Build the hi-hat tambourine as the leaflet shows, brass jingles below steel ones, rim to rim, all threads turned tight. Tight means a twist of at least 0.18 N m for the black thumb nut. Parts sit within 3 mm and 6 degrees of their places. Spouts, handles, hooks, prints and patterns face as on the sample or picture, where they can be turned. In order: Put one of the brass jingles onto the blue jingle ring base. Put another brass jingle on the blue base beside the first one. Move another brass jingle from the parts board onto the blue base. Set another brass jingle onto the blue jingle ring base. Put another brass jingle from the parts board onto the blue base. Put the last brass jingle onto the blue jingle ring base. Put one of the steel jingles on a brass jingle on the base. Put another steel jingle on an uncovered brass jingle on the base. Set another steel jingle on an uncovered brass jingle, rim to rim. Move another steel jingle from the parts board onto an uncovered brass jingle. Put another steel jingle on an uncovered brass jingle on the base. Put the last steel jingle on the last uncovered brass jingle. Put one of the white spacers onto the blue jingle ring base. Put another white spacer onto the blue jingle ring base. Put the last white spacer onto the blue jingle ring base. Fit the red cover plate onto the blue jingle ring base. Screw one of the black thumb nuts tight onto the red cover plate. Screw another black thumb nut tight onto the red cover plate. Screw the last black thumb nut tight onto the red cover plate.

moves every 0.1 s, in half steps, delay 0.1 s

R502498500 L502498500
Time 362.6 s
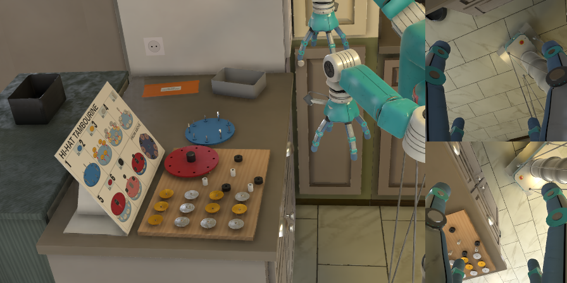C532 R560687664500600500526500403126t500427623i572500623m500572623r428500623e589633731 L560713580499600499473500596126t500573623i573500623m500427623r427500623e595673518

B500500504
B500500513
B500500528
B500501543
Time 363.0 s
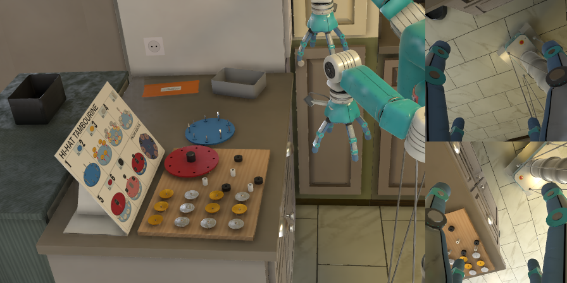C532 R559688662500600500528500404126t500427623i572500623m500572623r428500623e587633731 L560713578499600499471500596126t500573623i573500623m500427623r427500623e596673518

R502496498 L502496498 B500502553
B500503561
R498498498 L500498498 B500505569
B500507573
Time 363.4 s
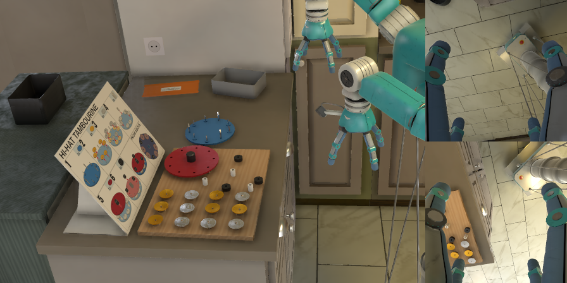C532 R553687647500600500543500410126t500427623i572500623m500572623r428500623e571632720 L568713564499600499456500590126t500573623i573500623m500427623r427500623e611673511

R500498498 B500509572
B500512570
L500498500 B501514568
B501516560
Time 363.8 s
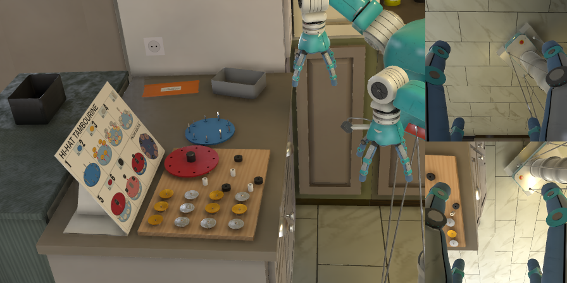C532 R549687626500600500562500421126t500427623i572500623m500572623r428500623e551632701 L582713548499600499437500578126t500573623i573500623m500427623r427500623e635673506

B501518548
B501520537
R502498504 B500522524
B499523510
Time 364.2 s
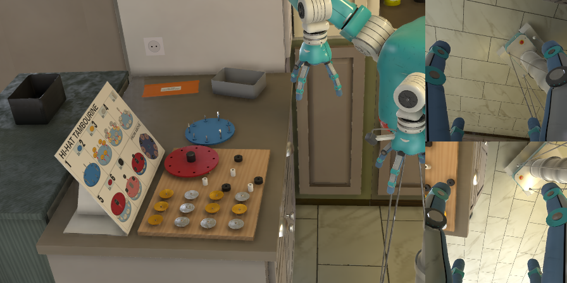C532 R548687611500600500572500431126t500427623i572500623m500572623r428500623e537632683 L592713539500600499427500568126t500573623i573500623m500427623r427500623e653673505

L502496504 B503523506
B514524504
L498500496 B528524489
B540522480
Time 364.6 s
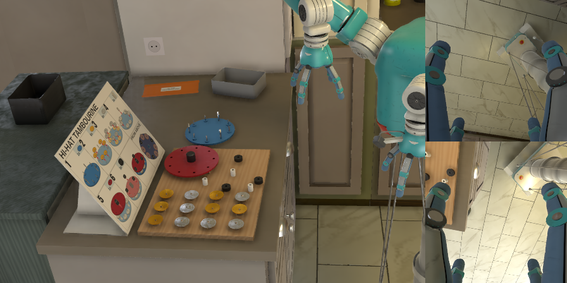C532 R547687604499600499576500435126t500427623i572500623m500572623r428500623e532632675 L594712533499600499424500565126t500573623i573500623m500427623r427500623e657673503

R488502497 B549521478
B555520478
B557519478
B556518478
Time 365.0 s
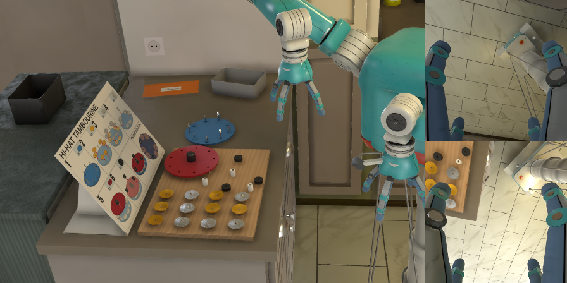C532 R531687585500600500576500435126t500427623i572500623m500572623r428500623e518633659 L578713515500600499424500564126t500573623i573500623m500427623r427500623e644673487

B550517477
B540517477
B528516477
B514516477
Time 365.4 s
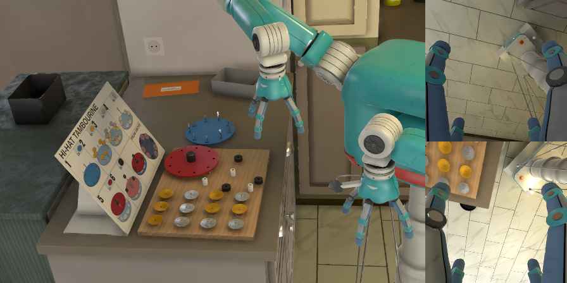C532 R517688569500600500576500435126t500427623i572500623m500572623r428500623e504633643 L565714499500600500423500564126t500573623i573500623m500427623r427500623e630673470

hold
hold
hold
hold
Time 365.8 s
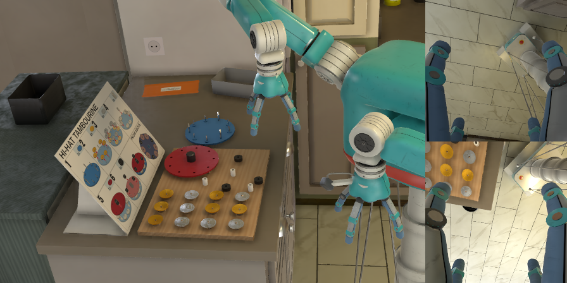C532 R516687573500600500573500432126t500427623i572500623m500572623r428500623e505633644 L561713501500600499426500567126t500573623i573500623m500427623r427500623e623673467

hold
hold
hold
hold
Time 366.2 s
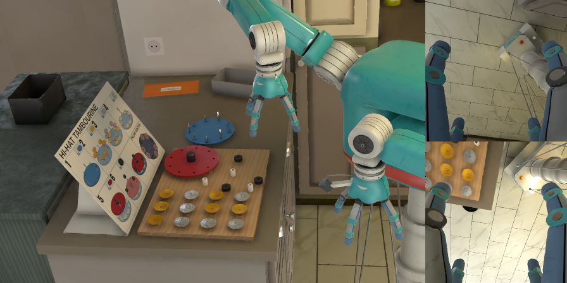C532 R516688572500600500573500432126t500427623i572500623m500572623r428500623e505633644 L560713500500600499426500567126t500573623i573500623m500427623r427500623e623673467

hold
R486508502t500502500i498500500m500498500r502500500 B500500500
R467518508t500511500i489500500m500489500r511500500
R444530511t500512500i488500500m500488500r512500500
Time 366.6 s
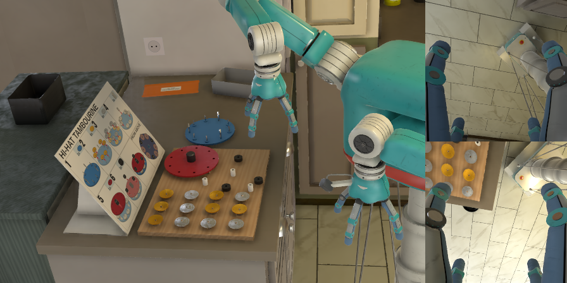C532 R514689572500600500573500432126t500429623i571500623m500571623r429500623e504633644 L560713500500600499426500567126t500573623i573500623m500427623r427500623e623673467

R428540515t500510499i489500499m500489499r511500499
R417546516t500507499i490500499m500490499r510500499
R413550518t500506500i489500500m500489500r511500500
R411550517t500505500i488500500m500488500r512500500
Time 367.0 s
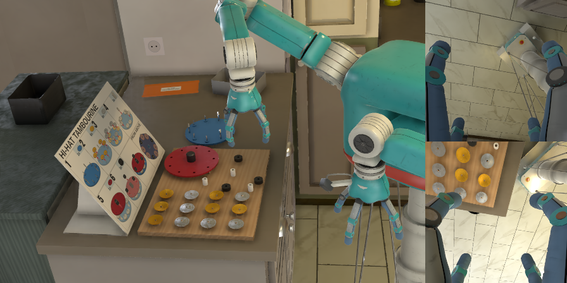C532 R497698576500600500573500432100t500442623i556500623m500556623r444500623e501640648 L560713500500600499426500567126t500573623i573500623m500427623r427500623e623673467

R413550520t500506500i488500500m500488500r512500500
R415550524t500507500i488500500m500488500r512500500e491522507
R416552530498500500500t500508500i488500500m500488500r512500500e491522507
R417550536t500509500i488500500m500488500r512500500e491522509
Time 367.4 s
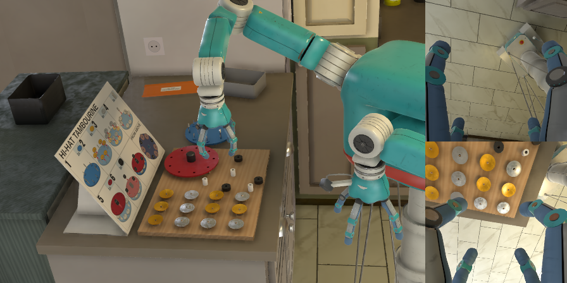C532 R478710581500600500573500432079t500450623i542500623m500542623r458500623e498646650 L561713500500600499426500567126t500573623i573500623m500427623r427500623e623673467

R419552540t500509500i489500500m500489500r511500500
R422552545t500511500i495500500m500495500r505500500
R426550549t500512500i496500500m500496500r504500500
R425550553t500503500
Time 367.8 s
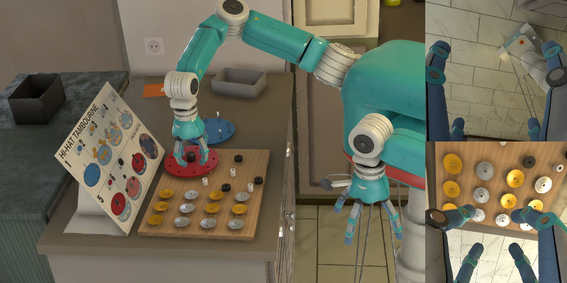C532 R462721589501600500573499432059t500460623i532500623m500532623r468500623e496651651 L560713500500600499426500567126t500573623i573500623m500427623r427500623e623673467

R427550554t500508498i484500495m500484495r516500495
R431548552t500503500i499500500m500499500r501500500
R436544549t500510498i488500496m500488496r512500496
R449532538t500520493i478500489m500478489r522500489
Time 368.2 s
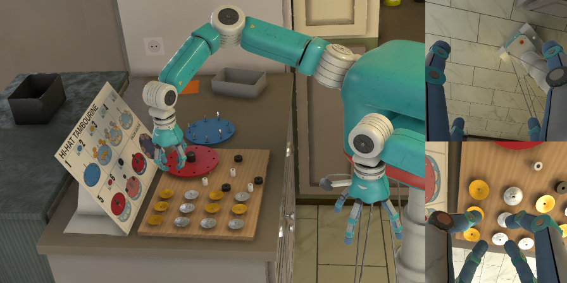C532 R445734602501600500573499432042t500469622i524500622m500524622r476500622e494657651 L560713500500600499426500567126t500573623i573500623m500427623r427500623e623673467

R467520526t500500501i505500502m500505502r495500502
R484510514i512500504m500512504r488500504
hold
hold
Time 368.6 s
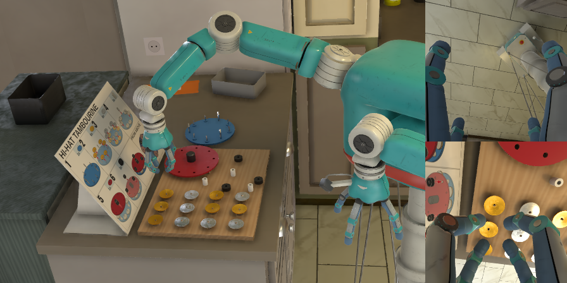C532 R438738607500600500573500432038t500473623i524500622m500524622r476500622e492660649 L560713500500600499426500567126t500573623i573500623m500427623r427500623e623673467

hold
hold
hold
R502494502
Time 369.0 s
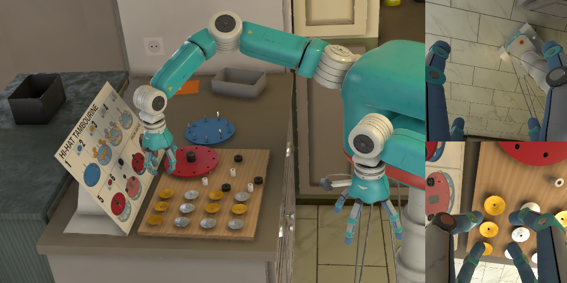C532 R438738606500600500573500432045t500470623i529500623m500529623r471500623e492660649 L560713500500600499426500567126t500573623i573500623m500427623r427500623e623673467

R503494504
hold
hold
hold
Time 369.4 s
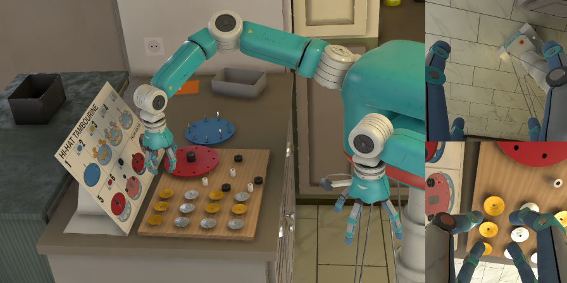C532 R438738607500600500573500432045t500470623i529500623m500529623r471500623e492660650 L561713500500600499426500567126t500573623i573500623m500427623r427500623e623673467

R500510500
R500528500
R500546500500498500500
R498554500500496500500
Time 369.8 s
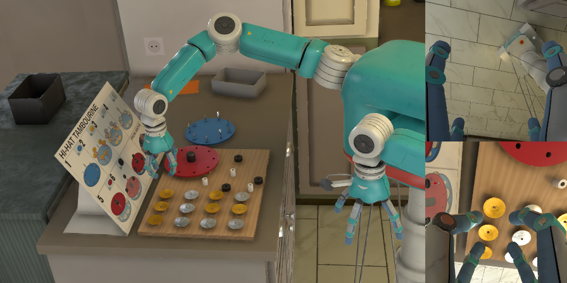C532 R438742607500600500573500432045t500470623i529500623m500529623r471500623e491661649 L561713500500600499426500567126t500573623i573500623m500427623r427500623e623673467

R500548502
R500534502
R500516500
hold
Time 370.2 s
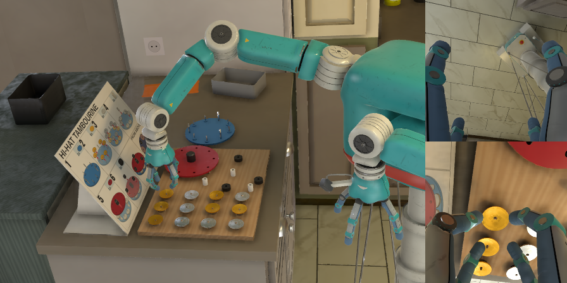C532 R438752607500600500575500433045t500470623i529500623m500529623r471500623e489665646 L561713500500600499426500567126t500573623i573500623m500427623r427500623e623673467

hold
hold
R502512502
R500526502
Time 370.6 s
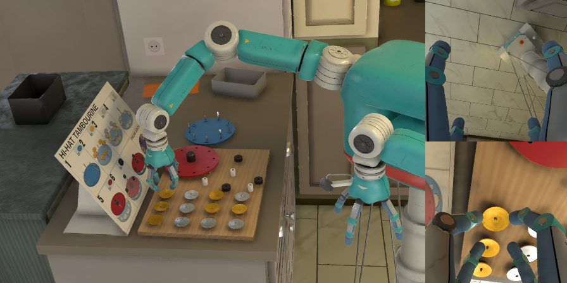C532 R438752606500600500574500433045t500470623i529500623m500529623r471500623e489665646 L561713500500600499426500567126t500573623i573500623m500427623r427500623e623673467

R500530502
R502526500
R502516500
R500506502
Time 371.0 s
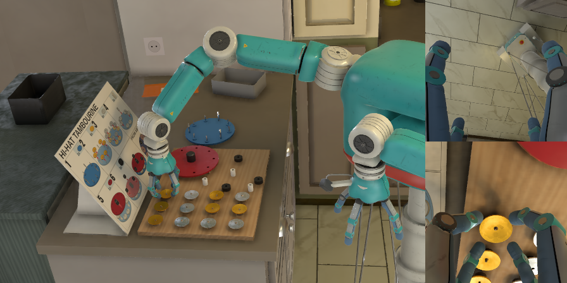C532 R438759606500600500575500433045t500470623i529500623m500529623r471500623e488668644 L561713500500600499426500567126t500573623i573500623m500427623r427500623e623673467

hold
R502498500
Rt500505500i496500500m500496500r504500500
Rt500506500
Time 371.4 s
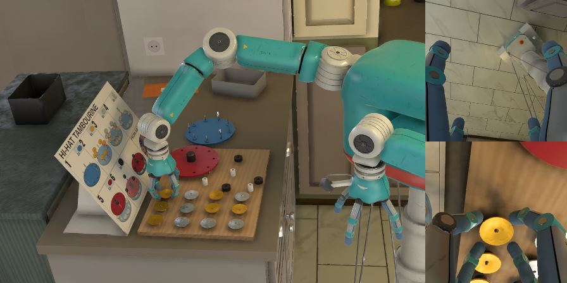C532 R437760606500600500575500433045t500470623i529500623m500529623r471500623e488669644 L561713500500600499426500567126t500573623i573500623m500427623r427500623e623673467

Ri495500500m500495500r505500500
Rt500506500i495500500m500495500r505500500
Rt500506500i495500500m500495500r505500500
Rt500500499i495500500m500501500r505500500
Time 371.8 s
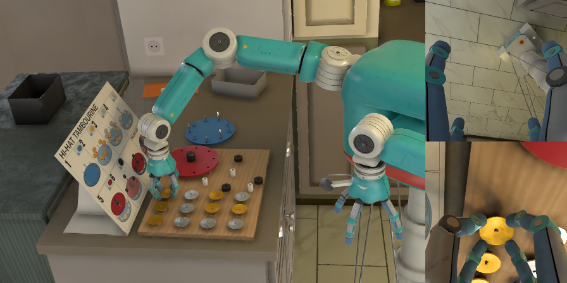C532 R437760606500600500575500433034t500477624i524500623m500524623r476500623e488669643 L561713500500600499426500567126t500573623i573500623m500427623r427500623e623673467

Rt500503499i499500500m500498500r501500500
R502500502t500507497i493500497m500492497r507500497
Rt500510497i490500496m500488496r510500496
R502494502r510500496
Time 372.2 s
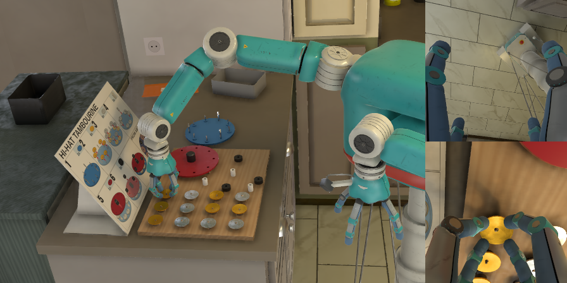C532 R438759606500600500575500433028t500481622i522500623m500522623r478500623e488669644 L561713500500600499426500567126t500573623i573500623m500427623r427500623e623673467

R502486502
R500470502
R500462500
R502474502
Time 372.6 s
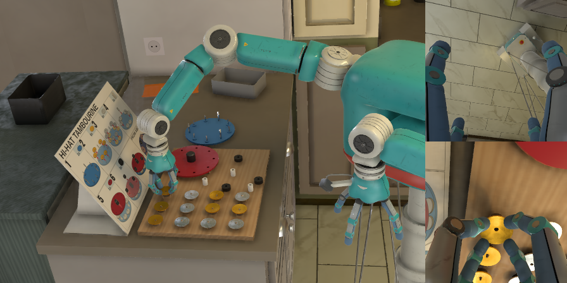C532 R437755606500600500574500433028t500481623i521500623m500522623r478500623e488667645 L561713500500600499426500567126t500573623i573500623m500427623r427500623e623673467

R502490500
hold
hold
R506482513
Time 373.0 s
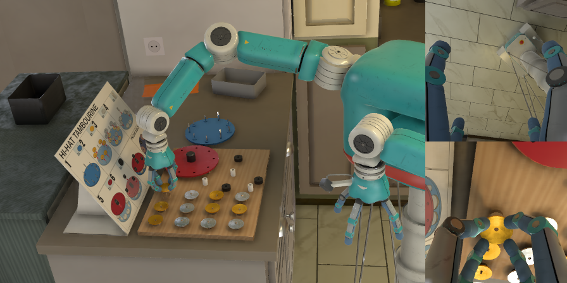C532 R437754606500600500574500433028t500481623i521500623m500522623r478500623e489666645 L561713500500600499426500567126t500573623i573500623m500427623r427500623e623673467

R513468528
R524468555
R535474581
R541484596
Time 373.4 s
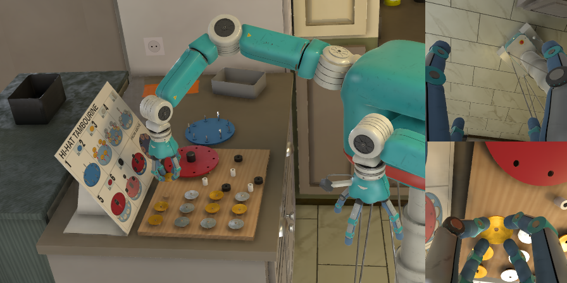C532 R441749615500600500574500433028t500481623i521500623m500522623r478500623e492663653 L561713500500600499426500567126t500573623i573500623m500427623r427500623e623673467

R542492602
R542494602500498500500
R542496602
R542498602
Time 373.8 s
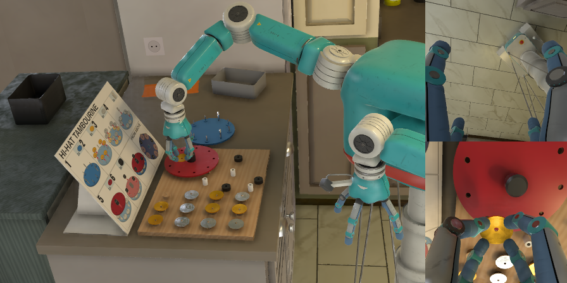C532 R450747637500600500575500434028t500481623i521500623m500522623r478500623e503663672 L561713500500600499426500567126t500573623i573500623m500427623r427500623e623673467

R542498604500500500500
R542502604
R542504602e568508553
R541510598e563510544
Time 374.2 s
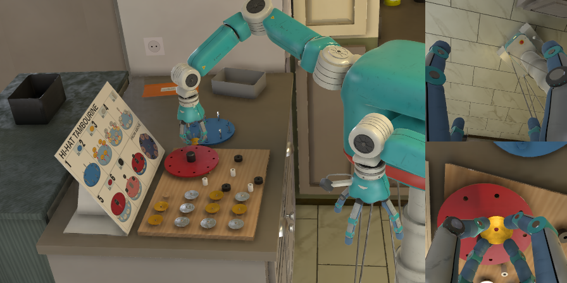C532 R459748659500600500575500434028t500481623i521500623m500522623r478500623e517664687 L561713500500600499426500567126t500573623i573500623m500427623r427500623e623673467

R538514589e556508535
R528514570e538502521
R519512547e519494508
R509508525500500500500
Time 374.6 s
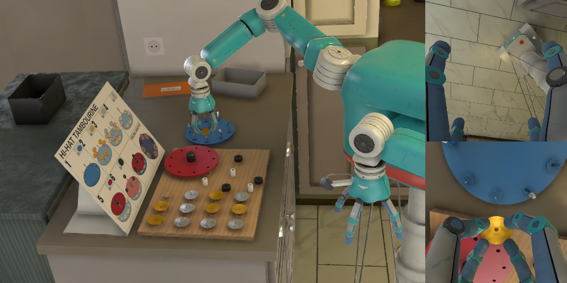C532 R467751677500600500575500434028t500481623i521500623m500522623r478500623e529665694 L561713500500600499426500567126t500573623i573500623m500427623r427500623e623673467

hold
hold
hold
hold
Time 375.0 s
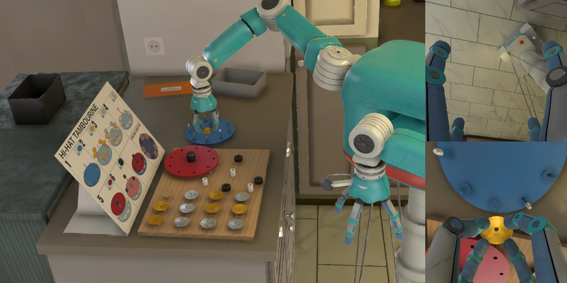C532 R467752679500600500575500434028t500481623i521500623m500522623r478500623e530665695 L561713500500600499426500567126t500573623i573500623m500427623r427500623e623673467

hold
hold
R500498500
hold
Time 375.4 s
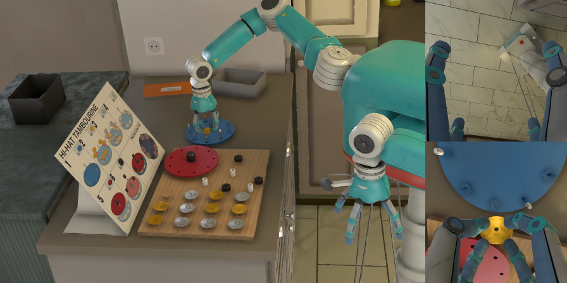C532 R467752679500600500575500434028t500481623i521500623m500522623r478500623e530665695 L561713500500600499426500567126t500573623i573500623m500427623r427500623e623673467

hold
R496506516
R493512527
R493518523e485492490
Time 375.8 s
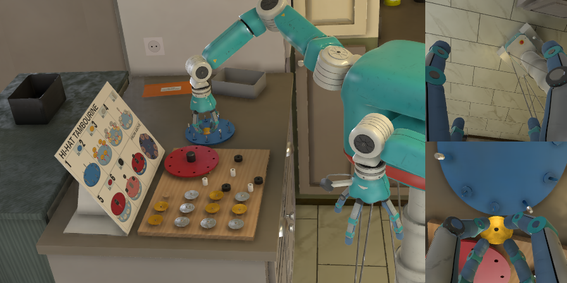C532 R467753681500600500575500434028t500481623i521500623m500522623r478500623e529665694 L561713500500600499426500567126t500573623i573500623m500427623r427500623e623673467

R496518514e483490488
R499516506e485494490
R500516502e485494490
R502516500e485494490
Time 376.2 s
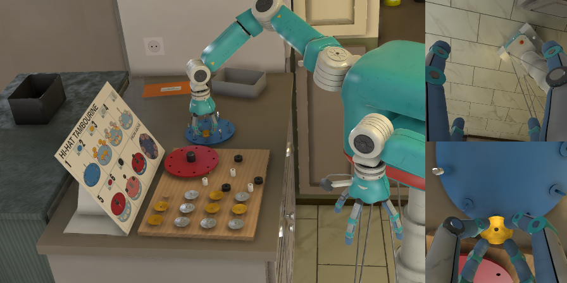C532 R466757683500600500575500434028t500481623i521500623m500522623r478500623e526664692 L561713500500600499426500567126t500573623i573500623m500427623r427500623e623673467

R502518500e487496490
R502518500e485498490
R500516502t500506497e485498490
R500508502t500503498i494500497m500493497r506500497e491498493
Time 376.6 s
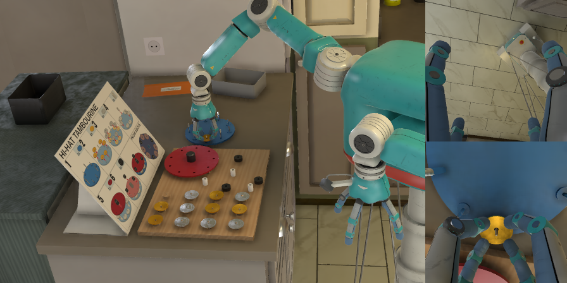C532 R466761683500600500575500434028t500481623i521500623m500522623r478500623e523663690 L561713500500600499426500567126t500573623i573500623m500427623r427500623e623673467

Rt500497500i500500499m500499499r500500499
R502498500t500493500i505500500m500504500r495500500
Rt500492501i506500501
Rt500495501i505500501m500505501r495500501
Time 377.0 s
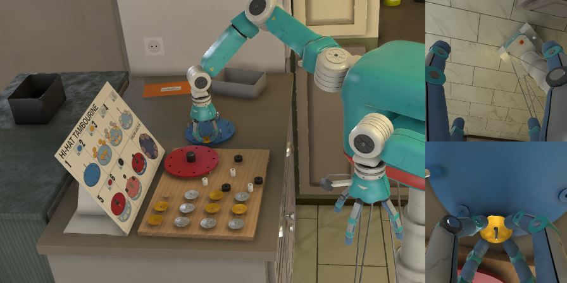C532 R466762683500600500575500434033t500477623i523500623m500523623r477500622e522663689 L561713500500600499426500567126t500573623i573500623m500427623r427500623e623673467

hold
Rm500501500
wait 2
R500478500
R500456496
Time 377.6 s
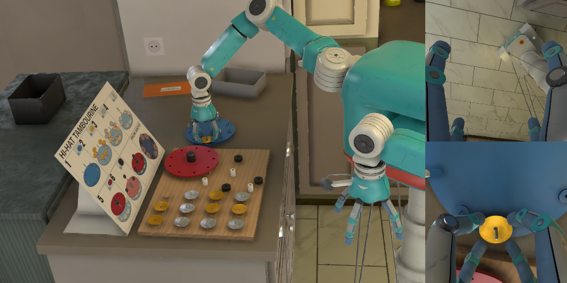C532 R466762683500600500575500434040t500473624i527500623m500526623r473500623e522663689 L561713500500600499426500567126t500573623i573500623m500427623r427500623e623673467

R505440474
R508436447
R510452421500492500500
R512474401500482500500t500497500i503500500m500503500r497500500
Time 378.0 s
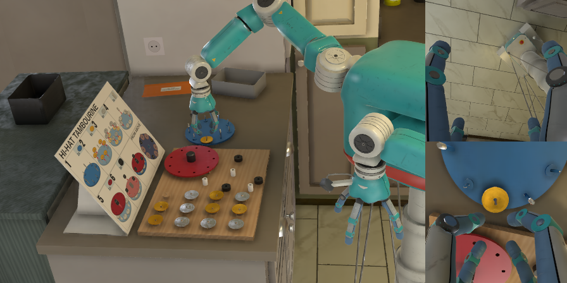C532 R467750675500600500575500434040t500473624i527500623m500526623r473500623e527660691 L561713500500600499426500567126t500573623i573500623m500427623r427500623e623673467

R513488391500474500500e477504489
R513494391500470500500e466512484
R515496391498468500500
R515498391498466500500
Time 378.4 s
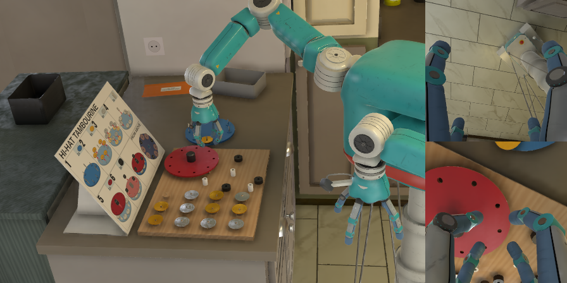C532 R469748651500600500587501451045t500470624i529500623m500529623r471500623e523660689 L561713500500600499426500567126t500573623i573500623m500427623r427500623e623673467

R513498391500466500500
R513498391500466500500
R515500391500466500500
R513504393500468500500
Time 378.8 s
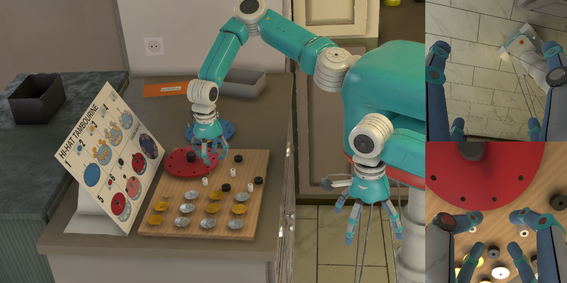C532 R472748627500600500597500475046t500470624i530500623m500529623r470500623e511662681 L561713500500600499426500567126t500573623i573500623m500427623r427500623e623673467

R513510397498468500500
R512514405498468500500
R509514427500472500500
R508512451500478500500
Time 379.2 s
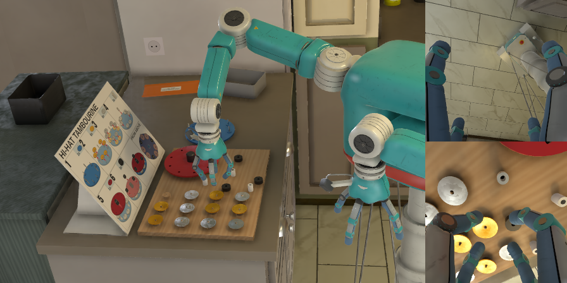C532 R474751605500600500600500499046t500470624i530500623m500529623r470500623e499665667 L561713500500600499426500567126t500573623i573500623m500427623r427500623e623673467

R505506476
hold
hold
hold
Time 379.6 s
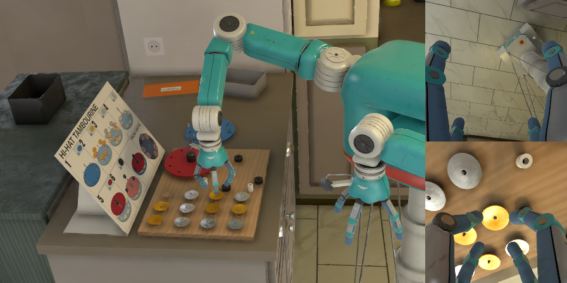C532 R474753600500600500600500506046t500470624i530500623m500529623r470500623e495666661 L561713500500600499426500567126t500573623i573500623m500427623r427500623e623673467

hold
hold
hold
R502496502
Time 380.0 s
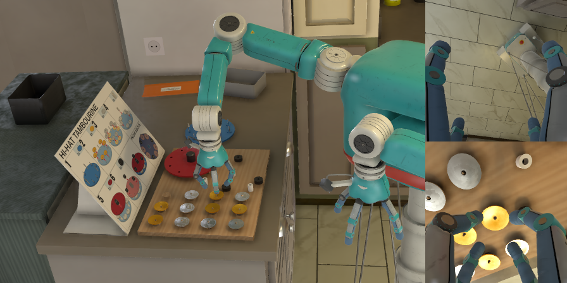C532 R474753600500600500600500505046t500470624i530500623m500529623r470500623e495666662 L561713500500600499426500567126t500573623i573500623m500427623r427500623e623673467

hold
hold
hold
R500506502500490500500
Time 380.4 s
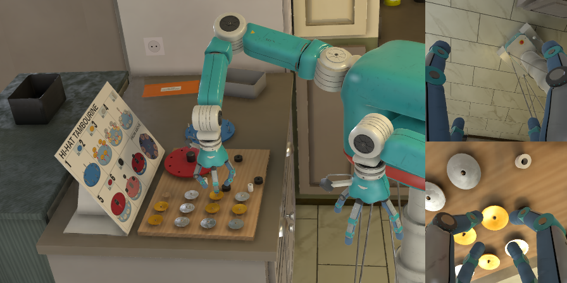C532 R474752600500600500600500505046t500470624i530500623m500529623r470500623e495666662 L561713500500600499426500567126t500573623i573500623m500427623r427500623e623673467

R498516502500482500500
R500522502500478500500e494500487
R500524500500480502500e493504489
R500520500500488502500e495506493
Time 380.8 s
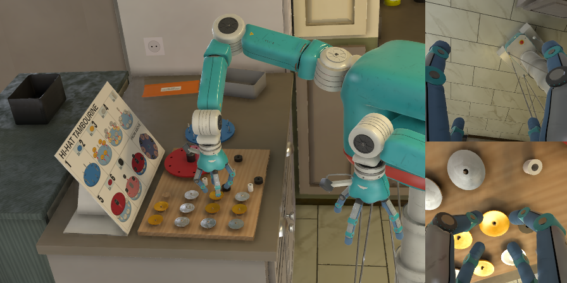C532 R474756600500600500598500518046t500470624i530500623m500529623r470500623e494667660 L561713500500600499426500567126t500573623i573500623m500427623r427500623e623673467

R502516502
R500508500
R502504500
R502502502
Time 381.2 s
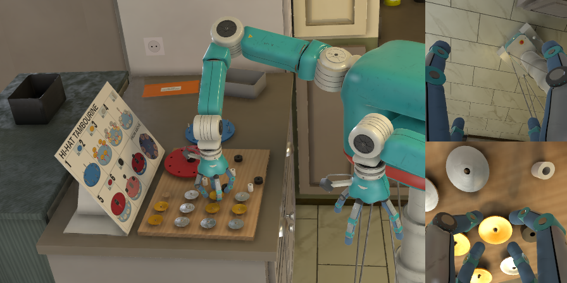C532 R474760600499600500598500522046t500470624i530500623m500529623r470500623e493668659 L561713500500600499426500567126t500573623i573500623m500427623r427500623e623673467

hold
hold
Rt500505500i495500500m500496500r504500500
Rt500506500m500495500r505500500
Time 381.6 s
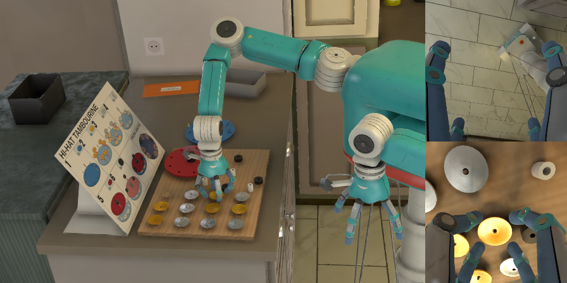C532 R474760600499600500598500522046t500470624i530500623m500529623r470500623e493668659 L561713500500600499426500567126t500573623i573500623m500427623r427500623e623673467

Rt500506500i494500500m500495500r505500500
Rt500506500i494500500m500495500r505500500
Ri494500500m500499500r505500500
Rt500502499i498500499m500498499r502500499
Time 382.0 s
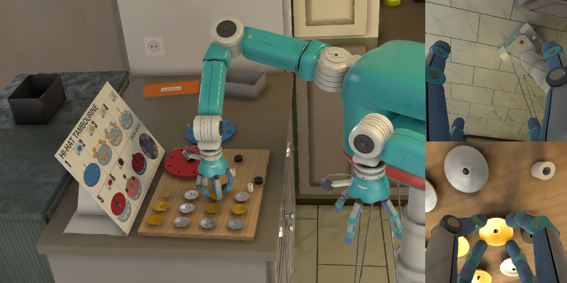C532 R474760600499600500598501521035t500477624i524500624m500525624r475500623e493668659 L561713500500600499426500567126t500573623i573500623m500427623r427500623e623673467

Rt500505497i494500497m500493497r506500497
Rt500507497i491500496m500490497r508500497
R502498500m500492497
R500492500t500505498i492500497m500491497r509500497
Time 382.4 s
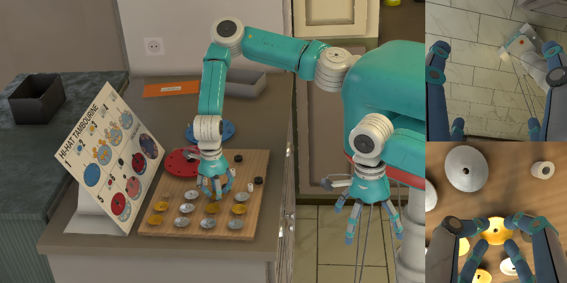C532 R474760600499600500598501521028t500481622i521500622m500523622r477500622e493668659 L561713500500600499426500567126t500573623i573500623m500427623r427500623e623673467

R500484502i491500497
R502470502
R502464500
R502474500
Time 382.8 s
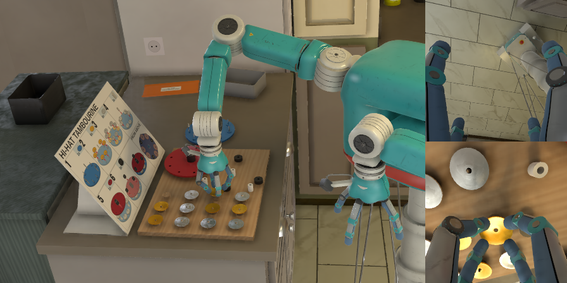C532 R474756600499600500598501521028t500481622i521500623m500522623r477500623e494667660 L561713500500600499426500567126t500573623i573500623m500427623r427500623e623673467

hold
hold
hold
R499482512500502500500
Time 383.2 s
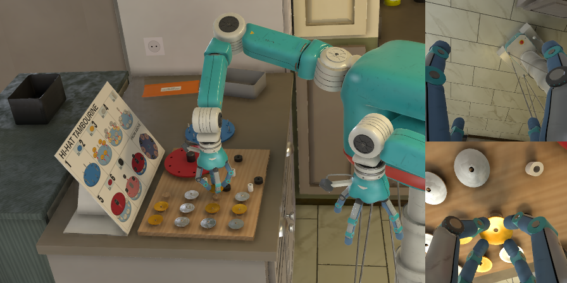C532 R474754600500600500598500521028t500481622i521500623m500522623r477500623e495666661 L561713500500600499426500567126t500573623i573500623m500427623r427500623e623673467

R495468526500504500500
R490468553498508500500
R486474581498510500500
R482482599500510500500
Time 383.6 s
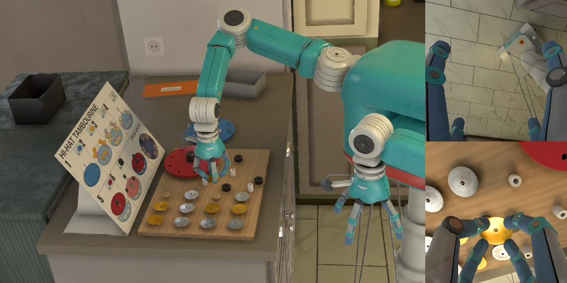C532 R472749608500600500599500517028t500481622i521500623m500522623r477500623e499664667 L561713500500600499426500567126t500573623i573500623m500427623r427500623e623673467

R481490605500510500500
R479496606500510500500
R479498606500510500500
R479500606502510500500
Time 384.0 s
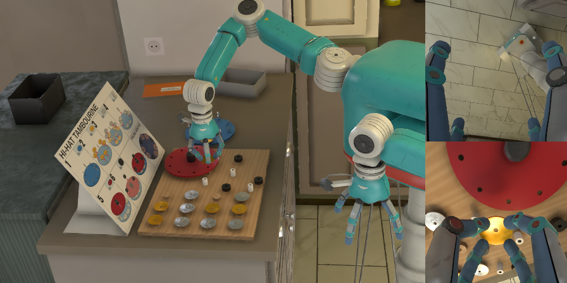C532 R469747628500600499599500511028t500481622i521500623m500522623r477500623e510662680 L561713500500600499426500567126t500573623i573500623m500427623r427500623e623673467

R479500604502510500500e540498533
R479498604500510500500
R479498604500510500500
R479502606500510500500
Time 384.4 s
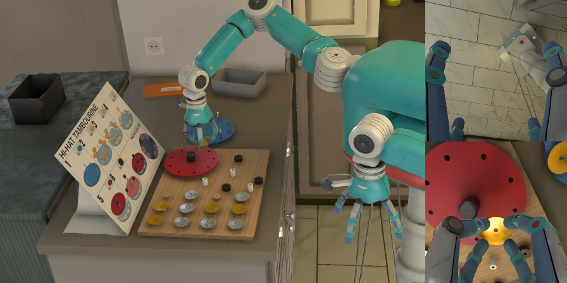C532 R464747654500600500600500502028t500481622i521500623m500522623r477500623e519661687 L561713500500600499426500567126t500573623i573500623m500427623r427500623e623673467

R479506604500510500500
R480512602500510502500
R481516592502510502500e498508502
R485516571502508500500e492512499
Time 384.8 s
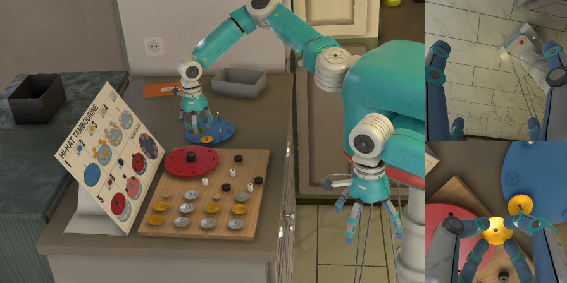C532 R460750677500600500600500494028t500481622i521500623m500522623r477500623e522660689 L561713500500600499426500567126t500573623i573500623m500427623r427500623e623673467

R490514547500506500500
R495508524
R499500508
hold
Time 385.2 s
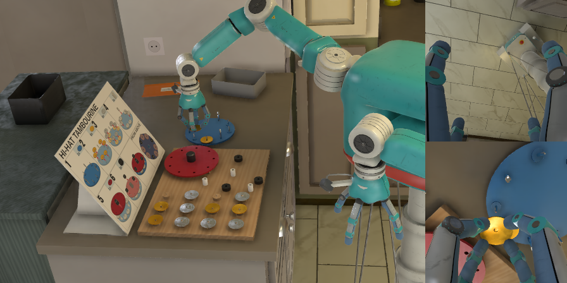C532 R458752686500600500600500491028t500481622i521500623m500522623r477500623e521662688 L561713500500600499426500567126t500573623i573500623m500427623r427500623e623673467

hold
hold
hold
R502498500
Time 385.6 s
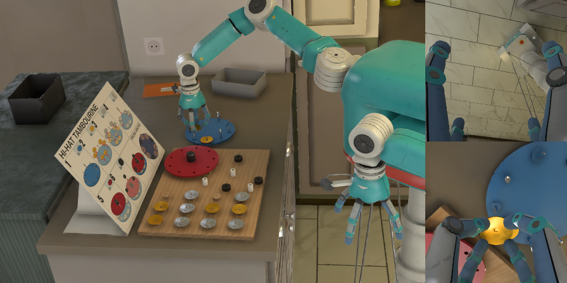C532 R458752686500600500600500491028t500481622i521500623m500522623r477500623e521662688 L561713500500600499426500567126t500573623i573500623m500427623r427500623e623673467

R502498498
hold
hold
hold
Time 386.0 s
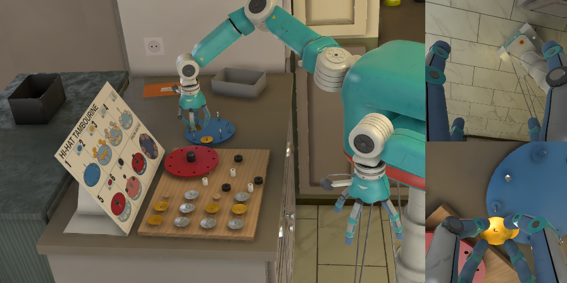C532 R458752685500600500600500491028t500481622i521500623m500522623r477500623e521662688 L561713500500600499426500567126t500573623i573500623m500427623r427500623e623673467

R493506511
R483512520
R486516516
R493516509
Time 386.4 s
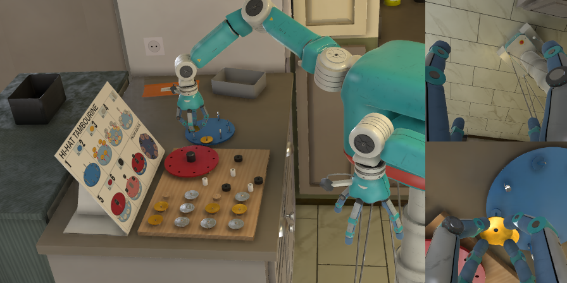C532 R456754687500600500600500491028t500481622i521500623m500522623r477500623e518663687 L561713500500600499426500567126t500573623i573500623m500427623r427500623e623673467

R500516504
R502516502500502500500
R502516500
R502516500e484498486
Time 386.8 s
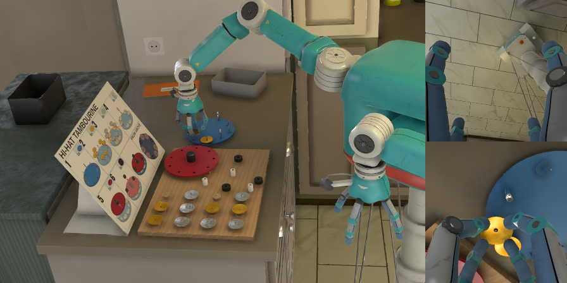C532 R455758688500600500600500490028t500481622i521500623m500522623r478500623e515664685 L561713500500600499426500567126t500573623i573500623m500427623r427500623e623673467

R500518500
R502518502
R500508500t500502499i495500498m500494498r506500498
Rt500496500i501500499m500500499r500500499
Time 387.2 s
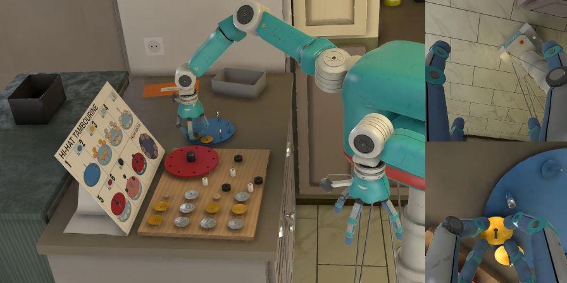C532 R455763688500600500600500490028t500481622i521500623m500522623r478500623e512664682 L561713500500600499426500567126t500573623i573500623m500427623r427500623e623673467

R502498500t500493501i505500500m500504500r496500500
Rt500493501i506500501m500505501r495500501
Ri505500501
Rm500502501r498500501
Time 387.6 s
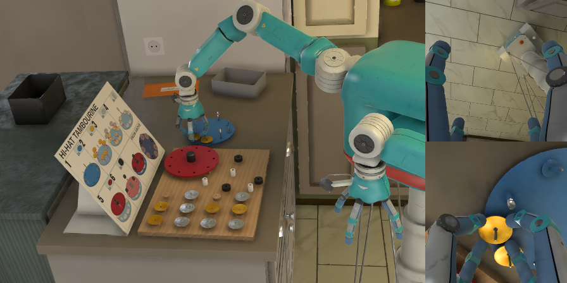C532 R455763688500600500600500490038t500474623i525500623m500526623r474500623e512664682 L561713500500600499426500567126t500573623i573500623m500427623r427500623e623673467

hold
hold
R500478500
R500458498
R504440482
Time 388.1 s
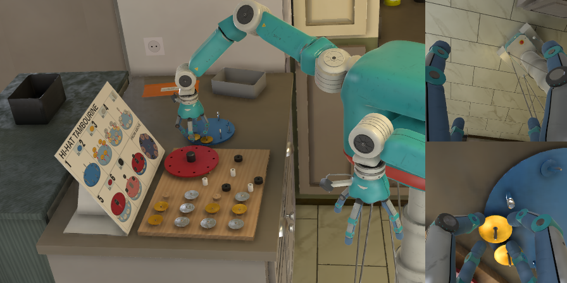C532 R455761688500600500600500490040t500473623i527500623m500527623r473500623e513663683 L560713500500600499426500567126t500573623i573500623m500427623r427500623e623673467

R509432461
R512448433500496500500
R515472409500494500500t500497500i503500500m500503500r497500500
R508490398500494498500
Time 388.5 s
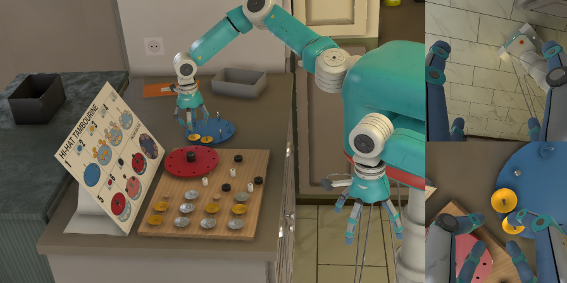C532 R457749680499600500600501491040t500473623i527500623m500527623r473500623e520660687 L561713500500600499426500567126t500573623i573500623m500427623r427500623e623673467

R501496395500492498500
R492498396500492500500
R484498397498492500500
R476498400498492500500
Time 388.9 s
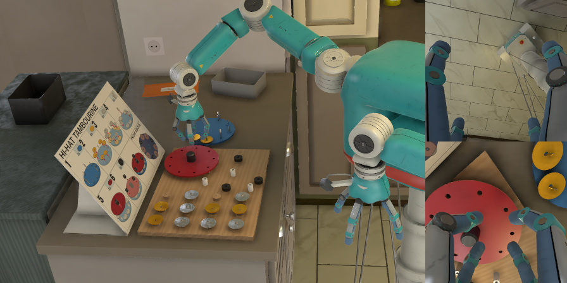C532 R456748657500600500600500496046t500470623i529500623m500530623r470500624e515660683 L561713500500600499426500567126t500573623i573500623m500427623r427500623e623673467

R468496401500492500500
R466496401500490500500
R464498401500490500500
R463498403500492500500e448516431
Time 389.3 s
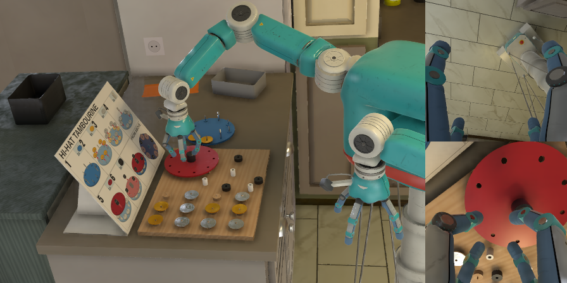C532 R450748635500600500600500503046t500470623i530500623m500530624r470500624e504664674 L561713500500600499426500567126t500573623i573500623m500427623r427500623e623673467

R463498405500492502500
R463498403500492502500
R467506403500492500500
R471510406500492500500
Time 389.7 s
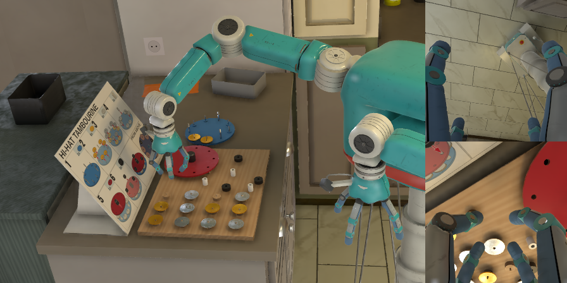C532 R441748614500600500600500509046t500470623i530500623m500530624r470500624e493668658 L561713500500600499426500567126t500573623i573500623m500427623r427500623e623673467

R474514414500492502500
R482514435500492502500
R489510456
R496504479498498500500
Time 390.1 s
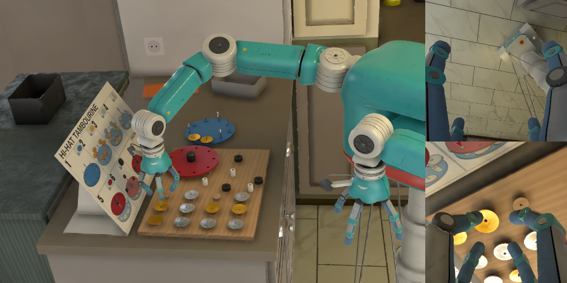C532 R436752595500600500599500515046t500470623i530500623m500530624r470500624e486674642 L561713500500600499426500567126t500573623i573500623m500427623r427500623e623673467

R500500496
hold
hold
hold
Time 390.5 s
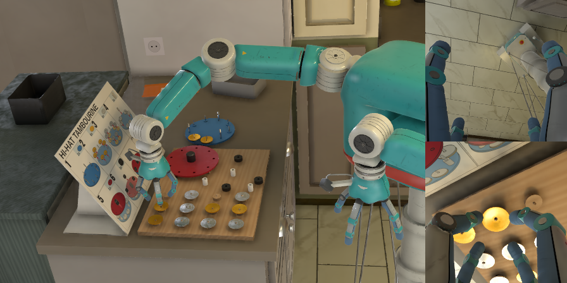C532 R435752592500600499599500516046t500470623i530500623m500530624r470500624e486675639 L561713500500600499426500567126t500573623i573500623m500427623r427500623e623673467

hold
hold
R502496502
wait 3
R502512502
R500526502
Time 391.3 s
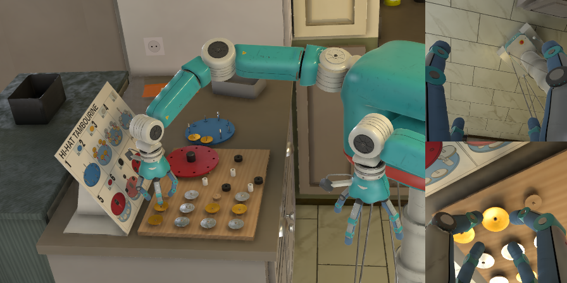C532 R435753592500600499599500516046t500470623i530500623m500530624r470500624e486675639 L561713500500600499426500567126t500573623i573500623m500427623r427500623e623673467

R500530500
R502524500
R502516500
R502508502
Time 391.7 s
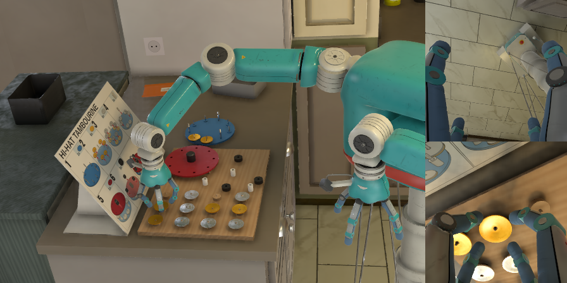C532 R435759592500600500599500516046t500470623i530500623m500530624r470500624e485678638 L561713500500600499426500567126t500573623i573500623m500427623r427500623e623673467

hold
hold
Rt500504500i496500500m500495500r505500500
Rt500505500i495500500m500494500r506500500
Rt500505500i495500500r506500500
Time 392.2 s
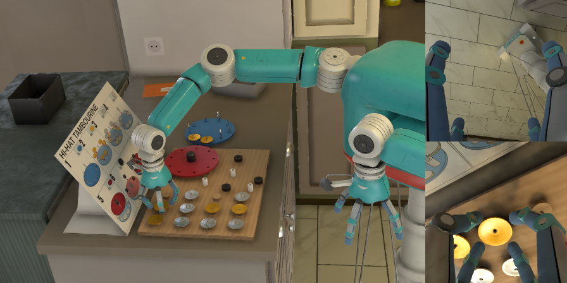C532 R435760592500600500599500516045t500471623i529500623m500529624r471500624e485679638 L561713500500600499426500567126t500573623i573500623m500427623r427500623e623673467

Rt500505500i495500500m500494500r506500500
Rt500505500i495500500m500494500r501500500
Rt500501500i499500499m500498499r503500499
Rt500503499i494500498m500493497r508500497
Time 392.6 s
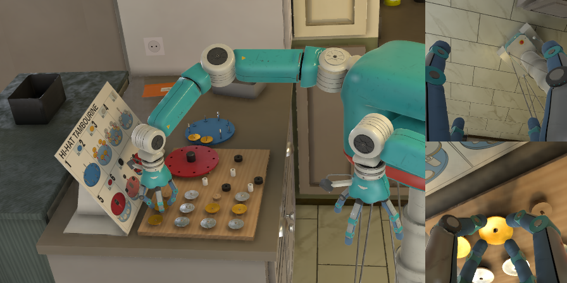C532 R435760592500600499599500516033t500477623i524500624m500524624r475500624e485679638 L561713500500600499426500567126t500573623i573500623m500427623r427500623e623673467

Rt500505498i491500497m500491496r511500496
R500498500t500507497i490500497m500490496r511500496
R500494502i490500496m500490496r511500496
R500484502
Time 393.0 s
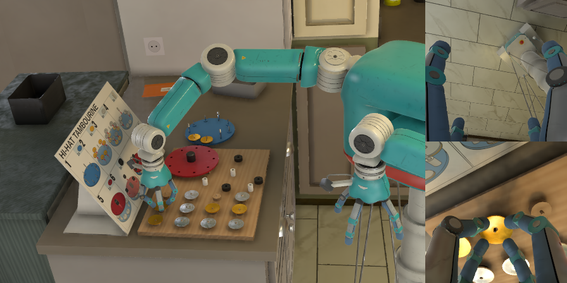C532 R435760592500600500599500516027t500480622i522500623m500521623r478500623e485679638 L561713500500600499426500567126t500573623i573500623m500427623r427500623e623673467

R502470502
R502462502
R502472500t500502499i493500497m500493497r508500497
hold
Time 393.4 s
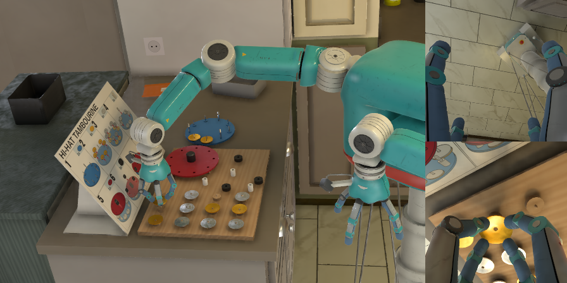C532 R435754592500600499599500516027t500480622i522500623m500521623r478500623e486676639 L561713500500600499426500567126t500573623i573500623m500427623r427500623e623673467

hold
Ri493500498m500493498
R502494502
R507482511500498500500
R513470524i493500497m500495498r508500497
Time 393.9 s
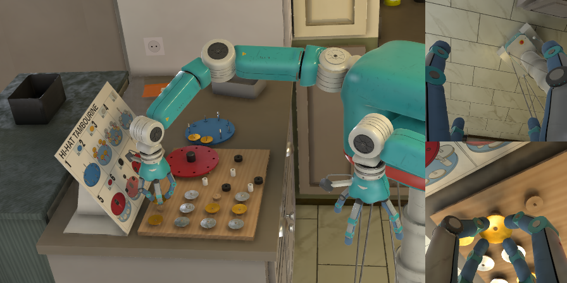C532 R435754592500600500599500516024t500481622i522500623m500519622r478500623e486676639 L561713500500600499426500567126t500573623i573500623m500427623r427500623e623673467

R528468552500496500500t500503499i494500497m500496498r506500498
R543474580500496500500t500503499i495500498m500496498r505500498
R551484595500496500500t500501502i501500503m500501503r499500503
R552492599500496500500m500502503r498500503
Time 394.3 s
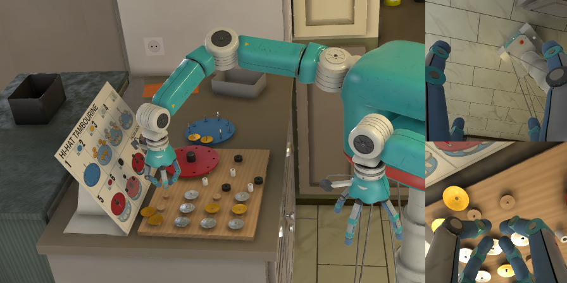C532 R440748603500600500598500519015t500484621i514500620m500513620r487500620e490671651 L561713500500600499426500567126t500573623i573500623m500427623r427500623e623673467

R552496599500496500500t500500502i501500503m500501503r499500503
R546496586500496500500t500503501i497500501m500497501r503500501
R526498548t500505500i495500500m500496500r504500500
R506498513t500505500i495500500m500495500r505500500
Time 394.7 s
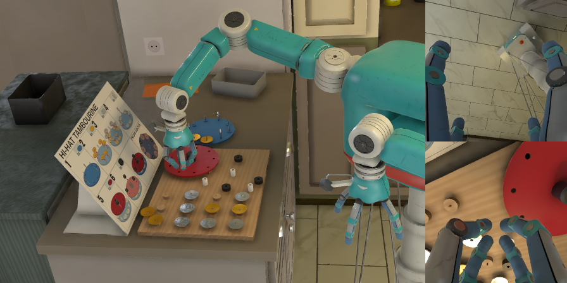C532 R451747623499600500598501522016t500484623i515500623m500514623r486500623e500665670 L561713500500600499426500567126t500573623i573500623m500427623r427500623e623673467

Rt500505500i494500500m500495500r505500500
R500498500500500500500t500505500i495500500m500495500r505500500
Rt500505500i494500500m500494500r505500500
R500496502500502500500t500497500i504500500m500504500r495500500
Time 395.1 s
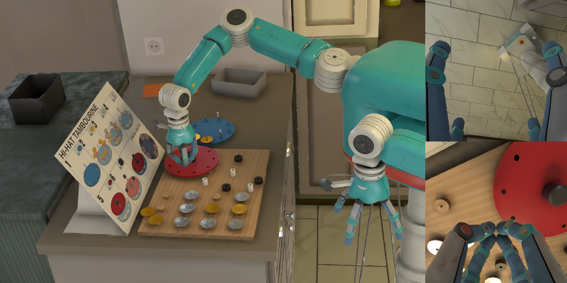C532 R452747625500600500598500522006t500490623i510500624m500509623r491500623e501665671 L560713500500600499426500567126t500573623i573500623m500427623r427500623e623673467

R487498494500510500500t500487499i513500499m500514499r486500499
R472500484500518500500t500481499i521500499m500521499r479500499
R451500474500528500500t500483500
R436498464500534500500m500512500
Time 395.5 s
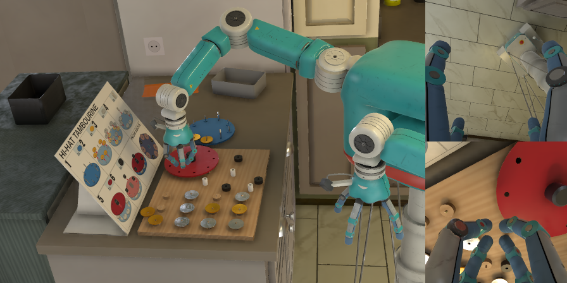C532 R449747623499600500599501515023t500481623i518500623m500518623r482500623e499666668 L561713500500600499426500567126t500573623i573500623m500427623r427500623e623673467

R432500447500538500500
R437500434500538500500
R453502420500536500500
R468504414500536500500
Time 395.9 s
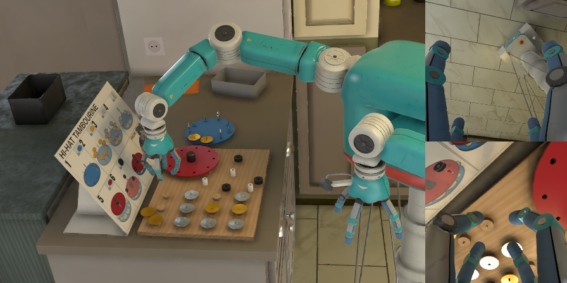C532 R435748612500600500599500488045t500471623i529500623m500529623r471500623e490672654 L561713500500600499426500567126t500573623i573500623m500427623r427500623e623673467

R474510418500538500500
R472516428500536500500
R474516448502530500500
R480512467502524502500
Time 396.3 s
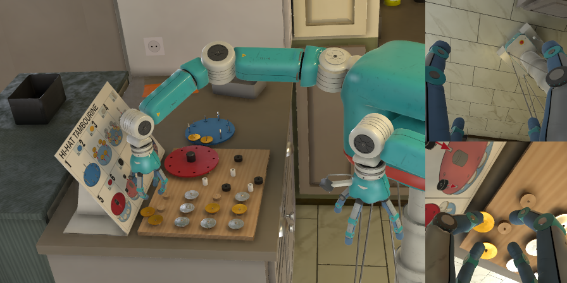C532 R428751595501600500592499461045t500471623i530500623m500530623r470500623e485678635 L561713500500600499426500567126t500573623i573500623m500427623r427500623e623673467

R490504485500514502500
hold
hold
hold
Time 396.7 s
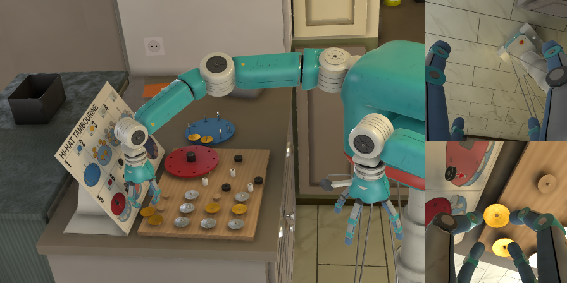C532 R425753590500600500587500450045t500471623i530500623m500530623r470500623e484681628 L561713500500600499426500567126t500573623i573500623m500427623r427500623e623673467

R502510502500496500500
R504522502500494500500
R504528502500494500500
R502530502500494500500
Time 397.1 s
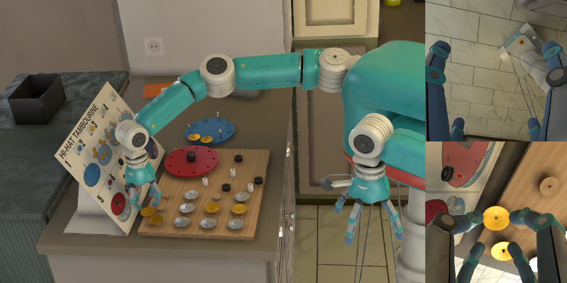C532 R425755590500600500588500452045t500471623i530500623m500530623r470500623e484683628 L561713500500600499426500567126t500573623i573500623m500427623r427500623e623673467

R502526502500496500500
R504520500
R502510502
R500504502
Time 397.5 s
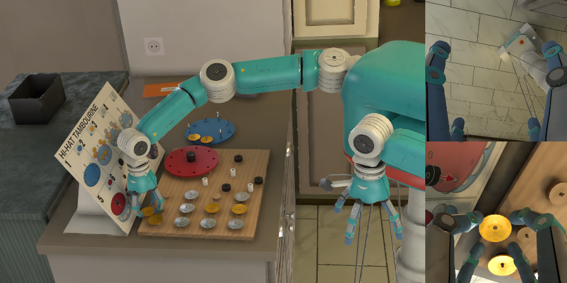C532 R426762590500600501589500455045t500471623i530500623m500530623r470500623e484686627 L561713500500600499426500567126t500573623i573500623m500427623r427500623e623673467

hold
R502498500
Rt500505500i495500500m500496500r504500500
Rm500495500r505500500
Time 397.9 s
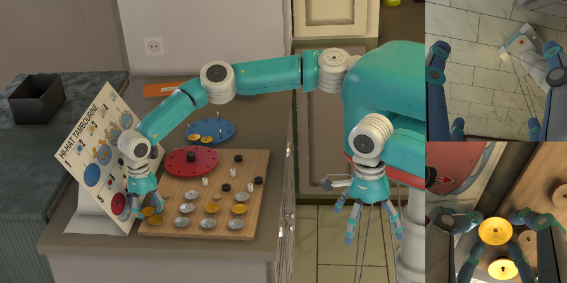C532 R426763590500600500589500455045t500471623i530500623m500530623r470500623e484687627 L561713500500600499426500567126t500573623i573500623m500427623r427500623e623673467

Rt500505500i495500500m500495500
Rt500505500i494500500m500495500r505500500
Rt500505500i495500500m500495500r505500500
Rt500501500i499500500m500495500r501500500
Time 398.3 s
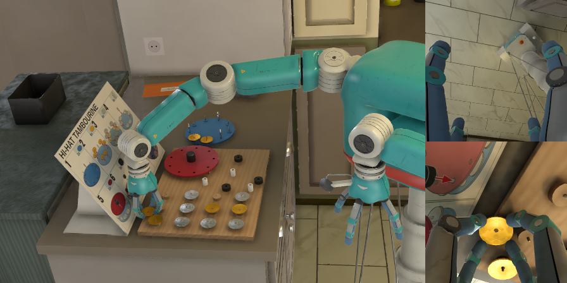C532 R426762590500600500589500455035t500476623i525500623m500525623r475500623e484687627 L561713500500600499426500567126t500573623i573500623m500427623r427500623e623673467

Rt500503498i496500498m500496498r504500498
Rt500507497i489500496m500491496r510500496
Rt500509497i488500496m500490496r511500496
R502494502t500506498i489500496
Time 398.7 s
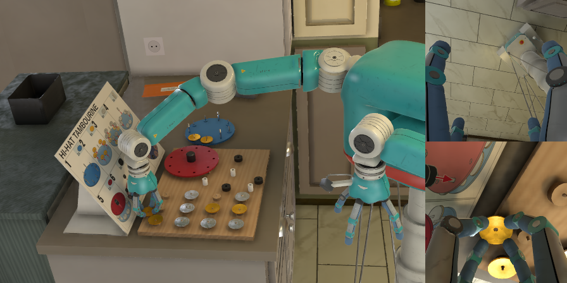C532 R426762590500600500589500455027t500481622i522500623m500521623r477500623e484687627 L561713500500600499426500567126t500573623i573500623m500427623r427500623e623673467

R502484502
R500470502
R500462500
R502474500
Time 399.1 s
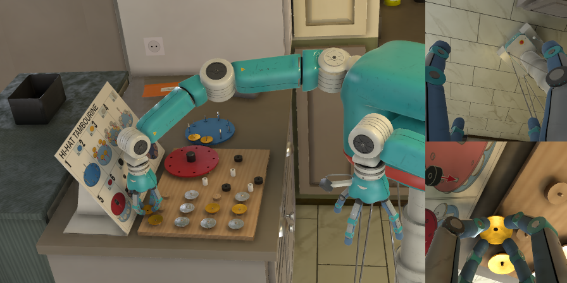C532 R426759590500600500589500455027t500481623i522500623m500521623r478500623e484685628 L560713500500600499426500567126t500573623i573500623m500427623r427500623e623673467

hold
hold
R503480508500498500500e501480510 Le502500500
R508462519500496500500
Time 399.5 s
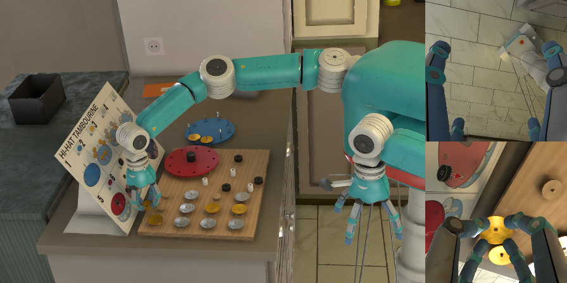C532 R426756590500600500589500455027t500481623i522500623m500521623r478500623e484683628 L560713500500600499426500567126t500573623i573500623m500427623r427500623e623673467

R519458547498494500500
R529464574498492500500
R535474593500492500500
R538484599500492500500
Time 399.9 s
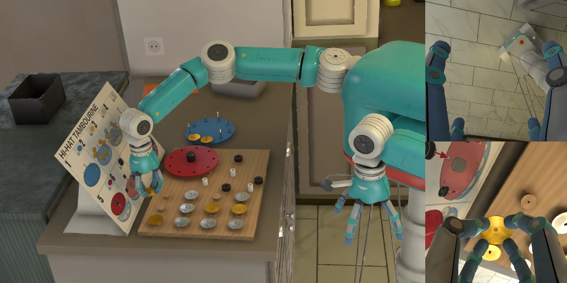C532 R429749599500600500591500459027t500481623i522500623m500521623r478500623e486675640 L561713500500600499426500567126t500573623i573500623m500427623r427500623e623673467

R540492600500492500500
R540496600500494500500
R542498602500494500500
R544498600500492498500
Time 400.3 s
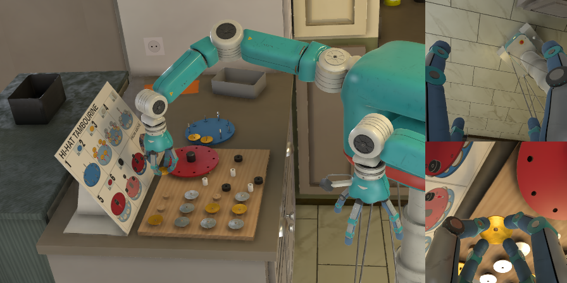C532 R436747618500600500593500464027t500481623i522500623m500521623r478500623e494669660 L561713500500600499426500567126t500573623i573500623m500427623r427500623e623673467

R549498597500492498500
R553498593500492500500
R557498592500494500500
R562498590500494500500
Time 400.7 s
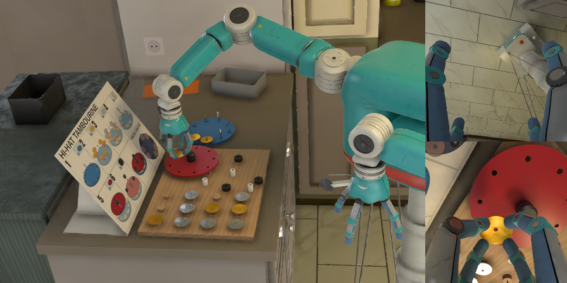C532 R448747642500600500595500470027t500481623i522500623m500521623r478500623e505664675 L561713500500600499426500567126t500573623i573500623m500427623r427500623e623673467

R564498586498492500500
R567498583498492500500e569478547
R571498581500492498500e571482543
R571500579500494498500
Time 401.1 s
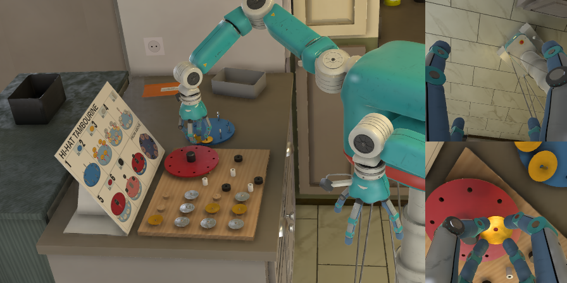C532 R462747661500600500597500475027t500481623i522500623m500521623r478500623e520658686 L561713500500600499426500567126t500573623i573500623m500427623r427500623e623673467

R571502581500494500500
R567504581500492500500
R563510580500492500500e562492522
R556516573500494500500e549492514
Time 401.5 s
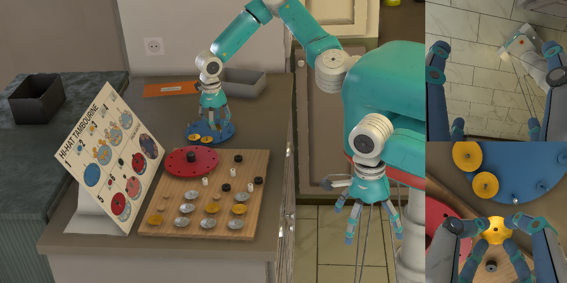C532 R477748679500600500598500480027t500481623i522500623m500521623r478500623e535654693 L561713500500600499426500567126t500573623i573500623m500427623r427500623e623673467

R541516557500494500500e524488503
R527512542e505484495
R513506522500498500500e498492496
R503502506
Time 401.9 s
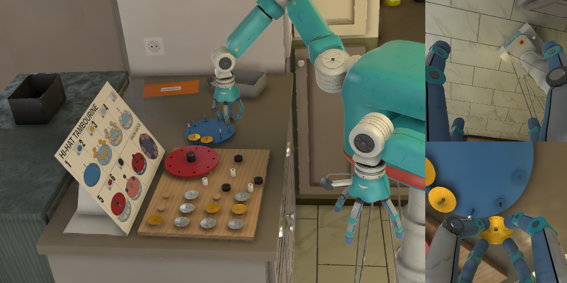C532 R487752691500600500599500485027t500481623i522500623m500521623r478500623e542651694 L561713500500600499426500567126t500573623i573500623m500427623r427500623e623673467

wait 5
R500498500
hold
R500498500
hold
hold
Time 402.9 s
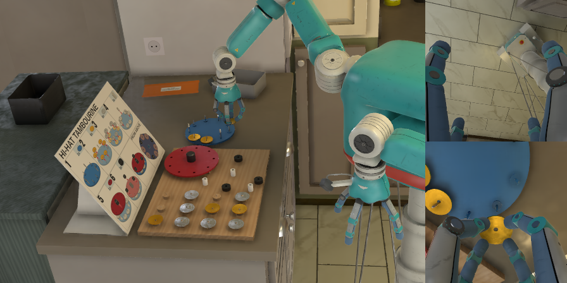C532 R487752692500600500599500485027t500481623i522500623m500521623r478500623e542651694 L561713500500600499426500567126t500573623i573500623m500427623r427500623e623673467

R493504511e487498494
R487510523e475500491
R490516519e477504493
R495516509
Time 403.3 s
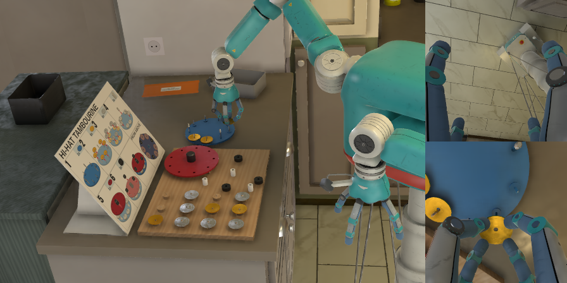C532 R485754694500600500599500485027t500481623i522500623m500521623r478500623e539651693 L561713500500600499426500567126t500573623i573500623m500427623r427500623e623673467

R500514504
R500514502
R500516500
R500518500
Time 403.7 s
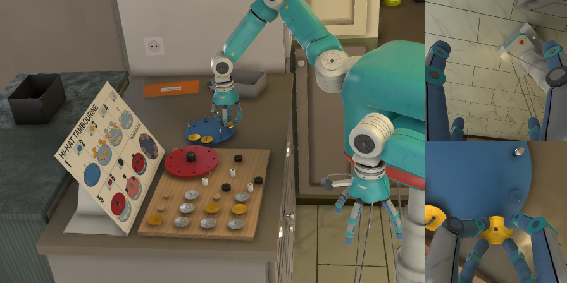C532 R485758696500600500599500485027t500481623i522500623m500521623r478500623e536653692 L561713500500600499426500567126t500573623i573500623m500427623r427500623e623673467

R500518502
R502516502
R500510502t500502498i493500497m500494497r507500497
Rt500497500i500500499m500501499r501500499
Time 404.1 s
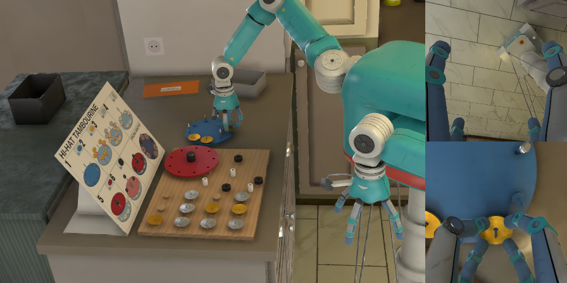C532 R485762696500600500599500485027t500481623i522500623m500521623r477500623e533654692 L561713500500600499426500567126t500573623i573500623m500427623r427500623e623673467

Rt500493501i505500500m500505500r496500500
Rt500492501i506500500m500506500
Rm500505501r496500501
Ri502500500
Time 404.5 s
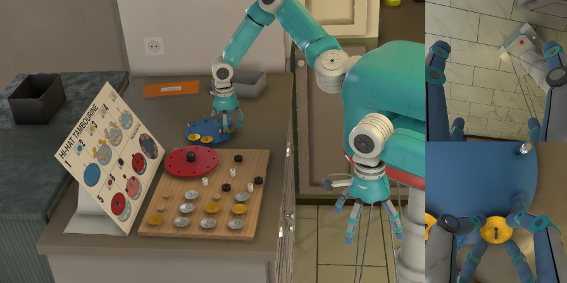C532 R484762696500600500599500485037t500474623i525500623m500525623r475500623e532654692 L561713500500600499426500567126t500573623i573500623m500427623r427500623e623673467

hold
R502498500
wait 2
R502478500
R500458496
R494444479
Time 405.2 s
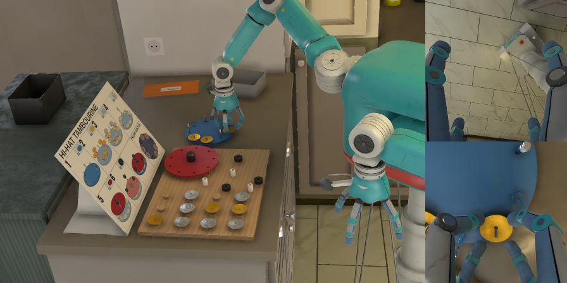C532 R484761696500600500599500485040t500473623i527500623m500527623r473500623e534654692 L561713500500600499426500567126t500573623i573500623m500427623r427500623e623673467

R487438456
R478452431e503486494
R472472412t500497500i503500500m500503500r497500500e481498492
R470488402e465504488
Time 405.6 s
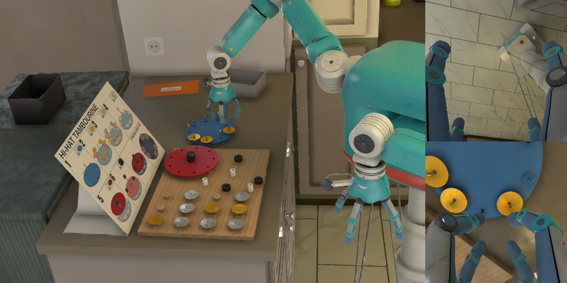C532 R482749687500600500599500485040t500473623i527500623m500527623r473500623e537649691 L561713500500600499426500567126t500573623i573500623m500427623r427500623e623673467

R470494402e456510485
R472498400e452514482
R474498398500500500500e448520480
R480498399
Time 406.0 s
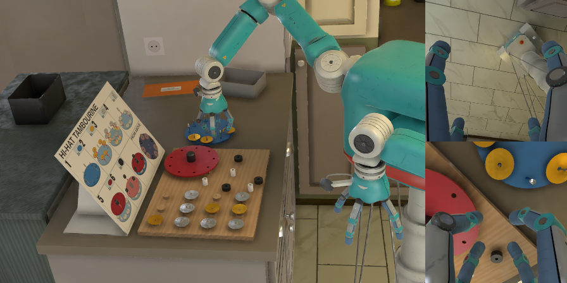C532 R475748665500600500599500485046t500470623i529500623m500529623r471500623e528651688 L561713500500600499426500567126t500573623i573500623m500427623r427500623e623673467

R484496397
R488498398
R494498399
R500498397
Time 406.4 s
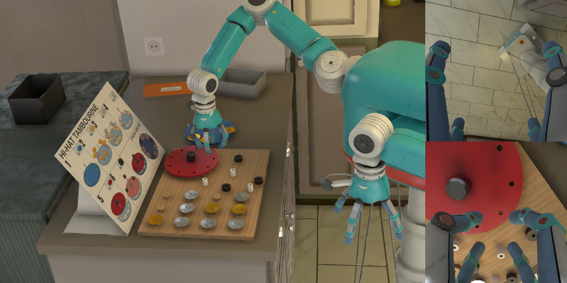C532 R471748642500600500599500485046t500470623i530500623m500530623r470500623e517656683 L561713500500600499426500567126t500573623i573500623m500427623r427500623e623673467

R504496398
R506498398500498500500
R508498398
R509502396500500500500
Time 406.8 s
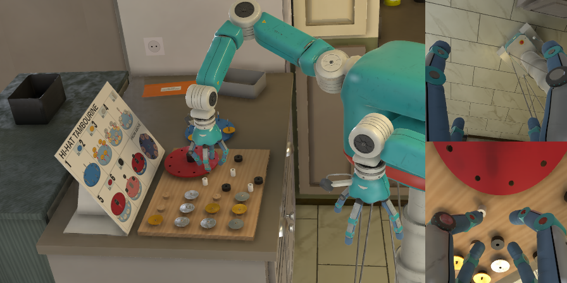C532 R471748619500600500599500485046t500470623i530500623m500530623r470500623e505663675 L561713500500600499426500567126t500573623i573500623m500427623r427500623e623673467

R506506398e447536435
R504510402e451532426
R501514411e458534428
R502516434
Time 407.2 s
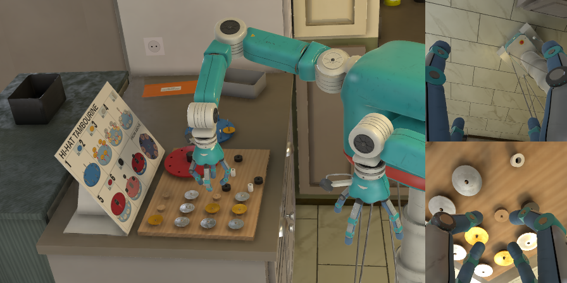C532 R472750596500600500599500485046t500470623i530500623m500530623r470500623e494671661 L561713500500600499426500567126t500573623i573500623m500427623r427500623e623673467

R499514456
R501506478
hold
R502496502
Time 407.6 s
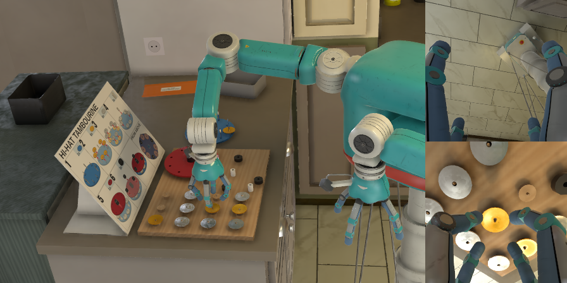C532 R472753585500600500599500485046t500470623i530500623m500530623r470500623e489676652 L561713500500600499426500567126t500573623i573500623m500427623r427500623e623673467

hold
hold
hold
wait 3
R502512502500488500500
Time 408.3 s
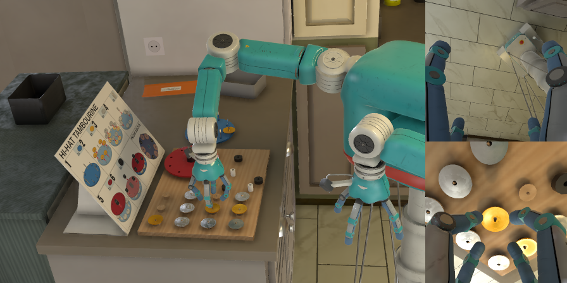C532 R472753585500600500599500485046t500470623i530500623m500530623r470500623e489676652 L561713500500600499426500567126t500573623i573500623m500427623r427500623e623673467

R502524500500478500500
R502528500500484500500
R502524500
R502516500
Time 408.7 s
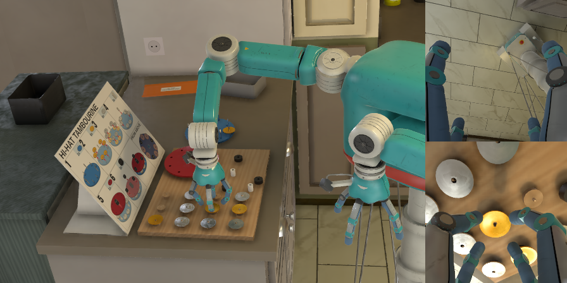C532 R472758585500600500600500495046t500470623i530500623m500530623r470500623e489678651 L561713500500600499426500567126t500573623i573500623m500427623r427500623e623673467

R500508500
hold
hold
Rt500503500i496500500m500496500r505500500
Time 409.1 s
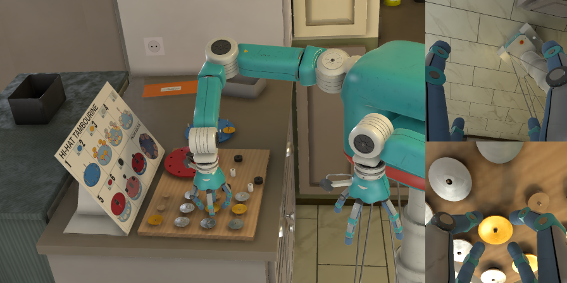C532 R472760585500600500600500496046t500470623i530500623m500530623r470500623e488679651 L561713500500600499426500567126t500573623i573500623m500427623r427500623e623673467

Rt500504500i495500500m500495500r506500500
Rt500504500m500495500
Rt500504500i495500500m500495500r506500500
Rt500504500i495500500m500495500r506500500
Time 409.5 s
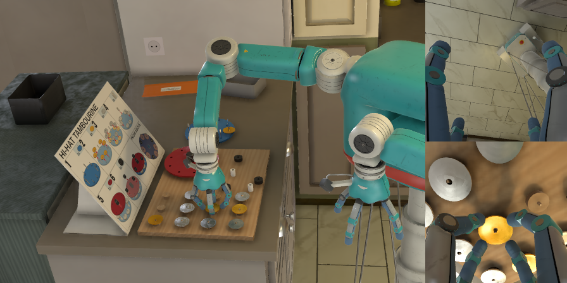C532 R472760585500600500600500496038t500474623i526500623m500525623r475500624e488679651 L561713500500600499426500567126t500573623i573500623m500427623r427500623e623673467

Rt500504500i500500499m500495500r501500499
R502498502t500499500i501500500m500497500r500500499
Rt500503499i494500498m500495498r507500497
R502498502t500505498i490500497m500492496r511500496
R502492502i490500497m500492496
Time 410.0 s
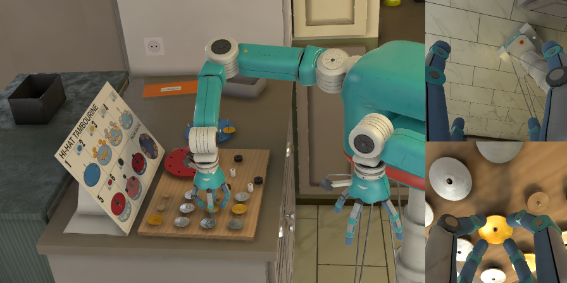C532 R472760585500600500600500496033t500476623i525500623m500522624r477500623e488679651 L561713500500600499426500567126t500573623i573500623m500427623r427500623e623673467

R500486502t500504498i491500497m500493497r510500497
R500472502t500505498i490500496m500493497r511500496
R500462502
R502472502t500502500i496500499r507500498
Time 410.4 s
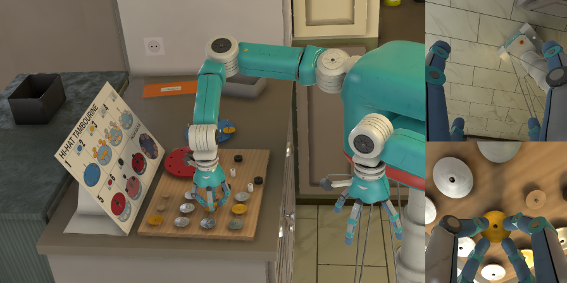C532 R472757585500600500600500496022t500481621i517500621m500517621r483500622e489678651 L561713500500600499426500567126t500573623i573500623m500427623r427500623e623673467

R502488500t500502500i497500500m500497499r503500499
Rt500498503i505500504m500504504r496500504
Rt500500503i502500504m500503504r498500504
Rt500501502i501500503m500501503
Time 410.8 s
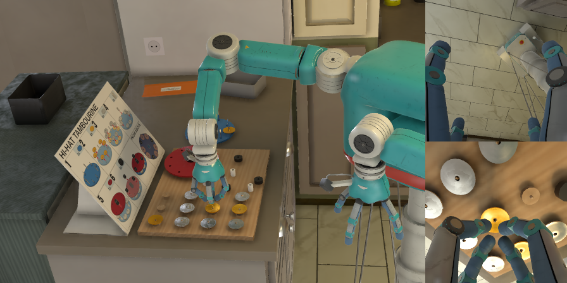C532 R472754585500600500600500496017t500483621i513500620m500513620r489500620e489677652 L561713500500600499426500567126t500573623i573500623m500427623r427500623e623673467

Rt500505500i497500501m500497501r503500501
Rt500506500i495500500m500495500r505500500
Rt500505500i495500500m500495500r505500500
Rt500505500i494500500m500495500r506500500
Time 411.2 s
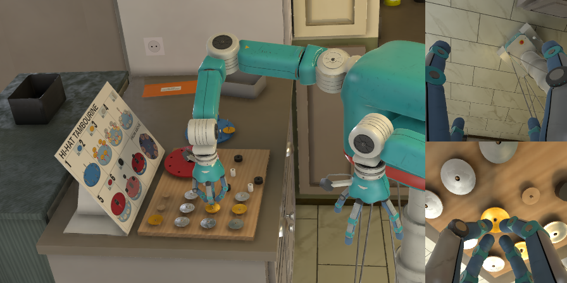C532 R472754585500600500600500496014t500486623i514500623m500514623r489500623e489677652 L561713500500600499426500567126t500573623i573500623m500427623r427500623e623673467

Rt500505500i494500500m500495500r506500500
R502496502500498500500t500494500i506500500m500506500r492500500
R500492502500494500500t500485499i516500499m500515499r482500499
R498490502500490500500t500481499i521500499m500520499r478500499
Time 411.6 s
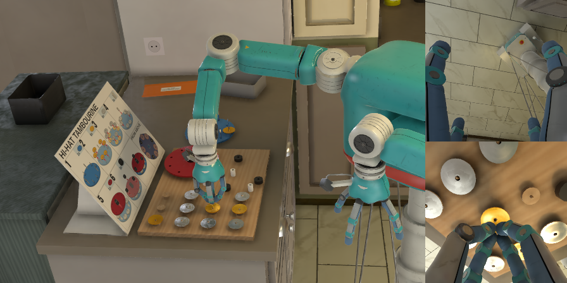C532 R472754585500600500600500496007t500490624i509500624m500510624r492500624e489677652 L561713500500600499426500567126t500573623i573500623m500427623r427500623e623673467

R500492502t500486500i516500500
hold
hold
hold
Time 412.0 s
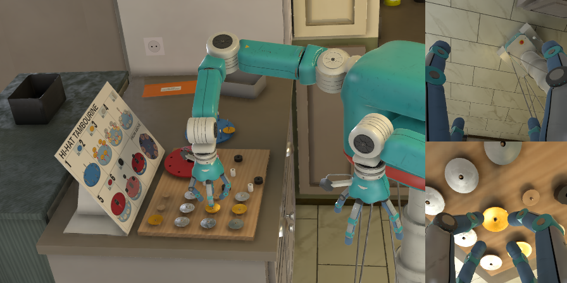C532 R471753585500600500600500501044t500471623i528500623m500528623r472500623e489676652 L561713500500600499426500567126t500573623i573500623m500427623r427500623e623673467

R502512498
R502526498
R502530500
R502524500
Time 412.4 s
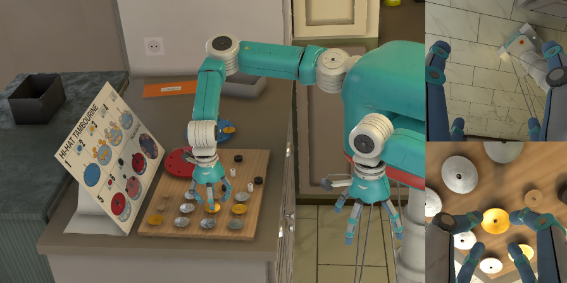C532 R472756585500600500600500501046t500470623i529500623m500530623r470500623e489678651 L561713500500600499426500567126t500573623i573500623m500427623r427500623e623673467

R502516500
R502508502
hold
hold
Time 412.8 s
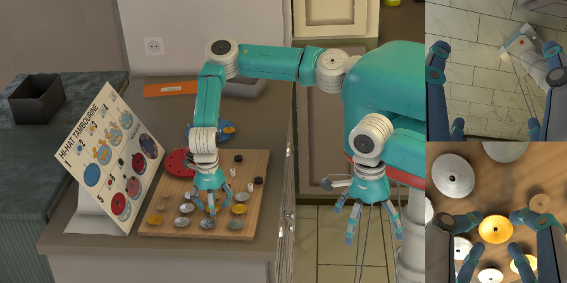C532 R472760585500600500600500501046t500470623i529500623m500530623r470500623e488680651 L561713500500600499426500567126t500573623i573500623m500427623r427500623e623673467

Rt500505500i496500500m500497501r504500500
Ri495500500m500496501r505500500
R500498500t500506500i495500500m500496500r505500500
Rt500506500i495500500m500494500r505500500
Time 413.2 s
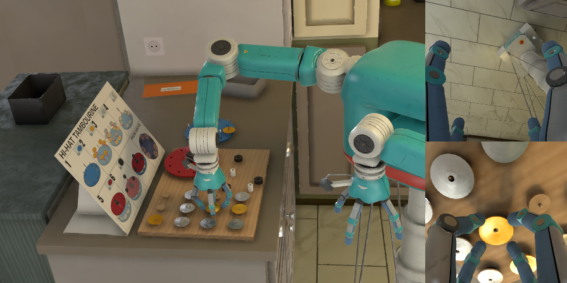C532 R472760585500600500600500501040t500474623i526500623m500528624r474500623e488680651 L561713500500600499426500567126t500573623i573500623m500427623r427500623e623673467

Rt500501500i497500500m500494500r505500500
Ri500500499m500497500r501500500
Rt500505498i494500498m500495498r505500498
Rt500509496i490500496m500492496r508500496
R502498502t500508497r508500497
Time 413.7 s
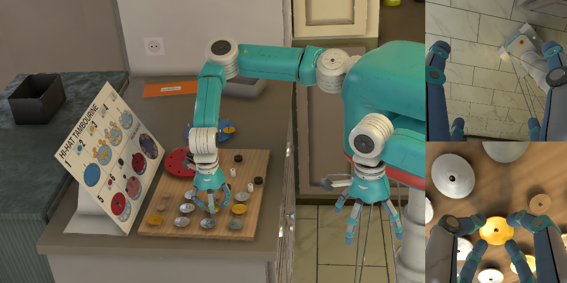C532 R472760585500600500600500501036t500476624i525500623m500525624r476500623e488680650 L561713500500600499426500567126t500573623i573500623m500427623r427500623e623673467

R502492502t500505498i493500498r506500498
R502486502t500504499i493500498m500494498r506500498
R500470500t500503499i494500498m500495498
R500462500r505500498
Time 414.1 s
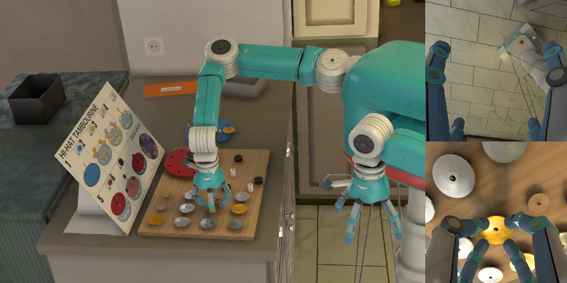C532 R472759585500600500600500501028t500480622i522500622m500522622r478500622e488679651 L560713500500600499426500567126t500573623i573500623m500427623r427500623e623673467

R502474500
R502490502
hold
hold
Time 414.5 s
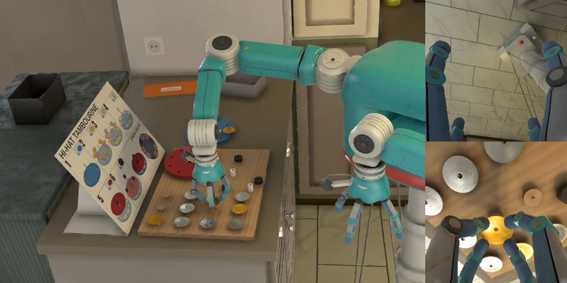C532 R472754585500600500600500501028t500480622i522500623m500522622r478500622e489677652 L561713500500600499426500567126t500573623i573500623m500427623r427500623e623673467

R501482510
R499468524500502502500
R497466554500504502500
R498472582500506500500
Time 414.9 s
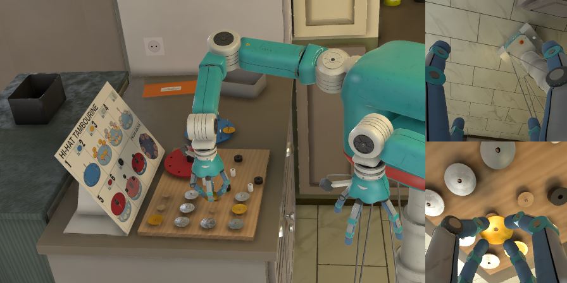C532 R471750588499600500600501500028t500480622i522500623m500522622r478500622e490675654 L561713500500600499426500567126t500573623i573500623m500427623r427500623e623673467

R496482600
R495490604500504500500
R495496606500506498500
R495496606500506498500
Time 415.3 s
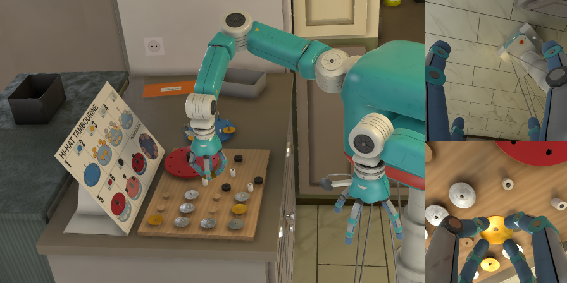C532 R470747610500600500600500496028t500480622i522500623m500522622r478500622e499667669 L561713500500600499426500567126t500573623i573500623m500427623r427500623e623673467

R497498606500504500500
R501498607500504500500
R505498607500506500500
R509498606500506500500e556470533
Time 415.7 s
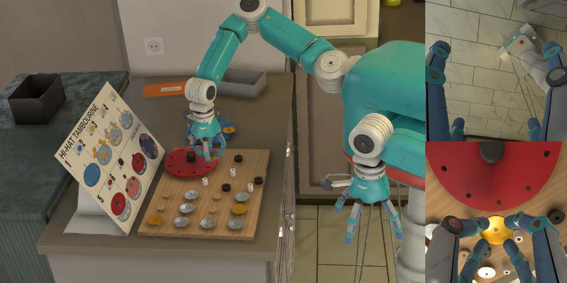C532 R470747634500600500600500492028t500480622i522500623m500522622r478500622e511659679 L561713500500600499426500567126t500573623i573500623m500427623r427500623e623673467

R516498605500506500500
R519498605
R523498606502504500500
R528498602502506500500
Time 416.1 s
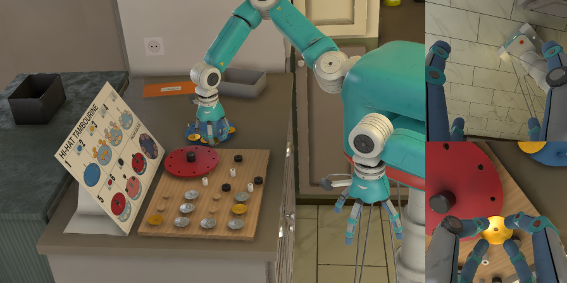C532 R474747657500600500599500489028t500480622i522500623m500522622r478500622e524652686 L561713500500600499426500567126t500573623i573500623m500427623r427500623e623673467

R530498602500506500500e552484520
R530498602500506500500
R530502602
R528506602500504500500
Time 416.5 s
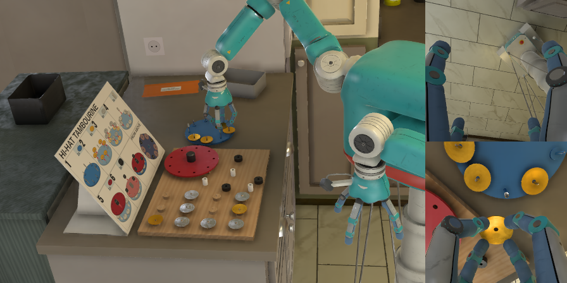C532 R480747679500600500599500484028t500480622i522500623m500522622r478500622e535648689 L561713500500600499426500567126t500573623i573500623m500427623r427500623e623673467

R524512598500506502500
R521516591500506500500
R514518570
R508516547502502500500
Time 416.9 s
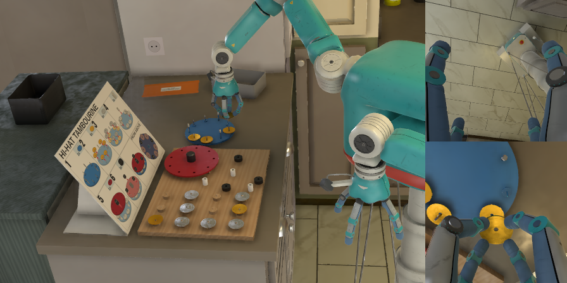C532 R486751700500600500598500481028t500480622i522500623m500522622r478500622e540649692 L561713500500600499426500567126t500573623i573500623m500427623r427500623e623673467

R503508525e492502499
Re494498497
hold
hold
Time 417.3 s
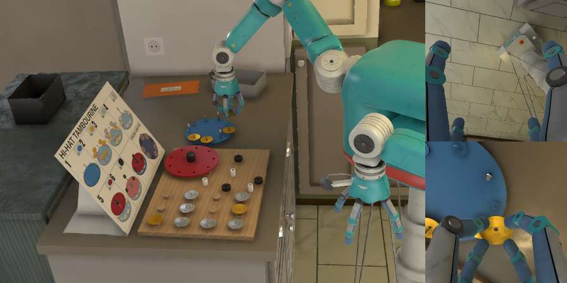C532 R486752704500600501598500480028t500480622i522500623m500522622r478500622e539650692 L561713500500600499426500567126t500573623i573500623m500427623r427500623e623673467

R495504511
R488510519
R488514515
R493516509
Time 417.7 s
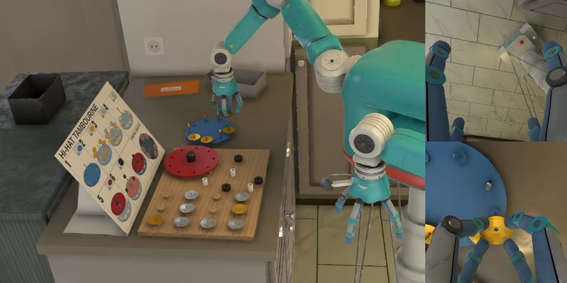C532 R485754707500600501598500480028t500480622i522500623m500522622r478500622e537651692 L561713500500600499426500567126t500573623i573500623m500427623r427500623e623673467

R498516504
R500514500
R502516500
R502518500
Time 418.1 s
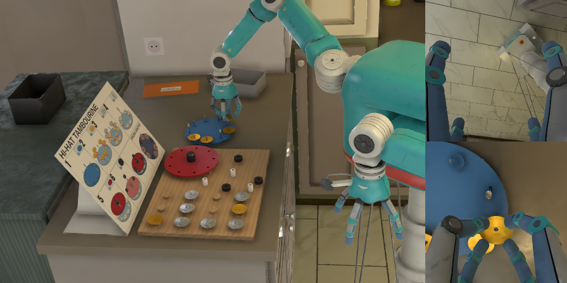C532 R484758707500600501598500480028t500480622i522500623m500522622r478500622e534654692 L561713500500600499426500567126t500573623i573500623m500427623r427500623e623673467

R500518500
R500516502i495500498m500496498
R502510500t500501500i497500499m500498499r503500499
R502502500t500496500i501500500m500502500r498500500
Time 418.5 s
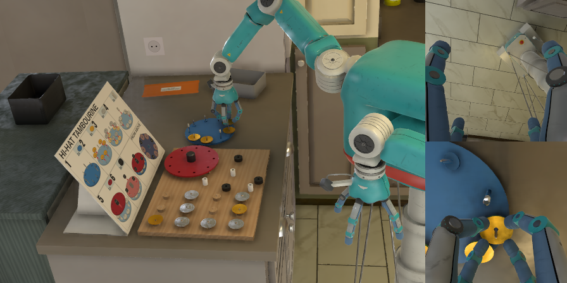C532 R484762707500600501598500480028t500480622i522500623m500522622r478500622e532655692 L561713500500600499426500567126t500573623i573500623m500427623r427500623e623673467

Rt500494501i504500501m500504501r496500501
Rt500494501i505500501m500505501r495500501
hold
hold
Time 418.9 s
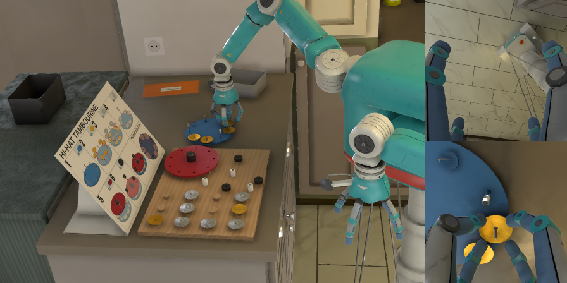C532 R484762707500600501598500480037t500475623i525500623m500525623r475500623e532656692 L561713500500600499426500567126t500573623i573500623m500427623r427500623e623673467

Rt500499500i501500500
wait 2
R500478502
R500458498498500500500
R499442476
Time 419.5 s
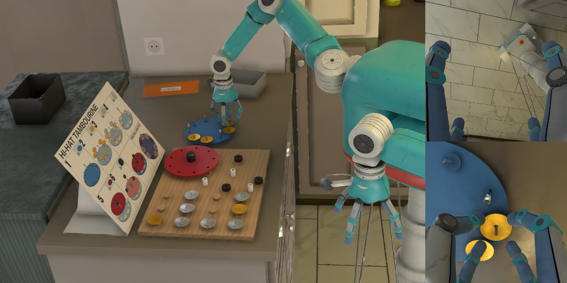C532 R484759707500600501598500480040t500473623i527500623m500527623r473500623e532655692 L561713500500600499426500567126t500573623i573500623m500427623r427500623e623673467

R496436449
R491450422500498500500
R489472404500496500500t500497500i503500500m500503500r497500500
R490488396500492500500
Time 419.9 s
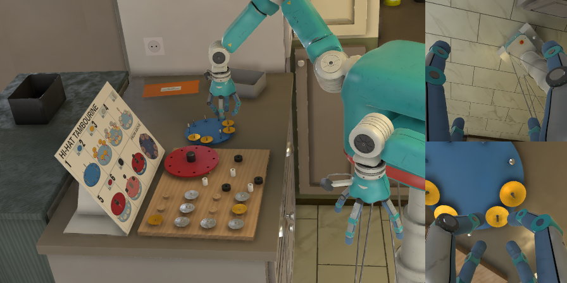C532 R483749697500600500598500481040t500473623i527500623m500527623r473500623e537648690 L561713500500600499426500567126t500573623i573500623m500427623r427500623e623673467

R491494394500490500500
R493496392498490500500
R495498393498492500500e471508490
R497498393500492500500e467514490
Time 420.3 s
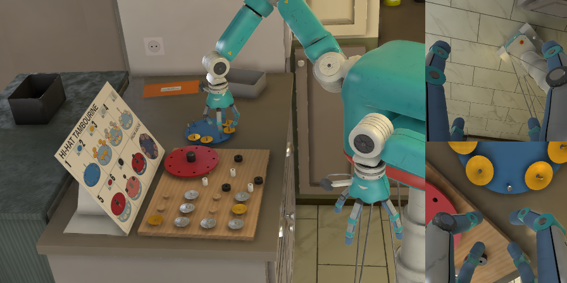C532 R480748671500600500599500488046t500470623i529500623m500529623r471500623e533645686 L561713500500600499426500567126t500573623i573500623m500427623r427500623e623673467

R499498393500490500500e463516487
R503498394500490500500e459520487
R507496394500490500500
R509496396498490500500
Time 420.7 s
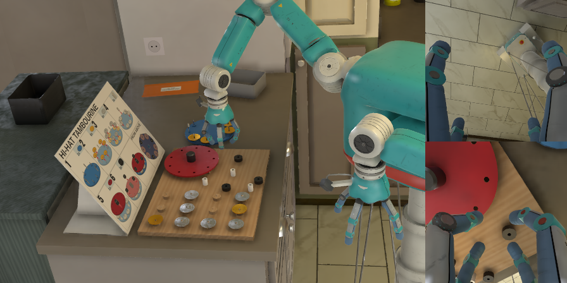C532 R480748647499600501600501495046t500470623i530500623m500530623r471500623e525648684 L561713500500600499426500567126t500573623i573500623m500427623r427500623e623673467

R513498397498492500500
R515498395500492500500
R515498395500490500500
R517498395500490500500
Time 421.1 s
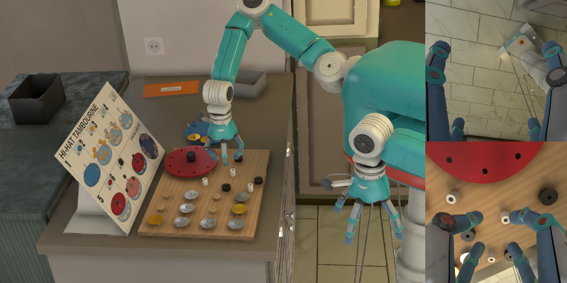C532 R482748624499600500600501502046t500470623i530500623m500530623r471500623e514656680 L561713500500600499426500567126t500573623i573500623m500427623r427500623e623673467

R519496395500490500500
R521496396500490500500
R522500398500490500500
R522506402498490500500e447550423
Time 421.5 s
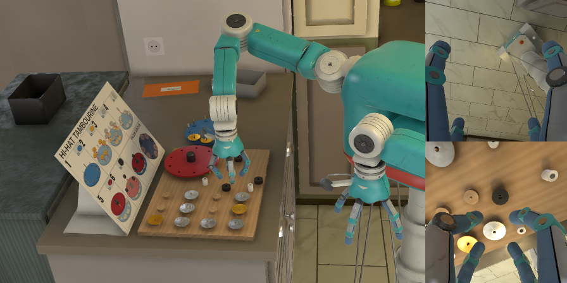C532 R486748600500600500600500509046t500470623i530500623m500530623r471500623e499669670 L561713500500600499426500567126t500573623i573500623m500427623r427500623e623673467

R519510410498492500500e457544426
R514516435500492500500
R511522463500494500500
R504514484
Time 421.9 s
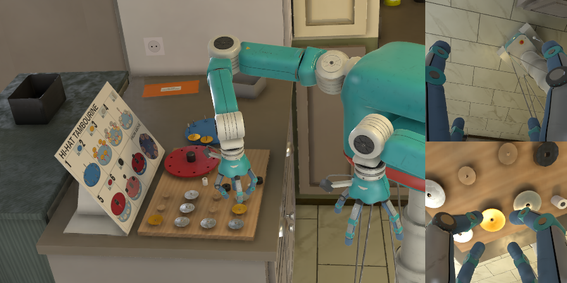C532 R489751583500600500599500516046t500470623i530500623m500530623r470500623e490679654 L561713500500600499426500567126t500573623i573500623m500427623r427500623e623673467

hold
hold
hold
R502512500
R504526500
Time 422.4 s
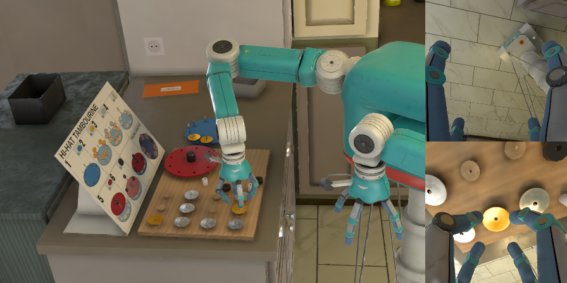C532 R490753582500600500599500516046t500470623i530500623m500530623r470500623e489681652 L561713500500600499426500567126t500573623i573500623m500427623r427500623e623673467

R504530500
R502526500
R502516500
R502508502
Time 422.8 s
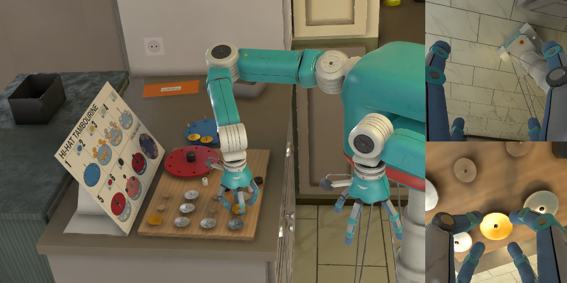C532 R490759581500600500599500516046t500470623i530500623m500530623r470500623e488684651 L561713500500600499426500567126t500573623i573500623m500427623r427500623e623673467

hold
hold
Rt500504500i495500500m500497500r504500500
Rt500505500m500496500r505500500
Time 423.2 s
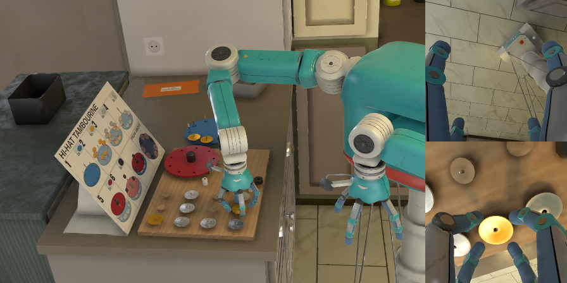C532 R490760581500600500599500516046t500470623i529500623m500530623r471500623e488685651 L561713500500600499426500567126t500573623i573500623m500427623r427500623e623673467

Rt500505500i494500500m500496500r505500500
Rt500505500i494500500m500496500r505500500
Rt500505500i494500500m500496500r505500500
Rt500500499i499500500m500496501r501500500
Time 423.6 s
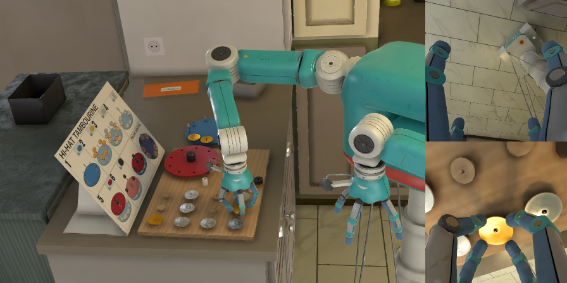C532 R490760581500600500599500516035t500476623i524500624m500525623r475500623e488685651 L561713500500600499426500567126t500573623i573500623m500427623r427500623e623673467

Ri500500499m500496500
Rt500499500m500495500
Rt500504499i492500497m500496498r506500498
Rt500508498i488500496m500492496r511500496
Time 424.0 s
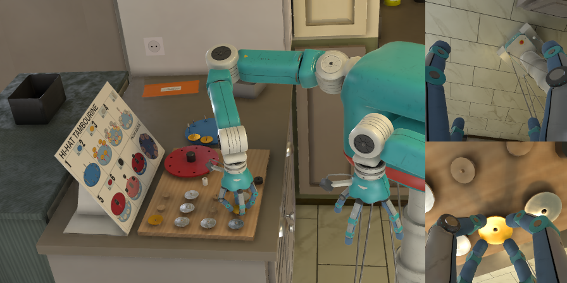C532 R490760581500600500599500516033t500476623i524500623m500522624r476500624e488685651 L561713500500600499426500567126t500573623i573500623m500427623r427500623e623673467

hold
R500492502t500506498i489500496m500493497r510500496
R500484502
R500472500
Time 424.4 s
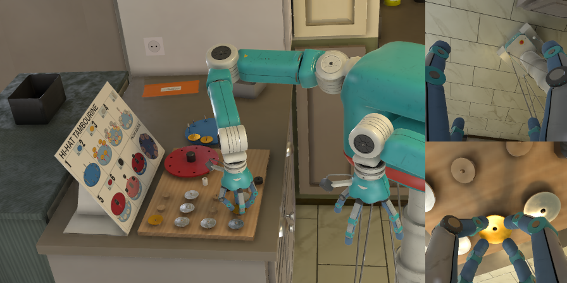C532 R490759582500600500599500516028t500479623i521500623m500520622r478500623e488685651 L561713500500600499426500567126t500573623i573500623m500427623r427500623e623673467

R502464500
R502474500
hold
R502496502
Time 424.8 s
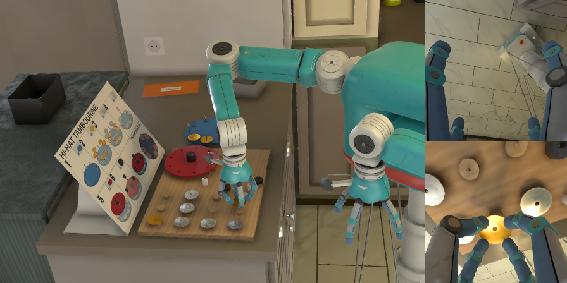C532 R490754581500600500599500516028t500479623i521500623m500520622r478500623e489682652 L561713500500600499426500567126t500573623i573500623m500427623r427500623e623673467

hold
R500494504
R499484510
R495470522
R488468551500498500500
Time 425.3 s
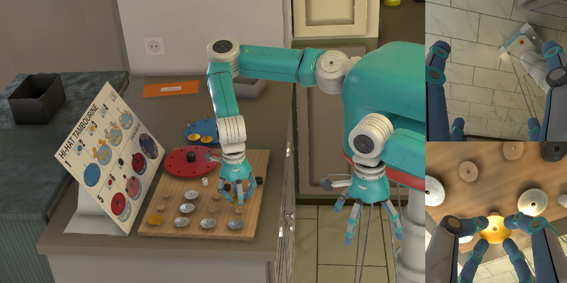C532 R490752583500600500599500516028t500479623i521500623m500520622r478500623e489681653 L561713500500600499426500567126t500573623i573500623m500427623r427500623e623673467

R482472578
R478482596
R476490600
R474496602
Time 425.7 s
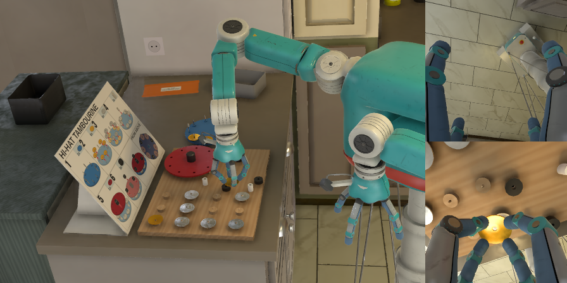C532 R485747600500600500599500517028t500479623i521500623m500520622r478500623e496672666 L561713500500600499426500567126t500573623i573500623m500427623r427500623e623673467

R474498602500498500500
R474498602
R473498604
R473498604
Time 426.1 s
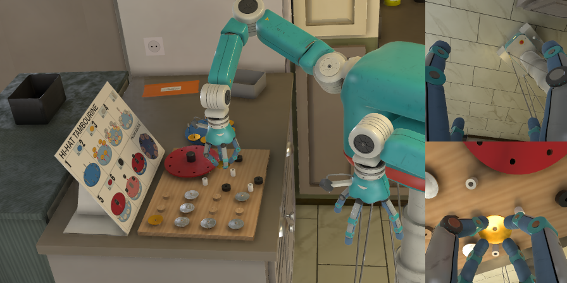C532 R480747620500600500598500518028t500479623i521500623m500520622r478500623e509660678 L561713500500600499426500567126t500573623i573500623m500427623r427500623e623673467

R474498602
R474498602500498500500
R474498602
R473498604
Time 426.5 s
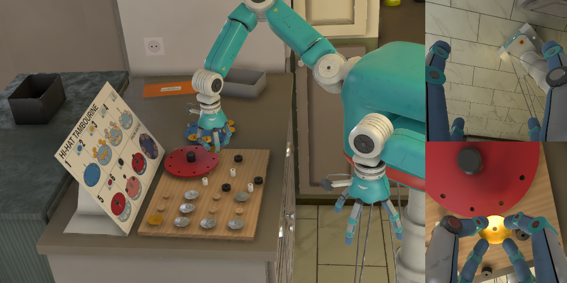C532 R474747645500600500598500519028t500479623i521500623m500520622r478500623e519652682 L561713500500600499426500567126t500573623i573500623m500427623r427500623e623673467

R471498603e518494514
R471498603
R474498602500498500500
R474500602
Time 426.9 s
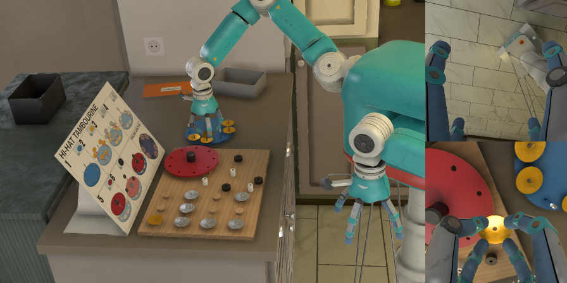C532 R468747668500600500598500519028t500479623i521500623m500520622r478500623e524650684 L561713500500600499426500567126t500573623i573500623m500427623r427500623e623673467

R474500602502498502500
R473502604
R474506602500498500500
R474512598
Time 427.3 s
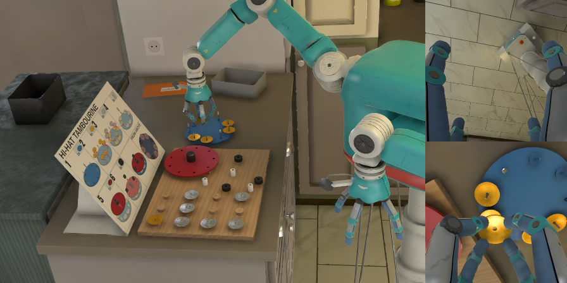C532 R462748690500600500598500520028t500479623i521500623m500520622r478500623e523652685 L561713500500600499426500567126t500573623i573500623m500427623r427500623e623673467

R475518590
R483518571
R488514547
R495506524
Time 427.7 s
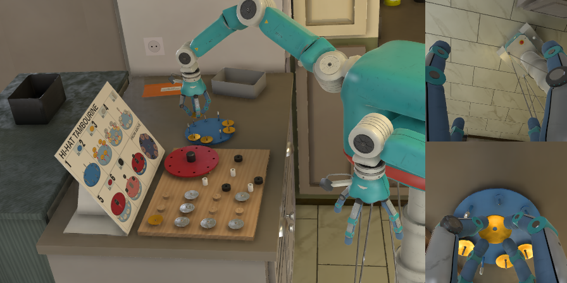C532 R458752707500600499598500521028t500479623i521500623m500520622r478500623e516659684 L561713500500600499426500567126t500573623i573500623m500427623r427500623e623673467

R499500508
hold
hold
R491504507
R480510512
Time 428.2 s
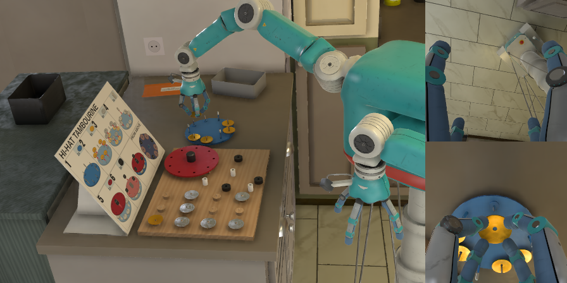C532 R457752709500600500598500521028t500479623i521500623m500520622r478500623e514661683 L561713500500600499426500567126t500573623i573500623m500427623r427500623e623673467

R483516508
R491516505
R500514504
R502514502
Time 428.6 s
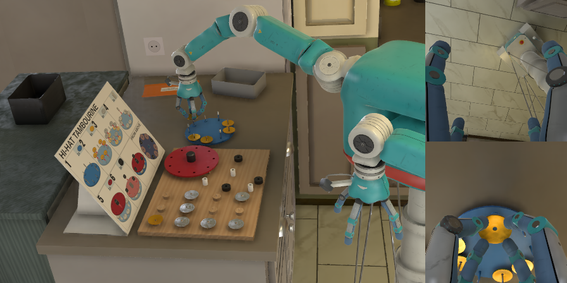C532 R454756711500600500598500521028t500479623i521500623m500520622r478500623e509666680 L560713500500600499426500567126t500573623i573500623m500427623r427500623e623673467

R502516500
R500518500
R502518502
R502516502
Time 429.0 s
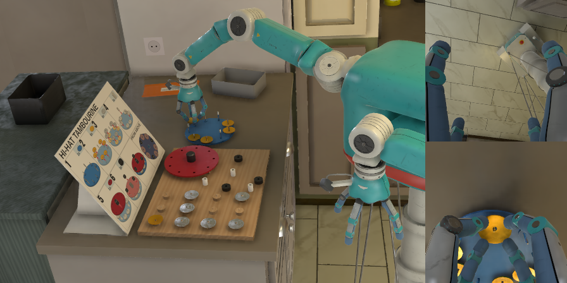C532 R454759711500600500598500521028t500479623i521500623m500520622r478500623e507668679 L561713500500600499426500567126t500573623i573500623m500427623r427500623e623673467

R502510502t500503498i493500497m500496498r507500497
Rt500498500i500500499m500502500r501500499
Rt500495500i505500500m500506500r496500500
Rt500494501i506500501m500507501r496500500
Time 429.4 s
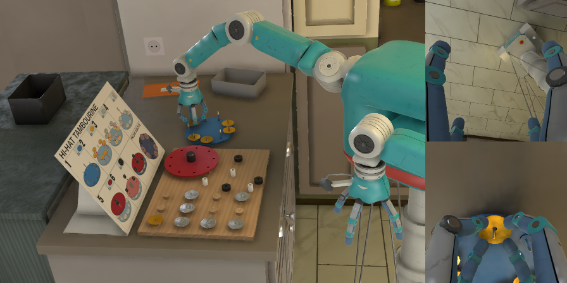C532 R454762711500600500598500521029t500478622i521500623m500520622r477500623e506669679 L561713500500600499426500567126t500573623i573500623m500427623r427500623e623673467

Rt500496501m500505501r495500501
Rr498500501
Ri501500500r499500500
hold
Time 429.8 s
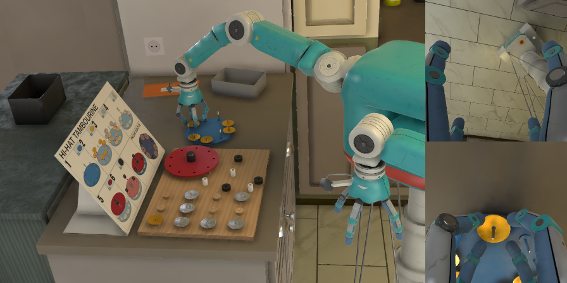C532 R454762711500600500598500521040t500473623i526500623m500526623r473500623e506669679 L561713500500600499426500567126t500573623i573500623m500427623r427500623e623673467

hold
R500480500
R500458496
R503440478
R506436452500498500500
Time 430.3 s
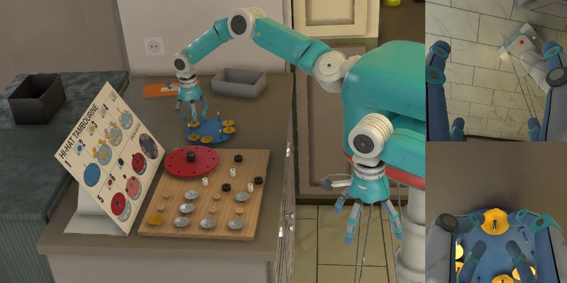C532 R454757710500600500598500521040t500473623i526500623m500526623r473500623e508667680 L561713500500600499426500567126t500573623i573500623m500427623r427500623e623673467

R509452425
R510472404t500497500i503500500m500503500r497500500
R511486397
R509494394
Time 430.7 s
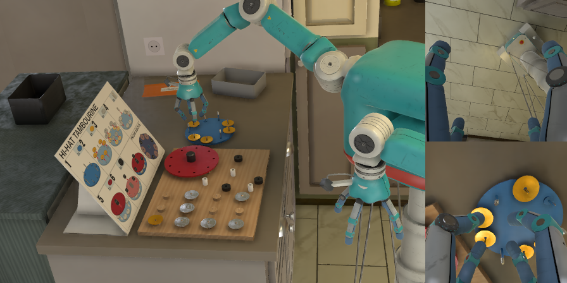C532 R456748693500600500598500522042t500472623i528500623m500528623r472500623e517657684 L561713500500600499426500567126t500573623i573500623m500427623r427500623e623673467

R507498394
R503498394
R499498395
R495498395
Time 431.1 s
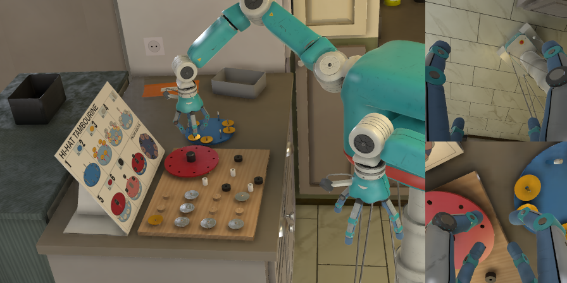C532 R456748669500600500598500522046t500470623i529500623m500529623r470500623e517655683 L561713500500600499426500567126t500573623i573500623m500427623r427500623e623673467

R490498396
R488498396
R484496395
R483496395
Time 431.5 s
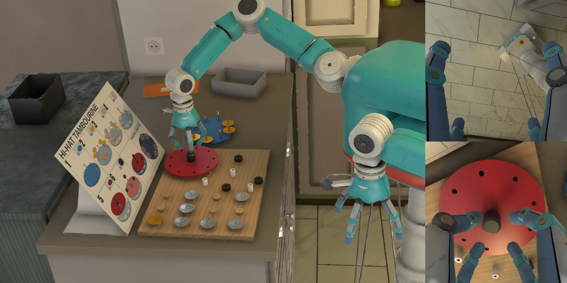C532 R454748646500600500598500521046t500470623i529500623m500529623r470500623e511659679 L561713500500600499426500567126t500573623i573500623m500427623r427500623e623673467

R480498397
R476498398
R472498400
R468496399500498500500e452536434
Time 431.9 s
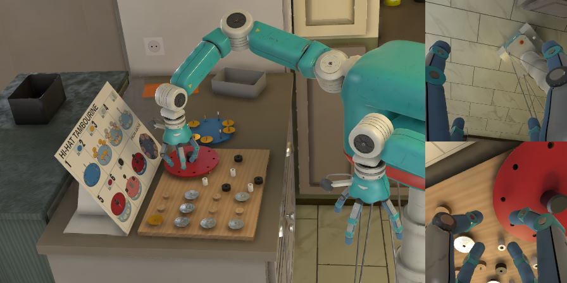C532 R449748623500600500598500521046t500470623i529500623m500529623r470500623e501668671 L561713500500600499426500567126t500573623i573500623m500427623r427500623e623673467

R464496401
R462496401
R463502403500500502500
R461504405
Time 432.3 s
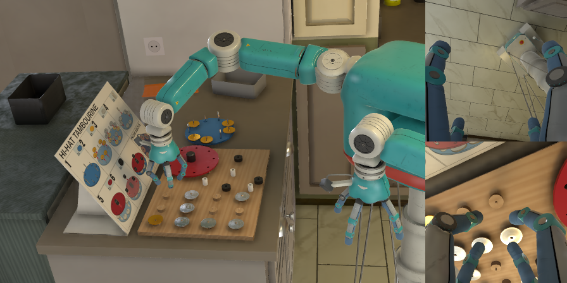C532 R442748604501600500598499522046t500470623i529500623m500529623r470500623e490676655 L561713500500600499426500567126t500573623i573500623m500427623r427500623e623673467

R465510407
R472516414
R482516433
R491512457
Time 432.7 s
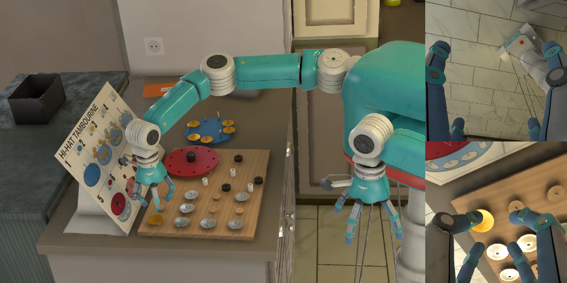C532 R434751584500600500598500522046t500470623i529500623m500529623r470500623e485684634 L561713500500600499426500567126t500573623i573500623m500427623r427500623e623673467

R496506479
hold
hold
hold
R502512502
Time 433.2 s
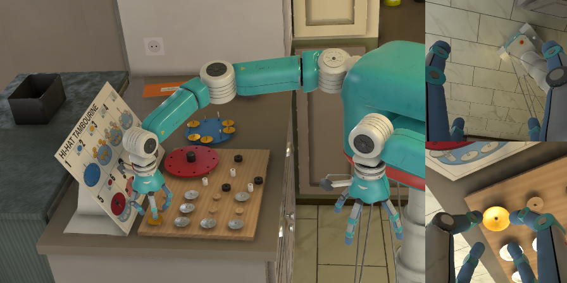C532 R433753577500600500598500522046t500470623i529500623m500529623r470500623e484686627 L561713500500600499426500567126t500573623i573500623m500427623r427500623e623673467

R502526502
R502530502
R502524500
R502514500
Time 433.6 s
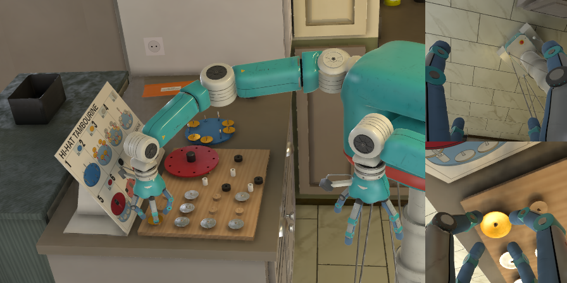C532 R433757578500600500598500522046t500470623i529500623m500529623r470500623e484689626 L561713500500600499426500567126t500573623i573500623m500427623r427500623e623673467

R502506502
R502502502
hold
hold
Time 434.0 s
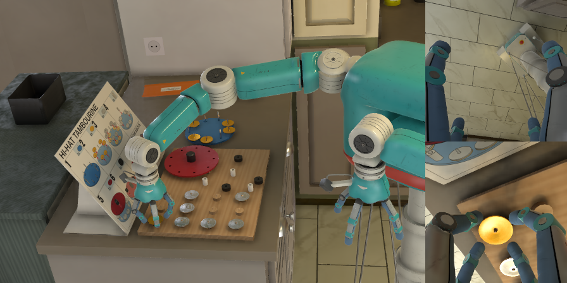C532 R433760577500600500598500522046t500470623i529500623m500529623r470500623e484690626 L561713500500600499426500567126t500573623i573500623m500427623r427500623e623673467

Rt500505500i496500500m500496500r504500500
Rt500506500i495500500m500495500r505500500
Rt500506500i495500500
Rt500506500i495500500m500495500r505500500
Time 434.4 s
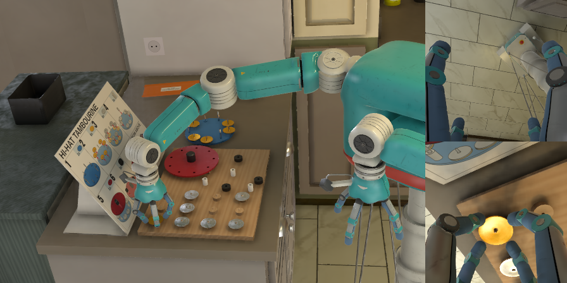C532 R433760577500600500598500522038t500475623i526500623m500526623r474500623e484690626 L561713500500600499426500567126t500573623i573500623m500427623r427500623e623673467

Rt500506500i495500500m500495500r505500500
Rt500500499i499500500m500499500r502500500
Rt500504498i494500498m500495498r504500498
Rt500506497i491500496m500491496r507500497
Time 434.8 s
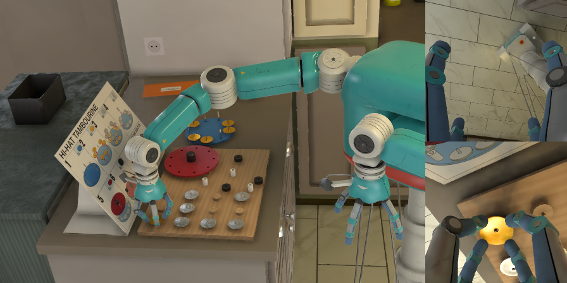C532 R433760577500600500598500522033t500477623i524500624m500524624r476500623e484690626 L561713500500600499426500567126t500573623i573500623m500427623r427500623e623673467

Rm500492497r507500497
R500492502t500505498i491500496m500492497r508500497
R500484502t500505498
R502470500
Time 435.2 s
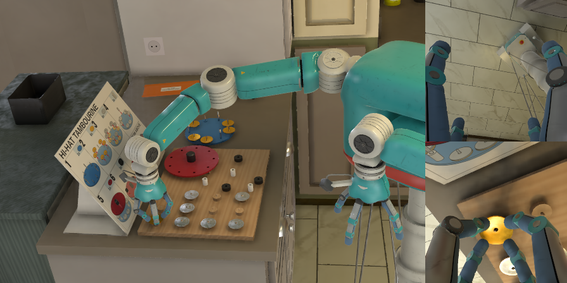C532 R433760578500600500598500522028t500481622i522500623m500522622r478500622e484690626 L561713500500600499426500567126t500573623i573500623m500427623r427500623e623673467

R502462500
R502472500
hold
hold
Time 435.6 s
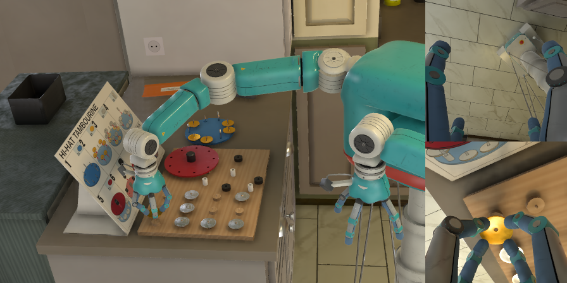C532 R433754577500600500598500522028t500481622i522500623m500522622r478500622e484687627 L561713500500600499426500567126t500573623i573500623m500427623r427500623e623673467

R505484511
R511468526500498500500
R522464551
R533472577500498500500
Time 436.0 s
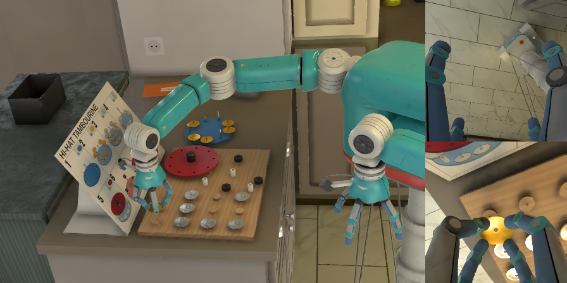C532 R434750581500600500597500523028t500481622i522500623m500522622r478500622e484685631 L561713500500600499426500567126t500573623i573500623m500427623r427500623e623673467

R539482593500496500500
R543490598
R543496598500498498500
R542498600500496498500
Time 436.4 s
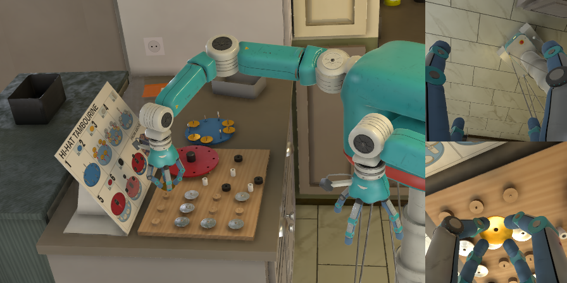C532 R442747601499600500597501524028t500481622i522500623m500522622r478500622e489678651 L561713500500600499426500567126t500573623i573500623m500427623r427500623e623673467

R542498600
R542496600
R540496600498498500500
R536498601498496500500
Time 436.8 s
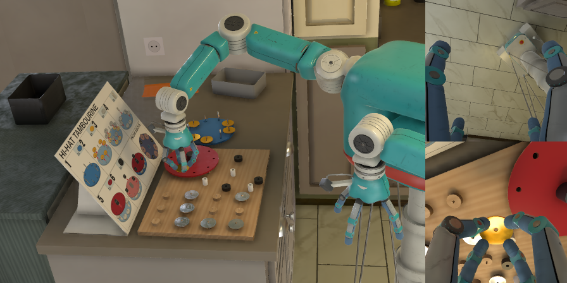C532 R451747622500600500596500526028t500481622i522500623m500522622r478500622e499669669 L561713500500600499426500567126t500573623i573500623m500427623r427500623e623673467

R532498603500496498500
R528498602
R524498604500498500500
R519498605500496500500e545470528
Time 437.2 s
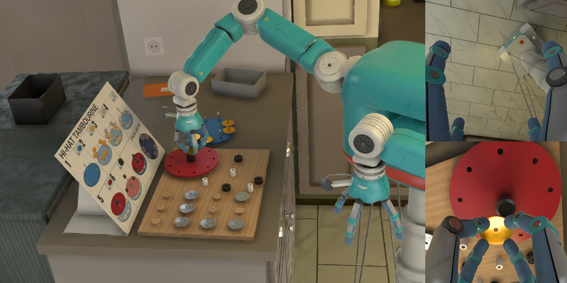C532 R458747644500600500596500529028t500481622i522500623m500522622r478500622e510660679 L561713500500600499426500567126t500573623i573500623m500427623r427500623e623673467

R517498607e540478523
R512498604500498500500e534482518
R511500606500496500500
R509498606
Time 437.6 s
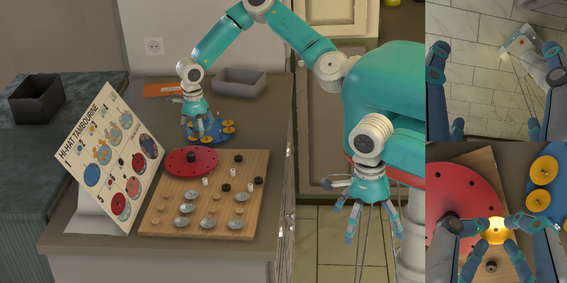C532 R461747668500600500595500531028t500481622i522500623m500522622r478500622e519654684 L561713500500600499426500567126t500573623i573500623m500427623r427500623e623673467

R509498608502498500500
R509500606502496500500
R511502606
R512506604500496500500
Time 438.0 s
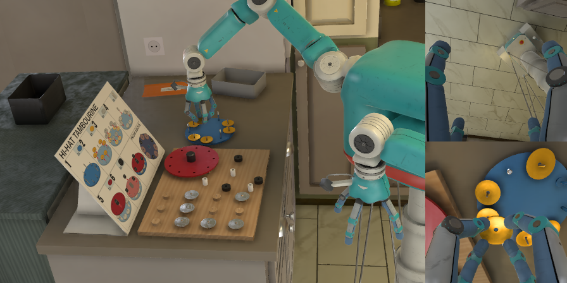C532 R464747691500600500594500534028t500481622i522500623m500522622r478500622e523652686 L561713500500600499426500567126t500573623i573500623m500427623r427500623e623673467

R514512600
R513518592500496500500e491526507
R512516570
R509514545
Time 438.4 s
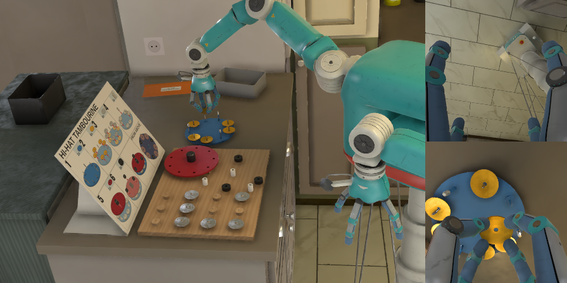C532 R467751712500600500593500536028t500481622i522500623m500522622r478500622e522656687 L561713500500600499426500567126t500573623i573500623m500427623r427500623e623673467

R507506525502498500500
hold
R502498502
hold
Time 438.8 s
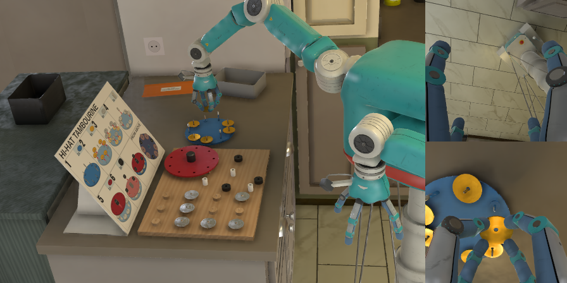C532 R468752716500600500593500537028t500481622i522500623m500522622r478500622e521658687 L561713500500600499426500567126t500573623i573500623m500427623r427500623e623673467

R498500502
R487506505
R479512508
R481516506
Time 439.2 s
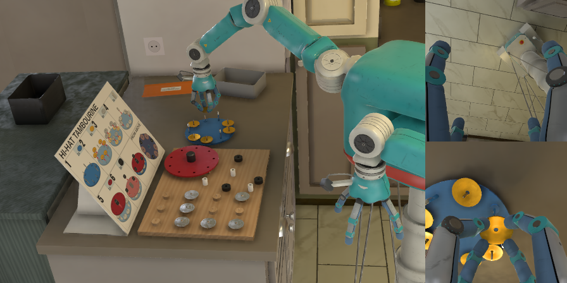C532 R466753717500600500593500537028t500481622i522500623m500522622r478500622e520659687 L561713500500600499426500567126t500573623i573500623m500427623r427500623e623673467

R492516503
R498514502
R500514502
R502516502500502500500
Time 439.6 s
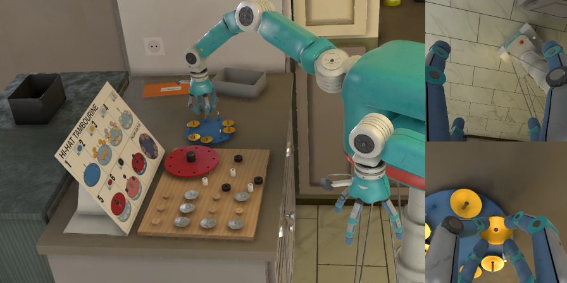C532 R464757717500600500593500537028t500481622i522500623m500522622r478500622e515663684 L561713500500600499426500567126t500573623i573500623m500427623r427500623e623673467

R502518500
R502518502
R502516502m500492497
R502510502t500502499i494500498m500495498r506500498
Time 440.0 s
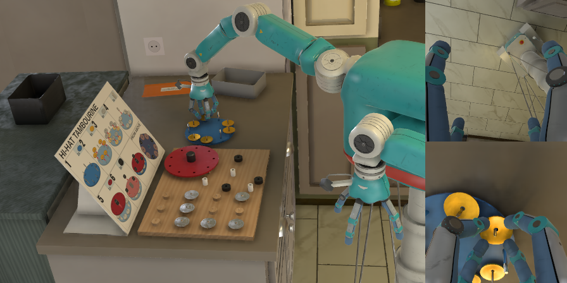C532 R464761717500600500593500537028t500481622i522500623m500522622r478500622e512665682 L561713500500600499426500567126t500573623i573500623m500427623r427500623e623673467

Rt500497501i500500499m500501500r500500499
Rt500493501i504500501m500504501r496500501
Rt500492501i505500501m500506501r496500501
Rt500495501i505500501m500505501r496500501
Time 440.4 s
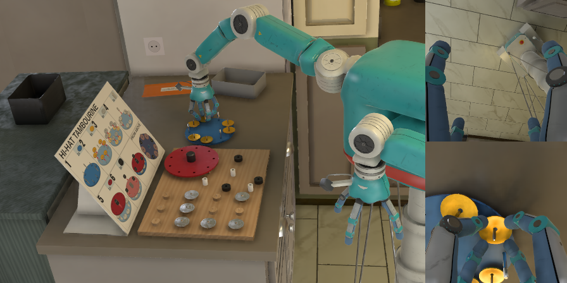C532 R464763717500600500593500537031t500478623i522500622m500522622r477500622e510666682 L561713500500600499426500567126t500573623i573500623m500427623r427500623e623673467

Rt500498500r498500500
Rm500501500
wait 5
R500498498
hold
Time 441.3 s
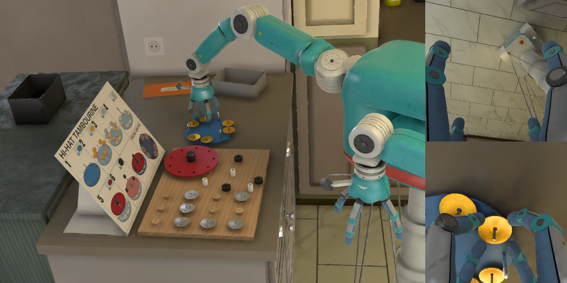C532 R464762717500600500593500536040t500473623i527500623m500527623r473500623e510666682 L561713500500600499426500567126t500573623i573500623m500427623r427500623e623673467

hold
hold
R500480500
R500458496
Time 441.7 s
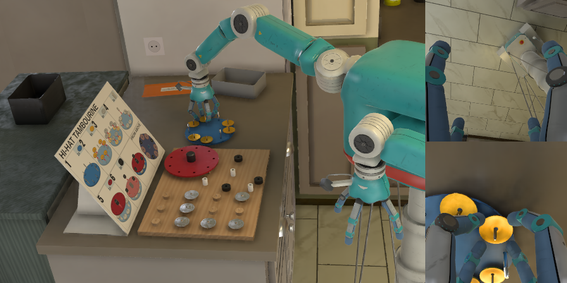C532 R464762717500600500593500537040t500473623i527500623m500527623r473500623e510666682 L561713500500600499426500567126t500573623i573500623m500427623r427500623e623673467

R501438478498500500500e540462519
R499428456e546452516
R497436429500498500500e541452509
R493452405t500497500i503500500m500503500r497500500
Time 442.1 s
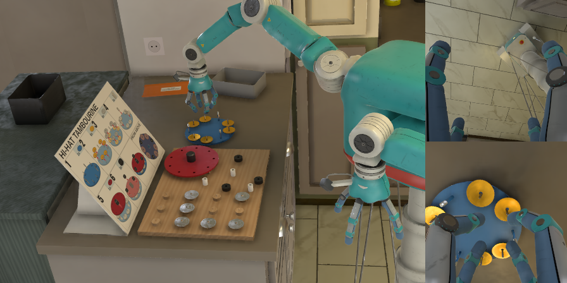C532 R464749710500600500593500536040t500473623i527500623m500527623r473500623e519658686 L561713500500600499426500567126t500573623i573500623m500427623r427500623e623673467

R493466394
R493474394
R495478395
R495480393
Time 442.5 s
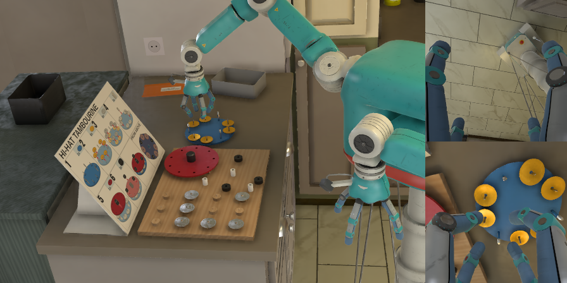C532 R462743688500600500593500537046t500470623i530500623m500529623r471500623e524651685 L561713500500600499426500567126t500573623i573500623m500427623r427500623e623673467

R495486393
R495492395
R495498395
R495502393
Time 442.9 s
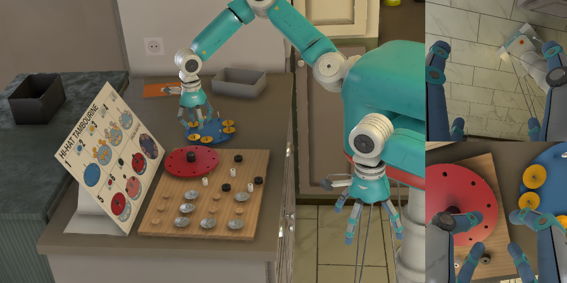C532 R460740664500600500593500537046t500470623i530500623m500530623r470500623e521650683 L561713500500600499426500567126t500573623i573500623m500427623r427500623e623673467

R495508393500500500500
R495512395
R495516395
R495518395
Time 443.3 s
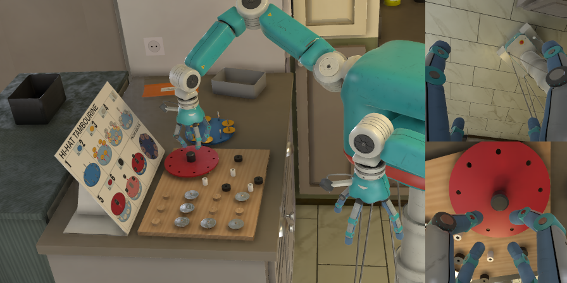C532 R459743641500600500593500537046t500470623i530500623m500530623r470500623e513656679 L561713500500600499426500567126t500573623i573500623m500427623r427500623e623673467

R494520397
R494520397
R496524401
R497526409e454546446
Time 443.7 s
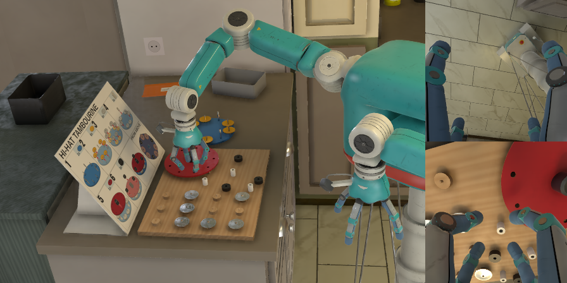C532 R457748617500600500593500536046t500470623i530500623m500530623r470500623e501667672 L561713500500600499426500567126t500573623i573500623m500427623r427500623e623673467

R496522431
R498514453
R500508480
R501500494
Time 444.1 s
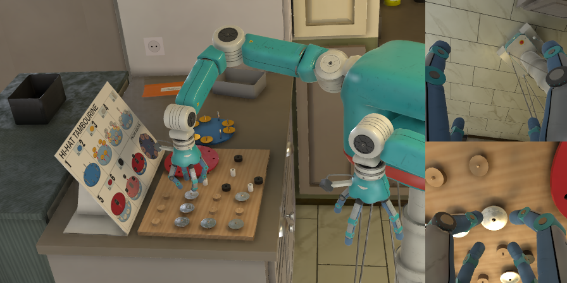C532 R456753604500600500593500536046t500470623i530500623m500530623r470500623e494676662 L561713500500600499426500567126t500573623i573500623m500427623r427500623e623673467

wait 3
R502498502
hold
R502498504
hold
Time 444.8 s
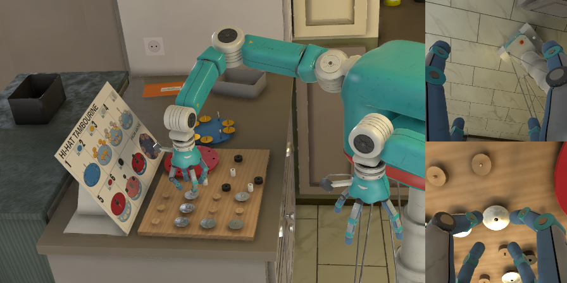C532 R456753603500600500593500536046t500470623i530500623m500530623r470500623e493676662 L561713500500600499426500567126t500573623i573500623m500427623r427500623e623673467

hold
hold
R502512502
R502526502
R502532502
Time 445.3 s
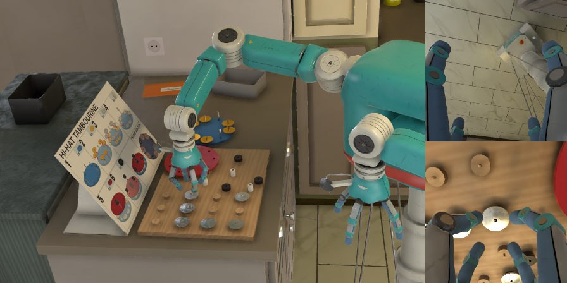C532 R456754604500600500593500536046t500470623i530500623m500530623r470500623e493677662 L561713500500600499426500567126t500573623i573500623m500427623r427500623e623673467

R500528500
R500516500
R502506500
R502502502
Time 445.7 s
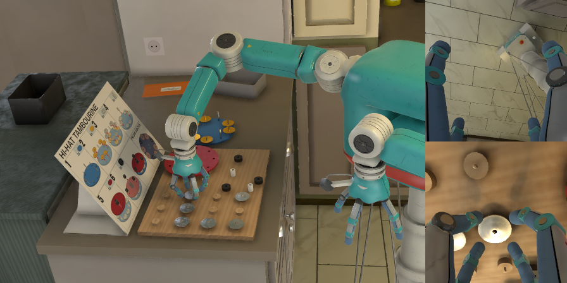C532 R456760604500600500593500536046t500470623i530500623m500530623r470500623e492679661 L561713500500600499426500567126t500573623i573500623m500427623r427500623e623673467

hold
hold
Rt500504500i495500500m500496500r504500500
R502496500t500505500i494500500m500495500r505500500
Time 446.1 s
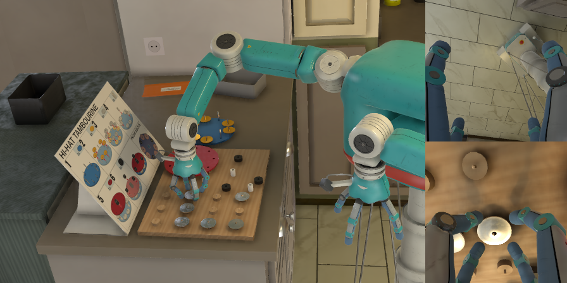C532 R456761604500600500593500536046t500470623i530500623m500530623r470500623e492680661 L561713500500600499426500567126t500573623i573500623m500427623r427500623e623673467

Rt500505500m500495500
Rt500505500i494500500m500495500r505500500
Rt500505500i494500500m500495500r505500500
Rt500499500i499500500m500495500r501500500
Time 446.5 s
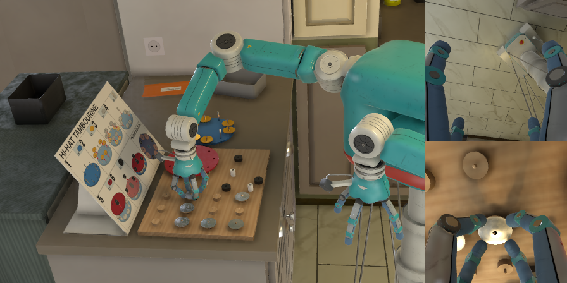C532 R456761604500600500593500536035t500476623i524500624m500524623r475500623e492680661 L561713500500600499426500567126t500573623i573500623m500427623r427500623e623673467

Rm500495500r499500500
Rt500500499i497500499m500499500r501500500
Rt500506499i492500497m500495498r507500498
Rt500509498i488500496m500492496r511500496
hold
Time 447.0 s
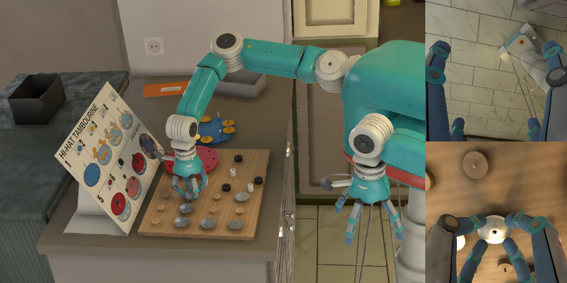C532 R456761604500600500593500536032t500476623i523500624m500521623r476500623e492679661 L561713500500600499426500567126t500573623i573500623m500427623r427500623e623673467

R500492500t500506498i489500496m500492497r511500496
R500482502
R500468500t500506497
R502462500m500492496
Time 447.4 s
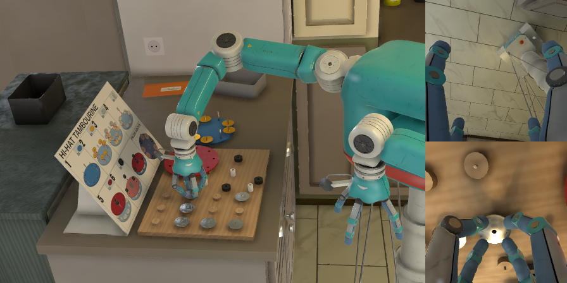C532 R456759604500600500593500536027t500479623i521500623m500519623r477500623e493679661 L560713500500600499426500567126t500573623i573500623m500427623r427500623e623673467

R502472502
hold
hold
hold
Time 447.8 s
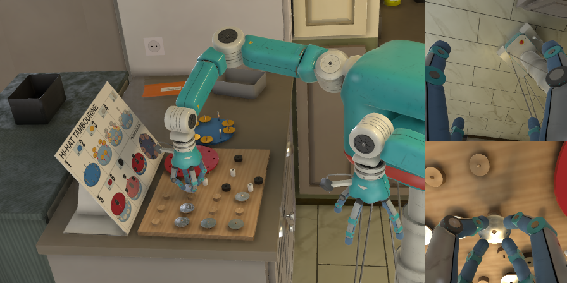C532 R456754604500600500593500536027t500479623i521500623m500519623r477500623e493677662 L561713500500600499426500567126t500573623i573500623m500427623r427500623e623673467

R503484508500496500500
R506470521500494500500
R508466547500492500500
R513472574500488500500
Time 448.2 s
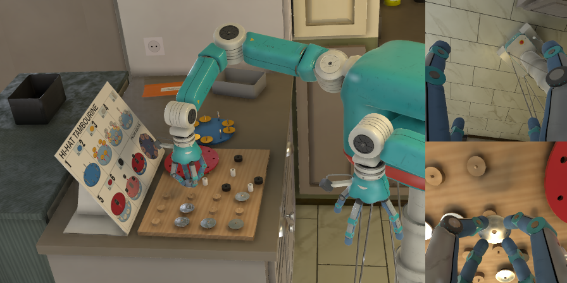C532 R457750607500600500592500539027t500479623i521500623m500519622r477500623e495675664 L561713500500600499426500567126t500573623i573500623m500427623r427500623e623673467

R517480591500488500500
R518490597500488500500
R518496599500488500500
R518498601500488500500
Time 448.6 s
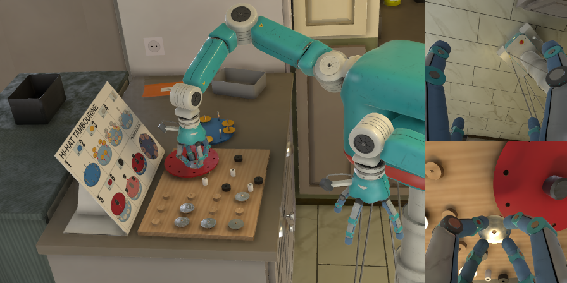C532 R460747627500600500588500548027t500479623i521500623m500519622r477500623e504665674 L561713500500600499426500567126t500573623i573500623m500427623r427500623e623673467

R518496601500490500500
R518498601500490500500
R518500601500488498500
R516500599500488500500e540476519
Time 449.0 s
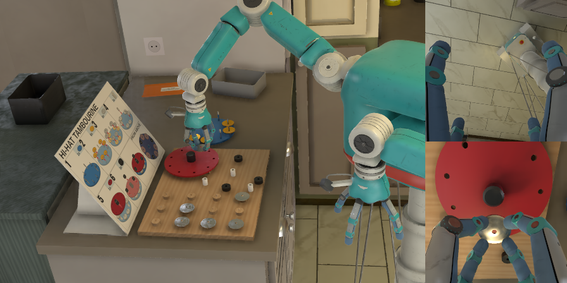C532 R464747649500600500584500555027t500479623i521500623m500519622r477500623e515654680 L561713500500600499426500567126t500573623i573500623m500427623r427500623e623673467

R516502599500488500500
R516506599500488500500
R517514595500488500500
R514518584500488500500
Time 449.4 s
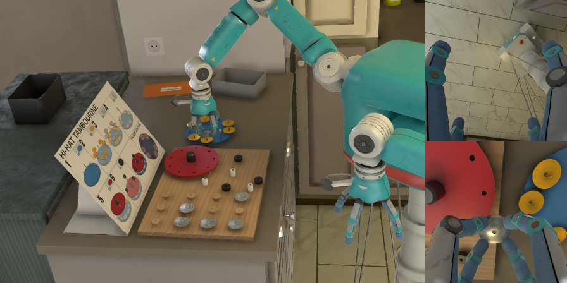C532 R468749670500600500578500562027t500479623i521500623m500519622r477500623e522650683 L561713500500600499426500567126t500573623i573500623m500427623r427500623e623673467

R510516564500490500500
R507514543500492500500
R506508521
R501500506
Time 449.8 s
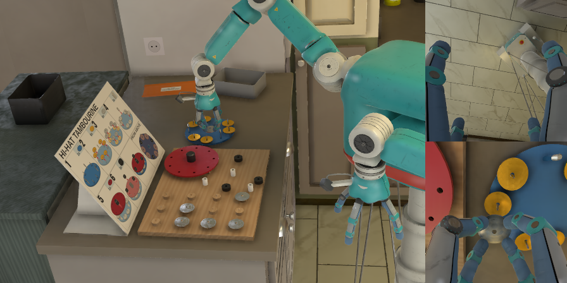C532 R470752682500600500574500567027t500479623i521500623m500519622r477500623e524650685 L561713500500600499426500567126t500573623i573500623m500427623r427500623e623673467

hold
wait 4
R500498498
hold
hold
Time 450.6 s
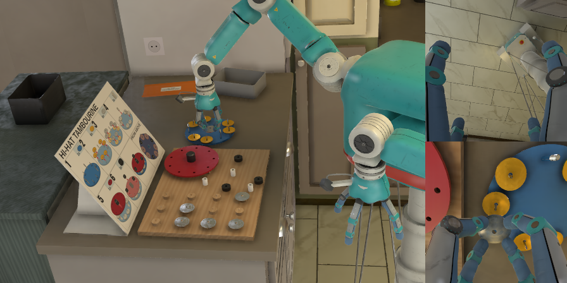C532 R470753683500600500574500567027t500479623i521500623m500519622r477500623e524650685 L561713500500600499426500567126t500573623i573500623m500427623r427500623e623673467

hold
R487504505
R475512505
R477516503
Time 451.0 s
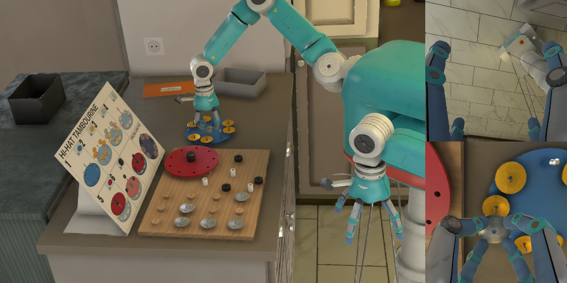C532 R468753683500600500574500567027t500479623i521500623m500519622r477500623e523651684 L561713500500600499426500567126t500573623i573500623m500427623r427500623e623673467

R488516503
R498516502
R502514502
R502514502
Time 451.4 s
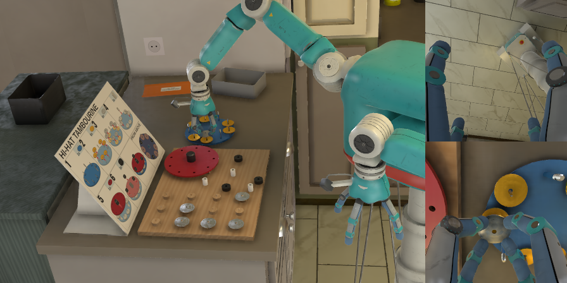C532 R466758683500600500574500567027t500479623i521500623m500519622r477500623e519654684 L561713500500600499426500567126t500573623i573500623m500427623r427500623e623673467

R500512502
R500512500
R500512500r510500496
Rt500503498i493500497m500496498r507500497
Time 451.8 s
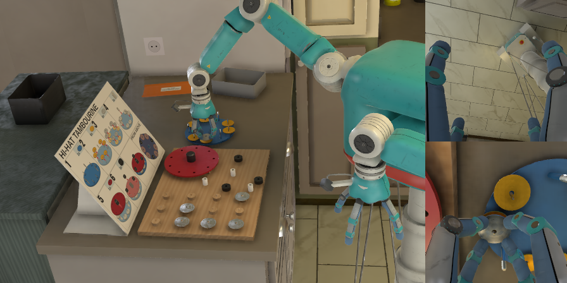C532 R466761683500600500574500567027t500479623i521500623m500519622r477500623e517656683 L561713500500600499426500567126t500573623i573500623m500427623r427500623e623673467

Rt500498500i500500499m500502500r501500499
Rt500495501i505500500m500507501r497500500
Rt500494501i506500500m500508501r496500500
hold
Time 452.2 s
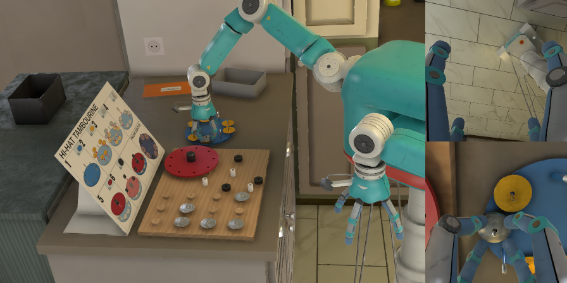C532 R466761683500600500574500567033t500476623i523500623m500522623r476500623e517656683 L561713500500600499426500567126t500573623i573500623m500427623r427500623e623673467

Rt500498500m500503500
Ri501500500
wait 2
R500480500
R504458498
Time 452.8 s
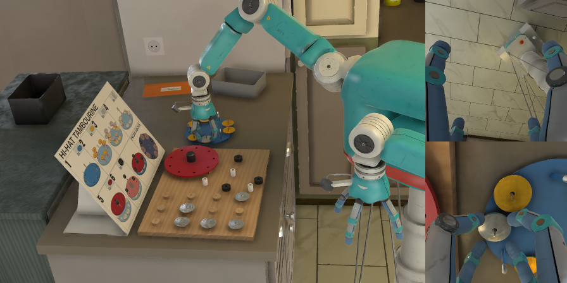C532 R466761683500600500574500567040t500473623i527500623m500527623r473500623e517656683 L561713500500600499426500567126t500573623i573500623m500427623r427500623e623673467

R518440482
R533436464
R549454442e545464508
R562478423500502500500t500497500i503500500m500503500r497500500
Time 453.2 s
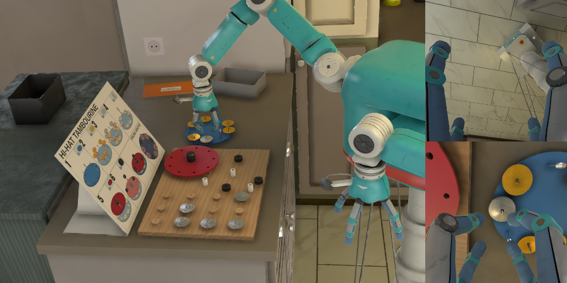C532 R469750679500600500574500567040t500473623i527500623m500527623r473500623e524649684 L561713500500600499426500567126t500573623i573500623m500427623r427500623e623673467

R557492410500504500500
R550498405500506500500
R538498400498506500500
R531498397498506498500
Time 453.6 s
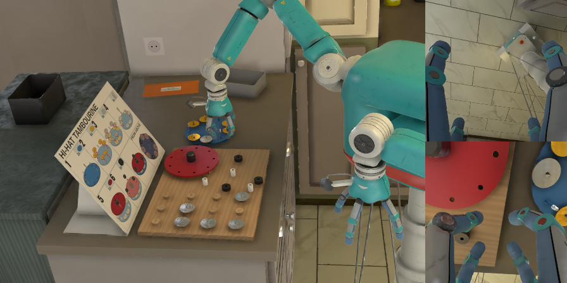C532 R481748660499600501576500566045t500470623i529500623m500529623r471500623e528644683 L561713500500600499426500567126t500573623i573500623m500427623r427500623e623673467

R525498396500506498500
R519498395500506500500
R517498395500508500500
R517498395
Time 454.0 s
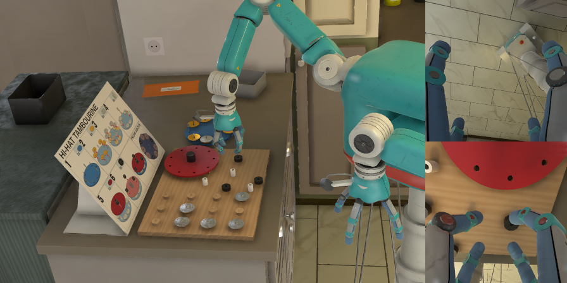C532 R486748637500600500578500562046t500470623i530500623m500529623r470500623e521647680 L561713500500600499426500567126t500573623i573500623m500427623r427500623e623673467

R517502395498506500500
R517506395498506500500
R518510399500506500500
R519514410500506500500e437578452
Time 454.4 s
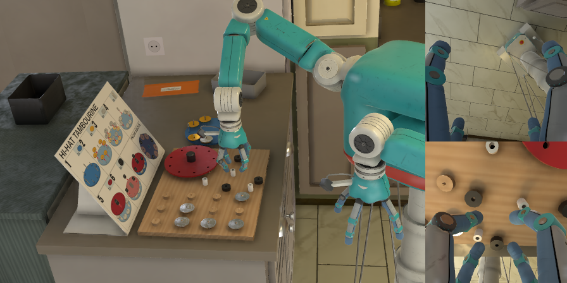C532 R489749614500600500581500559046t500470623i530500623m500529623r470500623e507661676 L561713500500600499426500567126t500573623i573500623m500427623r427500623e623673467

R519514430500506500500e453558456
R514512453
R507508479
hold
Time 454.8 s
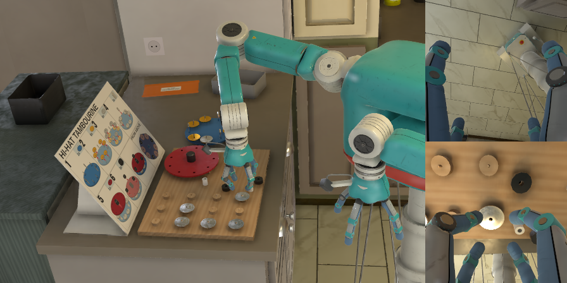C532 R493752598500600500583500556046t500470623i530500623m500529623r470500623e496675666 L561713500500600499426500567126t500573623i573500623m500427623r427500623e623673467

R502498502
hold
hold
hold
hold
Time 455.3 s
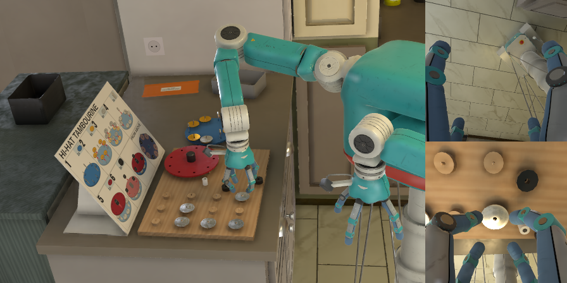C532 R493753597500600500583500556046t500470623i530500623m500529623r470500623e495676665 L561713500500600499426500567126t500573623i573500623m500427623r427500623e623673467

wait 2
R500512502
R498528502
R500532502
R500528500
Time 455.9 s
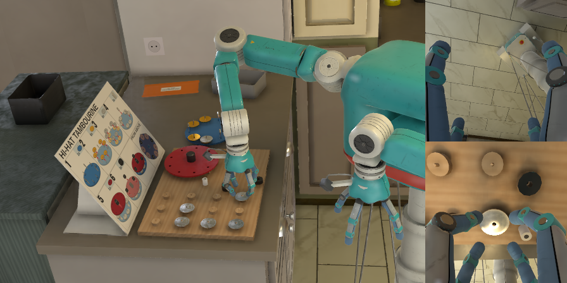C532 R492757597500600500583500556046t500470623i530500623m500529623r470500623e495678665 L561713500500600499426500567126t500573623i573500623m500427623r427500623e623673467

R500518500
R500508500
hold
hold
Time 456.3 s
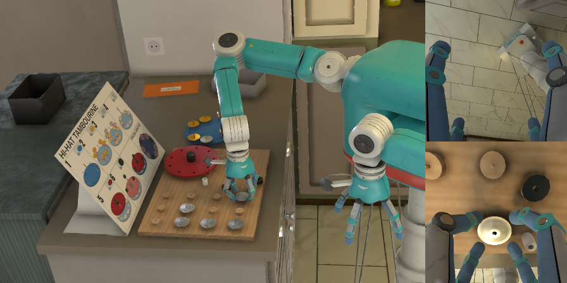C532 R492761597500600500583500556046t500470623i530500623m500530623r470500623e494681664 L561713500500600499426500567126t500573623i573500623m500427623r427500623e623673467

Rt500504500i495500500m500496500r504500500
Rt500505500m500495500r505500500
Rt500505500i495500500m500495500
Rt500505500i495500500m500495500r505500500
Rt500505500i495500500m500495500r501500500
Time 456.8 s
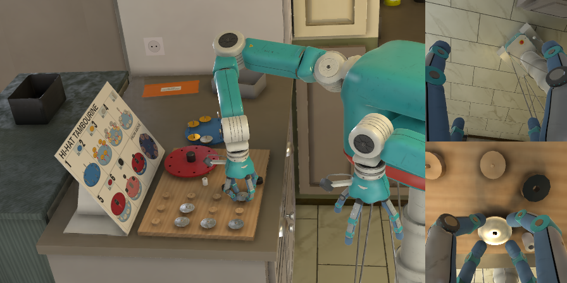C532 R492761597500600500583500556037t500475623i525500623m500525623r474500623e494681664 L561713500500600499426500567126t500573623i573500623m500427623r427500623e623673467

Rt500500499i495500500m500495500
Rt500499500i499500500m500497500r499500500
Rt500504499i494500498m500495498r506500498
Rt500508498i491500496m500492496r511500496
R502492500r510500497
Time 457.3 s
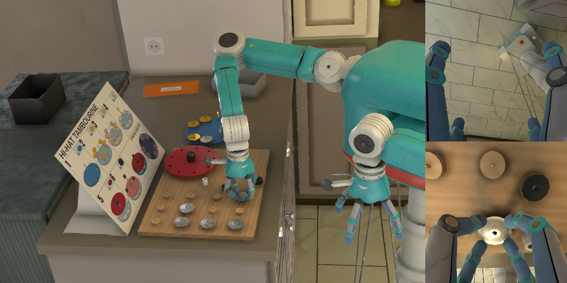C532 R492761597500600500583500556032t500476623i522500624m500521623r475500623e494680664 L561713500500600499426500567126t500573623i573500623m500427623r427500623e623673467

R502482502t500505498i491500496m500492497r510500497
R500468502t500505498
R500462500r510500496
R502474500
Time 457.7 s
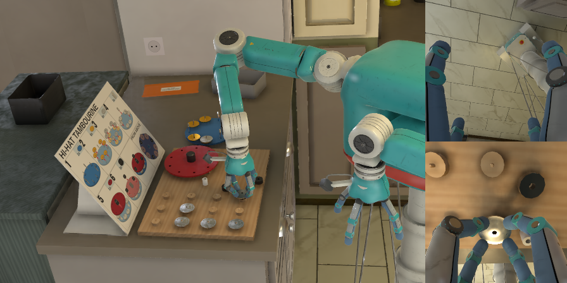C532 R492757597500600500583500556027t500480622i521500623m500520623r477500623e495678665 L561713500500600499426500567126t500573623i573500623m500427623r427500623e623673467

hold
hold
hold
R499482510500502500500
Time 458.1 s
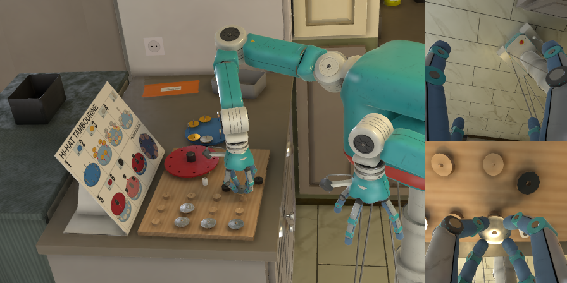C532 R492754597500600500583500556027t500480622i521500623m500520623r477500623e495677665 L561713500500600499426500567126t500573623i573500623m500427623r427500623e623673467

R495468526500504500500
R486464553500504500500
R478472578500504500500
R474482596500504500500
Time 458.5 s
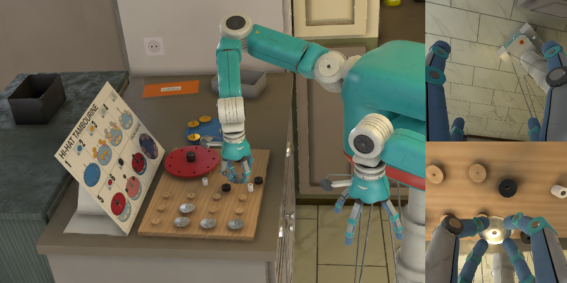C532 R491749603500600500584500554027t500480622i521500623m500520623r477500623e499670670 L561713500500600499426500567126t500573623i573500623m500427623r427500623e623673467

R473490604500504500500
R475494604500506500500
R479498604500506500500
R485498607500504500500e556454519
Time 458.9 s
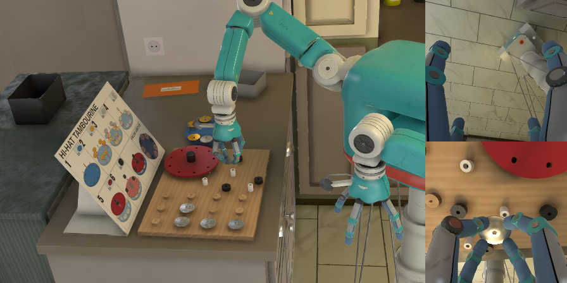C532 R485747627500600500586500550027t500480622i521500623m500520623r477500623e513654679 L561713500500600499426500567126t500573623i573500623m500427623r427500623e623673467

R491498608500504500500
R497498606500504502500
R503498607500504500500
R509498606500506500500
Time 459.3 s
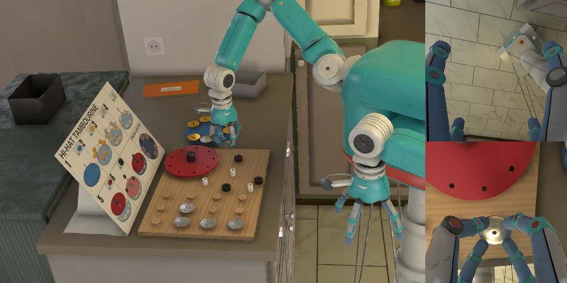C532 R483747651500600500588500548027t500480622i521500623m500520623r477500623e525645682 L561713500500600499426500567126t500573623i573500623m500427623r427500623e623673467

R515500607
R515502607500504500500
R513506606500504500500e530504518
R512512602500504500500e522512521
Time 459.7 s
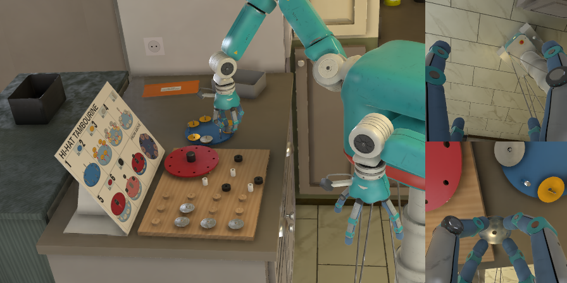C532 R486748674500600500590500544027t500480622i521500623m500520623r477500623e534641684 L561713500500600499426500567126t500573623i573500623m500427623r427500623e623673467

R509518594502504500500e510516517
R505518573502504500500
R502514547
R499506524
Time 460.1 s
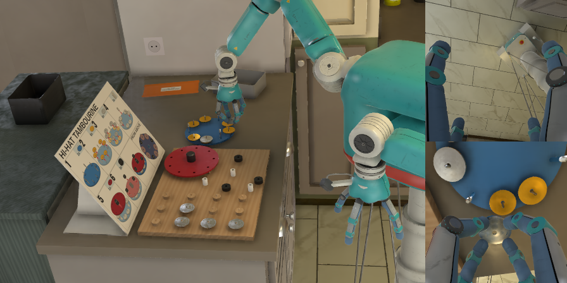C532 R488752692500600500591500541027t500480622i521500623m500520623r477500623e537644688 L561713500500600499426500567126t500573623i573500623m500427623r427500623e623673467

hold
hold
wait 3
R502498498
hold
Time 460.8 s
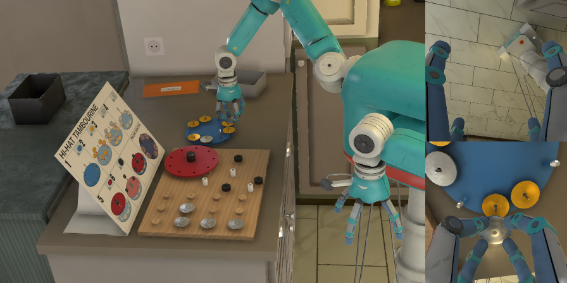C532 R488752694500600500591500542027t500480622i521500623m500520623r477500623e536645688 L561713500500600499426500567126t500573623i573500623m500427623r427500623e623673467

R500498500
hold
hold
R489506507
R478514511
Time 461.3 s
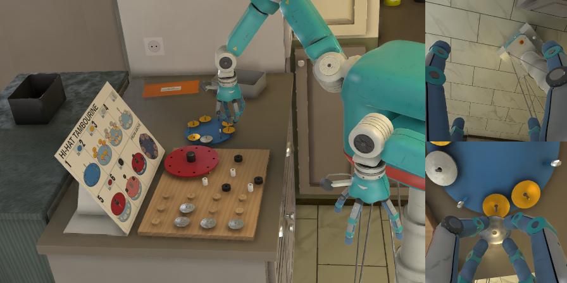C532 R488752694500600500591500542027t500480622i521500623m500520623r477500623e536645688 L561713500500600499426500567126t500573623i573500623m500427623r427500623e623673467

R481518510
R491518505
R498514502
R500514502
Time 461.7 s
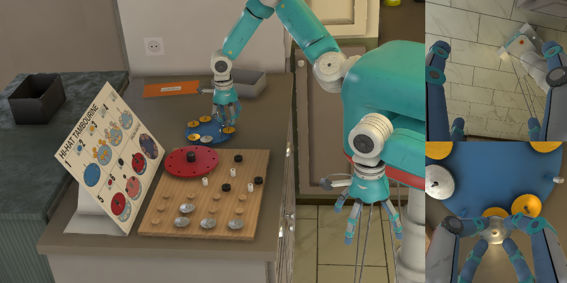C532 R484756696500600500591500542027t500480622i521500623m500520623r477500623e532648688 L561713500500600499426500567126t500573623i573500623m500427623r427500623e623673467

R500514502
R502514500
R500512500
R500510502
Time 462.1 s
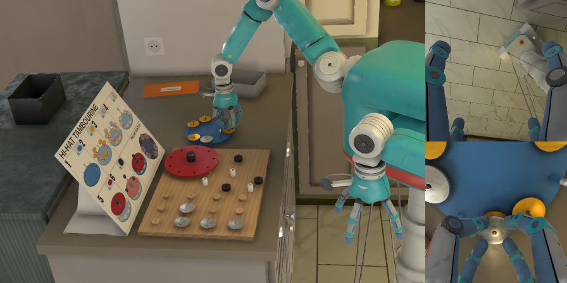C532 R484760696500600500591500542027t500480622i521500623m500520623r477500623e530650688 L561713500500600499426500567126t500573623i573500623m500427623r427500623e623673467

R500506502t500502499i495500498m500495498r507500498
Rt500497500i501500499m500502499r501500499
Rt500494500i506500500m500506500r497500500
Rt500493501m500507501
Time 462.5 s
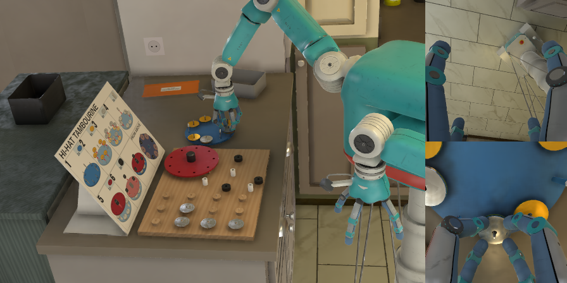C532 R484762696500600500591500542027t500480622i521500623m500520622r476500623e528651688 L561713500500600499426500567126t500573623i573500623m500427623r427500623e623673467

Rt500496501r497500500
R502498500
Rm500501500
hold
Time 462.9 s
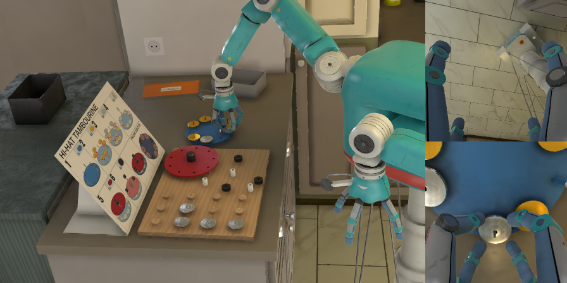C532 R484762696500600500591500542040t500473623i526500623m500527623r473500623e528651688 L561713500500600499426500567126t500573623i573500623m500427623r427500623e623673467

hold
R502480500
R498460498
R490444479
R479440457
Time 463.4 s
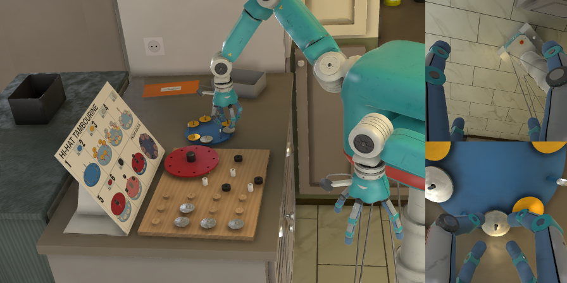C532 R484758696500600500591500542040t500474623i526500623m500527623r473500623e531649688 L561713500500600499426500567126t500573623i573500623m500427623r427500623e623673467

R468454434
R458474416t500497500i503500500m500503500r497500500e479502489
R455488408e467514490
R453494406
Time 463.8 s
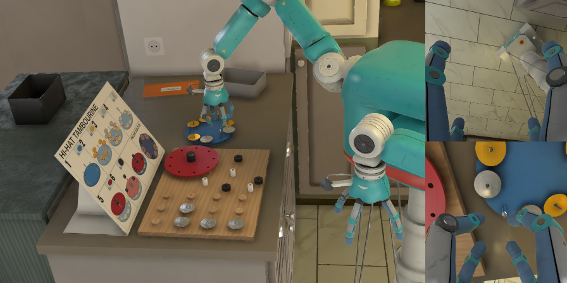C532 R476748679500600500591500542042t500472623i528500623m500528623r472500623e531646686 L561713500500600499426500567126t500573623i573500623m500427623r427500623e623673467

R457498406
R459498406
R461498405
R466498401
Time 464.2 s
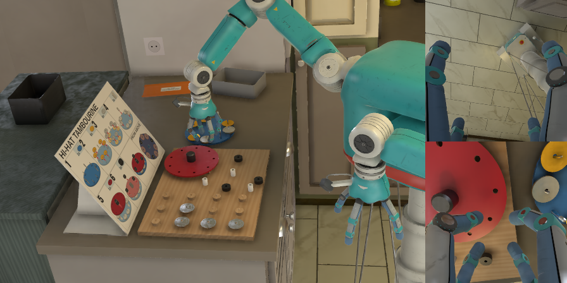C532 R466748658500600500591500541046t500471623i529500623m500530623r470500623e521650683 L561713500500600499426500567126t500573623i573500623m500427623r427500623e623673467

R472498400
R478496399
R484496399
R486496398
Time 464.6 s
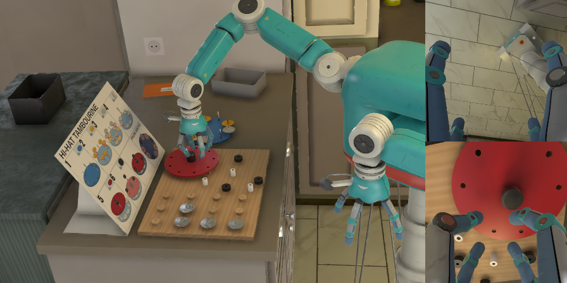C532 R460748636500600500591500541046t500471623i529500623m500530623r470500623e510659678 L561713500500600499426500567126t500573623i573500623m500427623r427500623e623673467

R490498396
R492498396
R490502398e450546444
R490506398e453540436
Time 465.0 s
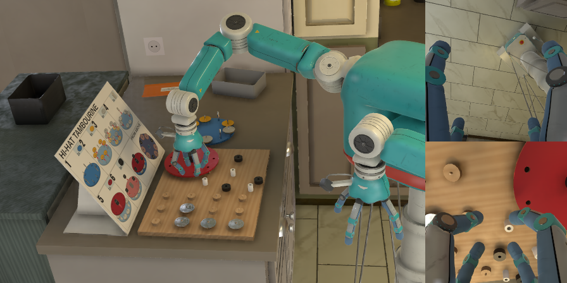C532 R457748613500600500591500541046t500471623i529500623m500530623r470500623e500670670 L561713500500600499426500567126t500573623i573500623m500427623r427500623e623673467

R488510402e458542432
R487514412500498500500
R488514434
R491512457
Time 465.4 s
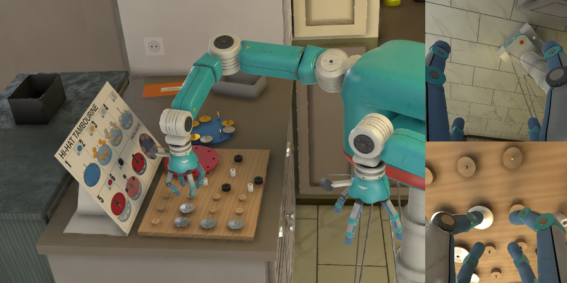C532 R454751593500600500591500541046t500471623i529500623m500530623r470500623e490679656 L561713500500600499426500567126t500573623i573500623m500427623r427500623e623673467

R496506479
hold
hold
hold
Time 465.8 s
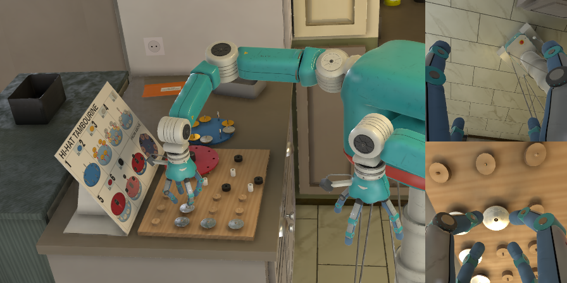C532 R453753588500600500591500542046t500471623i529500623m500530623r470500623e488682650 L561713500500600499426500567126t500573623i573500623m500427623r427500623e623673467

hold
hold
R502496504
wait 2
R502498500
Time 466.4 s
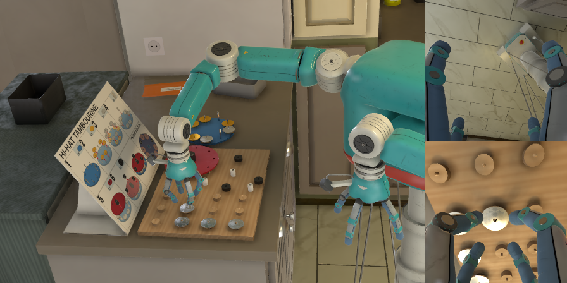C532 R453753589500600500591500542046t500471623i529500623m500530623r470500623e488682651 L561713500500600499426500567126t500573623i573500623m500427623r427500623e623673467

hold
R502506500
R502522500
R502530500
R502530500
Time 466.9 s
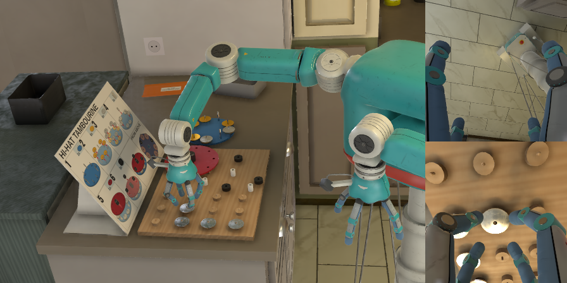C532 R454756589500600500591500542046t500471623i529500623m500530623r470500623e488683650 L561713500500600499426500567126t500573623i573500623m500427623r427500623e623673467

R502524500
R502514502
R500504502
hold
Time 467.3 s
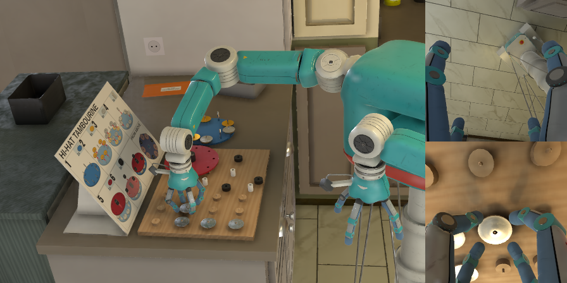C532 R454761589500600500591500542046t500471623i529500623m500530623r470500623e488686649 L561713500500600499426500567126t500573623i573500623m500427623r427500623e623673467

hold
Rt500505500i496500500m500496500r504500500
Rt500506500m500495500
Ri495500500m500495500r504500500
Rt500506500i495500500m500495500r504500500
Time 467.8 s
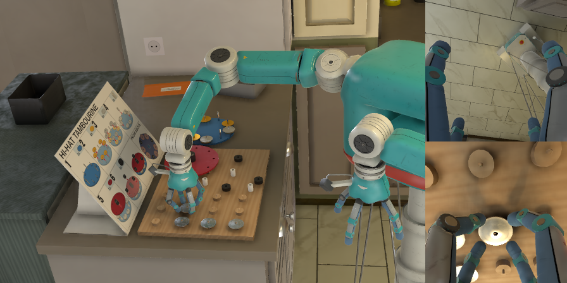C532 R454761589500600500591500542038t500475623i526500623m500526623r473500623e488686649 L561713500500600499426500567126t500573623i573500623m500427623r427500623e623673467

Rt500501499i495500500m500495500r504500500
Ri495500500m500497500r504500500
Ri501500500m500500499r502500500
Rt500506499i495500498m500494498r504500499
R502498500t500508498i491500496m500490496r508500497
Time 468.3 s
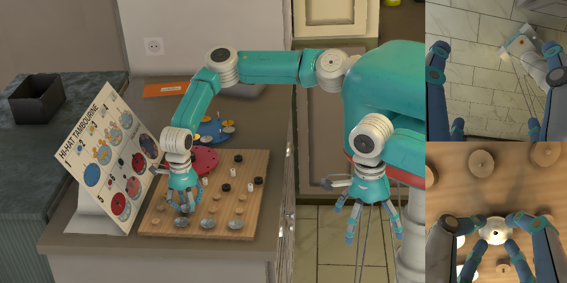C532 R454761589500600500591500542034t500476623i524500623m500524623r476500623e488686649 L561713500500600499426500567126t500573623i573500623m500427623r427500623e623673467

R502490500m500491497
R502482502t500505498i492500497m500492497r507500497
R502468502i491500497m500492497r508500497
R502462500
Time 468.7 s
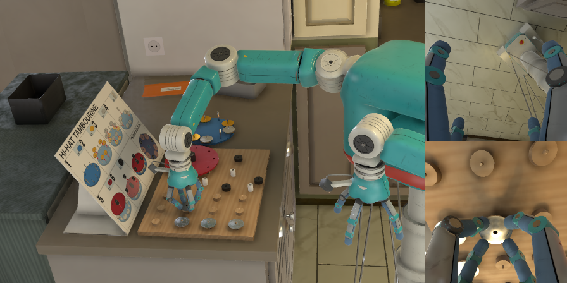C532 R454758589500600500591500542028t500480622i522500622m500521622r478500623e488685650 L560713500500600499426500567126t500573623i573500623m500427623r427500623e623673467

R502474500
R500488500
hold
hold
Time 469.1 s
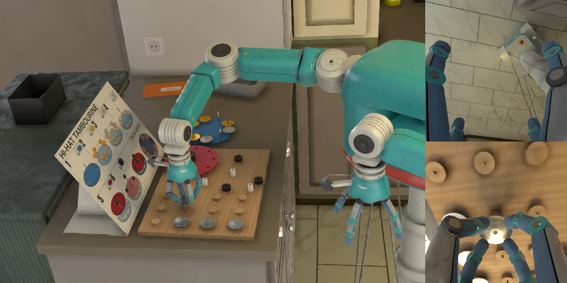C532 R454754589500600500591500542028t500480622i521500623m500521623r478500623e488683650 L561713500500600499426500567126t500573623i573500623m500427623r427500623e623673467

R505482511500504500500
R507468525500508500500
R516466554500512500500
R522474581500514500500
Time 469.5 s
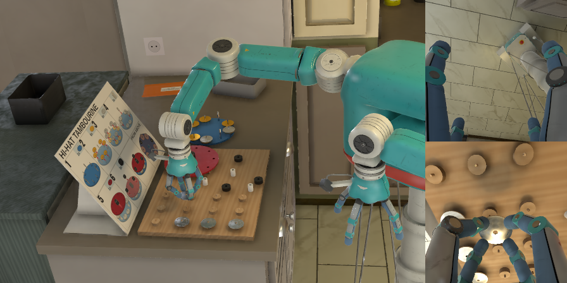C532 R455750592500600500593500538028t500480622i521500623m500521623r478500623e489681653 L561713500500600499426500567126t500573623i573500623m500427623r427500623e623673467

R526482598500516500500
R528490604500516500500
R527496606500514500500
R521498605500514500500
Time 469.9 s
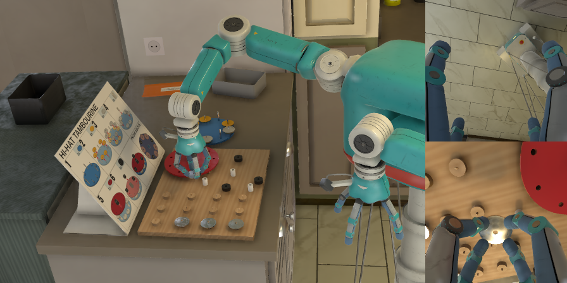C532 R460747613500600500596500527028t500480622i521500623m500521623r478500623e498671668 L561713500500600499426500567126t500573623i573500623m500427623r427500623e623673467

R515498607500516498500
R509498608500516498500
R501498609500514500500
R493498608500514500500
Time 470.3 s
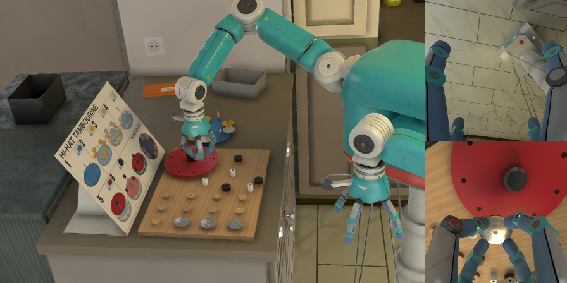C532 R463747637500600500599500516028t500480622i521500623m500521623r478500623e509659678 L561713500500600499426500567126t500573623i573500623m500427623r427500623e623673467

R487498607500516500500e532482518
R483500607500516500500
R483502607500514500500
R485506607502514500500
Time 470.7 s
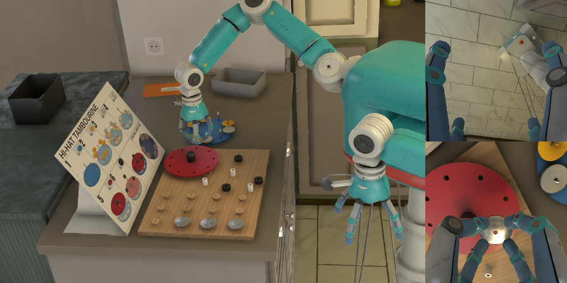C532 R460748660500600500600500505028t500480622i521500623m500521623r478500623e517654682 L561713500500600499426500567126t500573623i573500623m500427623r427500623e623673467

R486512601500516500500
R489518593500516500500
R493518574502512500500
R500516548502510500500
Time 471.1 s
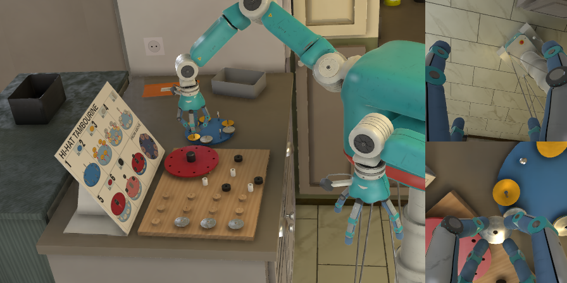C532 R458751682500600500600500493028t500480622i521500623m500521623r478500623e517655682 L561713500500600499426500567126t500573623i573500623m500427623r427500623e623673467

R501508524
hold
hold
hold
hold
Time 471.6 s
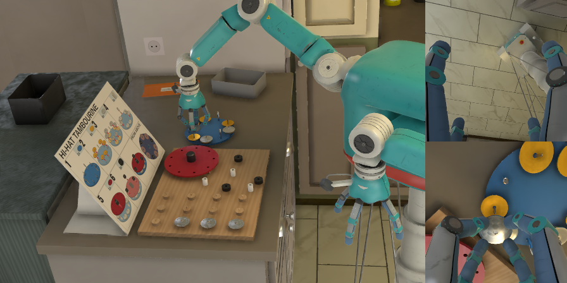C532 R457753686500600500600500490028t500480622i521500623m500521623r478500623e516656682 L561713500500600499426500567126t500573623i573500623m500427623r427500623e623673467

R502498500
R502498498
hold
hold
R500498500498500500500
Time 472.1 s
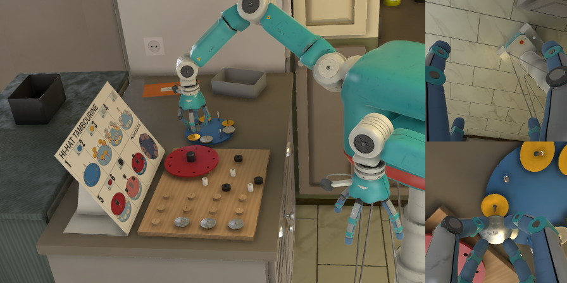C532 R458753686500600500600500490028t500480622i521500623m500521623r478500623e516656682 L561713500500600499426500567126t500573623i573500623m500427623r427500623e623673467

hold
R500500502
R493504509
R486510516
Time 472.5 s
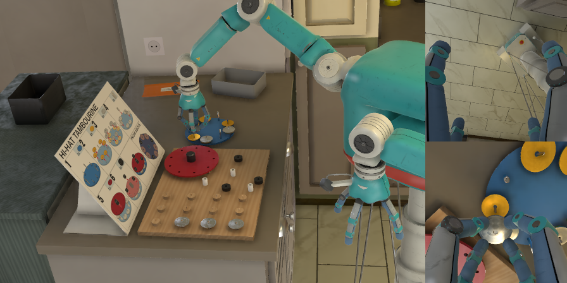C532 R457753686500600500600500490028t500480622i521500623m500521623r478500623e516656682 L561713500500600499426500567126t500573623i573500623m500427623r427500623e623673467

R488516513
R495518507
R500516504
R500514502
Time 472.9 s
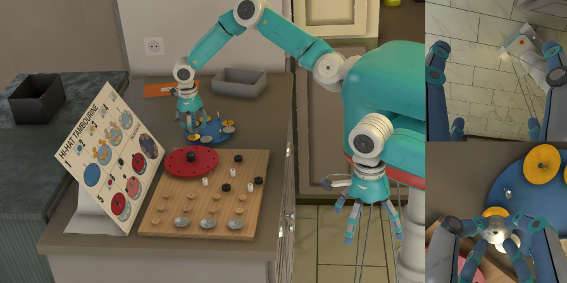C532 R455757688500600500600500490028t500480622i521500623m500521623r478500623e513659681 L561713500500600499426500567126t500573623i573500623m500427623r427500623e623673467

R502514500
R502514500
R502512500
R502510502
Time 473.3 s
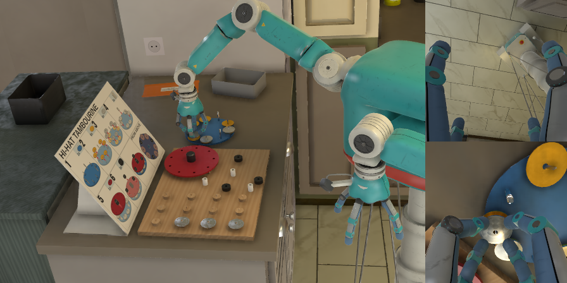C532 R455760688500600500600500490028t500480622i521500623m500521623r478500623e511661681 L561713500500600499426500567126t500573623i573500623m500427623r427500623e623673467

R500506502t500503499i495500498m500495498r505500498
Rt500497500i501500499m500501499r500500499
Rt500494500i505500500m500505500r496500500
R502498500t500493501i506500501m500506501r495500501
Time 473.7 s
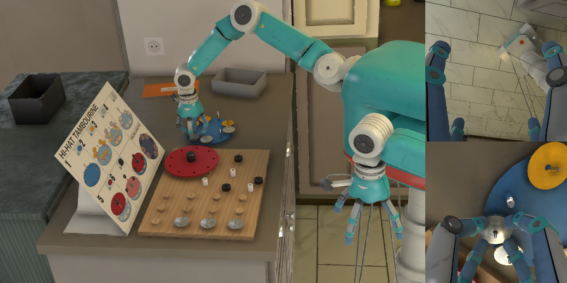C532 R455762688500600500600500490028t500480622i522500623m500521622r477500623e511662680 L561713500500600499426500567126t500573623i573500623m500427623r427500623e623673467

Ri505500501r496500501
Rt500498501
Rm500501500
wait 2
R500478500
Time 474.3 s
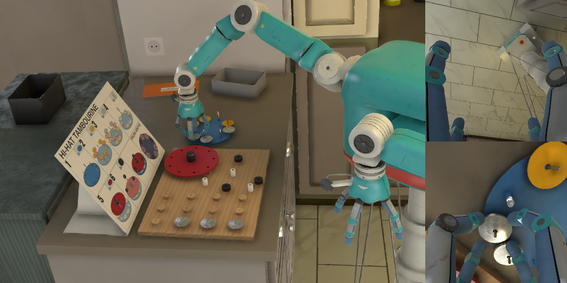C532 R455762688500600500600500490040t500473624i527500623m500527623r473500623e511662680 L561713500500600499426500567126t500573623i573500623m500427623r427500623e623673467

R500458496
R509440477
R516436454
R523452428i499500500
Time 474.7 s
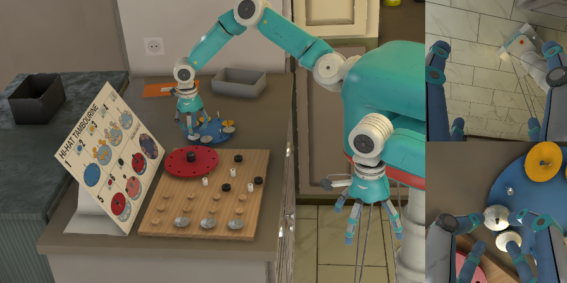C532 R456754686500600500600500490040t500473624i527500623m500527623r473500623e514658681 L561713500500600499426500567126t500573623i573500623m500427623r427500623e623673467

R527476407t500497500i502500500m500503500r497500500
R525490396
R519496394e494506499
R511498395
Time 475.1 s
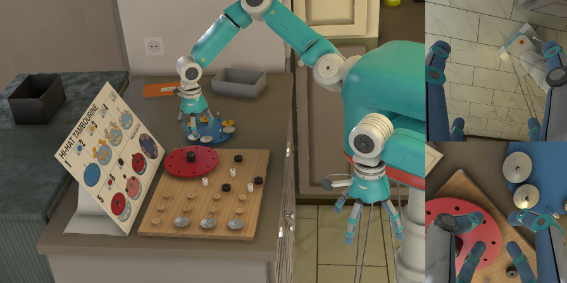C532 R460748667500600500600500490044t500471624i528500623m500528623r472500623e518652681 L561713500500600499426500567126t500573623i573500623m500427623r427500623e623673467

R503498394i501500500
R497498393500500500500
R491498392
R486498396
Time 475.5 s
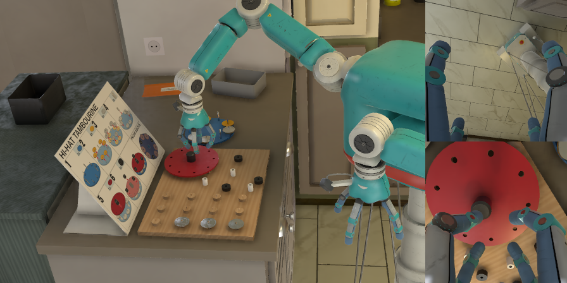C532 R461748644500600500600500490046t500470624i529500623m500530623r471500623e512657679 L561713500500600499426500567126t500573623i573500623m500427623r427500623e623673467

R484498397
R483496395
R483496393
R483498395
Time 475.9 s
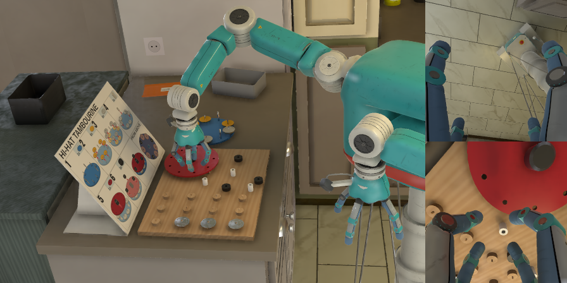C532 R458748623500600500599500490046t500470624i530500623m500530623r470500623e501668672 L561713500500600499426500567126t500573623i573500623m500427623r427500623e623673467

R483498395
R484500395e457542422
R484504395e462534415
R486510400500498502500e468536414
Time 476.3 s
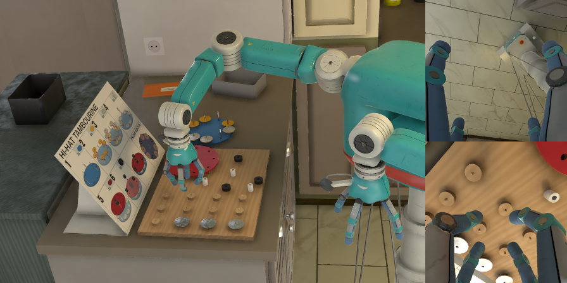C532 R453748597500600500599500490046t500470624i530500623m500530623r470500623e491678657 L561713500500600499426500567126t500573623i573500623m500427623r427500623e623673467

R489514408
R495516429
R498512453
R500506480
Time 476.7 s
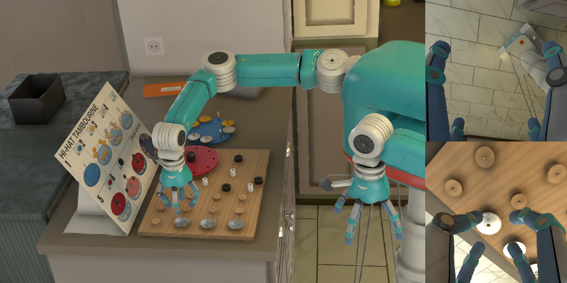C532 R451752577500600500600500490046t500470624i530500623m500530623r470500623e485686640 L560713500500600499426500567126t500573623i573500623m500427623r427500623e623673467

R500500496
hold
hold
hold
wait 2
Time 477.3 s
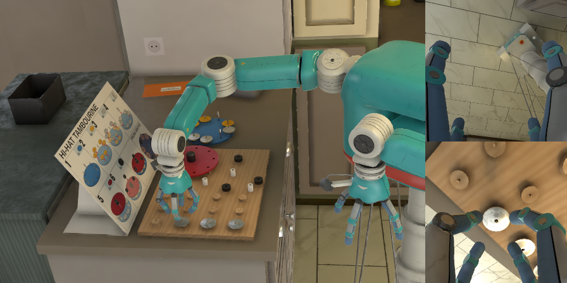C532 R450753574500600500600500490046t500470624i530500623m500530623r470500623e485687637 L561713500500600499426500567126t500573623i573500623m500427623r427500623e623673467

R502496502
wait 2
R504512500
R504528500
R504532500
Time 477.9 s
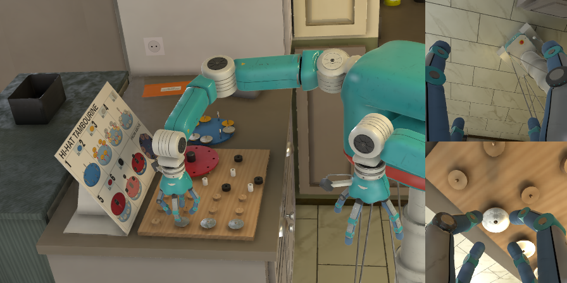C532 R451755574500600500600500490046t500470624i530500623m500530623r470500623e485687637 L561713500500600499426500567126t500573623i573500623m500427623r427500623e623673467

R502528502
R502518502
R502508500
hold
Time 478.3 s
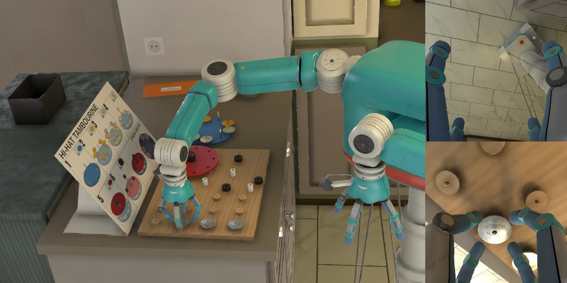C532 R451761574500600500600500490046t500470624i530500623m500530623r470500623e485690636 L561713500500600499426500567126t500573623i573500623m500427623r427500623e623673467

R500498502
Rt500505500i495500500m500496500r504500500
Rt500506500m500495500r505500500
Rt500506500i495500500r505500500
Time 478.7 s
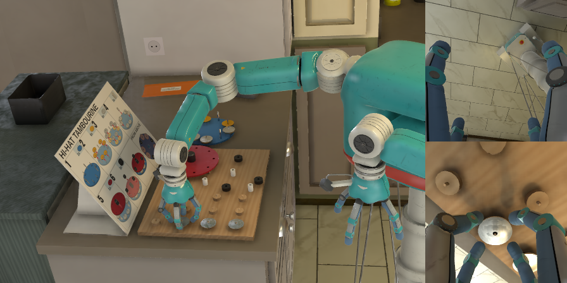C532 R451761574500600500600500490043t500472624i528500623m500528623r472500623e485690636 L561713500500600499426500567126t500573623i573500623m500427623r427500623e623673467

Rt500506500i494500500m500495500r505500500
Rt500506500i495500500m500495500r505500500
Rt500501500i499500500m500495500r501500500
Rt500503499i496500499m500497499r503500499
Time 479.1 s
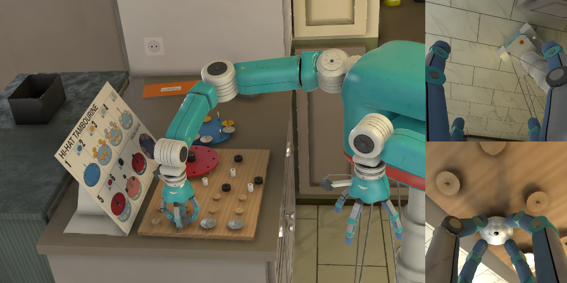C532 R451761574499600500600501490032t500478624i523500624m500523623r476500624e485690636 L561713500500600499426500567126t500573623i573500623m500427623r427500623e623673467

Rt500507497i490500497m500492497r509500497
Rt500510496i487500495m500490495r512500495
R502492500t500507497m500490496r511500496
R502482500
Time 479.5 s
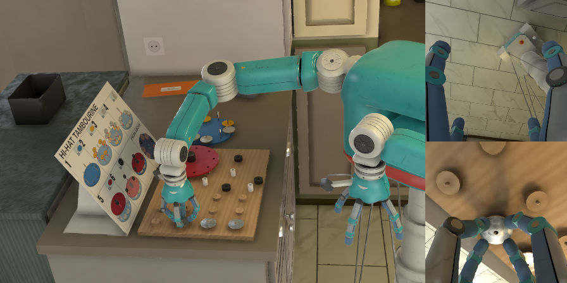C532 R451761574500600500600500490027t500481623i521500623m500521623r478500623e485690636 L561713500500600499426500567126t500573623i573500623m500427623r427500623e623673467

R502468502
R502460502
R502472502t500502499r507500497
Rt500502500m500498500
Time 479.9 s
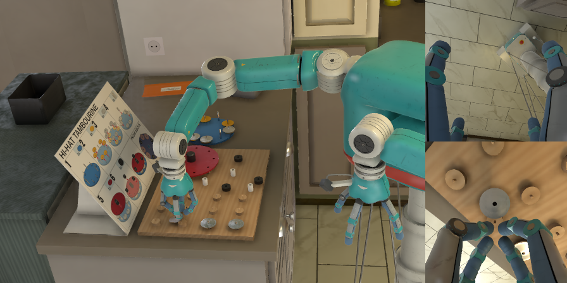C532 R451754574499600500600501490012t500487620i512500619m500513619r487500620e485688637 L561713500500600499426500567126t500573623i573500623m500427623r427500623e623673467

Rt500499503i503500504m500503504r498500504
Rm500503504
Rt500500502i502500503m500501503r498500503
Rt500503501i498500501m500497501r503500501
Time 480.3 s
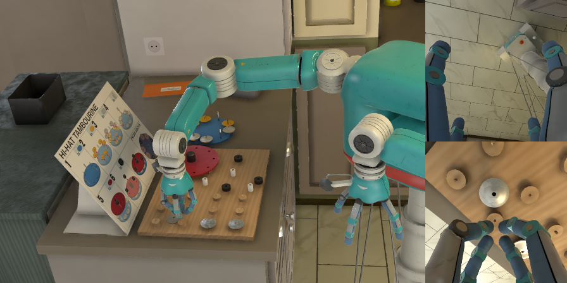C532 R451754574500600500600500490014t500487622i513500622m500514622r486500622e485687637 L561713500500600499426500567126t500573623i573500623m500427623r427500623e623673467

Rt500504500i496500500m500496500r505500500
R500496500t500499500i503500500m500502500r498500500
R500492500t500486500i512500500m500512500r488500500
R502488500t500481500i518500500m500518500r482500500
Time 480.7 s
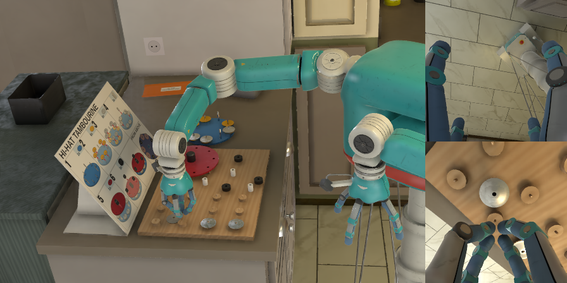C532 R451754574500600500600500490011t500488623i513500623m500513623r487500623e485687637 L561713500500600499426500567126t500573623i573500623m500427623r427500623e623673467

R502490502
Rm500509500
hold
hold
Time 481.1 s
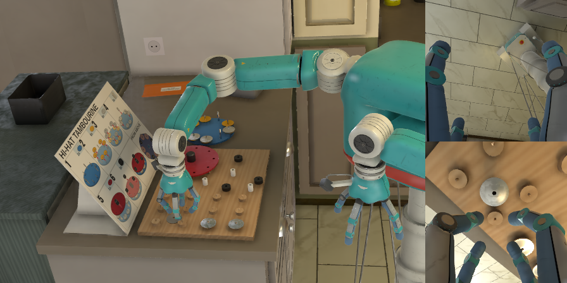C532 R451753574500600500600500490044t500471623i529500623m500529623r471500623e485687637 L561713500500600499426500567126t500573623i573500623m500427623r427500623e623673467

R493502509500502500500
R486510516500504500500
R481516522500506500500
R481520524500506500500
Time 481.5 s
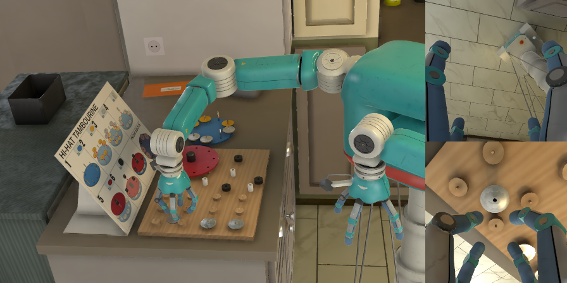C532 R449755576500600500599500488046t500471623i530500623m500530623r470500623e485687638 L561713500500600499426500567126t500573623i573500623m500427623r427500623e623673467

R483524522500504500500
R486526518500504500500
R493524511
R495520507
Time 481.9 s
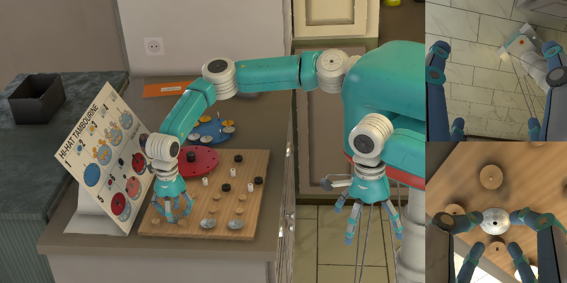C532 R445760580500600500599500485046t500471623i530500623m500530623r470500623e485690639 L561713500500600499426500567126t500573623i573500623m500427623r427500623e623673467

R498512504
R500506502
R502502502
Rt500504500i496500500m500496500r504500500
Rt500505500m500495500r505500500
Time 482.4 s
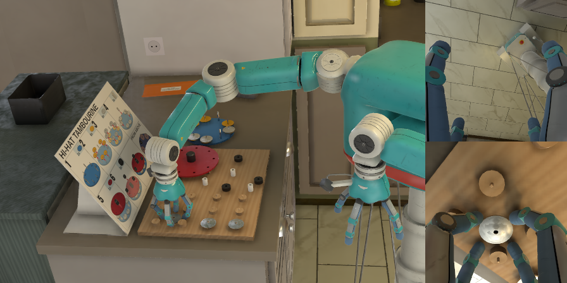C532 R445763581500600500599500485045t500471623i530500623m500529623r470500623e485691638 L561713500500600499426500567126t500573623i573500623m500427623r427500623e623673467

Rr505500500
Rt500505500i496500500m500495500r505500500
Rt500504500i496500500m500495500r505500500
Ri496500500
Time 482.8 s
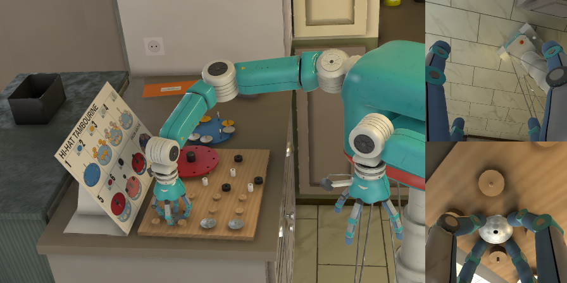C532 R445763581500600500599500485036t500476623i526500623m500525623r475500623e485691638 L561713500500600499426500567126t500573623i573500623m500427623r427500623e623673467

Ri496500500
Rt500503499i496500499m500495498r505500498
Rt500506498i491500497m500491497r510500497
Rt500506498m500491497
R500500502r508500497
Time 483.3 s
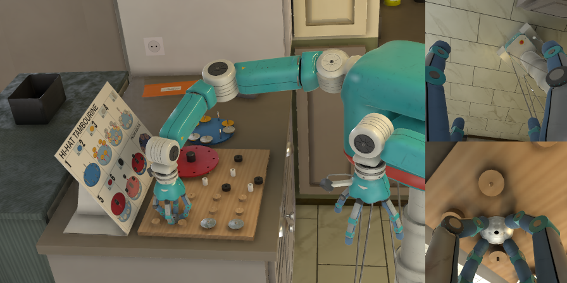C532 R445763581500600500599500485027t500481622i523500623m500522623r478500623e485691638 L561713500500600499426500567126t500573623i573500623m500427623r427500623e623673467

R500494502
R502484502
R502468502
R502460502
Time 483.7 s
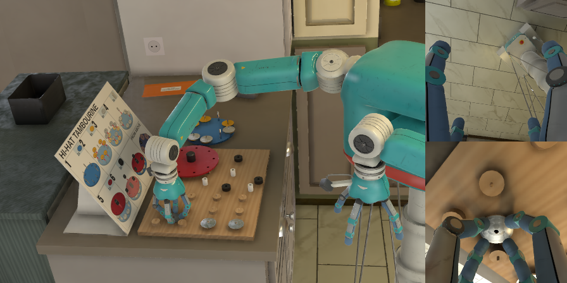C532 R445762581500600500599500485027t500481623i523500623m500521623r479500623e485691639 L560713500500600499426500567126t500573623i573500623m500427623r427500623e623673467

R502472500
Rt500503499i494500498m500495498r507500498
Ri497500499
Rt500500502i501500503m500501503r499500503
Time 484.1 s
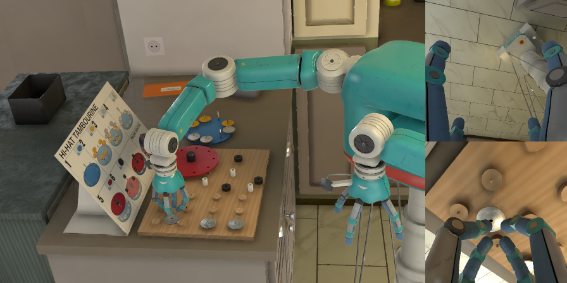C532 R445757581500600500599500485016t500485621i516500620m500514620r486500620e485688640 L561713500500600499426500567126t500573623i573500623m500427623r427500623e623673467

Rt500500502i501500503r499500503
Rt500501502i500500503m500500503r500500503
Ri499500501m500499501r501500501
R502492502t500488500i509500500m500511500r489500500
R502486502t500484500i514500500m500515500r484500500
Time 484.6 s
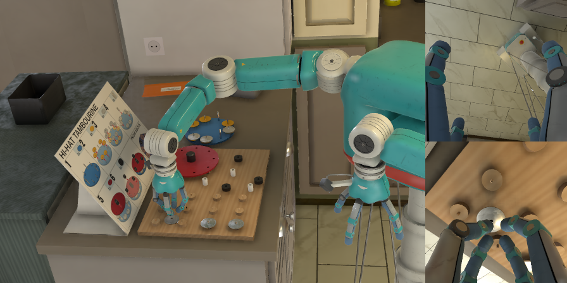C532 R445757581500600500599500485015t500486623i516500624m500514623r486500624e485688639 L561713500500600499426500567126t500573623i573500623m500427623r427500623e623673467

R500480500
R500480500i508500500r491500500
R502484502
R502492502
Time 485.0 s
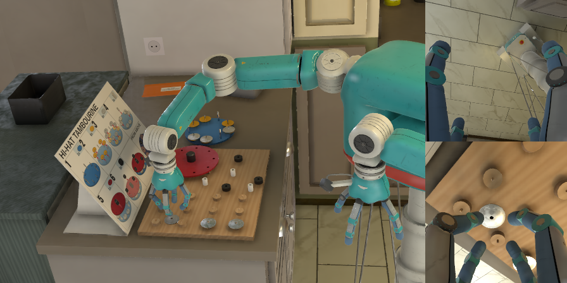C532 R445755581500600500599500485042t500472623i528500624m500527623r473500624e485687640 L561713500500600499426500567126t500573623i573500623m500427623r427500623e623673467

hold
hold
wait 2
R498508500
R496520498
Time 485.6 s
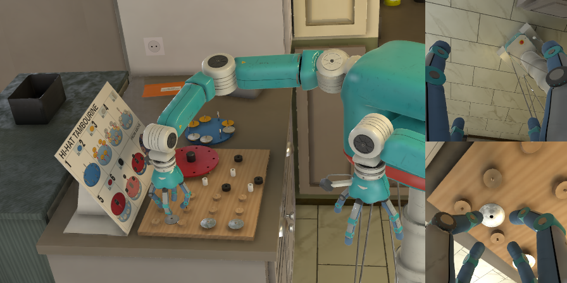C532 R445753581500600500599500485046t500470623i530500623m500529623r470500623e485687640 L561713500500600499426500567126t500573623i573500623m500427623r427500623e623673467

R494530497
R496530498
R498526500
R500520502
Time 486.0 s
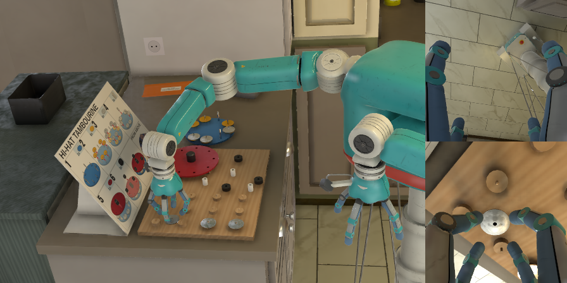C532 R443760580500600500599500485046t500470623i530500623m500529623r470500623e485690638 L561713500500600499426500567126t500573623i573500623m500427623r427500623e623673467

R502512500
R502506500
hold
hold
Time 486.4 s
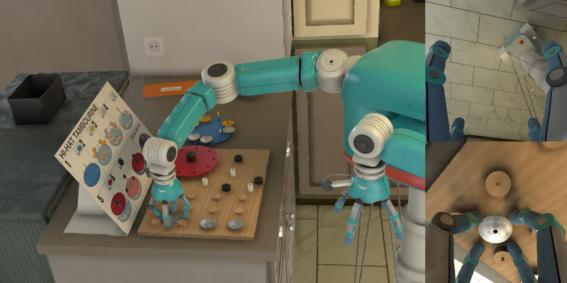C532 R443763580500600500599500485046t500470623i530500623m500529623r470500623e485692637 L561713500500600499426500567126t500573623i573500623m500427623r427500623e623673467

Rt500505500i495500500m500494500r505500500
hold
Rt500505500i495500500r506500500
Rt500505500i495500500m500495500r506500500
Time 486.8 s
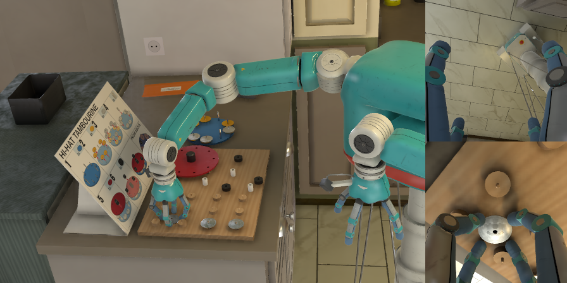C532 R443763580500600500599500485037t500475623i526500623m500525623r474500623e485692637 L561713500500600499426500567126t500573623i573500623m500427623r427500623e623673467

Rt500502500i497500499m500496499r503500499
Rt500505498i492500497m500491497r508500497
R500494500t500506497i490500496m500490496r509500496
R500486500t500505498
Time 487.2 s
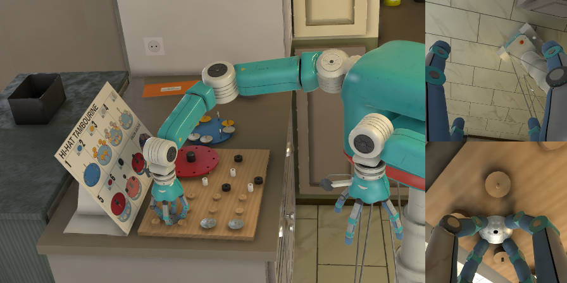C532 R443763580500600500599500485028t500479622i522500622m500520622r478500623e485692637 L561713500500600499426500567126t500573623i573500623m500427623r427500623e623673467

R502474500r508500497
R502462502
R502466502i494500498
R502482502t500501500
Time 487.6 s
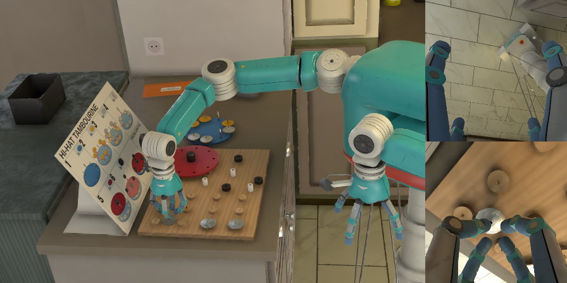C532 R443758580500600500599500485018t500483621i515500620m500513620r484500620e485690638 L561713500500600499426500567126t500573623i573500623m500427623r427500623e623673467

Rt500498502i504500503m500504503r497500503
Rt500500502i502500503m500502503r498500503
Rt500501502i501500503m500501503r499500503
Rt500503501i498500501m500498501r503500501
Rt500504500i496500500m500496500r504500500
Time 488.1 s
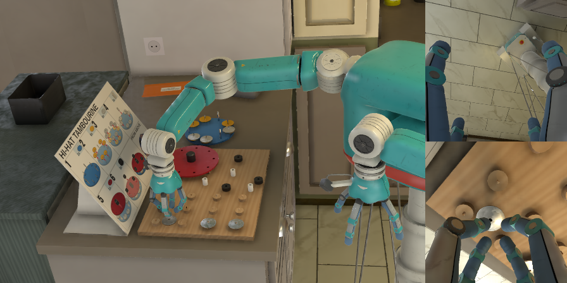C532 R443757580500600500599500485020t500482623i517500623m500515623r483500623e485689638 L561713500500600499426500567126t500573623i573500623m500427623r427500623e623673467

Rt500505500i495500500m500496500r505500500
Rt500505500i495500500m500496500r505500500
Rt500505500i495500500m500496500r505500500
Rt500505500i495500500m500495500r505500500
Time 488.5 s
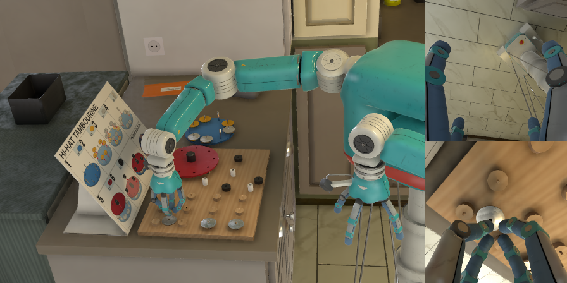C532 R443757580500600500599500485011t500488623i513500623m500512623r488500623e485689638 L561713500500600499426500567126t500573623i573500623m500427623r427500623e623673467

Rt500505500i495500500m500495500r505500500
Rt500505500i495500500m500495500r506500500
Rt500497500i504500500m500504500r496500500
R500498500t500495499i504500499r496500499
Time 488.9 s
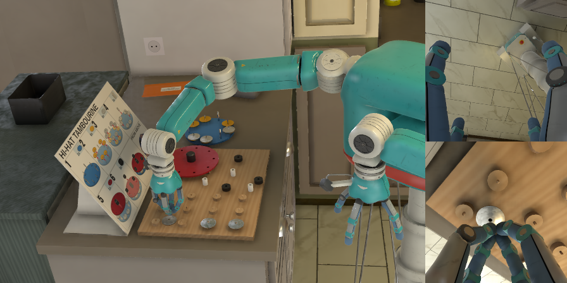C532 R443757580500600500599500485002t500492624i509500624m500508624r492500624e485689638 L561713500500600499426500567126t500573623i573500623m500427623r427500623e623673467

R500500500
R498504500
R498506500
R496506500m500501500
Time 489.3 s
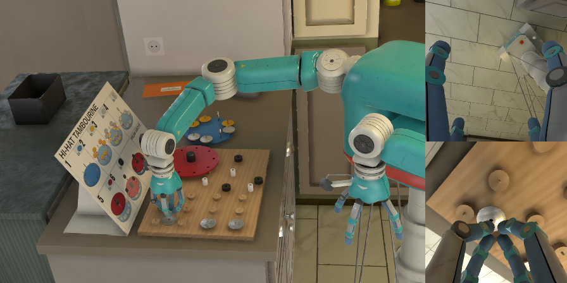C532 R443757580500600500599500485011t500488623i512500623m500512623r488500623e485689638 L561713500500600499426500567126t500573623i573500623m500427623r427500623e623673467

R496506502
R498506500
R498506500
R498504500
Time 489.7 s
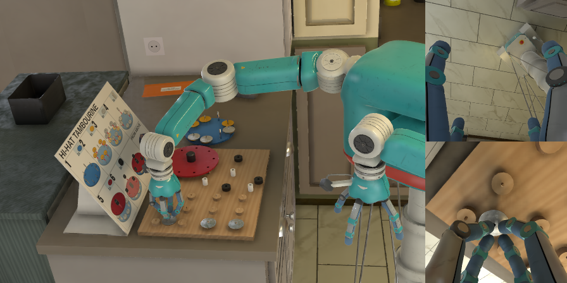C532 R442759580500600500599500485012t500487623i513500623m500513623r488500623e485691636 L561713500500600499426500567126t500573623i573500623m500427623r427500623e623673467

R498504502
R500510502
R502514502
R503510504
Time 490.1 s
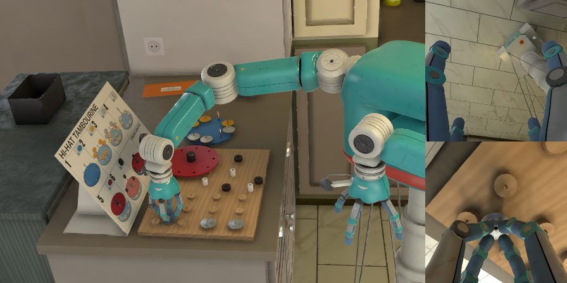C532 R441761580500600500599500485012t500487623i513500623m500513623r488500623e485692636 L561713500500600499426500567126t500573623i573500623m500427623r427500623e623673467

R507504511
R508504515r499500500
R506504515
R508504515
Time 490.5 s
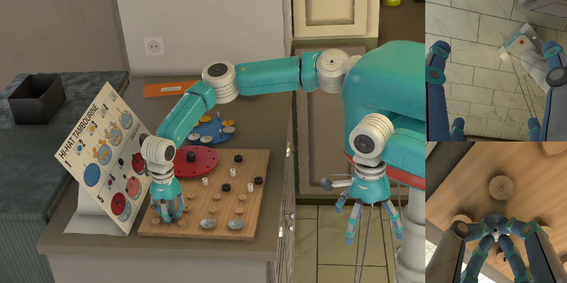C532 R442762581500600500599500485012t500487623i512500623m500513623r488500623e485692637 L561713500500600499426500567126t500573623i573500623m500427623r427500623e623673467

R508502513i501500501r499500501
R505492511
R503482506r499500501
R502482502
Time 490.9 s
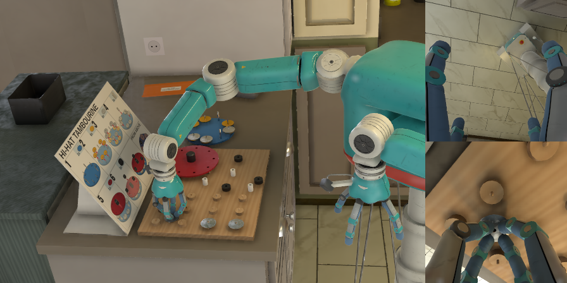C532 R443762583500600500599500485012t500487623i513500623m500513623r487500623e486691640 L561713500500600499426500567126t500573623i573500623m500427623r427500623e623673467

hold
Rr501500500
hold
R500494500t500495501i504500500m500504500r496500500
R502484500t500487501i512500500m500513500r487500500
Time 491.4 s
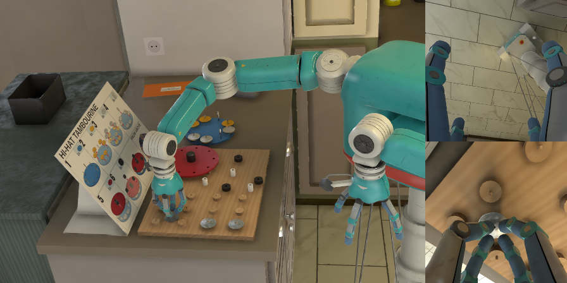C532 R443760583500600500599500485012t500487623i513500624m500513623r487500624e486690640 L561713500500600499426500567126t500573623i573500623m500427623r427500623e623673467

R502472500t500484500i516500500m500517500r484500500
R502466502
R502468502m500508500r492500500
R502480500
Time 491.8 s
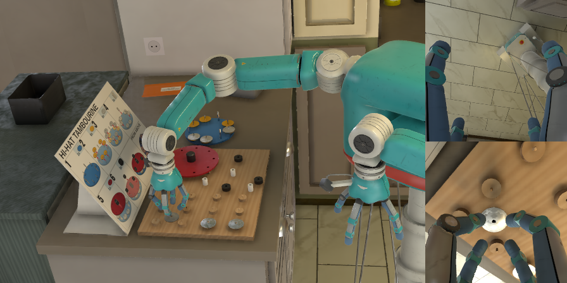C532 R443756583500600500599500485040t500473623i526500624m500526623r474500623e486688641 L561713500500600499426500567126t500573623i573500623m500427623r427500623e623673467

hold
hold
R500508500
R498520500
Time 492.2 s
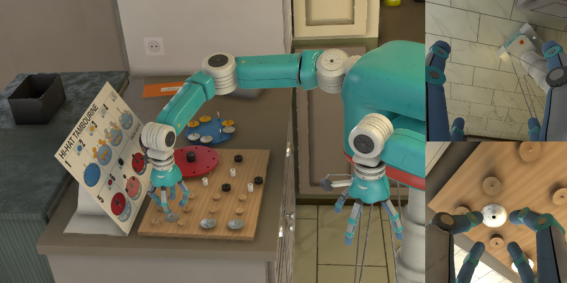C532 R444753583500600500599500485045t500471623i530500624m500529623r470500623e486687641 L561713500500600499426500567126t500573623i573500623m500427623r427500623e623673467

R498528500
R500530500
R500526500
R502522500
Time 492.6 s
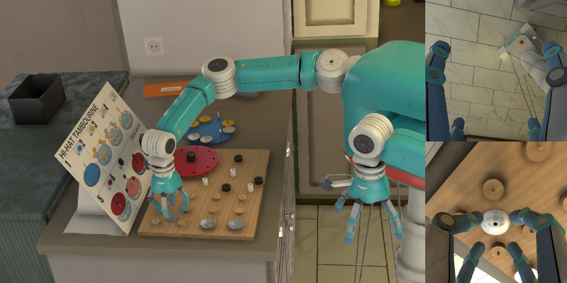C532 R443759583500600500599500485045t500471623i530500624m500529623r470500623e485690640 L561713500500600499426500567126t500573623i573500623m500427623r427500623e623673467

R502516500
R502508502
hold
hold
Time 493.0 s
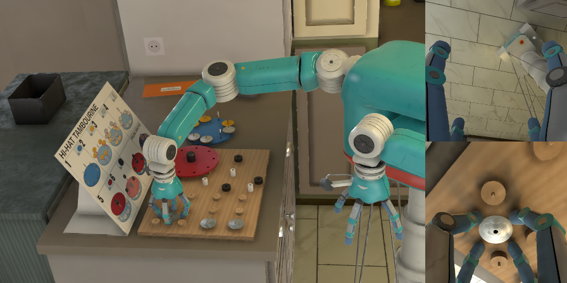C532 R443763583500600500599500485045t500471623i529500623m500529623r470500623e485692639 L561713500500600499426500567126t500573623i573500623m500427623r427500623e623673467

hold
Rt500505500i495500500m500495500r506500500
hold
Rt500505500m500495500
Rt500505500i495500500m500495500r506500500
Rt500501499i498500499m500498499r502500499
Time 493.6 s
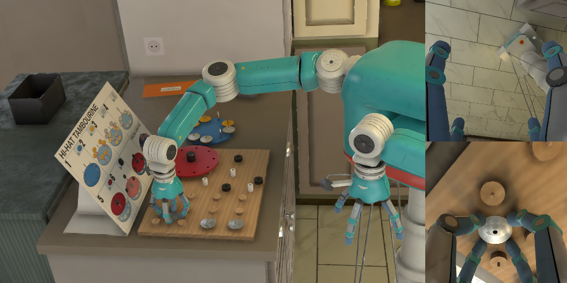C532 R443763583500600500599500485037t500475623i526500623m500525623r475500623e485692639 L561713500500600499426500567126t500573623i573500623m500427623r427500623e623673467

Rt500504498i493500497m500493497r508500497
Rt500506498i490500497m500491497r510500496
hold
hold
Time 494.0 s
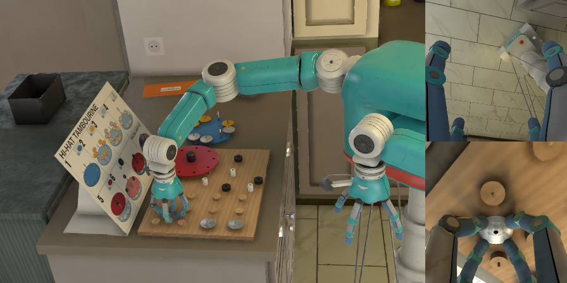C532 R443763583500600500599500485028t500480622i523500622m500521622r478500622e485692639 L561713500500600499426500567126t500573623i573500623m500427623r427500623e623673467

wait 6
R500496500
R500490502
R500482502
R502476500
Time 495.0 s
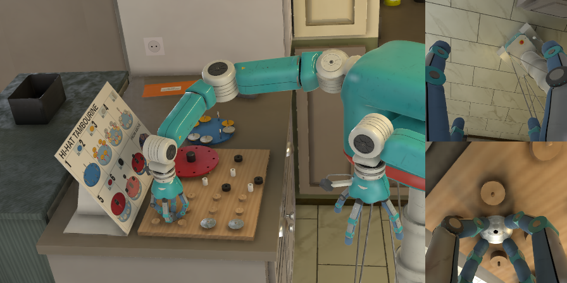C532 R443763583500600500599500485027t500480622i522500623m500521623r478500623e485691639 L561713500500600499426500567126t500573623i573500623m500427623r427500623e623673467

R502472500
R502470500
R502480502
R502490502
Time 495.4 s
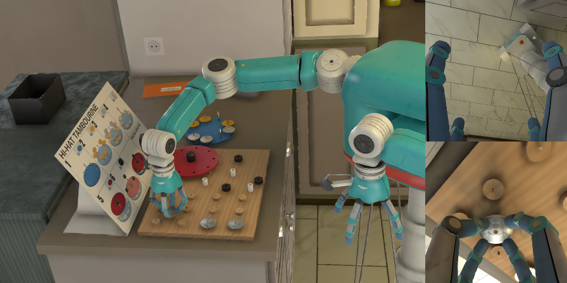C532 R443758583500600500599500485027t500480622i522500623m500521623r478500623e485689640 L561713500500600499426500567126t500573623i573500623m500427623r427500623e623673467

hold
hold
R501480506500498500500
R504464517500496500500
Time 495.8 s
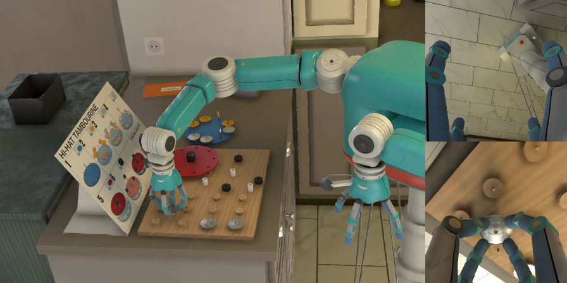C532 R443756583500600500599500485027t500480622i522500623m500521623r478500623e486689640 L561713500500600499426500567126t500573623i573500623m500427623r427500623e623673467

R513458544500494500500
R522462571500492500500
R527472590500492500500
R530484598500492500500
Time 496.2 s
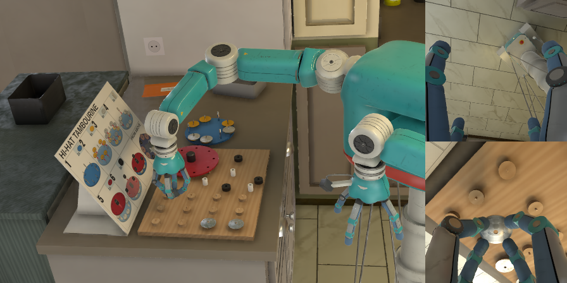C532 R446748594500600500600500490027t500480622i522500623m500521623r478500623e488683649 L561713500500600499426500567126t500573623i573500623m500427623r427500623e623673467

R532492601500492498500
R530496602500492498500
R528498602500492500500
R528498602500492500500
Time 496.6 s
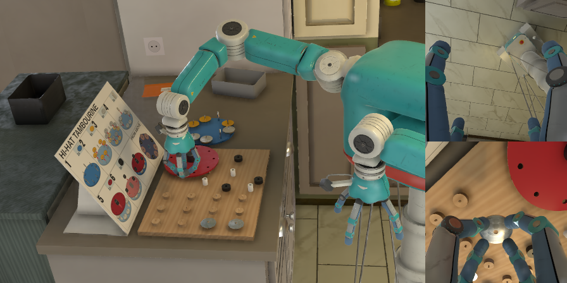C532 R452747616500600500600500496027t500480622i522500623m500521623r478500623e496673667 L561713500500600499426500567126t500573623i573500623m500427623r427500623e623673467

R524498604500492498500
R520498603500492498500
R516498603500494500500
R510498604500494500500
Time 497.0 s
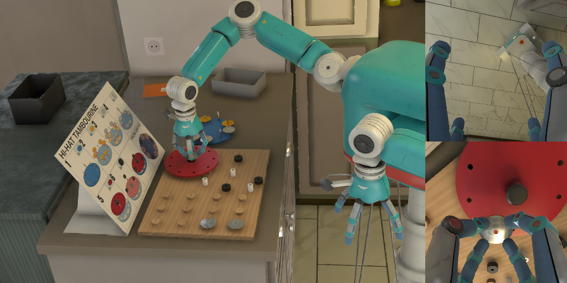C532 R457747638500600500600500502027t500480622i522500623m500521623r478500623e507661677 L561713500500600499426500567126t500573623i573500623m500427623r427500623e623673467

R503498605500492500500
R499498607500492500500e528480516
R497498606500492500500e524488515
R495498604500492500500
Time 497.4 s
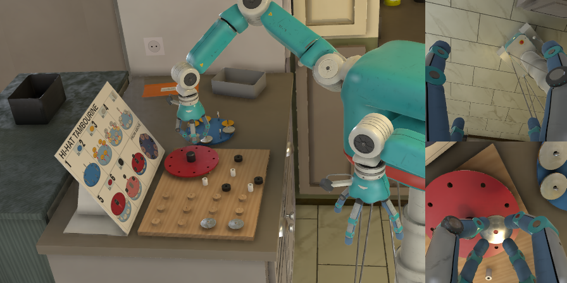C532 R458747661500600500600500508027t500480622i522500623m500521623r478500623e515654680 L561713500500600499426500567126t500573623i573500623m500427623r427500623e623673467

R495500604500492500500
R493500604500492500500
R493504604500492500500
R495508604500492500500
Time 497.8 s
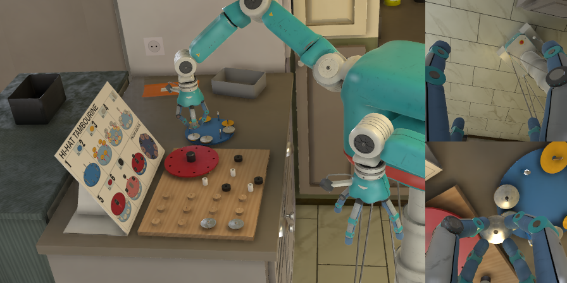C532 R457748684500600500599500513027t500480622i522500623m500521623r478500623e518653682 L561713500500600499426500567126t500573623i573500623m500427623r427500623e623673467

R500514601502492500500
R501518591502492500500
R502518569500492502500
R503516545500494502500
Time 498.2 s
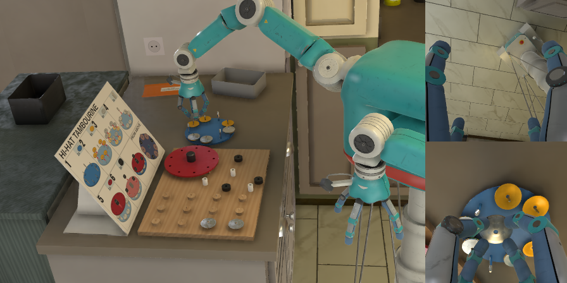C532 R457751704500600500598500519027t500480622i522500623m500521623r478500623e515658682 L561713500500600499426500567126t500573623i573500623m500427623r427500623e623673467

R503508523
hold
hold
R500498500
hold
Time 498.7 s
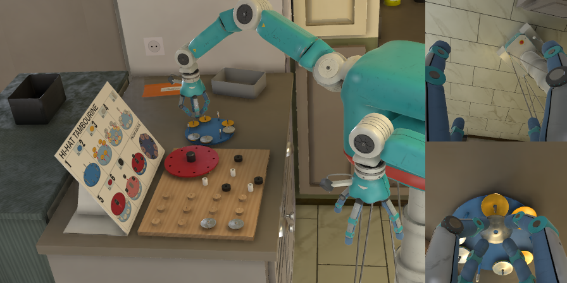C532 R457753709500600500598500521027t500480622i522500623m500521623r478500623e513661682 L561713500500600499426500567126t500573623i573500623m500427623r427500623e623673467

R500500502
R491506507
R483512510
R485516510
R493516507
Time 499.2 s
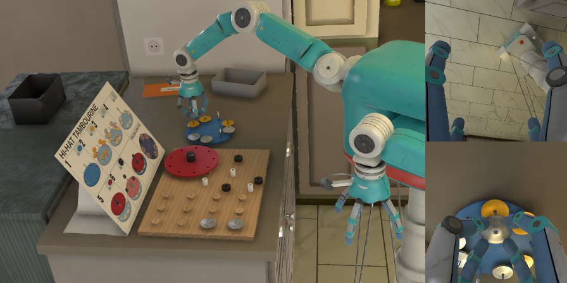C532 R455755710500600500598500521027t500480622i522500623m500521623r478500623e510664681 L561713500500600499426500567126t500573623i573500623m500427623r427500623e623673467

R500514504
R502514502
R502514500
R500514500
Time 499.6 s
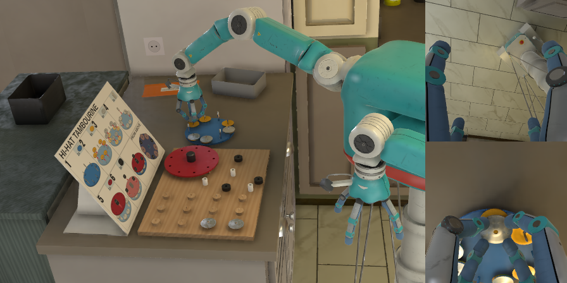C532 R454758711500600500598500521027t500480622i522500623m500521623r478500623e508667680 L561713500500600499426500567126t500573623i573500623m500427623r427500623e623673467

R500512500
R500510500
R502506500t500500499i495500498m500497498r505500498
Rt500496501i500500499m500502500r500500499
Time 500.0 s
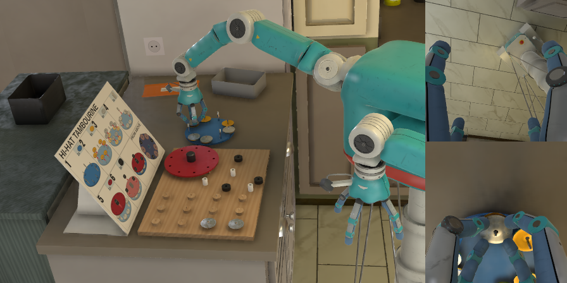C532 R454762710500600500598500521027t500480622i522500623m500521623r478500623e507669679 L561713500500600499426500567126t500573623i573500623m500427623r427500623e623673467

R502498502t500493501i504500500m500506500r496500500
Ri505500500m500507501r495500500
Rm500505501r495500501
Rr498500501
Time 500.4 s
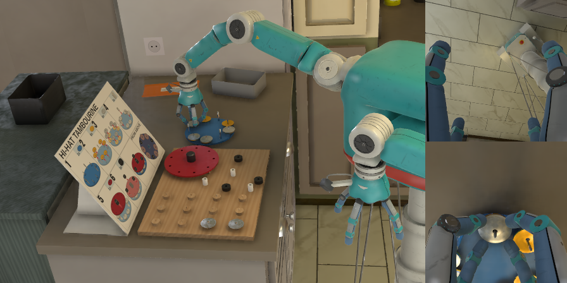C532 R454762710500600500598500521036t500475623i525500623m500524622r476500622e507669679 L561713500500600499426500567126t500573623i573500623m500427623r427500623e623673467

Ri501500500
hold
hold
R500478500
R500456496
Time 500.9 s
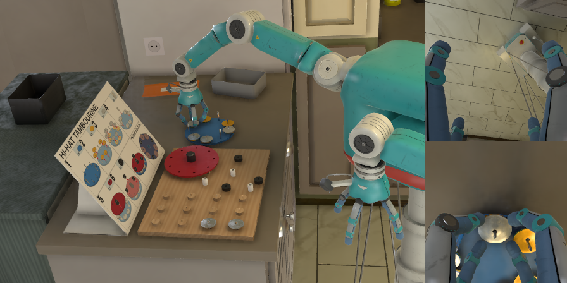C532 R454762710500600500598500521039t500473623i527500623m500526623r473500623e507669679 L561713500500600499426500567126t500573623i573500623m500427623r427500623e623673467

R509440475
R520438448
R531454423
R538474406t500497500i503500500m500503500r497500500
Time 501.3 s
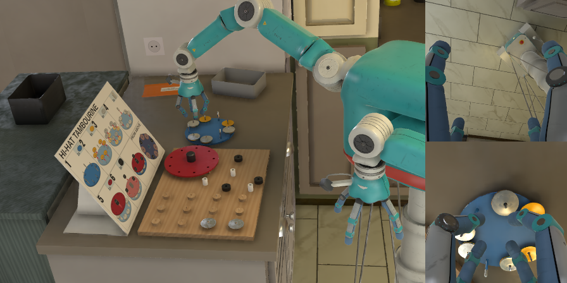C532 R457750703499600500598501521039t500473623i527500623m500526623r473500623e514659682 L561713500500600499426500567126t500573623i573500623m500427623r427500623e623673467

R537488398498498498500e535466508
R535496395m500503500
R531498395
R527498394
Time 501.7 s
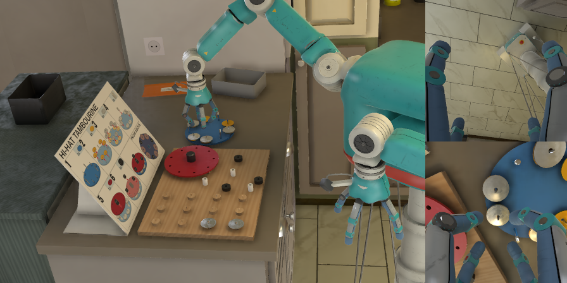C532 R464748680500600500598500522045t500471623i530500623m500529623r471500623e521651683 L561713500500600499426500567126t500573623i573500623m500427623r427500623e623673467

R521498392
R515498391
R509498392
R505498394
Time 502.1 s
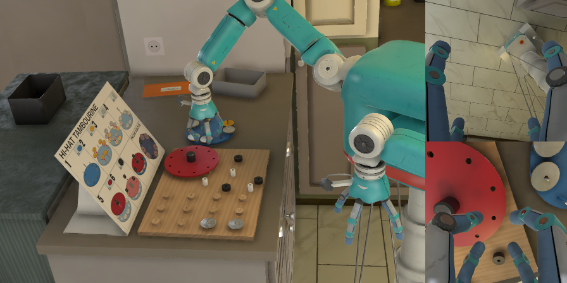C532 R468748657500600500598500522046t500470623i530500623m500530623r471500623e520649681 L561713500500600499426500567126t500573623i573500623m500427623r427500623e623673467

R503498394
R503496392500500500500
R501496391
R501498391
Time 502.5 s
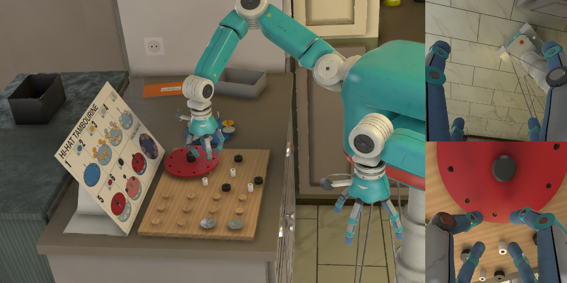C532 R468748636500600500598500522046t500470623i530500623m500530623r471500623e512656679 L561713500500600499426500567126t500573623i573500623m500427623r427500623e623673467

R501498393
R501498393
R501496391
R501498391e448556433
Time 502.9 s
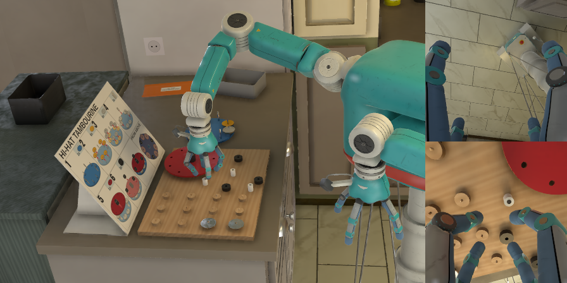C532 R468748609500600500598500521046t500470623i530500623m500530623r471500623e501669671 L561713500500600499426500567126t500573623i573500623m500427623r427500623e623673467

R501502391
R503504394
R504510398
R505516406
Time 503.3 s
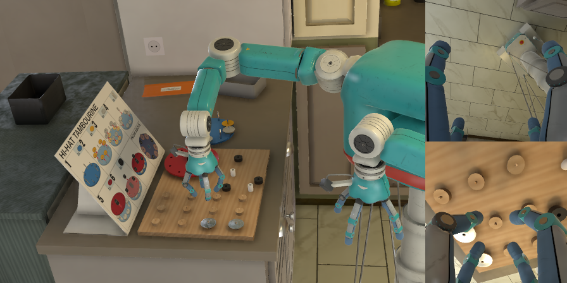C532 R468749588500600500598500521046t500470623i530500623m500530623r471500623e490681656 L561713500500600499426500567126t500573623i573500623m500427623r427500623e623673467

R505518428
R506514454
R505506478
R503500494
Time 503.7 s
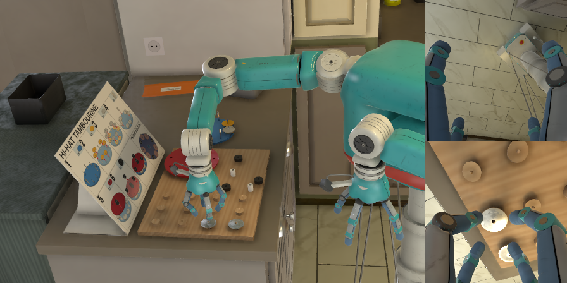C532 R469753571501600500598500521046t500470623i530500623m500530623r471500623e486689641 L561713500500600499426500567126t500573623i573500623m500427623r427500623e623673467

hold
hold
R502512502
R502528502
R502532500
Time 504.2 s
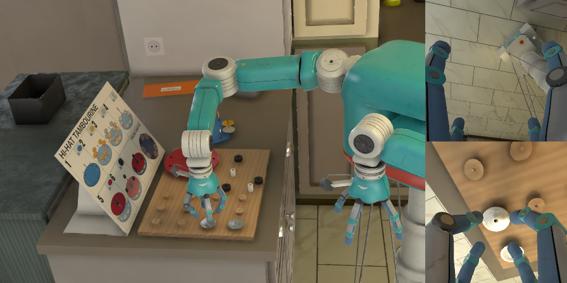C532 R469754570500600500598500521046t500470623i530500623m500530623r471500623e486690640 L561713500500600499426500567126t500573623i573500623m500427623r427500623e623673467

R502524500
R502516500
R500508502
hold
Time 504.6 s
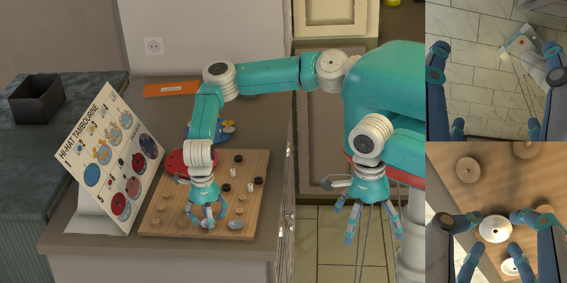C532 R469761570500600500598500521046t500470623i530500623m500530623r471500623e486693640 L561713500500600499426500567126t500573623i573500623m500427623r427500623e623673467

hold
Rt500504500i496500500m500496500r505500500
Rt500505500m500495500r506500500
Rt500505500i495500500m500495500
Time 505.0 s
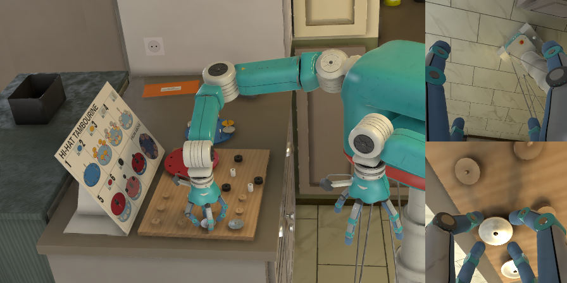C532 R469761570500600500598500521043t500472623i529500623m500528623r472500624e486693640 L561713500500600499426500567126t500573623i573500623m500427623r427500623e623673467

Rt500505500i495500500m500495500r506500500
Rt500505500i495500500m500495500r506500500
Rt500505500i501500500m500495500r501500499
Rt500501499i497500499m500497499r504500498
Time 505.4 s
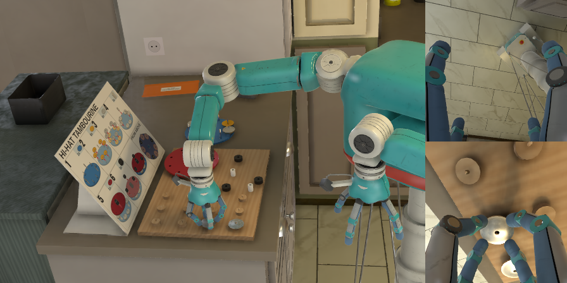C532 R469761570500600500598500521032t500478623i525500623m500523623r477500624e486693640 L561713500500600499426500567126t500573623i573500623m500427623r427500623e623673467

Rt500505498i491500497m500492497r510500496
Rt500507497i487500496m500489496r513500496
R502498502m500490496
R502494502t500505498
R500486502i489500496
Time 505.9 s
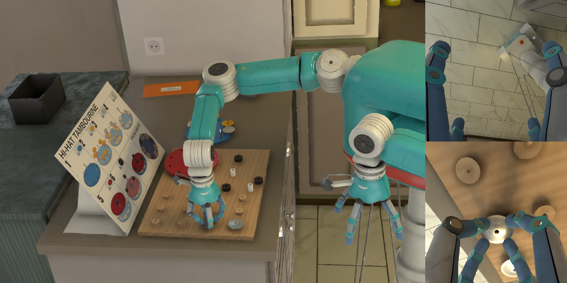C532 R469761570500600500598500521026t500481622i523500623m500521623r479500623e486693640 L561713500500600499426500567126t500573623i573500623m500427623r427500623e623673467

R500478502
R500470502
R502468504m500498499
R502478502t500501500i498500500m500498500r506500497
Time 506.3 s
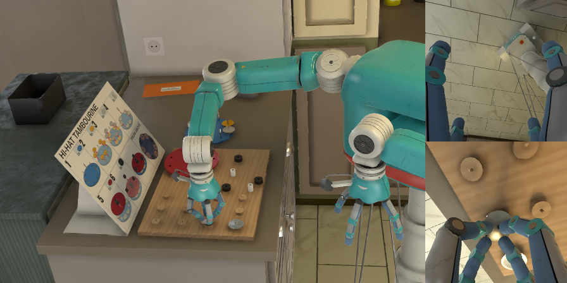C532 R469757570500600500598500521013t500486620i514500620m500513619r486500621e486691640 L561713500500600499426500567126t500573623i573500623m500427623r427500623e623673467

R502490500t500502500m500498500r503500499
Rt500499503i503500504m500503504r498500504
Rt500499503i502500504m500502504
Rt500500502i501500503m500501503r499500503
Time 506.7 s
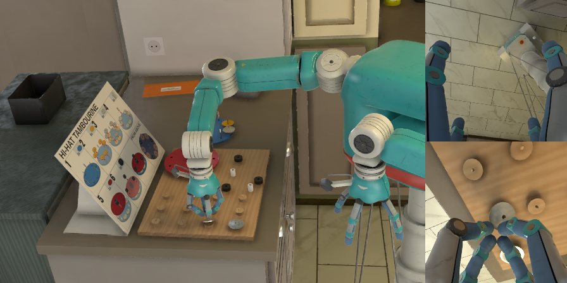C532 R469754570500600500598500521011t500487621i513500620m500512620r491500620e486690640 L561713500500600499426500567126t500573623i573500623m500427623r427500623e623673467

Rt500504501i497500501m500497501r503500501
Rt500505500i495500500m500495500r505500500
Rt500496500i504500500m500505500r494500500
R502494502t500485500i513500500m500514500r483500500
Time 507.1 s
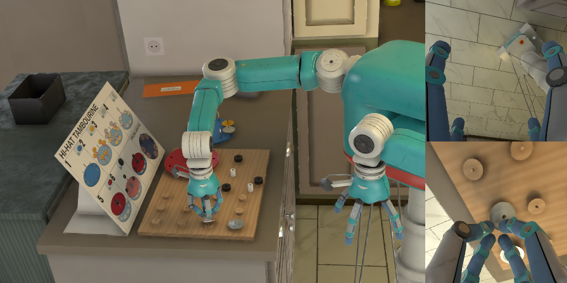C532 R469754570500600500598500521010t500489623i513500624m500512623r491500623e486690640 L561713500500600499426500567126t500573623i573500623m500427623r427500623e623673467

R502492502t500482500i518500500m500518500r480500500
R500492500i514500500
hold
Rm500504500r496500500
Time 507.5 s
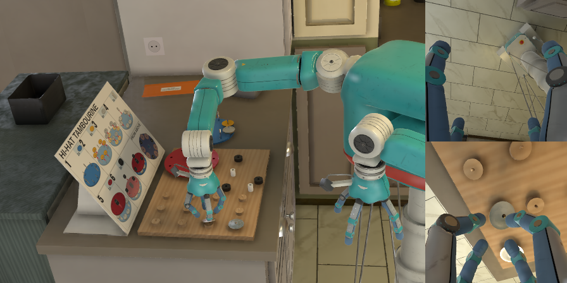C532 R469753570500600500598500521040t500473623i526500623m500526623r474500623e486689640 L561713500500600499426500567126t500573623i573500623m500427623r427500623e623673467

Rt500499500
R502498502500498500500
R501498506494494501500
R503500510488488501500
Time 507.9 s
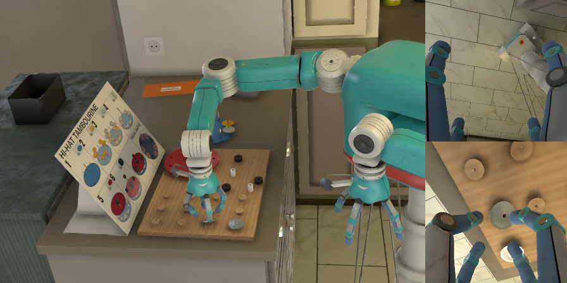C532 R469753570500600500598500522046t500471623i530500623m500530623r471500623e486689640 L561713500500600499426500567126t500573623i573500623m500427623r427500623e623673467

R502502514482482500500
R502504516478478501500
R502506516475476503500
R502506516473476503500
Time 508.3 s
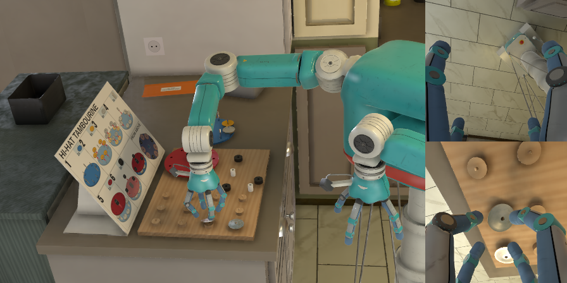C532 R469755572500599487594504533046t500470623i530500623m500530623r470500623e487688648 L561713500500600499426500567126t500573623i573500623m500427623r427500623e623673467

R502508514473478503500
R501510512473478505500
R501512508475478507500
R501514506477478507500
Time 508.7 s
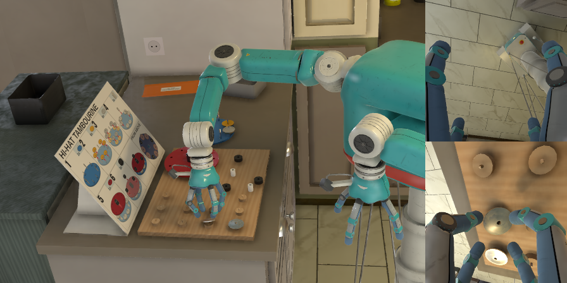C532 R469757575501595468587515548046t500470623i530500623m500530623r470500623e491687658 L561713500500600499426500567126t500573623i573500623m500427623r427500623e623673467

R502514502479482506500
R502512500483486506500
R502510498
R502506498
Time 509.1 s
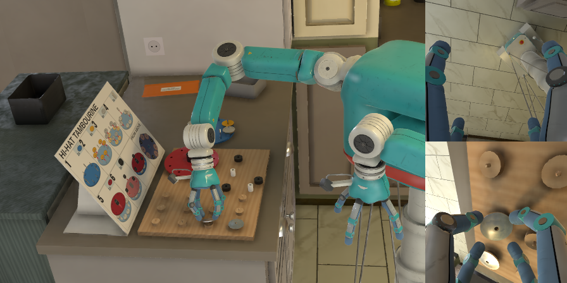C532 R469760575502590456579526556046t500470623i530500623m500530623r470500623e493688663 L561713500500600499426500567126t500573623i573500623m500427623r427500623e623673467

hold
R502502500
Rt500504500i497500501m500496500r505500500
Rt500505500i496500501m500495500
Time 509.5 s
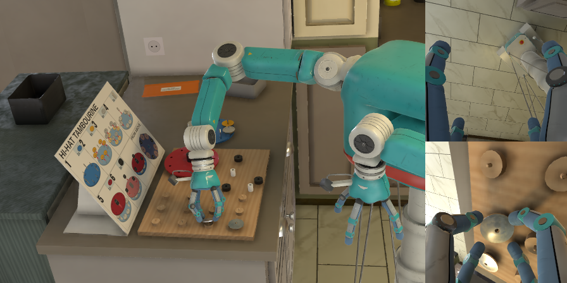C532 R469761575501589454577528557046t500470623i528500623m500530623r470500623e493688663 L561713500500600499426500567126t500573623i573500623m500427623r427500623e623673467

Rt500505500i496500501m500495500r505500500
Rt500505500i495500500m500495500r505500500
Rt500505500i495500500m500495500r505500500
Rt500505500i499500500m500495500r501500500
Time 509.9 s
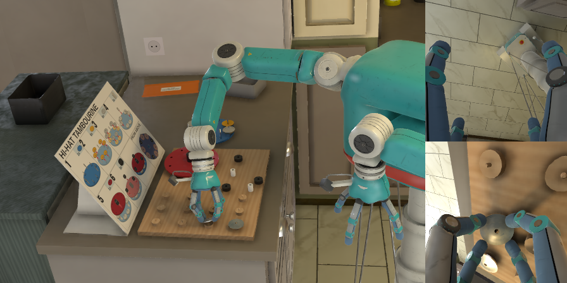C532 R469761575502589454578528557035t500476623i524500623m500525623r475500623e493688663 L561713500500600499426500567126t500573623i573500623m500427623r427500623e623673467

Rt500505500i500500499m500500499
Rt500505500i500500499m500500499
Rt500503499i495500499m500494498r506500498
Rt500506497i490500497m500489497r511500496
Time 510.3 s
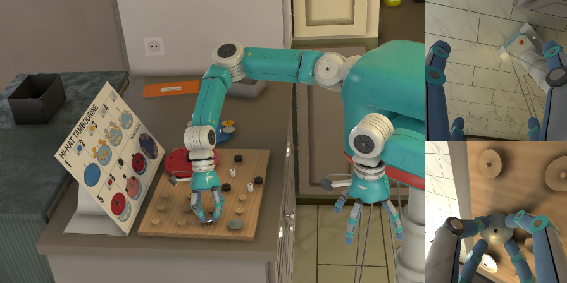C532 R469761575502589454578528557030t500480624i524500623m500524623r476500624e493688663 L561713500500600499426500567126t500573623i573500623m500427623r427500623e623673467

Rt500507496i488500496m500487496r513500495
R500496500r511500496
R500492500m500489496
R500486500r510500496
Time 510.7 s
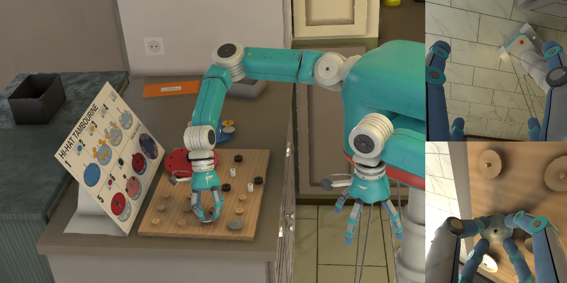C532 R469761575502589454578528557027t500480623i523500623m500520623r479500623e493688663 L561713500500600499426500567126t500573623i573500623m500427623r427500623e623673467

R502476500
R502470500
R502468502
R500478502
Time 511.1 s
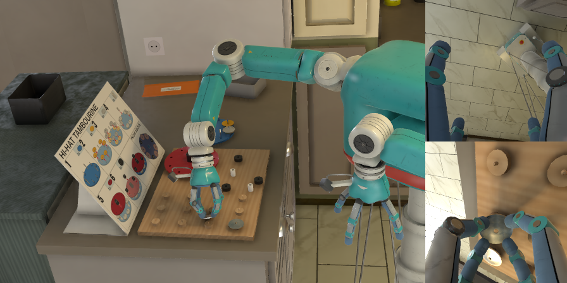C532 R469757574502589454578528557027t500480623i523500623m500520623r479500623e493686663 L561713500500600499426500567126t500573623i573500623m500427623r427500623e623673467

hold
hold
hold
R501482510502502498500
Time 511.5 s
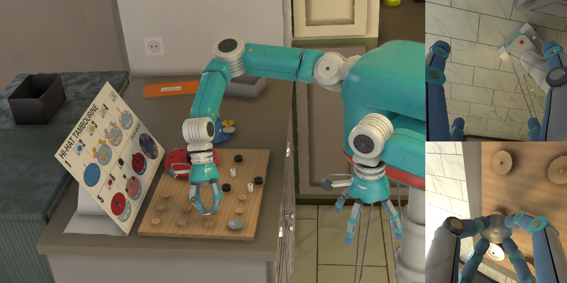C532 R469755575502589454578528557027t500480623i523500623m500520623r479500623e493685664 L561713500500600499426500567126t500573623i573500623m500427623r427500623e623673467

R501466524504504498500
R500462552506506499500
R500470581510508497500
R498480598511508495500
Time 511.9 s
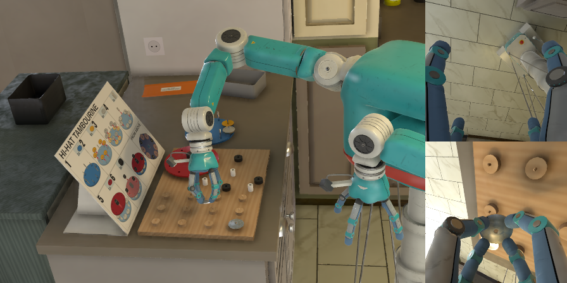C532 R469749583501590457580525555027t500480623i523500623m500520623r479500623e496679667 L561713500500600499426500567126t500573623i573500623m500427623r427500623e623673467

R499490605511508495500
R499496607510508497500
R497498606510508497500
R497498606510508497500
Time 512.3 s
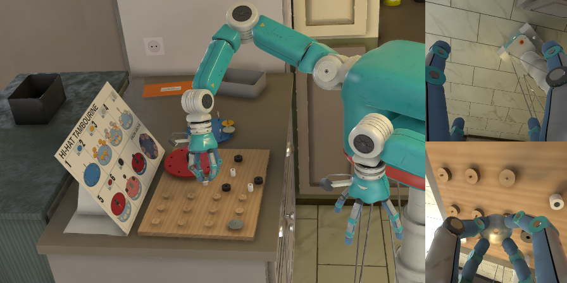C532 R468747606501593464584518551027t500480623i523500623m500520623r479500623e505664675 L561713500500600499426500567126t500573623i573500623m500427623r427500623e623673467

R499498607512508497500
R503498607512508497500
R509498608510510497500e537462511
R513498606510510497500
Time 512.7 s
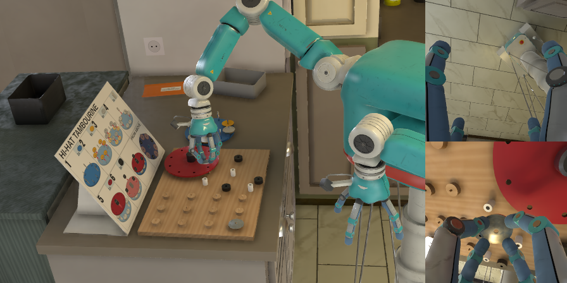C532 R469747629501596472587512547027t500480623i523500623m500520623r479500623e513652677 L561713500500600499426500567126t500573623i573500623m500427623r427500623e623673467

R517498605510508499500
R521498605512508499500
R526498604512508497500
R528498602512510497500
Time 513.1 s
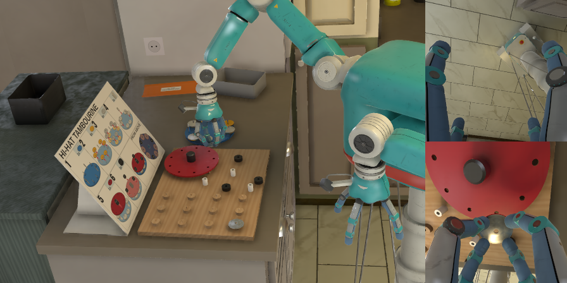C532 R473747652501598480590508542027t500480623i523500623m500520623r479500623e521645679 L561713500500600499426500567126t500573623i573500623m500427623r427500623e623673467

R530498602510510499500
R532498603510508499500
R532500603510508499500
R530504602512510499500
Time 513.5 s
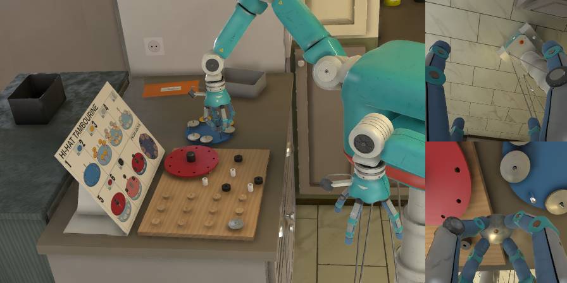C532 R479747672501599487593504537026t500480623i523500623m500520623r479500623e528641680 L561713500500600499426500567126t500573623i573500623m500427623r427500623e623673467

R528508602512510499500
R526514598510508499500
R523518589510508501500
R516520568510508501500
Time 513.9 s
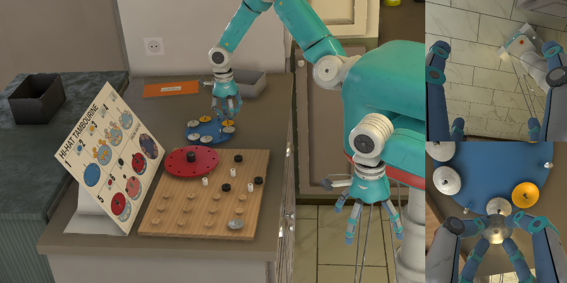C532 R486750697501600496595501530026t500480623i523500623m500520623r479500623e530641682 L561713500500600499426500567126t500573623i573500623m500427623r427500623e623673467

R509516545508506501500
R503508523
hold
R502498500
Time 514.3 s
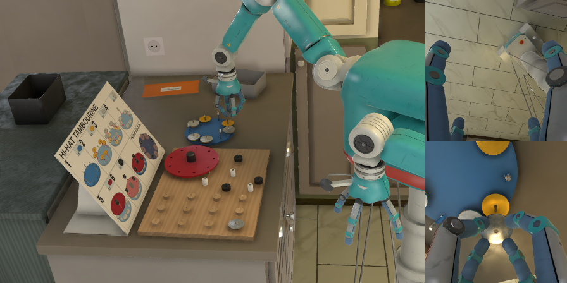C532 R487753705500600500596500527026t500480623i523500623m500520623r479500623e529644683 L561713500500600499426500567126t500573623i573500623m500427623r427500623e623673467

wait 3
R500498500
hold
R500500500
hold
hold
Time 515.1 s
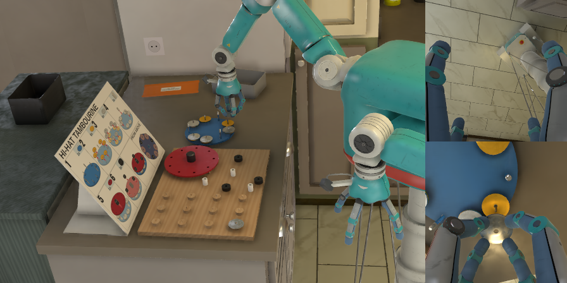C532 R487753705500600500596500527026t500480623i523500623m500520623r479500623e528644683 L561713500500600499426500567126t500573623i573500623m500427623r427500623e623673467

hold
R491504505
R480510512
R483514510
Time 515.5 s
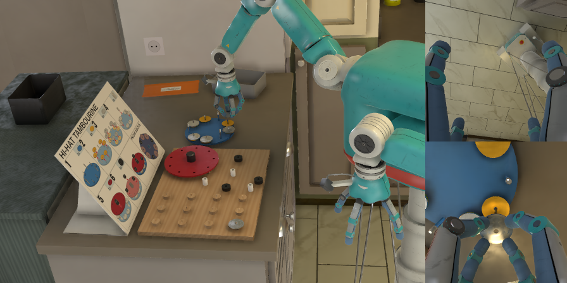C532 R486754706500600500596500527026t500480623i523500623m500520623r479500623e528644683 L561713500500600499426500567126t500573623i573500623m500427623r427500623e623673467

R491514505
R500514502
R502514502
R500514500
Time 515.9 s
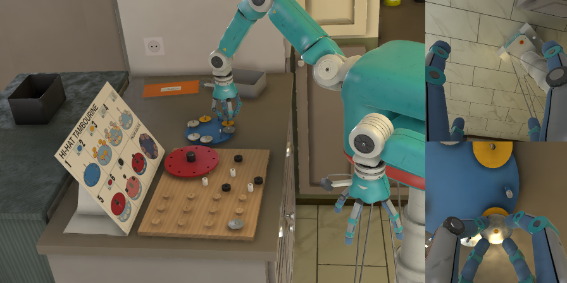C532 R484758707500600500596500527026t500480623i523500623m500520623r479500623e525648684 L561713500500600499426500567126t500573623i573500623m500427623r427500623e623673467

R500514500
R502512502
R502510502
R500506500t500504498i492500497m500494498r506500498
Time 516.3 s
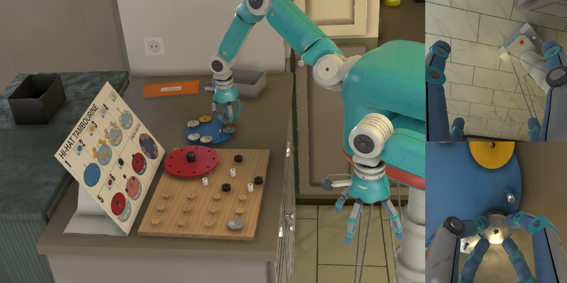C532 R484761707500600500596500527026t500480623i523500623m500520623r479500623e523650684 L561713500500600499426500567126t500573623i573500623m500427623r427500623e623673467

Rt500498499i499500499m500501499r499500499
Rt500494500i503500500m500506501r495500501
Rt500493500i504500500m500507500r494500500
Rm500506501r495500501
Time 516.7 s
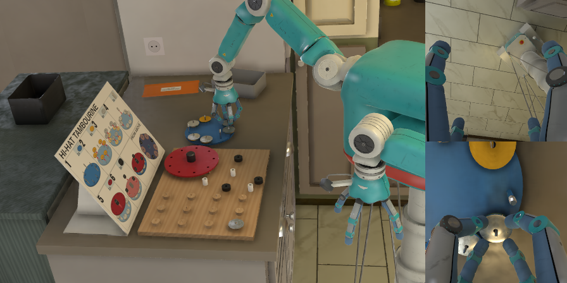C532 R484762707500600500596500527032t500477623i524500623m500522623r477500623e522651684 L561713500500600499426500567126t500573623i573500623m500427623r427500623e623673467

hold
Rr499500500
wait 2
R502478500
R500456496
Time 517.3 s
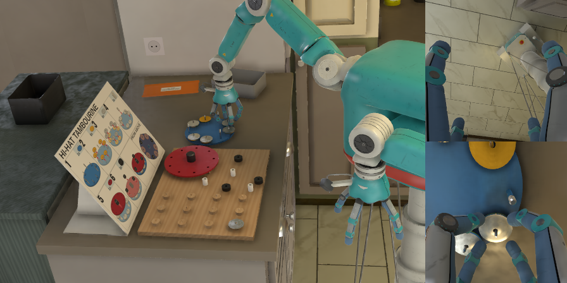C532 R484762707500600500596500527040t500473623i527500623m500527623r473500623e522651684 L561713500500600499426500567126t500573623i573500623m500427623r427500623e623673467

R495442473e529466495
R486438446
R481454421
R480476401t500497500i503500500m500503500r497500500
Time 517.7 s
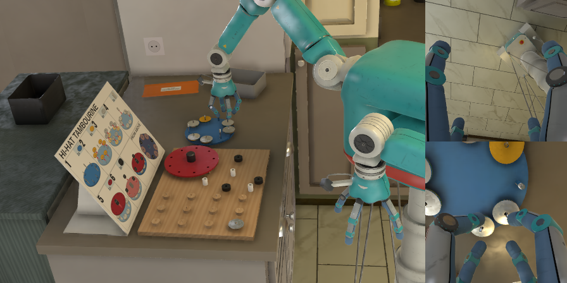C532 R483751701499600500596501527040t500473623i527500623m500527623r473500623e528643683 L561713500500600499426500567126t500573623i573500623m500427623r427500623e623673467

R479490393
R479494393
R483498393
R487498392
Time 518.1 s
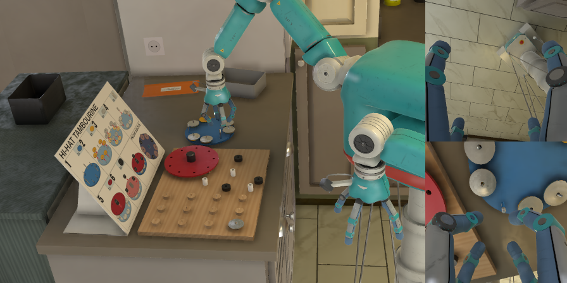C532 R478748678500600500596500527045t500470623i529500623m500529623r471500623e525639677 L561713500500600499426500567126t500573623i573500623m500427623r427500623e623673467

R489498390498500498500e475508487
R493498390e475514491
R495498391
R499496391
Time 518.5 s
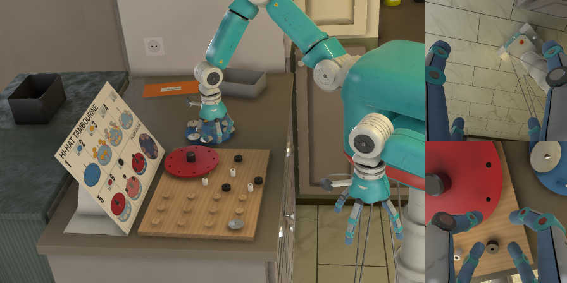C532 R475748654500600500596500527046t500470623i530500623m500530623r470500623e520640673 L561713500500600499426500567126t500573623i573500623m500427623r427500623e623673467

R503496390500500500500
R507498390
R509498390
R511496391
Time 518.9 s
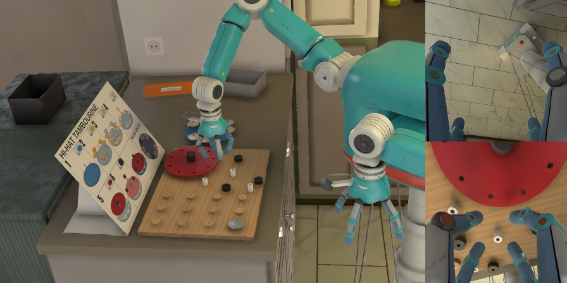C532 R475748630501600500596499527046t500470623i530500623m500530623r470500623e512648672 L561713500500600499426500567126t500573623i573500623m500427623r427500623e623673467

R513496393498500502500e444662515
R513494393e442666481
R517496389e444638445 Le500500500
R523498390
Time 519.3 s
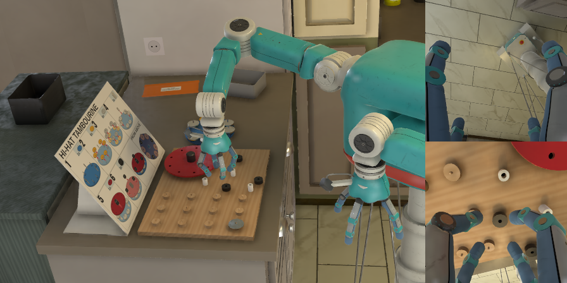C532 R478748606500600499597500526046t500470623i530500623m500530623r470500623e500679674 L561713500500600499426500567126t500573623i573500623m500427623r427500623e623673467

R527496392
R529498395
R530504399500498502500
R529510409
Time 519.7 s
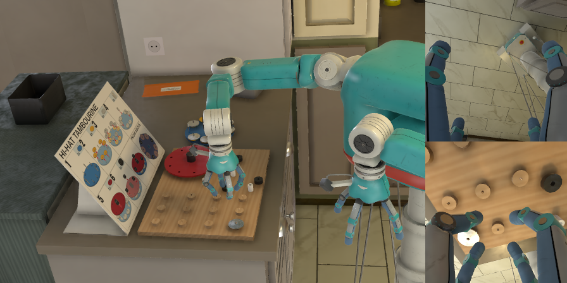C532 R483748582501600500597500526046t500470623i530500623m500530623r470500623e490699654 L561713500500600499426500567126t500573623i573500623m500427623r427500623e623673467

R520520434
R513524463
R506516487
hold
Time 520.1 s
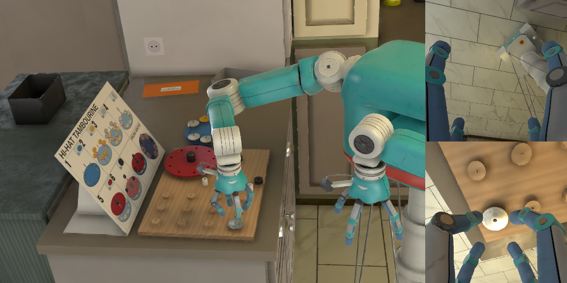C532 R487752567500600500596500527046t500470623i530500623m500530623r470500623e488707639 L561713500500600499426500567126t500573623i573500623m500427623r427500623e623673467

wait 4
R502496502
hold
hold
R504512502
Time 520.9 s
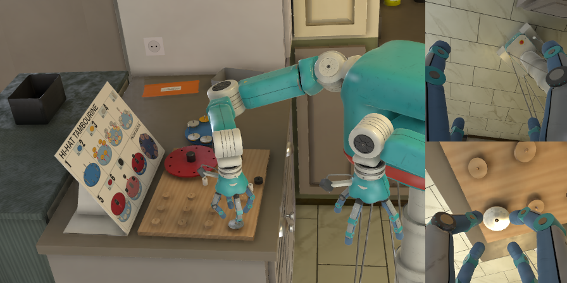C532 R487753567500600500596500527046t500470623i530500623m500530623r470500623e488707639 L561713500500600499426500567126t500573623i573500623m500427623r427500623e623673467

R505528505
R504532502
R502528502
R502518502
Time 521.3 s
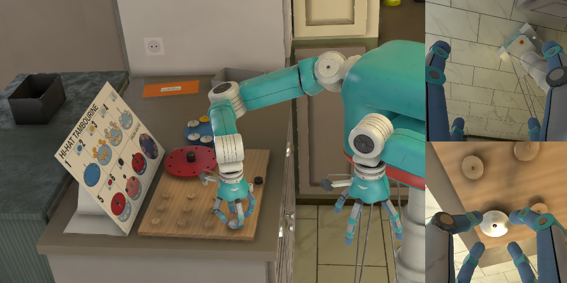C532 R488758567500600500596500527046t500470623i530500623m500530623r470500623e489709640 L561713500500600499426500567126t500573623i573500623m500427623r427500623e623673467

R502508502
hold
hold
Rt500504500i495500500m500495500r504500500
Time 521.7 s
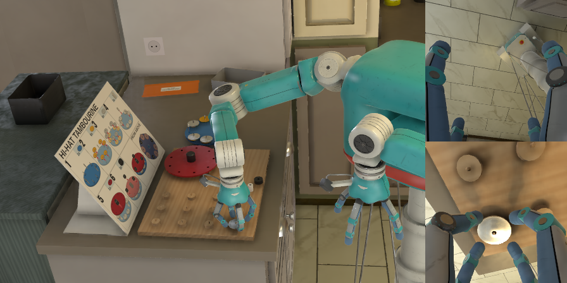C532 R488761567500600500596500527046t500470623i530500623m500530623r470500623e489711640 L561713500500600499426500567126t500573623i573500623m500427623r427500623e623673467

Rr505500500
Rt500504500i495500500m500495500r505500500
Rt500504500i494500500m500494500r505500500
Rt500504500i495500500m500495500r505500500
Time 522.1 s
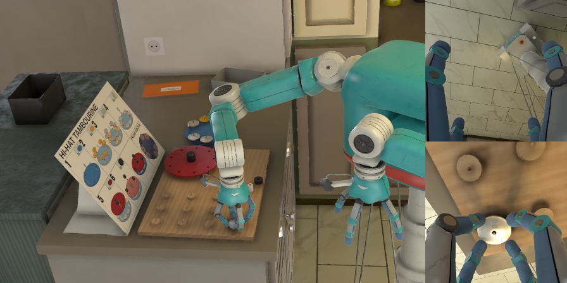C532 R488761567500600500596500527037t500474623i525500623m500525623r475500623e489711640 L561713500500600499426500567126t500573623i573500623m500427623r427500623e623673467

Rt500504500i494500500m500494500r505500500
Rt500505500i499500500m500494500r505500500
Rt500504500m500500499r501500500
Rt500501500i497500499m500498499r503500499
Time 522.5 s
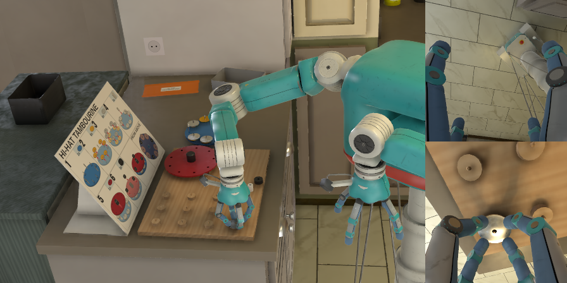C532 R488761567500600500596500527028t500478623i521500624m500520624r478500624e489710640 L561713500500600499426500567126t500573623i573500623m500427623r427500623e623673467

Rt500504498i492500497m500493497r508500497
Rt500506496i488500495m500488495r512500495
R502496500
R502492500
R500486500t500505498i489500496m500490496r510500496
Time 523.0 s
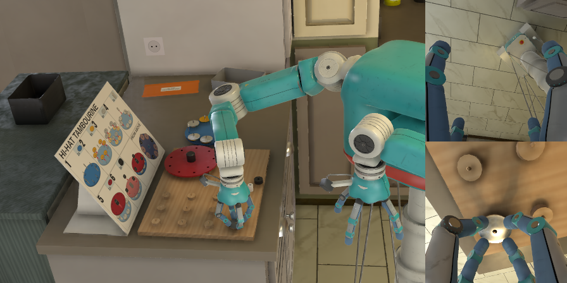C532 R488761567500600500596500527028t500479623i521500623m500520623r478500624e489710640 L561713500500600499426500567126t500573623i573500623m500427623r427500623e623673467

R500478502i491500496m500497499r508500496
R502470502t500500501i495500498m500499500r505500498
R502468502t500501500i497500499m500498500r503500499
R500478502t500500502i502500503m500502503r498500503
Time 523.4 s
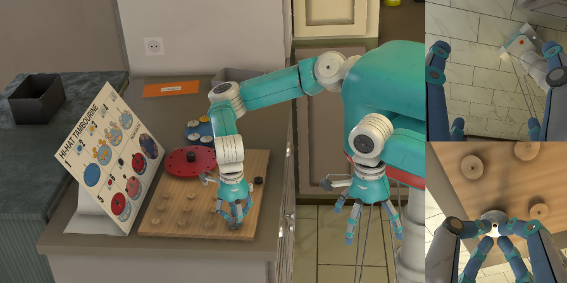C532 R488757567500600500596500527014t500484621i512500620m500511620r487500620e489709640 L561713500500600499426500567126t500573623i573500623m500427623r427500623e623673467

Rm500502504r498500504
R502496500t500501502i501500503m500501503r499500503
Rt500503501i498500501m500498501r503500501
Rt500504501i496500501m500495500r505500500
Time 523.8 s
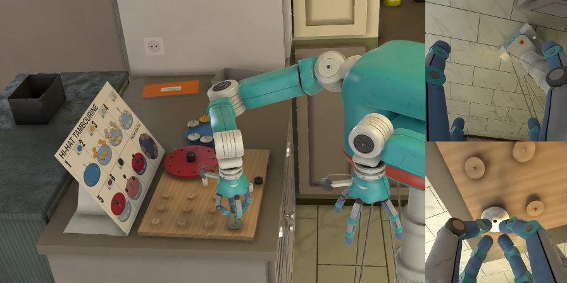C532 R488754567500600500596500527015t500484623i514500623m500512623r485500623e488707640 L561713500500600499426500567126t500573623i573500623m500427623r427500623e623673467

Rt500505500i495500500m500495500r505500500
Rt500505500i495500500m500495500r506500500
Rt500505500i494500500m500495500r506500500
Rt500505500i494500500m500495500r506500500
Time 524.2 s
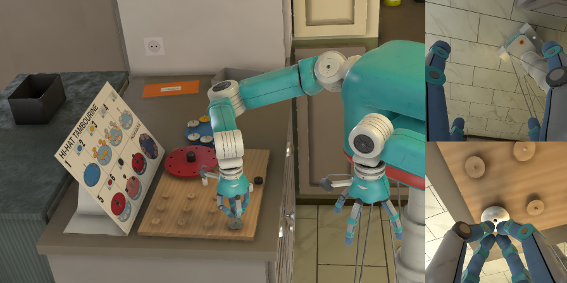C532 R488754567500600500596500527005t500489623i509500623m500508624r490500624e488707639 L561713500500600499426500567126t500573623i573500623m500427623r427500623e623673467

R502496502t500493500i508500499m500509499r492500499
R500492502t500484499i517500498m500518498r483500498
R500490502t500480499i521500498m500522498r479500498
Ri517500500m500517500r483500500
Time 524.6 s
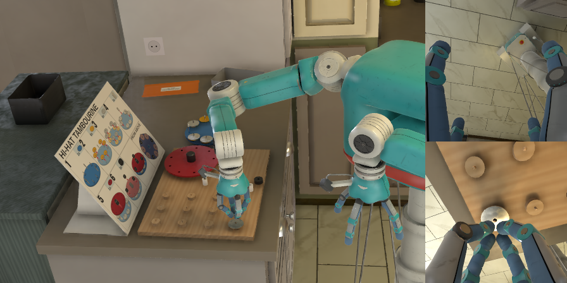C532 R488754567500600500596500527008t500488624i510500624m500510624r490500624e488707639 L561713500500600499426500567126t500573623i573500623m500427623r427500623e623673467

hold
Rt500497500
R502498500
hold
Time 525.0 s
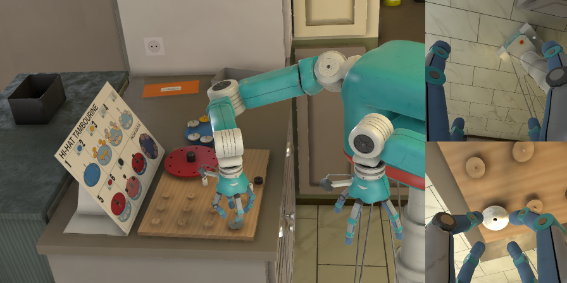C532 R488753567500600500596500527045t500470623i529500623m500529623r471500623e488707639 L561713500500600499426500567126t500573623i573500623m500427623r427500623e623673467

hold
R502498500
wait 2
R500512500
R500528500
R500532502
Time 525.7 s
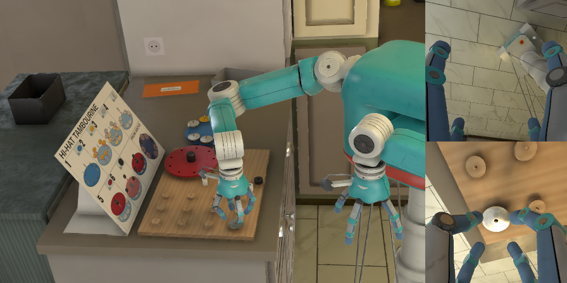C532 R488756567500600500596500527045t500470623i530500623m500529623r470500623e488708639 L561713500500600499426500567126t500573623i573500623m500427623r427500623e623673467

R500528502
R502518502
R502508500
R502502500
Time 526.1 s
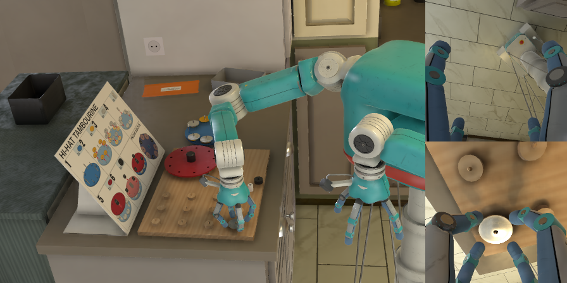C532 R488761567500600500596500527045t500470623i530500623m500529623r470500623e489710640 L561713500500600499426500567126t500573623i573500623m500427623r427500623e623673467

hold
Rt500504500i496500500m500496500r504500500
Rt500505500i495500500m500495500r505500500
Ri495500500m500495500r505500500
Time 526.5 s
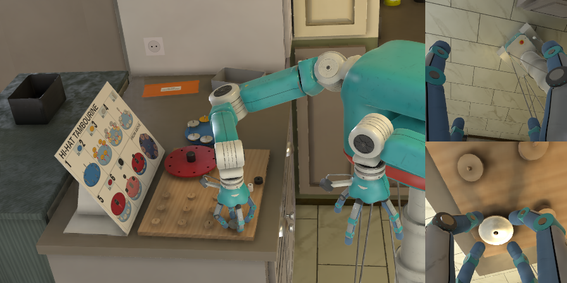C532 R488762567500600500596500527042t500472623i528500623m500528623r472500623e489711639 L561713500500600499426500567126t500573623i573500623m500427623r427500623e623673467

Rt500505500i495500500m500495500r505500500
Rt500499500i495500500m500499500r505500500
Rt500499500i500500499r505500500
Rt500504499i495500498m500494498r504500498
Rt500508497i490500496m500489496r509500496
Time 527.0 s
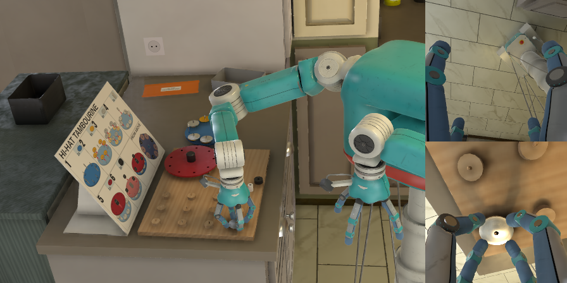C532 R488761567500600500596500527039t500474623i525500623m500526624r477500624e489711639 L561713500500600499426500567126t500573623i573500623m500427623r427500623e623673467

hold
R500496502
R500494502t500504499i491500497m500492497r508500497
R500486502
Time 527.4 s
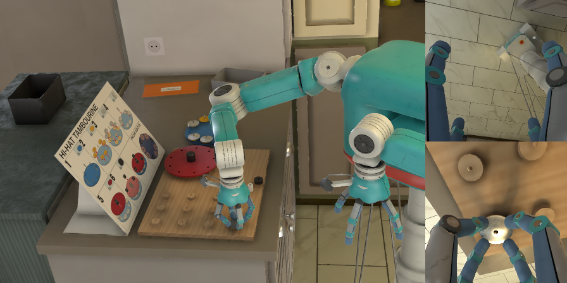C532 R488761567500600500596500527029t500479622i522500622m500521622r479500622e489711639 L561713500500600499426500567126t500573623i573500623m500427623r427500623e623673467

R502478502
R502470502
R502468500
R500476500
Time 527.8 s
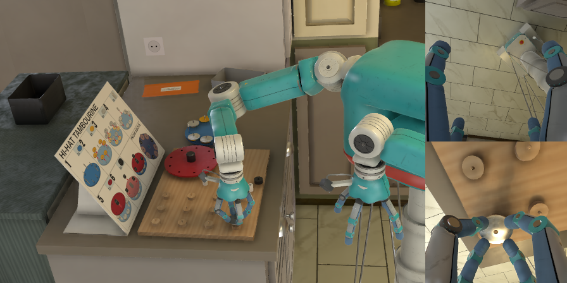C532 R488756567500600500596500527029t500479622i522500623m500521622r479500622e489709640 L561713500500600499426500567126t500573623i573500623m500427623r427500623e623673467

hold
hold
hold
R499482510
R493466525
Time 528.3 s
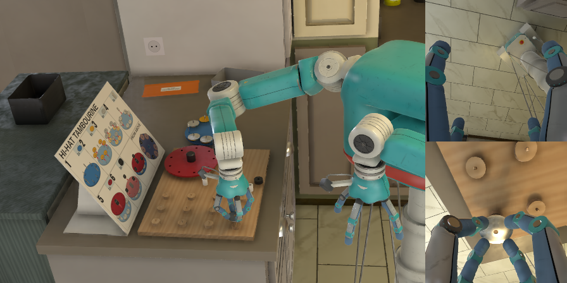C532 R488755567500600500596500527029t500479622i522500623m500521622r479500622e488708639 L561713500500600499426500567126t500573623i573500623m500427623r427500623e623673467

R481464554500498500500
R470470581
R464480596
R463490602500498498500
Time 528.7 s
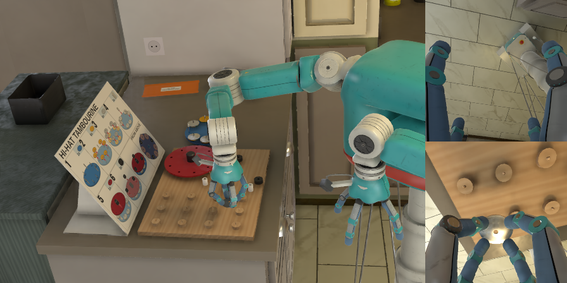C532 R483748578500600500596500528029t500479622i522500623m500521622r479500622e489701650 L561713500500600499426500567126t500573623i573500623m500427623r427500623e623673467

R467496605
R469498607500498500500
R475498610500498500500
R481498610
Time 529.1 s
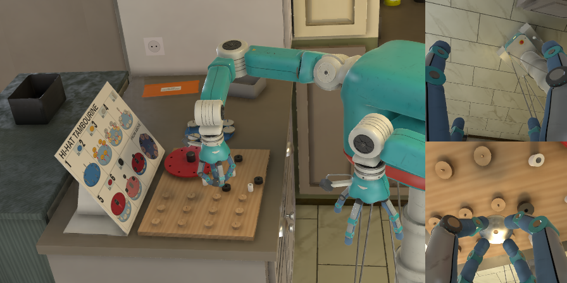C532 R477747598501600500596500529029t500479622i522500623m500521622r479500622e497686670 L561713500500600499426500567126t500573623i573500623m500427623r427500623e623673467

R487500609502498498500
R489498609
R490498612500498500500
R492494612
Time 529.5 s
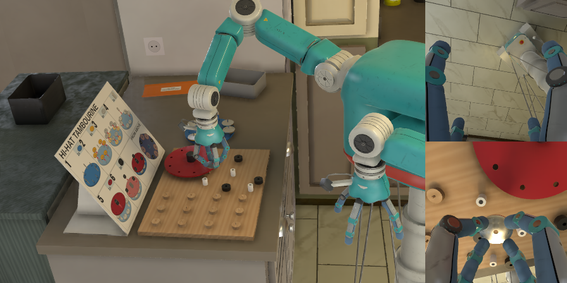C532 R473748625501600501595499531029t500479622i522500623m500521622r479500622e508654673 L561713500500600499426500567126t500573623i573500623m500427623r427500623e623673467

R494496614
R494496614500498502500
R496498612
R496498612
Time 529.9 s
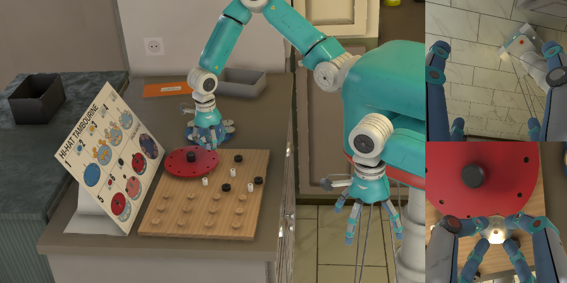C532 R471747649500600500595500532029t500479622i522500623m500521622r479500622e517641671 L561713500500600499426500567126t500573623i573500623m500427623r427500623e623673467

R496498612500498500500
R496498612500496500500
R498500613
R496500612
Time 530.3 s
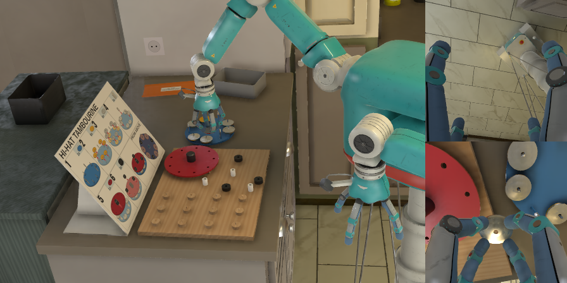C532 R470747670500600500594500533029t500479622i522500623m500521622r479500622e521641675 L561713500500600499426500567126t500573623i573500623m500427623r427500623e623673467

R496504612502498500500
R495508610502496500500
R495514608
R494518600500498500500
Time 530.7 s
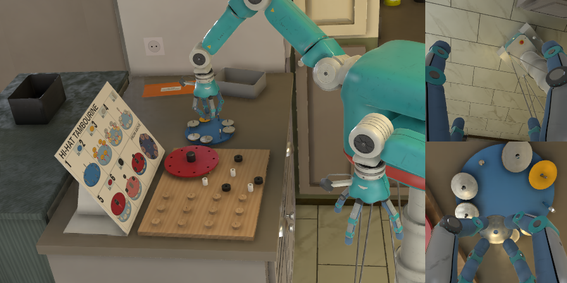C532 R469748698500600500594500535029t500479622i522500623m500521622r479500622e520646679 L561713500500600499426500567126t500573623i573500623m500427623r427500623e623673467

R493518576500498500500
R494516550
R499508526502498500500
hold
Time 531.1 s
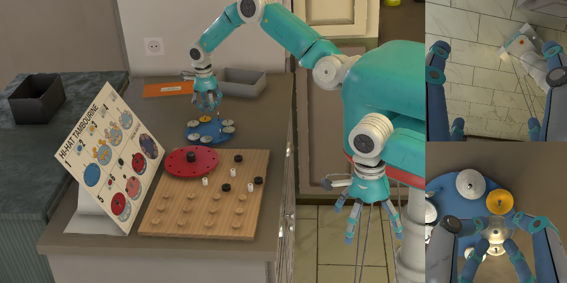C532 R468752715500600500593500536029t500479622i522500623m500521622r479500622e516655682 L561713500500600499426500567126t500573623i573500623m500427623r427500623e623673467

hold
hold
R489506505
R479514508
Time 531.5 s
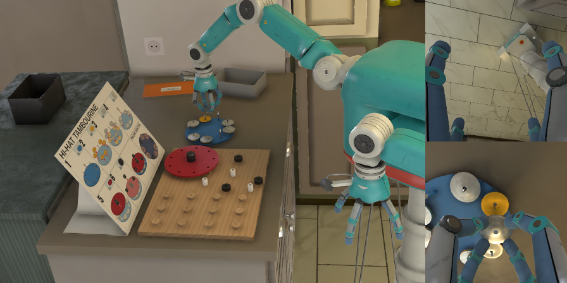C532 R468753716500600501593500537029t500479622i522500623m500521622r479500622e516656682 L561713500500600499426500567126t500573623i573500623m500427623r427500623e623673467

R481520506
R490520503
R498518502
R502514502
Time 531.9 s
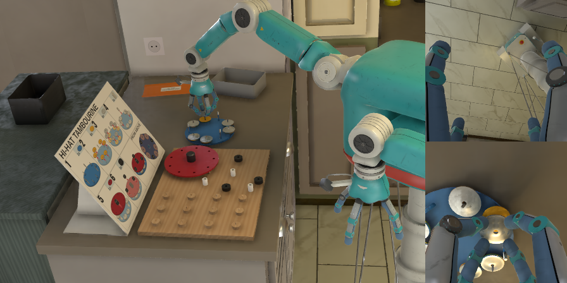C532 R464757717500600501593499537029t500479622i522500623m500521622r479500622e512661681 L561713500500600499426500567126t500573623i573500623m500427623r427500623e623673467

R502514500
R502512500
R500512502
R500512502
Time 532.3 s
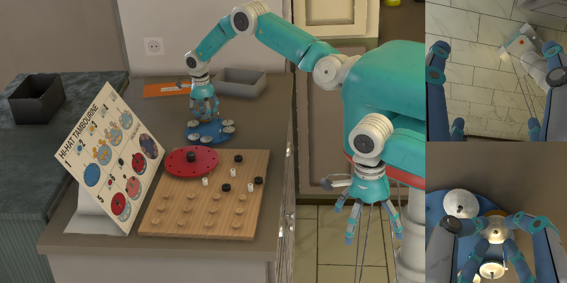C532 R464761717500600501593500537029t500479622i522500623m500521622r479500622e511663681 L561713500500600499426500567126t500573623i573500623m500427623r427500623e623673467

Rt500502499i494500498m500495498r505500498
Rt500497501i500500499m500501500r499500500
Rt500495501i504500501m500505501r495500501
R502498500t500494501i505500501m500506501r494500501
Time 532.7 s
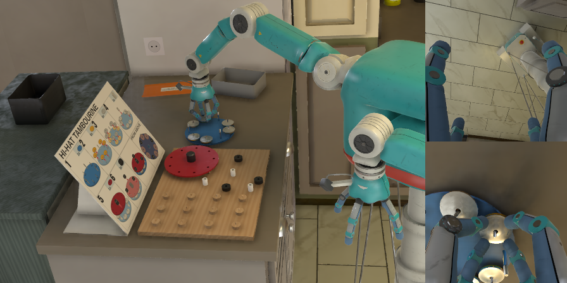C532 R464762717500600501593500537030t500478622i522500622m500521622r479500622e510665681 L561713500500600499426500567126t500573623i573500623m500427623r427500623e623673467

hold
Rt500498500
Ri501500500
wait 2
R500478500
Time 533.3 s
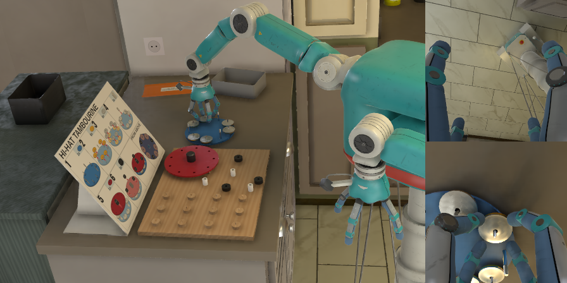C532 R465762717500600501593500537040t500473623i527500623m500527623r473500623e510665681 L561713500500600499426500567126t500573623i573500623m500427623r427500623e623673467

R500456496
R501440474498500500500
R502438448
R501454422
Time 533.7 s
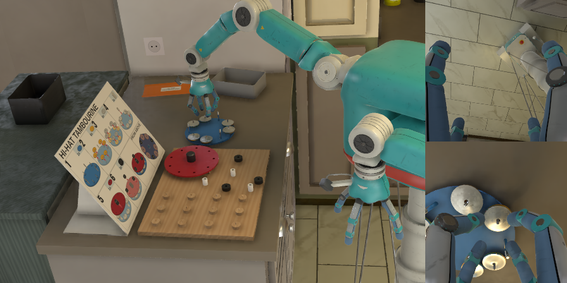C532 R464755715500600500593500537040t500473623i527500623m500527623r473500623e513659681 L561713500500600499426500567126t500573623i573500623m500427623r427500623e623673467

R502474402t500504500i495500500m500496500r504500500
R503488392m500495500r505500500
R507494392t500505500i495500500r505500500
R513496393t500501499i497500499m500498499r503500499e509480493
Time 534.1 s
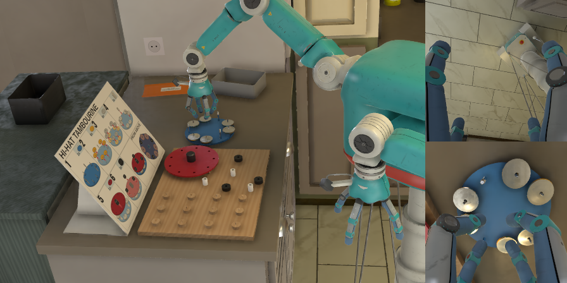C532 R465748695500600500593500537035t500476623i524500623m500525623r476500623e519648680 L561713500500600499426500567126t500573623i573500623m500427623r427500623e623673467

R519496394t500505498i492500497m500493497r507500497
R527498394t500501500i497500499m500498499r503500499
R537498398t500504499i494500498m500494498r506500498
R542498400t500505499i493500498m500493498r507500498
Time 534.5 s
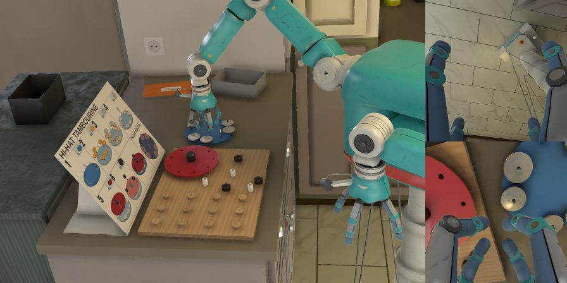C532 R468748671500600500593500537026t500480622i518500622m500519621r481500622e520644677 L561713500500600499426500567126t500573623i573500623m500427623r427500623e623673467

R548498403t500499501i503500502m500502502r497500502
R550500405t500500501i500500501m500500501r500500501
R550504405t500497501i506500502m500505502r494500502
R546508407t500498501m500503501
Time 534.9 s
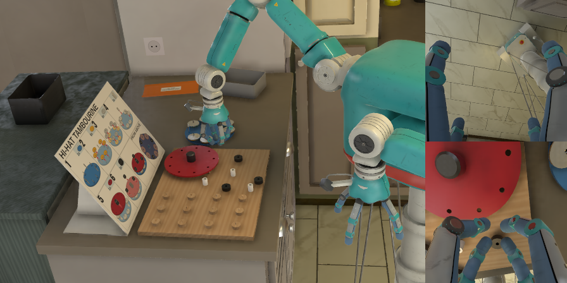C532 R478748649500600500593500537023t500481622i517500622m500518622r483500622e520640673 L561713500500600499426500567126t500573623i573500623m500427623r427500623e623673467

R539512414
R526514433
R518512454
R509506477
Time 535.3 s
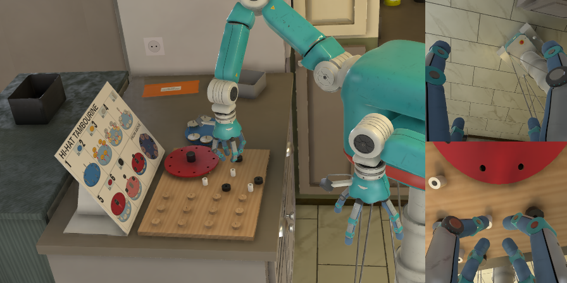C532 R485751631500600500593500536028t500479623i520500623m500520623r479500623e514644671 L561713500500600499426500567126t500573623i573500623m500427623r427500623e623673467

hold
hold
hold
hold
hold
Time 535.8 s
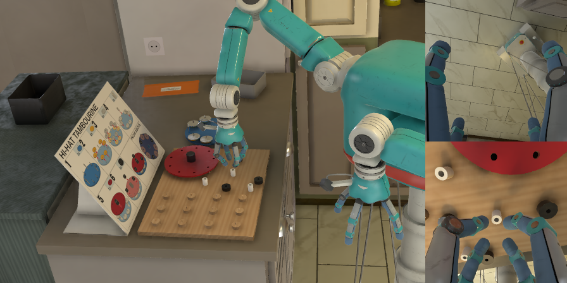C532 R486752627500600500593500536028t500479623i520500623m500520623r479500623e512647672 L561713500500600499426500567126t500573623i573500623m500427623r427500623e623673467

hold
R500498502
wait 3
R502508502
R502520502
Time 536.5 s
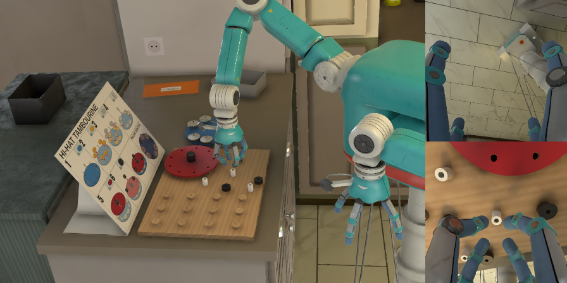C532 R486752628500600500593500536028t500479623i520500623m500520623r479500623e512647672 L561713500500600499426500567126t500573623i573500623m500427623r427500623e623673467

R500526502
R500528502
R502526502
R502522502
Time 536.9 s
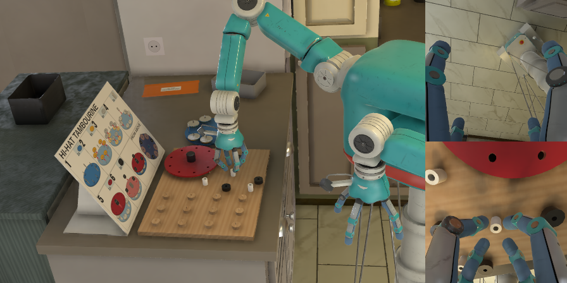C532 R486758628500600500593500536028t500479623i520500623m500520623r479500623e510653673 L561713500500600499426500567126t500573623i573500623m500427623r427500623e623673467

R500512500
R500502500
hold
Rt500505500i496500500m500497500r504500500
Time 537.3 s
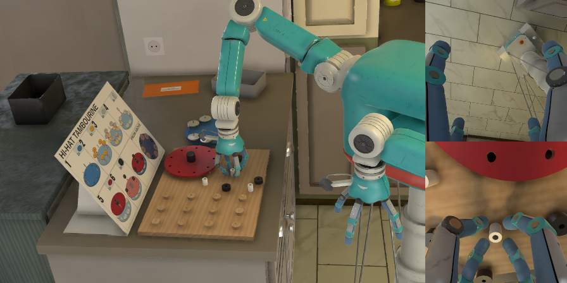C532 R486761628500600500593500536028t500479623i520500623m500520623r479500623e508656674 L561713500500600499426500567126t500573623i573500623m500427623r427500623e623673467

Ri495500500m500490500r510500500
Rt500505500
Rt500505500i495500500m500495500r505500500
Rt500505500i495500500m500497500r504500500
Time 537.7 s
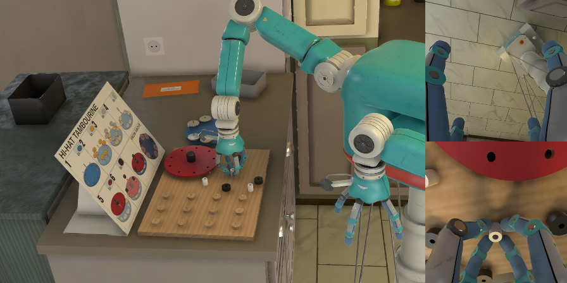C532 R486761628500600500593500536015t500484623i516500623m500513623r487500623e508656674 L561713500500600499426500567126t500573623i573500623m500427623r427500623e623673467

Rt500503500i497500500m500499500r501500500
Rt500503498i495500497m500493497r506500497
Rt500506496i491500494m500488494r511500494
Rt500509495i488500493m500486492r514500492
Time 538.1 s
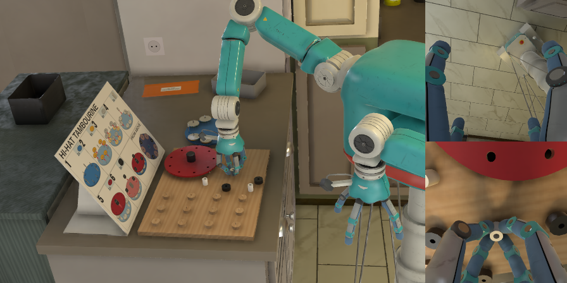C532 R486761628500600500593500536011t500487623i513500623m500511623r489500623e508656674 L561713500500600499426500567126t500573623i573500623m500427623r427500623e623673467

R502490500m500487493r512500493
R502478502t500508496r512500494
R500468502t500505498i493500497m500492496r508500497
R500464500
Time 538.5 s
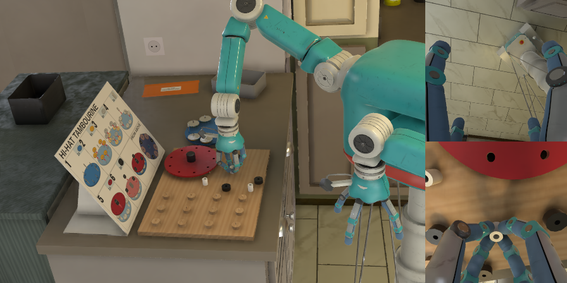C532 R486759628500600500593500536009t500488623i512500622m500510622r490500622e509654674 L561713500500600499426500567126t500573623i573500623m500427623r427500623e623673467

R502474500r508500496
Rt500505497
hold
hold
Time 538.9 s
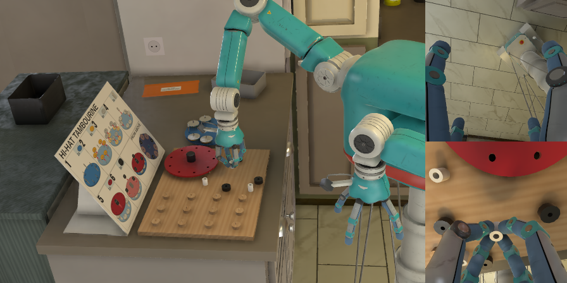C532 R486755628500600500593500536010t500487623i513500622m500511623r490500623e511649672 L561713500500600499426500567126t500573623i573500623m500427623r427500623e623673467

R499480506
R494462515
R483456538
R472458563
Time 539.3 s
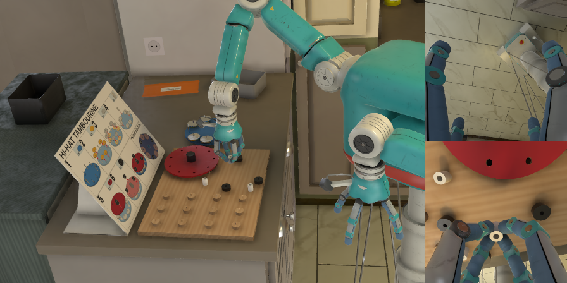C532 R485750630500600500593500536010t500487623i513500622m500511623r490500623e514645671 L561713500500600499426500567126t500573623i573500623m500427623r427500623e623673467

R464472584
R460486596
R468496601
R478498602
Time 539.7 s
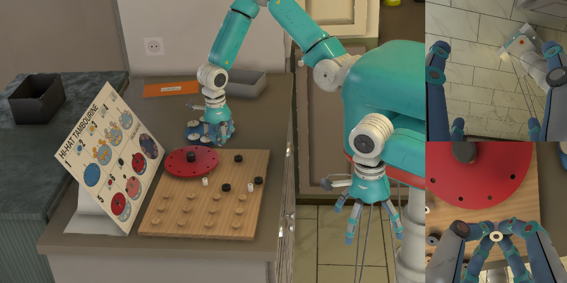C532 R478745649500600500593500536010t500487623i513500622m500511623r490500623e521638672 L561713500500600499426500567126t500573623i573500623m500427623r427500623e623673467

R498498600
R518500601
R522510597
R517518589
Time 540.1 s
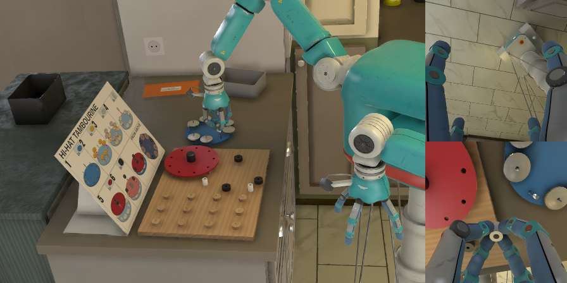C532 R478745671500600500593500536010t500487623i513500622m500511623r490500623e526637676 L561713500500600499426500567126t500573623i573500623m500427623r427500623e623673467

R508522567
R502518547
R501508522
R501500506
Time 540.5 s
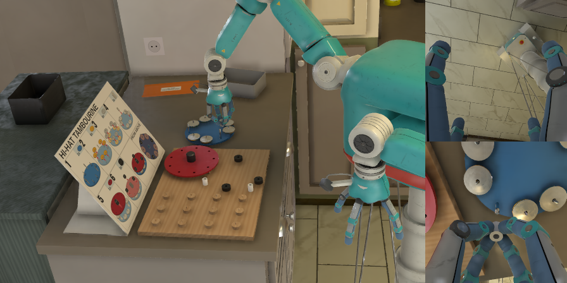C532 R480750684500600500593500537010t500487623i513500622m500511623r490500623e526640679 L561713500500600499426500567126t500573623i573500623m500427623r427500623e623673467

Ri493499497m501491496r508499496
hold
hold
Ri493499497m501491495r508499496
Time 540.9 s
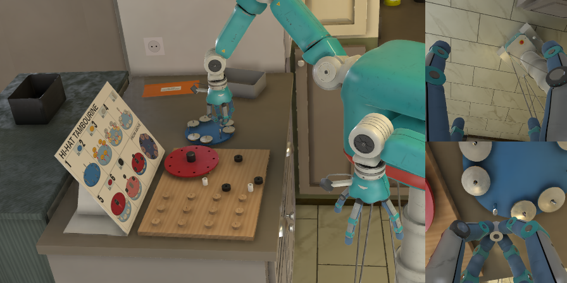C532 R480750684500600500593500537010t500487622i513500622m500511623r490500623e526640679 L561713500500600499426500567126t500573623i573500623m500427623r427500623e623673467

R496500502
R489506505
R487510505
R492512503
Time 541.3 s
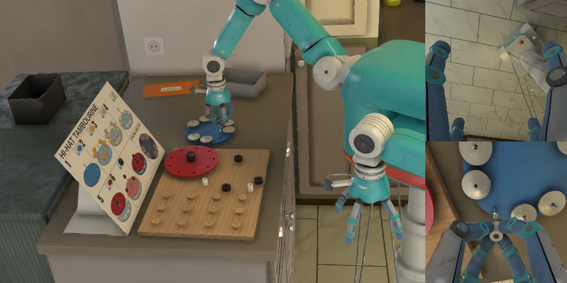C532 R478751685500600500593500537010t500487623i513500622m500510623r490500623e525641679 L561713500500600499426500567126t500573623i573500623m500427623r427500623e623673467

R496514502i493499497m501491495r508499496
R500514502i493499497m501491495r508499496
R502516502i493499497m501491495r508499496
R502520502i493499497m501491496r508499496
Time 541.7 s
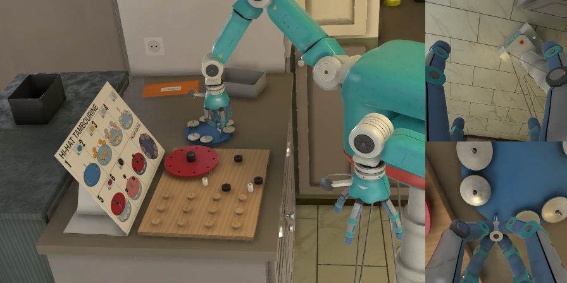C532 R478754685500600500593500537010t500487623i513500622m500510623r490500623e523644680 L561713500500600499426500567126t500573623i573500623m500427623r427500623e623673467

R502522500i493499497m501491496r508499496
R502522500i493499497m501491495r508499496
R502522502i493499497m501491495r508499496
R500522502i493499497m501491495r508499496
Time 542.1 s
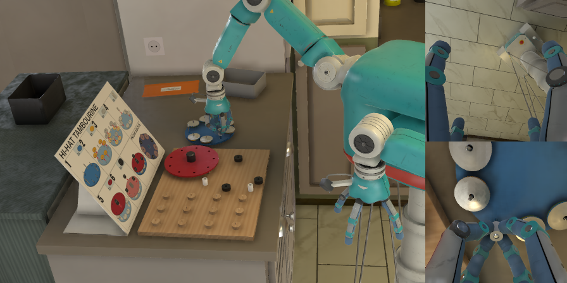C532 R478760685501600500593500537010t500487623i513500623m500510623r490500623e520647680 L561713500500600499426500567126t500573623i573500623m500427623r427500623e623673467

R500516500t500503499i496499499m501495498r504499498
R500506500t500501500i499500500m500500501r501500500
R502500500t500498500i501500500m500502500r498500500
Rt500497500i503500500m500503500r497500500
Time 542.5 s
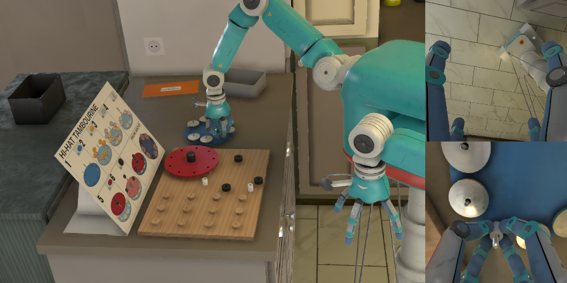C532 R478763685501600500593499537011t500487623i513500623m500511623r489500623e518649680 L561713500500600499426500567126t500573623i573500623m500427623r427500623e623673467

Rt500496499i504500499m500504499r496500499
Rt500495500i506500500m500507500r493500500
Ri504500500
hold
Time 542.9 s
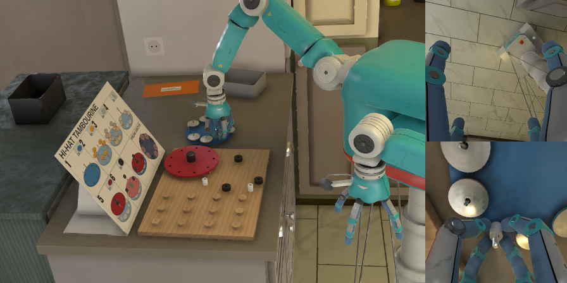C532 R478763685500600500593500537021t500482623i518500623m500516623r484500623e518649680 L561713500500600499426500567126t500573623i573500623m500427623r427500623e623673467

hold
hold
R500482500r499500500
R498462498
R495442489e530472502
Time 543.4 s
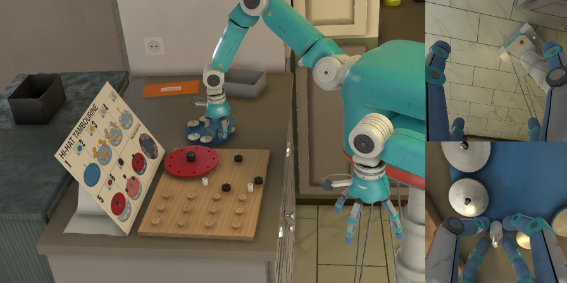C532 R478762685500600500593500537025t500481623i519500623m500519623r481500623e519648680 L561713500500600499426500567126t500573623i573500623m500427623r427500623e623673467

R489434476500502500500
R474448452500510500500
R460468431500518500500t500499500i501500500m500501500r499500500
R458486416500524500500
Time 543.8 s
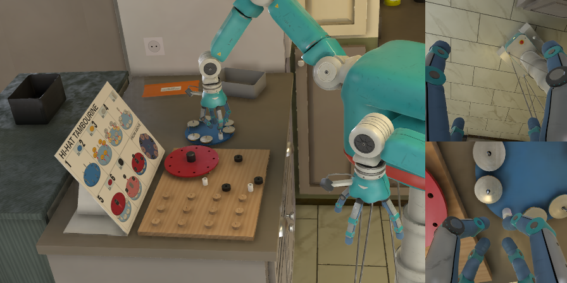C532 R475751681500600500594500535025t500481623i519500623m500519623r480500623e524643679 L561713500500600499426500567126t500573623i573500623m500427623r427500623e623673467

R460494413500530500500
R471496410500532500500i501500500m500501500
R481498407500534500500
R493498405500534500500
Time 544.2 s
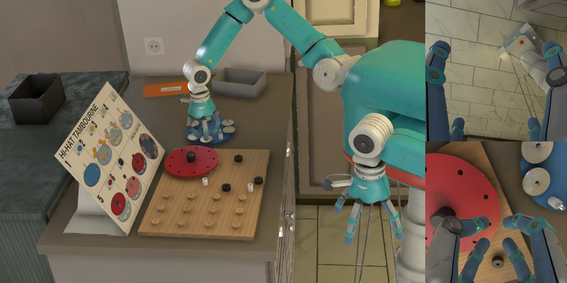C532 R466748663500600500599500516027t500480623i520500623m500520623r480500623e518646676 L561713500500600499426500567126t500573623i573500623m500427623r427500623e623673467

R504498404500534500500
R510500404498534500500
R512504405498534500500
R507510410500534500500
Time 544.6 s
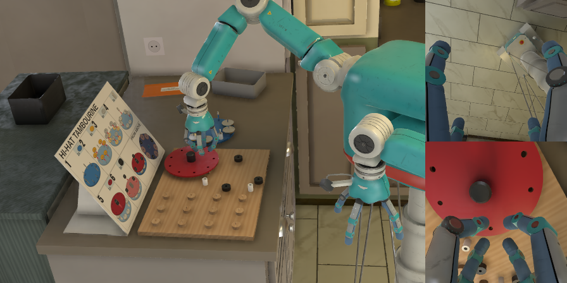C532 R465748639500600500599500488028t500480623i521500623m500521623r479500623e512652675 L561713500500600499426500567126t500573623i573500623m500427623r427500623e623673467

R502514420500534500500
R497512439500528500500
R497510459500522500500
R498504480
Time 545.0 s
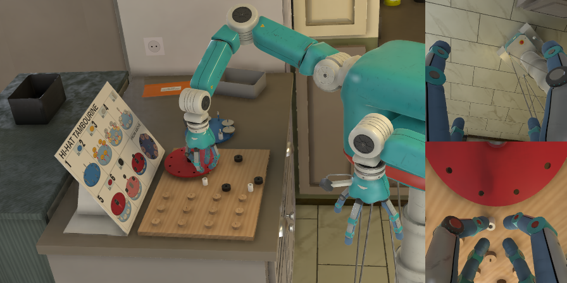C532 R466751623500600500594500467028t500480623i521500623m500521623r479500623e504667675 L561713500500600499426500567126t500573623i573500623m500427623r427500623e623673467

R501500494498504500500
hold
hold
R502508502
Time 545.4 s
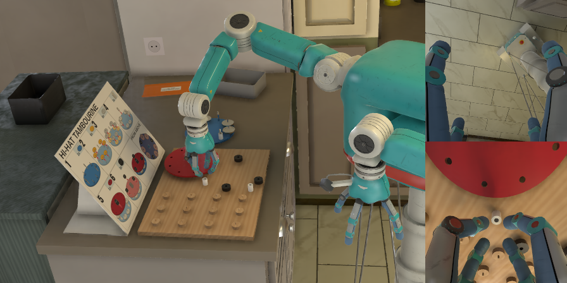C532 R465752619500600500592500460028t500480623i521500623m500521623r479500623e503671675 L561713500500600499426500567126t500573623i573500623m500427623r427500623e623673467

R502520502
R502528502
R502528500
R502526500
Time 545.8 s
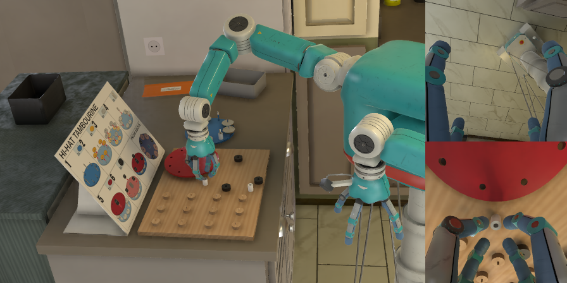C532 R465756619501600500592499460028t500480623i521500623m500521623r479500623e502673675 L561713500500600499426500567126t500573623i573500623m500427623r427500623e623673467

R502522500
R502512500
hold
hold
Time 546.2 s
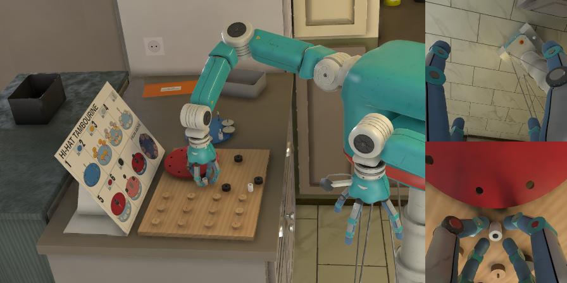C532 R466761619501600500592499460028t500480623i521500623m500521623r479500623e501677675 L561713500500600499426500567126t500573623i573500623m500427623r427500623e623673467

Rt500504500i496500500m500495500r504500500
Rt500510500i490500500r505500500
Rt500504500i493500500m500494500r505500500
Rt500505500i495500500m500494500r505500500
Rt500503500i496500500m500494500r505500500
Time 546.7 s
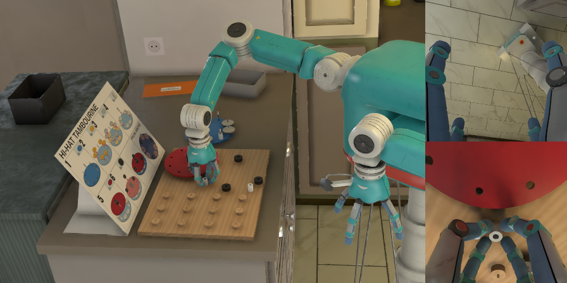C532 R466761619500600500592499460017t500486623i515500623m500517623r483500623e501677675 L561713500500600499426500567126t500573623i573500623m500427623r427500623e623673467

Rt500501500i498500499m500498499r502500499
Rt500504498i493500497m500493496r507500497
Rt500507496i488500494m500488493r511500494
R502496502t500509495i487500493m500487493r512500493
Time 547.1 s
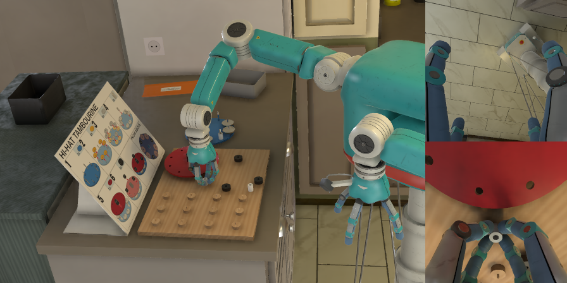C532 R466761619500600500592499460012t500488623i512500623m500513623r487500623e501677675 L561713500500600499426500567126t500573623i573500623m500427623r427500623e623673467

R502488502r511500494
R502480502m500489494
R500470500
R500464500
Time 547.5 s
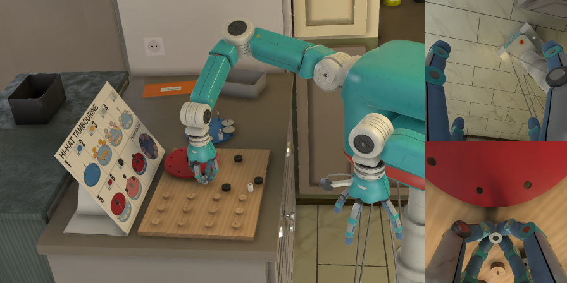C532 R466759619500600500592500460009t500489622i511500622m500512622r488500622e502675675 L561713500500600499426500567126t500573623i573500623m500427623r427500623e623673467

R502474500
R502488500
hold
R500498502
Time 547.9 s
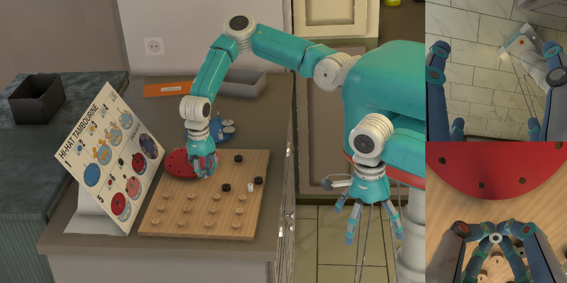C532 R466755619500600500592499460009t500489622i511500622m500512622r488500622e502672675 L561713500500600499426500567126t500573623i573500623m500427623r427500623e623673467

R500496502
R499482506
R498466516
R495460542
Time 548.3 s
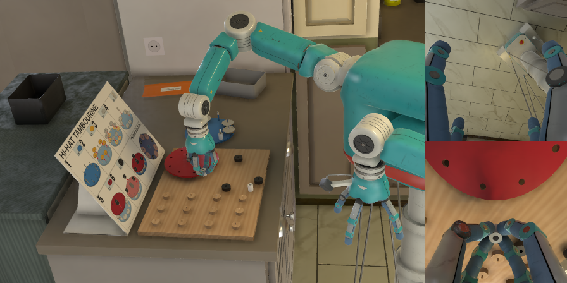C532 R465752620500600500592499460009t500489622i511500622m500512622r488500622e503671675 L561713500500600499426500567126t500573623i573500623m500427623r427500623e623673467

R490460567
R485470587
R482482597e534442500
R480492600500502500500
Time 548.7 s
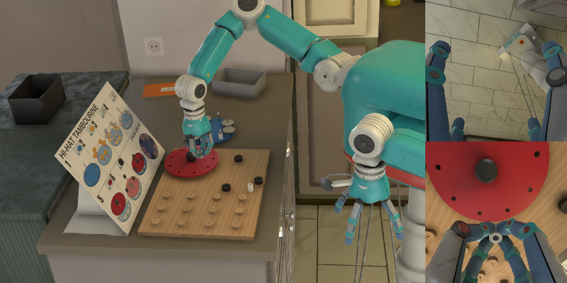C532 R463746633500600499592500460009t500489622i511500622m500512622r488500622e509655675 L561713500500600499426500567126t500573623i573500623m500427623r427500623e623673467

R480496600
R482498603
R482498603
R482498603
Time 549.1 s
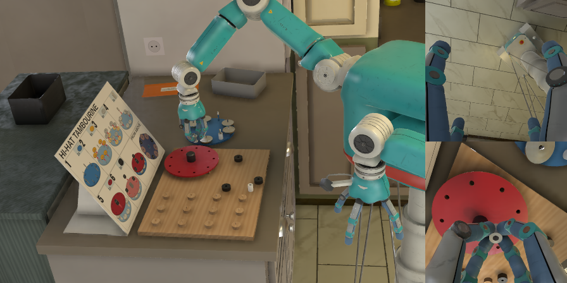C532 R459745657500600499591499459009t500489622i511500622m500512622r488500622e514649675 L561713500500600499426500567126t500573623i573500623m500427623r427500623e623673467

R482500601
R482504601
R482508599
R482514595502500502500
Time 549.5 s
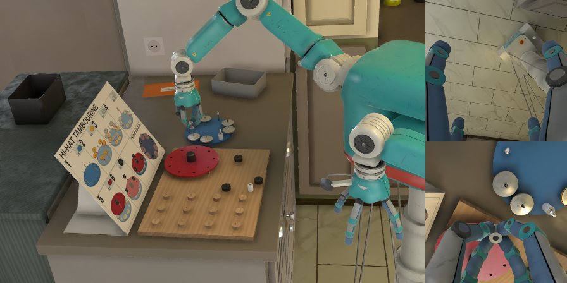C532 R455746679500600499591499460009t500489622i511500622m500512622r488500622e515650677 L561713500500600499426500567126t500573623i573500623m500427623r427500623e623673467

R483516587
R488516567
R493514543
R497508522
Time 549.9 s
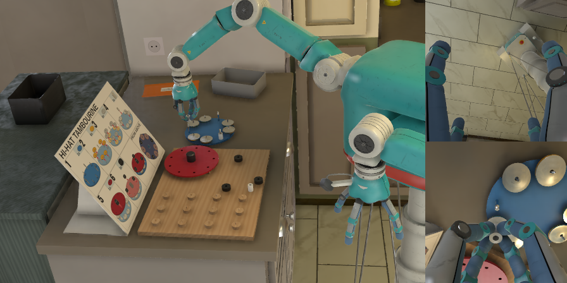C532 R452749696500600500592500460009t500489622i511500622m500512622r488500622e512657679 L561713500500600499426500567126t500573623i573500623m500427623r427500623e623673467

hold
hold
hold
Ri488499493m500490495r510499495
hold
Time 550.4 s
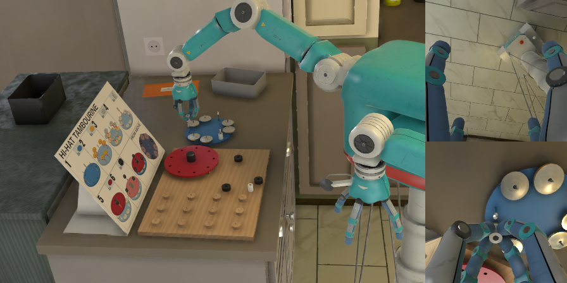C532 R451750697500600500592500460009t500489622i511500622m500512622r488500622e511659679 L561713500500600499426500567126t500573623i573500623m500427623r427500623e623673467

R500500504
R497504510
R495508511
R497510508
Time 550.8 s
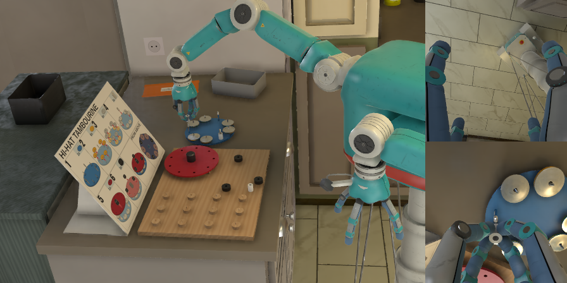C532 R451751699500600500592501460009t500489622i510500622m500512622r488500622e510660679 L561713500500600499426500567126t500573623i573500623m500427623r427500623e623673467

R500512504
R500514502i488499494r510499495
R500516500
R502518500t500508495i488499494r510499495
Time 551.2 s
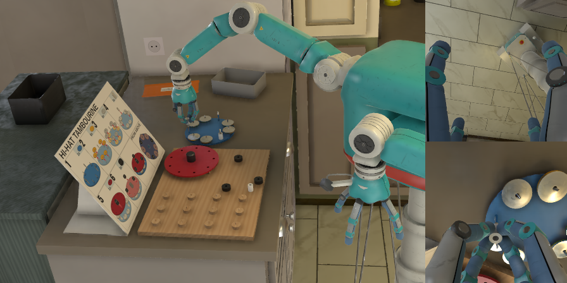C532 R450754699500600500592500460009t500489622i510500622m500512622r488500622e509662679 L561713500500600499426500567126t500573623i573500623m500427623r427500623e623673467

R502522500i488499493r510499495
R500524500i488499493r510499495
R500522502t500508496i488499493m499490495r510499495
R502522502i488499494m499490495r510499495
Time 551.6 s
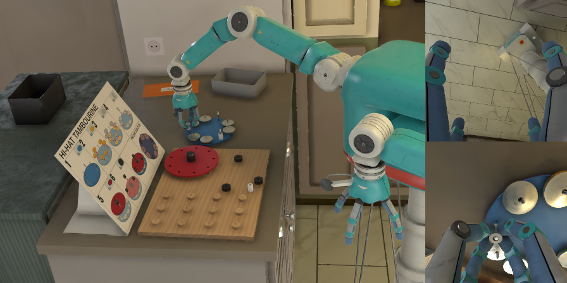C532 R450760699500600500592500460009t500489622i510500622m500512622r488500622e508665679 L561713500500600499426500567126t500573623i573500623m500427623r427500623e623673467

R502518500t500504498i494499497m500495498r505499498
Rt500500499i499500500m500499500r501500500
Rt500499500i501500500m500501500r499500500
Rt500497500i503500500m500503500r497500500
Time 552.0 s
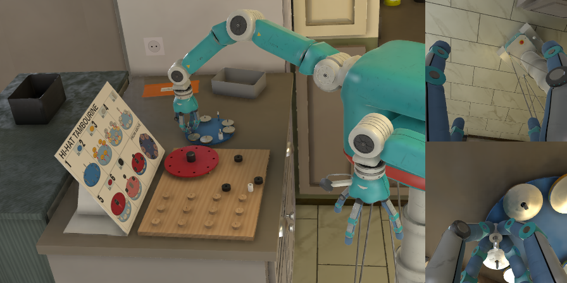C532 R450763699500600500592500460011t500488622i511500623m500513623r487500623e507668679 L561713500500600499426500567126t500573623i573500623m500427623r427500623e623673467

Rt500497499i504500499m500504499r496500499
Rt500495500i507500500m500505500r495500500
Rm500505500
Rt500496502
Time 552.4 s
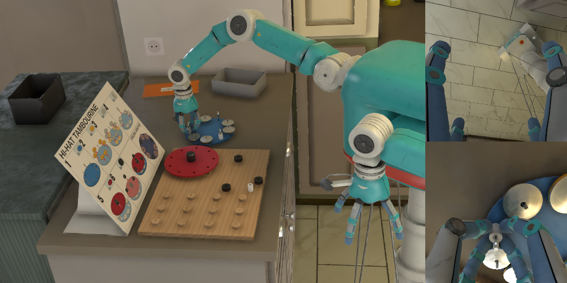C532 R450763699500600500592500460020t500484622i516500622m500517623r483500622e507668679 L561713500500600499426500567126t500573623i573500623m500427623r427500623e623673467

Rt500498501
hold
Rt500499500r499500500
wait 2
R500478502
R502454498
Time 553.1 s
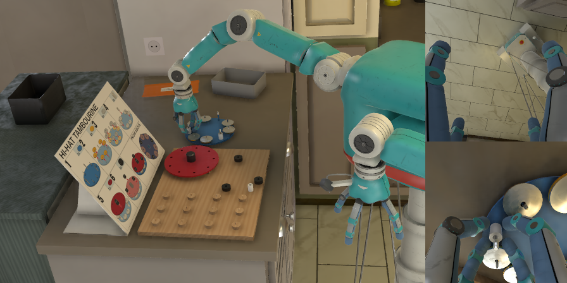C532 R451762699500600500592500460026t500480623i519500623m500519623r481500623e507668679 L561713500500600499426500567126t500573623i573500623m500427623r427500623e623673467

R510434481
R523426460
R536436436500496500500
R546452417498494498500t500499500i502500500m500501500r499500500
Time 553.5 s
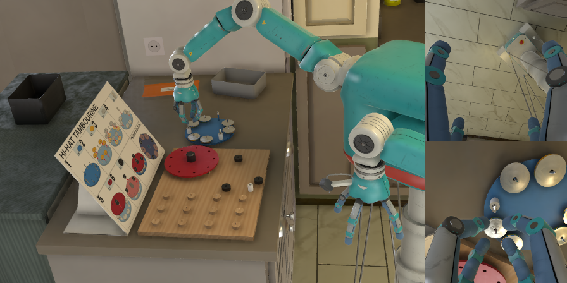C532 R454749693499600500592501460026t500480623i519500623m500519623r480500623e512657679 L561713500500600499426500567126t500573623i573500623m500427623r427500623e623673467

R552464408498492498500
R552472406500490500500i501500500e534448488
R554480404500488500500
R554484404498488500500
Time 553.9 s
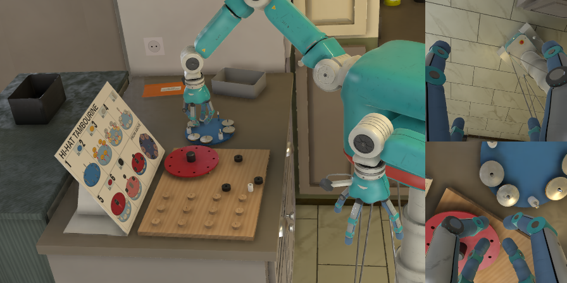C532 R463742675500600501594501465027t500479623i521500623m500520623r480500623e520643676 L561713500500600499426500567126t500573623i573500623m500427623r427500623e623673467

R554490404498488498500
R554496404500488498500
R554504406500488500500
R554508406498488500500
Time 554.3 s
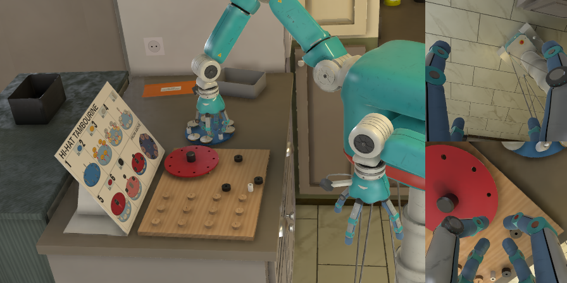C532 R475741651500600501597500475027t500479623i521500623m500520623r480500623e523636671 L561713500500600499426500567126t500573623i573500623m500427623r427500623e623673467

R554514406498488498500
R554518406500488500500e472512482
R554522406500488500500e464522484
R549522409498490500500
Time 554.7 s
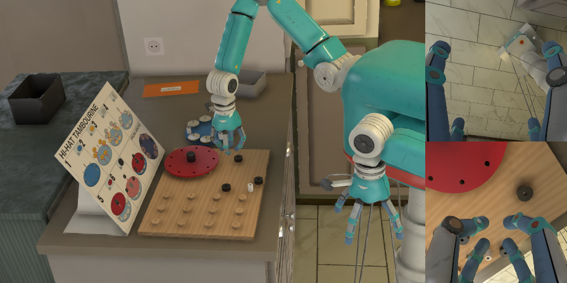C532 R487745630499600501599501485027t500479623i521500623m500520623r480500623e519635666 L561713500500600499426500567126t500573623i573500623m500427623r427500623e623673467

R543522425498490498500
R534518440498492498500e458560511
R529514447498494500500e464552502
R526514455498494502500e471524476
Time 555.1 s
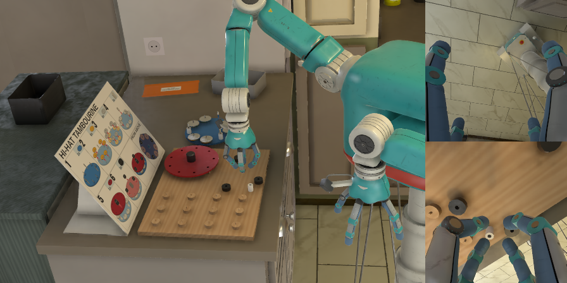C532 R495750614501600500600499491027t500479623i521500623m500520623r480500623e510645665 L561713500500600499426500567126t500573623i573500623m500427623r427500623e623673467

R523514458500492500500e476500451
R516508472
hold
hold
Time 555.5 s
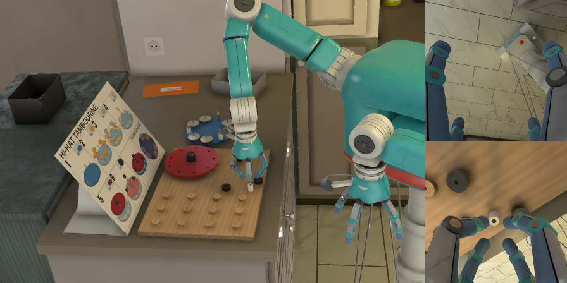C532 R499752607500600501600500495027t500479623i521500623m500520623r480500623e505647657 L561713500500600499426500567126t500573623i573500623m500427623r427500623e623673467

hold
R500508500
R498518500
R500526500
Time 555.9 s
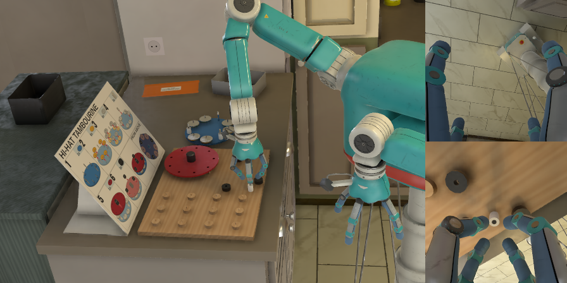C532 R499753607500600500600500495027t500479623i521500623m500520623r480500623e504647656 L561713500500600499426500567126t500573623i573500623m500427623r427500623e623673467

R500528500
R500524502
R502520502
R502512502
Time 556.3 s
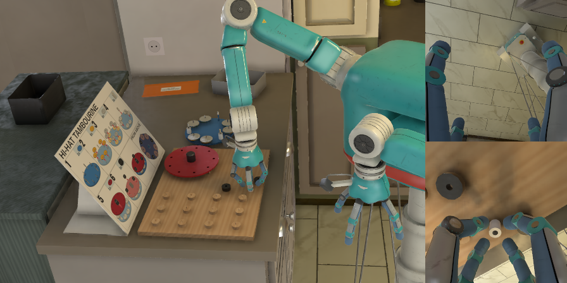C532 R498760607500600500600500495027t500479623i521500623m500520623r480500623e502647650 L561713500500600499426500567126t500573623i573500623m500427623r427500623e623673467

hold
hold
R500496500t500504500i496500500m500497500r503500500
Rt500508500i492500500m500492500r508500500
Rt500504498i495500498m500495498r505500498
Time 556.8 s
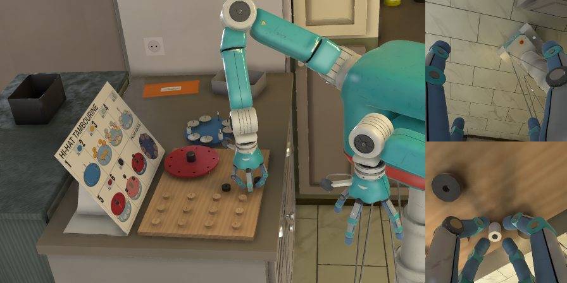C532 R498761607500600500600500495025t500481623i519500623m500519623r481500623e501648648 L561713500500600499426500567126t500573623i573500623m500427623r427500623e623673467

Rt500502500i498500500m500498500r502500500
Rt500504500i496500500m500496500r504500500
Rt500503501i497500501m500498501r502500501
Rt500504501i496500501m500496501r504500501
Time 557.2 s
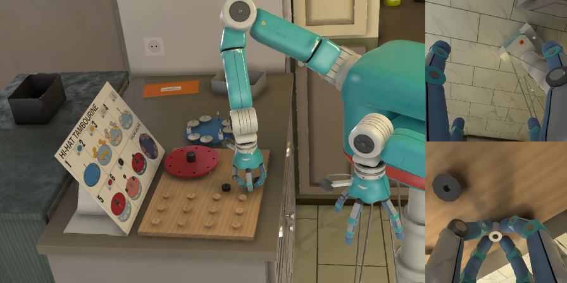C532 R498761607500600500600500495014t500487623i514500623m500514623r486500623e501648648 L561713500500600499426500567126t500573623i573500623m500427623r427500623e623673467

Rt500501499i498500499m500498499r502500499
Rt500505497i493500496m500493496r507500496
Rt500508495i489500493m500488493r512500493
Ri489500494
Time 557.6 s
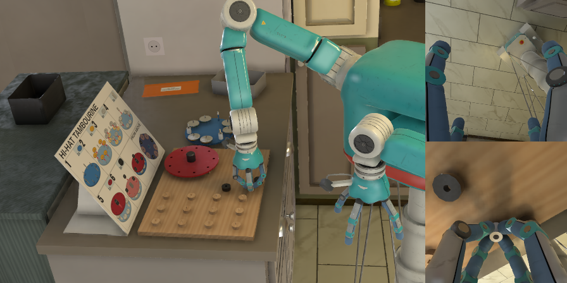C532 R498761607500600500600500495011t500488623i512500623m500513623r487500623e501648648 L561713500500600499426500567126t500573623i573500623m500427623r427500623e623673467

R502490502
R502478502
R500468500
R500464500
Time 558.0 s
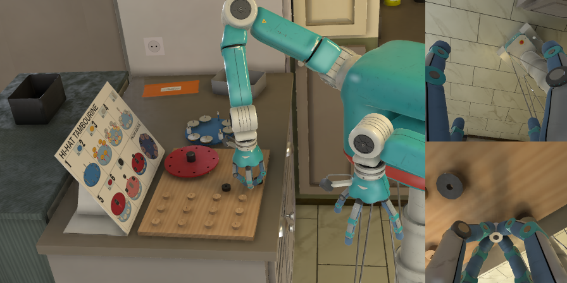C532 R498758607500600500600500495009t500489622i511500622m500512622r488500622e502647650 L561713500500600499426500567126t500573623i573500623m500427623r427500623e623673467

R502474502
hold
hold
hold
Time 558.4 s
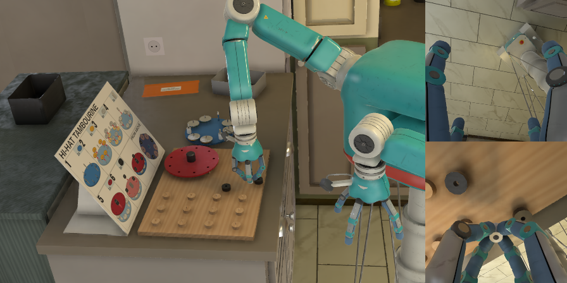C532 R498754607500600500600500495009t500489622i511500622m500512622r488500622e504647655 L561713500500600499426500567126t500573623i573500623m500427623r427500623e623673467

R498480504
R493462511500500502500
R487462523
R484474532e520510555
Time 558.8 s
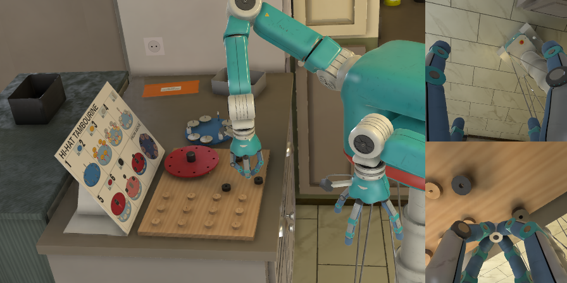C532 R497749608499600500600501495009t500489622i511500622m500512622r488500622e506647660 L561713500500600499426500567126t500573623i573500623m500427623r427500623e623673467

R484480536e526478521
R479478538e532454500
R469482557500500500500e538454503
R458490584e541460509
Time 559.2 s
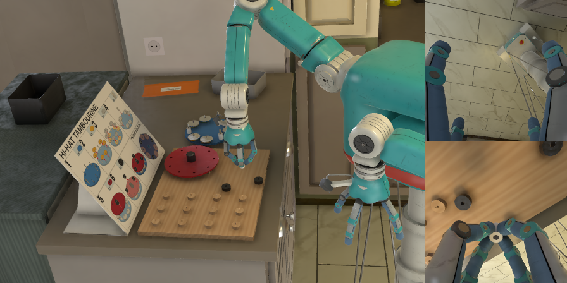C532 R493745616500600500600500495009t500489622i511500622m500512622r488500622e511644667 L561713500500600499426500567126t500573623i573500623m500427623r427500623e623673467

R455496601
R463498606
R473498608
R481498608500500500500
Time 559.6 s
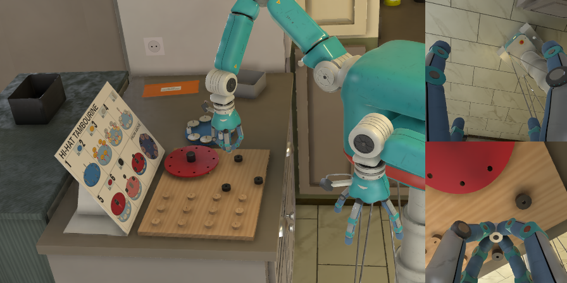C532 R484745638500600500600500495009t500489622i511500622m500512622r488500622e520637669 L561713500500600499426500567126t500573623i573500623m500427623r427500623e623673467

R487498609
R490498612
R494500612
R495498610502500502500
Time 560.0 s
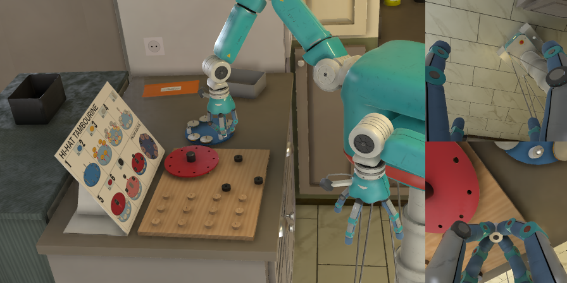C532 R481745662500600499600500495009t500489622i511500622m500512622r488500622e526635673 L561713500500600499426500567126t500573623i573500623m500427623r427500623e623673467

R495498610i491499495
R495500610
R493502610
R493504610
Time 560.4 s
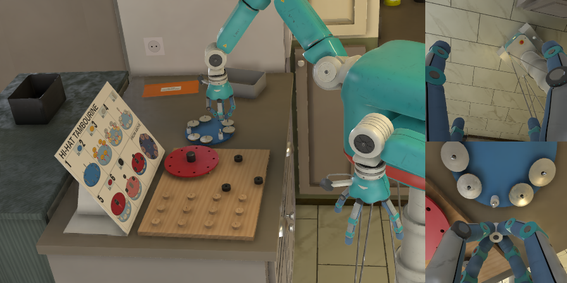C532 R481745683500600500600500495009t500489622i511500622m500512622r488500622e530638679 L561713500500600499426500567126t500573623i573500623m500427623r427500623e623673467

R491510606
R490514600
R490516581
R491514555
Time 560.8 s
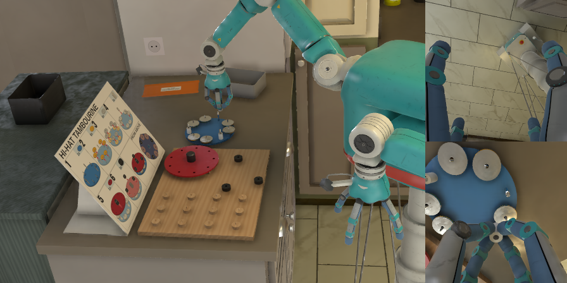C532 R478747709500600500600500495009t500489622i511500622m500512622r488500622e528645684 L561713500500600499426500567126t500573623i573500623m500427623r427500623e623673467

R496508530
hold
hold
R500498500
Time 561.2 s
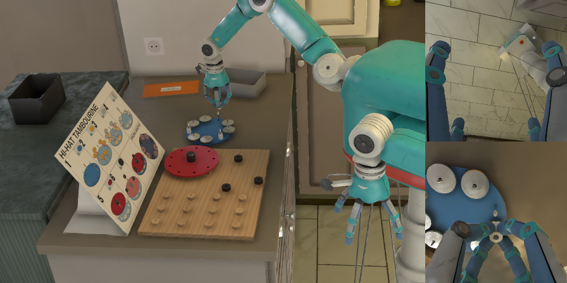C532 R478749714500600500600500496009t500489622i511500622m500512622r488500622e525649685 L561713500500600499426500567126t500573623i573500623m500427623r427500623e623673467

hold
R496502503
R493508507
R493512507
R497514506i492499496r511499494
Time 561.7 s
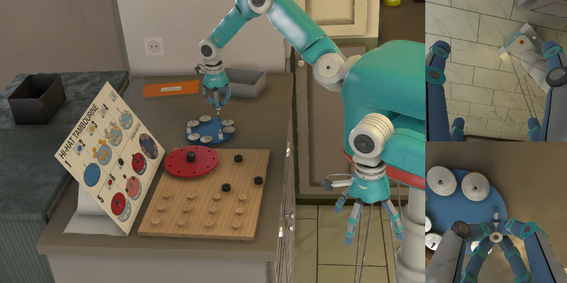C532 R477750715500600500600500495009t500489622i511500622m500512622r488500622e524650685 L561713500500600499426500567126t500573623i573500623m500427623r427500623e623673467

R500514502
R502514500
R502516502
R500522500
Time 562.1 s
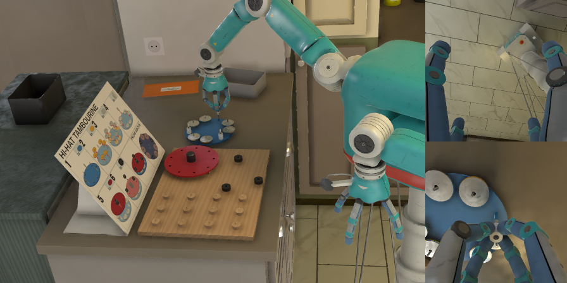C532 R476754715500600500600500495009t500489622i511500622m500512622r488500622e522652685 L561713500500600499426500567126t500573623i573500623m500427623r427500623e623673467

R500530500
R498536500
R500528500
R502518500t500506497i492499496m500490495r508499496
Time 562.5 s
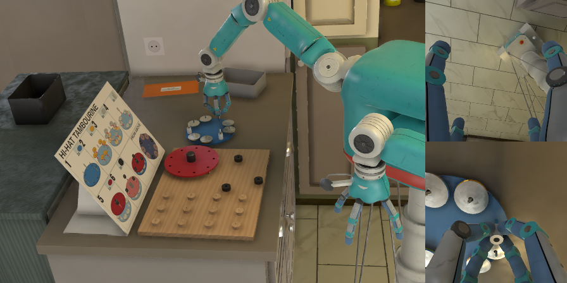C532 R476759715500600500600500496009t500489622i512500622m500512622r489500622e519656685 L560713500500600499426500567126t500573623i573500623m500427623r427500623e623673467

R502512500t500503498i497500498m500496498r504500498
Rt500499500i501500500m500501500r499500500
Rt500498500i502500500m500502500r498500500
Rt500497500i503500500m500503500r497500500
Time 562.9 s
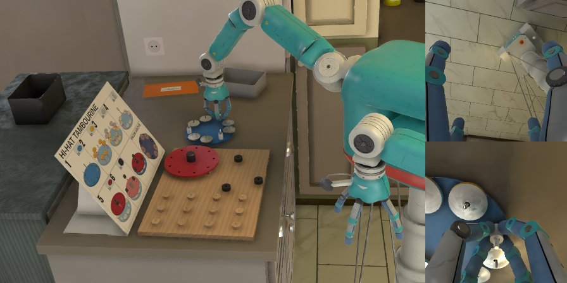C532 R476763715500600500600500496011t500488622i512500622m500513622r488500622e518658684 L561713500500600499426500567126t500573623i573500623m500427623r427500623e623673467

Rt500496500i504500500m500504500r496500500
Rt500495500i505500500m500504500r495500500
Rt500496501m500504501r496500501
Rt500497501i503500501r497500501
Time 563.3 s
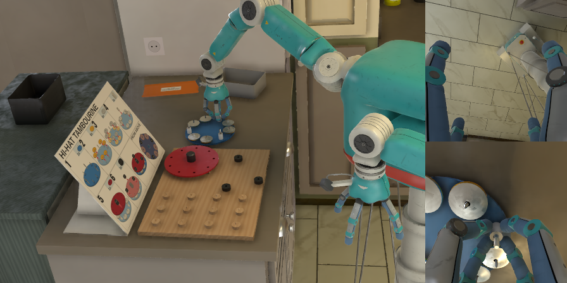C532 R476763715500600500600500496019t500484622i516500622m500516622r484500622e518658684 L561713500500600499426500567126t500573623i573500623m500427623r427500623e623673467

Rm500502501r498500501
hold
Rt500499500m500501500
hold
Rr499500500
R500482500
R500462500
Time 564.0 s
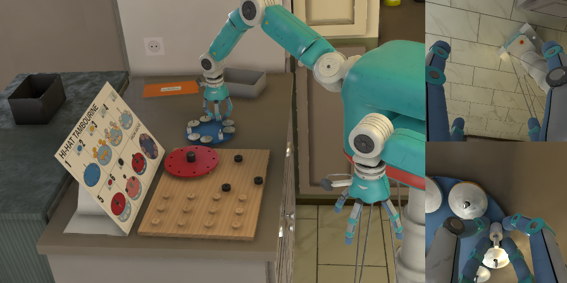C532 R476762715500600500600500496025t500481623i519500623m500519623r481500623e518658684 L561713500500600499426500567126t500573623i573500623m500427623r427500623e623673467

R496442481
R487432454
R479444427
R471466406t500497500i503500500m500503500r497500500
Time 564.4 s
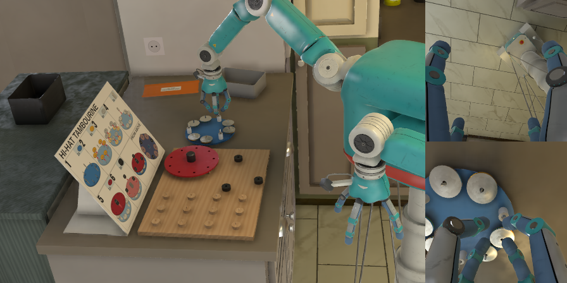C532 R475752710500600500600500495026t500480623i519500623m500519623r480500623e523650684 L561713500500600499426500567126t500573623i573500623m500427623r427500623e623673467

R468482397t500493500i507500500m500507500r493500500
R468490395i507500500m500507500
R469492393e485504492
R469492393
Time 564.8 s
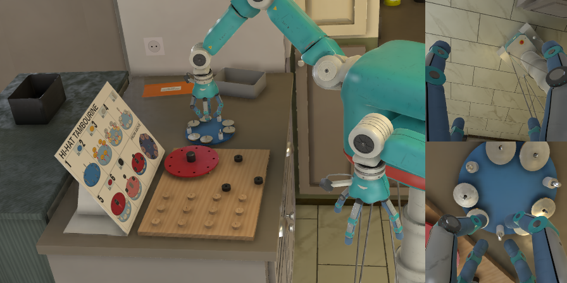C532 R468747689500600501600500495036t500475623i524500623m500524623r476500623e523646681 L561713500500600499426500567126t500573623i573500623m500427623r427500623e623673467

R467492393498500500500
R468494395
R470494396
R472494402500500500500
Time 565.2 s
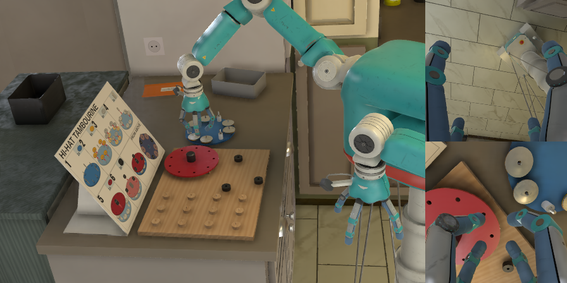C532 R461746666500600500600500495040t500474623i527500623m500527623r474500623e518649679 L561713500500600499426500567126t500573623i573500623m500427623r427500623e623673467

R477494421
R483494444
R491496471
hold
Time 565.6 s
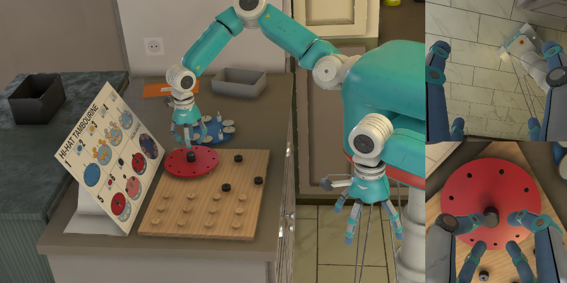C532 R456745649500600500600500495040t500474623i527500623m500527623r474500623e511656677 L561713500500600499426500567126t500573623i573500623m500427623r427500623e623673467

R500496500
hold
R500498500
R502510502
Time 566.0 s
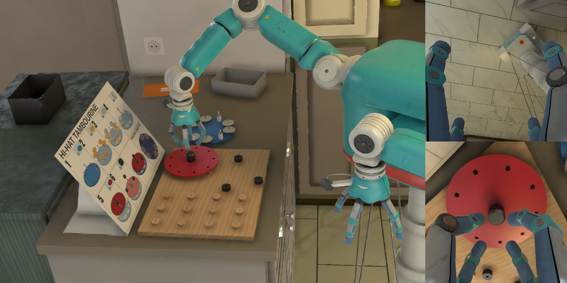C532 R455745647500600500600500495040t500474623i527500623m500527623r474500623e511656677 L561713500500600499426500567126t500573623i573500623m500427623r427500623e623673467

R502524502
R502534502
R502538504
R502536502502500502500
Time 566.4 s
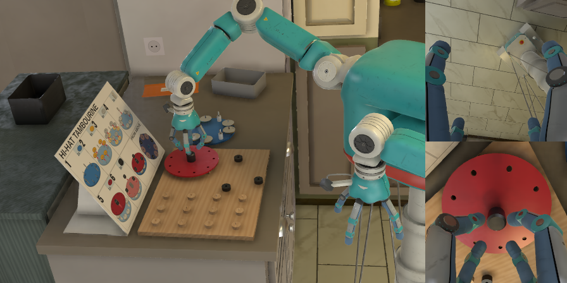C532 R455750647500600500600500495040t500474623i527500623m500527623r474500623e509659677 L561713500500600499426500567126t500573623i573500623m500427623r427500623e623673467

R502532500
R502518500
R502506502
hold
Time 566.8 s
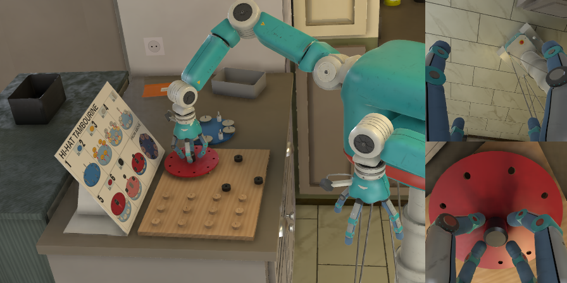C532 R455757647499600501600501495040t500474623i527500623m500527623r474500623e507662677 L561713500500600499426500567126t500573623i573500623m500427623r427500623e623673467

Rt500502500i497500500m500498500r502500500
Rt500511500i489500500m500489500r510500500
Rt500511500i488500500m500488500r511500500
Rt500504498i493500497m500494498r506500498
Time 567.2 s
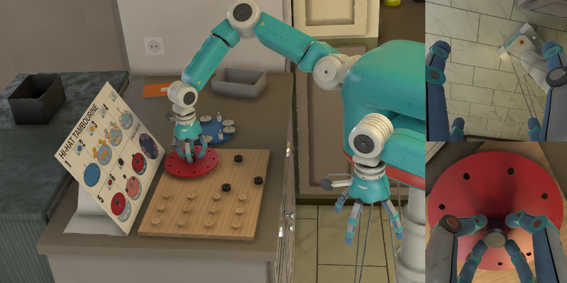C532 R455757647499600501600501495030t500479623i522500624m500522623r478500623e507662677 L561713500500600499426500567126t500573623i573500623m500427623r427500623e623673467

Rt500509495i484500492m500485492r515500493
Rt500517489i475500483m500475483r525500484
R500496500t500520489i472500482m500472482r528500482
R500488500t500519489m500473483
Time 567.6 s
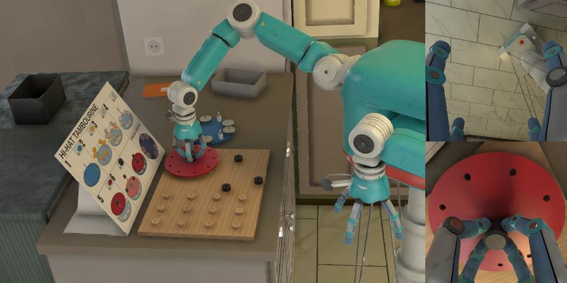C532 R455757647499600501600501495022t500483622i517500622m500518622r482500622e507662677 L561713500500600499426500567126t500573623i573500623m500427623r427500623e623673467

R500480500
R502470502
R502460502
R502468500
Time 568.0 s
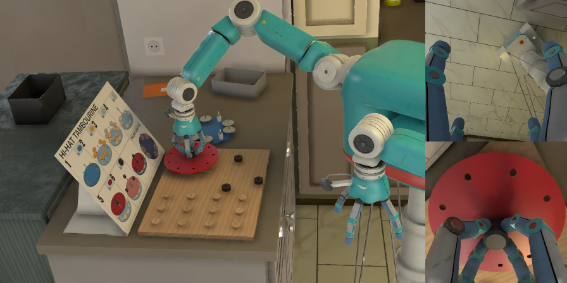C532 R455753647499600501600501495021t500483622i517500622m500518621r482500622e508660677 L561713500500600499426500567126t500573623i573500623m500427623r427500623e623673467

hold
hold
R503486510500502500500
R505474523498506500500
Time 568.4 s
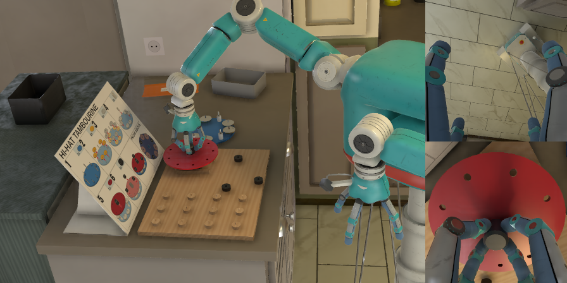C532 R455750647499600501600501495021t500483622i517500622m500518621r482500622e509658677 L560713500500600499426500567126t500573623i573500623m500427623r427500623e623673467

R513470546498508500500
R518476569500510500500
R520484585500512500500
R523490591500512500500
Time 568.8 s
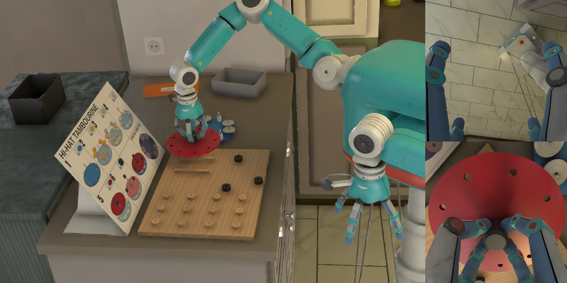C532 R458745658499600500599501489021t500483622i517500622m500518621r482500622e514652678 L561713500500600499426500567126t500573623i573500623m500427623r427500623e623673467

R523494595500512500500e527482511
R523500595500512498500
R523506593500510500500
R523508593500510500500
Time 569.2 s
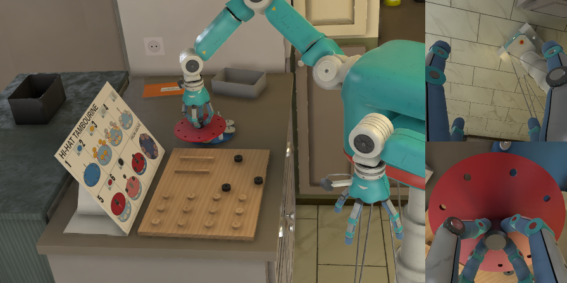C532 R463745679500600500598500480021t500483622i517500622m500518621r482500622e520647680 L561713500500600499426500567126t500573623i573500623m500427623r427500623e623673467

R522512587500512500500
R519518577500512500500
R515520558500508500500
R510514537502506500500
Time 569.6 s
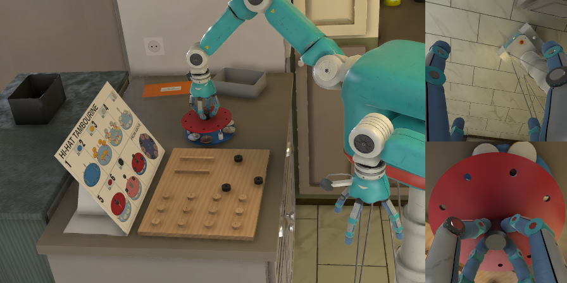C532 R467749697500600500596500472021t500483622i517500622m500518621r482500622e521648681 L561713500500600499426500567126t500573623i573500623m500427623r427500623e623673467

R506506519
R503500506500502500500
hold
hold
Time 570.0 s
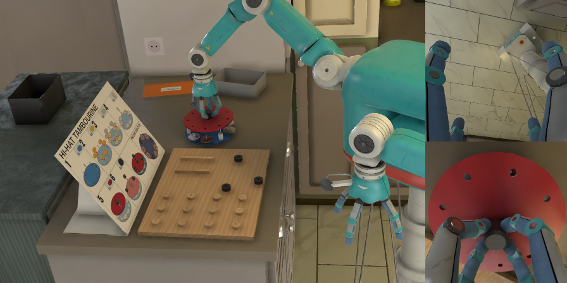C532 R468750700500600500595500470021t500483622i517500622m500518621r482500622e520650682 L561713500500600499426500567126t500573623i573500623m500427623r427500623e623673467

hold
Ri474499483m500474484r527499482
hold
R502496498
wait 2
R500496502
hold
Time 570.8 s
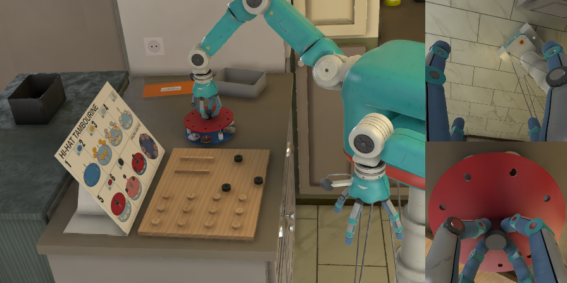C532 R468750700500600500595500470021t500483622i517500622m500518621r482500622e520649682 L561713500500600499426500567126t500573623i573500623m500427623r427500623e623673467

R500500502
R498506502
R498508502
R500508502
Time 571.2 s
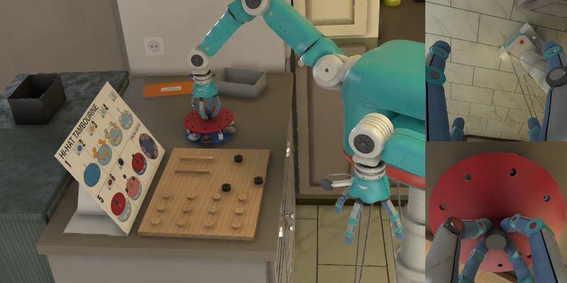C532 R468752700500600500595500470021t500483622i517500622m500518621r482500622e520650682 L561713500500600499426500567126t500573623i573500623m500427623r427500623e623673467

R502508502
R502508500i474499483r527499482
R502508500i474499483r527499482
Ri474499484r527499483
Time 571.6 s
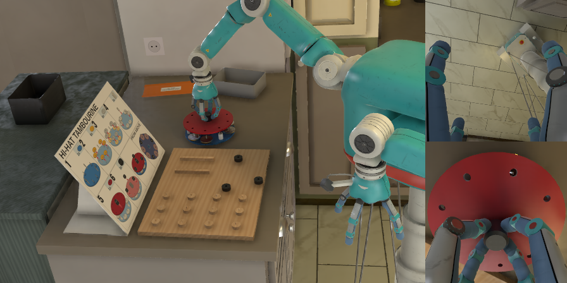C532 R468753700499600500595501470021t500483621i517500622m500518621r482500621e519651682 L561713500500600499426500567126t500573623i573500623m500427623r427500623e623673467

Ri474499484r527499483
R502508500i474499484r527499483
Ri474499484r527499483
R502504500i474499484r527499483
R502496500i474499484r527499483
R502492500i474499484r527499483
R502492498i474499484r527499483
R504496497i474499483r527499482
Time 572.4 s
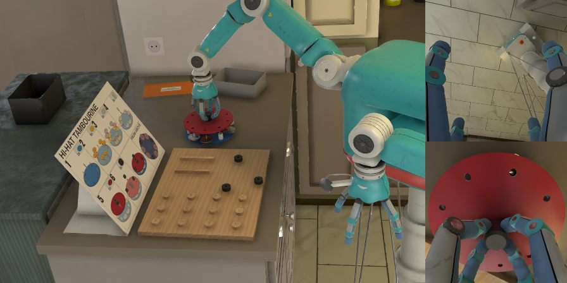C532 R468752700500600500595500470021t500483621i517500622m500518622r482500621e519651682 L561713500500600499426500567126t500573623i573500623m500427623r427500623e623673467

R504502498i474499483r527499482
R502504500i474499483r527499482
R500506502i474499483r527499482
R500504502i474499483r527499482
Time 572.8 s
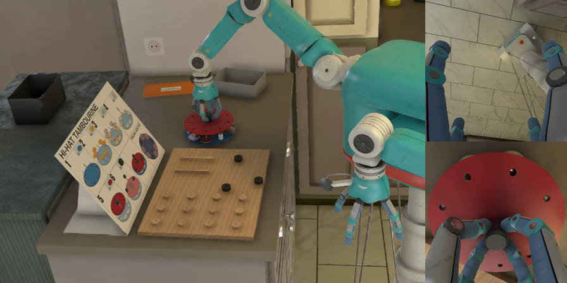C532 R468753700500600500595500470021t500483621i517500622m500518621r482500621e519651682 L561713500500600499426500567126t500573623i573500623m500427623r427500623e623673467

Ri474499483r527499482
Ri474498483r527499482
Ri474498483r527499482
Ri474498483r527498482
R502500500i474498483r527498482
R502506500i474498483r527498482
R502510500i474498483r527498482
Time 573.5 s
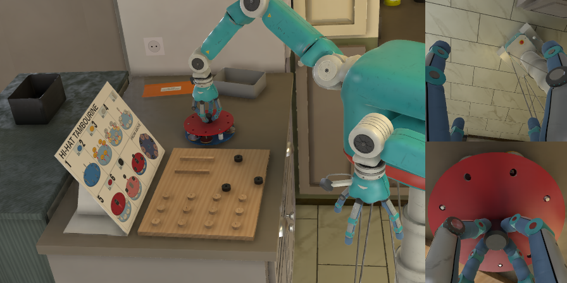C532 R468754700500600500595500470021t500483621i517500622m500518621r482500621e519652682 L561713500500600499426500567126t500573623i573500623m500427623r427500623e623673467

R500510500i474498483r527498482
R502508500t500510495i486499493m500486493r515499492
Rt500499500i499500500m500499500r501500500
Rt500498500i501500500m500501500r499500500
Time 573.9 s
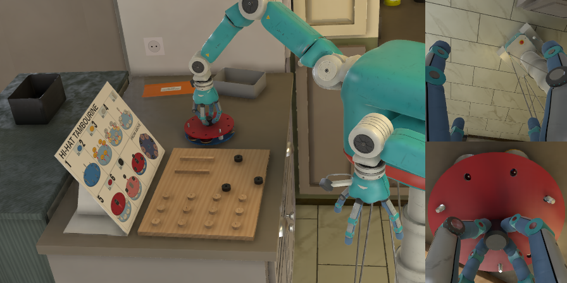C532 R468757700500600500595500470022t500483622i517500622m500518622r482500621e517653682 L561713500500600499426500567126t500573623i573500623m500427623r427500623e623673467

Rt500498500i502500500m500502500r498500500
Rt500497500i503500500m500503500r497500500
Rt500495500i506500500m500505500r495500500
Rt500495501i506500501m500505501r494500501
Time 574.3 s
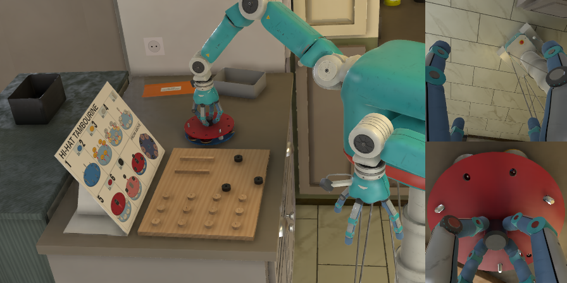C532 R468757700500600500595500470028t500479622i520500622m500521622r479500622e517653682 L561713500500600499426500567126t500573623i573500623m500427623r427500623e623673467

Rt500496501i505500501m500505501r496500501
hold
Ri502500500
Rt500499500r499500500
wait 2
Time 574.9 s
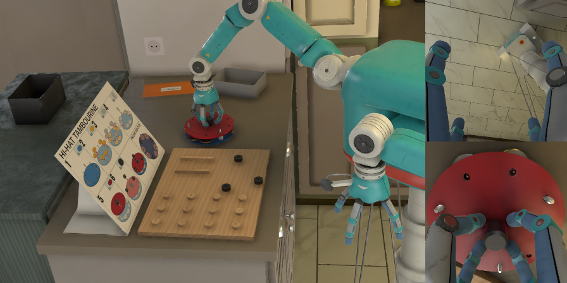C532 R468757700500600500595500470038t500474623i526500623m500526623r474500623e517653682 L561713500500600499426500567126t500573623i573500623m500427623r427500623e623673467

R500480502
R502462496
R516456468
R530462437
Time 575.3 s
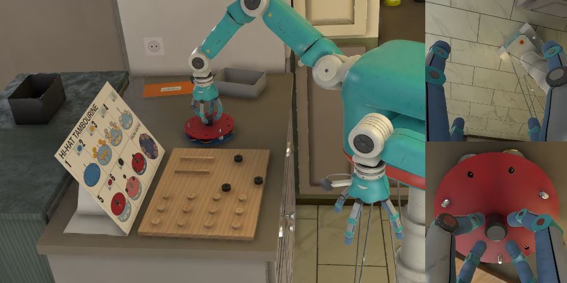C532 R469752699500600500595500470039t500474623i527500623m500526623r474500623e519651682 L561713500500600499426500567126t500573623i573500623m500427623r427500623e623673467

R538474416500492500500e531458492
R542486406500482500500e526466489
R544494403498474500500t500505498i492500497m500492497r508500497
R546498405498470500500t500501500i499500500m500499500r501500500
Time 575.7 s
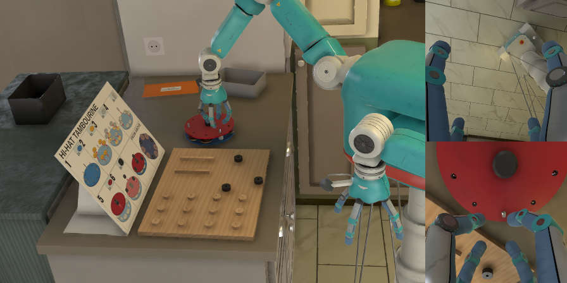C532 R476748680499600500598501478039t500474623i526500623m500526623r474500623e526642680 L561713500500600499426500567126t500573623i573500623m500427623r427500623e623673467

R544500405500468500500t500507498i489500497m500489497r510500497
R544504405500468498500t500498501i502500501m500502501r498500501
R543508409498468498500t500498501i503500501m500503501r497500501
R538512416498468500500r495500502
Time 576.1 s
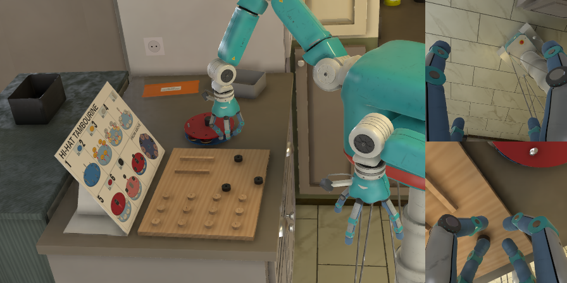C532 R486749659500600500600500502030t500477622i521500622m500521622r479500621e526637675 L561713500500600499426500567126t500573623i573500623m500427623r427500623e623673467

R530514435498472500500i503500501e481510494
R521512456500478500500e484514500
R511504479500488500500
R505500495
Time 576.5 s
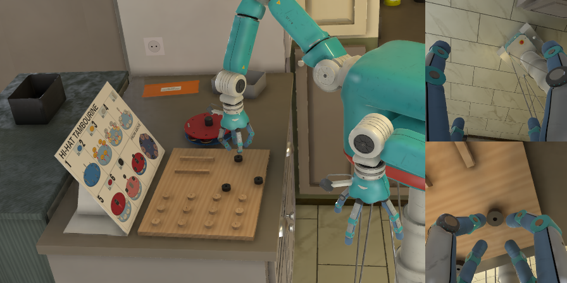C532 R491752646500600500598500521036t500475623i525500623m500525623r475500623e522638673 L561713500500600499426500567126t500573623i573500623m500427623r427500623e623673467

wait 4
R500498502
hold
R500498502
hold
hold
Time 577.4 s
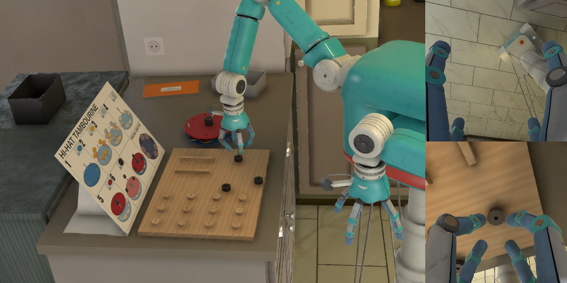C532 R491752646500600500598500521036t500475623i525500623m500525623r475500623e522638673 L561713500500600499426500567126t500573623i573500623m500427623r427500623e623673467

R500508502
R500518504
R500526504
R500528502
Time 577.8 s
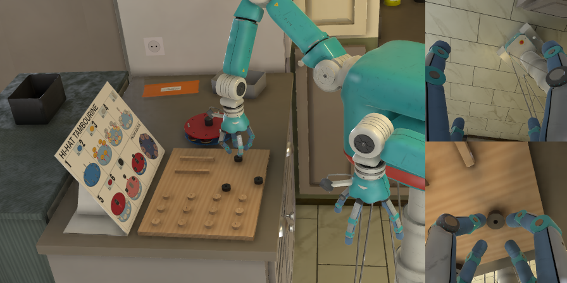C532 R491755646500600500598500521036t500475623i525500623m500525623r475500623e520640673 L561713500500600499426500567126t500573623i573500623m500427623r427500623e623673467

R500526502
R502522502
R502514500
hold
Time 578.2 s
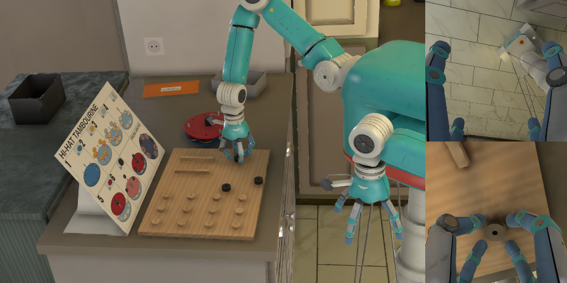C532 R491761647500600500598500521036t500475623i525500623m500525623r475500623e516644674 L561713500500600499426500567126t500573623i573500623m500427623r427500623e623673467

hold
Rt500504500i496500500m500497500r504500500
Rm500496500r505500500
Rt500505500i496500500m500496500
Rt500505500i495500500m500496500r505500500
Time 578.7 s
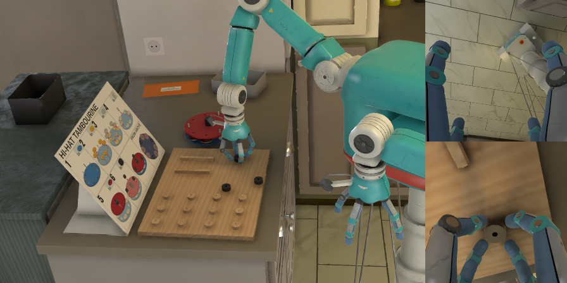C532 R491761647500600500598500521032t500478623i523500623m500523623r477500623e516645674 L561713500500600499426500567126t500573623i573500623m500427623r427500623e623673467

Rt500504500m500496500r504500500
Rt500501500i499500500m500499500r501500500
Rt500507497i490500496m500490496r510500496
Rt500512494i482500491m500482491r519500490
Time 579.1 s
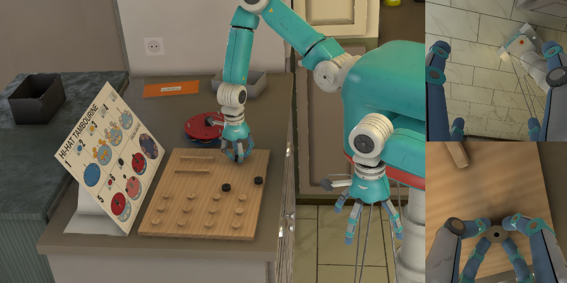C532 R491761647500600500598500521024t500482623i519500623m500519623r481500623e516645674 L561713500500600499426500567126t500573623i573500623m500427623r427500623e623673467

R500496500t500516491i477500487m500477487r524500486
R500488500t500515492r522500487
R500480502
R502468502
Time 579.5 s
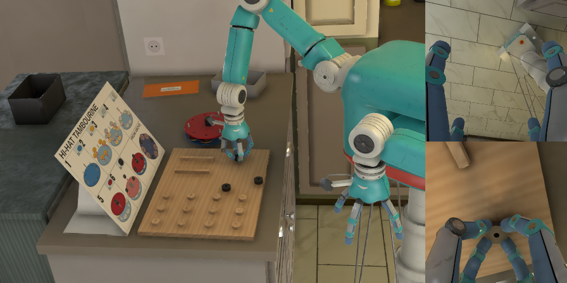C532 R491760646500600500598500521019t500484622i517500622m500517622r484500622e516644674 L561713500500600499426500567126t500573623i573500623m500427623r427500623e623673467

R502464502
R502474500
hold
hold
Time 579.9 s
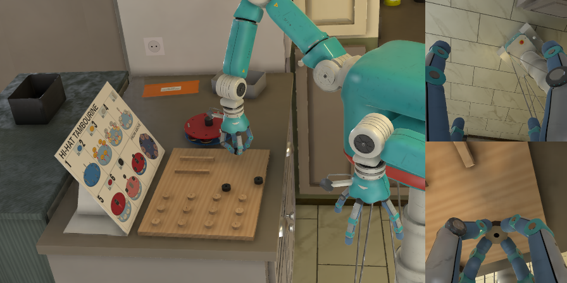C532 R491754646500600500598500521019t500484622i517500622m500517622r484500622e520640673 L561713500500600499426500567126t500573623i573500623m500427623r427500623e623673467

R500498502
hold
hold
R500494502500490500500
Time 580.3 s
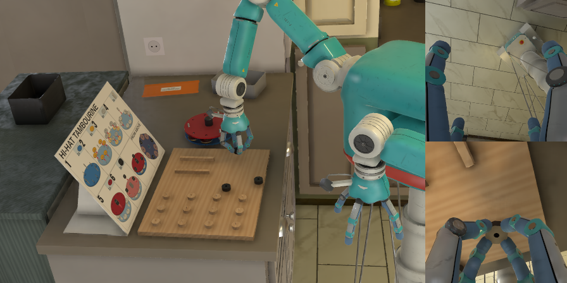C532 R491754647500600500598500521019t500484622i517500622m500517622r484500622e520640673 L561713500500600499426500567126t500573623i573500623m500427623r427500623e623673467

R500492502500480500500
R500488500500472500500
R500486500498466500500
R500482502498462502500
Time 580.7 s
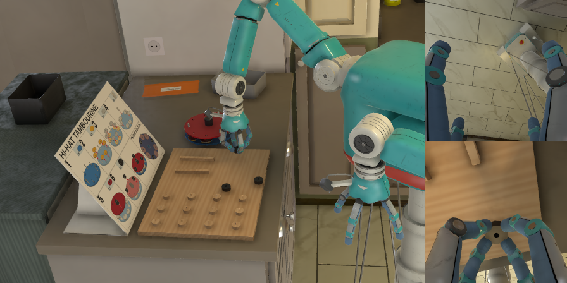C532 R491753647500600500595500531019t500484622i517500622m500517622r484500622e521639673 L561713500500600499426500567126t500573623i573500623m500427623r427500623e623673467

R498480504500462502500
R496476503500462500500
R494476503500462500500
R487476506500462500500
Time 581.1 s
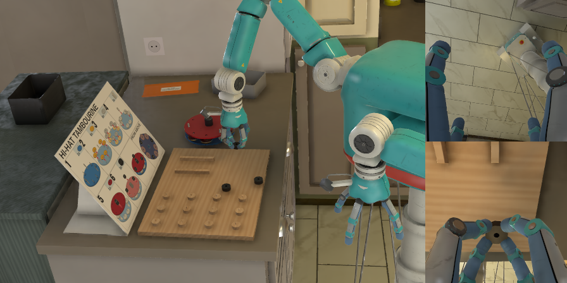C532 R490749647500600500581500559019t500484622i517500622m500517622r484500622e524637674 L561713500500600499426500567126t500573623i573500623m500427623r427500623e623673467

R481478510500462500500
R476484513500462500500
R474490515500462500500
R474496519500462500500
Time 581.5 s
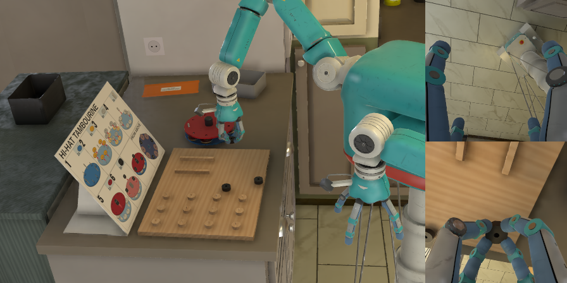C532 R486745649500600500560500580019t500484622i517500622m500517622r484500622e527638676 L561713500500600499426500567126t500573623i573500623m500427623r427500623e623673467

R473498521500462502500
R481498526500462502500
R484498530500462502500
R490498533500462500500
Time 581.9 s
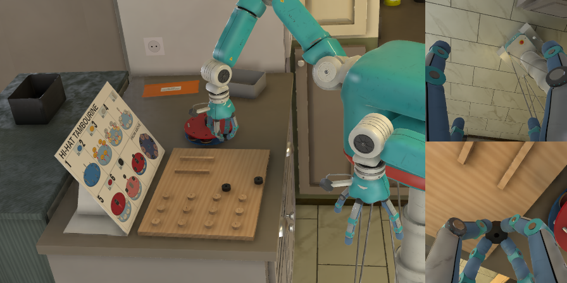C532 R481745653500600500539500592019t500484622i517500622m500517622r484500622e526640678 L561713500500600499426500567126t500573623i573500623m500427623r427500623e623673467

R492498533500462500500
R496498534500462500500
R498496534500462500500
R502496534500462500500
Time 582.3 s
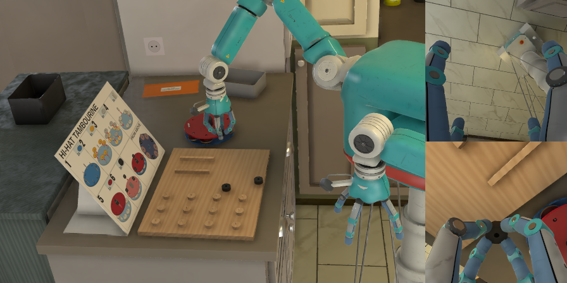C532 R479745660500600500507500600019t500484622i517500622m500517622r484500622e528641680 L561713500500600499426500567126t500573623i573500623m500427623r427500623e623673467

R502498534500462502500
R502500534500462502500
R500500534500462500500
R500500534500462500500
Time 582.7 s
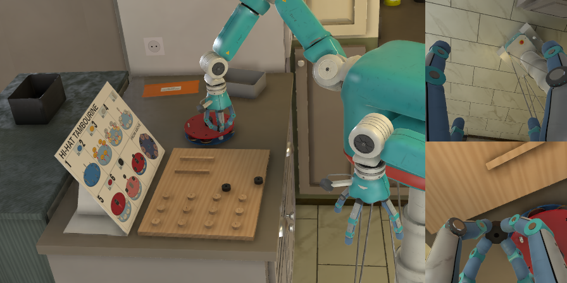C532 R479745668500600500479500598019t500484622i517500622m500517622r484500622e530641682 L561713500500600499426500567126t500573623i573500623m500427623r427500623e623673467

R500502534500462500500
R498502534500462500500
R498504532500462500500
R496506532500462500500
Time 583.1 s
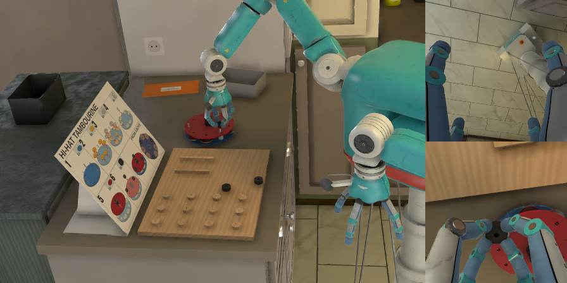C532 R479746675500600500452500588019t500484622i517500622m500517622r484500622e532643684 L561713500500600499426500567126t500573623i573500623m500427623r427500623e623673467

R496506530500462500500
R497506526500462500500
R495506524500462502500
R495504522500462502500
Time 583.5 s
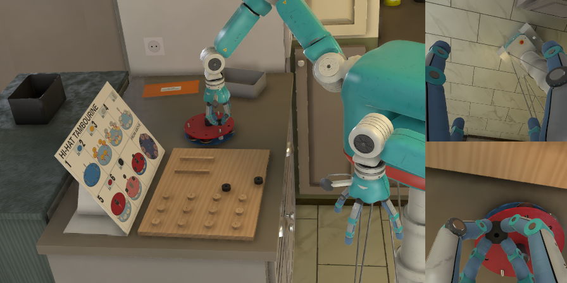C532 R478747682500600500429500571019t500484622i517500622m500517622r484500622e532645686 L561713500500600499426500567126t500573623i573500623m500427623r427500623e623673467

R496504518500462500500
R498504516500462500500
R496504514500462500500
R497502510500468500500
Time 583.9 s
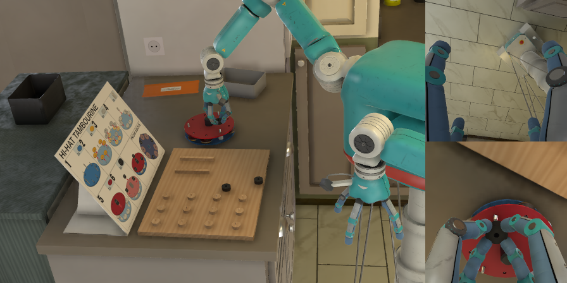C532 R477749685500600500414500550019t500484622i517500622m500517622r484500622e532647687 L561713500500600499426500567126t500573623i573500623m500427623r427500623e623673467

R499502506500476500500
R500500504500488500500
R500498502
hold
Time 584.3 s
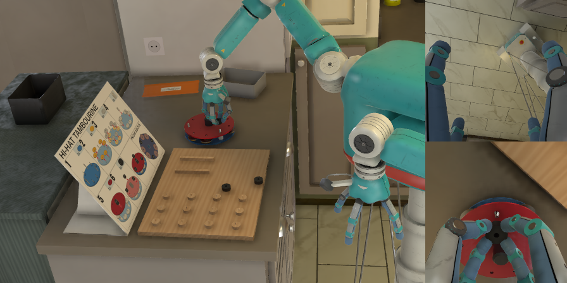C532 R477750687500600500405500531019t500484622i517500622m500517622r484500622e531648688 L561713500500600499426500567126t500573623i573500623m500427623r427500623e623673467

hold
R505502495
R507506489
R505510491
R502512496
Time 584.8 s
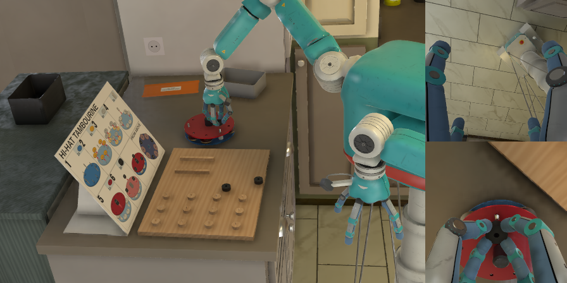C532 R477751686500600500405500531019t500484622i517500622m500517622r484500622e531648688 L561713500500600499426500567126t500573623i573500623m500427623r427500623e623673467

R502514498
R502514500
R502514500
R500512502
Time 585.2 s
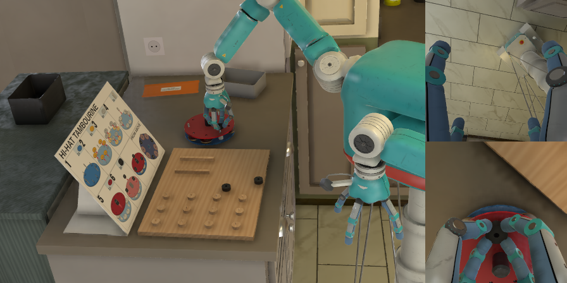C532 R478754685500600500405500531019t500484622i517500622m500517622r484500622e529649687 L561713500500600499426500567126t500573623i573500623m500427623r427500623e623673467

hold
hold
hold
R502498500500544500500t500513493i480500488m500480489r520500489e500502502
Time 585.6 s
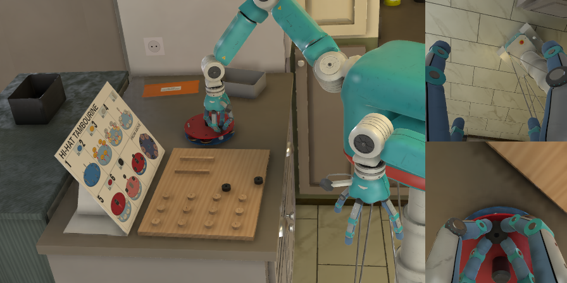C532 R478756685500600500405500531019t500484622i517500622m500517622r484500622e528650687 L561713500500600499426500567126t500573623i573500623m500427623r427500623e623673467

R502498500500590500500t500512494i480500489m500481490r519500490
R502498500500608500500i481500489m500482490
R502498500500610498500r518500490
R502498502500610498500i482500490m500483491
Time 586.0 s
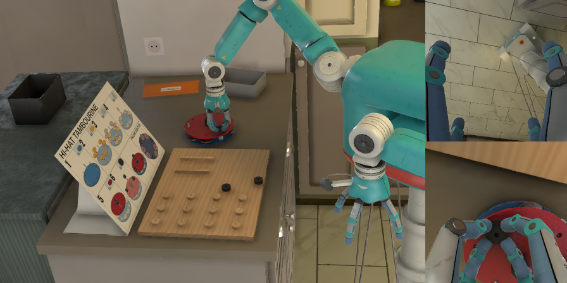C532 R478756685500600500433500575019t500484622i517500622m500517622r484500622e527649686 L561713500500600499426500567126t500573623i573500623m500427623r427500623e623673467

R502498502500610500500t500511494r518500491
R502498502500610500500
R502498502500610498500
R502498502500610498500
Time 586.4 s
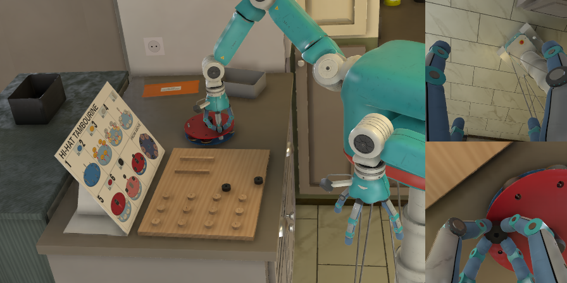C532 R477756685500600500509500600020t500484622i517500622m500517622r484500622e525647683 L561713500500600499426500567126t500573623i573500623m500427623r427500623e623673467

R502498502500610500500e493496491
R502498502500610500500
R502498502500610498500
R502498502500610498500
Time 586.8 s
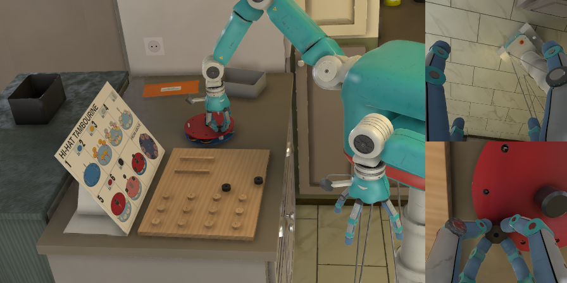C532 R477756685500600500579501561020t500484622i517500622m500517622r484500622e523646681 L561713500500600499426500567126t500573623i573500623m500427623r427500623e623673467

R502498502502610498500
R502498502502610500500
R502498502500610500500
R502498502500610500500
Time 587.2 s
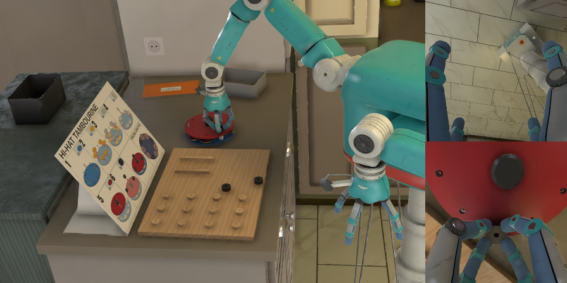C532 R477756685500600500599500483020t500484622i516500622m500517622r484500622e520644677 L561713500500600499426500567126t500573623i573500623m500427623r427500623e623673467

R502498502500610498500e491498489
R502498502500610498500
R502498502500610498500
R502498502500610500500
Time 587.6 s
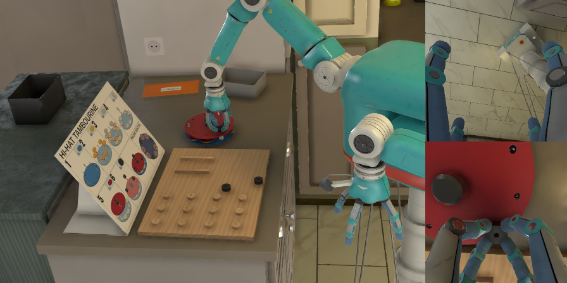C532 R477756685500600500554500416020t500484622i516500622m500517622r484500622e518643674 L561713500500600499426500567126t500573623i573500623m500427623r427500623e623673467

R502498502502610500500
R502498502500610498500
R502498502500610498500
R502498502500610500500
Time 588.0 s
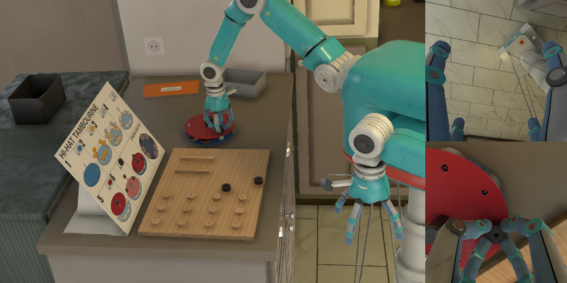C532 R478756685500600500475500403020t500484622i516500622m500517622r484500622e515642670 L561713500500600499426500567126t500573623i573500623m500427623r427500623e623673467

R502498502500608500500
R502498502500608498500
R500498502500610498500e488502482
R500498502502610500500
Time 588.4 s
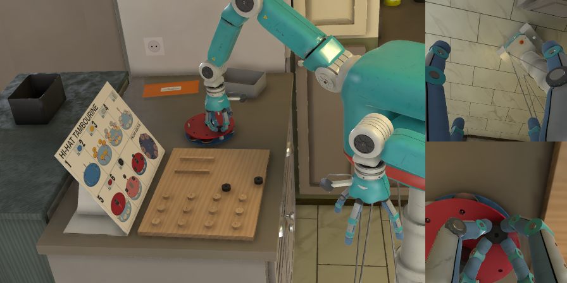C532 R478756685500600500412500452020t500484622i517500622m500517622r484500622e512642664 L561713500500600499426500567126t500573623i573500623m500427623r427500623e623673467

R502498504502602500500
R502498504500564500500
hold
R500498502500504500500
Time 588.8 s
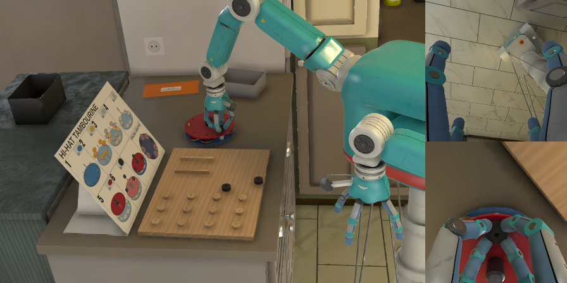C532 R478756685500600500402500519020t500484622i517500622m500517622r484500622e510642660 L561713500500600499426500567126t500573623i573500623m500427623r427500623e623673467

R500498502500500500500
hold
Rt500508496i487499493m500488494r513499493
R500498502500496500500t500503499i495500498m500496498r505500498
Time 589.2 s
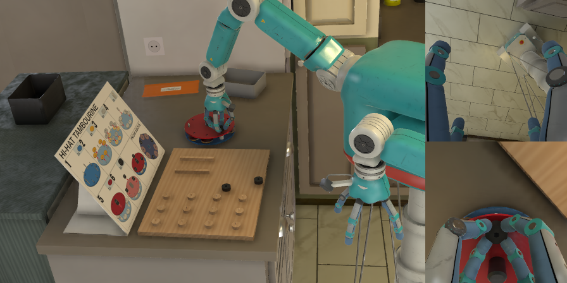C532 R478756685500600500402500520020t500484622i517500622m500517622r484500622e509642660 L561713500500600499426500567126t500573623i573500623m500427623r427500623e623673467

R500498502500494500500t500499500i501500500m500501500r499500500
Rt500498500i502500500m500502500r498500500
R500498502500490502500t500497500i503500500m500503500r497500500
R500498502498454502500t500497500i503500500m500504500r496500500
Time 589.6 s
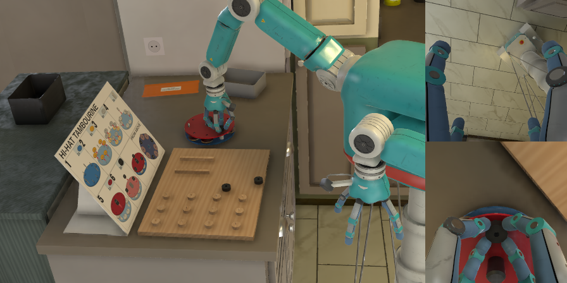C532 R478756685500600500401500517024t500481623i519500623m500519622r482500623e510642660 L561713500500600499426500567126t500573623i573500623m500427623r427500623e623673467

R500498500498414500500t500497500m500503500
R502498500500396500500r497500500
R502498500500392500500t500498500i502500500m500502500r497500500
R500498500500390500500m500502500
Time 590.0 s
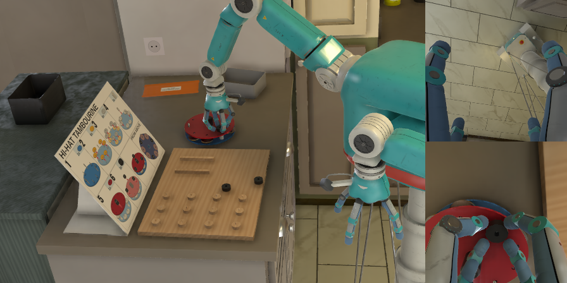C532 R477756685500600500406500465030t500478623i522500623m500522622r479500623e512642664 L561713500500600499426500567126t500573623i573500623m500427623r427500623e623673467

R500498500500390500500t500498501i502500501m500502501
R502498500498392500500
R502498500498392500500
R500498500500390502500
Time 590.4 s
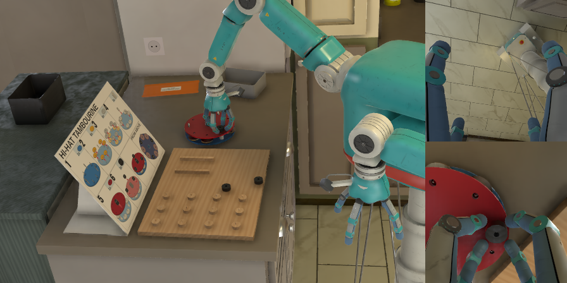C532 R478756685500600500471500404035t500476623i524500623m500524623r477500623e515642669 L561713500500600499426500567126t500573623i573500623m500427623r427500623e623673467

R502498500500392502500
R502498500500392500500
R502496500500392500500
R500496502498390502500
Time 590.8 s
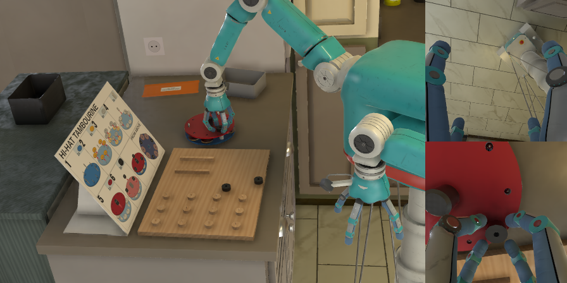C532 R478756685500600500550500414035t500476624i524500624m500524623r476500623e517643673 L561713500500600499426500567126t500573623i573500623m500427623r427500623e623673467

R500498500498392502500
R502498500500392500500
R502498500500390500500
R500498500500390502500
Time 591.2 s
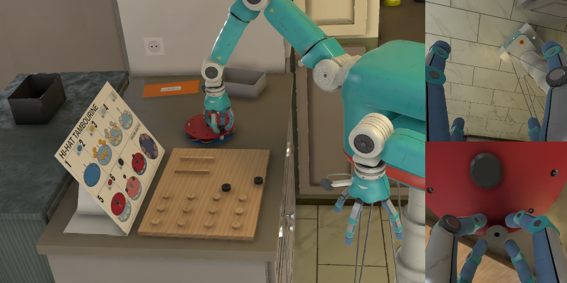C532 R478756685500600500598500478035t500476624i524500624m500524623r476500623e520644677 L561713500500600499426500567126t500573623i573500623m500427623r427500623e623673467

R500498500500392502500e514508520
R502496500500392502500
R502498500500392502500
R502498502500392500500
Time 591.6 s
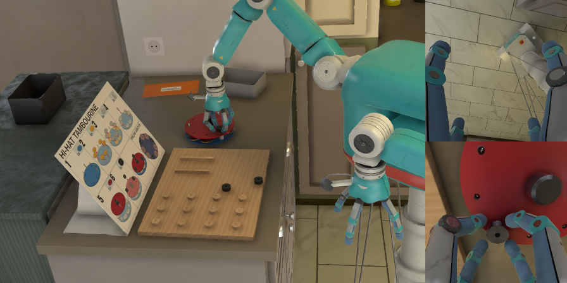C532 R478756685500600500583500556035t500476624i524500624m500524623r476500623e523645680 L561713500500600499426500567126t500573623i573500623m500427623r427500623e623673467

R500496500500390500500
R500496500498390500500
R502498502498392502500
R500498502500392502500
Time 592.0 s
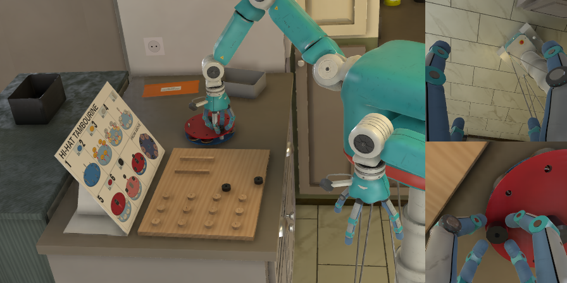C532 R478756685500600500515500599035t500476624i524500624m500524623r476500623e525647683 L561713500500600499426500567126t500573623i573500623m500427623r427500623e623673467

R500498500500390502500t500505499i495500499m500496500r503500500
R500498500500390502500t500506499i494500499m500495500r504500500
R500498500500398500500t500506500i494500500m500495500
R502498500500436500500t500504500i496500500m500495500r504500500
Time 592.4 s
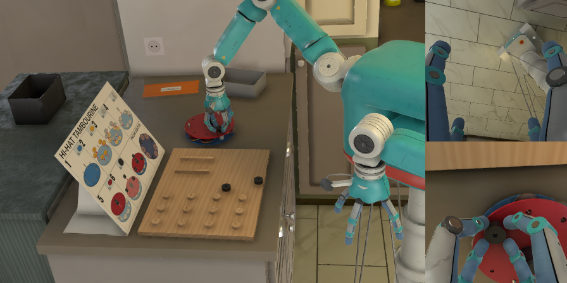C532 R477756685500600500439500579027t500480623i520500623m500521623r479500623e527648686 L561713500500600499426500567126t500573623i573500623m500427623r427500623e623673467

Rt500501500i499500500m500498500r501500500
Rt500504498i494500497m500493497r507500497
R500498500500508500500t500507496i489500494m500488494r512500495e503504504
R500498500500546500500t500509496i487500494m500486493r514500494
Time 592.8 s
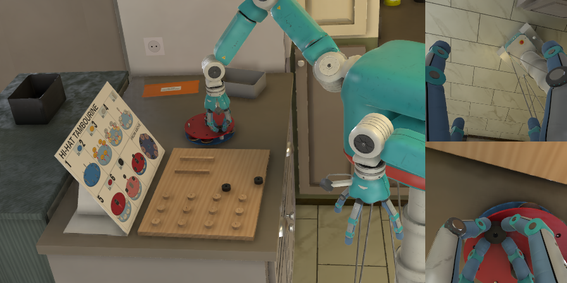C532 R478756685500600500426500567023t500483623i517500622m500519623r481500623e527649686 L561713500500600499426500567126t500573623i573500623m500427623r427500623e623673467

R500496500500586500500t500508496i489500495r513500494
R500496500500606498500
R500496500500610498500i490500495m500488494r511500494
R502496500500610500500
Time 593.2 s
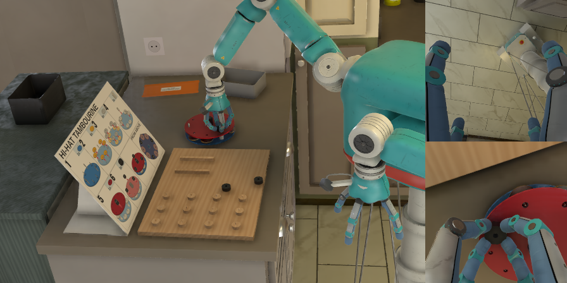C532 R477756685500600500480500598021t500483622i516500622m500518622r482500622e526648685 L561713500500600499426500567126t500573623i573500623m500427623r427500623e623673467

R502496500500610500500
R502496500500610498500
R502496500500610498500t500508496i488500494m500486493r513500494
R502496500500610500500t500510495i486500493m500484492r515500493e493496491
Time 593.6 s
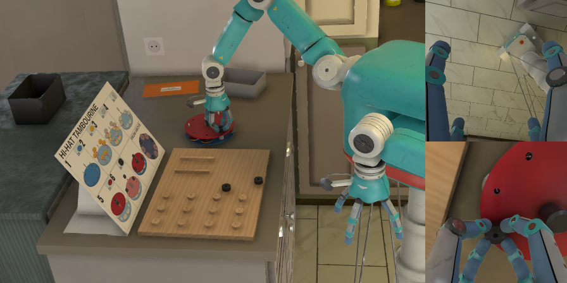C532 R477756686500600500558500581021t500483622i516500622m500518622r482500622e524646682 L561713500500600499426500567126t500573623i573500623m500427623r427500623e623673467

R502496500500610500500t500508496i488500494m500486493r513500494
R502496500500610498500i489500495m500487494r512500495
R502498500500610498500t500507496i490500495m500488494r511500495
R502498500502610498500t500507497
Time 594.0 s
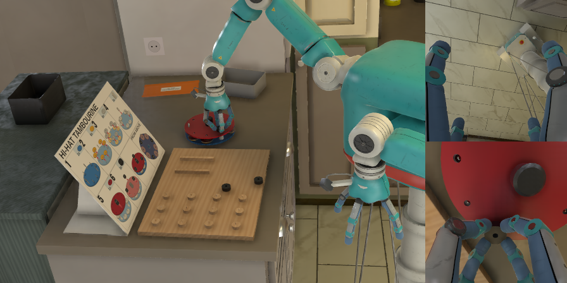C532 R478756686500600500599500513021t500483622i516500622m500517622r482500622e522645679 L561713500500600499426500567126t500573623i573500623m500427623r427500623e623673467

R502496500500610498500
R500498500500610500500
R500498500502608500500e491496489
R500496500502608500500
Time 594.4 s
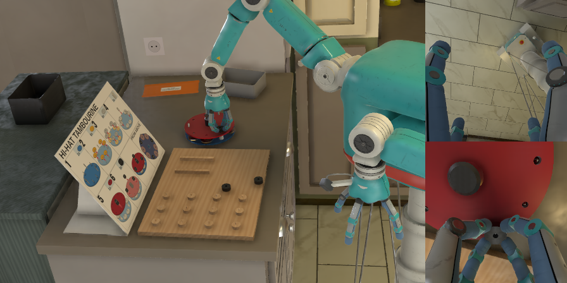C532 R478756685500600500577500436021t500483622i516500622m500518622r482500622e519644676 L561713500500600499426500567126t500573623i573500623m500427623r427500623e623673467

R500498502500610500500i491500496
R500498502500610498500
R500498502500610498500t500508496i490500495m500487494r512500494
R500498504500610500500t500509495i488500494m500485492r514500493
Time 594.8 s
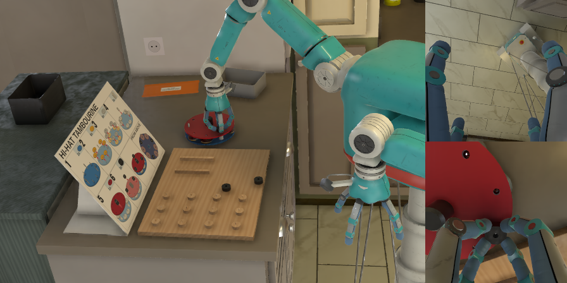C532 R478756685500600500516500401021t500483622i516500622m500518622r482500622e517643672 L561713500500600499426500567126t500573623i573500623m500427623r427500623e623673467

R500498504500610500500t500510494i486500492m500483491r516500492
R500498504500610500500i485500492m500482491r517500492
R500498504502610500500t500510495
R502498504502610498500r516500492
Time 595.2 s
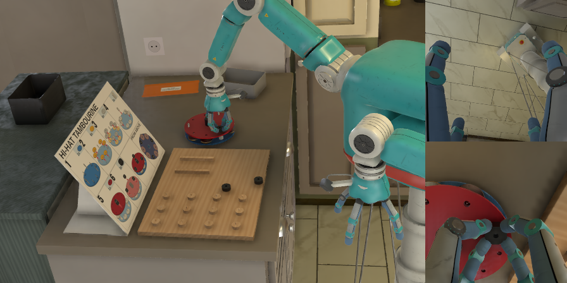C532 R478756685500600500430500428020t500484622i516500622m500517622r482500622e514642668 L561713500500600499426500567126t500573623i573500623m500427623r427500623e623673467

R502498504500608498500
R502498504500610500500
R501498506502602500500e490502483
R502498504500564500500
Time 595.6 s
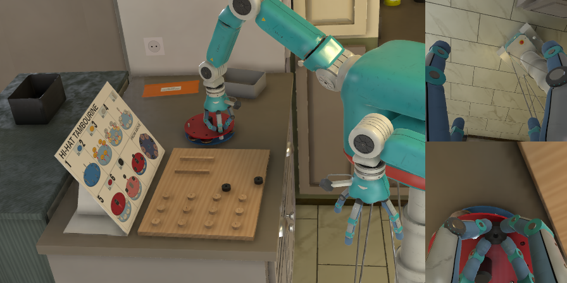C532 R477756685500600500400500502020t500484622i516500622m500517622r482500622e510642662 L561713500500600499426500567126t500573623i573500623m500427623r427500623e623673467

R502498504
R502498504500504500500t500509496i488500495m500486493r513500494
Rt500507497i490499496m500488494r511499495
Rt500509496i488499494m500486493r513499494
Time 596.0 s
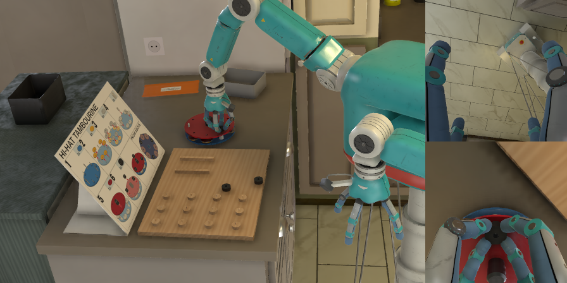C532 R477756685500600500402500521020t500483622i516500622m500517622r482500622e510642661 L561713500500600499426500567126t500573623i573500623m500427623r427500623e623673467

R502498504500498500500t500507496i490500495m500488494r511500495
R502498504500496500500t500503499i496500499m500496499r504500499
R502498504500494500500t500499500i501500500m500501500r499500500
Rt500498500i502500500m500502500r498500500
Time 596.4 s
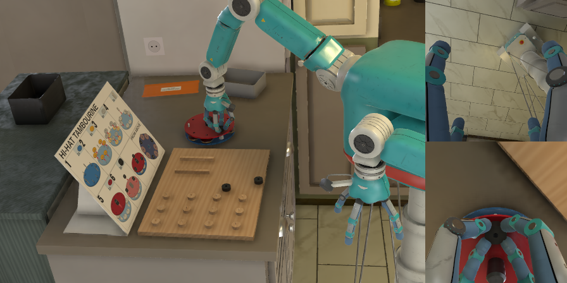C532 R477756685500600500402500519022t500483622i517500622m500518623r482500622e510642661 L561713500500600499426500567126t500573623i573500623m500427623r427500623e623673467

R502500504500490500500t500497500i503500500m500503500r497500500
R502500502500452500500t500497500i503500500m500503500r497500500
R502498500500412500500r498500500
R502498500500394500500
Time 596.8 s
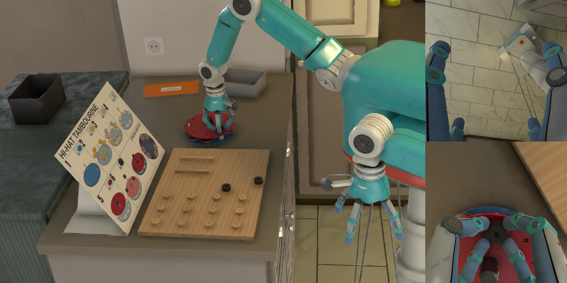C532 R478756685500600500400500494028t500479622i521500623m500521623r479500622e510642662 L561713500500600499426500567126t500573623i573500623m500427623r427500623e623673467

R500498500500392502500t500499500i502500500m500501500
R500498500498392502500t500498500m500502500r499500500
R500496500498392500500i502500500r498500500
R502496500500390500500t500498501i502500501r498500501
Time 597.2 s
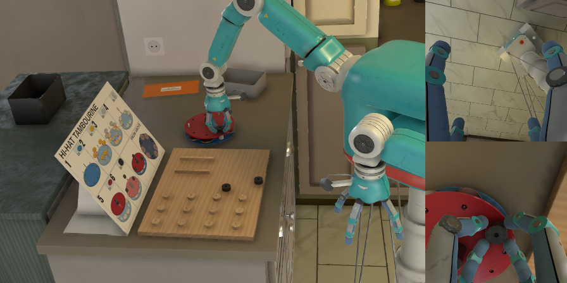C532 R478756685500600499436499424031t500478622i522500623m500523623r478500622e513642667 L561713500500600499426500567126t500573623i573500623m500427623r427500623e623673467

R502498500500390500500
R500498500500392500500
R500498500500392502500m500501500
R502498500498392502500
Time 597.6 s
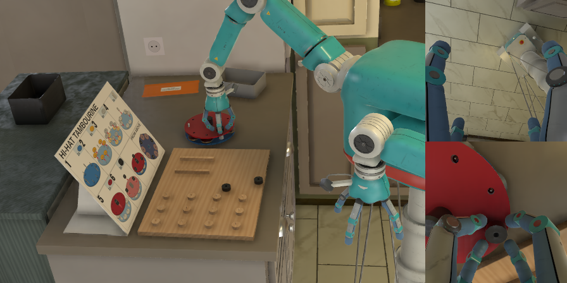C532 R478756685500600500502500400034t500476623i524500623m500523623r476500623e516643671 L561713500500600499426500567126t500573623i573500623m500427623r427500623e623673467

R502498500498392500500
R500496500500392502500
R500496500500390502500
R500498500500390502500
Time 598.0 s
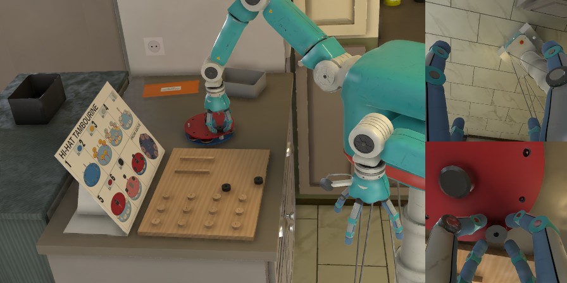C532 R477756685500600500581500441035t500476623i524500624m500524623r476500623e519643675 L561713500500600499426500567126t500573623i573500623m500427623r427500623e623673467

R502498500500392500500
R502498500500392500500
R500498500500390502500e514510520
R500498500498390502500
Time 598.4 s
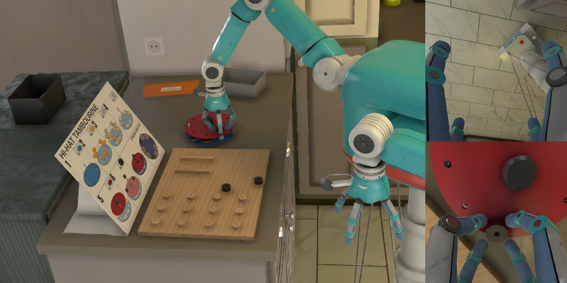C532 R478756685500600500598500519035t500476623i524500624m500524623r476500623e521644678 L561713500500600499426500567126t500573623i573500623m500427623r427500623e623673467

R500496500498392502500
R502496502500392502500
R502498500500392500500
R500498500500390500500
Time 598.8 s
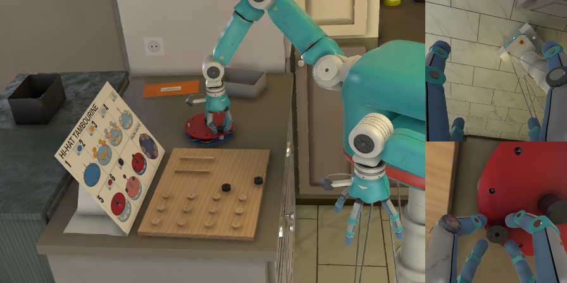C532 R478756685500600500554500584035t500476623i524500624m500524623r476500623e524646682 L561713500500600499426500567126t500573623i573500623m500427623r427500623e623673467

R500498502500390502500
R502498502500392502500
R502496500500392502500t500505500i495500500m500497501r504500500
R500496500500390502500i494500500m500496501r505500500
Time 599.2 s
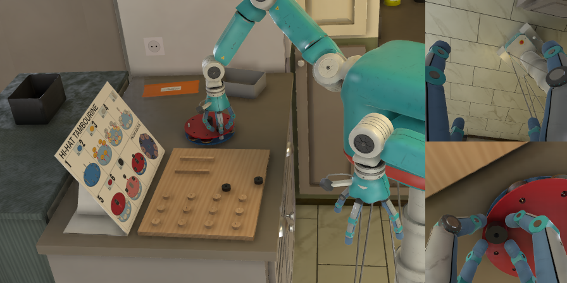C532 R478756685500600500475500597035t500476623i524500624m500524623r476500623e526648684 L561713500500600499426500567126t500573623i573500623m500427623r427500623e623673467

R500498500500398500500t500506500i494500500m500495500r505500500
R500498500500436500500m500494500r505500500
R500498500t500504498i494500497m500494497r506500497
Rt500507496i489500494m500489494r512500494
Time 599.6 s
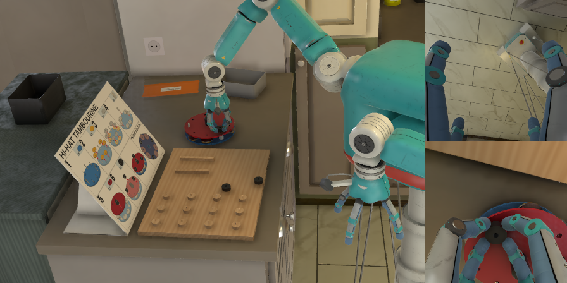C532 R478756685500600500425500566025t500482624i518500624m500520624r480500624e527649686 L561713500500600499426500567126t500573623i573500623m500427623r427500623e623673467

R500498500500508500500t500509495i487500493m500487493r514500493
R500498500500546500500e500500500
R500496502500586500500i489500495
R500496502500606500500r514500494
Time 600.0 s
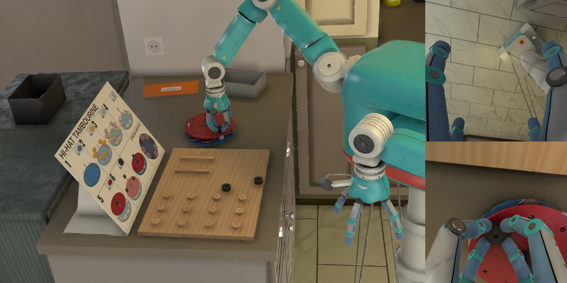C532 R478756685500600500443500582022t500484622i516500622m500519622r481500623e527649686 L561713500500600499426500567126t500573623i573500623m500427623r427500623e623673467

R502496502500610498500
R502496500500610498500
R502496500500610500500
R502496500500610500500
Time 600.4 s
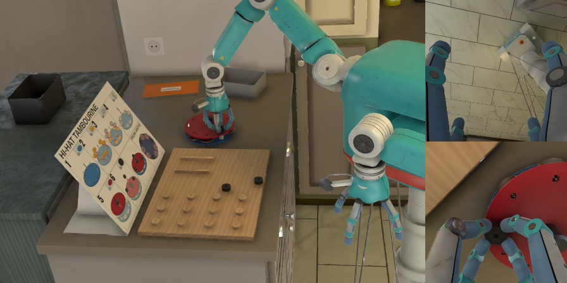C532 R477756685500600500520500598022t500484622i516500622m500519622r481500623e525647684 L560713500500600499426500567126t500573623i573500623m500427623r427500623e623673467

R502498500500610498500e493494491
R502498500500610498500t500508496i487500494m499485493r516500492
R502496498500610500500t500510496i485500493m499483492r518500491
R502498498500610500500t500511495i483500492m499481491r519500490
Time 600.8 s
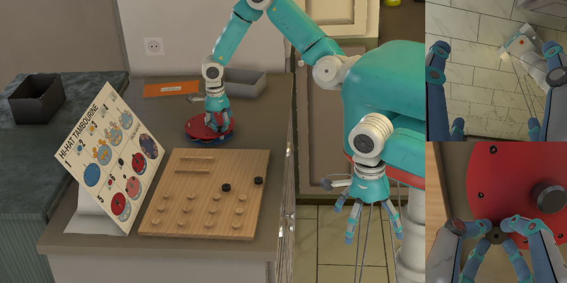C532 R477756686500600500586500551022t500484622i516500622m500519622r481500623e523646681 L561713500500600499426500567126t500573623i573500623m500427623r427500623e623673467

R502498498500608498500
R502498500500610498500m499481490
R502498500500610498500m499481490r520500489
R502498498500610500500
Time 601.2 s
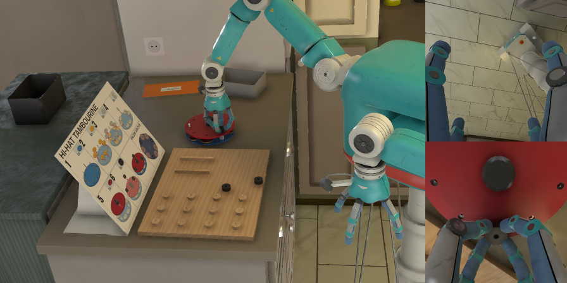C532 R478756686500600500596500472021t500485622i515500622m500519623r481500623e520644678 L561713500500600499426500567126t500573623i573500623m500427623r427500623e623673467

R500498498502610500500t500509496i486500493m499483492r518500491e491496489
R500498500500610498500t500510495i484501492m499481490r520501490
R500498500500608500500m499481490
R500498502500610500500t500508496i487501493m499483492r517501491
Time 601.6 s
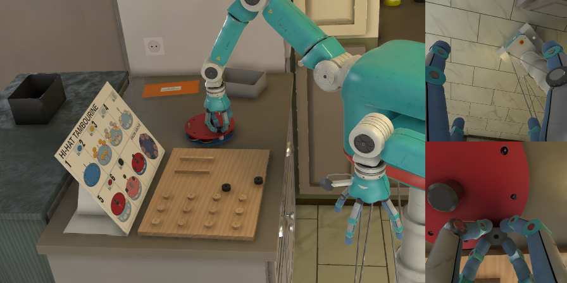C532 R478756685500600500554500416021t500485622i515500622m500519623r481500623e518643675 L561713500500600499426500567126t500573623i573500623m500427623r427500623e623673467

R498498502500610498500t500509495i485501492m499482491r519501490
R498498502500610498500t500510495i484501492m499481490
R500498504502608500500i484501492m499480490r520501490
R500498504502610500500i484501492m499481490r520501490
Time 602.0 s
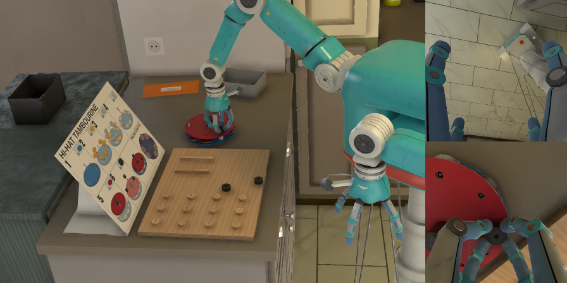C532 R478756685500600499475500403021t500485622i516500622m500519623r482500623e515642671 L561713500500600499426500567126t500573623i573500623m500427623r427500623e623673467

R499498506502610500500i484501491m499481490r520501489
R499498506500610500500i484501491m498481490r520501489
R499498506500610500500i484501492m498481491r519501490
R499498506500608498500i484501492m498481490r519501490
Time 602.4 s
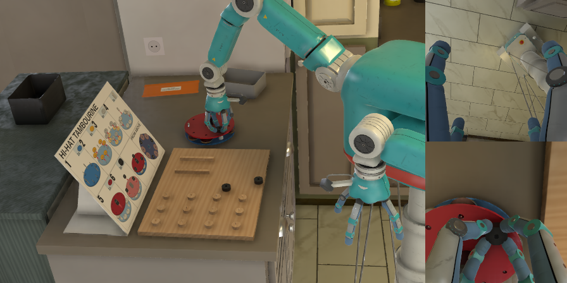C532 R478756685500600499407499462021t500485622i516500622m500519623r482500622e512642666 L561713500500600499426500567126t500573623i573500623m500427623r427500623e623673467

R499500506502602498500i484501492m498481490r519501490e488504482
R501500506502564500500i484502492m498481490r519501490
R501498506500524500500i484502492m498481491r519502490
Ri484502492m498481491r520502490
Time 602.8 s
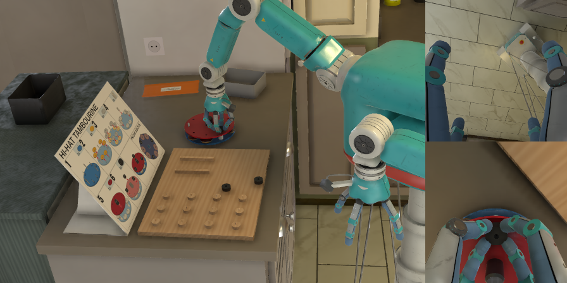C532 R477756685500600500402500520021t500485622i516500622m500519622r482500622e510642662 L561713500500600499426500567126t500573623i573500623m500427623r427500623e623673467

Ri484502492m498481491r520502490
Rt500507496i488501494m498485493r515501493
R501500506502496500500t500503499i496500498m499495498r505500498
R501500506502492500500t500499500i501500500m500501500r499500500
R501498506500494500500t500498500i502500500m500502500r498500500
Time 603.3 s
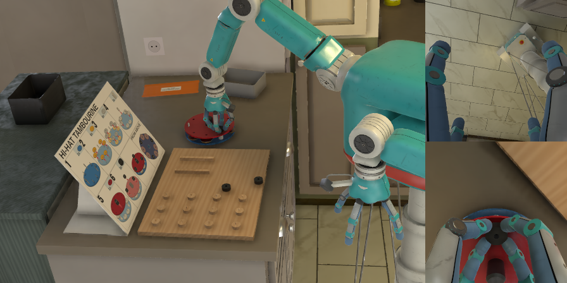C532 R478756685500600500402500520023t500484622i517500623m500520623r481500623e510642662 L561713500500600499426500567126t500573623i573500623m500427623r427500623e623673467

R501500506500490500500t500497500i503500500m500503500r497500500
R502500504500452500500t500496500i503500500m500504500r496500500
R502498502500412500500i503500500r497500500
R500496500498394500500m500501500r499500500
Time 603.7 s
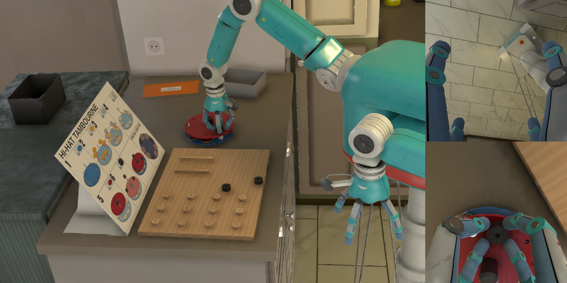C532 R478757685500600500400500494030t500480623i520500623m500523623r478500623e511642663 L561713500500600499426500567126t500573623i573500623m500427623r427500623e623673467

R500496500498392500500t500498500i503500500r499500500
R500498500500390502500t500498500
R502498500500390502500t500498500i502500500
R502498500500392500500
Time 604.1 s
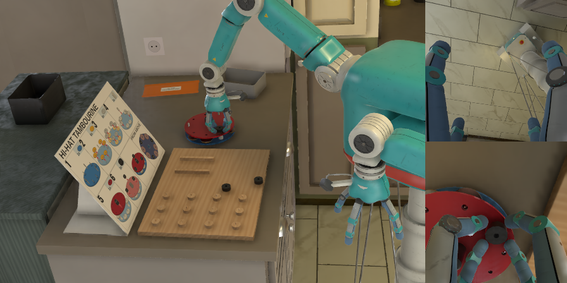C532 R477756685500600500436500423033t500477623i523500623m500524623r477500623e514642668 L561713500500600499426500567126t500573623i573500623m500427623r427500623e623673467

R502498500500392500500
R500498500498392500500
R500496500498392500500m500501500
R500496502500390502500
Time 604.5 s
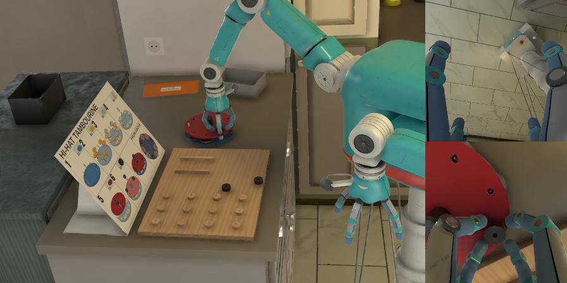C532 R478756685500600500512500401034t500477623i524500623m500524623r476500623e516643672 L561713500500600499426500567126t500573623i573500623m500427623r427500623e623673467

R502498500500390502500
R502498500500392502500
R500498500500392500500
R500498500500392500500
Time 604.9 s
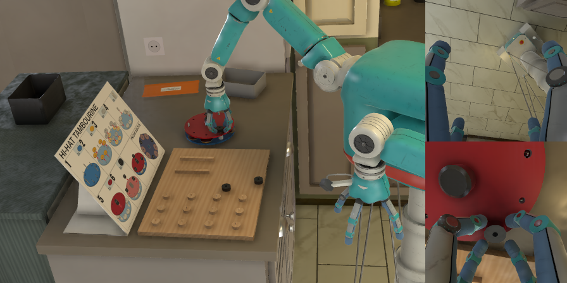C532 R478756685500600500581500441035t500477623i524500623m500525623r476500623e519644676 L561713500500600499426500567126t500573623i573500623m500427623r427500623e623673467

R500498500498392500500
R502498500498390502500
R502498500500390502500e516508520
R502496500500390502500
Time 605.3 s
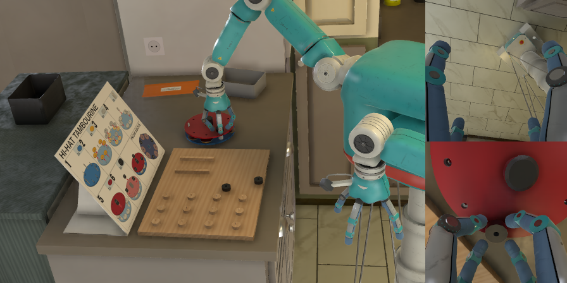C532 R478756685500600500598500519035t500477623i524500623m500525623r476500623e521645679 L561713500500600499426500567126t500573623i573500623m500427623r427500623e623673467

R500496500500392502500
R500498502500392500500
R500498502500392500500
R500498500500392502500
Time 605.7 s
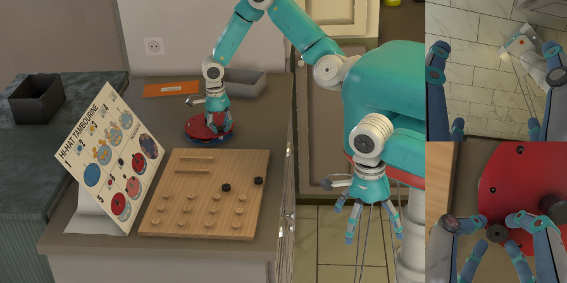C532 R477756685500600500554500584035t500477623i524500623m500525623r476500623e524647682 L561713500500600499426500567126t500573623i573500623m500427623r427500623e623673467

R502496500498390502500
R502496500498390500500
R500498502500392502500t500503500i496500500m500496500r503500500
R500498500500392502500t500504500r504500500
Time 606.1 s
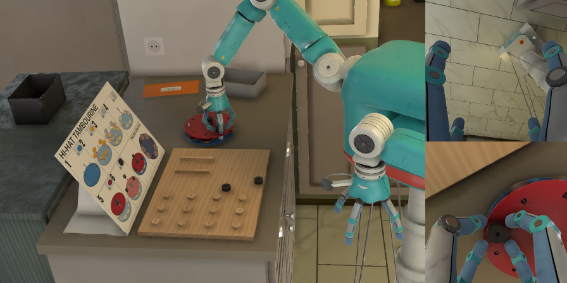C532 R478756685500600500475500597035t500477623i524500623m500525623r476500623e526648685 L561713500500600499426500567126t500573623i573500623m500427623r427500623e623673467

R500498500500398502500i496500500m500496500r504500500
R502498500500436500500t500504500i495500500m500495500r504500500
R502498500500478500500r504500500
R500498500500496500500t500502499i496500498m500496498r504500498
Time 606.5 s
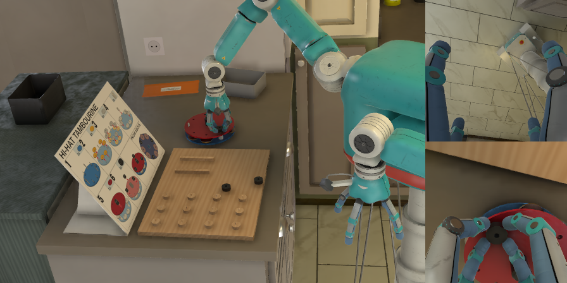C532 R478756685500600500425500567025t500481623i519500623m500520623r480500623e527649686 L561713500500600499426500567126t500573623i573500623m500427623r427500623e623673467

R500498500500508500500t500505497i490500495m500489495r511500495
R500498500500546500500t500510495i484500491m500483491r517500491e500500500
R502498500500586500500t500510495i483500491m500482491r518500491
R502496500500606498500
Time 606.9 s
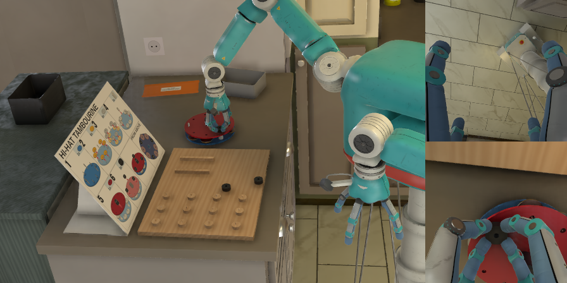C532 R477756685500600500442500582020t500484621i516500622m500518622r482500622e527649686 L561713500500600499426500567126t500573623i573500623m500427623r427500623e623673467

R502496500500610498500t500507497i487500493m500486493r514500493
R502496500500610500500t500505497i489500494m500488494r512500494
R502496500500610500500t500505498i490500495m500489495r511500495
R502496500500610498500i489500494m500488494r512500494
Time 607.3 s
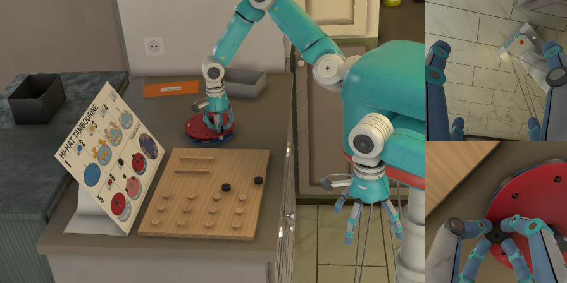C532 R477756685500600500520500598021t500484621i516500622m500518622r483500622e525648684 L561713500500600499426500567126t500573623i573500623m500427623r427500623e623673467

R502496500500610498500t500507497i486500493m500486493r514500493
R502498500500610498500t500509496i485500492m500484492r516500492e493496491
R502498500500610500500t500509495i484500491m500483491r517500491
R502496500500610500500t500507496i486500493m500485493r515500493
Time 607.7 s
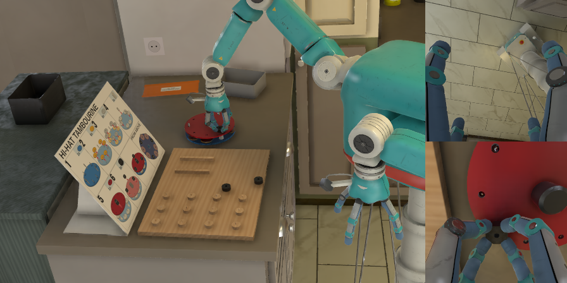C532 R477756685500600500586500551020t500484621i516500622m500518622r483500622e523646681 L561713500500600499426500567126t500573623i573500623m500427623r427500623e623673467

R502496500500610498500t500509495i484500491m500483491r516500491
R502498500500608498500
R502498500500610498500t500507497i487500494m500486493r514500493
R502496498500610498500t500505497i489500495m500488494r512500494
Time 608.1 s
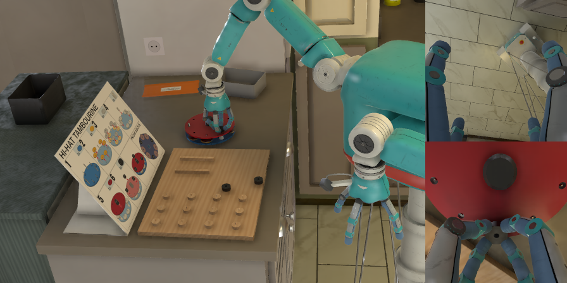C532 R477757686500600500596500472020t500484621i516500621m500518622r483500622e520645678 L561713500500600499426500567126t500573623i573500623m500427623r427500623e623673467

R502498498500610498500t500507497i487500494m500487493r513500493e491496489
R502498500502610500500t500508496i485500492m500485492r515500492
R502498500502608500500t500509496i484500492m500484492r516500492
R502498500500610498500
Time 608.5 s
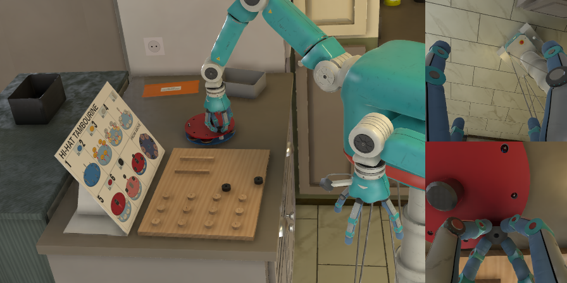C532 R478757686500600500545500411020t500484621i516500622m500517622r483500622e518644675 L561713500500600499426500567126t500573623i573500623m500427623r427500623e623673467

R500498500500610498500t500505498i490500495m500490495r511500495
R500498500500610500500
R500498500500610500500i489500495m501489495
R500498500500608500500i490500495
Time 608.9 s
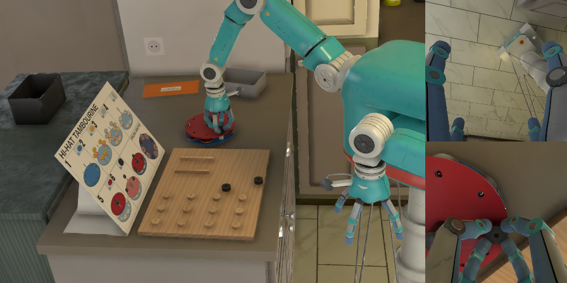C532 R478757685500600500465500406021t500484621i516500622m500518622r483500622e515643671 L561713500500600499426500567126t500573623i573500623m500427623r427500623e623673467

R500498502500608500500
R500498502500610500500m501489495e490500485
R500498502500610500500
R500498502500610498500
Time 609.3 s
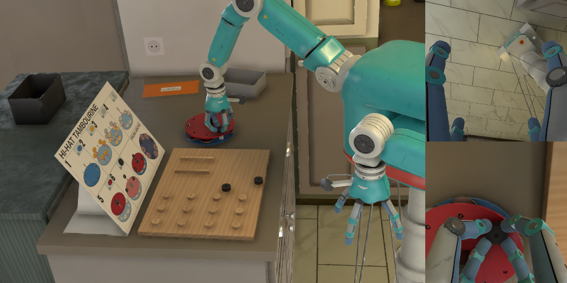C532 R478757685500600500407500462021t500484622i517500622m500518622r483500622e513642666 L561713500500600499426500567126t500573623i573500623m500427623r427500623e623673467

R500498504502602498500t500506497i488500494r512500494
R500500504502564500500t500507496i487500493m501487493r514500493
Rt500509495i485500492m501485492r515500492
Ri484500492m501484492r516500492
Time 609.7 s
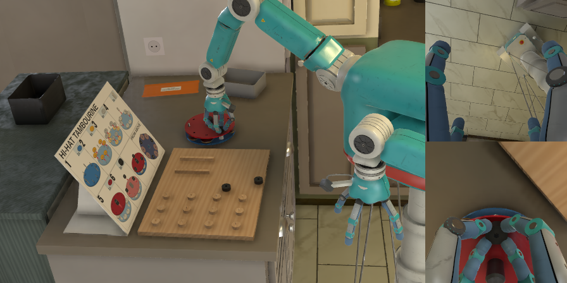C532 R478757685500600500402500520020t500484621i516500621m500518622r483500622e510642662 L561713500500600499426500567126t500573623i573500623m500427623r427500623e623673467

Rm501484492
Rt500507497i488500494m501488494r512500494
R500498504500496500500t500502499i496500498m500496498r504500498
R500498504500494500500t500499500i501500500m500501500r499500500
R500498504500494500500t500498500i502500500m500502500r498500500
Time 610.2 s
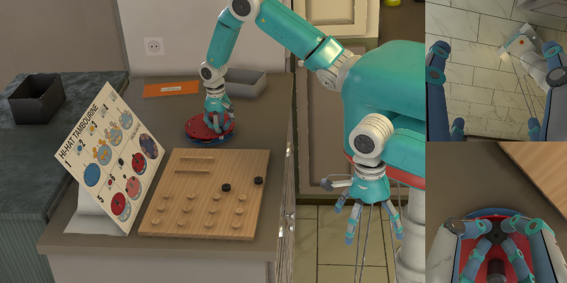C532 R478757685500600500402500520021t500484621i517500622m500518622r483500622e510642662 L561713500500600499426500567126t500573623i573500623m500427623r427500623e623673467

R502498504500488500500t500497500i503500500m500503500r497500500
R502498502500454500500m500502500
R500498502500418500500
R502498500498400502500
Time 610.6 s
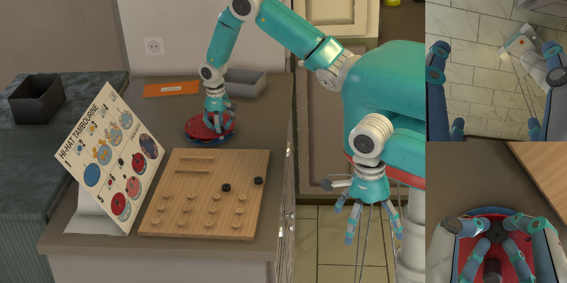C532 R477757685500600500400500504027t500481621i520500622m500520622r480500622e510642663 L561713500500600499426500567126t500573623i573500623m500427623r427500623e623673467

R502498500498396502500r499500500
R502498500500396500500
R500498500500396500500t500498501i502500501m500502501r498500501
R500498500500396500500t500497501r498500501
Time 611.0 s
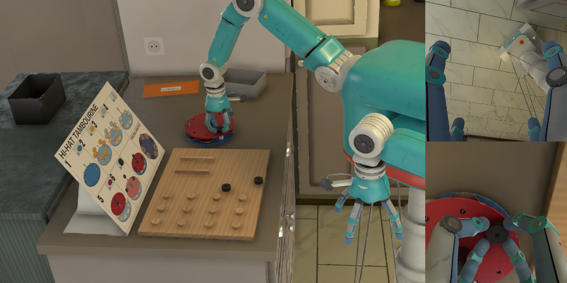C532 R478757685500600500425500434027t500480621i521500622m500521622r479500622e513642667 L561713500500600499426500567126t500573623i573500623m500427623r427500623e623673467

R500496500500396502500t500497501i503500501m500503501r498500501
R502496500500396502500r498500501
R502498500500396500500e515506524
R502498500500396500500t500499500r499500500
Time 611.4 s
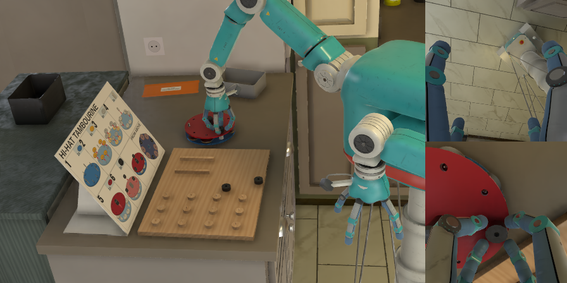C532 R477756685499600500494500400033t500477622i523500623m500523623r477500623e516643671 L561713500500600499426500567126t500573623i573500623m500427623r427500623e623673467

R500498500498398500500t500499501
R502498500500398500500
R502496500500396502500
R500496500500396502500
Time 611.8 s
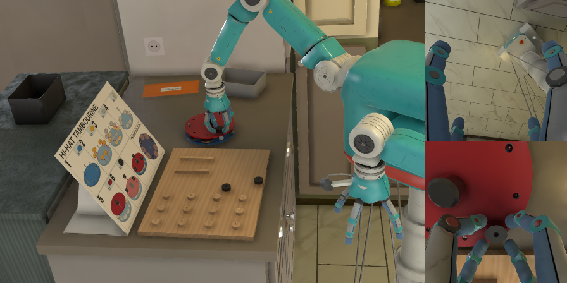C532 R478757685500600500565500424034t500476623i524500623m500524623r476500623e519644676 L561713500500600499426500567126t500573623i573500623m500427623r427500623e623673467

R500498502500396500500
R502498502500396500500
R500498500498396502500
R500496500498396502500
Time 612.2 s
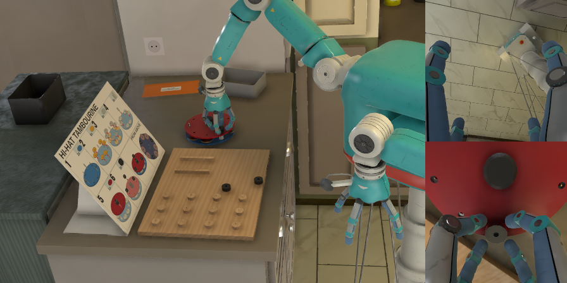C532 R478756685500600500600500493034t500476623i524500623m500524623r476500623e521645679 L561713500500600499426500567126t500573623i573500623m500427623r427500623e623673467

R502498500500396500500
R500498500500396500500
R500498500500396502500t500505500i497500500m500496500r504500500
R500496500500396502500t500511500i489500500m500489500r511500500
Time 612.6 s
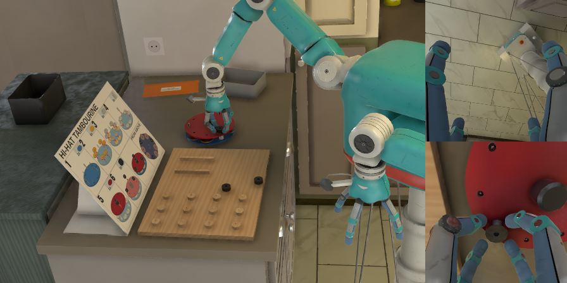C532 R478756685501600500576500565034t500476623i524500623m500524623r476500623e523646681 L561713500500600499426500567126t500573623i573500623m500427623r427500623e623673467

R502496500500404502500t500509496i488500495m500488495r512500495
R502498502500440500500t500503500i498500500m500499500r502500500
R500498502500478500500t500509496i489500495m500487494r512500495
R500496500t500521488i472500483m500471482r528500483
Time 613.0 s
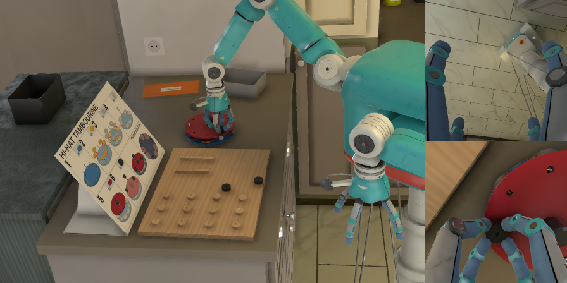C532 R478756685500600500522500598023t500482623i518500622m500519623r482500622e525647683 L561713500500600499426500567126t500573623i573500623m500427623r427500623e623673467

Rt500529479i463500470m500461469r539500469
R500500500i464500471
R502504500t500528480i464500471r537500469
R502510500t500529479i464500470m500461466r539500466
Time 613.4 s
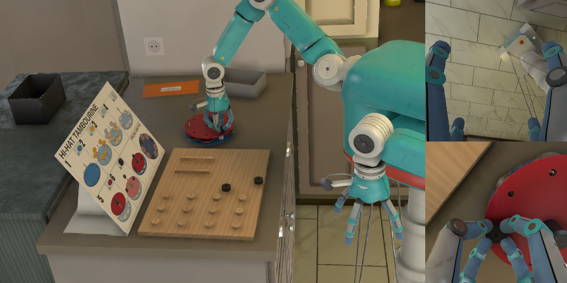C532 R478756685500600500520500598019t500485622i515500621m500517622r484500622e525647683 L561713500500600499426500567126t500573623i573500623m500427623r427500623e623673467

R500520500498508498500t500526480i464500468r538500466
R500520502498546498500t500526479i463500466m500462465r538500464e490512501
R500520502498588498500t500527479r539500464
R500520502498608498500
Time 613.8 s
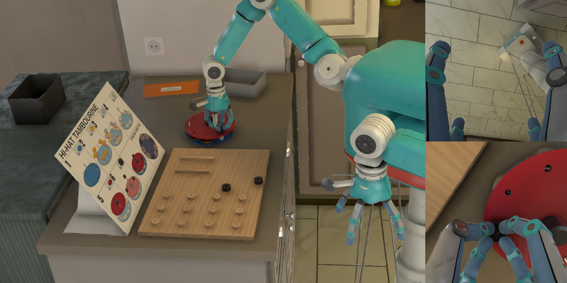C532 R478756685499600500534500594013t500488621i514500621m500515621r485500622e524647683 L561713500499600499426500567126t500573623i573500623m500427623r427500623e623673467

R500520502500612498500
R500520502500612496500
R500520502498612496500
R500520502498612498500
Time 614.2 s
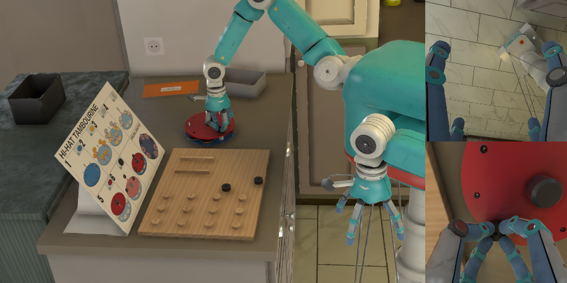C532 R478756685499600501591501541013t500488620i514500621m500514621r485500622e522646680 L561713500500600499426500567126t500573623i573500623m500427623r427500623e623673467

R500520502498612496500
R500520502498612496500e481510492
R500520502498614496500e483510494
R500520502498614496500
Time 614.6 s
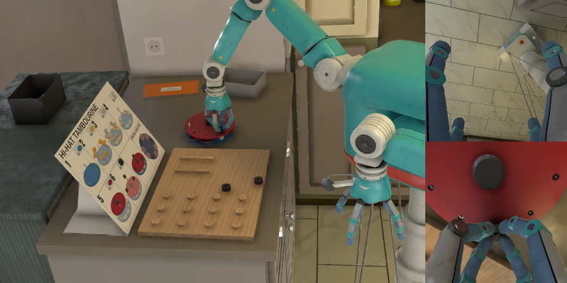C532 R478756685498600500592501461013t500488620i514500621m500514622r485500622e521644678 L561713500499600499426500567126t500573623i573500623m500427623r427500623e623673467

R498520502498612496500
R498520502498612496500
R500520502498614496500
R500520502498614496500
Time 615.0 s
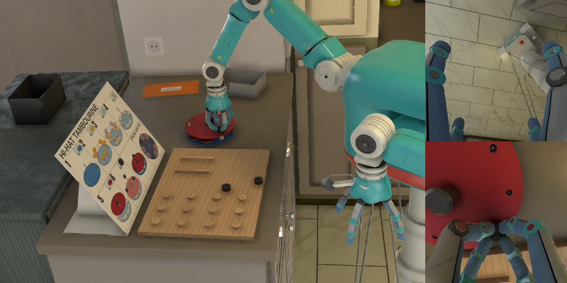C532 R478756685498600500533501406013t500488620i514500621m500514622r485500622e518643674 L561713500499600499426500567126t500573623i573500623m500427623r427500623e623673467

R500520502498614496500
R500520502498614496500
R500520502498606496500
R500522502498568496500
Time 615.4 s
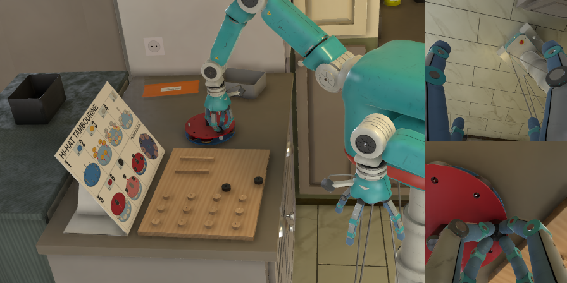C532 R478756685498600500453500412013t500488620i514500621m500514622r485500622e515642670 L561713500499600499426500567126t500573623i573500623m500427623r427500623e623673467

R500522504498528498500e493516509
R502520504
hold
hold
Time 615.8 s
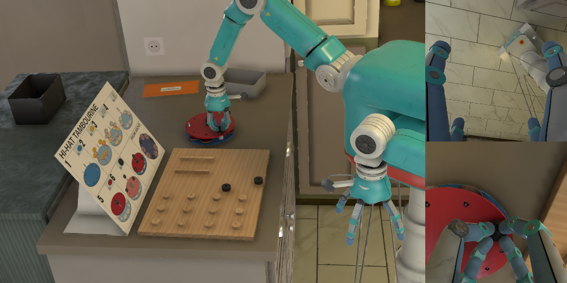C532 R477756685498600501430499428013t500488621i514500621m500514622r485500622e515642669 L561713500499600499426500567126t500573623i573500623m500427623r427500623e623673467

R502508504498500496500
R502498504498496496500t500526479r538500464
R502496502498496498500t500519486i471500477m500470476r530500476
Rt500502497i492500494m500491494r510500493
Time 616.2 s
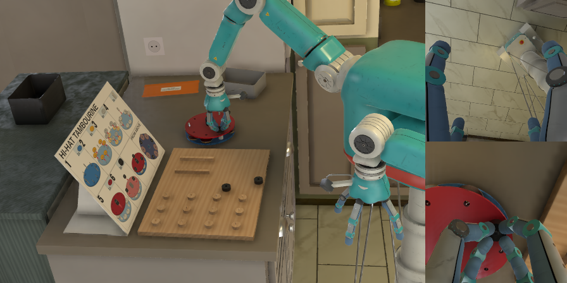C532 R477756685500600501432500427013t500488621i514500621m500514622r485500622e515642669 L561713500500600499426500567126t500573623i573500623m500427623r427500623e623673467

Rt500489502i509500501m500508501r492500501
Rt500486503i512500502m500511502r489500502
Rt500486504i514500503m500513503r488500503
Rt500493502i507500502m500507502r493500502
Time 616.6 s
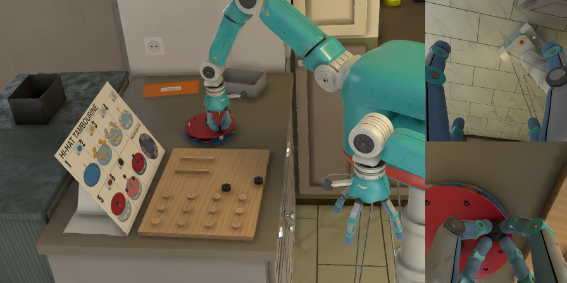C532 R477755685500600500432500426024t500481622i518500621m500518622r481500622e515642669 L561713500500600499426500567126t500573623i573500623m500427623r427500623e623673467

Rt500499500m500502500r498500500
R502498502500492500500
R502498502500454500500i499500500
R500498500498412500500
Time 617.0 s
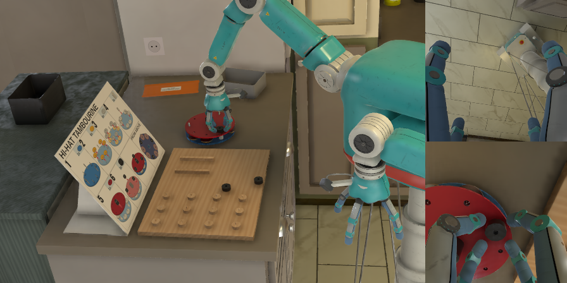C532 R478755685500600500434500425037t500475623i525500623m500525623r475500623e515642669 L561713500500600499426500567126t500573623i573500623m500427623r427500623e623673467

R500498500498394500500
R502500500500390502500
R502498500500390502500
R502498500500390502500
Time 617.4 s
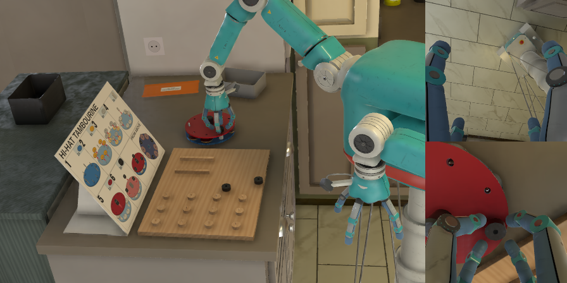C532 R478755685500600500501500400036t500475623i525500623m500525623r475500623e517642673 L561713500500600499426500567126t500573623i573500623m500427623r427500623e623673467

R500498502500390500500
R500498500500390500500
R500498500500390502500
R502498500498396502500
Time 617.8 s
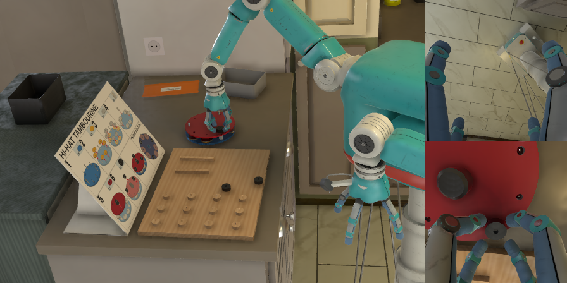C532 R477755685500600500574500433036t500475623i525500623m500525623r475500623e520643676 L561713500500600499426500567126t500573623i573500623m500427623r427500623e623673467

R502498502500436500500
R502498502500476500500
R500498500500496500500
hold
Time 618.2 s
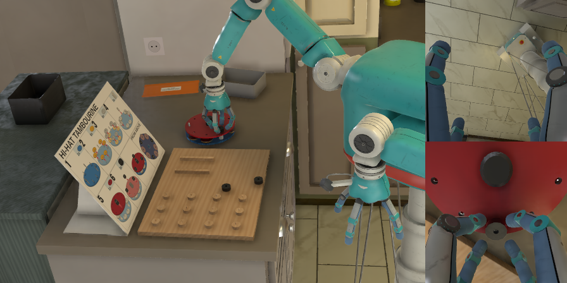C532 R478755685500600500597500477036t500475623i525500623m500525623r475500623e521644678 L561713500500600499426500567126t500573623i573500623m500427623r427500623e623673467

hold
R502480498
R503462488e522480501
R504462454
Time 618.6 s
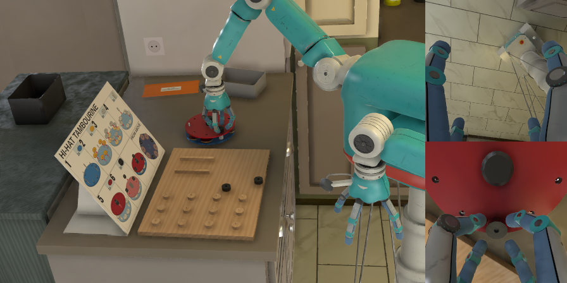C532 R478754685500600500597500477036t500475623i525500623m500525623r475500623e522643678 L561713500500600499426500567126t500573623i573500623m500427623r427500623e623673467

R506472418
R508484398500494500500
R509492390500486500500i501500500m500501500
R509496390500480500500
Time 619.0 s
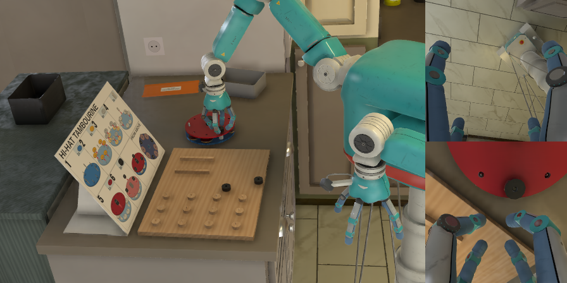C532 R478748670500600500598500478036t500475623i525500623m500525623r475500623e524638675 L561713500500600499426500567126t500573623i573500623m500427623r427500623e623673467

R509496390498476500500
R509498390498474498500
R507500390500474500500
R507502390500474500500
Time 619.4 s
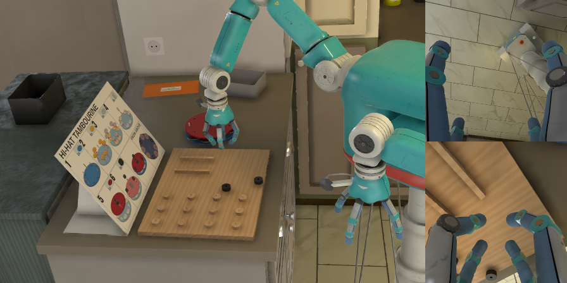C532 R480748645500600500600500495037t500475623i525500623m500525623r475500623e519638670 L561713500500600499426500567126t500573623i573500623m500427623r427500623e623673467

R509504390498474500500e454570515
R509508394498474500500
R506510404498474500500
R503510426498480502500
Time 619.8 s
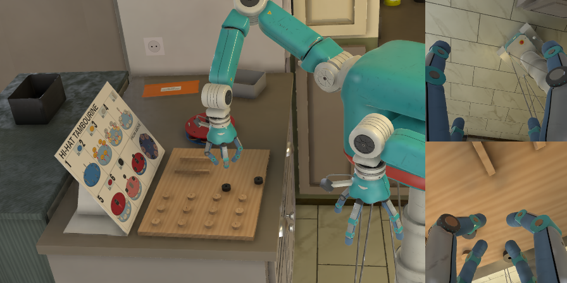C532 R482749621500600500599500515037t500475623i526500623m500525623r475500623e509653673 L561713500500600499426500567126t500573623i573500623m500427623r427500623e623673467

R500510448500484502500e467608504
R502506470500490502500e481560494
R503502488500496500500e493520495
Re500504502
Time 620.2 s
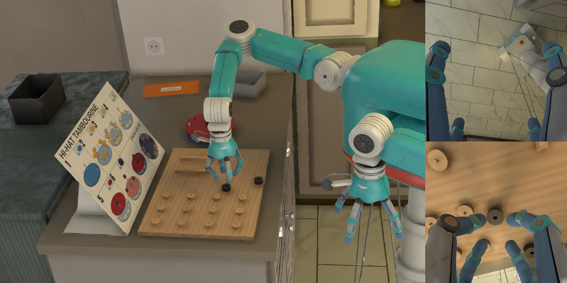C532 R482752609500600500597500526037t500475623i526500623m500525623r475500623e502677675 L561713500500600499426500567126t500573623i573500623m500427623r427500623e623673467

hold
hold
R500508502
R500518504
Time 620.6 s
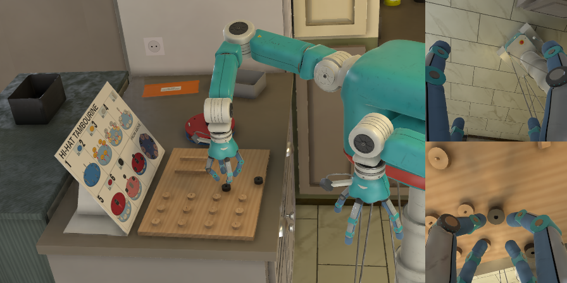C532 R482752609500600500596500526037t500475623i526500623m500525623r475500623e502677675 L561713500500600499426500567126t500573623i573500623m500427623r427500623e623673467

R500526504
R498528504
R500528502
R500522502
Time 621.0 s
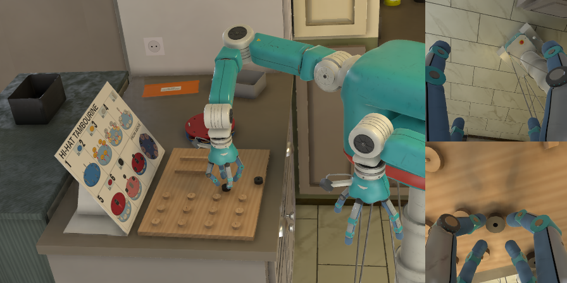C532 R481758609500600500596500526037t500475623i526500623m500525623r475500623e501681675 L561713500500600499426500567126t500573623i573500623m500427623r427500623e623673467

R502512500
hold
hold
Rt500504500i495500500m500496500r504500500
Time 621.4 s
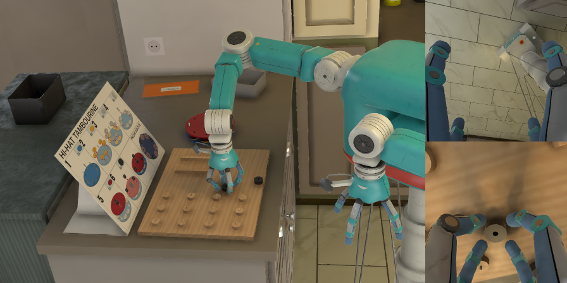C532 R481761609500600500596500526037t500475623i526500623m500525623r475500623e501684675 L561713500500600499426500567126t500573623i573500623m500427623r427500623e623673467

Rt500505500m500495500r505500500
Rt500505500i494500500r505500500
Rt500505500i494500500m500495500r505500500
Rm500495500r504500500
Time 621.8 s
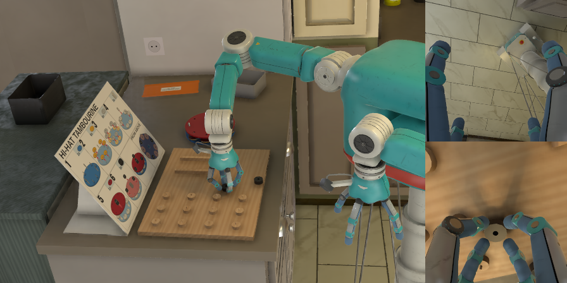C532 R481761609500600500596500526029t500479623i521500623m500522623r479500623e501684675 L561713500500600499426500567126t500573623i573500623m500427623r427500623e623673467

Rt500504498i493500497m500493497r507500497
Rt500510495i484500492m500485493r516500493
Rt500516491i477500486m500478487r523500487
R500496502
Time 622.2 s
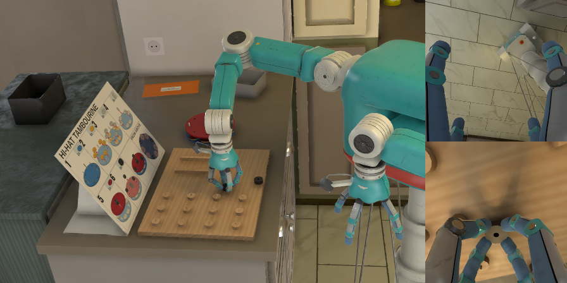C532 R481761609500600500596500526020t500483622i517500623m500517622r483500622e501684675 L561713500500600499426500567126t500573623i573500623m500427623r427500623e623673467

R500488502i478500487m500479488r522500487
R502480502
R502468502
R502464500
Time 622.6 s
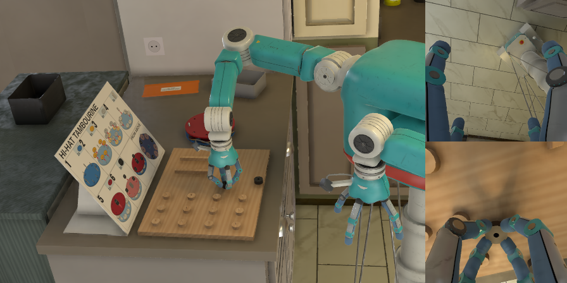C532 R481759609500600500596500526019t500484622i516500622m500517622r484500622e501683675 L561713500500600499426500567126t500573623i573500623m500427623r427500623e623673467

R502474500
hold
hold
R500498502
R500496502500498500500
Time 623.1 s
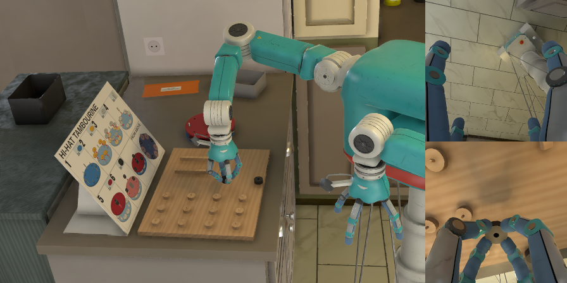C532 R481754609500600500596500526019t500484622i516500622m500517622r484500622e501678675 L561713500500600499426500567126t500573623i573500623m500427623r427500623e623673467

R500490502500490500500
R497480506500482500500
R494470513500474500500
R489466523500466500500
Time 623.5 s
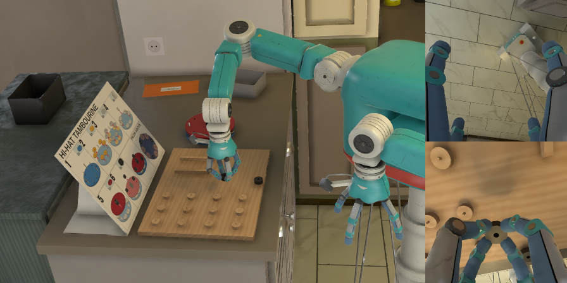C532 R481752610500600500593500536019t500484622i516500622m500517622r484500622e502676675 L561713500500600499426500567126t500573623i573500623m500427623r427500623e623673467

R482468536498464500500
R474474549498464500500
R467482554500464500500
R465488558500464500500
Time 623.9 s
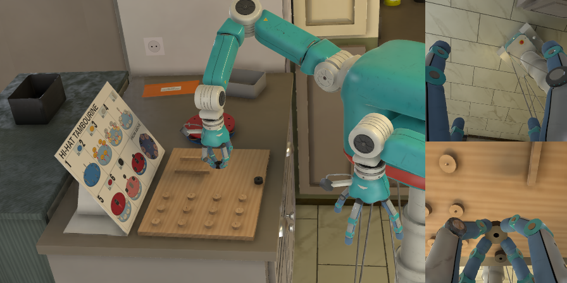C532 R476746619500600500580500559019t500484622i516500622m500517622r484500622e507659674 L561713500500600499426500567126t500573623i573500623m500427623r427500623e623673467

R464492560500464502500
R464494560500464502500
R466496560500462500500
R468498561500462500500
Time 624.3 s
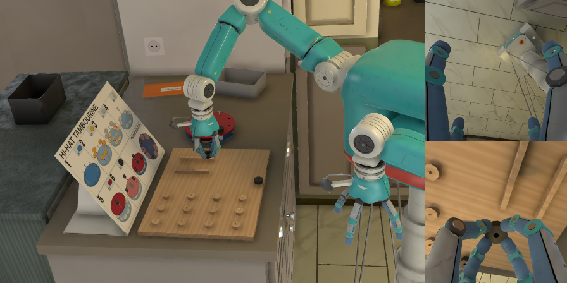C532 R468745632500600500562500579019t500484622i516500622m500517622r484500622e511649672 L561713500500600499426500567126t500573623i573500623m500427623r427500623e623673467

R470498563500464500500
R472498563500464500500
R476498564500462500500
R480498566500462502500
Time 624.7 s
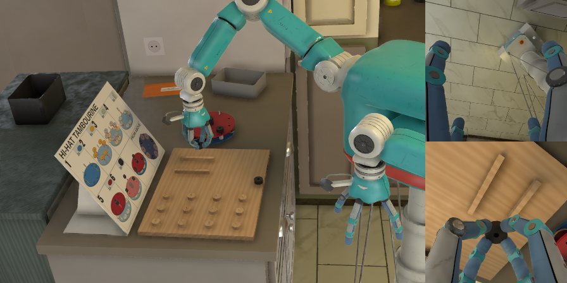C532 R462745645500600500538500592019t500484622i516500622m500517622r484500622e513648673 L561713500500600499426500567126t500573623i573500623m500427623r427500623e623673467

R482498566500462502500
R482498566500464500500
R486498567500464500500
R488498569500462500500
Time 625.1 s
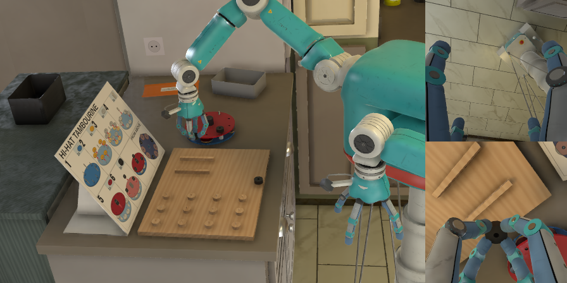C532 R458745660500600500512500599019t500484622i516500622m500517622r484500622e514648675 L561713500500600499426500567126t500573623i573500623m500427623r427500623e623673467

R490498569500462500500
R494500570500464500500
R494500568500464502500
R492500568500462502500
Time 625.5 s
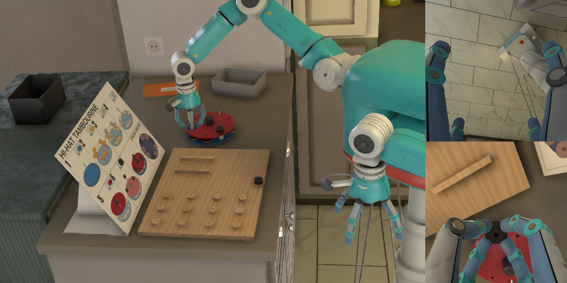C532 R456745675500600500484500599019t500484622i516500622m500517622r484500622e515649676 L561713500500600499426500567126t500573623i573500623m500427623r427500623e623673467

R492502568500462500500
R492504569502464500500
R490506567502464500500
R490510563500464500500
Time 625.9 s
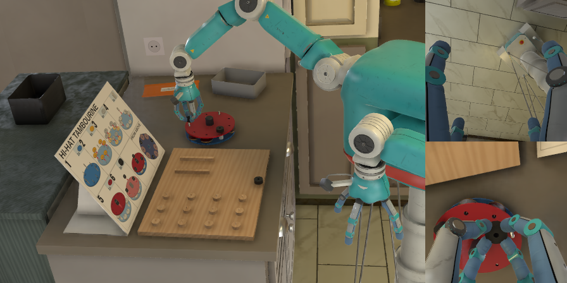C532 R454746690500600500458500591019t500484622i516500622m500517622r484500622e514652678 L561713500500600499426500567126t500573623i573500623m500427623r427500623e623673467

R489510555500462500500
R489510545500464500500i479499488r522499486
R492508533500470500500
R495506524500476502500
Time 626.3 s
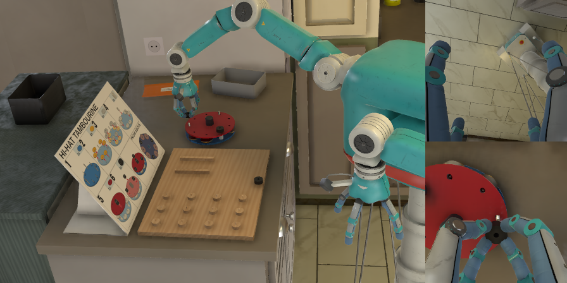C532 R452748700500600500437500578019t500484622i516500622m500517622r484500622e511658679 L561713500500600499426500567126t500573623i573500623m500427623r427500623e623673467

R499502512500486502500
hold
Ri478499488r522499487
hold
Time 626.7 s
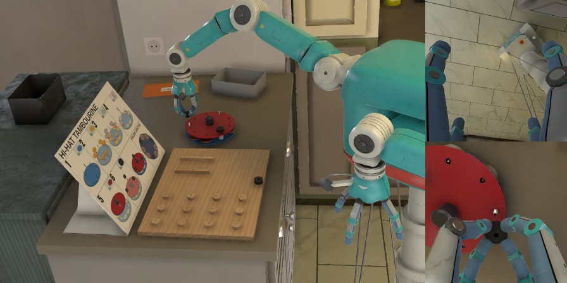C532 R451749703499600500429500570019t500484622i516500622m500517622r484500622e510660679 L561713500500600499426500567126t500573623i573500623m500427623r427500623e623673467

R500500500
R503504492
R504508484
R504510486
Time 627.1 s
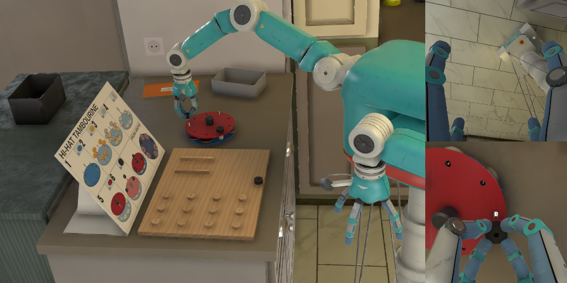C532 R451750701500600500429500570019t500484622i516500622m500517622r484500622e510660679 L561713500500600499426500567126t500573623i573500623m500427623r427500623e623673467

R501512492
R500514498i478499487r522499487
R500514502i478499487r522499487
R502514502i478499487r522499487
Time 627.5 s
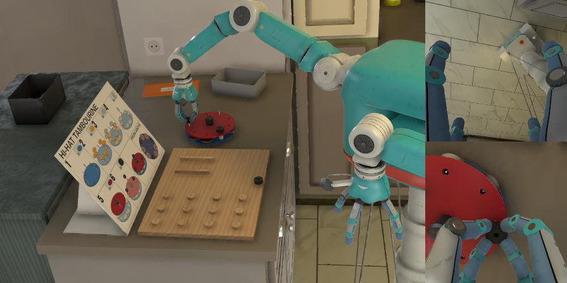C532 R451753700500600500429500570019t500484622i516500622m500517622r484500622e510661679 L561713500500600499426500567126t500573623i573500623m500427623r427500623e623673467

R502512500t500515492i478499487r522499487
Ri478499487m501479488r522499487
Ri478499487m501479488r522499487
Ri478499487m501479488r522499487
Ri478499487m501479488r522499487
R502500500500508498500t500514493i479499488m501480489r521499488
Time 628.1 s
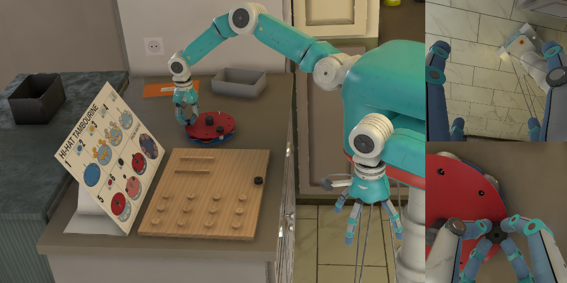C532 R451756700499600500429500570019t500484622i516500622m500517622r484500622e509663679 L561713500500600499426500567126t500573623i573500623m500427623r427500623e623673467

R502500500500544498500t500513493i480499489m501481490r520499489
R502500500500584500500i481499489m501481490r520499489
R502500500500604500500i481499490m501482491r519499490
R502500500500608498500t500512494i482498490m501482491r519499490
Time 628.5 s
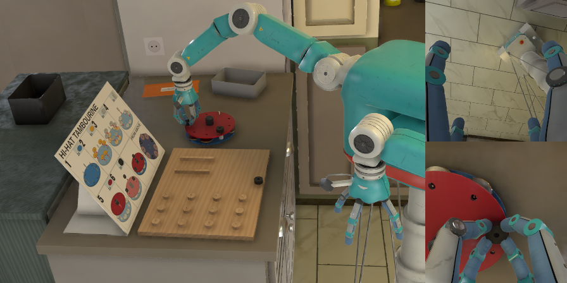C532 R451756700500600500455500589019t500484622i516500622m500517622r484500622e509663679 L561713500500600499426500567126t500573623i573500623m500427623r427500623e623673467

R502500500500608498500i482498490m501483491r518499490
R502500500500608500500i482498490m501483491r518498490
R502500500500608500500i482498490m501483491r518498490
R502500502500606500500i482498490m501483491r518498490
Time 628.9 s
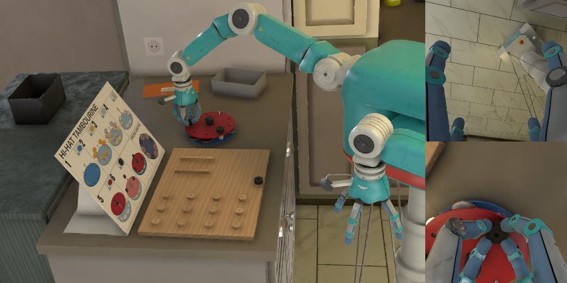C532 R451756700500600500533500594019t500484622i517500622m500517622r484500622e509663679 L561713500500600499426500567126t500573623i573500623m500427623r427500623e623673467

R502500500500608500500i482498491m501483492r518498491
R502500500500608498500i482498491m501483492r518498490
R502500500500608498500i482498491m501483492r518498490
R502500500500608500500i482498491m501483491r518498490
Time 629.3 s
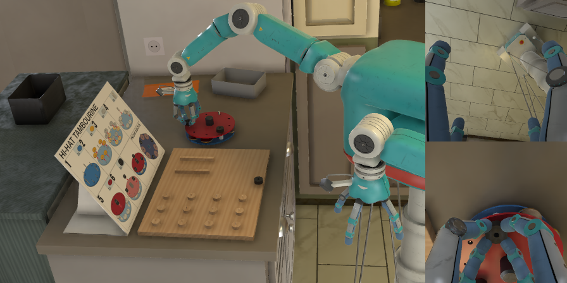C532 R451756700500600500591500542020t500484622i517500623m500517622r484500622e509663679 L561713500500600499426500567126t500573623i573500623m500427623r427500623e623673467

R502500500500608500500i482498491m501483491r518498490
R502500500500608500500i482498491m501483491r518498490
R502500500500608498500i482498491m501484492r518498491
R502500500500606498500i482498491m501484492r518498491
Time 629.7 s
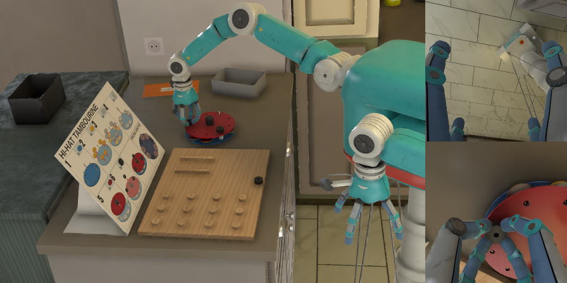C532 R451756700500600500593500463019t500484622i517500623m500517622r484500622e509663679 L561713500500600499426500567126t500573623i573500623m500427623r427500623e623673467

R502500500500606500500i482498491m501484492r518498491
R502500500500608500500i482498491m501484491r518498490
R502500500500608500500i483498491m501483492r518498490
R502500500500608500500i483498491m501484492r518498490
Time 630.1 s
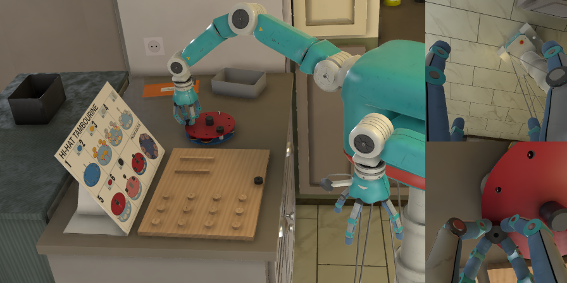C532 R451756700500600500538500408020t500484622i516500623m500517622r483500622e509663679 L561713500500600499426500567126t500573623i573500623m500427623r427500623e623673467

R502500500500608500500i483498491m501484492r518498490
R502500500498608498500i483498491m501483491r518498490
R502500500498608498500i483498491m501483491r518498490
R502500500500606500500i483498491m501483491r518498490
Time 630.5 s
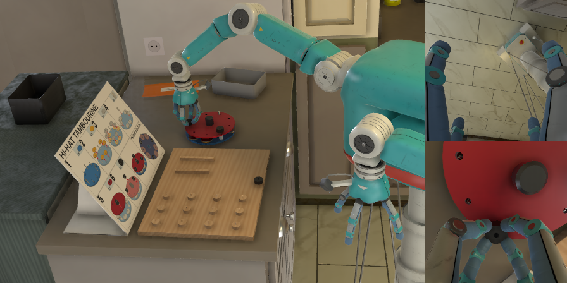C532 R451756700500600500459500409020t500484622i516500623m500517622r483500622e509663679 L561713500500600499426500567126t500573623i573500623m500427623r427500623e623673467

R502500500500606500500i483498491m501483491r518498490
R502500500500600498500i483498491m501483491r518498490
R502500500500564498500i483498491m501483491r518498490
R502500500500524500500i483498491m501483491r518498490
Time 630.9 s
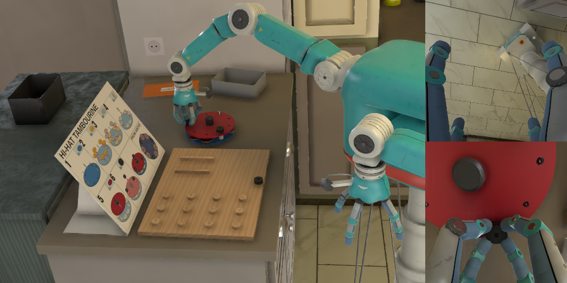C532 R451756700500600500407500464020t500484622i516500623m500517622r484500622e509663679 L561713500500600499426500567126t500573623i573500623m500427623r427500623e623673467

Ri483498491m501483491r518498490
Ri483498491m501483491r518498490
Rt500509496i487498494m501487494r514498493
R502500500500496500500t500503499i495499498m500495498r505499498
R502500500500494500500t500499500i501500500m500501500r499500500
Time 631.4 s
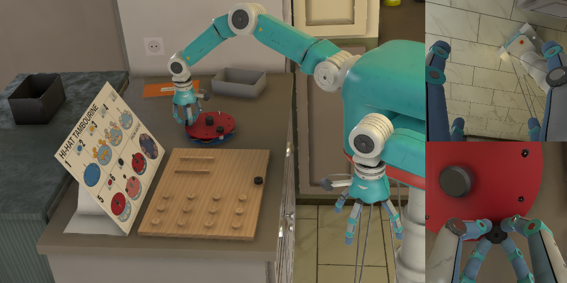C532 R451756700500600500403500474020t500484622i516500623m500517622r483500622e509663679 L561713500500600499426500567126t500573623i573500623m500427623r427500623e623673467

Rt500498500i502500500m500502500r498500500
R502500500500490500500t500497500i503500500m500503500r497500500
R500500500500452500500t500496500i504500500m500504500r496500500
R500498500500414500500
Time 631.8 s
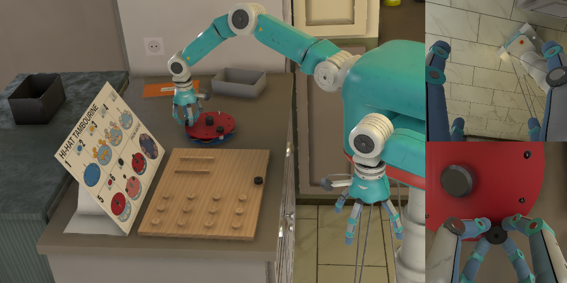C532 R451756700500600500405500470025t500482622i519500623m500520623r481500623e509663679 L561713500500600499426500567126t500573623i573500623m500427623r427500623e623673467

R500496502500396502500i503500500
R500496502498394502500t500498500i503500500r498500500
R500496500498394500500t500498500m500501500
R500498500500392500500
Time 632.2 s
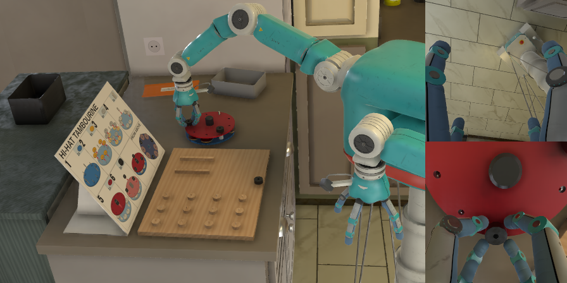C532 R451756700500600500447500415031t500478623i522500623m500523623r478500623e509663679 L561713500500600499426500567126t500573623i573500623m500427623r427500623e623673467

R500498500500392502500m500501500r499500500
R502498502500394502500t500499500
R502496502500394502500
R502496500500394502500
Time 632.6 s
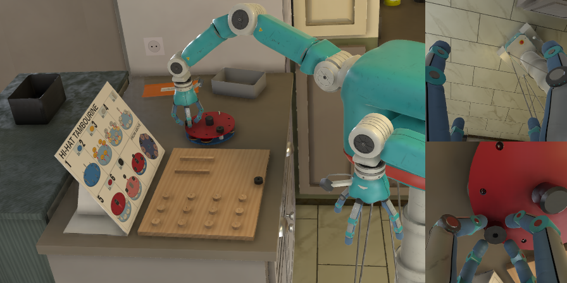C532 R451756700500600500525500403033t500477623i524500623m500523623r476500623e509663679 L561713500500600499426500567126t500573623i573500623m500427623r427500623e623673467

R500498500500394500500
R500498502500392500500
R500498502500392500500
R502498500500394502500
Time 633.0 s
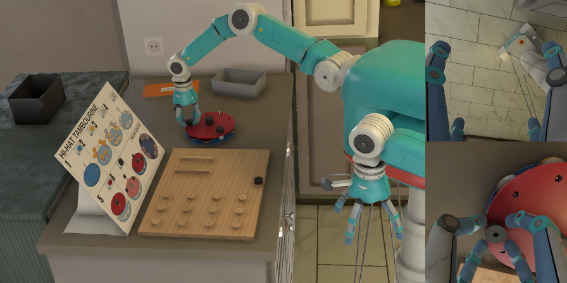C532 R451756700500600500587500450034t500476623i524500623m500524623r476500623e509663679 L561713500500600499426500567126t500573623i573500623m500427623r427500623e623673467

R502498500498394502500
R502496500500392500500
R500498500500392500500
R500498500500394502500
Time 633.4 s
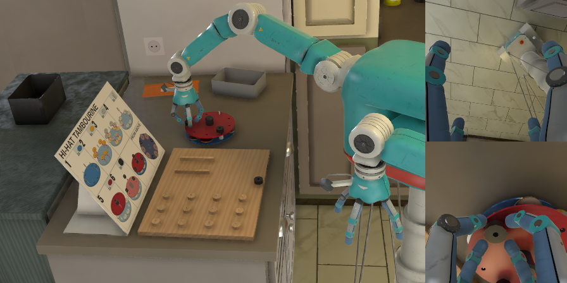C532 R451756700500600500596500528034t500476623i524500623m500524623r476500623e509663679 L561713500500600499426500567126t500573623i573500623m500427623r427500623e623673467

R502498502500394502500
R502496502500392500500
R500498502500392500500
R500498500498394500500
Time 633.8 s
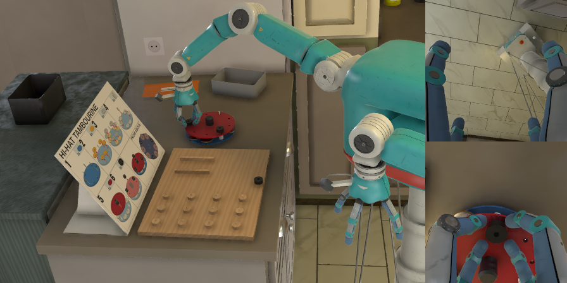C532 R451756700500600500547500588034t500476623i524500623m500524623r476500623e509663679 L561713500500600499426500567126t500573623i573500623m500427623r427500623e623673467

R502498500498394500500
R502498500500394502500t500503500i496500500m500497500r503500500
R502498500500392502500m500496500r504500500
R500498502500400500500t500504500i496500500
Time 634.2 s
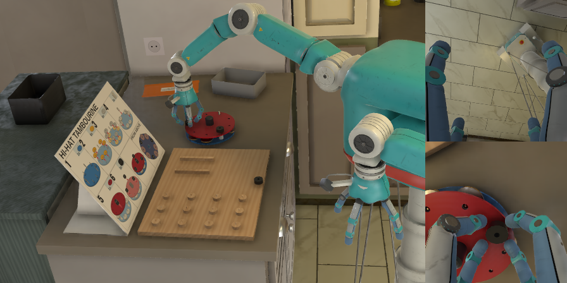C532 R451756700500600500469500595033t500477623i523500623m500523623r477500623e509663679 L561713500500600499426500567126t500573623i573500623m500427623r427500623e623673467

R500498502500438500500t500504500i495500500m500496500r504500500
R502498500500478500500m500496500r504500500
Rt500500499i498500499m500499499r501500499
R502498500500508500500t500503498i493500496m500493497r507500497
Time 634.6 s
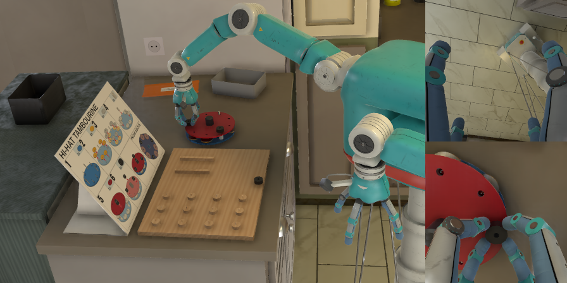C532 R451756700500600500429500570025t500481623i519500623m500520623r481500623e509663679 L561713500500600499426500567126t500573623i573500623m500427623r427500623e623673467

R502498500500544500500t500507496i488500493m500488494r511500494
R502498500500584500500t500508497i487500493m500487494r512500494
R502496500500604500500i488500494
R502496500500608500500t500507497i486500493m500486493r513500494
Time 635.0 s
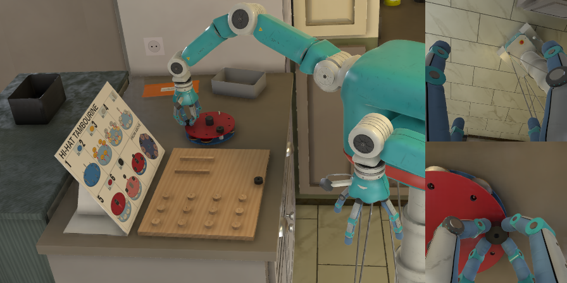C532 R451756700500600500455500589022t500483621i518500622m500518622r482500622e509663679 L560713500500600499426500567126t500573623i573500623m500427623r427500623e623673467

R502496502500608500500t500508496i484500492m500484492r515500493
R502496502500608498500t500509495i483500491m500483491r516500492
R502496500500608498500t500508496i486500493m500486493r513500494
R502496500500608500500t500505497i488500495m500489495r510500495
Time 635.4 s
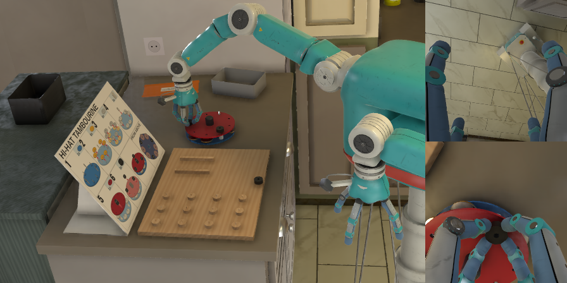C532 R451756700500600500523500597021t500483621i518500622m500518622r483500622e508663679 L561713500500600499426500567126t500573623i573500623m500427623r427500623e623673467

R502496500500608500500t500505498
R502496500500608500500
R502498500500606500500t500507497i487500494r511500495
R502498500500606498500t500506497i488500494r510500495
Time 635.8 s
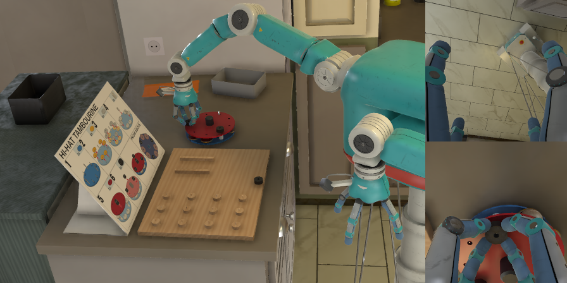C532 R451756700500600500591500541022t500482622i518500622m500518622r483500622e508663679 L561713500500600499426500567126t500573623i573500623m500427623r427500623e623673467

R502498500500608498500
R502498500500608498500t500508496i486500493m500488494r512500494
R502498500500608500500t500506497i489500495m500490495r510500495
R502498500500608500500t500507497i488500494m500489495r511500495
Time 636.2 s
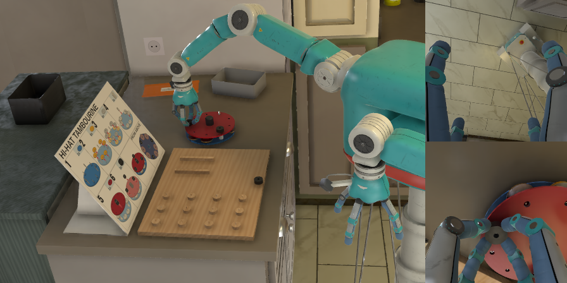C532 R451756700500600500593500463022t500483621i518500622m500518622r483500622e508663679 L561713500500600499426500567126t500573623i573500623m500427623r427500623e623673467

R502498500500608498500t500506497i489500495
R502498500500608498500i488500495
R502498500500608500500i489500495
R502498500500606500500i488500495
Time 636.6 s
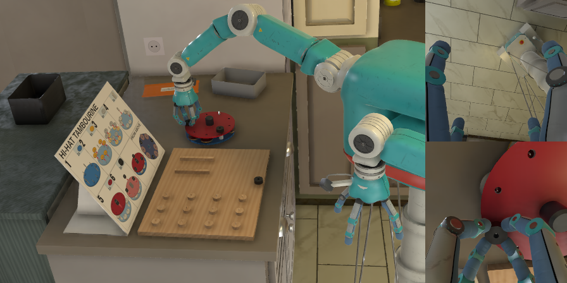C532 R451756700500600500538500407022t500482621i517500622m500518622r483500622e508663679 L561713500500600499426500567126t500573623i573500623m500427623r427500623e623673467

R502498500500606498500t500508497i486500494m500487494r513500494
R502498500500608498500t500509496i484500492m500485492r515500492
R502498500500608500500t500510496m500484492r516500492
R502498500500608500500t500508496i486500493m500487493r514500493
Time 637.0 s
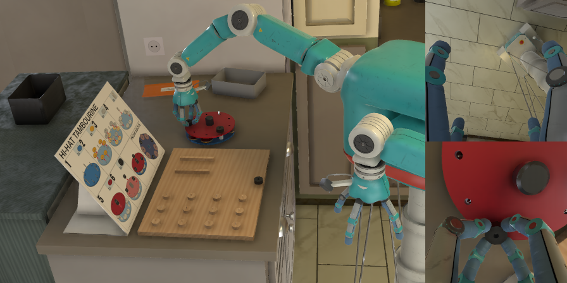C532 R451756700500600500469500405021t500483621i517500622m500518622r483500622e508663679 L561713500500600499426500567126t500573623i573500623m500427623r427500623e623673467

R502498500500608500500t500509496i485500492m500485493r515500493
R502500500500600498500t500510495i484500491m500484492r516500492
R502498500500564500500t500508496i485500493m500486493r514500493
R502498500500524500500t500507497i488500494m500487494r513500494
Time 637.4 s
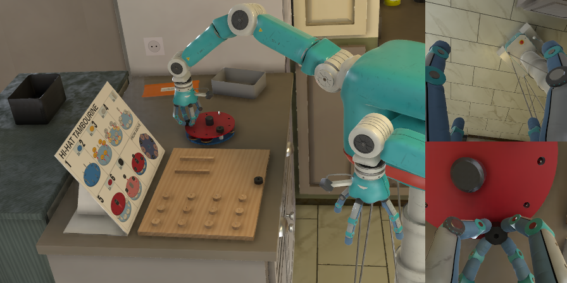C532 R451756700500600500407500464021t500483621i517500622m500518622r483500622e508663678 L561713500500600499426500567126t500573623i573500623m500427623r427500623e623673467

Rt500508496i486500493m500486493r515500493
Rt500510496i484500492m500484492r516500492
Rt500507496i488500494m500488494r513500494
R502498500500496500500t500502499i496500498m500496498r504500498
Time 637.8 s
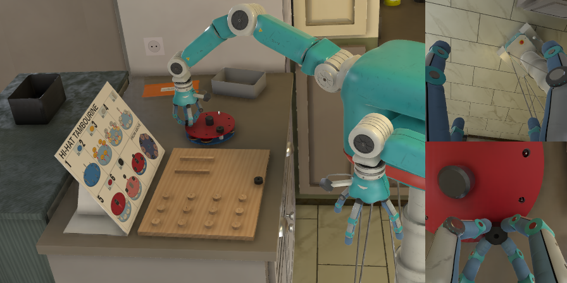C532 R451756700500600500404500474021t500483621i517500622m500518622r483500622e508663678 L561713500500600499426500567126t500573623i573500623m500427623r427500623e623673467

R502498500500494500500t500499500i501500500m500501500r499500500
Rt500498500i502500500m500502500r498500500
R500498500500492500500t500497500i503500500m500502500r497500500
R500498500500456500500
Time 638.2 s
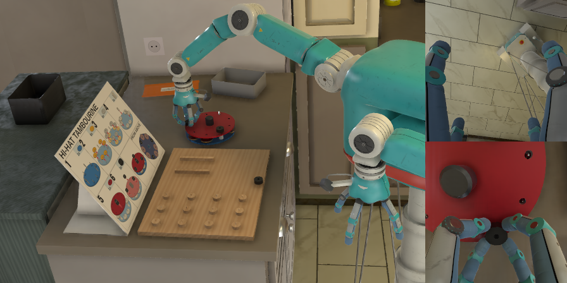C532 R451756700500600500404500471024t500482622i518500622m500520622r481500622e508663678 L561713500500600499426500567126t500573623i573500623m500427623r427500623e623673467

R500498500498414502500m500501500r499500500
R500498502498396502500t500498500i503500500m500502500r499500500
R500496502500394502500t500498501i503500501m500503501r498500501
R502498500500394500500t500497501
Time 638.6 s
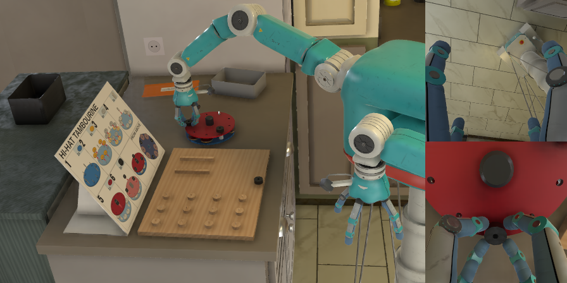C532 R451756700500600499432500427028t500479621i521500622m500521622r479500622e508663678 L561713500500600499426500567126t500573623i573500623m500427623r427500623e623673467

R502496500500394500500t500498501i502500501r498500501
R502498502500394502500t500498501
R500498502500392502500m500501500r498500500
R500496500500392502500r499500500
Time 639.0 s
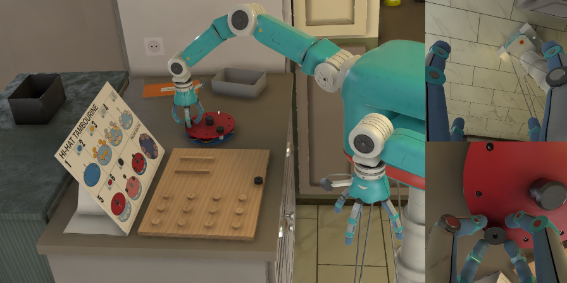C532 R451756700500600500505500400033t500477623i523500623m500523623r477500623e508663678 L561713500500600499426500567126t500573623i573500623m500427623r427500623e623673467

R500496500500394500500
R502498500500394500500
R502498500500392502500
R502498502500392502500
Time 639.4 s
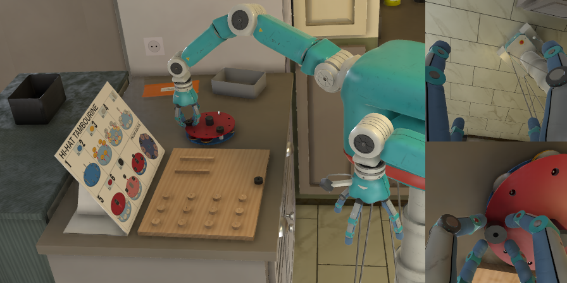C532 R451756700500600500581500442035t500476623i524500623m500524623r476500623e508663678 L561713500500600499426500567126t500573623i573500623m500427623r427500623e623673467

R500496502500394500500
R500498500500394500500
R500498500500392502500
R502498500498392502500
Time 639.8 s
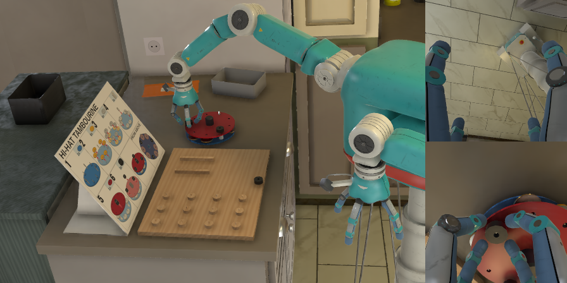C532 R451756700500600500598500518035t500476623i524500623m500524623r476500623e508663679 L561713500500600499426500567126t500573623i573500623m500427623r427500623e623673467

R502496502500394500500
R502498502500394500500
R500498500500394500500
R500498500500392502500
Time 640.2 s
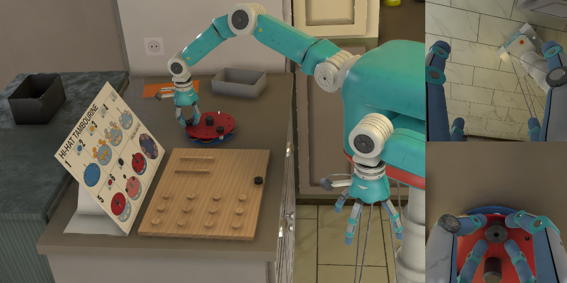C532 R451756700500600500556500583035t500476623i524500623m500524623r476500623e508663679 L561713500500600499426500567126t500573623i573500623m500427623r427500623e623673467

R502496500498392502500
R502496500500394500500
R500498502500394500500t500504500i496500500m500496500r503500500
R500498502500392500500t500505500i495500500r504500500
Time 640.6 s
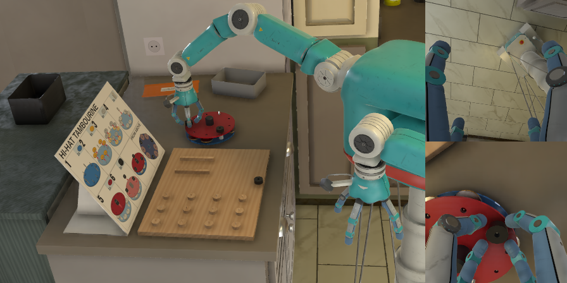C532 R451756700500600500489500599035t500476623i524500623m500524623r476500623e508663679 L561713500500600499426500567126t500573623i573500623m500427623r427500623e623673467

R502498500500400500500t500505500i495500500m500495500r504500500
R502498500500438502500t500505500i495500500m500495500r504500500
R502498500498478500500t500501500i498500500m500499500r501500500
Rt500504498i493500497m500494497r506500498
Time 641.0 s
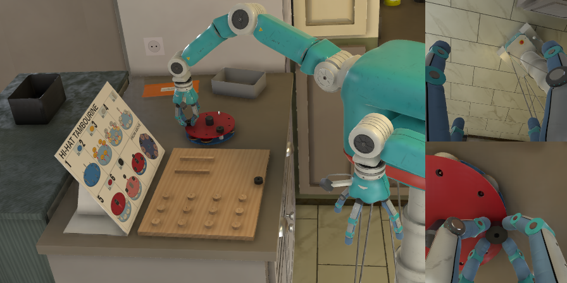C532 R451756700500600500429500571024t500482623i519500624m500519623r481500623e509663679 L561713500500600499426500567126t500573623i573500623m500427623r427500623e623673467

R500498500500508500500t500507496i487500494m500488494r511500495
R500498500500544500500t500509495i485500492m500486493r513500493
R502496500500584500500t500508496i487500493m500488494r511500494
R502496500500604500500t500507497i488500494r510500495
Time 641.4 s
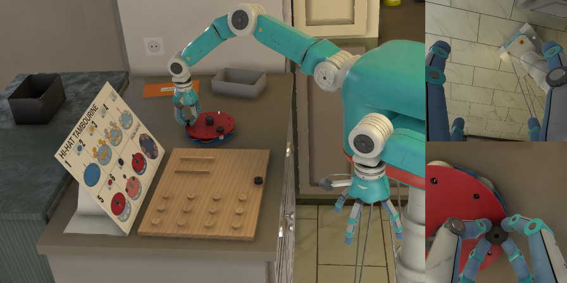C532 R451756700500600500446500584021t500483622i517500623m500518622r483500622e508663679 L561713500500600499426500567126t500573623i573500623m500427623r427500623e623673467

R502496500500608500500
R502496502500608498500
R502496502500606498500i487500493m500488494r511500495
R502496500502608498500t500509496i485500493m500486494r513500494
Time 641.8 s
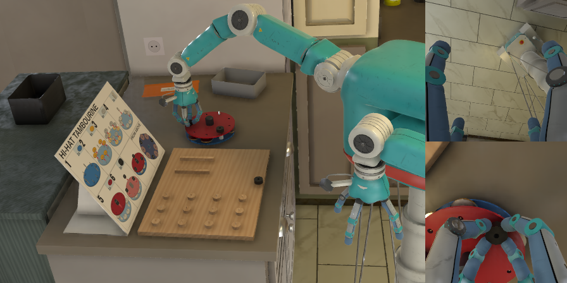C532 R451756700500600499523501597021t500483622i517500622m500518622r483500622e508663679 L561713500500600499426500567126t500573623i573500623m500427623r427500623e623673467

R502496500502608500500t500507496i488500494m500489495r510500495
R502496500500608500500
R502496500500608500500t500508496i486500493m500487494r512500494
R502498500500608498500t500507497i488500494m500489495r510500495
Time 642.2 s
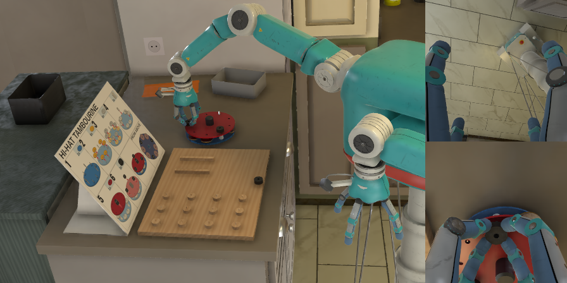C532 R451756700500600500586500550021t500483622i517500622m500518622r483500622e508663678 L561713500500600499426500567126t500573623i573500623m500427623r427500623e623673467

R502496500500608498500
R502496500500606500500
R502498500500606500500i487500494m500488495r511500495
R502498500500608500500i488500494m500489495r510500495
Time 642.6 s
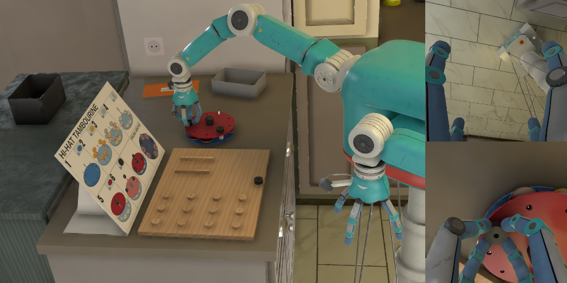C532 R451756700500600500596500473021t500483622i517500622m500518622r483500622e508663678 L561713500500600499426500567126t500573623i573500623m500427623r427500623e623673467

R502498500500608498500
R502498500500608498500
R502498500500608500500
R502498500500608500500
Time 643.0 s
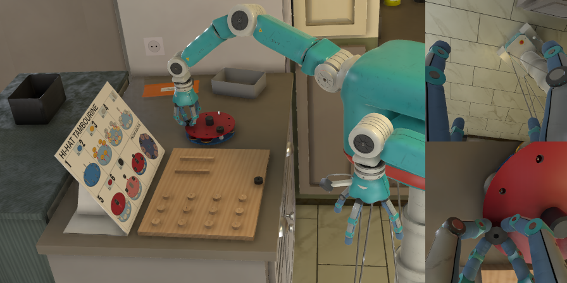C532 R451756700500600500547500412021t500483622i517500622m500518622r483500622e508663678 L561713500500600499426500567126t500573623i573500623m500427623r427500623e623673467

R502498500500608498500
R502498500500608498500
R502498500500608500500
R502498500500608500500
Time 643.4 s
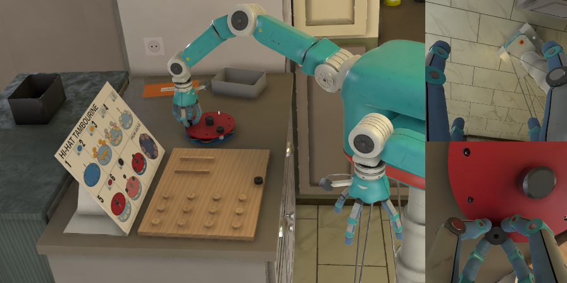C532 R451757700500600500469500405021t500483622i517500622m500518622r483500622e508663678 L561713500500600499426500567126t500573623i573500623m500427623r427500623e623673467

R500498500500608500500
R500498500500608498500
R502498500500600500500
R502498500500562500500
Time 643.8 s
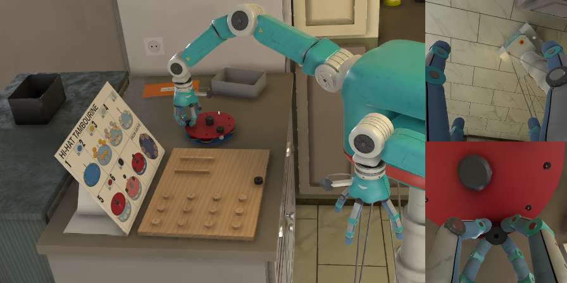C532 R451757700500600500415500448021t500483622i517500622m500518622r483500622e508663678 L561713500500600499426500567126t500573623i573500623m500427623r427500623e623673467

R500498500500522500500
hold
hold
R500498500500498500500t500505498i491500496m500491496r508500497
R502498500500494500500t500502499i497500499m500497499r503500499
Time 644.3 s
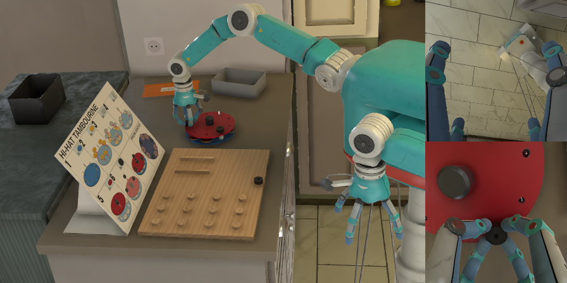C532 R451757700500600500404500473021t500483622i517500622m500518622r483500622e508663678 L561713500500600499426500567126t500573623i573500623m500427623r427500623e623673467

Rt500499500i501500500m500501500r499500500
R500498500500492500500t500498500i502500500m500502500r498500500
R500500500500456500500t500497500i503500500m500503500r497500500
R500500500498416500500t500497500r497500500
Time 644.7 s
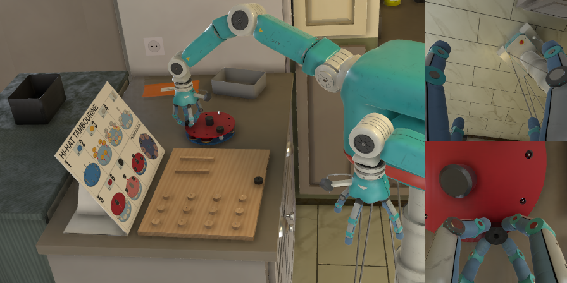C532 R451756700500600500405500469024t500482622i519500623m500519622r481500622e508663678 L561713500500600499426500567126t500573623i573500623m500427623r427500623e623673467

R502498502498396500500i502500500m500502500
R502496502500394502500t500498500i502500500
R502496502500394502500t500498500i503500500m500502500
R500496500500394502500t500498501r498500501
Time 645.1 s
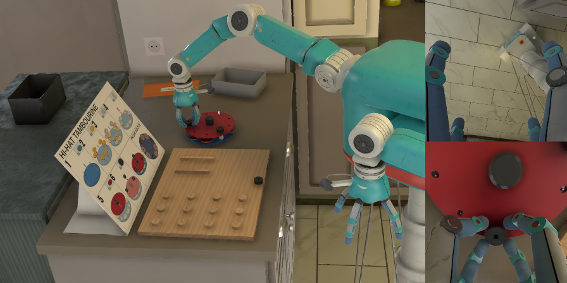C532 R451757700500600500447500415030t500479622i521500623m500522622r478500622e508663678 L561713500500600499426500567126t500573623i573500623m500427623r427500623e623673467

R500498500500392500500t500498501
R502498502500392500500m500501501
R502498502500394502500
R500496500500394502500
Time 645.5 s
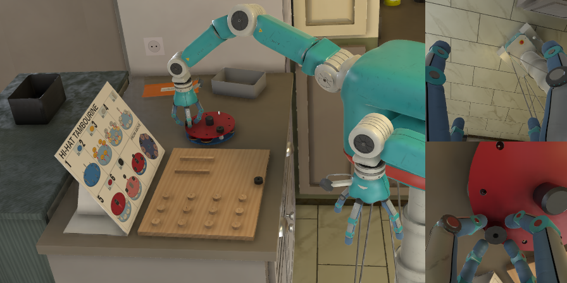C532 R451757700500600500525500403034t500476623i523500623m500523623r477500623e508663678 L561713500500600499426500567126t500573623i573500623m500427623r427500623e623673467

R500496500500392500500
R502498502500392500500
R502498502500394502500
R502498500498394502500r499500500
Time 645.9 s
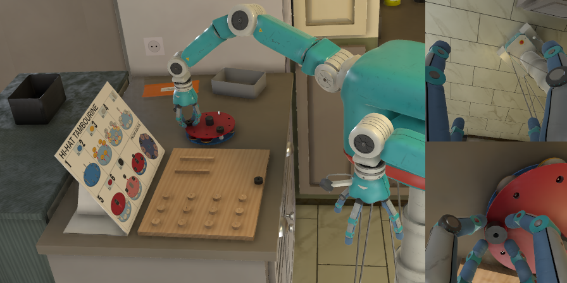C532 R451756700500600500587500450034t500476623i523500623m500524623r477500623e508663678 L561713500500600499426500567126t500573623i573500623m500427623r427500623e623673467

R500496500500392500500
R500498500500392500500
R500498500500394502500
R502498500500394502500
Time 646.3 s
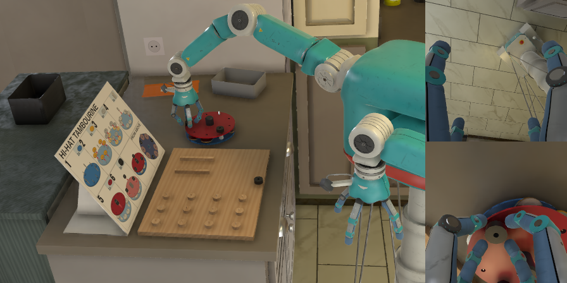C532 R451756700500600500598500518034t500476623i524500623m500524623r476500623e508663678 L561713500500600499426500567126t500573623i573500623m500427623r427500623e623673467

R502496502500392500500
R502498502500392500500
R500498500498394500500
R500496500498394500500
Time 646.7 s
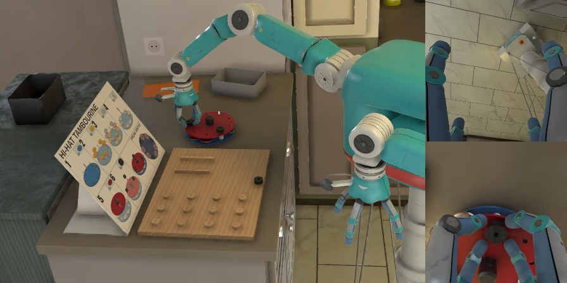C532 R451756700500600500547500588034t500476623i524500623m500524623r476500623e508663678 L561713500500600499426500567126t500573623i573500623m500427623r427500623e623673467

R502498500500394502500
R502498502500392502500t500504500i497500501m500495500r504500500
R502496502500392500500t500505500i496500501m500494500r505500500
R500498500500400500500t500505500i496500500m500494500
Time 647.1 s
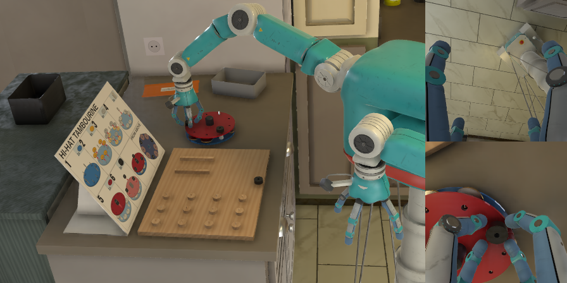C532 R451756700500600500469500595033t500477623i523500623m500523623r476500623e508663678 L561713500500600499426500567126t500573623i573500623m500427623r427500623e623673467

R500498500500438500500t500504500i495500500r505500500
R502498500500478500500t500503499i495500498m500495498r504500499
Rt500507497i490500496m500489495r509500496
R502498500500508500500t500511494i484500491m500482490r515500492
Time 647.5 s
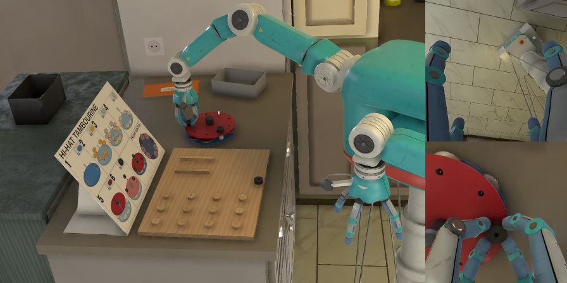C532 R451756700500600500429500570023t500482623i519500623m500518624r482500623e508663678 L561713500500600499426500567126t500573623i573500623m500427623r427500623e623673467

R502498500500546500500t500512493i482500490m500480489r517500490
R502496500500584500500r516500492
R502496502500604500500t500511494
R502496502500608500500
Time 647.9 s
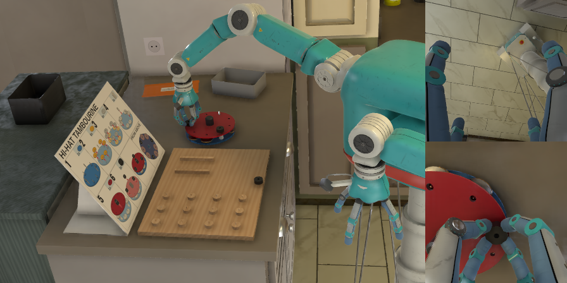C532 R451757700500600500455500589020t500484622i517500622m500517623r484500622e508663678 L561713500500600499426500567126t500573623i573500623m500427623r427500623e623673467

R502496500500608500500t500509496i486500493m500484492r513500494
R502496500500608500500t500510495i485500492m500483491r513500493
R502496500500608500500
R502496500500606498500
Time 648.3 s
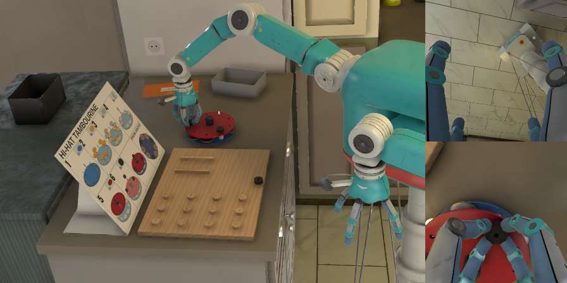C532 R451757700500600500533500594020t500483622i517500622m500517623r483500622e508663678 L561713500500600499426500567126t500573623i573500623m500427623r427500623e623673467

R502496500500606498500i484500492m500482491r514500493
R502498500500608500500t500511494i483500491m500481490r515500492
R502498500500608500500
R502498500500608500500
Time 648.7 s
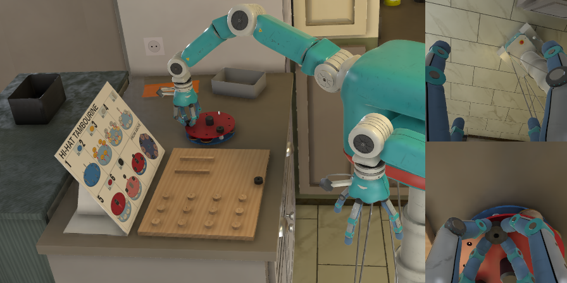C532 R451757700500600500591500542020t500483622i517500622m500517623r484500622e508663678 L561713500500600499426500567126t500573623i573500623m500427623r427500623e623673467

R502498500500608498500
R502498500500608498500t500509496i486500493m500484492r512500494
R502498500500608500500t500508496i488500494m500486493r511500495
R502498500500608500500t500507497i489500495m500487494r510500496
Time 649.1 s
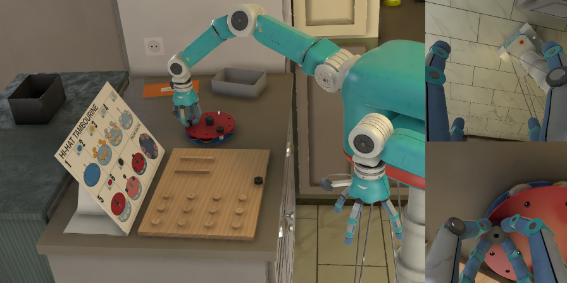C532 R451757700500600500593500463020t500483622i517500622m500517623r483500622e508663678 L561713500500600499426500567126t500573623i573500623m500427623r427500623e623673467

R502498500500606498500t500508496i488500494m500486493r511500495
R502498500500608498500i489500495m500487494r510500495
R502498500500608500500i488500494m500486493r511500494
R502498500500608500500
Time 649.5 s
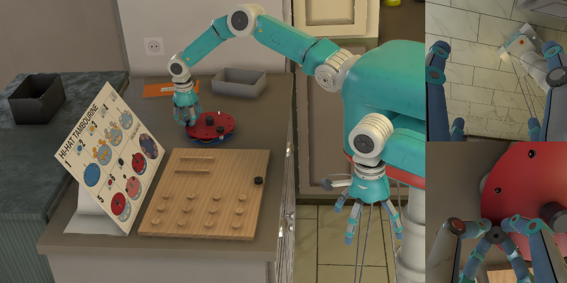C532 R451757700500600500538500407020t500483622i517500622m500517623r483500622e508663678 L561713500500600499426500567126t500573623i573500623m500427623r427500623e623673467

R502498500500608498500t500510496i486500494m500484492r513500494
R502498500500608498500t500511494i484500492m500482490r515500492
R502498500500606500500t500512494r516500492
R502498500500608500500
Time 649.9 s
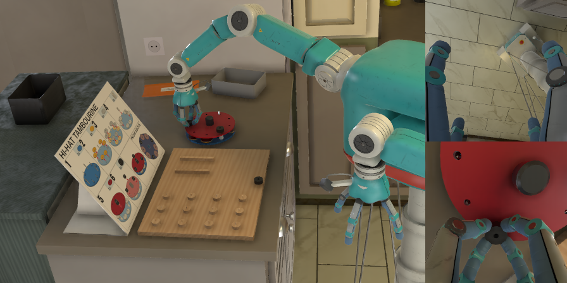C532 R451757700500600500459500409020t500483622i517500622m500517623r483500622e508663678 L561713500500600499426500567126t500573623i573500623m500427623r427500623e623673467

R502498500500608498500m500481490
R502500500500600498500
R502498500500564500500
hold
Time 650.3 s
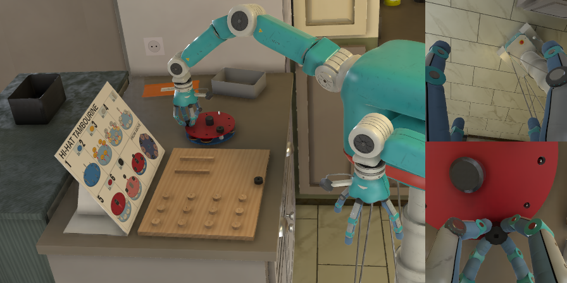C532 R451757700500600500410500456020t500484622i517500622m500517623r483500622e508663678 L561713500500600499426500567126t500573623i573500623m500427623r427500623e623673467

hold
hold
R502498500500496500500t500506497i491500496m500490495r508500496
R502498500500494500500t500499500i499500500m500499500r501500500
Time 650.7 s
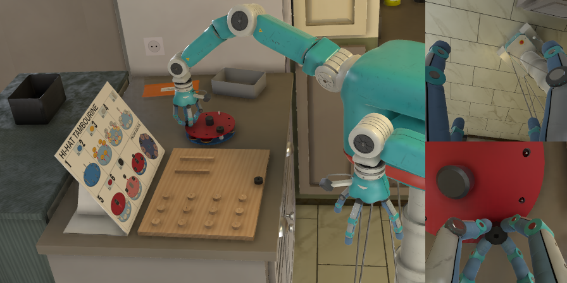C532 R451757700500600500404500474020t500484622i517500622m500517623r483500622e508663678 L561713500500600499426500567126t500573623i573500623m500427623r427500623e623673467

Rt500498500i501500500m500501500r499500500
R500500500500492500500t500497500i503500500m500502500r498500500
R500500500500454500500t500497500i504500500m500503500r497500500
R500498500500416500500t500497500m500503500r497500500
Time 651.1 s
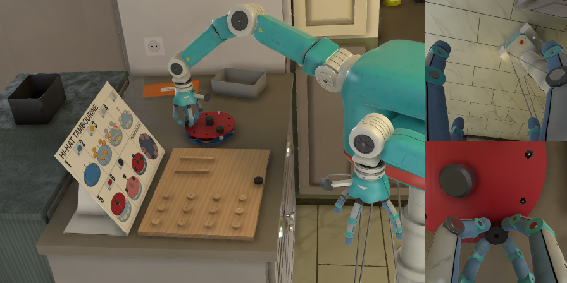C532 R451757700500600500405500469024t500481622i518500622m500519623r481500622e508663678 L561713500500600499426500567126t500573623i573500623m500427623r427500623e623673467

R502496502500398502500r497500500
R502496502500394502500
R500496502500392500500t500499500i501500500m500502500r499500500
R500498500500392500500t500498501i502500500m500502500r499500501
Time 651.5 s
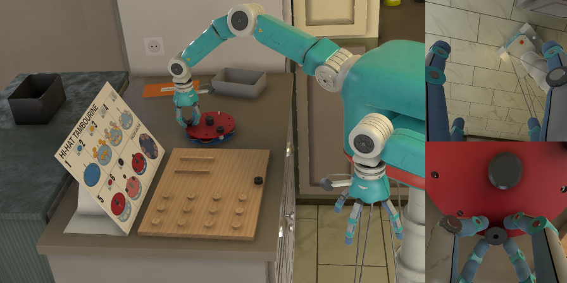C532 R451757700500600500447500415029t500479622i521500623m500522623r478500622e508663678 L561713500500600499426500567126t500573623i573500623m500427623r427500623e623673467

R500498500500394502500m500502500r499500501
R502496500500394502500t500498501r499500501
R502496502500392500500i501500500m500501500r499500500
R502498502500392500500r499500500
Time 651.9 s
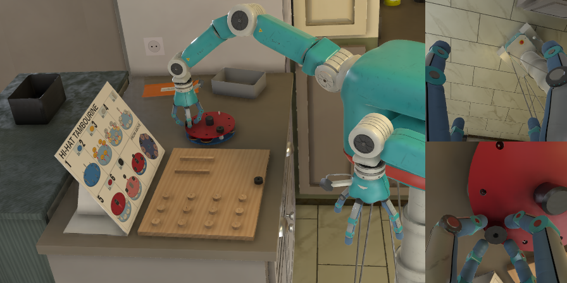C532 R451757700499600500524500403033t500477623i523500623m500523623r477500623e508663678 L561713500500600499426500567126t500573623i573500623m500427623r427500623e623673467

R500498502500394500500
R500498500500394500500
R502498500498394502500
R502498500498394502500
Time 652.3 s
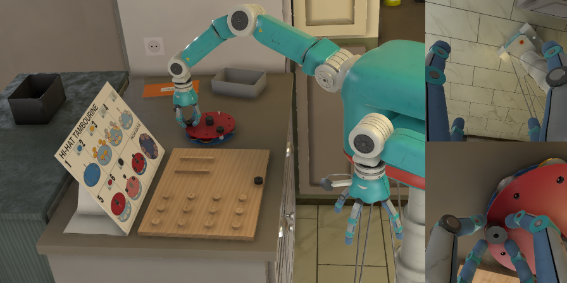C532 R451757700500600500587500450034t500476623i524500623m500524623r476500623e508663678 L561713500500600499426500567126t500573623i573500623m500427623r427500623e623673467

R500496502500392502500
R500496502500392500500
R500496500500392500500
R502498500500394502500
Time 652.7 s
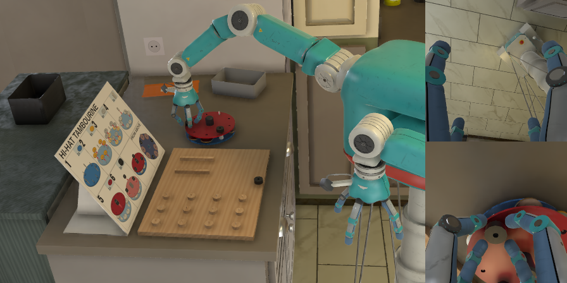C532 R451756700500600500596500528034t500476623i524500623m500524623r476500623e508663678 L561713500500600499426500567126t500573623i573500623m500427623r427500623e623673467

R502498500500394502500
R502498500500392500500
R502498500500392500500
R500498502500394500500
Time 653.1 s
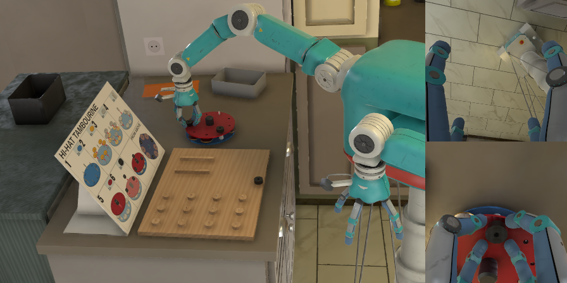C532 R451756700500600500547500588034t500476623i524500623m500524623r476500623e508663678 L561713500500600499426500567126t500573623i573500623m500427623r427500623e623673467

R500496502500394502500
R502498500498394502500t500505500i497500500m500496500r504500500
R502498500498394500500i496500500m500495500r505500500
R500498500500400500500t500506500m500495500
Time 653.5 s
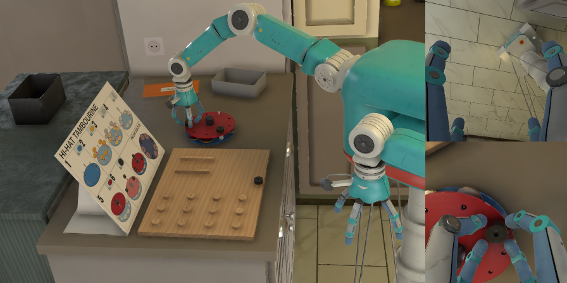C532 R451756700500600500470500595033t500477623i523500623m500523623r476500623e508663678 L561713500500600499426500567126t500573623i573500623m500427623r427500623e623673467

R500498502500436500500i496500500m500495500r505500500
Rt500501500i499500500m500499500r501500500
Rt500506497i494500497m500492496r507500496
R502498500500508500500t500510495i488500494m500486493r513500493
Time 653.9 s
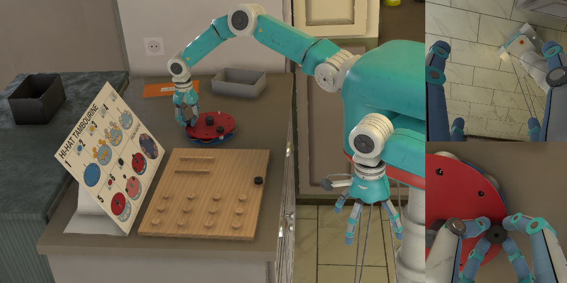C532 R451756700500600500429500570025t500481624i520500623m500520624r481500623e508663678 L561713500500600499426500567126t500573623i573500623m500427623r427500623e623673467

R500498500500544500500t500513494i484500492m500482491r516500492
R500496500500584500500t500512494
R500496500500602500500m500483491
R500496502500606500500r515500493
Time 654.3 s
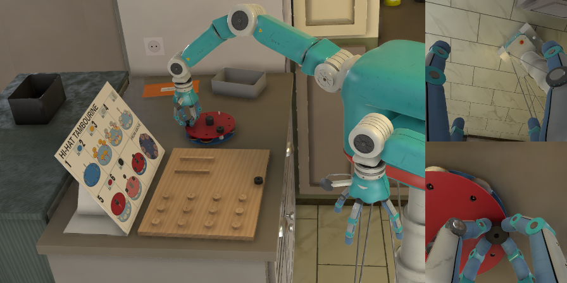C532 R451757700500600500455500589021t500483623i518500622m500518623r483500622e508663678 L561713500500600499426500567126t500573623i573500623m500427623r427500623e623673467

R502496502500606500500t500512494i485500493m500482491r516500492
R502496502502606498500
R502496500500606498500t500512493i484500492
R502498500500606500500
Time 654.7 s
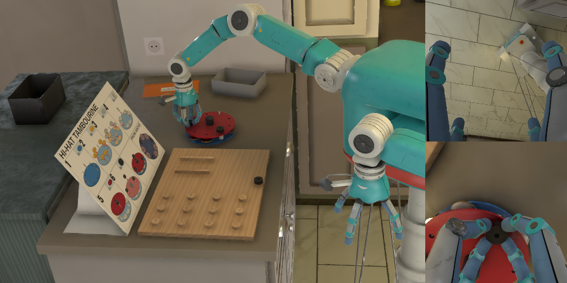C532 R451757700500600500532500595021t500483623i518500622m500518622r483500622e508663678 L561713500500600499426500567126t500573623i573500623m500427623r427500623e623673467

R502498500500606500500
R502496500500606498500
R502498500500606498500
R502498500500606500500
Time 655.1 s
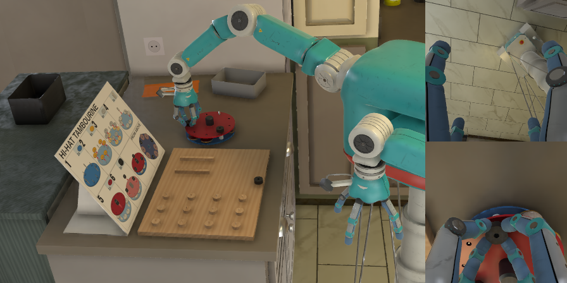C532 R451757700500600500590500544021t500483622i518500622m500518622r483500622e508663678 L561713500500600499426500567126t500573623i573500623m500427623r427500623e623673467

R502498500500608500500
R502498500500608498500
R502498500500606498500
R502498500500606498500
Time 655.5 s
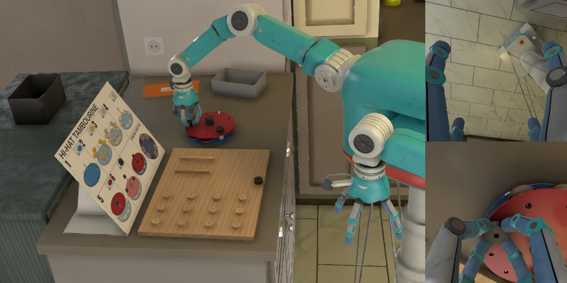C532 R451757700500600500594500466021t500483622i517500622m500517622r483500622e508663678 L561713500500600499426500567126t500573623i573500623m500427623r427500623e623673467

R502498500500606500500
R502498498500606500500
R502498498500606498500
R502498500500598498500
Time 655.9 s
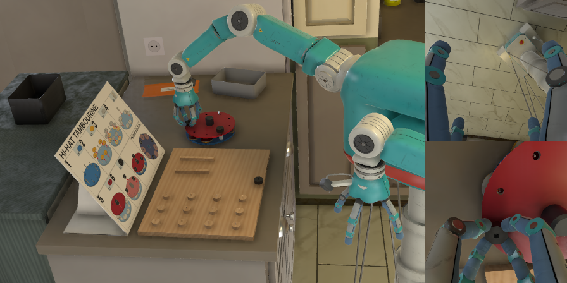C532 R451757700500600500542500409021t500483622i517500622m500517622r483500622e508663678 L561713500500600499426500567126t500573623i573500623m500427623r427500623e623673467

R502498500500562500500
R502498500500524500500
hold
hold
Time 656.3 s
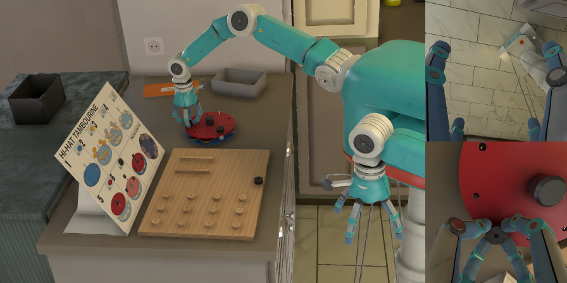C532 R451757700500600500495500400021t500483622i517500622m500517622r483500622e508663678 L561713500500600499426500567126t500573623i573500623m500427623r427500623e623673467

R502498500500496500500t500509495i488500494m500486493r512500494
R502498500500494500500t500503498i496500498m500495498r504500498
Rt500499500i501500500m500501500r499500500
R502498500500490500500t500498500i502500500m500502500r498500500
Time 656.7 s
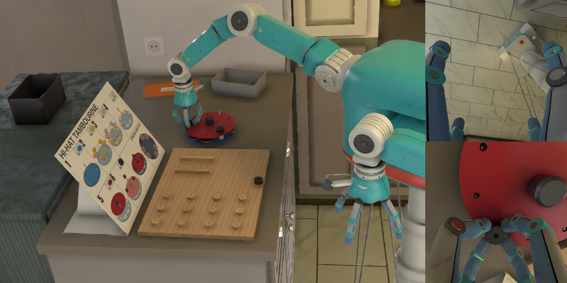C532 R451757700500600500497500400022t500483622i518500622m500518622r482500622e508663678 L561713500500600499426500567126t500573623i573500623m500427623r427500623e623673467

R502498500500454500500t500497500i503500500m500503500r497500500
R500498500500414502500i503500500m500503500
R500498500500394502500t500498500i502500500r498500500
R500496502500390500500t500498500i502500500m500503500r498500500
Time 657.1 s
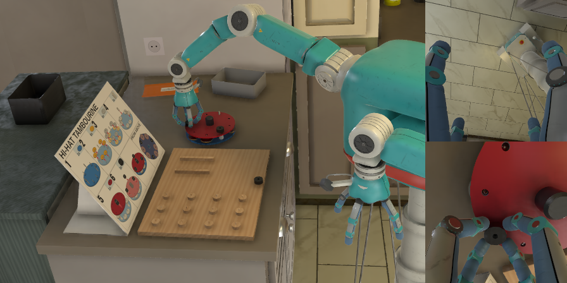C532 R451757700500600500531500405028t500479622i520500622m500520623r479500622e508663678 L561713500500600499426500567126t500573623i573500623m500427623r427500623e623673467

R500496502500390500500t500498501i502500501r498500501
R500496502498390502500t500498501i502500501r498500501
R502496500498388502500i502500501m500501500
R502496500500388502500t500504500i498500500m500497500r503500500
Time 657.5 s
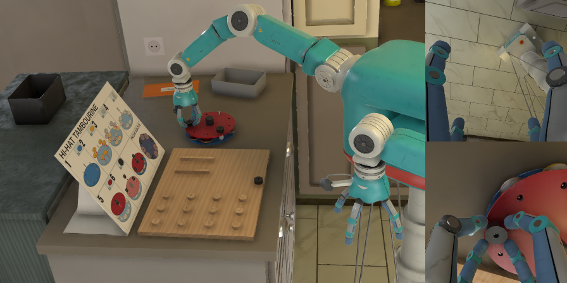C532 R451757700500600500591500458033t500477623i522500622m500523623r477500623e508663678 L561713500500600499426500567126t500573623i573500623m500427623r427500623e623673467

R500498500500390502500t500511500i490500501m500490501r510500500
R500498502500398500500t500509497i488500496m500489496r512500495
R502498502500436500500t500502500i498500500m500498500r502500500
R502498500500476500500t500507497i492500496m500491496r508500497
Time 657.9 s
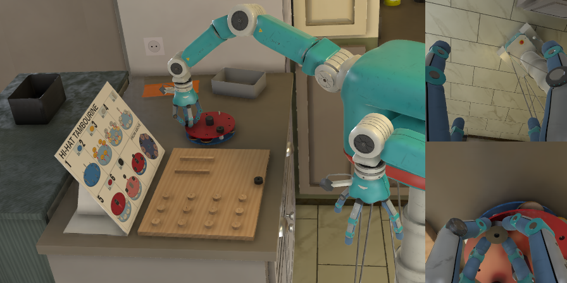C532 R451757700500600500593500537022t500483624i518500623m500518623r483500623e508663678 L561713500500600499426500567126t500573623i573500623m500427623r427500623e623673467

Rt500520489i474500485m500474485r525500485
Rt500530479i461500469m500461469r538500469
R502500502t500532474i459500462m500459462r540500462
R502502502t500531475m500459463r540500463
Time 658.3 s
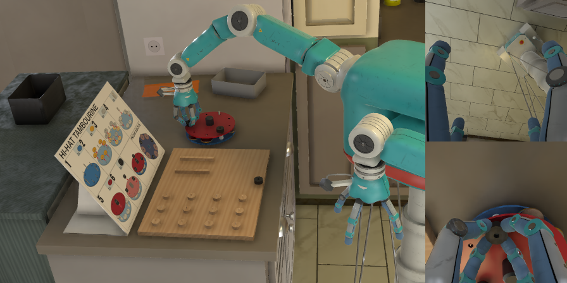C532 R451757700500600500589500546019t500484623i516500622m500516622r484500622e508663678 L561713500500600499426500567126t500573623i573500623m500427623r427500623e623673467

R502508500i460500464r540500464
R502512500500508500500t500531476
R502512502500542500500
R502512502500580498500
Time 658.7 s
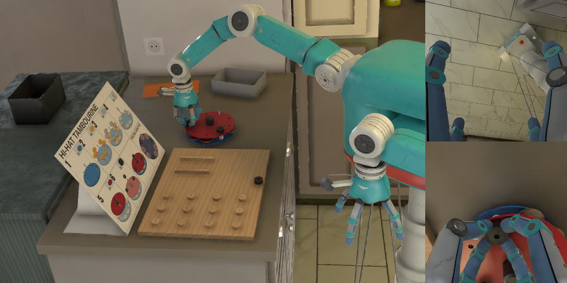C532 R451757700500600500590500544018t500485622i516500622m500516622r485500622e508664679 L561713500500600499426500567126t500573623i573500623m500427623r427500623e623673467

R502512500500598498500
R504512500498602500500
R504512500498602500500
R504512500498602498500
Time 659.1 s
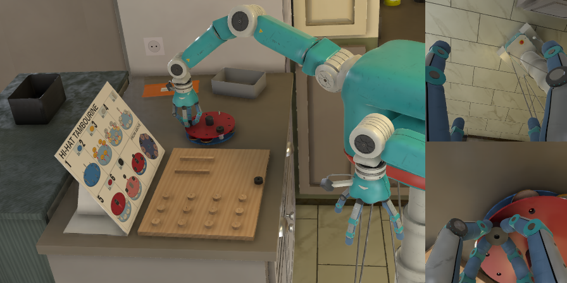C532 R451757700499600500598501480018t500485622i516500622m500516622r485500622e508664678 L561713500500600499426500567126t500573623i573500623m500427623r427500623e623673467

R502512500498602498500
R502512500500604498500
R504512500500604498500
R504512500498602498500
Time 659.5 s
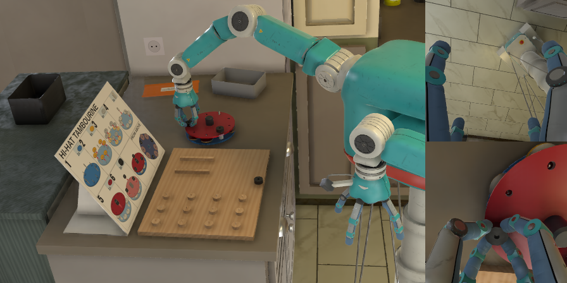C532 R451757700499600500566501425018t500485622i516500622m500516622r485500622e508664678 L561713500500600499426500567126t500573623i573500623m500427623r427500623e623673467

R502512500498602498500
R502512498498598498500
R504512498498564498500
hold
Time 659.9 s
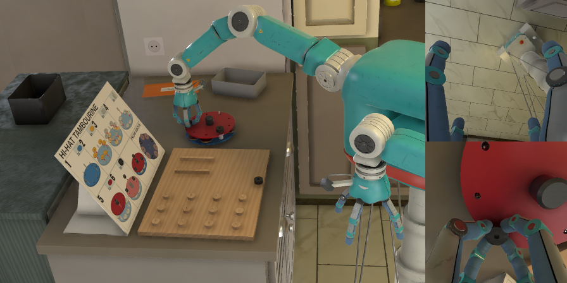C532 R451757700500600500489500401018t500485622i516500622m500516622r485500622e508664679 L561713500500600499426500567126t500573623i573500623m500427623r427500623e623673467

R502512498
R502512498500504500500
hold
hold
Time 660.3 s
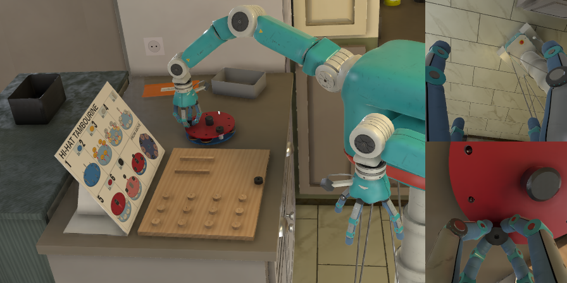C532 R451757700499600500480500402018t500485622i516500622m500516622r485500622e508664679 L561713500500600499426500567126t500573623i573500623m500427623r427500623e623673467

hold
R502504498498498498500
R502498498498492498500t500524484i467500476m500466475r533500476
R502498500t500509496i487500494m500486494r513500494
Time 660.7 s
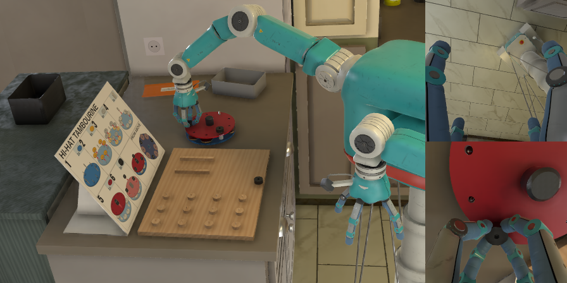C532 R451757700500600500481500402018t500485622i516500622m500516622r485500622e508664678 L561713500500600499426500567126t500573623i573500623m500427623r427500623e623673467

Rt500499500i501500500m500501500r499500500
Rt500498500i502500500m500502500r498500500
R502500500t500497499i502500499m500503499r498500499
Rt500497499i503500499m500503499r497500499
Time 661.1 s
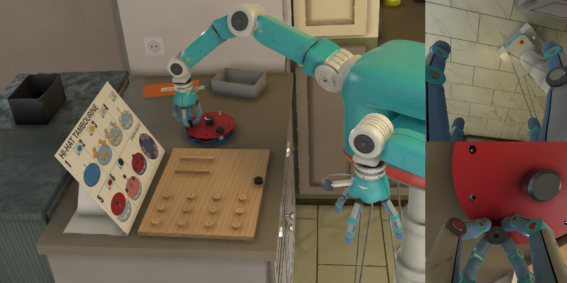C532 R451757700500600500483500401022t500482623i518500623m500518623r482500622e508664678 L561713500500600499426500567126t500573623i573500623m500427623r427500623e623673467

Rt500494500i506500500m500506500r494500500
Ri505500501m500505501r493500501
Ri504500501r496500501
Rr498500501
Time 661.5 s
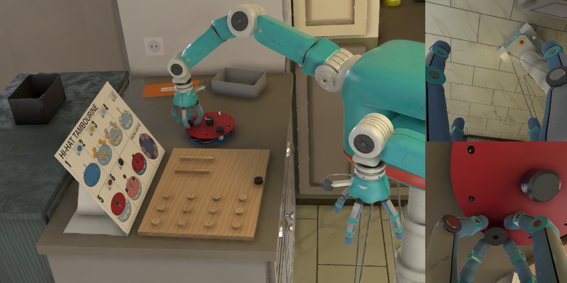C532 R451757700500600500483500401033t500477622i523500622m500523622r477500622e508664678 L561713500500600499426500567126t500573623i573500623m500427623r427500623e623673467

R500496500500494502500
R500496500500462502500
R500498502500428500500
R502498502500410500500
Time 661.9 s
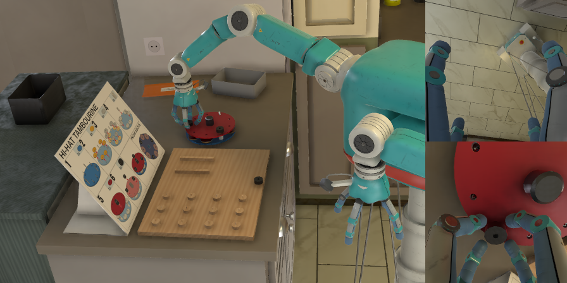C532 R451757700500600500495500400035t500476623i524500623m500524623r475500623e508663678 L561713500500600499426500567126t500573623i573500623m500427623r427500623e623673467

R502498500500408500500
R500498500500408502500
R500498500500416502500
R500498500500448500500
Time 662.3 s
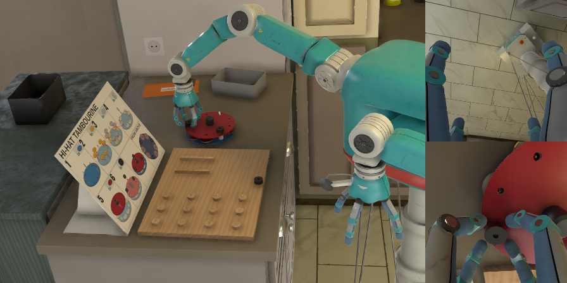C532 R451757700500600500559500419035t500476623i524500623m500524623r475500623e508663678 L561713500500600499426500567126t500573623i573500623m500427623r427500623e623673467

R502498500500480500500
R502498500
hold
R500494502
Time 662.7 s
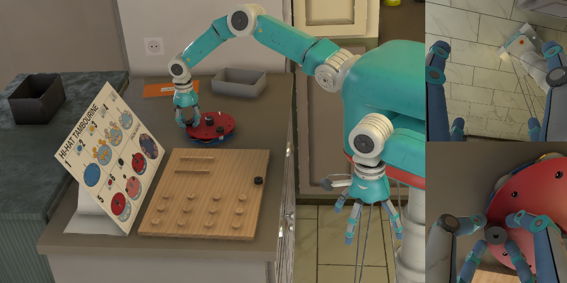C532 R451757700500600500576500435035t500476623i524500623m500524623r475500623e508663678 L561713500500600499426500567126t500573623i573500623m500427623r427500623e623673467

R500480502
R504464497
R527458477
R550462456
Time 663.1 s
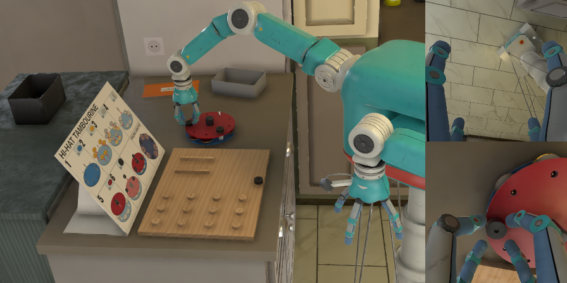C532 R451753700500600500576500435035t500476623i524500623m500524623r475500623e509660677 L561713500500600499426500567126t500573623i573500623m500427623r427500623e623673467

R566474439500494500500
R573486430500484500500t500499500i501500500m500501500
R573494428498474498500
R573496426498470498500
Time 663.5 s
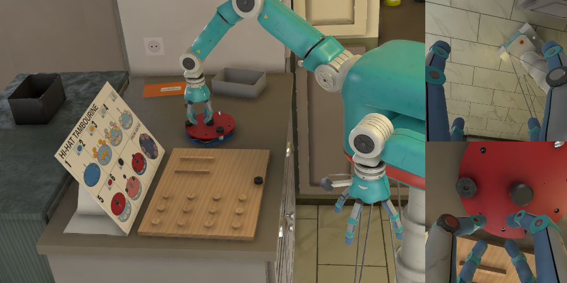C532 R464748687499600500580501440035t500476623i524500623m500524623r475500623e513644670 L561713500500600499426500567126t500573623i573500623m500427623r427500623e623673467

R572498422498468500500e527458477
R568498418500466500500e523462475
R563498415500466500500
R557498414500468498500
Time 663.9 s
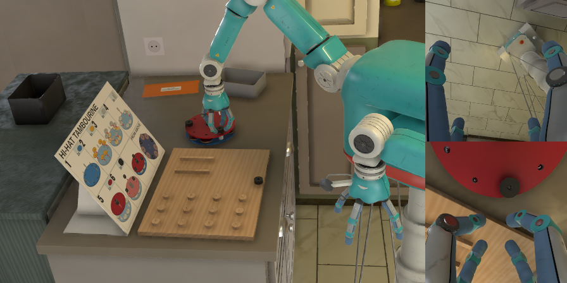C532 R479748670499600500592501461037t500475623i525500623m500525623r475500623e519634664 L561713500500600499426500567126t500573623i573500623m500427623r427500623e623673467

R551498412498468498500
R547498409498466500500
R544498407498466500500e500486466
R542498406500468500500e498496482
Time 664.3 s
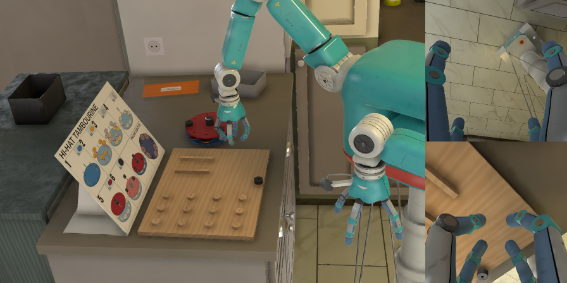C532 R490748650500600500599500485037t500475623i525500623m500525623r475500623e520628653 L561713500500600499426500567126t500573623i573500623m500427623r427500623e623673467

R540500406500468500500e492502485
R539504408498468498500e483508478
R541510414498468498500e475514473
R540514422500468500500e472518468
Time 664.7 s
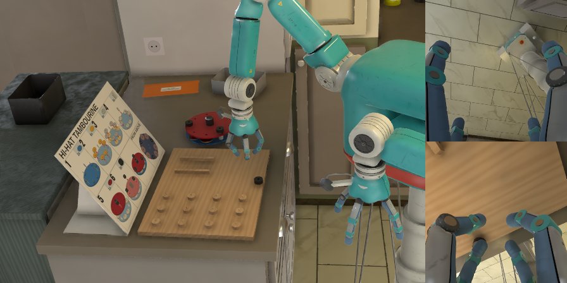C532 R498749629500600500600500510037t500475623i525500623m500525623r475500623e518628648 L561713500500600499426500567126t500573623i573500623m500427623r427500623e623673467

R532514439498472500500e473518473
R523510460498478500500e478516483
R512504481e487510494
Re496506502
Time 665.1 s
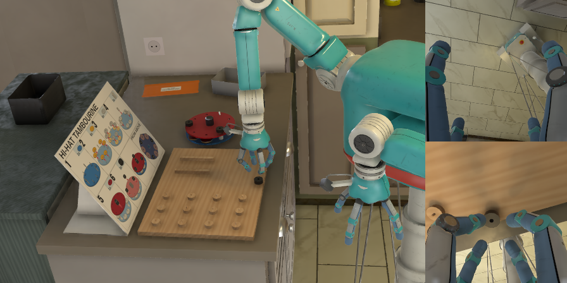C532 R505752615500600500595500530037t500475623i525500623m500525623r475500623e513631642 L561713500500600499426500567126t500573623i573500623m500427623r427500623e623673467

hold
hold
R498508500e490510497
R498520500500498500500e480520498
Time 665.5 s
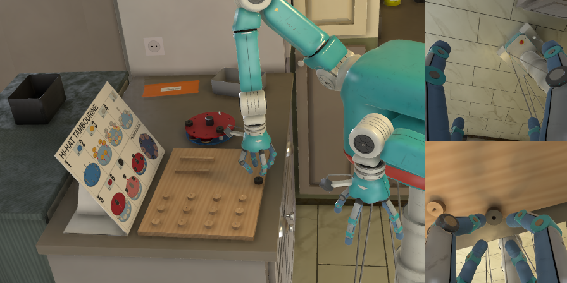C532 R505752614500600500595500531037t500475623i525500623m500525623r475500623e512632642 L561713500500600499426500567126t500573623i573500623m500427623r427500623e623673467

R498526500e473530505
R498528500e472536513
R498526502e474534513
R500520502e480530512
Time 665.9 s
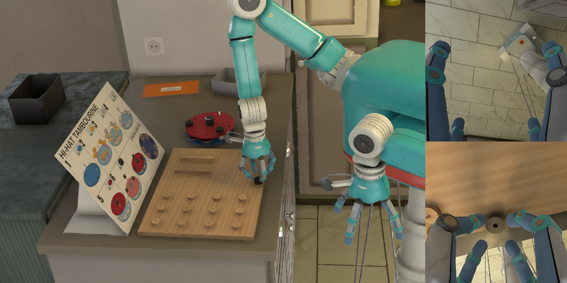C532 R505757614500600500595500532037t500475623i525500623m500525623r475500623e507638643 L561713500500600499426500567126t500573623i573500623m500427623r427500623e623673467

R500510500
hold
hold
Rt500503500i497500500m500496500r504500500
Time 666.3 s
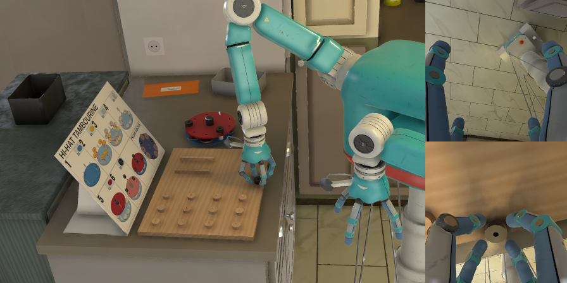C532 R504761614500600500595500532037t500475623i525500623m500525623r475500623e504642645 L561713500500600499426500567126t500573623i573500623m500427623r427500623e623673467

R502498502t500504500i496500500r505500500
Ri496500500m500495500r505500500
Rt500504500i496500500m500495500r505500500
Rt500504500i496500500m500495500r504500500
Ri496500500
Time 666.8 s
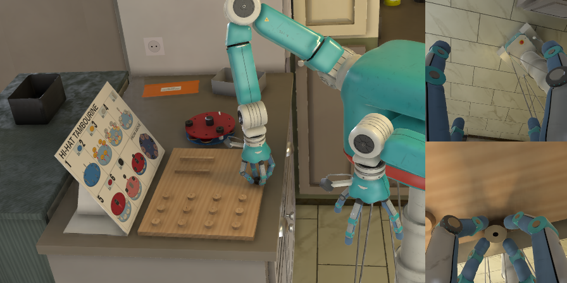C532 R504761614500600500595500532028t500479623i521500623m500520623r480500623e504642645 L561713500500600499426500567126t500573623i573500623m500427623r427500623e623673467

Rt500502499i496500498m500496498r505500498
Rt500508496i487500494m500487493r514500493
Rt500514493i479500489m500479488r522500488
Rt500515492i478500487m500478487r522500486
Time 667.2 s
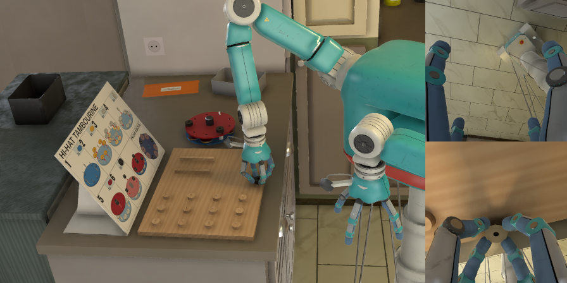C532 R504761614500600500595500532022t500482622i518500622m500517622r483500623e504642645 L561713500500600499426500567126t500573623i573500623m500427623r427500623e623673467

R500496500i479500488m500479488r521500487
R500488500t500513493e505498513
R502480500r521500488e509496527
R502470502m500480489e513494542
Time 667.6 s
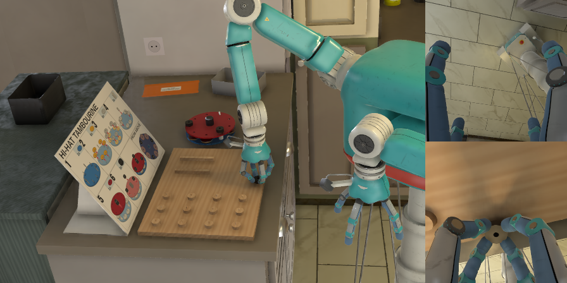C532 R504760614500600500595500532020t500483622i517500622m500516622r484500622e505641646 L561713500500600499426500567126t500573623i573500623m500427623r427500623e623673467

R502462502e516494548
R502474502e512496532
hold
R500498500
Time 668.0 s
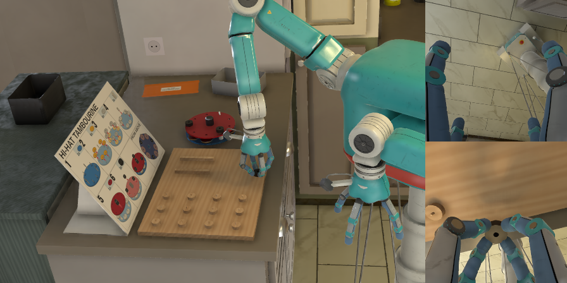C532 R505755614500600500595500532020t500483622i517500622m500516622r484500622e508640654 L561713500500600499426500567126t500573623i573500623m500427623r427500623e623673467

hold
R500494502
R499482506500492500500e509498523
R496468514500480502500e521494541
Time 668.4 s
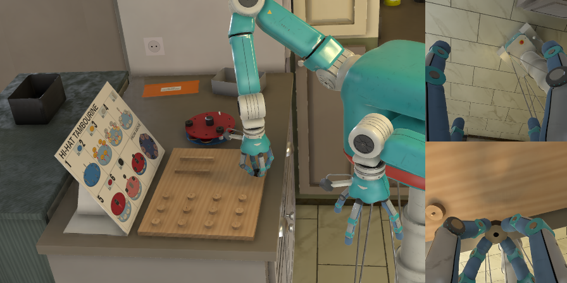C532 R504754614500600500595500532020t500483622i517500622m500516622r484500622e508640654 L561713500500600499426500567126t500573623i573500623m500427623r427500623e623673467

R488460535500470500500e540474539
R477460558500466500500e557458529
R467468575498464502500e557462525
R464480584498464502500e549476530
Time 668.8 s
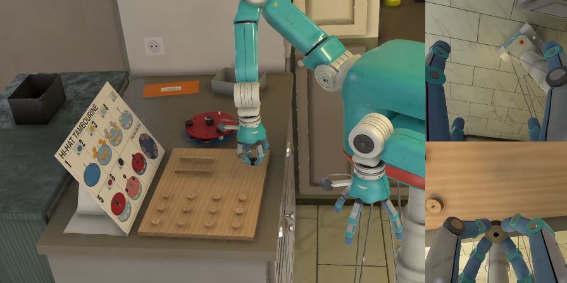C532 R502747622500600500587500550020t500483622i517500622m500516622r484500622e516635662 L561713500500600499426500567126t500573623i573500623m500427623r427500623e623673467

R463492590500462500500e536492533
R463498592500462500500
R463498592500462500500
R463498592502462502500
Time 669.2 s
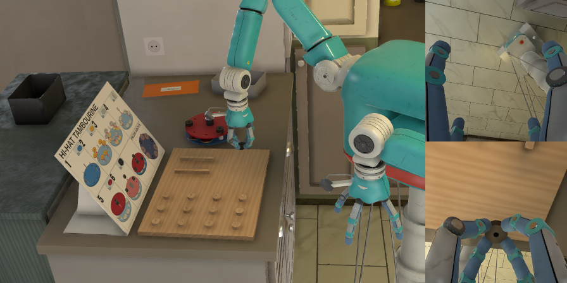C532 R494745641500600499570501571020t500483622i517500622m500516622r484500622e525632669 L561713500500600499426500567126t500573623i573500623m500427623r427500623e623673467

R463498592502460502500
R463498592500460500500
R467498593500462500500
R473500593502462500500
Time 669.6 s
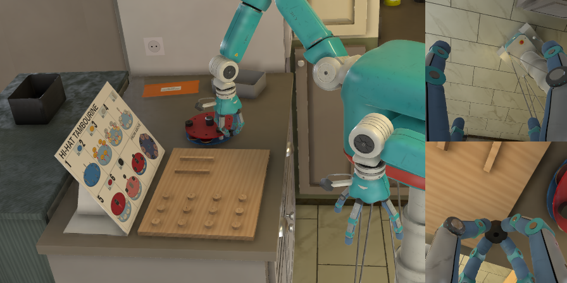C532 R485745661500600499547501588020t500483622i517500622m500516622r484500622e530635676 L561713500500600499426500567126t500573623i573500623m500427623r427500623e623673467

R476498596502462502500
R482498597500462502500
R490498598500462500500
R496500598500462500500
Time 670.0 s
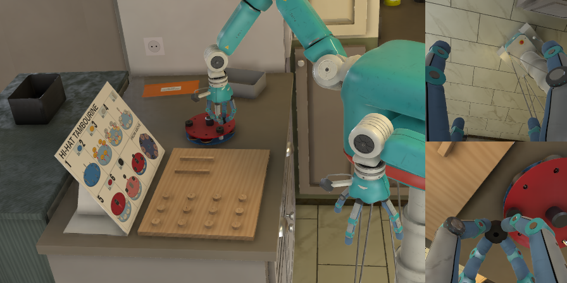C532 R481745679500600500525500597020t500483622i517500622m500516622r484500622e532640682 L561713500500600499426500567126t500573623i573500623m500427623r427500623e623673467

R500502599500462502500
R502506597500462502500
R499512591502462500500
R494518582502462500500
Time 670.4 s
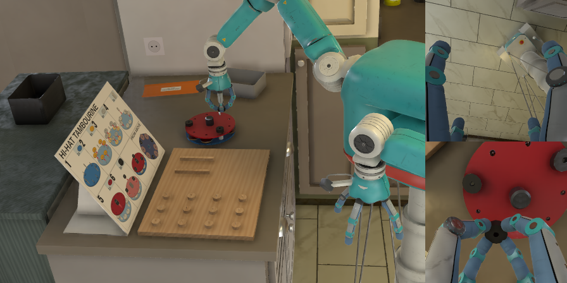C532 R480745700500600499497501600020t500483622i517500622m500516622r484500622e534645687 L561713500500600499426500567126t500573623i573500623m500427623r427500623e623673467

R492518564500468500500t500514492i479499488m500481489r520499488
R493514541500476500500
R498506520502486500500
hold
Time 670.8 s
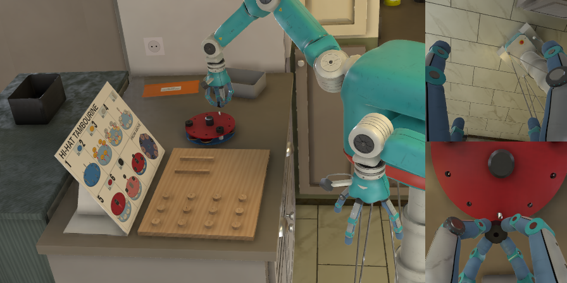C532 R479750717500600499471501596020t500483622i517500622m500516622r484500622e530653690 L561713500500600499426500567126t500573623i573500623m500427623r427500623e623673467

hold
hold
R495502495
R491508491
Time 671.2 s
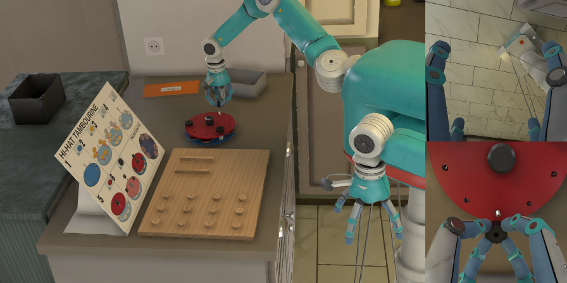C532 R479750718500600500469500595020t500483622i517500622m500516622r484500622e530653690 L561713500500600499426500567126t500573623i573500623m500427623r427500623e623673467

R493510491
R497512496
R500512498
R502512500
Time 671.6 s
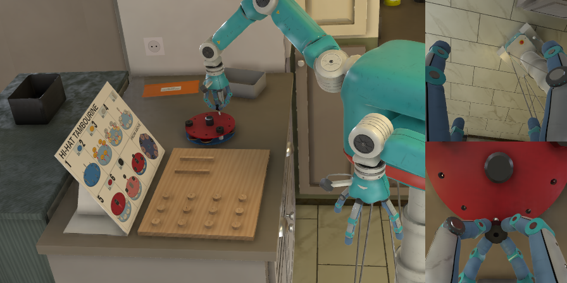C532 R478752716500600500469500595020t500483622i517500622m500516622r484500622e528654690 L561713500500600499426500567126t500573623i573500623m500427623r427500623e623673467

R502514500
R500512500
R500506502i479499488r520499489
hold
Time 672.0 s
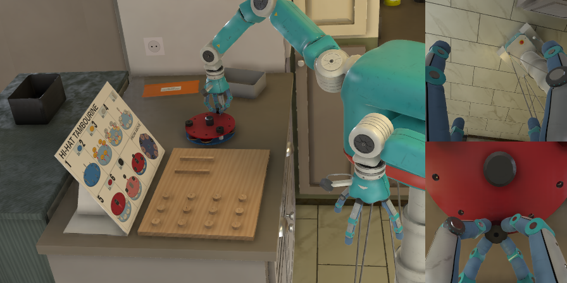C532 R478756716500600500469500595020t500483621i517500622m500516622r484500622e526655689 L561713500500600499426500567126t500573623i573500623m500427623r427500623e623673467

Ri479499488m500481490r520499489
Ri479499488r520499489
R502500502500508500500t500513493i480499488r520499489
R502500502500546500500t500512493i481499489m500483491r519499490
R502500502500586500500t500512494i481499490r518499491
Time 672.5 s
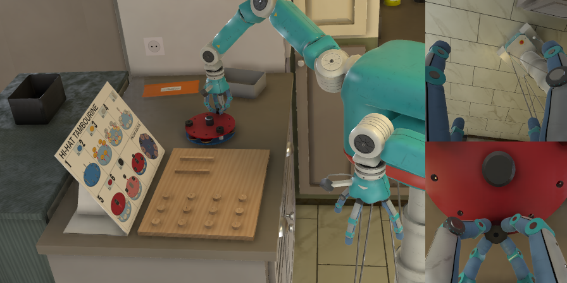C532 R478756716500600500469500595020t500483622i517500622m500516622r484500622e526655689 L561713500500600499426500567126t500573623i573500623m500427623r427500623e623673467

R502500502500606500500i482499490m500484492r517499491
R502500502500610498500t500512494i482499491r517499491
R502500502500610498500i483499491m500485493r517499491
R502500502500612500500t500511494i483499491r517499491
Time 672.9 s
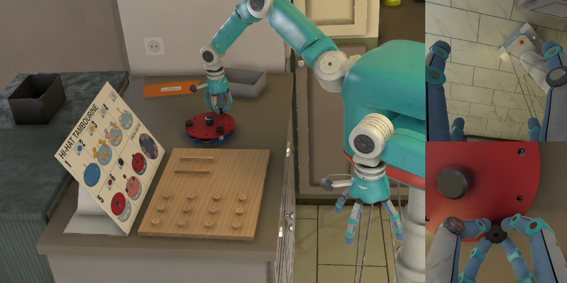C532 R478756716500600500531500595020t500483622i517500622m500516622r484500622e523654687 L561713500500600499426500567126t500573623i573500623m500427623r427500623e623673467

R502500504500612500500i483499491r517498491
R502500504500610498500i483498491r517498491
R502500504500610498500i483498491r517498491
R502500504502612498500i484498491r517498491
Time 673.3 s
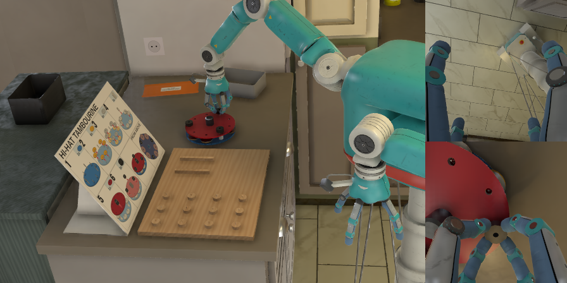C532 R477756715500600499594500533020t500483622i517500622m500516622r484500622e521653684 L561713500500600499426500567126t500573623i573500623m500427623r427500623e623673467

R502500504502612498500i484498491r517498491e495500495
R502500504500610500500i484498491r517498491
R501500506500610500500i484498491r517498491
R501500506500612498500i484498491r517498491
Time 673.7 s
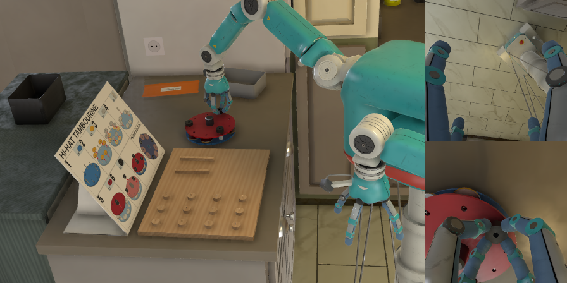C532 R477756715500600500588500453020t500483621i517500622m500516622r484500622e519653683 L561713500500600499426500567126t500573623i573500623m500427623r427500623e623673467

R502500504502612498500i484498492r517498491
R503500504502610498500i484498492r517498491
R503500506500610498500i484498492r517498491
R503500504500612498500i484498492r517498491
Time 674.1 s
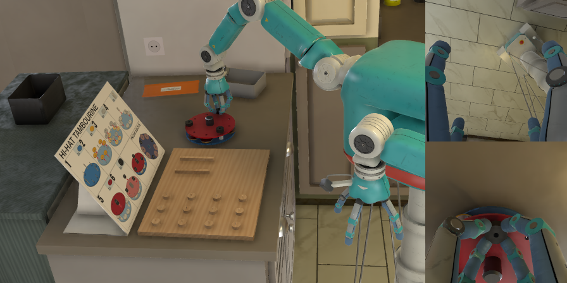C532 R477756715500600500526500403020t500483621i517500622m500517622r484500622e517652681 L561713500500600499426500567126t500573623i573500623m500427623r427500623e623673467

R503500504502612498500t500510495i484498492r517498491
R503500504500610500500i484498491r517498491
R503500504500610500500i484498491r517498491
R503500504500612498500i484498491m500484492r517498491
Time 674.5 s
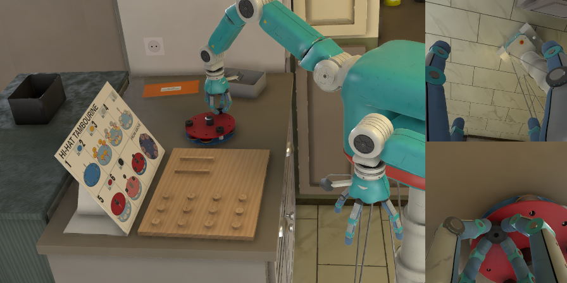C532 R477756715500600500447499415020t500483621i517500622m500517622r484500622e515652679 L561713500500600499426500567126t500573623i573500623m500427623r427500623e623673467

R503500504500612498500i483498491r517498491
R503500504500610498500i483498491r516498491e498502500
R503500504500610498500i483498491r516498491
R504500502500604498500i483498492r516498492
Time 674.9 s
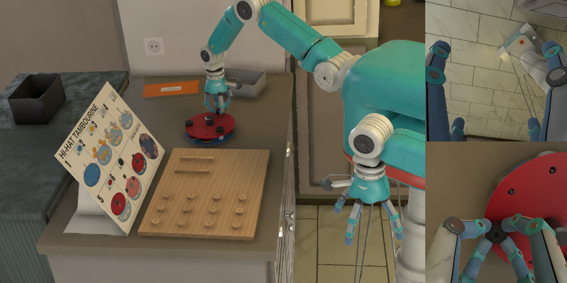C532 R477756716500600500402500481020t500483621i518500622m500517622r484500622e514652678 L561713500500600499426500567126t500573623i573500623m500427623r427500623e623673467

R504500502500566498500i483498491r516498492
R502500502500524500500i483498491r516498492
Ri483498491r516498492
Ri483498491r516498492
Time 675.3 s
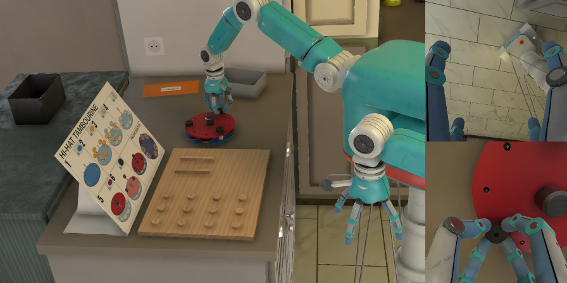C532 R477756716500600500405500530020t500483621i518500622m500516622r484500622e513652678 L561713500500600499426500567126t500573623i573500623m500427623r427500623e623673467

Rt500508496i487499493m500488494r512499494
R502500502500496500500t500503499i495500498m500496498r504500498
R502500502500494500500t500499500i501500500m500501500r499500500
Rt500498500i502500500m500502500r498500500
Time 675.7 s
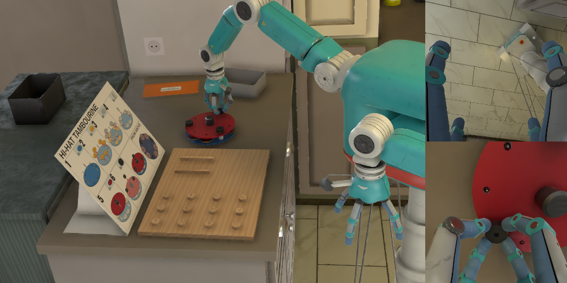C532 R477756716500600500404500529022t500482622i518500622m500517622r484500622e513652678 L561713500500600499426500567126t500573623i573500623m500427623r427500623e623673467

R502500502500490500500t500497500i503500500m500503500r497500500
R502498502500454500500
R502498500500414500500t500499500
R500496500500394500500m500503500r497500500
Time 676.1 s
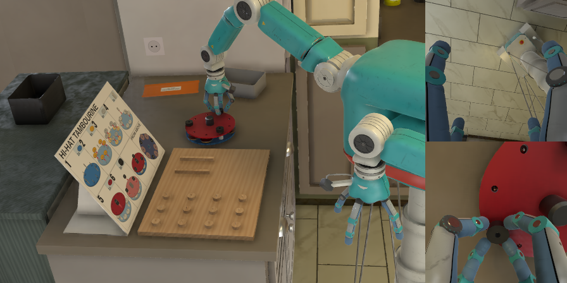C532 R478756716500600500400500505027t500479622i521500622m500520622r481500622e514652678 L561713500500600499426500567126t500573623i573500623m500427623r427500623e623673467

R500496500500390500500t500499501i501500501r497500501
R500498502500390500500
R500498500498392502500t500498501i502500501m500502501r497500501
R502498500498392502500t500498500
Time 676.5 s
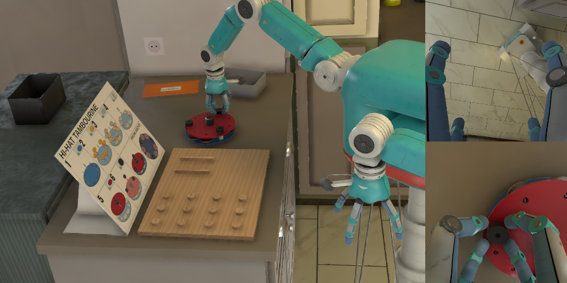C532 R477756716500600500428500431031t500478623i523500623m500522622r478500623e515652679 L561713500500600499426500567126t500573623i573500623m500427623r427500623e623673467

R502496500500390502500t500498500
R500498500500390500500
R500498500500390500500
R500498502500390502500e513502512
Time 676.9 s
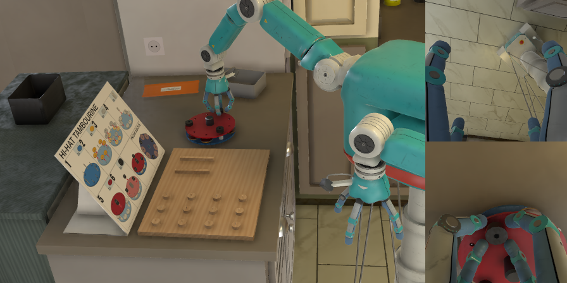C532 R477756716500600500501500400034t500476623i523500623m500524623r476500623e516652680 L561713500500600499426500567126t500573623i573500623m500427623r427500623e623673467

R500496500500392502500
R502496500500392502500
R502498500500392500500
R500498500500390500500
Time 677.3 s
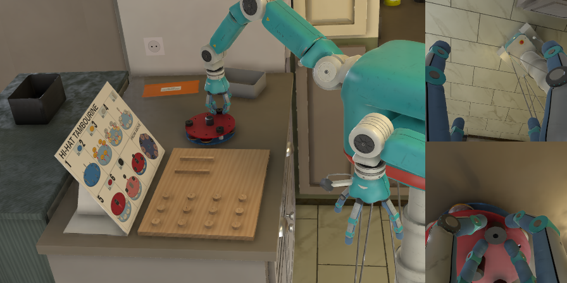C532 R478756716500600500567500425034t500476623i523500623m500524623r476500623e518652682 L561713500500600499426500567126t500573623i573500623m500427623r427500623e623673467

R500498500500390502500
R502496502500392502500
R502498500500392500500
R500498500500390500500
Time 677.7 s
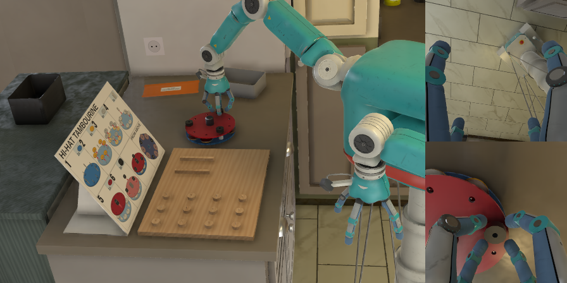C532 R478756716500600500600500508034t500476623i523500623m500524623r476500623e520653684 L561713500500600499426500567126t500573623i573500623m500427623r427500623e623673467

R500498500498390502500
R502498502498392502500e516506514
R502498502500392502500
R500498500500390502500
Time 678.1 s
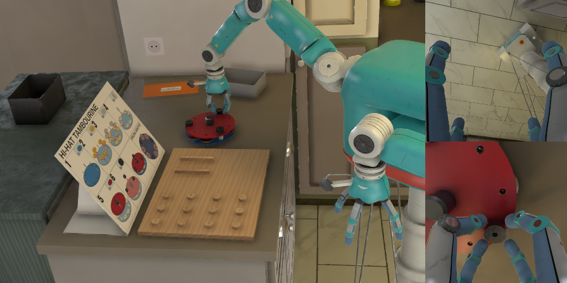C532 R478756716500600500562500578034t500476623i523500623m500524623r476500623e522654686 L561713500500600499426500567126t500573623i573500623m500427623r427500623e623673467

R500496498500390500500
R500496500500392500500
R500498500500392502500t500503500i496500500m500496500r504500500
R500498500500390502500t500504500i495500500m500495500r505500500
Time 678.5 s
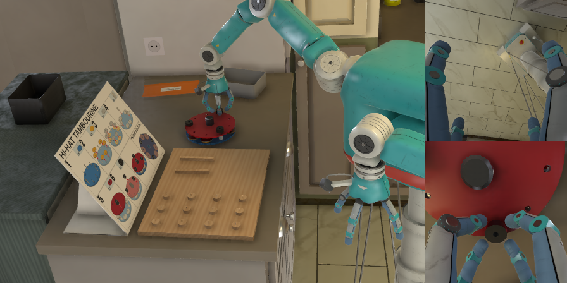C532 R477755716500600500495500600034t500476623i523500623m500524623r476500623e525655688 L561713500500600499426500567126t500573623i573500623m500427623r427500623e623673467

R500498500500398502500i495500500m500495500r505500500
R502498500500436500500t500504501i496500500m500495500r505500500
Rt500500501i498500499m500498499r502500499
R500498500t500504498i493500497m500493497r507500497
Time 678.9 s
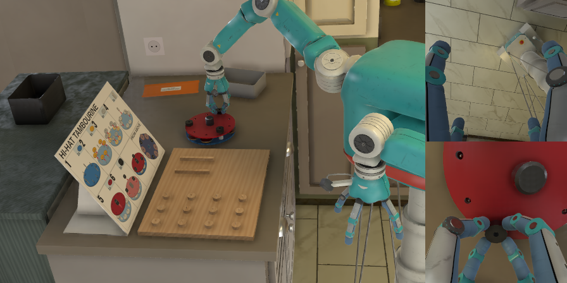C532 R478756716500600500433500574024t500481623i519500623m500518623r482500623e528656690 L561713500500600499426500567126t500573623i573500623m500427623r427500623e623673467

R500498500500508500500t500508496i487500494m500488494r512500494
R500498500500546500500t500509495i486500493m500486493r514500493e498500500
R502496500500586500500
R502496500500606500500i486500494
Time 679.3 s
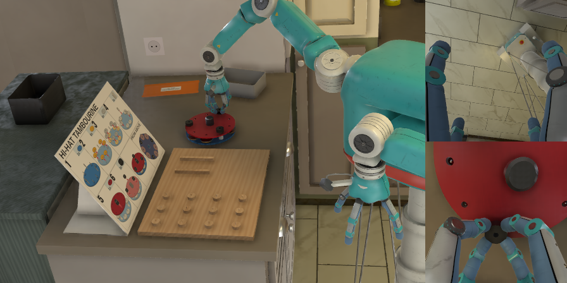C532 R478756716500600500451500587020t500483622i517500622m500516622r483500622e527656690 L561713500500600499426500567126t500573623i573500623m500427623r427500623e623673467

R502496502500610498500i486500493m500487493r514500493
R500496502500610498500m500486493
R500496502500610500500i485500493r515500493
R502496502500610500500t500508496
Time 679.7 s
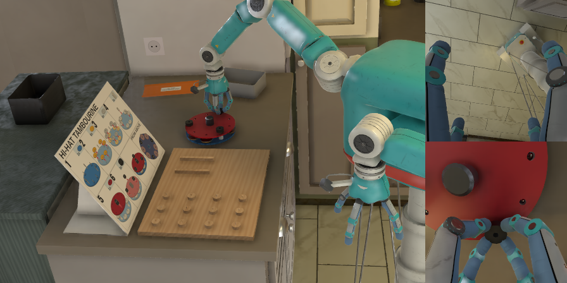C532 R477756716500600500530500595020t500482622i517500622m500516622r483500622e524654687 L561713500500600499426500567126t500573623i573500623m500427623r427500623e623673467

R502496500500610498500t500509496i485500492m500486493r515500492
R502496500500610498500i484500492r516500492
R502496500500610500500m500485493
R502496502502610500500m500485492
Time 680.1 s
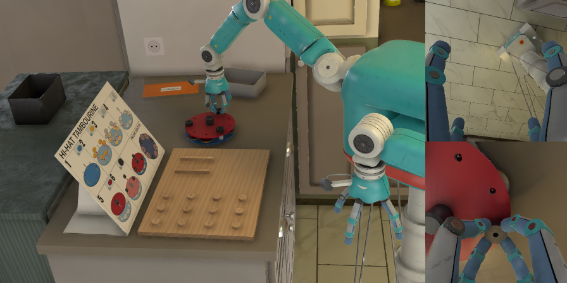C532 R477756716500600499591500542020t500483622i517500622m500516622r483500622e521653685 L561713500500600499426500567126t500573623i573500623m500427623r427500623e623673467

R502496502500610498500i483500491m500484492r517500491
R502496502500610498500t500510495e495500495
R502498502500610498500i482500490m500483491r518500490
R502496502500610500500
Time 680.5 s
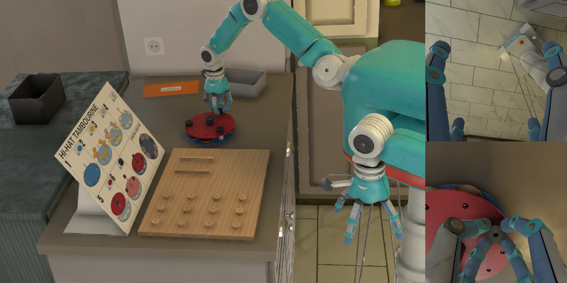C532 R477756716500600500593500462020t500483622i516500622m500516622r483500622e519653683 L561713500500600499426500567126t500573623i573500623m500427623r427500623e623673467

R502496502500610498500
R502498502500610498500
R502498502502610498500
R502496502502608500500
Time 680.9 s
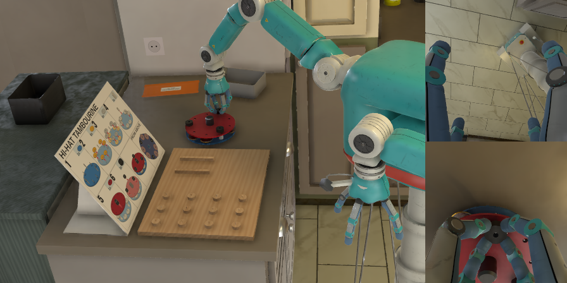C532 R477756716500600500535500406020t500483622i516500622m500516622r483500622e517653681 L561713500500600499426500567126t500573623i573500623m500427623r427500623e623673467

R502498502500610500500
R502498502500610500500
R502498502500610498500
R502498502500610498500
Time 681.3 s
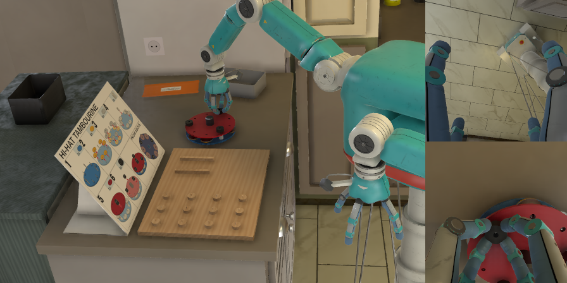C532 R477756716500600500455500410020t500483622i516500622m500516622r483500622e516652680 L561713500500600499426500567126t500573623i573500623m500427623r427500623e623673467

R504498502500610500500e498500500
R504498502500610500500
R504498502500610498500
R502498502500610498500
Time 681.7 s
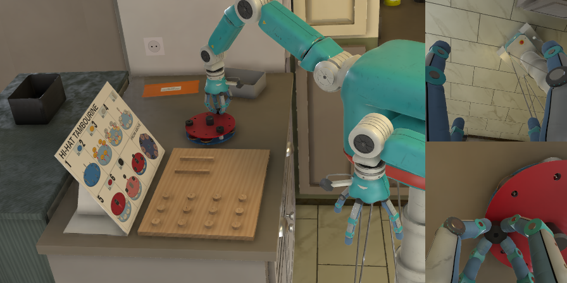C532 R477756716500600500404500472020t500483622i516500622m500516622r484500622e515652679 L561713500500600499426500567126t500573623i573500623m500427623r427500623e623673467

R502498502500602500500
R502498500500564500500
hold
hold
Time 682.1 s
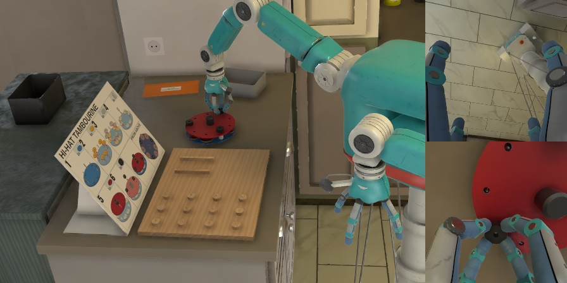C532 R477756716500600500405500530020t500483622i516500622m500516622r484500622e513652677 L561713500500600499426500567126t500573623i573500623m500427623r427500623e623673467

hold
R502498500500498500500t500505498i490500496m500491496r510500496
R502498500500496500500t500501500i499500500m500499500r501500500
R502498500500496500500t500498500i501500500m500501500r499500500
R502498500500490500500t500497500i502500500m500502500r497500500
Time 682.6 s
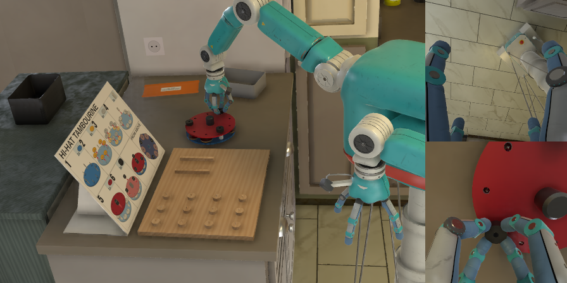C532 R477756716500600500404500529021t500482622i517500623m500517622r483500623e513652677 L561713500500600499426500567126t500573623i573500623m500427623r427500623e623673467

R500498500500454500500t500496499i503500499m500503499r497500499
R500498500498414502500t500497500
R502498502498394502500t500499500m500502500r498500500
R502498502500390500500
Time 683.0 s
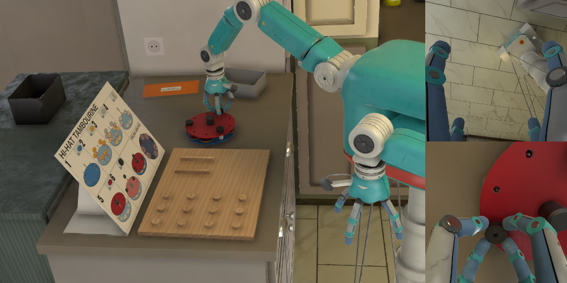C532 R477756716500600500400500495028t500478622i520500622m500520622r480500622e514652678 L561713500500600499426500567126t500573623i573500623m500427623r427500623e623673467

R500498500500392500500t500499501i503500501m500503501r498500501
R500498500500392502500r497500501
R500496500500390502500t500498501i503500501m500503501
R502496502500390500500e511500511
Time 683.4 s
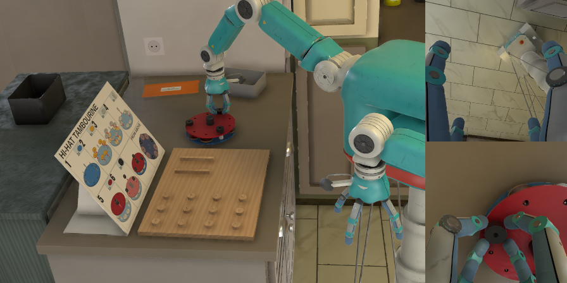C532 R477756716500600500435500424031t500477623i522500623m500522623r478500623e515652679 L561713500500600499426500567126t500573623i573500623m500427623r427500623e623673467

R502498502500390500500
R500498500500390502500m500501500
R500498500500392502500
R500498500500392500500
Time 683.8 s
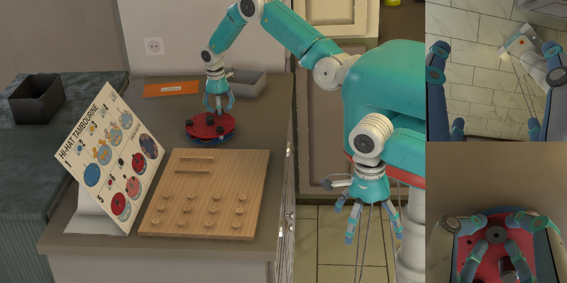C532 R478756716500600500512500401034t500476623i524500623m500524623r476500623e517652681 L561713500500600499426500567126t500573623i573500623m500427623r427500623e623673467

R500498502500390500500
R502496502500390502500
R502496500498392502500
R502498500500392500500
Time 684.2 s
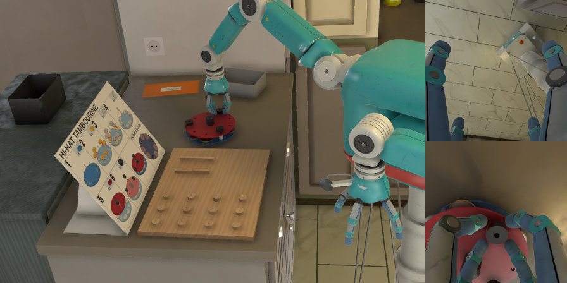C532 R477756716500600500581500441034t500476623i524500623m500524623r476500623e518652682 L561713500500600499426500567126t500573623i573500623m500427623r427500623e623673467

R500498500500390502500e513504512
R500498500500390502500
R500498500500392500500
R502498500500392500500
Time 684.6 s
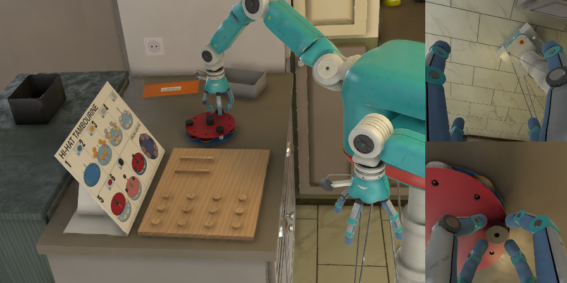C532 R477756716500600500598500518034t500476623i524500623m500524623r476500623e521653684 L561713500500600499426500567126t500573623i573500623m500427623r427500623e623673467

R500498500500390502500
R500498500500390502500
R502496500500390500500
R502498500500392500500e516508514
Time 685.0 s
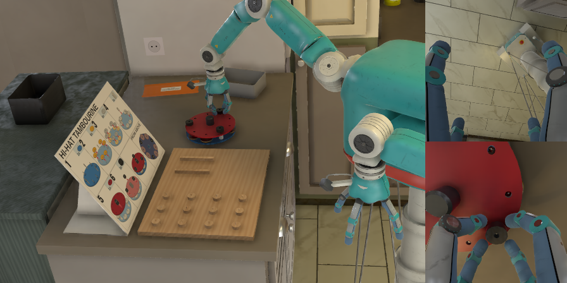C532 R477756716500600500562500578034t500476623i524500623m500524623r476500623e523654686 L561713500500600499426500567126t500573623i573500623m500427623r427500623e623673467

R500498500498392502500
R500498500498390502500t500504500i496500500m500496500r504500500
R500496500500390502500t500505500i495500500m500495500r505500500
R500498500500398500500t500505500m500495500r505500500
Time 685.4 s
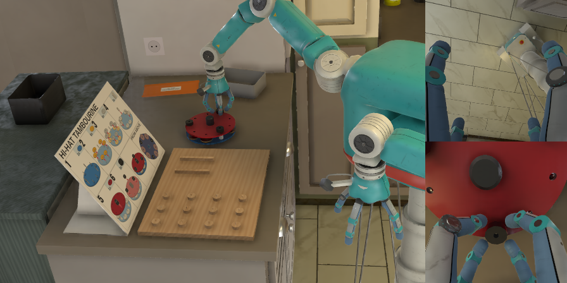C532 R478756716500600499475500597033t500477623i523500623m500524623r477500623e526655689 L561713500500600499426500567126t500573623i573500623m500427623r427500623e623673467

R502498500500436500500t500504500i495500500m500495500r505500500
R500498502t500503499i495500498m500495498r506500498
Rt500507496i490500495m500488494r512500494
R498498500500508500500t500508495i488500494m500486493r514500493
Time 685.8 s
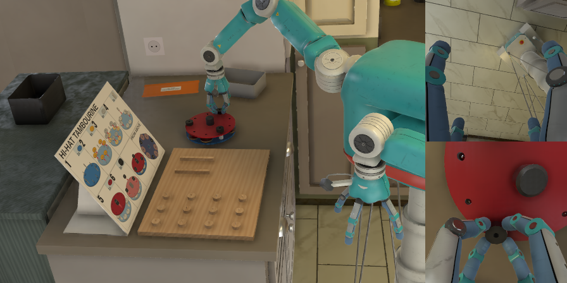C532 R478756716500600500433500574024t500482623i518500623m500520624r481500624e528656691 L561713500500600499426500567126t500573623i573500623m500427623r427500623e623673467

R500498500500546500500m500488494
R500496500500586500500i490500495r512500494
R500496500500606498500t500507497
R500496500500610498500
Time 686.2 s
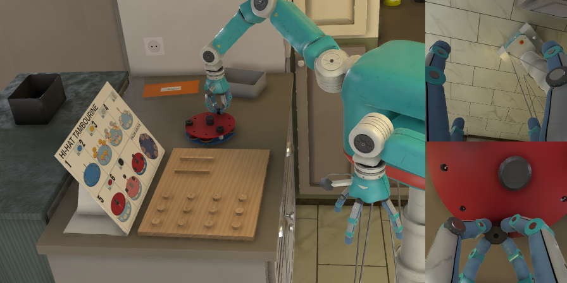C532 R478756716500600500460500592021t500483622i517500622m500518622r482500623e526655689 L561713500500600499426500567126t500573623i573500623m500427623r427500623e623673467

R502496500500610500500
R502496500500610500500
R502496500500610498500e491496493
R502496500500610498500
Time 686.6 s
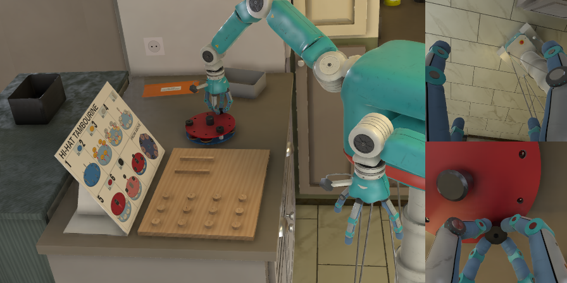C532 R477756716500600500540501591021t500483622i517500622m500518622r482500623e523654686 L561713500500600499426500567126t500573623i573500623m500427623r427500623e623673467

R502496500500610498500
R502496500500610498500
R500496500502608500500
R500496500502608500500
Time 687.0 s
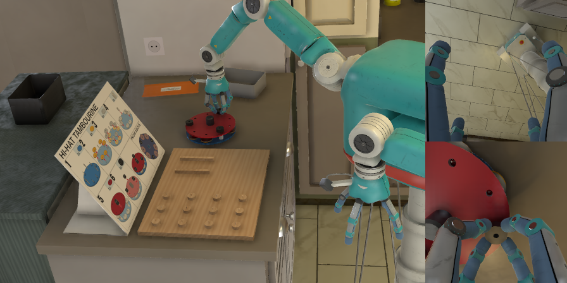C532 R478756716500600499595500532021t500483622i517500622m500518622r482500623e521653685 L561713500500600499426500567126t500573623i573500623m500427623r427500623e623673467

R500496500500610500500
R500498500500612498500
R500498500500610498500
R500496500500610500500
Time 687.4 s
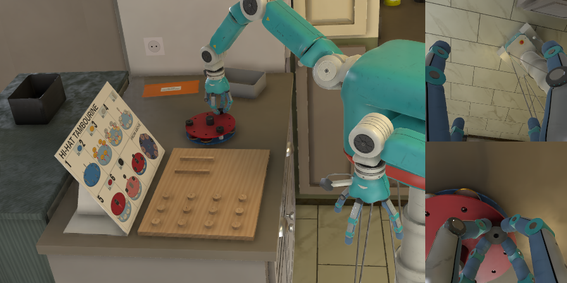C532 R478756716500600500593500462021t500483622i517500622m500518622r482500622e518653682 L561713500500600499426500567126t500573623i573500623m500427623r427500623e623673467

R500496500500610500500i489500495m500488494r513500494
R500498500500610500500t500509496i487500494m500486493r514500493e498500498
R500498500500610500500t500507497i489500495m500488494r512500494
R500496500500610500500
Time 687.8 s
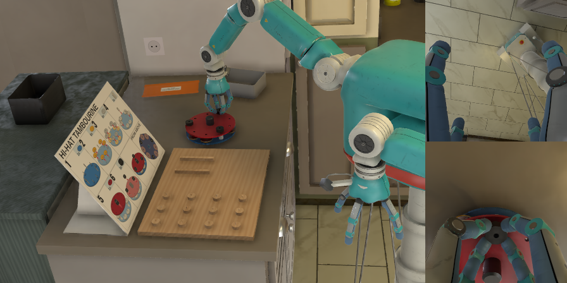C532 R478756716500600500525500403021t500483622i517500622m500518622r483500622e517652681 L561713500500600499426500567126t500573623i573500623m500427623r427500623e623673467

R500498500500610498500t500509496i487500494m500486493r514500493
R500498500500610498500t500507496i489500495m500488494r512500494
R500498502500610500500
R500498502500608500500t500507497i490499496m500489495
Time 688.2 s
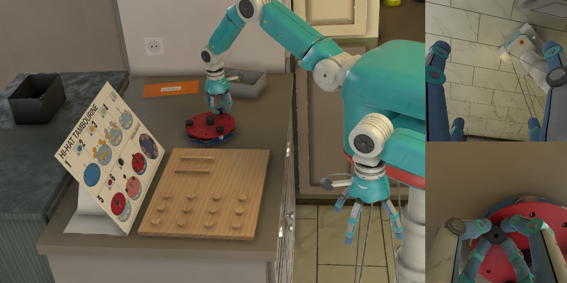C532 R478756716500600500446500416021t500483622i517500622m500518622r483500622e515652680 L561713500500600499426500567126t500573623i573500623m500427623r427500623e623673467

R500498502500610500500i489499495m500488495
R500498502500610498500t500509496i487499493m500486493r514499493
R500498502500610498500t500508496i489499494m500488494r512499494
R502498502500602500500t500509496i487499494m500486493r514499493
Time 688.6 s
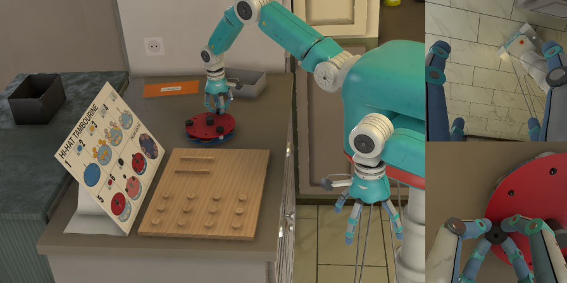C532 R478756716500600500402500482021t500483622i517500622m500518622r483500622e514653678 L561713500500600499426500567126t500573623i573500623m500427623r427500623e623673467

R502498502500564500500t500510495i485499493m500485492r516499492
R502498502500524500500t500511495i484499492m500484492r517499491
Rt500507497i490499496m500489496r511499495
Rt500508496i488499494m500488494r513499493
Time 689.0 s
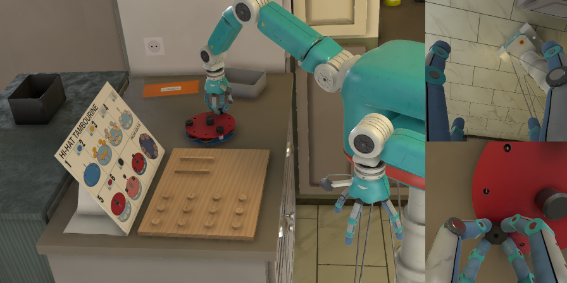C532 R477757716500600499405500531021t500484622i517500622m500518622r483500622e513653677 L561713500500600499426500567126t500573623i573500623m500427623r427500623e623673467

R502498502500498500500t500505497i492499496m500492496r509499496
R502498502500496500500t500502499i497500499m500497499r503500499
R502498502500494500500t500499500i501500500m500501500r499500500
Rt500498500i502500500m500502500r498500500
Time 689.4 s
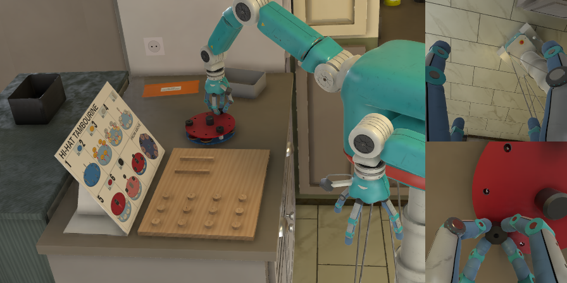C532 R477756716500600500404500529022t500483622i518500622m500518622r482500622e513653677 L561713500500600499426500567126t500573623i573500623m500427623r427500623e623673467

R500498502500492500500t500497500i503500500m500503500r497500500
R500498502500456500500t500497500r497500500
R502498500500416500500i502500500e509500509
R502498500500396500500
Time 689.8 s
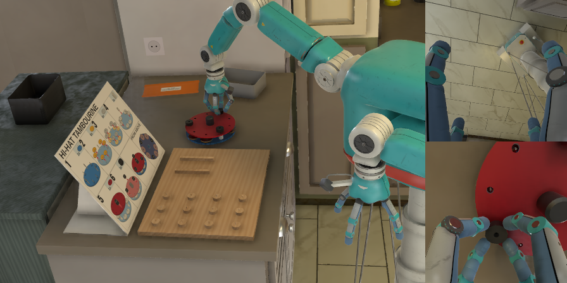C532 R477756716500600500401500514028t500480622i521500622m500521623r480500623e513653677 L561713500500600499426500567126t500573623i573500623m500427623r427500623e623673467

R500498500500394502500t500499500m500501500r499500500
R500498500500394502500t500498500i502500500m500502500r498500500
R500498500500392500500
R502496500500392500500t500498501i502500501
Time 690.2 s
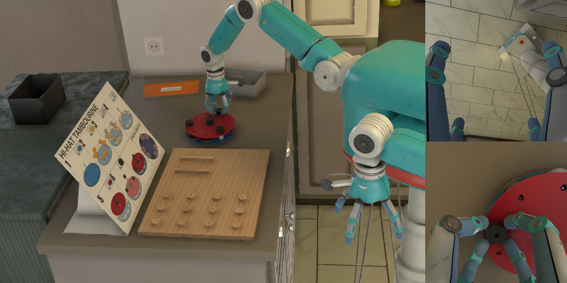C532 R477756716500600500420500440031t500478622i522500622m500522623r478500623e515652679 L561713500500600499426500567126t500573623i573500623m500427623r427500623e623673467

R502498500500394500500
R500498500498394500500
R500498500498394502500
R500498500500394502500
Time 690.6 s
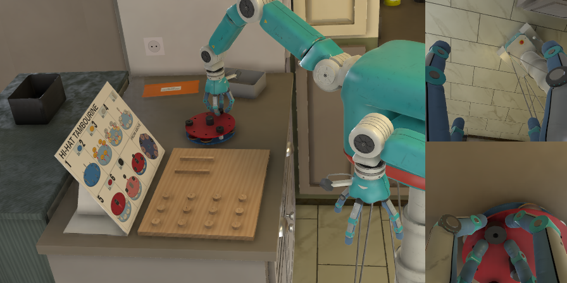C532 R478756716500600500487500401034t500476623i524500623m500524623r477500623e516653680 L561713500500600499426500567126t500573623i573500623m500427623r427500623e623673467

R502498500500392502500
R502496502500392500500
R500496502500394500500r499500501e511502511
R500498500500394502500
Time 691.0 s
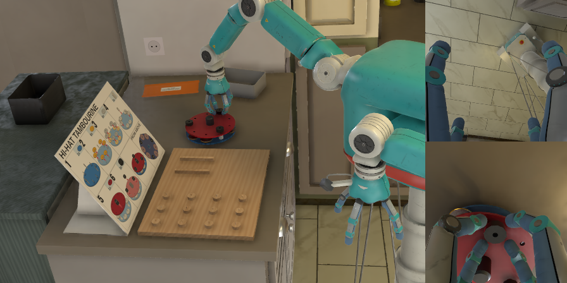C532 R478756716500600500563500422034t500476623i524500623m500524623r477500623e517653681 L561713500500600499426500567126t500573623i573500623m500427623r427500623e623673467

R500498500500394502500
R502498500500392500500
R500498500500392500500
R500498500500394502500
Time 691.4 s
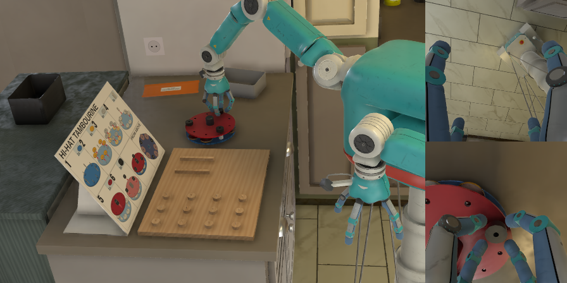C532 R477756716500600500600500491034t500476623i524500623m500524623r475500624e520653684 L561713500500600499426500567126t500573623i573500623m500427623r427500623e623673467

R502498500498394502500
R502498500498394500500
R500496500500394502500
R500496500500392502500e516504514
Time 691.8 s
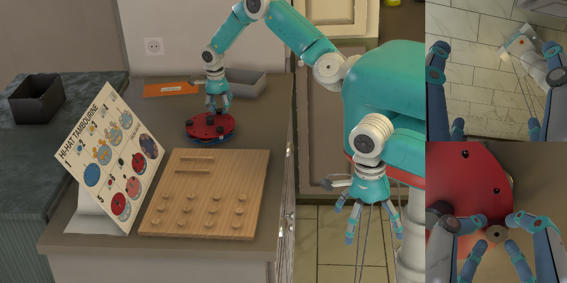C532 R478756716500600499576500565034t500476623i524500623m500524623r475500624e521654685 L561713500500600499426500567126t500573623i573500623m500427623r427500623e623673467

R502498500500392502500t500504500i496500500m500497501r505500500
R502498502500394502500t500505500i495500500m500496501r506500500
R500498502500402500500t500505500i495500500m500496500r506500499
R500498500500438500500m500497500
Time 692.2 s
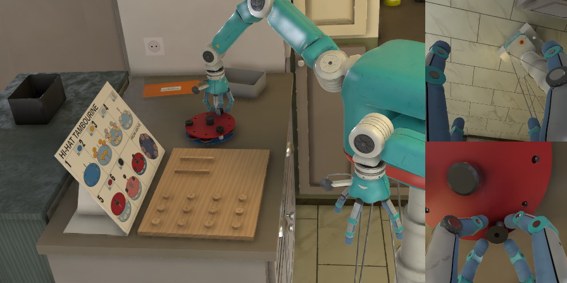C532 R478756716500600500506500600030t500479623i522500623m500522624r478500624e525654688 L561713500500600499426500567126t500573623i573500623m500427623r427500623e623673467

R500498500500478500500t500504498i493500497m500493497r507500497
R500498500500496500500t500509496i487500494m500486494r514500494
R500498500500508500500t500512494i483500491m500482491r518500491
R500496500500546500500t500508496i487500494m500487494r514500494
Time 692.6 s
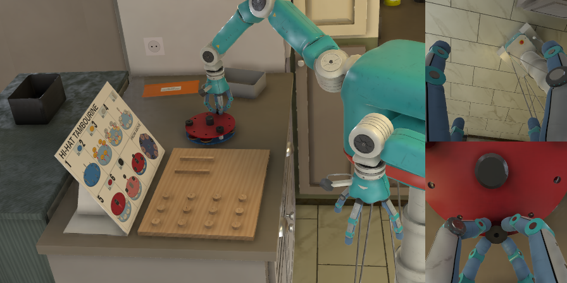C532 R478756716500600500478500598021t500483622i517500622m500518623r483500622e525655689 L561713500500600499426500567126t500573623i573500623m500427623r427500623e623673467

R500496500500584500500
R500496500500604500500m500487494
R502496500500608500500t500508496r514500493
R502498500500608498500m500486493
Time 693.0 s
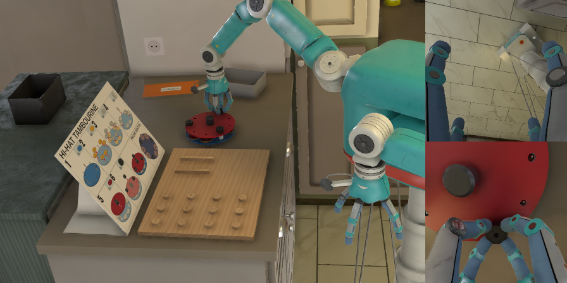C532 R477756716500600500530500595020t500484622i517500622m500517622r483500623e523654687 L561713500500600499426500567126t500573623i573500623m500427623r427500623e623673467

R502498500500608498500t500509496i486500493r515500492
R502496500500606498500e495498495
R502498500500606500500m500485493
R502498502500608500500i485500493r516500492
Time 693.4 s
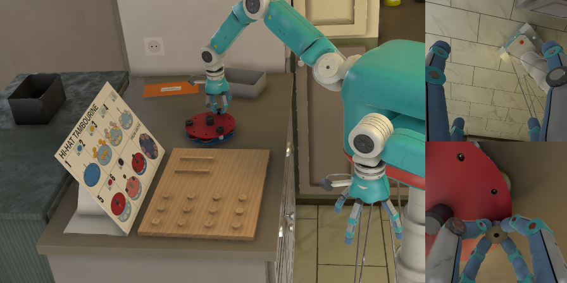C532 R477756716500600500585500553020t500484622i517500622m500517622r483500622e521653685 L561713500500600499426500567126t500573623i573500623m500427623r427500623e623673467

R502496502500608498500t500510495i485500492m500484492
R500498500500608498500
R502498500500608498500i484500492r517500491
R502498500500606500500
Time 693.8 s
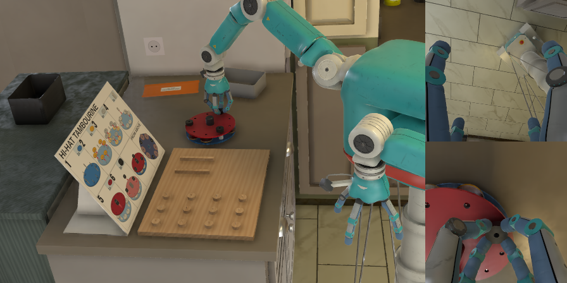C532 R477756716500600500594500466020t500484622i517500622m500517622r483500622e519653683 L561713500500600499426500567126t500573623i573500623m500427623r427500623e623673467

R500498500500606498500t500511495m500483492r518500491
R500498500500608498500i483500491m500483491r518500490
R500498500500608498500t500511494m500482491
R500498500500606500500m500482490r518500490
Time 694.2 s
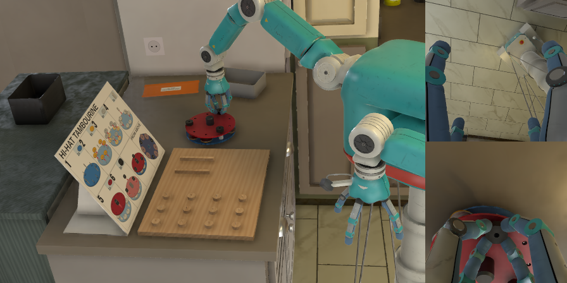C532 R478756716500600500540500408020t500484622i517500622m500517623r484500622e517653681 L561713500500600499426500567126t500573623i573500623m500427623r427500623e623673467

R500498500500608500500
R500498500500608498500
R500498500500608498500
R500498500500608500500
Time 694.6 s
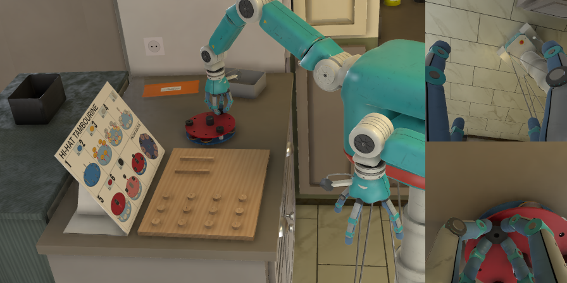C532 R478756716500600500462500407020t500484622i517500622m500517622r484500622e515653680 L561713500500600499426500567126t500573623i573500623m500427623r427500623e623673467

R500498502500608500500e500500498
R500498502500608498500
R500498502500606498500
R500498502502608500500
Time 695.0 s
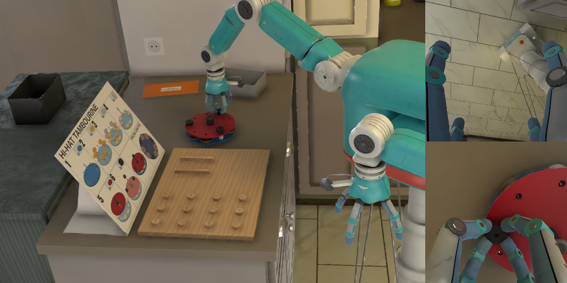C532 R478757716500600499407500463020t500484622i517500622m500517622r484500622e514653679 L561713500500600499426500567126t500573623i573500623m500427623r427500623e623673467

R500498502502600500500
R500498502500562500500
R500498502498524500500
R500498502500504500500
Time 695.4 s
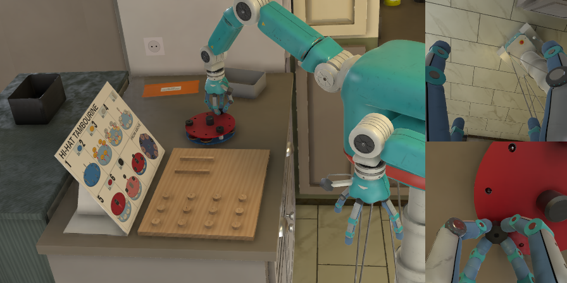C532 R478757716500600500404500528020t500484622i517500622m500517622r484500622e513653677 L561713500500600499426500567126t500573623i573500623m500427623r427500623e623673467

hold
hold
R500498502500496500500t500509496i487500494m500487494r514500493
R500498502500494500500t500503499i495500498m500495498r505500498
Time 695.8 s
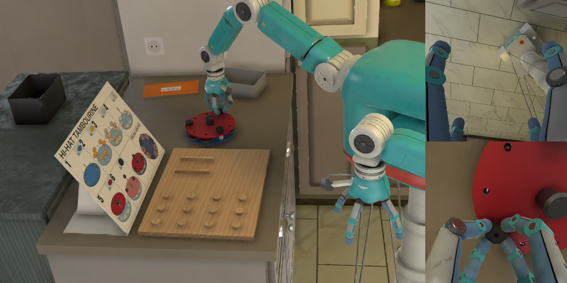C532 R478757716500600500405500530020t500484622i517500622m500517622r484500622e513653677 L561713500500600499426500567126t500573623i573500623m500427623r427500623e623673467

Rt500499500i501500500m500501500r499500500
R500498502500492500500t500498500i502500500m500502500r498500500
R500500502500456500500t500497500i503500500m500503500r497500500
R502500500498416502500t500496500i503500500m500504500r496500500
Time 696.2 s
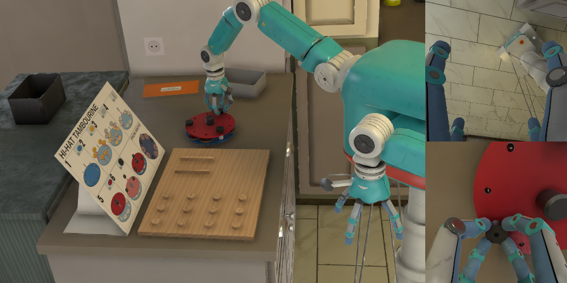C532 R477756716500600500403500526023t500482623i519500623m500519623r482500623e513653677 L561713500500600499426500567126t500573623i573500623m500427623r427500623e623673467

R502498500498396502500i503500500m500503500r497500500
R502496500500392500500
R500498500500392500500t500499500i502500500m500502500r498500500
R500498500500394500500t500499500i502500500r498500500
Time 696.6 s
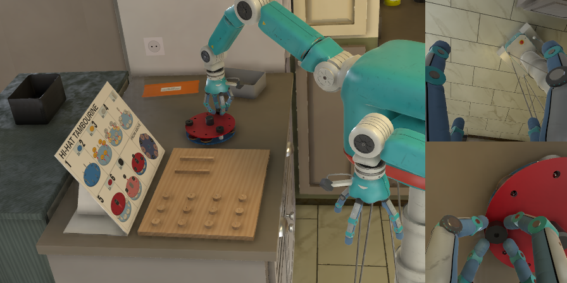C532 R477756716500600500410500457030t500478623i522500623m500522623r479500623e514653678 L561713500500600499426500567126t500573623i573500623m500427623r427500623e623673467

R500498500500394502500t500498500r498500500
R502498500500394502500m500501500e511500511
R502498500500392500500
R502498500500392500500r499500501
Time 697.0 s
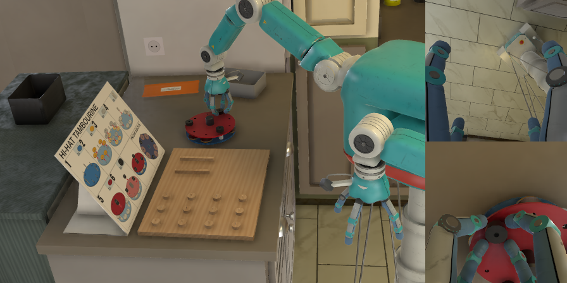C532 R477756716500600500468500405033t500476623i523500623m500523623r477500623e516653680 L561713500500600499426500567126t500573623i573500623m500427623r427500623e623673467

R502498502500394500500
R500498500498394502500
R500496500500394502500
R500496500500392502500
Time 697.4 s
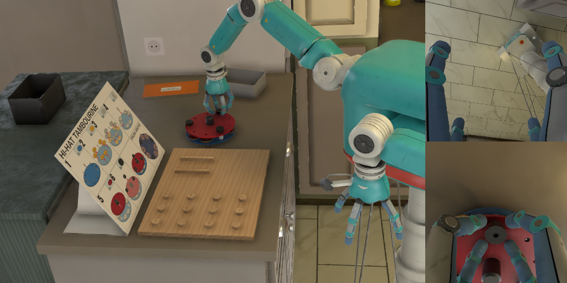C532 R478757716500600500546500411034t500476623i524500623m500524623r476500623e517653682 L561713500500600499426500567126t500573623i573500623m500427623r427500623e623673467

R500498500500392500500
R500498502500394500500
R502498500500394502500
R502496500500392502500e515502512
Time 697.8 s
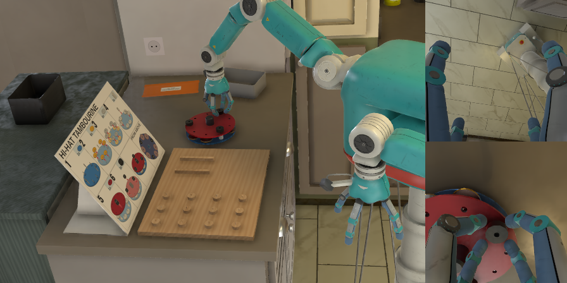C532 R477756716500600500596500471034t500476623i524500623m500524623r476500624e518653683 L561713500500600499426500567126t500573623i573500623m500427623r427500623e623673467

R502498500500394500500
R500498500500394500500
R500498500498394500500
R500498500498394502500
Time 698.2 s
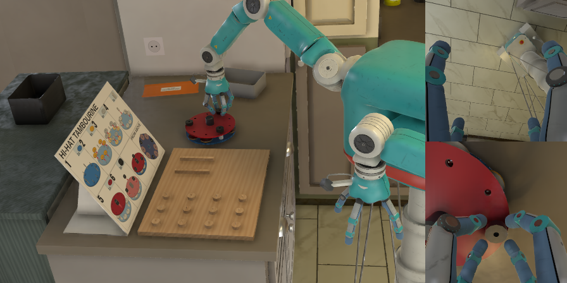C532 R478756716500600500592500539034t500476623i524500623m500524623r476500624e521653685 L561713500500600499426500567126t500573623i573500623m500427623r427500623e623673467

R500496500500392502500
R502496500500392502500t500503501i497500501m500497501r505500500
R502498500500394500500t500504501i496500501m500496501r506500500
R500498500500400500500t500504500i496500500m500496500r506500499e514508514
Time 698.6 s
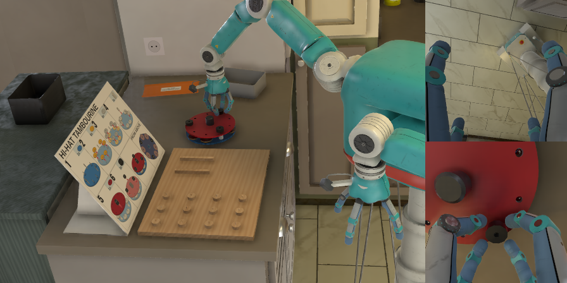C532 R478756716500600500526500597033t500476623i523500623m500523623r476500624e523654687 L561713500500600499426500567126t500573623i573500623m500427623r427500623e623673467

R500498502500438500500t500504499i497500499r503500499
R500498502500478502500t500505498i493500497m500493497r507500497
Rt500509496i487500494m500487494r514500494
R500498500500508500500t500509496i487500494m500486494r515500493
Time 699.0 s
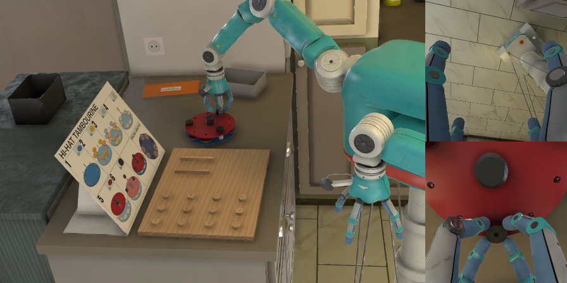C532 R478756716500600500478500598025t500481623i519500623m500520623r481500623e525655689 L561713500500600499426500567126t500573623i573500623m500427623r427500623e623673467

R500498500500546500500
R500498500500586500500m500488495
R500498500500604498500
R500498500500608498500
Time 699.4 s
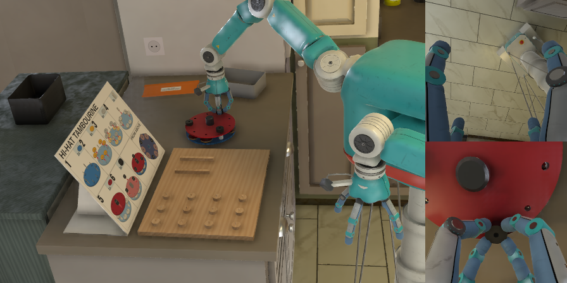C532 R478756716500600500511500599022t500483622i517500622m500518622r482500623e524655688 L561713500500600499426500567126t500573623i573500623m500427623r427500623e623673467

R500498500500608500500
R502498500500608500500
R502498500500608500500
R502498500500608498500
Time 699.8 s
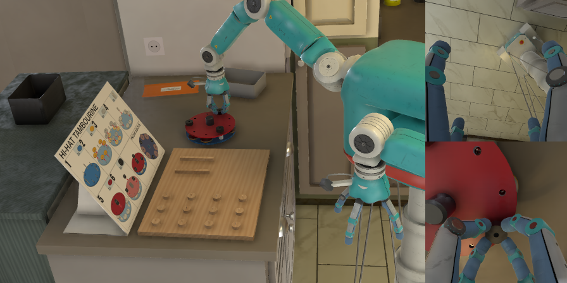C532 R477756716500600500579500561022t500483622i517500622m500518622r482500623e521653685 L561713500500600499426500567126t500573623i573500623m500427623r427500623e623673467

R502498500500608498500
R502498500500606500500
R502498500500606500500e496500498
R502498500500608498500
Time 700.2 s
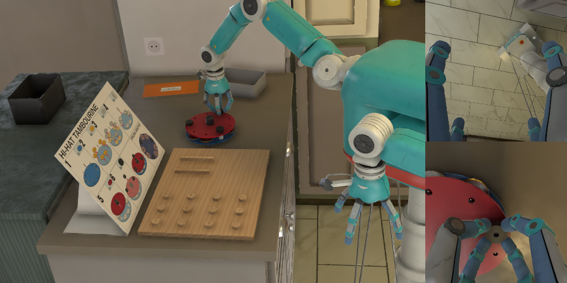C532 R477756716500600500600500495022t500483622i517500622m500518622r483500623e519653683 L561713500500600499426500567126t500573623i573500623m500427623r427500623e623673467

R502498500500608498500t500509496i487500494m500487494r515500493
R500500500500600500500t500507497i489500495m500489495r513500494
R500500500500564500500
Rt500508496i488500494m500487494r514500493
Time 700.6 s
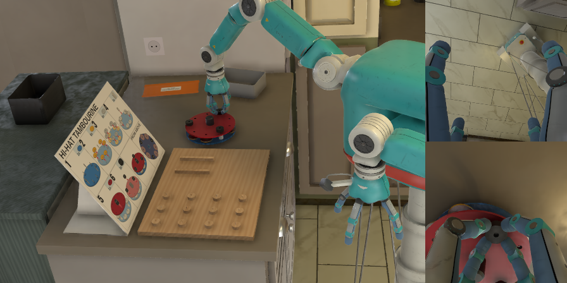C532 R477757716500600500559500419021t500483622i517500622m500518622r483500622e517653682 L561713500500600499426500567126t500573623i573500623m500427623r427500623e623673467

Rt500509495i486500493m500486493r516500492
R502498500500500500500t500511495i484500492m500484492r518500491
Rt500511495i483500492m500483491r518500490
Rt500508496i487500494m500487494r514500493
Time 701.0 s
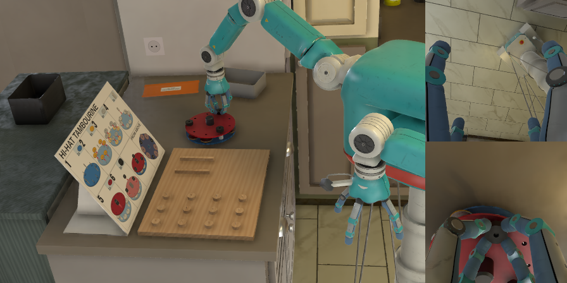C532 R477757716500600500551500414021t500483622i517500622m500517622r483500622e517653682 L561713500500600499426500567126t500573623i573500623m500427623r427500623e623673467

R500498500500498500500t500503499i496500498m500496498r505500498
R500498500500494500500t500499500i501500500m500501500r499500500
Rt500498500i502500500m500502500r498500500
R502500500500492500500t500497500i503500500m500503500r497500500
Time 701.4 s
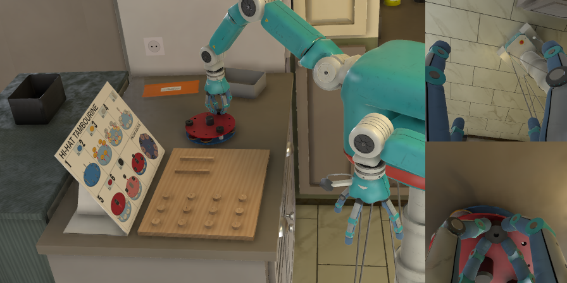C532 R477756716500600500552500415023t500482622i518500622m500518622r482500623e517653682 L561713500500600499426500567126t500573623i573500623m500427623r427500623e623673467

R502498500500462500500t500497500m500503500r497500500
R500498502500428500500
R500496502500412502500i502500500m500502500r497500500
R500496500500410502500t500503501i498500501m500497501r503500501
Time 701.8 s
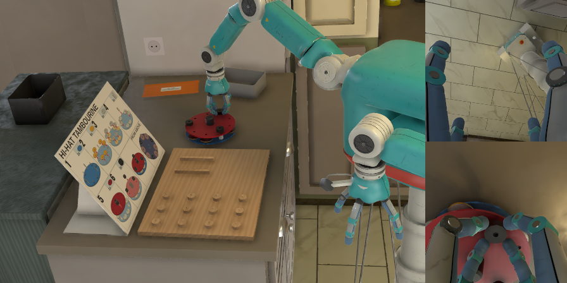C532 R478757716500600500574500433029t500479622i521500622m500521622r479500623e518653682 L561713500500600499426500567126t500573623i573500623m500427623r427500623e623673467

R500496500500410500500t500509501i492500501m500491501
R502498502500416500500t500505500i495500500m500495500r505500500
R502498502500448500500t500510495i485500493m500485493r516500493
R502498500500482500500t500521486i471500479m500470478r531500479
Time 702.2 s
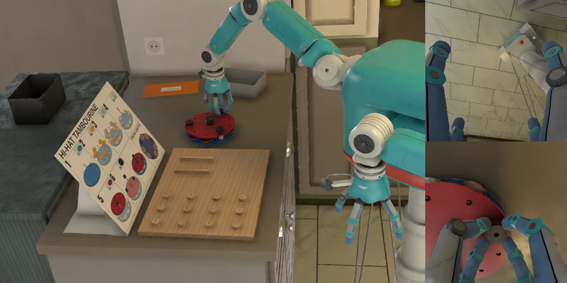C532 R477756716500600500599500485023t500482624i519500624m500519624r480500624e519653683 L561713500500600499426500567126t500573623i573500623m500427623r427500623e623673467

Rt500524483i468500476m500467474r533500475
Rt500522486i471500479m500470478r531500478
R500498500t500521486r530500479
R500502500
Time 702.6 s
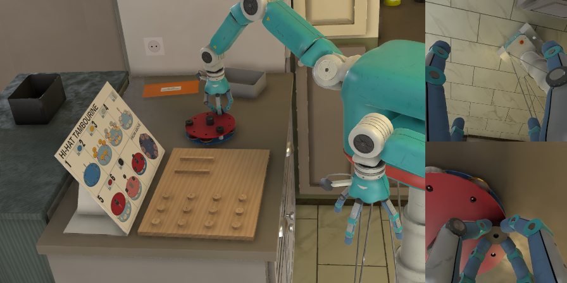C532 R478757716500600500600500501019t500484622i516500622m500516622r484500622e519653683 L561713500500600499426500567126t500573623i573500623m500427623r427500623e623673467

R500508500
R500512500498506500500t500522485i470500478m500468476r532500477
R500512500498542500500t500525482i467500473m500465471r535500472
R500512500500580498500t500527480i464500469m500462467r538500468
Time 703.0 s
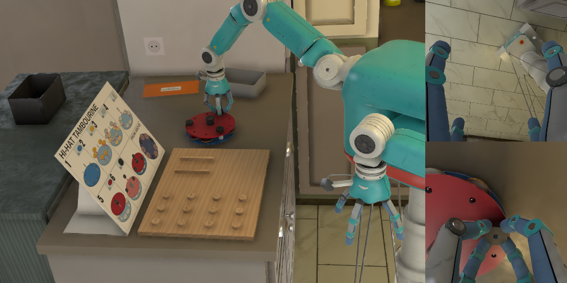C532 R478757716500600500600500495018t500484622i516500621m500516622r484500622e519654683 L561713500500600499426500567126t500573623i573500623m500427623r427500623e623673467

R500512500500598498500t500528478i463500467m500461464r539500465
R500510500500602498500m500461465e494506499
R500510500500602498500
R500510500500602500500
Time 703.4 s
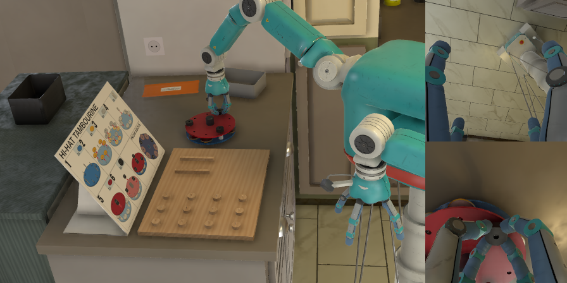C532 R478757716500600500572500431018t500485621i515500621m500516622r484500621e518654682 L561713500500600499426500567126t500573623i573500623m500427623r427500623e623673467

R500510500500602500500
R500510500500602498500
R500510500498602498500
R500510500498604498500
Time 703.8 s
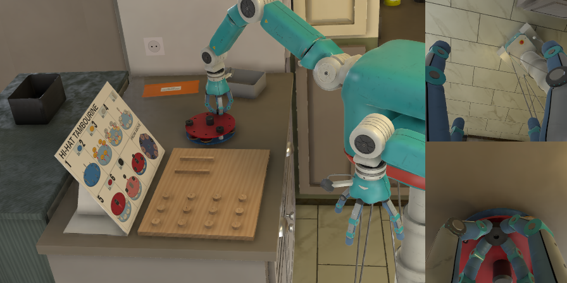C532 R478757716500600500506500400018t500485621i515500621m500516622r484500621e516653681 L561713500500600499426500567126t500573623i573500623m500427623r427500623e623673467

R500510500500604498500
R500510502500596498500
R500510502500562500500
hold
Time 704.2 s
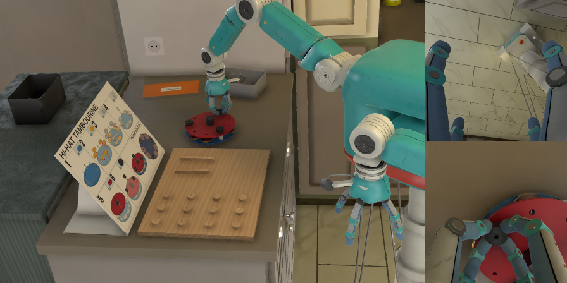C532 R478757716500600500441500420018t500485621i516500621m500516622r484500621e515653680 L561713500500600499426500567126t500573623i573500623m500427623r427500623e623673467

Rt500528479r538500466
hold
hold
R500504502498498498500
R500498502498494498500t500522485i469500477m500468475r531500477
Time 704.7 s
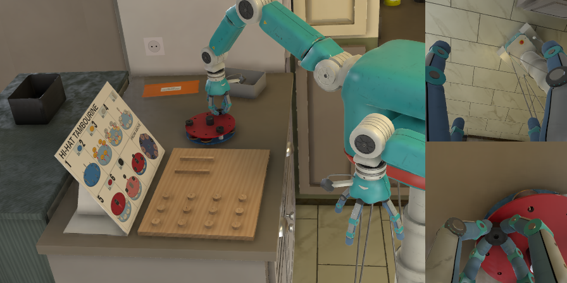C532 R478757716500600500438500421018t500485621i516500621m500516622r484500621e515653680 L561713500500600499426500567126t500573623i573500623m500427623r427500623e623673467

R500498502500496500500t500508496i488500494m500487494r512500494
Rt500499500i501500500m500501500r499500500
R500498502t500498500i501500500m500502500r498500500
Rt500497500i502500500m500503500r498500500
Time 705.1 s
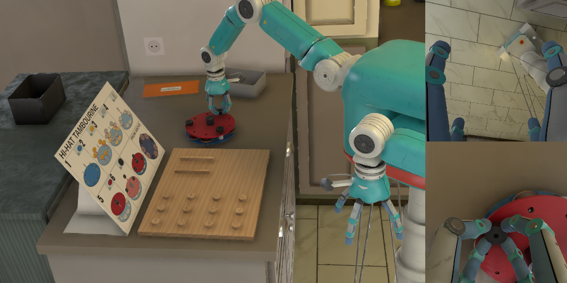C532 R478757716500600500441500419022t500483622i518500622m500518622r482500622e515653680 L561713500500600499426500567126t500573623i573500623m500427623r427500623e623673467

Rt500497500i503500500m500503500r497500500
hold
Rt500499500
Ri501500500m500502500r498500500
Rt500498500i502500500m500503500r497500500
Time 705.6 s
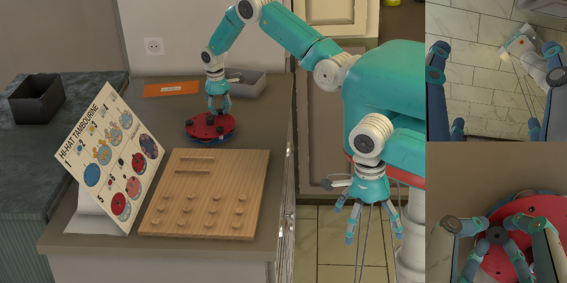C532 R477757716500600500440500420028t500479622i520500622m500521622r480500622e515653680 L561713500500600499426500567126t500573623i573500623m500427623r427500623e623673467

Rt500497501i503500501r497500501
Rt500497501i503500501m500502501
Rt500498501m500502501r498500501
hold
Rt500499500i501500500
R500496500t500499500
R500482500
R502462500t500495500i505500500m500504500r495500500
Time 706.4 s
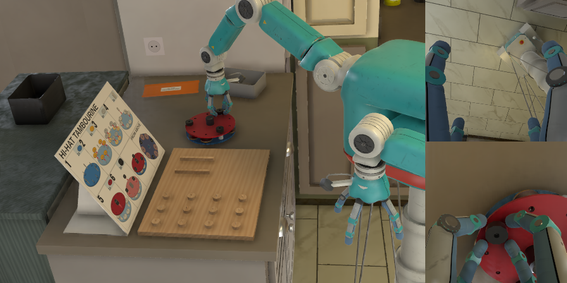C532 R477757716500600500440500420036t500476623i524500623m500525623r476500623e515653680 L561713500500600499426500567126t500573623i573500623m500427623r427500623e623673467

R502440498t500488500i512500500m500512500r488500500
R504420497i512500500e531452490
R516410488
R527410477r496500500
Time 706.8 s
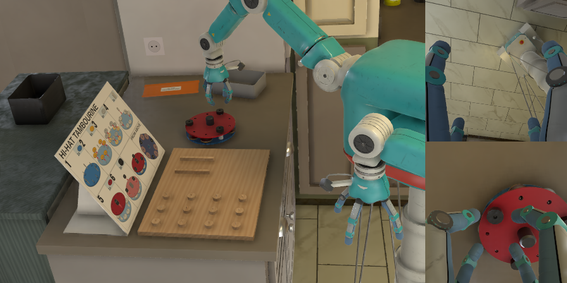C532 R478745715500600500440500420053t500466623i533500623m500533623r467500623e519645678 L561713500500600499426500567126t500573623i573500623m500427623r427500623e623673467

R536420468
R541434463
R534456466
R525472475
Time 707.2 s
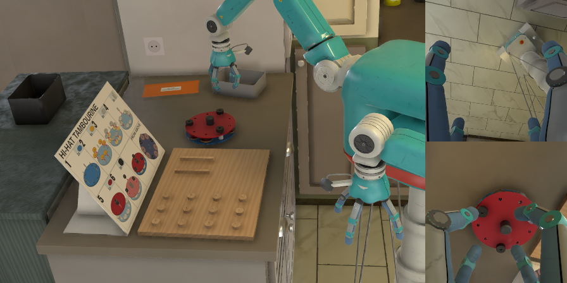C532 R486727708500600500440500420059t500464623i537500623m500536623r464500623e529631671 L561713500500600499426500567126t500573623i573500623m500427623r427500623e623673467

R514486488
hold
hold
hold
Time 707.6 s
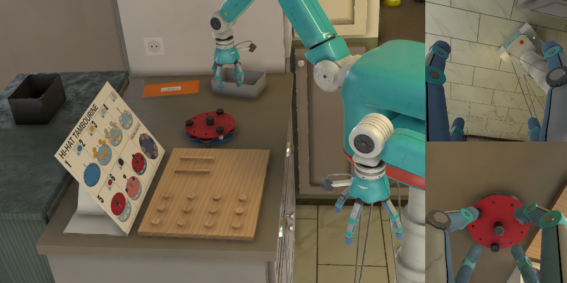C532 R488725705500600500440500420059t500464623i537500623m500536623r464500623e533627668 L561713500500600499426500567126t500573623i573500623m500427623r427500623e623673467

hold
hold
hold
hold
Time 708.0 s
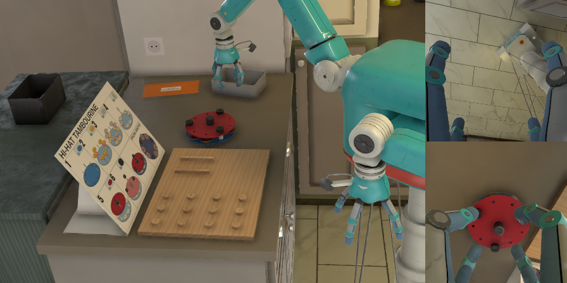C532 R488725705500600500440500420059t500464623i537500623m500536623r464500623e533627668 L561713500500600499426500567126t500573623i573500623m500427623r427500623e623673467

hold
hold
hold
hold
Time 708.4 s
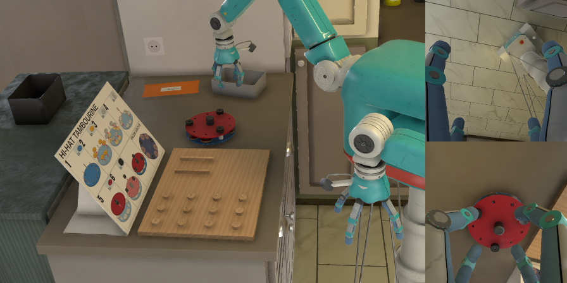C532 R488725705500600500440500420059t500464623i537500623m500536623r464500623e533627668 L561713500500600499426500567126t500573623i573500623m500427623r427500623e623673467

done
